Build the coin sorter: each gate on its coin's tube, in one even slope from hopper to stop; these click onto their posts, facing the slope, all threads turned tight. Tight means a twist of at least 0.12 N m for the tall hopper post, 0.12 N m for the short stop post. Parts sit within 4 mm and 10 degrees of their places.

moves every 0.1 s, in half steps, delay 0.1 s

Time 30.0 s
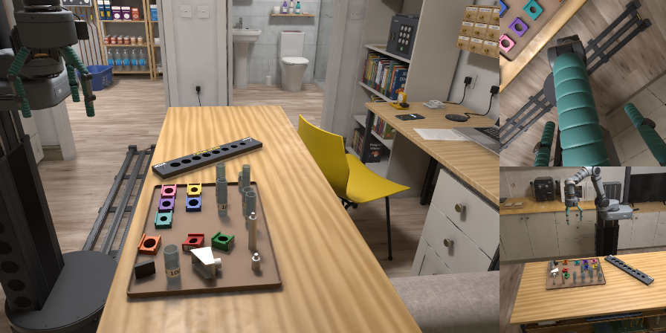C527 R402564430499600501510501401128e372471476

hold
B500498500
B500492500
B500483500
B500474500
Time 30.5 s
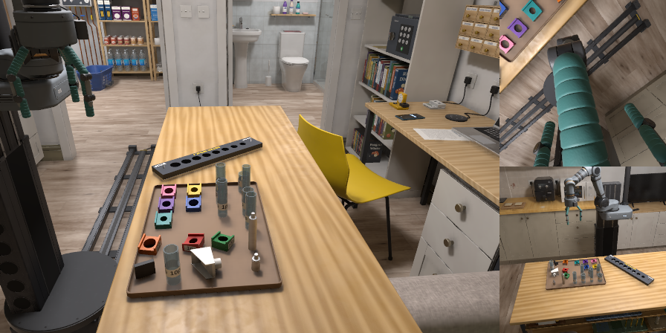C527 R403564426499600500511500401128e372471473

B500466500
B500459500
B500453500
B500447500
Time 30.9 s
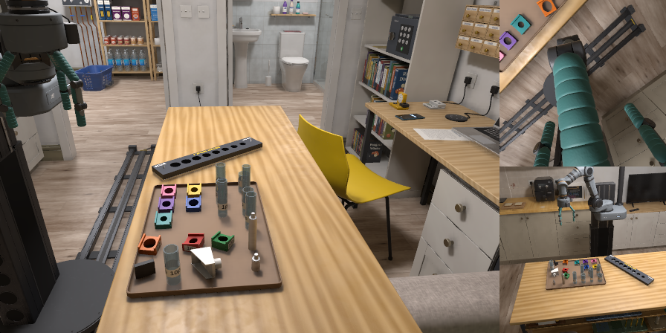C527 R404564410499600500511500401128e374471456

B500442500
B500437500
B500433499
B500431499
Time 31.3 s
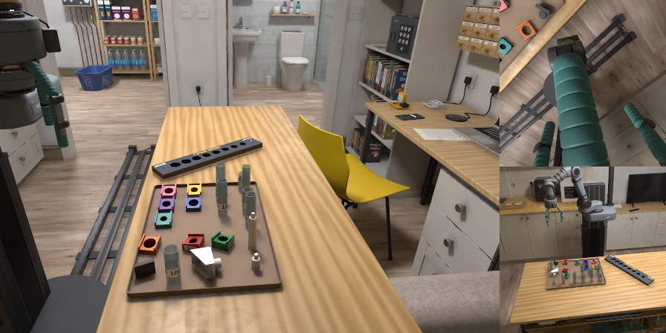C527 R407564383499600500510501401128e377471429

B500430500
B500429500
B500430500
B500432500
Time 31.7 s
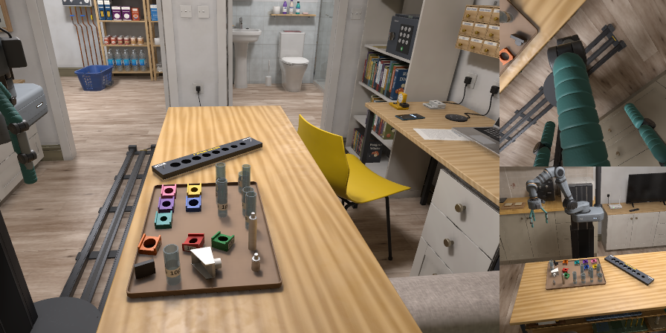C527 R411564348499600501510501401128e380471399

B500434500
B500437500
B500442500
B500448500
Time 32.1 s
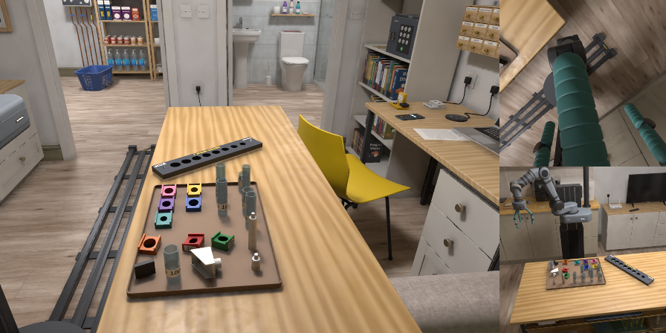C527 R413564325499600501510501401128e383471371

B500455500
B500461500
B500468500
B500476499
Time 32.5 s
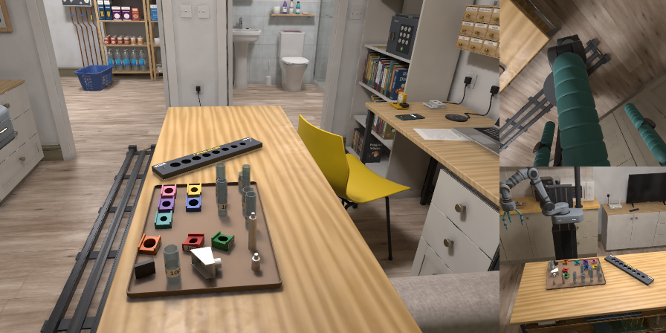C527 R415564307499600501510501401128e385471354

B500485499
B500493500
hold
hold
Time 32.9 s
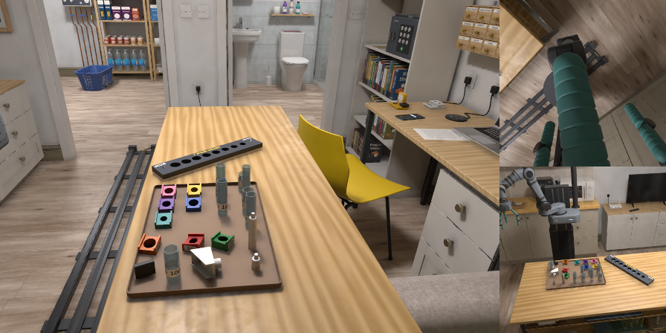C527 R416564303499600501510501401128e385471350

hold
hold
R503492502500500500460
R509484511500500500460
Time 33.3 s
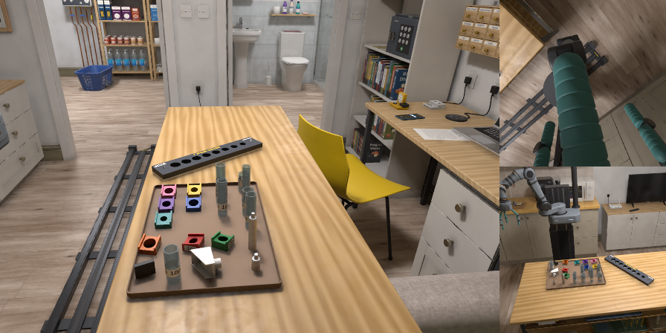C527 R416564304499600501510501401128e385471350

R524474525500500500460
R540472541500500500460
R557488558500500500460
R567508571500500500460
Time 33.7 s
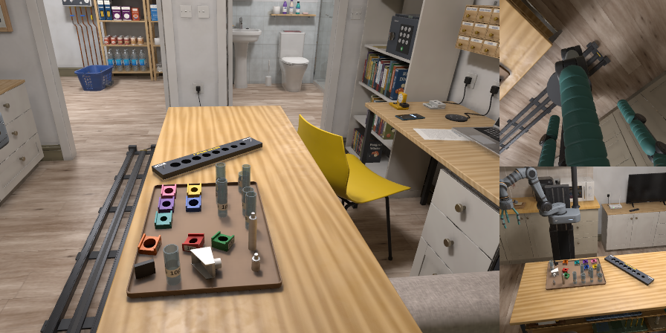C527 R424559312499600500510500401100e388470356

R571530573500500500460
R569546572501500498460
R567556571501500498460
R566558569500498500461
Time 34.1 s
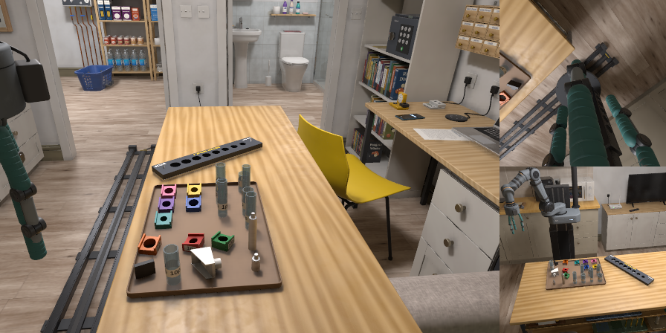C527 R439568327499600500510500401064e397472362

R566560569
R567560568500500497500
R567558568
R564558568
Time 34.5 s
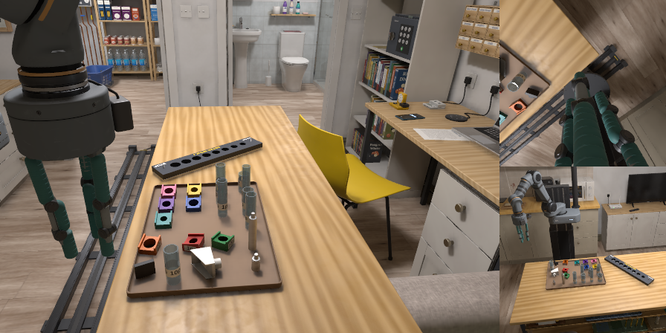C527 R453581342499600500510500401034e410476366

R566558569
R569556569
R569554569
R569556569
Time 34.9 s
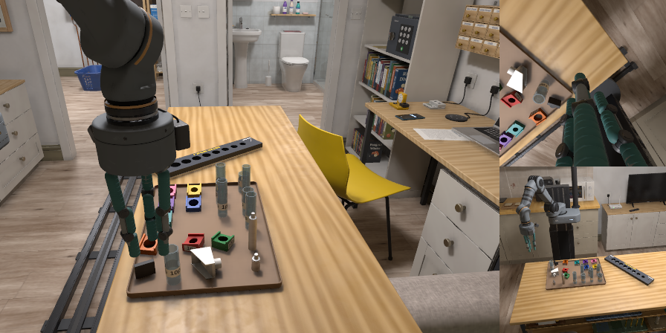C527 R467594357499600500510500401034e424483373

R569554569
R569552569
R569552569
R570552570
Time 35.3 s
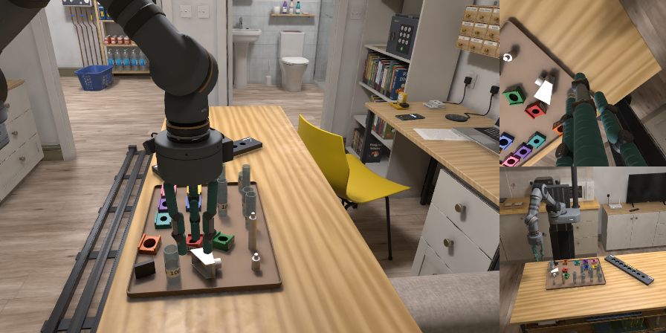C527 R482605372499600500511500401034e438494381

R570552570
R570552570
R567550568
R562546562
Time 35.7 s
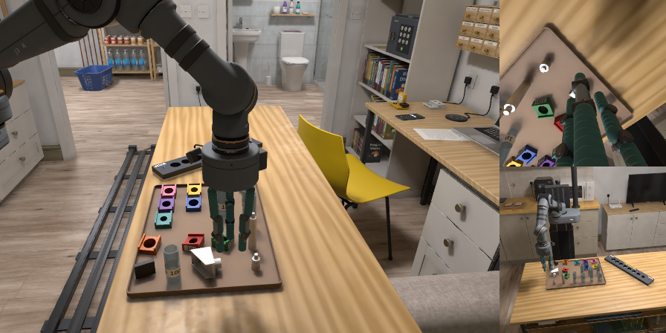C527 R498618389499600499510500401034e449509391

R553538550
R542528538
R529518525
R517512514
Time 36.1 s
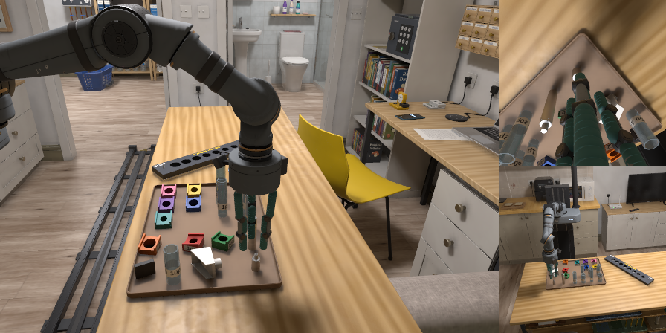C527 R505624396499600499511499401034e453523397

R508506506
R504502501
R503500500501500498500
hold
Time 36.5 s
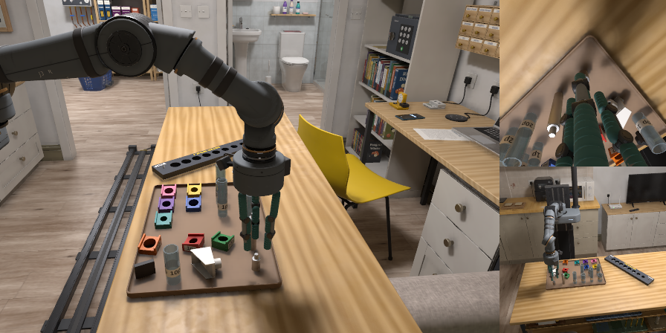C527 R507624397500600500511500401034e454524397

hold
R498506496
R499516494
R499530492
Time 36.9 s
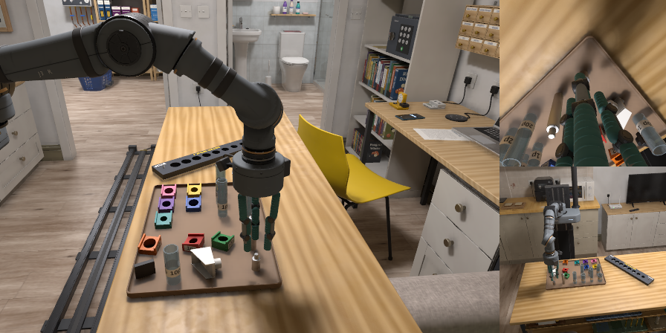C527 R506626397500600500511500401034e454525397

R500542493500500503500
R501542496
R500538500
R502528501
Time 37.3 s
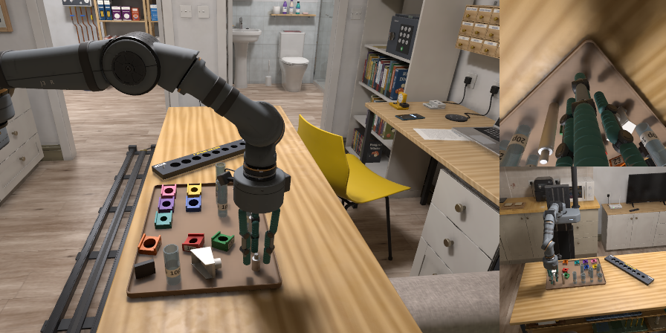C527 R506635396498600500510500401034e455533396

R500518500
R500508500
hold
hold
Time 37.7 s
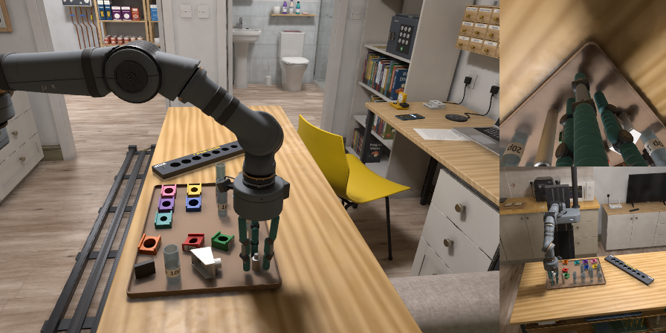C527 R506637396499600500511500401034e455535396

R502500501500500500479
hold
R500500500
hold
hold
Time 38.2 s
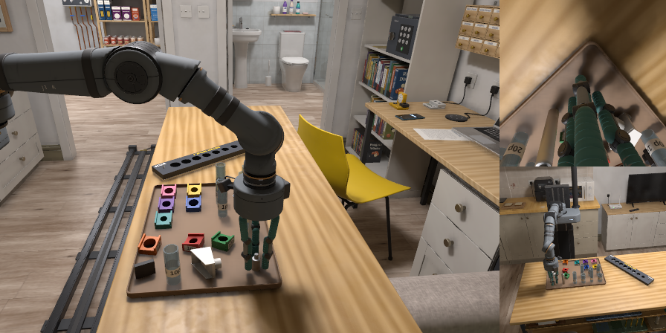C527 R506637396499600500511500401018e455535396

hold
hold
hold
hold
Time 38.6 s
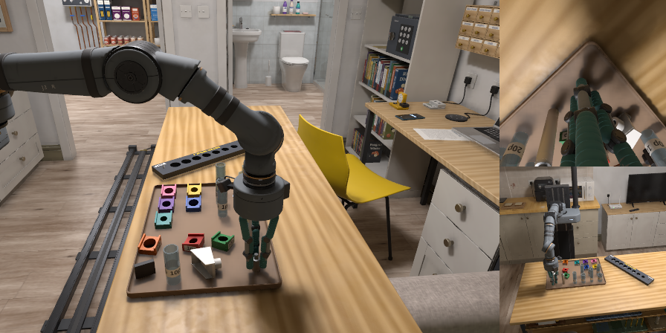C527 R506637396499600500511500401018e455535396

hold
R500490500
R499478502
R494460505
R486448512
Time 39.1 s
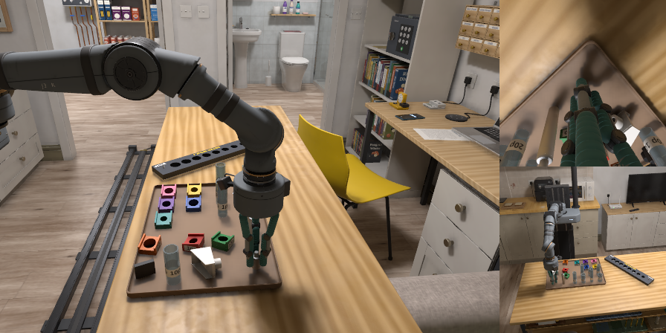C527 R506634396499600500511500401017e455530396

R465444532500500500500
R443448552
R429456567
R424468576
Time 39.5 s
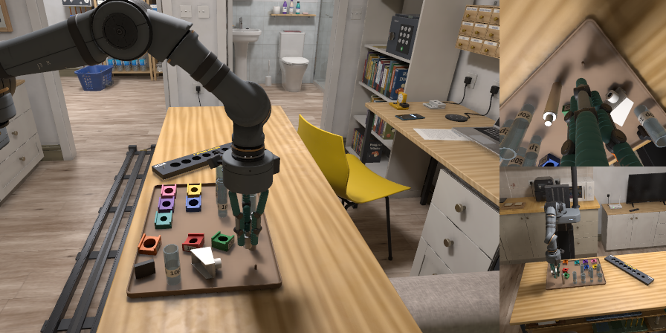C527 R496621406501600500511500401017e449511403

R426478580500500503500
R426482582
R428484586
R431486589
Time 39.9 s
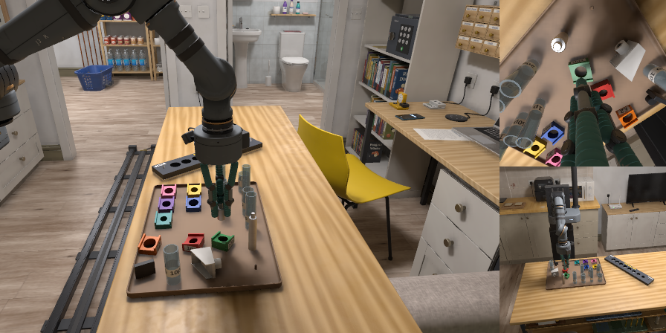C527 R482617422500600500511500401017e441499415

R436488589
R440488594502498501500
R443490597
R444492595
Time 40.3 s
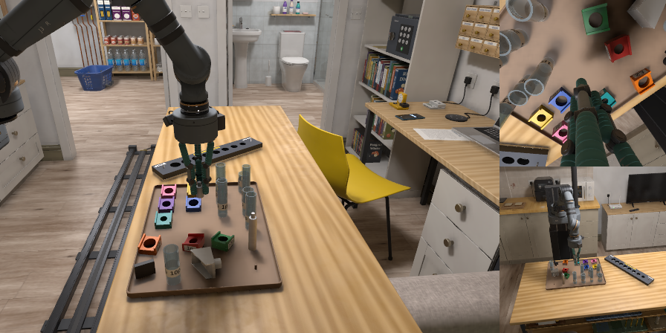C527 R467614444500600501511501401017e432494429

R446494596500500503500
R447494598
R449496599
R448498600
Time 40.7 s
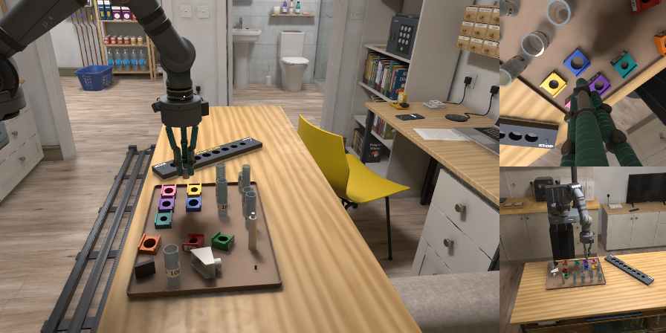C527 R456613465499600500511500401017e425493444

R446502599
R444504598
R446508596502502501500
R444512595
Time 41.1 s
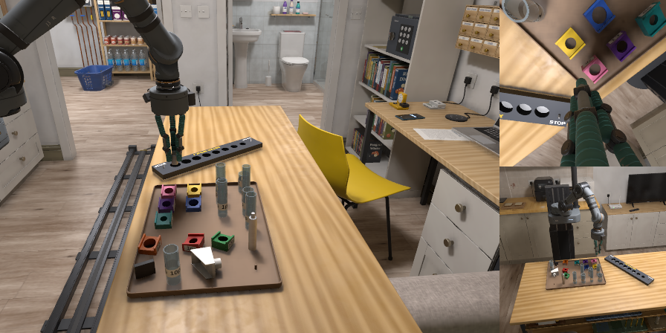C527 R445613484499600500511500401017e416496458

R447520588
R450526580
R460532562
R471532543
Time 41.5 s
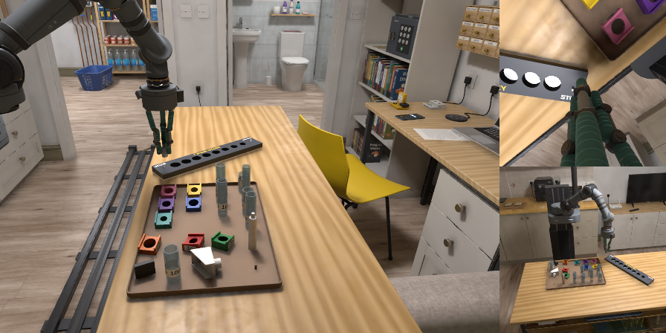C527 R433619503499600500510500401017e410502471

R486526522
R494518508
R499510502
R500506500
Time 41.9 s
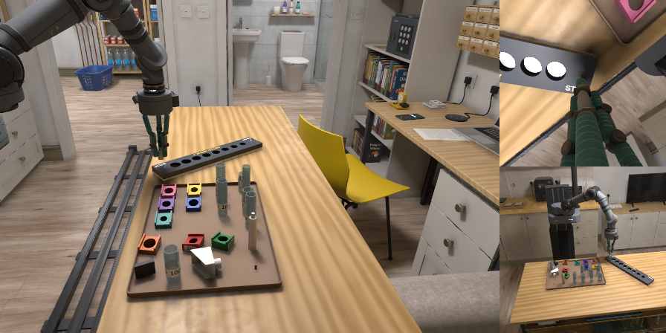C527 R431623506499600500510501401017e409506474

hold
hold
hold
R507510497499500502500
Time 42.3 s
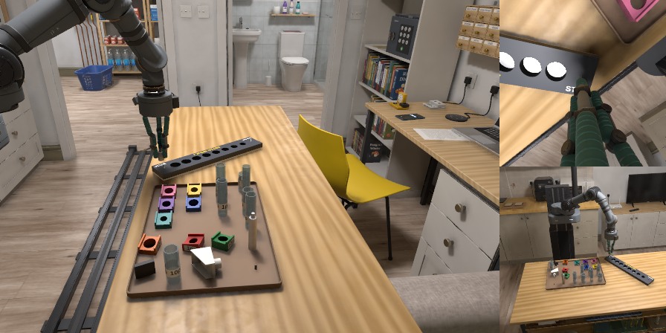C527 R431624506499600501510501401017e409506474

R511520498
R511522498
R504516501
R500510500
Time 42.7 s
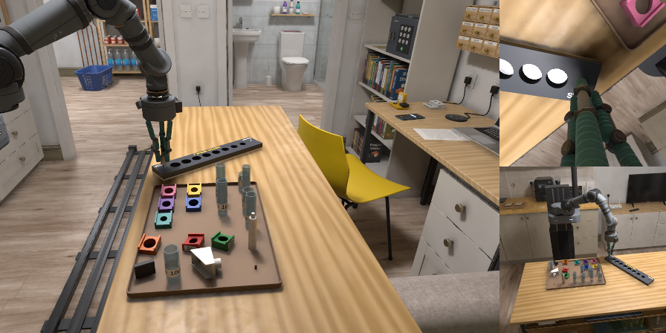C527 R433628506498600500510500401017e411510475

R497508500
R500510500
R500510500
R500508500
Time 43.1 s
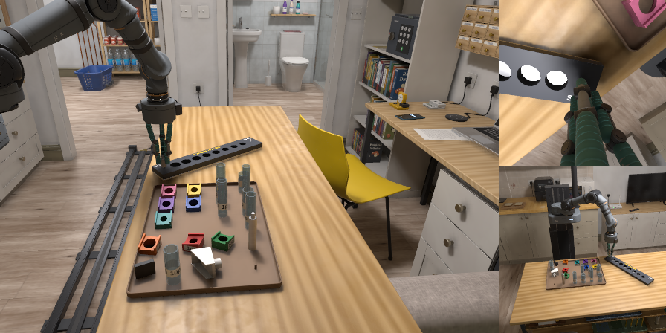C527 R433630506498600500511500401018e411511475

R500504500
hold
hold
R500502500500500500515
hold
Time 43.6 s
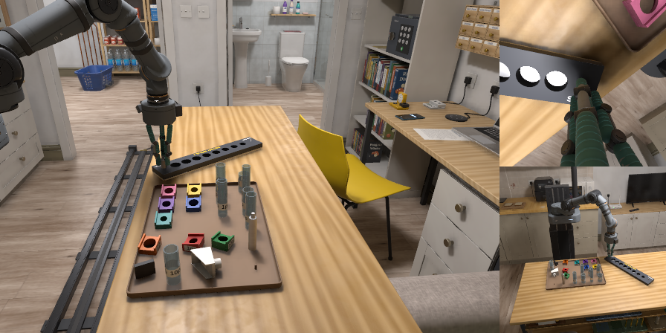C527 R433630506498600500510500401018e412511475

hold
hold
hold
hold
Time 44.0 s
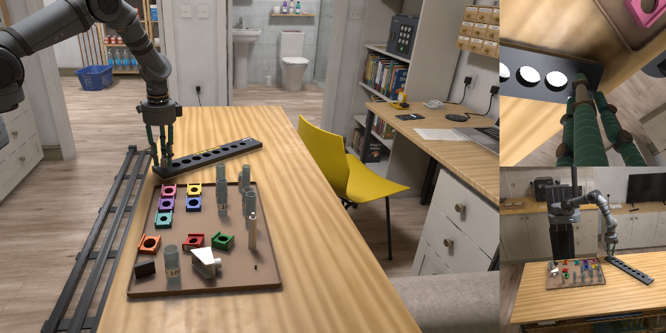C527 R433631506498600500510500401033e412511475

R500500500500476500500
R500500500500436500500
R500500500500406500500
R501500498501396498500
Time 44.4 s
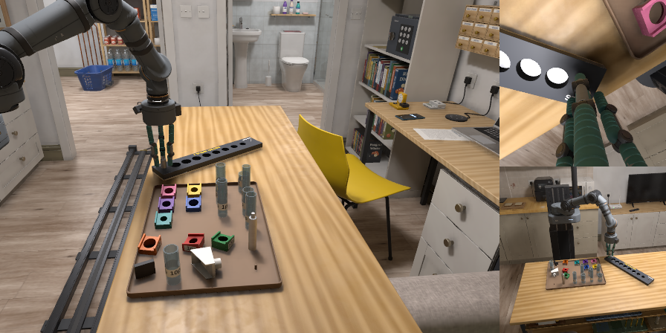C527 R433631506498600500540500409033e412512475

R500500500503420500500
R500500500500462500500
R500500500500490500500
hold
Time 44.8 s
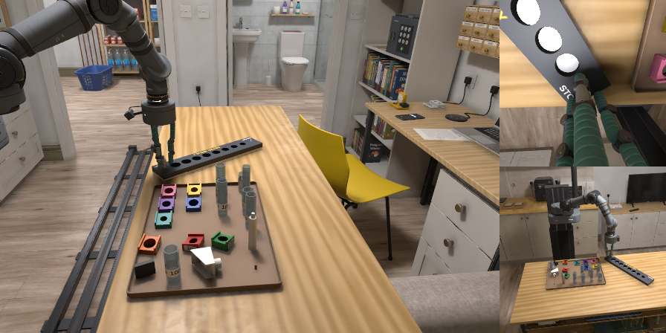C527 R433631506498600500578501437033e412512474

R500500500500500500480
hold
hold
hold
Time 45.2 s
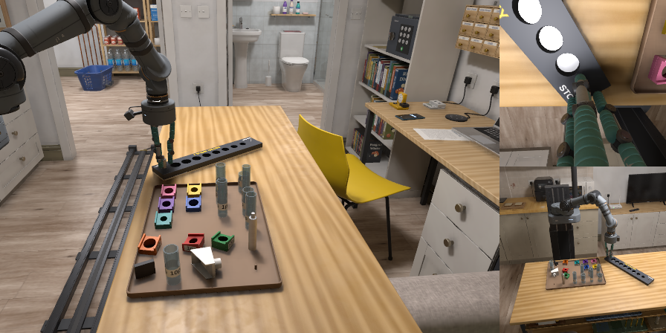C527 R433631506498600500578501437023e412512474

hold
hold
hold
hold
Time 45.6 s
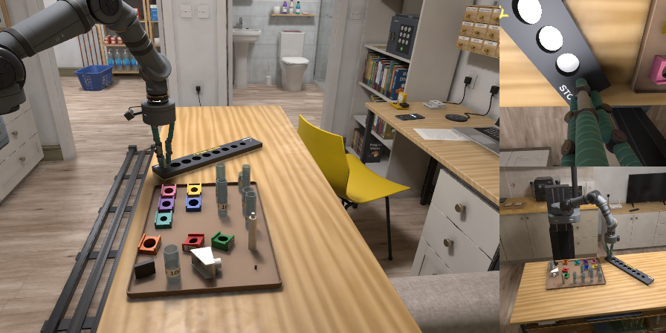C527 R433631506498600500578501437017e412512474

R500500500500524500500
R500500500499564502500
R500500500499592502500
R500500500497600500500
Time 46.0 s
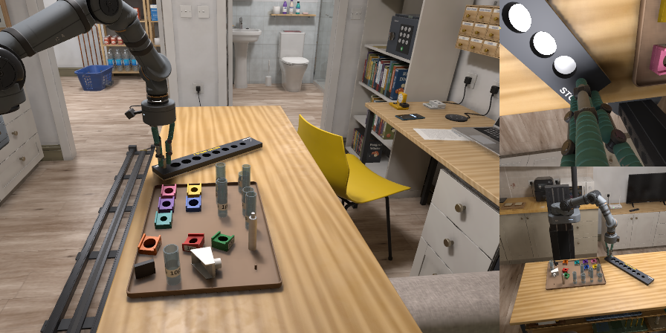C527 R433631506498600500555501416017e412512475

R500500500497602500500
R500500500499602502500
R500500500499602502500
R500500500497602500500
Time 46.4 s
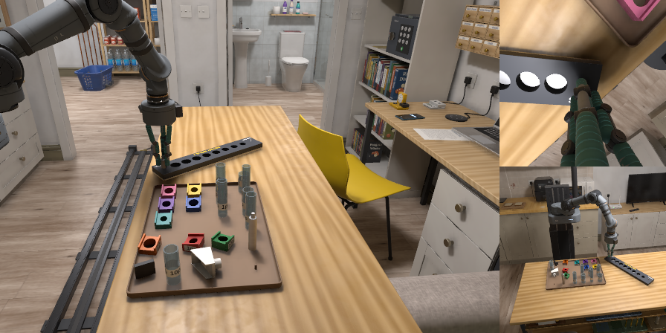C527 R433631506498600500482500402017e411511476

R500500500497602500500
R500500500499602502500
R500500500499602502500
R500500500498602503500
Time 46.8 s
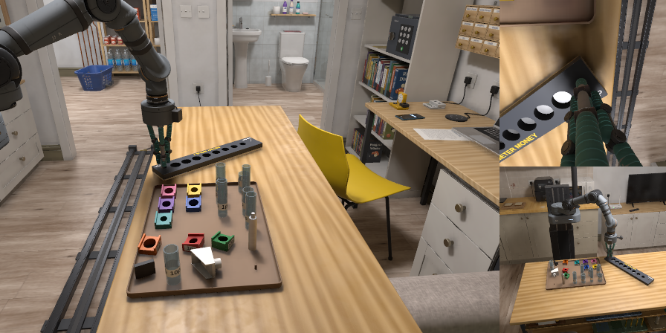C527 R433631506499600500414499449017e410511477

R500500500498604503500
R500500500499604502500
R500500500499602502500
R500500500499600502500
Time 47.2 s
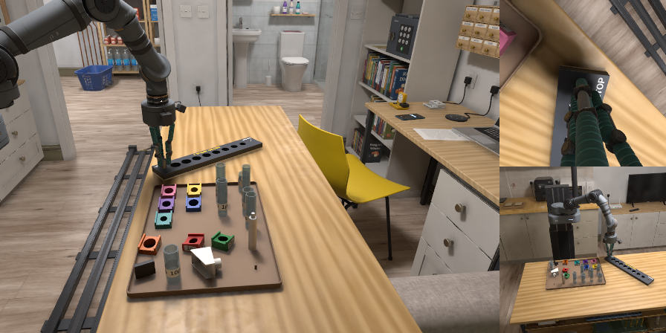C527 R433631506499600500403499523017e409511478

R500500500499580502500
R500500500499540502500
hold
hold
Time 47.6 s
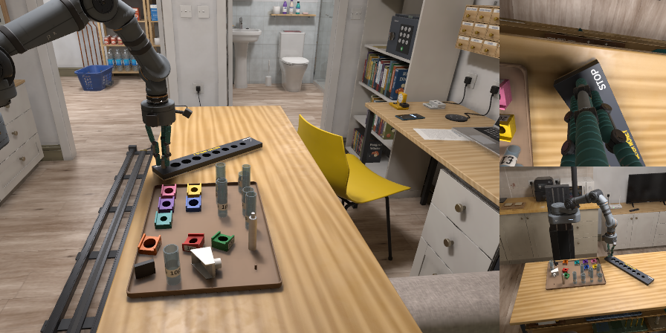C527 R433631506499600500418499557017e409511478

R500500500499500502516
hold
hold
hold
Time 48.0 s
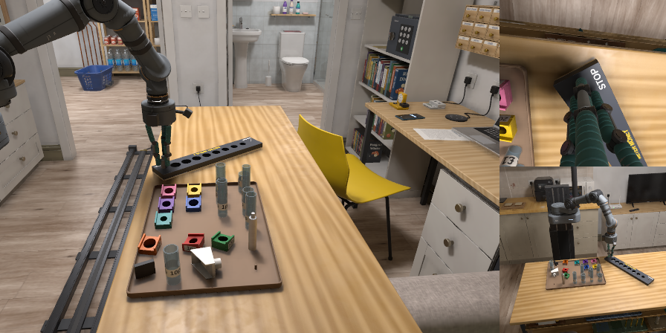C527 R433631506498600499418499557026e409511478

R500500500
hold
R500500500500492500500
R500500500500454500500
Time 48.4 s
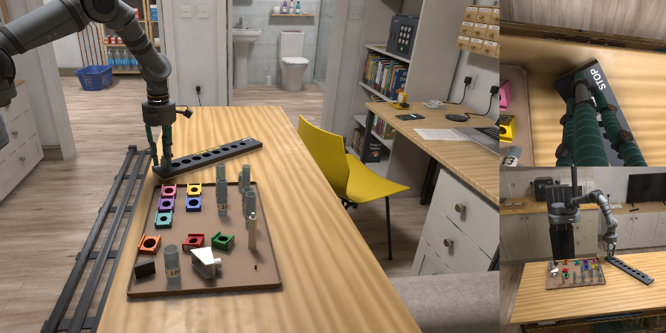C527 R433631506498600499417499556033e409512478

R500500500503412500500
R500500500503392500500
R500500500503390500500
R500500500500390500500
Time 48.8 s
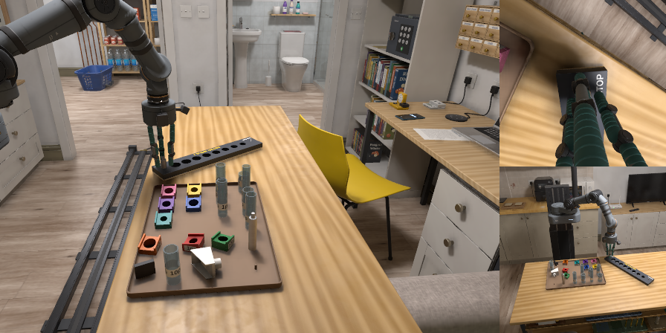C527 R433631506498600500400498496033e410511477

R500500500500390500500
R500500500503390500500
R500500500503390500500
R498500499502390501500
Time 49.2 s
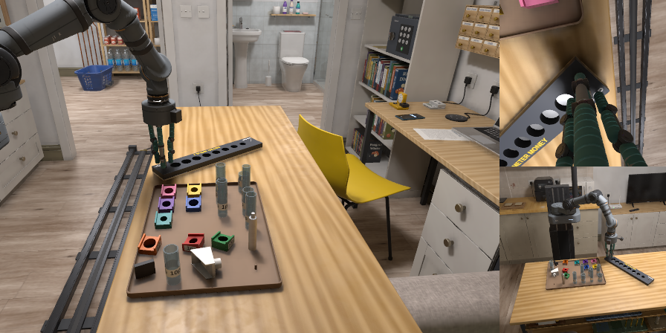C527 R433631506499600500443499418033e411511476

R500500500502390501500
R500500500503390500500
R500500500503390500500
R500500500501390498500
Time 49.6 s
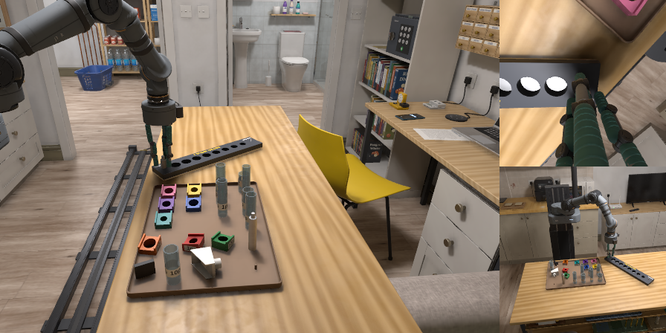C527 R433631506498600500512500401033e412512475

R500500500500390500500
R500500500500390500500
R500500500502390501500
R500500500503390500500
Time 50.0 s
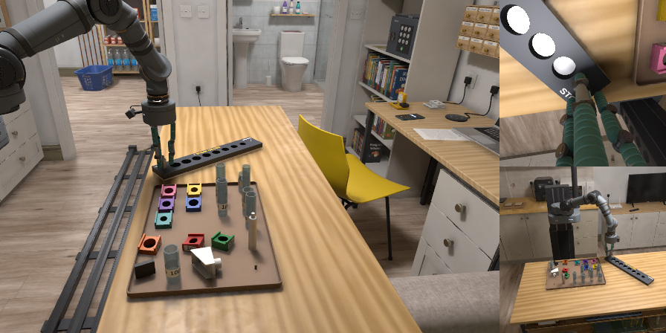C527 R433631506498600499581501441033e412513474

R500500500503390500500
R500500500502390501500
R500500500500388500500
R500500500501388498500
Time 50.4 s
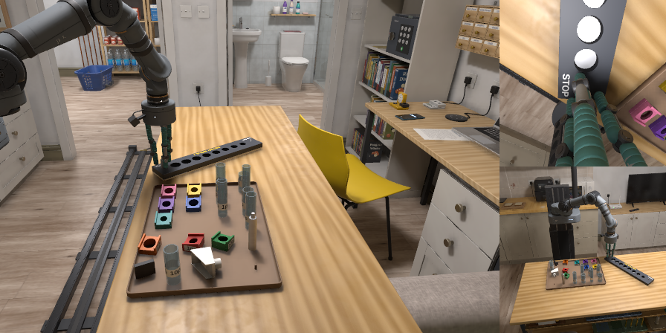C527 R433631506498600500598502519033e413513473

R500500500503390500500
R500500500503390500500
R500500500500390500500
R497500500500390500500
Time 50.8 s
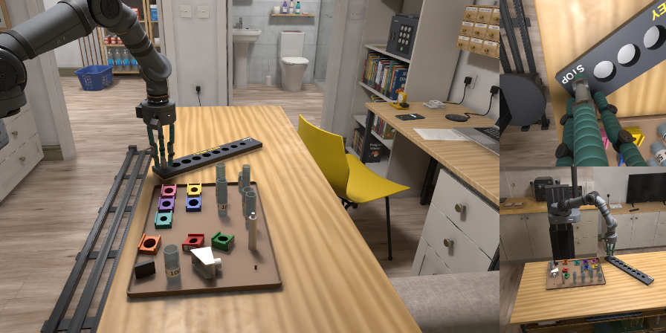C527 R433631506498600500552501585033e413514472

R499500502503390500500
R501500498503390500500
R501500498501396498500
R500500500500436500500
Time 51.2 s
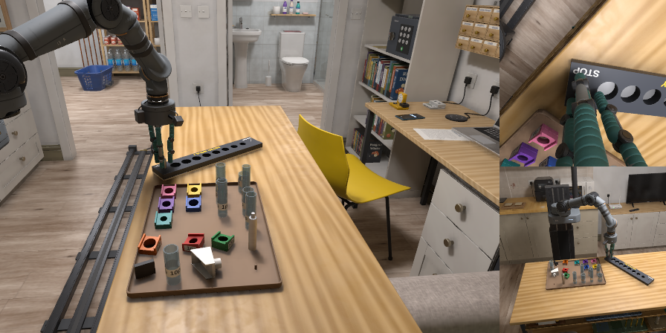C527 R433631506498600500474500597033e413515471

R499500502500476500500
hold
R500500500500500500479
hold
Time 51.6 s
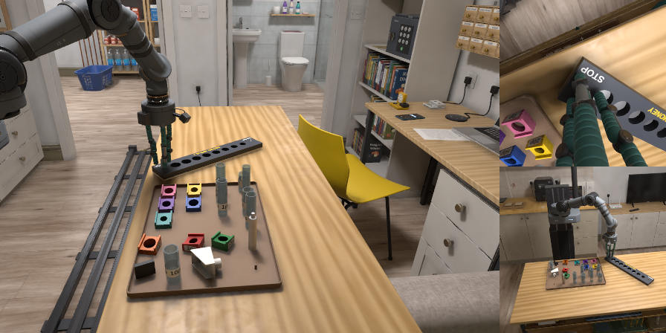C527 R433631506498600499455500589033e413515471

hold
hold
hold
hold
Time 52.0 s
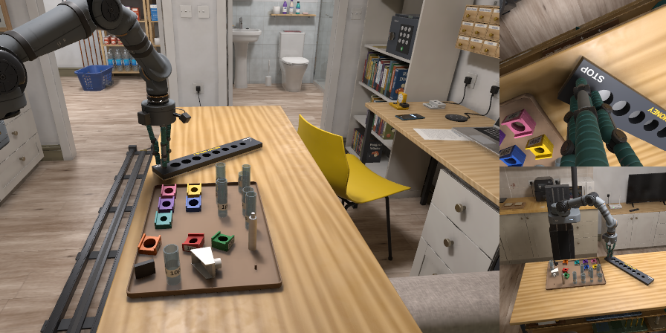C527 R433631506498600499455500590018e413515471

hold
hold
R500500500500508500500
R500500500500546500500
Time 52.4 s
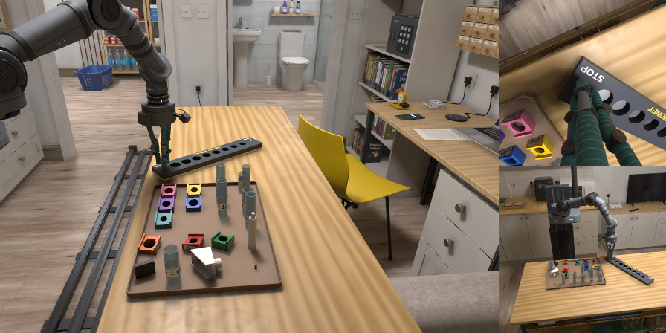C527 R433631506498600500456500590017e413515471

R500500500499588502500
R500500500499608502500
R500500500499612502500
R500500500498612503500
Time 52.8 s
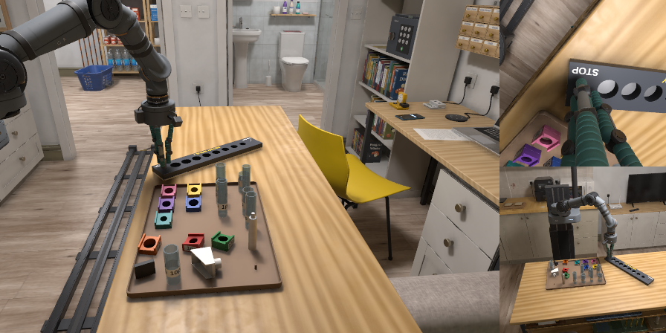C527 R433631506499600500528500596017e413514471

R500500500498614503500
R500500500498612503500
R500500500498612503500
R500500500498612503500
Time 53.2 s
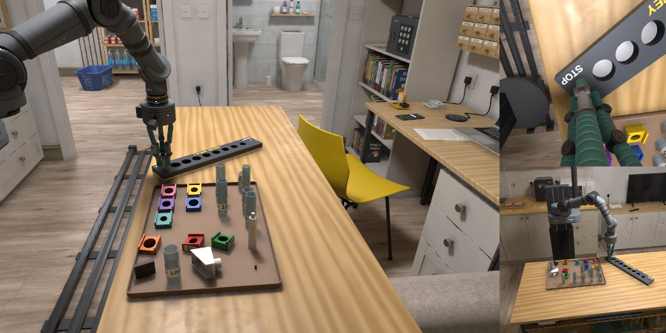C527 R433631506499600500585501552017e413513472

R500500500499612502500
R499500502499612502500
R499500502499612502500
R500500500499612502500
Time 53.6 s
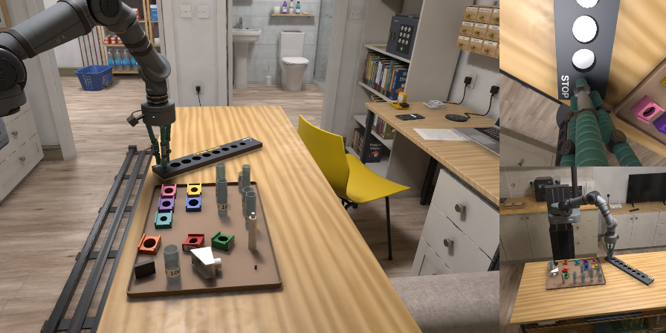C527 R433631506499600499592501462017e412513474

R500500500499612502500
R500500500500612503500
R500500500500612503500
R502500501499612502500
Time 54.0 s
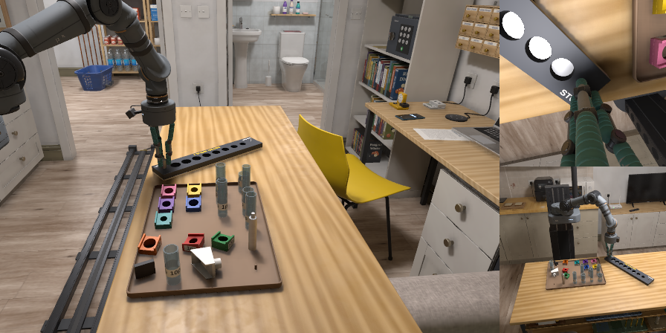C527 R433631506499600499543500410017e412512475

R502500501499612502500
R502500501500612500500
R502500501500612500500
R502500501499612502500
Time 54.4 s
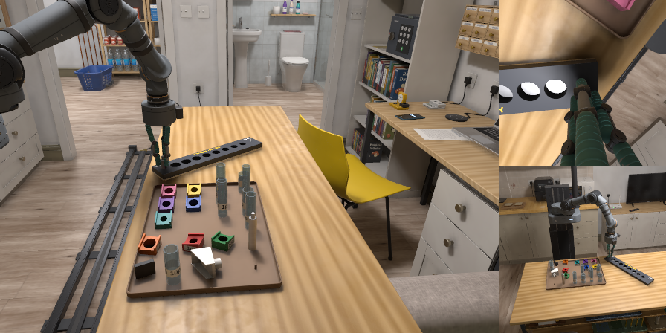C527 R433631506498600500462499407017e411512476

R502500501497612500500
R502500501498612499500
R502500501498612499500
R502500501497612500500
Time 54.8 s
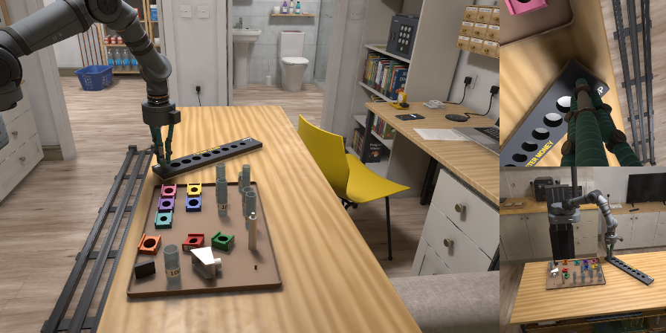C527 R433631506498600500406498466017e411511477

R503500500497612500500
R503500500497612500500
R503500500497604500500
R500500500497564500500
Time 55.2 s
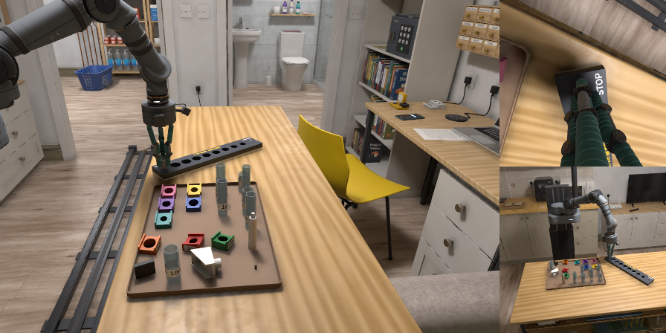C527 R433631506498600500411498547017e410511478

R500500500497524500500
hold
hold
R500500500500498500516
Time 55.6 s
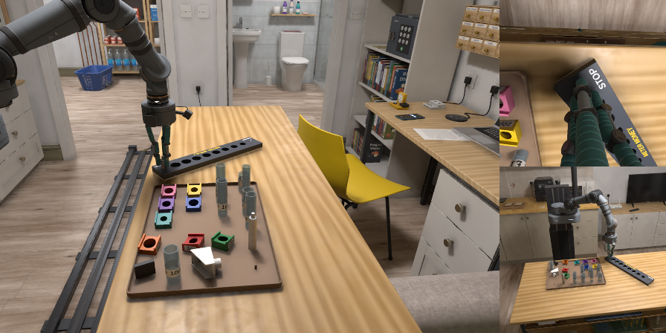C527 R433631506498600500422499563017e409511478

hold
hold
R500500500
R500500500499492502500
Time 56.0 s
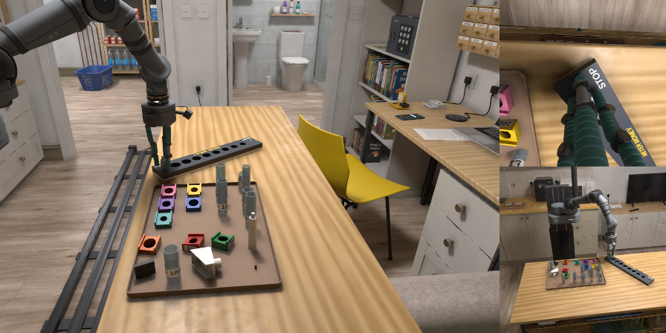C527 R433631506498600500422499562034e409511478

R500500500500454500500
R500500497501414498500
R498500499501392498500
R500500500502388501500
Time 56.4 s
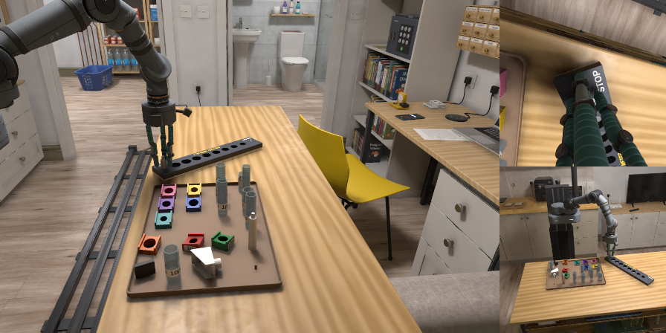C527 R433631506499600500403499524033e410511477

R502500501502388501500
R500500500503388500500
R498500499503388500500
R498500499501388498500
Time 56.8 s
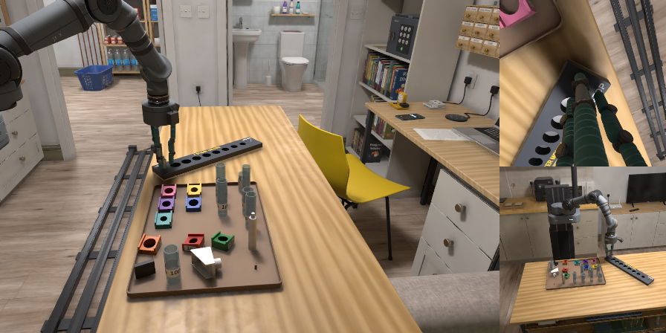C527 R433631506498600500417499444033e411511476

R500500500501388498500
R500500500502388501500
R500500500502388501500
R500500500502388501500
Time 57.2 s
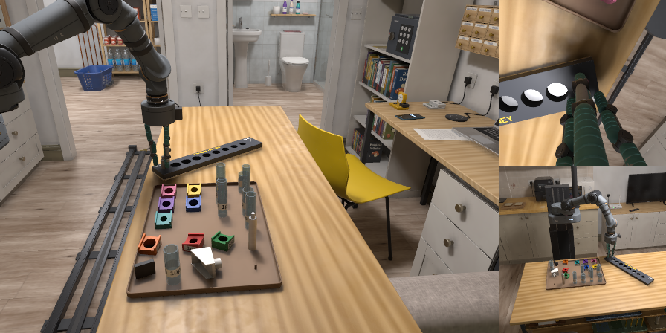C527 R433631506498600500487499401033e412512475

R500500500501388498500
R500500500501390498500
R500500500503388500500
R500500500502388501500
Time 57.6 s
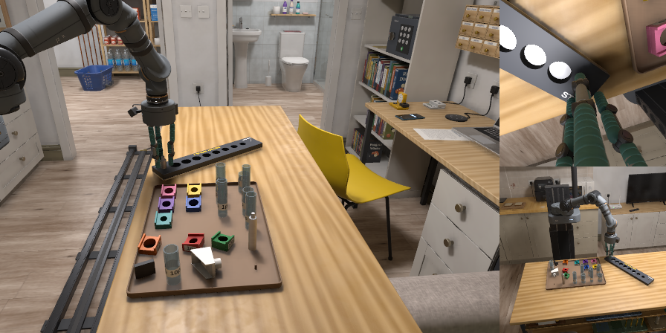C527 R433631506499600500572501431033e412513474

R500500500502388501500
R499500502500388500500
R500500500501390498500
R500500500503390500500
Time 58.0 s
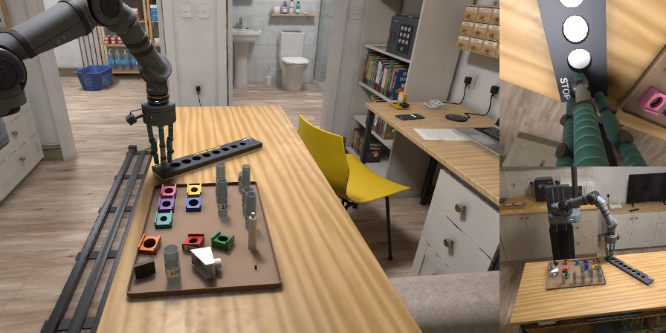C527 R433631506498600499600502497033e412513473

R501500498502388501500
R500500500502388501500
R499500502501388498500
R500500500501388498500
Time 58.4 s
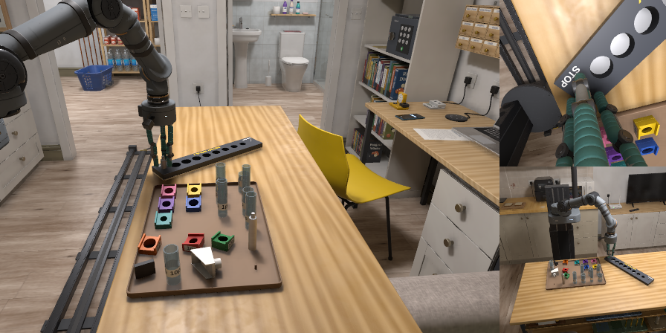C527 R433631506498600500562501579033e413514472

R500500500503388500500
R500500500503388500500
R500500500501388498500
R500500500500396500500
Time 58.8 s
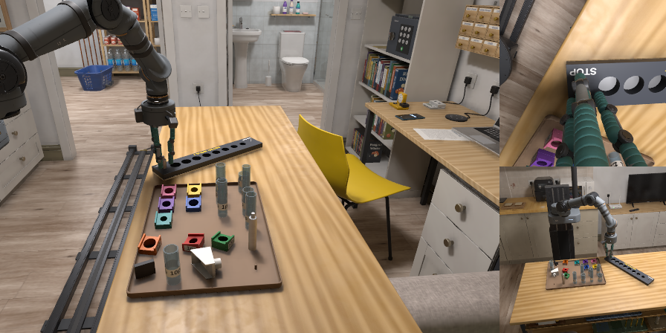C527 R433631506498600500493500600033e413515471

R500500500500434500500
hold
hold
R500500500500500500479
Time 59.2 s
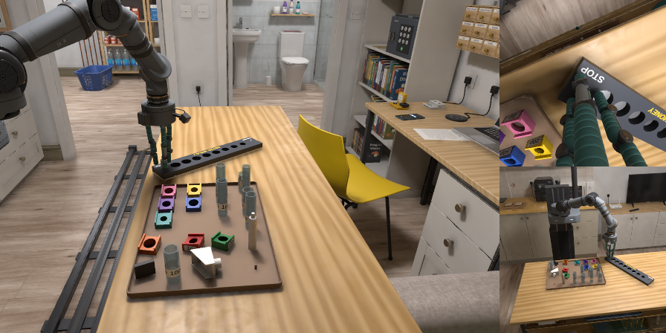C527 R433631506498600499455500589033e413515470

hold
hold
hold
hold
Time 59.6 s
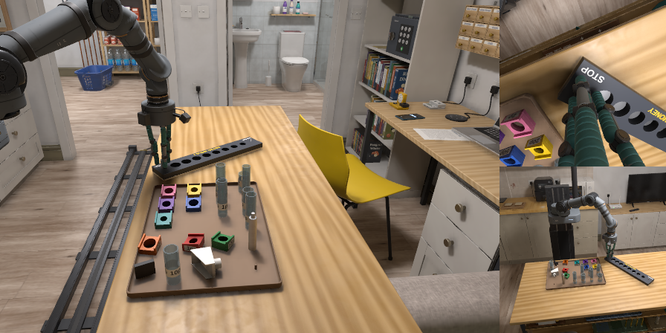C527 R433631506498600499455500589018e413515470

hold
hold
hold
R500500500500508500500
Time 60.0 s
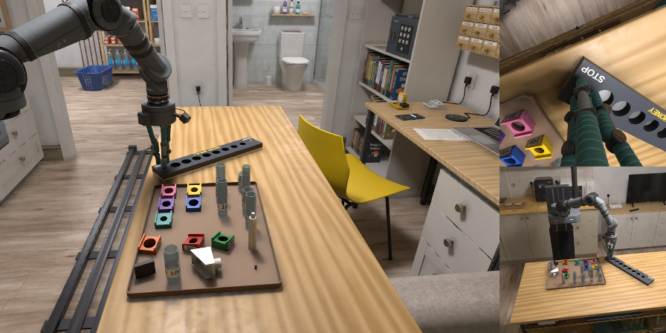C527 R433631506498600499455500589017e413515470

R500500500500546500500
R500500500500588500500e500492507
R500500500499608502500
R500500500499612502500
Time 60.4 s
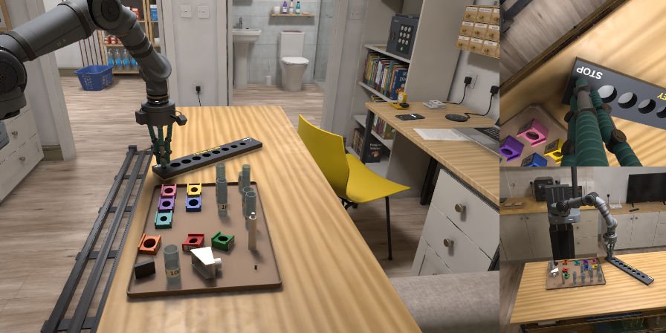C527 R433631506498600500497500600017e413514471

R500500500499612502500
R500500500497612500500
R500500500497612500500
R500500500499612502500
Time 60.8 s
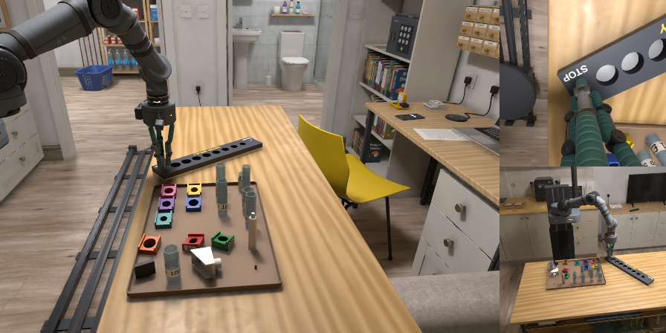C527 R433631506499600500572501569017e413513472

R500500500499612502500
R500500500498612503500
R500500500498612503500
R500500500496612502500
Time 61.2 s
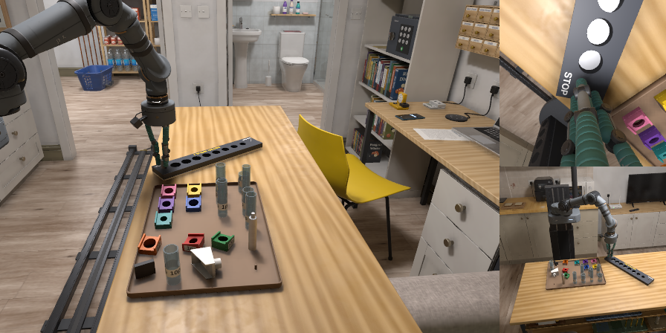C527 R433631506498600500600502493017e412513473

R500500500497612500500
R500500500499612502500
R500500500499612502500
R500500500499612502500
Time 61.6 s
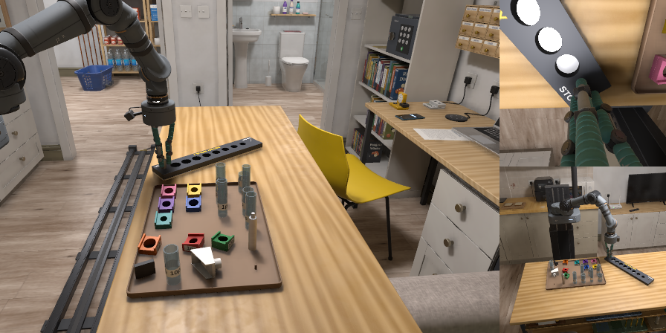C527 R433631506499600500562501421017e412512475

R500500500499612502500
R500500500498612503500
R500500500498612503500
R500500500499612502500
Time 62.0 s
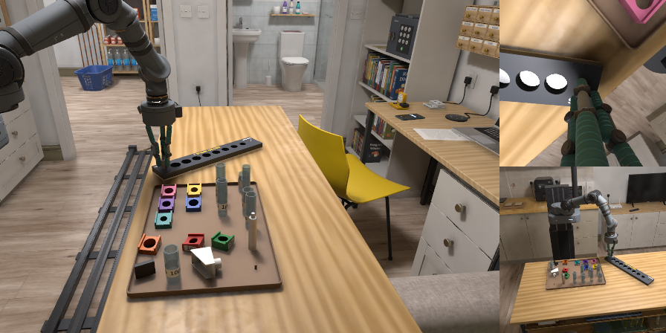C527 R433631506499600500473499404017e411512476

R500500500499612502500
R500500500499612502500
R500500500499612502500
R502500501499612502500
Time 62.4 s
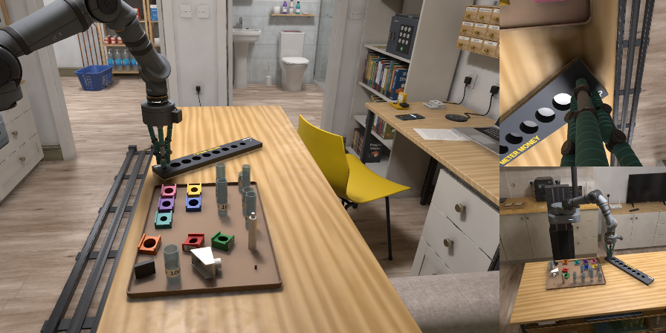C527 R433631506499600500410499456017e410511477

R502500501499610502500
R502500501499612502500
R502500501499612502500
R502500501499604502500
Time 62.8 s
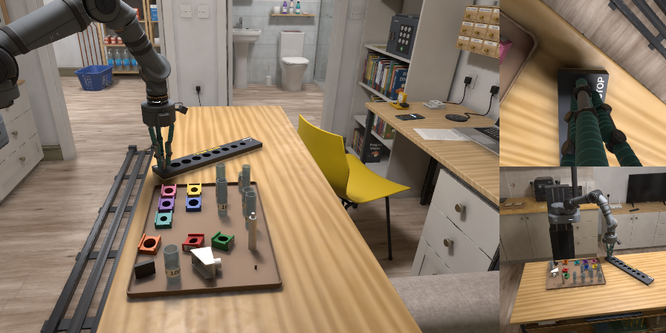C527 R433631506498600499404499527017e409512478

R502500501500566500500
hold
hold
hold
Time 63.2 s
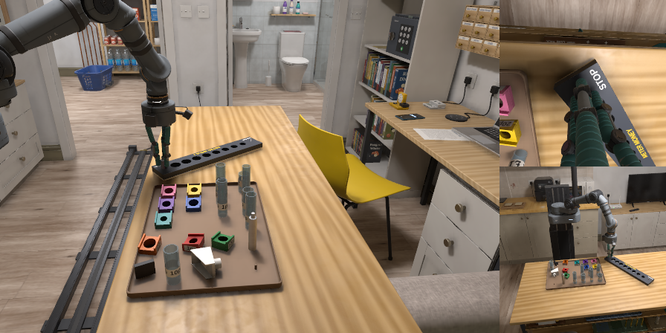C527 R433631506498600499422499562017e409512478

R502500501500500500516
hold
hold
hold
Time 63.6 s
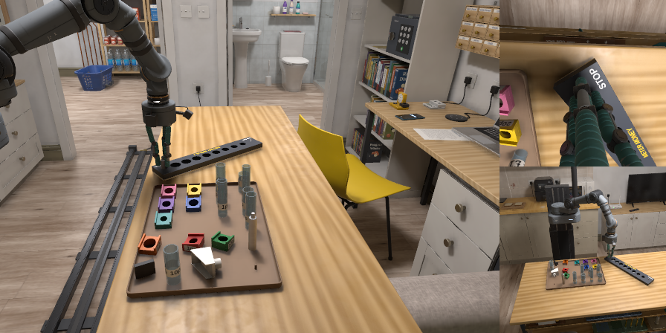C527 R433631506498600499422499562032e409512478

hold
hold
R500500500500474500500
R500500500500430500500
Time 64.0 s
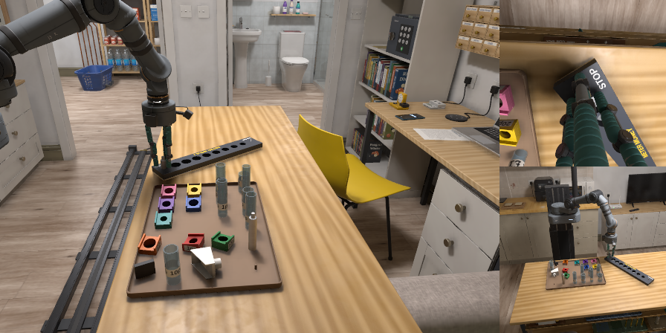C527 R433631506498600499417499556033e409512478

R500500500503400500500
R501500498503390500500
R501500498503388500500
R500500500502388501500
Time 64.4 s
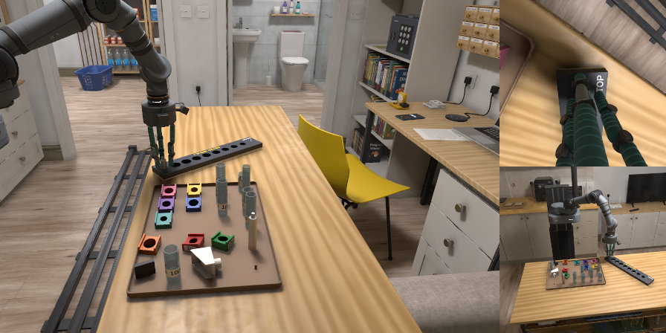C527 R433631506498600500400498492033e410511477

R500500500500388500500
R500500500501388498500
R498500499503388500500
R498500499502390501500
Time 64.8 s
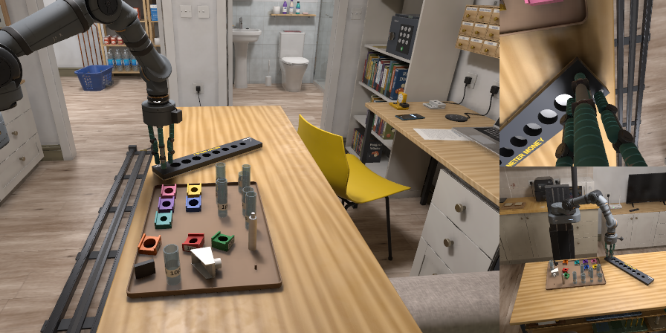C527 R433631506499600499439499420033e411512476

R500500500502390501500
R502500501503388500500
R500500500503388500500
R500500500500390500500
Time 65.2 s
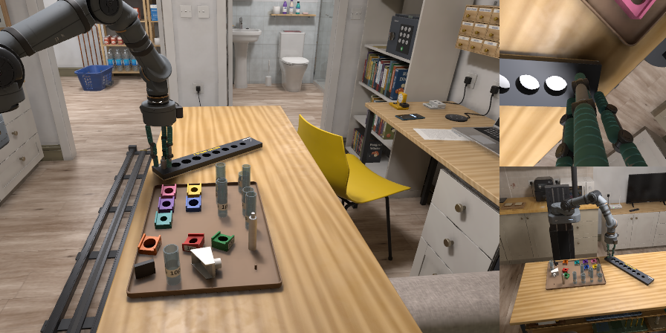C527 R433631506498600500518500402033e412512475

R500500500500390500500
R500500500503388500500
R500500500503388500500
R500500500503388500500
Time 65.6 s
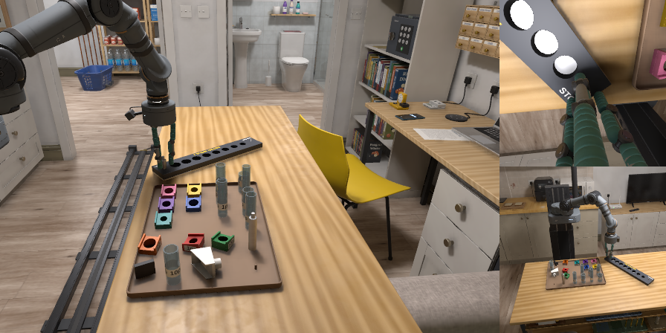C527 R433631506498600500585501447033e412513474

R499500502500388500500
R500500500500390500500
R500500500502390501500
R500500500503388500500
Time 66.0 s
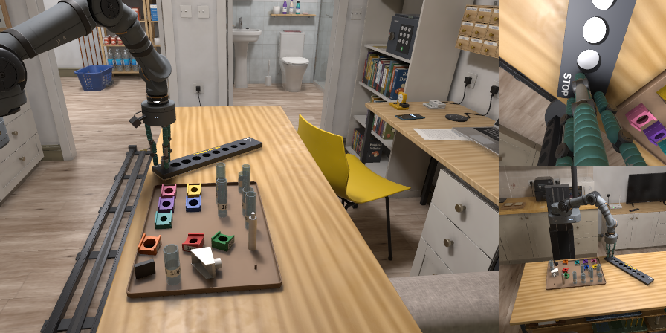C527 R433631506498600500593502537033e413514472

R498500499503388500500
R498500499501388498500
R500500500501388498500
R500500500500388500500
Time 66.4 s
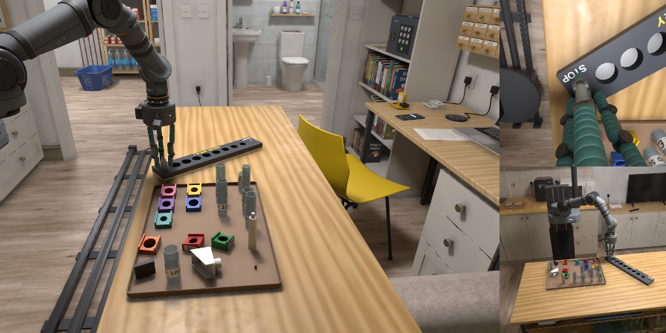C527 R433631506499600500544501590033e413514471

R500500500500390500500
R502500501503390500500
R500500500503412500500
R500500500500456500500
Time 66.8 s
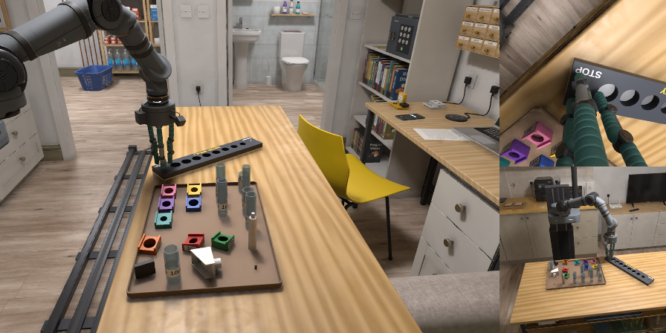C527 R433631506498600500466500594033e413515470

R500500500500490500500
hold
R500500500500502500479
hold
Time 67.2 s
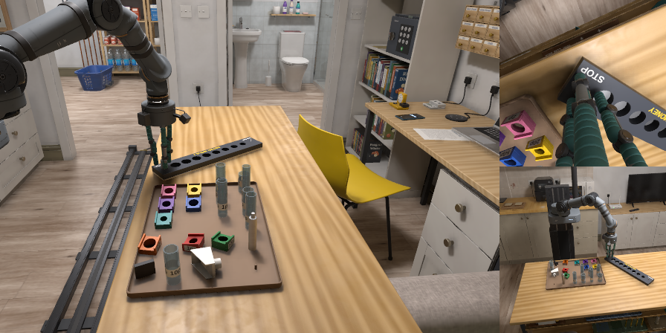C527 R433631506498600500456499590033e413515471

R500500500
hold
hold
hold
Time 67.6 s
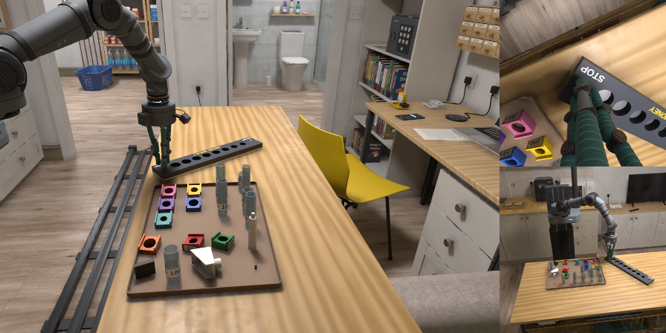C527 R433631506498600500456500590018e413515471

hold
hold
R500500500500524500500
R500500500499568502500
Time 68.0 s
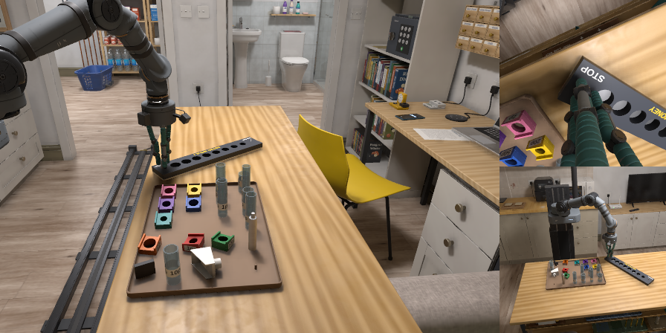C527 R433631506499600500458500591017e413515471

R500500500499600502500
R500500500499612502500
R500500500499612502500
R500500500499612502500
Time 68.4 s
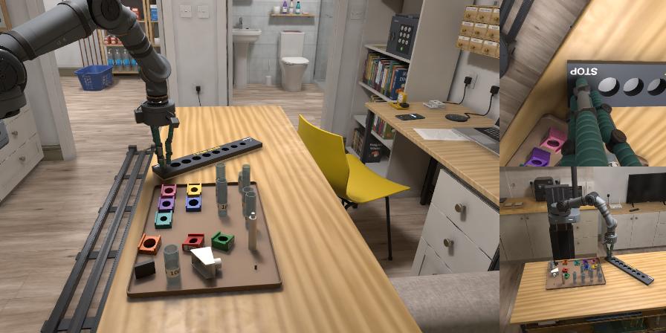C527 R433631506499600500529501596017e413514471

R500500500498612503500
R500500500498612503500
R500500500499612502500
R500500500499612502500
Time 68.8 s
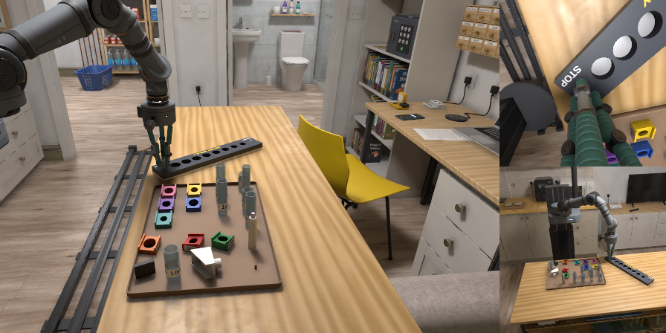C527 R433631506499600499594502533017e413514473

R500500500499612502500
R500500500499612502500
R500500500500612500500
R500500500500612500500
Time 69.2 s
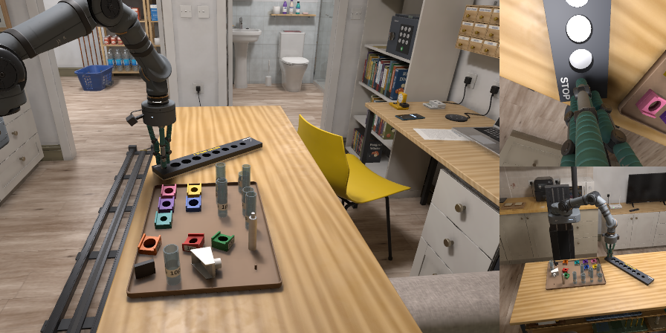C527 R433631506498600499592501461017e412513474

R500500500499612502500
R500500500497612500500
R500500500497612500500
R500500500499612502500
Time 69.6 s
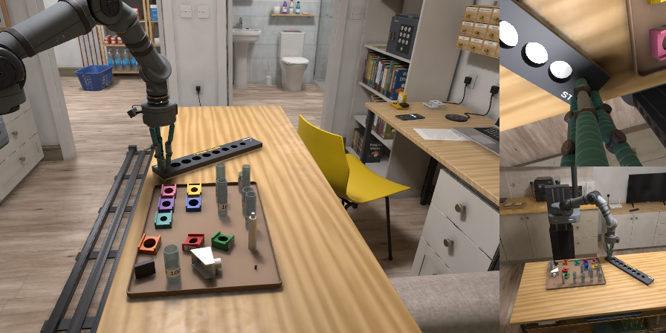C527 R433631506498600500533500406017e412512475

R500500500499612502500
R500500500497612500500
R500500500497612500500
R501500498497610500500
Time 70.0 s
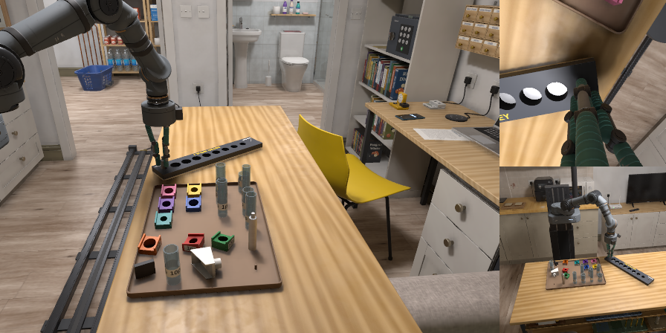C527 R433631506499600500452499412017e411512476

R501500498496610502500
R500500500498612503500
R500500500499614502500
R500500500497612500500
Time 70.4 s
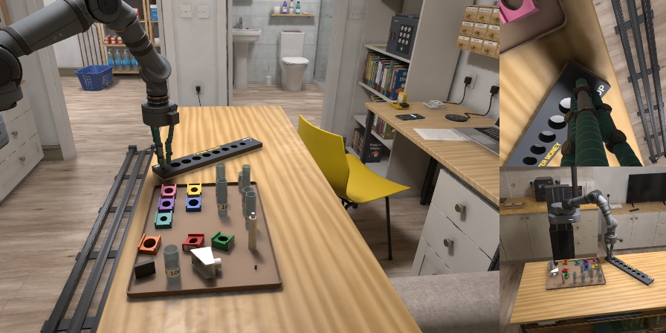C527 R433631506499600500403499476017e411511477

R500500500498612503500
R500500500498612503500
R500500500499586502500
R500500500499542502500
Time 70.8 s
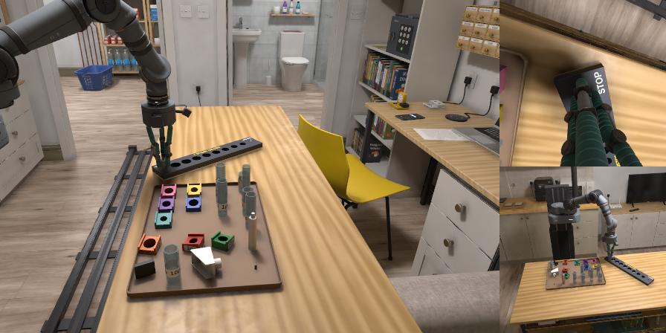C527 R433631506499600500419499559017e410511478

hold
hold
R500500500499500502516
hold
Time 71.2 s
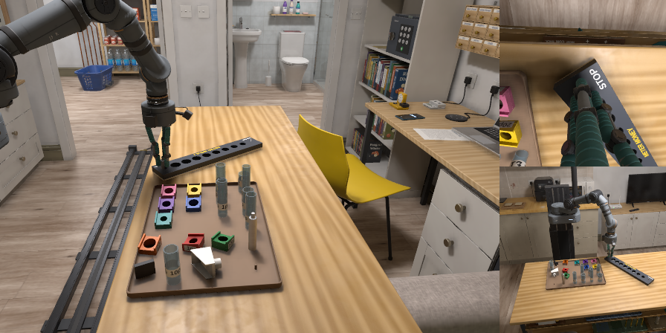C527 R433631506499600500422499563017e409512478

hold
hold
R500500500
hold
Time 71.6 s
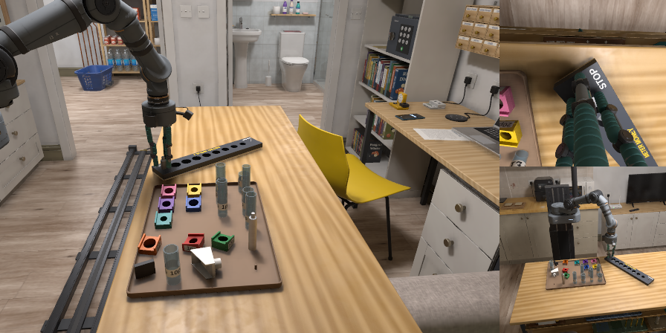C527 R433631506498600499422499563034e410512478

R500500500500492500500
R500500500501456498500
R500500500503418500500
R500500500502400501500
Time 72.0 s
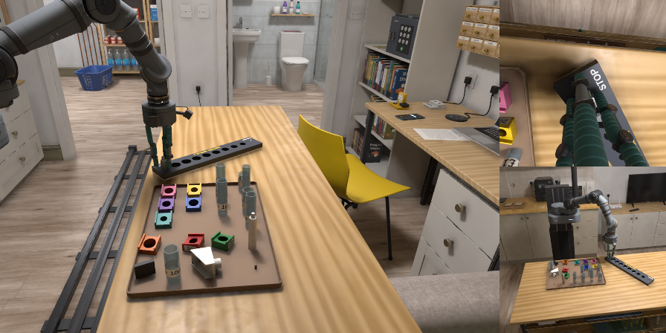C527 R433631506499600500410499544034e410512478

R500500500500396500500
R500500500501394498500
R500500500503394500500
R500500500502396501500
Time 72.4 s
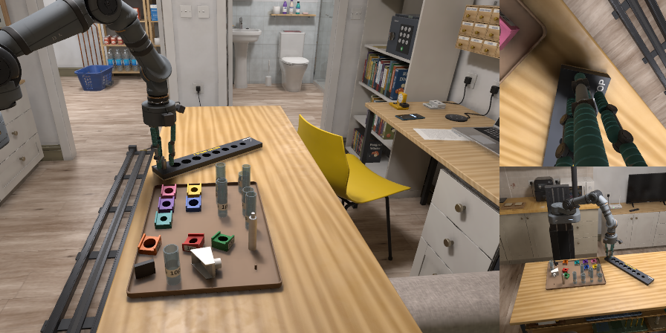C527 R433631506499600499405498469034e411512477

R500500500502396501500
R500500500503396500500
R500500500503396500500
R498500499501396498500
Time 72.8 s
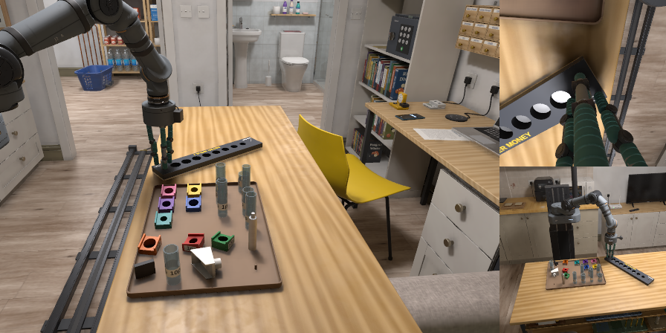C527 R433631506498600500463499407034e412512476

R500500500501394498500
R500500500502394501500
R500500500502396501500
R500500500502396501500
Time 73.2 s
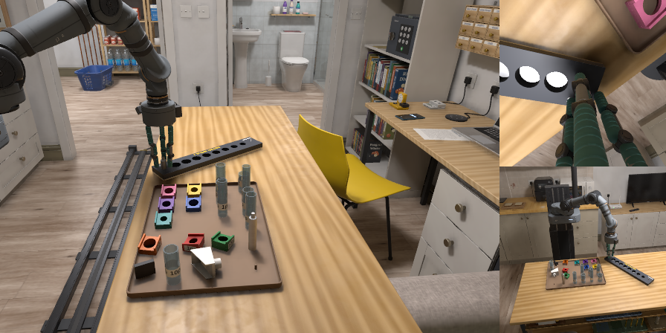C527 R433631506498600500531500405034e412513474

R500500500501396498500
R500500500501396498500
R500500500502396501500
R500500500502396501500
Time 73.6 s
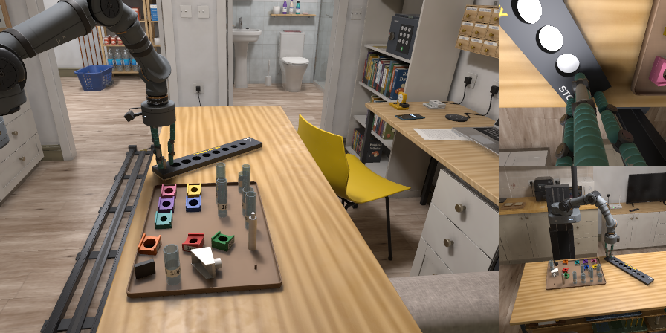C527 R433631506498600500593501463034e413513473

R500500500501396498500
R500500500501394498500
R500500500502396501500
R500500500502396501500
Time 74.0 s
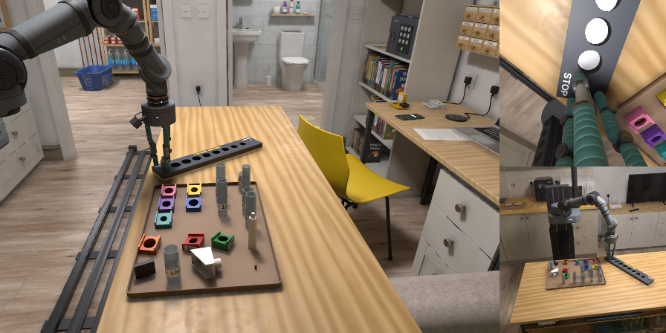C527 R433631506499600500595502530034e413514472

R500500500501396498500
R500500500501396498500
R500500500501396498500
R500500500502394501500
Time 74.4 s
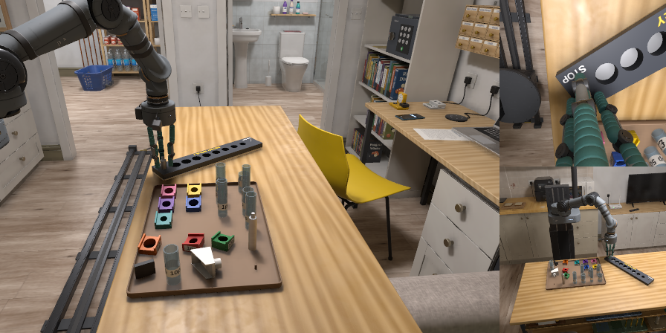C527 R433631506499600500547501588034e413515471

R500500500502396501500
R500500500503396500500
R497500500501402498500
R500500500500438500500
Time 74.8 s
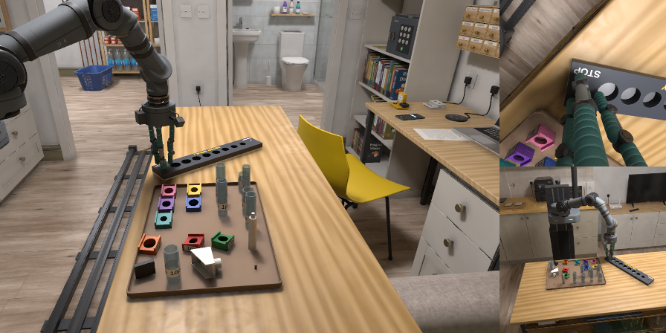C527 R433631506498600500471500596034e413516470

R500500500500478500500
hold
hold
R500500500500500500476
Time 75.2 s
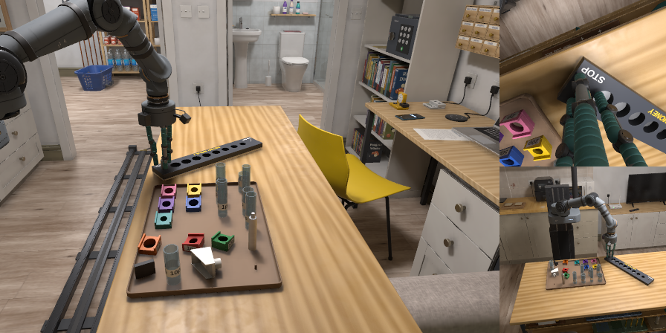C527 R433631506498600500454499589034e413516470

hold
hold
hold
hold
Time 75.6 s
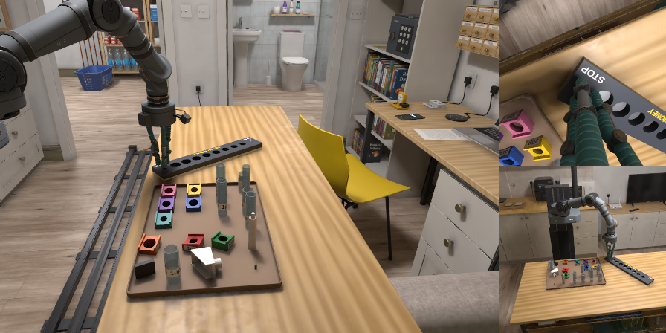C527 R433631506498600500454499589018e413516470

hold
hold
hold
R500500500500508500500
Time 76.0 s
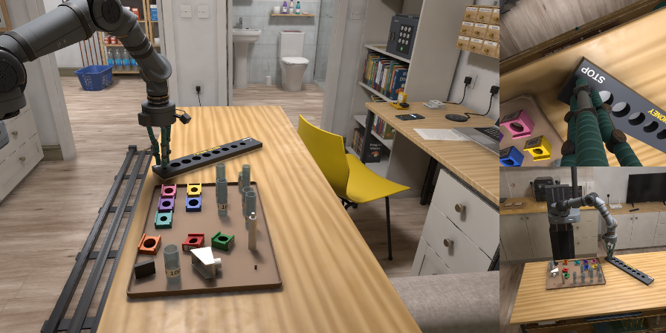C527 R433631506498600500454499589017e413516470

R500500500500546500500
R500500500497588500500
R500500500497606500500
R500500500497610500500
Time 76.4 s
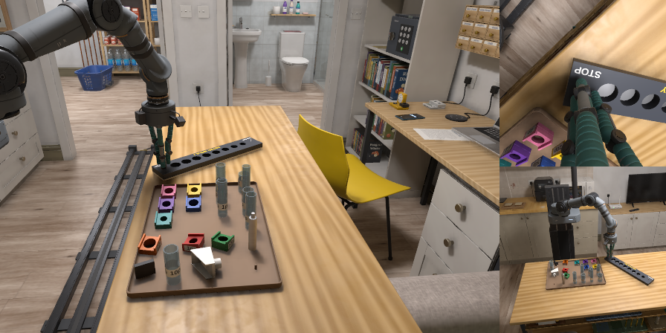C527 R433632506498600500506500600017e413515471

R500500500497610500500e497494510
R500500500497610500500
R500500500498610503500
R500500500498610503500
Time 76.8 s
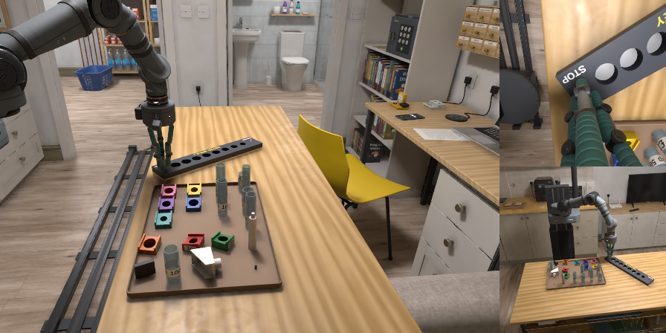C527 R433632506499600500578501563017e413514472

R500500500498610503500
R500500500498612503500
R500500500498612503500
R500500500498610503500
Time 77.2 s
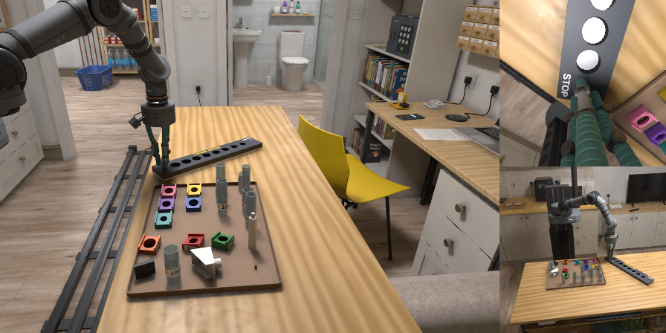C527 R433632506499600500599501485017e412513473

R500500500498610503500
R500500500498610503500
R500500500498612503500
R500500500499612504500
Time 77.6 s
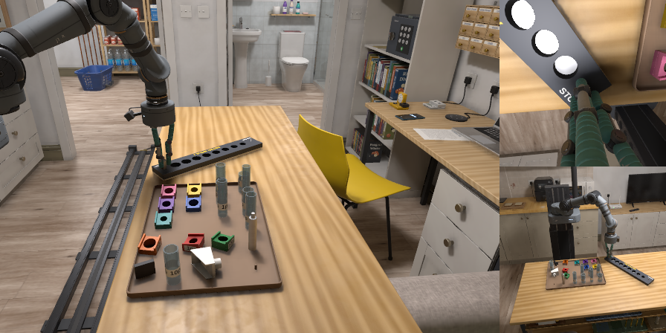C527 R433632506499600499548500412017e412513475

R500500500499610504500
R500500500500610503500
R500500500499610502500
R500500500499612502500
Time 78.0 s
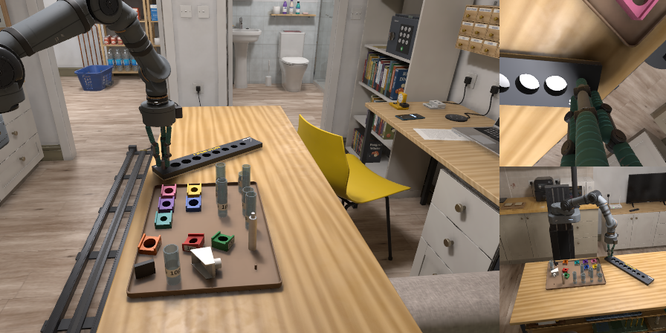C527 R433632506499600499478499402017e411512476

R500500500500612503500
R500500500500610503500
R502500501499610502500
R502500501499606502500
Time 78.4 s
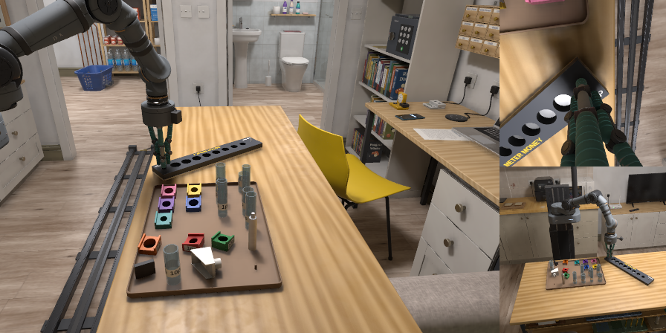C527 R433632506499600499409498458018e411512477

R502500501499582502500
R503500500500554500500
R501500498500532500500
R500500500500522500500
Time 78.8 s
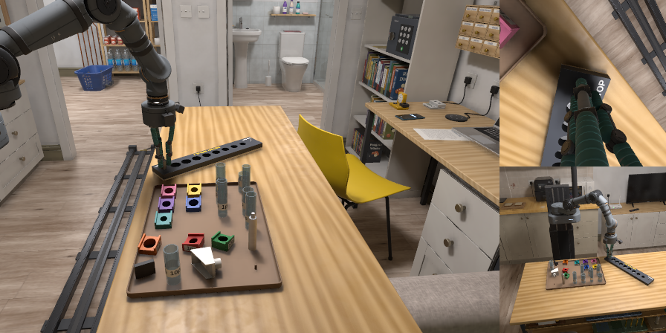C527 R433632506499600500400499491017e410512477

hold
R500500500499504502500
hold
hold
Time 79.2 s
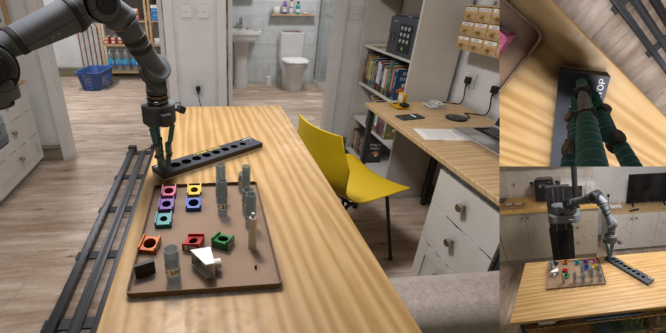C527 R433632506499600499400499496017e410512478

R500500500502500501513
hold
hold
R500500500499500502500
hold
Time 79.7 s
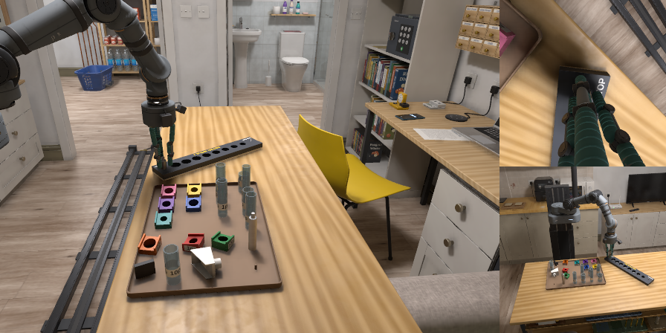C527 R433632506498600500400498496030e410512477

R500492500
R500480500
R501462498
R503448495500498500505
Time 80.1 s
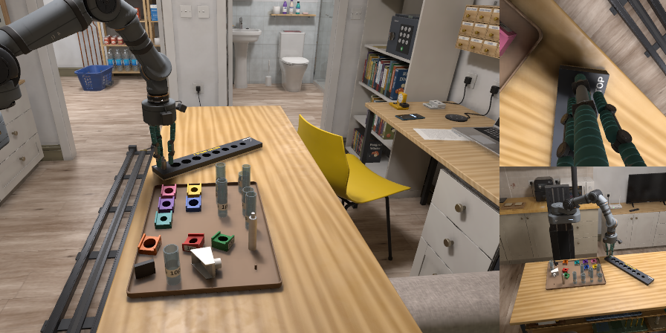C527 R433627506498600500400498496030e410509476

R514440481498490499500
R530438462497482498500
R545446441496472495500
R554458428495466494500
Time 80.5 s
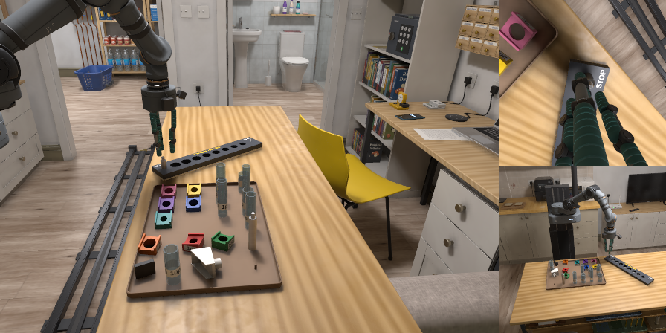C527 R438616501500600499401500487035e410499468

R559468422494464495500
R560474420492462497500
R562478417491462496500
R562480417492464494500
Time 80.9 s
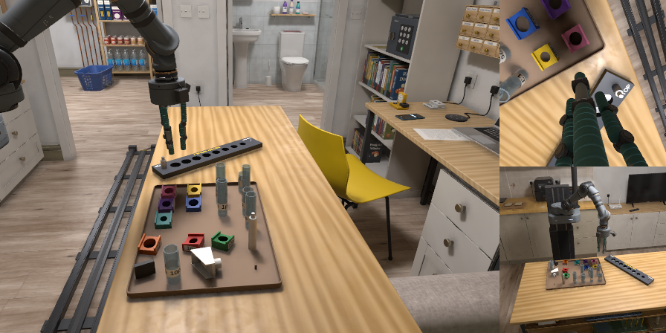C527 R452608481505600495410502456035e416494457

R562480414492464494500
R565478413491464496500
R566480412490466497500
R566480412490466497500
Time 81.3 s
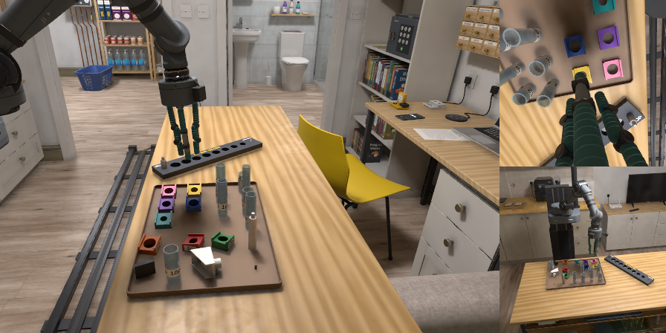C527 R466604463510599491425501434035e421491445

R563484412490466497500
R563488412491464496500
R565492413490464497500
R565496413487464498500
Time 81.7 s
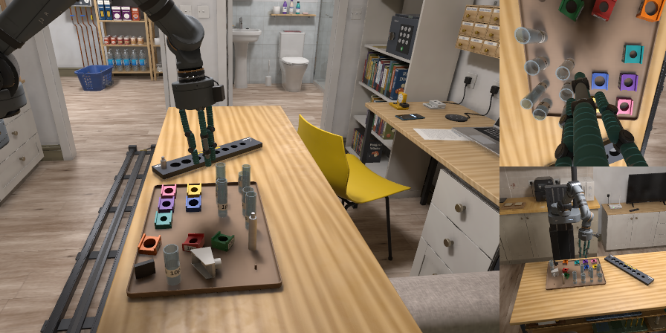C527 R478601446514598488442498418035e427491434

R566504415487464498500
R567508417488464496500
R563514419490466497500
R558520426488470499500
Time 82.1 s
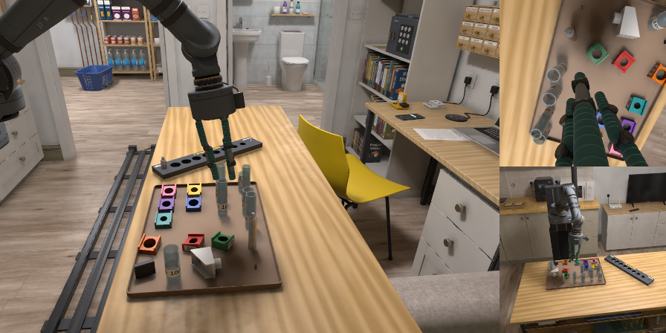C527 R492602428519597484466491406035e435494424

R549526442491476499500
R535530461494482498500
R519526477494490498500
R509518487
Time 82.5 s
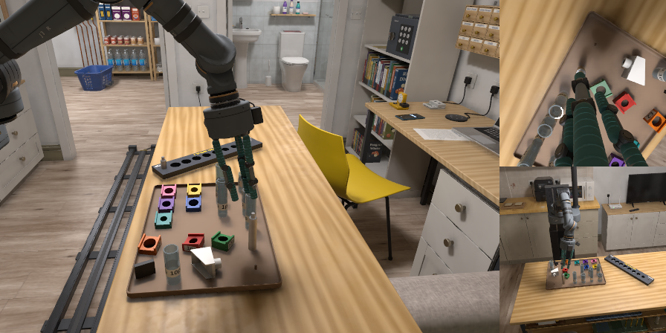C527 R501608416521596481482485403035e441500419

R504508498
hold
hold
R500500500
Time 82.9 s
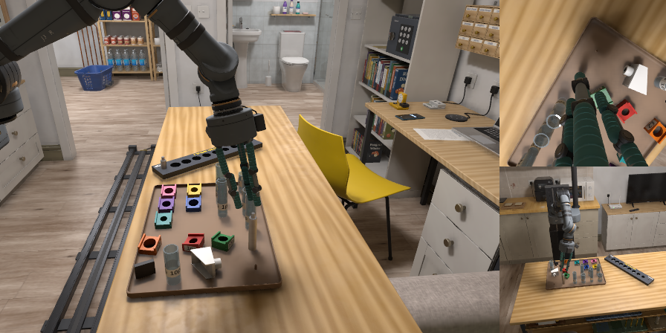C527 R502610415522596480482484403035e441501419

R500502500
R503508500
R504514498502498501500
R506526495
R507536493501500498500
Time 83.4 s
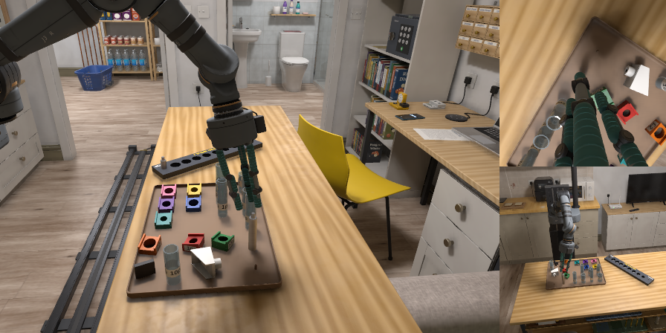C527 R503612415522596481483485403035e443503419

R509538494
R509534494
R506524495
R502516497
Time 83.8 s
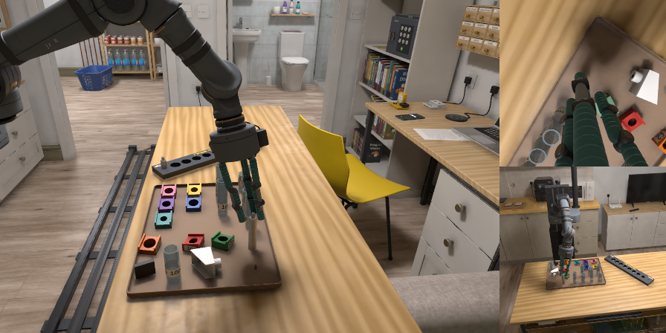C527 R504620413522596481483485403035e446508418

R503506500
hold
hold
R500500500500500500481
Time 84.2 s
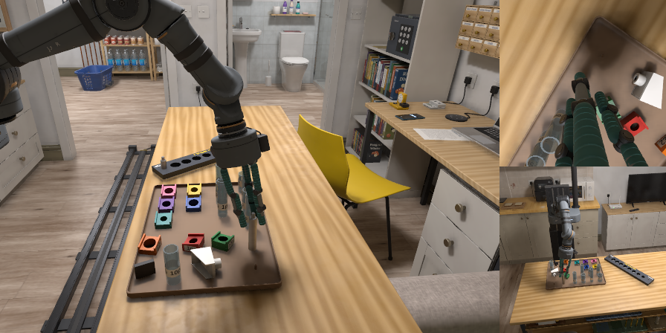C527 R505621413523596481483485403035e446509418

hold
hold
hold
hold
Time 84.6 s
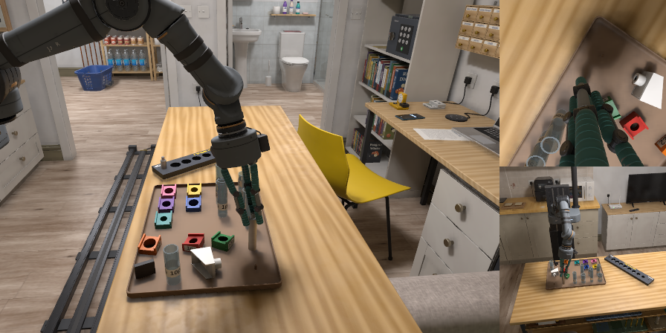C527 R505621413522596481483485403019e446509418

hold
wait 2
R500492500
R500480500
R502460501500496500500
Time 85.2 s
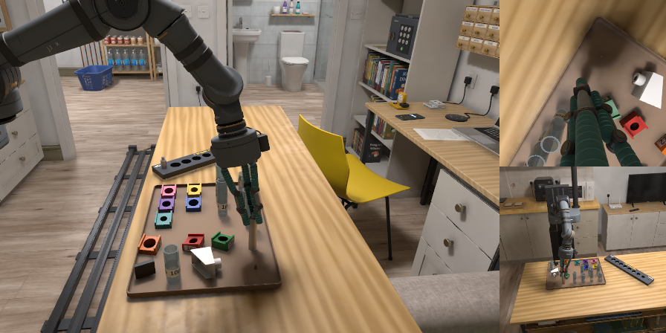C527 R505620413522596481483485403019e445508418

R504440501500492500500
R512420504502486501500
R518408506500480503500
R524406508500476500500
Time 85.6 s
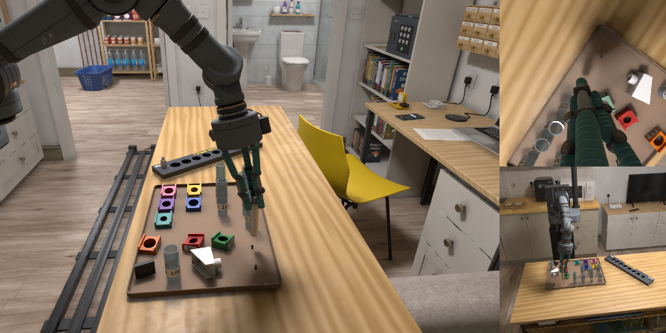C527 R507606414523596484491486401019e441500415

R526410509500476500500
R521422505500480500500
R515440506502486501500
R509460504
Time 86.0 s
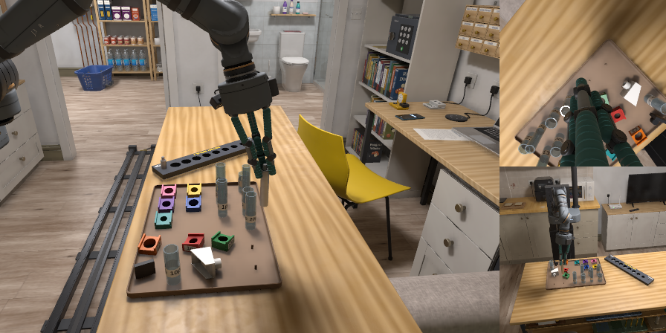C527 R511586416525596489508486401019e438495413

R506476502500498500500
R504490501
hold
hold
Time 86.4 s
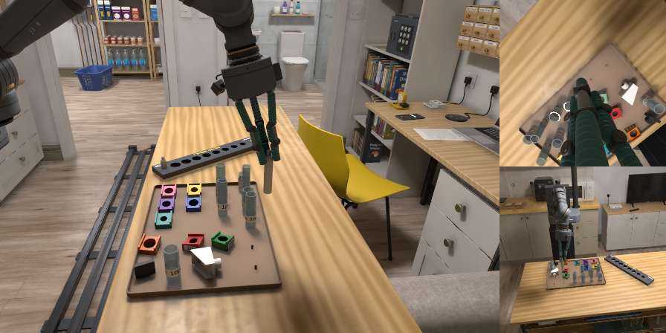C527 R512583416525596489509486401019e438495413

hold
B500501500
B500504500
B500510500
B500518500
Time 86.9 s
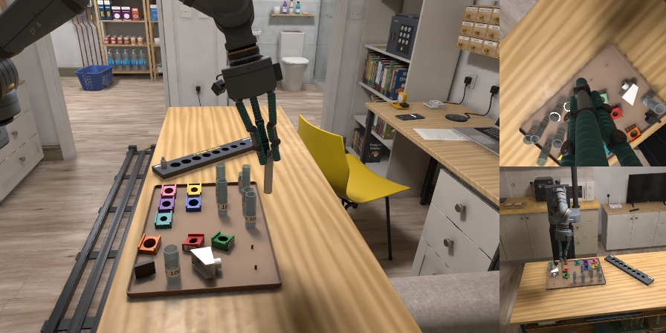C527 R512583417525596489509486401019e438495415

B500526500
B500533500
B500540500
B500546499
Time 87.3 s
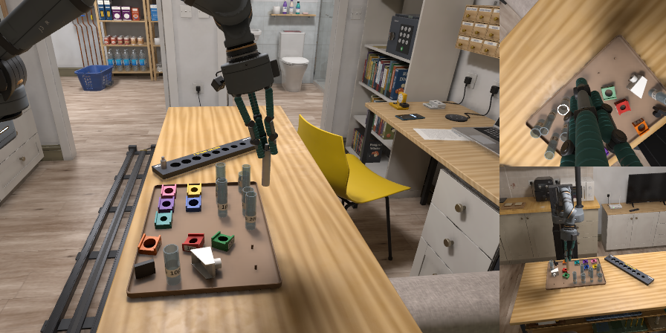C527 R511583429525596489509486401019e436495428

B500551499
B500556500
B500561500
B500565499
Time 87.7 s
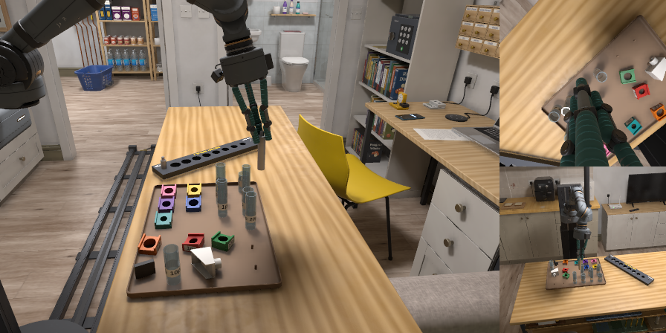C527 R509583451525596489509486401019e434495452

B499567499
B499569500
R498498499 B500571500
B500572499
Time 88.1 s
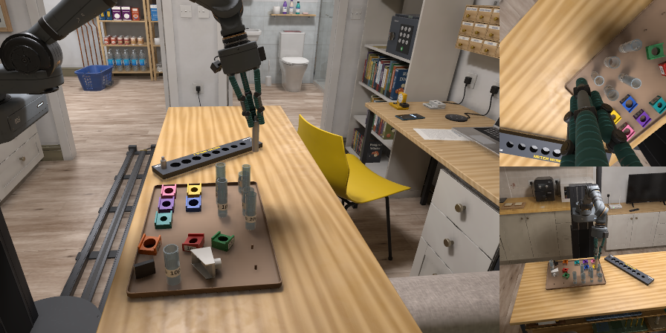C527 R505583480525596489508486401019e431495481

B500572499
B500571500
B499570500
B499567500
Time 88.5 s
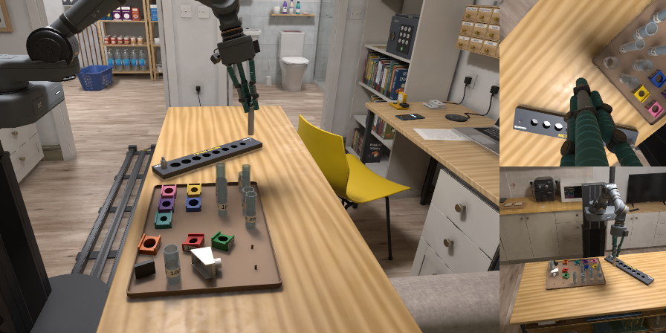C527 R502583511525596489508486401019e427495512

B500564499
B500560499
B499556500
B499550500
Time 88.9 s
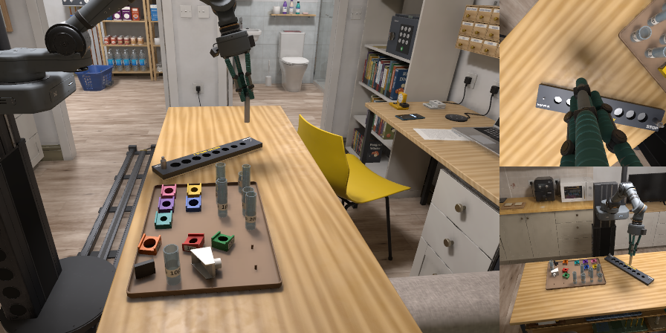C527 R499583538525596488508486401019e424495538

B500545500
B500538499
B500531500
B500524500
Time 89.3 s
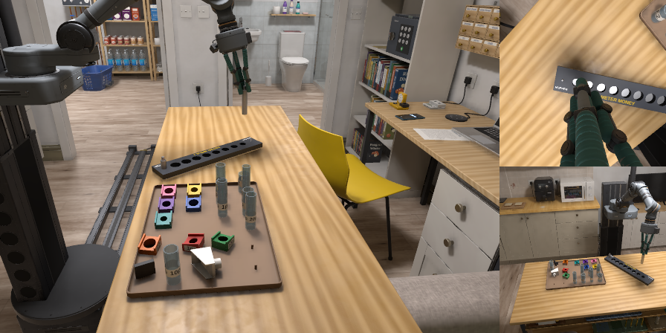C527 R497583556525596488508486401019e423495555

B500518500
B500510500
hold
hold
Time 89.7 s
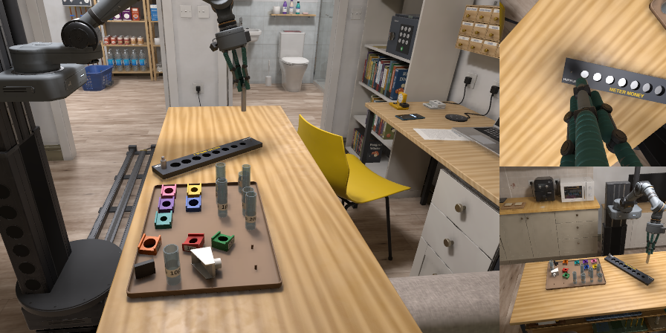C527 R497583563525596488508486401019e422495560

hold
hold
hold
hold
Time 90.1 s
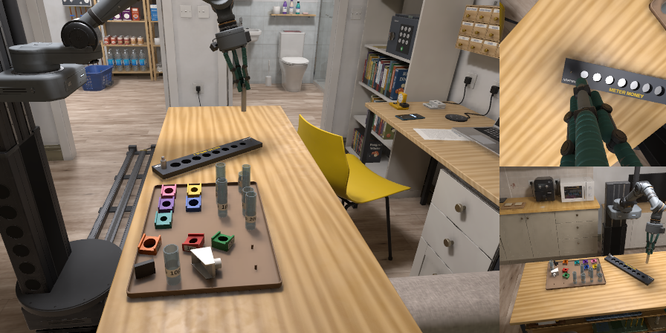C527 R497583562525596489508486401019e422495560

hold
R502492501
R505486503500498500500
R516484512500492500500
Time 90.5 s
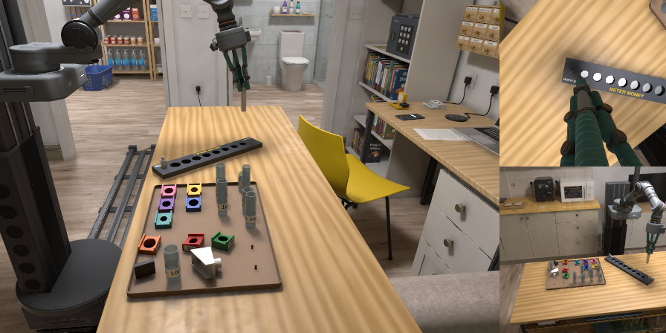C527 R497582563525596489508486401019e422495560

R528490520500488500500
R535512523500486500500
R535538523501484498500
R527564517500482497500
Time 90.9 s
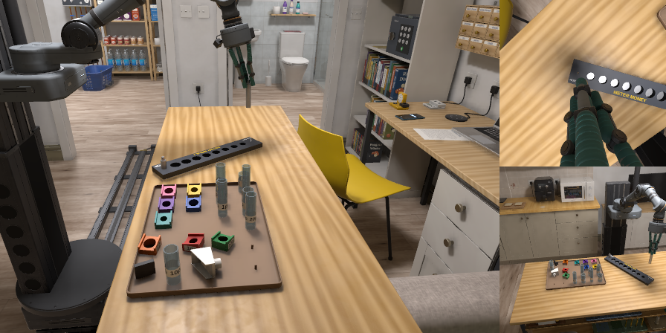C527 R504584568526596492519487403019e427502562

R517578507500482497500
R507584500500484497500
R502576497500486497500
R497562498501488498500
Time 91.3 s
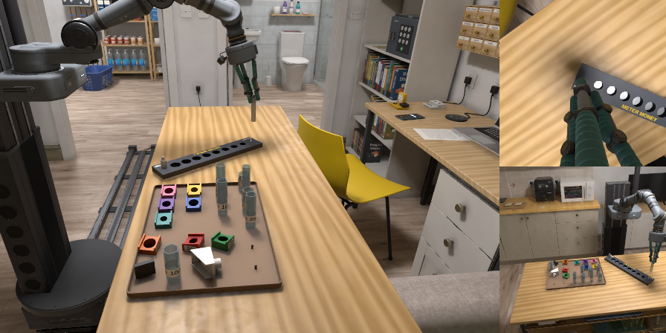C527 R506601568528596494530485406019e431509561

R497546498501492498500
R497532498
R498518499
R500508500
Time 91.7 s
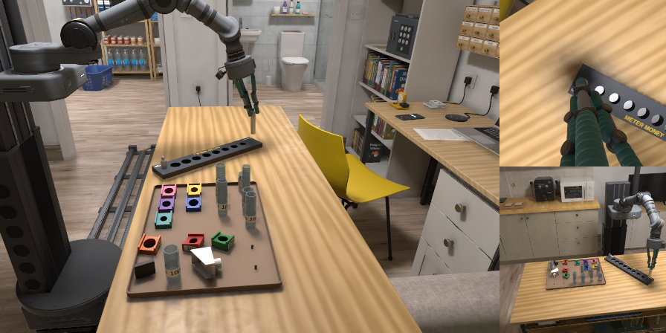C527 R505609568529596496533486407019e432511561

R500504500500498500500
hold
hold
hold
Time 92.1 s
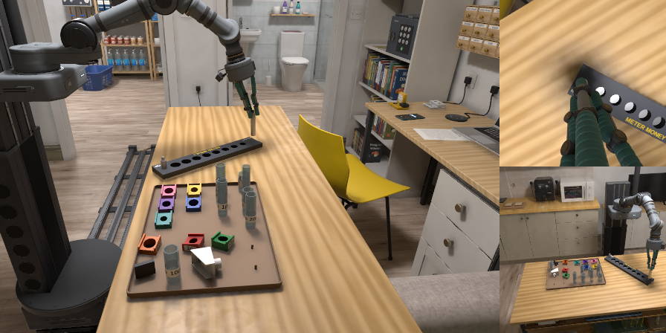C527 R505609568529596496534486407019e432512561

R494506498502500504500
R492512497503500507500
R495514497
R498510499
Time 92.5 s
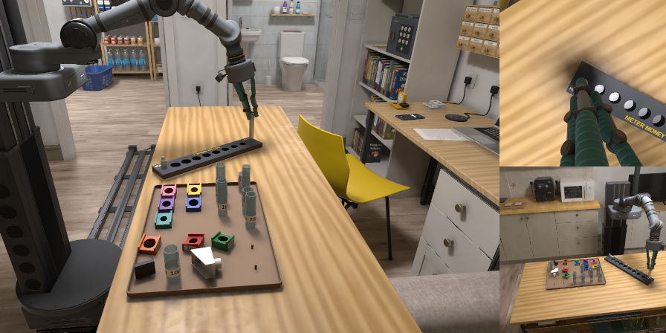C527 R504611567526597497535488407019e433513560

R499510502
R499508502
R500508500
R500508500
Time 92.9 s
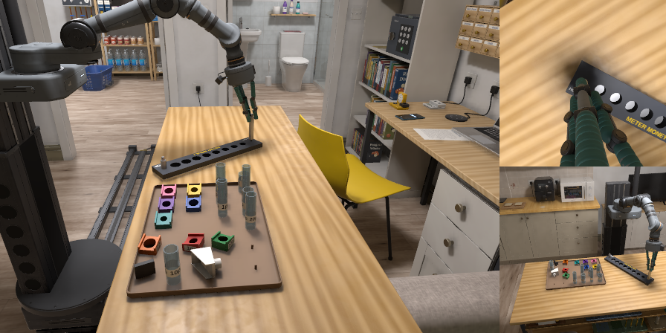C527 R504614567526597497535488407019e433514560

R500508500
hold
R500502500
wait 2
R500502500499500502516
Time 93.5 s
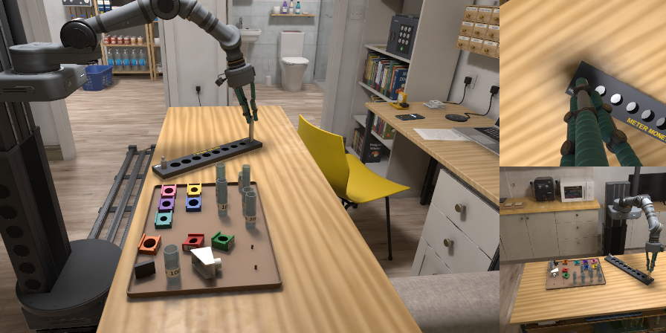C527 R504615568526596497535488407019e434515560

hold
hold
hold
hold
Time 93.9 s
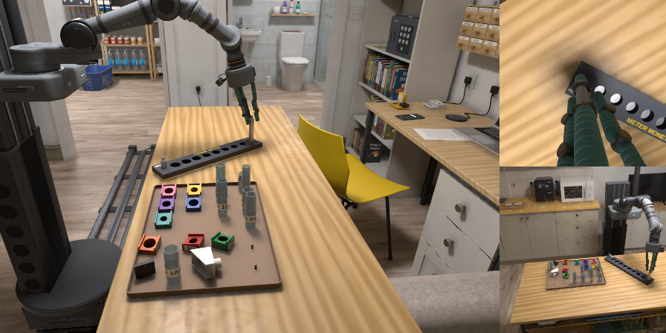C527 R504615567525597497535488407035e434516560

hold
R500500500502500501500
R500500500502500504500
R502502497503500510500
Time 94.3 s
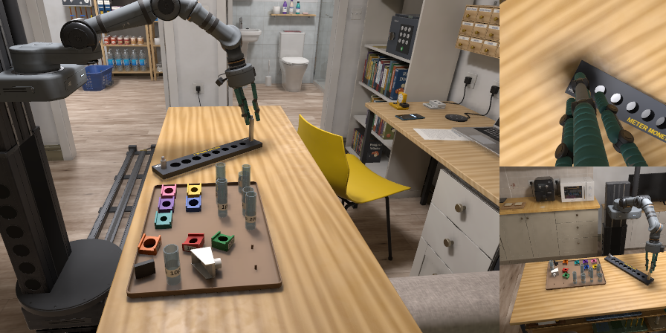C527 R504615568524597497535489407035e434517560

R502504497505500513500
R502504501505500513500
R500502503505500511500
hold
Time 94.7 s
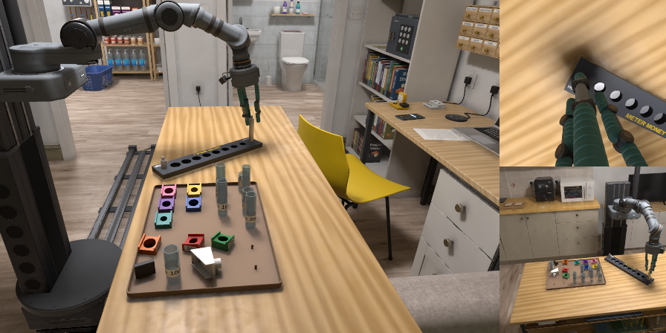C527 R505615567515599501535496407035e437526558

R500500500502500501500
hold
hold
hold
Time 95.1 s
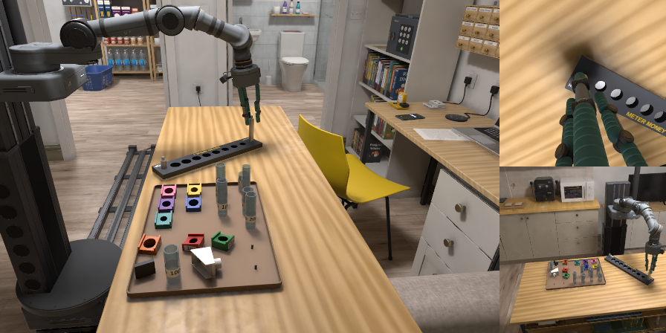C527 R505615567514599501535496407035e437527558

R500500500500500500478
hold
hold
hold
hold
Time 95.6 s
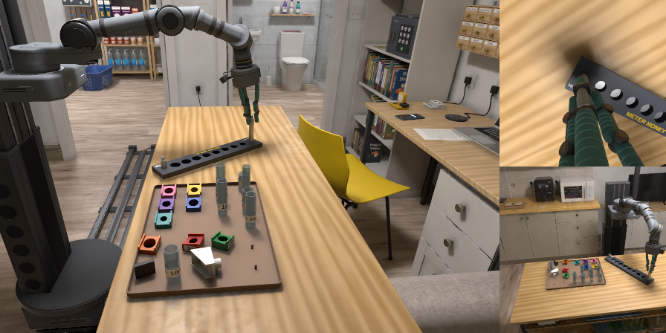C527 R504615567514599501535496407019e437527558

hold
hold
hold
R500500500500506500500
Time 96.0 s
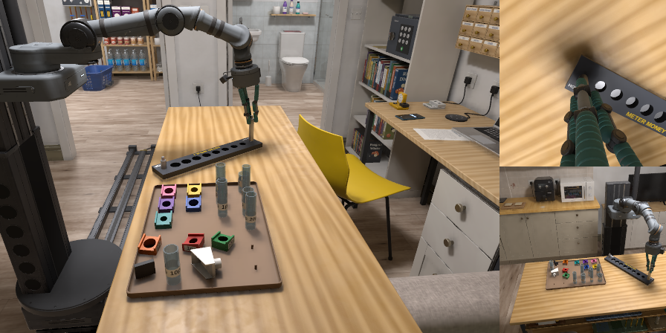C527 R504615567514599501535496406018e437527558

R500500500506542499500
R500500500512580501500
R500500500516598502500
R500500500519602501500
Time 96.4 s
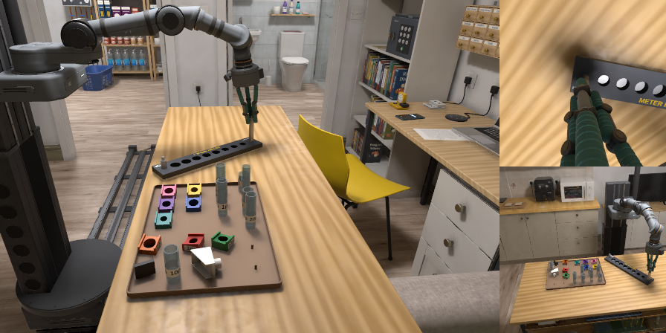C527 R504615567514599500487501401018e437527560

R502500501520602500500
R502500501518602498500
R503500500517602500500
R501500498517602500500
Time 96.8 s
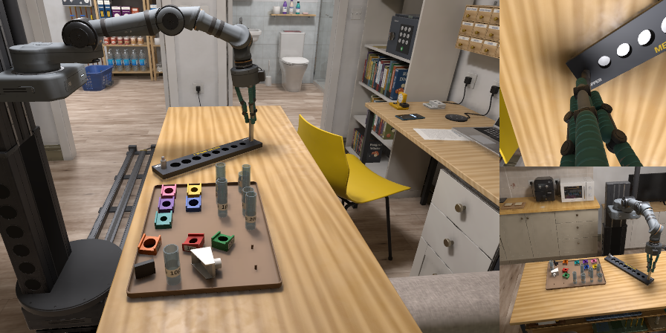C527 R504615568514599500422511438018e437528561

R501500498517602500500
R501500498517602500500
R501498498517602500500
R501498498516602499500
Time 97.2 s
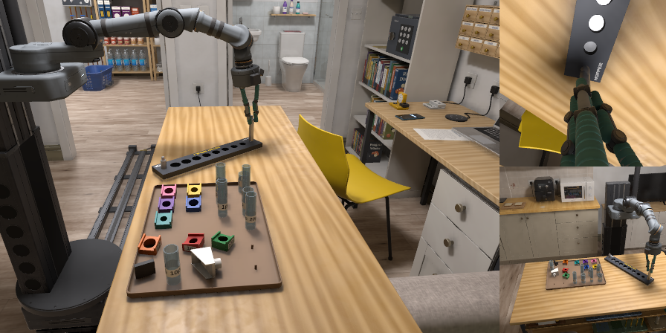C527 R504615567514599501403514519018e436529562

R500498500517602500500
R500500500517602500500
R503500500519602501500
R503500500520602500500
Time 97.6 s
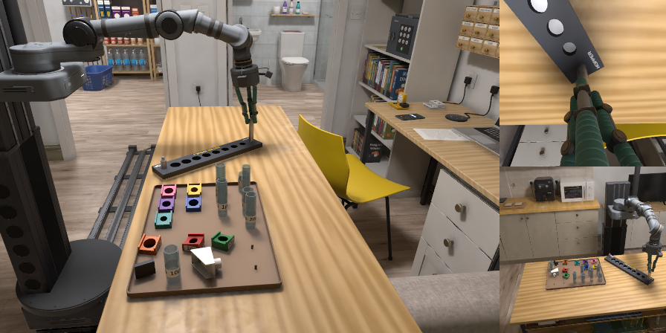C527 R504616568513599500443508582019e436532564

R503498500520602500500
R503498500517594497504
R504498498511560498500
R504498498504522498500
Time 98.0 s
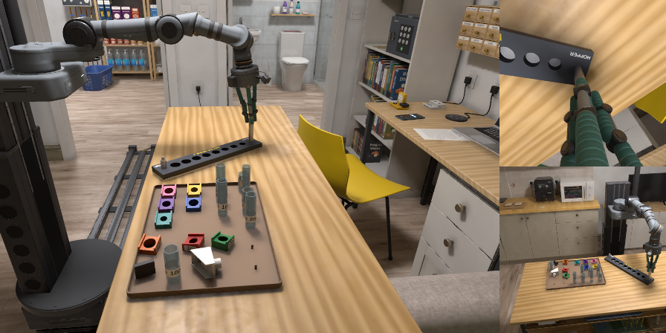C527 R504616568513599501495500600018e435535564

hold
hold
hold
hold
R502498497500500497516
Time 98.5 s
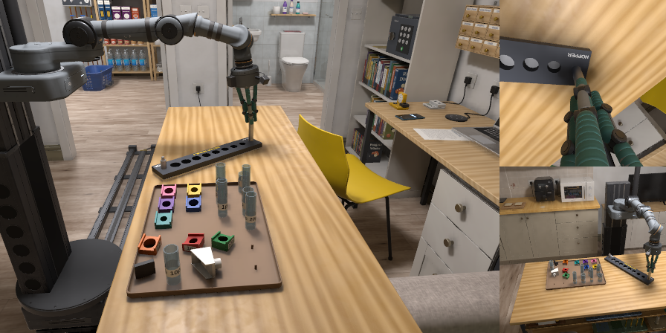C527 R504616568513599501495499600018e436535564

hold
hold
hold
hold
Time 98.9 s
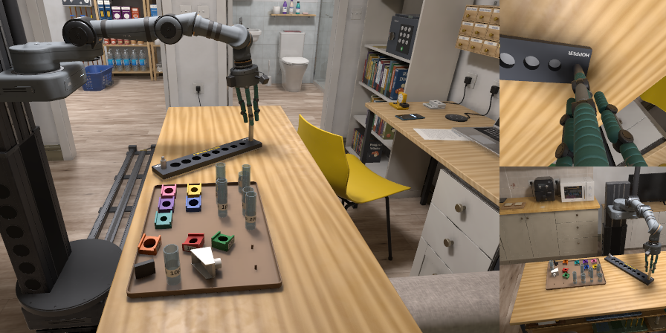C527 R504615567515599501495500600035e435534564

R502500501
R502500501497476500500
R500500500491434499500
R500500500485404497500
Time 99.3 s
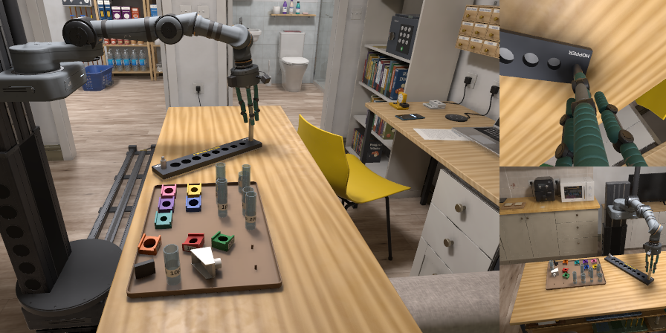C527 R505615567515599502464504593035e435533564

R499500502482394497500
R500500500482392497500
R501500498483392500500
R501500498483394500500
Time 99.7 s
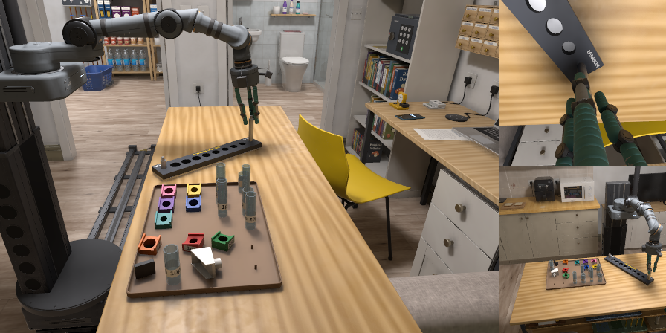C527 R505615567515599501408513537035e436530563

R500500500484394498500
R499500502484392498500
R499498502484394498500
R501500498484392498500
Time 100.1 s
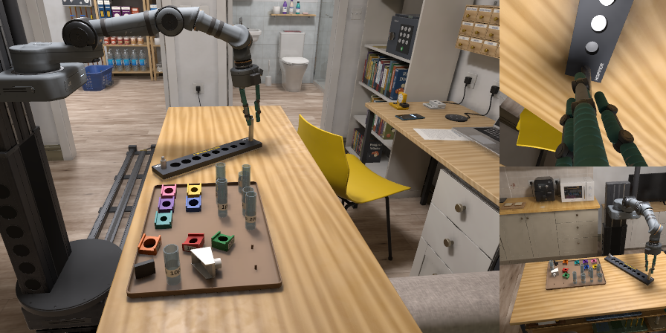C527 R505615568515599501410514459035e437527561

R501500498484392498500
R498502499484394498500
R499500502484394498500
R500500500484392498500
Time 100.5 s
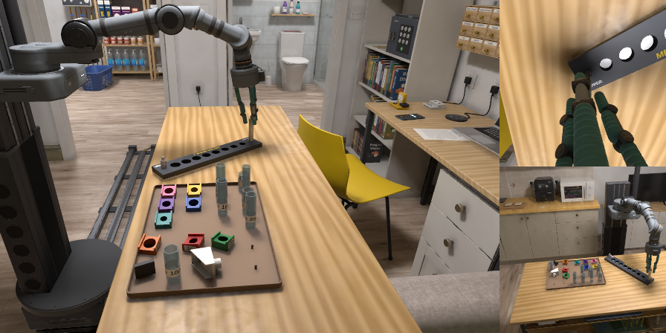C527 R504615567515599501458507409035e437526559

R500500500484392498500
R501500498484394498500
R500500500482394497500
R499500502482394497500
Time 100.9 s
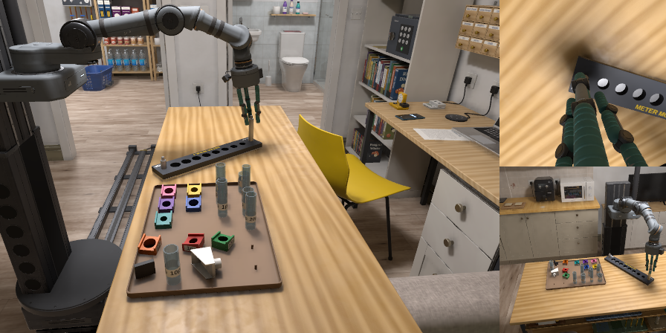C527 R505616567515599501545494411035e437527558

R499500502483392500500
R498500499483392500500
R498500499484394498500
R500498500484392498500
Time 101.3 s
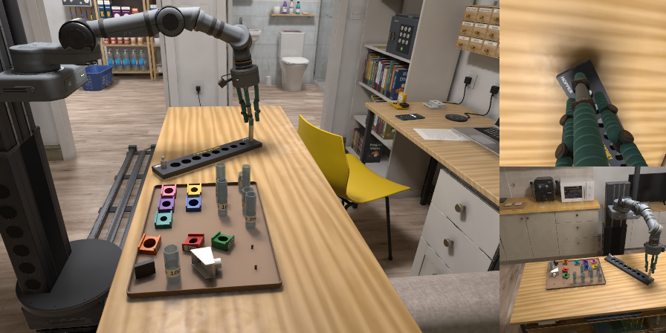C527 R505615567515599501592487463035e437527557

R500500500484392498500
R500502503482394497500
R500500500482394497500
R500498500484392498500
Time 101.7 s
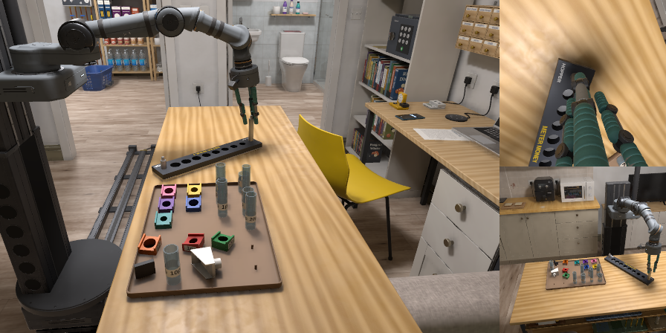C527 R504615568515599501590486541034e437528556

R501500498484392498500
R500502500486416499500
R500500500493460500500
R500500500498490499500
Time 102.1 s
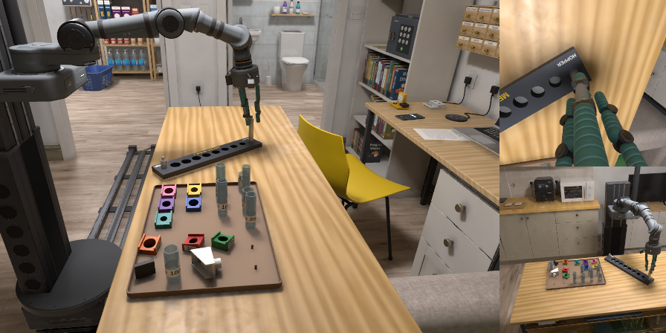C527 R505615568514599501552491585035e437529556

hold
R500500500500500500478
hold
hold
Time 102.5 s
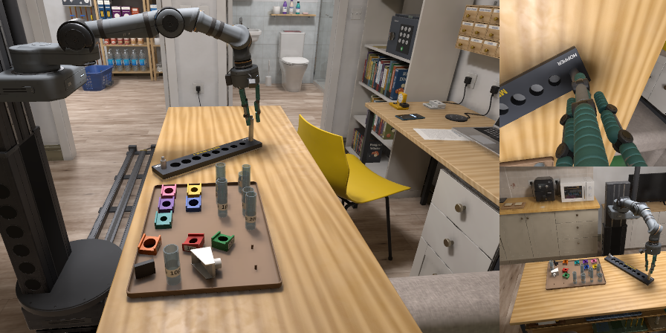C527 R505615567515599501552491585023e437529556

hold
hold
hold
hold
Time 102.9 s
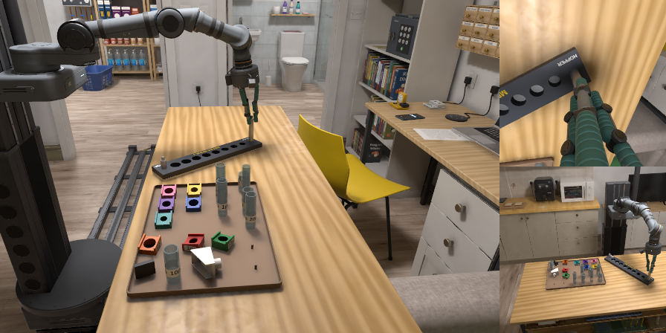C527 R504616568515599501552491585018e437529556

hold
R501498498504526501500
R501498498512570501500
R500498500516600502500
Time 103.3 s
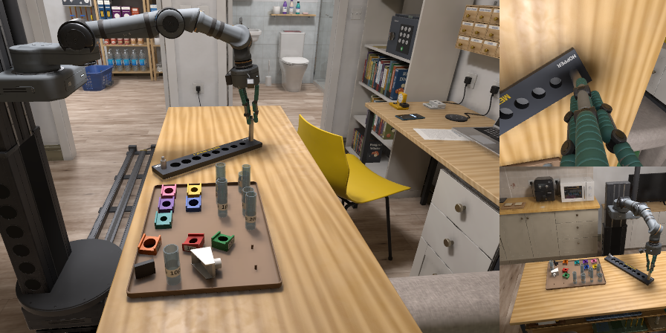C527 R505616567514599500577489563018e437529556

R500498500519608501500
R500498500520610500500
R500498500520612500500
R501498498520612500500
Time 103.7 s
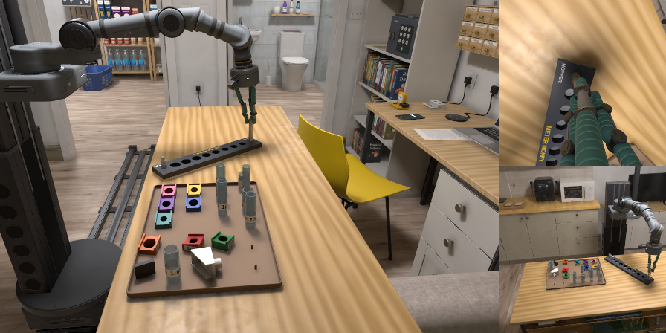C527 R504616568513599500598487485019e437528558

R504498498520610500500
R504498498518610498500
R502498497518612498500
R501498498518612498500
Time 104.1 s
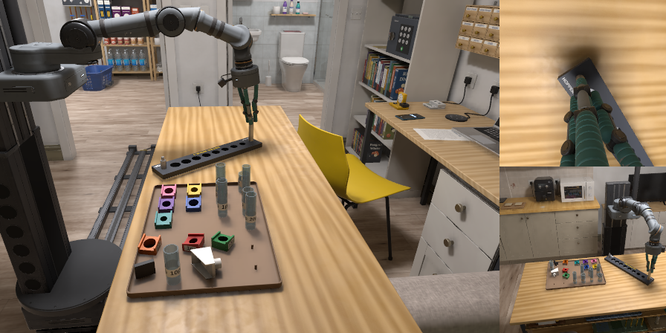C527 R504616568514599501563492423018e437527558

R501498498519612501500
R501498498519610501500
R503498500517610500500
R503498500517612500500
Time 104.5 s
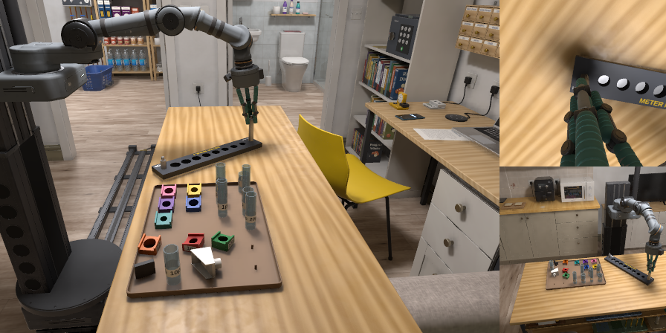C527 R504616567514599500486502401018e437527560

R502498501520612500500
R503498500521610498500
R503498500521610498500
R503498500518610498500
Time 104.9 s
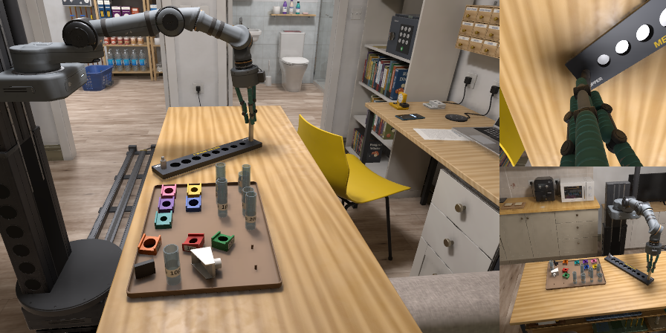C527 R504616568514599501418512444019e437528561

R504498498517612500500e497500500
R503498500517612500500
R503496500517610500500
R503496500517610500500
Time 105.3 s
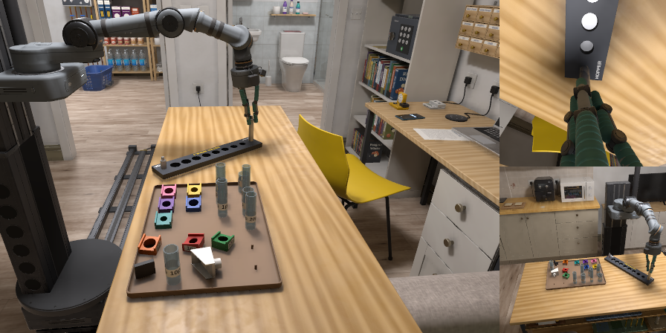C527 R504616567514599500404513524018e436530562

R502498501520610500500
R502498501520612500500
R502498501520612500500
R503498500521610498500
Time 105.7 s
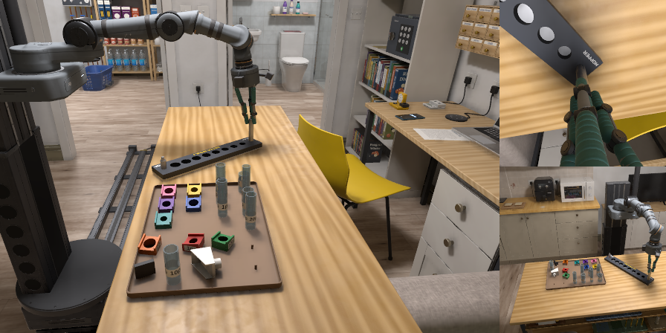C527 R504616568513599500453506588019e436533564

R504496498520610497504
R504496498514586498500
R503498500507544497500
hold
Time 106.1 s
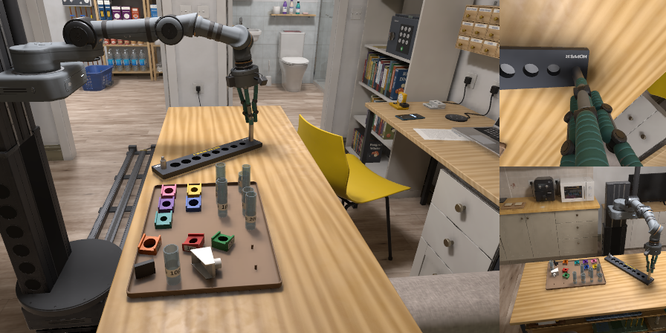C527 R504616567514599501512498599018e435535564

R503496500501500498500
hold
hold
hold
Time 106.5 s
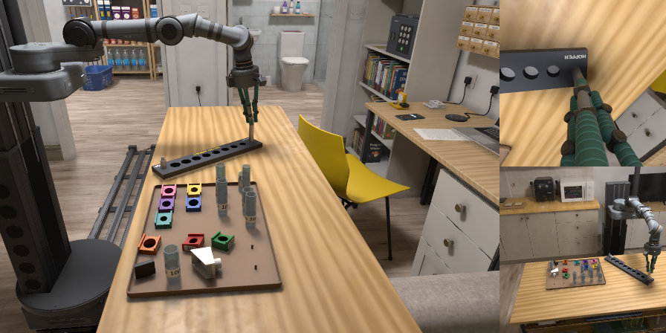C527 R504616567514599501512497599018e436535564

hold
hold
R502494501
R502492501
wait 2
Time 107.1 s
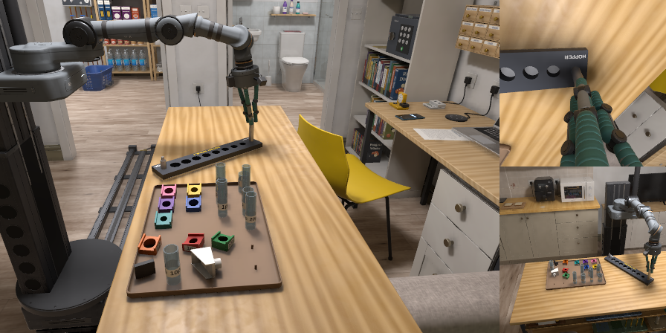C527 R504616567514599501512497599018e436535564

hold
R502496501501500498516
hold
hold
R500502500
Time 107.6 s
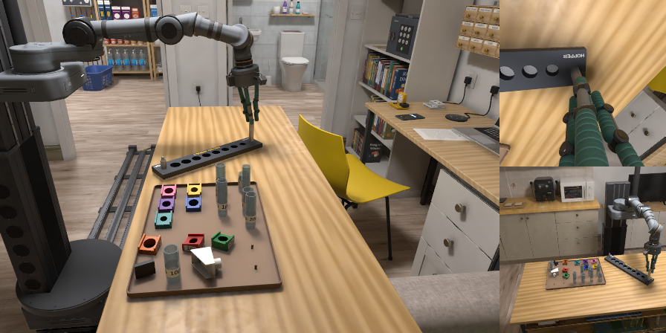C527 R505615568515599502512497599030e435535564

hold
hold
R498500499496476499500
R500500500488432499500
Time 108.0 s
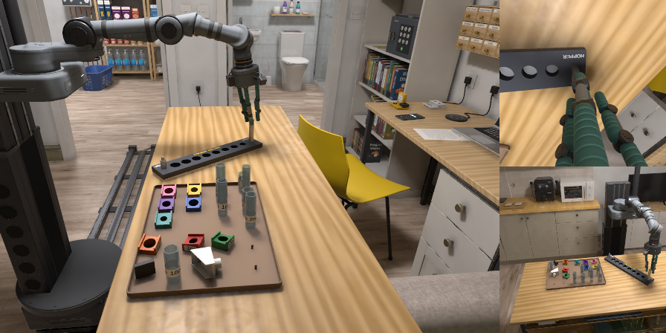C527 R505615567515599501505498600034e435534564

R500500500484400498500e498490499
R500502500482390497500
R500500500482390497500
R499498502484390498500
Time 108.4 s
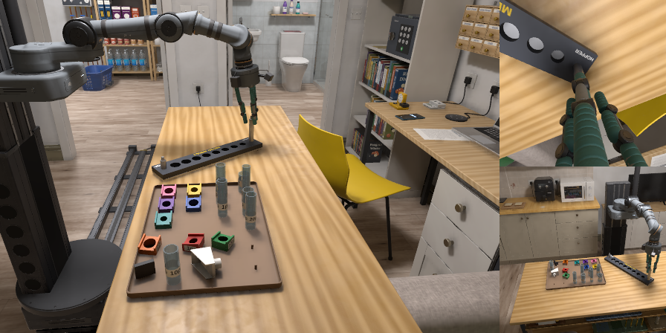C527 R505615568515599501441508580034e436531564

R500500497483390500500
R501500498482390497500
R502500501482390497500
R499500502484390498500
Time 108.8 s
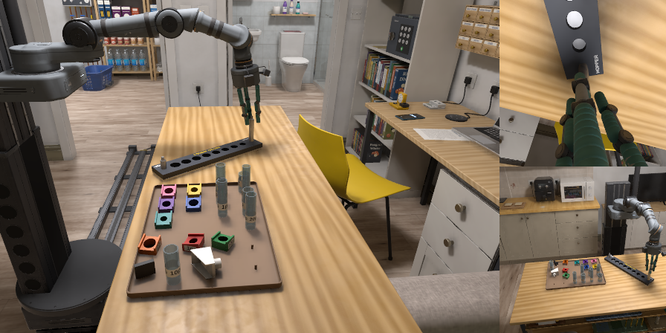C527 R505615568515599501401515500034e436528562

R500500500483390500500
R501500498484390498500
R500500500484390498500
R497498500482390497500
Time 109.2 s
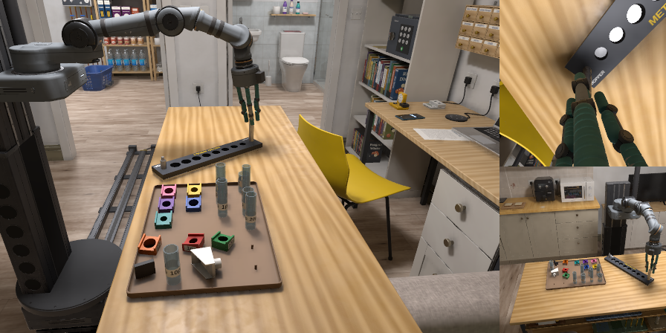C527 R505615567515599501426512433034e437527560

R499500502482390497500
R500500500483390500500
R501500498483390500500
R500500500484390498500
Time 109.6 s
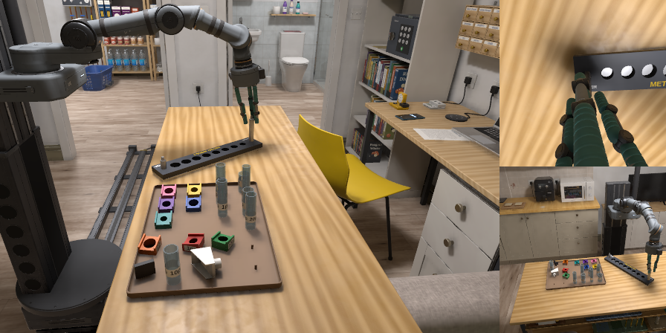C527 R505615568515599501500501400034e437527558

R500500500484390498500
R499500502482390497500
R499502502482390497500
R500500500482388497500
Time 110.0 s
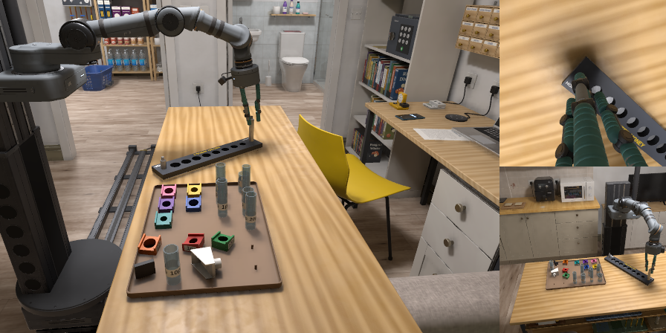C527 R505615568515599501573490432034e437527557

R498500499483388500500
R498500499483390500500
R500500500482390497500
R500500500482390497500
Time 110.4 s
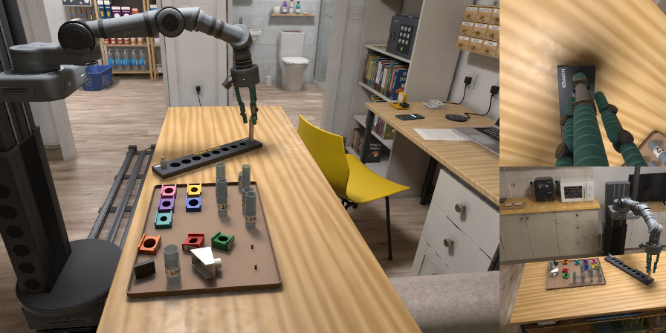C527 R505615568515599501598485510034e437528556

R500500500481390499500
R502500501481390499500
R502500501487414498500
R498500499494458498500
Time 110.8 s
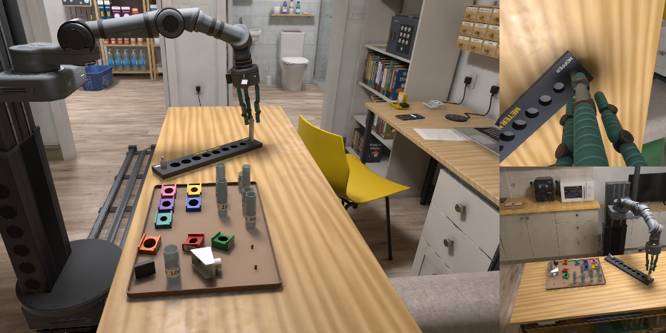C527 R505615568515599501556491582034e437529556

hold
hold
R502500501500502500478
hold
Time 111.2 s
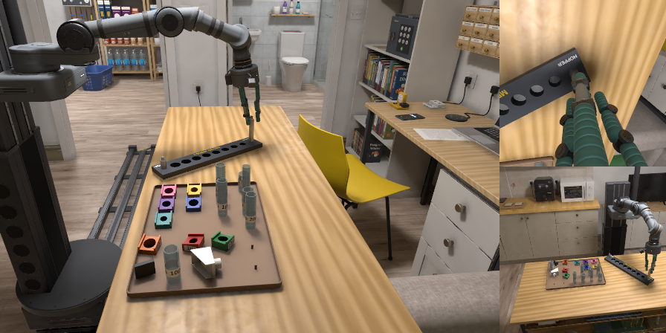C527 R505615568515599501552491585034e437528556

hold
hold
hold
hold
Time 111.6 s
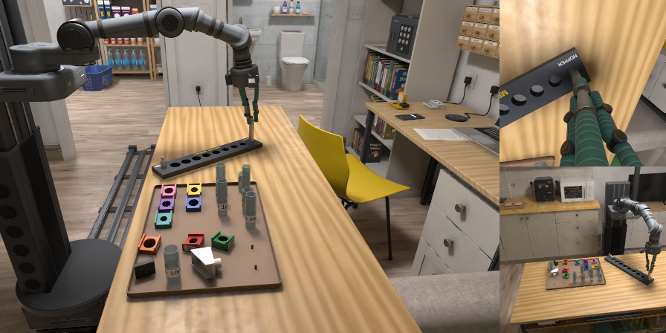C527 R505615567515599501552491585019e437528556

hold
R502500501500498500500
R502500501504524501500
R500500503512568501500
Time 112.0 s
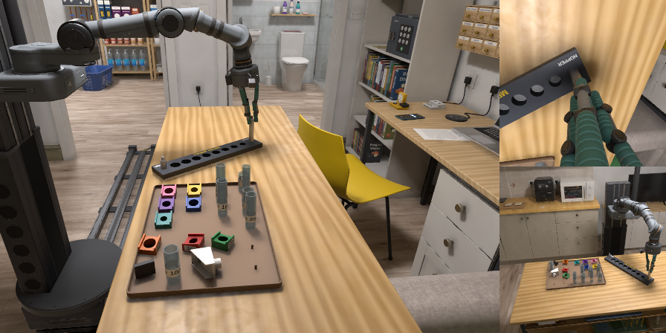C527 R505615567515599501554491584018e437529556

R500500503516598502500
R500500503519608501500
R500500503519612501500
R500500503519612501500
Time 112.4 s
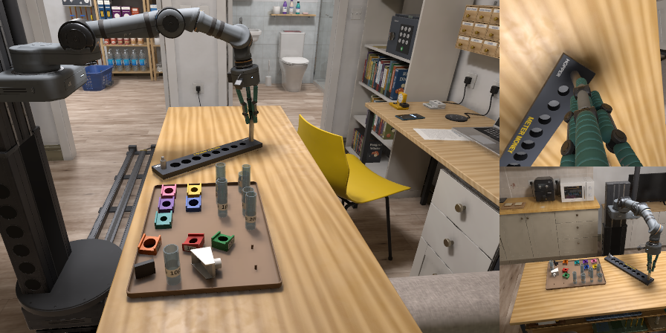C527 R504615567514599500598486516018e437528557

R502500501519610501500
R502500501517610500500
R502500501517610500500e497494498
R502500501517610500500
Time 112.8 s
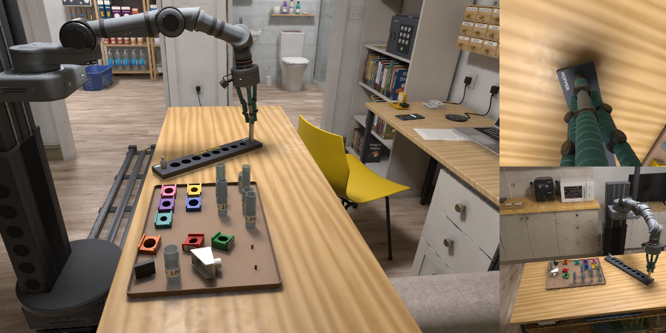C527 R504615567514599500577489437018e437528558

R502500501520610500500
R500500503520612500500
R500500503519610501500
R500500503519610501500
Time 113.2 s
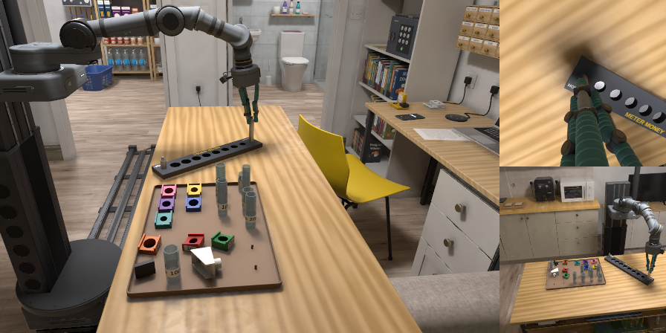C527 R504615567514599500516498401018e437527559

R500500503520610500500
R502500504520612500500
R503500502519612501500
R503500502519610501500
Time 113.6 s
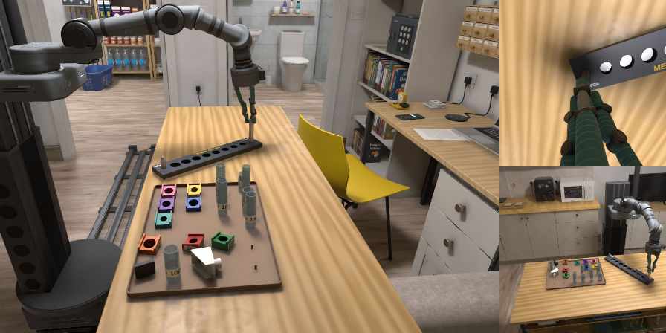C527 R504615567514599500431510429018e437528560

R503500502520610500500
R503500502518610498500
R502500501517610500500
R503500502517610500500
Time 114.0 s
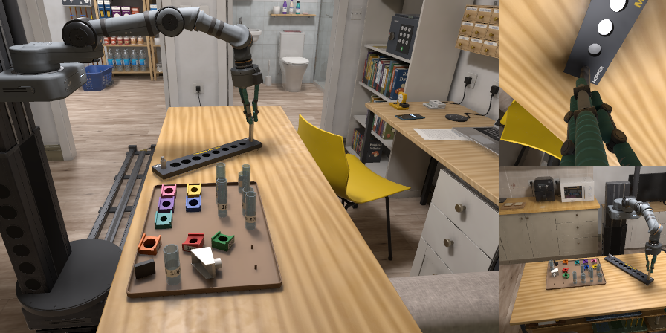C527 R504615567514599501401514493018e437529562

R503500502519610501500
R503500502520610500500
R503500502520612500500
R503500502520612500500
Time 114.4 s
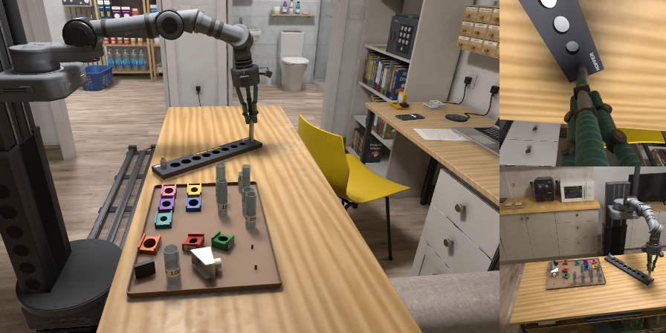C527 R504615567514599500429510570018e436531564

R503500502520610500500
R503500502518610498500
R503500502514586498500
R503500502508542499500
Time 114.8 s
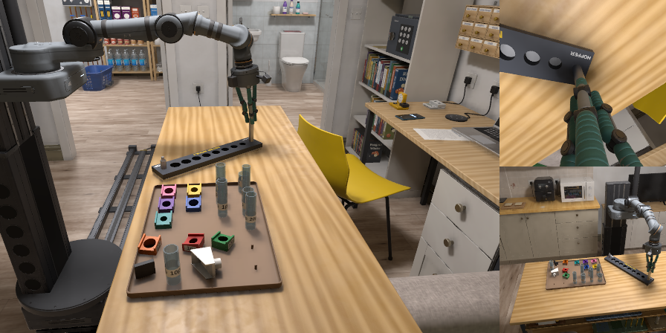C527 R504615567514599500501499600018e435535565

hold
hold
R503498500501500498516
hold
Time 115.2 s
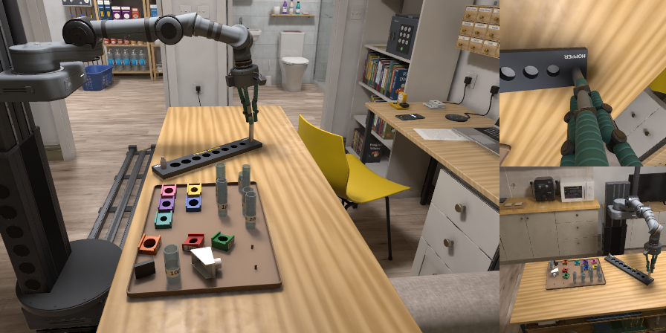C527 R504615567514599501512497599018e435535564

R503500500
hold
hold
R500500500
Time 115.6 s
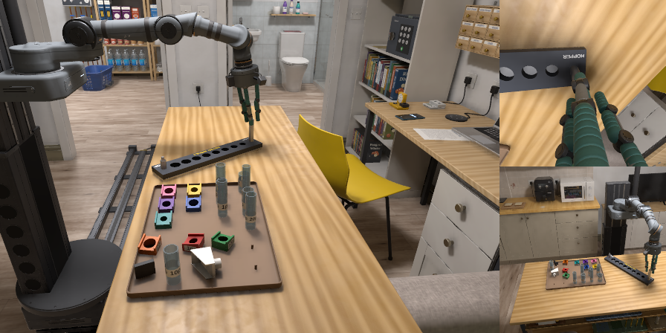C527 R505615567515599502512497599035e435535564

R499500502497492500500
R500500500493454500500
R500500500487414498500
R500500497484394498500
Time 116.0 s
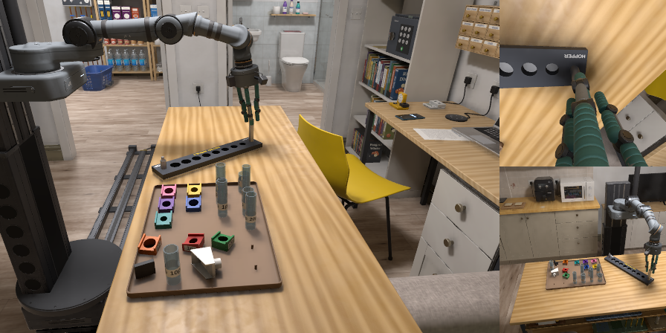C527 R505615567515599501479502598034e435533564

R499500502481390499500
R501500498482390497500
R500500500484388498500
R500498500484390498500
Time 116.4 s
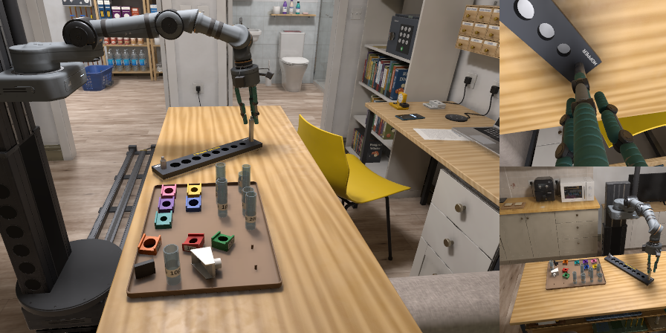C527 R505615568515599501414512550034e436529562

R500500500482390497500
R500502500482390497500
R500500500482390497500
R500500500483390500500
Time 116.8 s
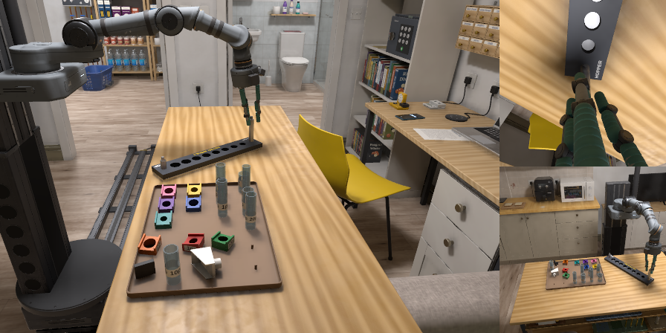C527 R505615568515599501403515479034e437527561

R500500500483390500500
R500500500484390498500
R500498500484390498500
R498500499484390498500
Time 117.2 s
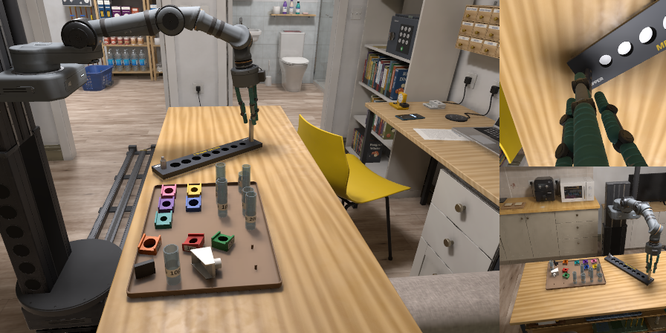C527 R505615568515599501451508413034e437527559

R498502499482390497500
R500500500482390497500
R500498500481390499500
R500500500483390500500
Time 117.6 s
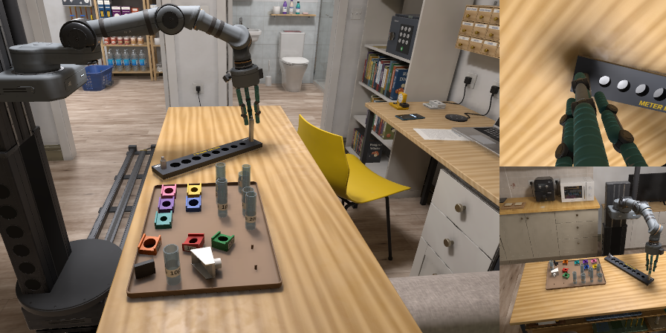C527 R505615567515599501540495409034e437527558

R499502502483390500500
R501500498484390498500
R500500500484390498500
R498500499482390497500
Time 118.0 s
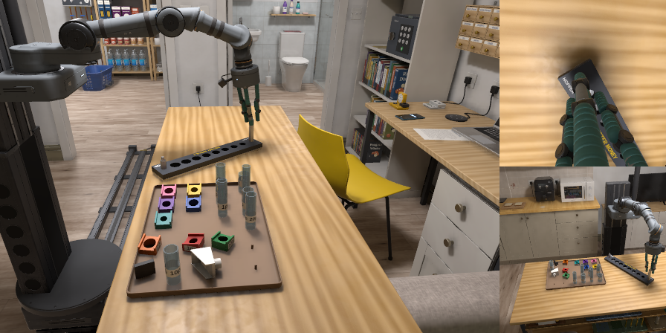C527 R505615567515599501590487458034e437528556

R499500502482388497500
R500500500481390499500
R500500500481390499500
R499500502484388498500
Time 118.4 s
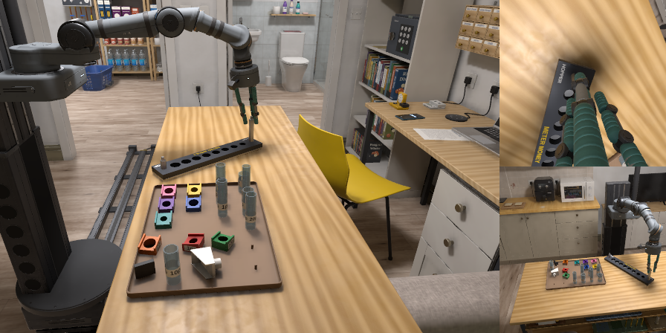C527 R505615567515599501591486540034e437529556

R501500498484398498500
R501500498490436497500
R500500500496476499500
R500500500
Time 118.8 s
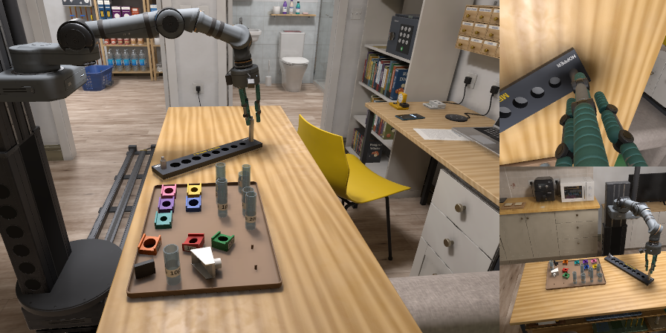C527 R505615567515599501552491585035e437529556

R500500500500500500478
hold
hold
hold
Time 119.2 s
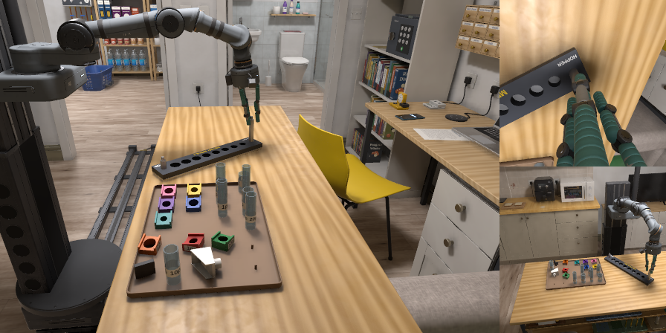C527 R505615567515599501552491585024e437529556

hold
hold
hold
hold
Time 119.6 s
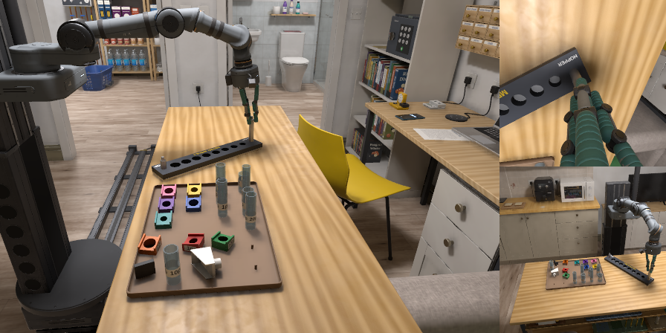C527 R504615567515599501552491585018e437529556

R502500501502508501500
R502500501507546500500
R502500501514586501500
R502500501517606500500
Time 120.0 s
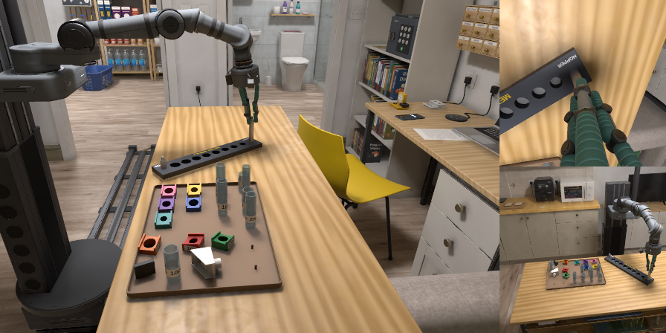C527 R504615567514599500577489563018e437529556

R502500501519612501500
R502500501520610500500
R503500502520610500500
R502500501520612500500
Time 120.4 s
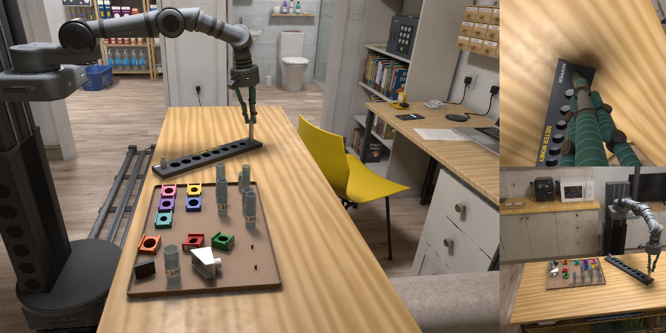C527 R504615567514599500599486495018e437528557

R503500502519610501500
R502500501519610501500e502502497
R502500501517612500500
R502500501517610500500
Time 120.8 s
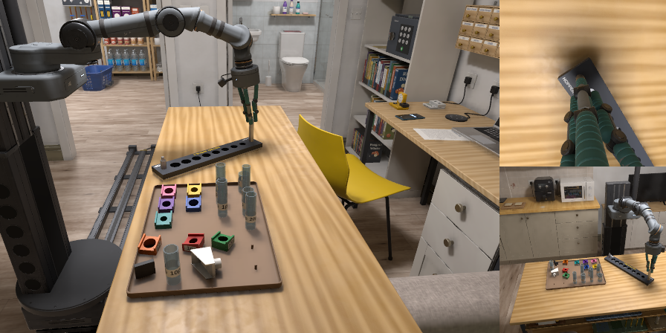C527 R504616567514599501563492423018e437528558

R502500501519610501500
R502500501520610500500
R502500501520612500500
R503500502520612500500
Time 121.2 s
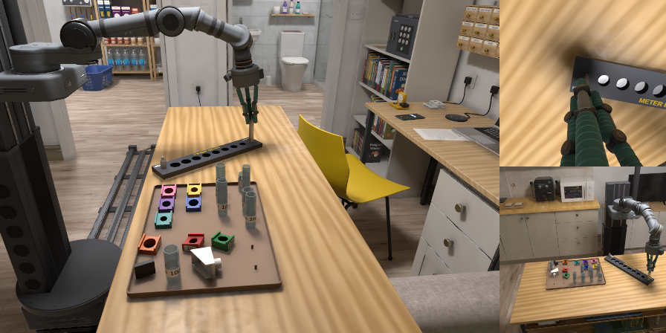C527 R504615567515599500486502401018e437527559

R503500502519610501500
R503500502519610501500
R503500502518612498500
R503500502518610498500
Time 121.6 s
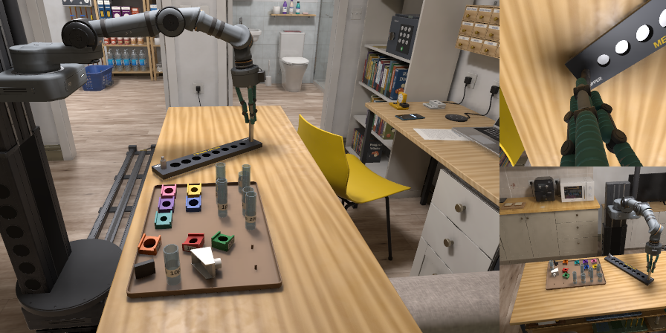C527 R504616567514599501412512454018e437528561

R503500502518610498500
R503500502517612500500
R503498502517612500500
R503500502520610500500
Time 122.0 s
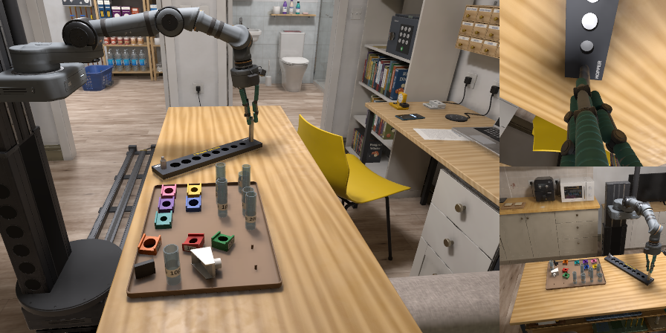C527 R504616567514599500404514525018e436529563

R503500502520610500500
R503500502520610500500
R503500502520610500500
R504500501520610500500
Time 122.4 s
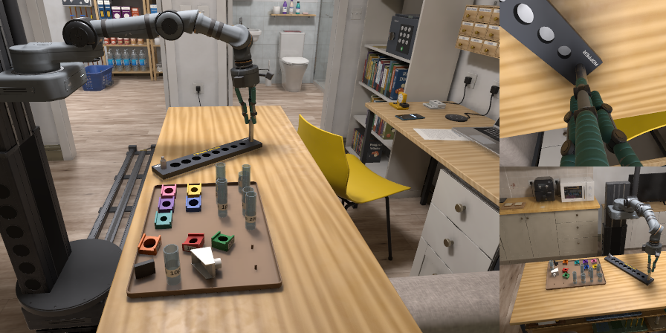C527 R504616567514599500454506588019e436532564

R504498501518602498500
R504498501511564498500
R504498501504524498500
hold
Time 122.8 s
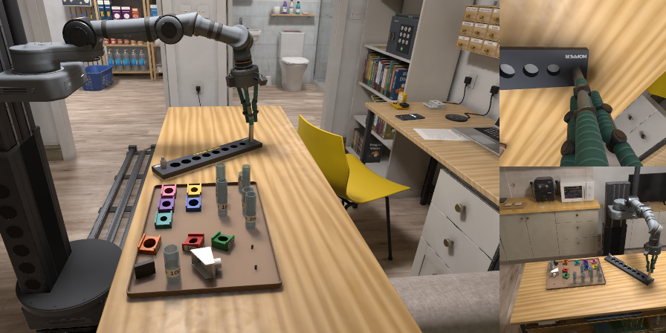C527 R504616567514599501511497599018e436535564

hold
R504498501501500498516
hold
hold
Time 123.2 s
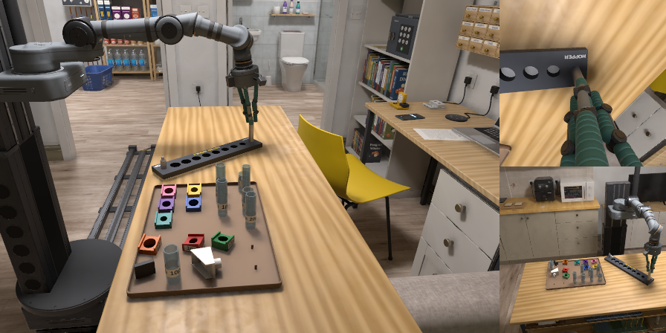C527 R504616568514599501512497599020e436535564

hold
hold
hold
R498500499498492499500
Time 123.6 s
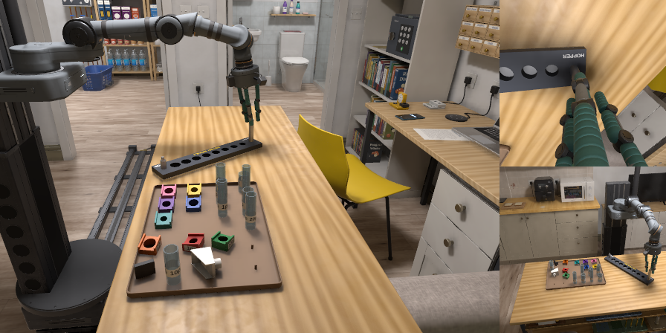C527 R505616568515599501512497599035e436535564

R498500499493456500500
R499500502486418499500
R501502498484400498500
R500500500484398498500
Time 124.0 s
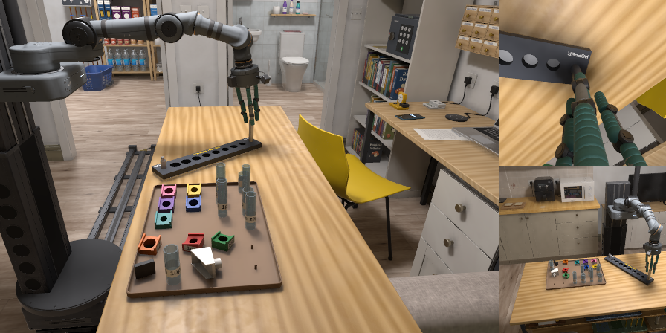C527 R505616568514599501462505592034e436532563

R500498500484398498500
R499500502484396498500
R501500498484396498500
R500500500484398498500
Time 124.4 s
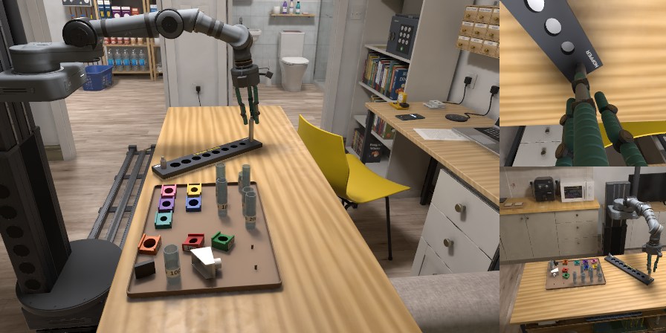C527 R505616568515599501413513548034e437529562

R500500500484396498500
R500500500486396499500
R500500500486398499500
R500500500484398498500
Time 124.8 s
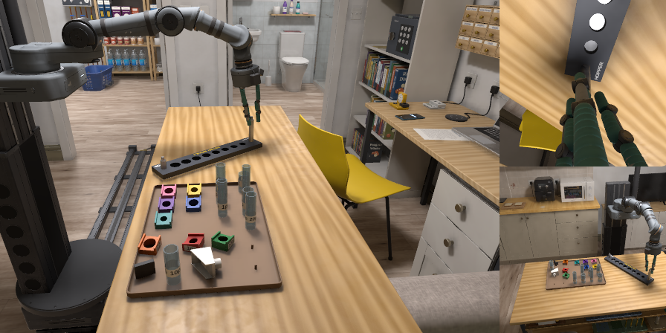C527 R505616567514599501405514472034e437528560

R500500500484396498500
R500500500484396498500
R498500499484398498500
R500500500484398498500
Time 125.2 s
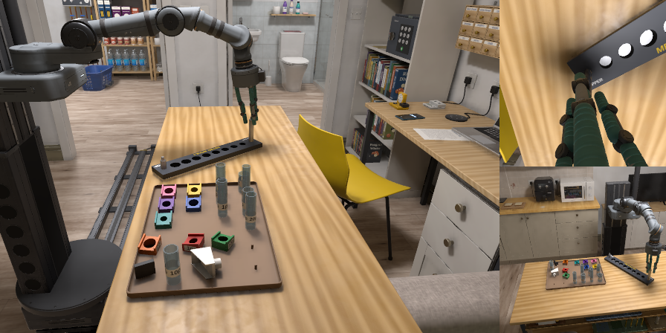C527 R505616568515599501461507408034e437527559

R500500500486398499500
R500500500486396499500
R500500500484396498500
R499500502484396498500
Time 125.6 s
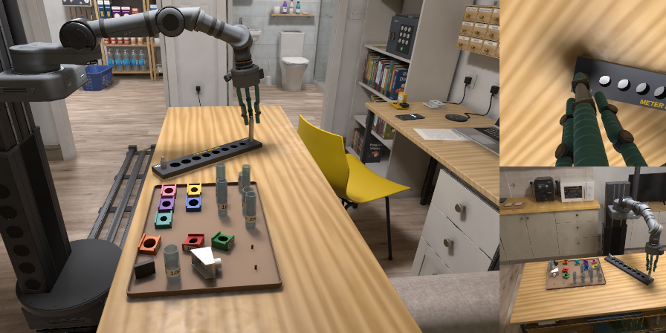C527 R505616567515599501527497404034e437528557

R500500500484396498500
R500500500484398498500
R498500499484398498500
R498500499484398498500
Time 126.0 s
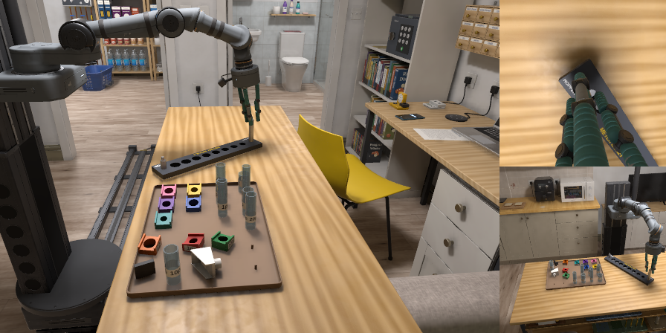C527 R505616567515599501590487459034e437528556

R500500500484396498500
R500500500484396498500
R500500500484396498500
R500500500484396498500
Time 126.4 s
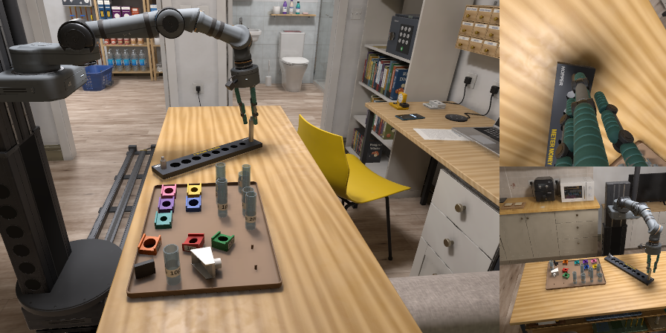C527 R505616568515599502595486526034e437529556

R500500500482398497500
R500502500484404498500
R500500500491440499500
R500500500497478500500
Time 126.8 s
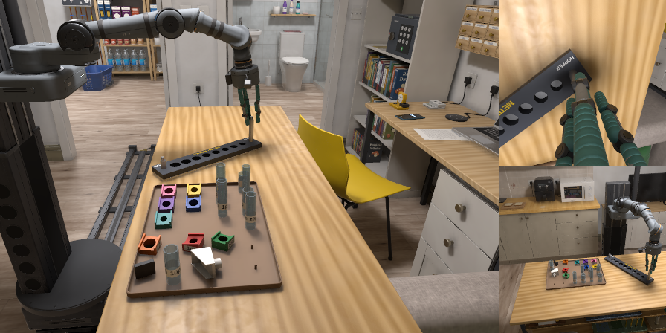C527 R505616568515599501552491585034e437529556

hold
R500500500500500500475
hold
hold
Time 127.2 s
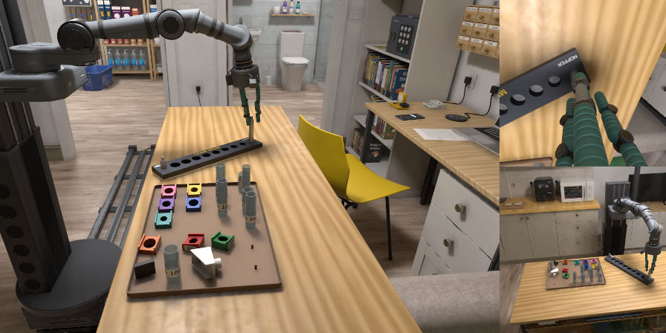C527 R505616568514599501551491586031e437529556

hold
hold
R502500501
hold
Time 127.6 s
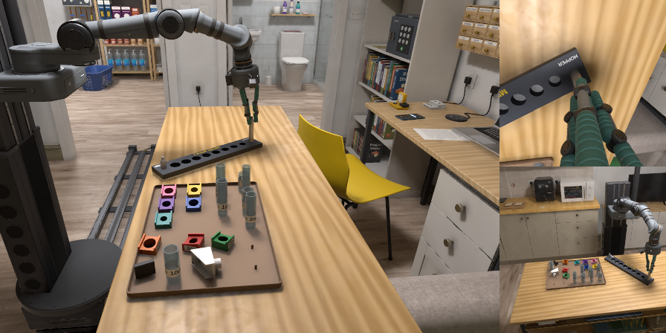C527 R504616567514599501551491586018e437529556

hold
hold
hold
R502500501501508498500
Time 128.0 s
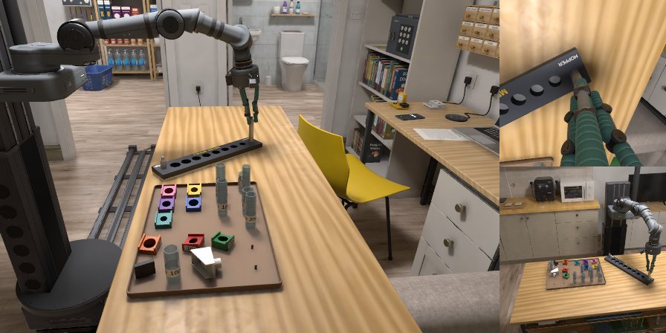C527 R504616567514599501551492586018e437530556

R502500501506544499500
R502500501513580499500
R502500501517600500500
R502500501520604500500
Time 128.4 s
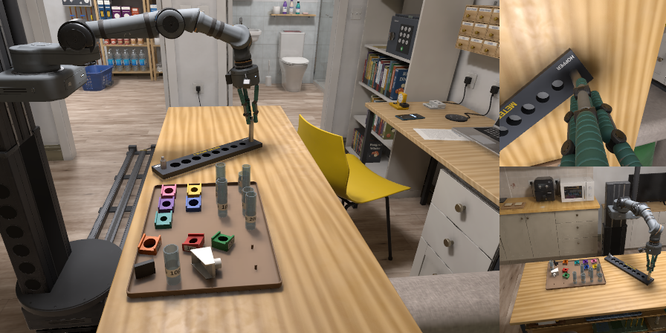C527 R504616567515599500581488558018e437529557

R503500502520602500500
R503500502519602501500
R503500502519604501500
R504500501518604498500
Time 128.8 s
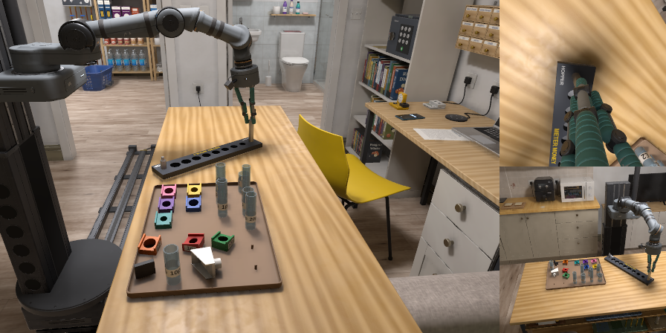C527 R504616567513599501596487474018e438529557

R503500500517602497500
R503500500517604500500
R503500500517604500500
R502500501517604500500
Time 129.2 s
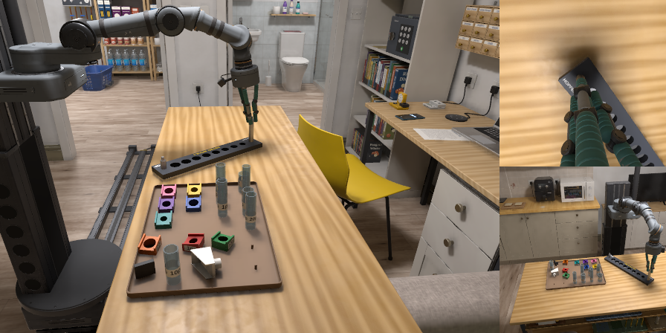C527 R504616567514599500551493414018e437527558

R502500501517604500500e500498497
R503500502519604501500
R503500502522608501500
R504500501518608498500
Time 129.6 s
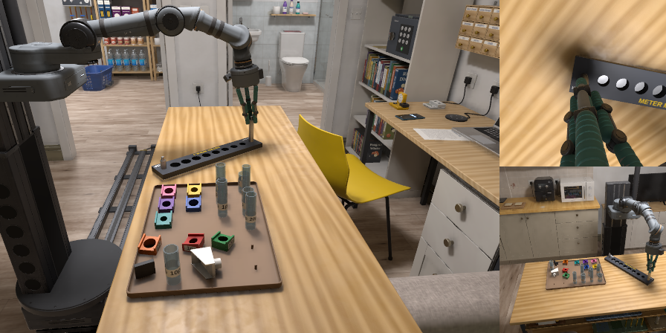C527 R504616567514599501486503401018e438528558

R503500500516606499500
R503502502517606500500
R504500501520610500500
R503502500517606500500
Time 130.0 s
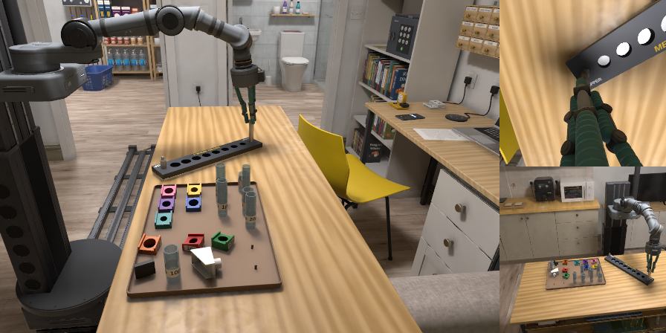C527 R504616568514599501421512439018e437528560

R503502500514606501500
R503502502514602501500
R503502502513580499500
R502502501508552499500
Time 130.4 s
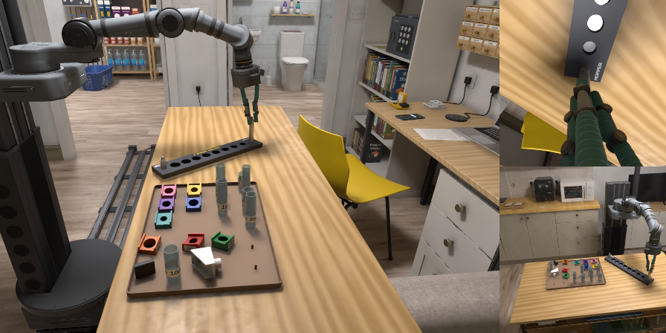C527 R504616567514599501401514510018e437529562

R502502501507532500500
R502502501506522499500
hold
hold
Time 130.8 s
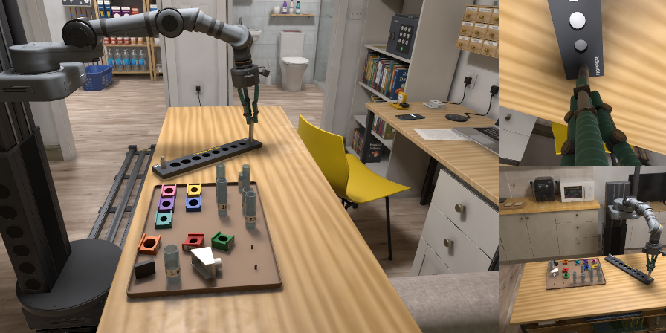C527 R504616567515599500405514529018e436528562

hold
R503502502504504501512
hold
R502502501503504500500
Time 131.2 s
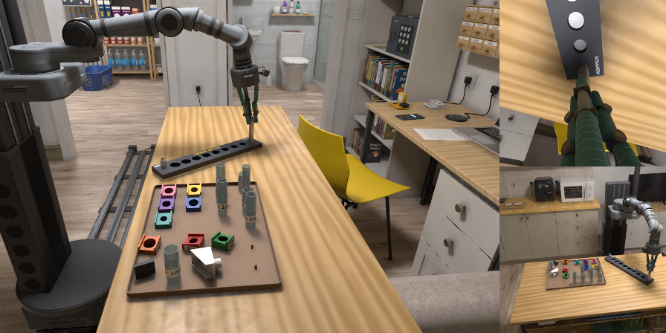C527 R505616567515599501406514530021e437529562

hold
hold
hold
R500496500
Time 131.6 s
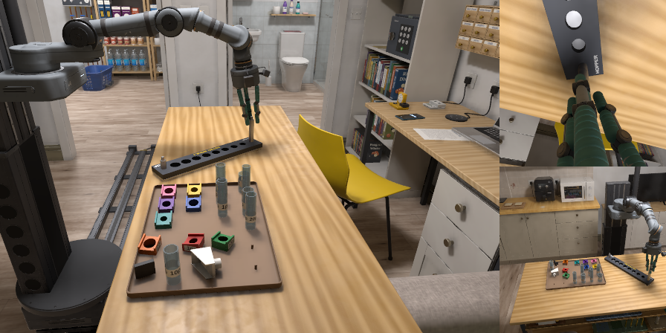C527 R505616567515599501406514531030e436528562

R497486500
R494472501
R491458499497496500500
R489456495494490501522
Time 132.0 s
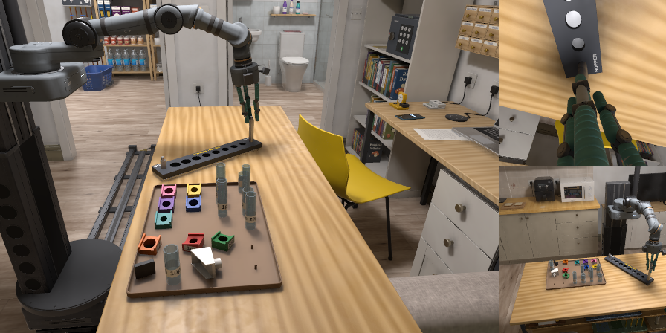C527 R504612568515599501406514531030e435523562

R490464493492480501500
R489476492489472502500
R490490490486466502500
R491498489485466504500
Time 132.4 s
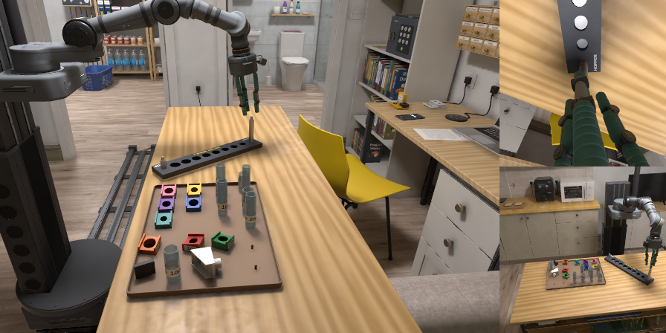C527 R502605566515599497402515514048e434518563

R489504487485466504500
R489504485488466503500
R487502483489470505500
R484496481489474505500
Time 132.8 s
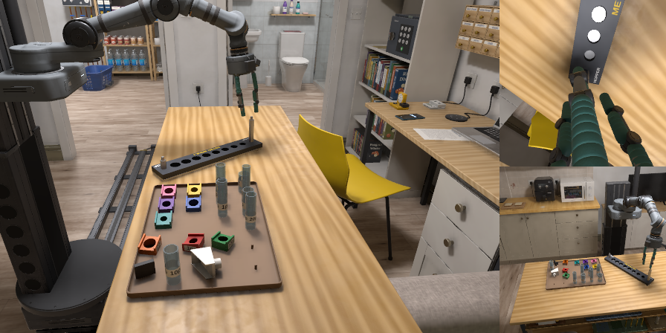C527 R499605563513599490402512484052e433516564

R484490481490478503500
R484484484493484503500
R487484488496492502500
R491490491499496502500
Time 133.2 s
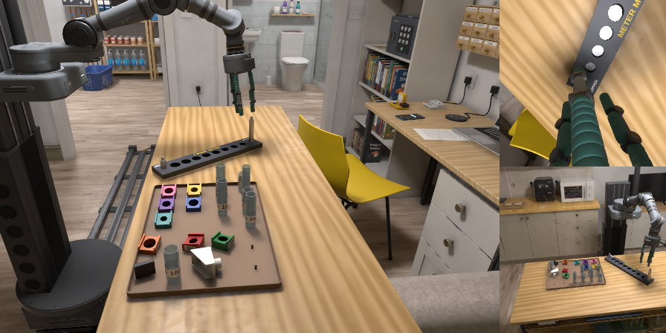C527 R496602559513598487405509472052e431510563

R498496496
hold
hold
hold
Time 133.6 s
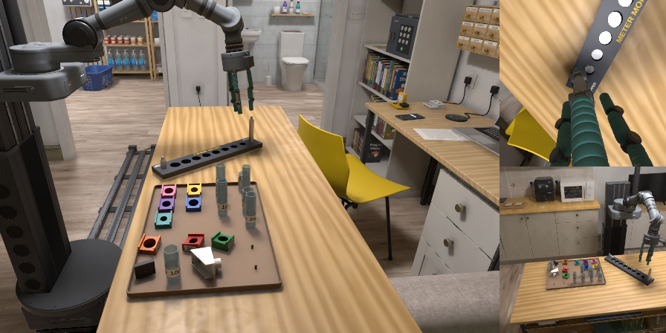C527 R496602559513598487405508471052e431510563

hold
hold
R498504499
hold
hold
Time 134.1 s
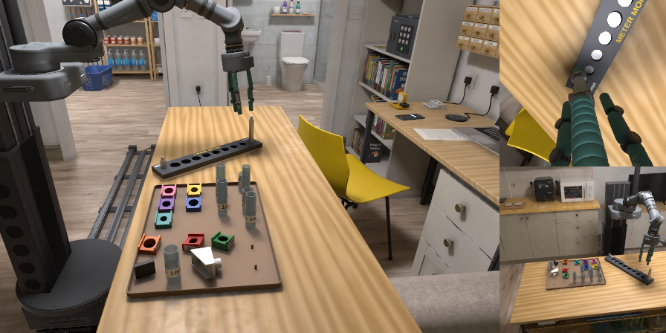C527 R495602559513598487405508471052e431510563

hold
B500497500
B500488500
B500476500
B500464500
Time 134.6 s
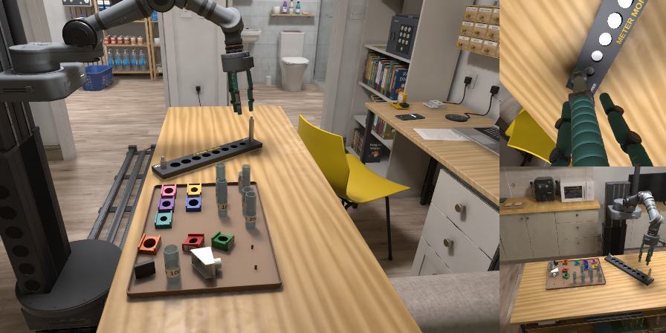C527 R496602555513598486405508471052e431510558

B500453500
B501444500
B501439499
B500436499
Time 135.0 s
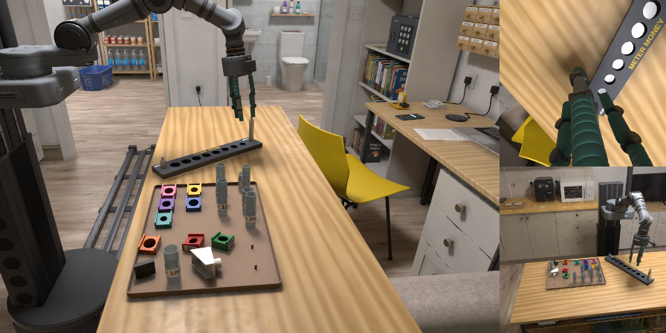C527 R498602535513598487405508471052e434510535

B500436500
B501438500
B501442500
B500450500
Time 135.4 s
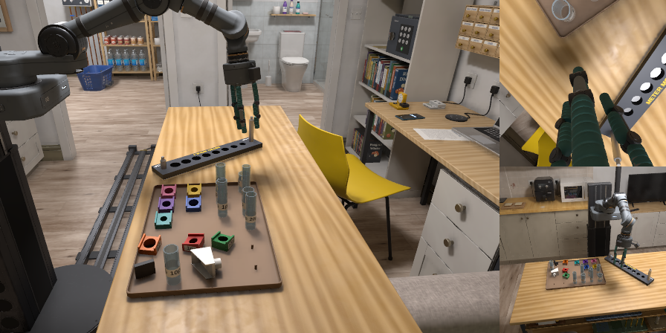C527 R501602503513598487405508471052e436510508

B500459500
B501470500
B501482500
hold
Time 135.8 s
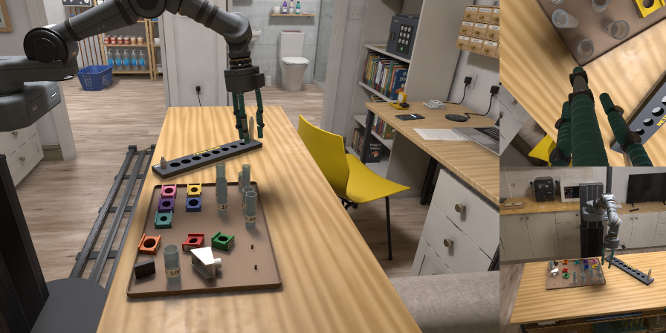C527 R503602490513598487405508471052e438510494

hold
hold
hold
hold
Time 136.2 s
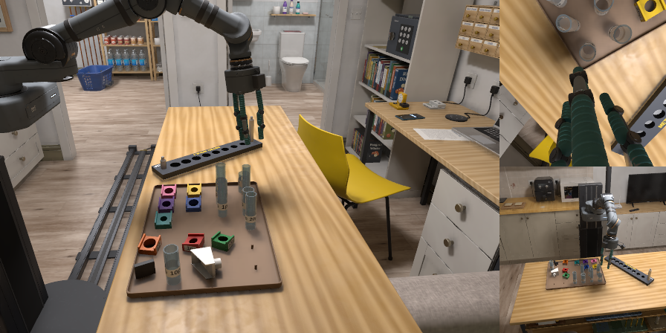C527 R503602490513598487405508471052e438510495

hold
hold
hold
hold
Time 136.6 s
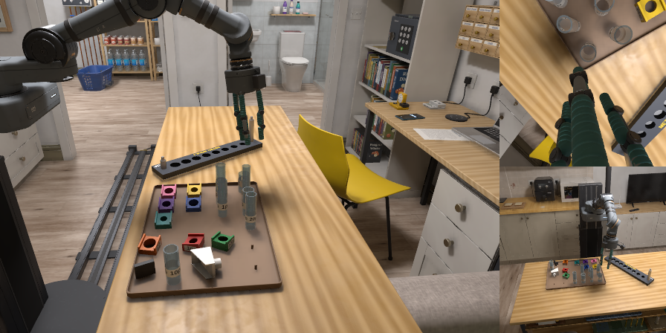C527 R503602490513598487405508471052e438510494

R498492499500498500500
R497482498497494500500
R495476497495488504500
R493478493492480504500
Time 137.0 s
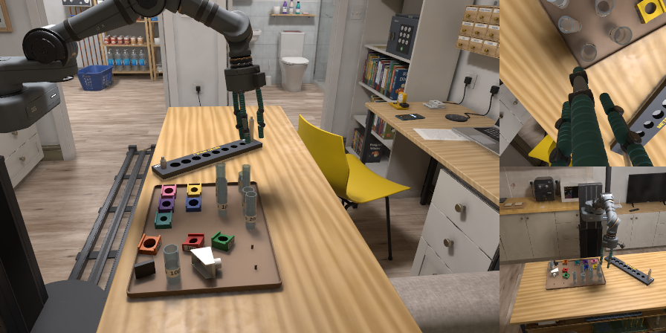C527 R502600490513598486406508468052e437508494

R491488489489472505500
R488502489487468508500
R488518489486466509500
R489536487486466509500
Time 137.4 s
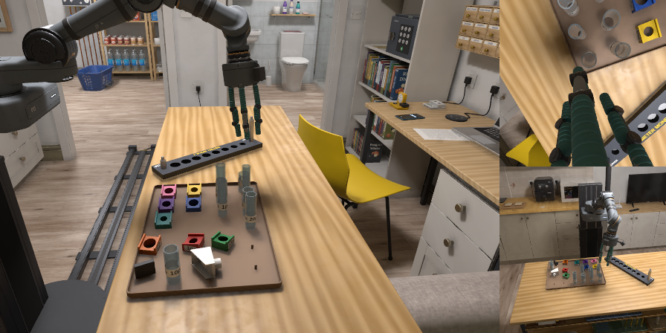C527 R500599487511597480416498445052e437507495

R491552486487466508500
R492562487489468509500
R494562491490474507500
R496556492491480506500
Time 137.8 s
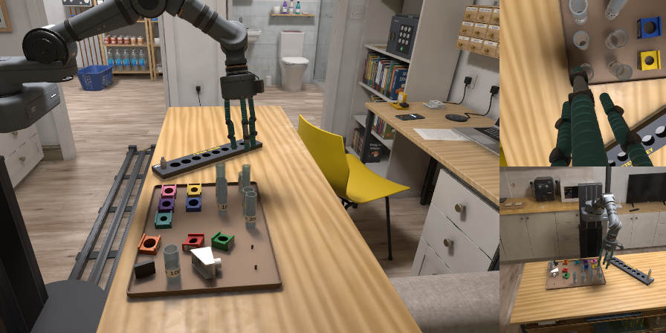C527 R498611484510596474431488428052e439512496

R496540495495488504500
R498524496499494502500
R500510497
hold
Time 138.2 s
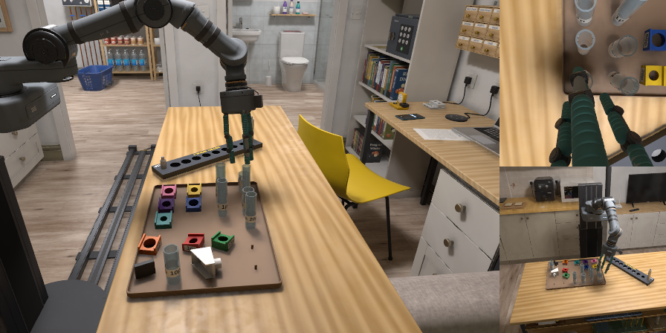C527 R498617483510596472436485424052e440516497

R500500500500500500500
hold
R500502500
R500512497
R501524496
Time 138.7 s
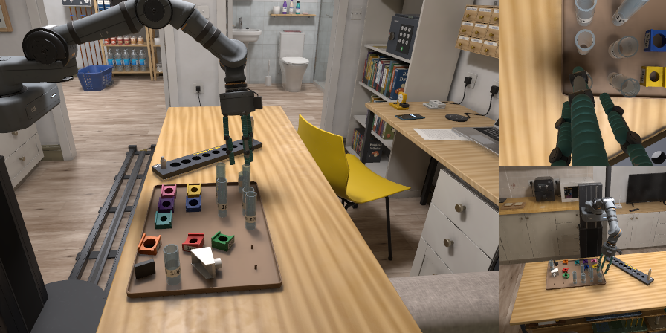C527 R498619483510596472436485424052e441516497

R503536492499500502500
R504542488
R504538488
R503526492
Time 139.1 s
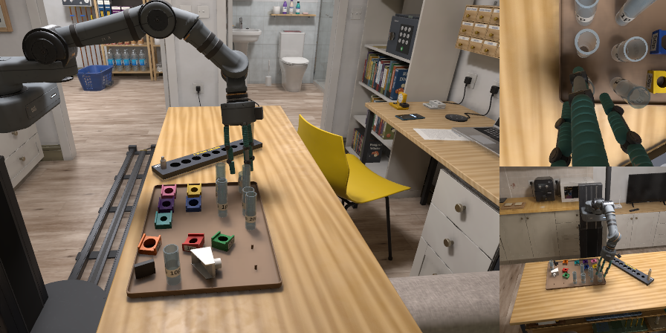C527 R498627481509596472437484424052e443523496

R502512497
hold
R500500500
R500500500500500500481
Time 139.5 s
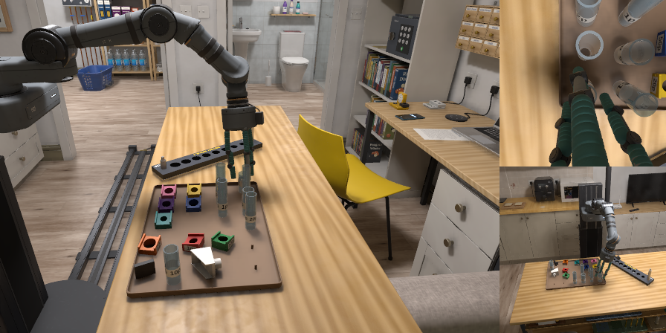C527 R499628481509596472437484424052e443524495

hold
hold
hold
hold
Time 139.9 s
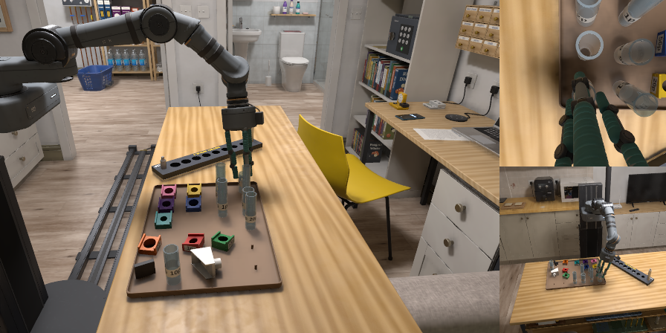C527 R499628481509596472437484424036e443524495

hold
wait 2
R500492500
R497478500
R493460507501504498500
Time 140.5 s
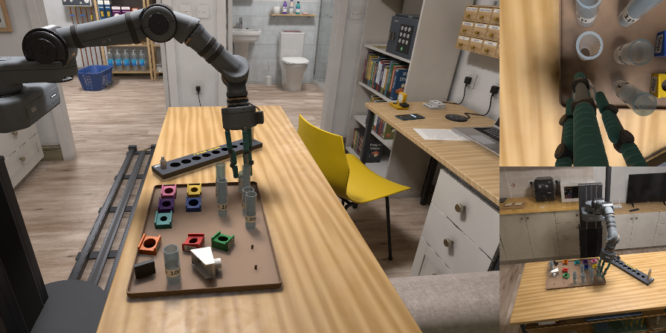C527 R498625481509596472436484425036e443523495

R483446517501508498500
R460446535501514498500
R439458550498520499500
R420476556498522499500
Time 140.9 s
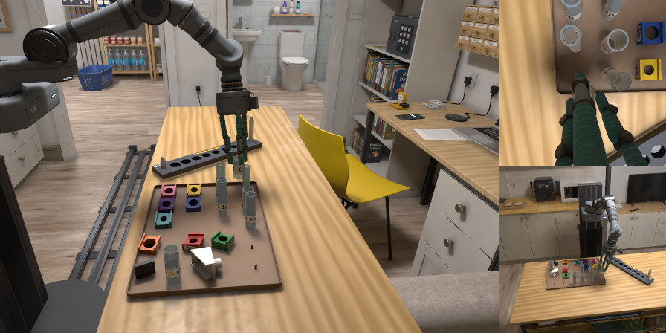C527 R489615489508595471428486432036e437510501

R408492557500524500500
R404504552500524500500
R402510550499526502500
R401512549500526503500
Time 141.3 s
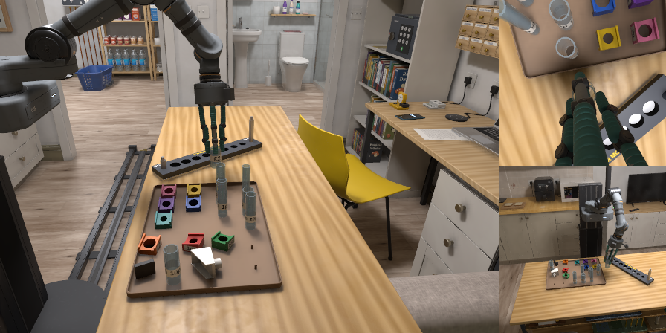C527 R471615499505595470418487445036e428501511

R402512550500524503500
R406512546499524502500
R411512542499522502500
R426512535500518500500
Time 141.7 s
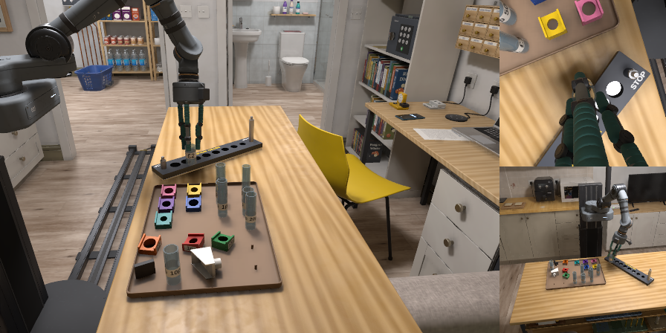C527 R448618510499595470409487461036e421498520

R443512528500514500500
R463508518499510502500
R477506511
hold
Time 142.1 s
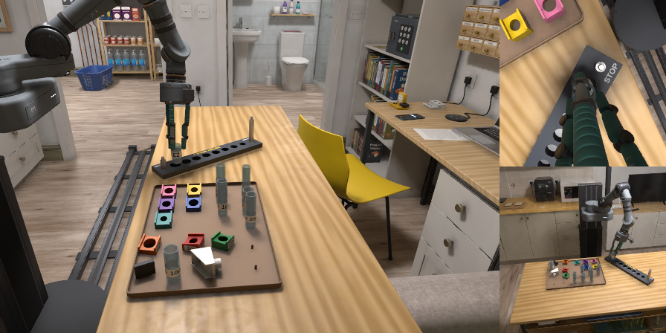C527 R441620513497595469407486466036e417497525

R496502502502502501500
hold
hold
hold
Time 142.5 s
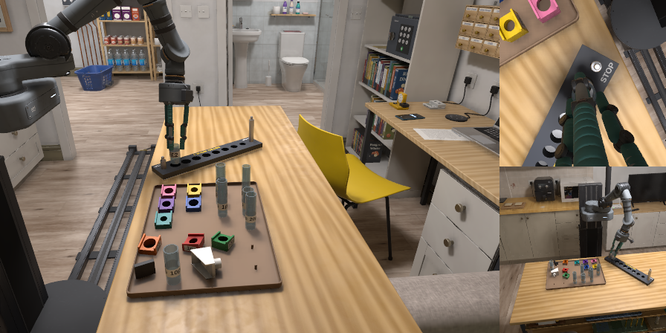C527 R441620514496595470407486467036e417497525

R500502500
R497506500
R497510500
R500512500
R500510500
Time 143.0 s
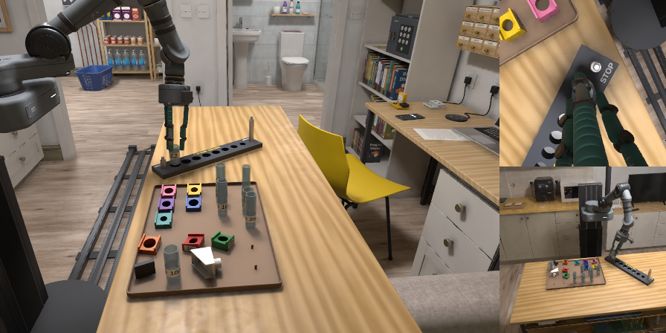C527 R440621514496595470407486467036e418499526

R500510500
R500512500
R500516500
R500518500
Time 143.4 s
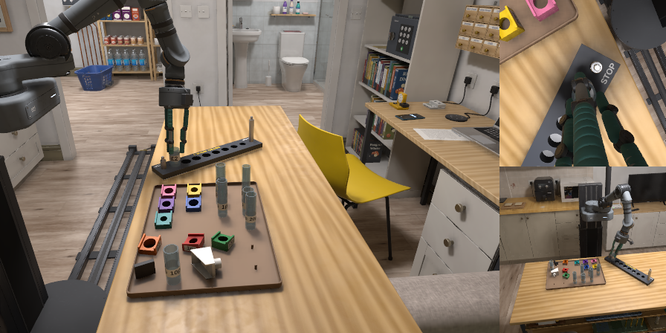C527 R440624514496595470407486467036e419501526

R502516501
R500510500
hold
hold
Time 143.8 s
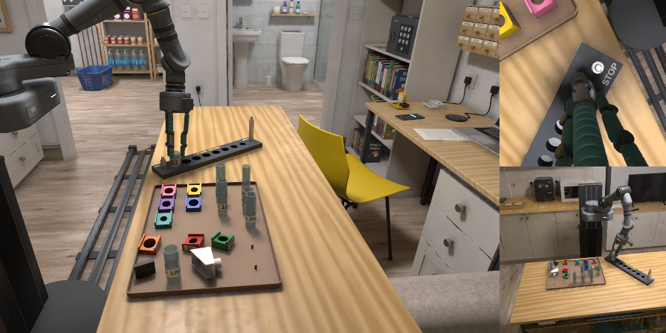C527 R440627514496595470407486467036e420502527

hold
R500500500499500502510
hold
hold
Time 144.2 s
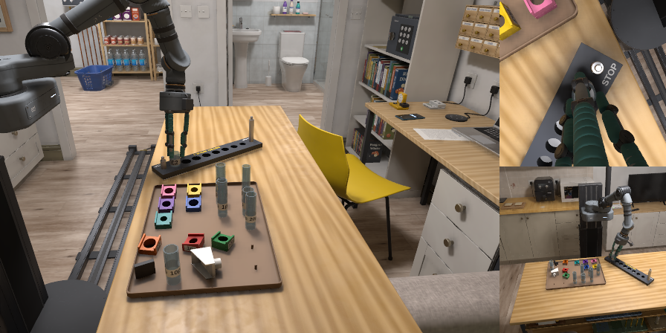C527 R440627514496595469407485467041e421503527

hold
hold
hold
R500496503
R499488504
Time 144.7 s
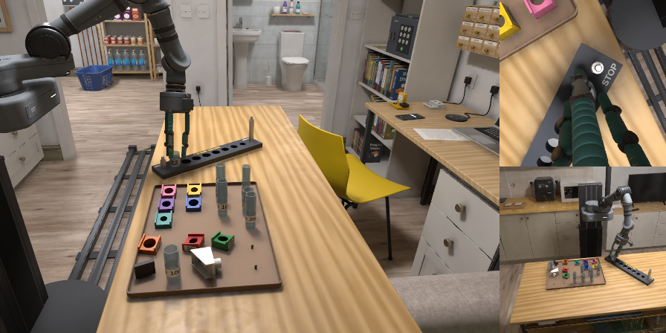C527 R440626514496595469407485467046e420502527

R501474506
R501458506501500498500
R501452491503502500489
R503452465506504499500
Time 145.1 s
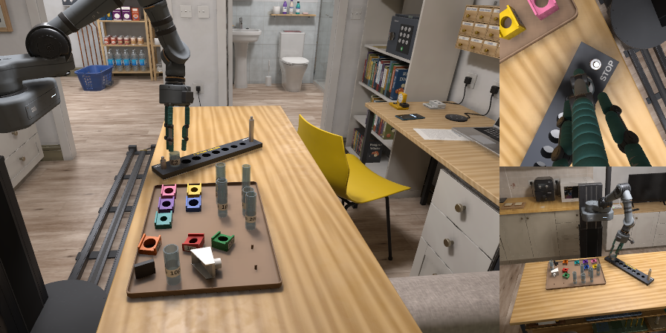C527 R441619514497595470406486467045e417496525

R506462433507508500500
R509472408508510499500
R507482397510510500500
R505488393510510500500
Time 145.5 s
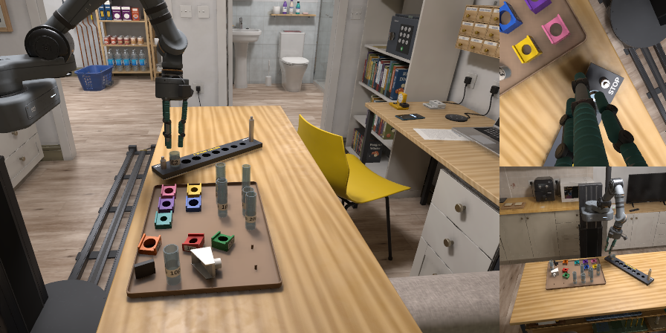C527 R442612494495597478404490473035e417488508

R507496391510510500500
R507504391510510500500
R508510393508510499500
R507514394507510500500
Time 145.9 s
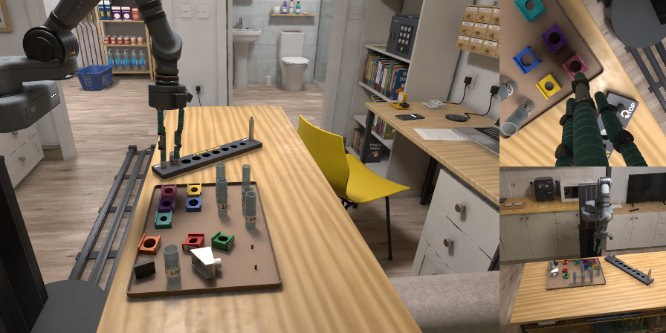C527 R443612474495599485403492479035e420487487

R505516393507508500500
R507514391508508499500
R507512391508510499500
R507512391507510500500
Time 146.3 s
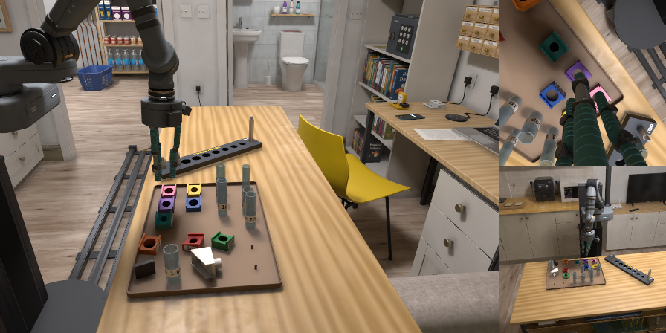C527 R445616450494600492401493485035e423489465

R505512393507508500500
R505510393508508499500
R505510393508508499500
R505512393507508500500
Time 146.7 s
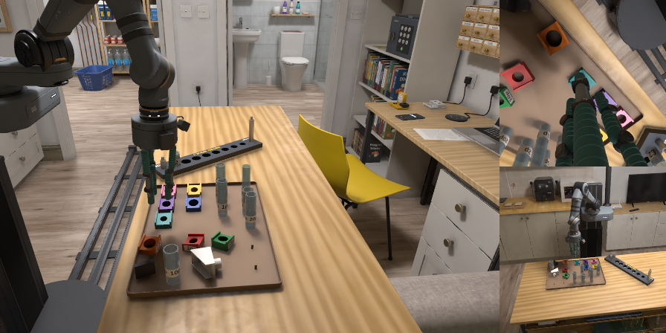C527 R446618427494600499401494491035e423494444

R507512394509508501500
R508510393509510501500
R506510396507510500500
R506510403506508499500
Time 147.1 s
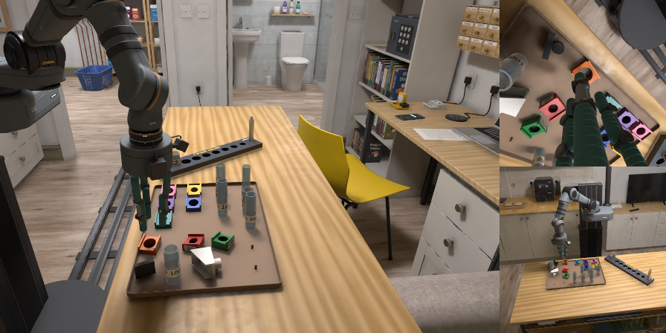C527 R447621402492599507400492499035e422503425

R506510416506506499500
R505508432506506499500
R503506451
R503504468501502498500
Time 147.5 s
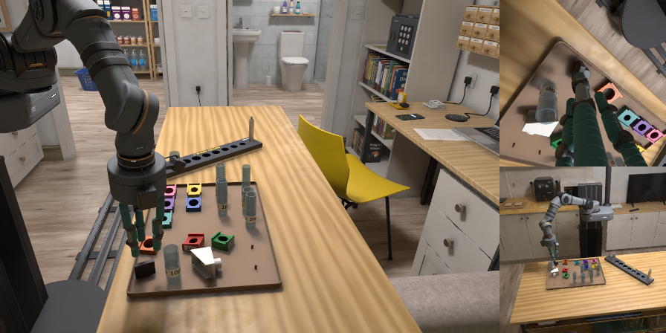C527 R448622389492599511400492502035e420512413

R502504484
hold
hold
hold
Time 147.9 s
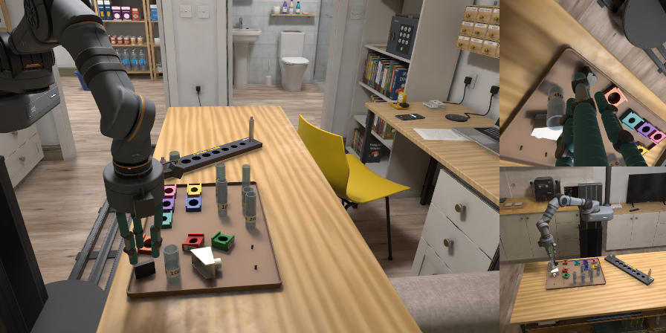C527 R448623387493599511400493502035e420513412

R500506503500502500500
R498514506502504501500
R497528508
R494538508501502498500
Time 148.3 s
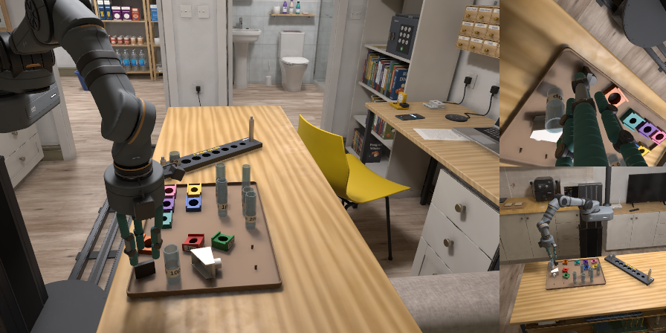C527 R448626388492599512400492504035e421515411

R495538506501502498500
R497534505
R500526503
R499518502
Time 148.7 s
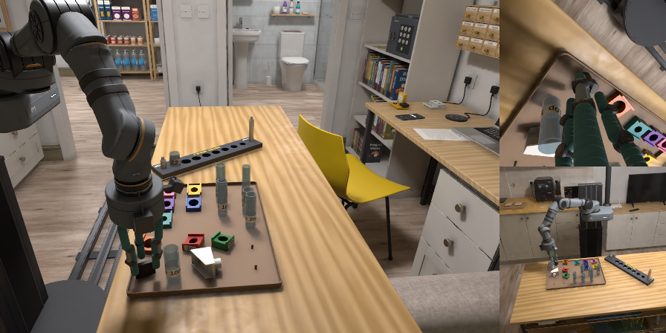C527 R447634390493599513400492505035e422520410

R500508500
hold
hold
R500500500500500500474
hold
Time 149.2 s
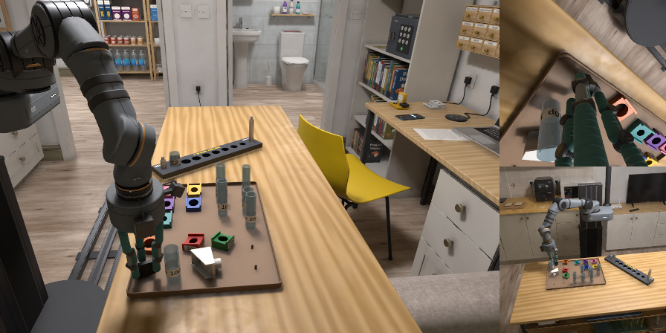C527 R447635390493599513400493505034e422520410

hold
hold
hold
hold
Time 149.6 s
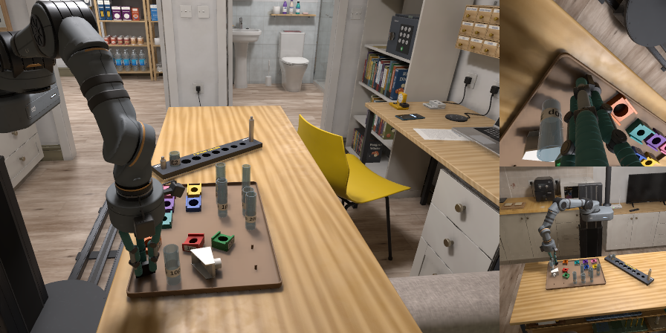C527 R447635390493599513400493505018e422520410

hold
hold
hold
hold
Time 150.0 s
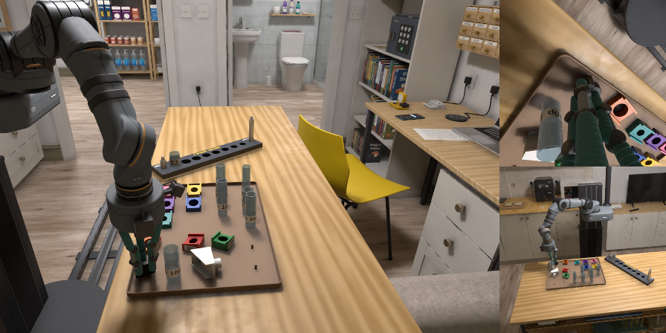C527 R447635390493599513400493505017e422520410

hold
hold
R500490500
R499480504500498500500
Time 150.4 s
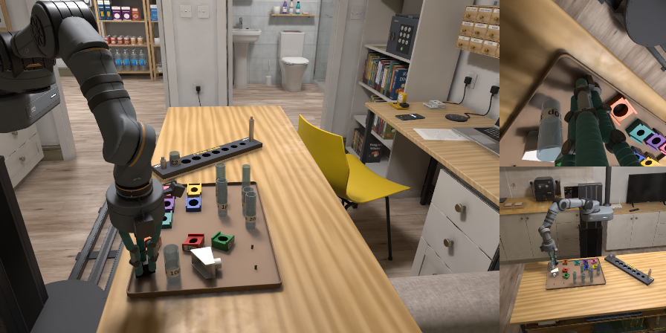C527 R447634390493599513400493505016e422520410

R499472519500492500500
R496466536500484497500
R495462558500474497500
R492458573500468497500
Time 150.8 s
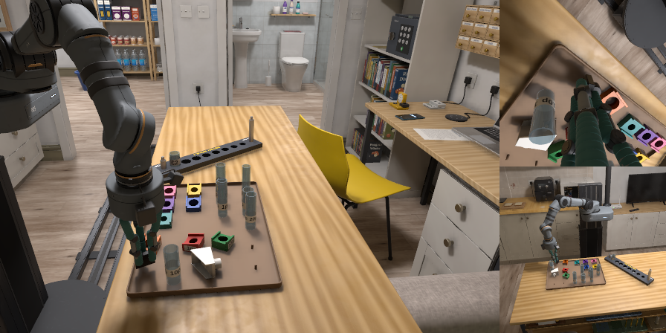C527 R446627397494599511400495493016e421510416

R492458583501464496500
R491460585501464496500
R492462583500464497500
R494464584500462497500
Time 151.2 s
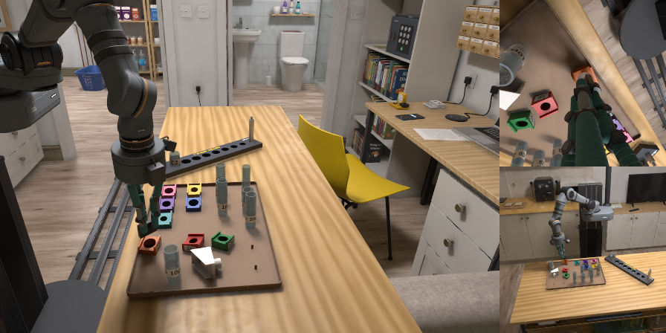C527 R445619412495599509405498470016e420497430

R494466587501462496500
R494468587501464496500
R494470587500464497500
R493472589498464499500
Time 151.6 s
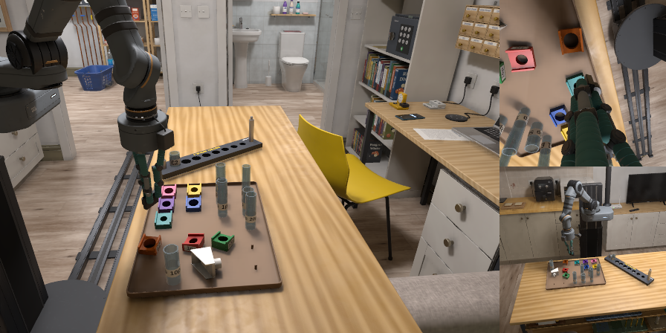C527 R443612431497600507417501445016e418488445

R493476589498462499500
R493480591500462497500
R493482591500464497500
R492484590498464499500
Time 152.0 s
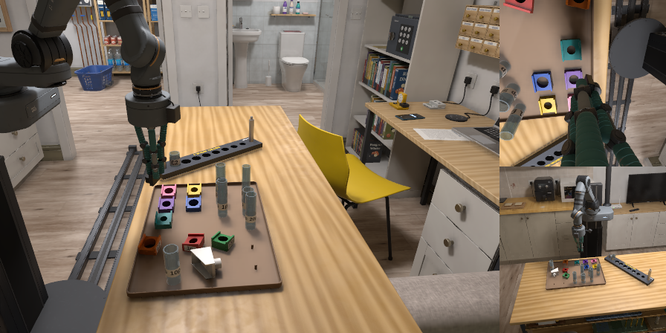C527 R442606453497600504438502422016e415481460

R492488590498462499500
R495494590498462499500
R493496589498464499500
R493498589500464500500
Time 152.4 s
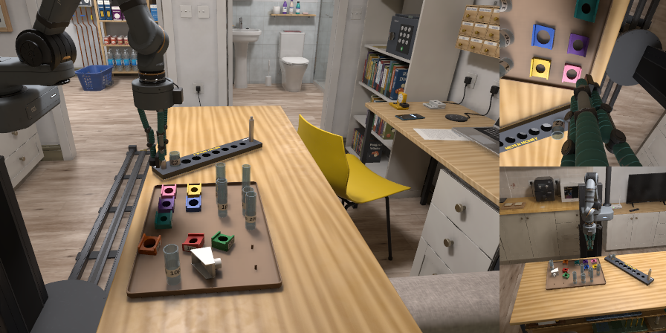C527 R441604470497600502459501409016e413479475

R493502589501464498500
R491506587500464497500
R490510586498462499500
R493512586498462499500
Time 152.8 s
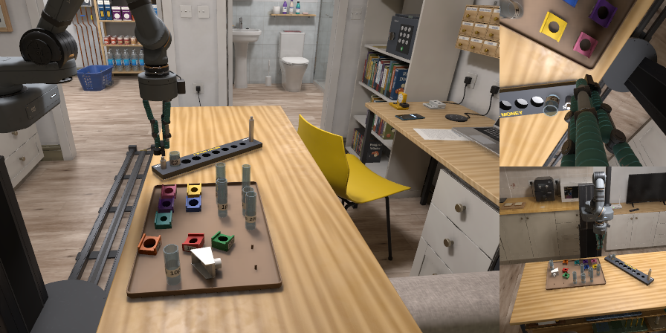C527 R439605491498600500490500401016e412479489

R492518580498466499500
R492524573498470499500
R495530558500474500500
R497532542500480500500
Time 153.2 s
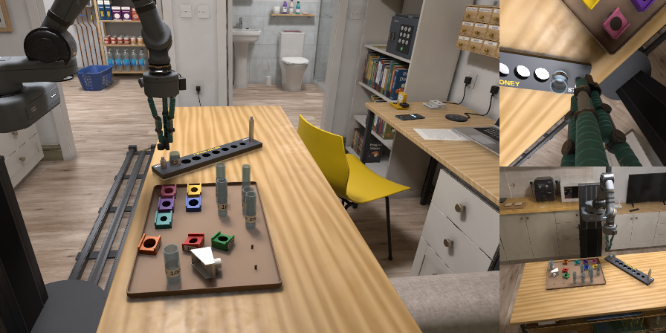C527 R437610505499600498511498401016e414483501

R498528523
R499518509501496498500
R499510502
R500504500
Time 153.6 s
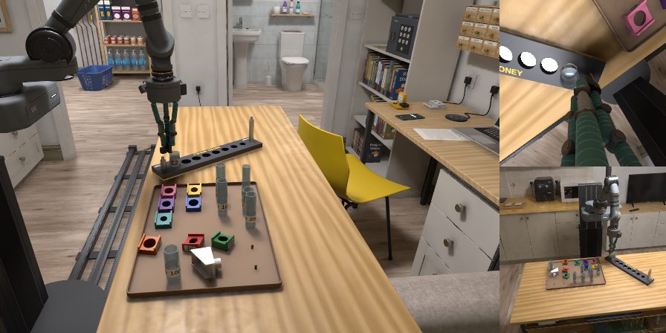C527 R437615510499600498518498402016e417486505

hold
hold
hold
R496506499
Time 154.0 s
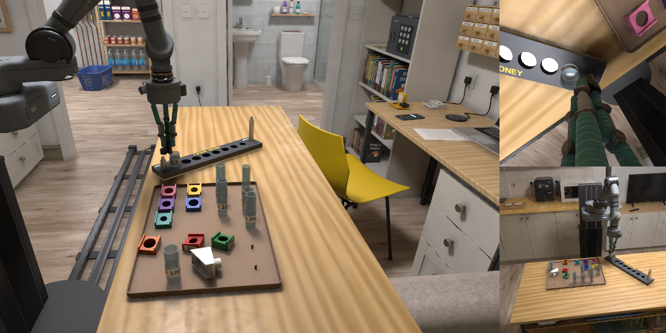C527 R437615510499600498518498402016e417486505

R492512501502502501500
R493512500
R497510500
R500510500
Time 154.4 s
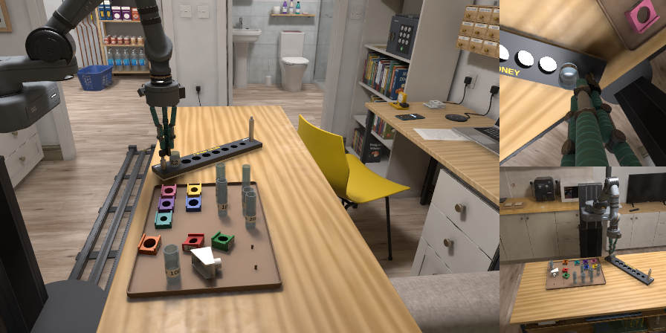C527 R436618510499600499517499402016e419487505

R500510500
R500510500
R500510500
R500512500
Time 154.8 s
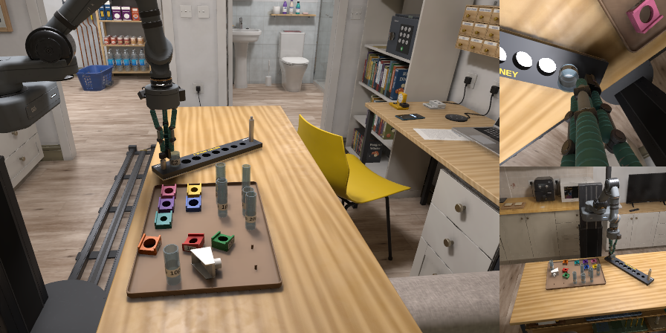C527 R436620510499600499517499402016e420489506

R500510500
hold
R500502500
hold
hold
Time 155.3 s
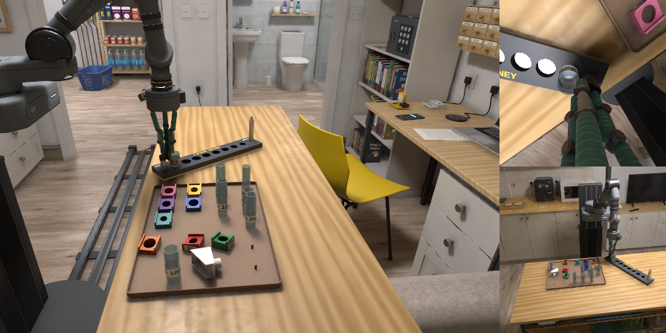C527 R436621510499600499517499402016e421490506

R500508500
R500516500
R500520500
R500526500
R500528500
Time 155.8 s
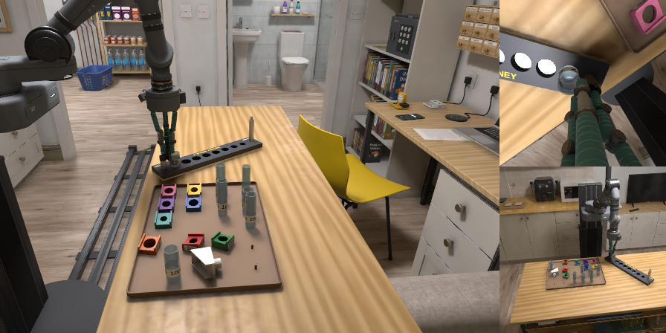C527 R436621510499600499517499402016e422491506

R500532500
R500534500
hold
R498528499
R506504502
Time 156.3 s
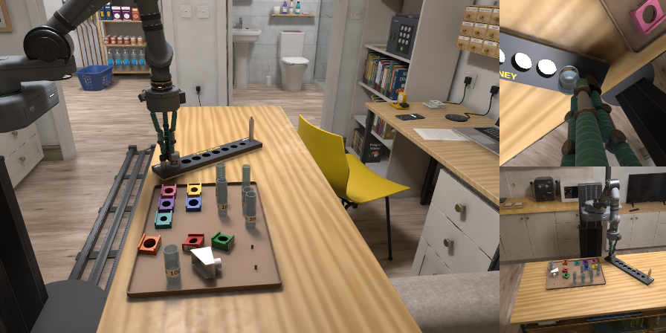C527 R436621510499600499517499402016e422491507

hold
hold
hold
hold
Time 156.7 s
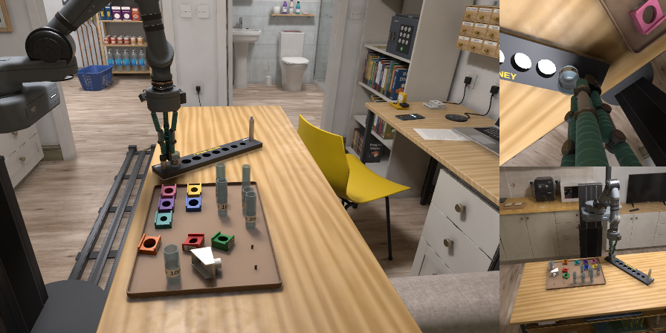C527 R436621510499600499517499402016e422491506

R503500502
R502496501
hold
hold
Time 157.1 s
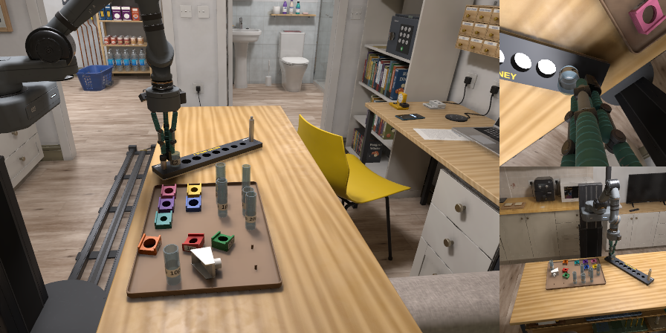C527 R436621510499600499517499402016e421490506

R502496501
hold
hold
R502500501501500498500
hold
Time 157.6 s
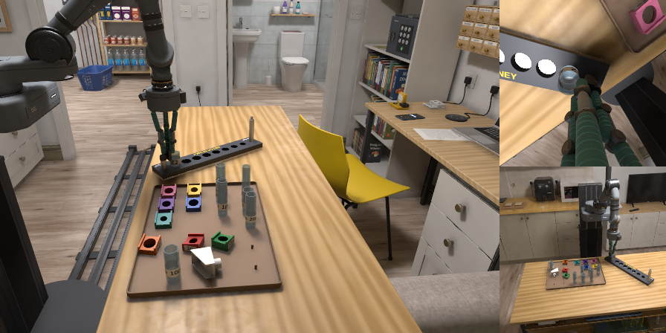C527 R436621510499600499517499402016e421490506

R502502501
R502502501501498498513
hold
R502502501500500500500
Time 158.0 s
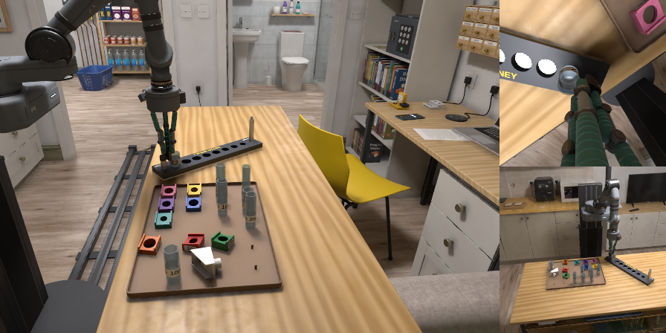C527 R436621510500600500518500402016e422490506

hold
hold
hold
hold
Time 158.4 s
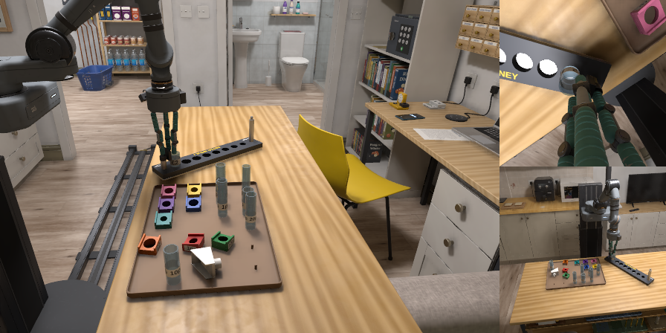C527 R436622510499600500518500402029e422490506

R500492500
R500480500
R503462495498502499500
R510450490498506499521
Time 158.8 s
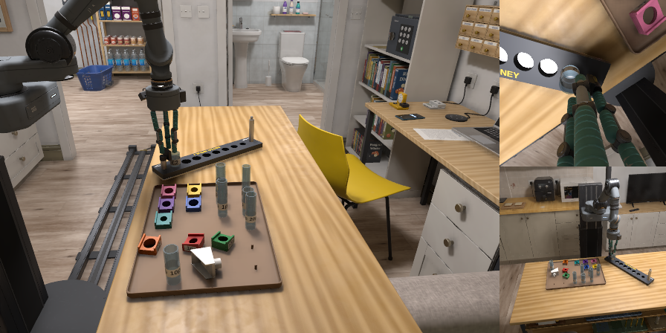C527 R436618510500600500518500402029e418487505

R526444474494518498500
R545446458491528496500
R560454447489534495500
R565466441490536493500
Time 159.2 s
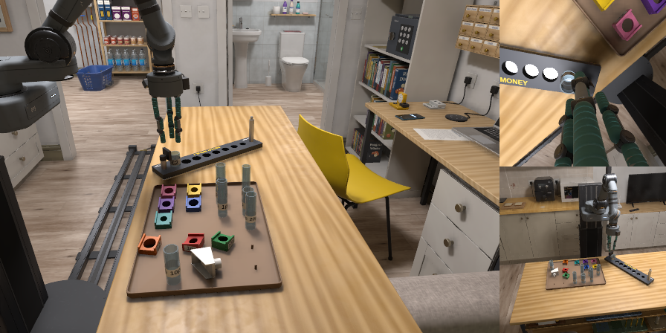C527 R443607504502600495503495400046e413481500

R572478434489536492500
R575486430489536492500
R577496430490536490500
R577504430491536489500
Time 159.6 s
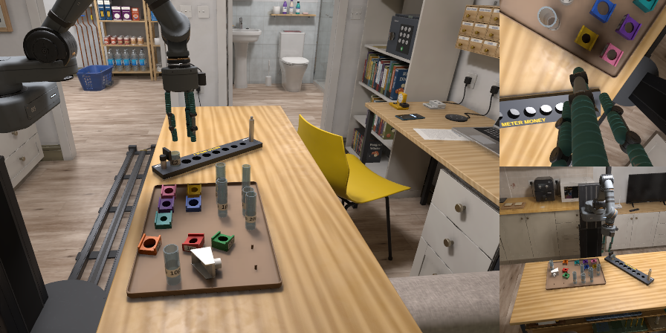C527 R459602489505599486475488404050e418484494

R575512430489536487500
R570516437489534487500
R562524444489532487500
R556532449492530487500
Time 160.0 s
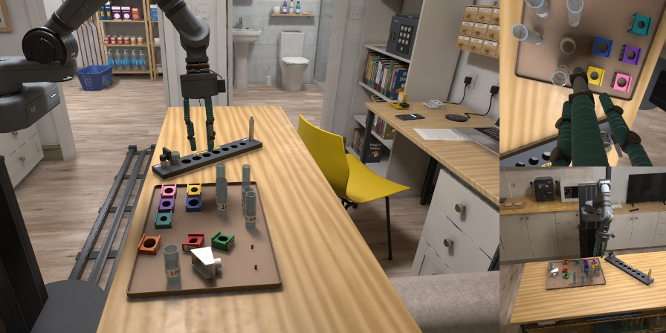C527 R476606473508597476447484417050e427493490

R541542460494522488500
R527544473496514492500
R515536486498506496500
R509524494
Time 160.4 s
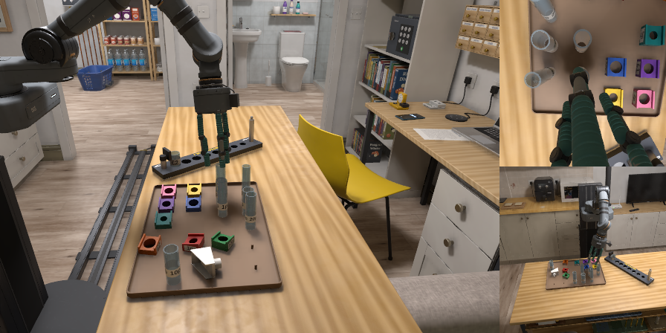C527 R482613467509596473436484424050e434501487

R501512498
hold
hold
hold
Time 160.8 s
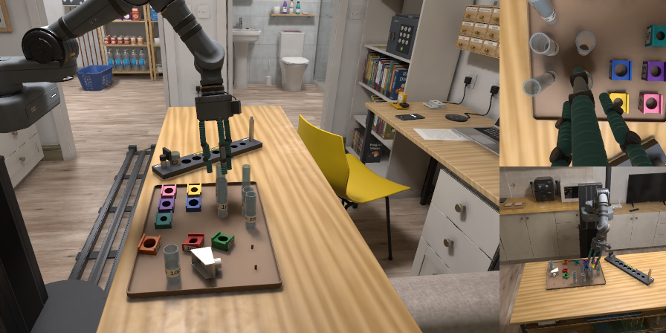C527 R482616466510596472436485424050e434502487

R500512497500502500500
R499524494
R501536488
R504542488
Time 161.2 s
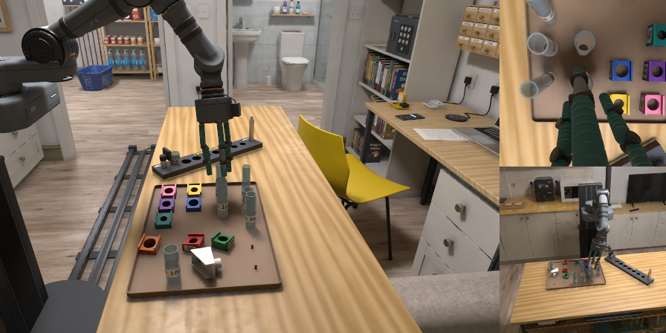C527 R482619466510596472436485425050e436505487

R504536488
R503526492
hold
R500502500
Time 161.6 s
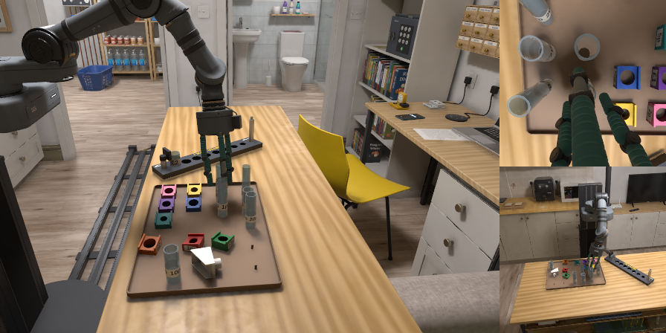C527 R483626463509596472436485425050e438509486

hold
R500500500498500499481
hold
R500500500500500500500
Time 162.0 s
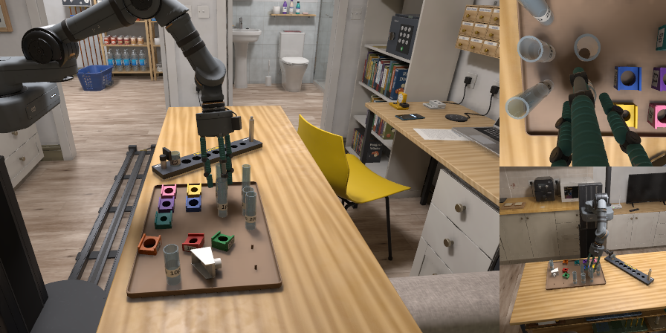C527 R483626463510595472436485425047e438509486

R500500500
hold
hold
hold
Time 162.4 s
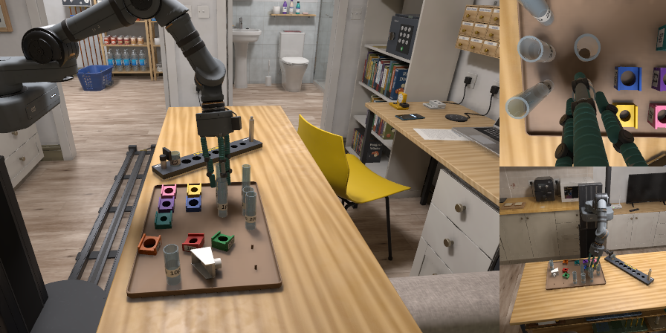C527 R483626463510595472436485425034e438509486

hold
R500492500
R499480502
R493462503
R484446506496502502500
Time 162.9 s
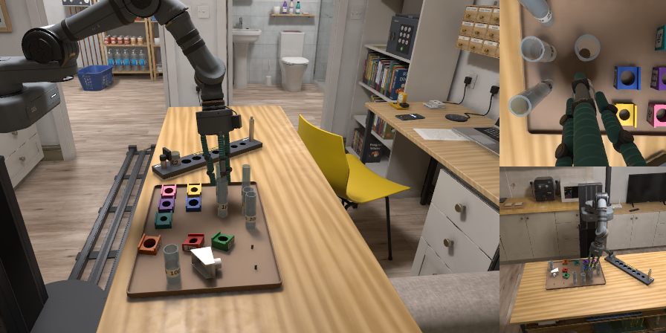C527 R482622464510595472436485425034e436506486

R463440520492506501500
R445442539488510499500
R441452561490512497500
R446462579495514497500
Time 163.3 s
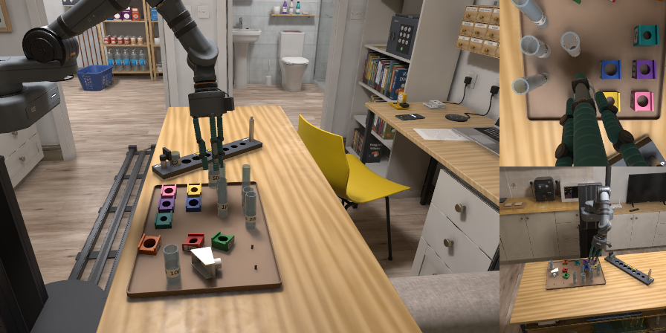C527 R473610472510593466431481430034e427495495

R456474592502514494500
R468482600507512493500
R474490605512510494500
R476498606512510494500
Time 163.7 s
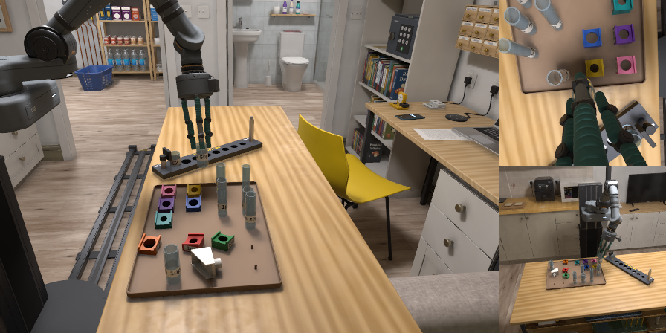C527 R466605490512594467425487435034e419490508

R471510602510510497500
R463522596507508500500
R453534582503508502500
R449540564500508507500
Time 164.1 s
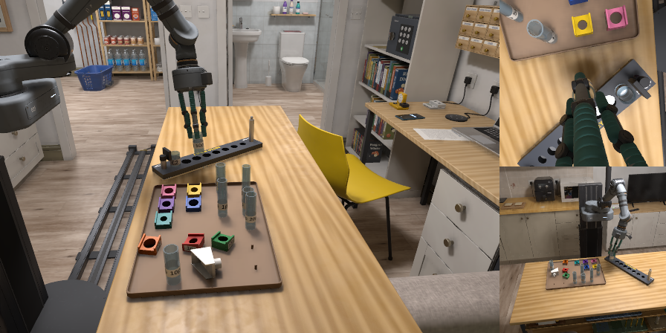C527 R459608511511595472420492440034e415492521

R455538546497506508500
R463534530497502508500
R476524517498502506500
R487514508
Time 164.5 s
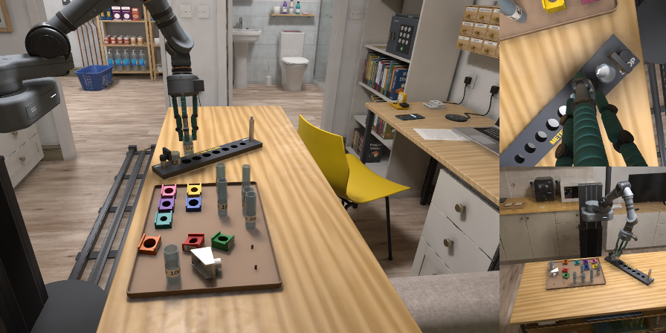C527 R450616520505595469419486443034e415497529

R493508503
hold
hold
hold
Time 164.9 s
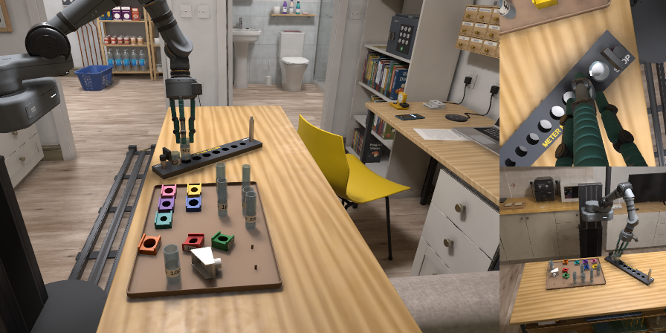C527 R448617521504595469419486444034e415498529

R503506500
R503512500
R503512500
R500510500
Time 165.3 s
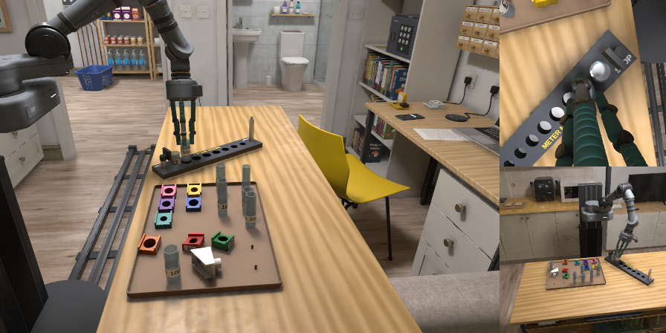C527 R449619520504595469419485444034e416499529

R500510500
R500510500
R500512500
R500518500
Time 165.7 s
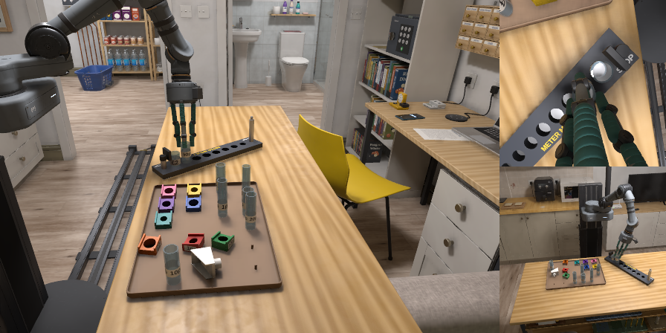C527 R448622520504595469419485444034e417501530

R500518500
R500516500
hold
hold
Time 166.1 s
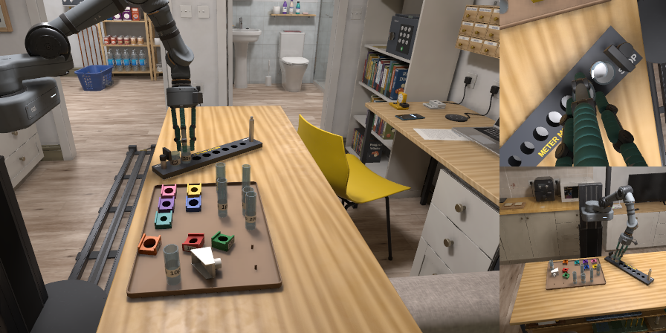C527 R449625520504595469419486444034e418503531

R500500500
hold
R500502500500500500510
hold
hold
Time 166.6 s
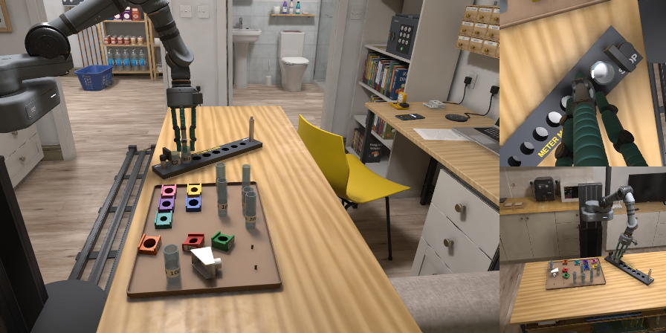C527 R449625520504595469419486444044e418503531

hold
R500498500
R500490503
R498482506
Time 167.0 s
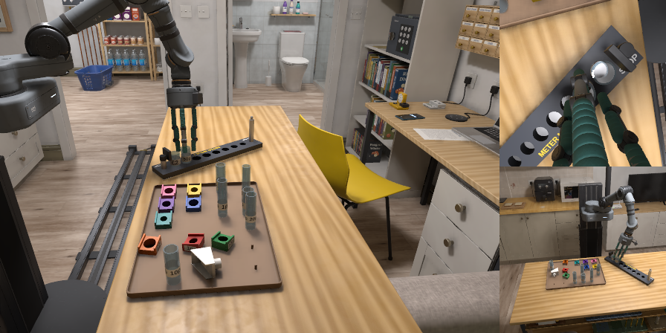C527 R449624521504595469419486444045e418503530

R500466507
R505454503500498500505
R519446484500496500500
R532444462499496502500
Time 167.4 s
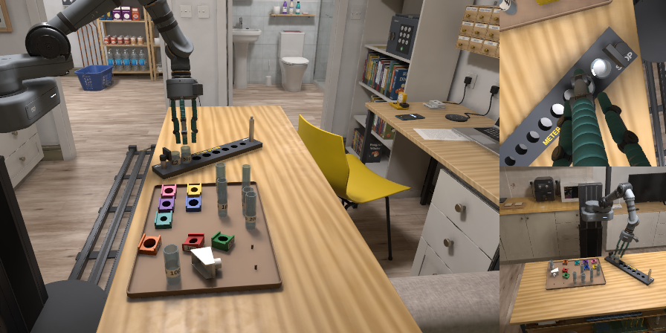C527 R450615521505595469419486442050e415497528

R548446441499494502500
R557450430500492503500
R558452426502492501500
R558452426500492500500
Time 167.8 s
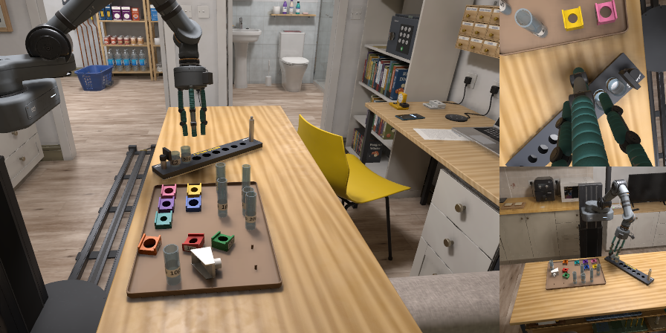C527 R461604507506595471423485438050e417491515

R558454426499490502500
R558456426499490502500
R560460423500492500500
R562464421498492499500
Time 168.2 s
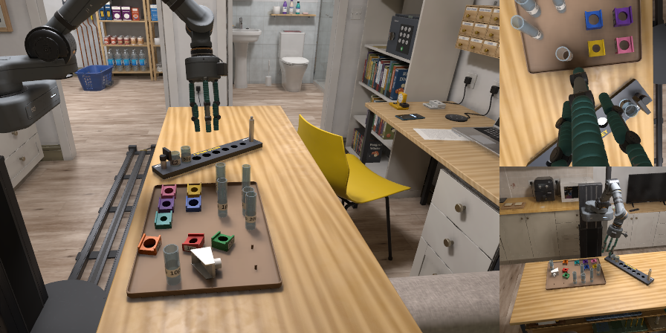C527 R474594490507595471427485433050e421490503

R563472419498490499500
R563480419500490500500
R562494417500490500500
R562510417500492500500
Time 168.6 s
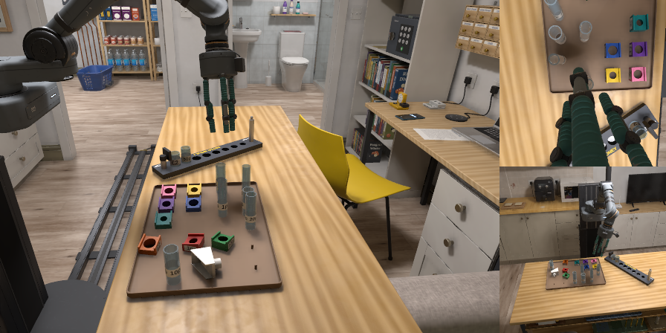C527 R487590473508596472432484428050e428494491

R556534422500492500500
R550554430
R540568445498496499500
R528574458500496497500
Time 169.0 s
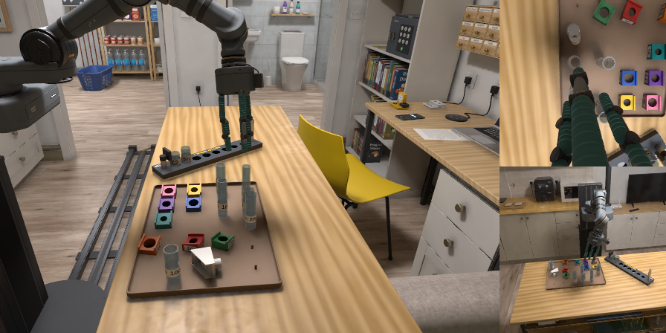C527 R499602456508596472436483425050e438506481

R519568474
R512554484
R506536492
R502522497
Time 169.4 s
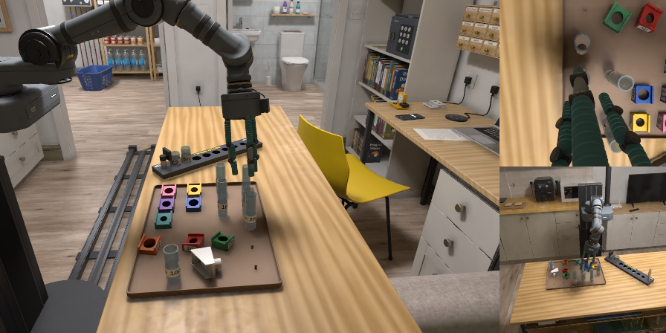C527 R501612453509596472436484425050e441514478

R501512498
R500504500
hold
hold
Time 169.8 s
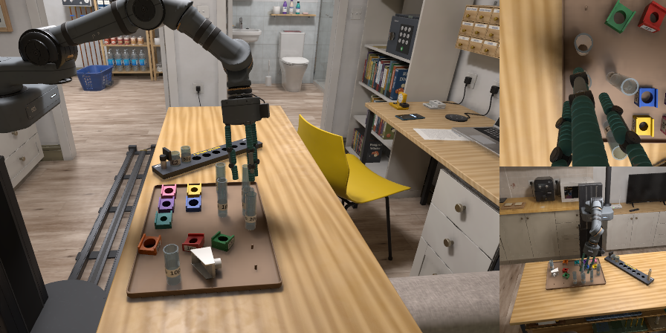C527 R501614453510596472436485425050e442514477

R500512497
R500524493
R503536490
R505542486
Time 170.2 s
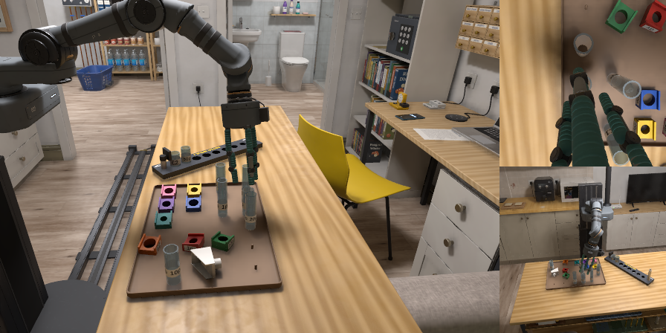C527 R501619451510596472436484425050e443518477

R505538489500498500500
R503526492
R501514498
hold
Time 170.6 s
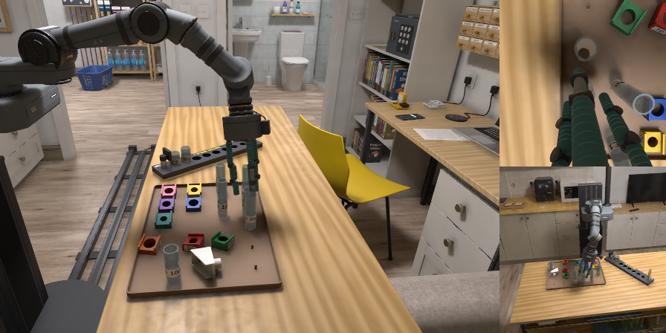C527 R502624450510596472437484424050e444522475

R500500500
R500500500500500500481
hold
hold
hold
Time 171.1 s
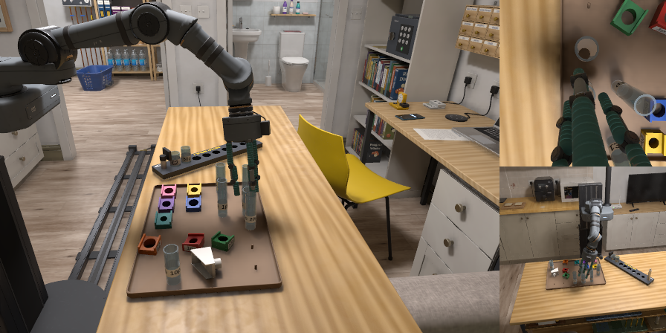C527 R502624450510596472437484424041e444522475

hold
hold
hold
hold
R500490500
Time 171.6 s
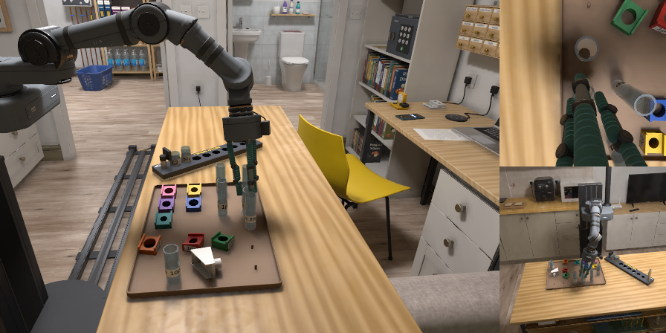C527 R502624450510596472437484424033e444522475

R500478500
R497460500
R492444504497502500500
R480428515494504501500
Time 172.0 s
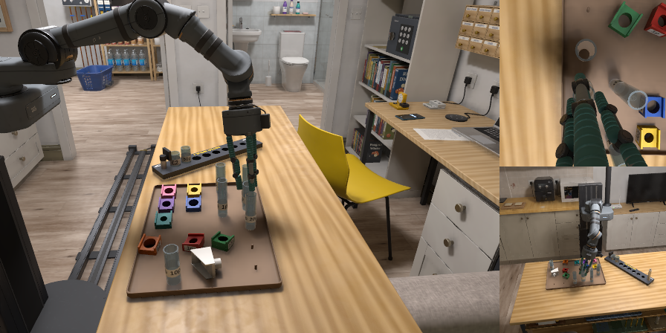C527 R501616450510595472436484425033e442516476

R465420529490504503500
R450426545489506502500
R444440561490508500500
R451456578492510497500
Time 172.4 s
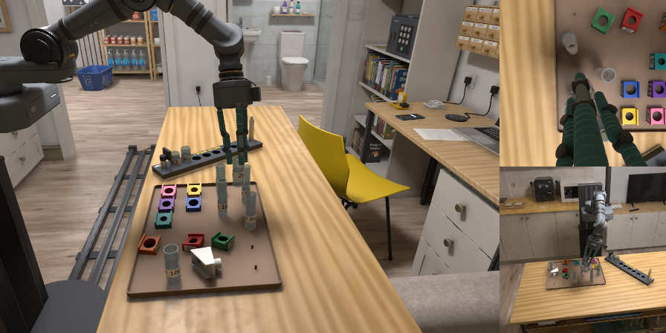C527 R492601459509593465433480428033e434502486

R465468593497510493500
R484480602505510489500
R499486605511510488500
R500488606514508488500
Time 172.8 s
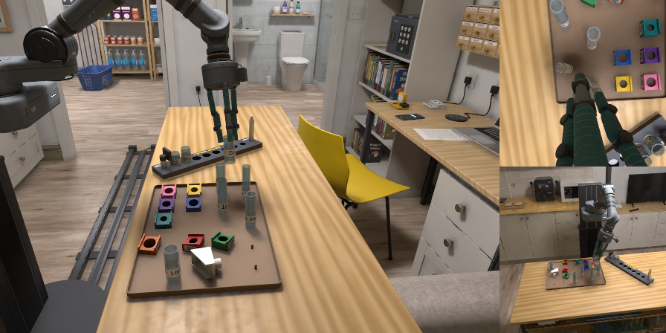C527 R488595483515594468426489434033e427495499

R495488607515508489500
R478484602512508494500
R463482596508508499500
R446482589505506503500
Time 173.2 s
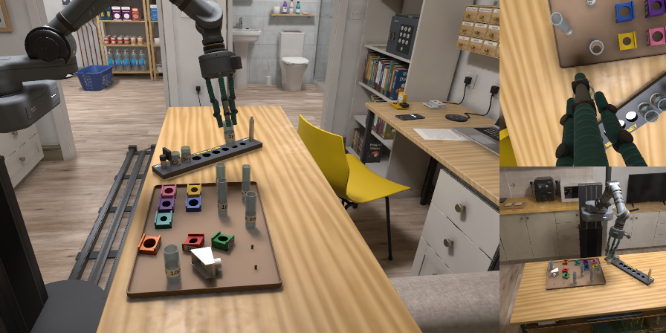C527 R482592505517595474422497437033e421492509

R433486583501506508500
R426496575497508510500
R424512568496508512500
R428536559496506512500
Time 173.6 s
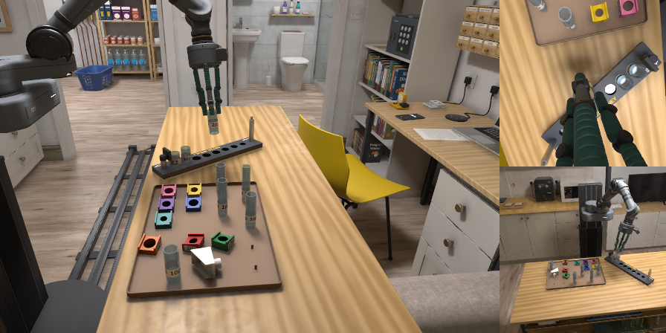C527 R466592521509595472419490442033e414490520

R436558548496504512500
R452574532496504509500
R470578521498502506500
R485570511
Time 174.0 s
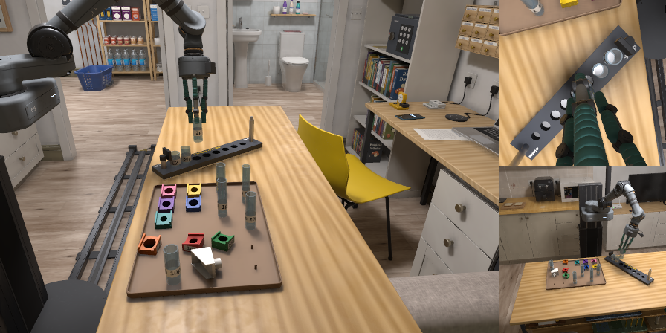C527 R458606527503595469419484444033e416497529

R492558504
R497538500
R500520500500500500500
R502508501
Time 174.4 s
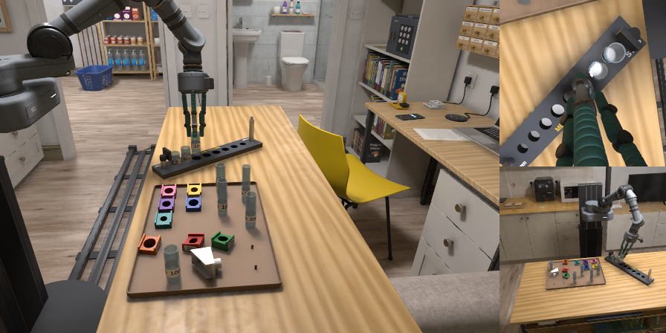C527 R457615527502595469419484444033e418502531

R500504500
hold
hold
hold
R501506498503500500500
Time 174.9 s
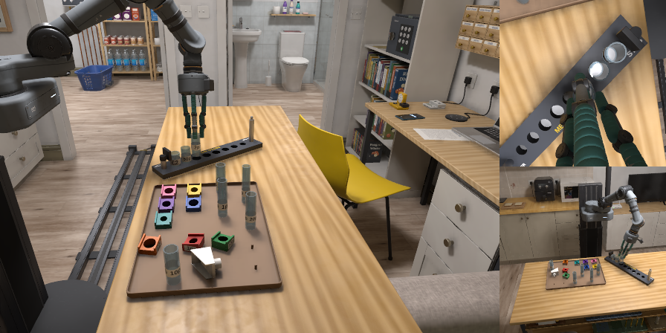C527 R457615527502595469419484444033e419502531

R501510498504500498500
R501512498
R502510501
R500510500
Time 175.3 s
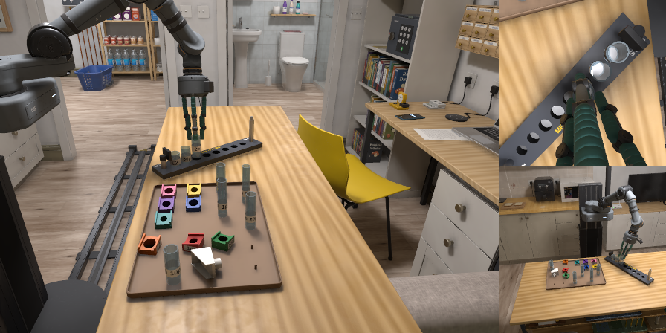C527 R457618527503596471419485444033e419503531

R500510500
R500514500
R500518500
R500518500
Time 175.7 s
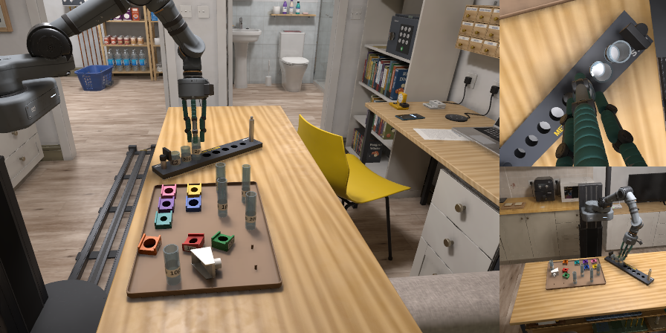C527 R457620527503595470419485443033e420505531

R500514500
R500508500
hold
hold
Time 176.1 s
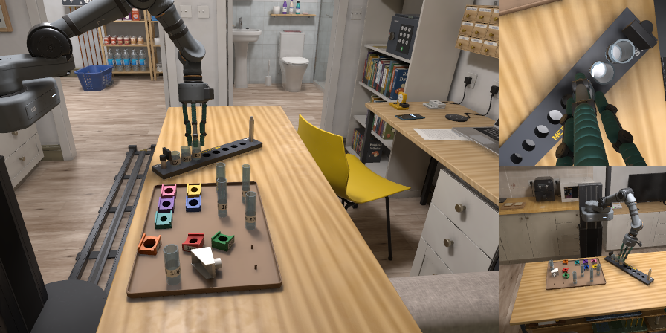C527 R457623527503595470419485443033e421506532

R500500500500500500510
hold
hold
hold
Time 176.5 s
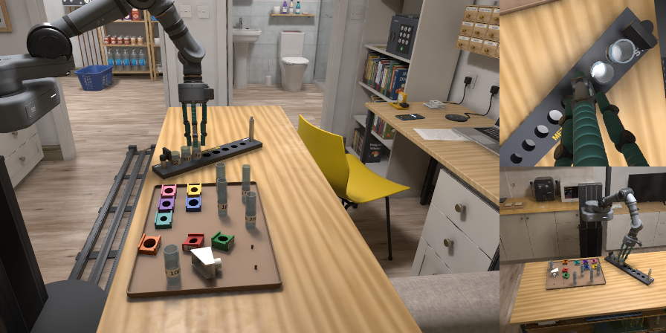C527 R457623527503595470419485443043e421507532

hold
R500490503
R500480507
R498464506502500501500
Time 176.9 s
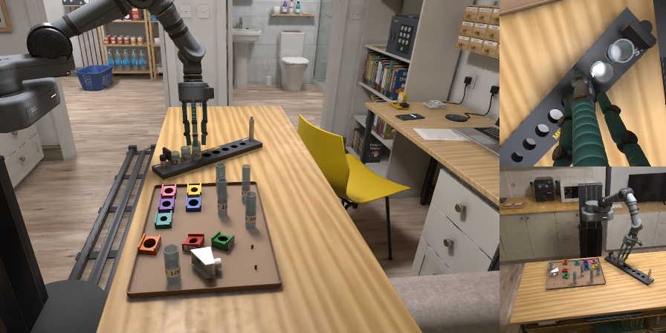C527 R457621528503596471419485443043e420505532

R497452498502500501503
R499446470
R502450440504502501500
R506458413
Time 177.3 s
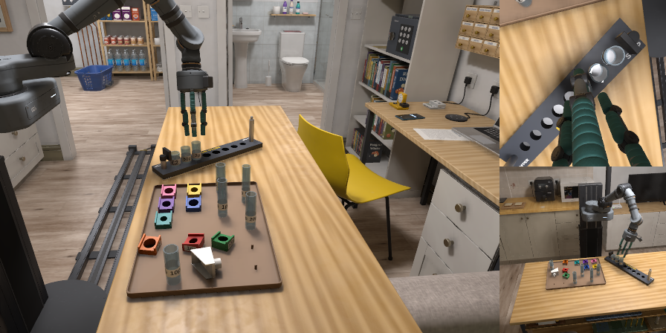C527 R457610522503596473419487443046e417496525

R505464397506500502500
R504472392506500502500
R504478392506500502500
R504482392504500501500
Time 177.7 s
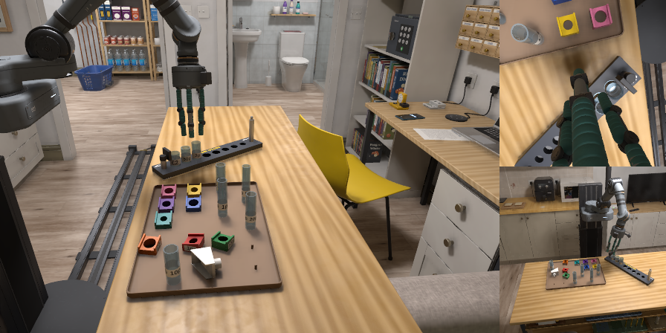C527 R457604499503597478419489443046e417487507

R505484390504500501500
R505488390506500502500
R505490390506500502500
R503494389506502502500
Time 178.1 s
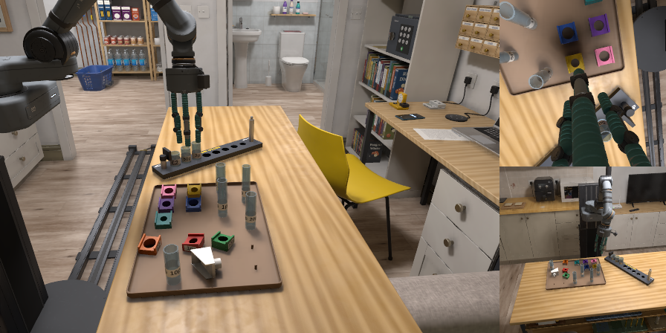C527 R458600473502599483419491442046e417484490

R503494389506502502500
R505496390506500502500
R504498392504500501500
R503500389506500499500
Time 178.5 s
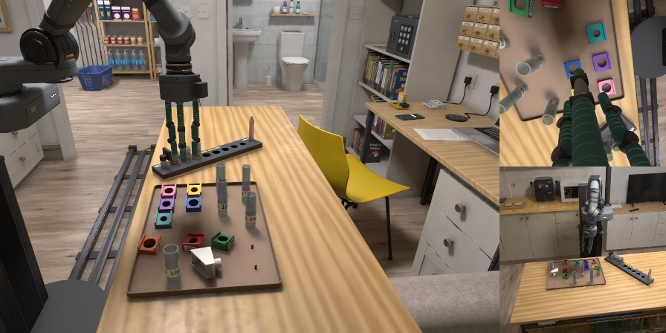C527 R459600452501599487419493442046e419484472

R503502389507500500500
R503504389507500500500
R505506390504500501500
R505506390504500501500
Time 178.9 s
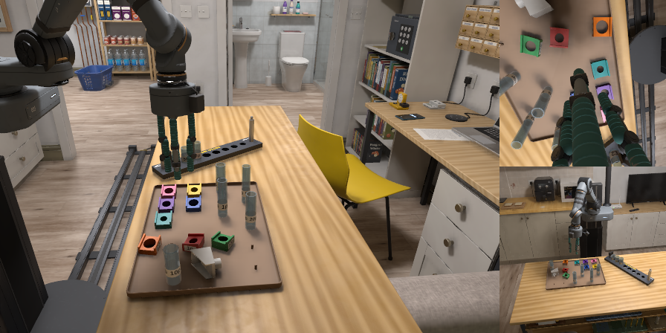C527 R460601428500600492419496442046e420487453

R507506391506500499500
R505510390506500499500
R505514390506500499500
R506520396504500501500
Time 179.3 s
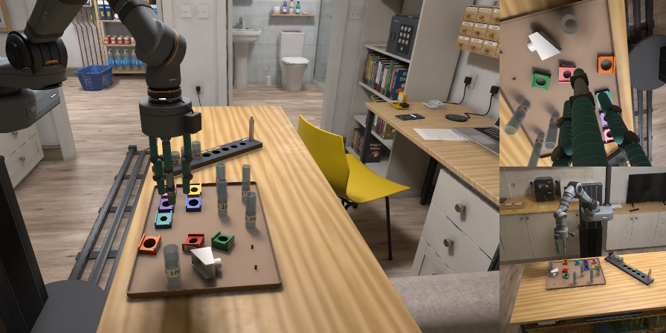C527 R461603402499600498419498442046e421495434

R506524406504500501500
R505530427
R503532448501500498500
R503528472
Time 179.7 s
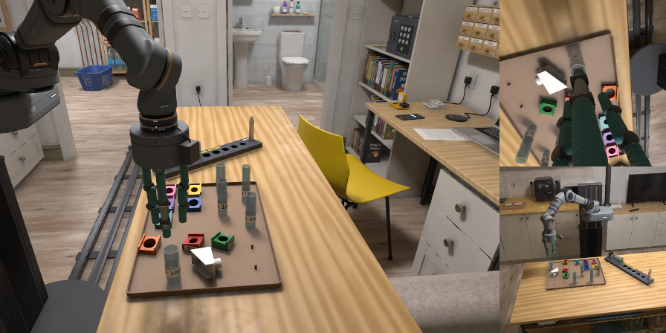C527 R462609388498600501419499442046e422506421

R501520488
R501512498
hold
hold
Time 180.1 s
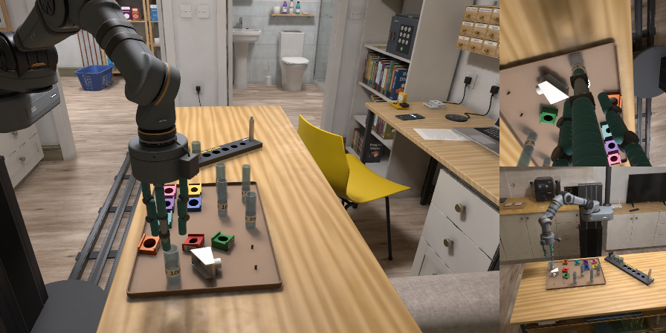C527 R462612387499600500419499442046e423508419

hold
R503510500
R504524501500498500500
R504538501
R503544500
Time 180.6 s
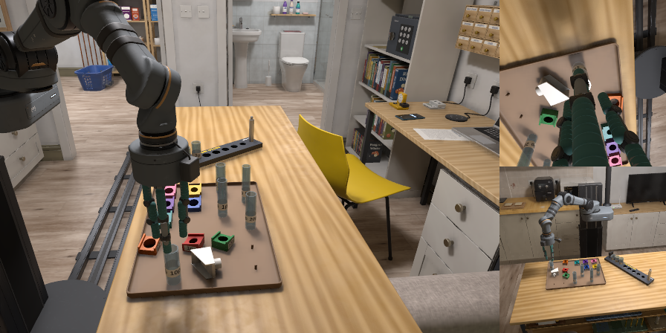C527 R462615387499600500419499441046e424512418

R501536498
R500526500
hold
R500504500
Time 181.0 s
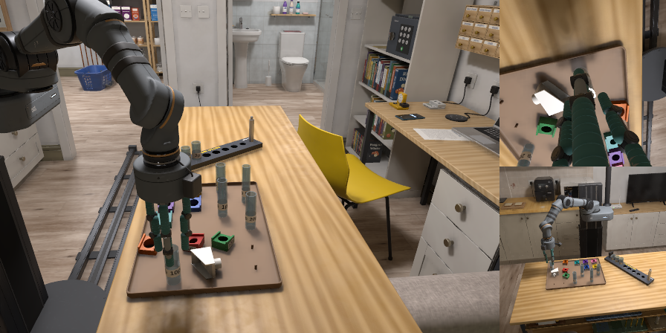C527 R462623387499600500419499441046e425515418

hold
R500500500500500500481
hold
hold
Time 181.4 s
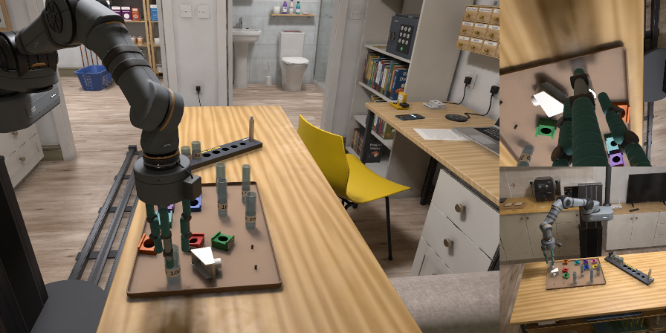C527 R462623387499600500419499441040e425515418

hold
hold
hold
hold
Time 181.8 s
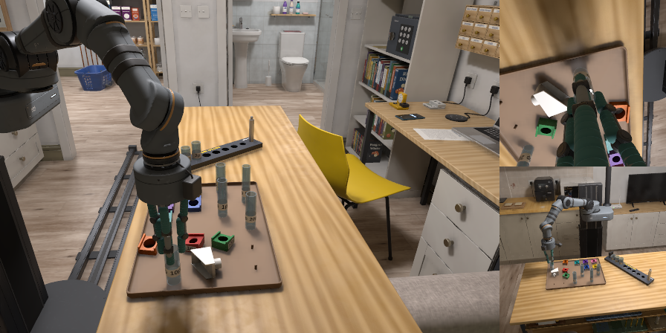C527 R462623387499600500419499441030e425515418

hold
R500490500
R499478502
R498462513
R497452532
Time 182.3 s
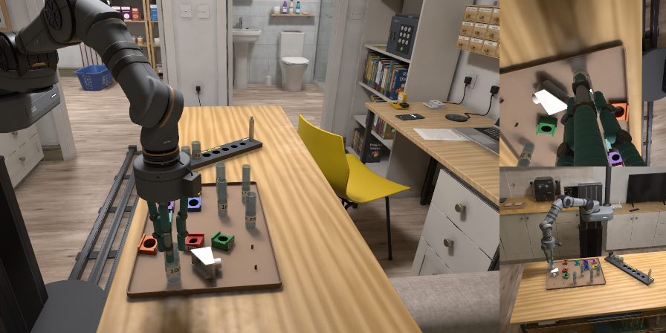C527 R462620387499600500419499441030e424512419

R498444558501500498500
R497444579
R498446595
R499452600503500500500
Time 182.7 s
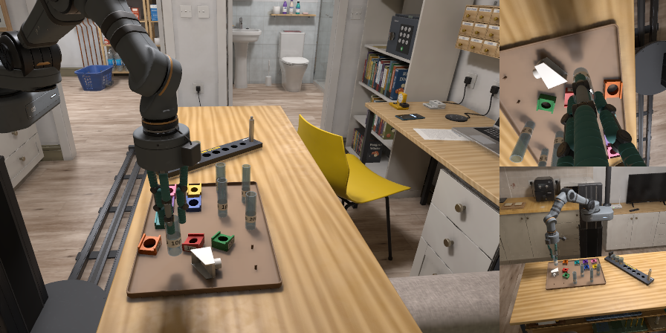C527 R462608401501600500419501441030e422498431

R503458606504500498500
R506464605505500496500
R510470606505500496500
R515476607506500495500
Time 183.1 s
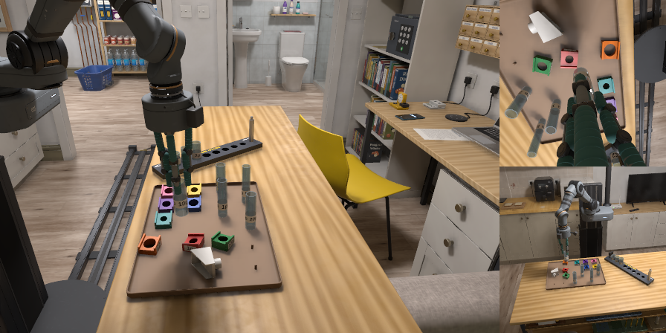C527 R463599423504600502419504441030e419488446

R521482608507500493500
R523486608509500491500
R528492609508500489500
R531496608508500489500
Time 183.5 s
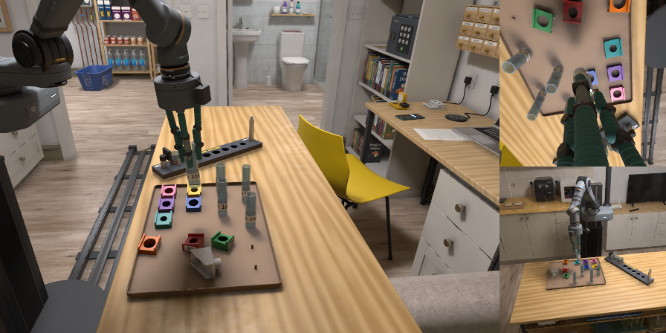C527 R467595446510599507420512442030e418484460

R529498607507500490500
R529498607507500490500
R525496609506500492500
R519494610505500494500
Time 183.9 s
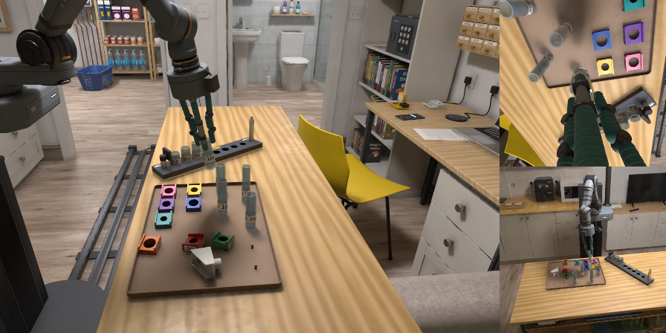C527 R474595469517598511421520442030e418483472

R513488608
R506482608
R497474606500500503500
R490470606497500508500
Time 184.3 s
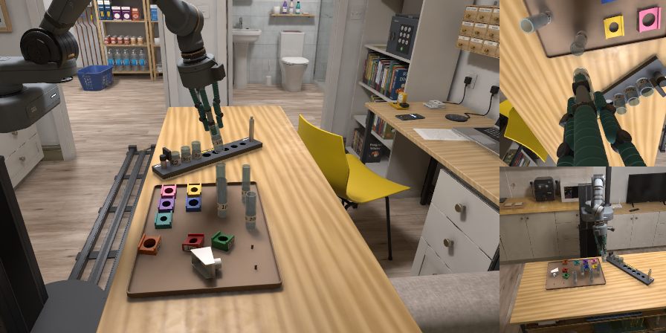C527 R476592493519597512421522443030e416482487

R483470603493500510500
R476476601492500511500
R471490602491500513500
R470508597490500515500
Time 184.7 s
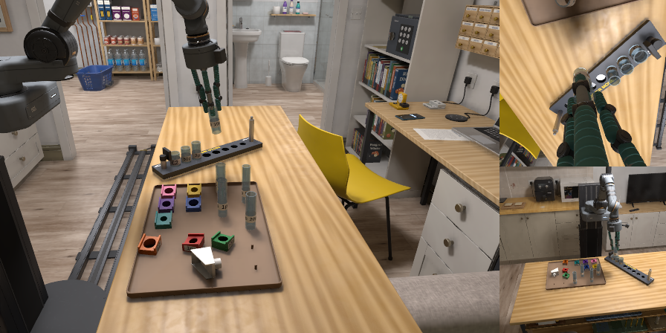C527 R472586515511599507419513442030e414483502

R472538581491500513500
R476566564495500511500
R482584542497500508500
R490588525497500505500
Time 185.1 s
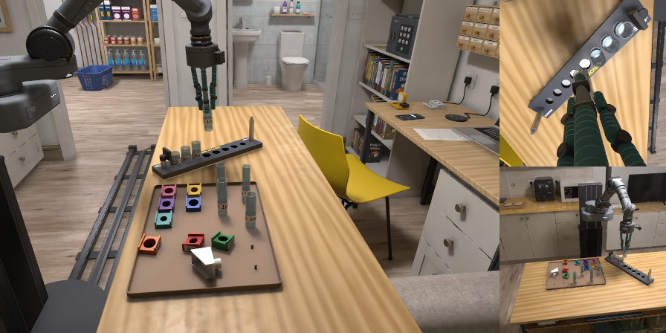C527 R466596531502600501419502442030e419491515

R496578512
R498562506
R500540500
R500522500
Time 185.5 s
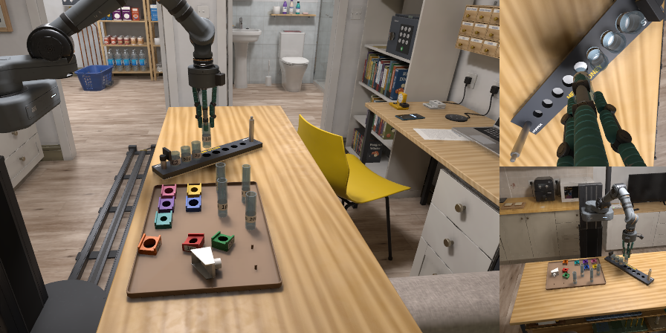C527 R465612534500600499419499442030e424499518

R500508500
R500504500
hold
hold
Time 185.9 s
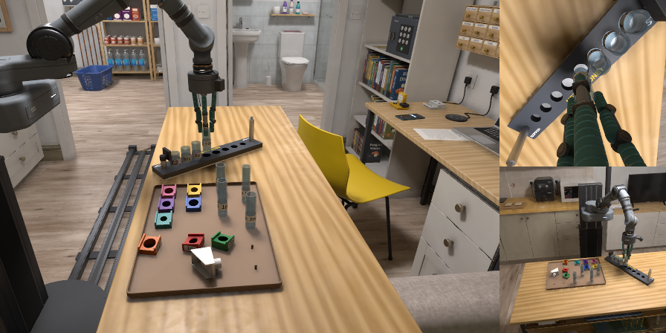C527 R465614534500600499419500442030e424500519

hold
R498508499
R497514498
R497514498500500503500
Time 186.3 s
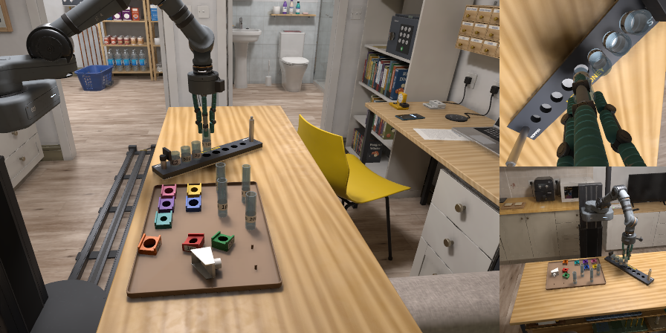C527 R465615534500600499419500442030e424500519

R500512497
R501510498
R500510500
R500512500
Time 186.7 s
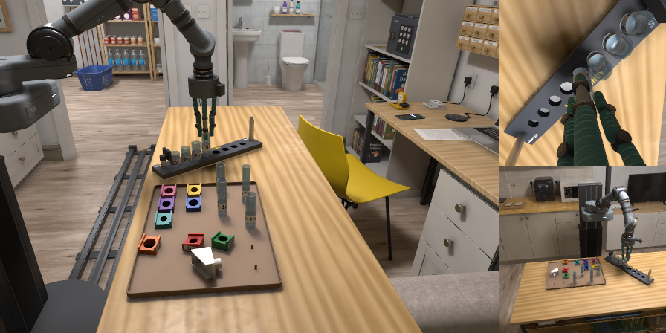C527 R465618533499600500419499442030e426502519

R500516500
R500518500
R500516500
R500510500
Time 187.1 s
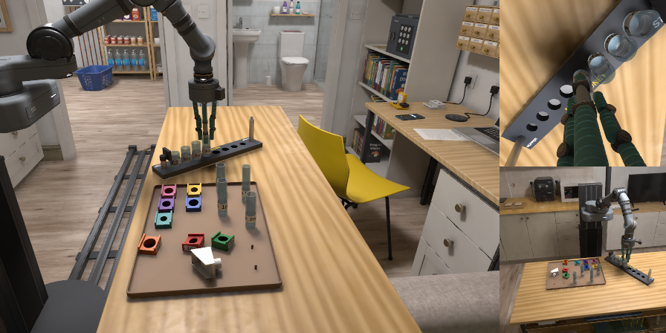C527 R465621533499600500419499442030e427504519

hold
hold
R500500500500500500510
hold
hold
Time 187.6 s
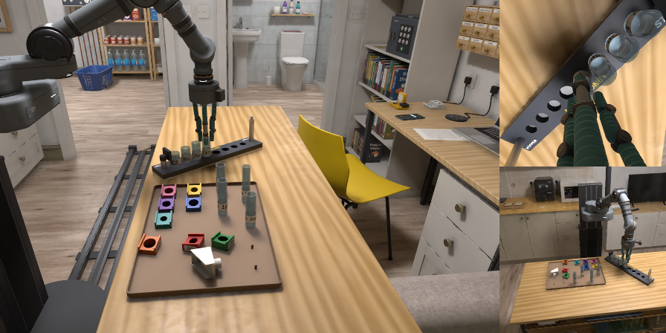C527 R465622533499600500419499442031e427505519

hold
R500498500
R500492500
R500480500
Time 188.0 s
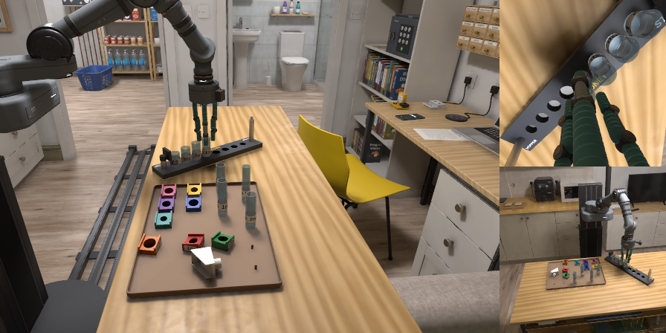C527 R465621533499600500419499442040e427504519

R501464496
R504452488500500500505
R510446465
R517446438
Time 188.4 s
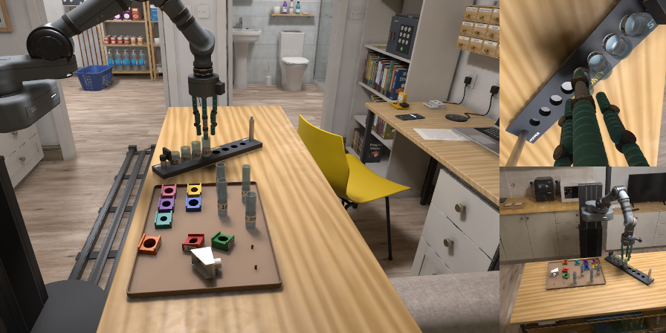C527 R466611530500600500419500442045e424498516

R525452417
R528460407
R530470403
R531478402498498499500
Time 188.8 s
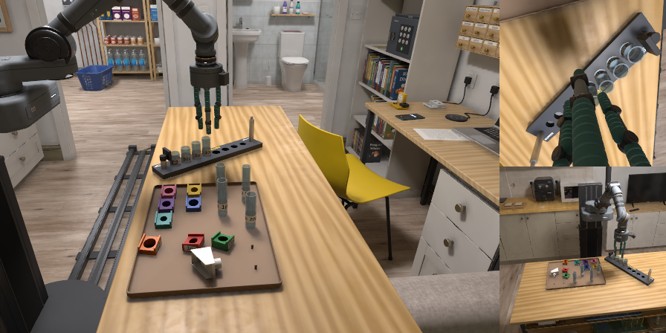C527 R471603513499600500419500442045e425493502

R531488399
R531498399
R529510405
R528520417
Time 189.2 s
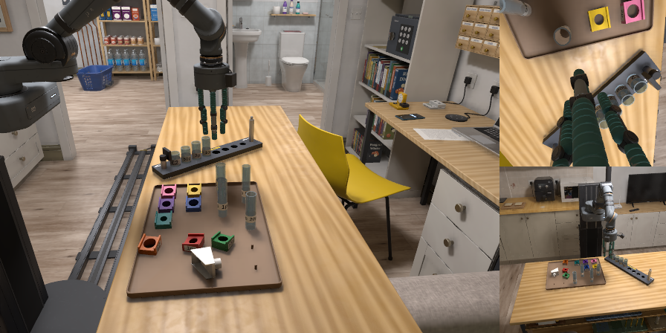C527 R478602489500600500419500441045e429494488

R521530436
R514532456
R509528477
R504520491
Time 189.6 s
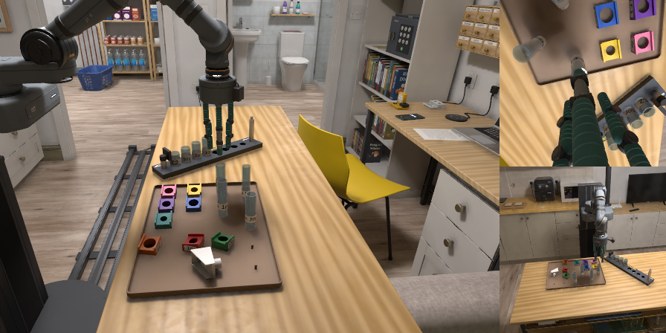C527 R481607479500600500419499441045e434499482

hold
hold
R500500500
R500500500499500502500
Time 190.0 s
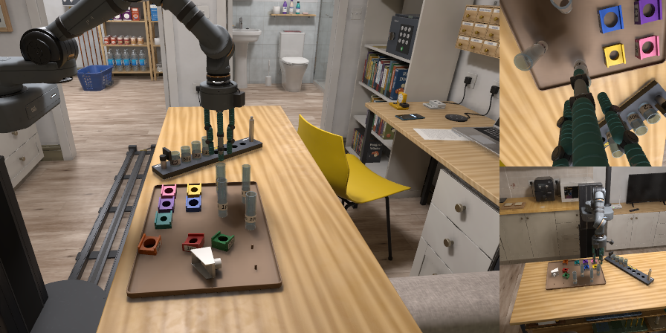C527 R481609479500600500419500441045e434500481

hold
hold
R500508500
R498516499
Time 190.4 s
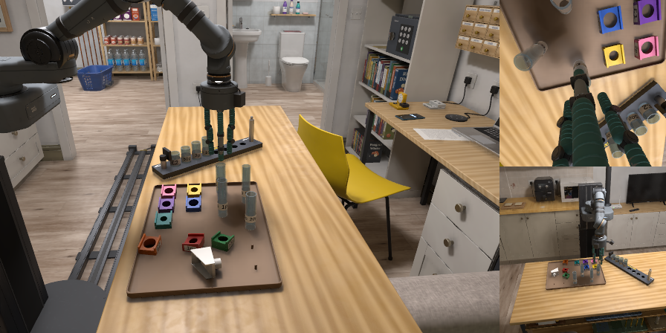C527 R481609479499600499419499441045e434501482

R500528500
R500536500500502500500
R501538498
R501534498
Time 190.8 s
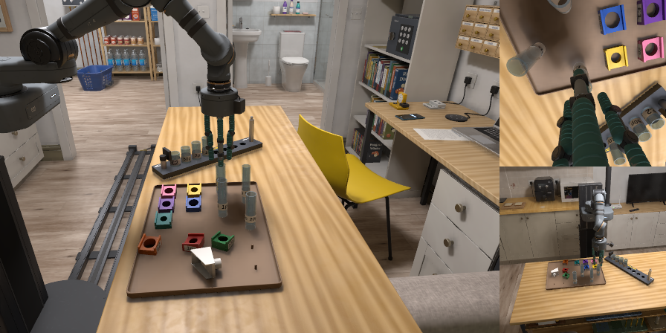C527 R481616479499600499419499442045e437505482

R500526500
R500516500
R500508500
R500502500
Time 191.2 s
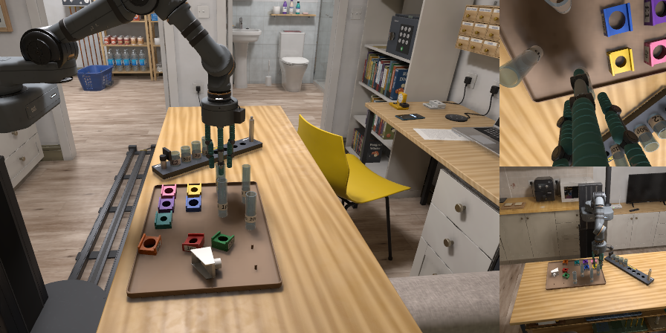C527 R481621479499600499419499442045e438507482

hold
R500500500501500498481
hold
R500500500500500500500
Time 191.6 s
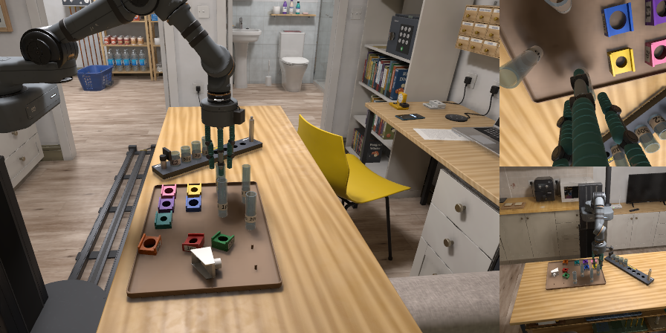C527 R481621478500600500419500442041e438507481

hold
hold
hold
hold
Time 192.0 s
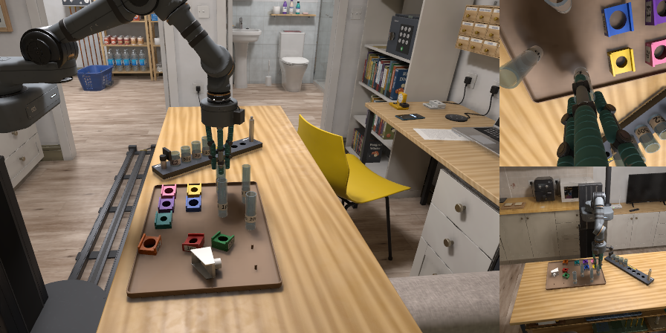C527 R481621479500600499419499442029e438507481

hold
R500490500
R499478502
R501462508501500498500
R503448520502500497500
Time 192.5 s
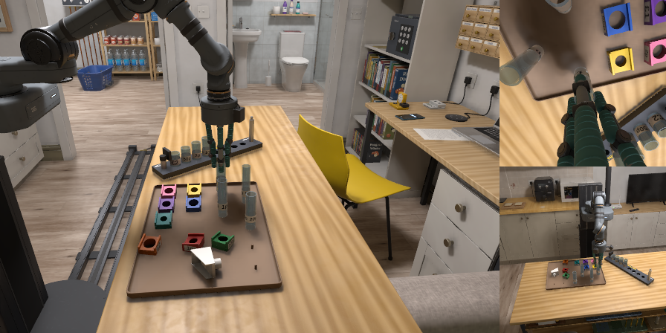C527 R481618479500600499419500442029e436504482

R513438544506500492500
R523436568509498487500
R521442584510498485500
R516446590508500489500
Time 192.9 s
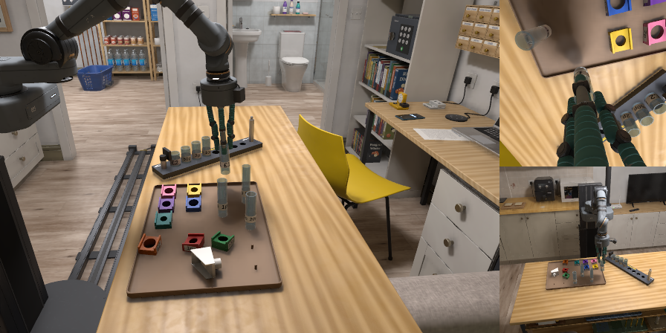C527 R485605490508600504419509441029e430496487

R505444592505500494500
R492442590
R481440588499500502500
R477442584497500505500
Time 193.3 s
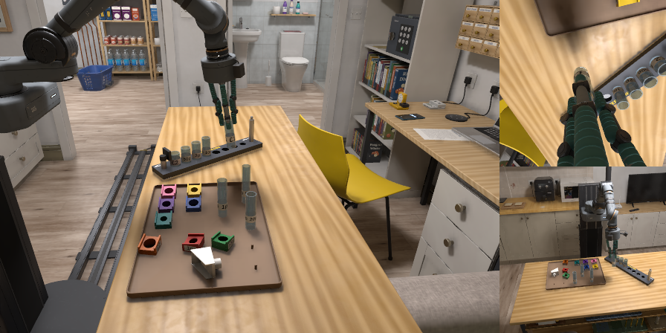C527 R484591511511599507420513442029e424490498

R471450588497500508500
R467462587496500509500
R467488580495500511500
R469516571493500510500
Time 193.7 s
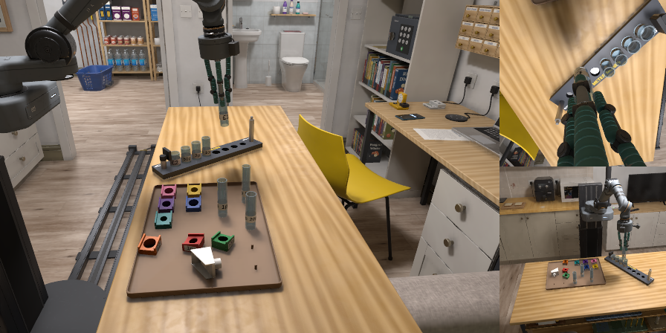C527 R478583528506600504419507442029e420491510

R475550556494500508500
R480576545498500506500
R487590528499500504500
R494590515
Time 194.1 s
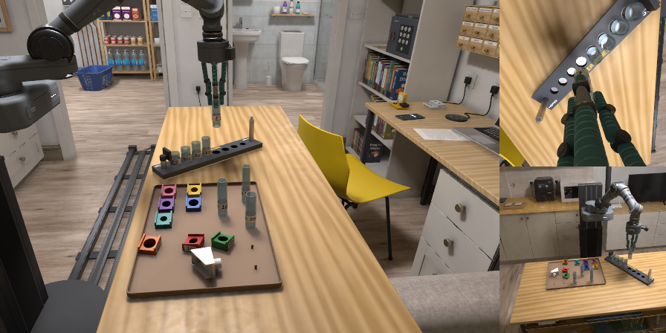C527 R473597540500600500419500442029e423499519

R498576506
R499558502
R500536500
R500522500
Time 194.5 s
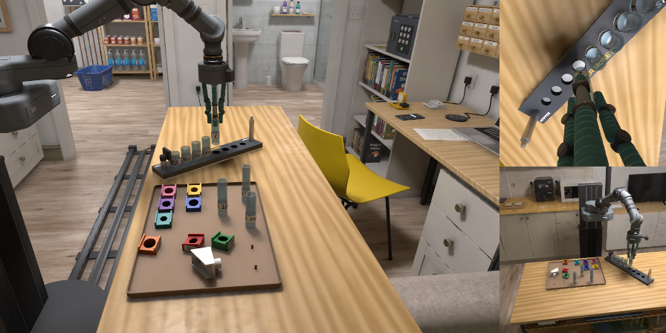C527 R472611541500600500419500441029e427505521

R500510500
R500504500
hold
hold
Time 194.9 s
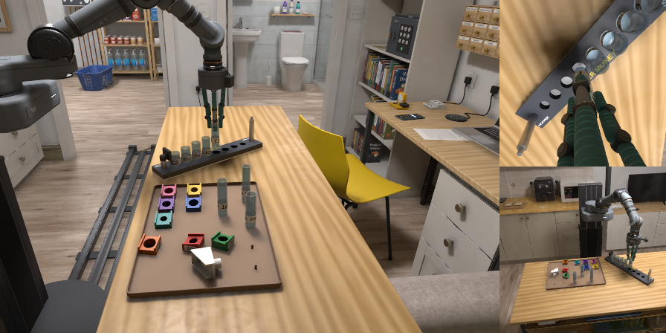C527 R472612541500600500419500441029e427505521

hold
R501508498497500500500
R501516496
R502518497
R501512498
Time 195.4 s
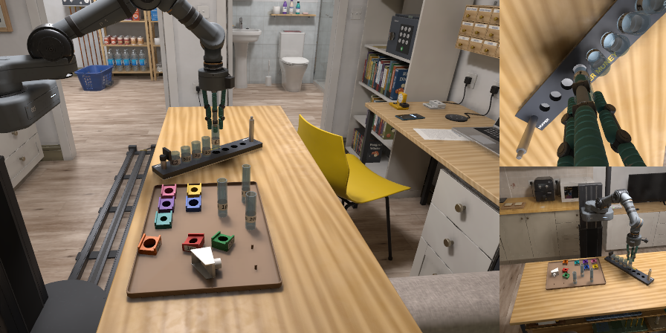C527 R473614540500600499419499441029e428507522

R500508500
R498510499
R500514500
R500518500
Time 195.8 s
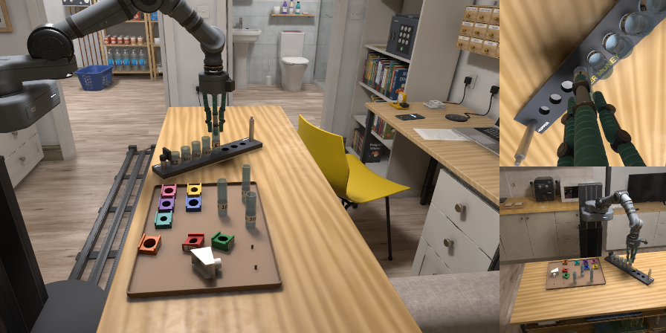C527 R473617540500600499419499441029e428509522

R500518500
R500516500
hold
R500502500
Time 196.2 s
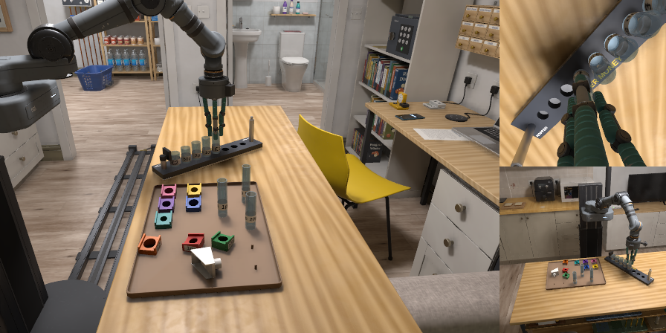C527 R473620540500600499419499441029e429511522

hold
hold
R500500500499500502510
hold
hold
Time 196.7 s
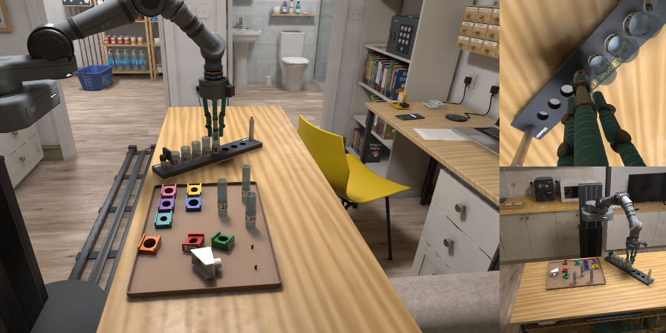C527 R473620540499600498419499441030e429511522

hold
hold
hold
R500496500
R500486500
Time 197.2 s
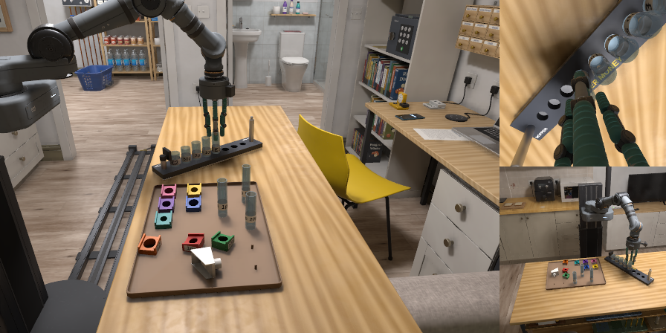C527 R473620540499600498419499441039e429511522

R501472498
R502458494498498499500
R506450475498496499506
R513450448497492498500
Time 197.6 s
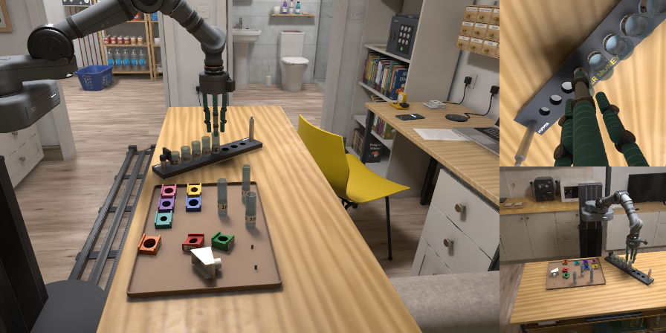C527 R473613539500600498420499440039e427505520

R520456421495488497500
R525464407492486497500
R528472399492486497500
R529478398492486497500
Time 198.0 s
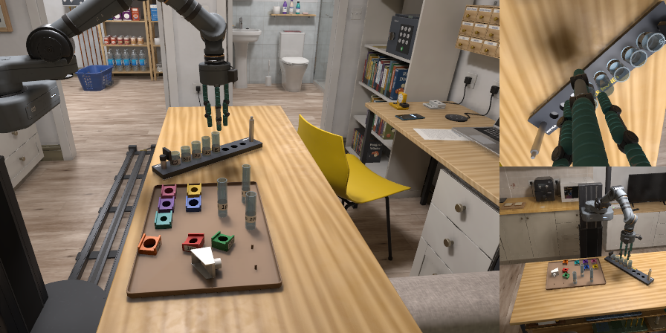C527 R478604522503600494425499434045e427499509

R529480395491484496500
R526482395491484496500
R526484395491486496500
R527486397491486499500
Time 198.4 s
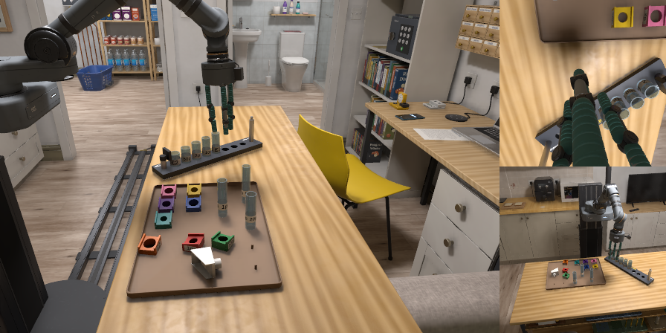C527 R484599497508599488434496425045e428495497

R529490395491484499500
R529494395490484497500
R529496395490486497500
R529498398491486496500
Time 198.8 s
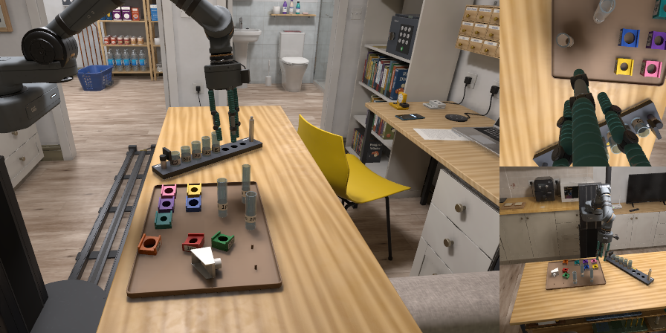C527 R490598474510598483443492418045e431496485

R530502396491486496500
R530506396491486499500
R531512399491486499500
R530520406491488499500
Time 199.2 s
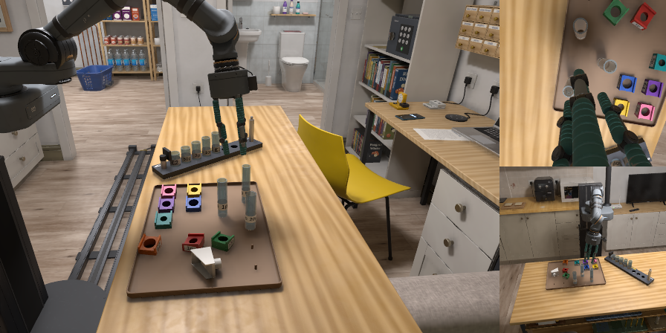C527 R497599452514597478453487413045e434500473

R526524423492490497500
R520528441494492498500
R514528463497494498500
R508524481
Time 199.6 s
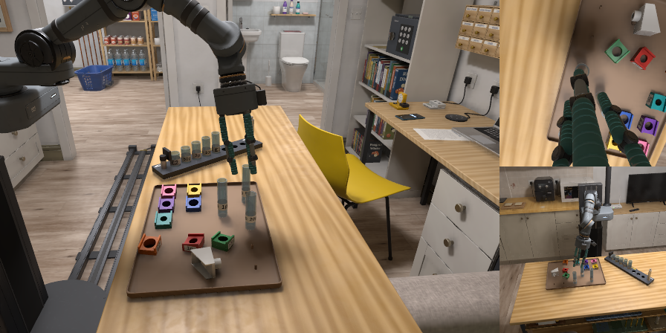C527 R501604439515596476458484411045e438506465

R505514494
hold
hold
hold
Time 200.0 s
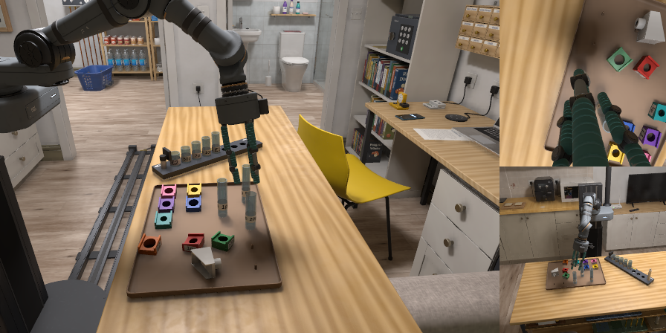C527 R502607437516596476458484410045e438507465

hold
R498508499
R500516497
R503528492
R505536489500502500500
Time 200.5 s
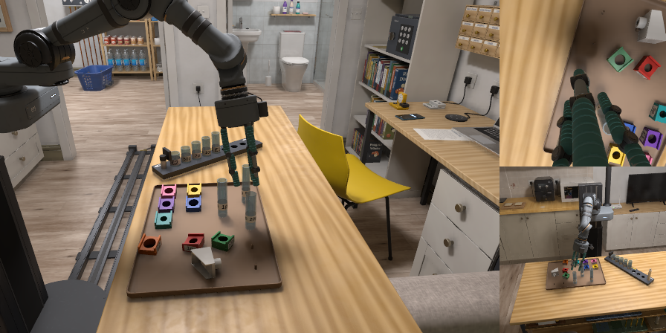C527 R502611436516596476458484411045e439510464

R507538490
R507532493
R503524495
R501516496
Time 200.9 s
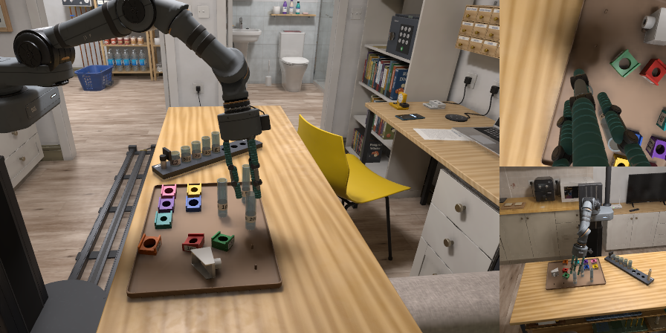C527 R503618435516596475458484411045e442515463

R502506497
R501502498
hold
R500500500500500500481
hold
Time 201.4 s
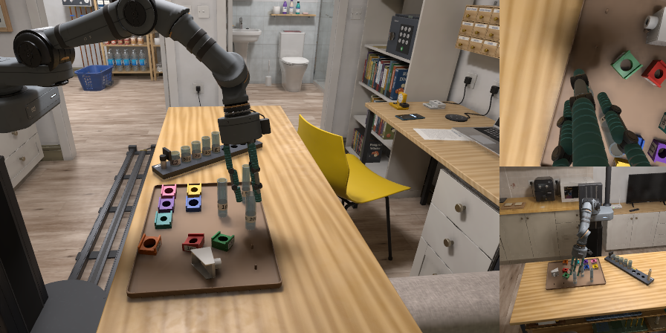C527 R503618434516596475457484411045e442516463

hold
hold
hold
hold
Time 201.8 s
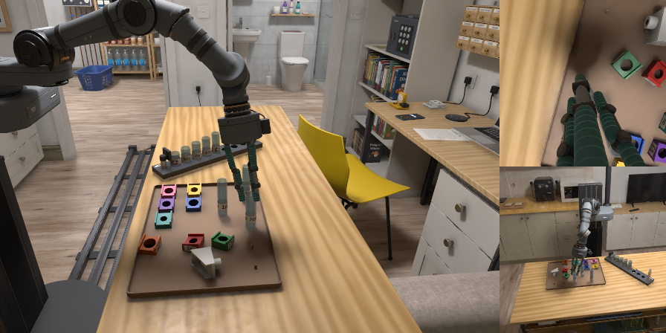C527 R503618434516596475457484411029e442516463

hold
hold
R500490500
R500478500
R498458503
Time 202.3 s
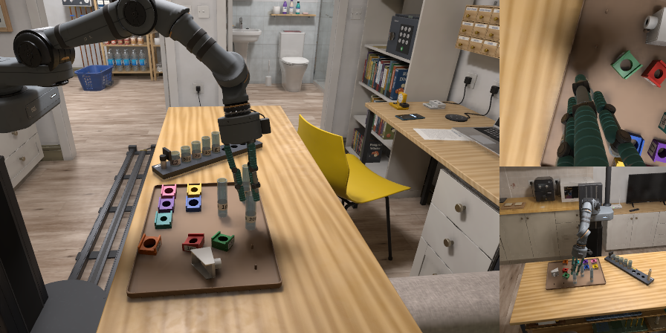C527 R503616434516596475457484411029e441515463

R497440508
R494422523498502499500
R492414539497504498500
R487414559495504497500
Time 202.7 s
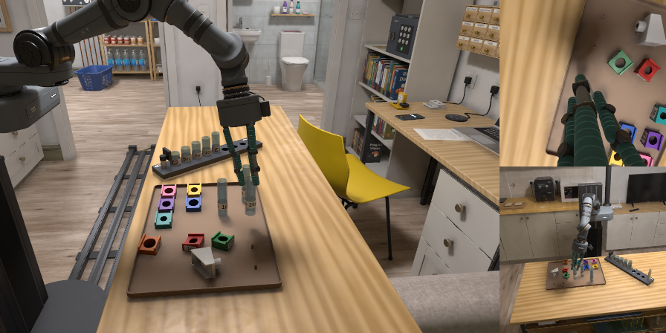C527 R502603437517595475456484411029e437504467

R485422573495506497500
R485436586496508495500
R485448593499508494500
R488460599499508494500
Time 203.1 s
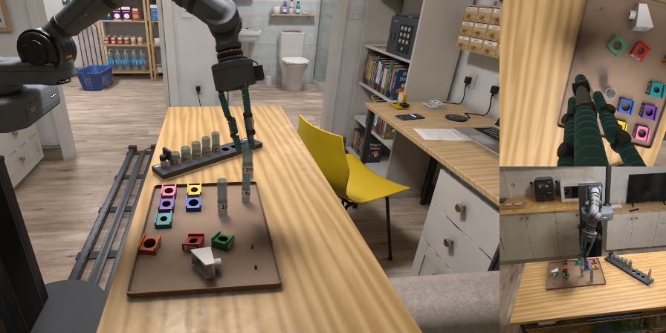C527 R499587454520594471452484414029e429493480

R490470603500508493500
R493480609504508491500
R493486609509508491500
R495494610510506493500
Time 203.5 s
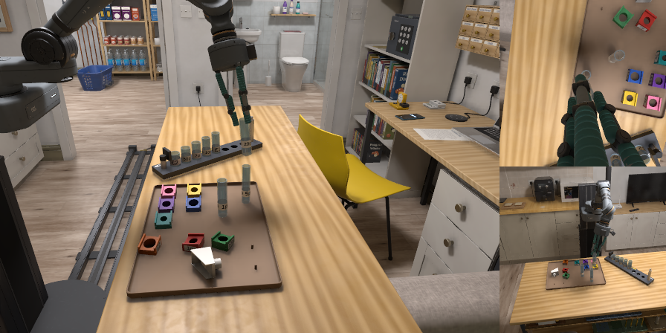C527 R497581479525593472445490417029e425490493

R496502608511506491500
R496510608511506491500
R493516609510506493500
R492524607511504495500
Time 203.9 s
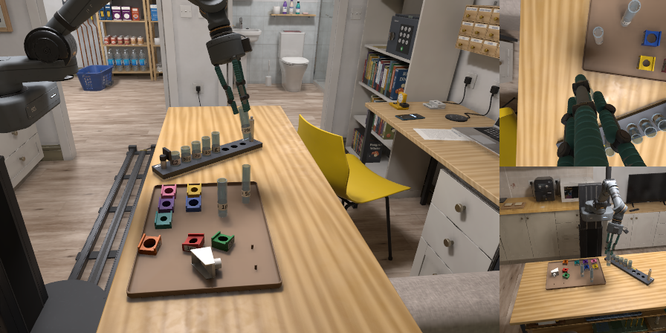C527 R497582500529593477441499419029e422490505

R489530605508504499500
R485536600506504502500
R478542600504504505500
R470550594500504510500
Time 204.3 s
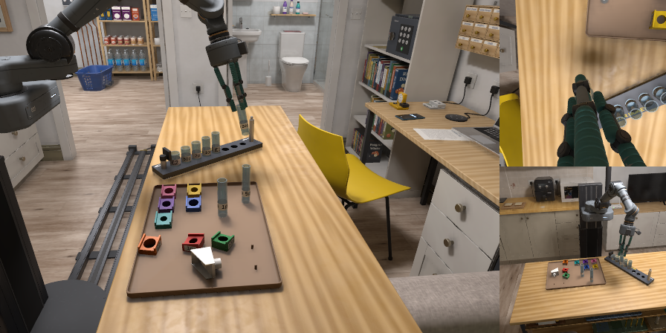C527 R494589522528594481438503421029e422497518

R463556586498504513500
R461558575494502515500
R461556565493502517500
R467550550492502514500
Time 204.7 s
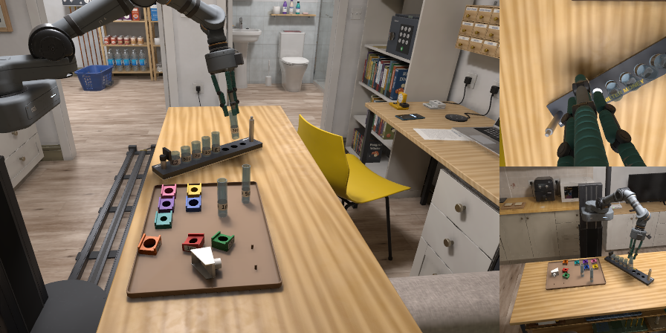C527 R486601540518596477436494423029e425511531

R473540537493500513500
R483528524497500508500
R492518511498500503500
R496510502
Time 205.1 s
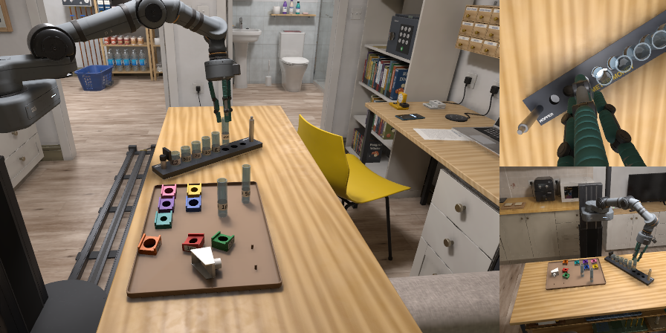C527 R480609547510596473437485424029e426522536

hold
hold
hold
R503508500
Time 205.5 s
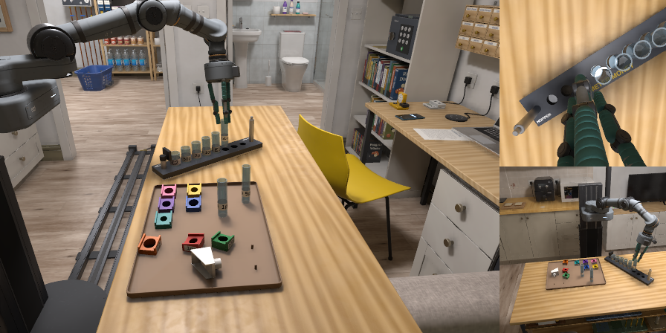C527 R480609547510596473437485424029e425522536

R506514499
R504516498
R503510500
R500508500
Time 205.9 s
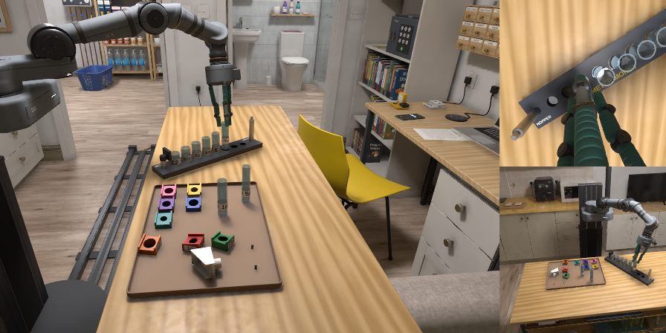C527 R481612547510596473437485424029e426524536

R500510500
R500514500
R500518500
R500518500
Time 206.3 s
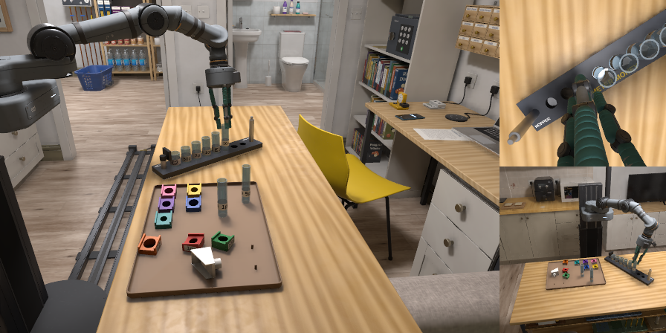C527 R481615547510596473437485424029e426526537

R500516500
hold
hold
hold
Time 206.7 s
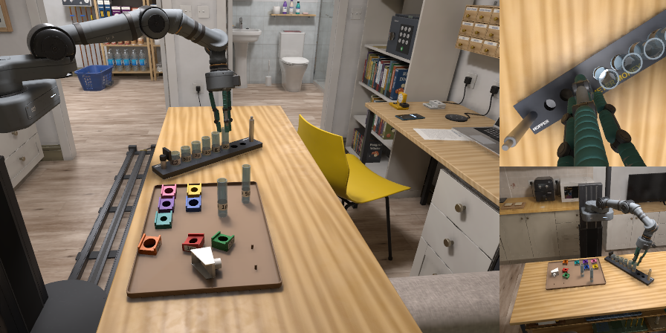C527 R481617547510596473437485424029e427527537

R500502500499500502510
hold
hold
hold
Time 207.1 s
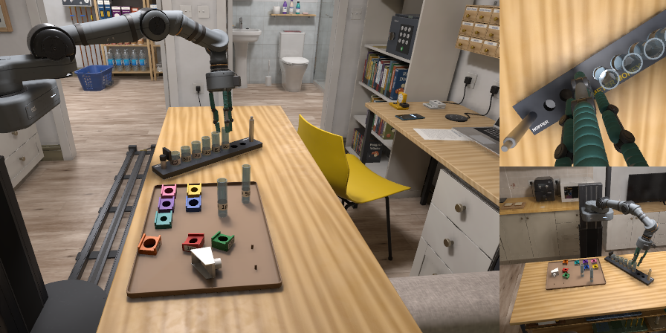C527 R481617547509596472437484424039e427529537

R499494502
R498486503
R498474506
R495460506
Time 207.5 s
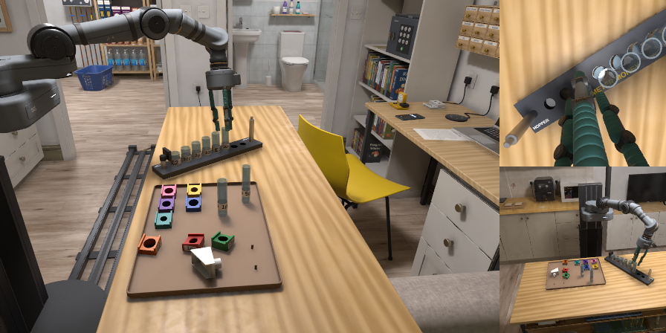C527 R481613548510596472437484424039e426527537

R496450492500500500504
R496448465502498501500
R498452434502496501500
R500458411502494501500
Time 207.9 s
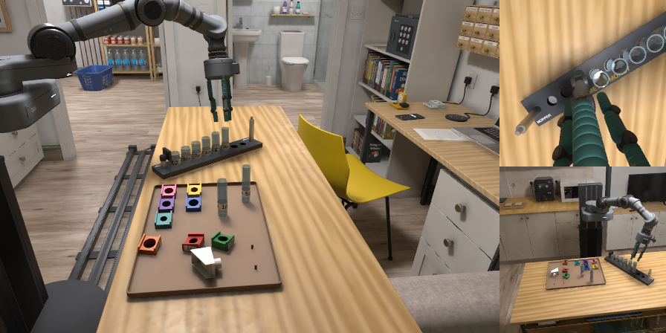C527 R480604541510596473438485423043e425513532

R501464402502494501500
R499470398502494504500
R499478398502492504500
R500482397500492503500
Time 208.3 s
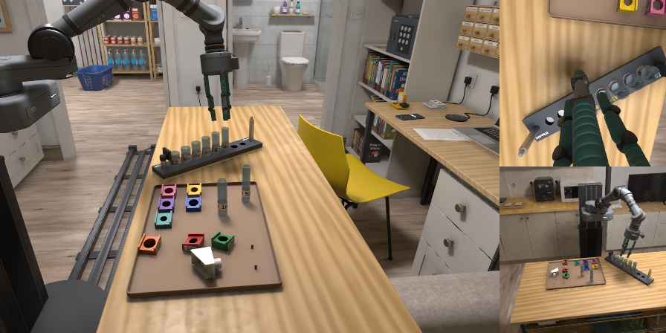C527 R480597517510597476444486419043e424498517

R501486395500494503500
R501490395502494501500e497472439
R501496395502492501500
R501498400502492501500
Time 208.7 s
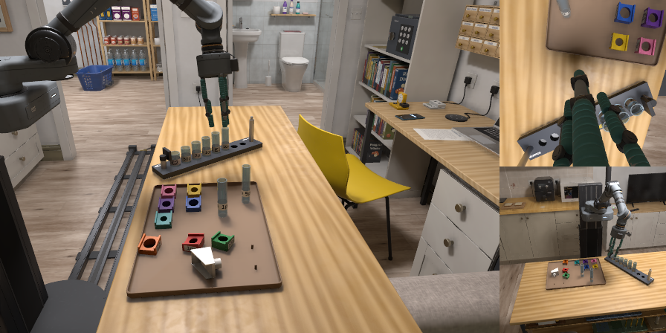C527 R480595495511597478448487415043e423491503

R503500394500492503500
R504504392500492503500
R504506395502494501500
R505508397502494501500
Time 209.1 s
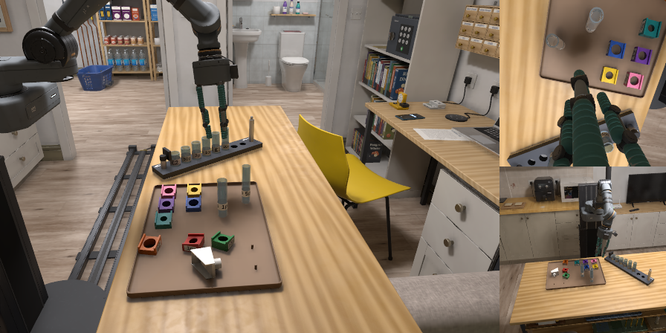C527 R481596475511597480453487413043e425489488

R505514400502492501500
R506520406502494501500
R506526423502496501500
R505528445500496500500
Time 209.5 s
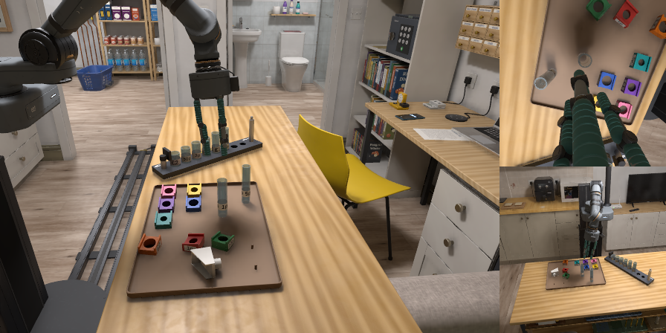C527 R482600455510598482457488410043e427491475

R505528466
R502522484
R503514492
hold
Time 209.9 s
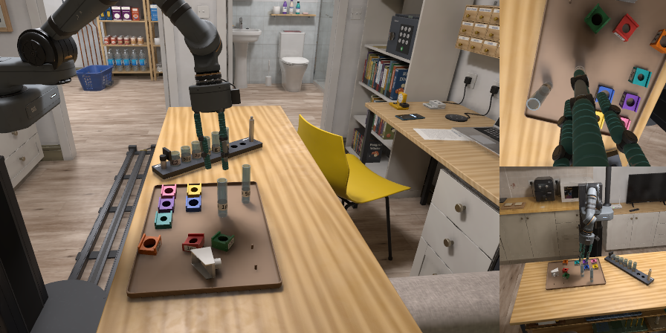C527 R483605450511598482458488410043e430494471

hold
hold
hold
R500506500
R501516498501498498500
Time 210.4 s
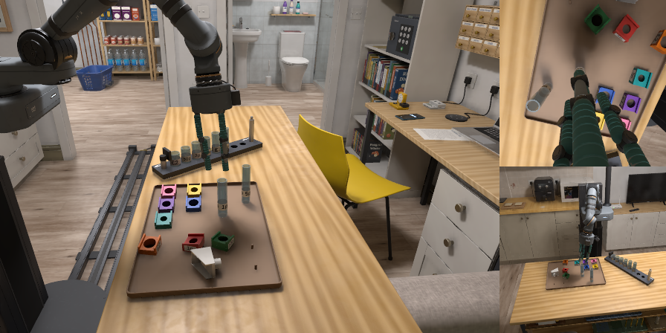C527 R483605450511598482458488410043e430495471

R503528495
R505534494
R506536495
R506532495
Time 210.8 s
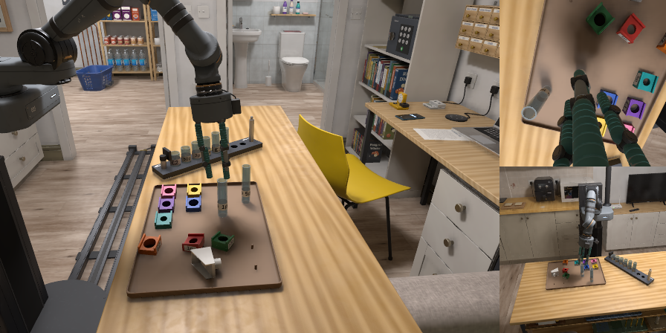C527 R484612449511598483459489410043e433499470

R503524495
R502516497
hold
hold
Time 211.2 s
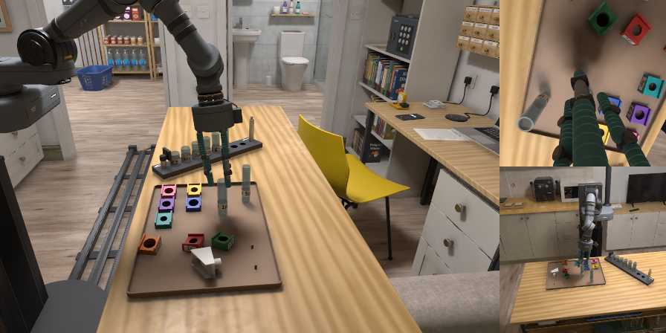C527 R484616448511598483459489410043e435501469

hold
R500500500500500500481
hold
hold
hold
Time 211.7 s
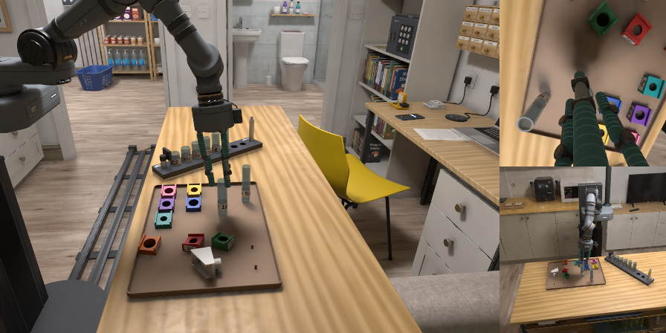C527 R484616448512598483459489410031e435501469

hold
hold
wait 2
R500492500
R499482504500498500500
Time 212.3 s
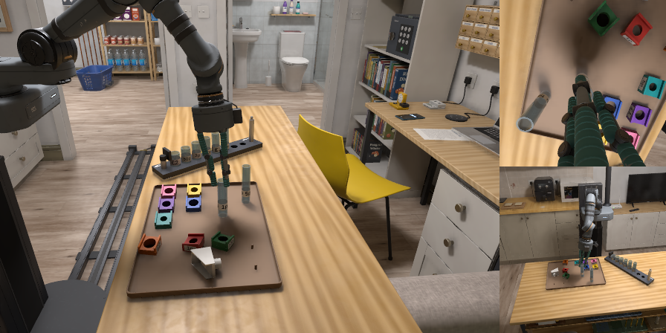C527 R484615448512598483459489410027e434501469

R500476520502492501500
R505476541500486503500
R509476566501478506500
R513476588501470506500
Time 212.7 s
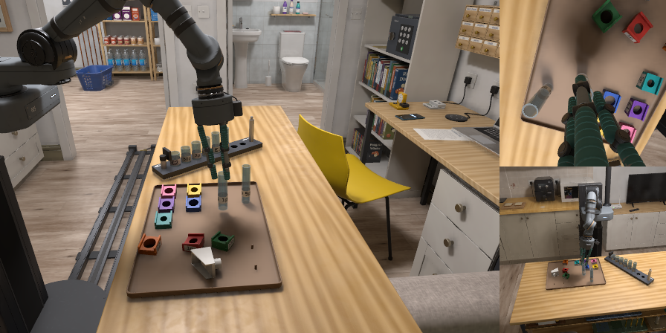C527 R485611454511598484466489407027e433498474

R515478599501466506500
R519478604502464504500
R523478605505464503500
R527478603505464503500
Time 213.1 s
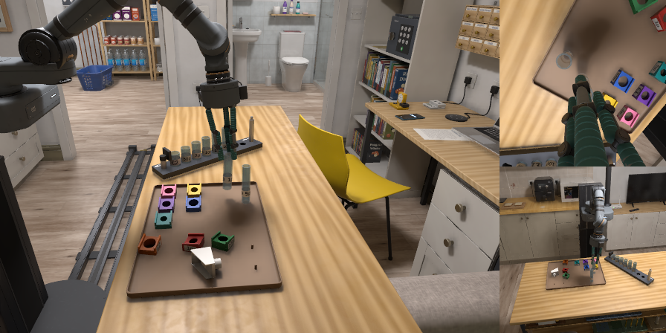C527 R489605478511599489494489401027e433498485

R530480603503464502500
R533484602504466501500
R535486602506468499500
R538488598505468496500
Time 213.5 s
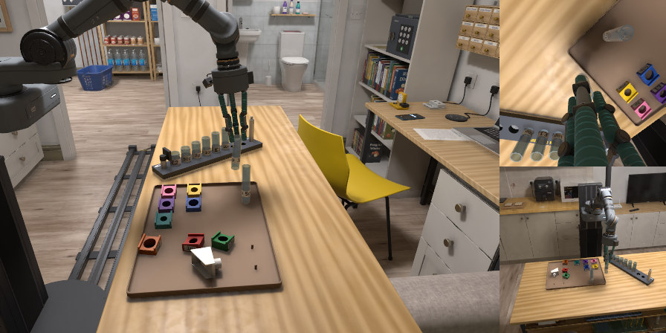C527 R495602498512599494517492402027e435503495

R536492600505468496500
R531494604505468496500
R523500605505466494500
R510504603503466492500
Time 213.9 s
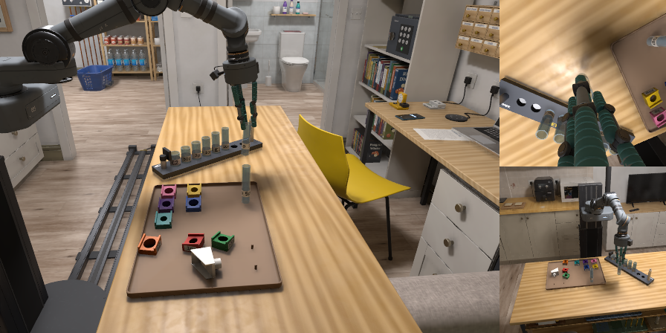C527 R502600520514599500540494409027e437512505

R488510599502464494500
R470514594502464494500
R455516586499466494500
R452516574498470496500
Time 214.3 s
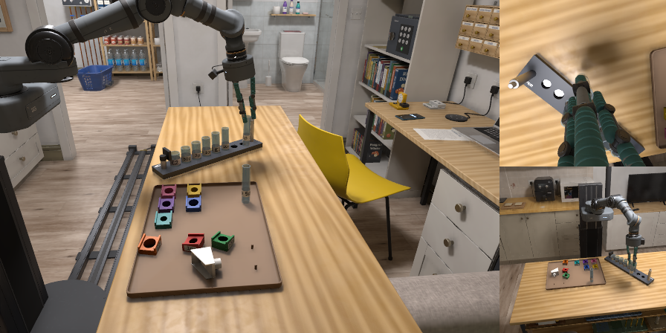C527 R499603541518598505563493423027e433512515

R454516558500474497500
R462514542500480497500
R474510526498488499500
R484508516500494500500
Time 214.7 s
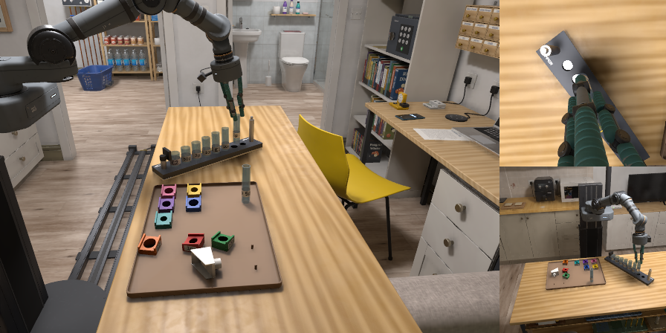C527 R490606552519598507575490435027e429509520

R493504507500496500500
hold
R500500500
hold
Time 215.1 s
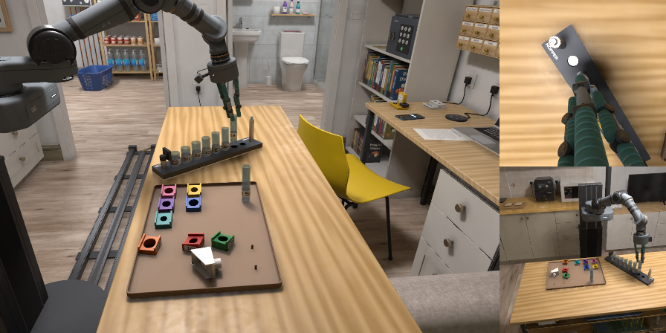C527 R488607554519598508577490437027e428509521

hold
hold
R501506498
R504514498
R504516498
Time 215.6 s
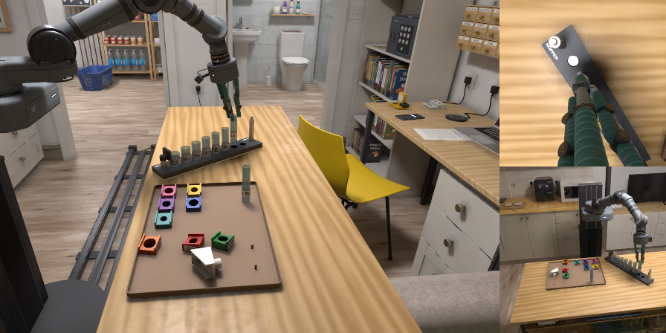C527 R488608554519598508577490437027e429510521

R501512498
R500510500
R500510500
R500512500
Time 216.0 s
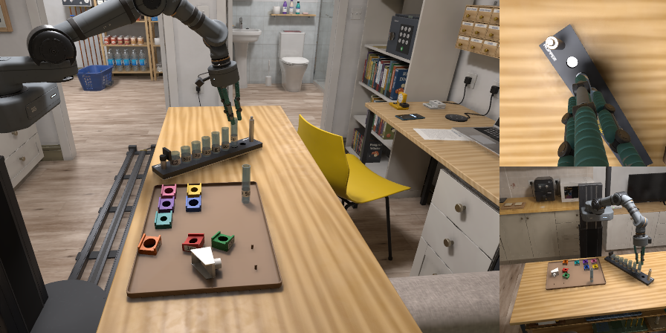C527 R489611553519598508577490437027e429511521

R500516500
R500518500
R500516500
R500510500
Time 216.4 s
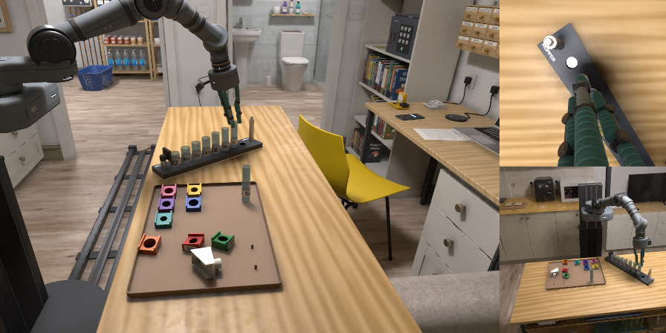C527 R489614553519598508577490437027e430513522

hold
hold
hold
R500500500498500499510
hold
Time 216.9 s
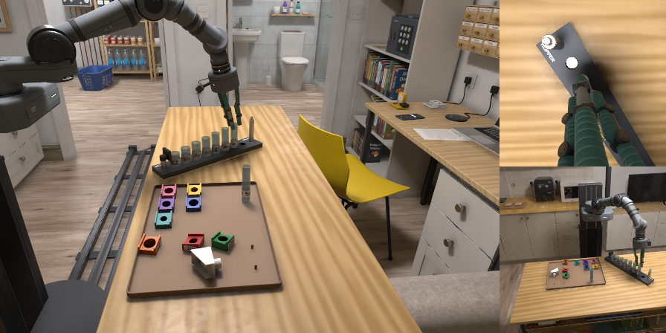C527 R489615553519598507577489437028e430513522

hold
hold
R498496499
R496486499
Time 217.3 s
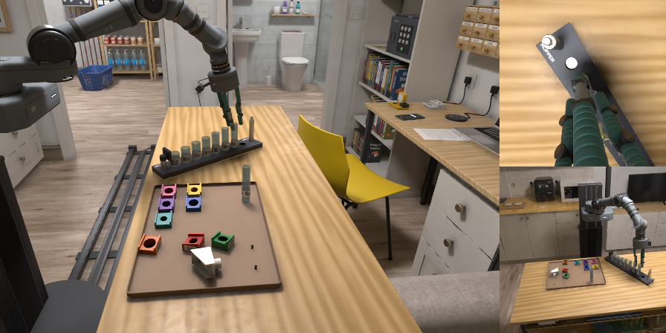C527 R489615553520598507577489437037e430513522

R495472497
R491460491
R493452473500498500504
R497452446500496500500
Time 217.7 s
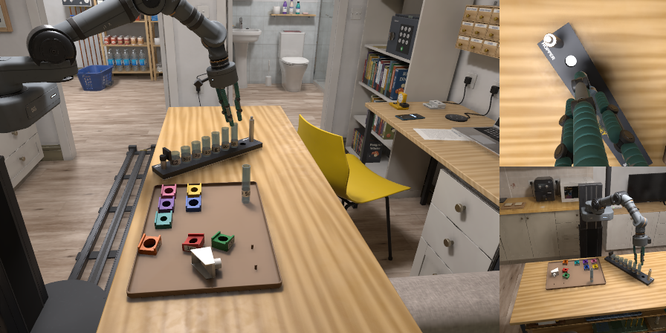C527 R487608552520598507577489437037e427506519

R501456420502494501500
R504464405502494501500
R506470399500492500500
R506476399501492498500
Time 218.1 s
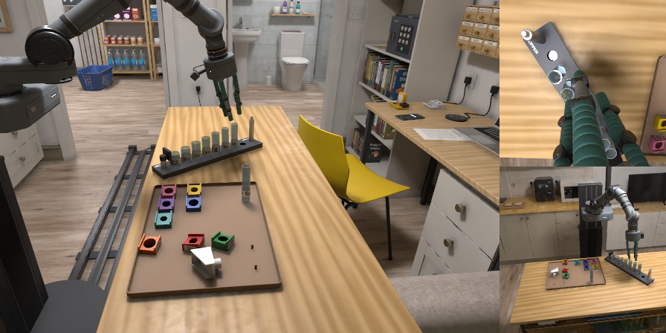C527 R488599535520598509579489440041e426496504

R507478397501492498500
R510480394501492498500
R510482394501490498500
R509486395500490500500
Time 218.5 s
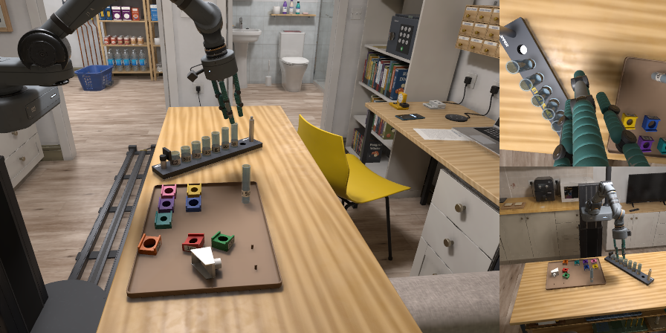C527 R490594509521597512584488447041e425490488

R510492397498492499500
R515496397500492497500
R516502396501492498500
R515506393501492498500
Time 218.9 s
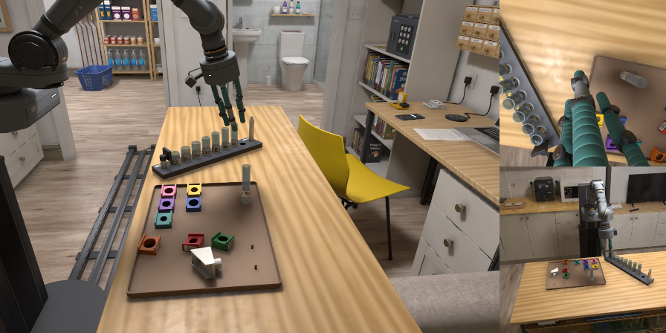C527 R492593487522597514587487452041e426490472

R516514398500492497500
R517522408500492497500
R516528426501494498500
R516532447501496498500
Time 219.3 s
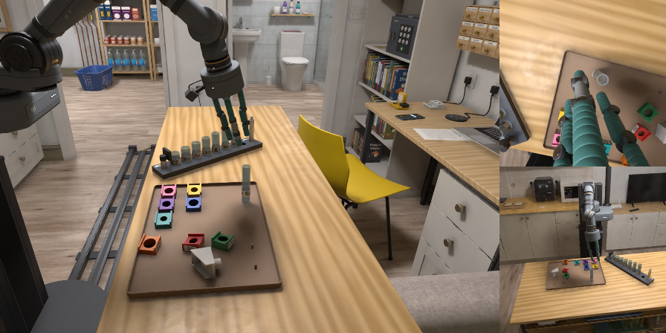C527 R495596469522596515589486457041e429495459

R512532469
R507524487
R504514498
hold
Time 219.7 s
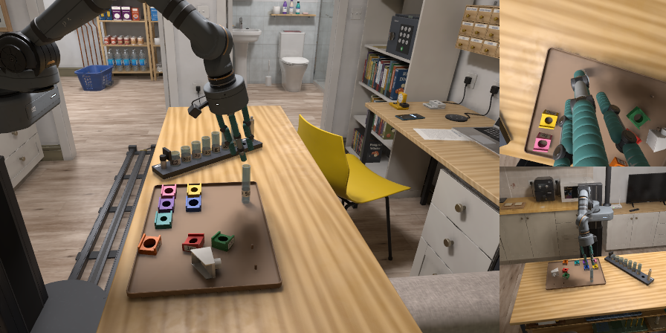C527 R497602463522596516590486458041e432499456

R500502500
hold
hold
R502506501
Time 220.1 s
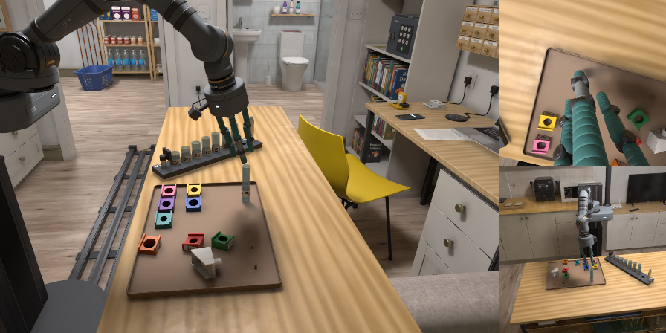C527 R497603463523596516590486458041e432499456

R503514502501500498500
R506528505
R509538504
R510538507
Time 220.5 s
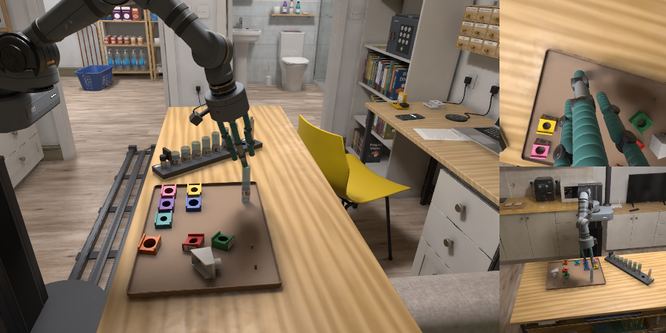C527 R499609464523596517590486458041e434502456

R508534506
R506524505
R505516503
R502508501
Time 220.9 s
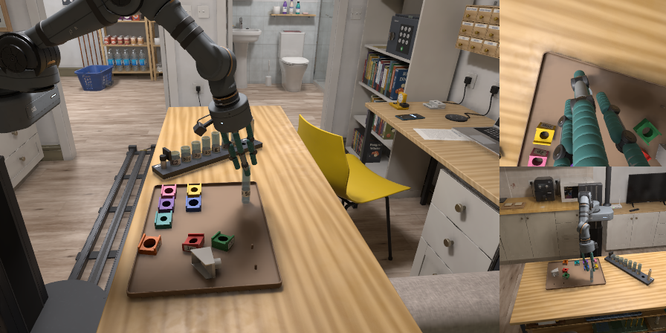C527 R500614465523596517590486458041e436507457

hold
hold
R500500500500498500481
hold
hold
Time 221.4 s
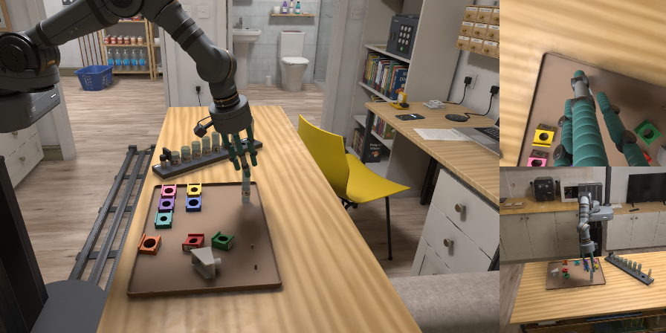C527 R500614465523596517590486459040e437507456

hold
hold
hold
hold
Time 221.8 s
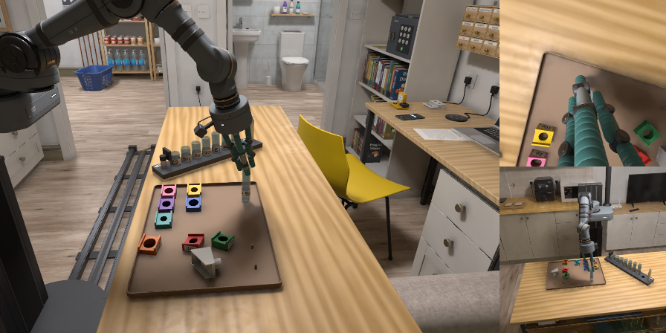C527 R500614465523596517590486459026e437507456

hold
R500490500
R500482503
R499478519500502500500
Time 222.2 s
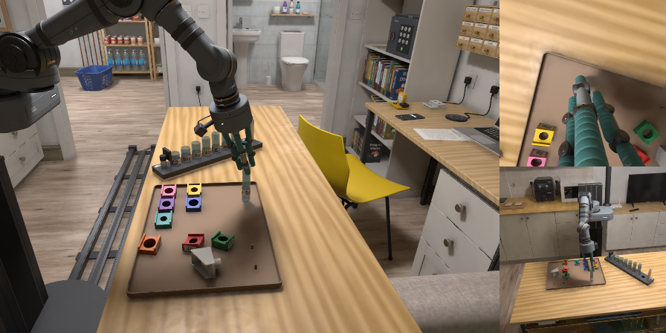C527 R500612465523596517590486458025e436506457

R500478542500504500500
R500480569498504499500
R500480586498506499500
R499480598500508500500
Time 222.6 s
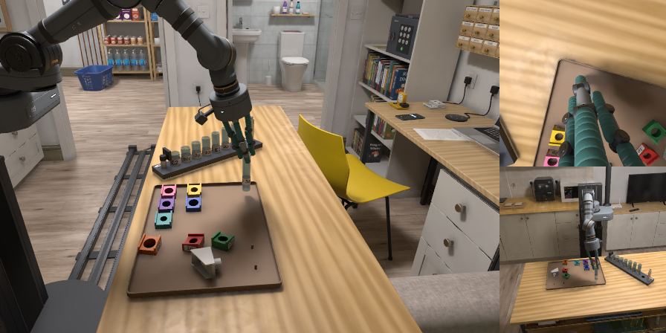C527 R500607481525596515588485455025e435501466

R499480600500508500500
R500482603501508498500
R501482604501506498500
R501482604501506498500
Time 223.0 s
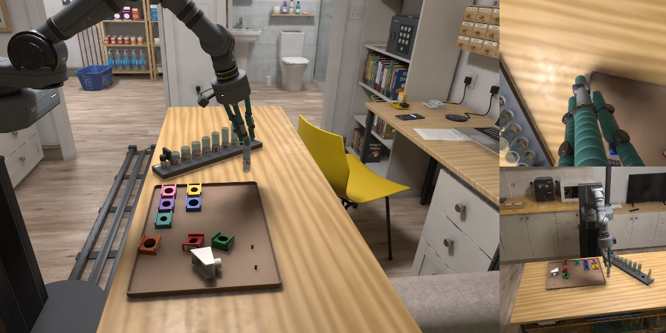C527 R500604500526596514585484450025e433499482

R500480603500508500500
R500480603501508498500
R501482604501508498500
R501484604501508498500
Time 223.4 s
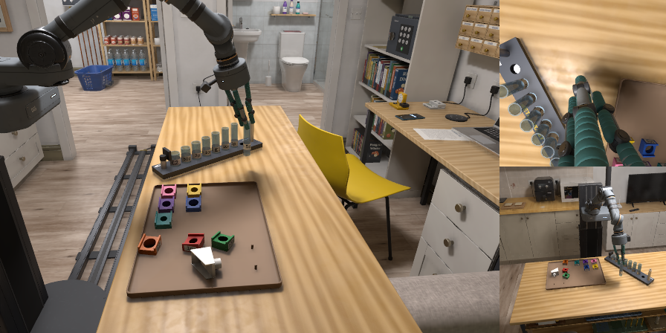C527 R500600523527595513582484445025e431500497

R500486603501508498500
R497488606502508497500
R496494605502508497500
R493504599501508498500
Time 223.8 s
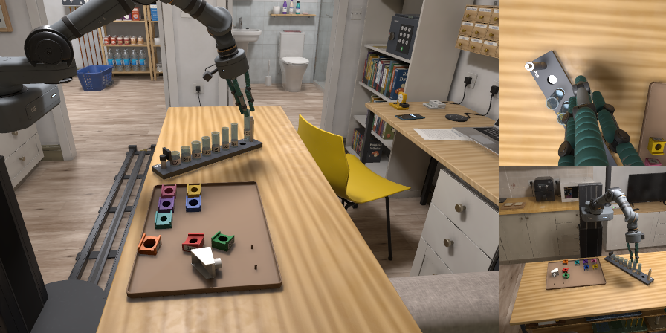C527 R500597545529595512578483440025e429504513

R490514586500508500500
R489528563499506502500
R489534539498504503500
R493530517
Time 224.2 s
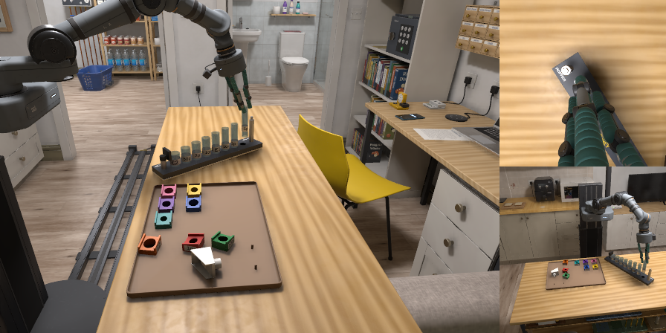C527 R498602560528595509575484436025e429512524

R495518506
R496510502502500501500
hold
hold
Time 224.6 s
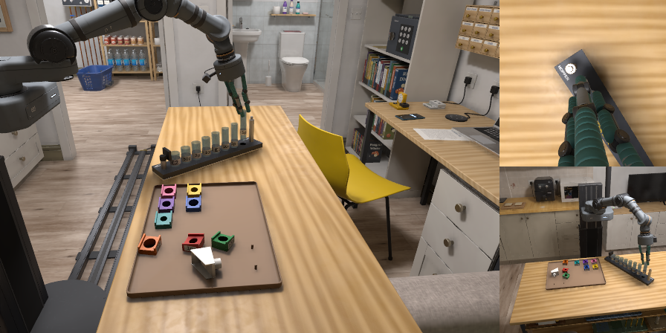C527 R497605561528596510575485436025e429514525

hold
R500508497499500502500
R500516497498500503500
R501516498
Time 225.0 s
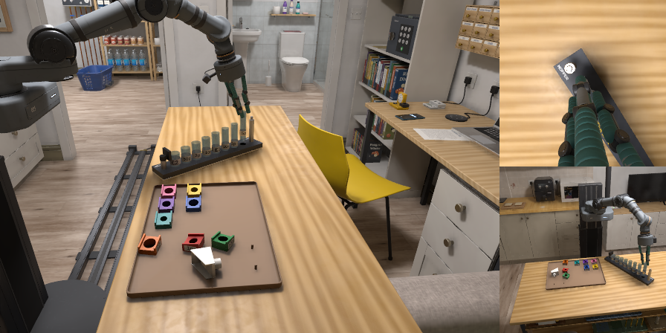C527 R497607560526596509576485436025e430516525

R500512500
R500510500
R500510500
R500512500
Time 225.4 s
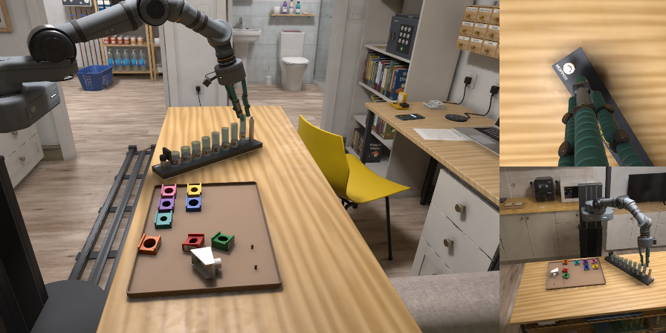C527 R497610560526596509576485436025e430517525

R500518500
R500518500
R500516500
R500508500
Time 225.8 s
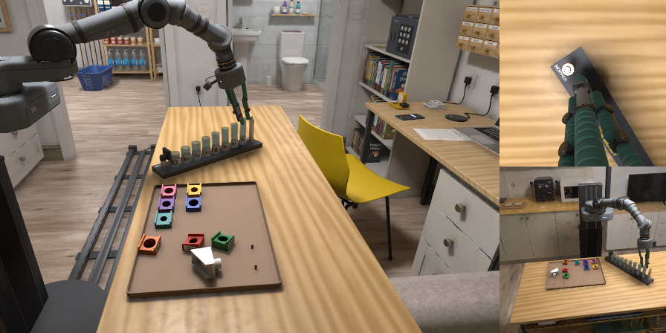C527 R497613560526596509576485436025e431519526

hold
hold
R500500500500500500510
hold
hold
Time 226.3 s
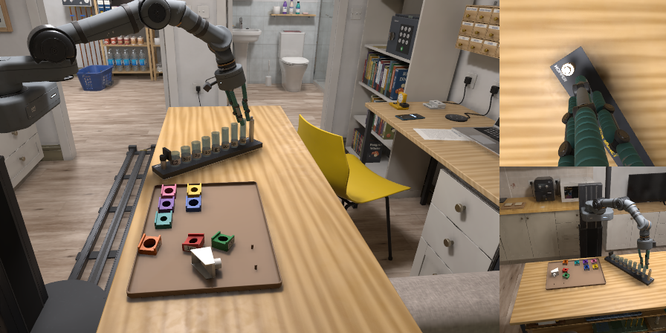C527 R497613560526596509576485436028e431519526

hold
hold
R497492498
R494482495
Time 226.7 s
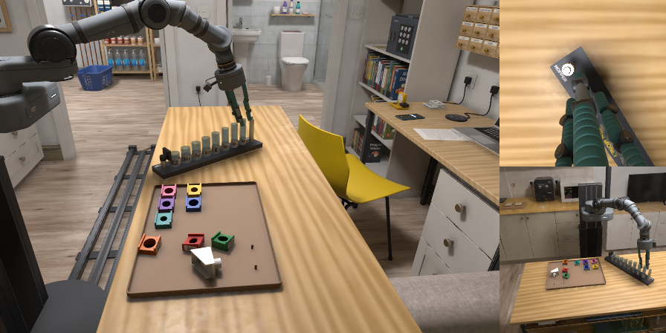C527 R497613560526596509576485436036e431519526

R488472486500504503500
R483470473502510504529
R477472449503520507500
R471478427503528510500
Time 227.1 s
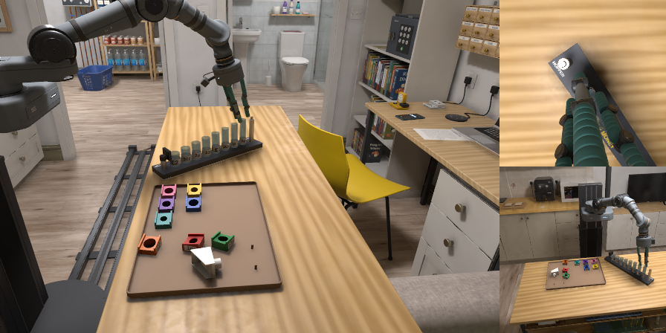C527 R494607556525596508572487432038e429510521

R467482415503532512500
R467484409503536512500
R466486407502538511500
R464488406502536511500
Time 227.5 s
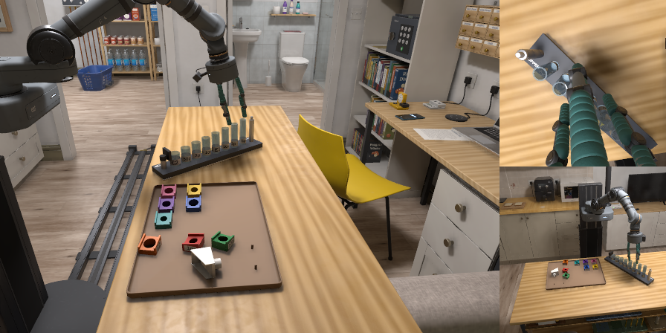C527 R487603538520598505554494416065e427498511

R463492407502536511500
R465496408501538513500
R466502407499538512500
R466510407499536512500
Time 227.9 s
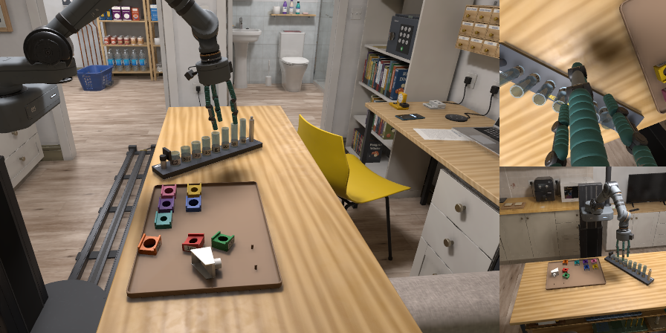C527 R479602518513599502529498404065e425492500

R468516403499536509500
R470522405499538509500
R470528405499538509500
R472532406496536509500
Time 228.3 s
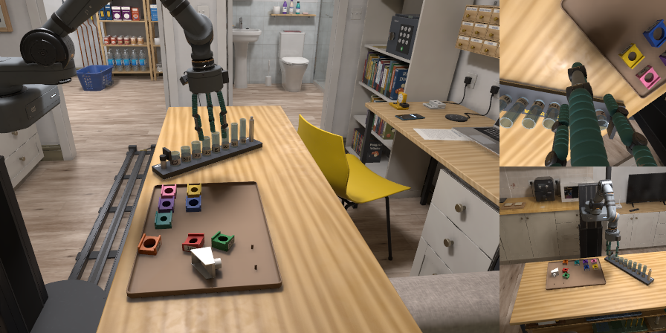C527 R471606495506600499498499400065e426490489

R473532404496536509500
R473532404497538508500
R471530403495538506500
R472526406494536505500
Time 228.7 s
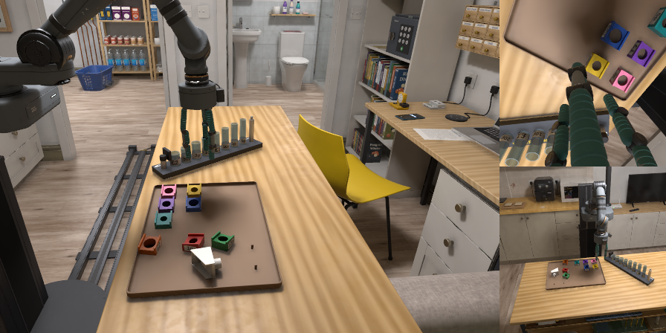C527 R465613474500600496470496405065e429492478

R470524407493536507500
R472522406493538507500
R473518404494538505500
R470516405494536505500
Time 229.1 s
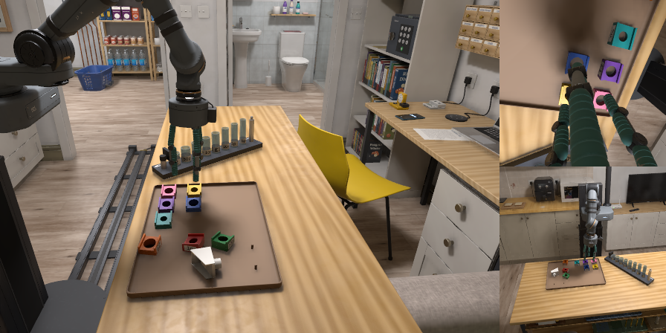C527 R460618456494600492448490415065e431495465

R470514405492536504500
R472514406491538506500
R473514407489536505500
R474514405489536505500
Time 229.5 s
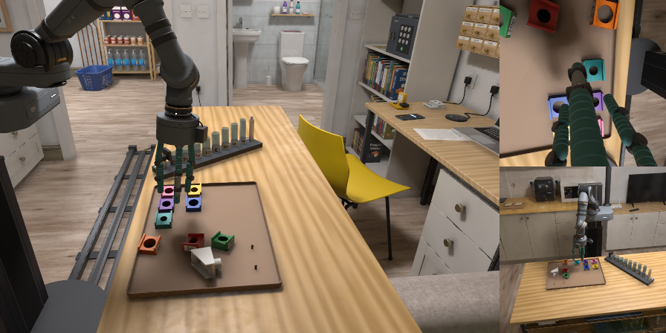C527 R453621436488599490427484433065e431499453

R474512410490534503500
R475510418490532503500
R479508430490526503500
R484506447492520501500
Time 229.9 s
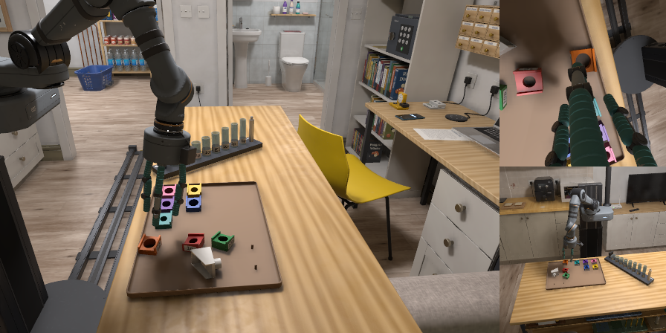C527 R448623417482597487414478455065e430503441

R491504464494512501500
R494504478497508500500
R497502490497504500500
hold
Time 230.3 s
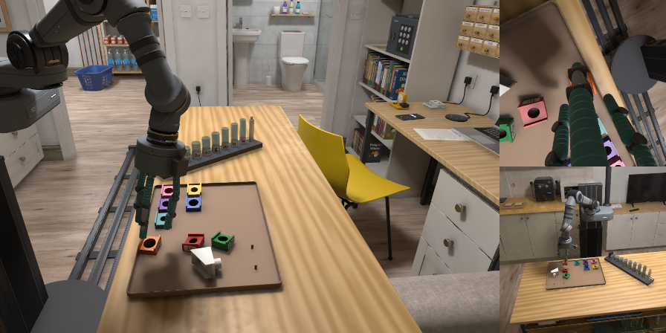C527 R445624410480597486410476464065e430505438

hold
hold
R500508500
R498516499
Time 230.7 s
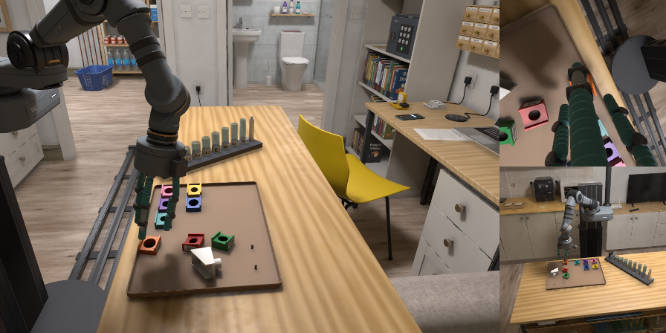C527 R445624410480597485410475464065e430505438

R497528498
R495536497498498499500
R494536495
R494532495
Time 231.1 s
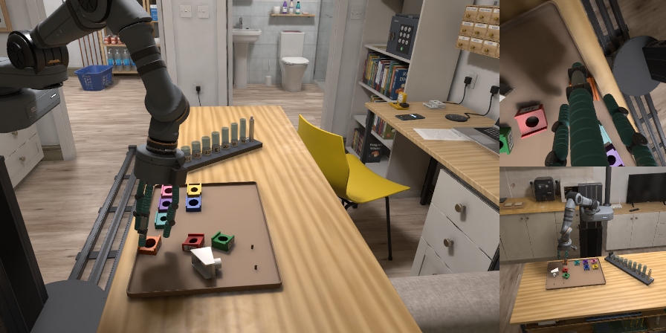C527 R444631410480597484410475463065e432510437

R495524497
R497516498
R498508499
hold
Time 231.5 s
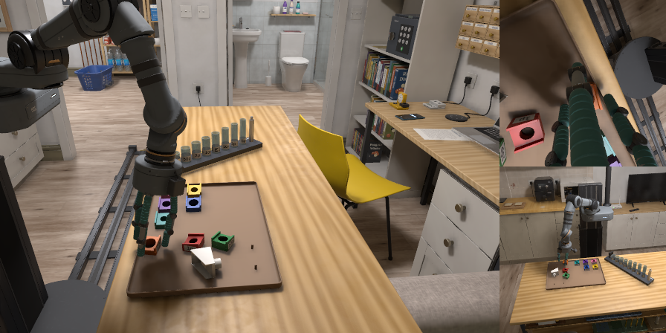C527 R443636409480597484410475463065e433513436

hold
R500500500500500500477
hold
hold
hold
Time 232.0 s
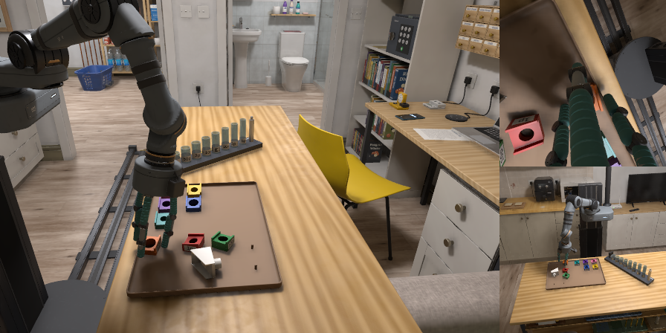C527 R444636409480597484410476463054e433513436

hold
hold
hold
hold
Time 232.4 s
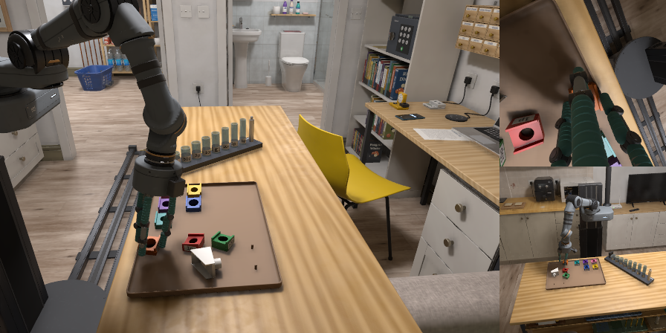C527 R444635409480597484410476463051e433513436

hold
hold
hold
hold
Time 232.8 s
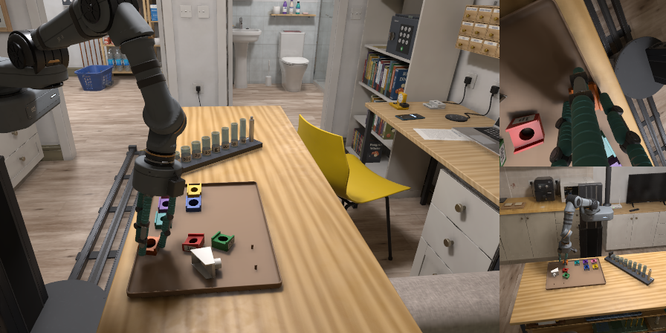C527 R444635409480597484410476463050e433512436

R498492499
R499484502
R499476519500504500500
R498472540499508502500
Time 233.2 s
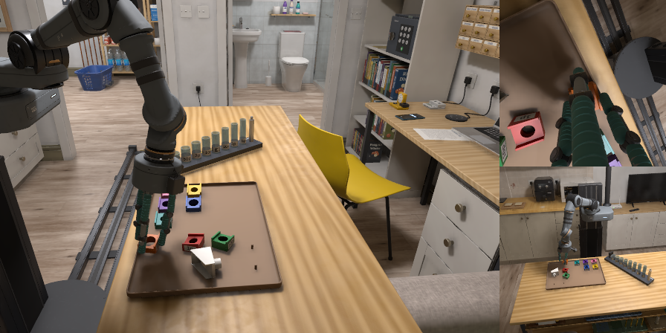C527 R443632411480597484410476465049e432510437

R497468562498514503500
R498466582498518503500
R497466594498520503500
R496466598498522503500
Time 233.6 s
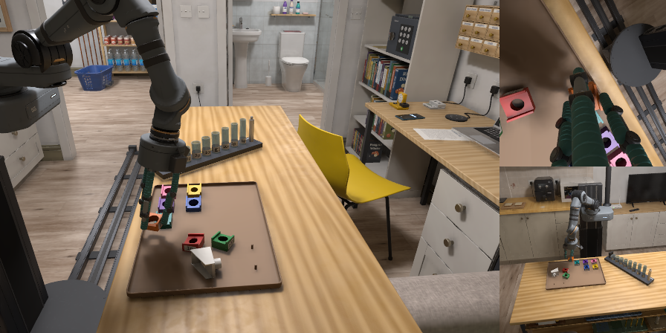C527 R443625426477596485407474476049e432503450

R496466598499522502500
R498464599499522502500
R498464599498522503500
R496466598498520503500
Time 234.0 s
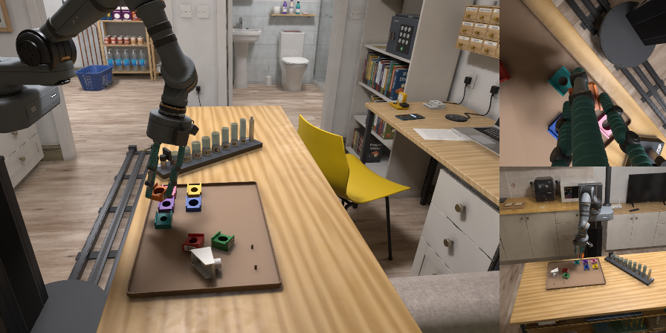C527 R442616450473595486404472494049e431497466

R496466598498520503500
R496466598496522502500
R497468596496522502500
R498470599495520504500
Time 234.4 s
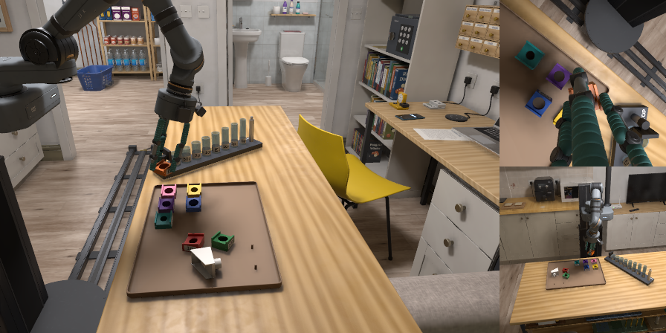C527 R442610469470595487405471508049e428492481

R499476600495520504500
R498482602496520502500
R496492601496520502500
R495500603495520504500
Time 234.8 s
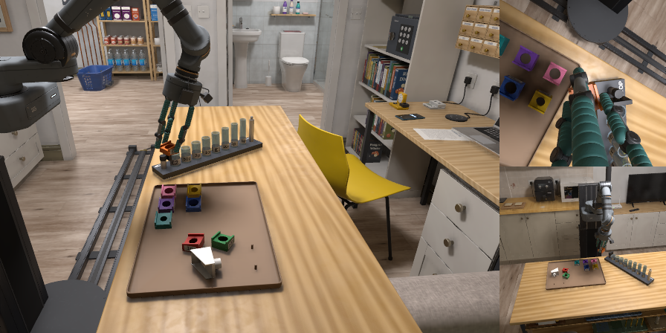C527 R441606491467594488408470524049e426493495

R494508597495518504500
R497516586496516502500
R498524565499514502500
R498530543500510500500
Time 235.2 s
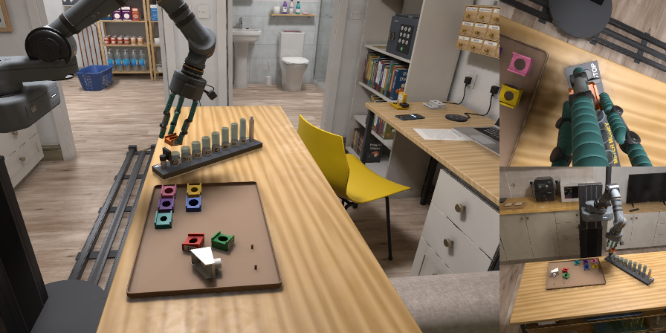C527 R440609509463592488412469536049e428498507

R501526523500506500500
R501518508
R500510503
hold
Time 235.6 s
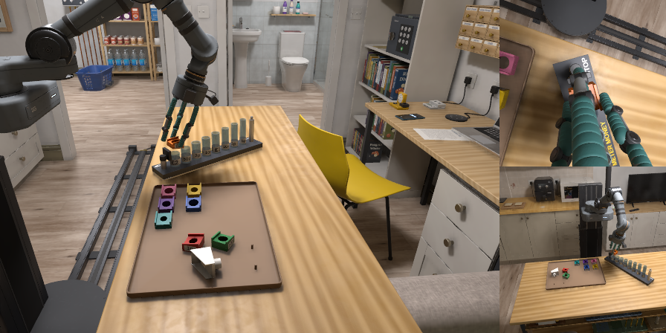C527 R441613512463592489413469538049e429502510

hold
hold
R498508499501500498500
R498518499
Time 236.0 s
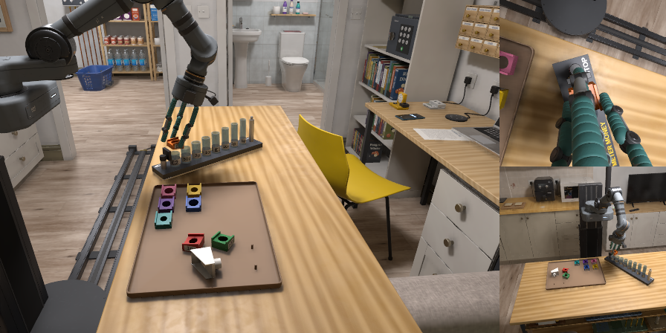C527 R440614512463592489413470538049e429502510

R498520499
R500516500
R500512500
R500510500
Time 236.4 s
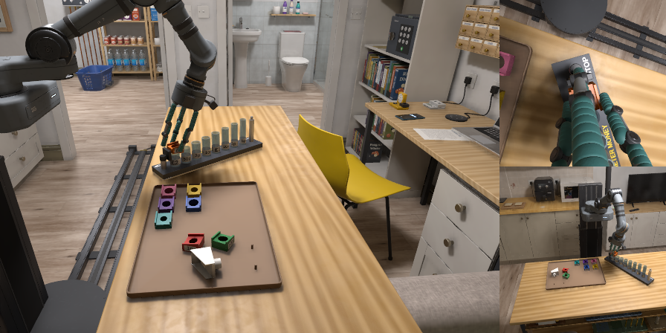C527 R440618512463592490413470538049e430504510

R498506499
hold
R498498499
R497500498
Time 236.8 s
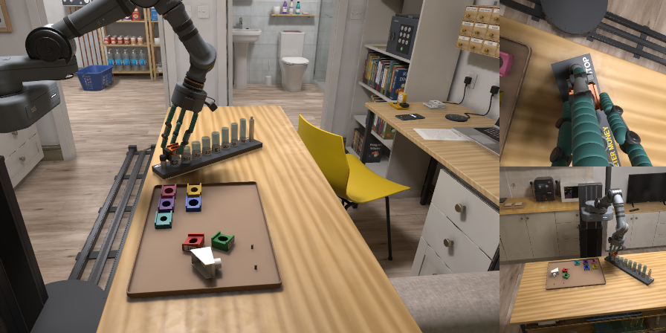C527 R440618512464593490413470538049e431504510

hold
R498504499501500498500
R500506497505500494500
R500508497510500490500
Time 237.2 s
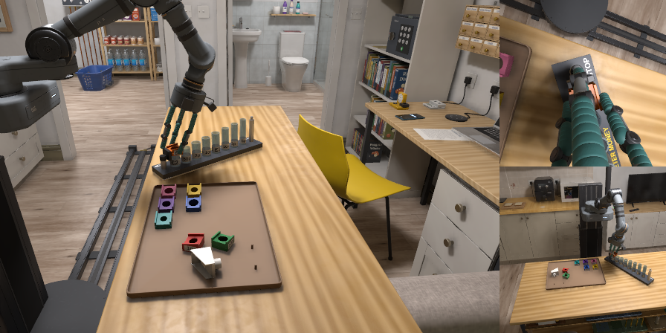C527 R439619512465593491412471538049e430503509

R498508496512500487500
R498506496512500484500
R497506498509500487500
R498506499505500494500
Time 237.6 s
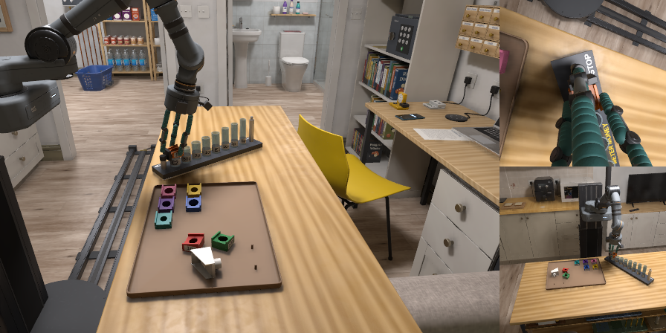C527 R439621511476597500409478536049e428498506

R500504500502500497500
hold
hold
R500500500500500500512
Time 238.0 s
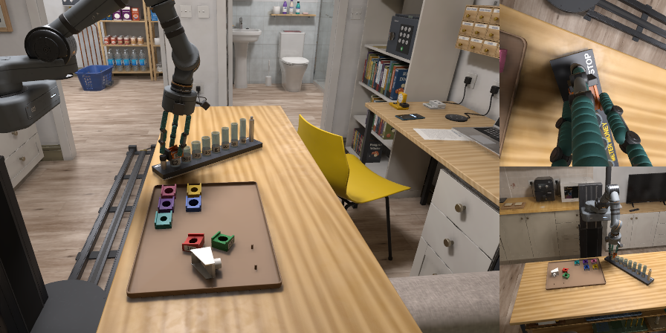C527 R439621511477597500409478535049e427498506

hold
hold
R500500500
hold
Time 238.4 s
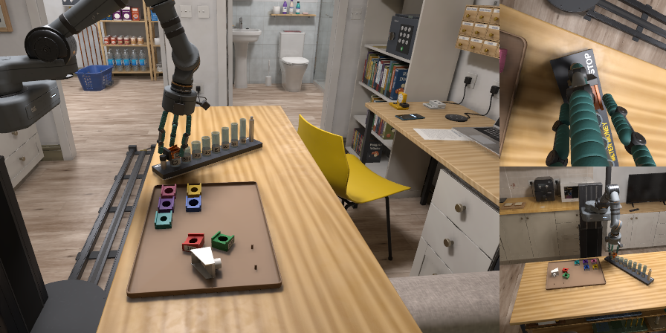C527 R439621511477597500409478535061e427498506

R503492500
R504480501
R510464497500498500500
R514454491498492499500
R524454473497482498500
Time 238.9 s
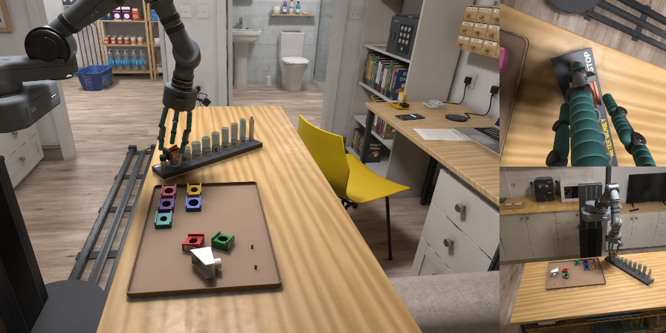C527 R441614510477597499408479533061e424494504

R531464456494474495500
R535482444492468494500
R533498437492466494500
R529510435489464495500
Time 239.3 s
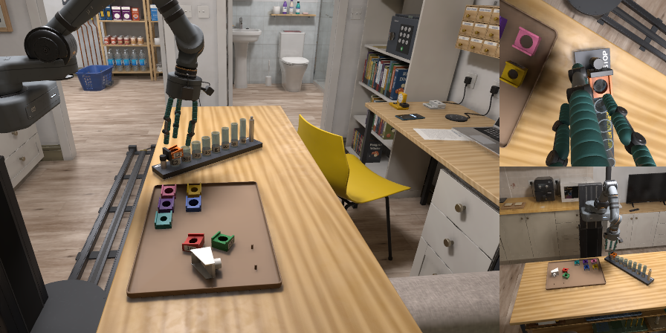C527 R447610501482598491403483516061e424491500

R528516434489464495500
R526520433489464495500
R525524431488466496500
R525526431487464498500
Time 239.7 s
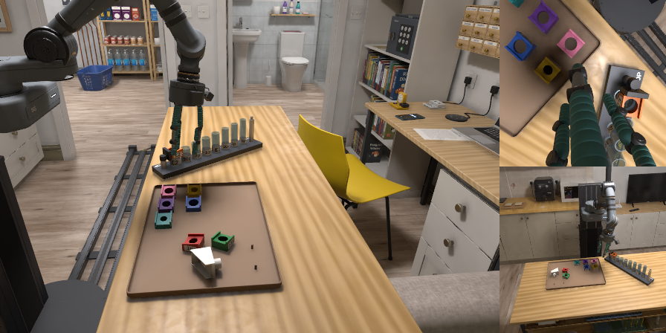C527 R453613486489597480401487490061e427494496

R525528431486464499500
R525528431486466499500
R525528434486466499500
R524526436486468499500
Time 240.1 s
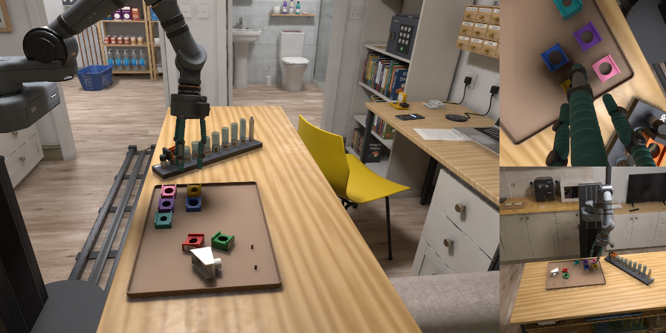C527 R458619471495595469407484466061e432499492

R520526441486470499500
R518522451487476501500
R514518463489482502500
R510512475492488501500
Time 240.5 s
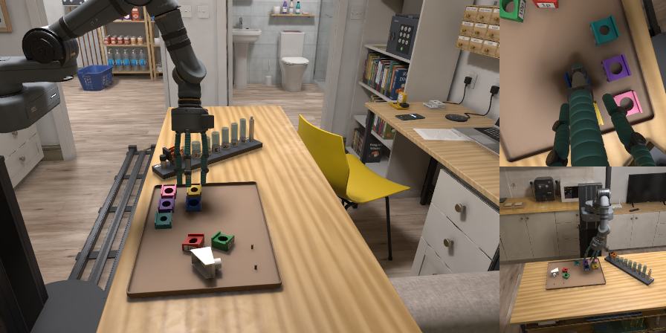C527 R462625459501592460416479450061e435504489

R506508485496492499500
R503504492
hold
hold
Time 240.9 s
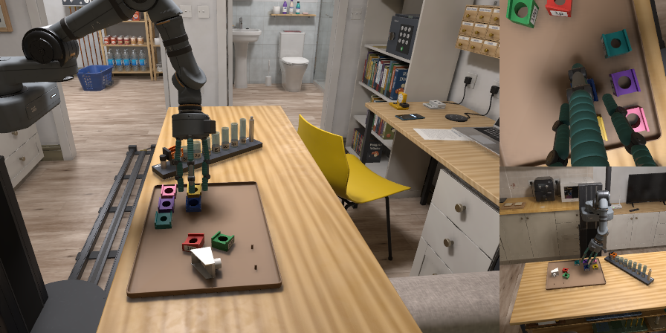C527 R463626456503591458419478446061e436505488

R501510496
R501522491
R502534484
R503538482
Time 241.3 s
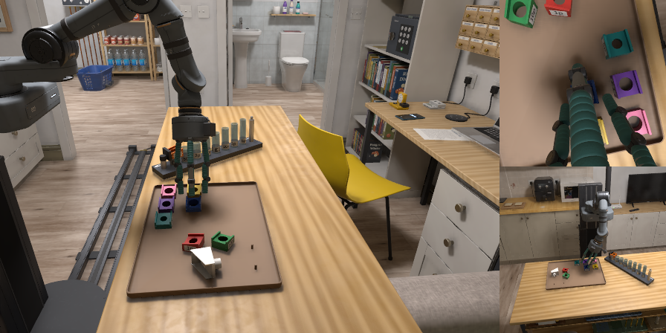C527 R464629455504591458419478446061e438509487

R502534484
R501522488
R501510496
hold
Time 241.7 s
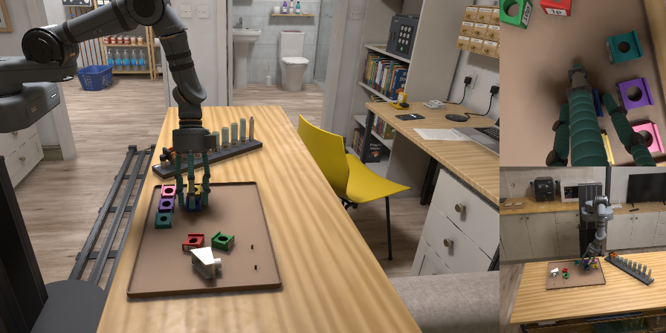C527 R464636452503591458419478446062e440514485

hold
R500500500499500502478
hold
hold
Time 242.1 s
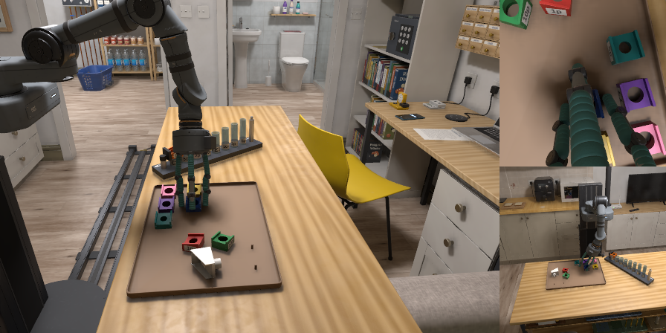C527 R464636452503590457419477446057e440514485

hold
hold
hold
hold
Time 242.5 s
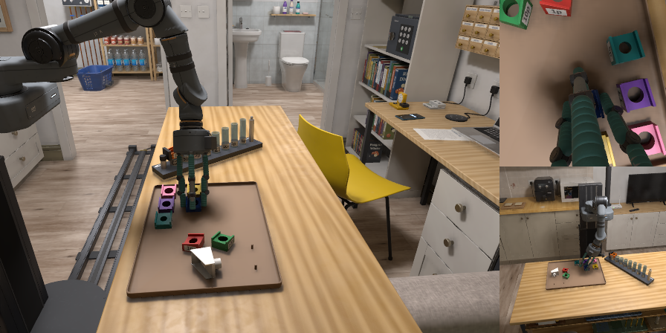C527 R464636452503590457419477446050e440514485

hold
hold
hold
R500490500
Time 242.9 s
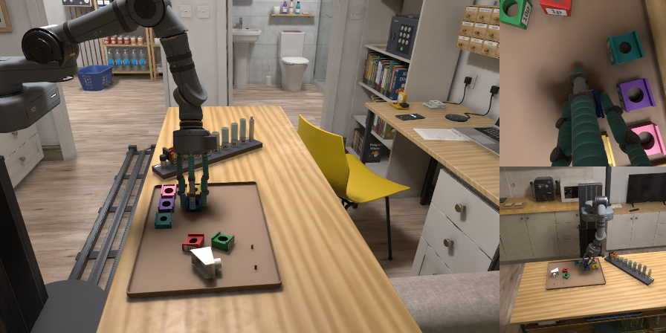C527 R464636452503590457419477446049e440514485

R498480503500502500500
R494466518500508500500
R489454536500518500500
R482442559500528503500
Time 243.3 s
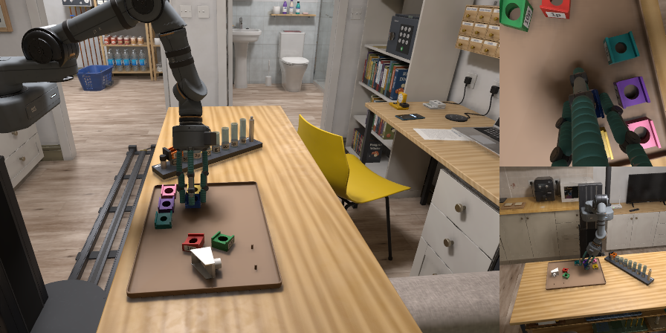C527 R463630455501590457417478450049e437508488

R476436574501534506500
R475436583501536506500
R475438586499538504500
R474442587498538506500
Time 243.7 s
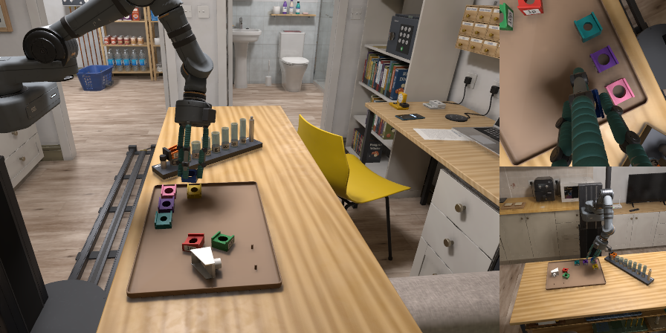C527 R458617470489590459407476472049e432501499

R476446589497538508500
R476452591495540506500
R477462594493540507500
R477474597491538506500
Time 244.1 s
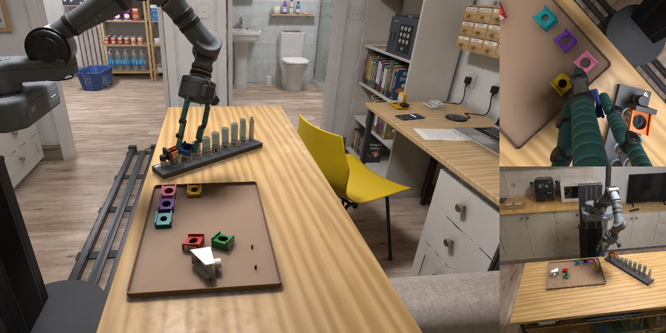C527 R453605489474588461404472500049e430501509

R477486597489536505500
R480504594488534503500
R480520586488532503500
R485534566490526503500
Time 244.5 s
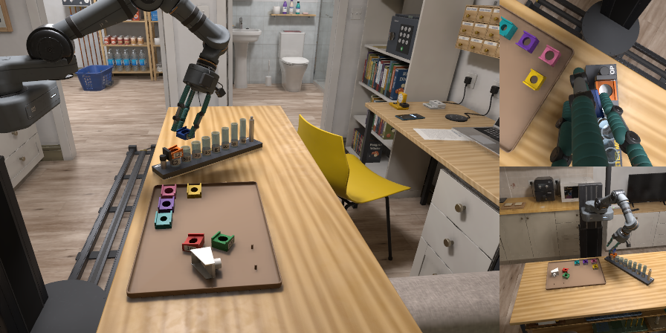C527 R449604510461584462409470527049e431512520

R490540545493520503500
R496532522
R500522507500506500500
R500512503
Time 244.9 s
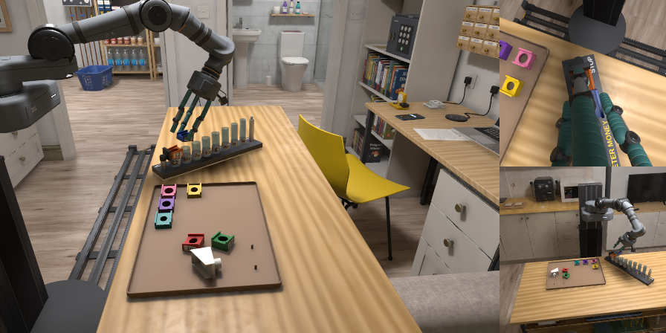C527 R447611518455581463413470539049e433522524

hold
hold
hold
R503510500499500502500
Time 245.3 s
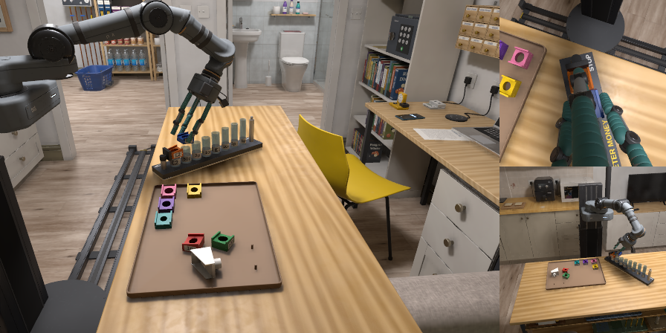C527 R447612519455582464414470540049e433522524

R504518498
R503520500
R503516500
R500512500
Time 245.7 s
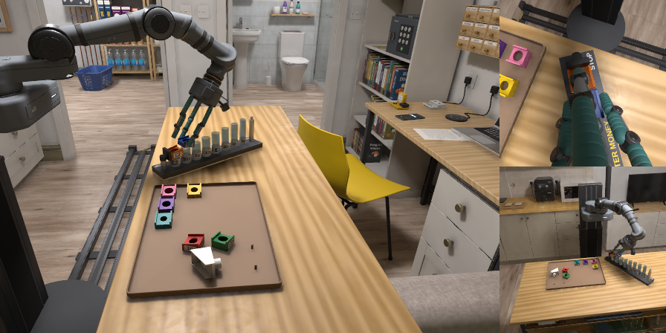C527 R447616518454581463414470541049e434527524

R498508499
R498504499
R498502499
R498500499
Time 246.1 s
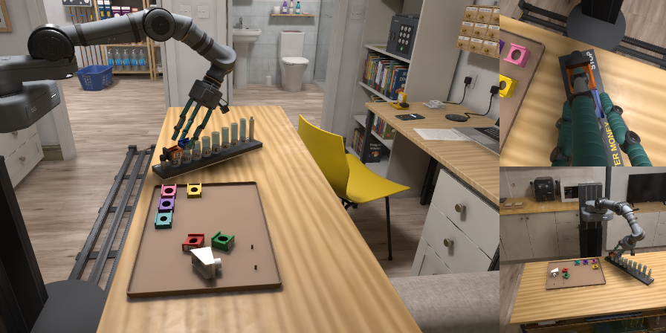C527 R447617518454581464414470541049e434527524

R498500499
R498502499
R498504499
R500506497503500495500
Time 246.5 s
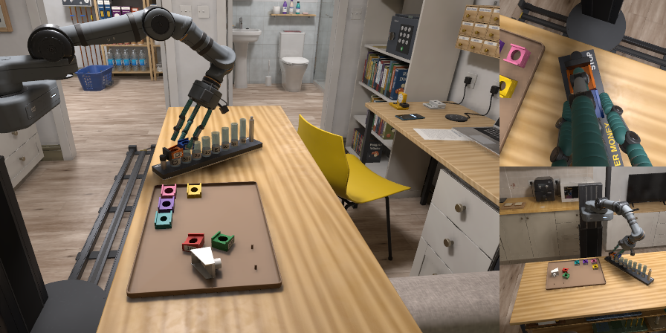C527 R447617518454581464414470541049e434527524

R500508497508500489500
R497508498513500485500
R496508499514500483500
R498506499511500488500
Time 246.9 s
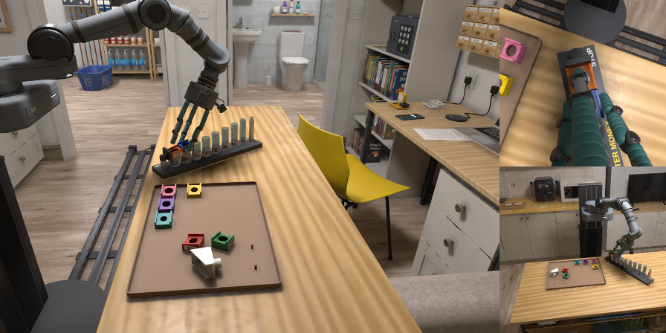C527 R446619517463588470411475538049e431516522

R500504500506500492500
hold
R500502500
hold
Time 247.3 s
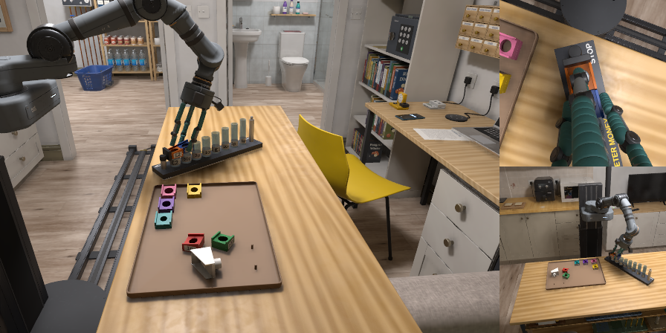C527 R446620517466590473410477538049e430513522

hold
R500500500500500500511
hold
hold
hold
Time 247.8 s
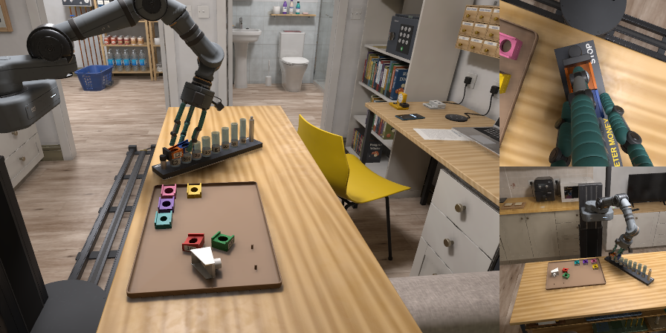C527 R446620517466590473410477538059e430513522

hold
R503492502
R506482505
R514466505502496501500
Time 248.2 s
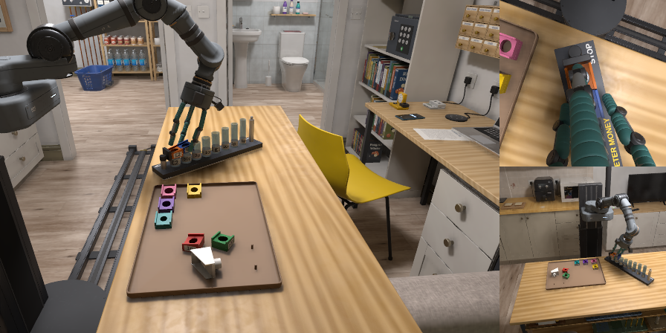C527 R446619518466590473410477538060e430512522

R519452501504492501504
R519450484506482502500
R513458465508474503500
R507476449510468503500
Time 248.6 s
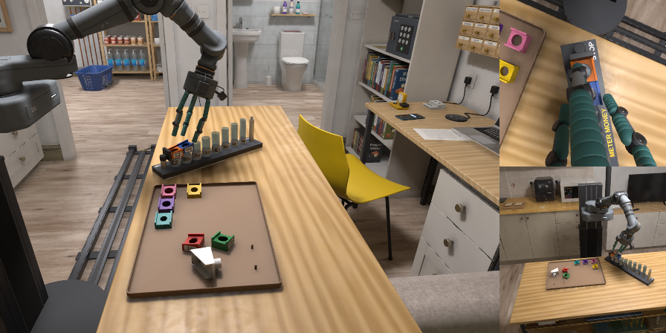C527 R450609516468591473407475528064e429506518

R503494438510464503500
R497508432510464503500
R496518430509464501500
R493526431508464503500
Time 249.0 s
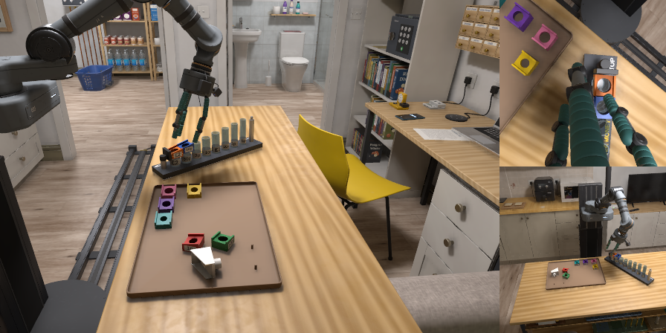C527 R450609501474593473404472497064e428499510

R490530431508464503500
R490532429508464503500
R490534429508464503500
R489536433506466502500
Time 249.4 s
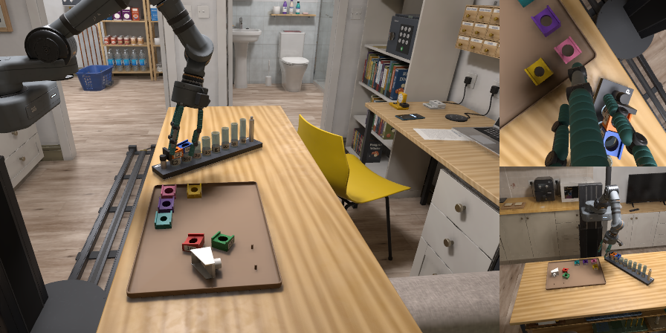C527 R448615487479594472408471472064e430498501

R490534439506468502500
R492530450504474501500
R493524458503480502500
R494516474502486501500
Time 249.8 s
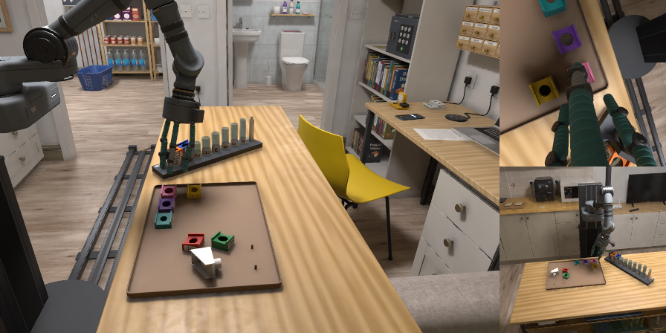C527 R446622475483595473417472452064e432500493

R497512483500490500500
R497506493500496500500
hold
hold
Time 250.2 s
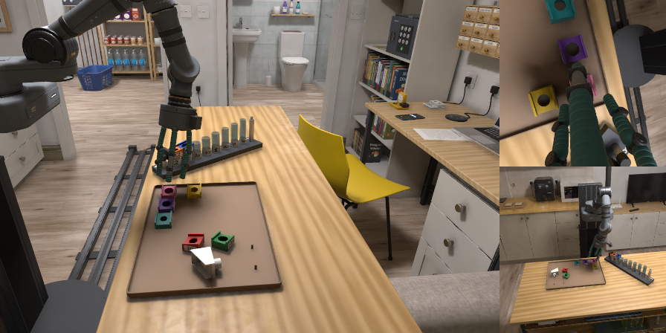C527 R445625472485595472421472446064e433500492

R500510497
R496524495
R494536491498502499500
R494542488
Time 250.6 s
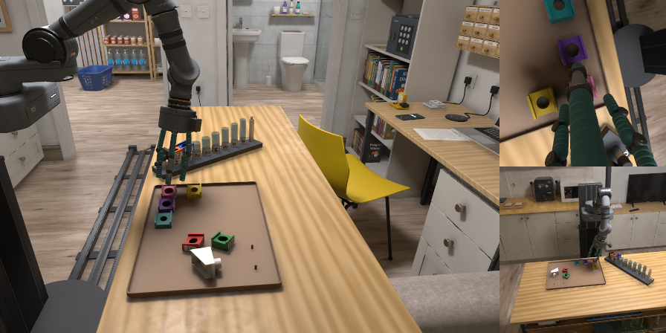C527 R445628471484595472420471447064e435504491

R494536491500500500500
R497524493
R500510497
R498502499
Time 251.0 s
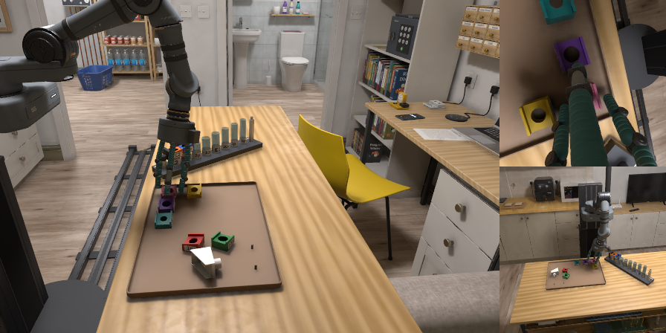C527 R444635469484595472420471447064e437508490

hold
R500500500500500500477
hold
hold
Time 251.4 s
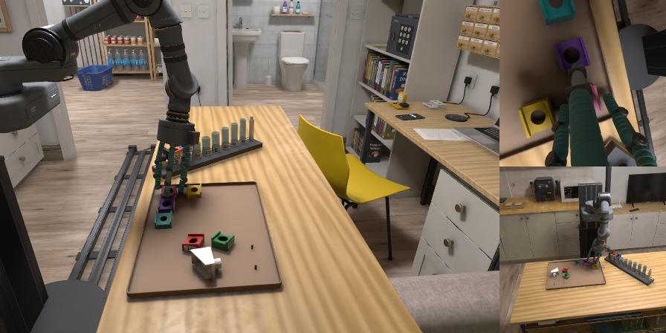C527 R444635469484595472420471447062e437508490

hold
hold
hold
hold
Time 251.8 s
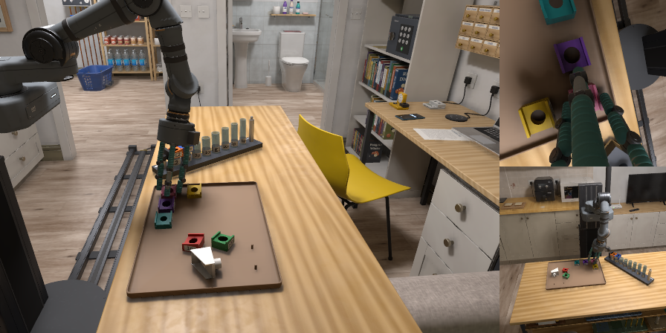C527 R444635469484595472420471447051e437508490

hold
hold
hold
R500490500
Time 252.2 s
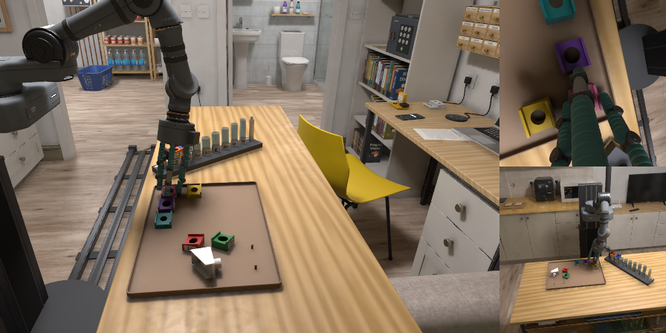C527 R444635469484595472420471447050e437508490

R500480503500502500500
R503468517500508500500
R507460532500518500500
R511452553499528502500
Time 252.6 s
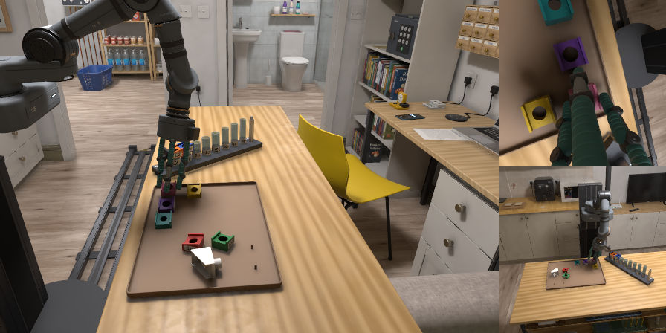C527 R444630472484595473418472451049e434503492

R514448567498534503500
R515444575498536503500
R515444575498536503500
R516446573498538503500
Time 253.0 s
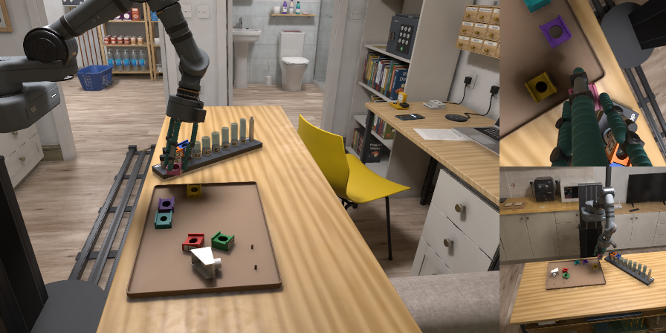C527 R447618486476594476408470474049e431500500

R516450573496538502500
R517454576495538504500
R517458576494538505500
R518464577494538505500
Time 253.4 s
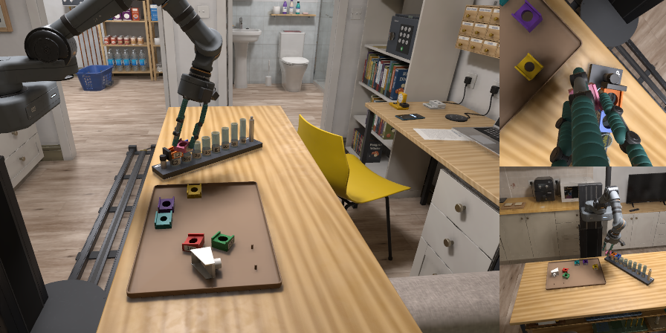C527 R451606504466592481406467505049e430502507

R518472577492538504500
R515486575491536506500
R514504569491532506500
R513524554492526504500
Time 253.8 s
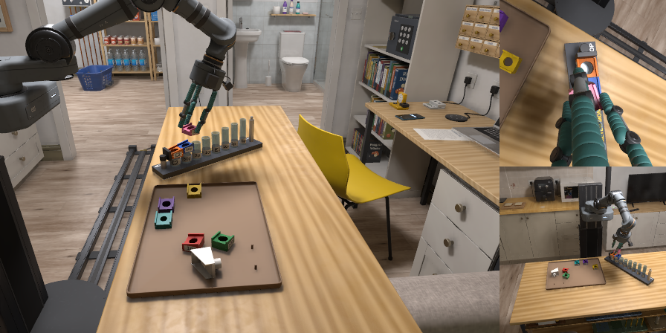C527 R454602519459590485411465528049e434513514

R511534540495520504500
R506530522497512500500
R504522508498506499500
R502512501
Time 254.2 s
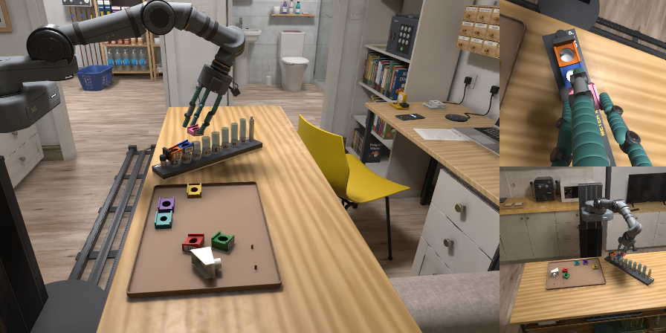C527 R456608526456589487416464541049e437523517

hold
hold
hold
hold
R500510500
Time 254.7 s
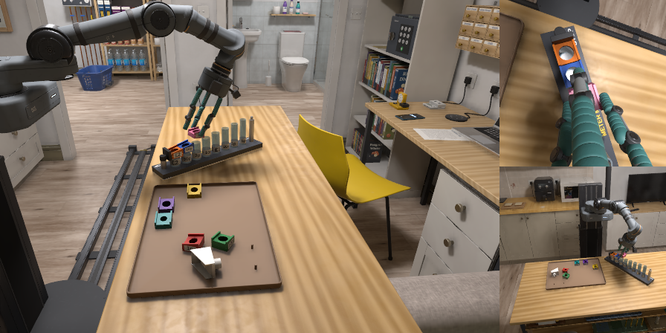C527 R456609526456589487416465541049e437523517

R503520500498500499500
R503522500
R500518500
R498512499
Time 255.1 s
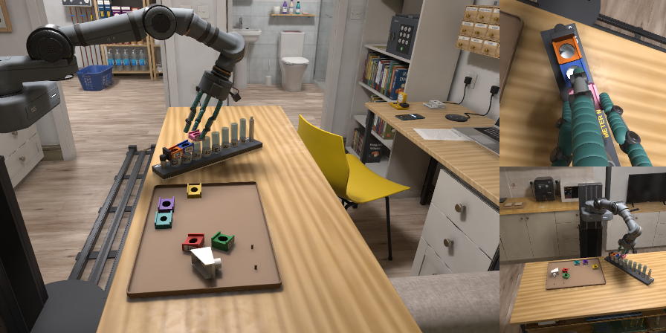C527 R457613526456589486416465541049e437526517

R498508499
hold
R500502497
hold
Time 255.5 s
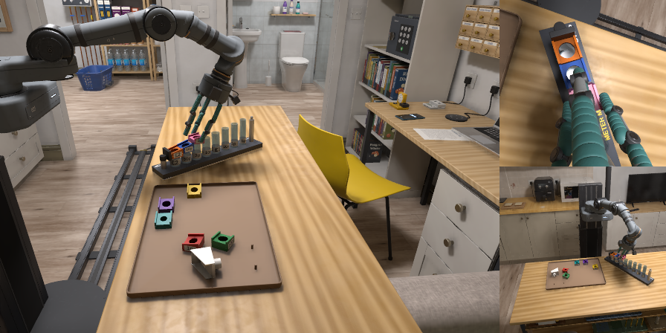C527 R456614526456589486416465541049e437526517

R498500499
R498502499
R498504499
R500506497506500495500
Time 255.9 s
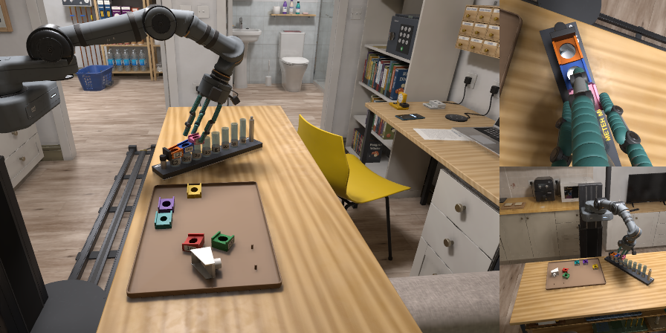C527 R456615526456589486416465541049e437526517

R500506497511500488500
R497506498512502484500
R496506499512502484500
R497506498509500487500
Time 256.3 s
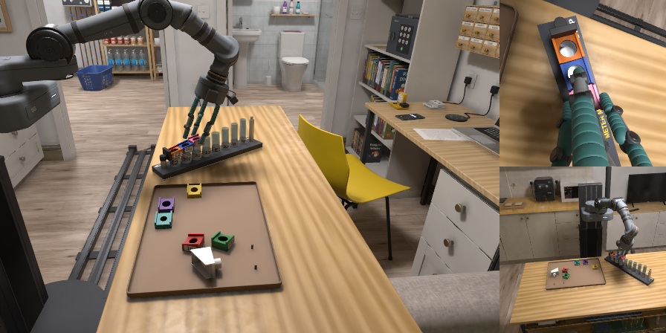C527 R455616525466594494413471539049e434514515

R500506497506500492500
hold
hold
hold
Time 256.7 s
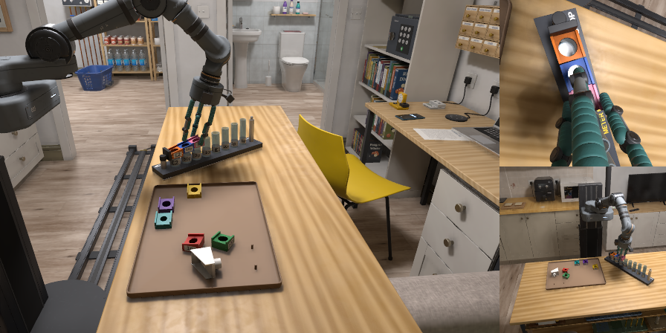C527 R455617525469595497412473539049e433511514

R500500500500500500512
hold
hold
hold
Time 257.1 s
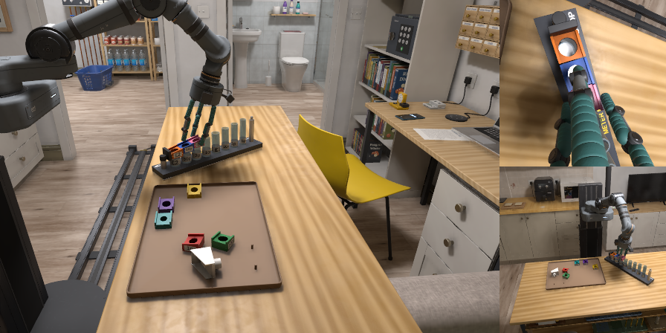C527 R455617525469595497412473539062e433511514

hold
hold
R502496501
R504486501
R510472497
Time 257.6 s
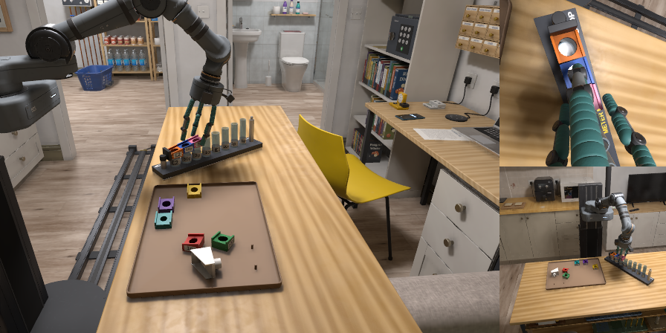C527 R456615525469595497412473539062e432510514

R517458493
R524454473501504498500
R531460443501508496500
R536472415501512491500
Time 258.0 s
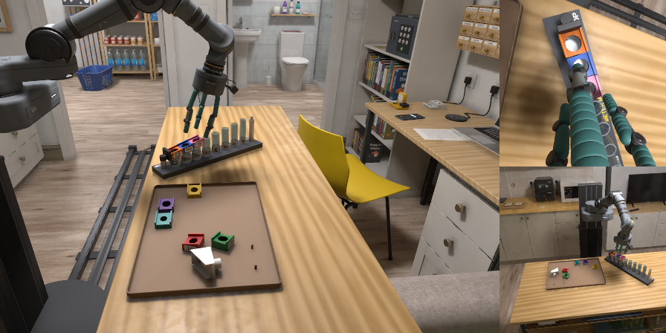C527 R461606516472596498413475542062e432506508

R537482401503514490500
R536492395501516491500
R533498393500516490500
R533502393501516488500
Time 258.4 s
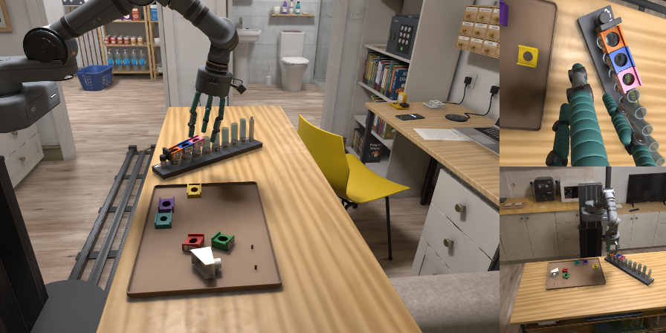C527 R468605497478598502416480550062e433502493

R528504392503516490500
R525510393503516490500
R527514391503516490500
R527516394503516490500
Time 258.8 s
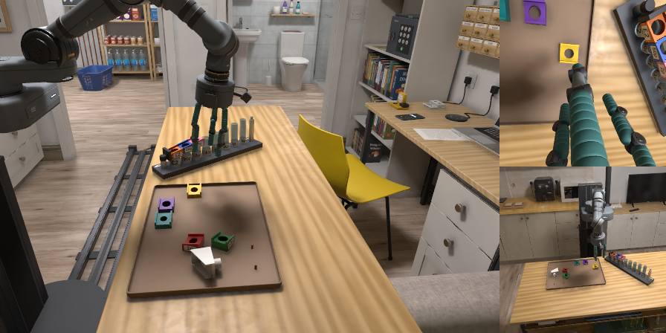C527 R474606473486599507421485560062e434502477

R526516395503516490500
R524518394504516491500
R524522394504516491500
R528526392504516491500
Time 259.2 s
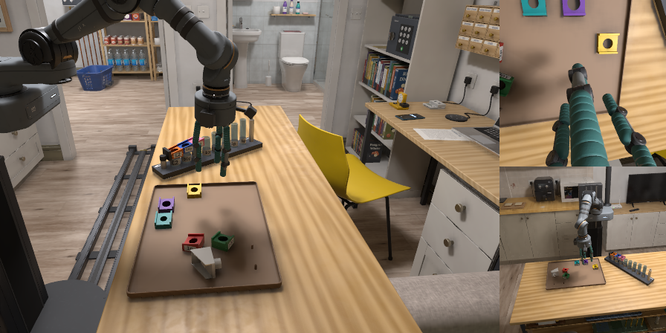C527 R479611451494599511428488569062e436507460

R529528395504516491500
R528530399504516491500
R529534405504514491500
R526540423504512491500
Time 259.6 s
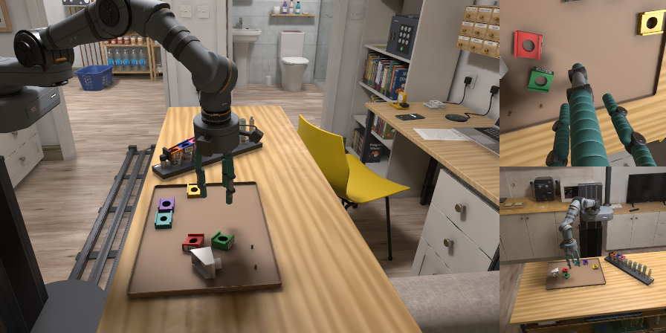C527 R486618426502599515437489577062e437519442

R520542445503510492500
R513538468
R509528487500502497500
R507518497500502497500
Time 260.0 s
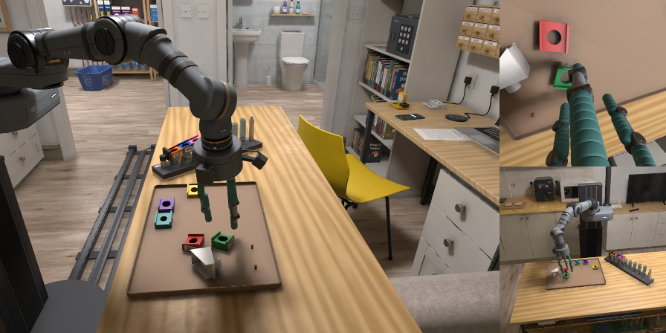C527 R488626420505599517439490579062e437528435

hold
hold
hold
hold
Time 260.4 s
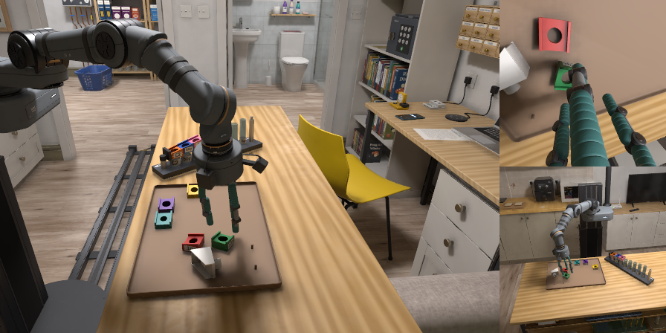C527 R488626420506599516440490579062e437529435

R498506499
R498514499
R499528502
R500536503
R502536504
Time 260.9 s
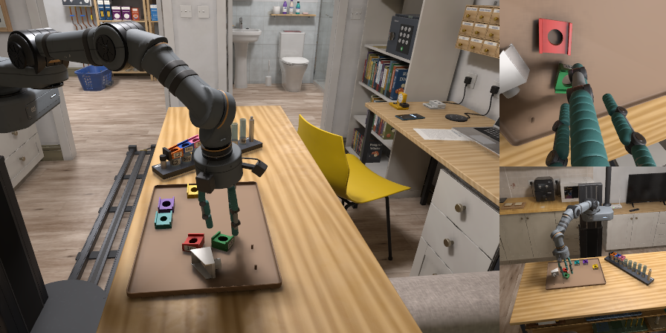C527 R488631421505599516440490579062e438532435

R502532504
R502524504
R502516501
hold
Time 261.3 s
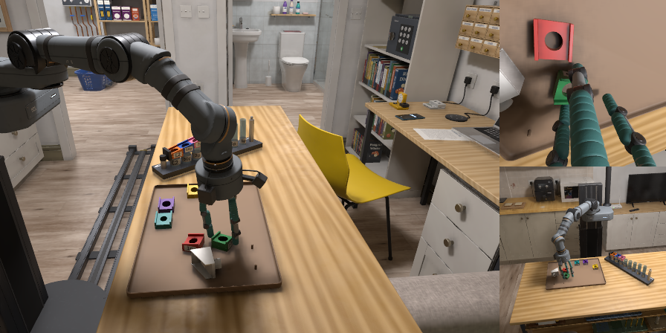C527 R488637421505599516440490579062e438537435

R500502500
R500500500498500499478
hold
hold
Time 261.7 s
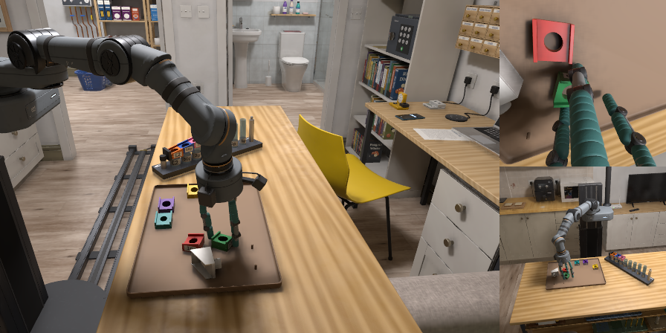C527 R488637421506599516440491579058e438536435

hold
hold
hold
hold
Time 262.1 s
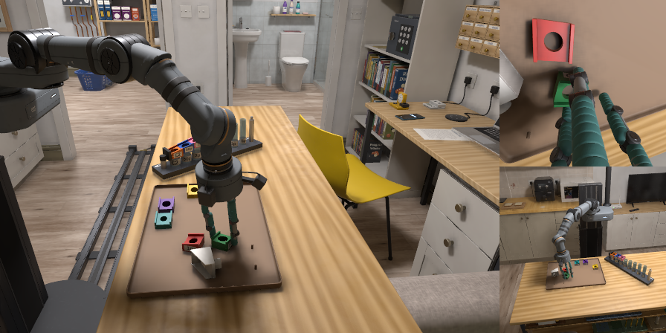C527 R488637421506599516440491579049e438536435

hold
hold
hold
R500490500
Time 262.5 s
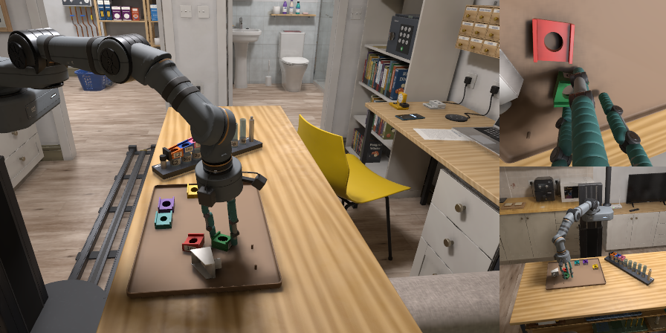C527 R488637421506599516440491579049e438536435

R500482503500498500500
R498476513499490502500
R494474525497482500500
R492474539494474501500
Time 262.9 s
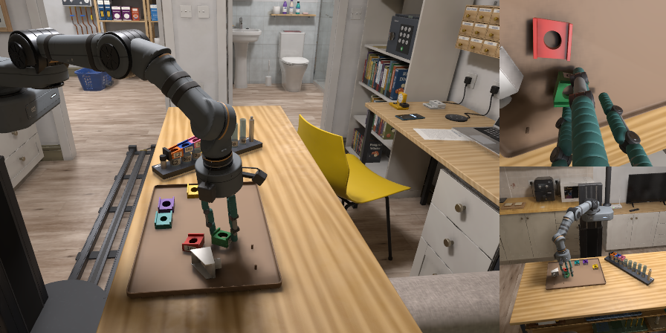C527 R488633423505599515436491576049e438531437

R489474549493468500500
R489474553493464500500
R487472552494464501500
R486472554493464503500
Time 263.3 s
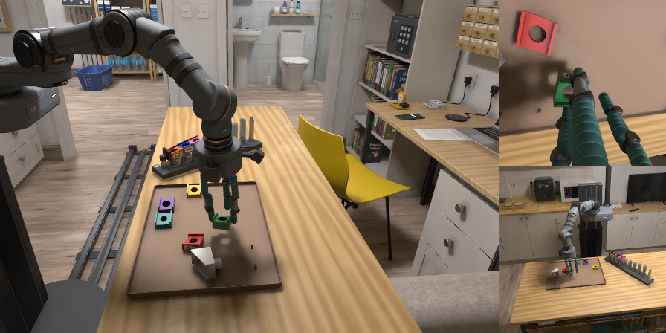C527 R486628433503599512419495559049e439521447

R488472555493462503500
R489472556496462502500
R489472556496462502500
R488472555495464504500
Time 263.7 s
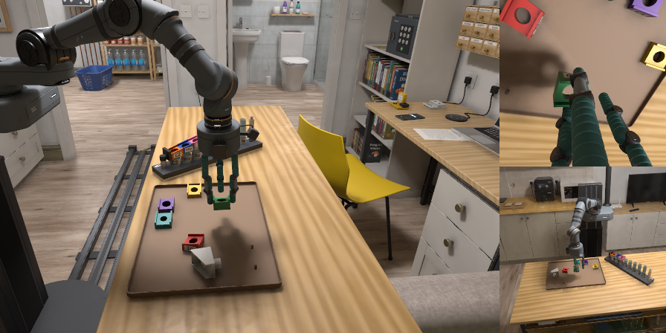C527 R483621447499600507405497531049e438513457

R488470555495464504500
R488470555495462504500
R488470555497462505500
R486468557497464505500
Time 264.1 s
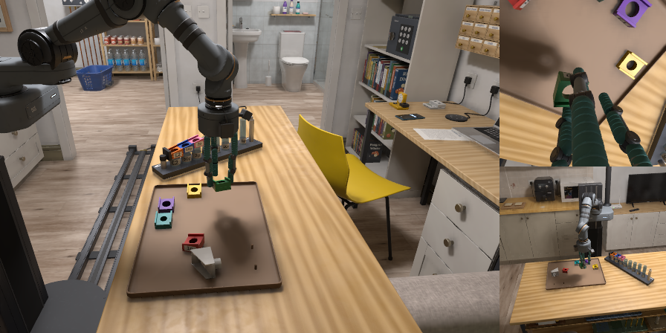C527 R480614458495600503400495503049e437506467

R486468557498464503500
R486468557498462503500
R486470557498462506500
R486470557497464508500
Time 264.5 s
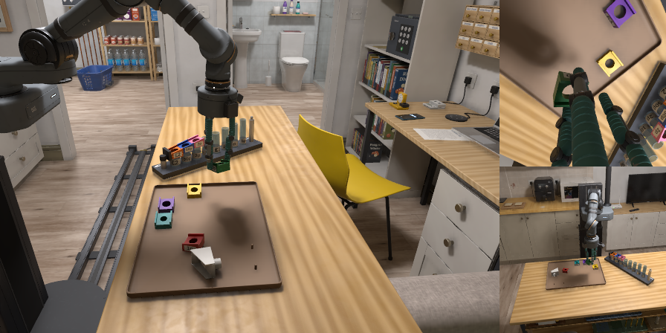C527 R478608469493600499403493479049e434500477

R486470557498464506500
R485472558498462506500
R486474557498462506500
R486476557500464507500
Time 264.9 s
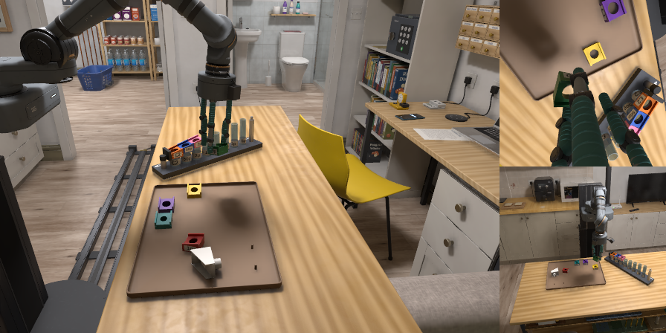C527 R475601483489599494415488449049e432497486

R486478557500464507500
R486480554500464507500
R485484556499464509500
R486488554499464509500
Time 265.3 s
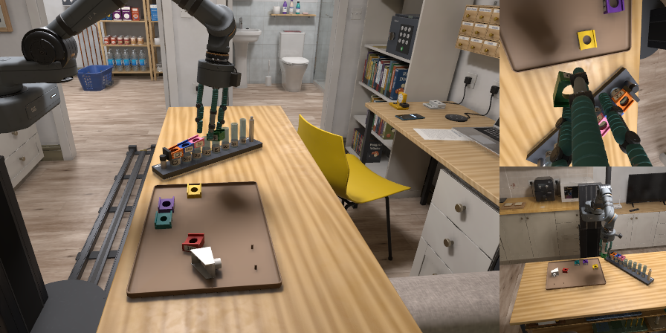C527 R472597493486599491430484431049e430496494

R488492555500462510500
R487496552501462508500
R487500552501464508500
R485504551503464510500
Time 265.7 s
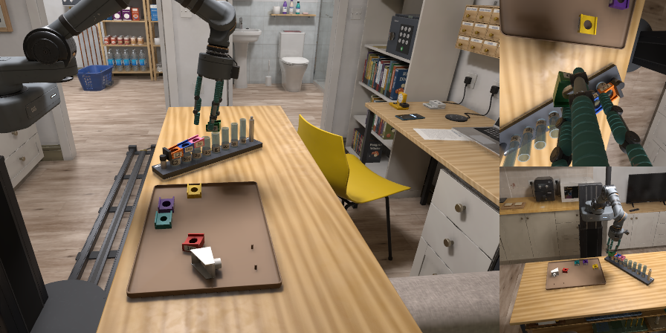C527 R469595505483598487453480414049e430499503

R487506552503464510500
R488510551502464511500
R487514549502466511500
R487520549503466510500
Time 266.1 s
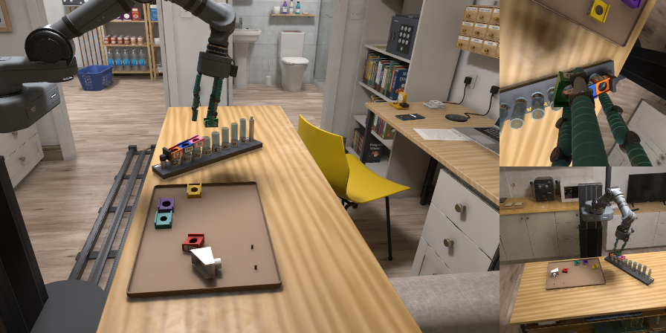C527 R466597517478596483483479404049e431504511

R487522549503464510500
R487524545503466510500
R490528542503470510500
R493530534503474510500
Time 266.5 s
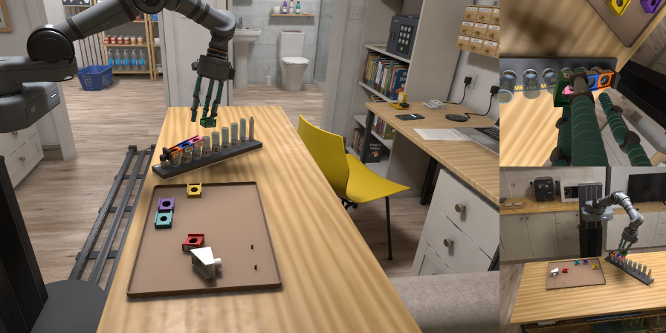C527 R464602526476595479506480402049e431512519

R495530528503480507500
R496524516502488504500
R497516508502494501500
R500508503
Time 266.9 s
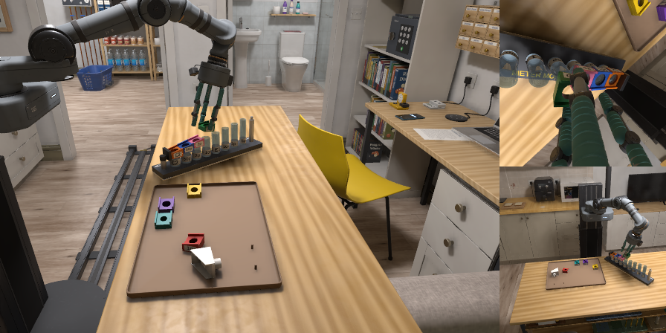C527 R462608531475594477520482404049e432517522

R500504500
hold
hold
hold
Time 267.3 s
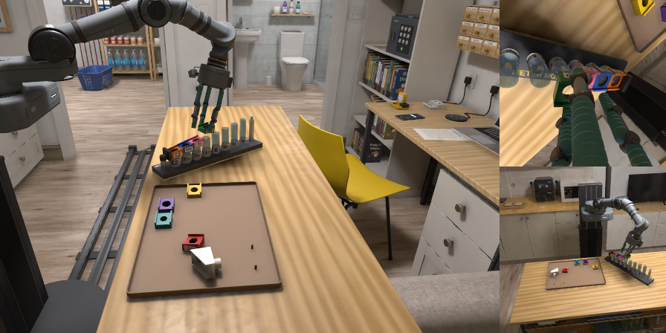C527 R462608531475594477520482404049e432518522

R503510500500500503500
R504520501
R503524500
R500518500
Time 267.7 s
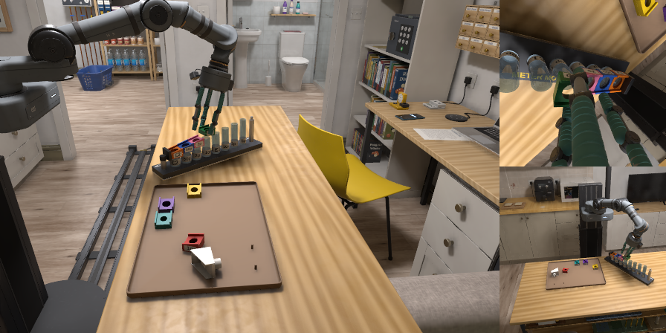C527 R463612531473594478520483404049e433521523

R498512499
R500508500
R500504500
R498502499
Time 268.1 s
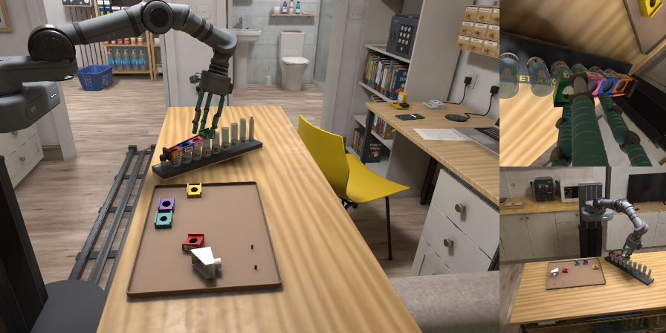C527 R463614531474594478521483404049e433522523

hold
R498500499
R498502499
R498504499
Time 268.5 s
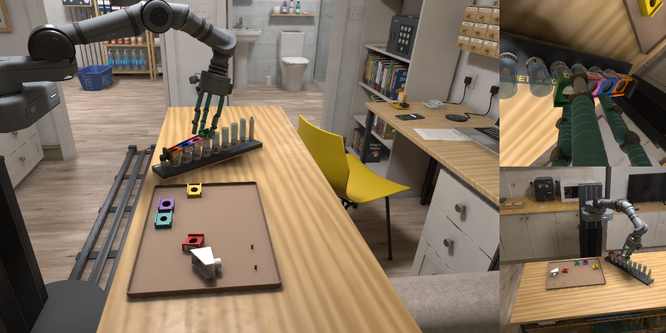C527 R462614531474594478521483404049e433521522

R500506497505500494500
R500508497509500487500
R497508498513502485500
R496506499513502485500
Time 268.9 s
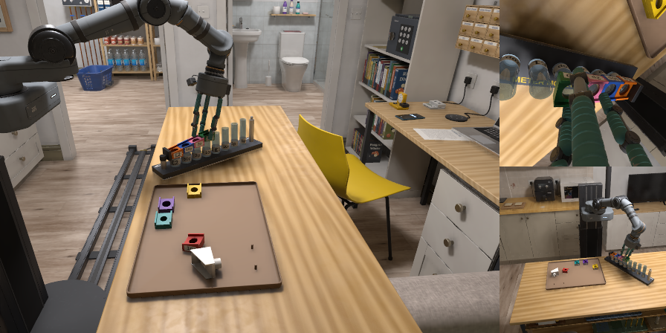C527 R462616530481597483519487403049e431513520

R498506499511500488500
R500506500
R502504501502500497500
hold
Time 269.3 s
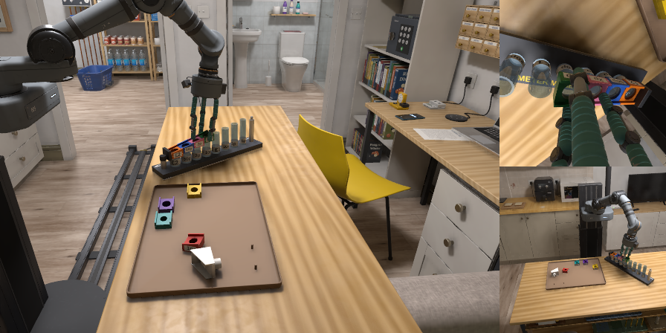C527 R461617530487598488518491402049e430508518

R500502500500500500500
hold
R500502500500500500511
hold
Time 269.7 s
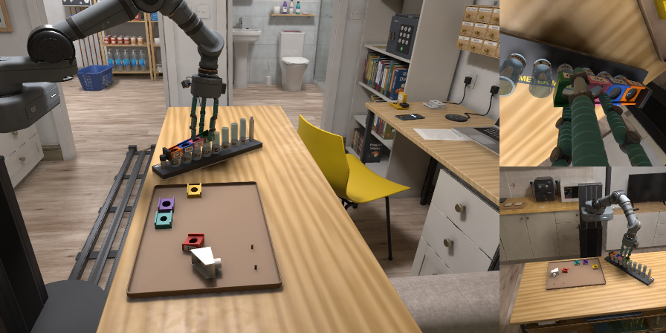C527 R462617530487598489518491402053e430508518

hold
hold
R500498500
R502490501
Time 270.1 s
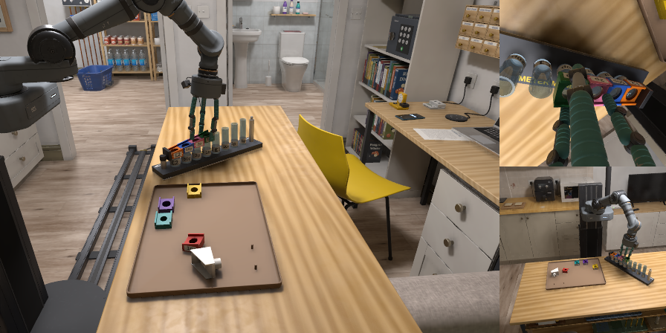C527 R461617530487598488518491402060e430508518

R502478501
R503462500500504500500
R506450495500510500504
R506448482500520500500
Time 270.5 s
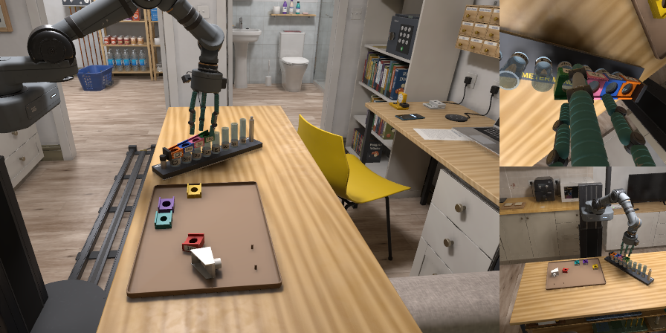C527 R463608530487599489513491401064e428504516

R501454471501530498500
R498462462501536498500
R498470459500538500500
R496474458500538500500
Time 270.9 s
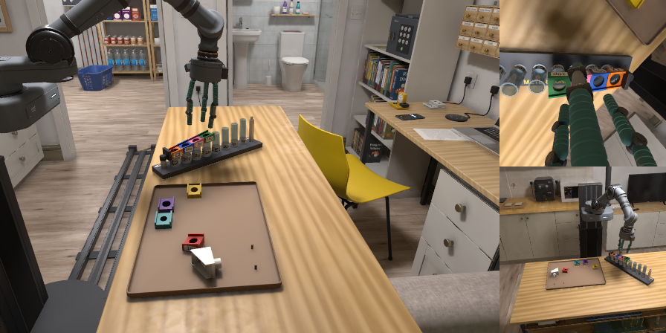C527 R462600522485599494486492401064e426497509

R495478455500540500500
R495482452500540500500
R492486453500538503500
R493490448500538503500
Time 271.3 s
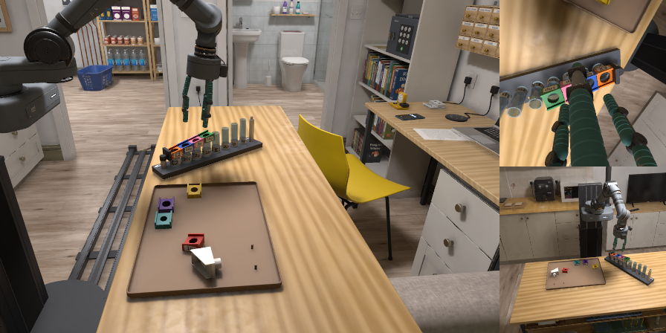C527 R461597513484599498461492408064e425492500

R492494445500538503500
R491496444499538502500
R489498443499538502500
R489502443500538503500
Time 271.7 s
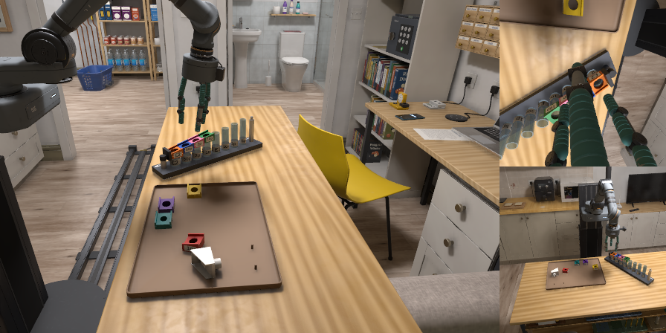C527 R459596500483599503434491426064e424488491

R492506440499538504500
R492510440499538504500
R489514440499538504500
R486516441499538504500
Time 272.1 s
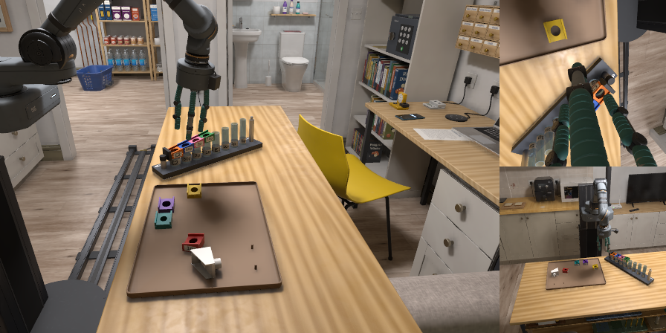C527 R457598488482598508418489445064e424488482

R488518442499538504500
R489520443498538506500
R490524446498538506500
R487526449498538506500
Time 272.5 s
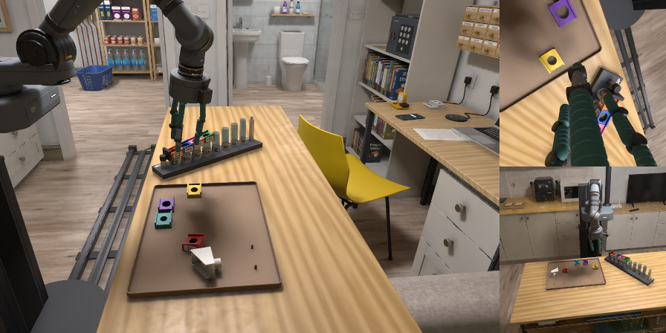C527 R454602476481597512406485471064e426489472

R486528451500538507500
R487530453500538507500
R490532456498536506500
R489534460497536508500
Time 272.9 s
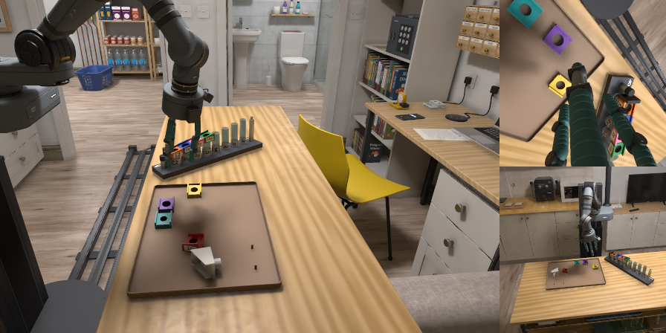C527 R451609466480596517402480498064e428493463

R489538460497536508500
R487540463499536509500
R489542467499534509500
R490540476498528506500
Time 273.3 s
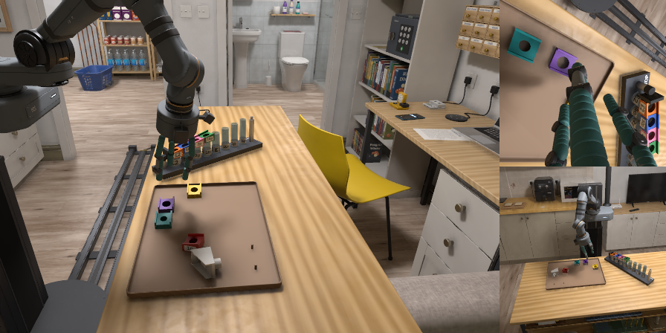C527 R449617458478595522407473525064e431500455

R490538483498520503500
R493530493498512503500
R495520497499506502500
R500510500
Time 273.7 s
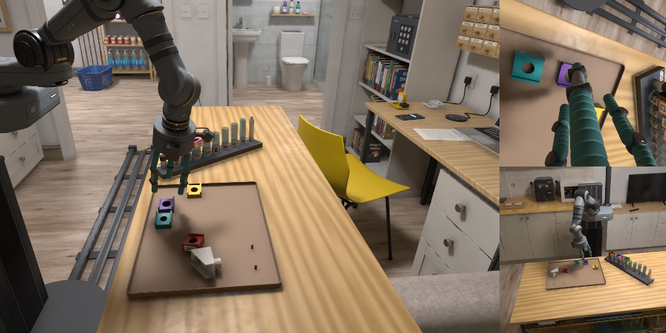C527 R447624456478595523411471535064e433504451

R500504500
R500500500500500500500
hold
R499502502
R497510505
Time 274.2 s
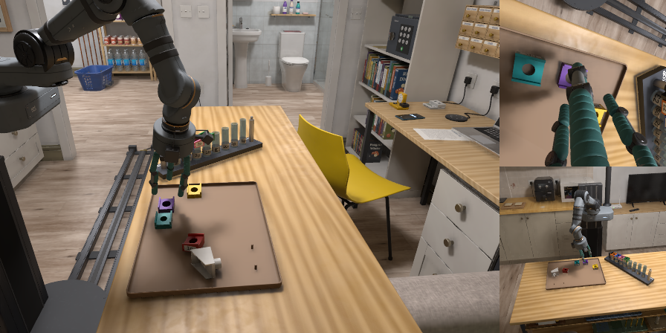C527 R447625456478595523411471535064e433505451

R494520508
R492534511
R489542512
R491538509500502497500
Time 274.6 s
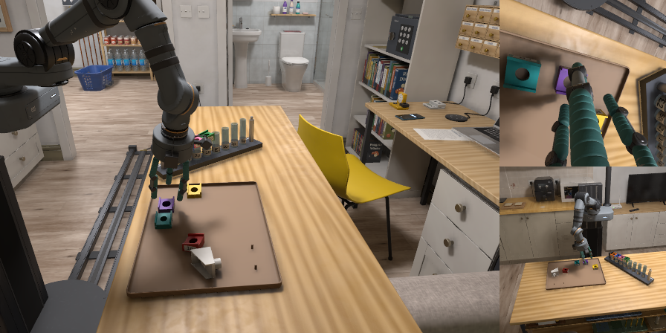C527 R445632458478595523411471535064e436509452

R494526505
R495512504500500500500
hold
R503500500
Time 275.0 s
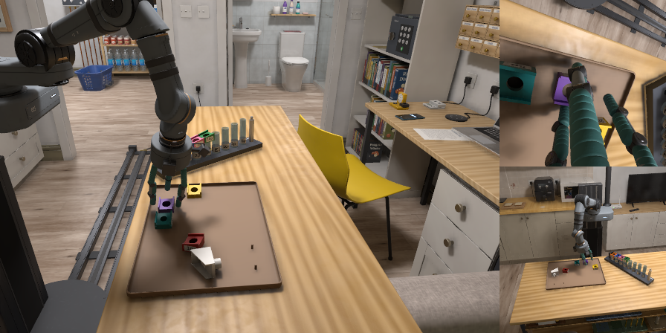C527 R444635459479595523411472535064e437511452

R503500500500500500477
R500500500
hold
hold
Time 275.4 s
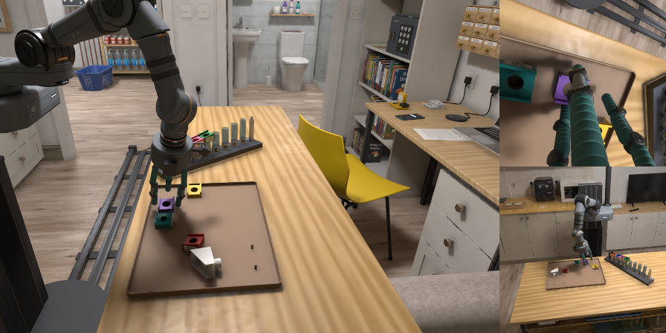C527 R444635459479595523411472535053e437511452

hold
hold
hold
hold
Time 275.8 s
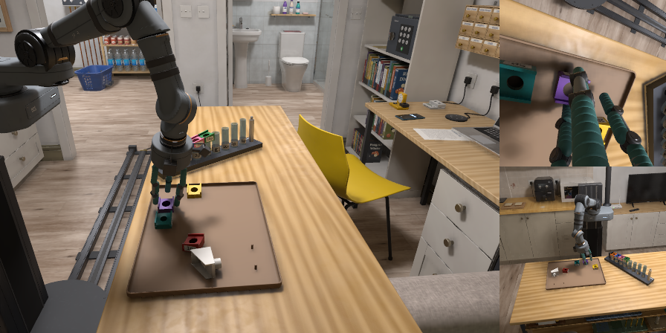C527 R444635459479595523411472535051e437511452

hold
hold
R500492500
R500482503
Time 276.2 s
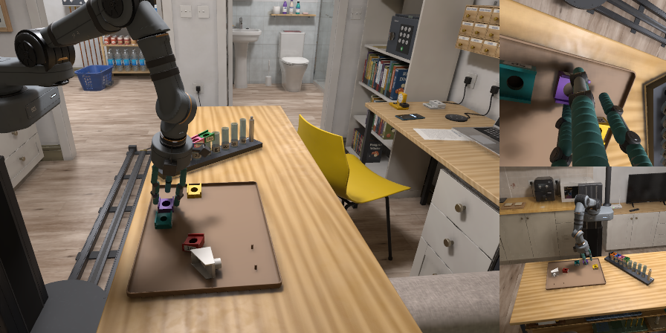C527 R444634459479595523411472535049e436511452

R506474519498506499500
R512468538497512500500
R518464560496518502500
R526462577495524504500
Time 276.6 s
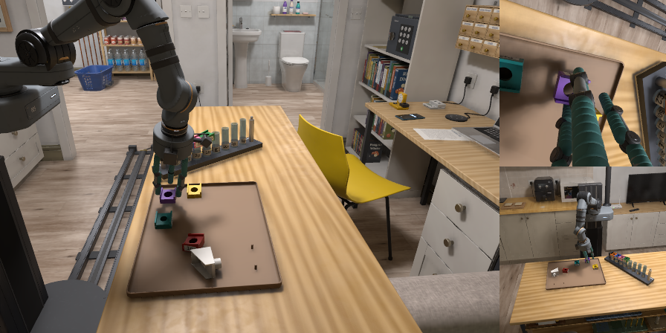C527 R448627469481595523415472545049e435505459

R530460588493528503500
R532458592493530503500
R532458592493530503500
R533458591496530502500
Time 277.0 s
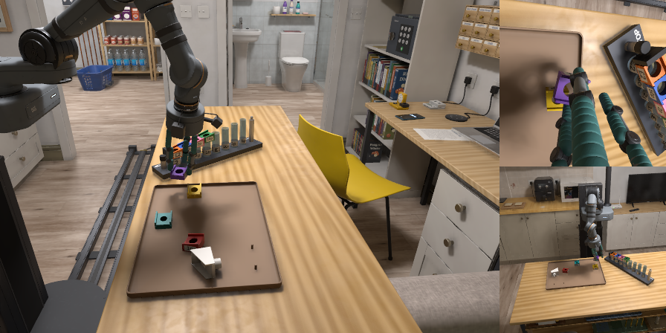C527 R455618488484596521428474565049e433499475

R535458589496530502500
R533456591496530502500
R533456591494530501500
R533458591494530501500
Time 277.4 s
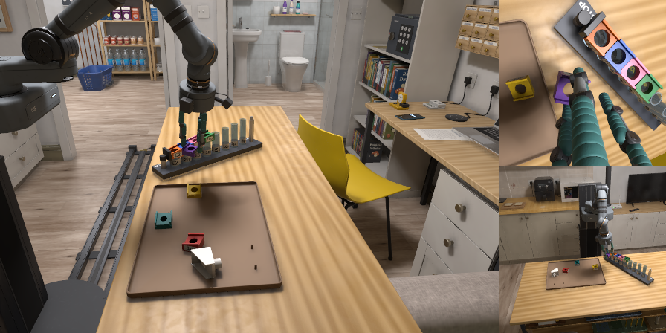C527 R461609505487597520443476578049e429495489

R536456590497530500500
R537458588497530500500
R539464590497530500500
R541476591497530500500
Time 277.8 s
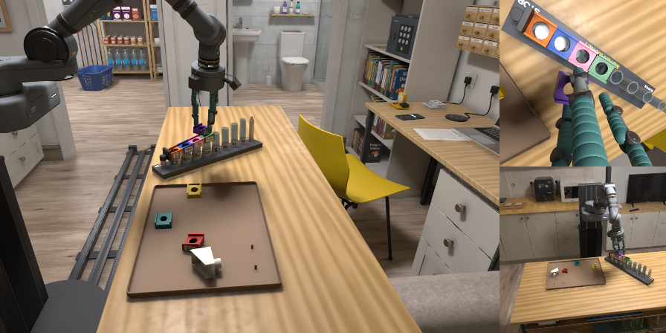C527 R469601524491598519462479590049e427496502

R539494590497528500500
R535510582497526500500
R526524563498520499500
R520530541501516498500
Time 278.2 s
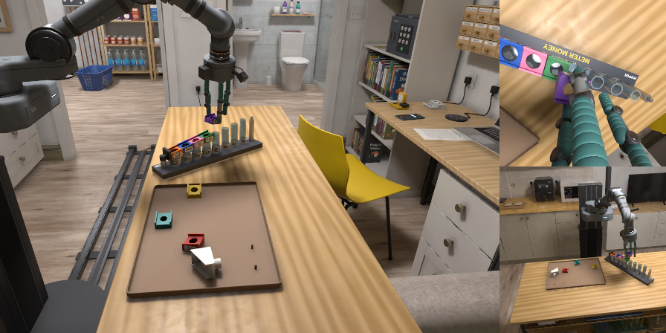C527 R476602541493598517480481596049e430505513

R509526521
R504518508
R503510500500500500500
R501504498
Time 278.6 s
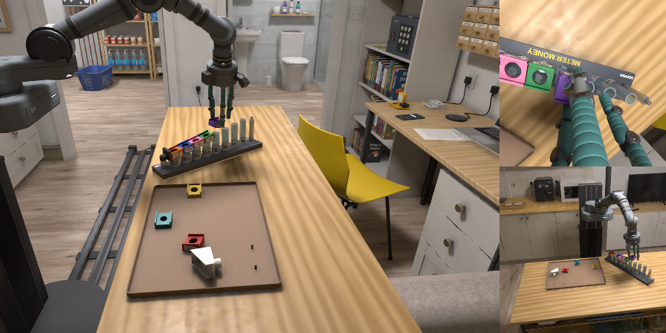C527 R478606544494598519483481597049e431508514

hold
hold
R497510498
R496522495500502500500
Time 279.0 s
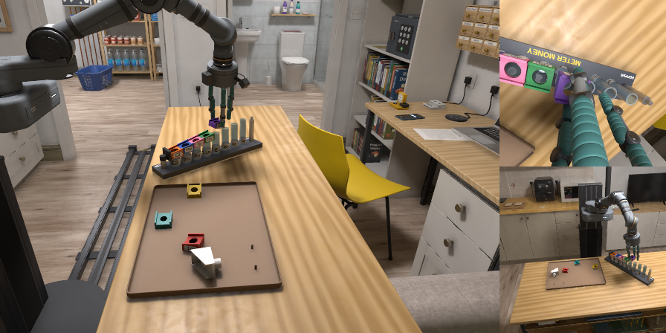C527 R477608544494598518483481597049e431508514

R498524496
R500518497
R498512499
R498508499
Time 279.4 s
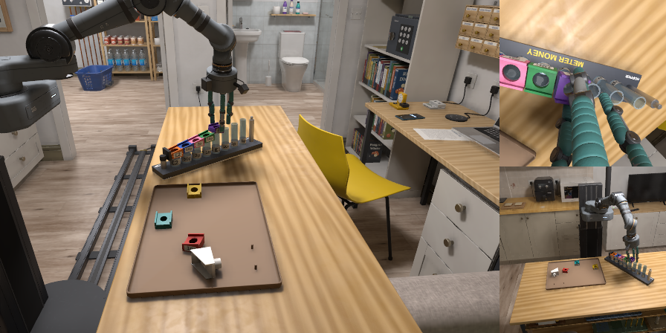C527 R477611543494598519484481597049e432510514

hold
hold
R498500499
R497500498
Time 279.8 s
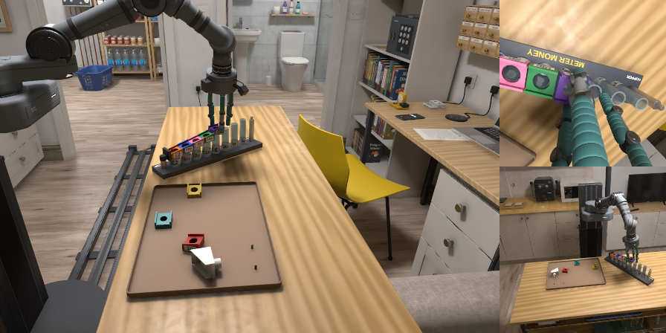C527 R477612543494598519484481597049e432510514

R498502499
R500504500503500500500
R500504500506498495500
R498504496510500490500
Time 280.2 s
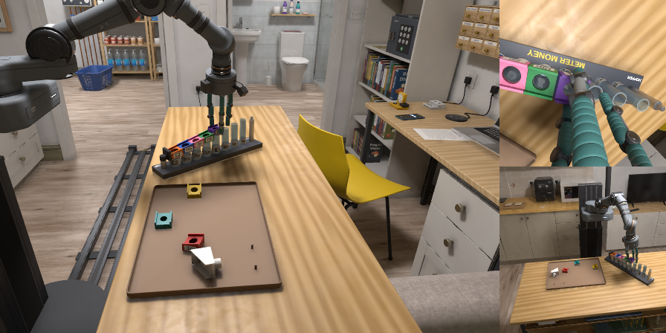C527 R477613543496598521483479596049e432509514

R495502497510500485500
R497502498512500484500
R500502497509500487500
R500504497506500495500
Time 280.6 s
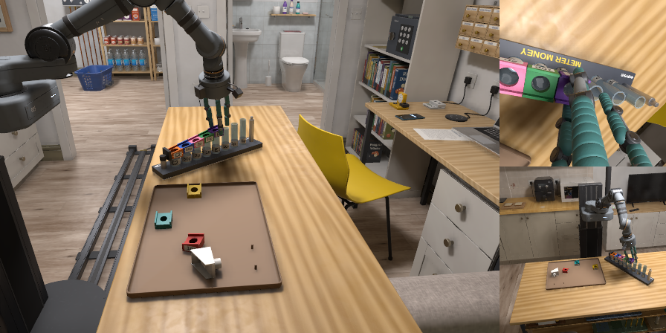C527 R476613543506596529481473594049e429503511

hold
R498502499500500500500
hold
hold
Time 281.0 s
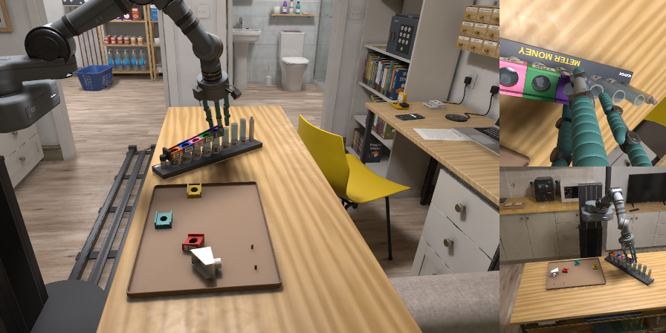C527 R476613542507595530481472594049e429503511

R500502500500500500512
hold
hold
hold
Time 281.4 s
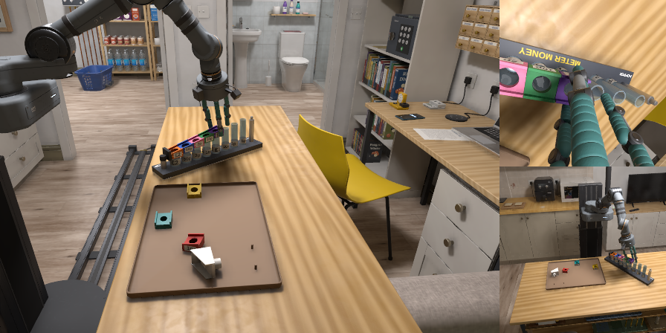C527 R476614542507595530480472594062e429503511

hold
R500492497
R499482494
R496468485500498500500
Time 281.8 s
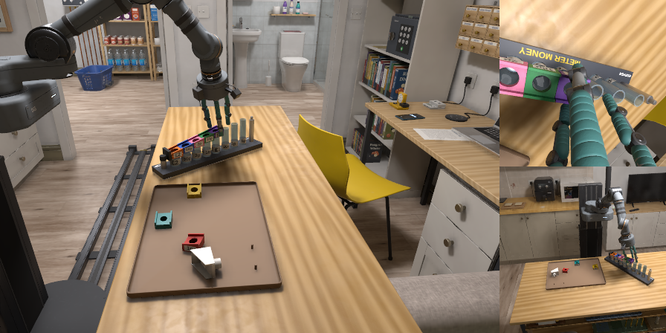C527 R476612542507595530480472594062e428501510

R493458475500494500503
R491456454500484500500
R489464433499474502500
R488474417499468502500
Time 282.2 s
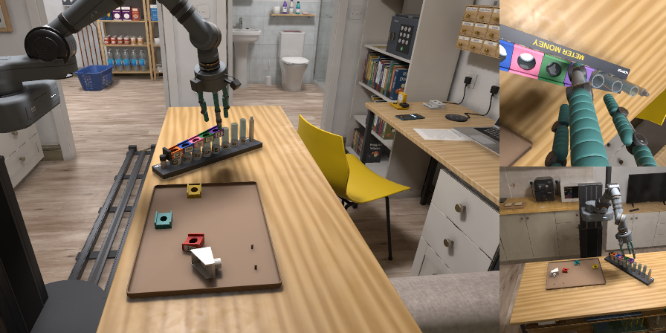C527 R474603533504595530470473591064e426495503

R487484412500466500500
R487496409500464500500
R486504406500464500500
R487512405502464501500
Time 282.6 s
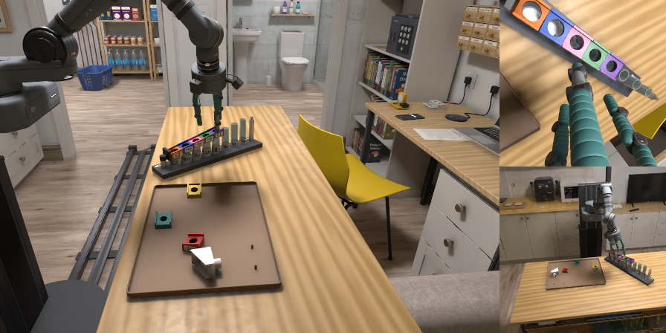C527 R471602510496595531444472578065e428493490

R487520405502464501500
R487528409503462500500
R486534413504464501500
R487540419504464501500
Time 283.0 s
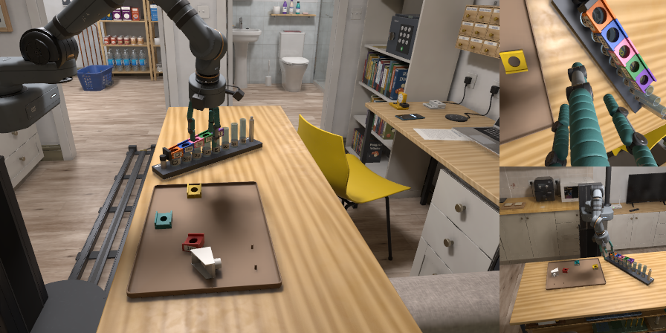C527 R468608491487594531426470560065e433498476

R487544422506464499500
R487548432506466499500
R486550443506470499500
R489548460504478498500
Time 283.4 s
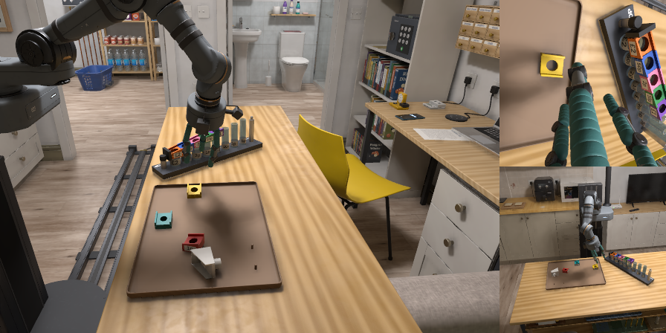C527 R465617478480593532414468540065e438507464

R491544474504484498500
R494534488501490498500
R496522495
hold
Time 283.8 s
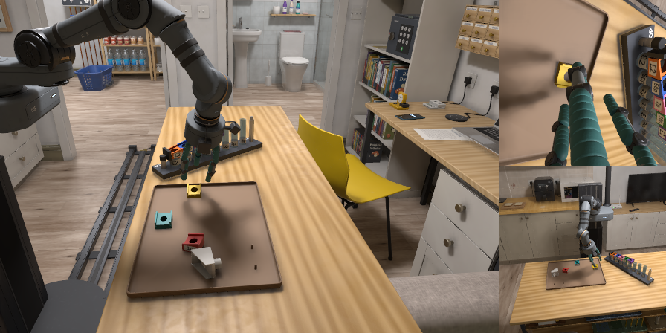C527 R464624475478592532411468533065e440513461

R499502502
hold
hold
R498510503
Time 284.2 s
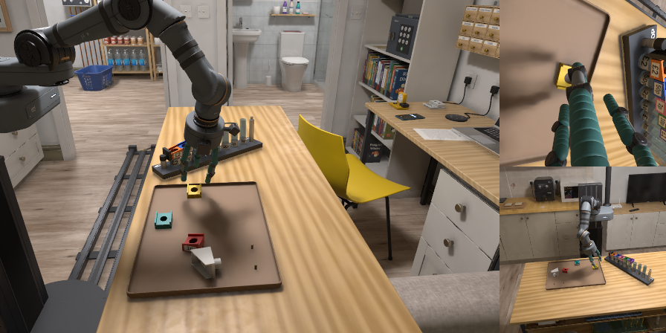C527 R463625475478592532411468533065e440513461

R495522506
R493536513
R492542514
R492534511
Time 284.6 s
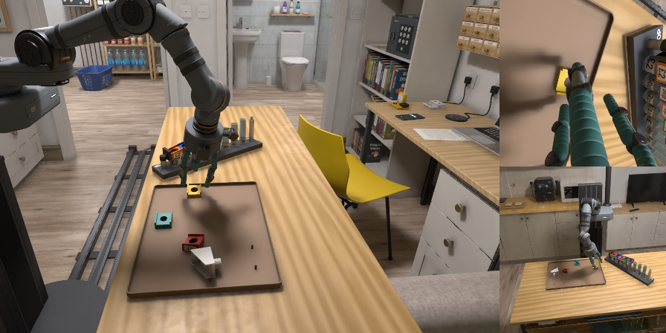C527 R462633478478592532411468533065e442517462

R495522506
R498512503
hold
hold
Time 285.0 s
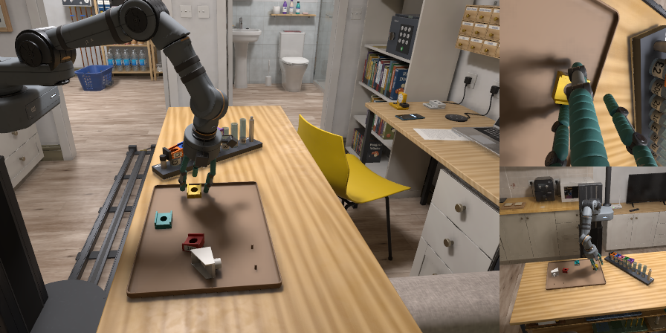C527 R461635478478592532411468533065e443519463

R500500500500498500477
hold
R500500500500500500500
hold
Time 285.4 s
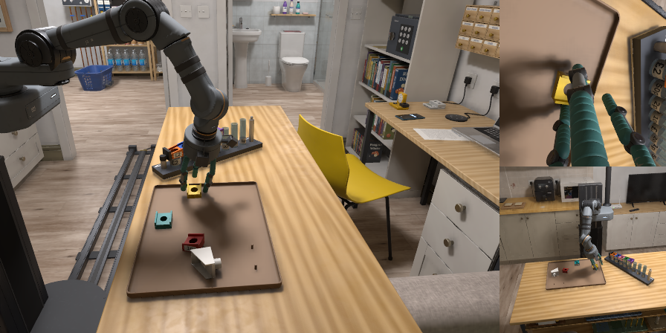C527 R461635478478592531411468532053e443519463

hold
hold
hold
hold
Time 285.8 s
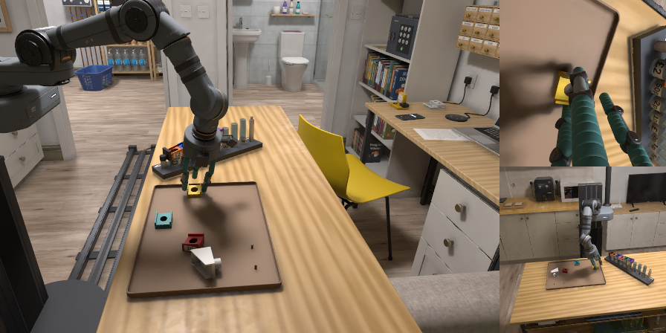C527 R461635478478592531411468532051e443519463

hold
hold
R500492500
R500482503
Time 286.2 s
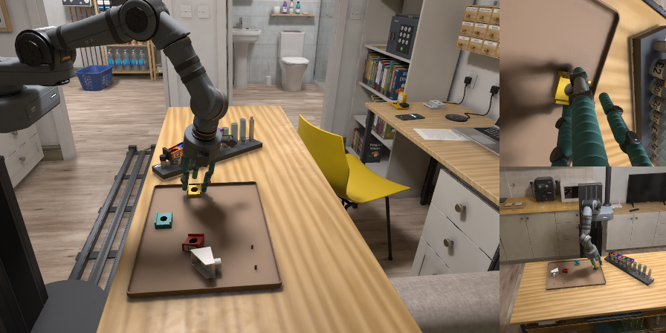C527 R461634478478592531411468532050e442519463

R506470516497506500500
R510462534496514502500
R516454556493522503500
R522450572493528503500
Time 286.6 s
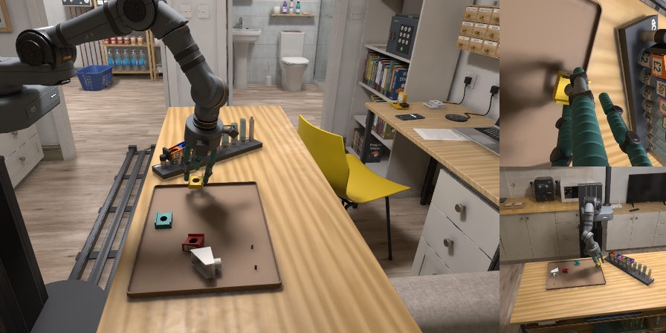C527 R464626485481593531415469542049e440512469

R526446580490530503500
R527446583492532504500
R528448584493534503500
R528448584494534501500
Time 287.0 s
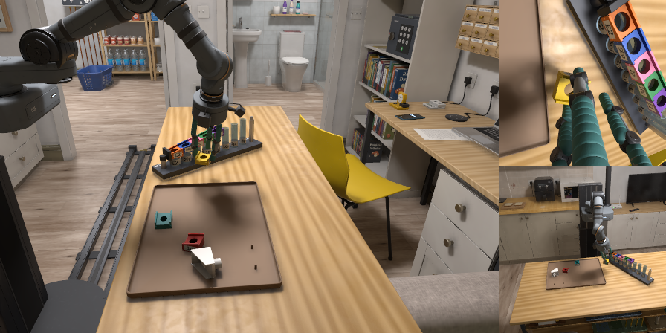C527 R470614505487595528430471566049e437504483

R528448584494534501500
R529450587493534503500
R529454590494534501500
R529460590494534501500
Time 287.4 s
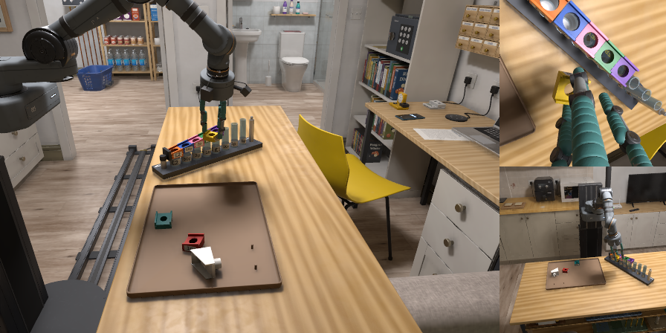C527 R476604521492596526447474581049e432501496

R529464590497534500500
R530470593497532500500
R527486589497530500500
R525504582498528499500
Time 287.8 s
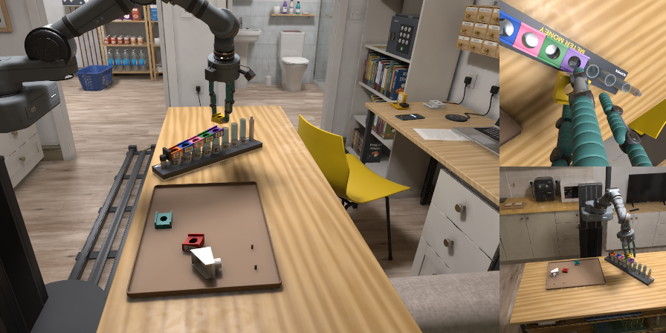C527 R483598543497597524471477593049e431504509

R519522563501522498500
R514530539501516498500
R509526519
R504518508500504500500
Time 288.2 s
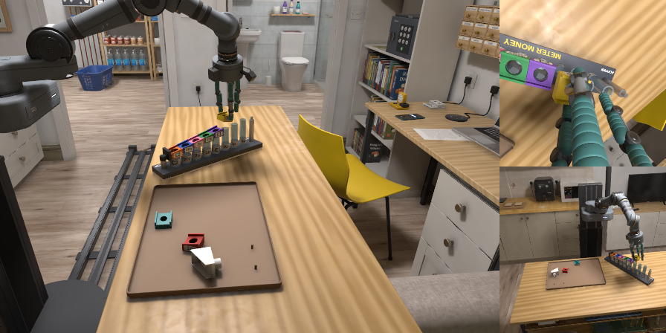C527 R485604551500597524480477595049e432511516

R502508501
R500504500
hold
hold
hold
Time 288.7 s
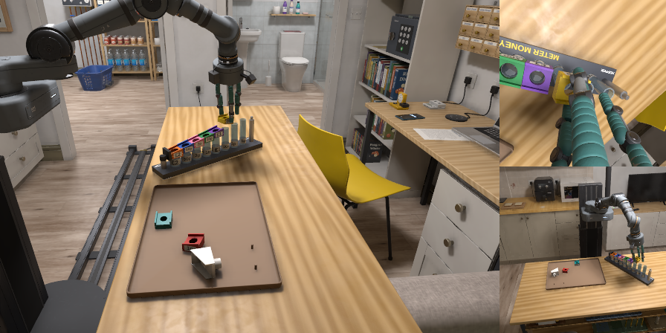C527 R485605551501597523480477595049e432512516

R501508496
R502518494
R502520494
R500516497
R498512499
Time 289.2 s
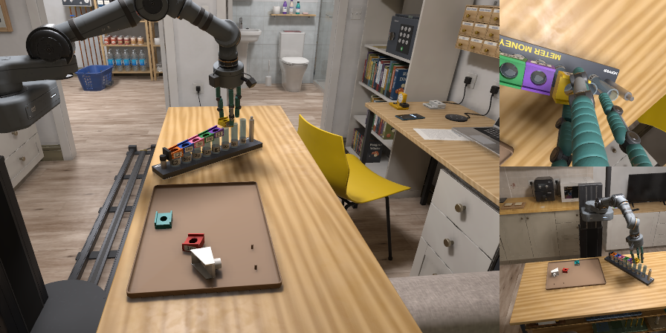C527 R486608550500597523480477595049e433513516

R497508500
hold
R498502499
hold
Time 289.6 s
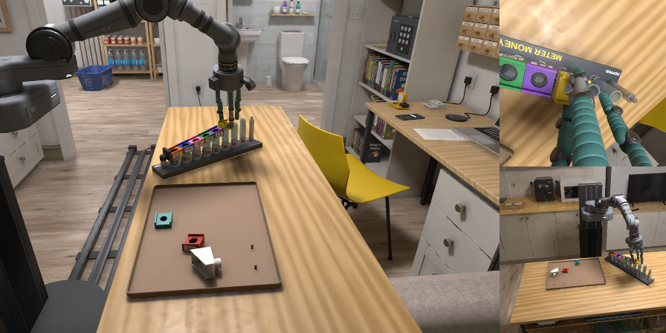C527 R485610550500597523480477595049e433514516

R498500499
R498502499
R498504499503500500500
R498504499506500495500
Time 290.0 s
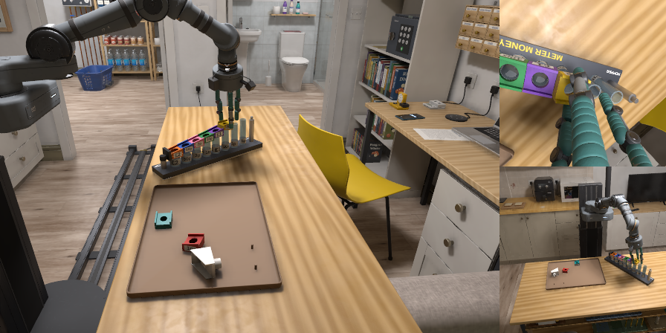C527 R485610550501597524480477595049e433513515

R498502499511500488500
R497502498513500485500
R495502497510500485500
R498504496508500489500
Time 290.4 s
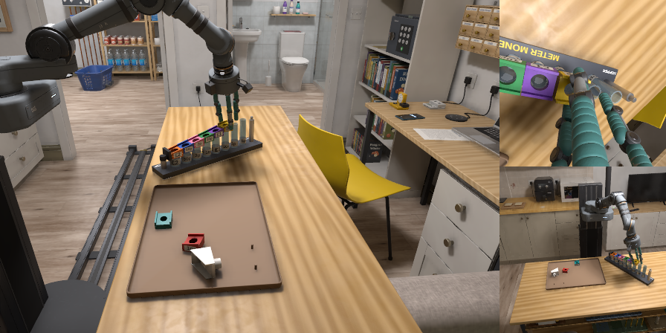C527 R484611549509594532478471593049e430507513

R500504497505500494500
hold
hold
hold
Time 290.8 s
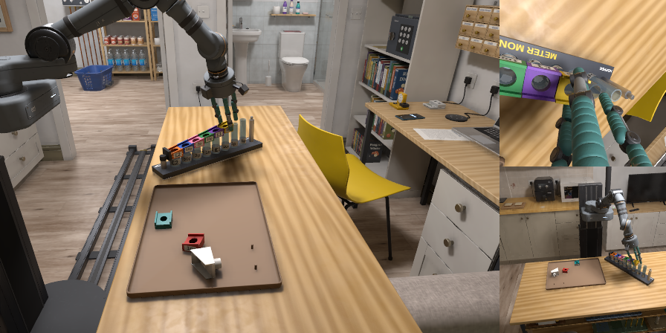C527 R484611549513593534477469592049e430505512

R500502500500500500512
hold
hold
hold
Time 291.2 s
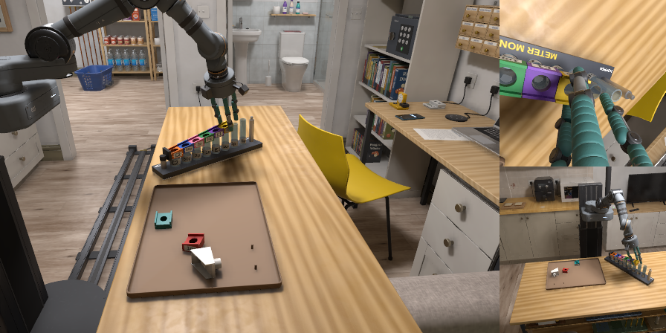C527 R484611549513593534477469592058e430505512

hold
hold
R498494499
R498486496
R496480485500502500500
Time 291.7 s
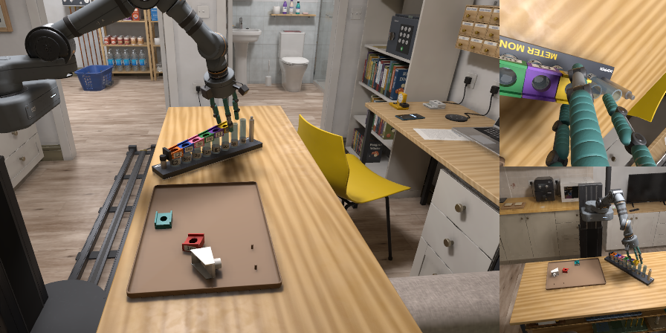C527 R484611549513593534477469592062e429504512

R494476471500504500500
R490478449500508500503
R489486423498514499500
R487494405498518499500
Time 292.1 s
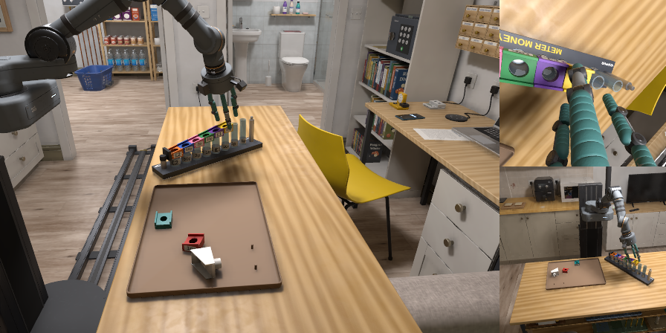C527 R482606540515593534481469593065e426498506

R484498395497520500500
R483498390496522499500
R485498391497522498500
R482498391498522499500
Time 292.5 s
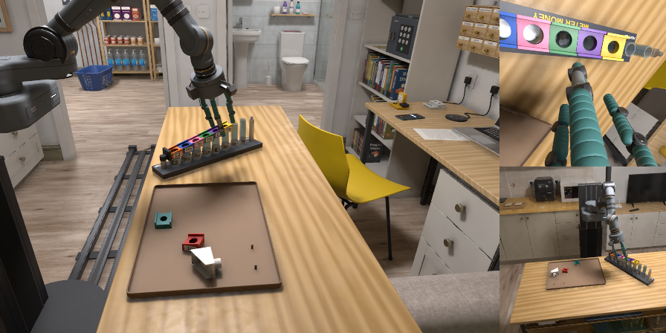C527 R479605515522593529497471596065e423492495

R482500388498522499500
R482502391498522499500
R482500391497520498500e481494452
R482504391497522498500
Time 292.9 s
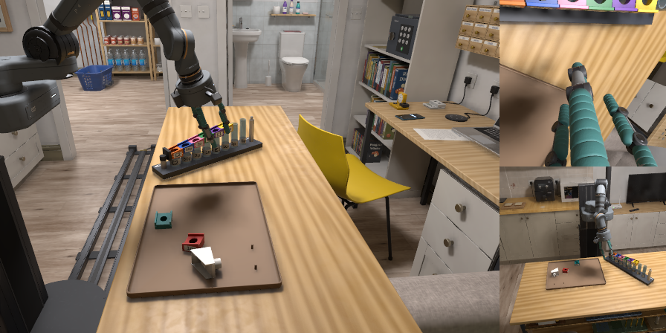C527 R475605491529593524512472595065e419489482

R483508394498522496500
R485516391498522496500
R486520389499520494500
R487522392501522496500
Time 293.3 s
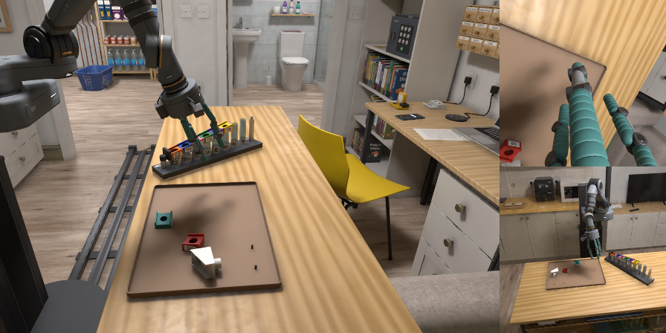C527 R472607471534592519525472593065e416491470

R484520392501522496500
R487520392500522493500
R488520390500522493500
R489522391502522494500
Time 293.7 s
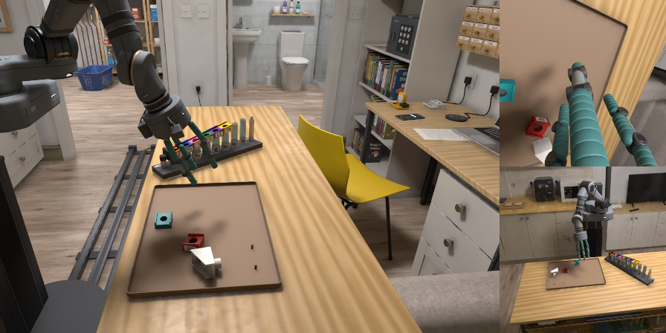C527 R469612447541590514538469587065e413496456

R491524393502522494500
R491528395502520494500
R494530402502518494500
R499532416502516494500
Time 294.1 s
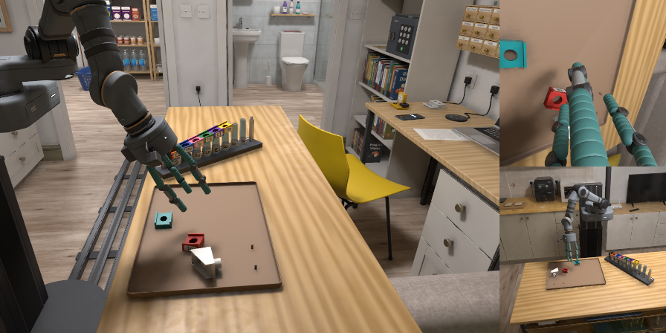C527 R467617425547588509549465580065e412504441

R503532438502514494500
R505530462501510496500
R507522480
R505514494
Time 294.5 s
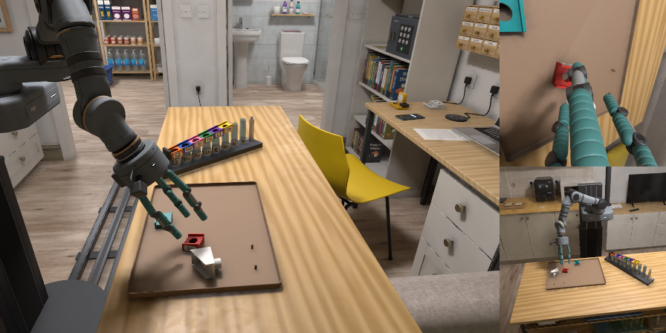C527 R467624413551586507555462575065e412511434

R503506500
hold
hold
hold
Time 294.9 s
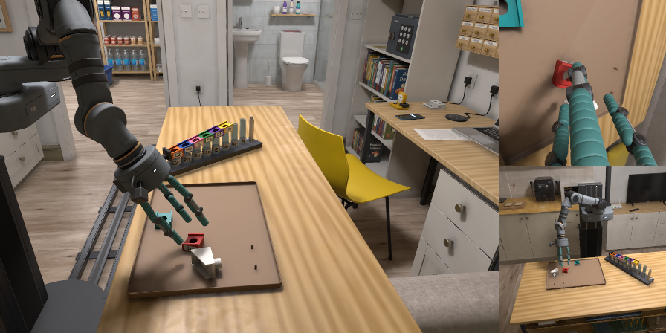C527 R468625412551586506555462575065e412512434

R506504502
R509510504
R515520506
R521528505498498499500
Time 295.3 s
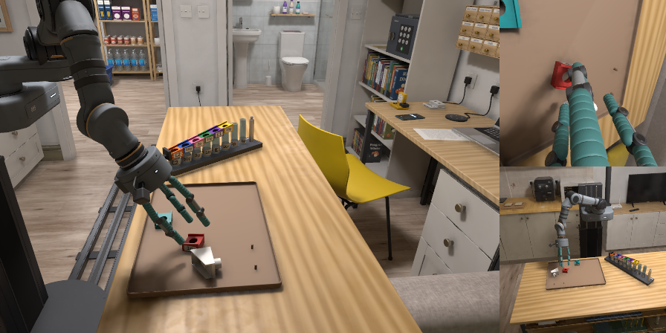C527 R470627413551586506555462575065e413514434

R521532505
R519528504
R513520502
R507514500
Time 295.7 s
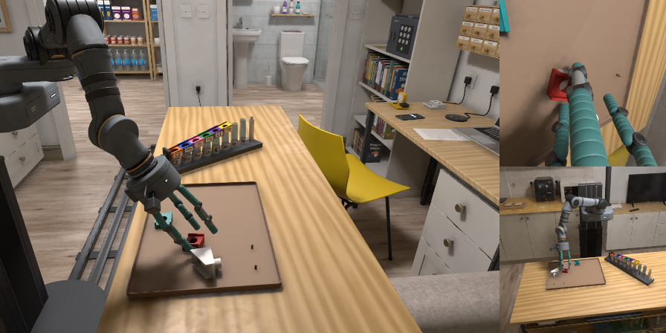C527 R473633414551586506554462575065e417520434

hold
hold
hold
R500500500500500500477
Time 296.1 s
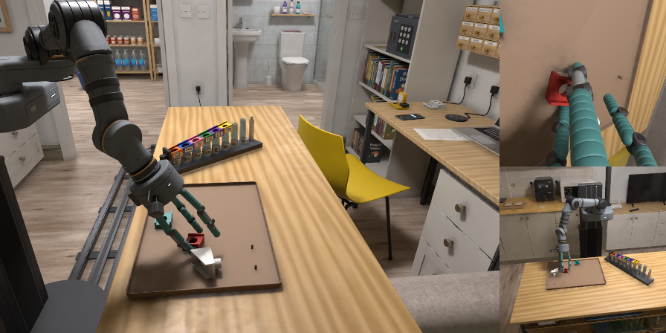C527 R474634414551586506554462575065e417521434

hold
hold
hold
hold
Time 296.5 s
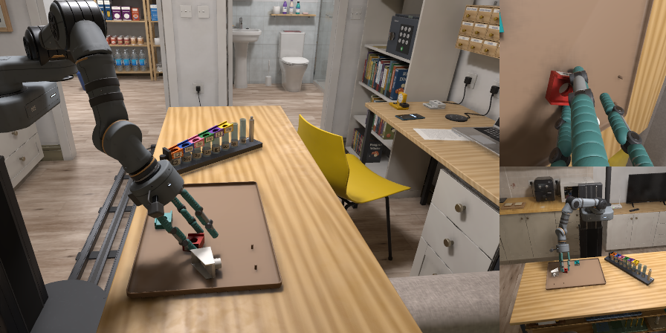C527 R474634414551586506554462575051e417521434

hold
hold
hold
hold
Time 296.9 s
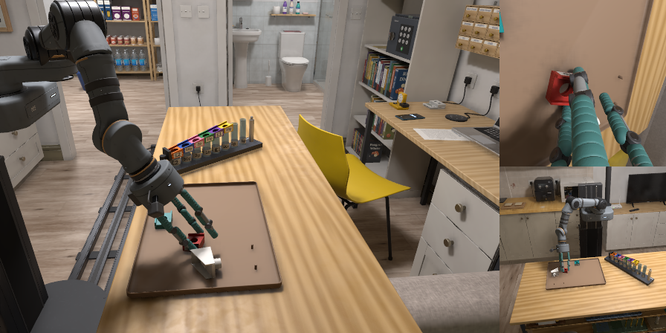C527 R474634414551586506554462575050e417521434

hold
R500490500
R502482504
R504476522499498502500
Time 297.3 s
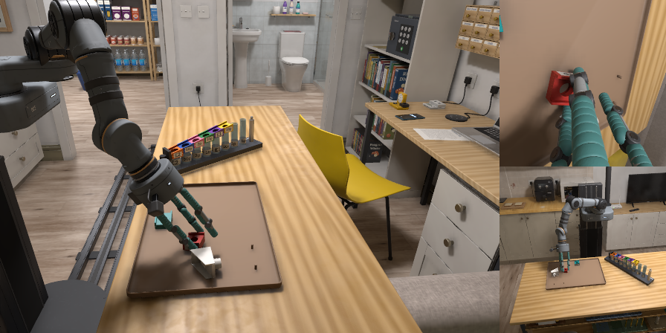C527 R474632414551586506554463575049e417519434

R507474545498492503500
R510474571498488506500
R512474590498484506500e513468561
R514472601498482506500e513468568
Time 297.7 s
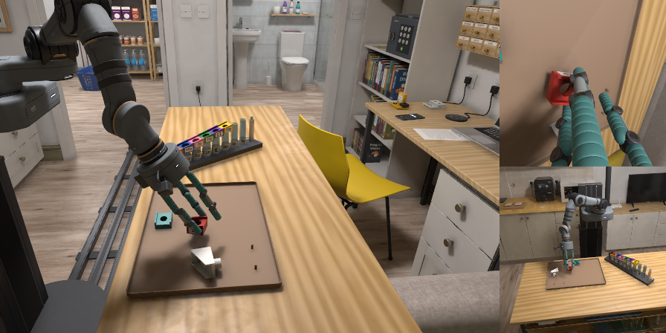C527 R476627428548587509549465580049e419512444

R513470605498482506500
R515472607498482506500
R517470603498480506500
R516472605500480507500
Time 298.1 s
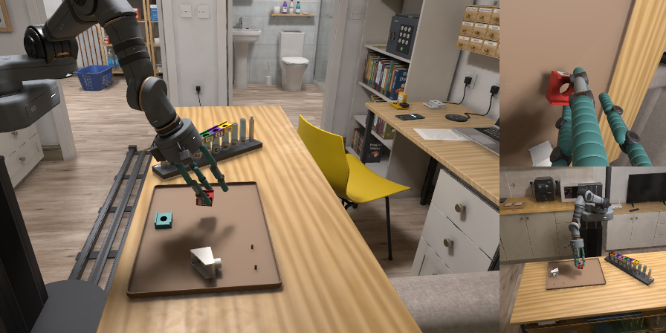C527 R480620453541590514537470588049e422504459

R516470605500480507500
R515470602498480506500
R515472602499482504500
R517470603502482504500
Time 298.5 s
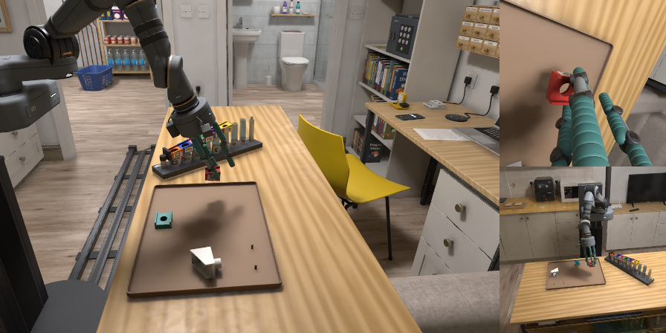C527 R483614473536592517527472592049e425497472

R516470605502480504500
R517470603501480506500
R517468603502480504500
R517468603502482504500
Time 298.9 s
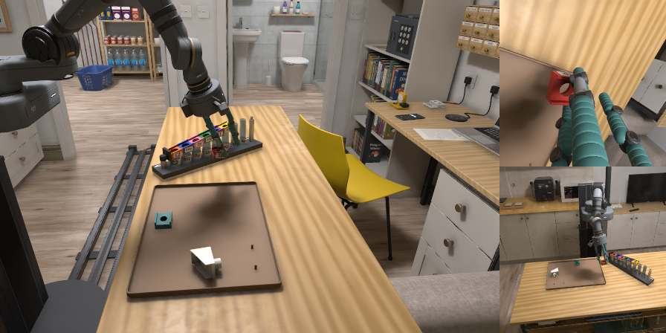C527 R486607495530593522515473595049e427493483

R516466605502482504500
R516466605502482504500
R516468605503480502500
R516474605503480502500
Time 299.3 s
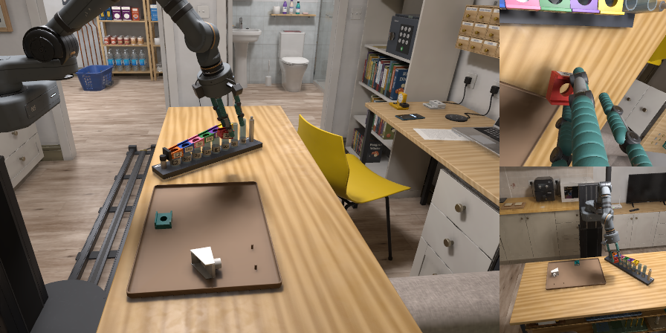C527 R490600517523594527502472596049e427493495

R516478608503480502500
R515482609503480502500
R515488609504480501500
R514496604504482501500
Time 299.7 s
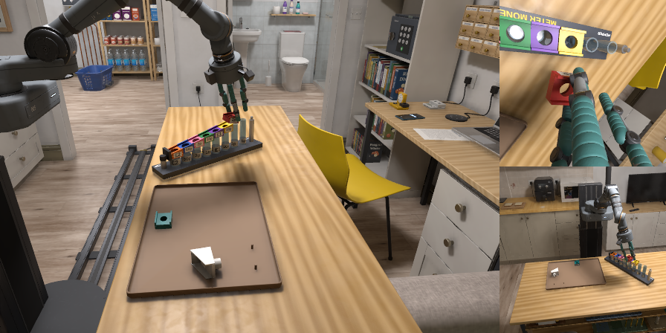C527 R493597540517594531488471595049e429500506

R513504595504484501500
R511516574504486498500
R509524553504490498500
R506522529503494500500
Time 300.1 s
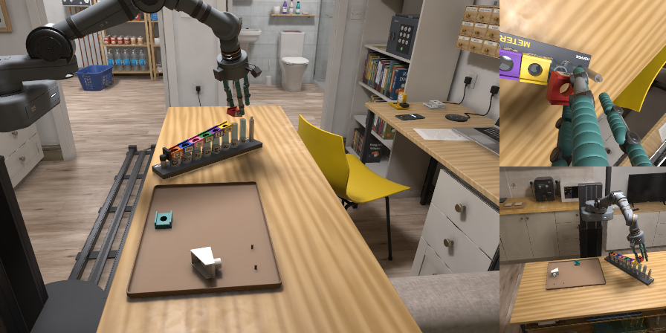C527 R495600557513593534479469593049e433510514

R503516510
R502510501
R501504498
R500502500
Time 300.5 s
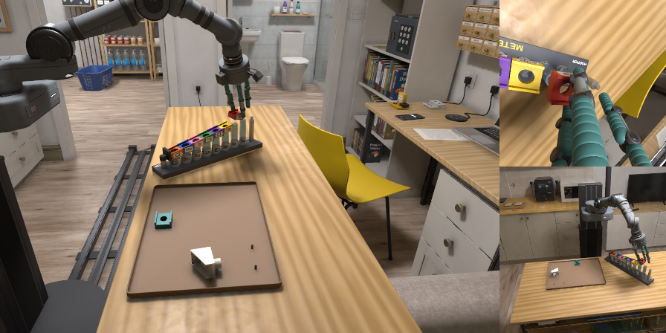C527 R495602558513593535478468592049e434512515

hold
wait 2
R497508498
R494516495498500499500
R495520497
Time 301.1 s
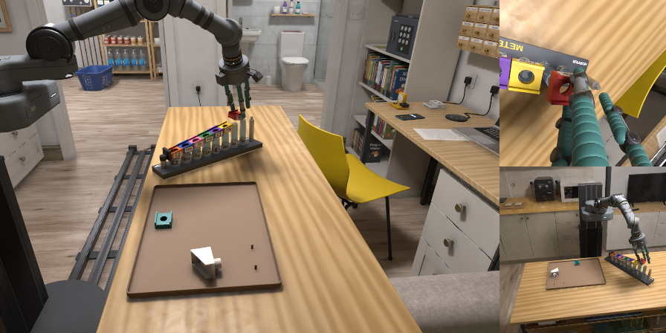C527 R495604558513593535478468592049e434512515

R497516500
R500512500
R500508500
R498504499
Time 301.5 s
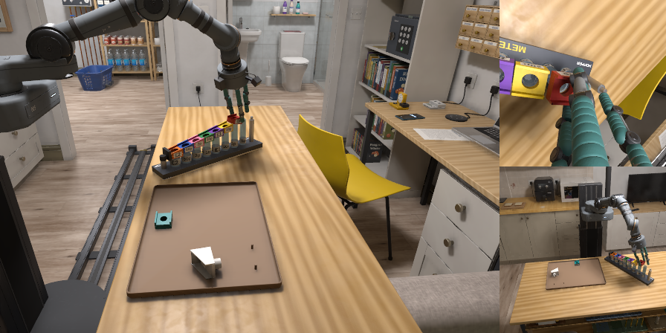C527 R494607558513593534478469592049e434513515

R497502498
hold
R497500498
R498502499
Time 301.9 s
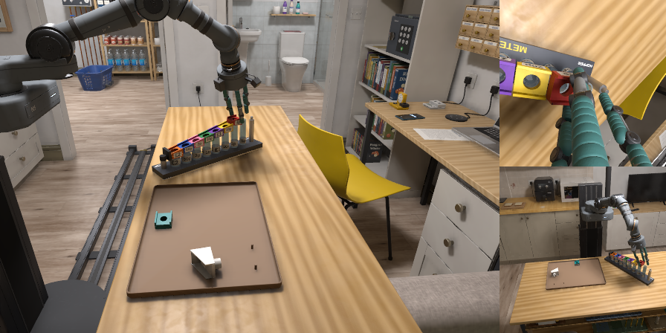C527 R494607557513593534478469592049e434513515

R500504500501500498500
R499506502506500495500
R498506499510500490500
R496506495513500485500
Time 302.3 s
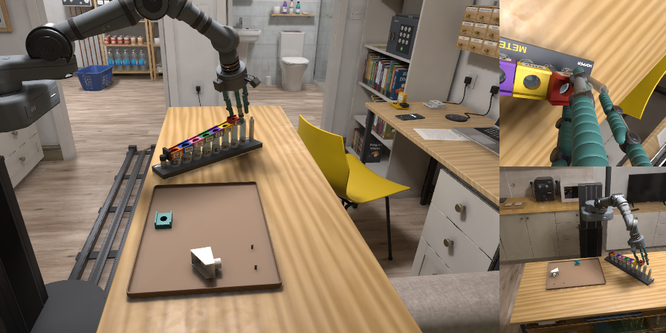C527 R494608557517591538476466591049e433510514

R496502495513500485500
R497502493508500489500
R500504497505500494500
R500504500
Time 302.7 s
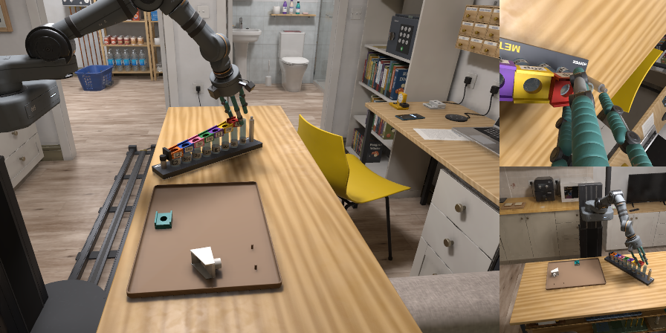C527 R493608557525586544473462588049e432506512

R498502499
hold
hold
R500494500
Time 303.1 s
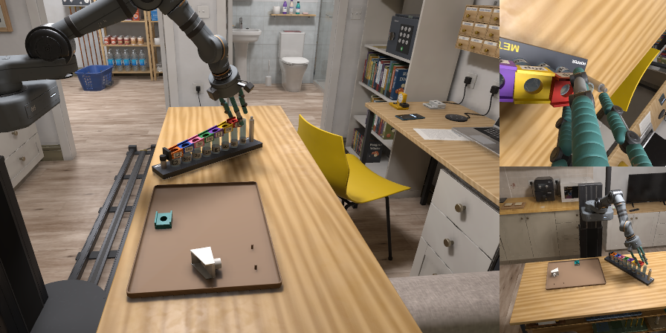C527 R493608557525586545473462588049e431506511

R500486500
R500478500500502500500
R502476501499502502500
R504478505498504503500
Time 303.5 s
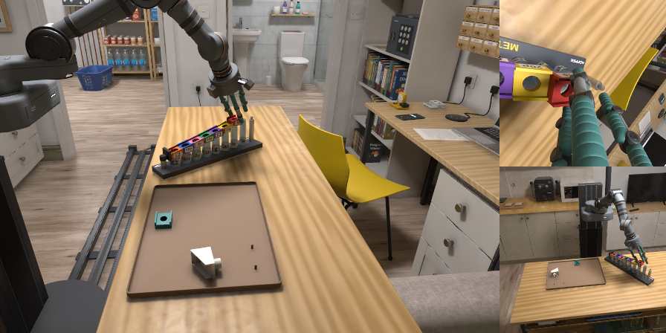C527 R493605556525586544474462589049e430504511

R505484506497506505500
R505492506497504505500
R505494503498504503500
hold
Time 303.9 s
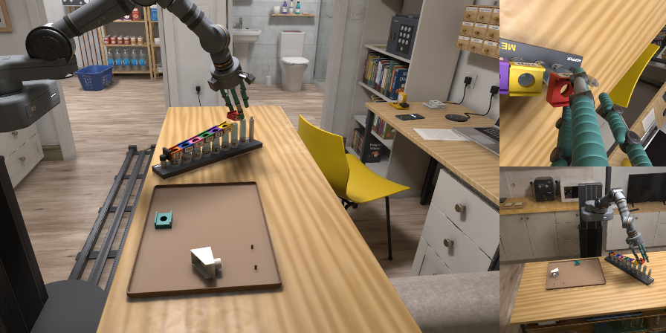C527 R494602557524588541478464591049e430504513

R502498501
hold
hold
R499508502
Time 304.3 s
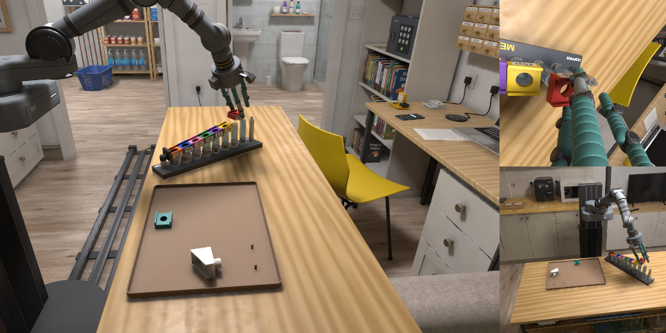C527 R494602558524588541479464591049e430504513

R497516500501502498500
R497518500
R498516499
R498512499
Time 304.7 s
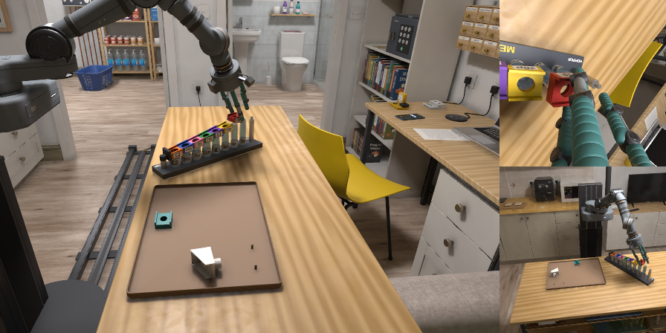C527 R494606558525588541479463591049e430505513

R500510497
hold
R498502499
R497500498
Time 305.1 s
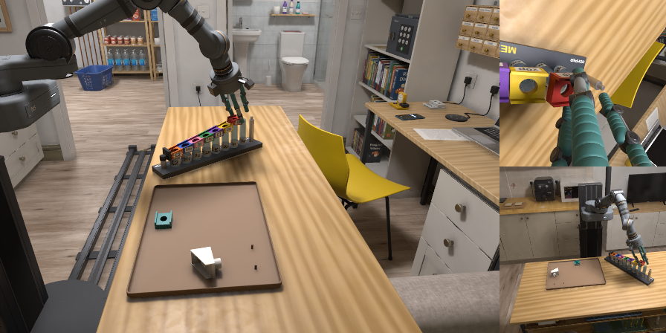C527 R494607557525588541479463591049e430506513

hold
hold
R498504499
R496504502506498495500
R496506499511500488500
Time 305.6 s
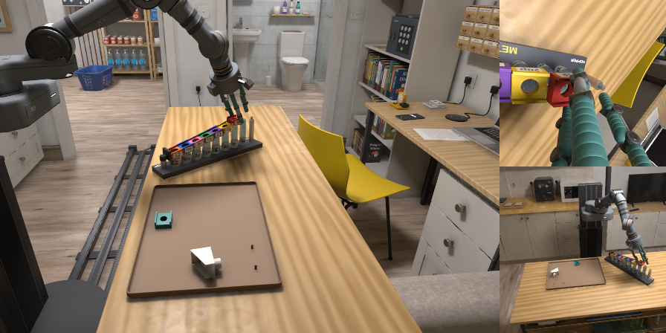C527 R493607557525587542479463590049e430505513

R496508495512500487500
R497508493512500487500
R498510496510500490500
R497510498505500494500
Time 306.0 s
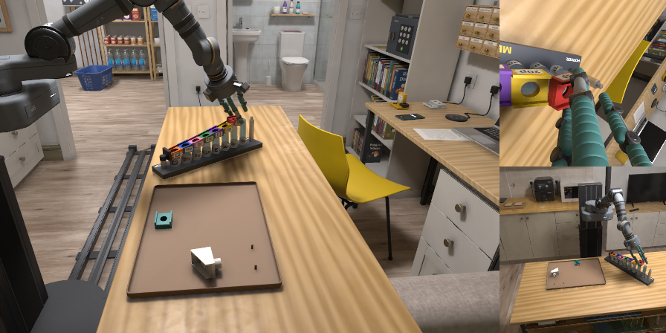C527 R493608556534580549475457587049e429504511

R498502499502500497500
hold
hold
hold
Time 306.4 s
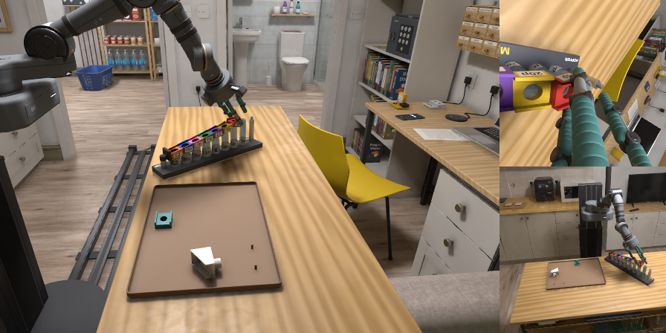C527 R492608556536578551474456586049e429505511

R500492500
R500482500
R500466500
R499454494
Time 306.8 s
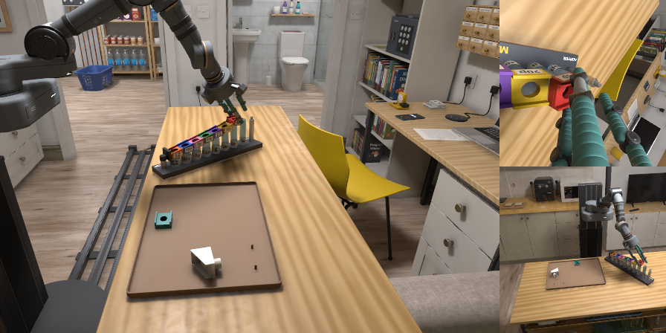C527 R493604556536578551474456586049e428502511

R499452477501502498500
R496456458
R494468429502502497500
R490480407502502497500
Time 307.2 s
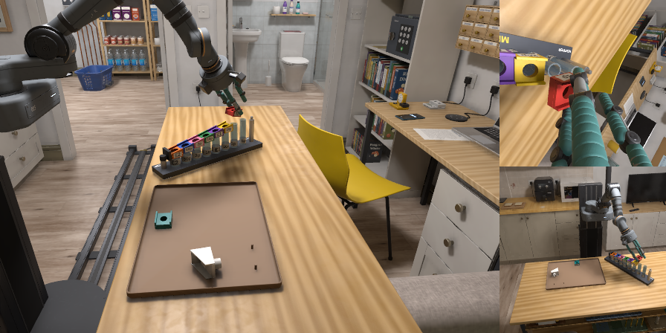C527 R491595545539577551474456586049e424494504

R489492396502504497500
R489502396502504497500
R487512397503504495500
R487520397503506495500
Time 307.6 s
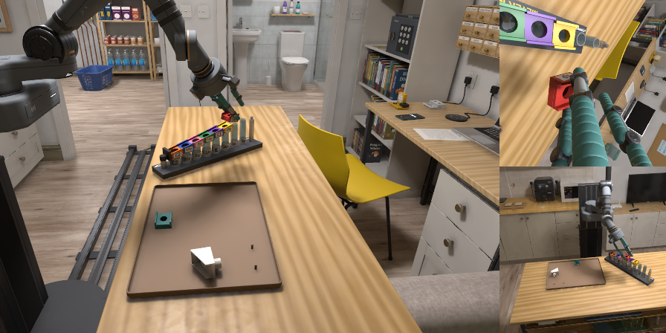C527 R489595525542575551475455586049e423492491

R488530400503506495500
R488536403505506494500
R488540403502504494500
R488542403502504494500
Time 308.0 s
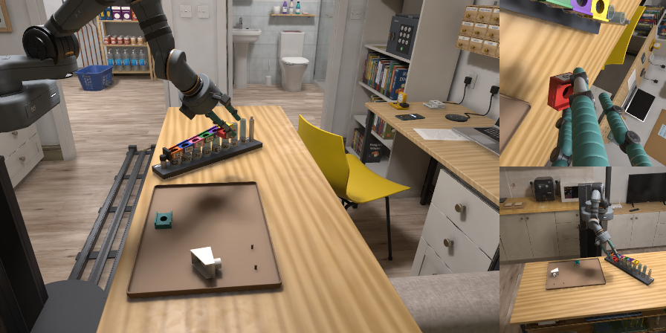C527 R487602504548571552477453585049e426497475

R487542405502504497500
R488540403502504497500
R488536403502504497500
R487534402502504497500
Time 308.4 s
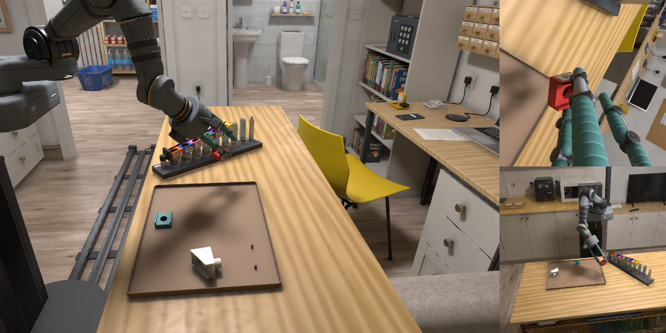C527 R484610483552568552478452585049e427505457

R488534400502504497500
R488534400502504497500
R488534400502502497500
R488532400501502496500
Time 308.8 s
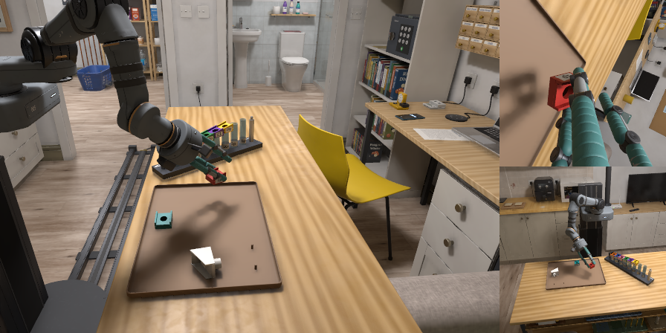C527 R481618462554566552478451584049e426514437

R488532400501504496500
R490532401
R489530406501504498500
R491526413501504498500
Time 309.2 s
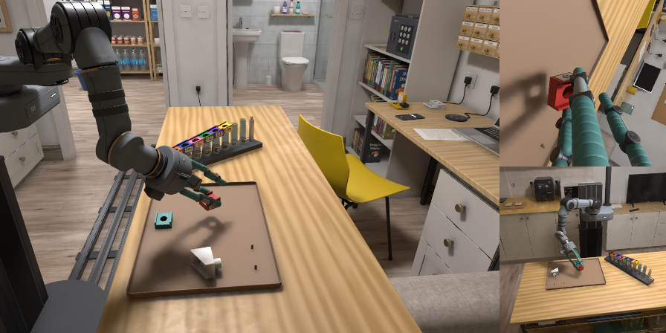C527 R479625441557564552479450584049e422523421

R493522428
R494518444501502498500
R496512465
R498508479
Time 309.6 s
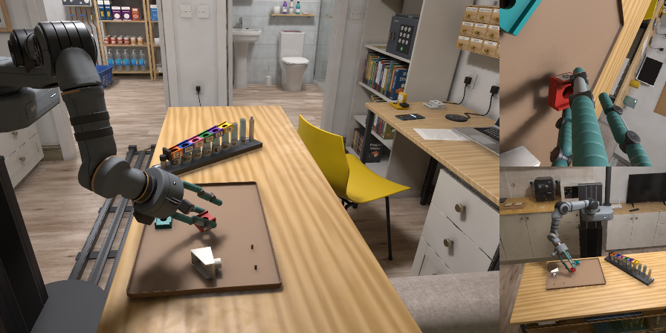C527 R477629428558562552479449584049e418530411

R500504493498500499500
hold
hold
hold
R500510497501500498500
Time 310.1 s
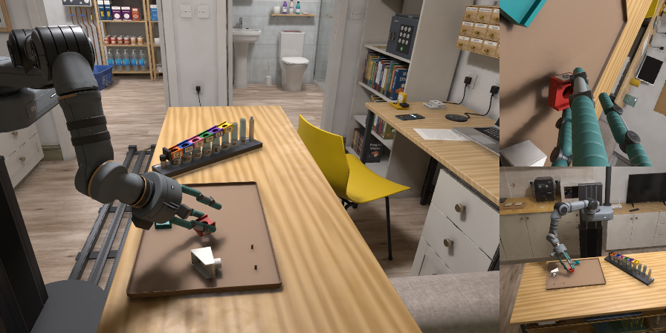C527 R477629427559562552479450584049e418530411

R501518496
R500520497
R500514497500500500500
R500510500
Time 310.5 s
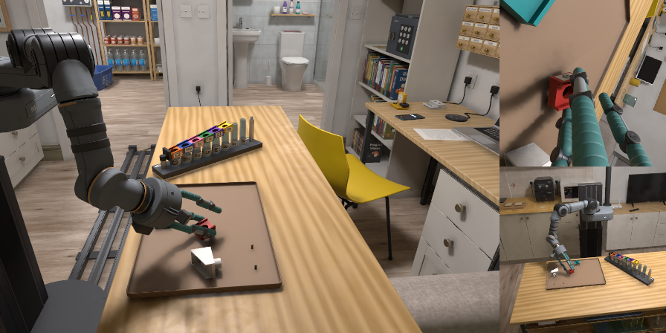C527 R477633427559561552479449584049e418534410

R500506500
R500504500
hold
hold
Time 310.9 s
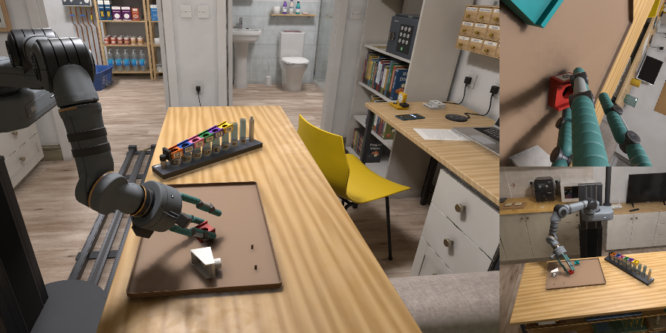C527 R477634427559561552479449584049e418535409

R500502500500500500512
hold
hold
hold
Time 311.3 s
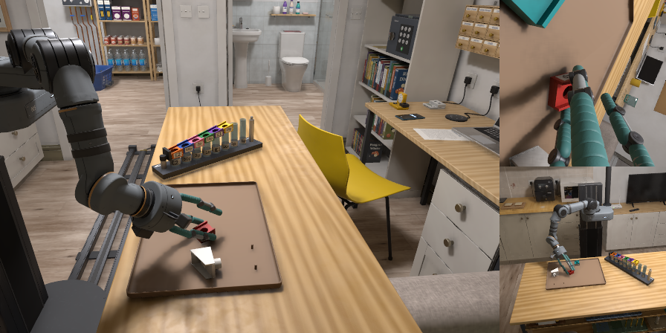C527 R477634427559561552479449584061e418536409

hold
hold
R498496499
R492492494
R485484487
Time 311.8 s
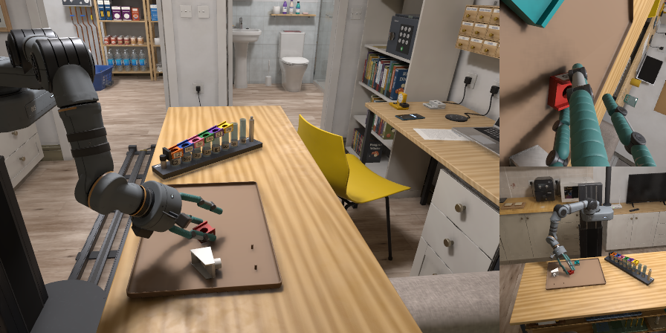C527 R476633426559561552479449584061e417535409

R476472478498498503500
R474462474493496510503
R480456476487494518500
R489458485484490526500
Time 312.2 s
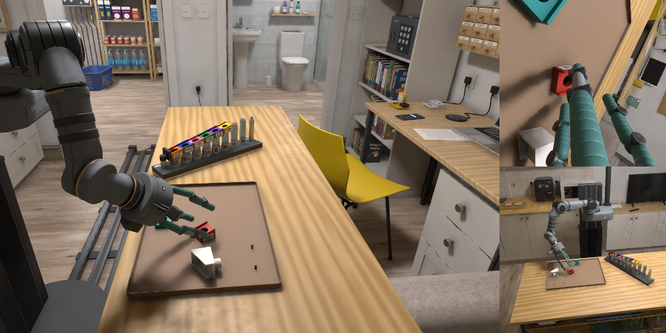C527 R471624421552570549481453586064e415524409

R499468494482488529500
R507480500483488527500
R513492507484490526500
R513504507485490524500
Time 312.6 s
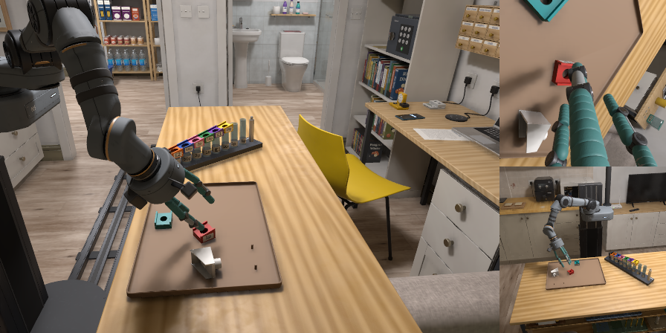C527 R472621421534583544482460590064e421514416

R513512509487492518500
R511516508492494511500
R507516510495496506500
R504514505
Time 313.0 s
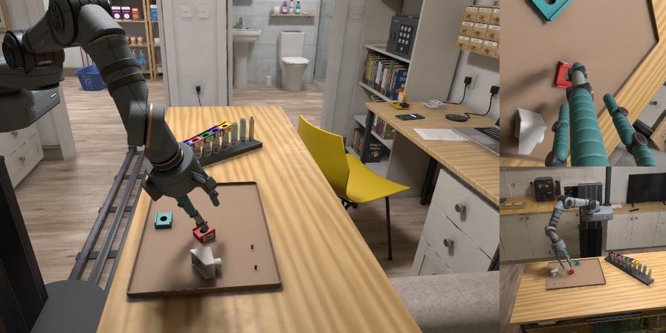C527 R474624422523589540481464591064e426516421

R502506501499500502500
hold
R500500500
hold
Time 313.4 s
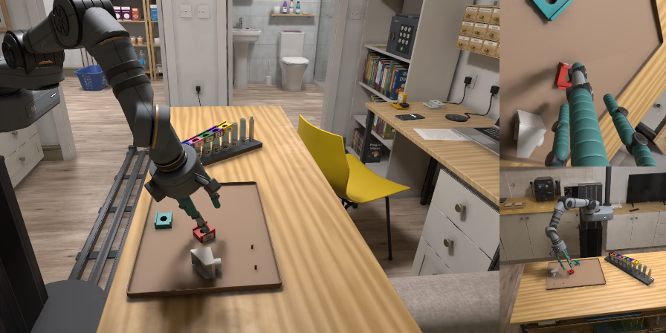C527 R475625423522589539481464592064e426517421

R500504503
R502508504
R504518508500498500500
R506528512
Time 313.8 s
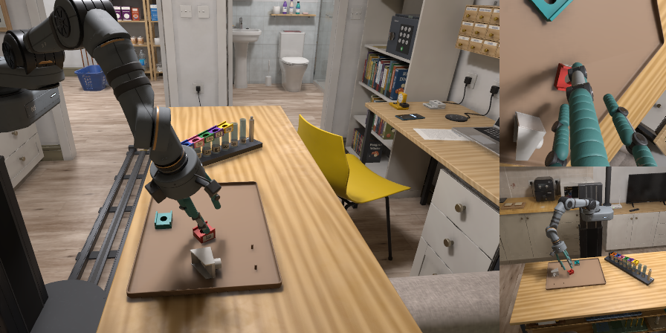C527 R475627423522589539481464591064e427518421

R508534516
R509534514
R509526511
R504518508
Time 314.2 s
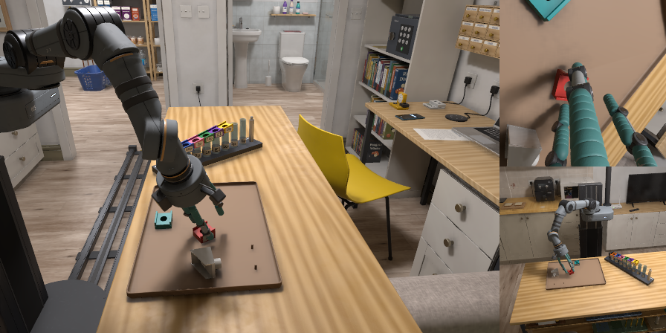C527 R477634427522589540481464591064e430524422

R504510505
hold
hold
hold
R500500500500500500477
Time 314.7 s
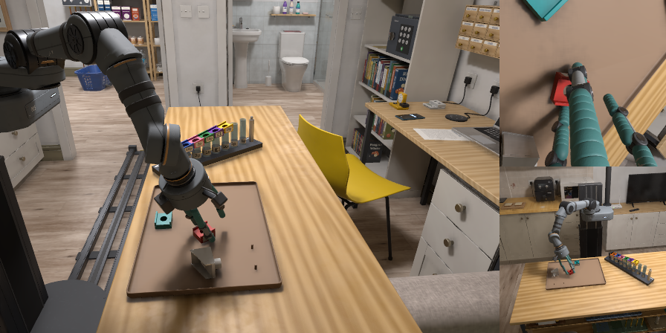C527 R477635427522589539481464591064e430525423

hold
hold
hold
hold
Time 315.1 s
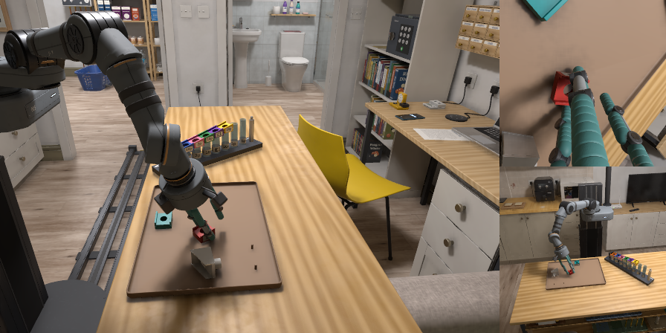C527 R477635427522589539481464591052e430525423

hold
hold
hold
hold
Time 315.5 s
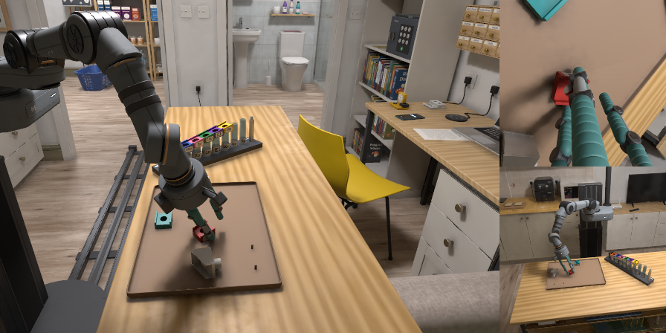C527 R477635427522589539481464591050e430525423

hold
hold
hold
R499492502
R499482504
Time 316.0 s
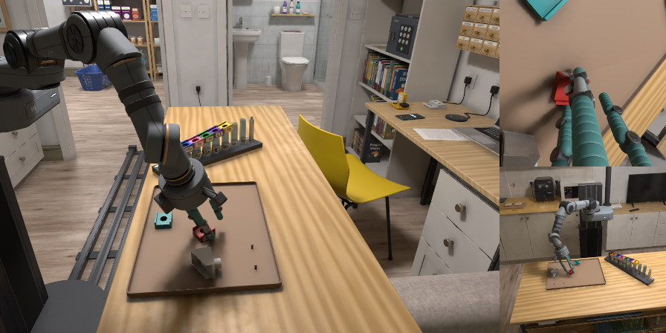C527 R477635427522589539481464591049e430524423

R503476520
R504474542
R507472569499500502500
R510470589498498503500
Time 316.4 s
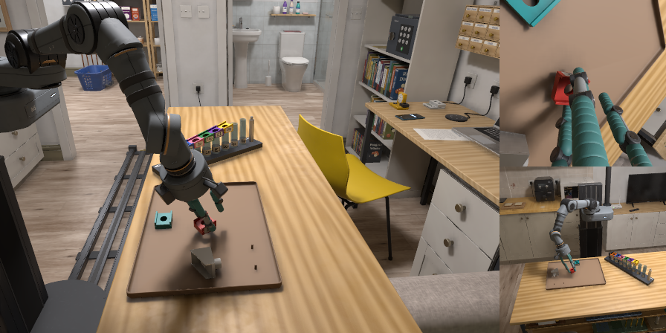C527 R478629433522589539481464591049e431517429

R511468601498498503500
R511466601
R513466603499500502500
R513466603499498504500
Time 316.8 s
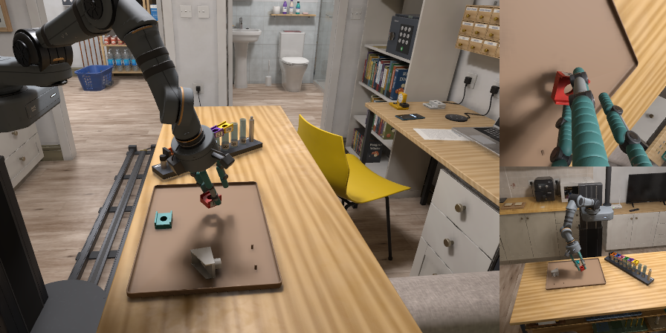C527 R480622455521590538481466592049e433508447

R514466604
R513466603499498502500
R513464603499498502500
R514464601498498503500
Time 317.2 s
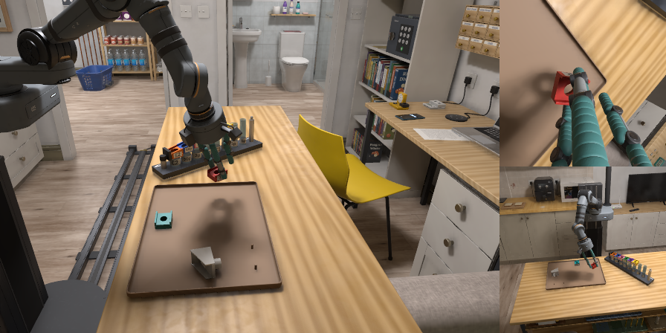C527 R484614479519591537480467592049e433501464

R514462601
R515460599498500503500
R513458598
R513456598498498503500
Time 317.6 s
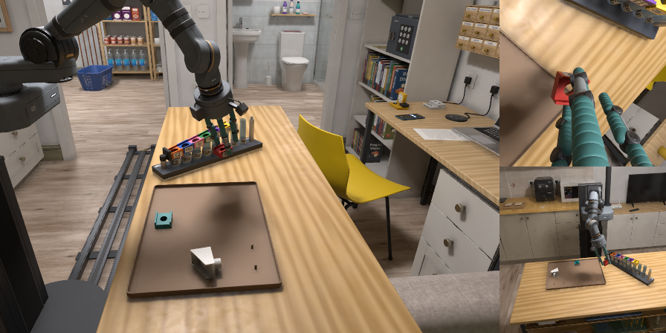C527 R486607498516592535481468593049e431497480

R512458600497498505500
R512462600497498505500
R513470603497498505500
R511478604498498503500
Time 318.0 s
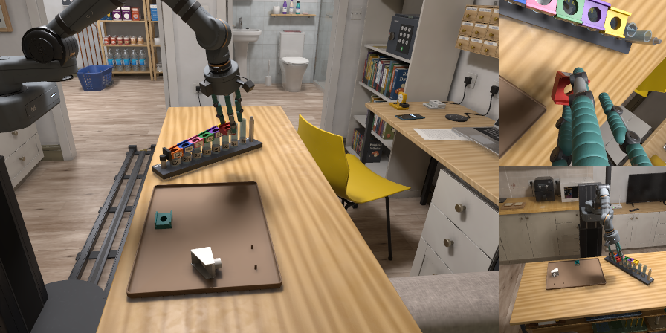C527 R489597522512594532480471594049e430497494

R513486608498498503500
R513496608498498503500
R511506601498498503500
R510514593
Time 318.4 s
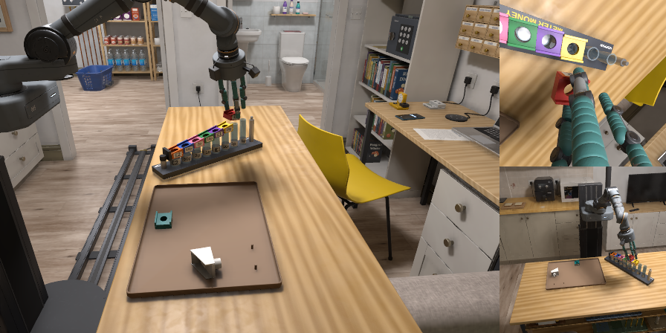C527 R492596542509595529480473594049e432505509

R509522573500500500500
R507526552
R506524529
R503518512502500501500
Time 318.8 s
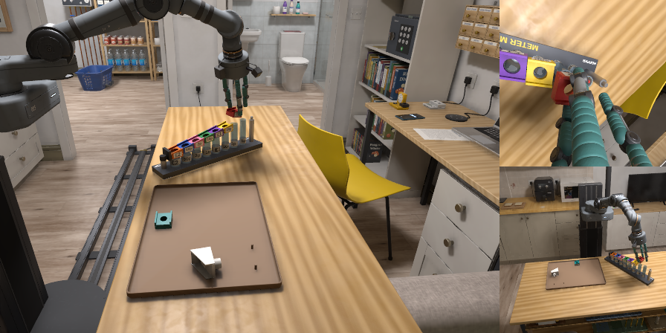C527 R493602557508596529480473594049e434514516

hold
R501504498
hold
hold
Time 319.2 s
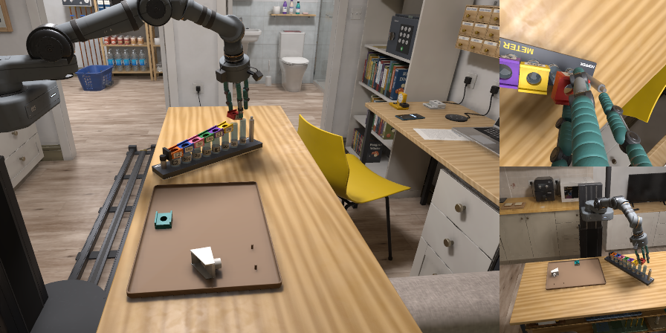C527 R493603557507595529480473594049e435516516

hold
R500508497498500499500
R501516496497500498500
R500518497
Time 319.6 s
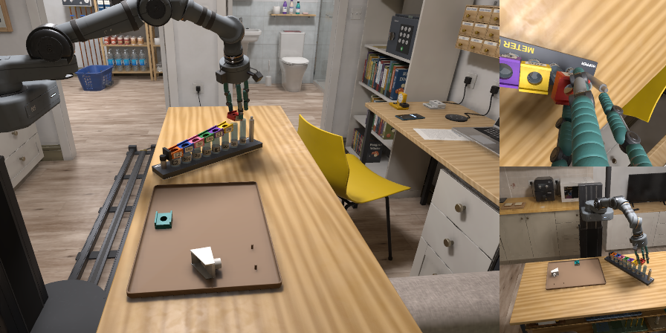C527 R494605557508596528480474594049e435516517

R498516499
R500512500
R500508500
hold
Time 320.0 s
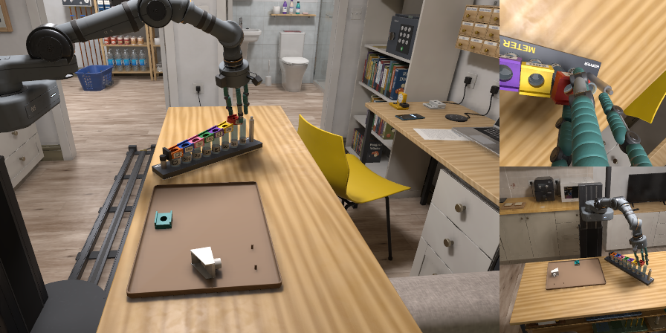C527 R493607557508596528480474595049e435517517

R498502499
R497500498
hold
R498500499
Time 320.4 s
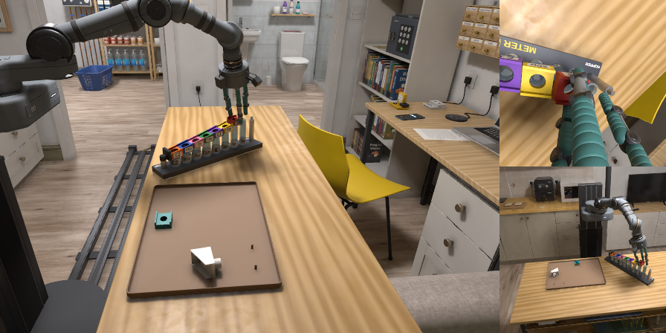C527 R493608556508596528480474594049e435517517

R500502500501500498500
R499504502505500494500
R497504498510500490500
R496504495512500487500
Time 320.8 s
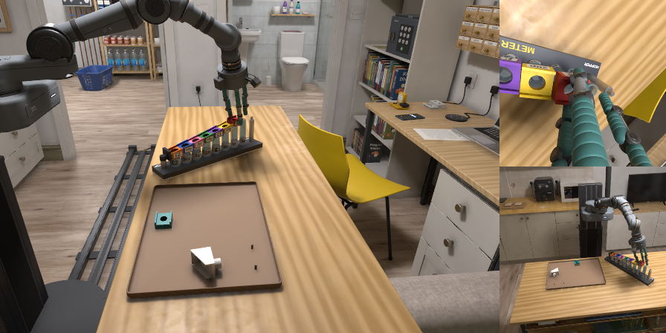C527 R493608557512594531478472593049e433513516

R497502493513500485500
R498504496508500489500
R500504497505502494500
R500502500
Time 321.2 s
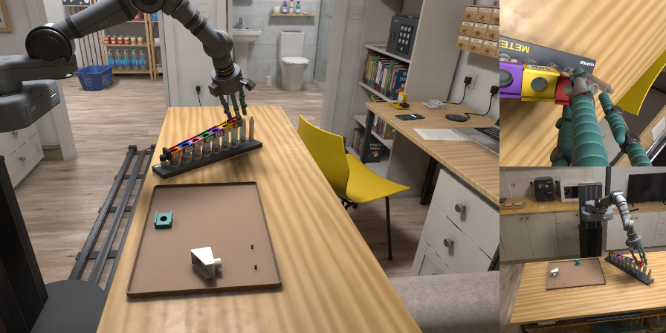C527 R492609555521590538476467591049e431507513

hold
hold
hold
R500500500500500500512
hold
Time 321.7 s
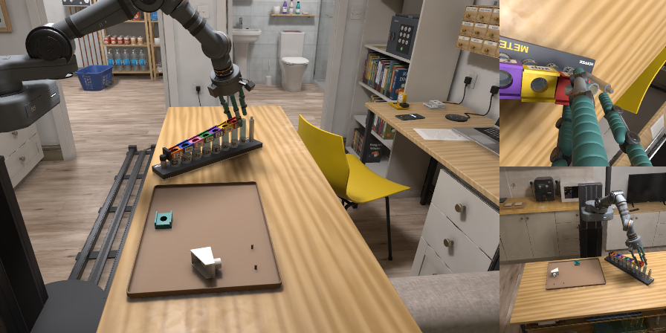C527 R492609556521590538476467591049e431507513

hold
hold
hold
hold
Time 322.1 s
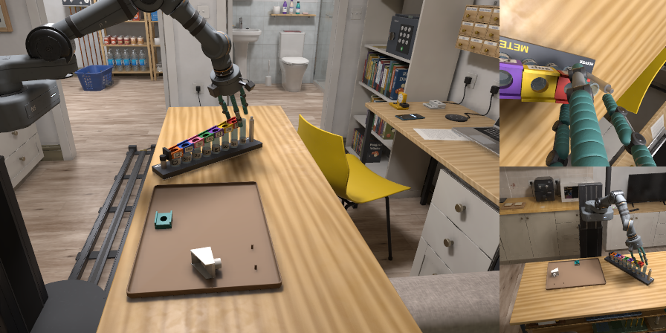C527 R492609555521590538476467591061e431507513

R498496499
R496488495
R493480485500498500500
R489476475500496500500
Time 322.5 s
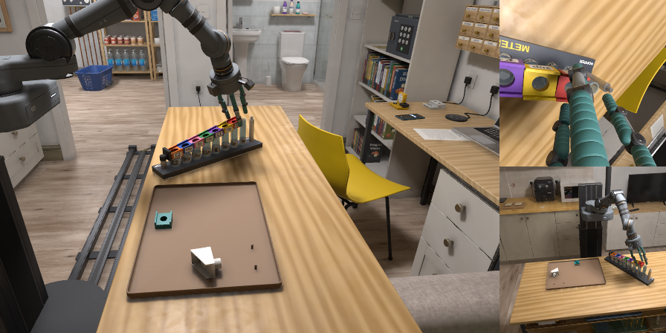C527 R491607554521590538476467591061e430505512

R482478453500490500503
R477484429500484503500
R472490409502480504500
R468494401502478504500
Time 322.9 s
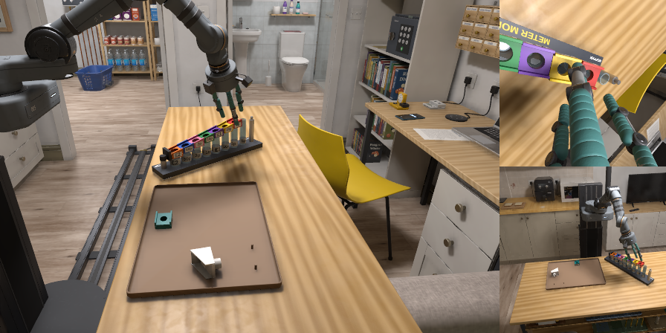C527 R487603541516590541467466588064e430499502

R467494398502476504500
R465494398502476504500
R465496398502476504500
R465496398502476504500
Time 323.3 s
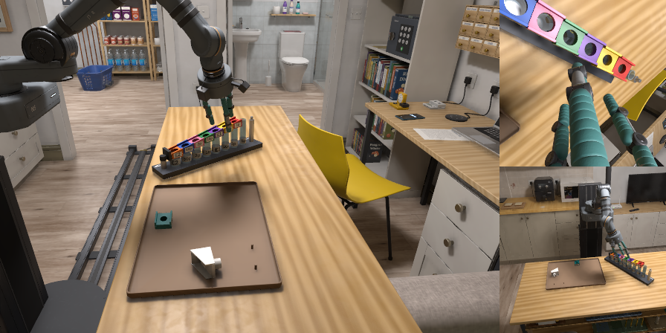C527 R479602519507589544453464580064e430495486

R466498399503476502500
R466500399503476502500
R466504399504478501500
R469510399503478500500
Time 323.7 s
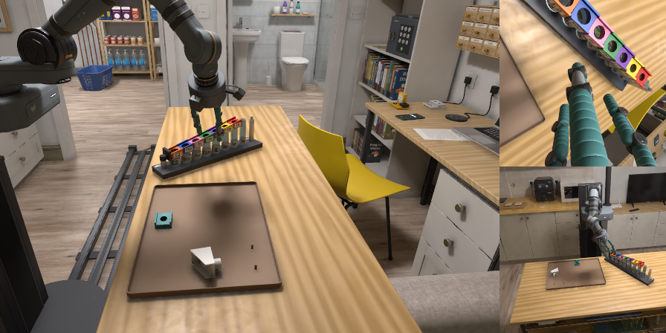C527 R472601497498588547440461570064e431495469

R471518400503476500500
R471524400504476498500
R470528402504478498500
R470526402504478498500
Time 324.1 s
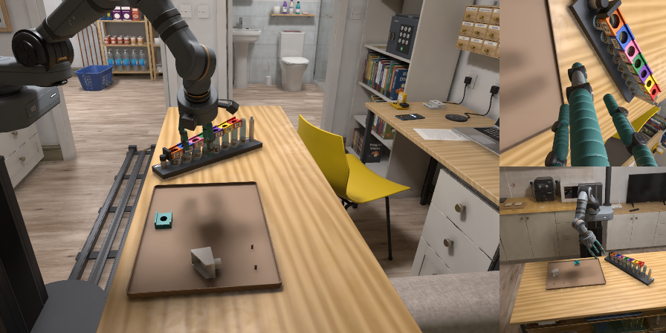C527 R465606475492586549428460557064e432500453

R470524402506476499500
R471524403507476497500
R470528402507478497500
R467530402507478497500
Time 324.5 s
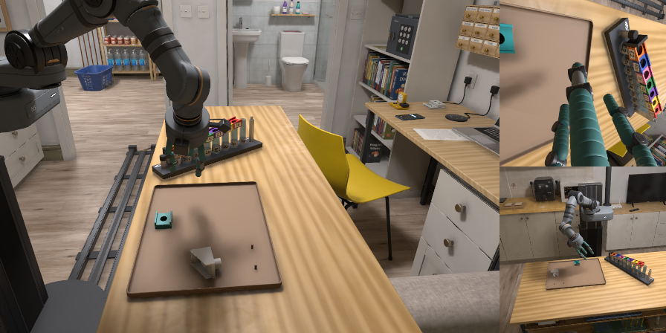C527 R458612452483584552418459540064e432508436

R468532408507478497500
R469536416507480497500
R472542436506484499500
R476544458506488499500
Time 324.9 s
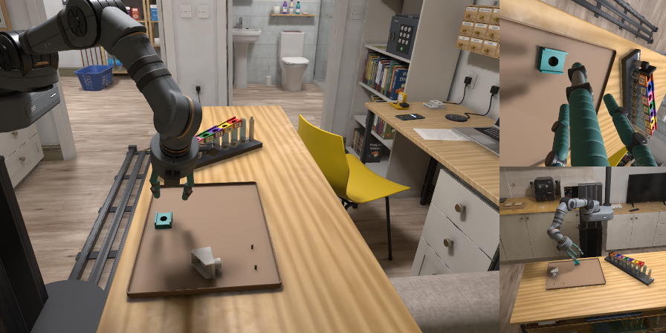C527 R452619436478581554413458527064e431521422

R484538478503492500500
R492526494
R496514502
hold
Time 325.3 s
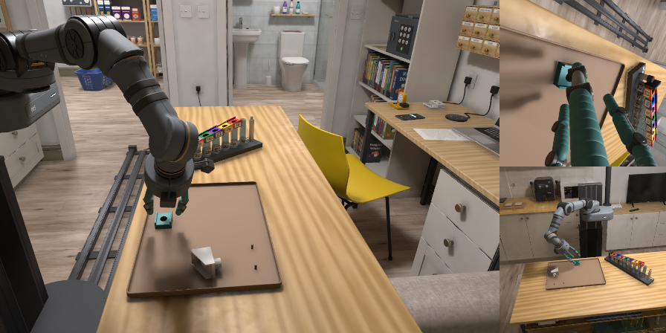C527 R449625434476580554412458523064e431526419

hold
hold
R498510506
R495522514
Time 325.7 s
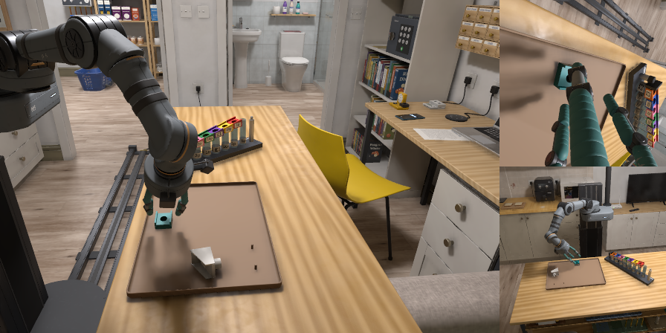C527 R449626434476581554412458523064e431526419

R492532521
R491536523
R490530520
R492520514
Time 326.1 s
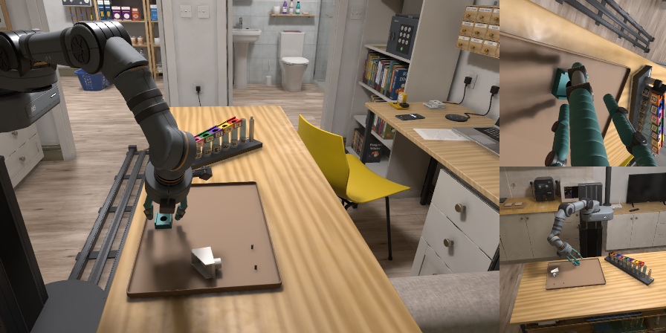C527 R447633439476580554412458523064e432529421

R497510508
hold
hold
R500500500501500498477
hold
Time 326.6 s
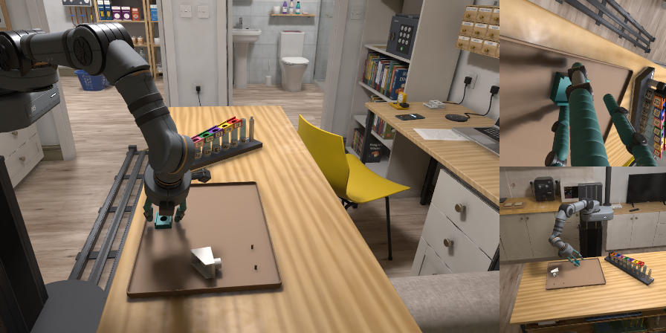C527 R447634440476581554412458523064e432530421

R500500500500500500500
hold
R500500500
hold
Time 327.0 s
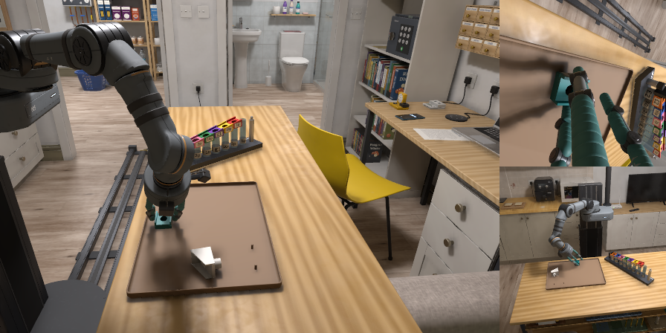C527 R447634440476580554412459523051e432530421

hold
hold
hold
hold
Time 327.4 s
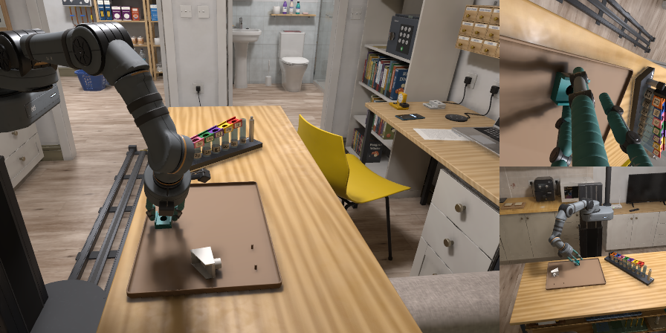C527 R447634440476581554412459523050e432529421

R500490500
R502480504
R509476521499504502500
R517474544496508502500
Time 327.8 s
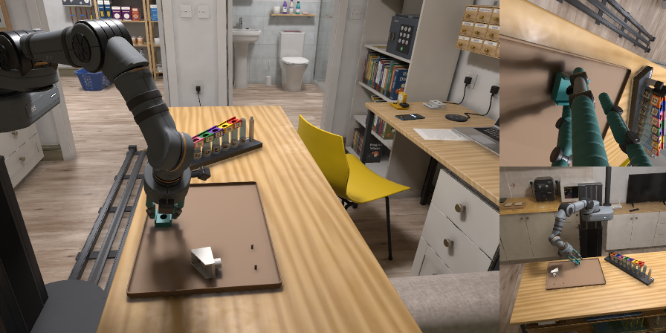C527 R447631440477581554412459523049e432526423

R528472567494512501500
R535468584494514501500
R540466595493516503500
R540466598493518503500
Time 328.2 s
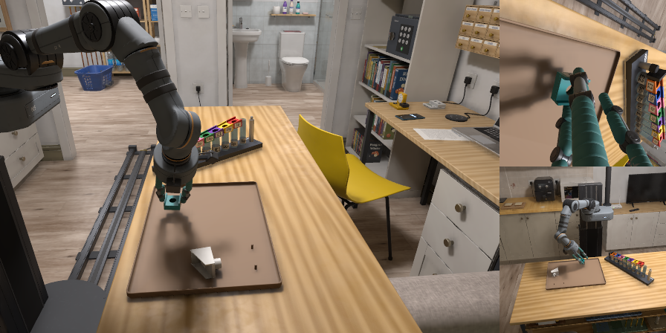C527 R455624458481583552416459535049e436516436

R542464596494520501500
R542464596494520501500
R543464595494520501500
R542462596494520501500
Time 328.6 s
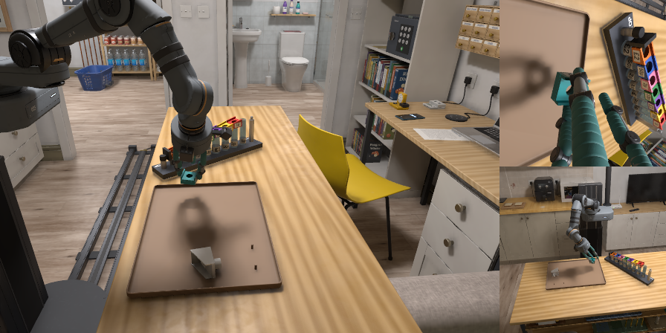C527 R464617479488586550423460549049e437507454

R542460596496520502500
R542458596496520502500
R542458592496522499500
R541456591496522499500
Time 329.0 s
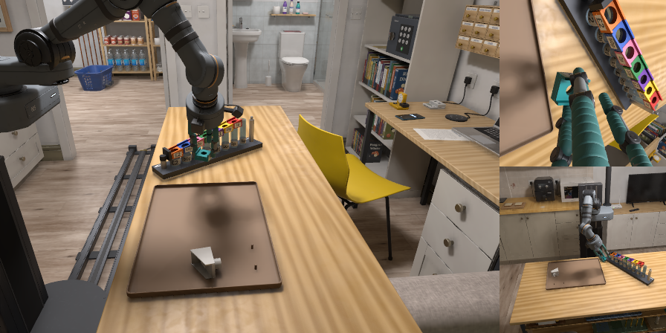C527 R472609497493587548431461561049e435501470

R541454594497524500500
R541454594497524500500
R541460594496524499500
R543462595497524498500
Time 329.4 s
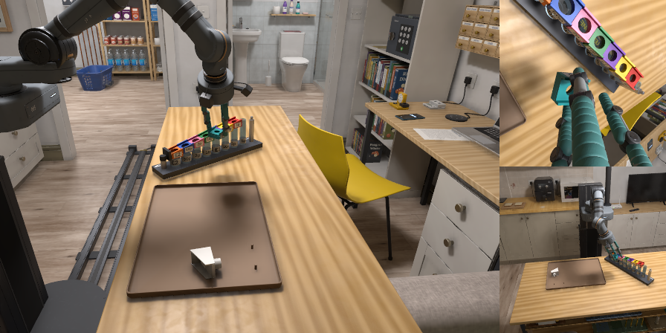C527 R481599517501589546442464573049e432497485

R543470598498526499500
R544476600498526499500
R543486602498524499500
R543492602498524499500
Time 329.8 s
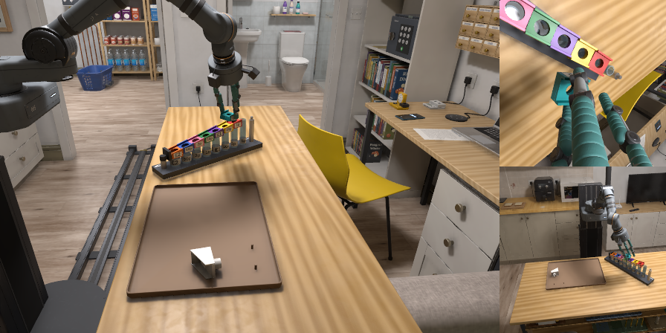C527 R490594538510590542457466583049e431500500

R540502598501524498500
R539512590502522497500
R531522569502516497500
R523528551501512498500
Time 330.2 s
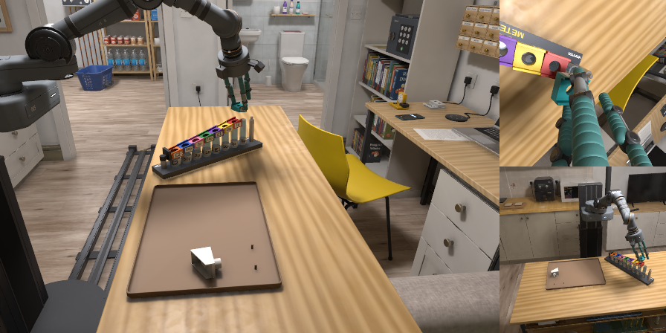C527 R498595558517590540471466589049e433509513

R516526526501508498500
R506520509
R503510500
R501504498
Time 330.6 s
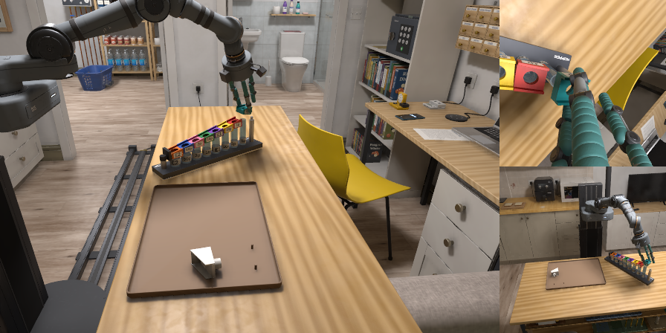C527 R501600564519590539474466591049e434514516

R500502500
hold
hold
hold
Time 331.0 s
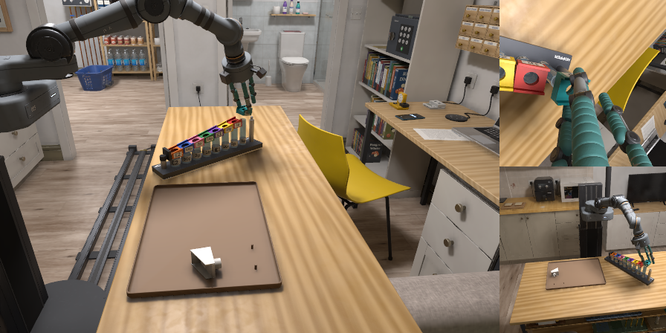C527 R501600564519590539474466591049e434514516

R500508497497502500500
R499516494496504499500
R499518494
R500516497
R500512497
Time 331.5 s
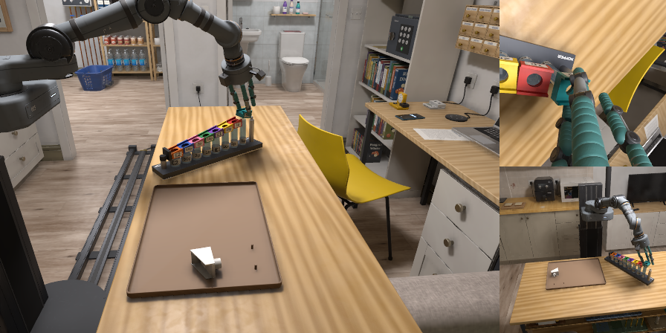C527 R501603563520591537476468592049e434515517

R500508500
R498504499
hold
R497500498
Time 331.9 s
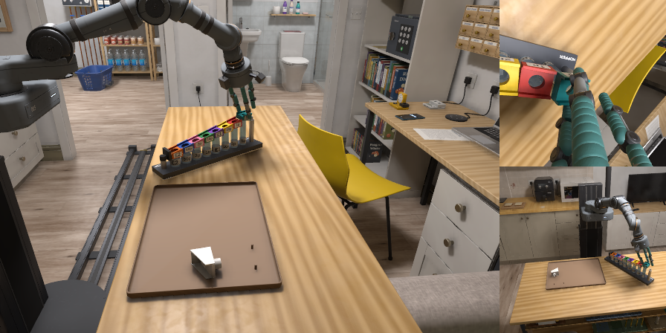C527 R500605563520591537476468592049e434515517

hold
R498502499
R500504500501500498500
R499504502506500495500
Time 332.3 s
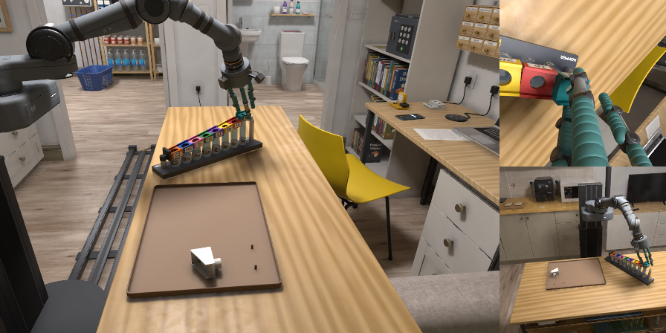C527 R500605562520591537476468592049e434515517

R497502498510500490500
R496502495510500485500
R497504493512500484500
R498506496508500489500
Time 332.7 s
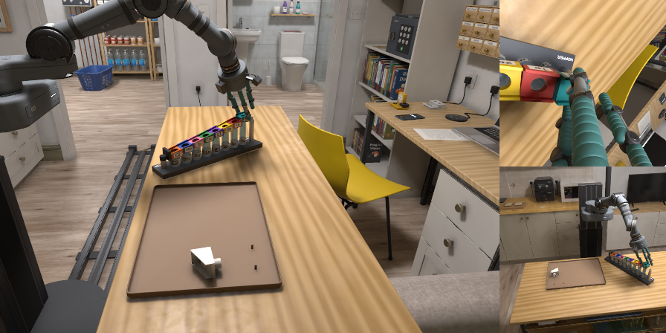C527 R499606562528586544473464589049e432509515

R498506496506502495500
R498502499
R500500500501500498500
hold
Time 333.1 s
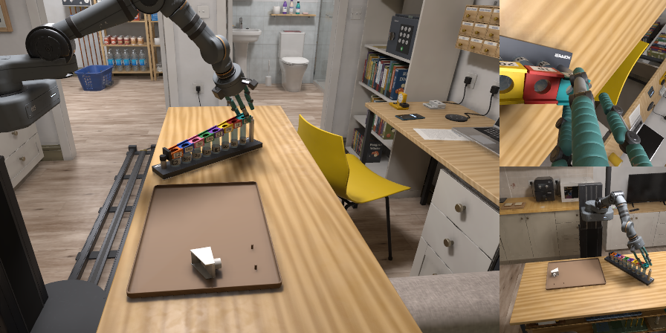C527 R499607561532582547472461588049e431508514

hold
R500500500500500500512
hold
hold
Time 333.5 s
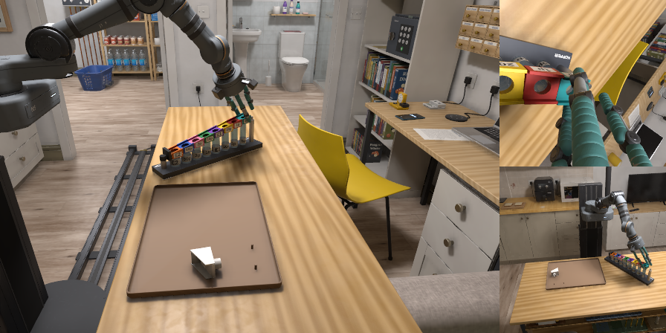C527 R499607562532582547471461588051e431508514

hold
R500498500
R496492495
R493484490
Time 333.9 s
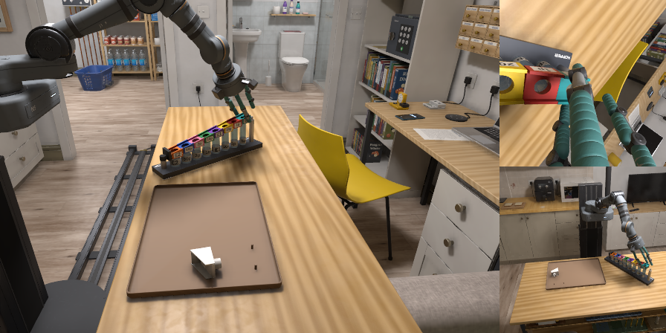C527 R499606561532582547471461588061e431507514

R489474475498496499500
R485468460494490495517
R484472440490484490500
R481482427487476488500
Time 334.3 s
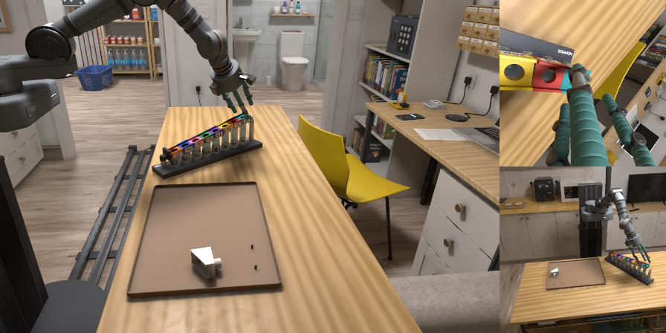C527 R496600553533583546464466587068e428500509

R483490417482470487500
R486492416481468486500
R486494416482470484500
R486494416483470486500
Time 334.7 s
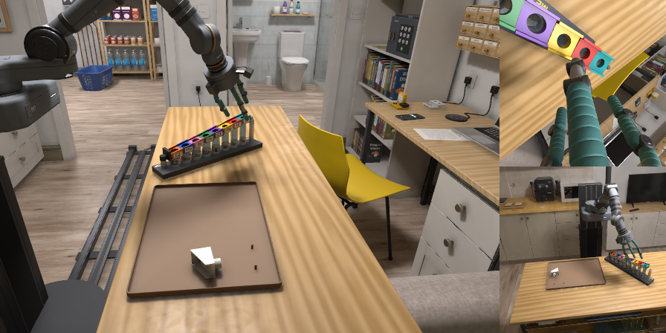C527 R493598538532585542445480581078e426494499

R486496416481468486500
R486496416481468486500
R485498418482468487500
R485498418482468487500
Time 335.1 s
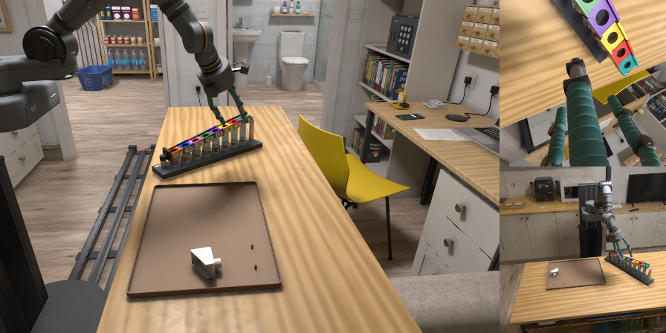C527 R490597520533586539426498567078e424490490

R485498418481468489500e495486449
R486498416481468489500
R487500415481468489500
R486500416481468489500
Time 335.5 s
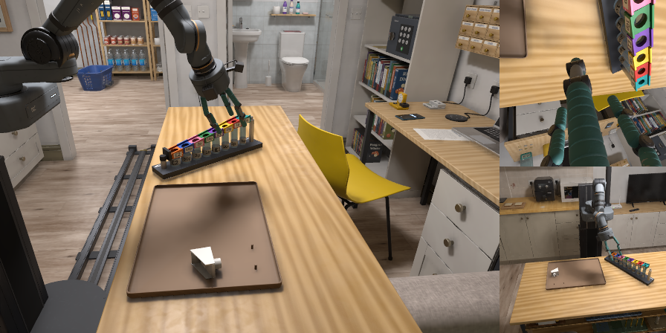C527 R487596502532588535412513547078e423487479

R485502418481468489500
R486502416481468489500
R485504415483468490500
R486504416483468490500
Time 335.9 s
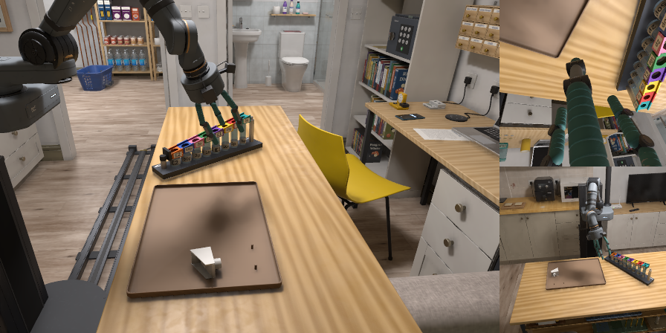C527 R484596484532590530406526521078e421486469

R486506416483466490500
R488508417481466492500
R487508415481468492500
R486510416481468492500
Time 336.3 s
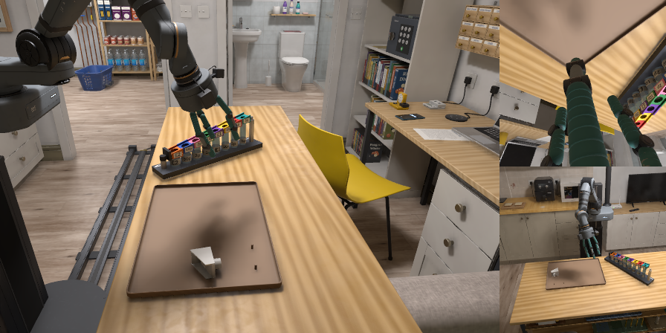C527 R481597465531591526406534493078e420486459

R486512416481466492500
R488512417481466492500
R488514417481468492500
R487516419480468493500
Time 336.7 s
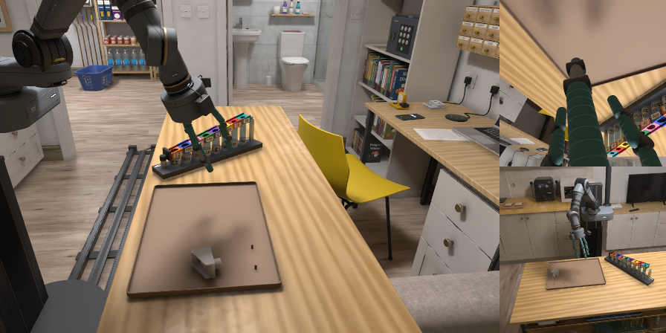C527 R478600447531592522414538466078e420488448

R487518419482466494500
R488520420482466494500
R490524419482466494500
R488524420482466494500
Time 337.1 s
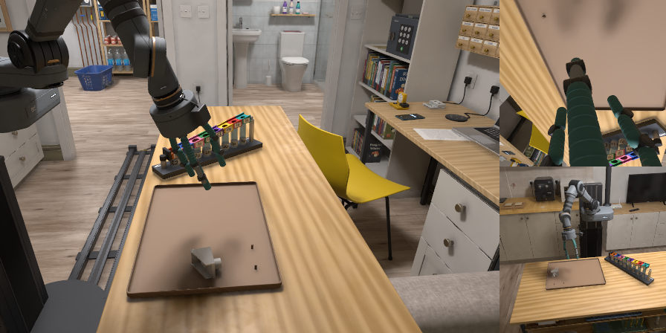C527 R475605428531594517430534437078e419492438

R488526420482466494500
R490528421482466494500
R490532421482468494500
R492534423482468494500
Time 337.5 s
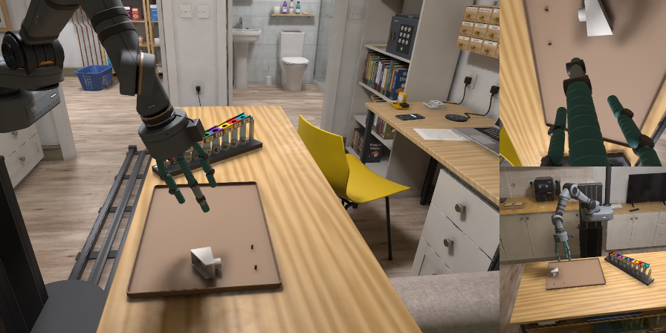C527 R473610413531594514448529420078e419498427

R492536425482468497500
R493538431484470498500
R496538443487474498500
R499534457490480497500
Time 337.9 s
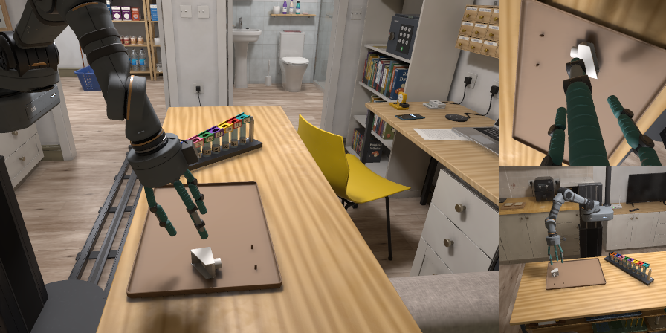C527 R471618397530595510469520407078e419506417

R500528476492488497500
R501520488
R501510496498500499500
hold
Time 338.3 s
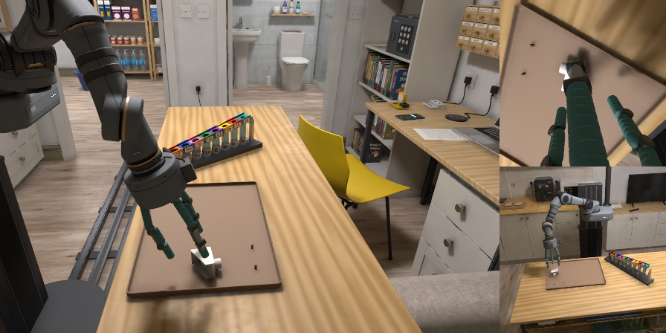C527 R471624392531595509477516404078e420510414

hold
hold
R503506502
R505516503
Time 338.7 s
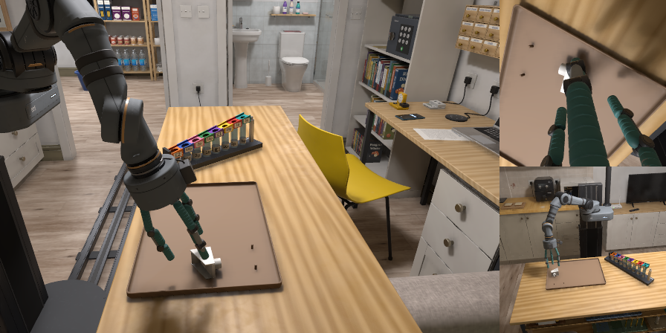C527 R472625393531595508477516404078e420510414

R508528506
R511536505
R512536504
R510532503
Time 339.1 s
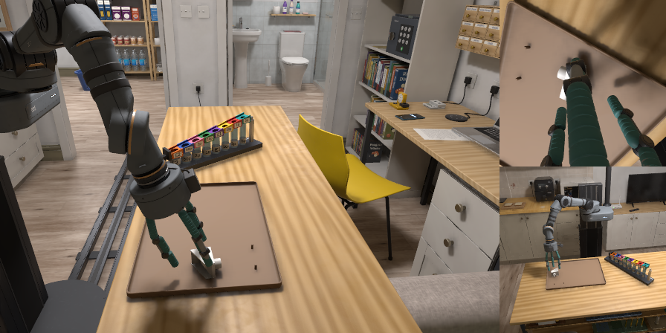C527 R474631394530595509477516404078e423516414

R509524501
R506516502
hold
R500502500
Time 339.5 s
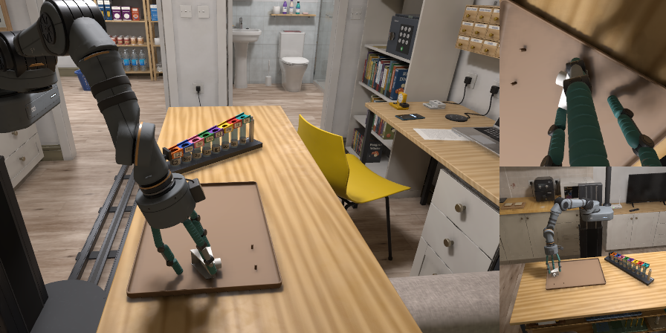C527 R475635394531595508477516404078e424520414

hold
R498500499500500500477
hold
R500500500
hold
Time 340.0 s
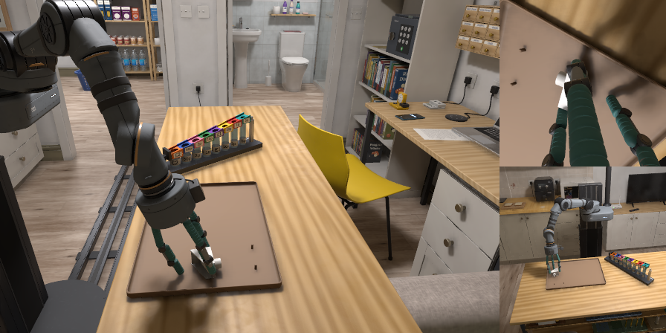C527 R475635394531595508477516404067e424520413

hold
hold
hold
hold
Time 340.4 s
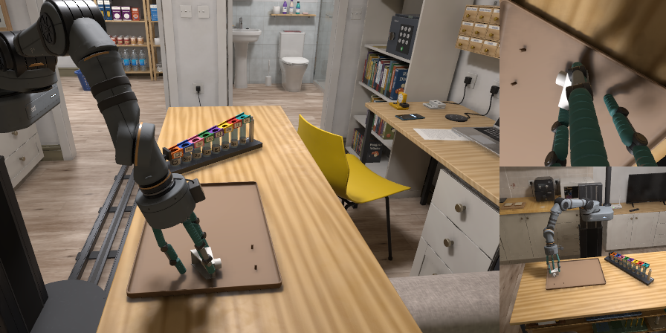C527 R475635394531595508477516404065e424520414

hold
hold
R500492500
R500482500
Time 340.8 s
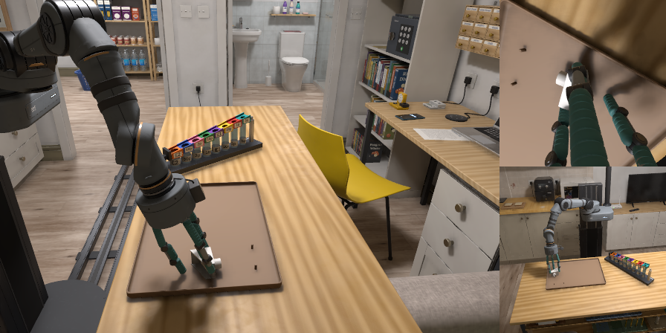C527 R475635394531595508477516404064e424519414

R502474504503504500500
R506470509507510497500
R511470515511518498500
R515472520517524497500
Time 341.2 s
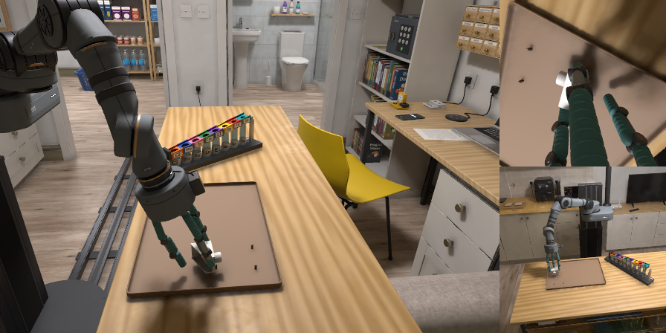C527 R476628395532594510470520407064e423515415

R516472526520526497500
R517472527521528495500
R517472527522530496500
R519472526521530498500
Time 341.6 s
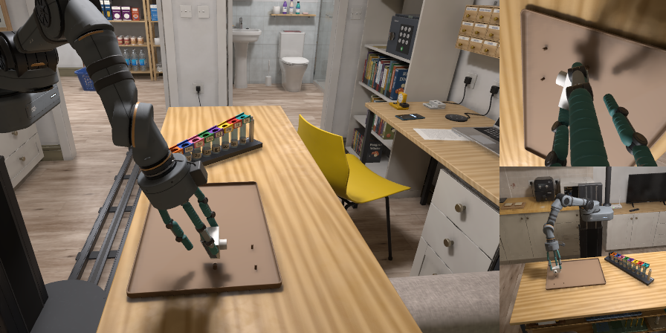C527 R479623401537592516454533417064e422512416

R517472524521528498500
R516474526523528499500
R517472524523528499500
R517474524523526499500
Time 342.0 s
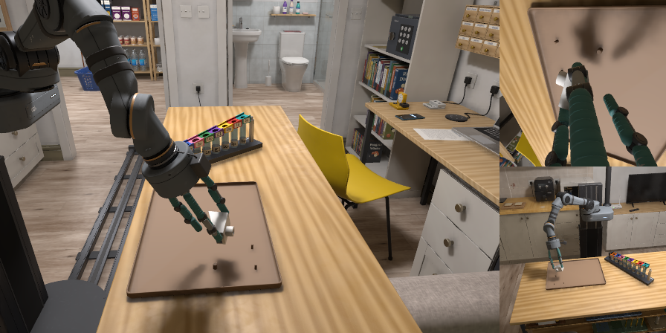C527 R483617407542588522436546438064e422509418

R516474526524526500500
R516474526524528500500
R517472527524526500500
R517474527524526500500
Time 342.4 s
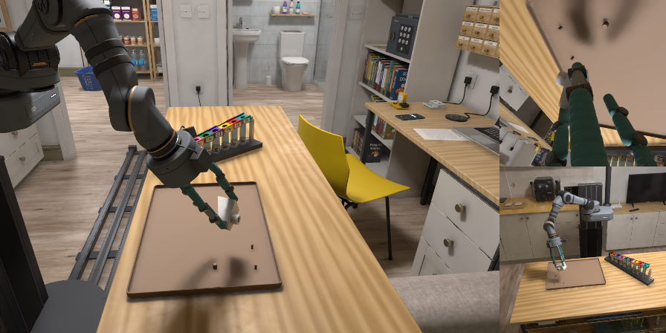C527 R486612411546584528427554459064e421507419

R519474526526526501500
R517472524526524501500
R517472524525524503500
R516472526525524503500
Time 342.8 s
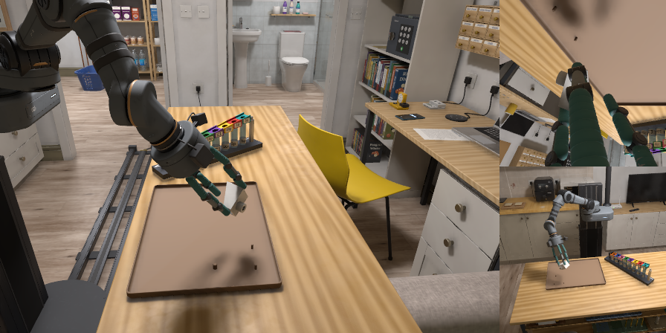C527 R491605418552578534420558488064e421505420

R516474526525522503500
R515476523523520502500
R513480519520516502500
R509484514515512503500
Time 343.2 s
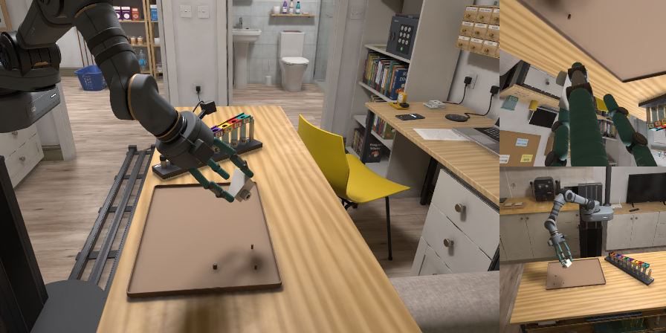C527 R494600423555573539418556510064e421504422

R507488510510508503500
R505492506
R502496504503502500500
hold
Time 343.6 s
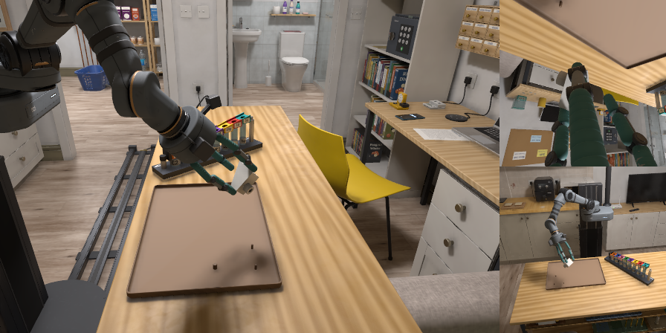C527 R495598424556572540418555516064e421504422

hold
hold
B500502500
B499508500
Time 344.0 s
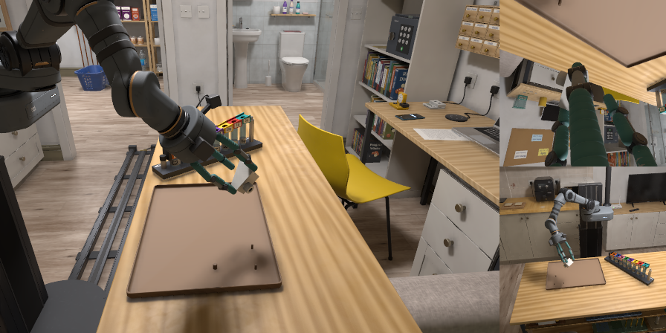C527 R495598425556572541418555517064e421504422

B499517500
B500527500
B500536500
B500544499
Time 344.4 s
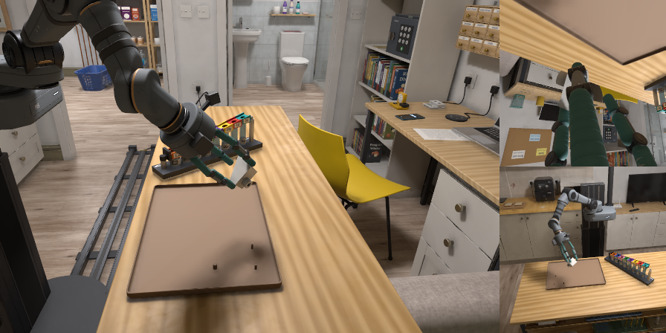C527 R494598435556572541418555517064e420504433

B499551499
B499557500
B500562500
B499565499
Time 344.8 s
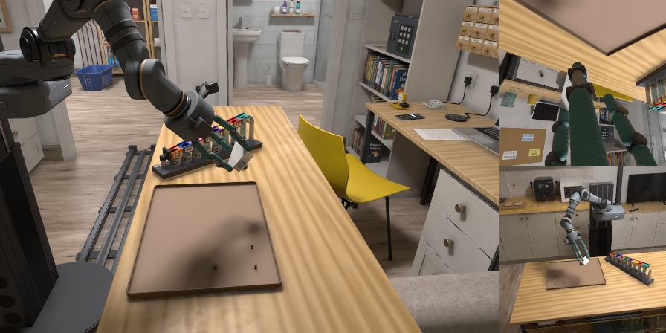C527 R491598462556572541418555517064e417504457

B499568499
B499569500
B499569500
B499568499
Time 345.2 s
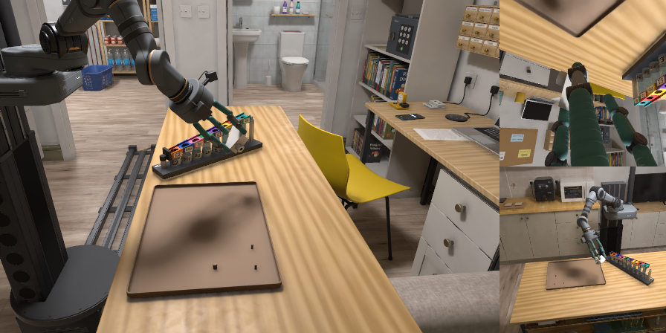C527 R487598492557572540418555517064e414504486

B499566499
B499562499
B499557500
B500551500
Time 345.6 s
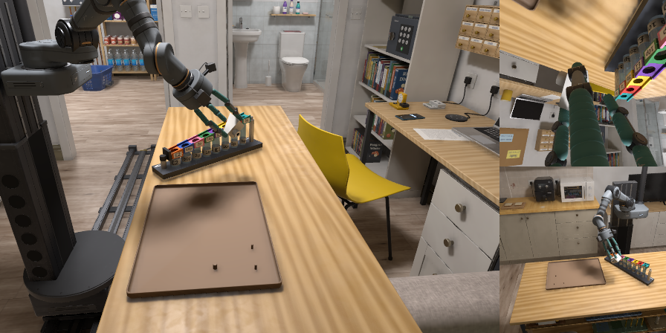C527 R484598518557572540418555517064e411504513

B500545500
B499537499
B499528499
B500520500
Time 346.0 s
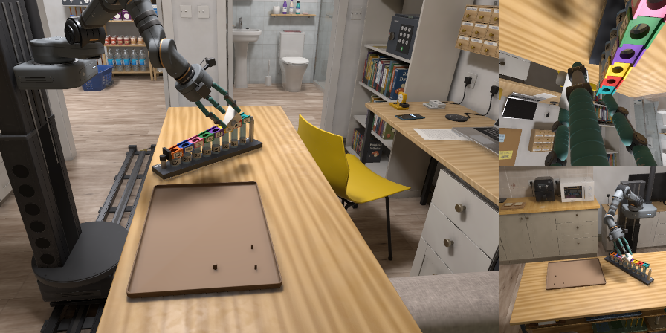C527 R483598533557572540418555517064e409504530

R501502496 B500511500
hold
hold
hold
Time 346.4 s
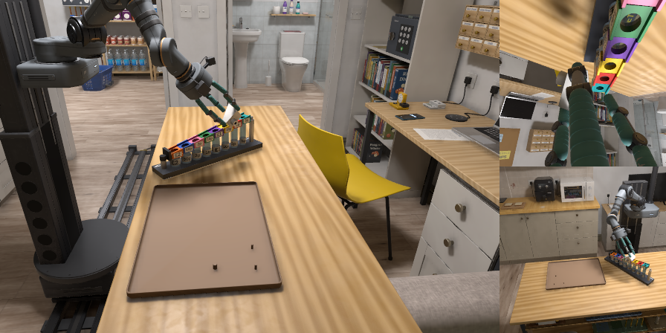C527 R483598534557572540418555517064e409504532

hold
hold
hold
hold
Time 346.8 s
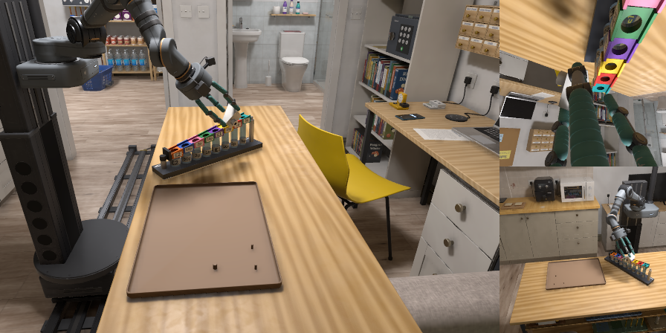C527 R483598534557572540418555517064e409504532

hold
R502490501502502501500
R502480504504504501500
R503470510509508501500
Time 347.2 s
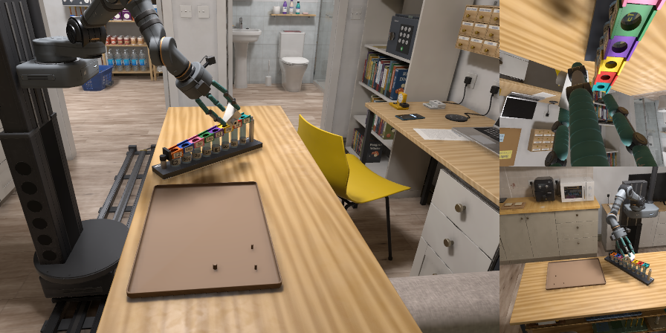C527 R483596534557572540418554519064e408502533

R508462513516512502500
R513458519524516505500
R515460523528518505500
R519464526530520507500
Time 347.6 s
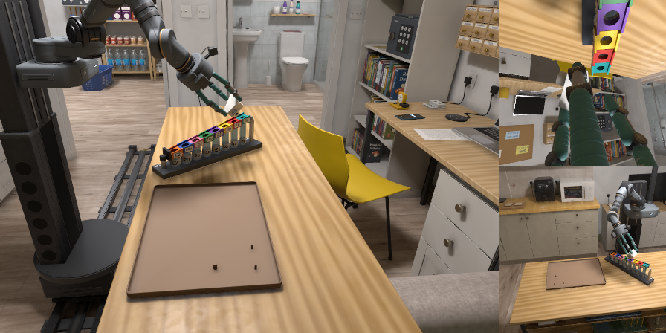C527 R485588538559567544420547537064e407500534

R517468527530522507500
R519474528531522508500
R522480528531520508500
R523484529531520508500
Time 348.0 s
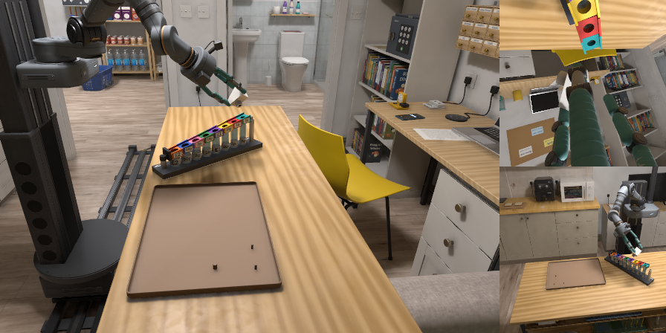C527 R490582544563560549425531558064e408499536

R523490529533518509500
R522494531533518509500
R522498528530518509500
R521504530532518511500
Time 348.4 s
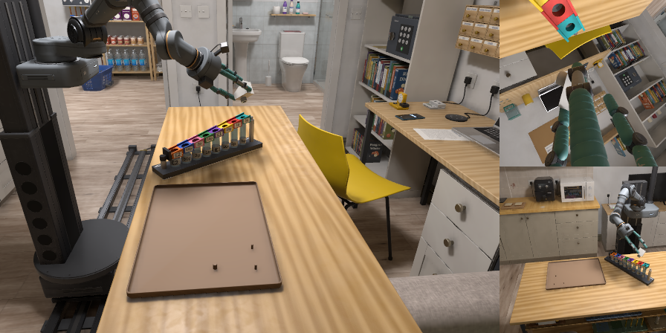C527 R495581551567551554434507575064e411502537

R522508531532516511500
R522512528533516509500
R520516527533516512500
R519522526533514512500
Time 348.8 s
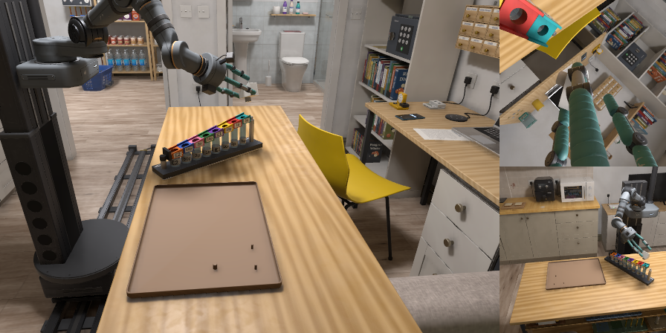C527 R499583557569544557443485581064e415508538

R519526526533512512500
R515532523532512511500
R515536520529512511500
R512536518525510510500
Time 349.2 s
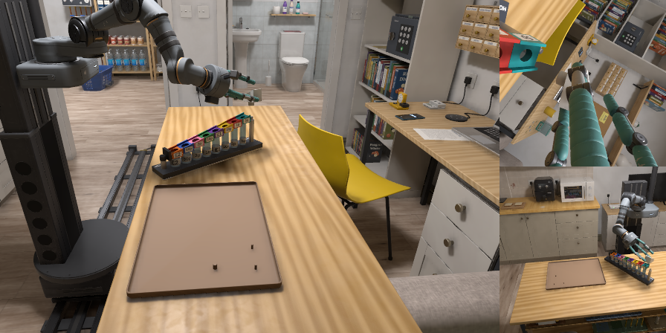C527 R503590562571536561452461579064e419517538

R508534513518508506500
R504526508510504503500
R502518504506502502500
R500510500
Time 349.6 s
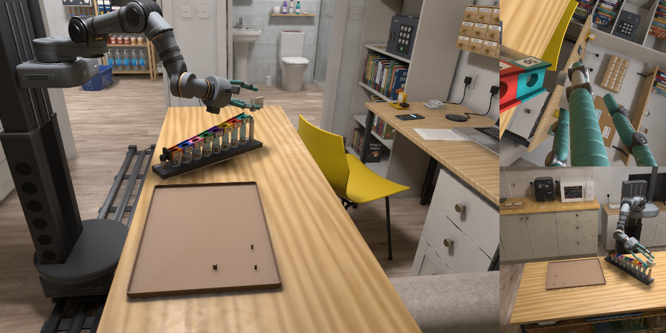C527 R504596564572532562457451576064e421524538

hold
R500502500
hold
R500500500
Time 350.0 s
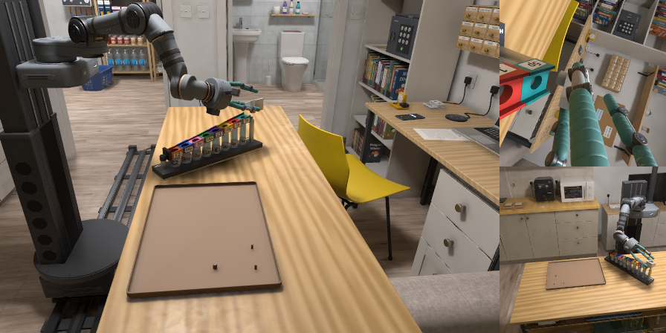C527 R504597564572532562457452576064e422525538

hold
R498500499
R496508502
R492516504500498500500
R494516505
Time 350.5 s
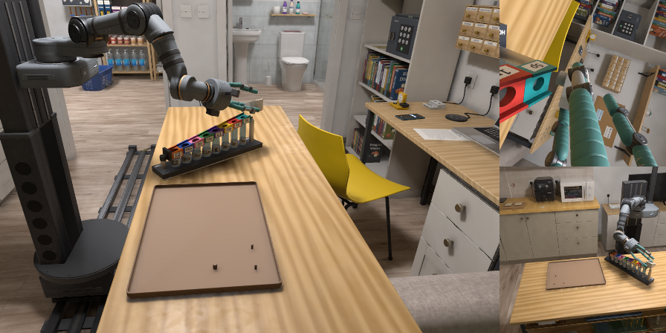C527 R503598564572532562456451576064e422526537

R499512502
R500510500
R500510500
R500510500
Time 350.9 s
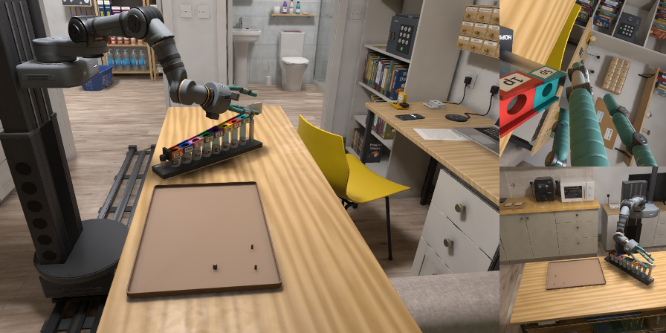C527 R503601565571532562456452576064e422528537

R500510500
R498512499
R498512499
hold
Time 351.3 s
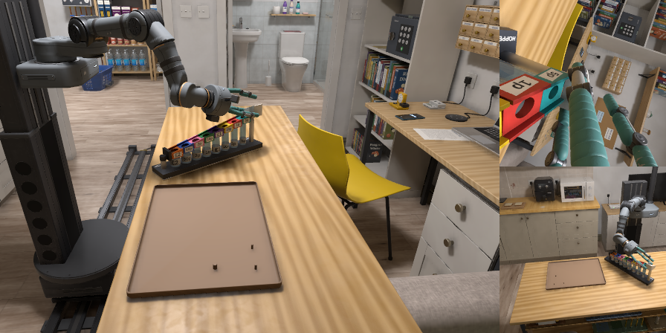C527 R503603565571532562456451575064e422530537

hold
hold
R498500499500500500511
hold
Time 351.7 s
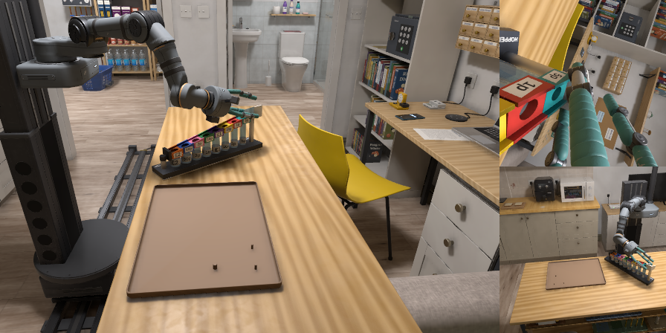C527 R503603565571532562456452576066e422531537

hold
hold
hold
R494496495
R484492488
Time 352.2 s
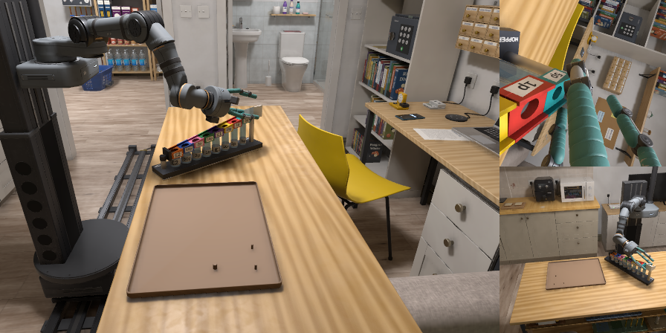C527 R503603564571532562456452576076e422530537

R473486476496500499500
R467484471490498497487
R470480473480494493500
R477480481471492492500
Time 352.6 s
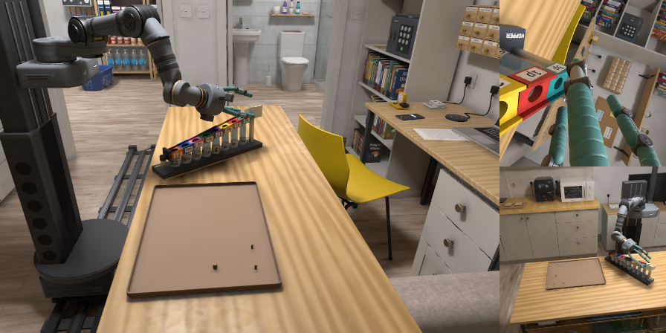C527 R496599559571535560454459579070e418523533

R484482488467490491500
R487482493465490490500
R489484495464488492500
R491484496464488492500
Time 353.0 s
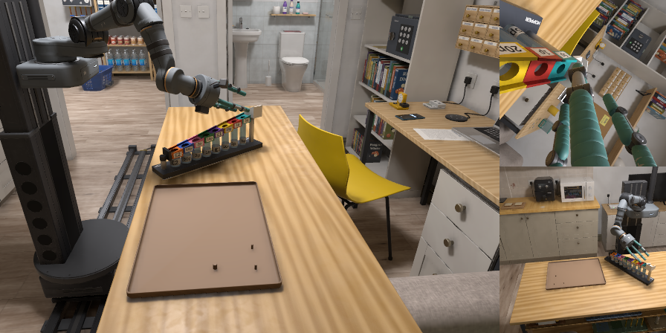C527 R493596557570544556447480582063e415513536

R492484497466488493500
R496484499466486493500
R497484500466486493500
R497484500465484494500
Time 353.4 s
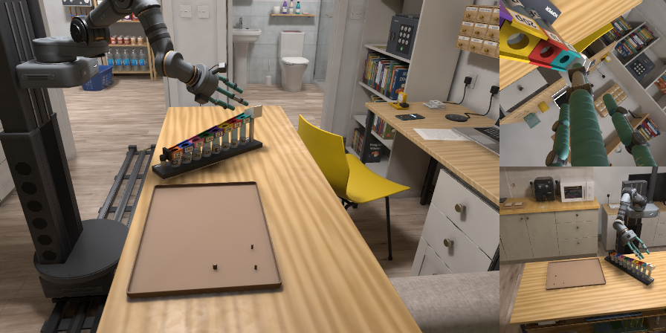C527 R492592556568555549437508578063e413504541

R498486503465484494500
R500486503465484494500
R501486506466484495500
R499484504466484495500
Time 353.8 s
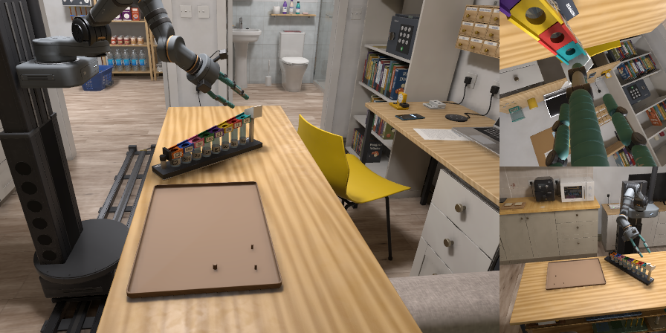C527 R492589557565564541429530564063e411497548

R501484506466482495500
R504486505465480497500
R506486509467480498500
R506486509468482499500
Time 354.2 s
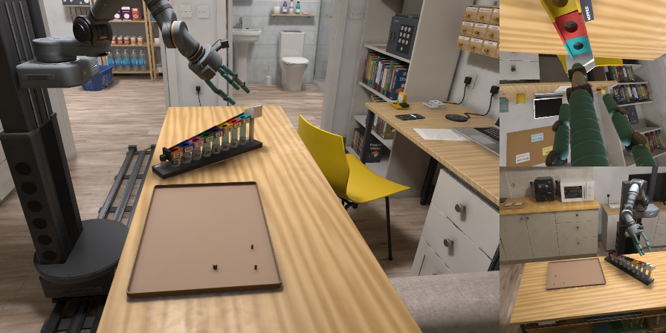C527 R492586558561572533423546543063e410492555

R505486511468480499500
R505486511467480498500
R506488509468480499500
R506490509469478502500
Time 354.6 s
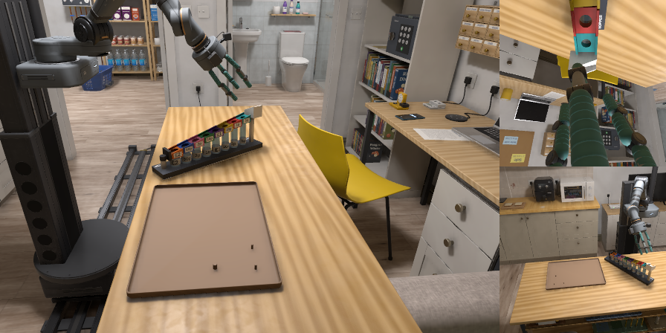C527 R493583560558578525419554522063e409488562

R507490510469478502500
R509490511469478502500
R508492513469476502500
R509492511470476503500
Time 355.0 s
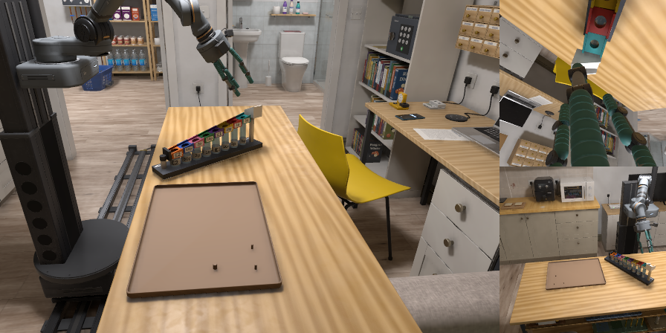C527 R495581562552584514416554491063e409487568

R507494510469476505500
R507494510469476505500
R509496511471476506500
R510498510471476506500
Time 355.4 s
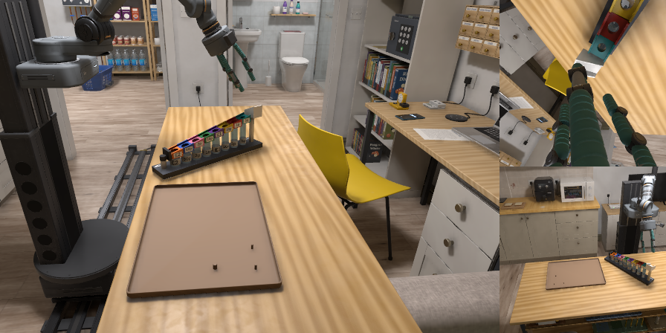C527 R497580565547588505418546465063e411487575

R509500509470476508500
R509500509471476509500
R509500509473476510500
R509504509473474510500
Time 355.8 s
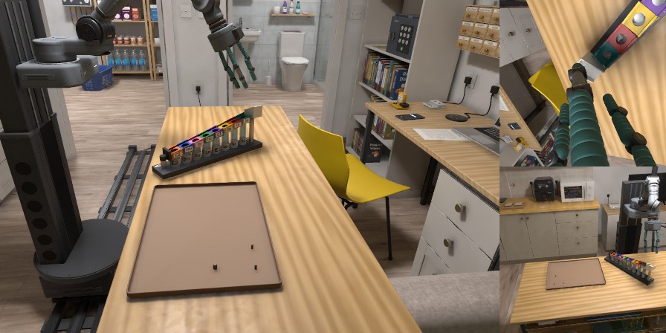C527 R498579566542590495424533444063e414490580

R508506506473474510500
R508508506473474510500
R508510506475474511500
R508512506475476514500
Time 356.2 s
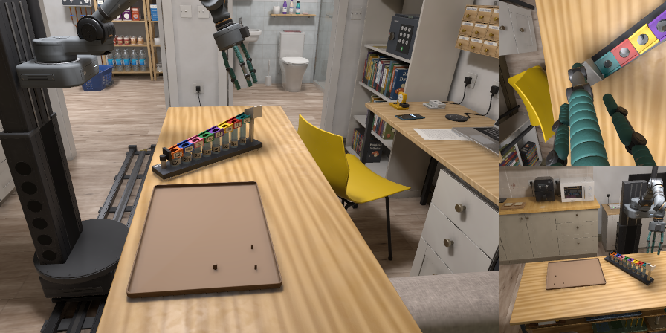C527 R500581568536592484437512424063e418494585

R509514504475476514500
R510518503475474514500
R510522503478474514500
R510524500479478512500
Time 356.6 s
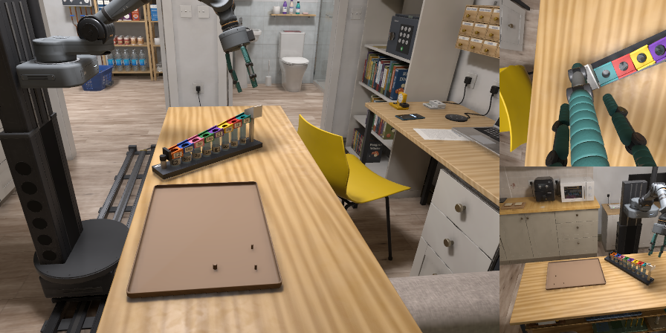C527 R503585568530592474452491413063e423501589

R511530498482482512500
R511532498486486509500
R508528496491492506500
R506520495496496502500
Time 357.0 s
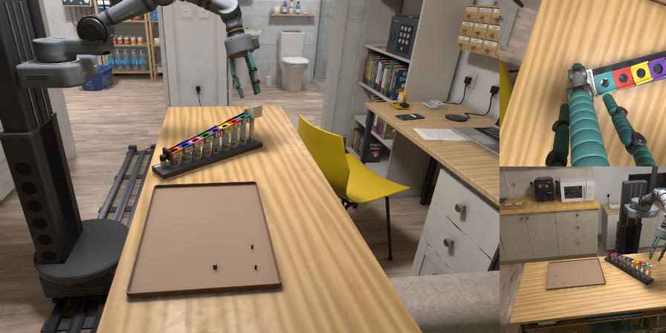C527 R505591568527591467463478410063e428509592

R502510497500498500500
hold
hold
hold
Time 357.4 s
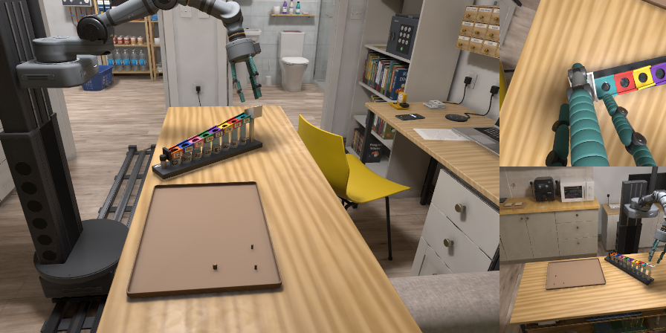C527 R505592567527591467464478409063e428510591

R503506500500502500500
R502514497500504500500
R506526492500504500500
R510534490500504500500
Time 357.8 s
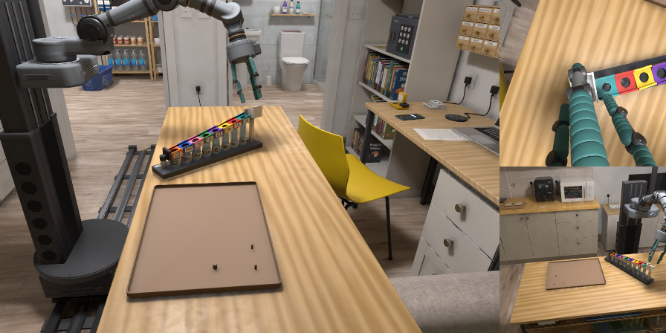C527 R505594567526591467462478410063e429512591

R511536488
R510532490
R507522490
R505514494
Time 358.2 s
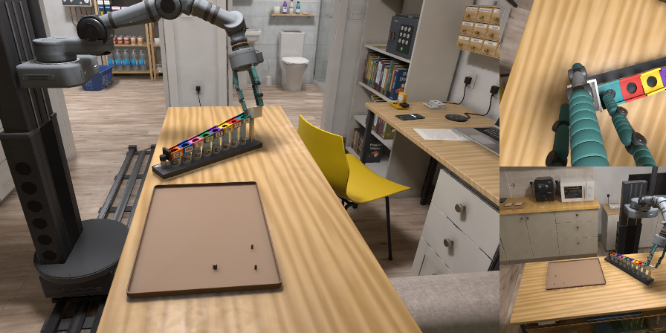C527 R507602564525591466461478411063e432519590

hold
hold
hold
R500500500500500500477
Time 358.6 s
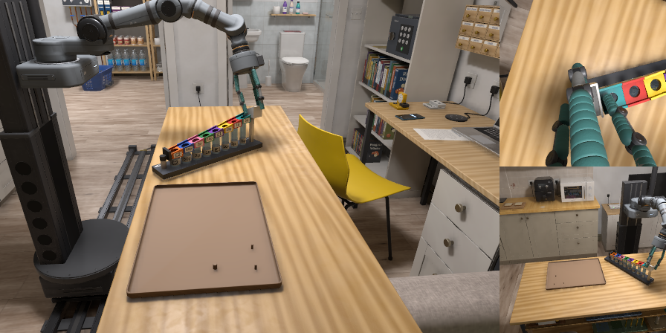C527 R508603564526591466461478411063e432519589

hold
hold
hold
hold
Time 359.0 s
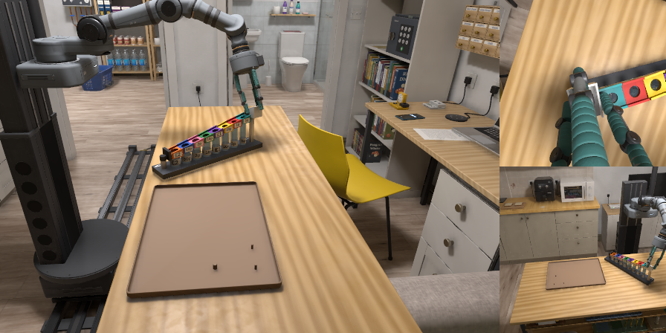C527 R508603564526591466461478411050e432520589

hold
hold
hold
hold
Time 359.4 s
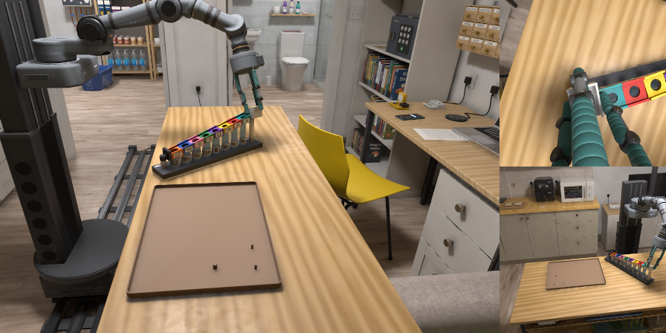C527 R508603564526591466461478411049e432520589

hold
R500490500
R500480500
R499464502500496500500
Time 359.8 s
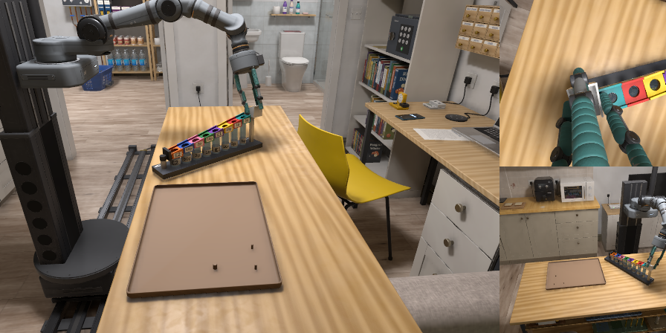C527 R508601564526591466461478411048e432519589

R500452503502490501500
R499450504504480505500
R499454504504472508500
R498462506504468508500
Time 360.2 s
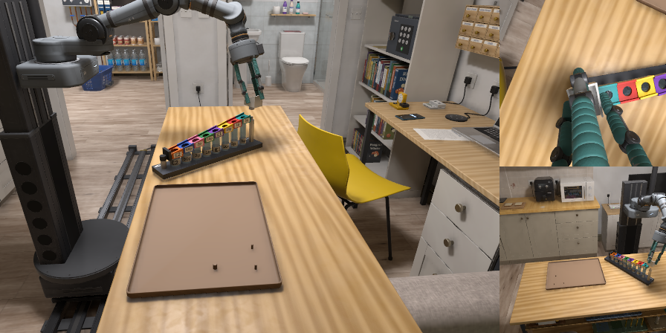C527 R508591565527592472474479406048e430512587

R500468507503464507500
R500474507504464505500
R501478506504464505500
R502482504504464505500
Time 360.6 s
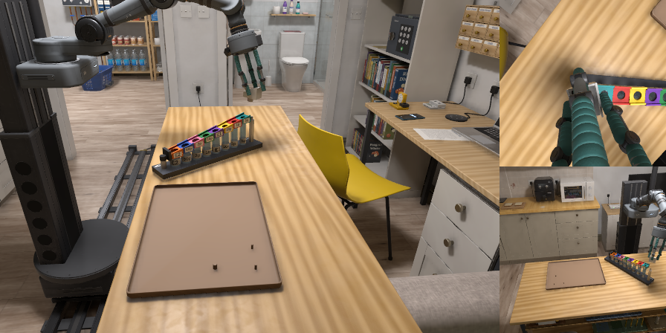C527 R508585566529594482501480402048e428508582

R502484504505464503500
R501488506505464503500
R500492503503464502500
R500496503503464500500
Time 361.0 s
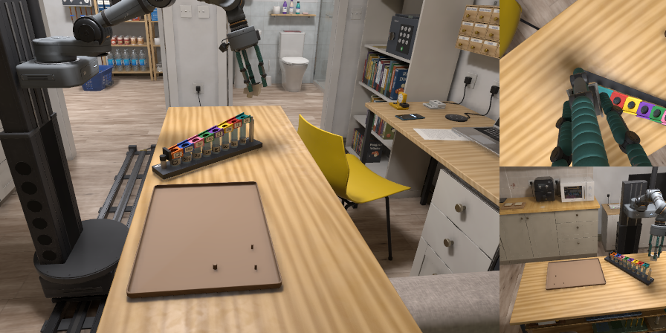C527 R508582567530595494531484406048e427507577

R500498503503462500500
R500498503503462500500
R502502504504464498500
R502506504502464497500
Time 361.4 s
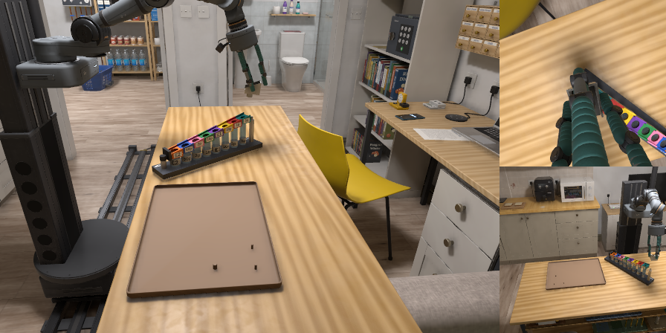C527 R508582568532595505556486418048e426507572

R502510504502464497500
R502512504503464495500
R501514506503464492500
R499520504501464491500
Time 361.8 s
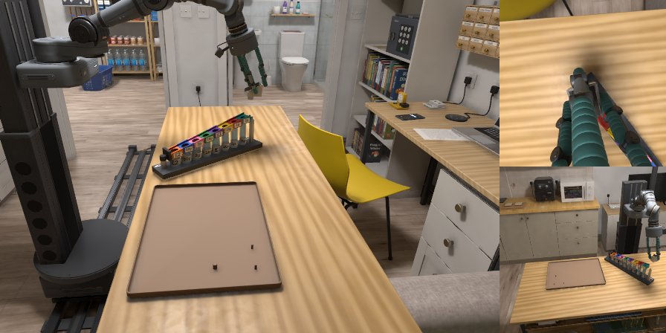C527 R509585569533593514573485434048e426509567

R499522504501464491500
R501526506503466492500
R503530507503470492500
R502532504500476493500
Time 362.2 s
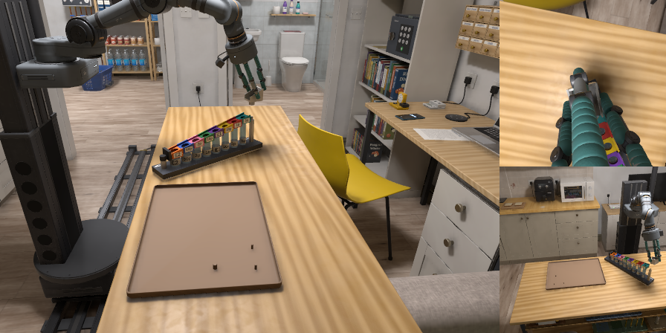C527 R509591570533591524586481454048e427513562

R500530503500482493500
R498524503501488496500
R499516502
R500510500500498500500
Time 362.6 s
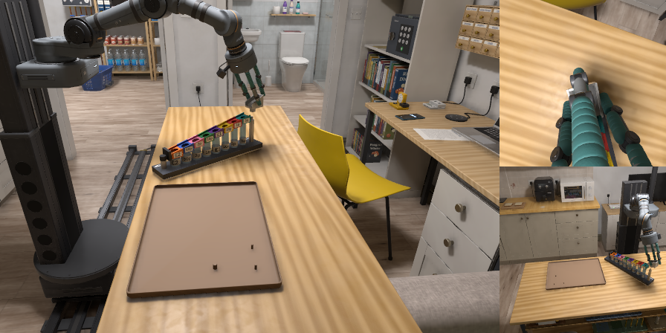C527 R509596571534590528590478462048e427515560

hold
hold
hold
R498508499
R496516499499500502500
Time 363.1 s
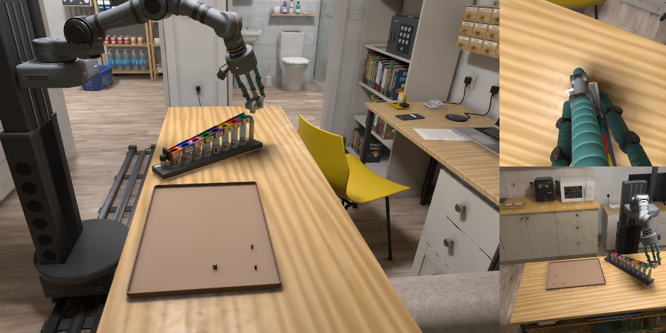C527 R509597571534590528590478462048e427516560

R496516499
R498512499
R500510500
R500508500
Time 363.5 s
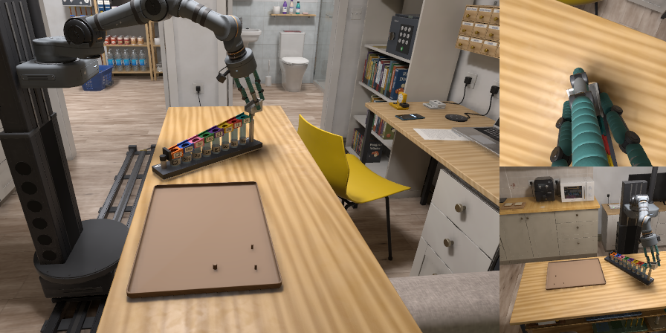C527 R508600571533590527590478463048e428517560

R500510500
R500510500
R500512500
R500510500
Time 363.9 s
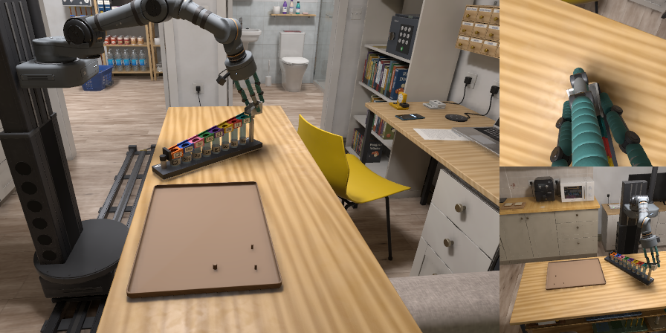C527 R508602571533590528590478463048e428518560

R500506500
hold
hold
R501510498500502500500
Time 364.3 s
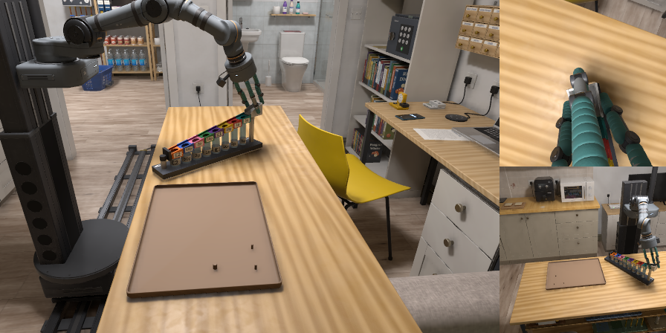C527 R508603571533590527590478462048e428518560

R500520497
R500530497
R500538497502500501500
R501544498
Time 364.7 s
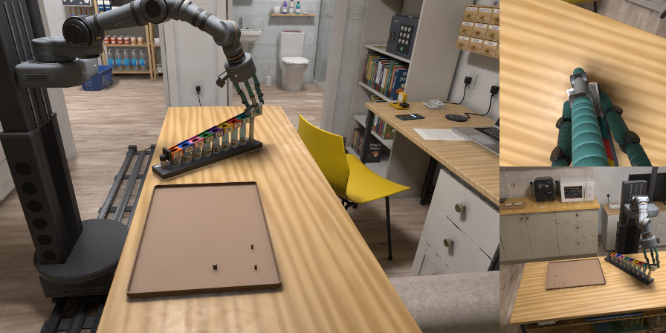C527 R508603571534590527590477462048e428519560

R501548498
R500550497
hold
R500540497
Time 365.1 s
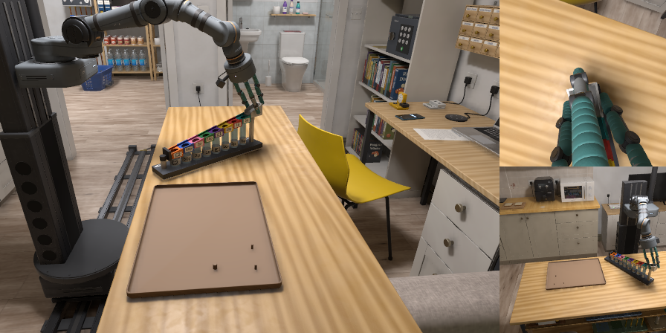C527 R508603571535590528589477461048e429520560

R500528497
R500514497
R500504497
R500498497
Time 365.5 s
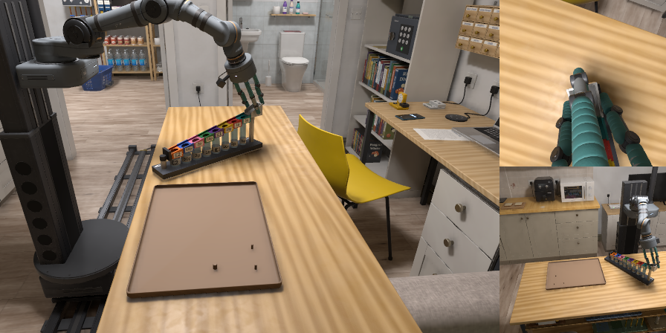C527 R508603571533590528590479461048e428519560

R500494497
hold
hold
R498496499501500498500
R497498498
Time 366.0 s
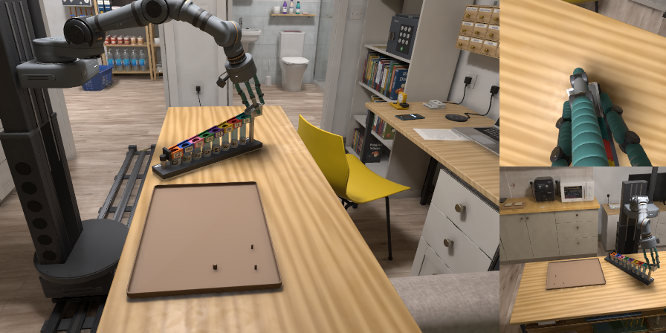C527 R508603571533590528590479461048e428518559

R498500499501500498500
R498500499501498498511
hold
hold
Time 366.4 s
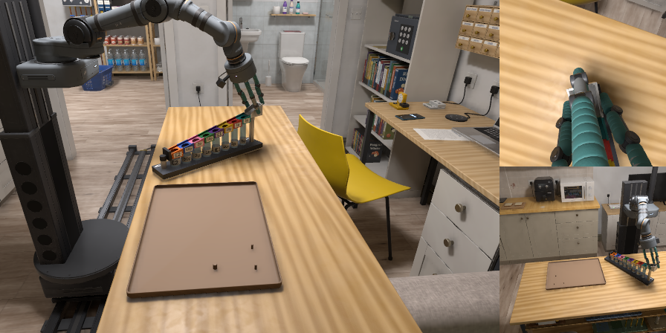C527 R508603570534590528590478462053e428518559

hold
R500502500
R497496498
R494486495
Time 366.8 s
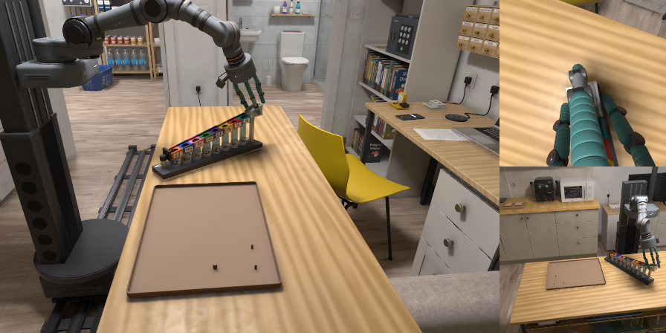C527 R508603570534589529590478462060e427517559

R489472492
R480460490499500502540
R467448491495500506540
R454440492492500511540
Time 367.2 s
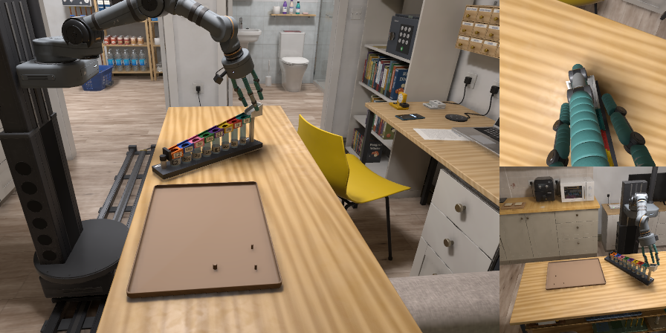C527 R504595568533590527590479462064e424509558

R442434495490500515540
R432432498487500518539
R431440500487500518500
R436450501488500516500
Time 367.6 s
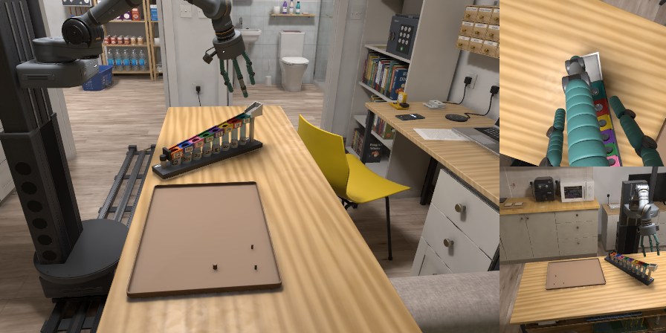C527 R490580567524595519592485463097e416496561

R447460501491500513500
R458470500493500510500
R471482499
R481490499
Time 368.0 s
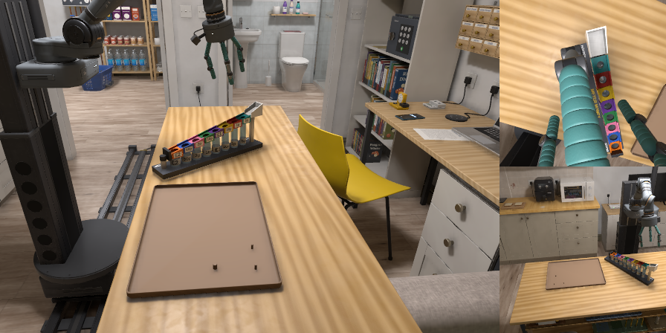C527 R482574567518597515592488464110e411489564

R491496499
hold
hold
hold
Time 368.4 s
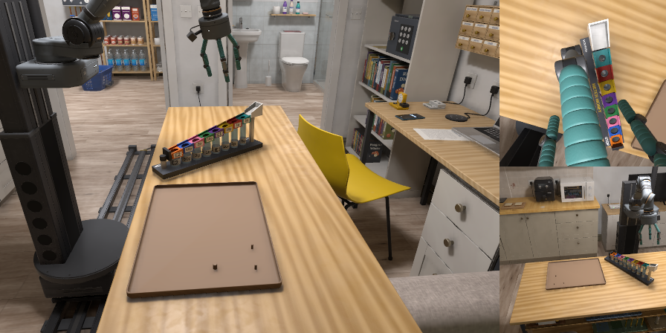C527 R480573567517597514593489464110e410488564

hold
hold
hold
hold
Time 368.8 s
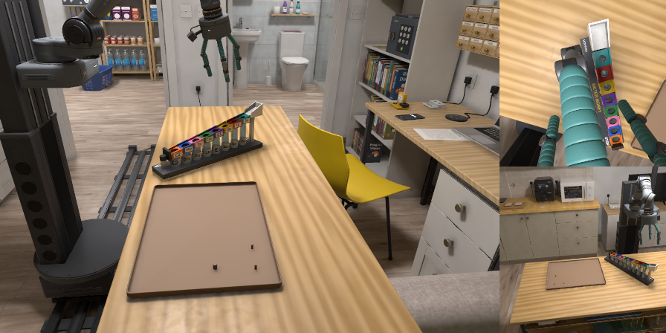C527 R480573567517597514593489464110e410488564

hold
hold
hold
hold
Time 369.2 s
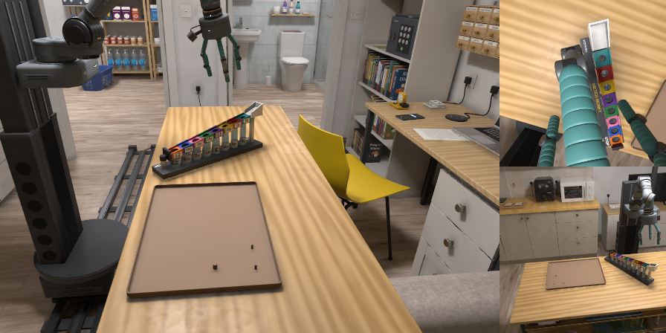C527 R480573567517597514593489464110e410488564

done
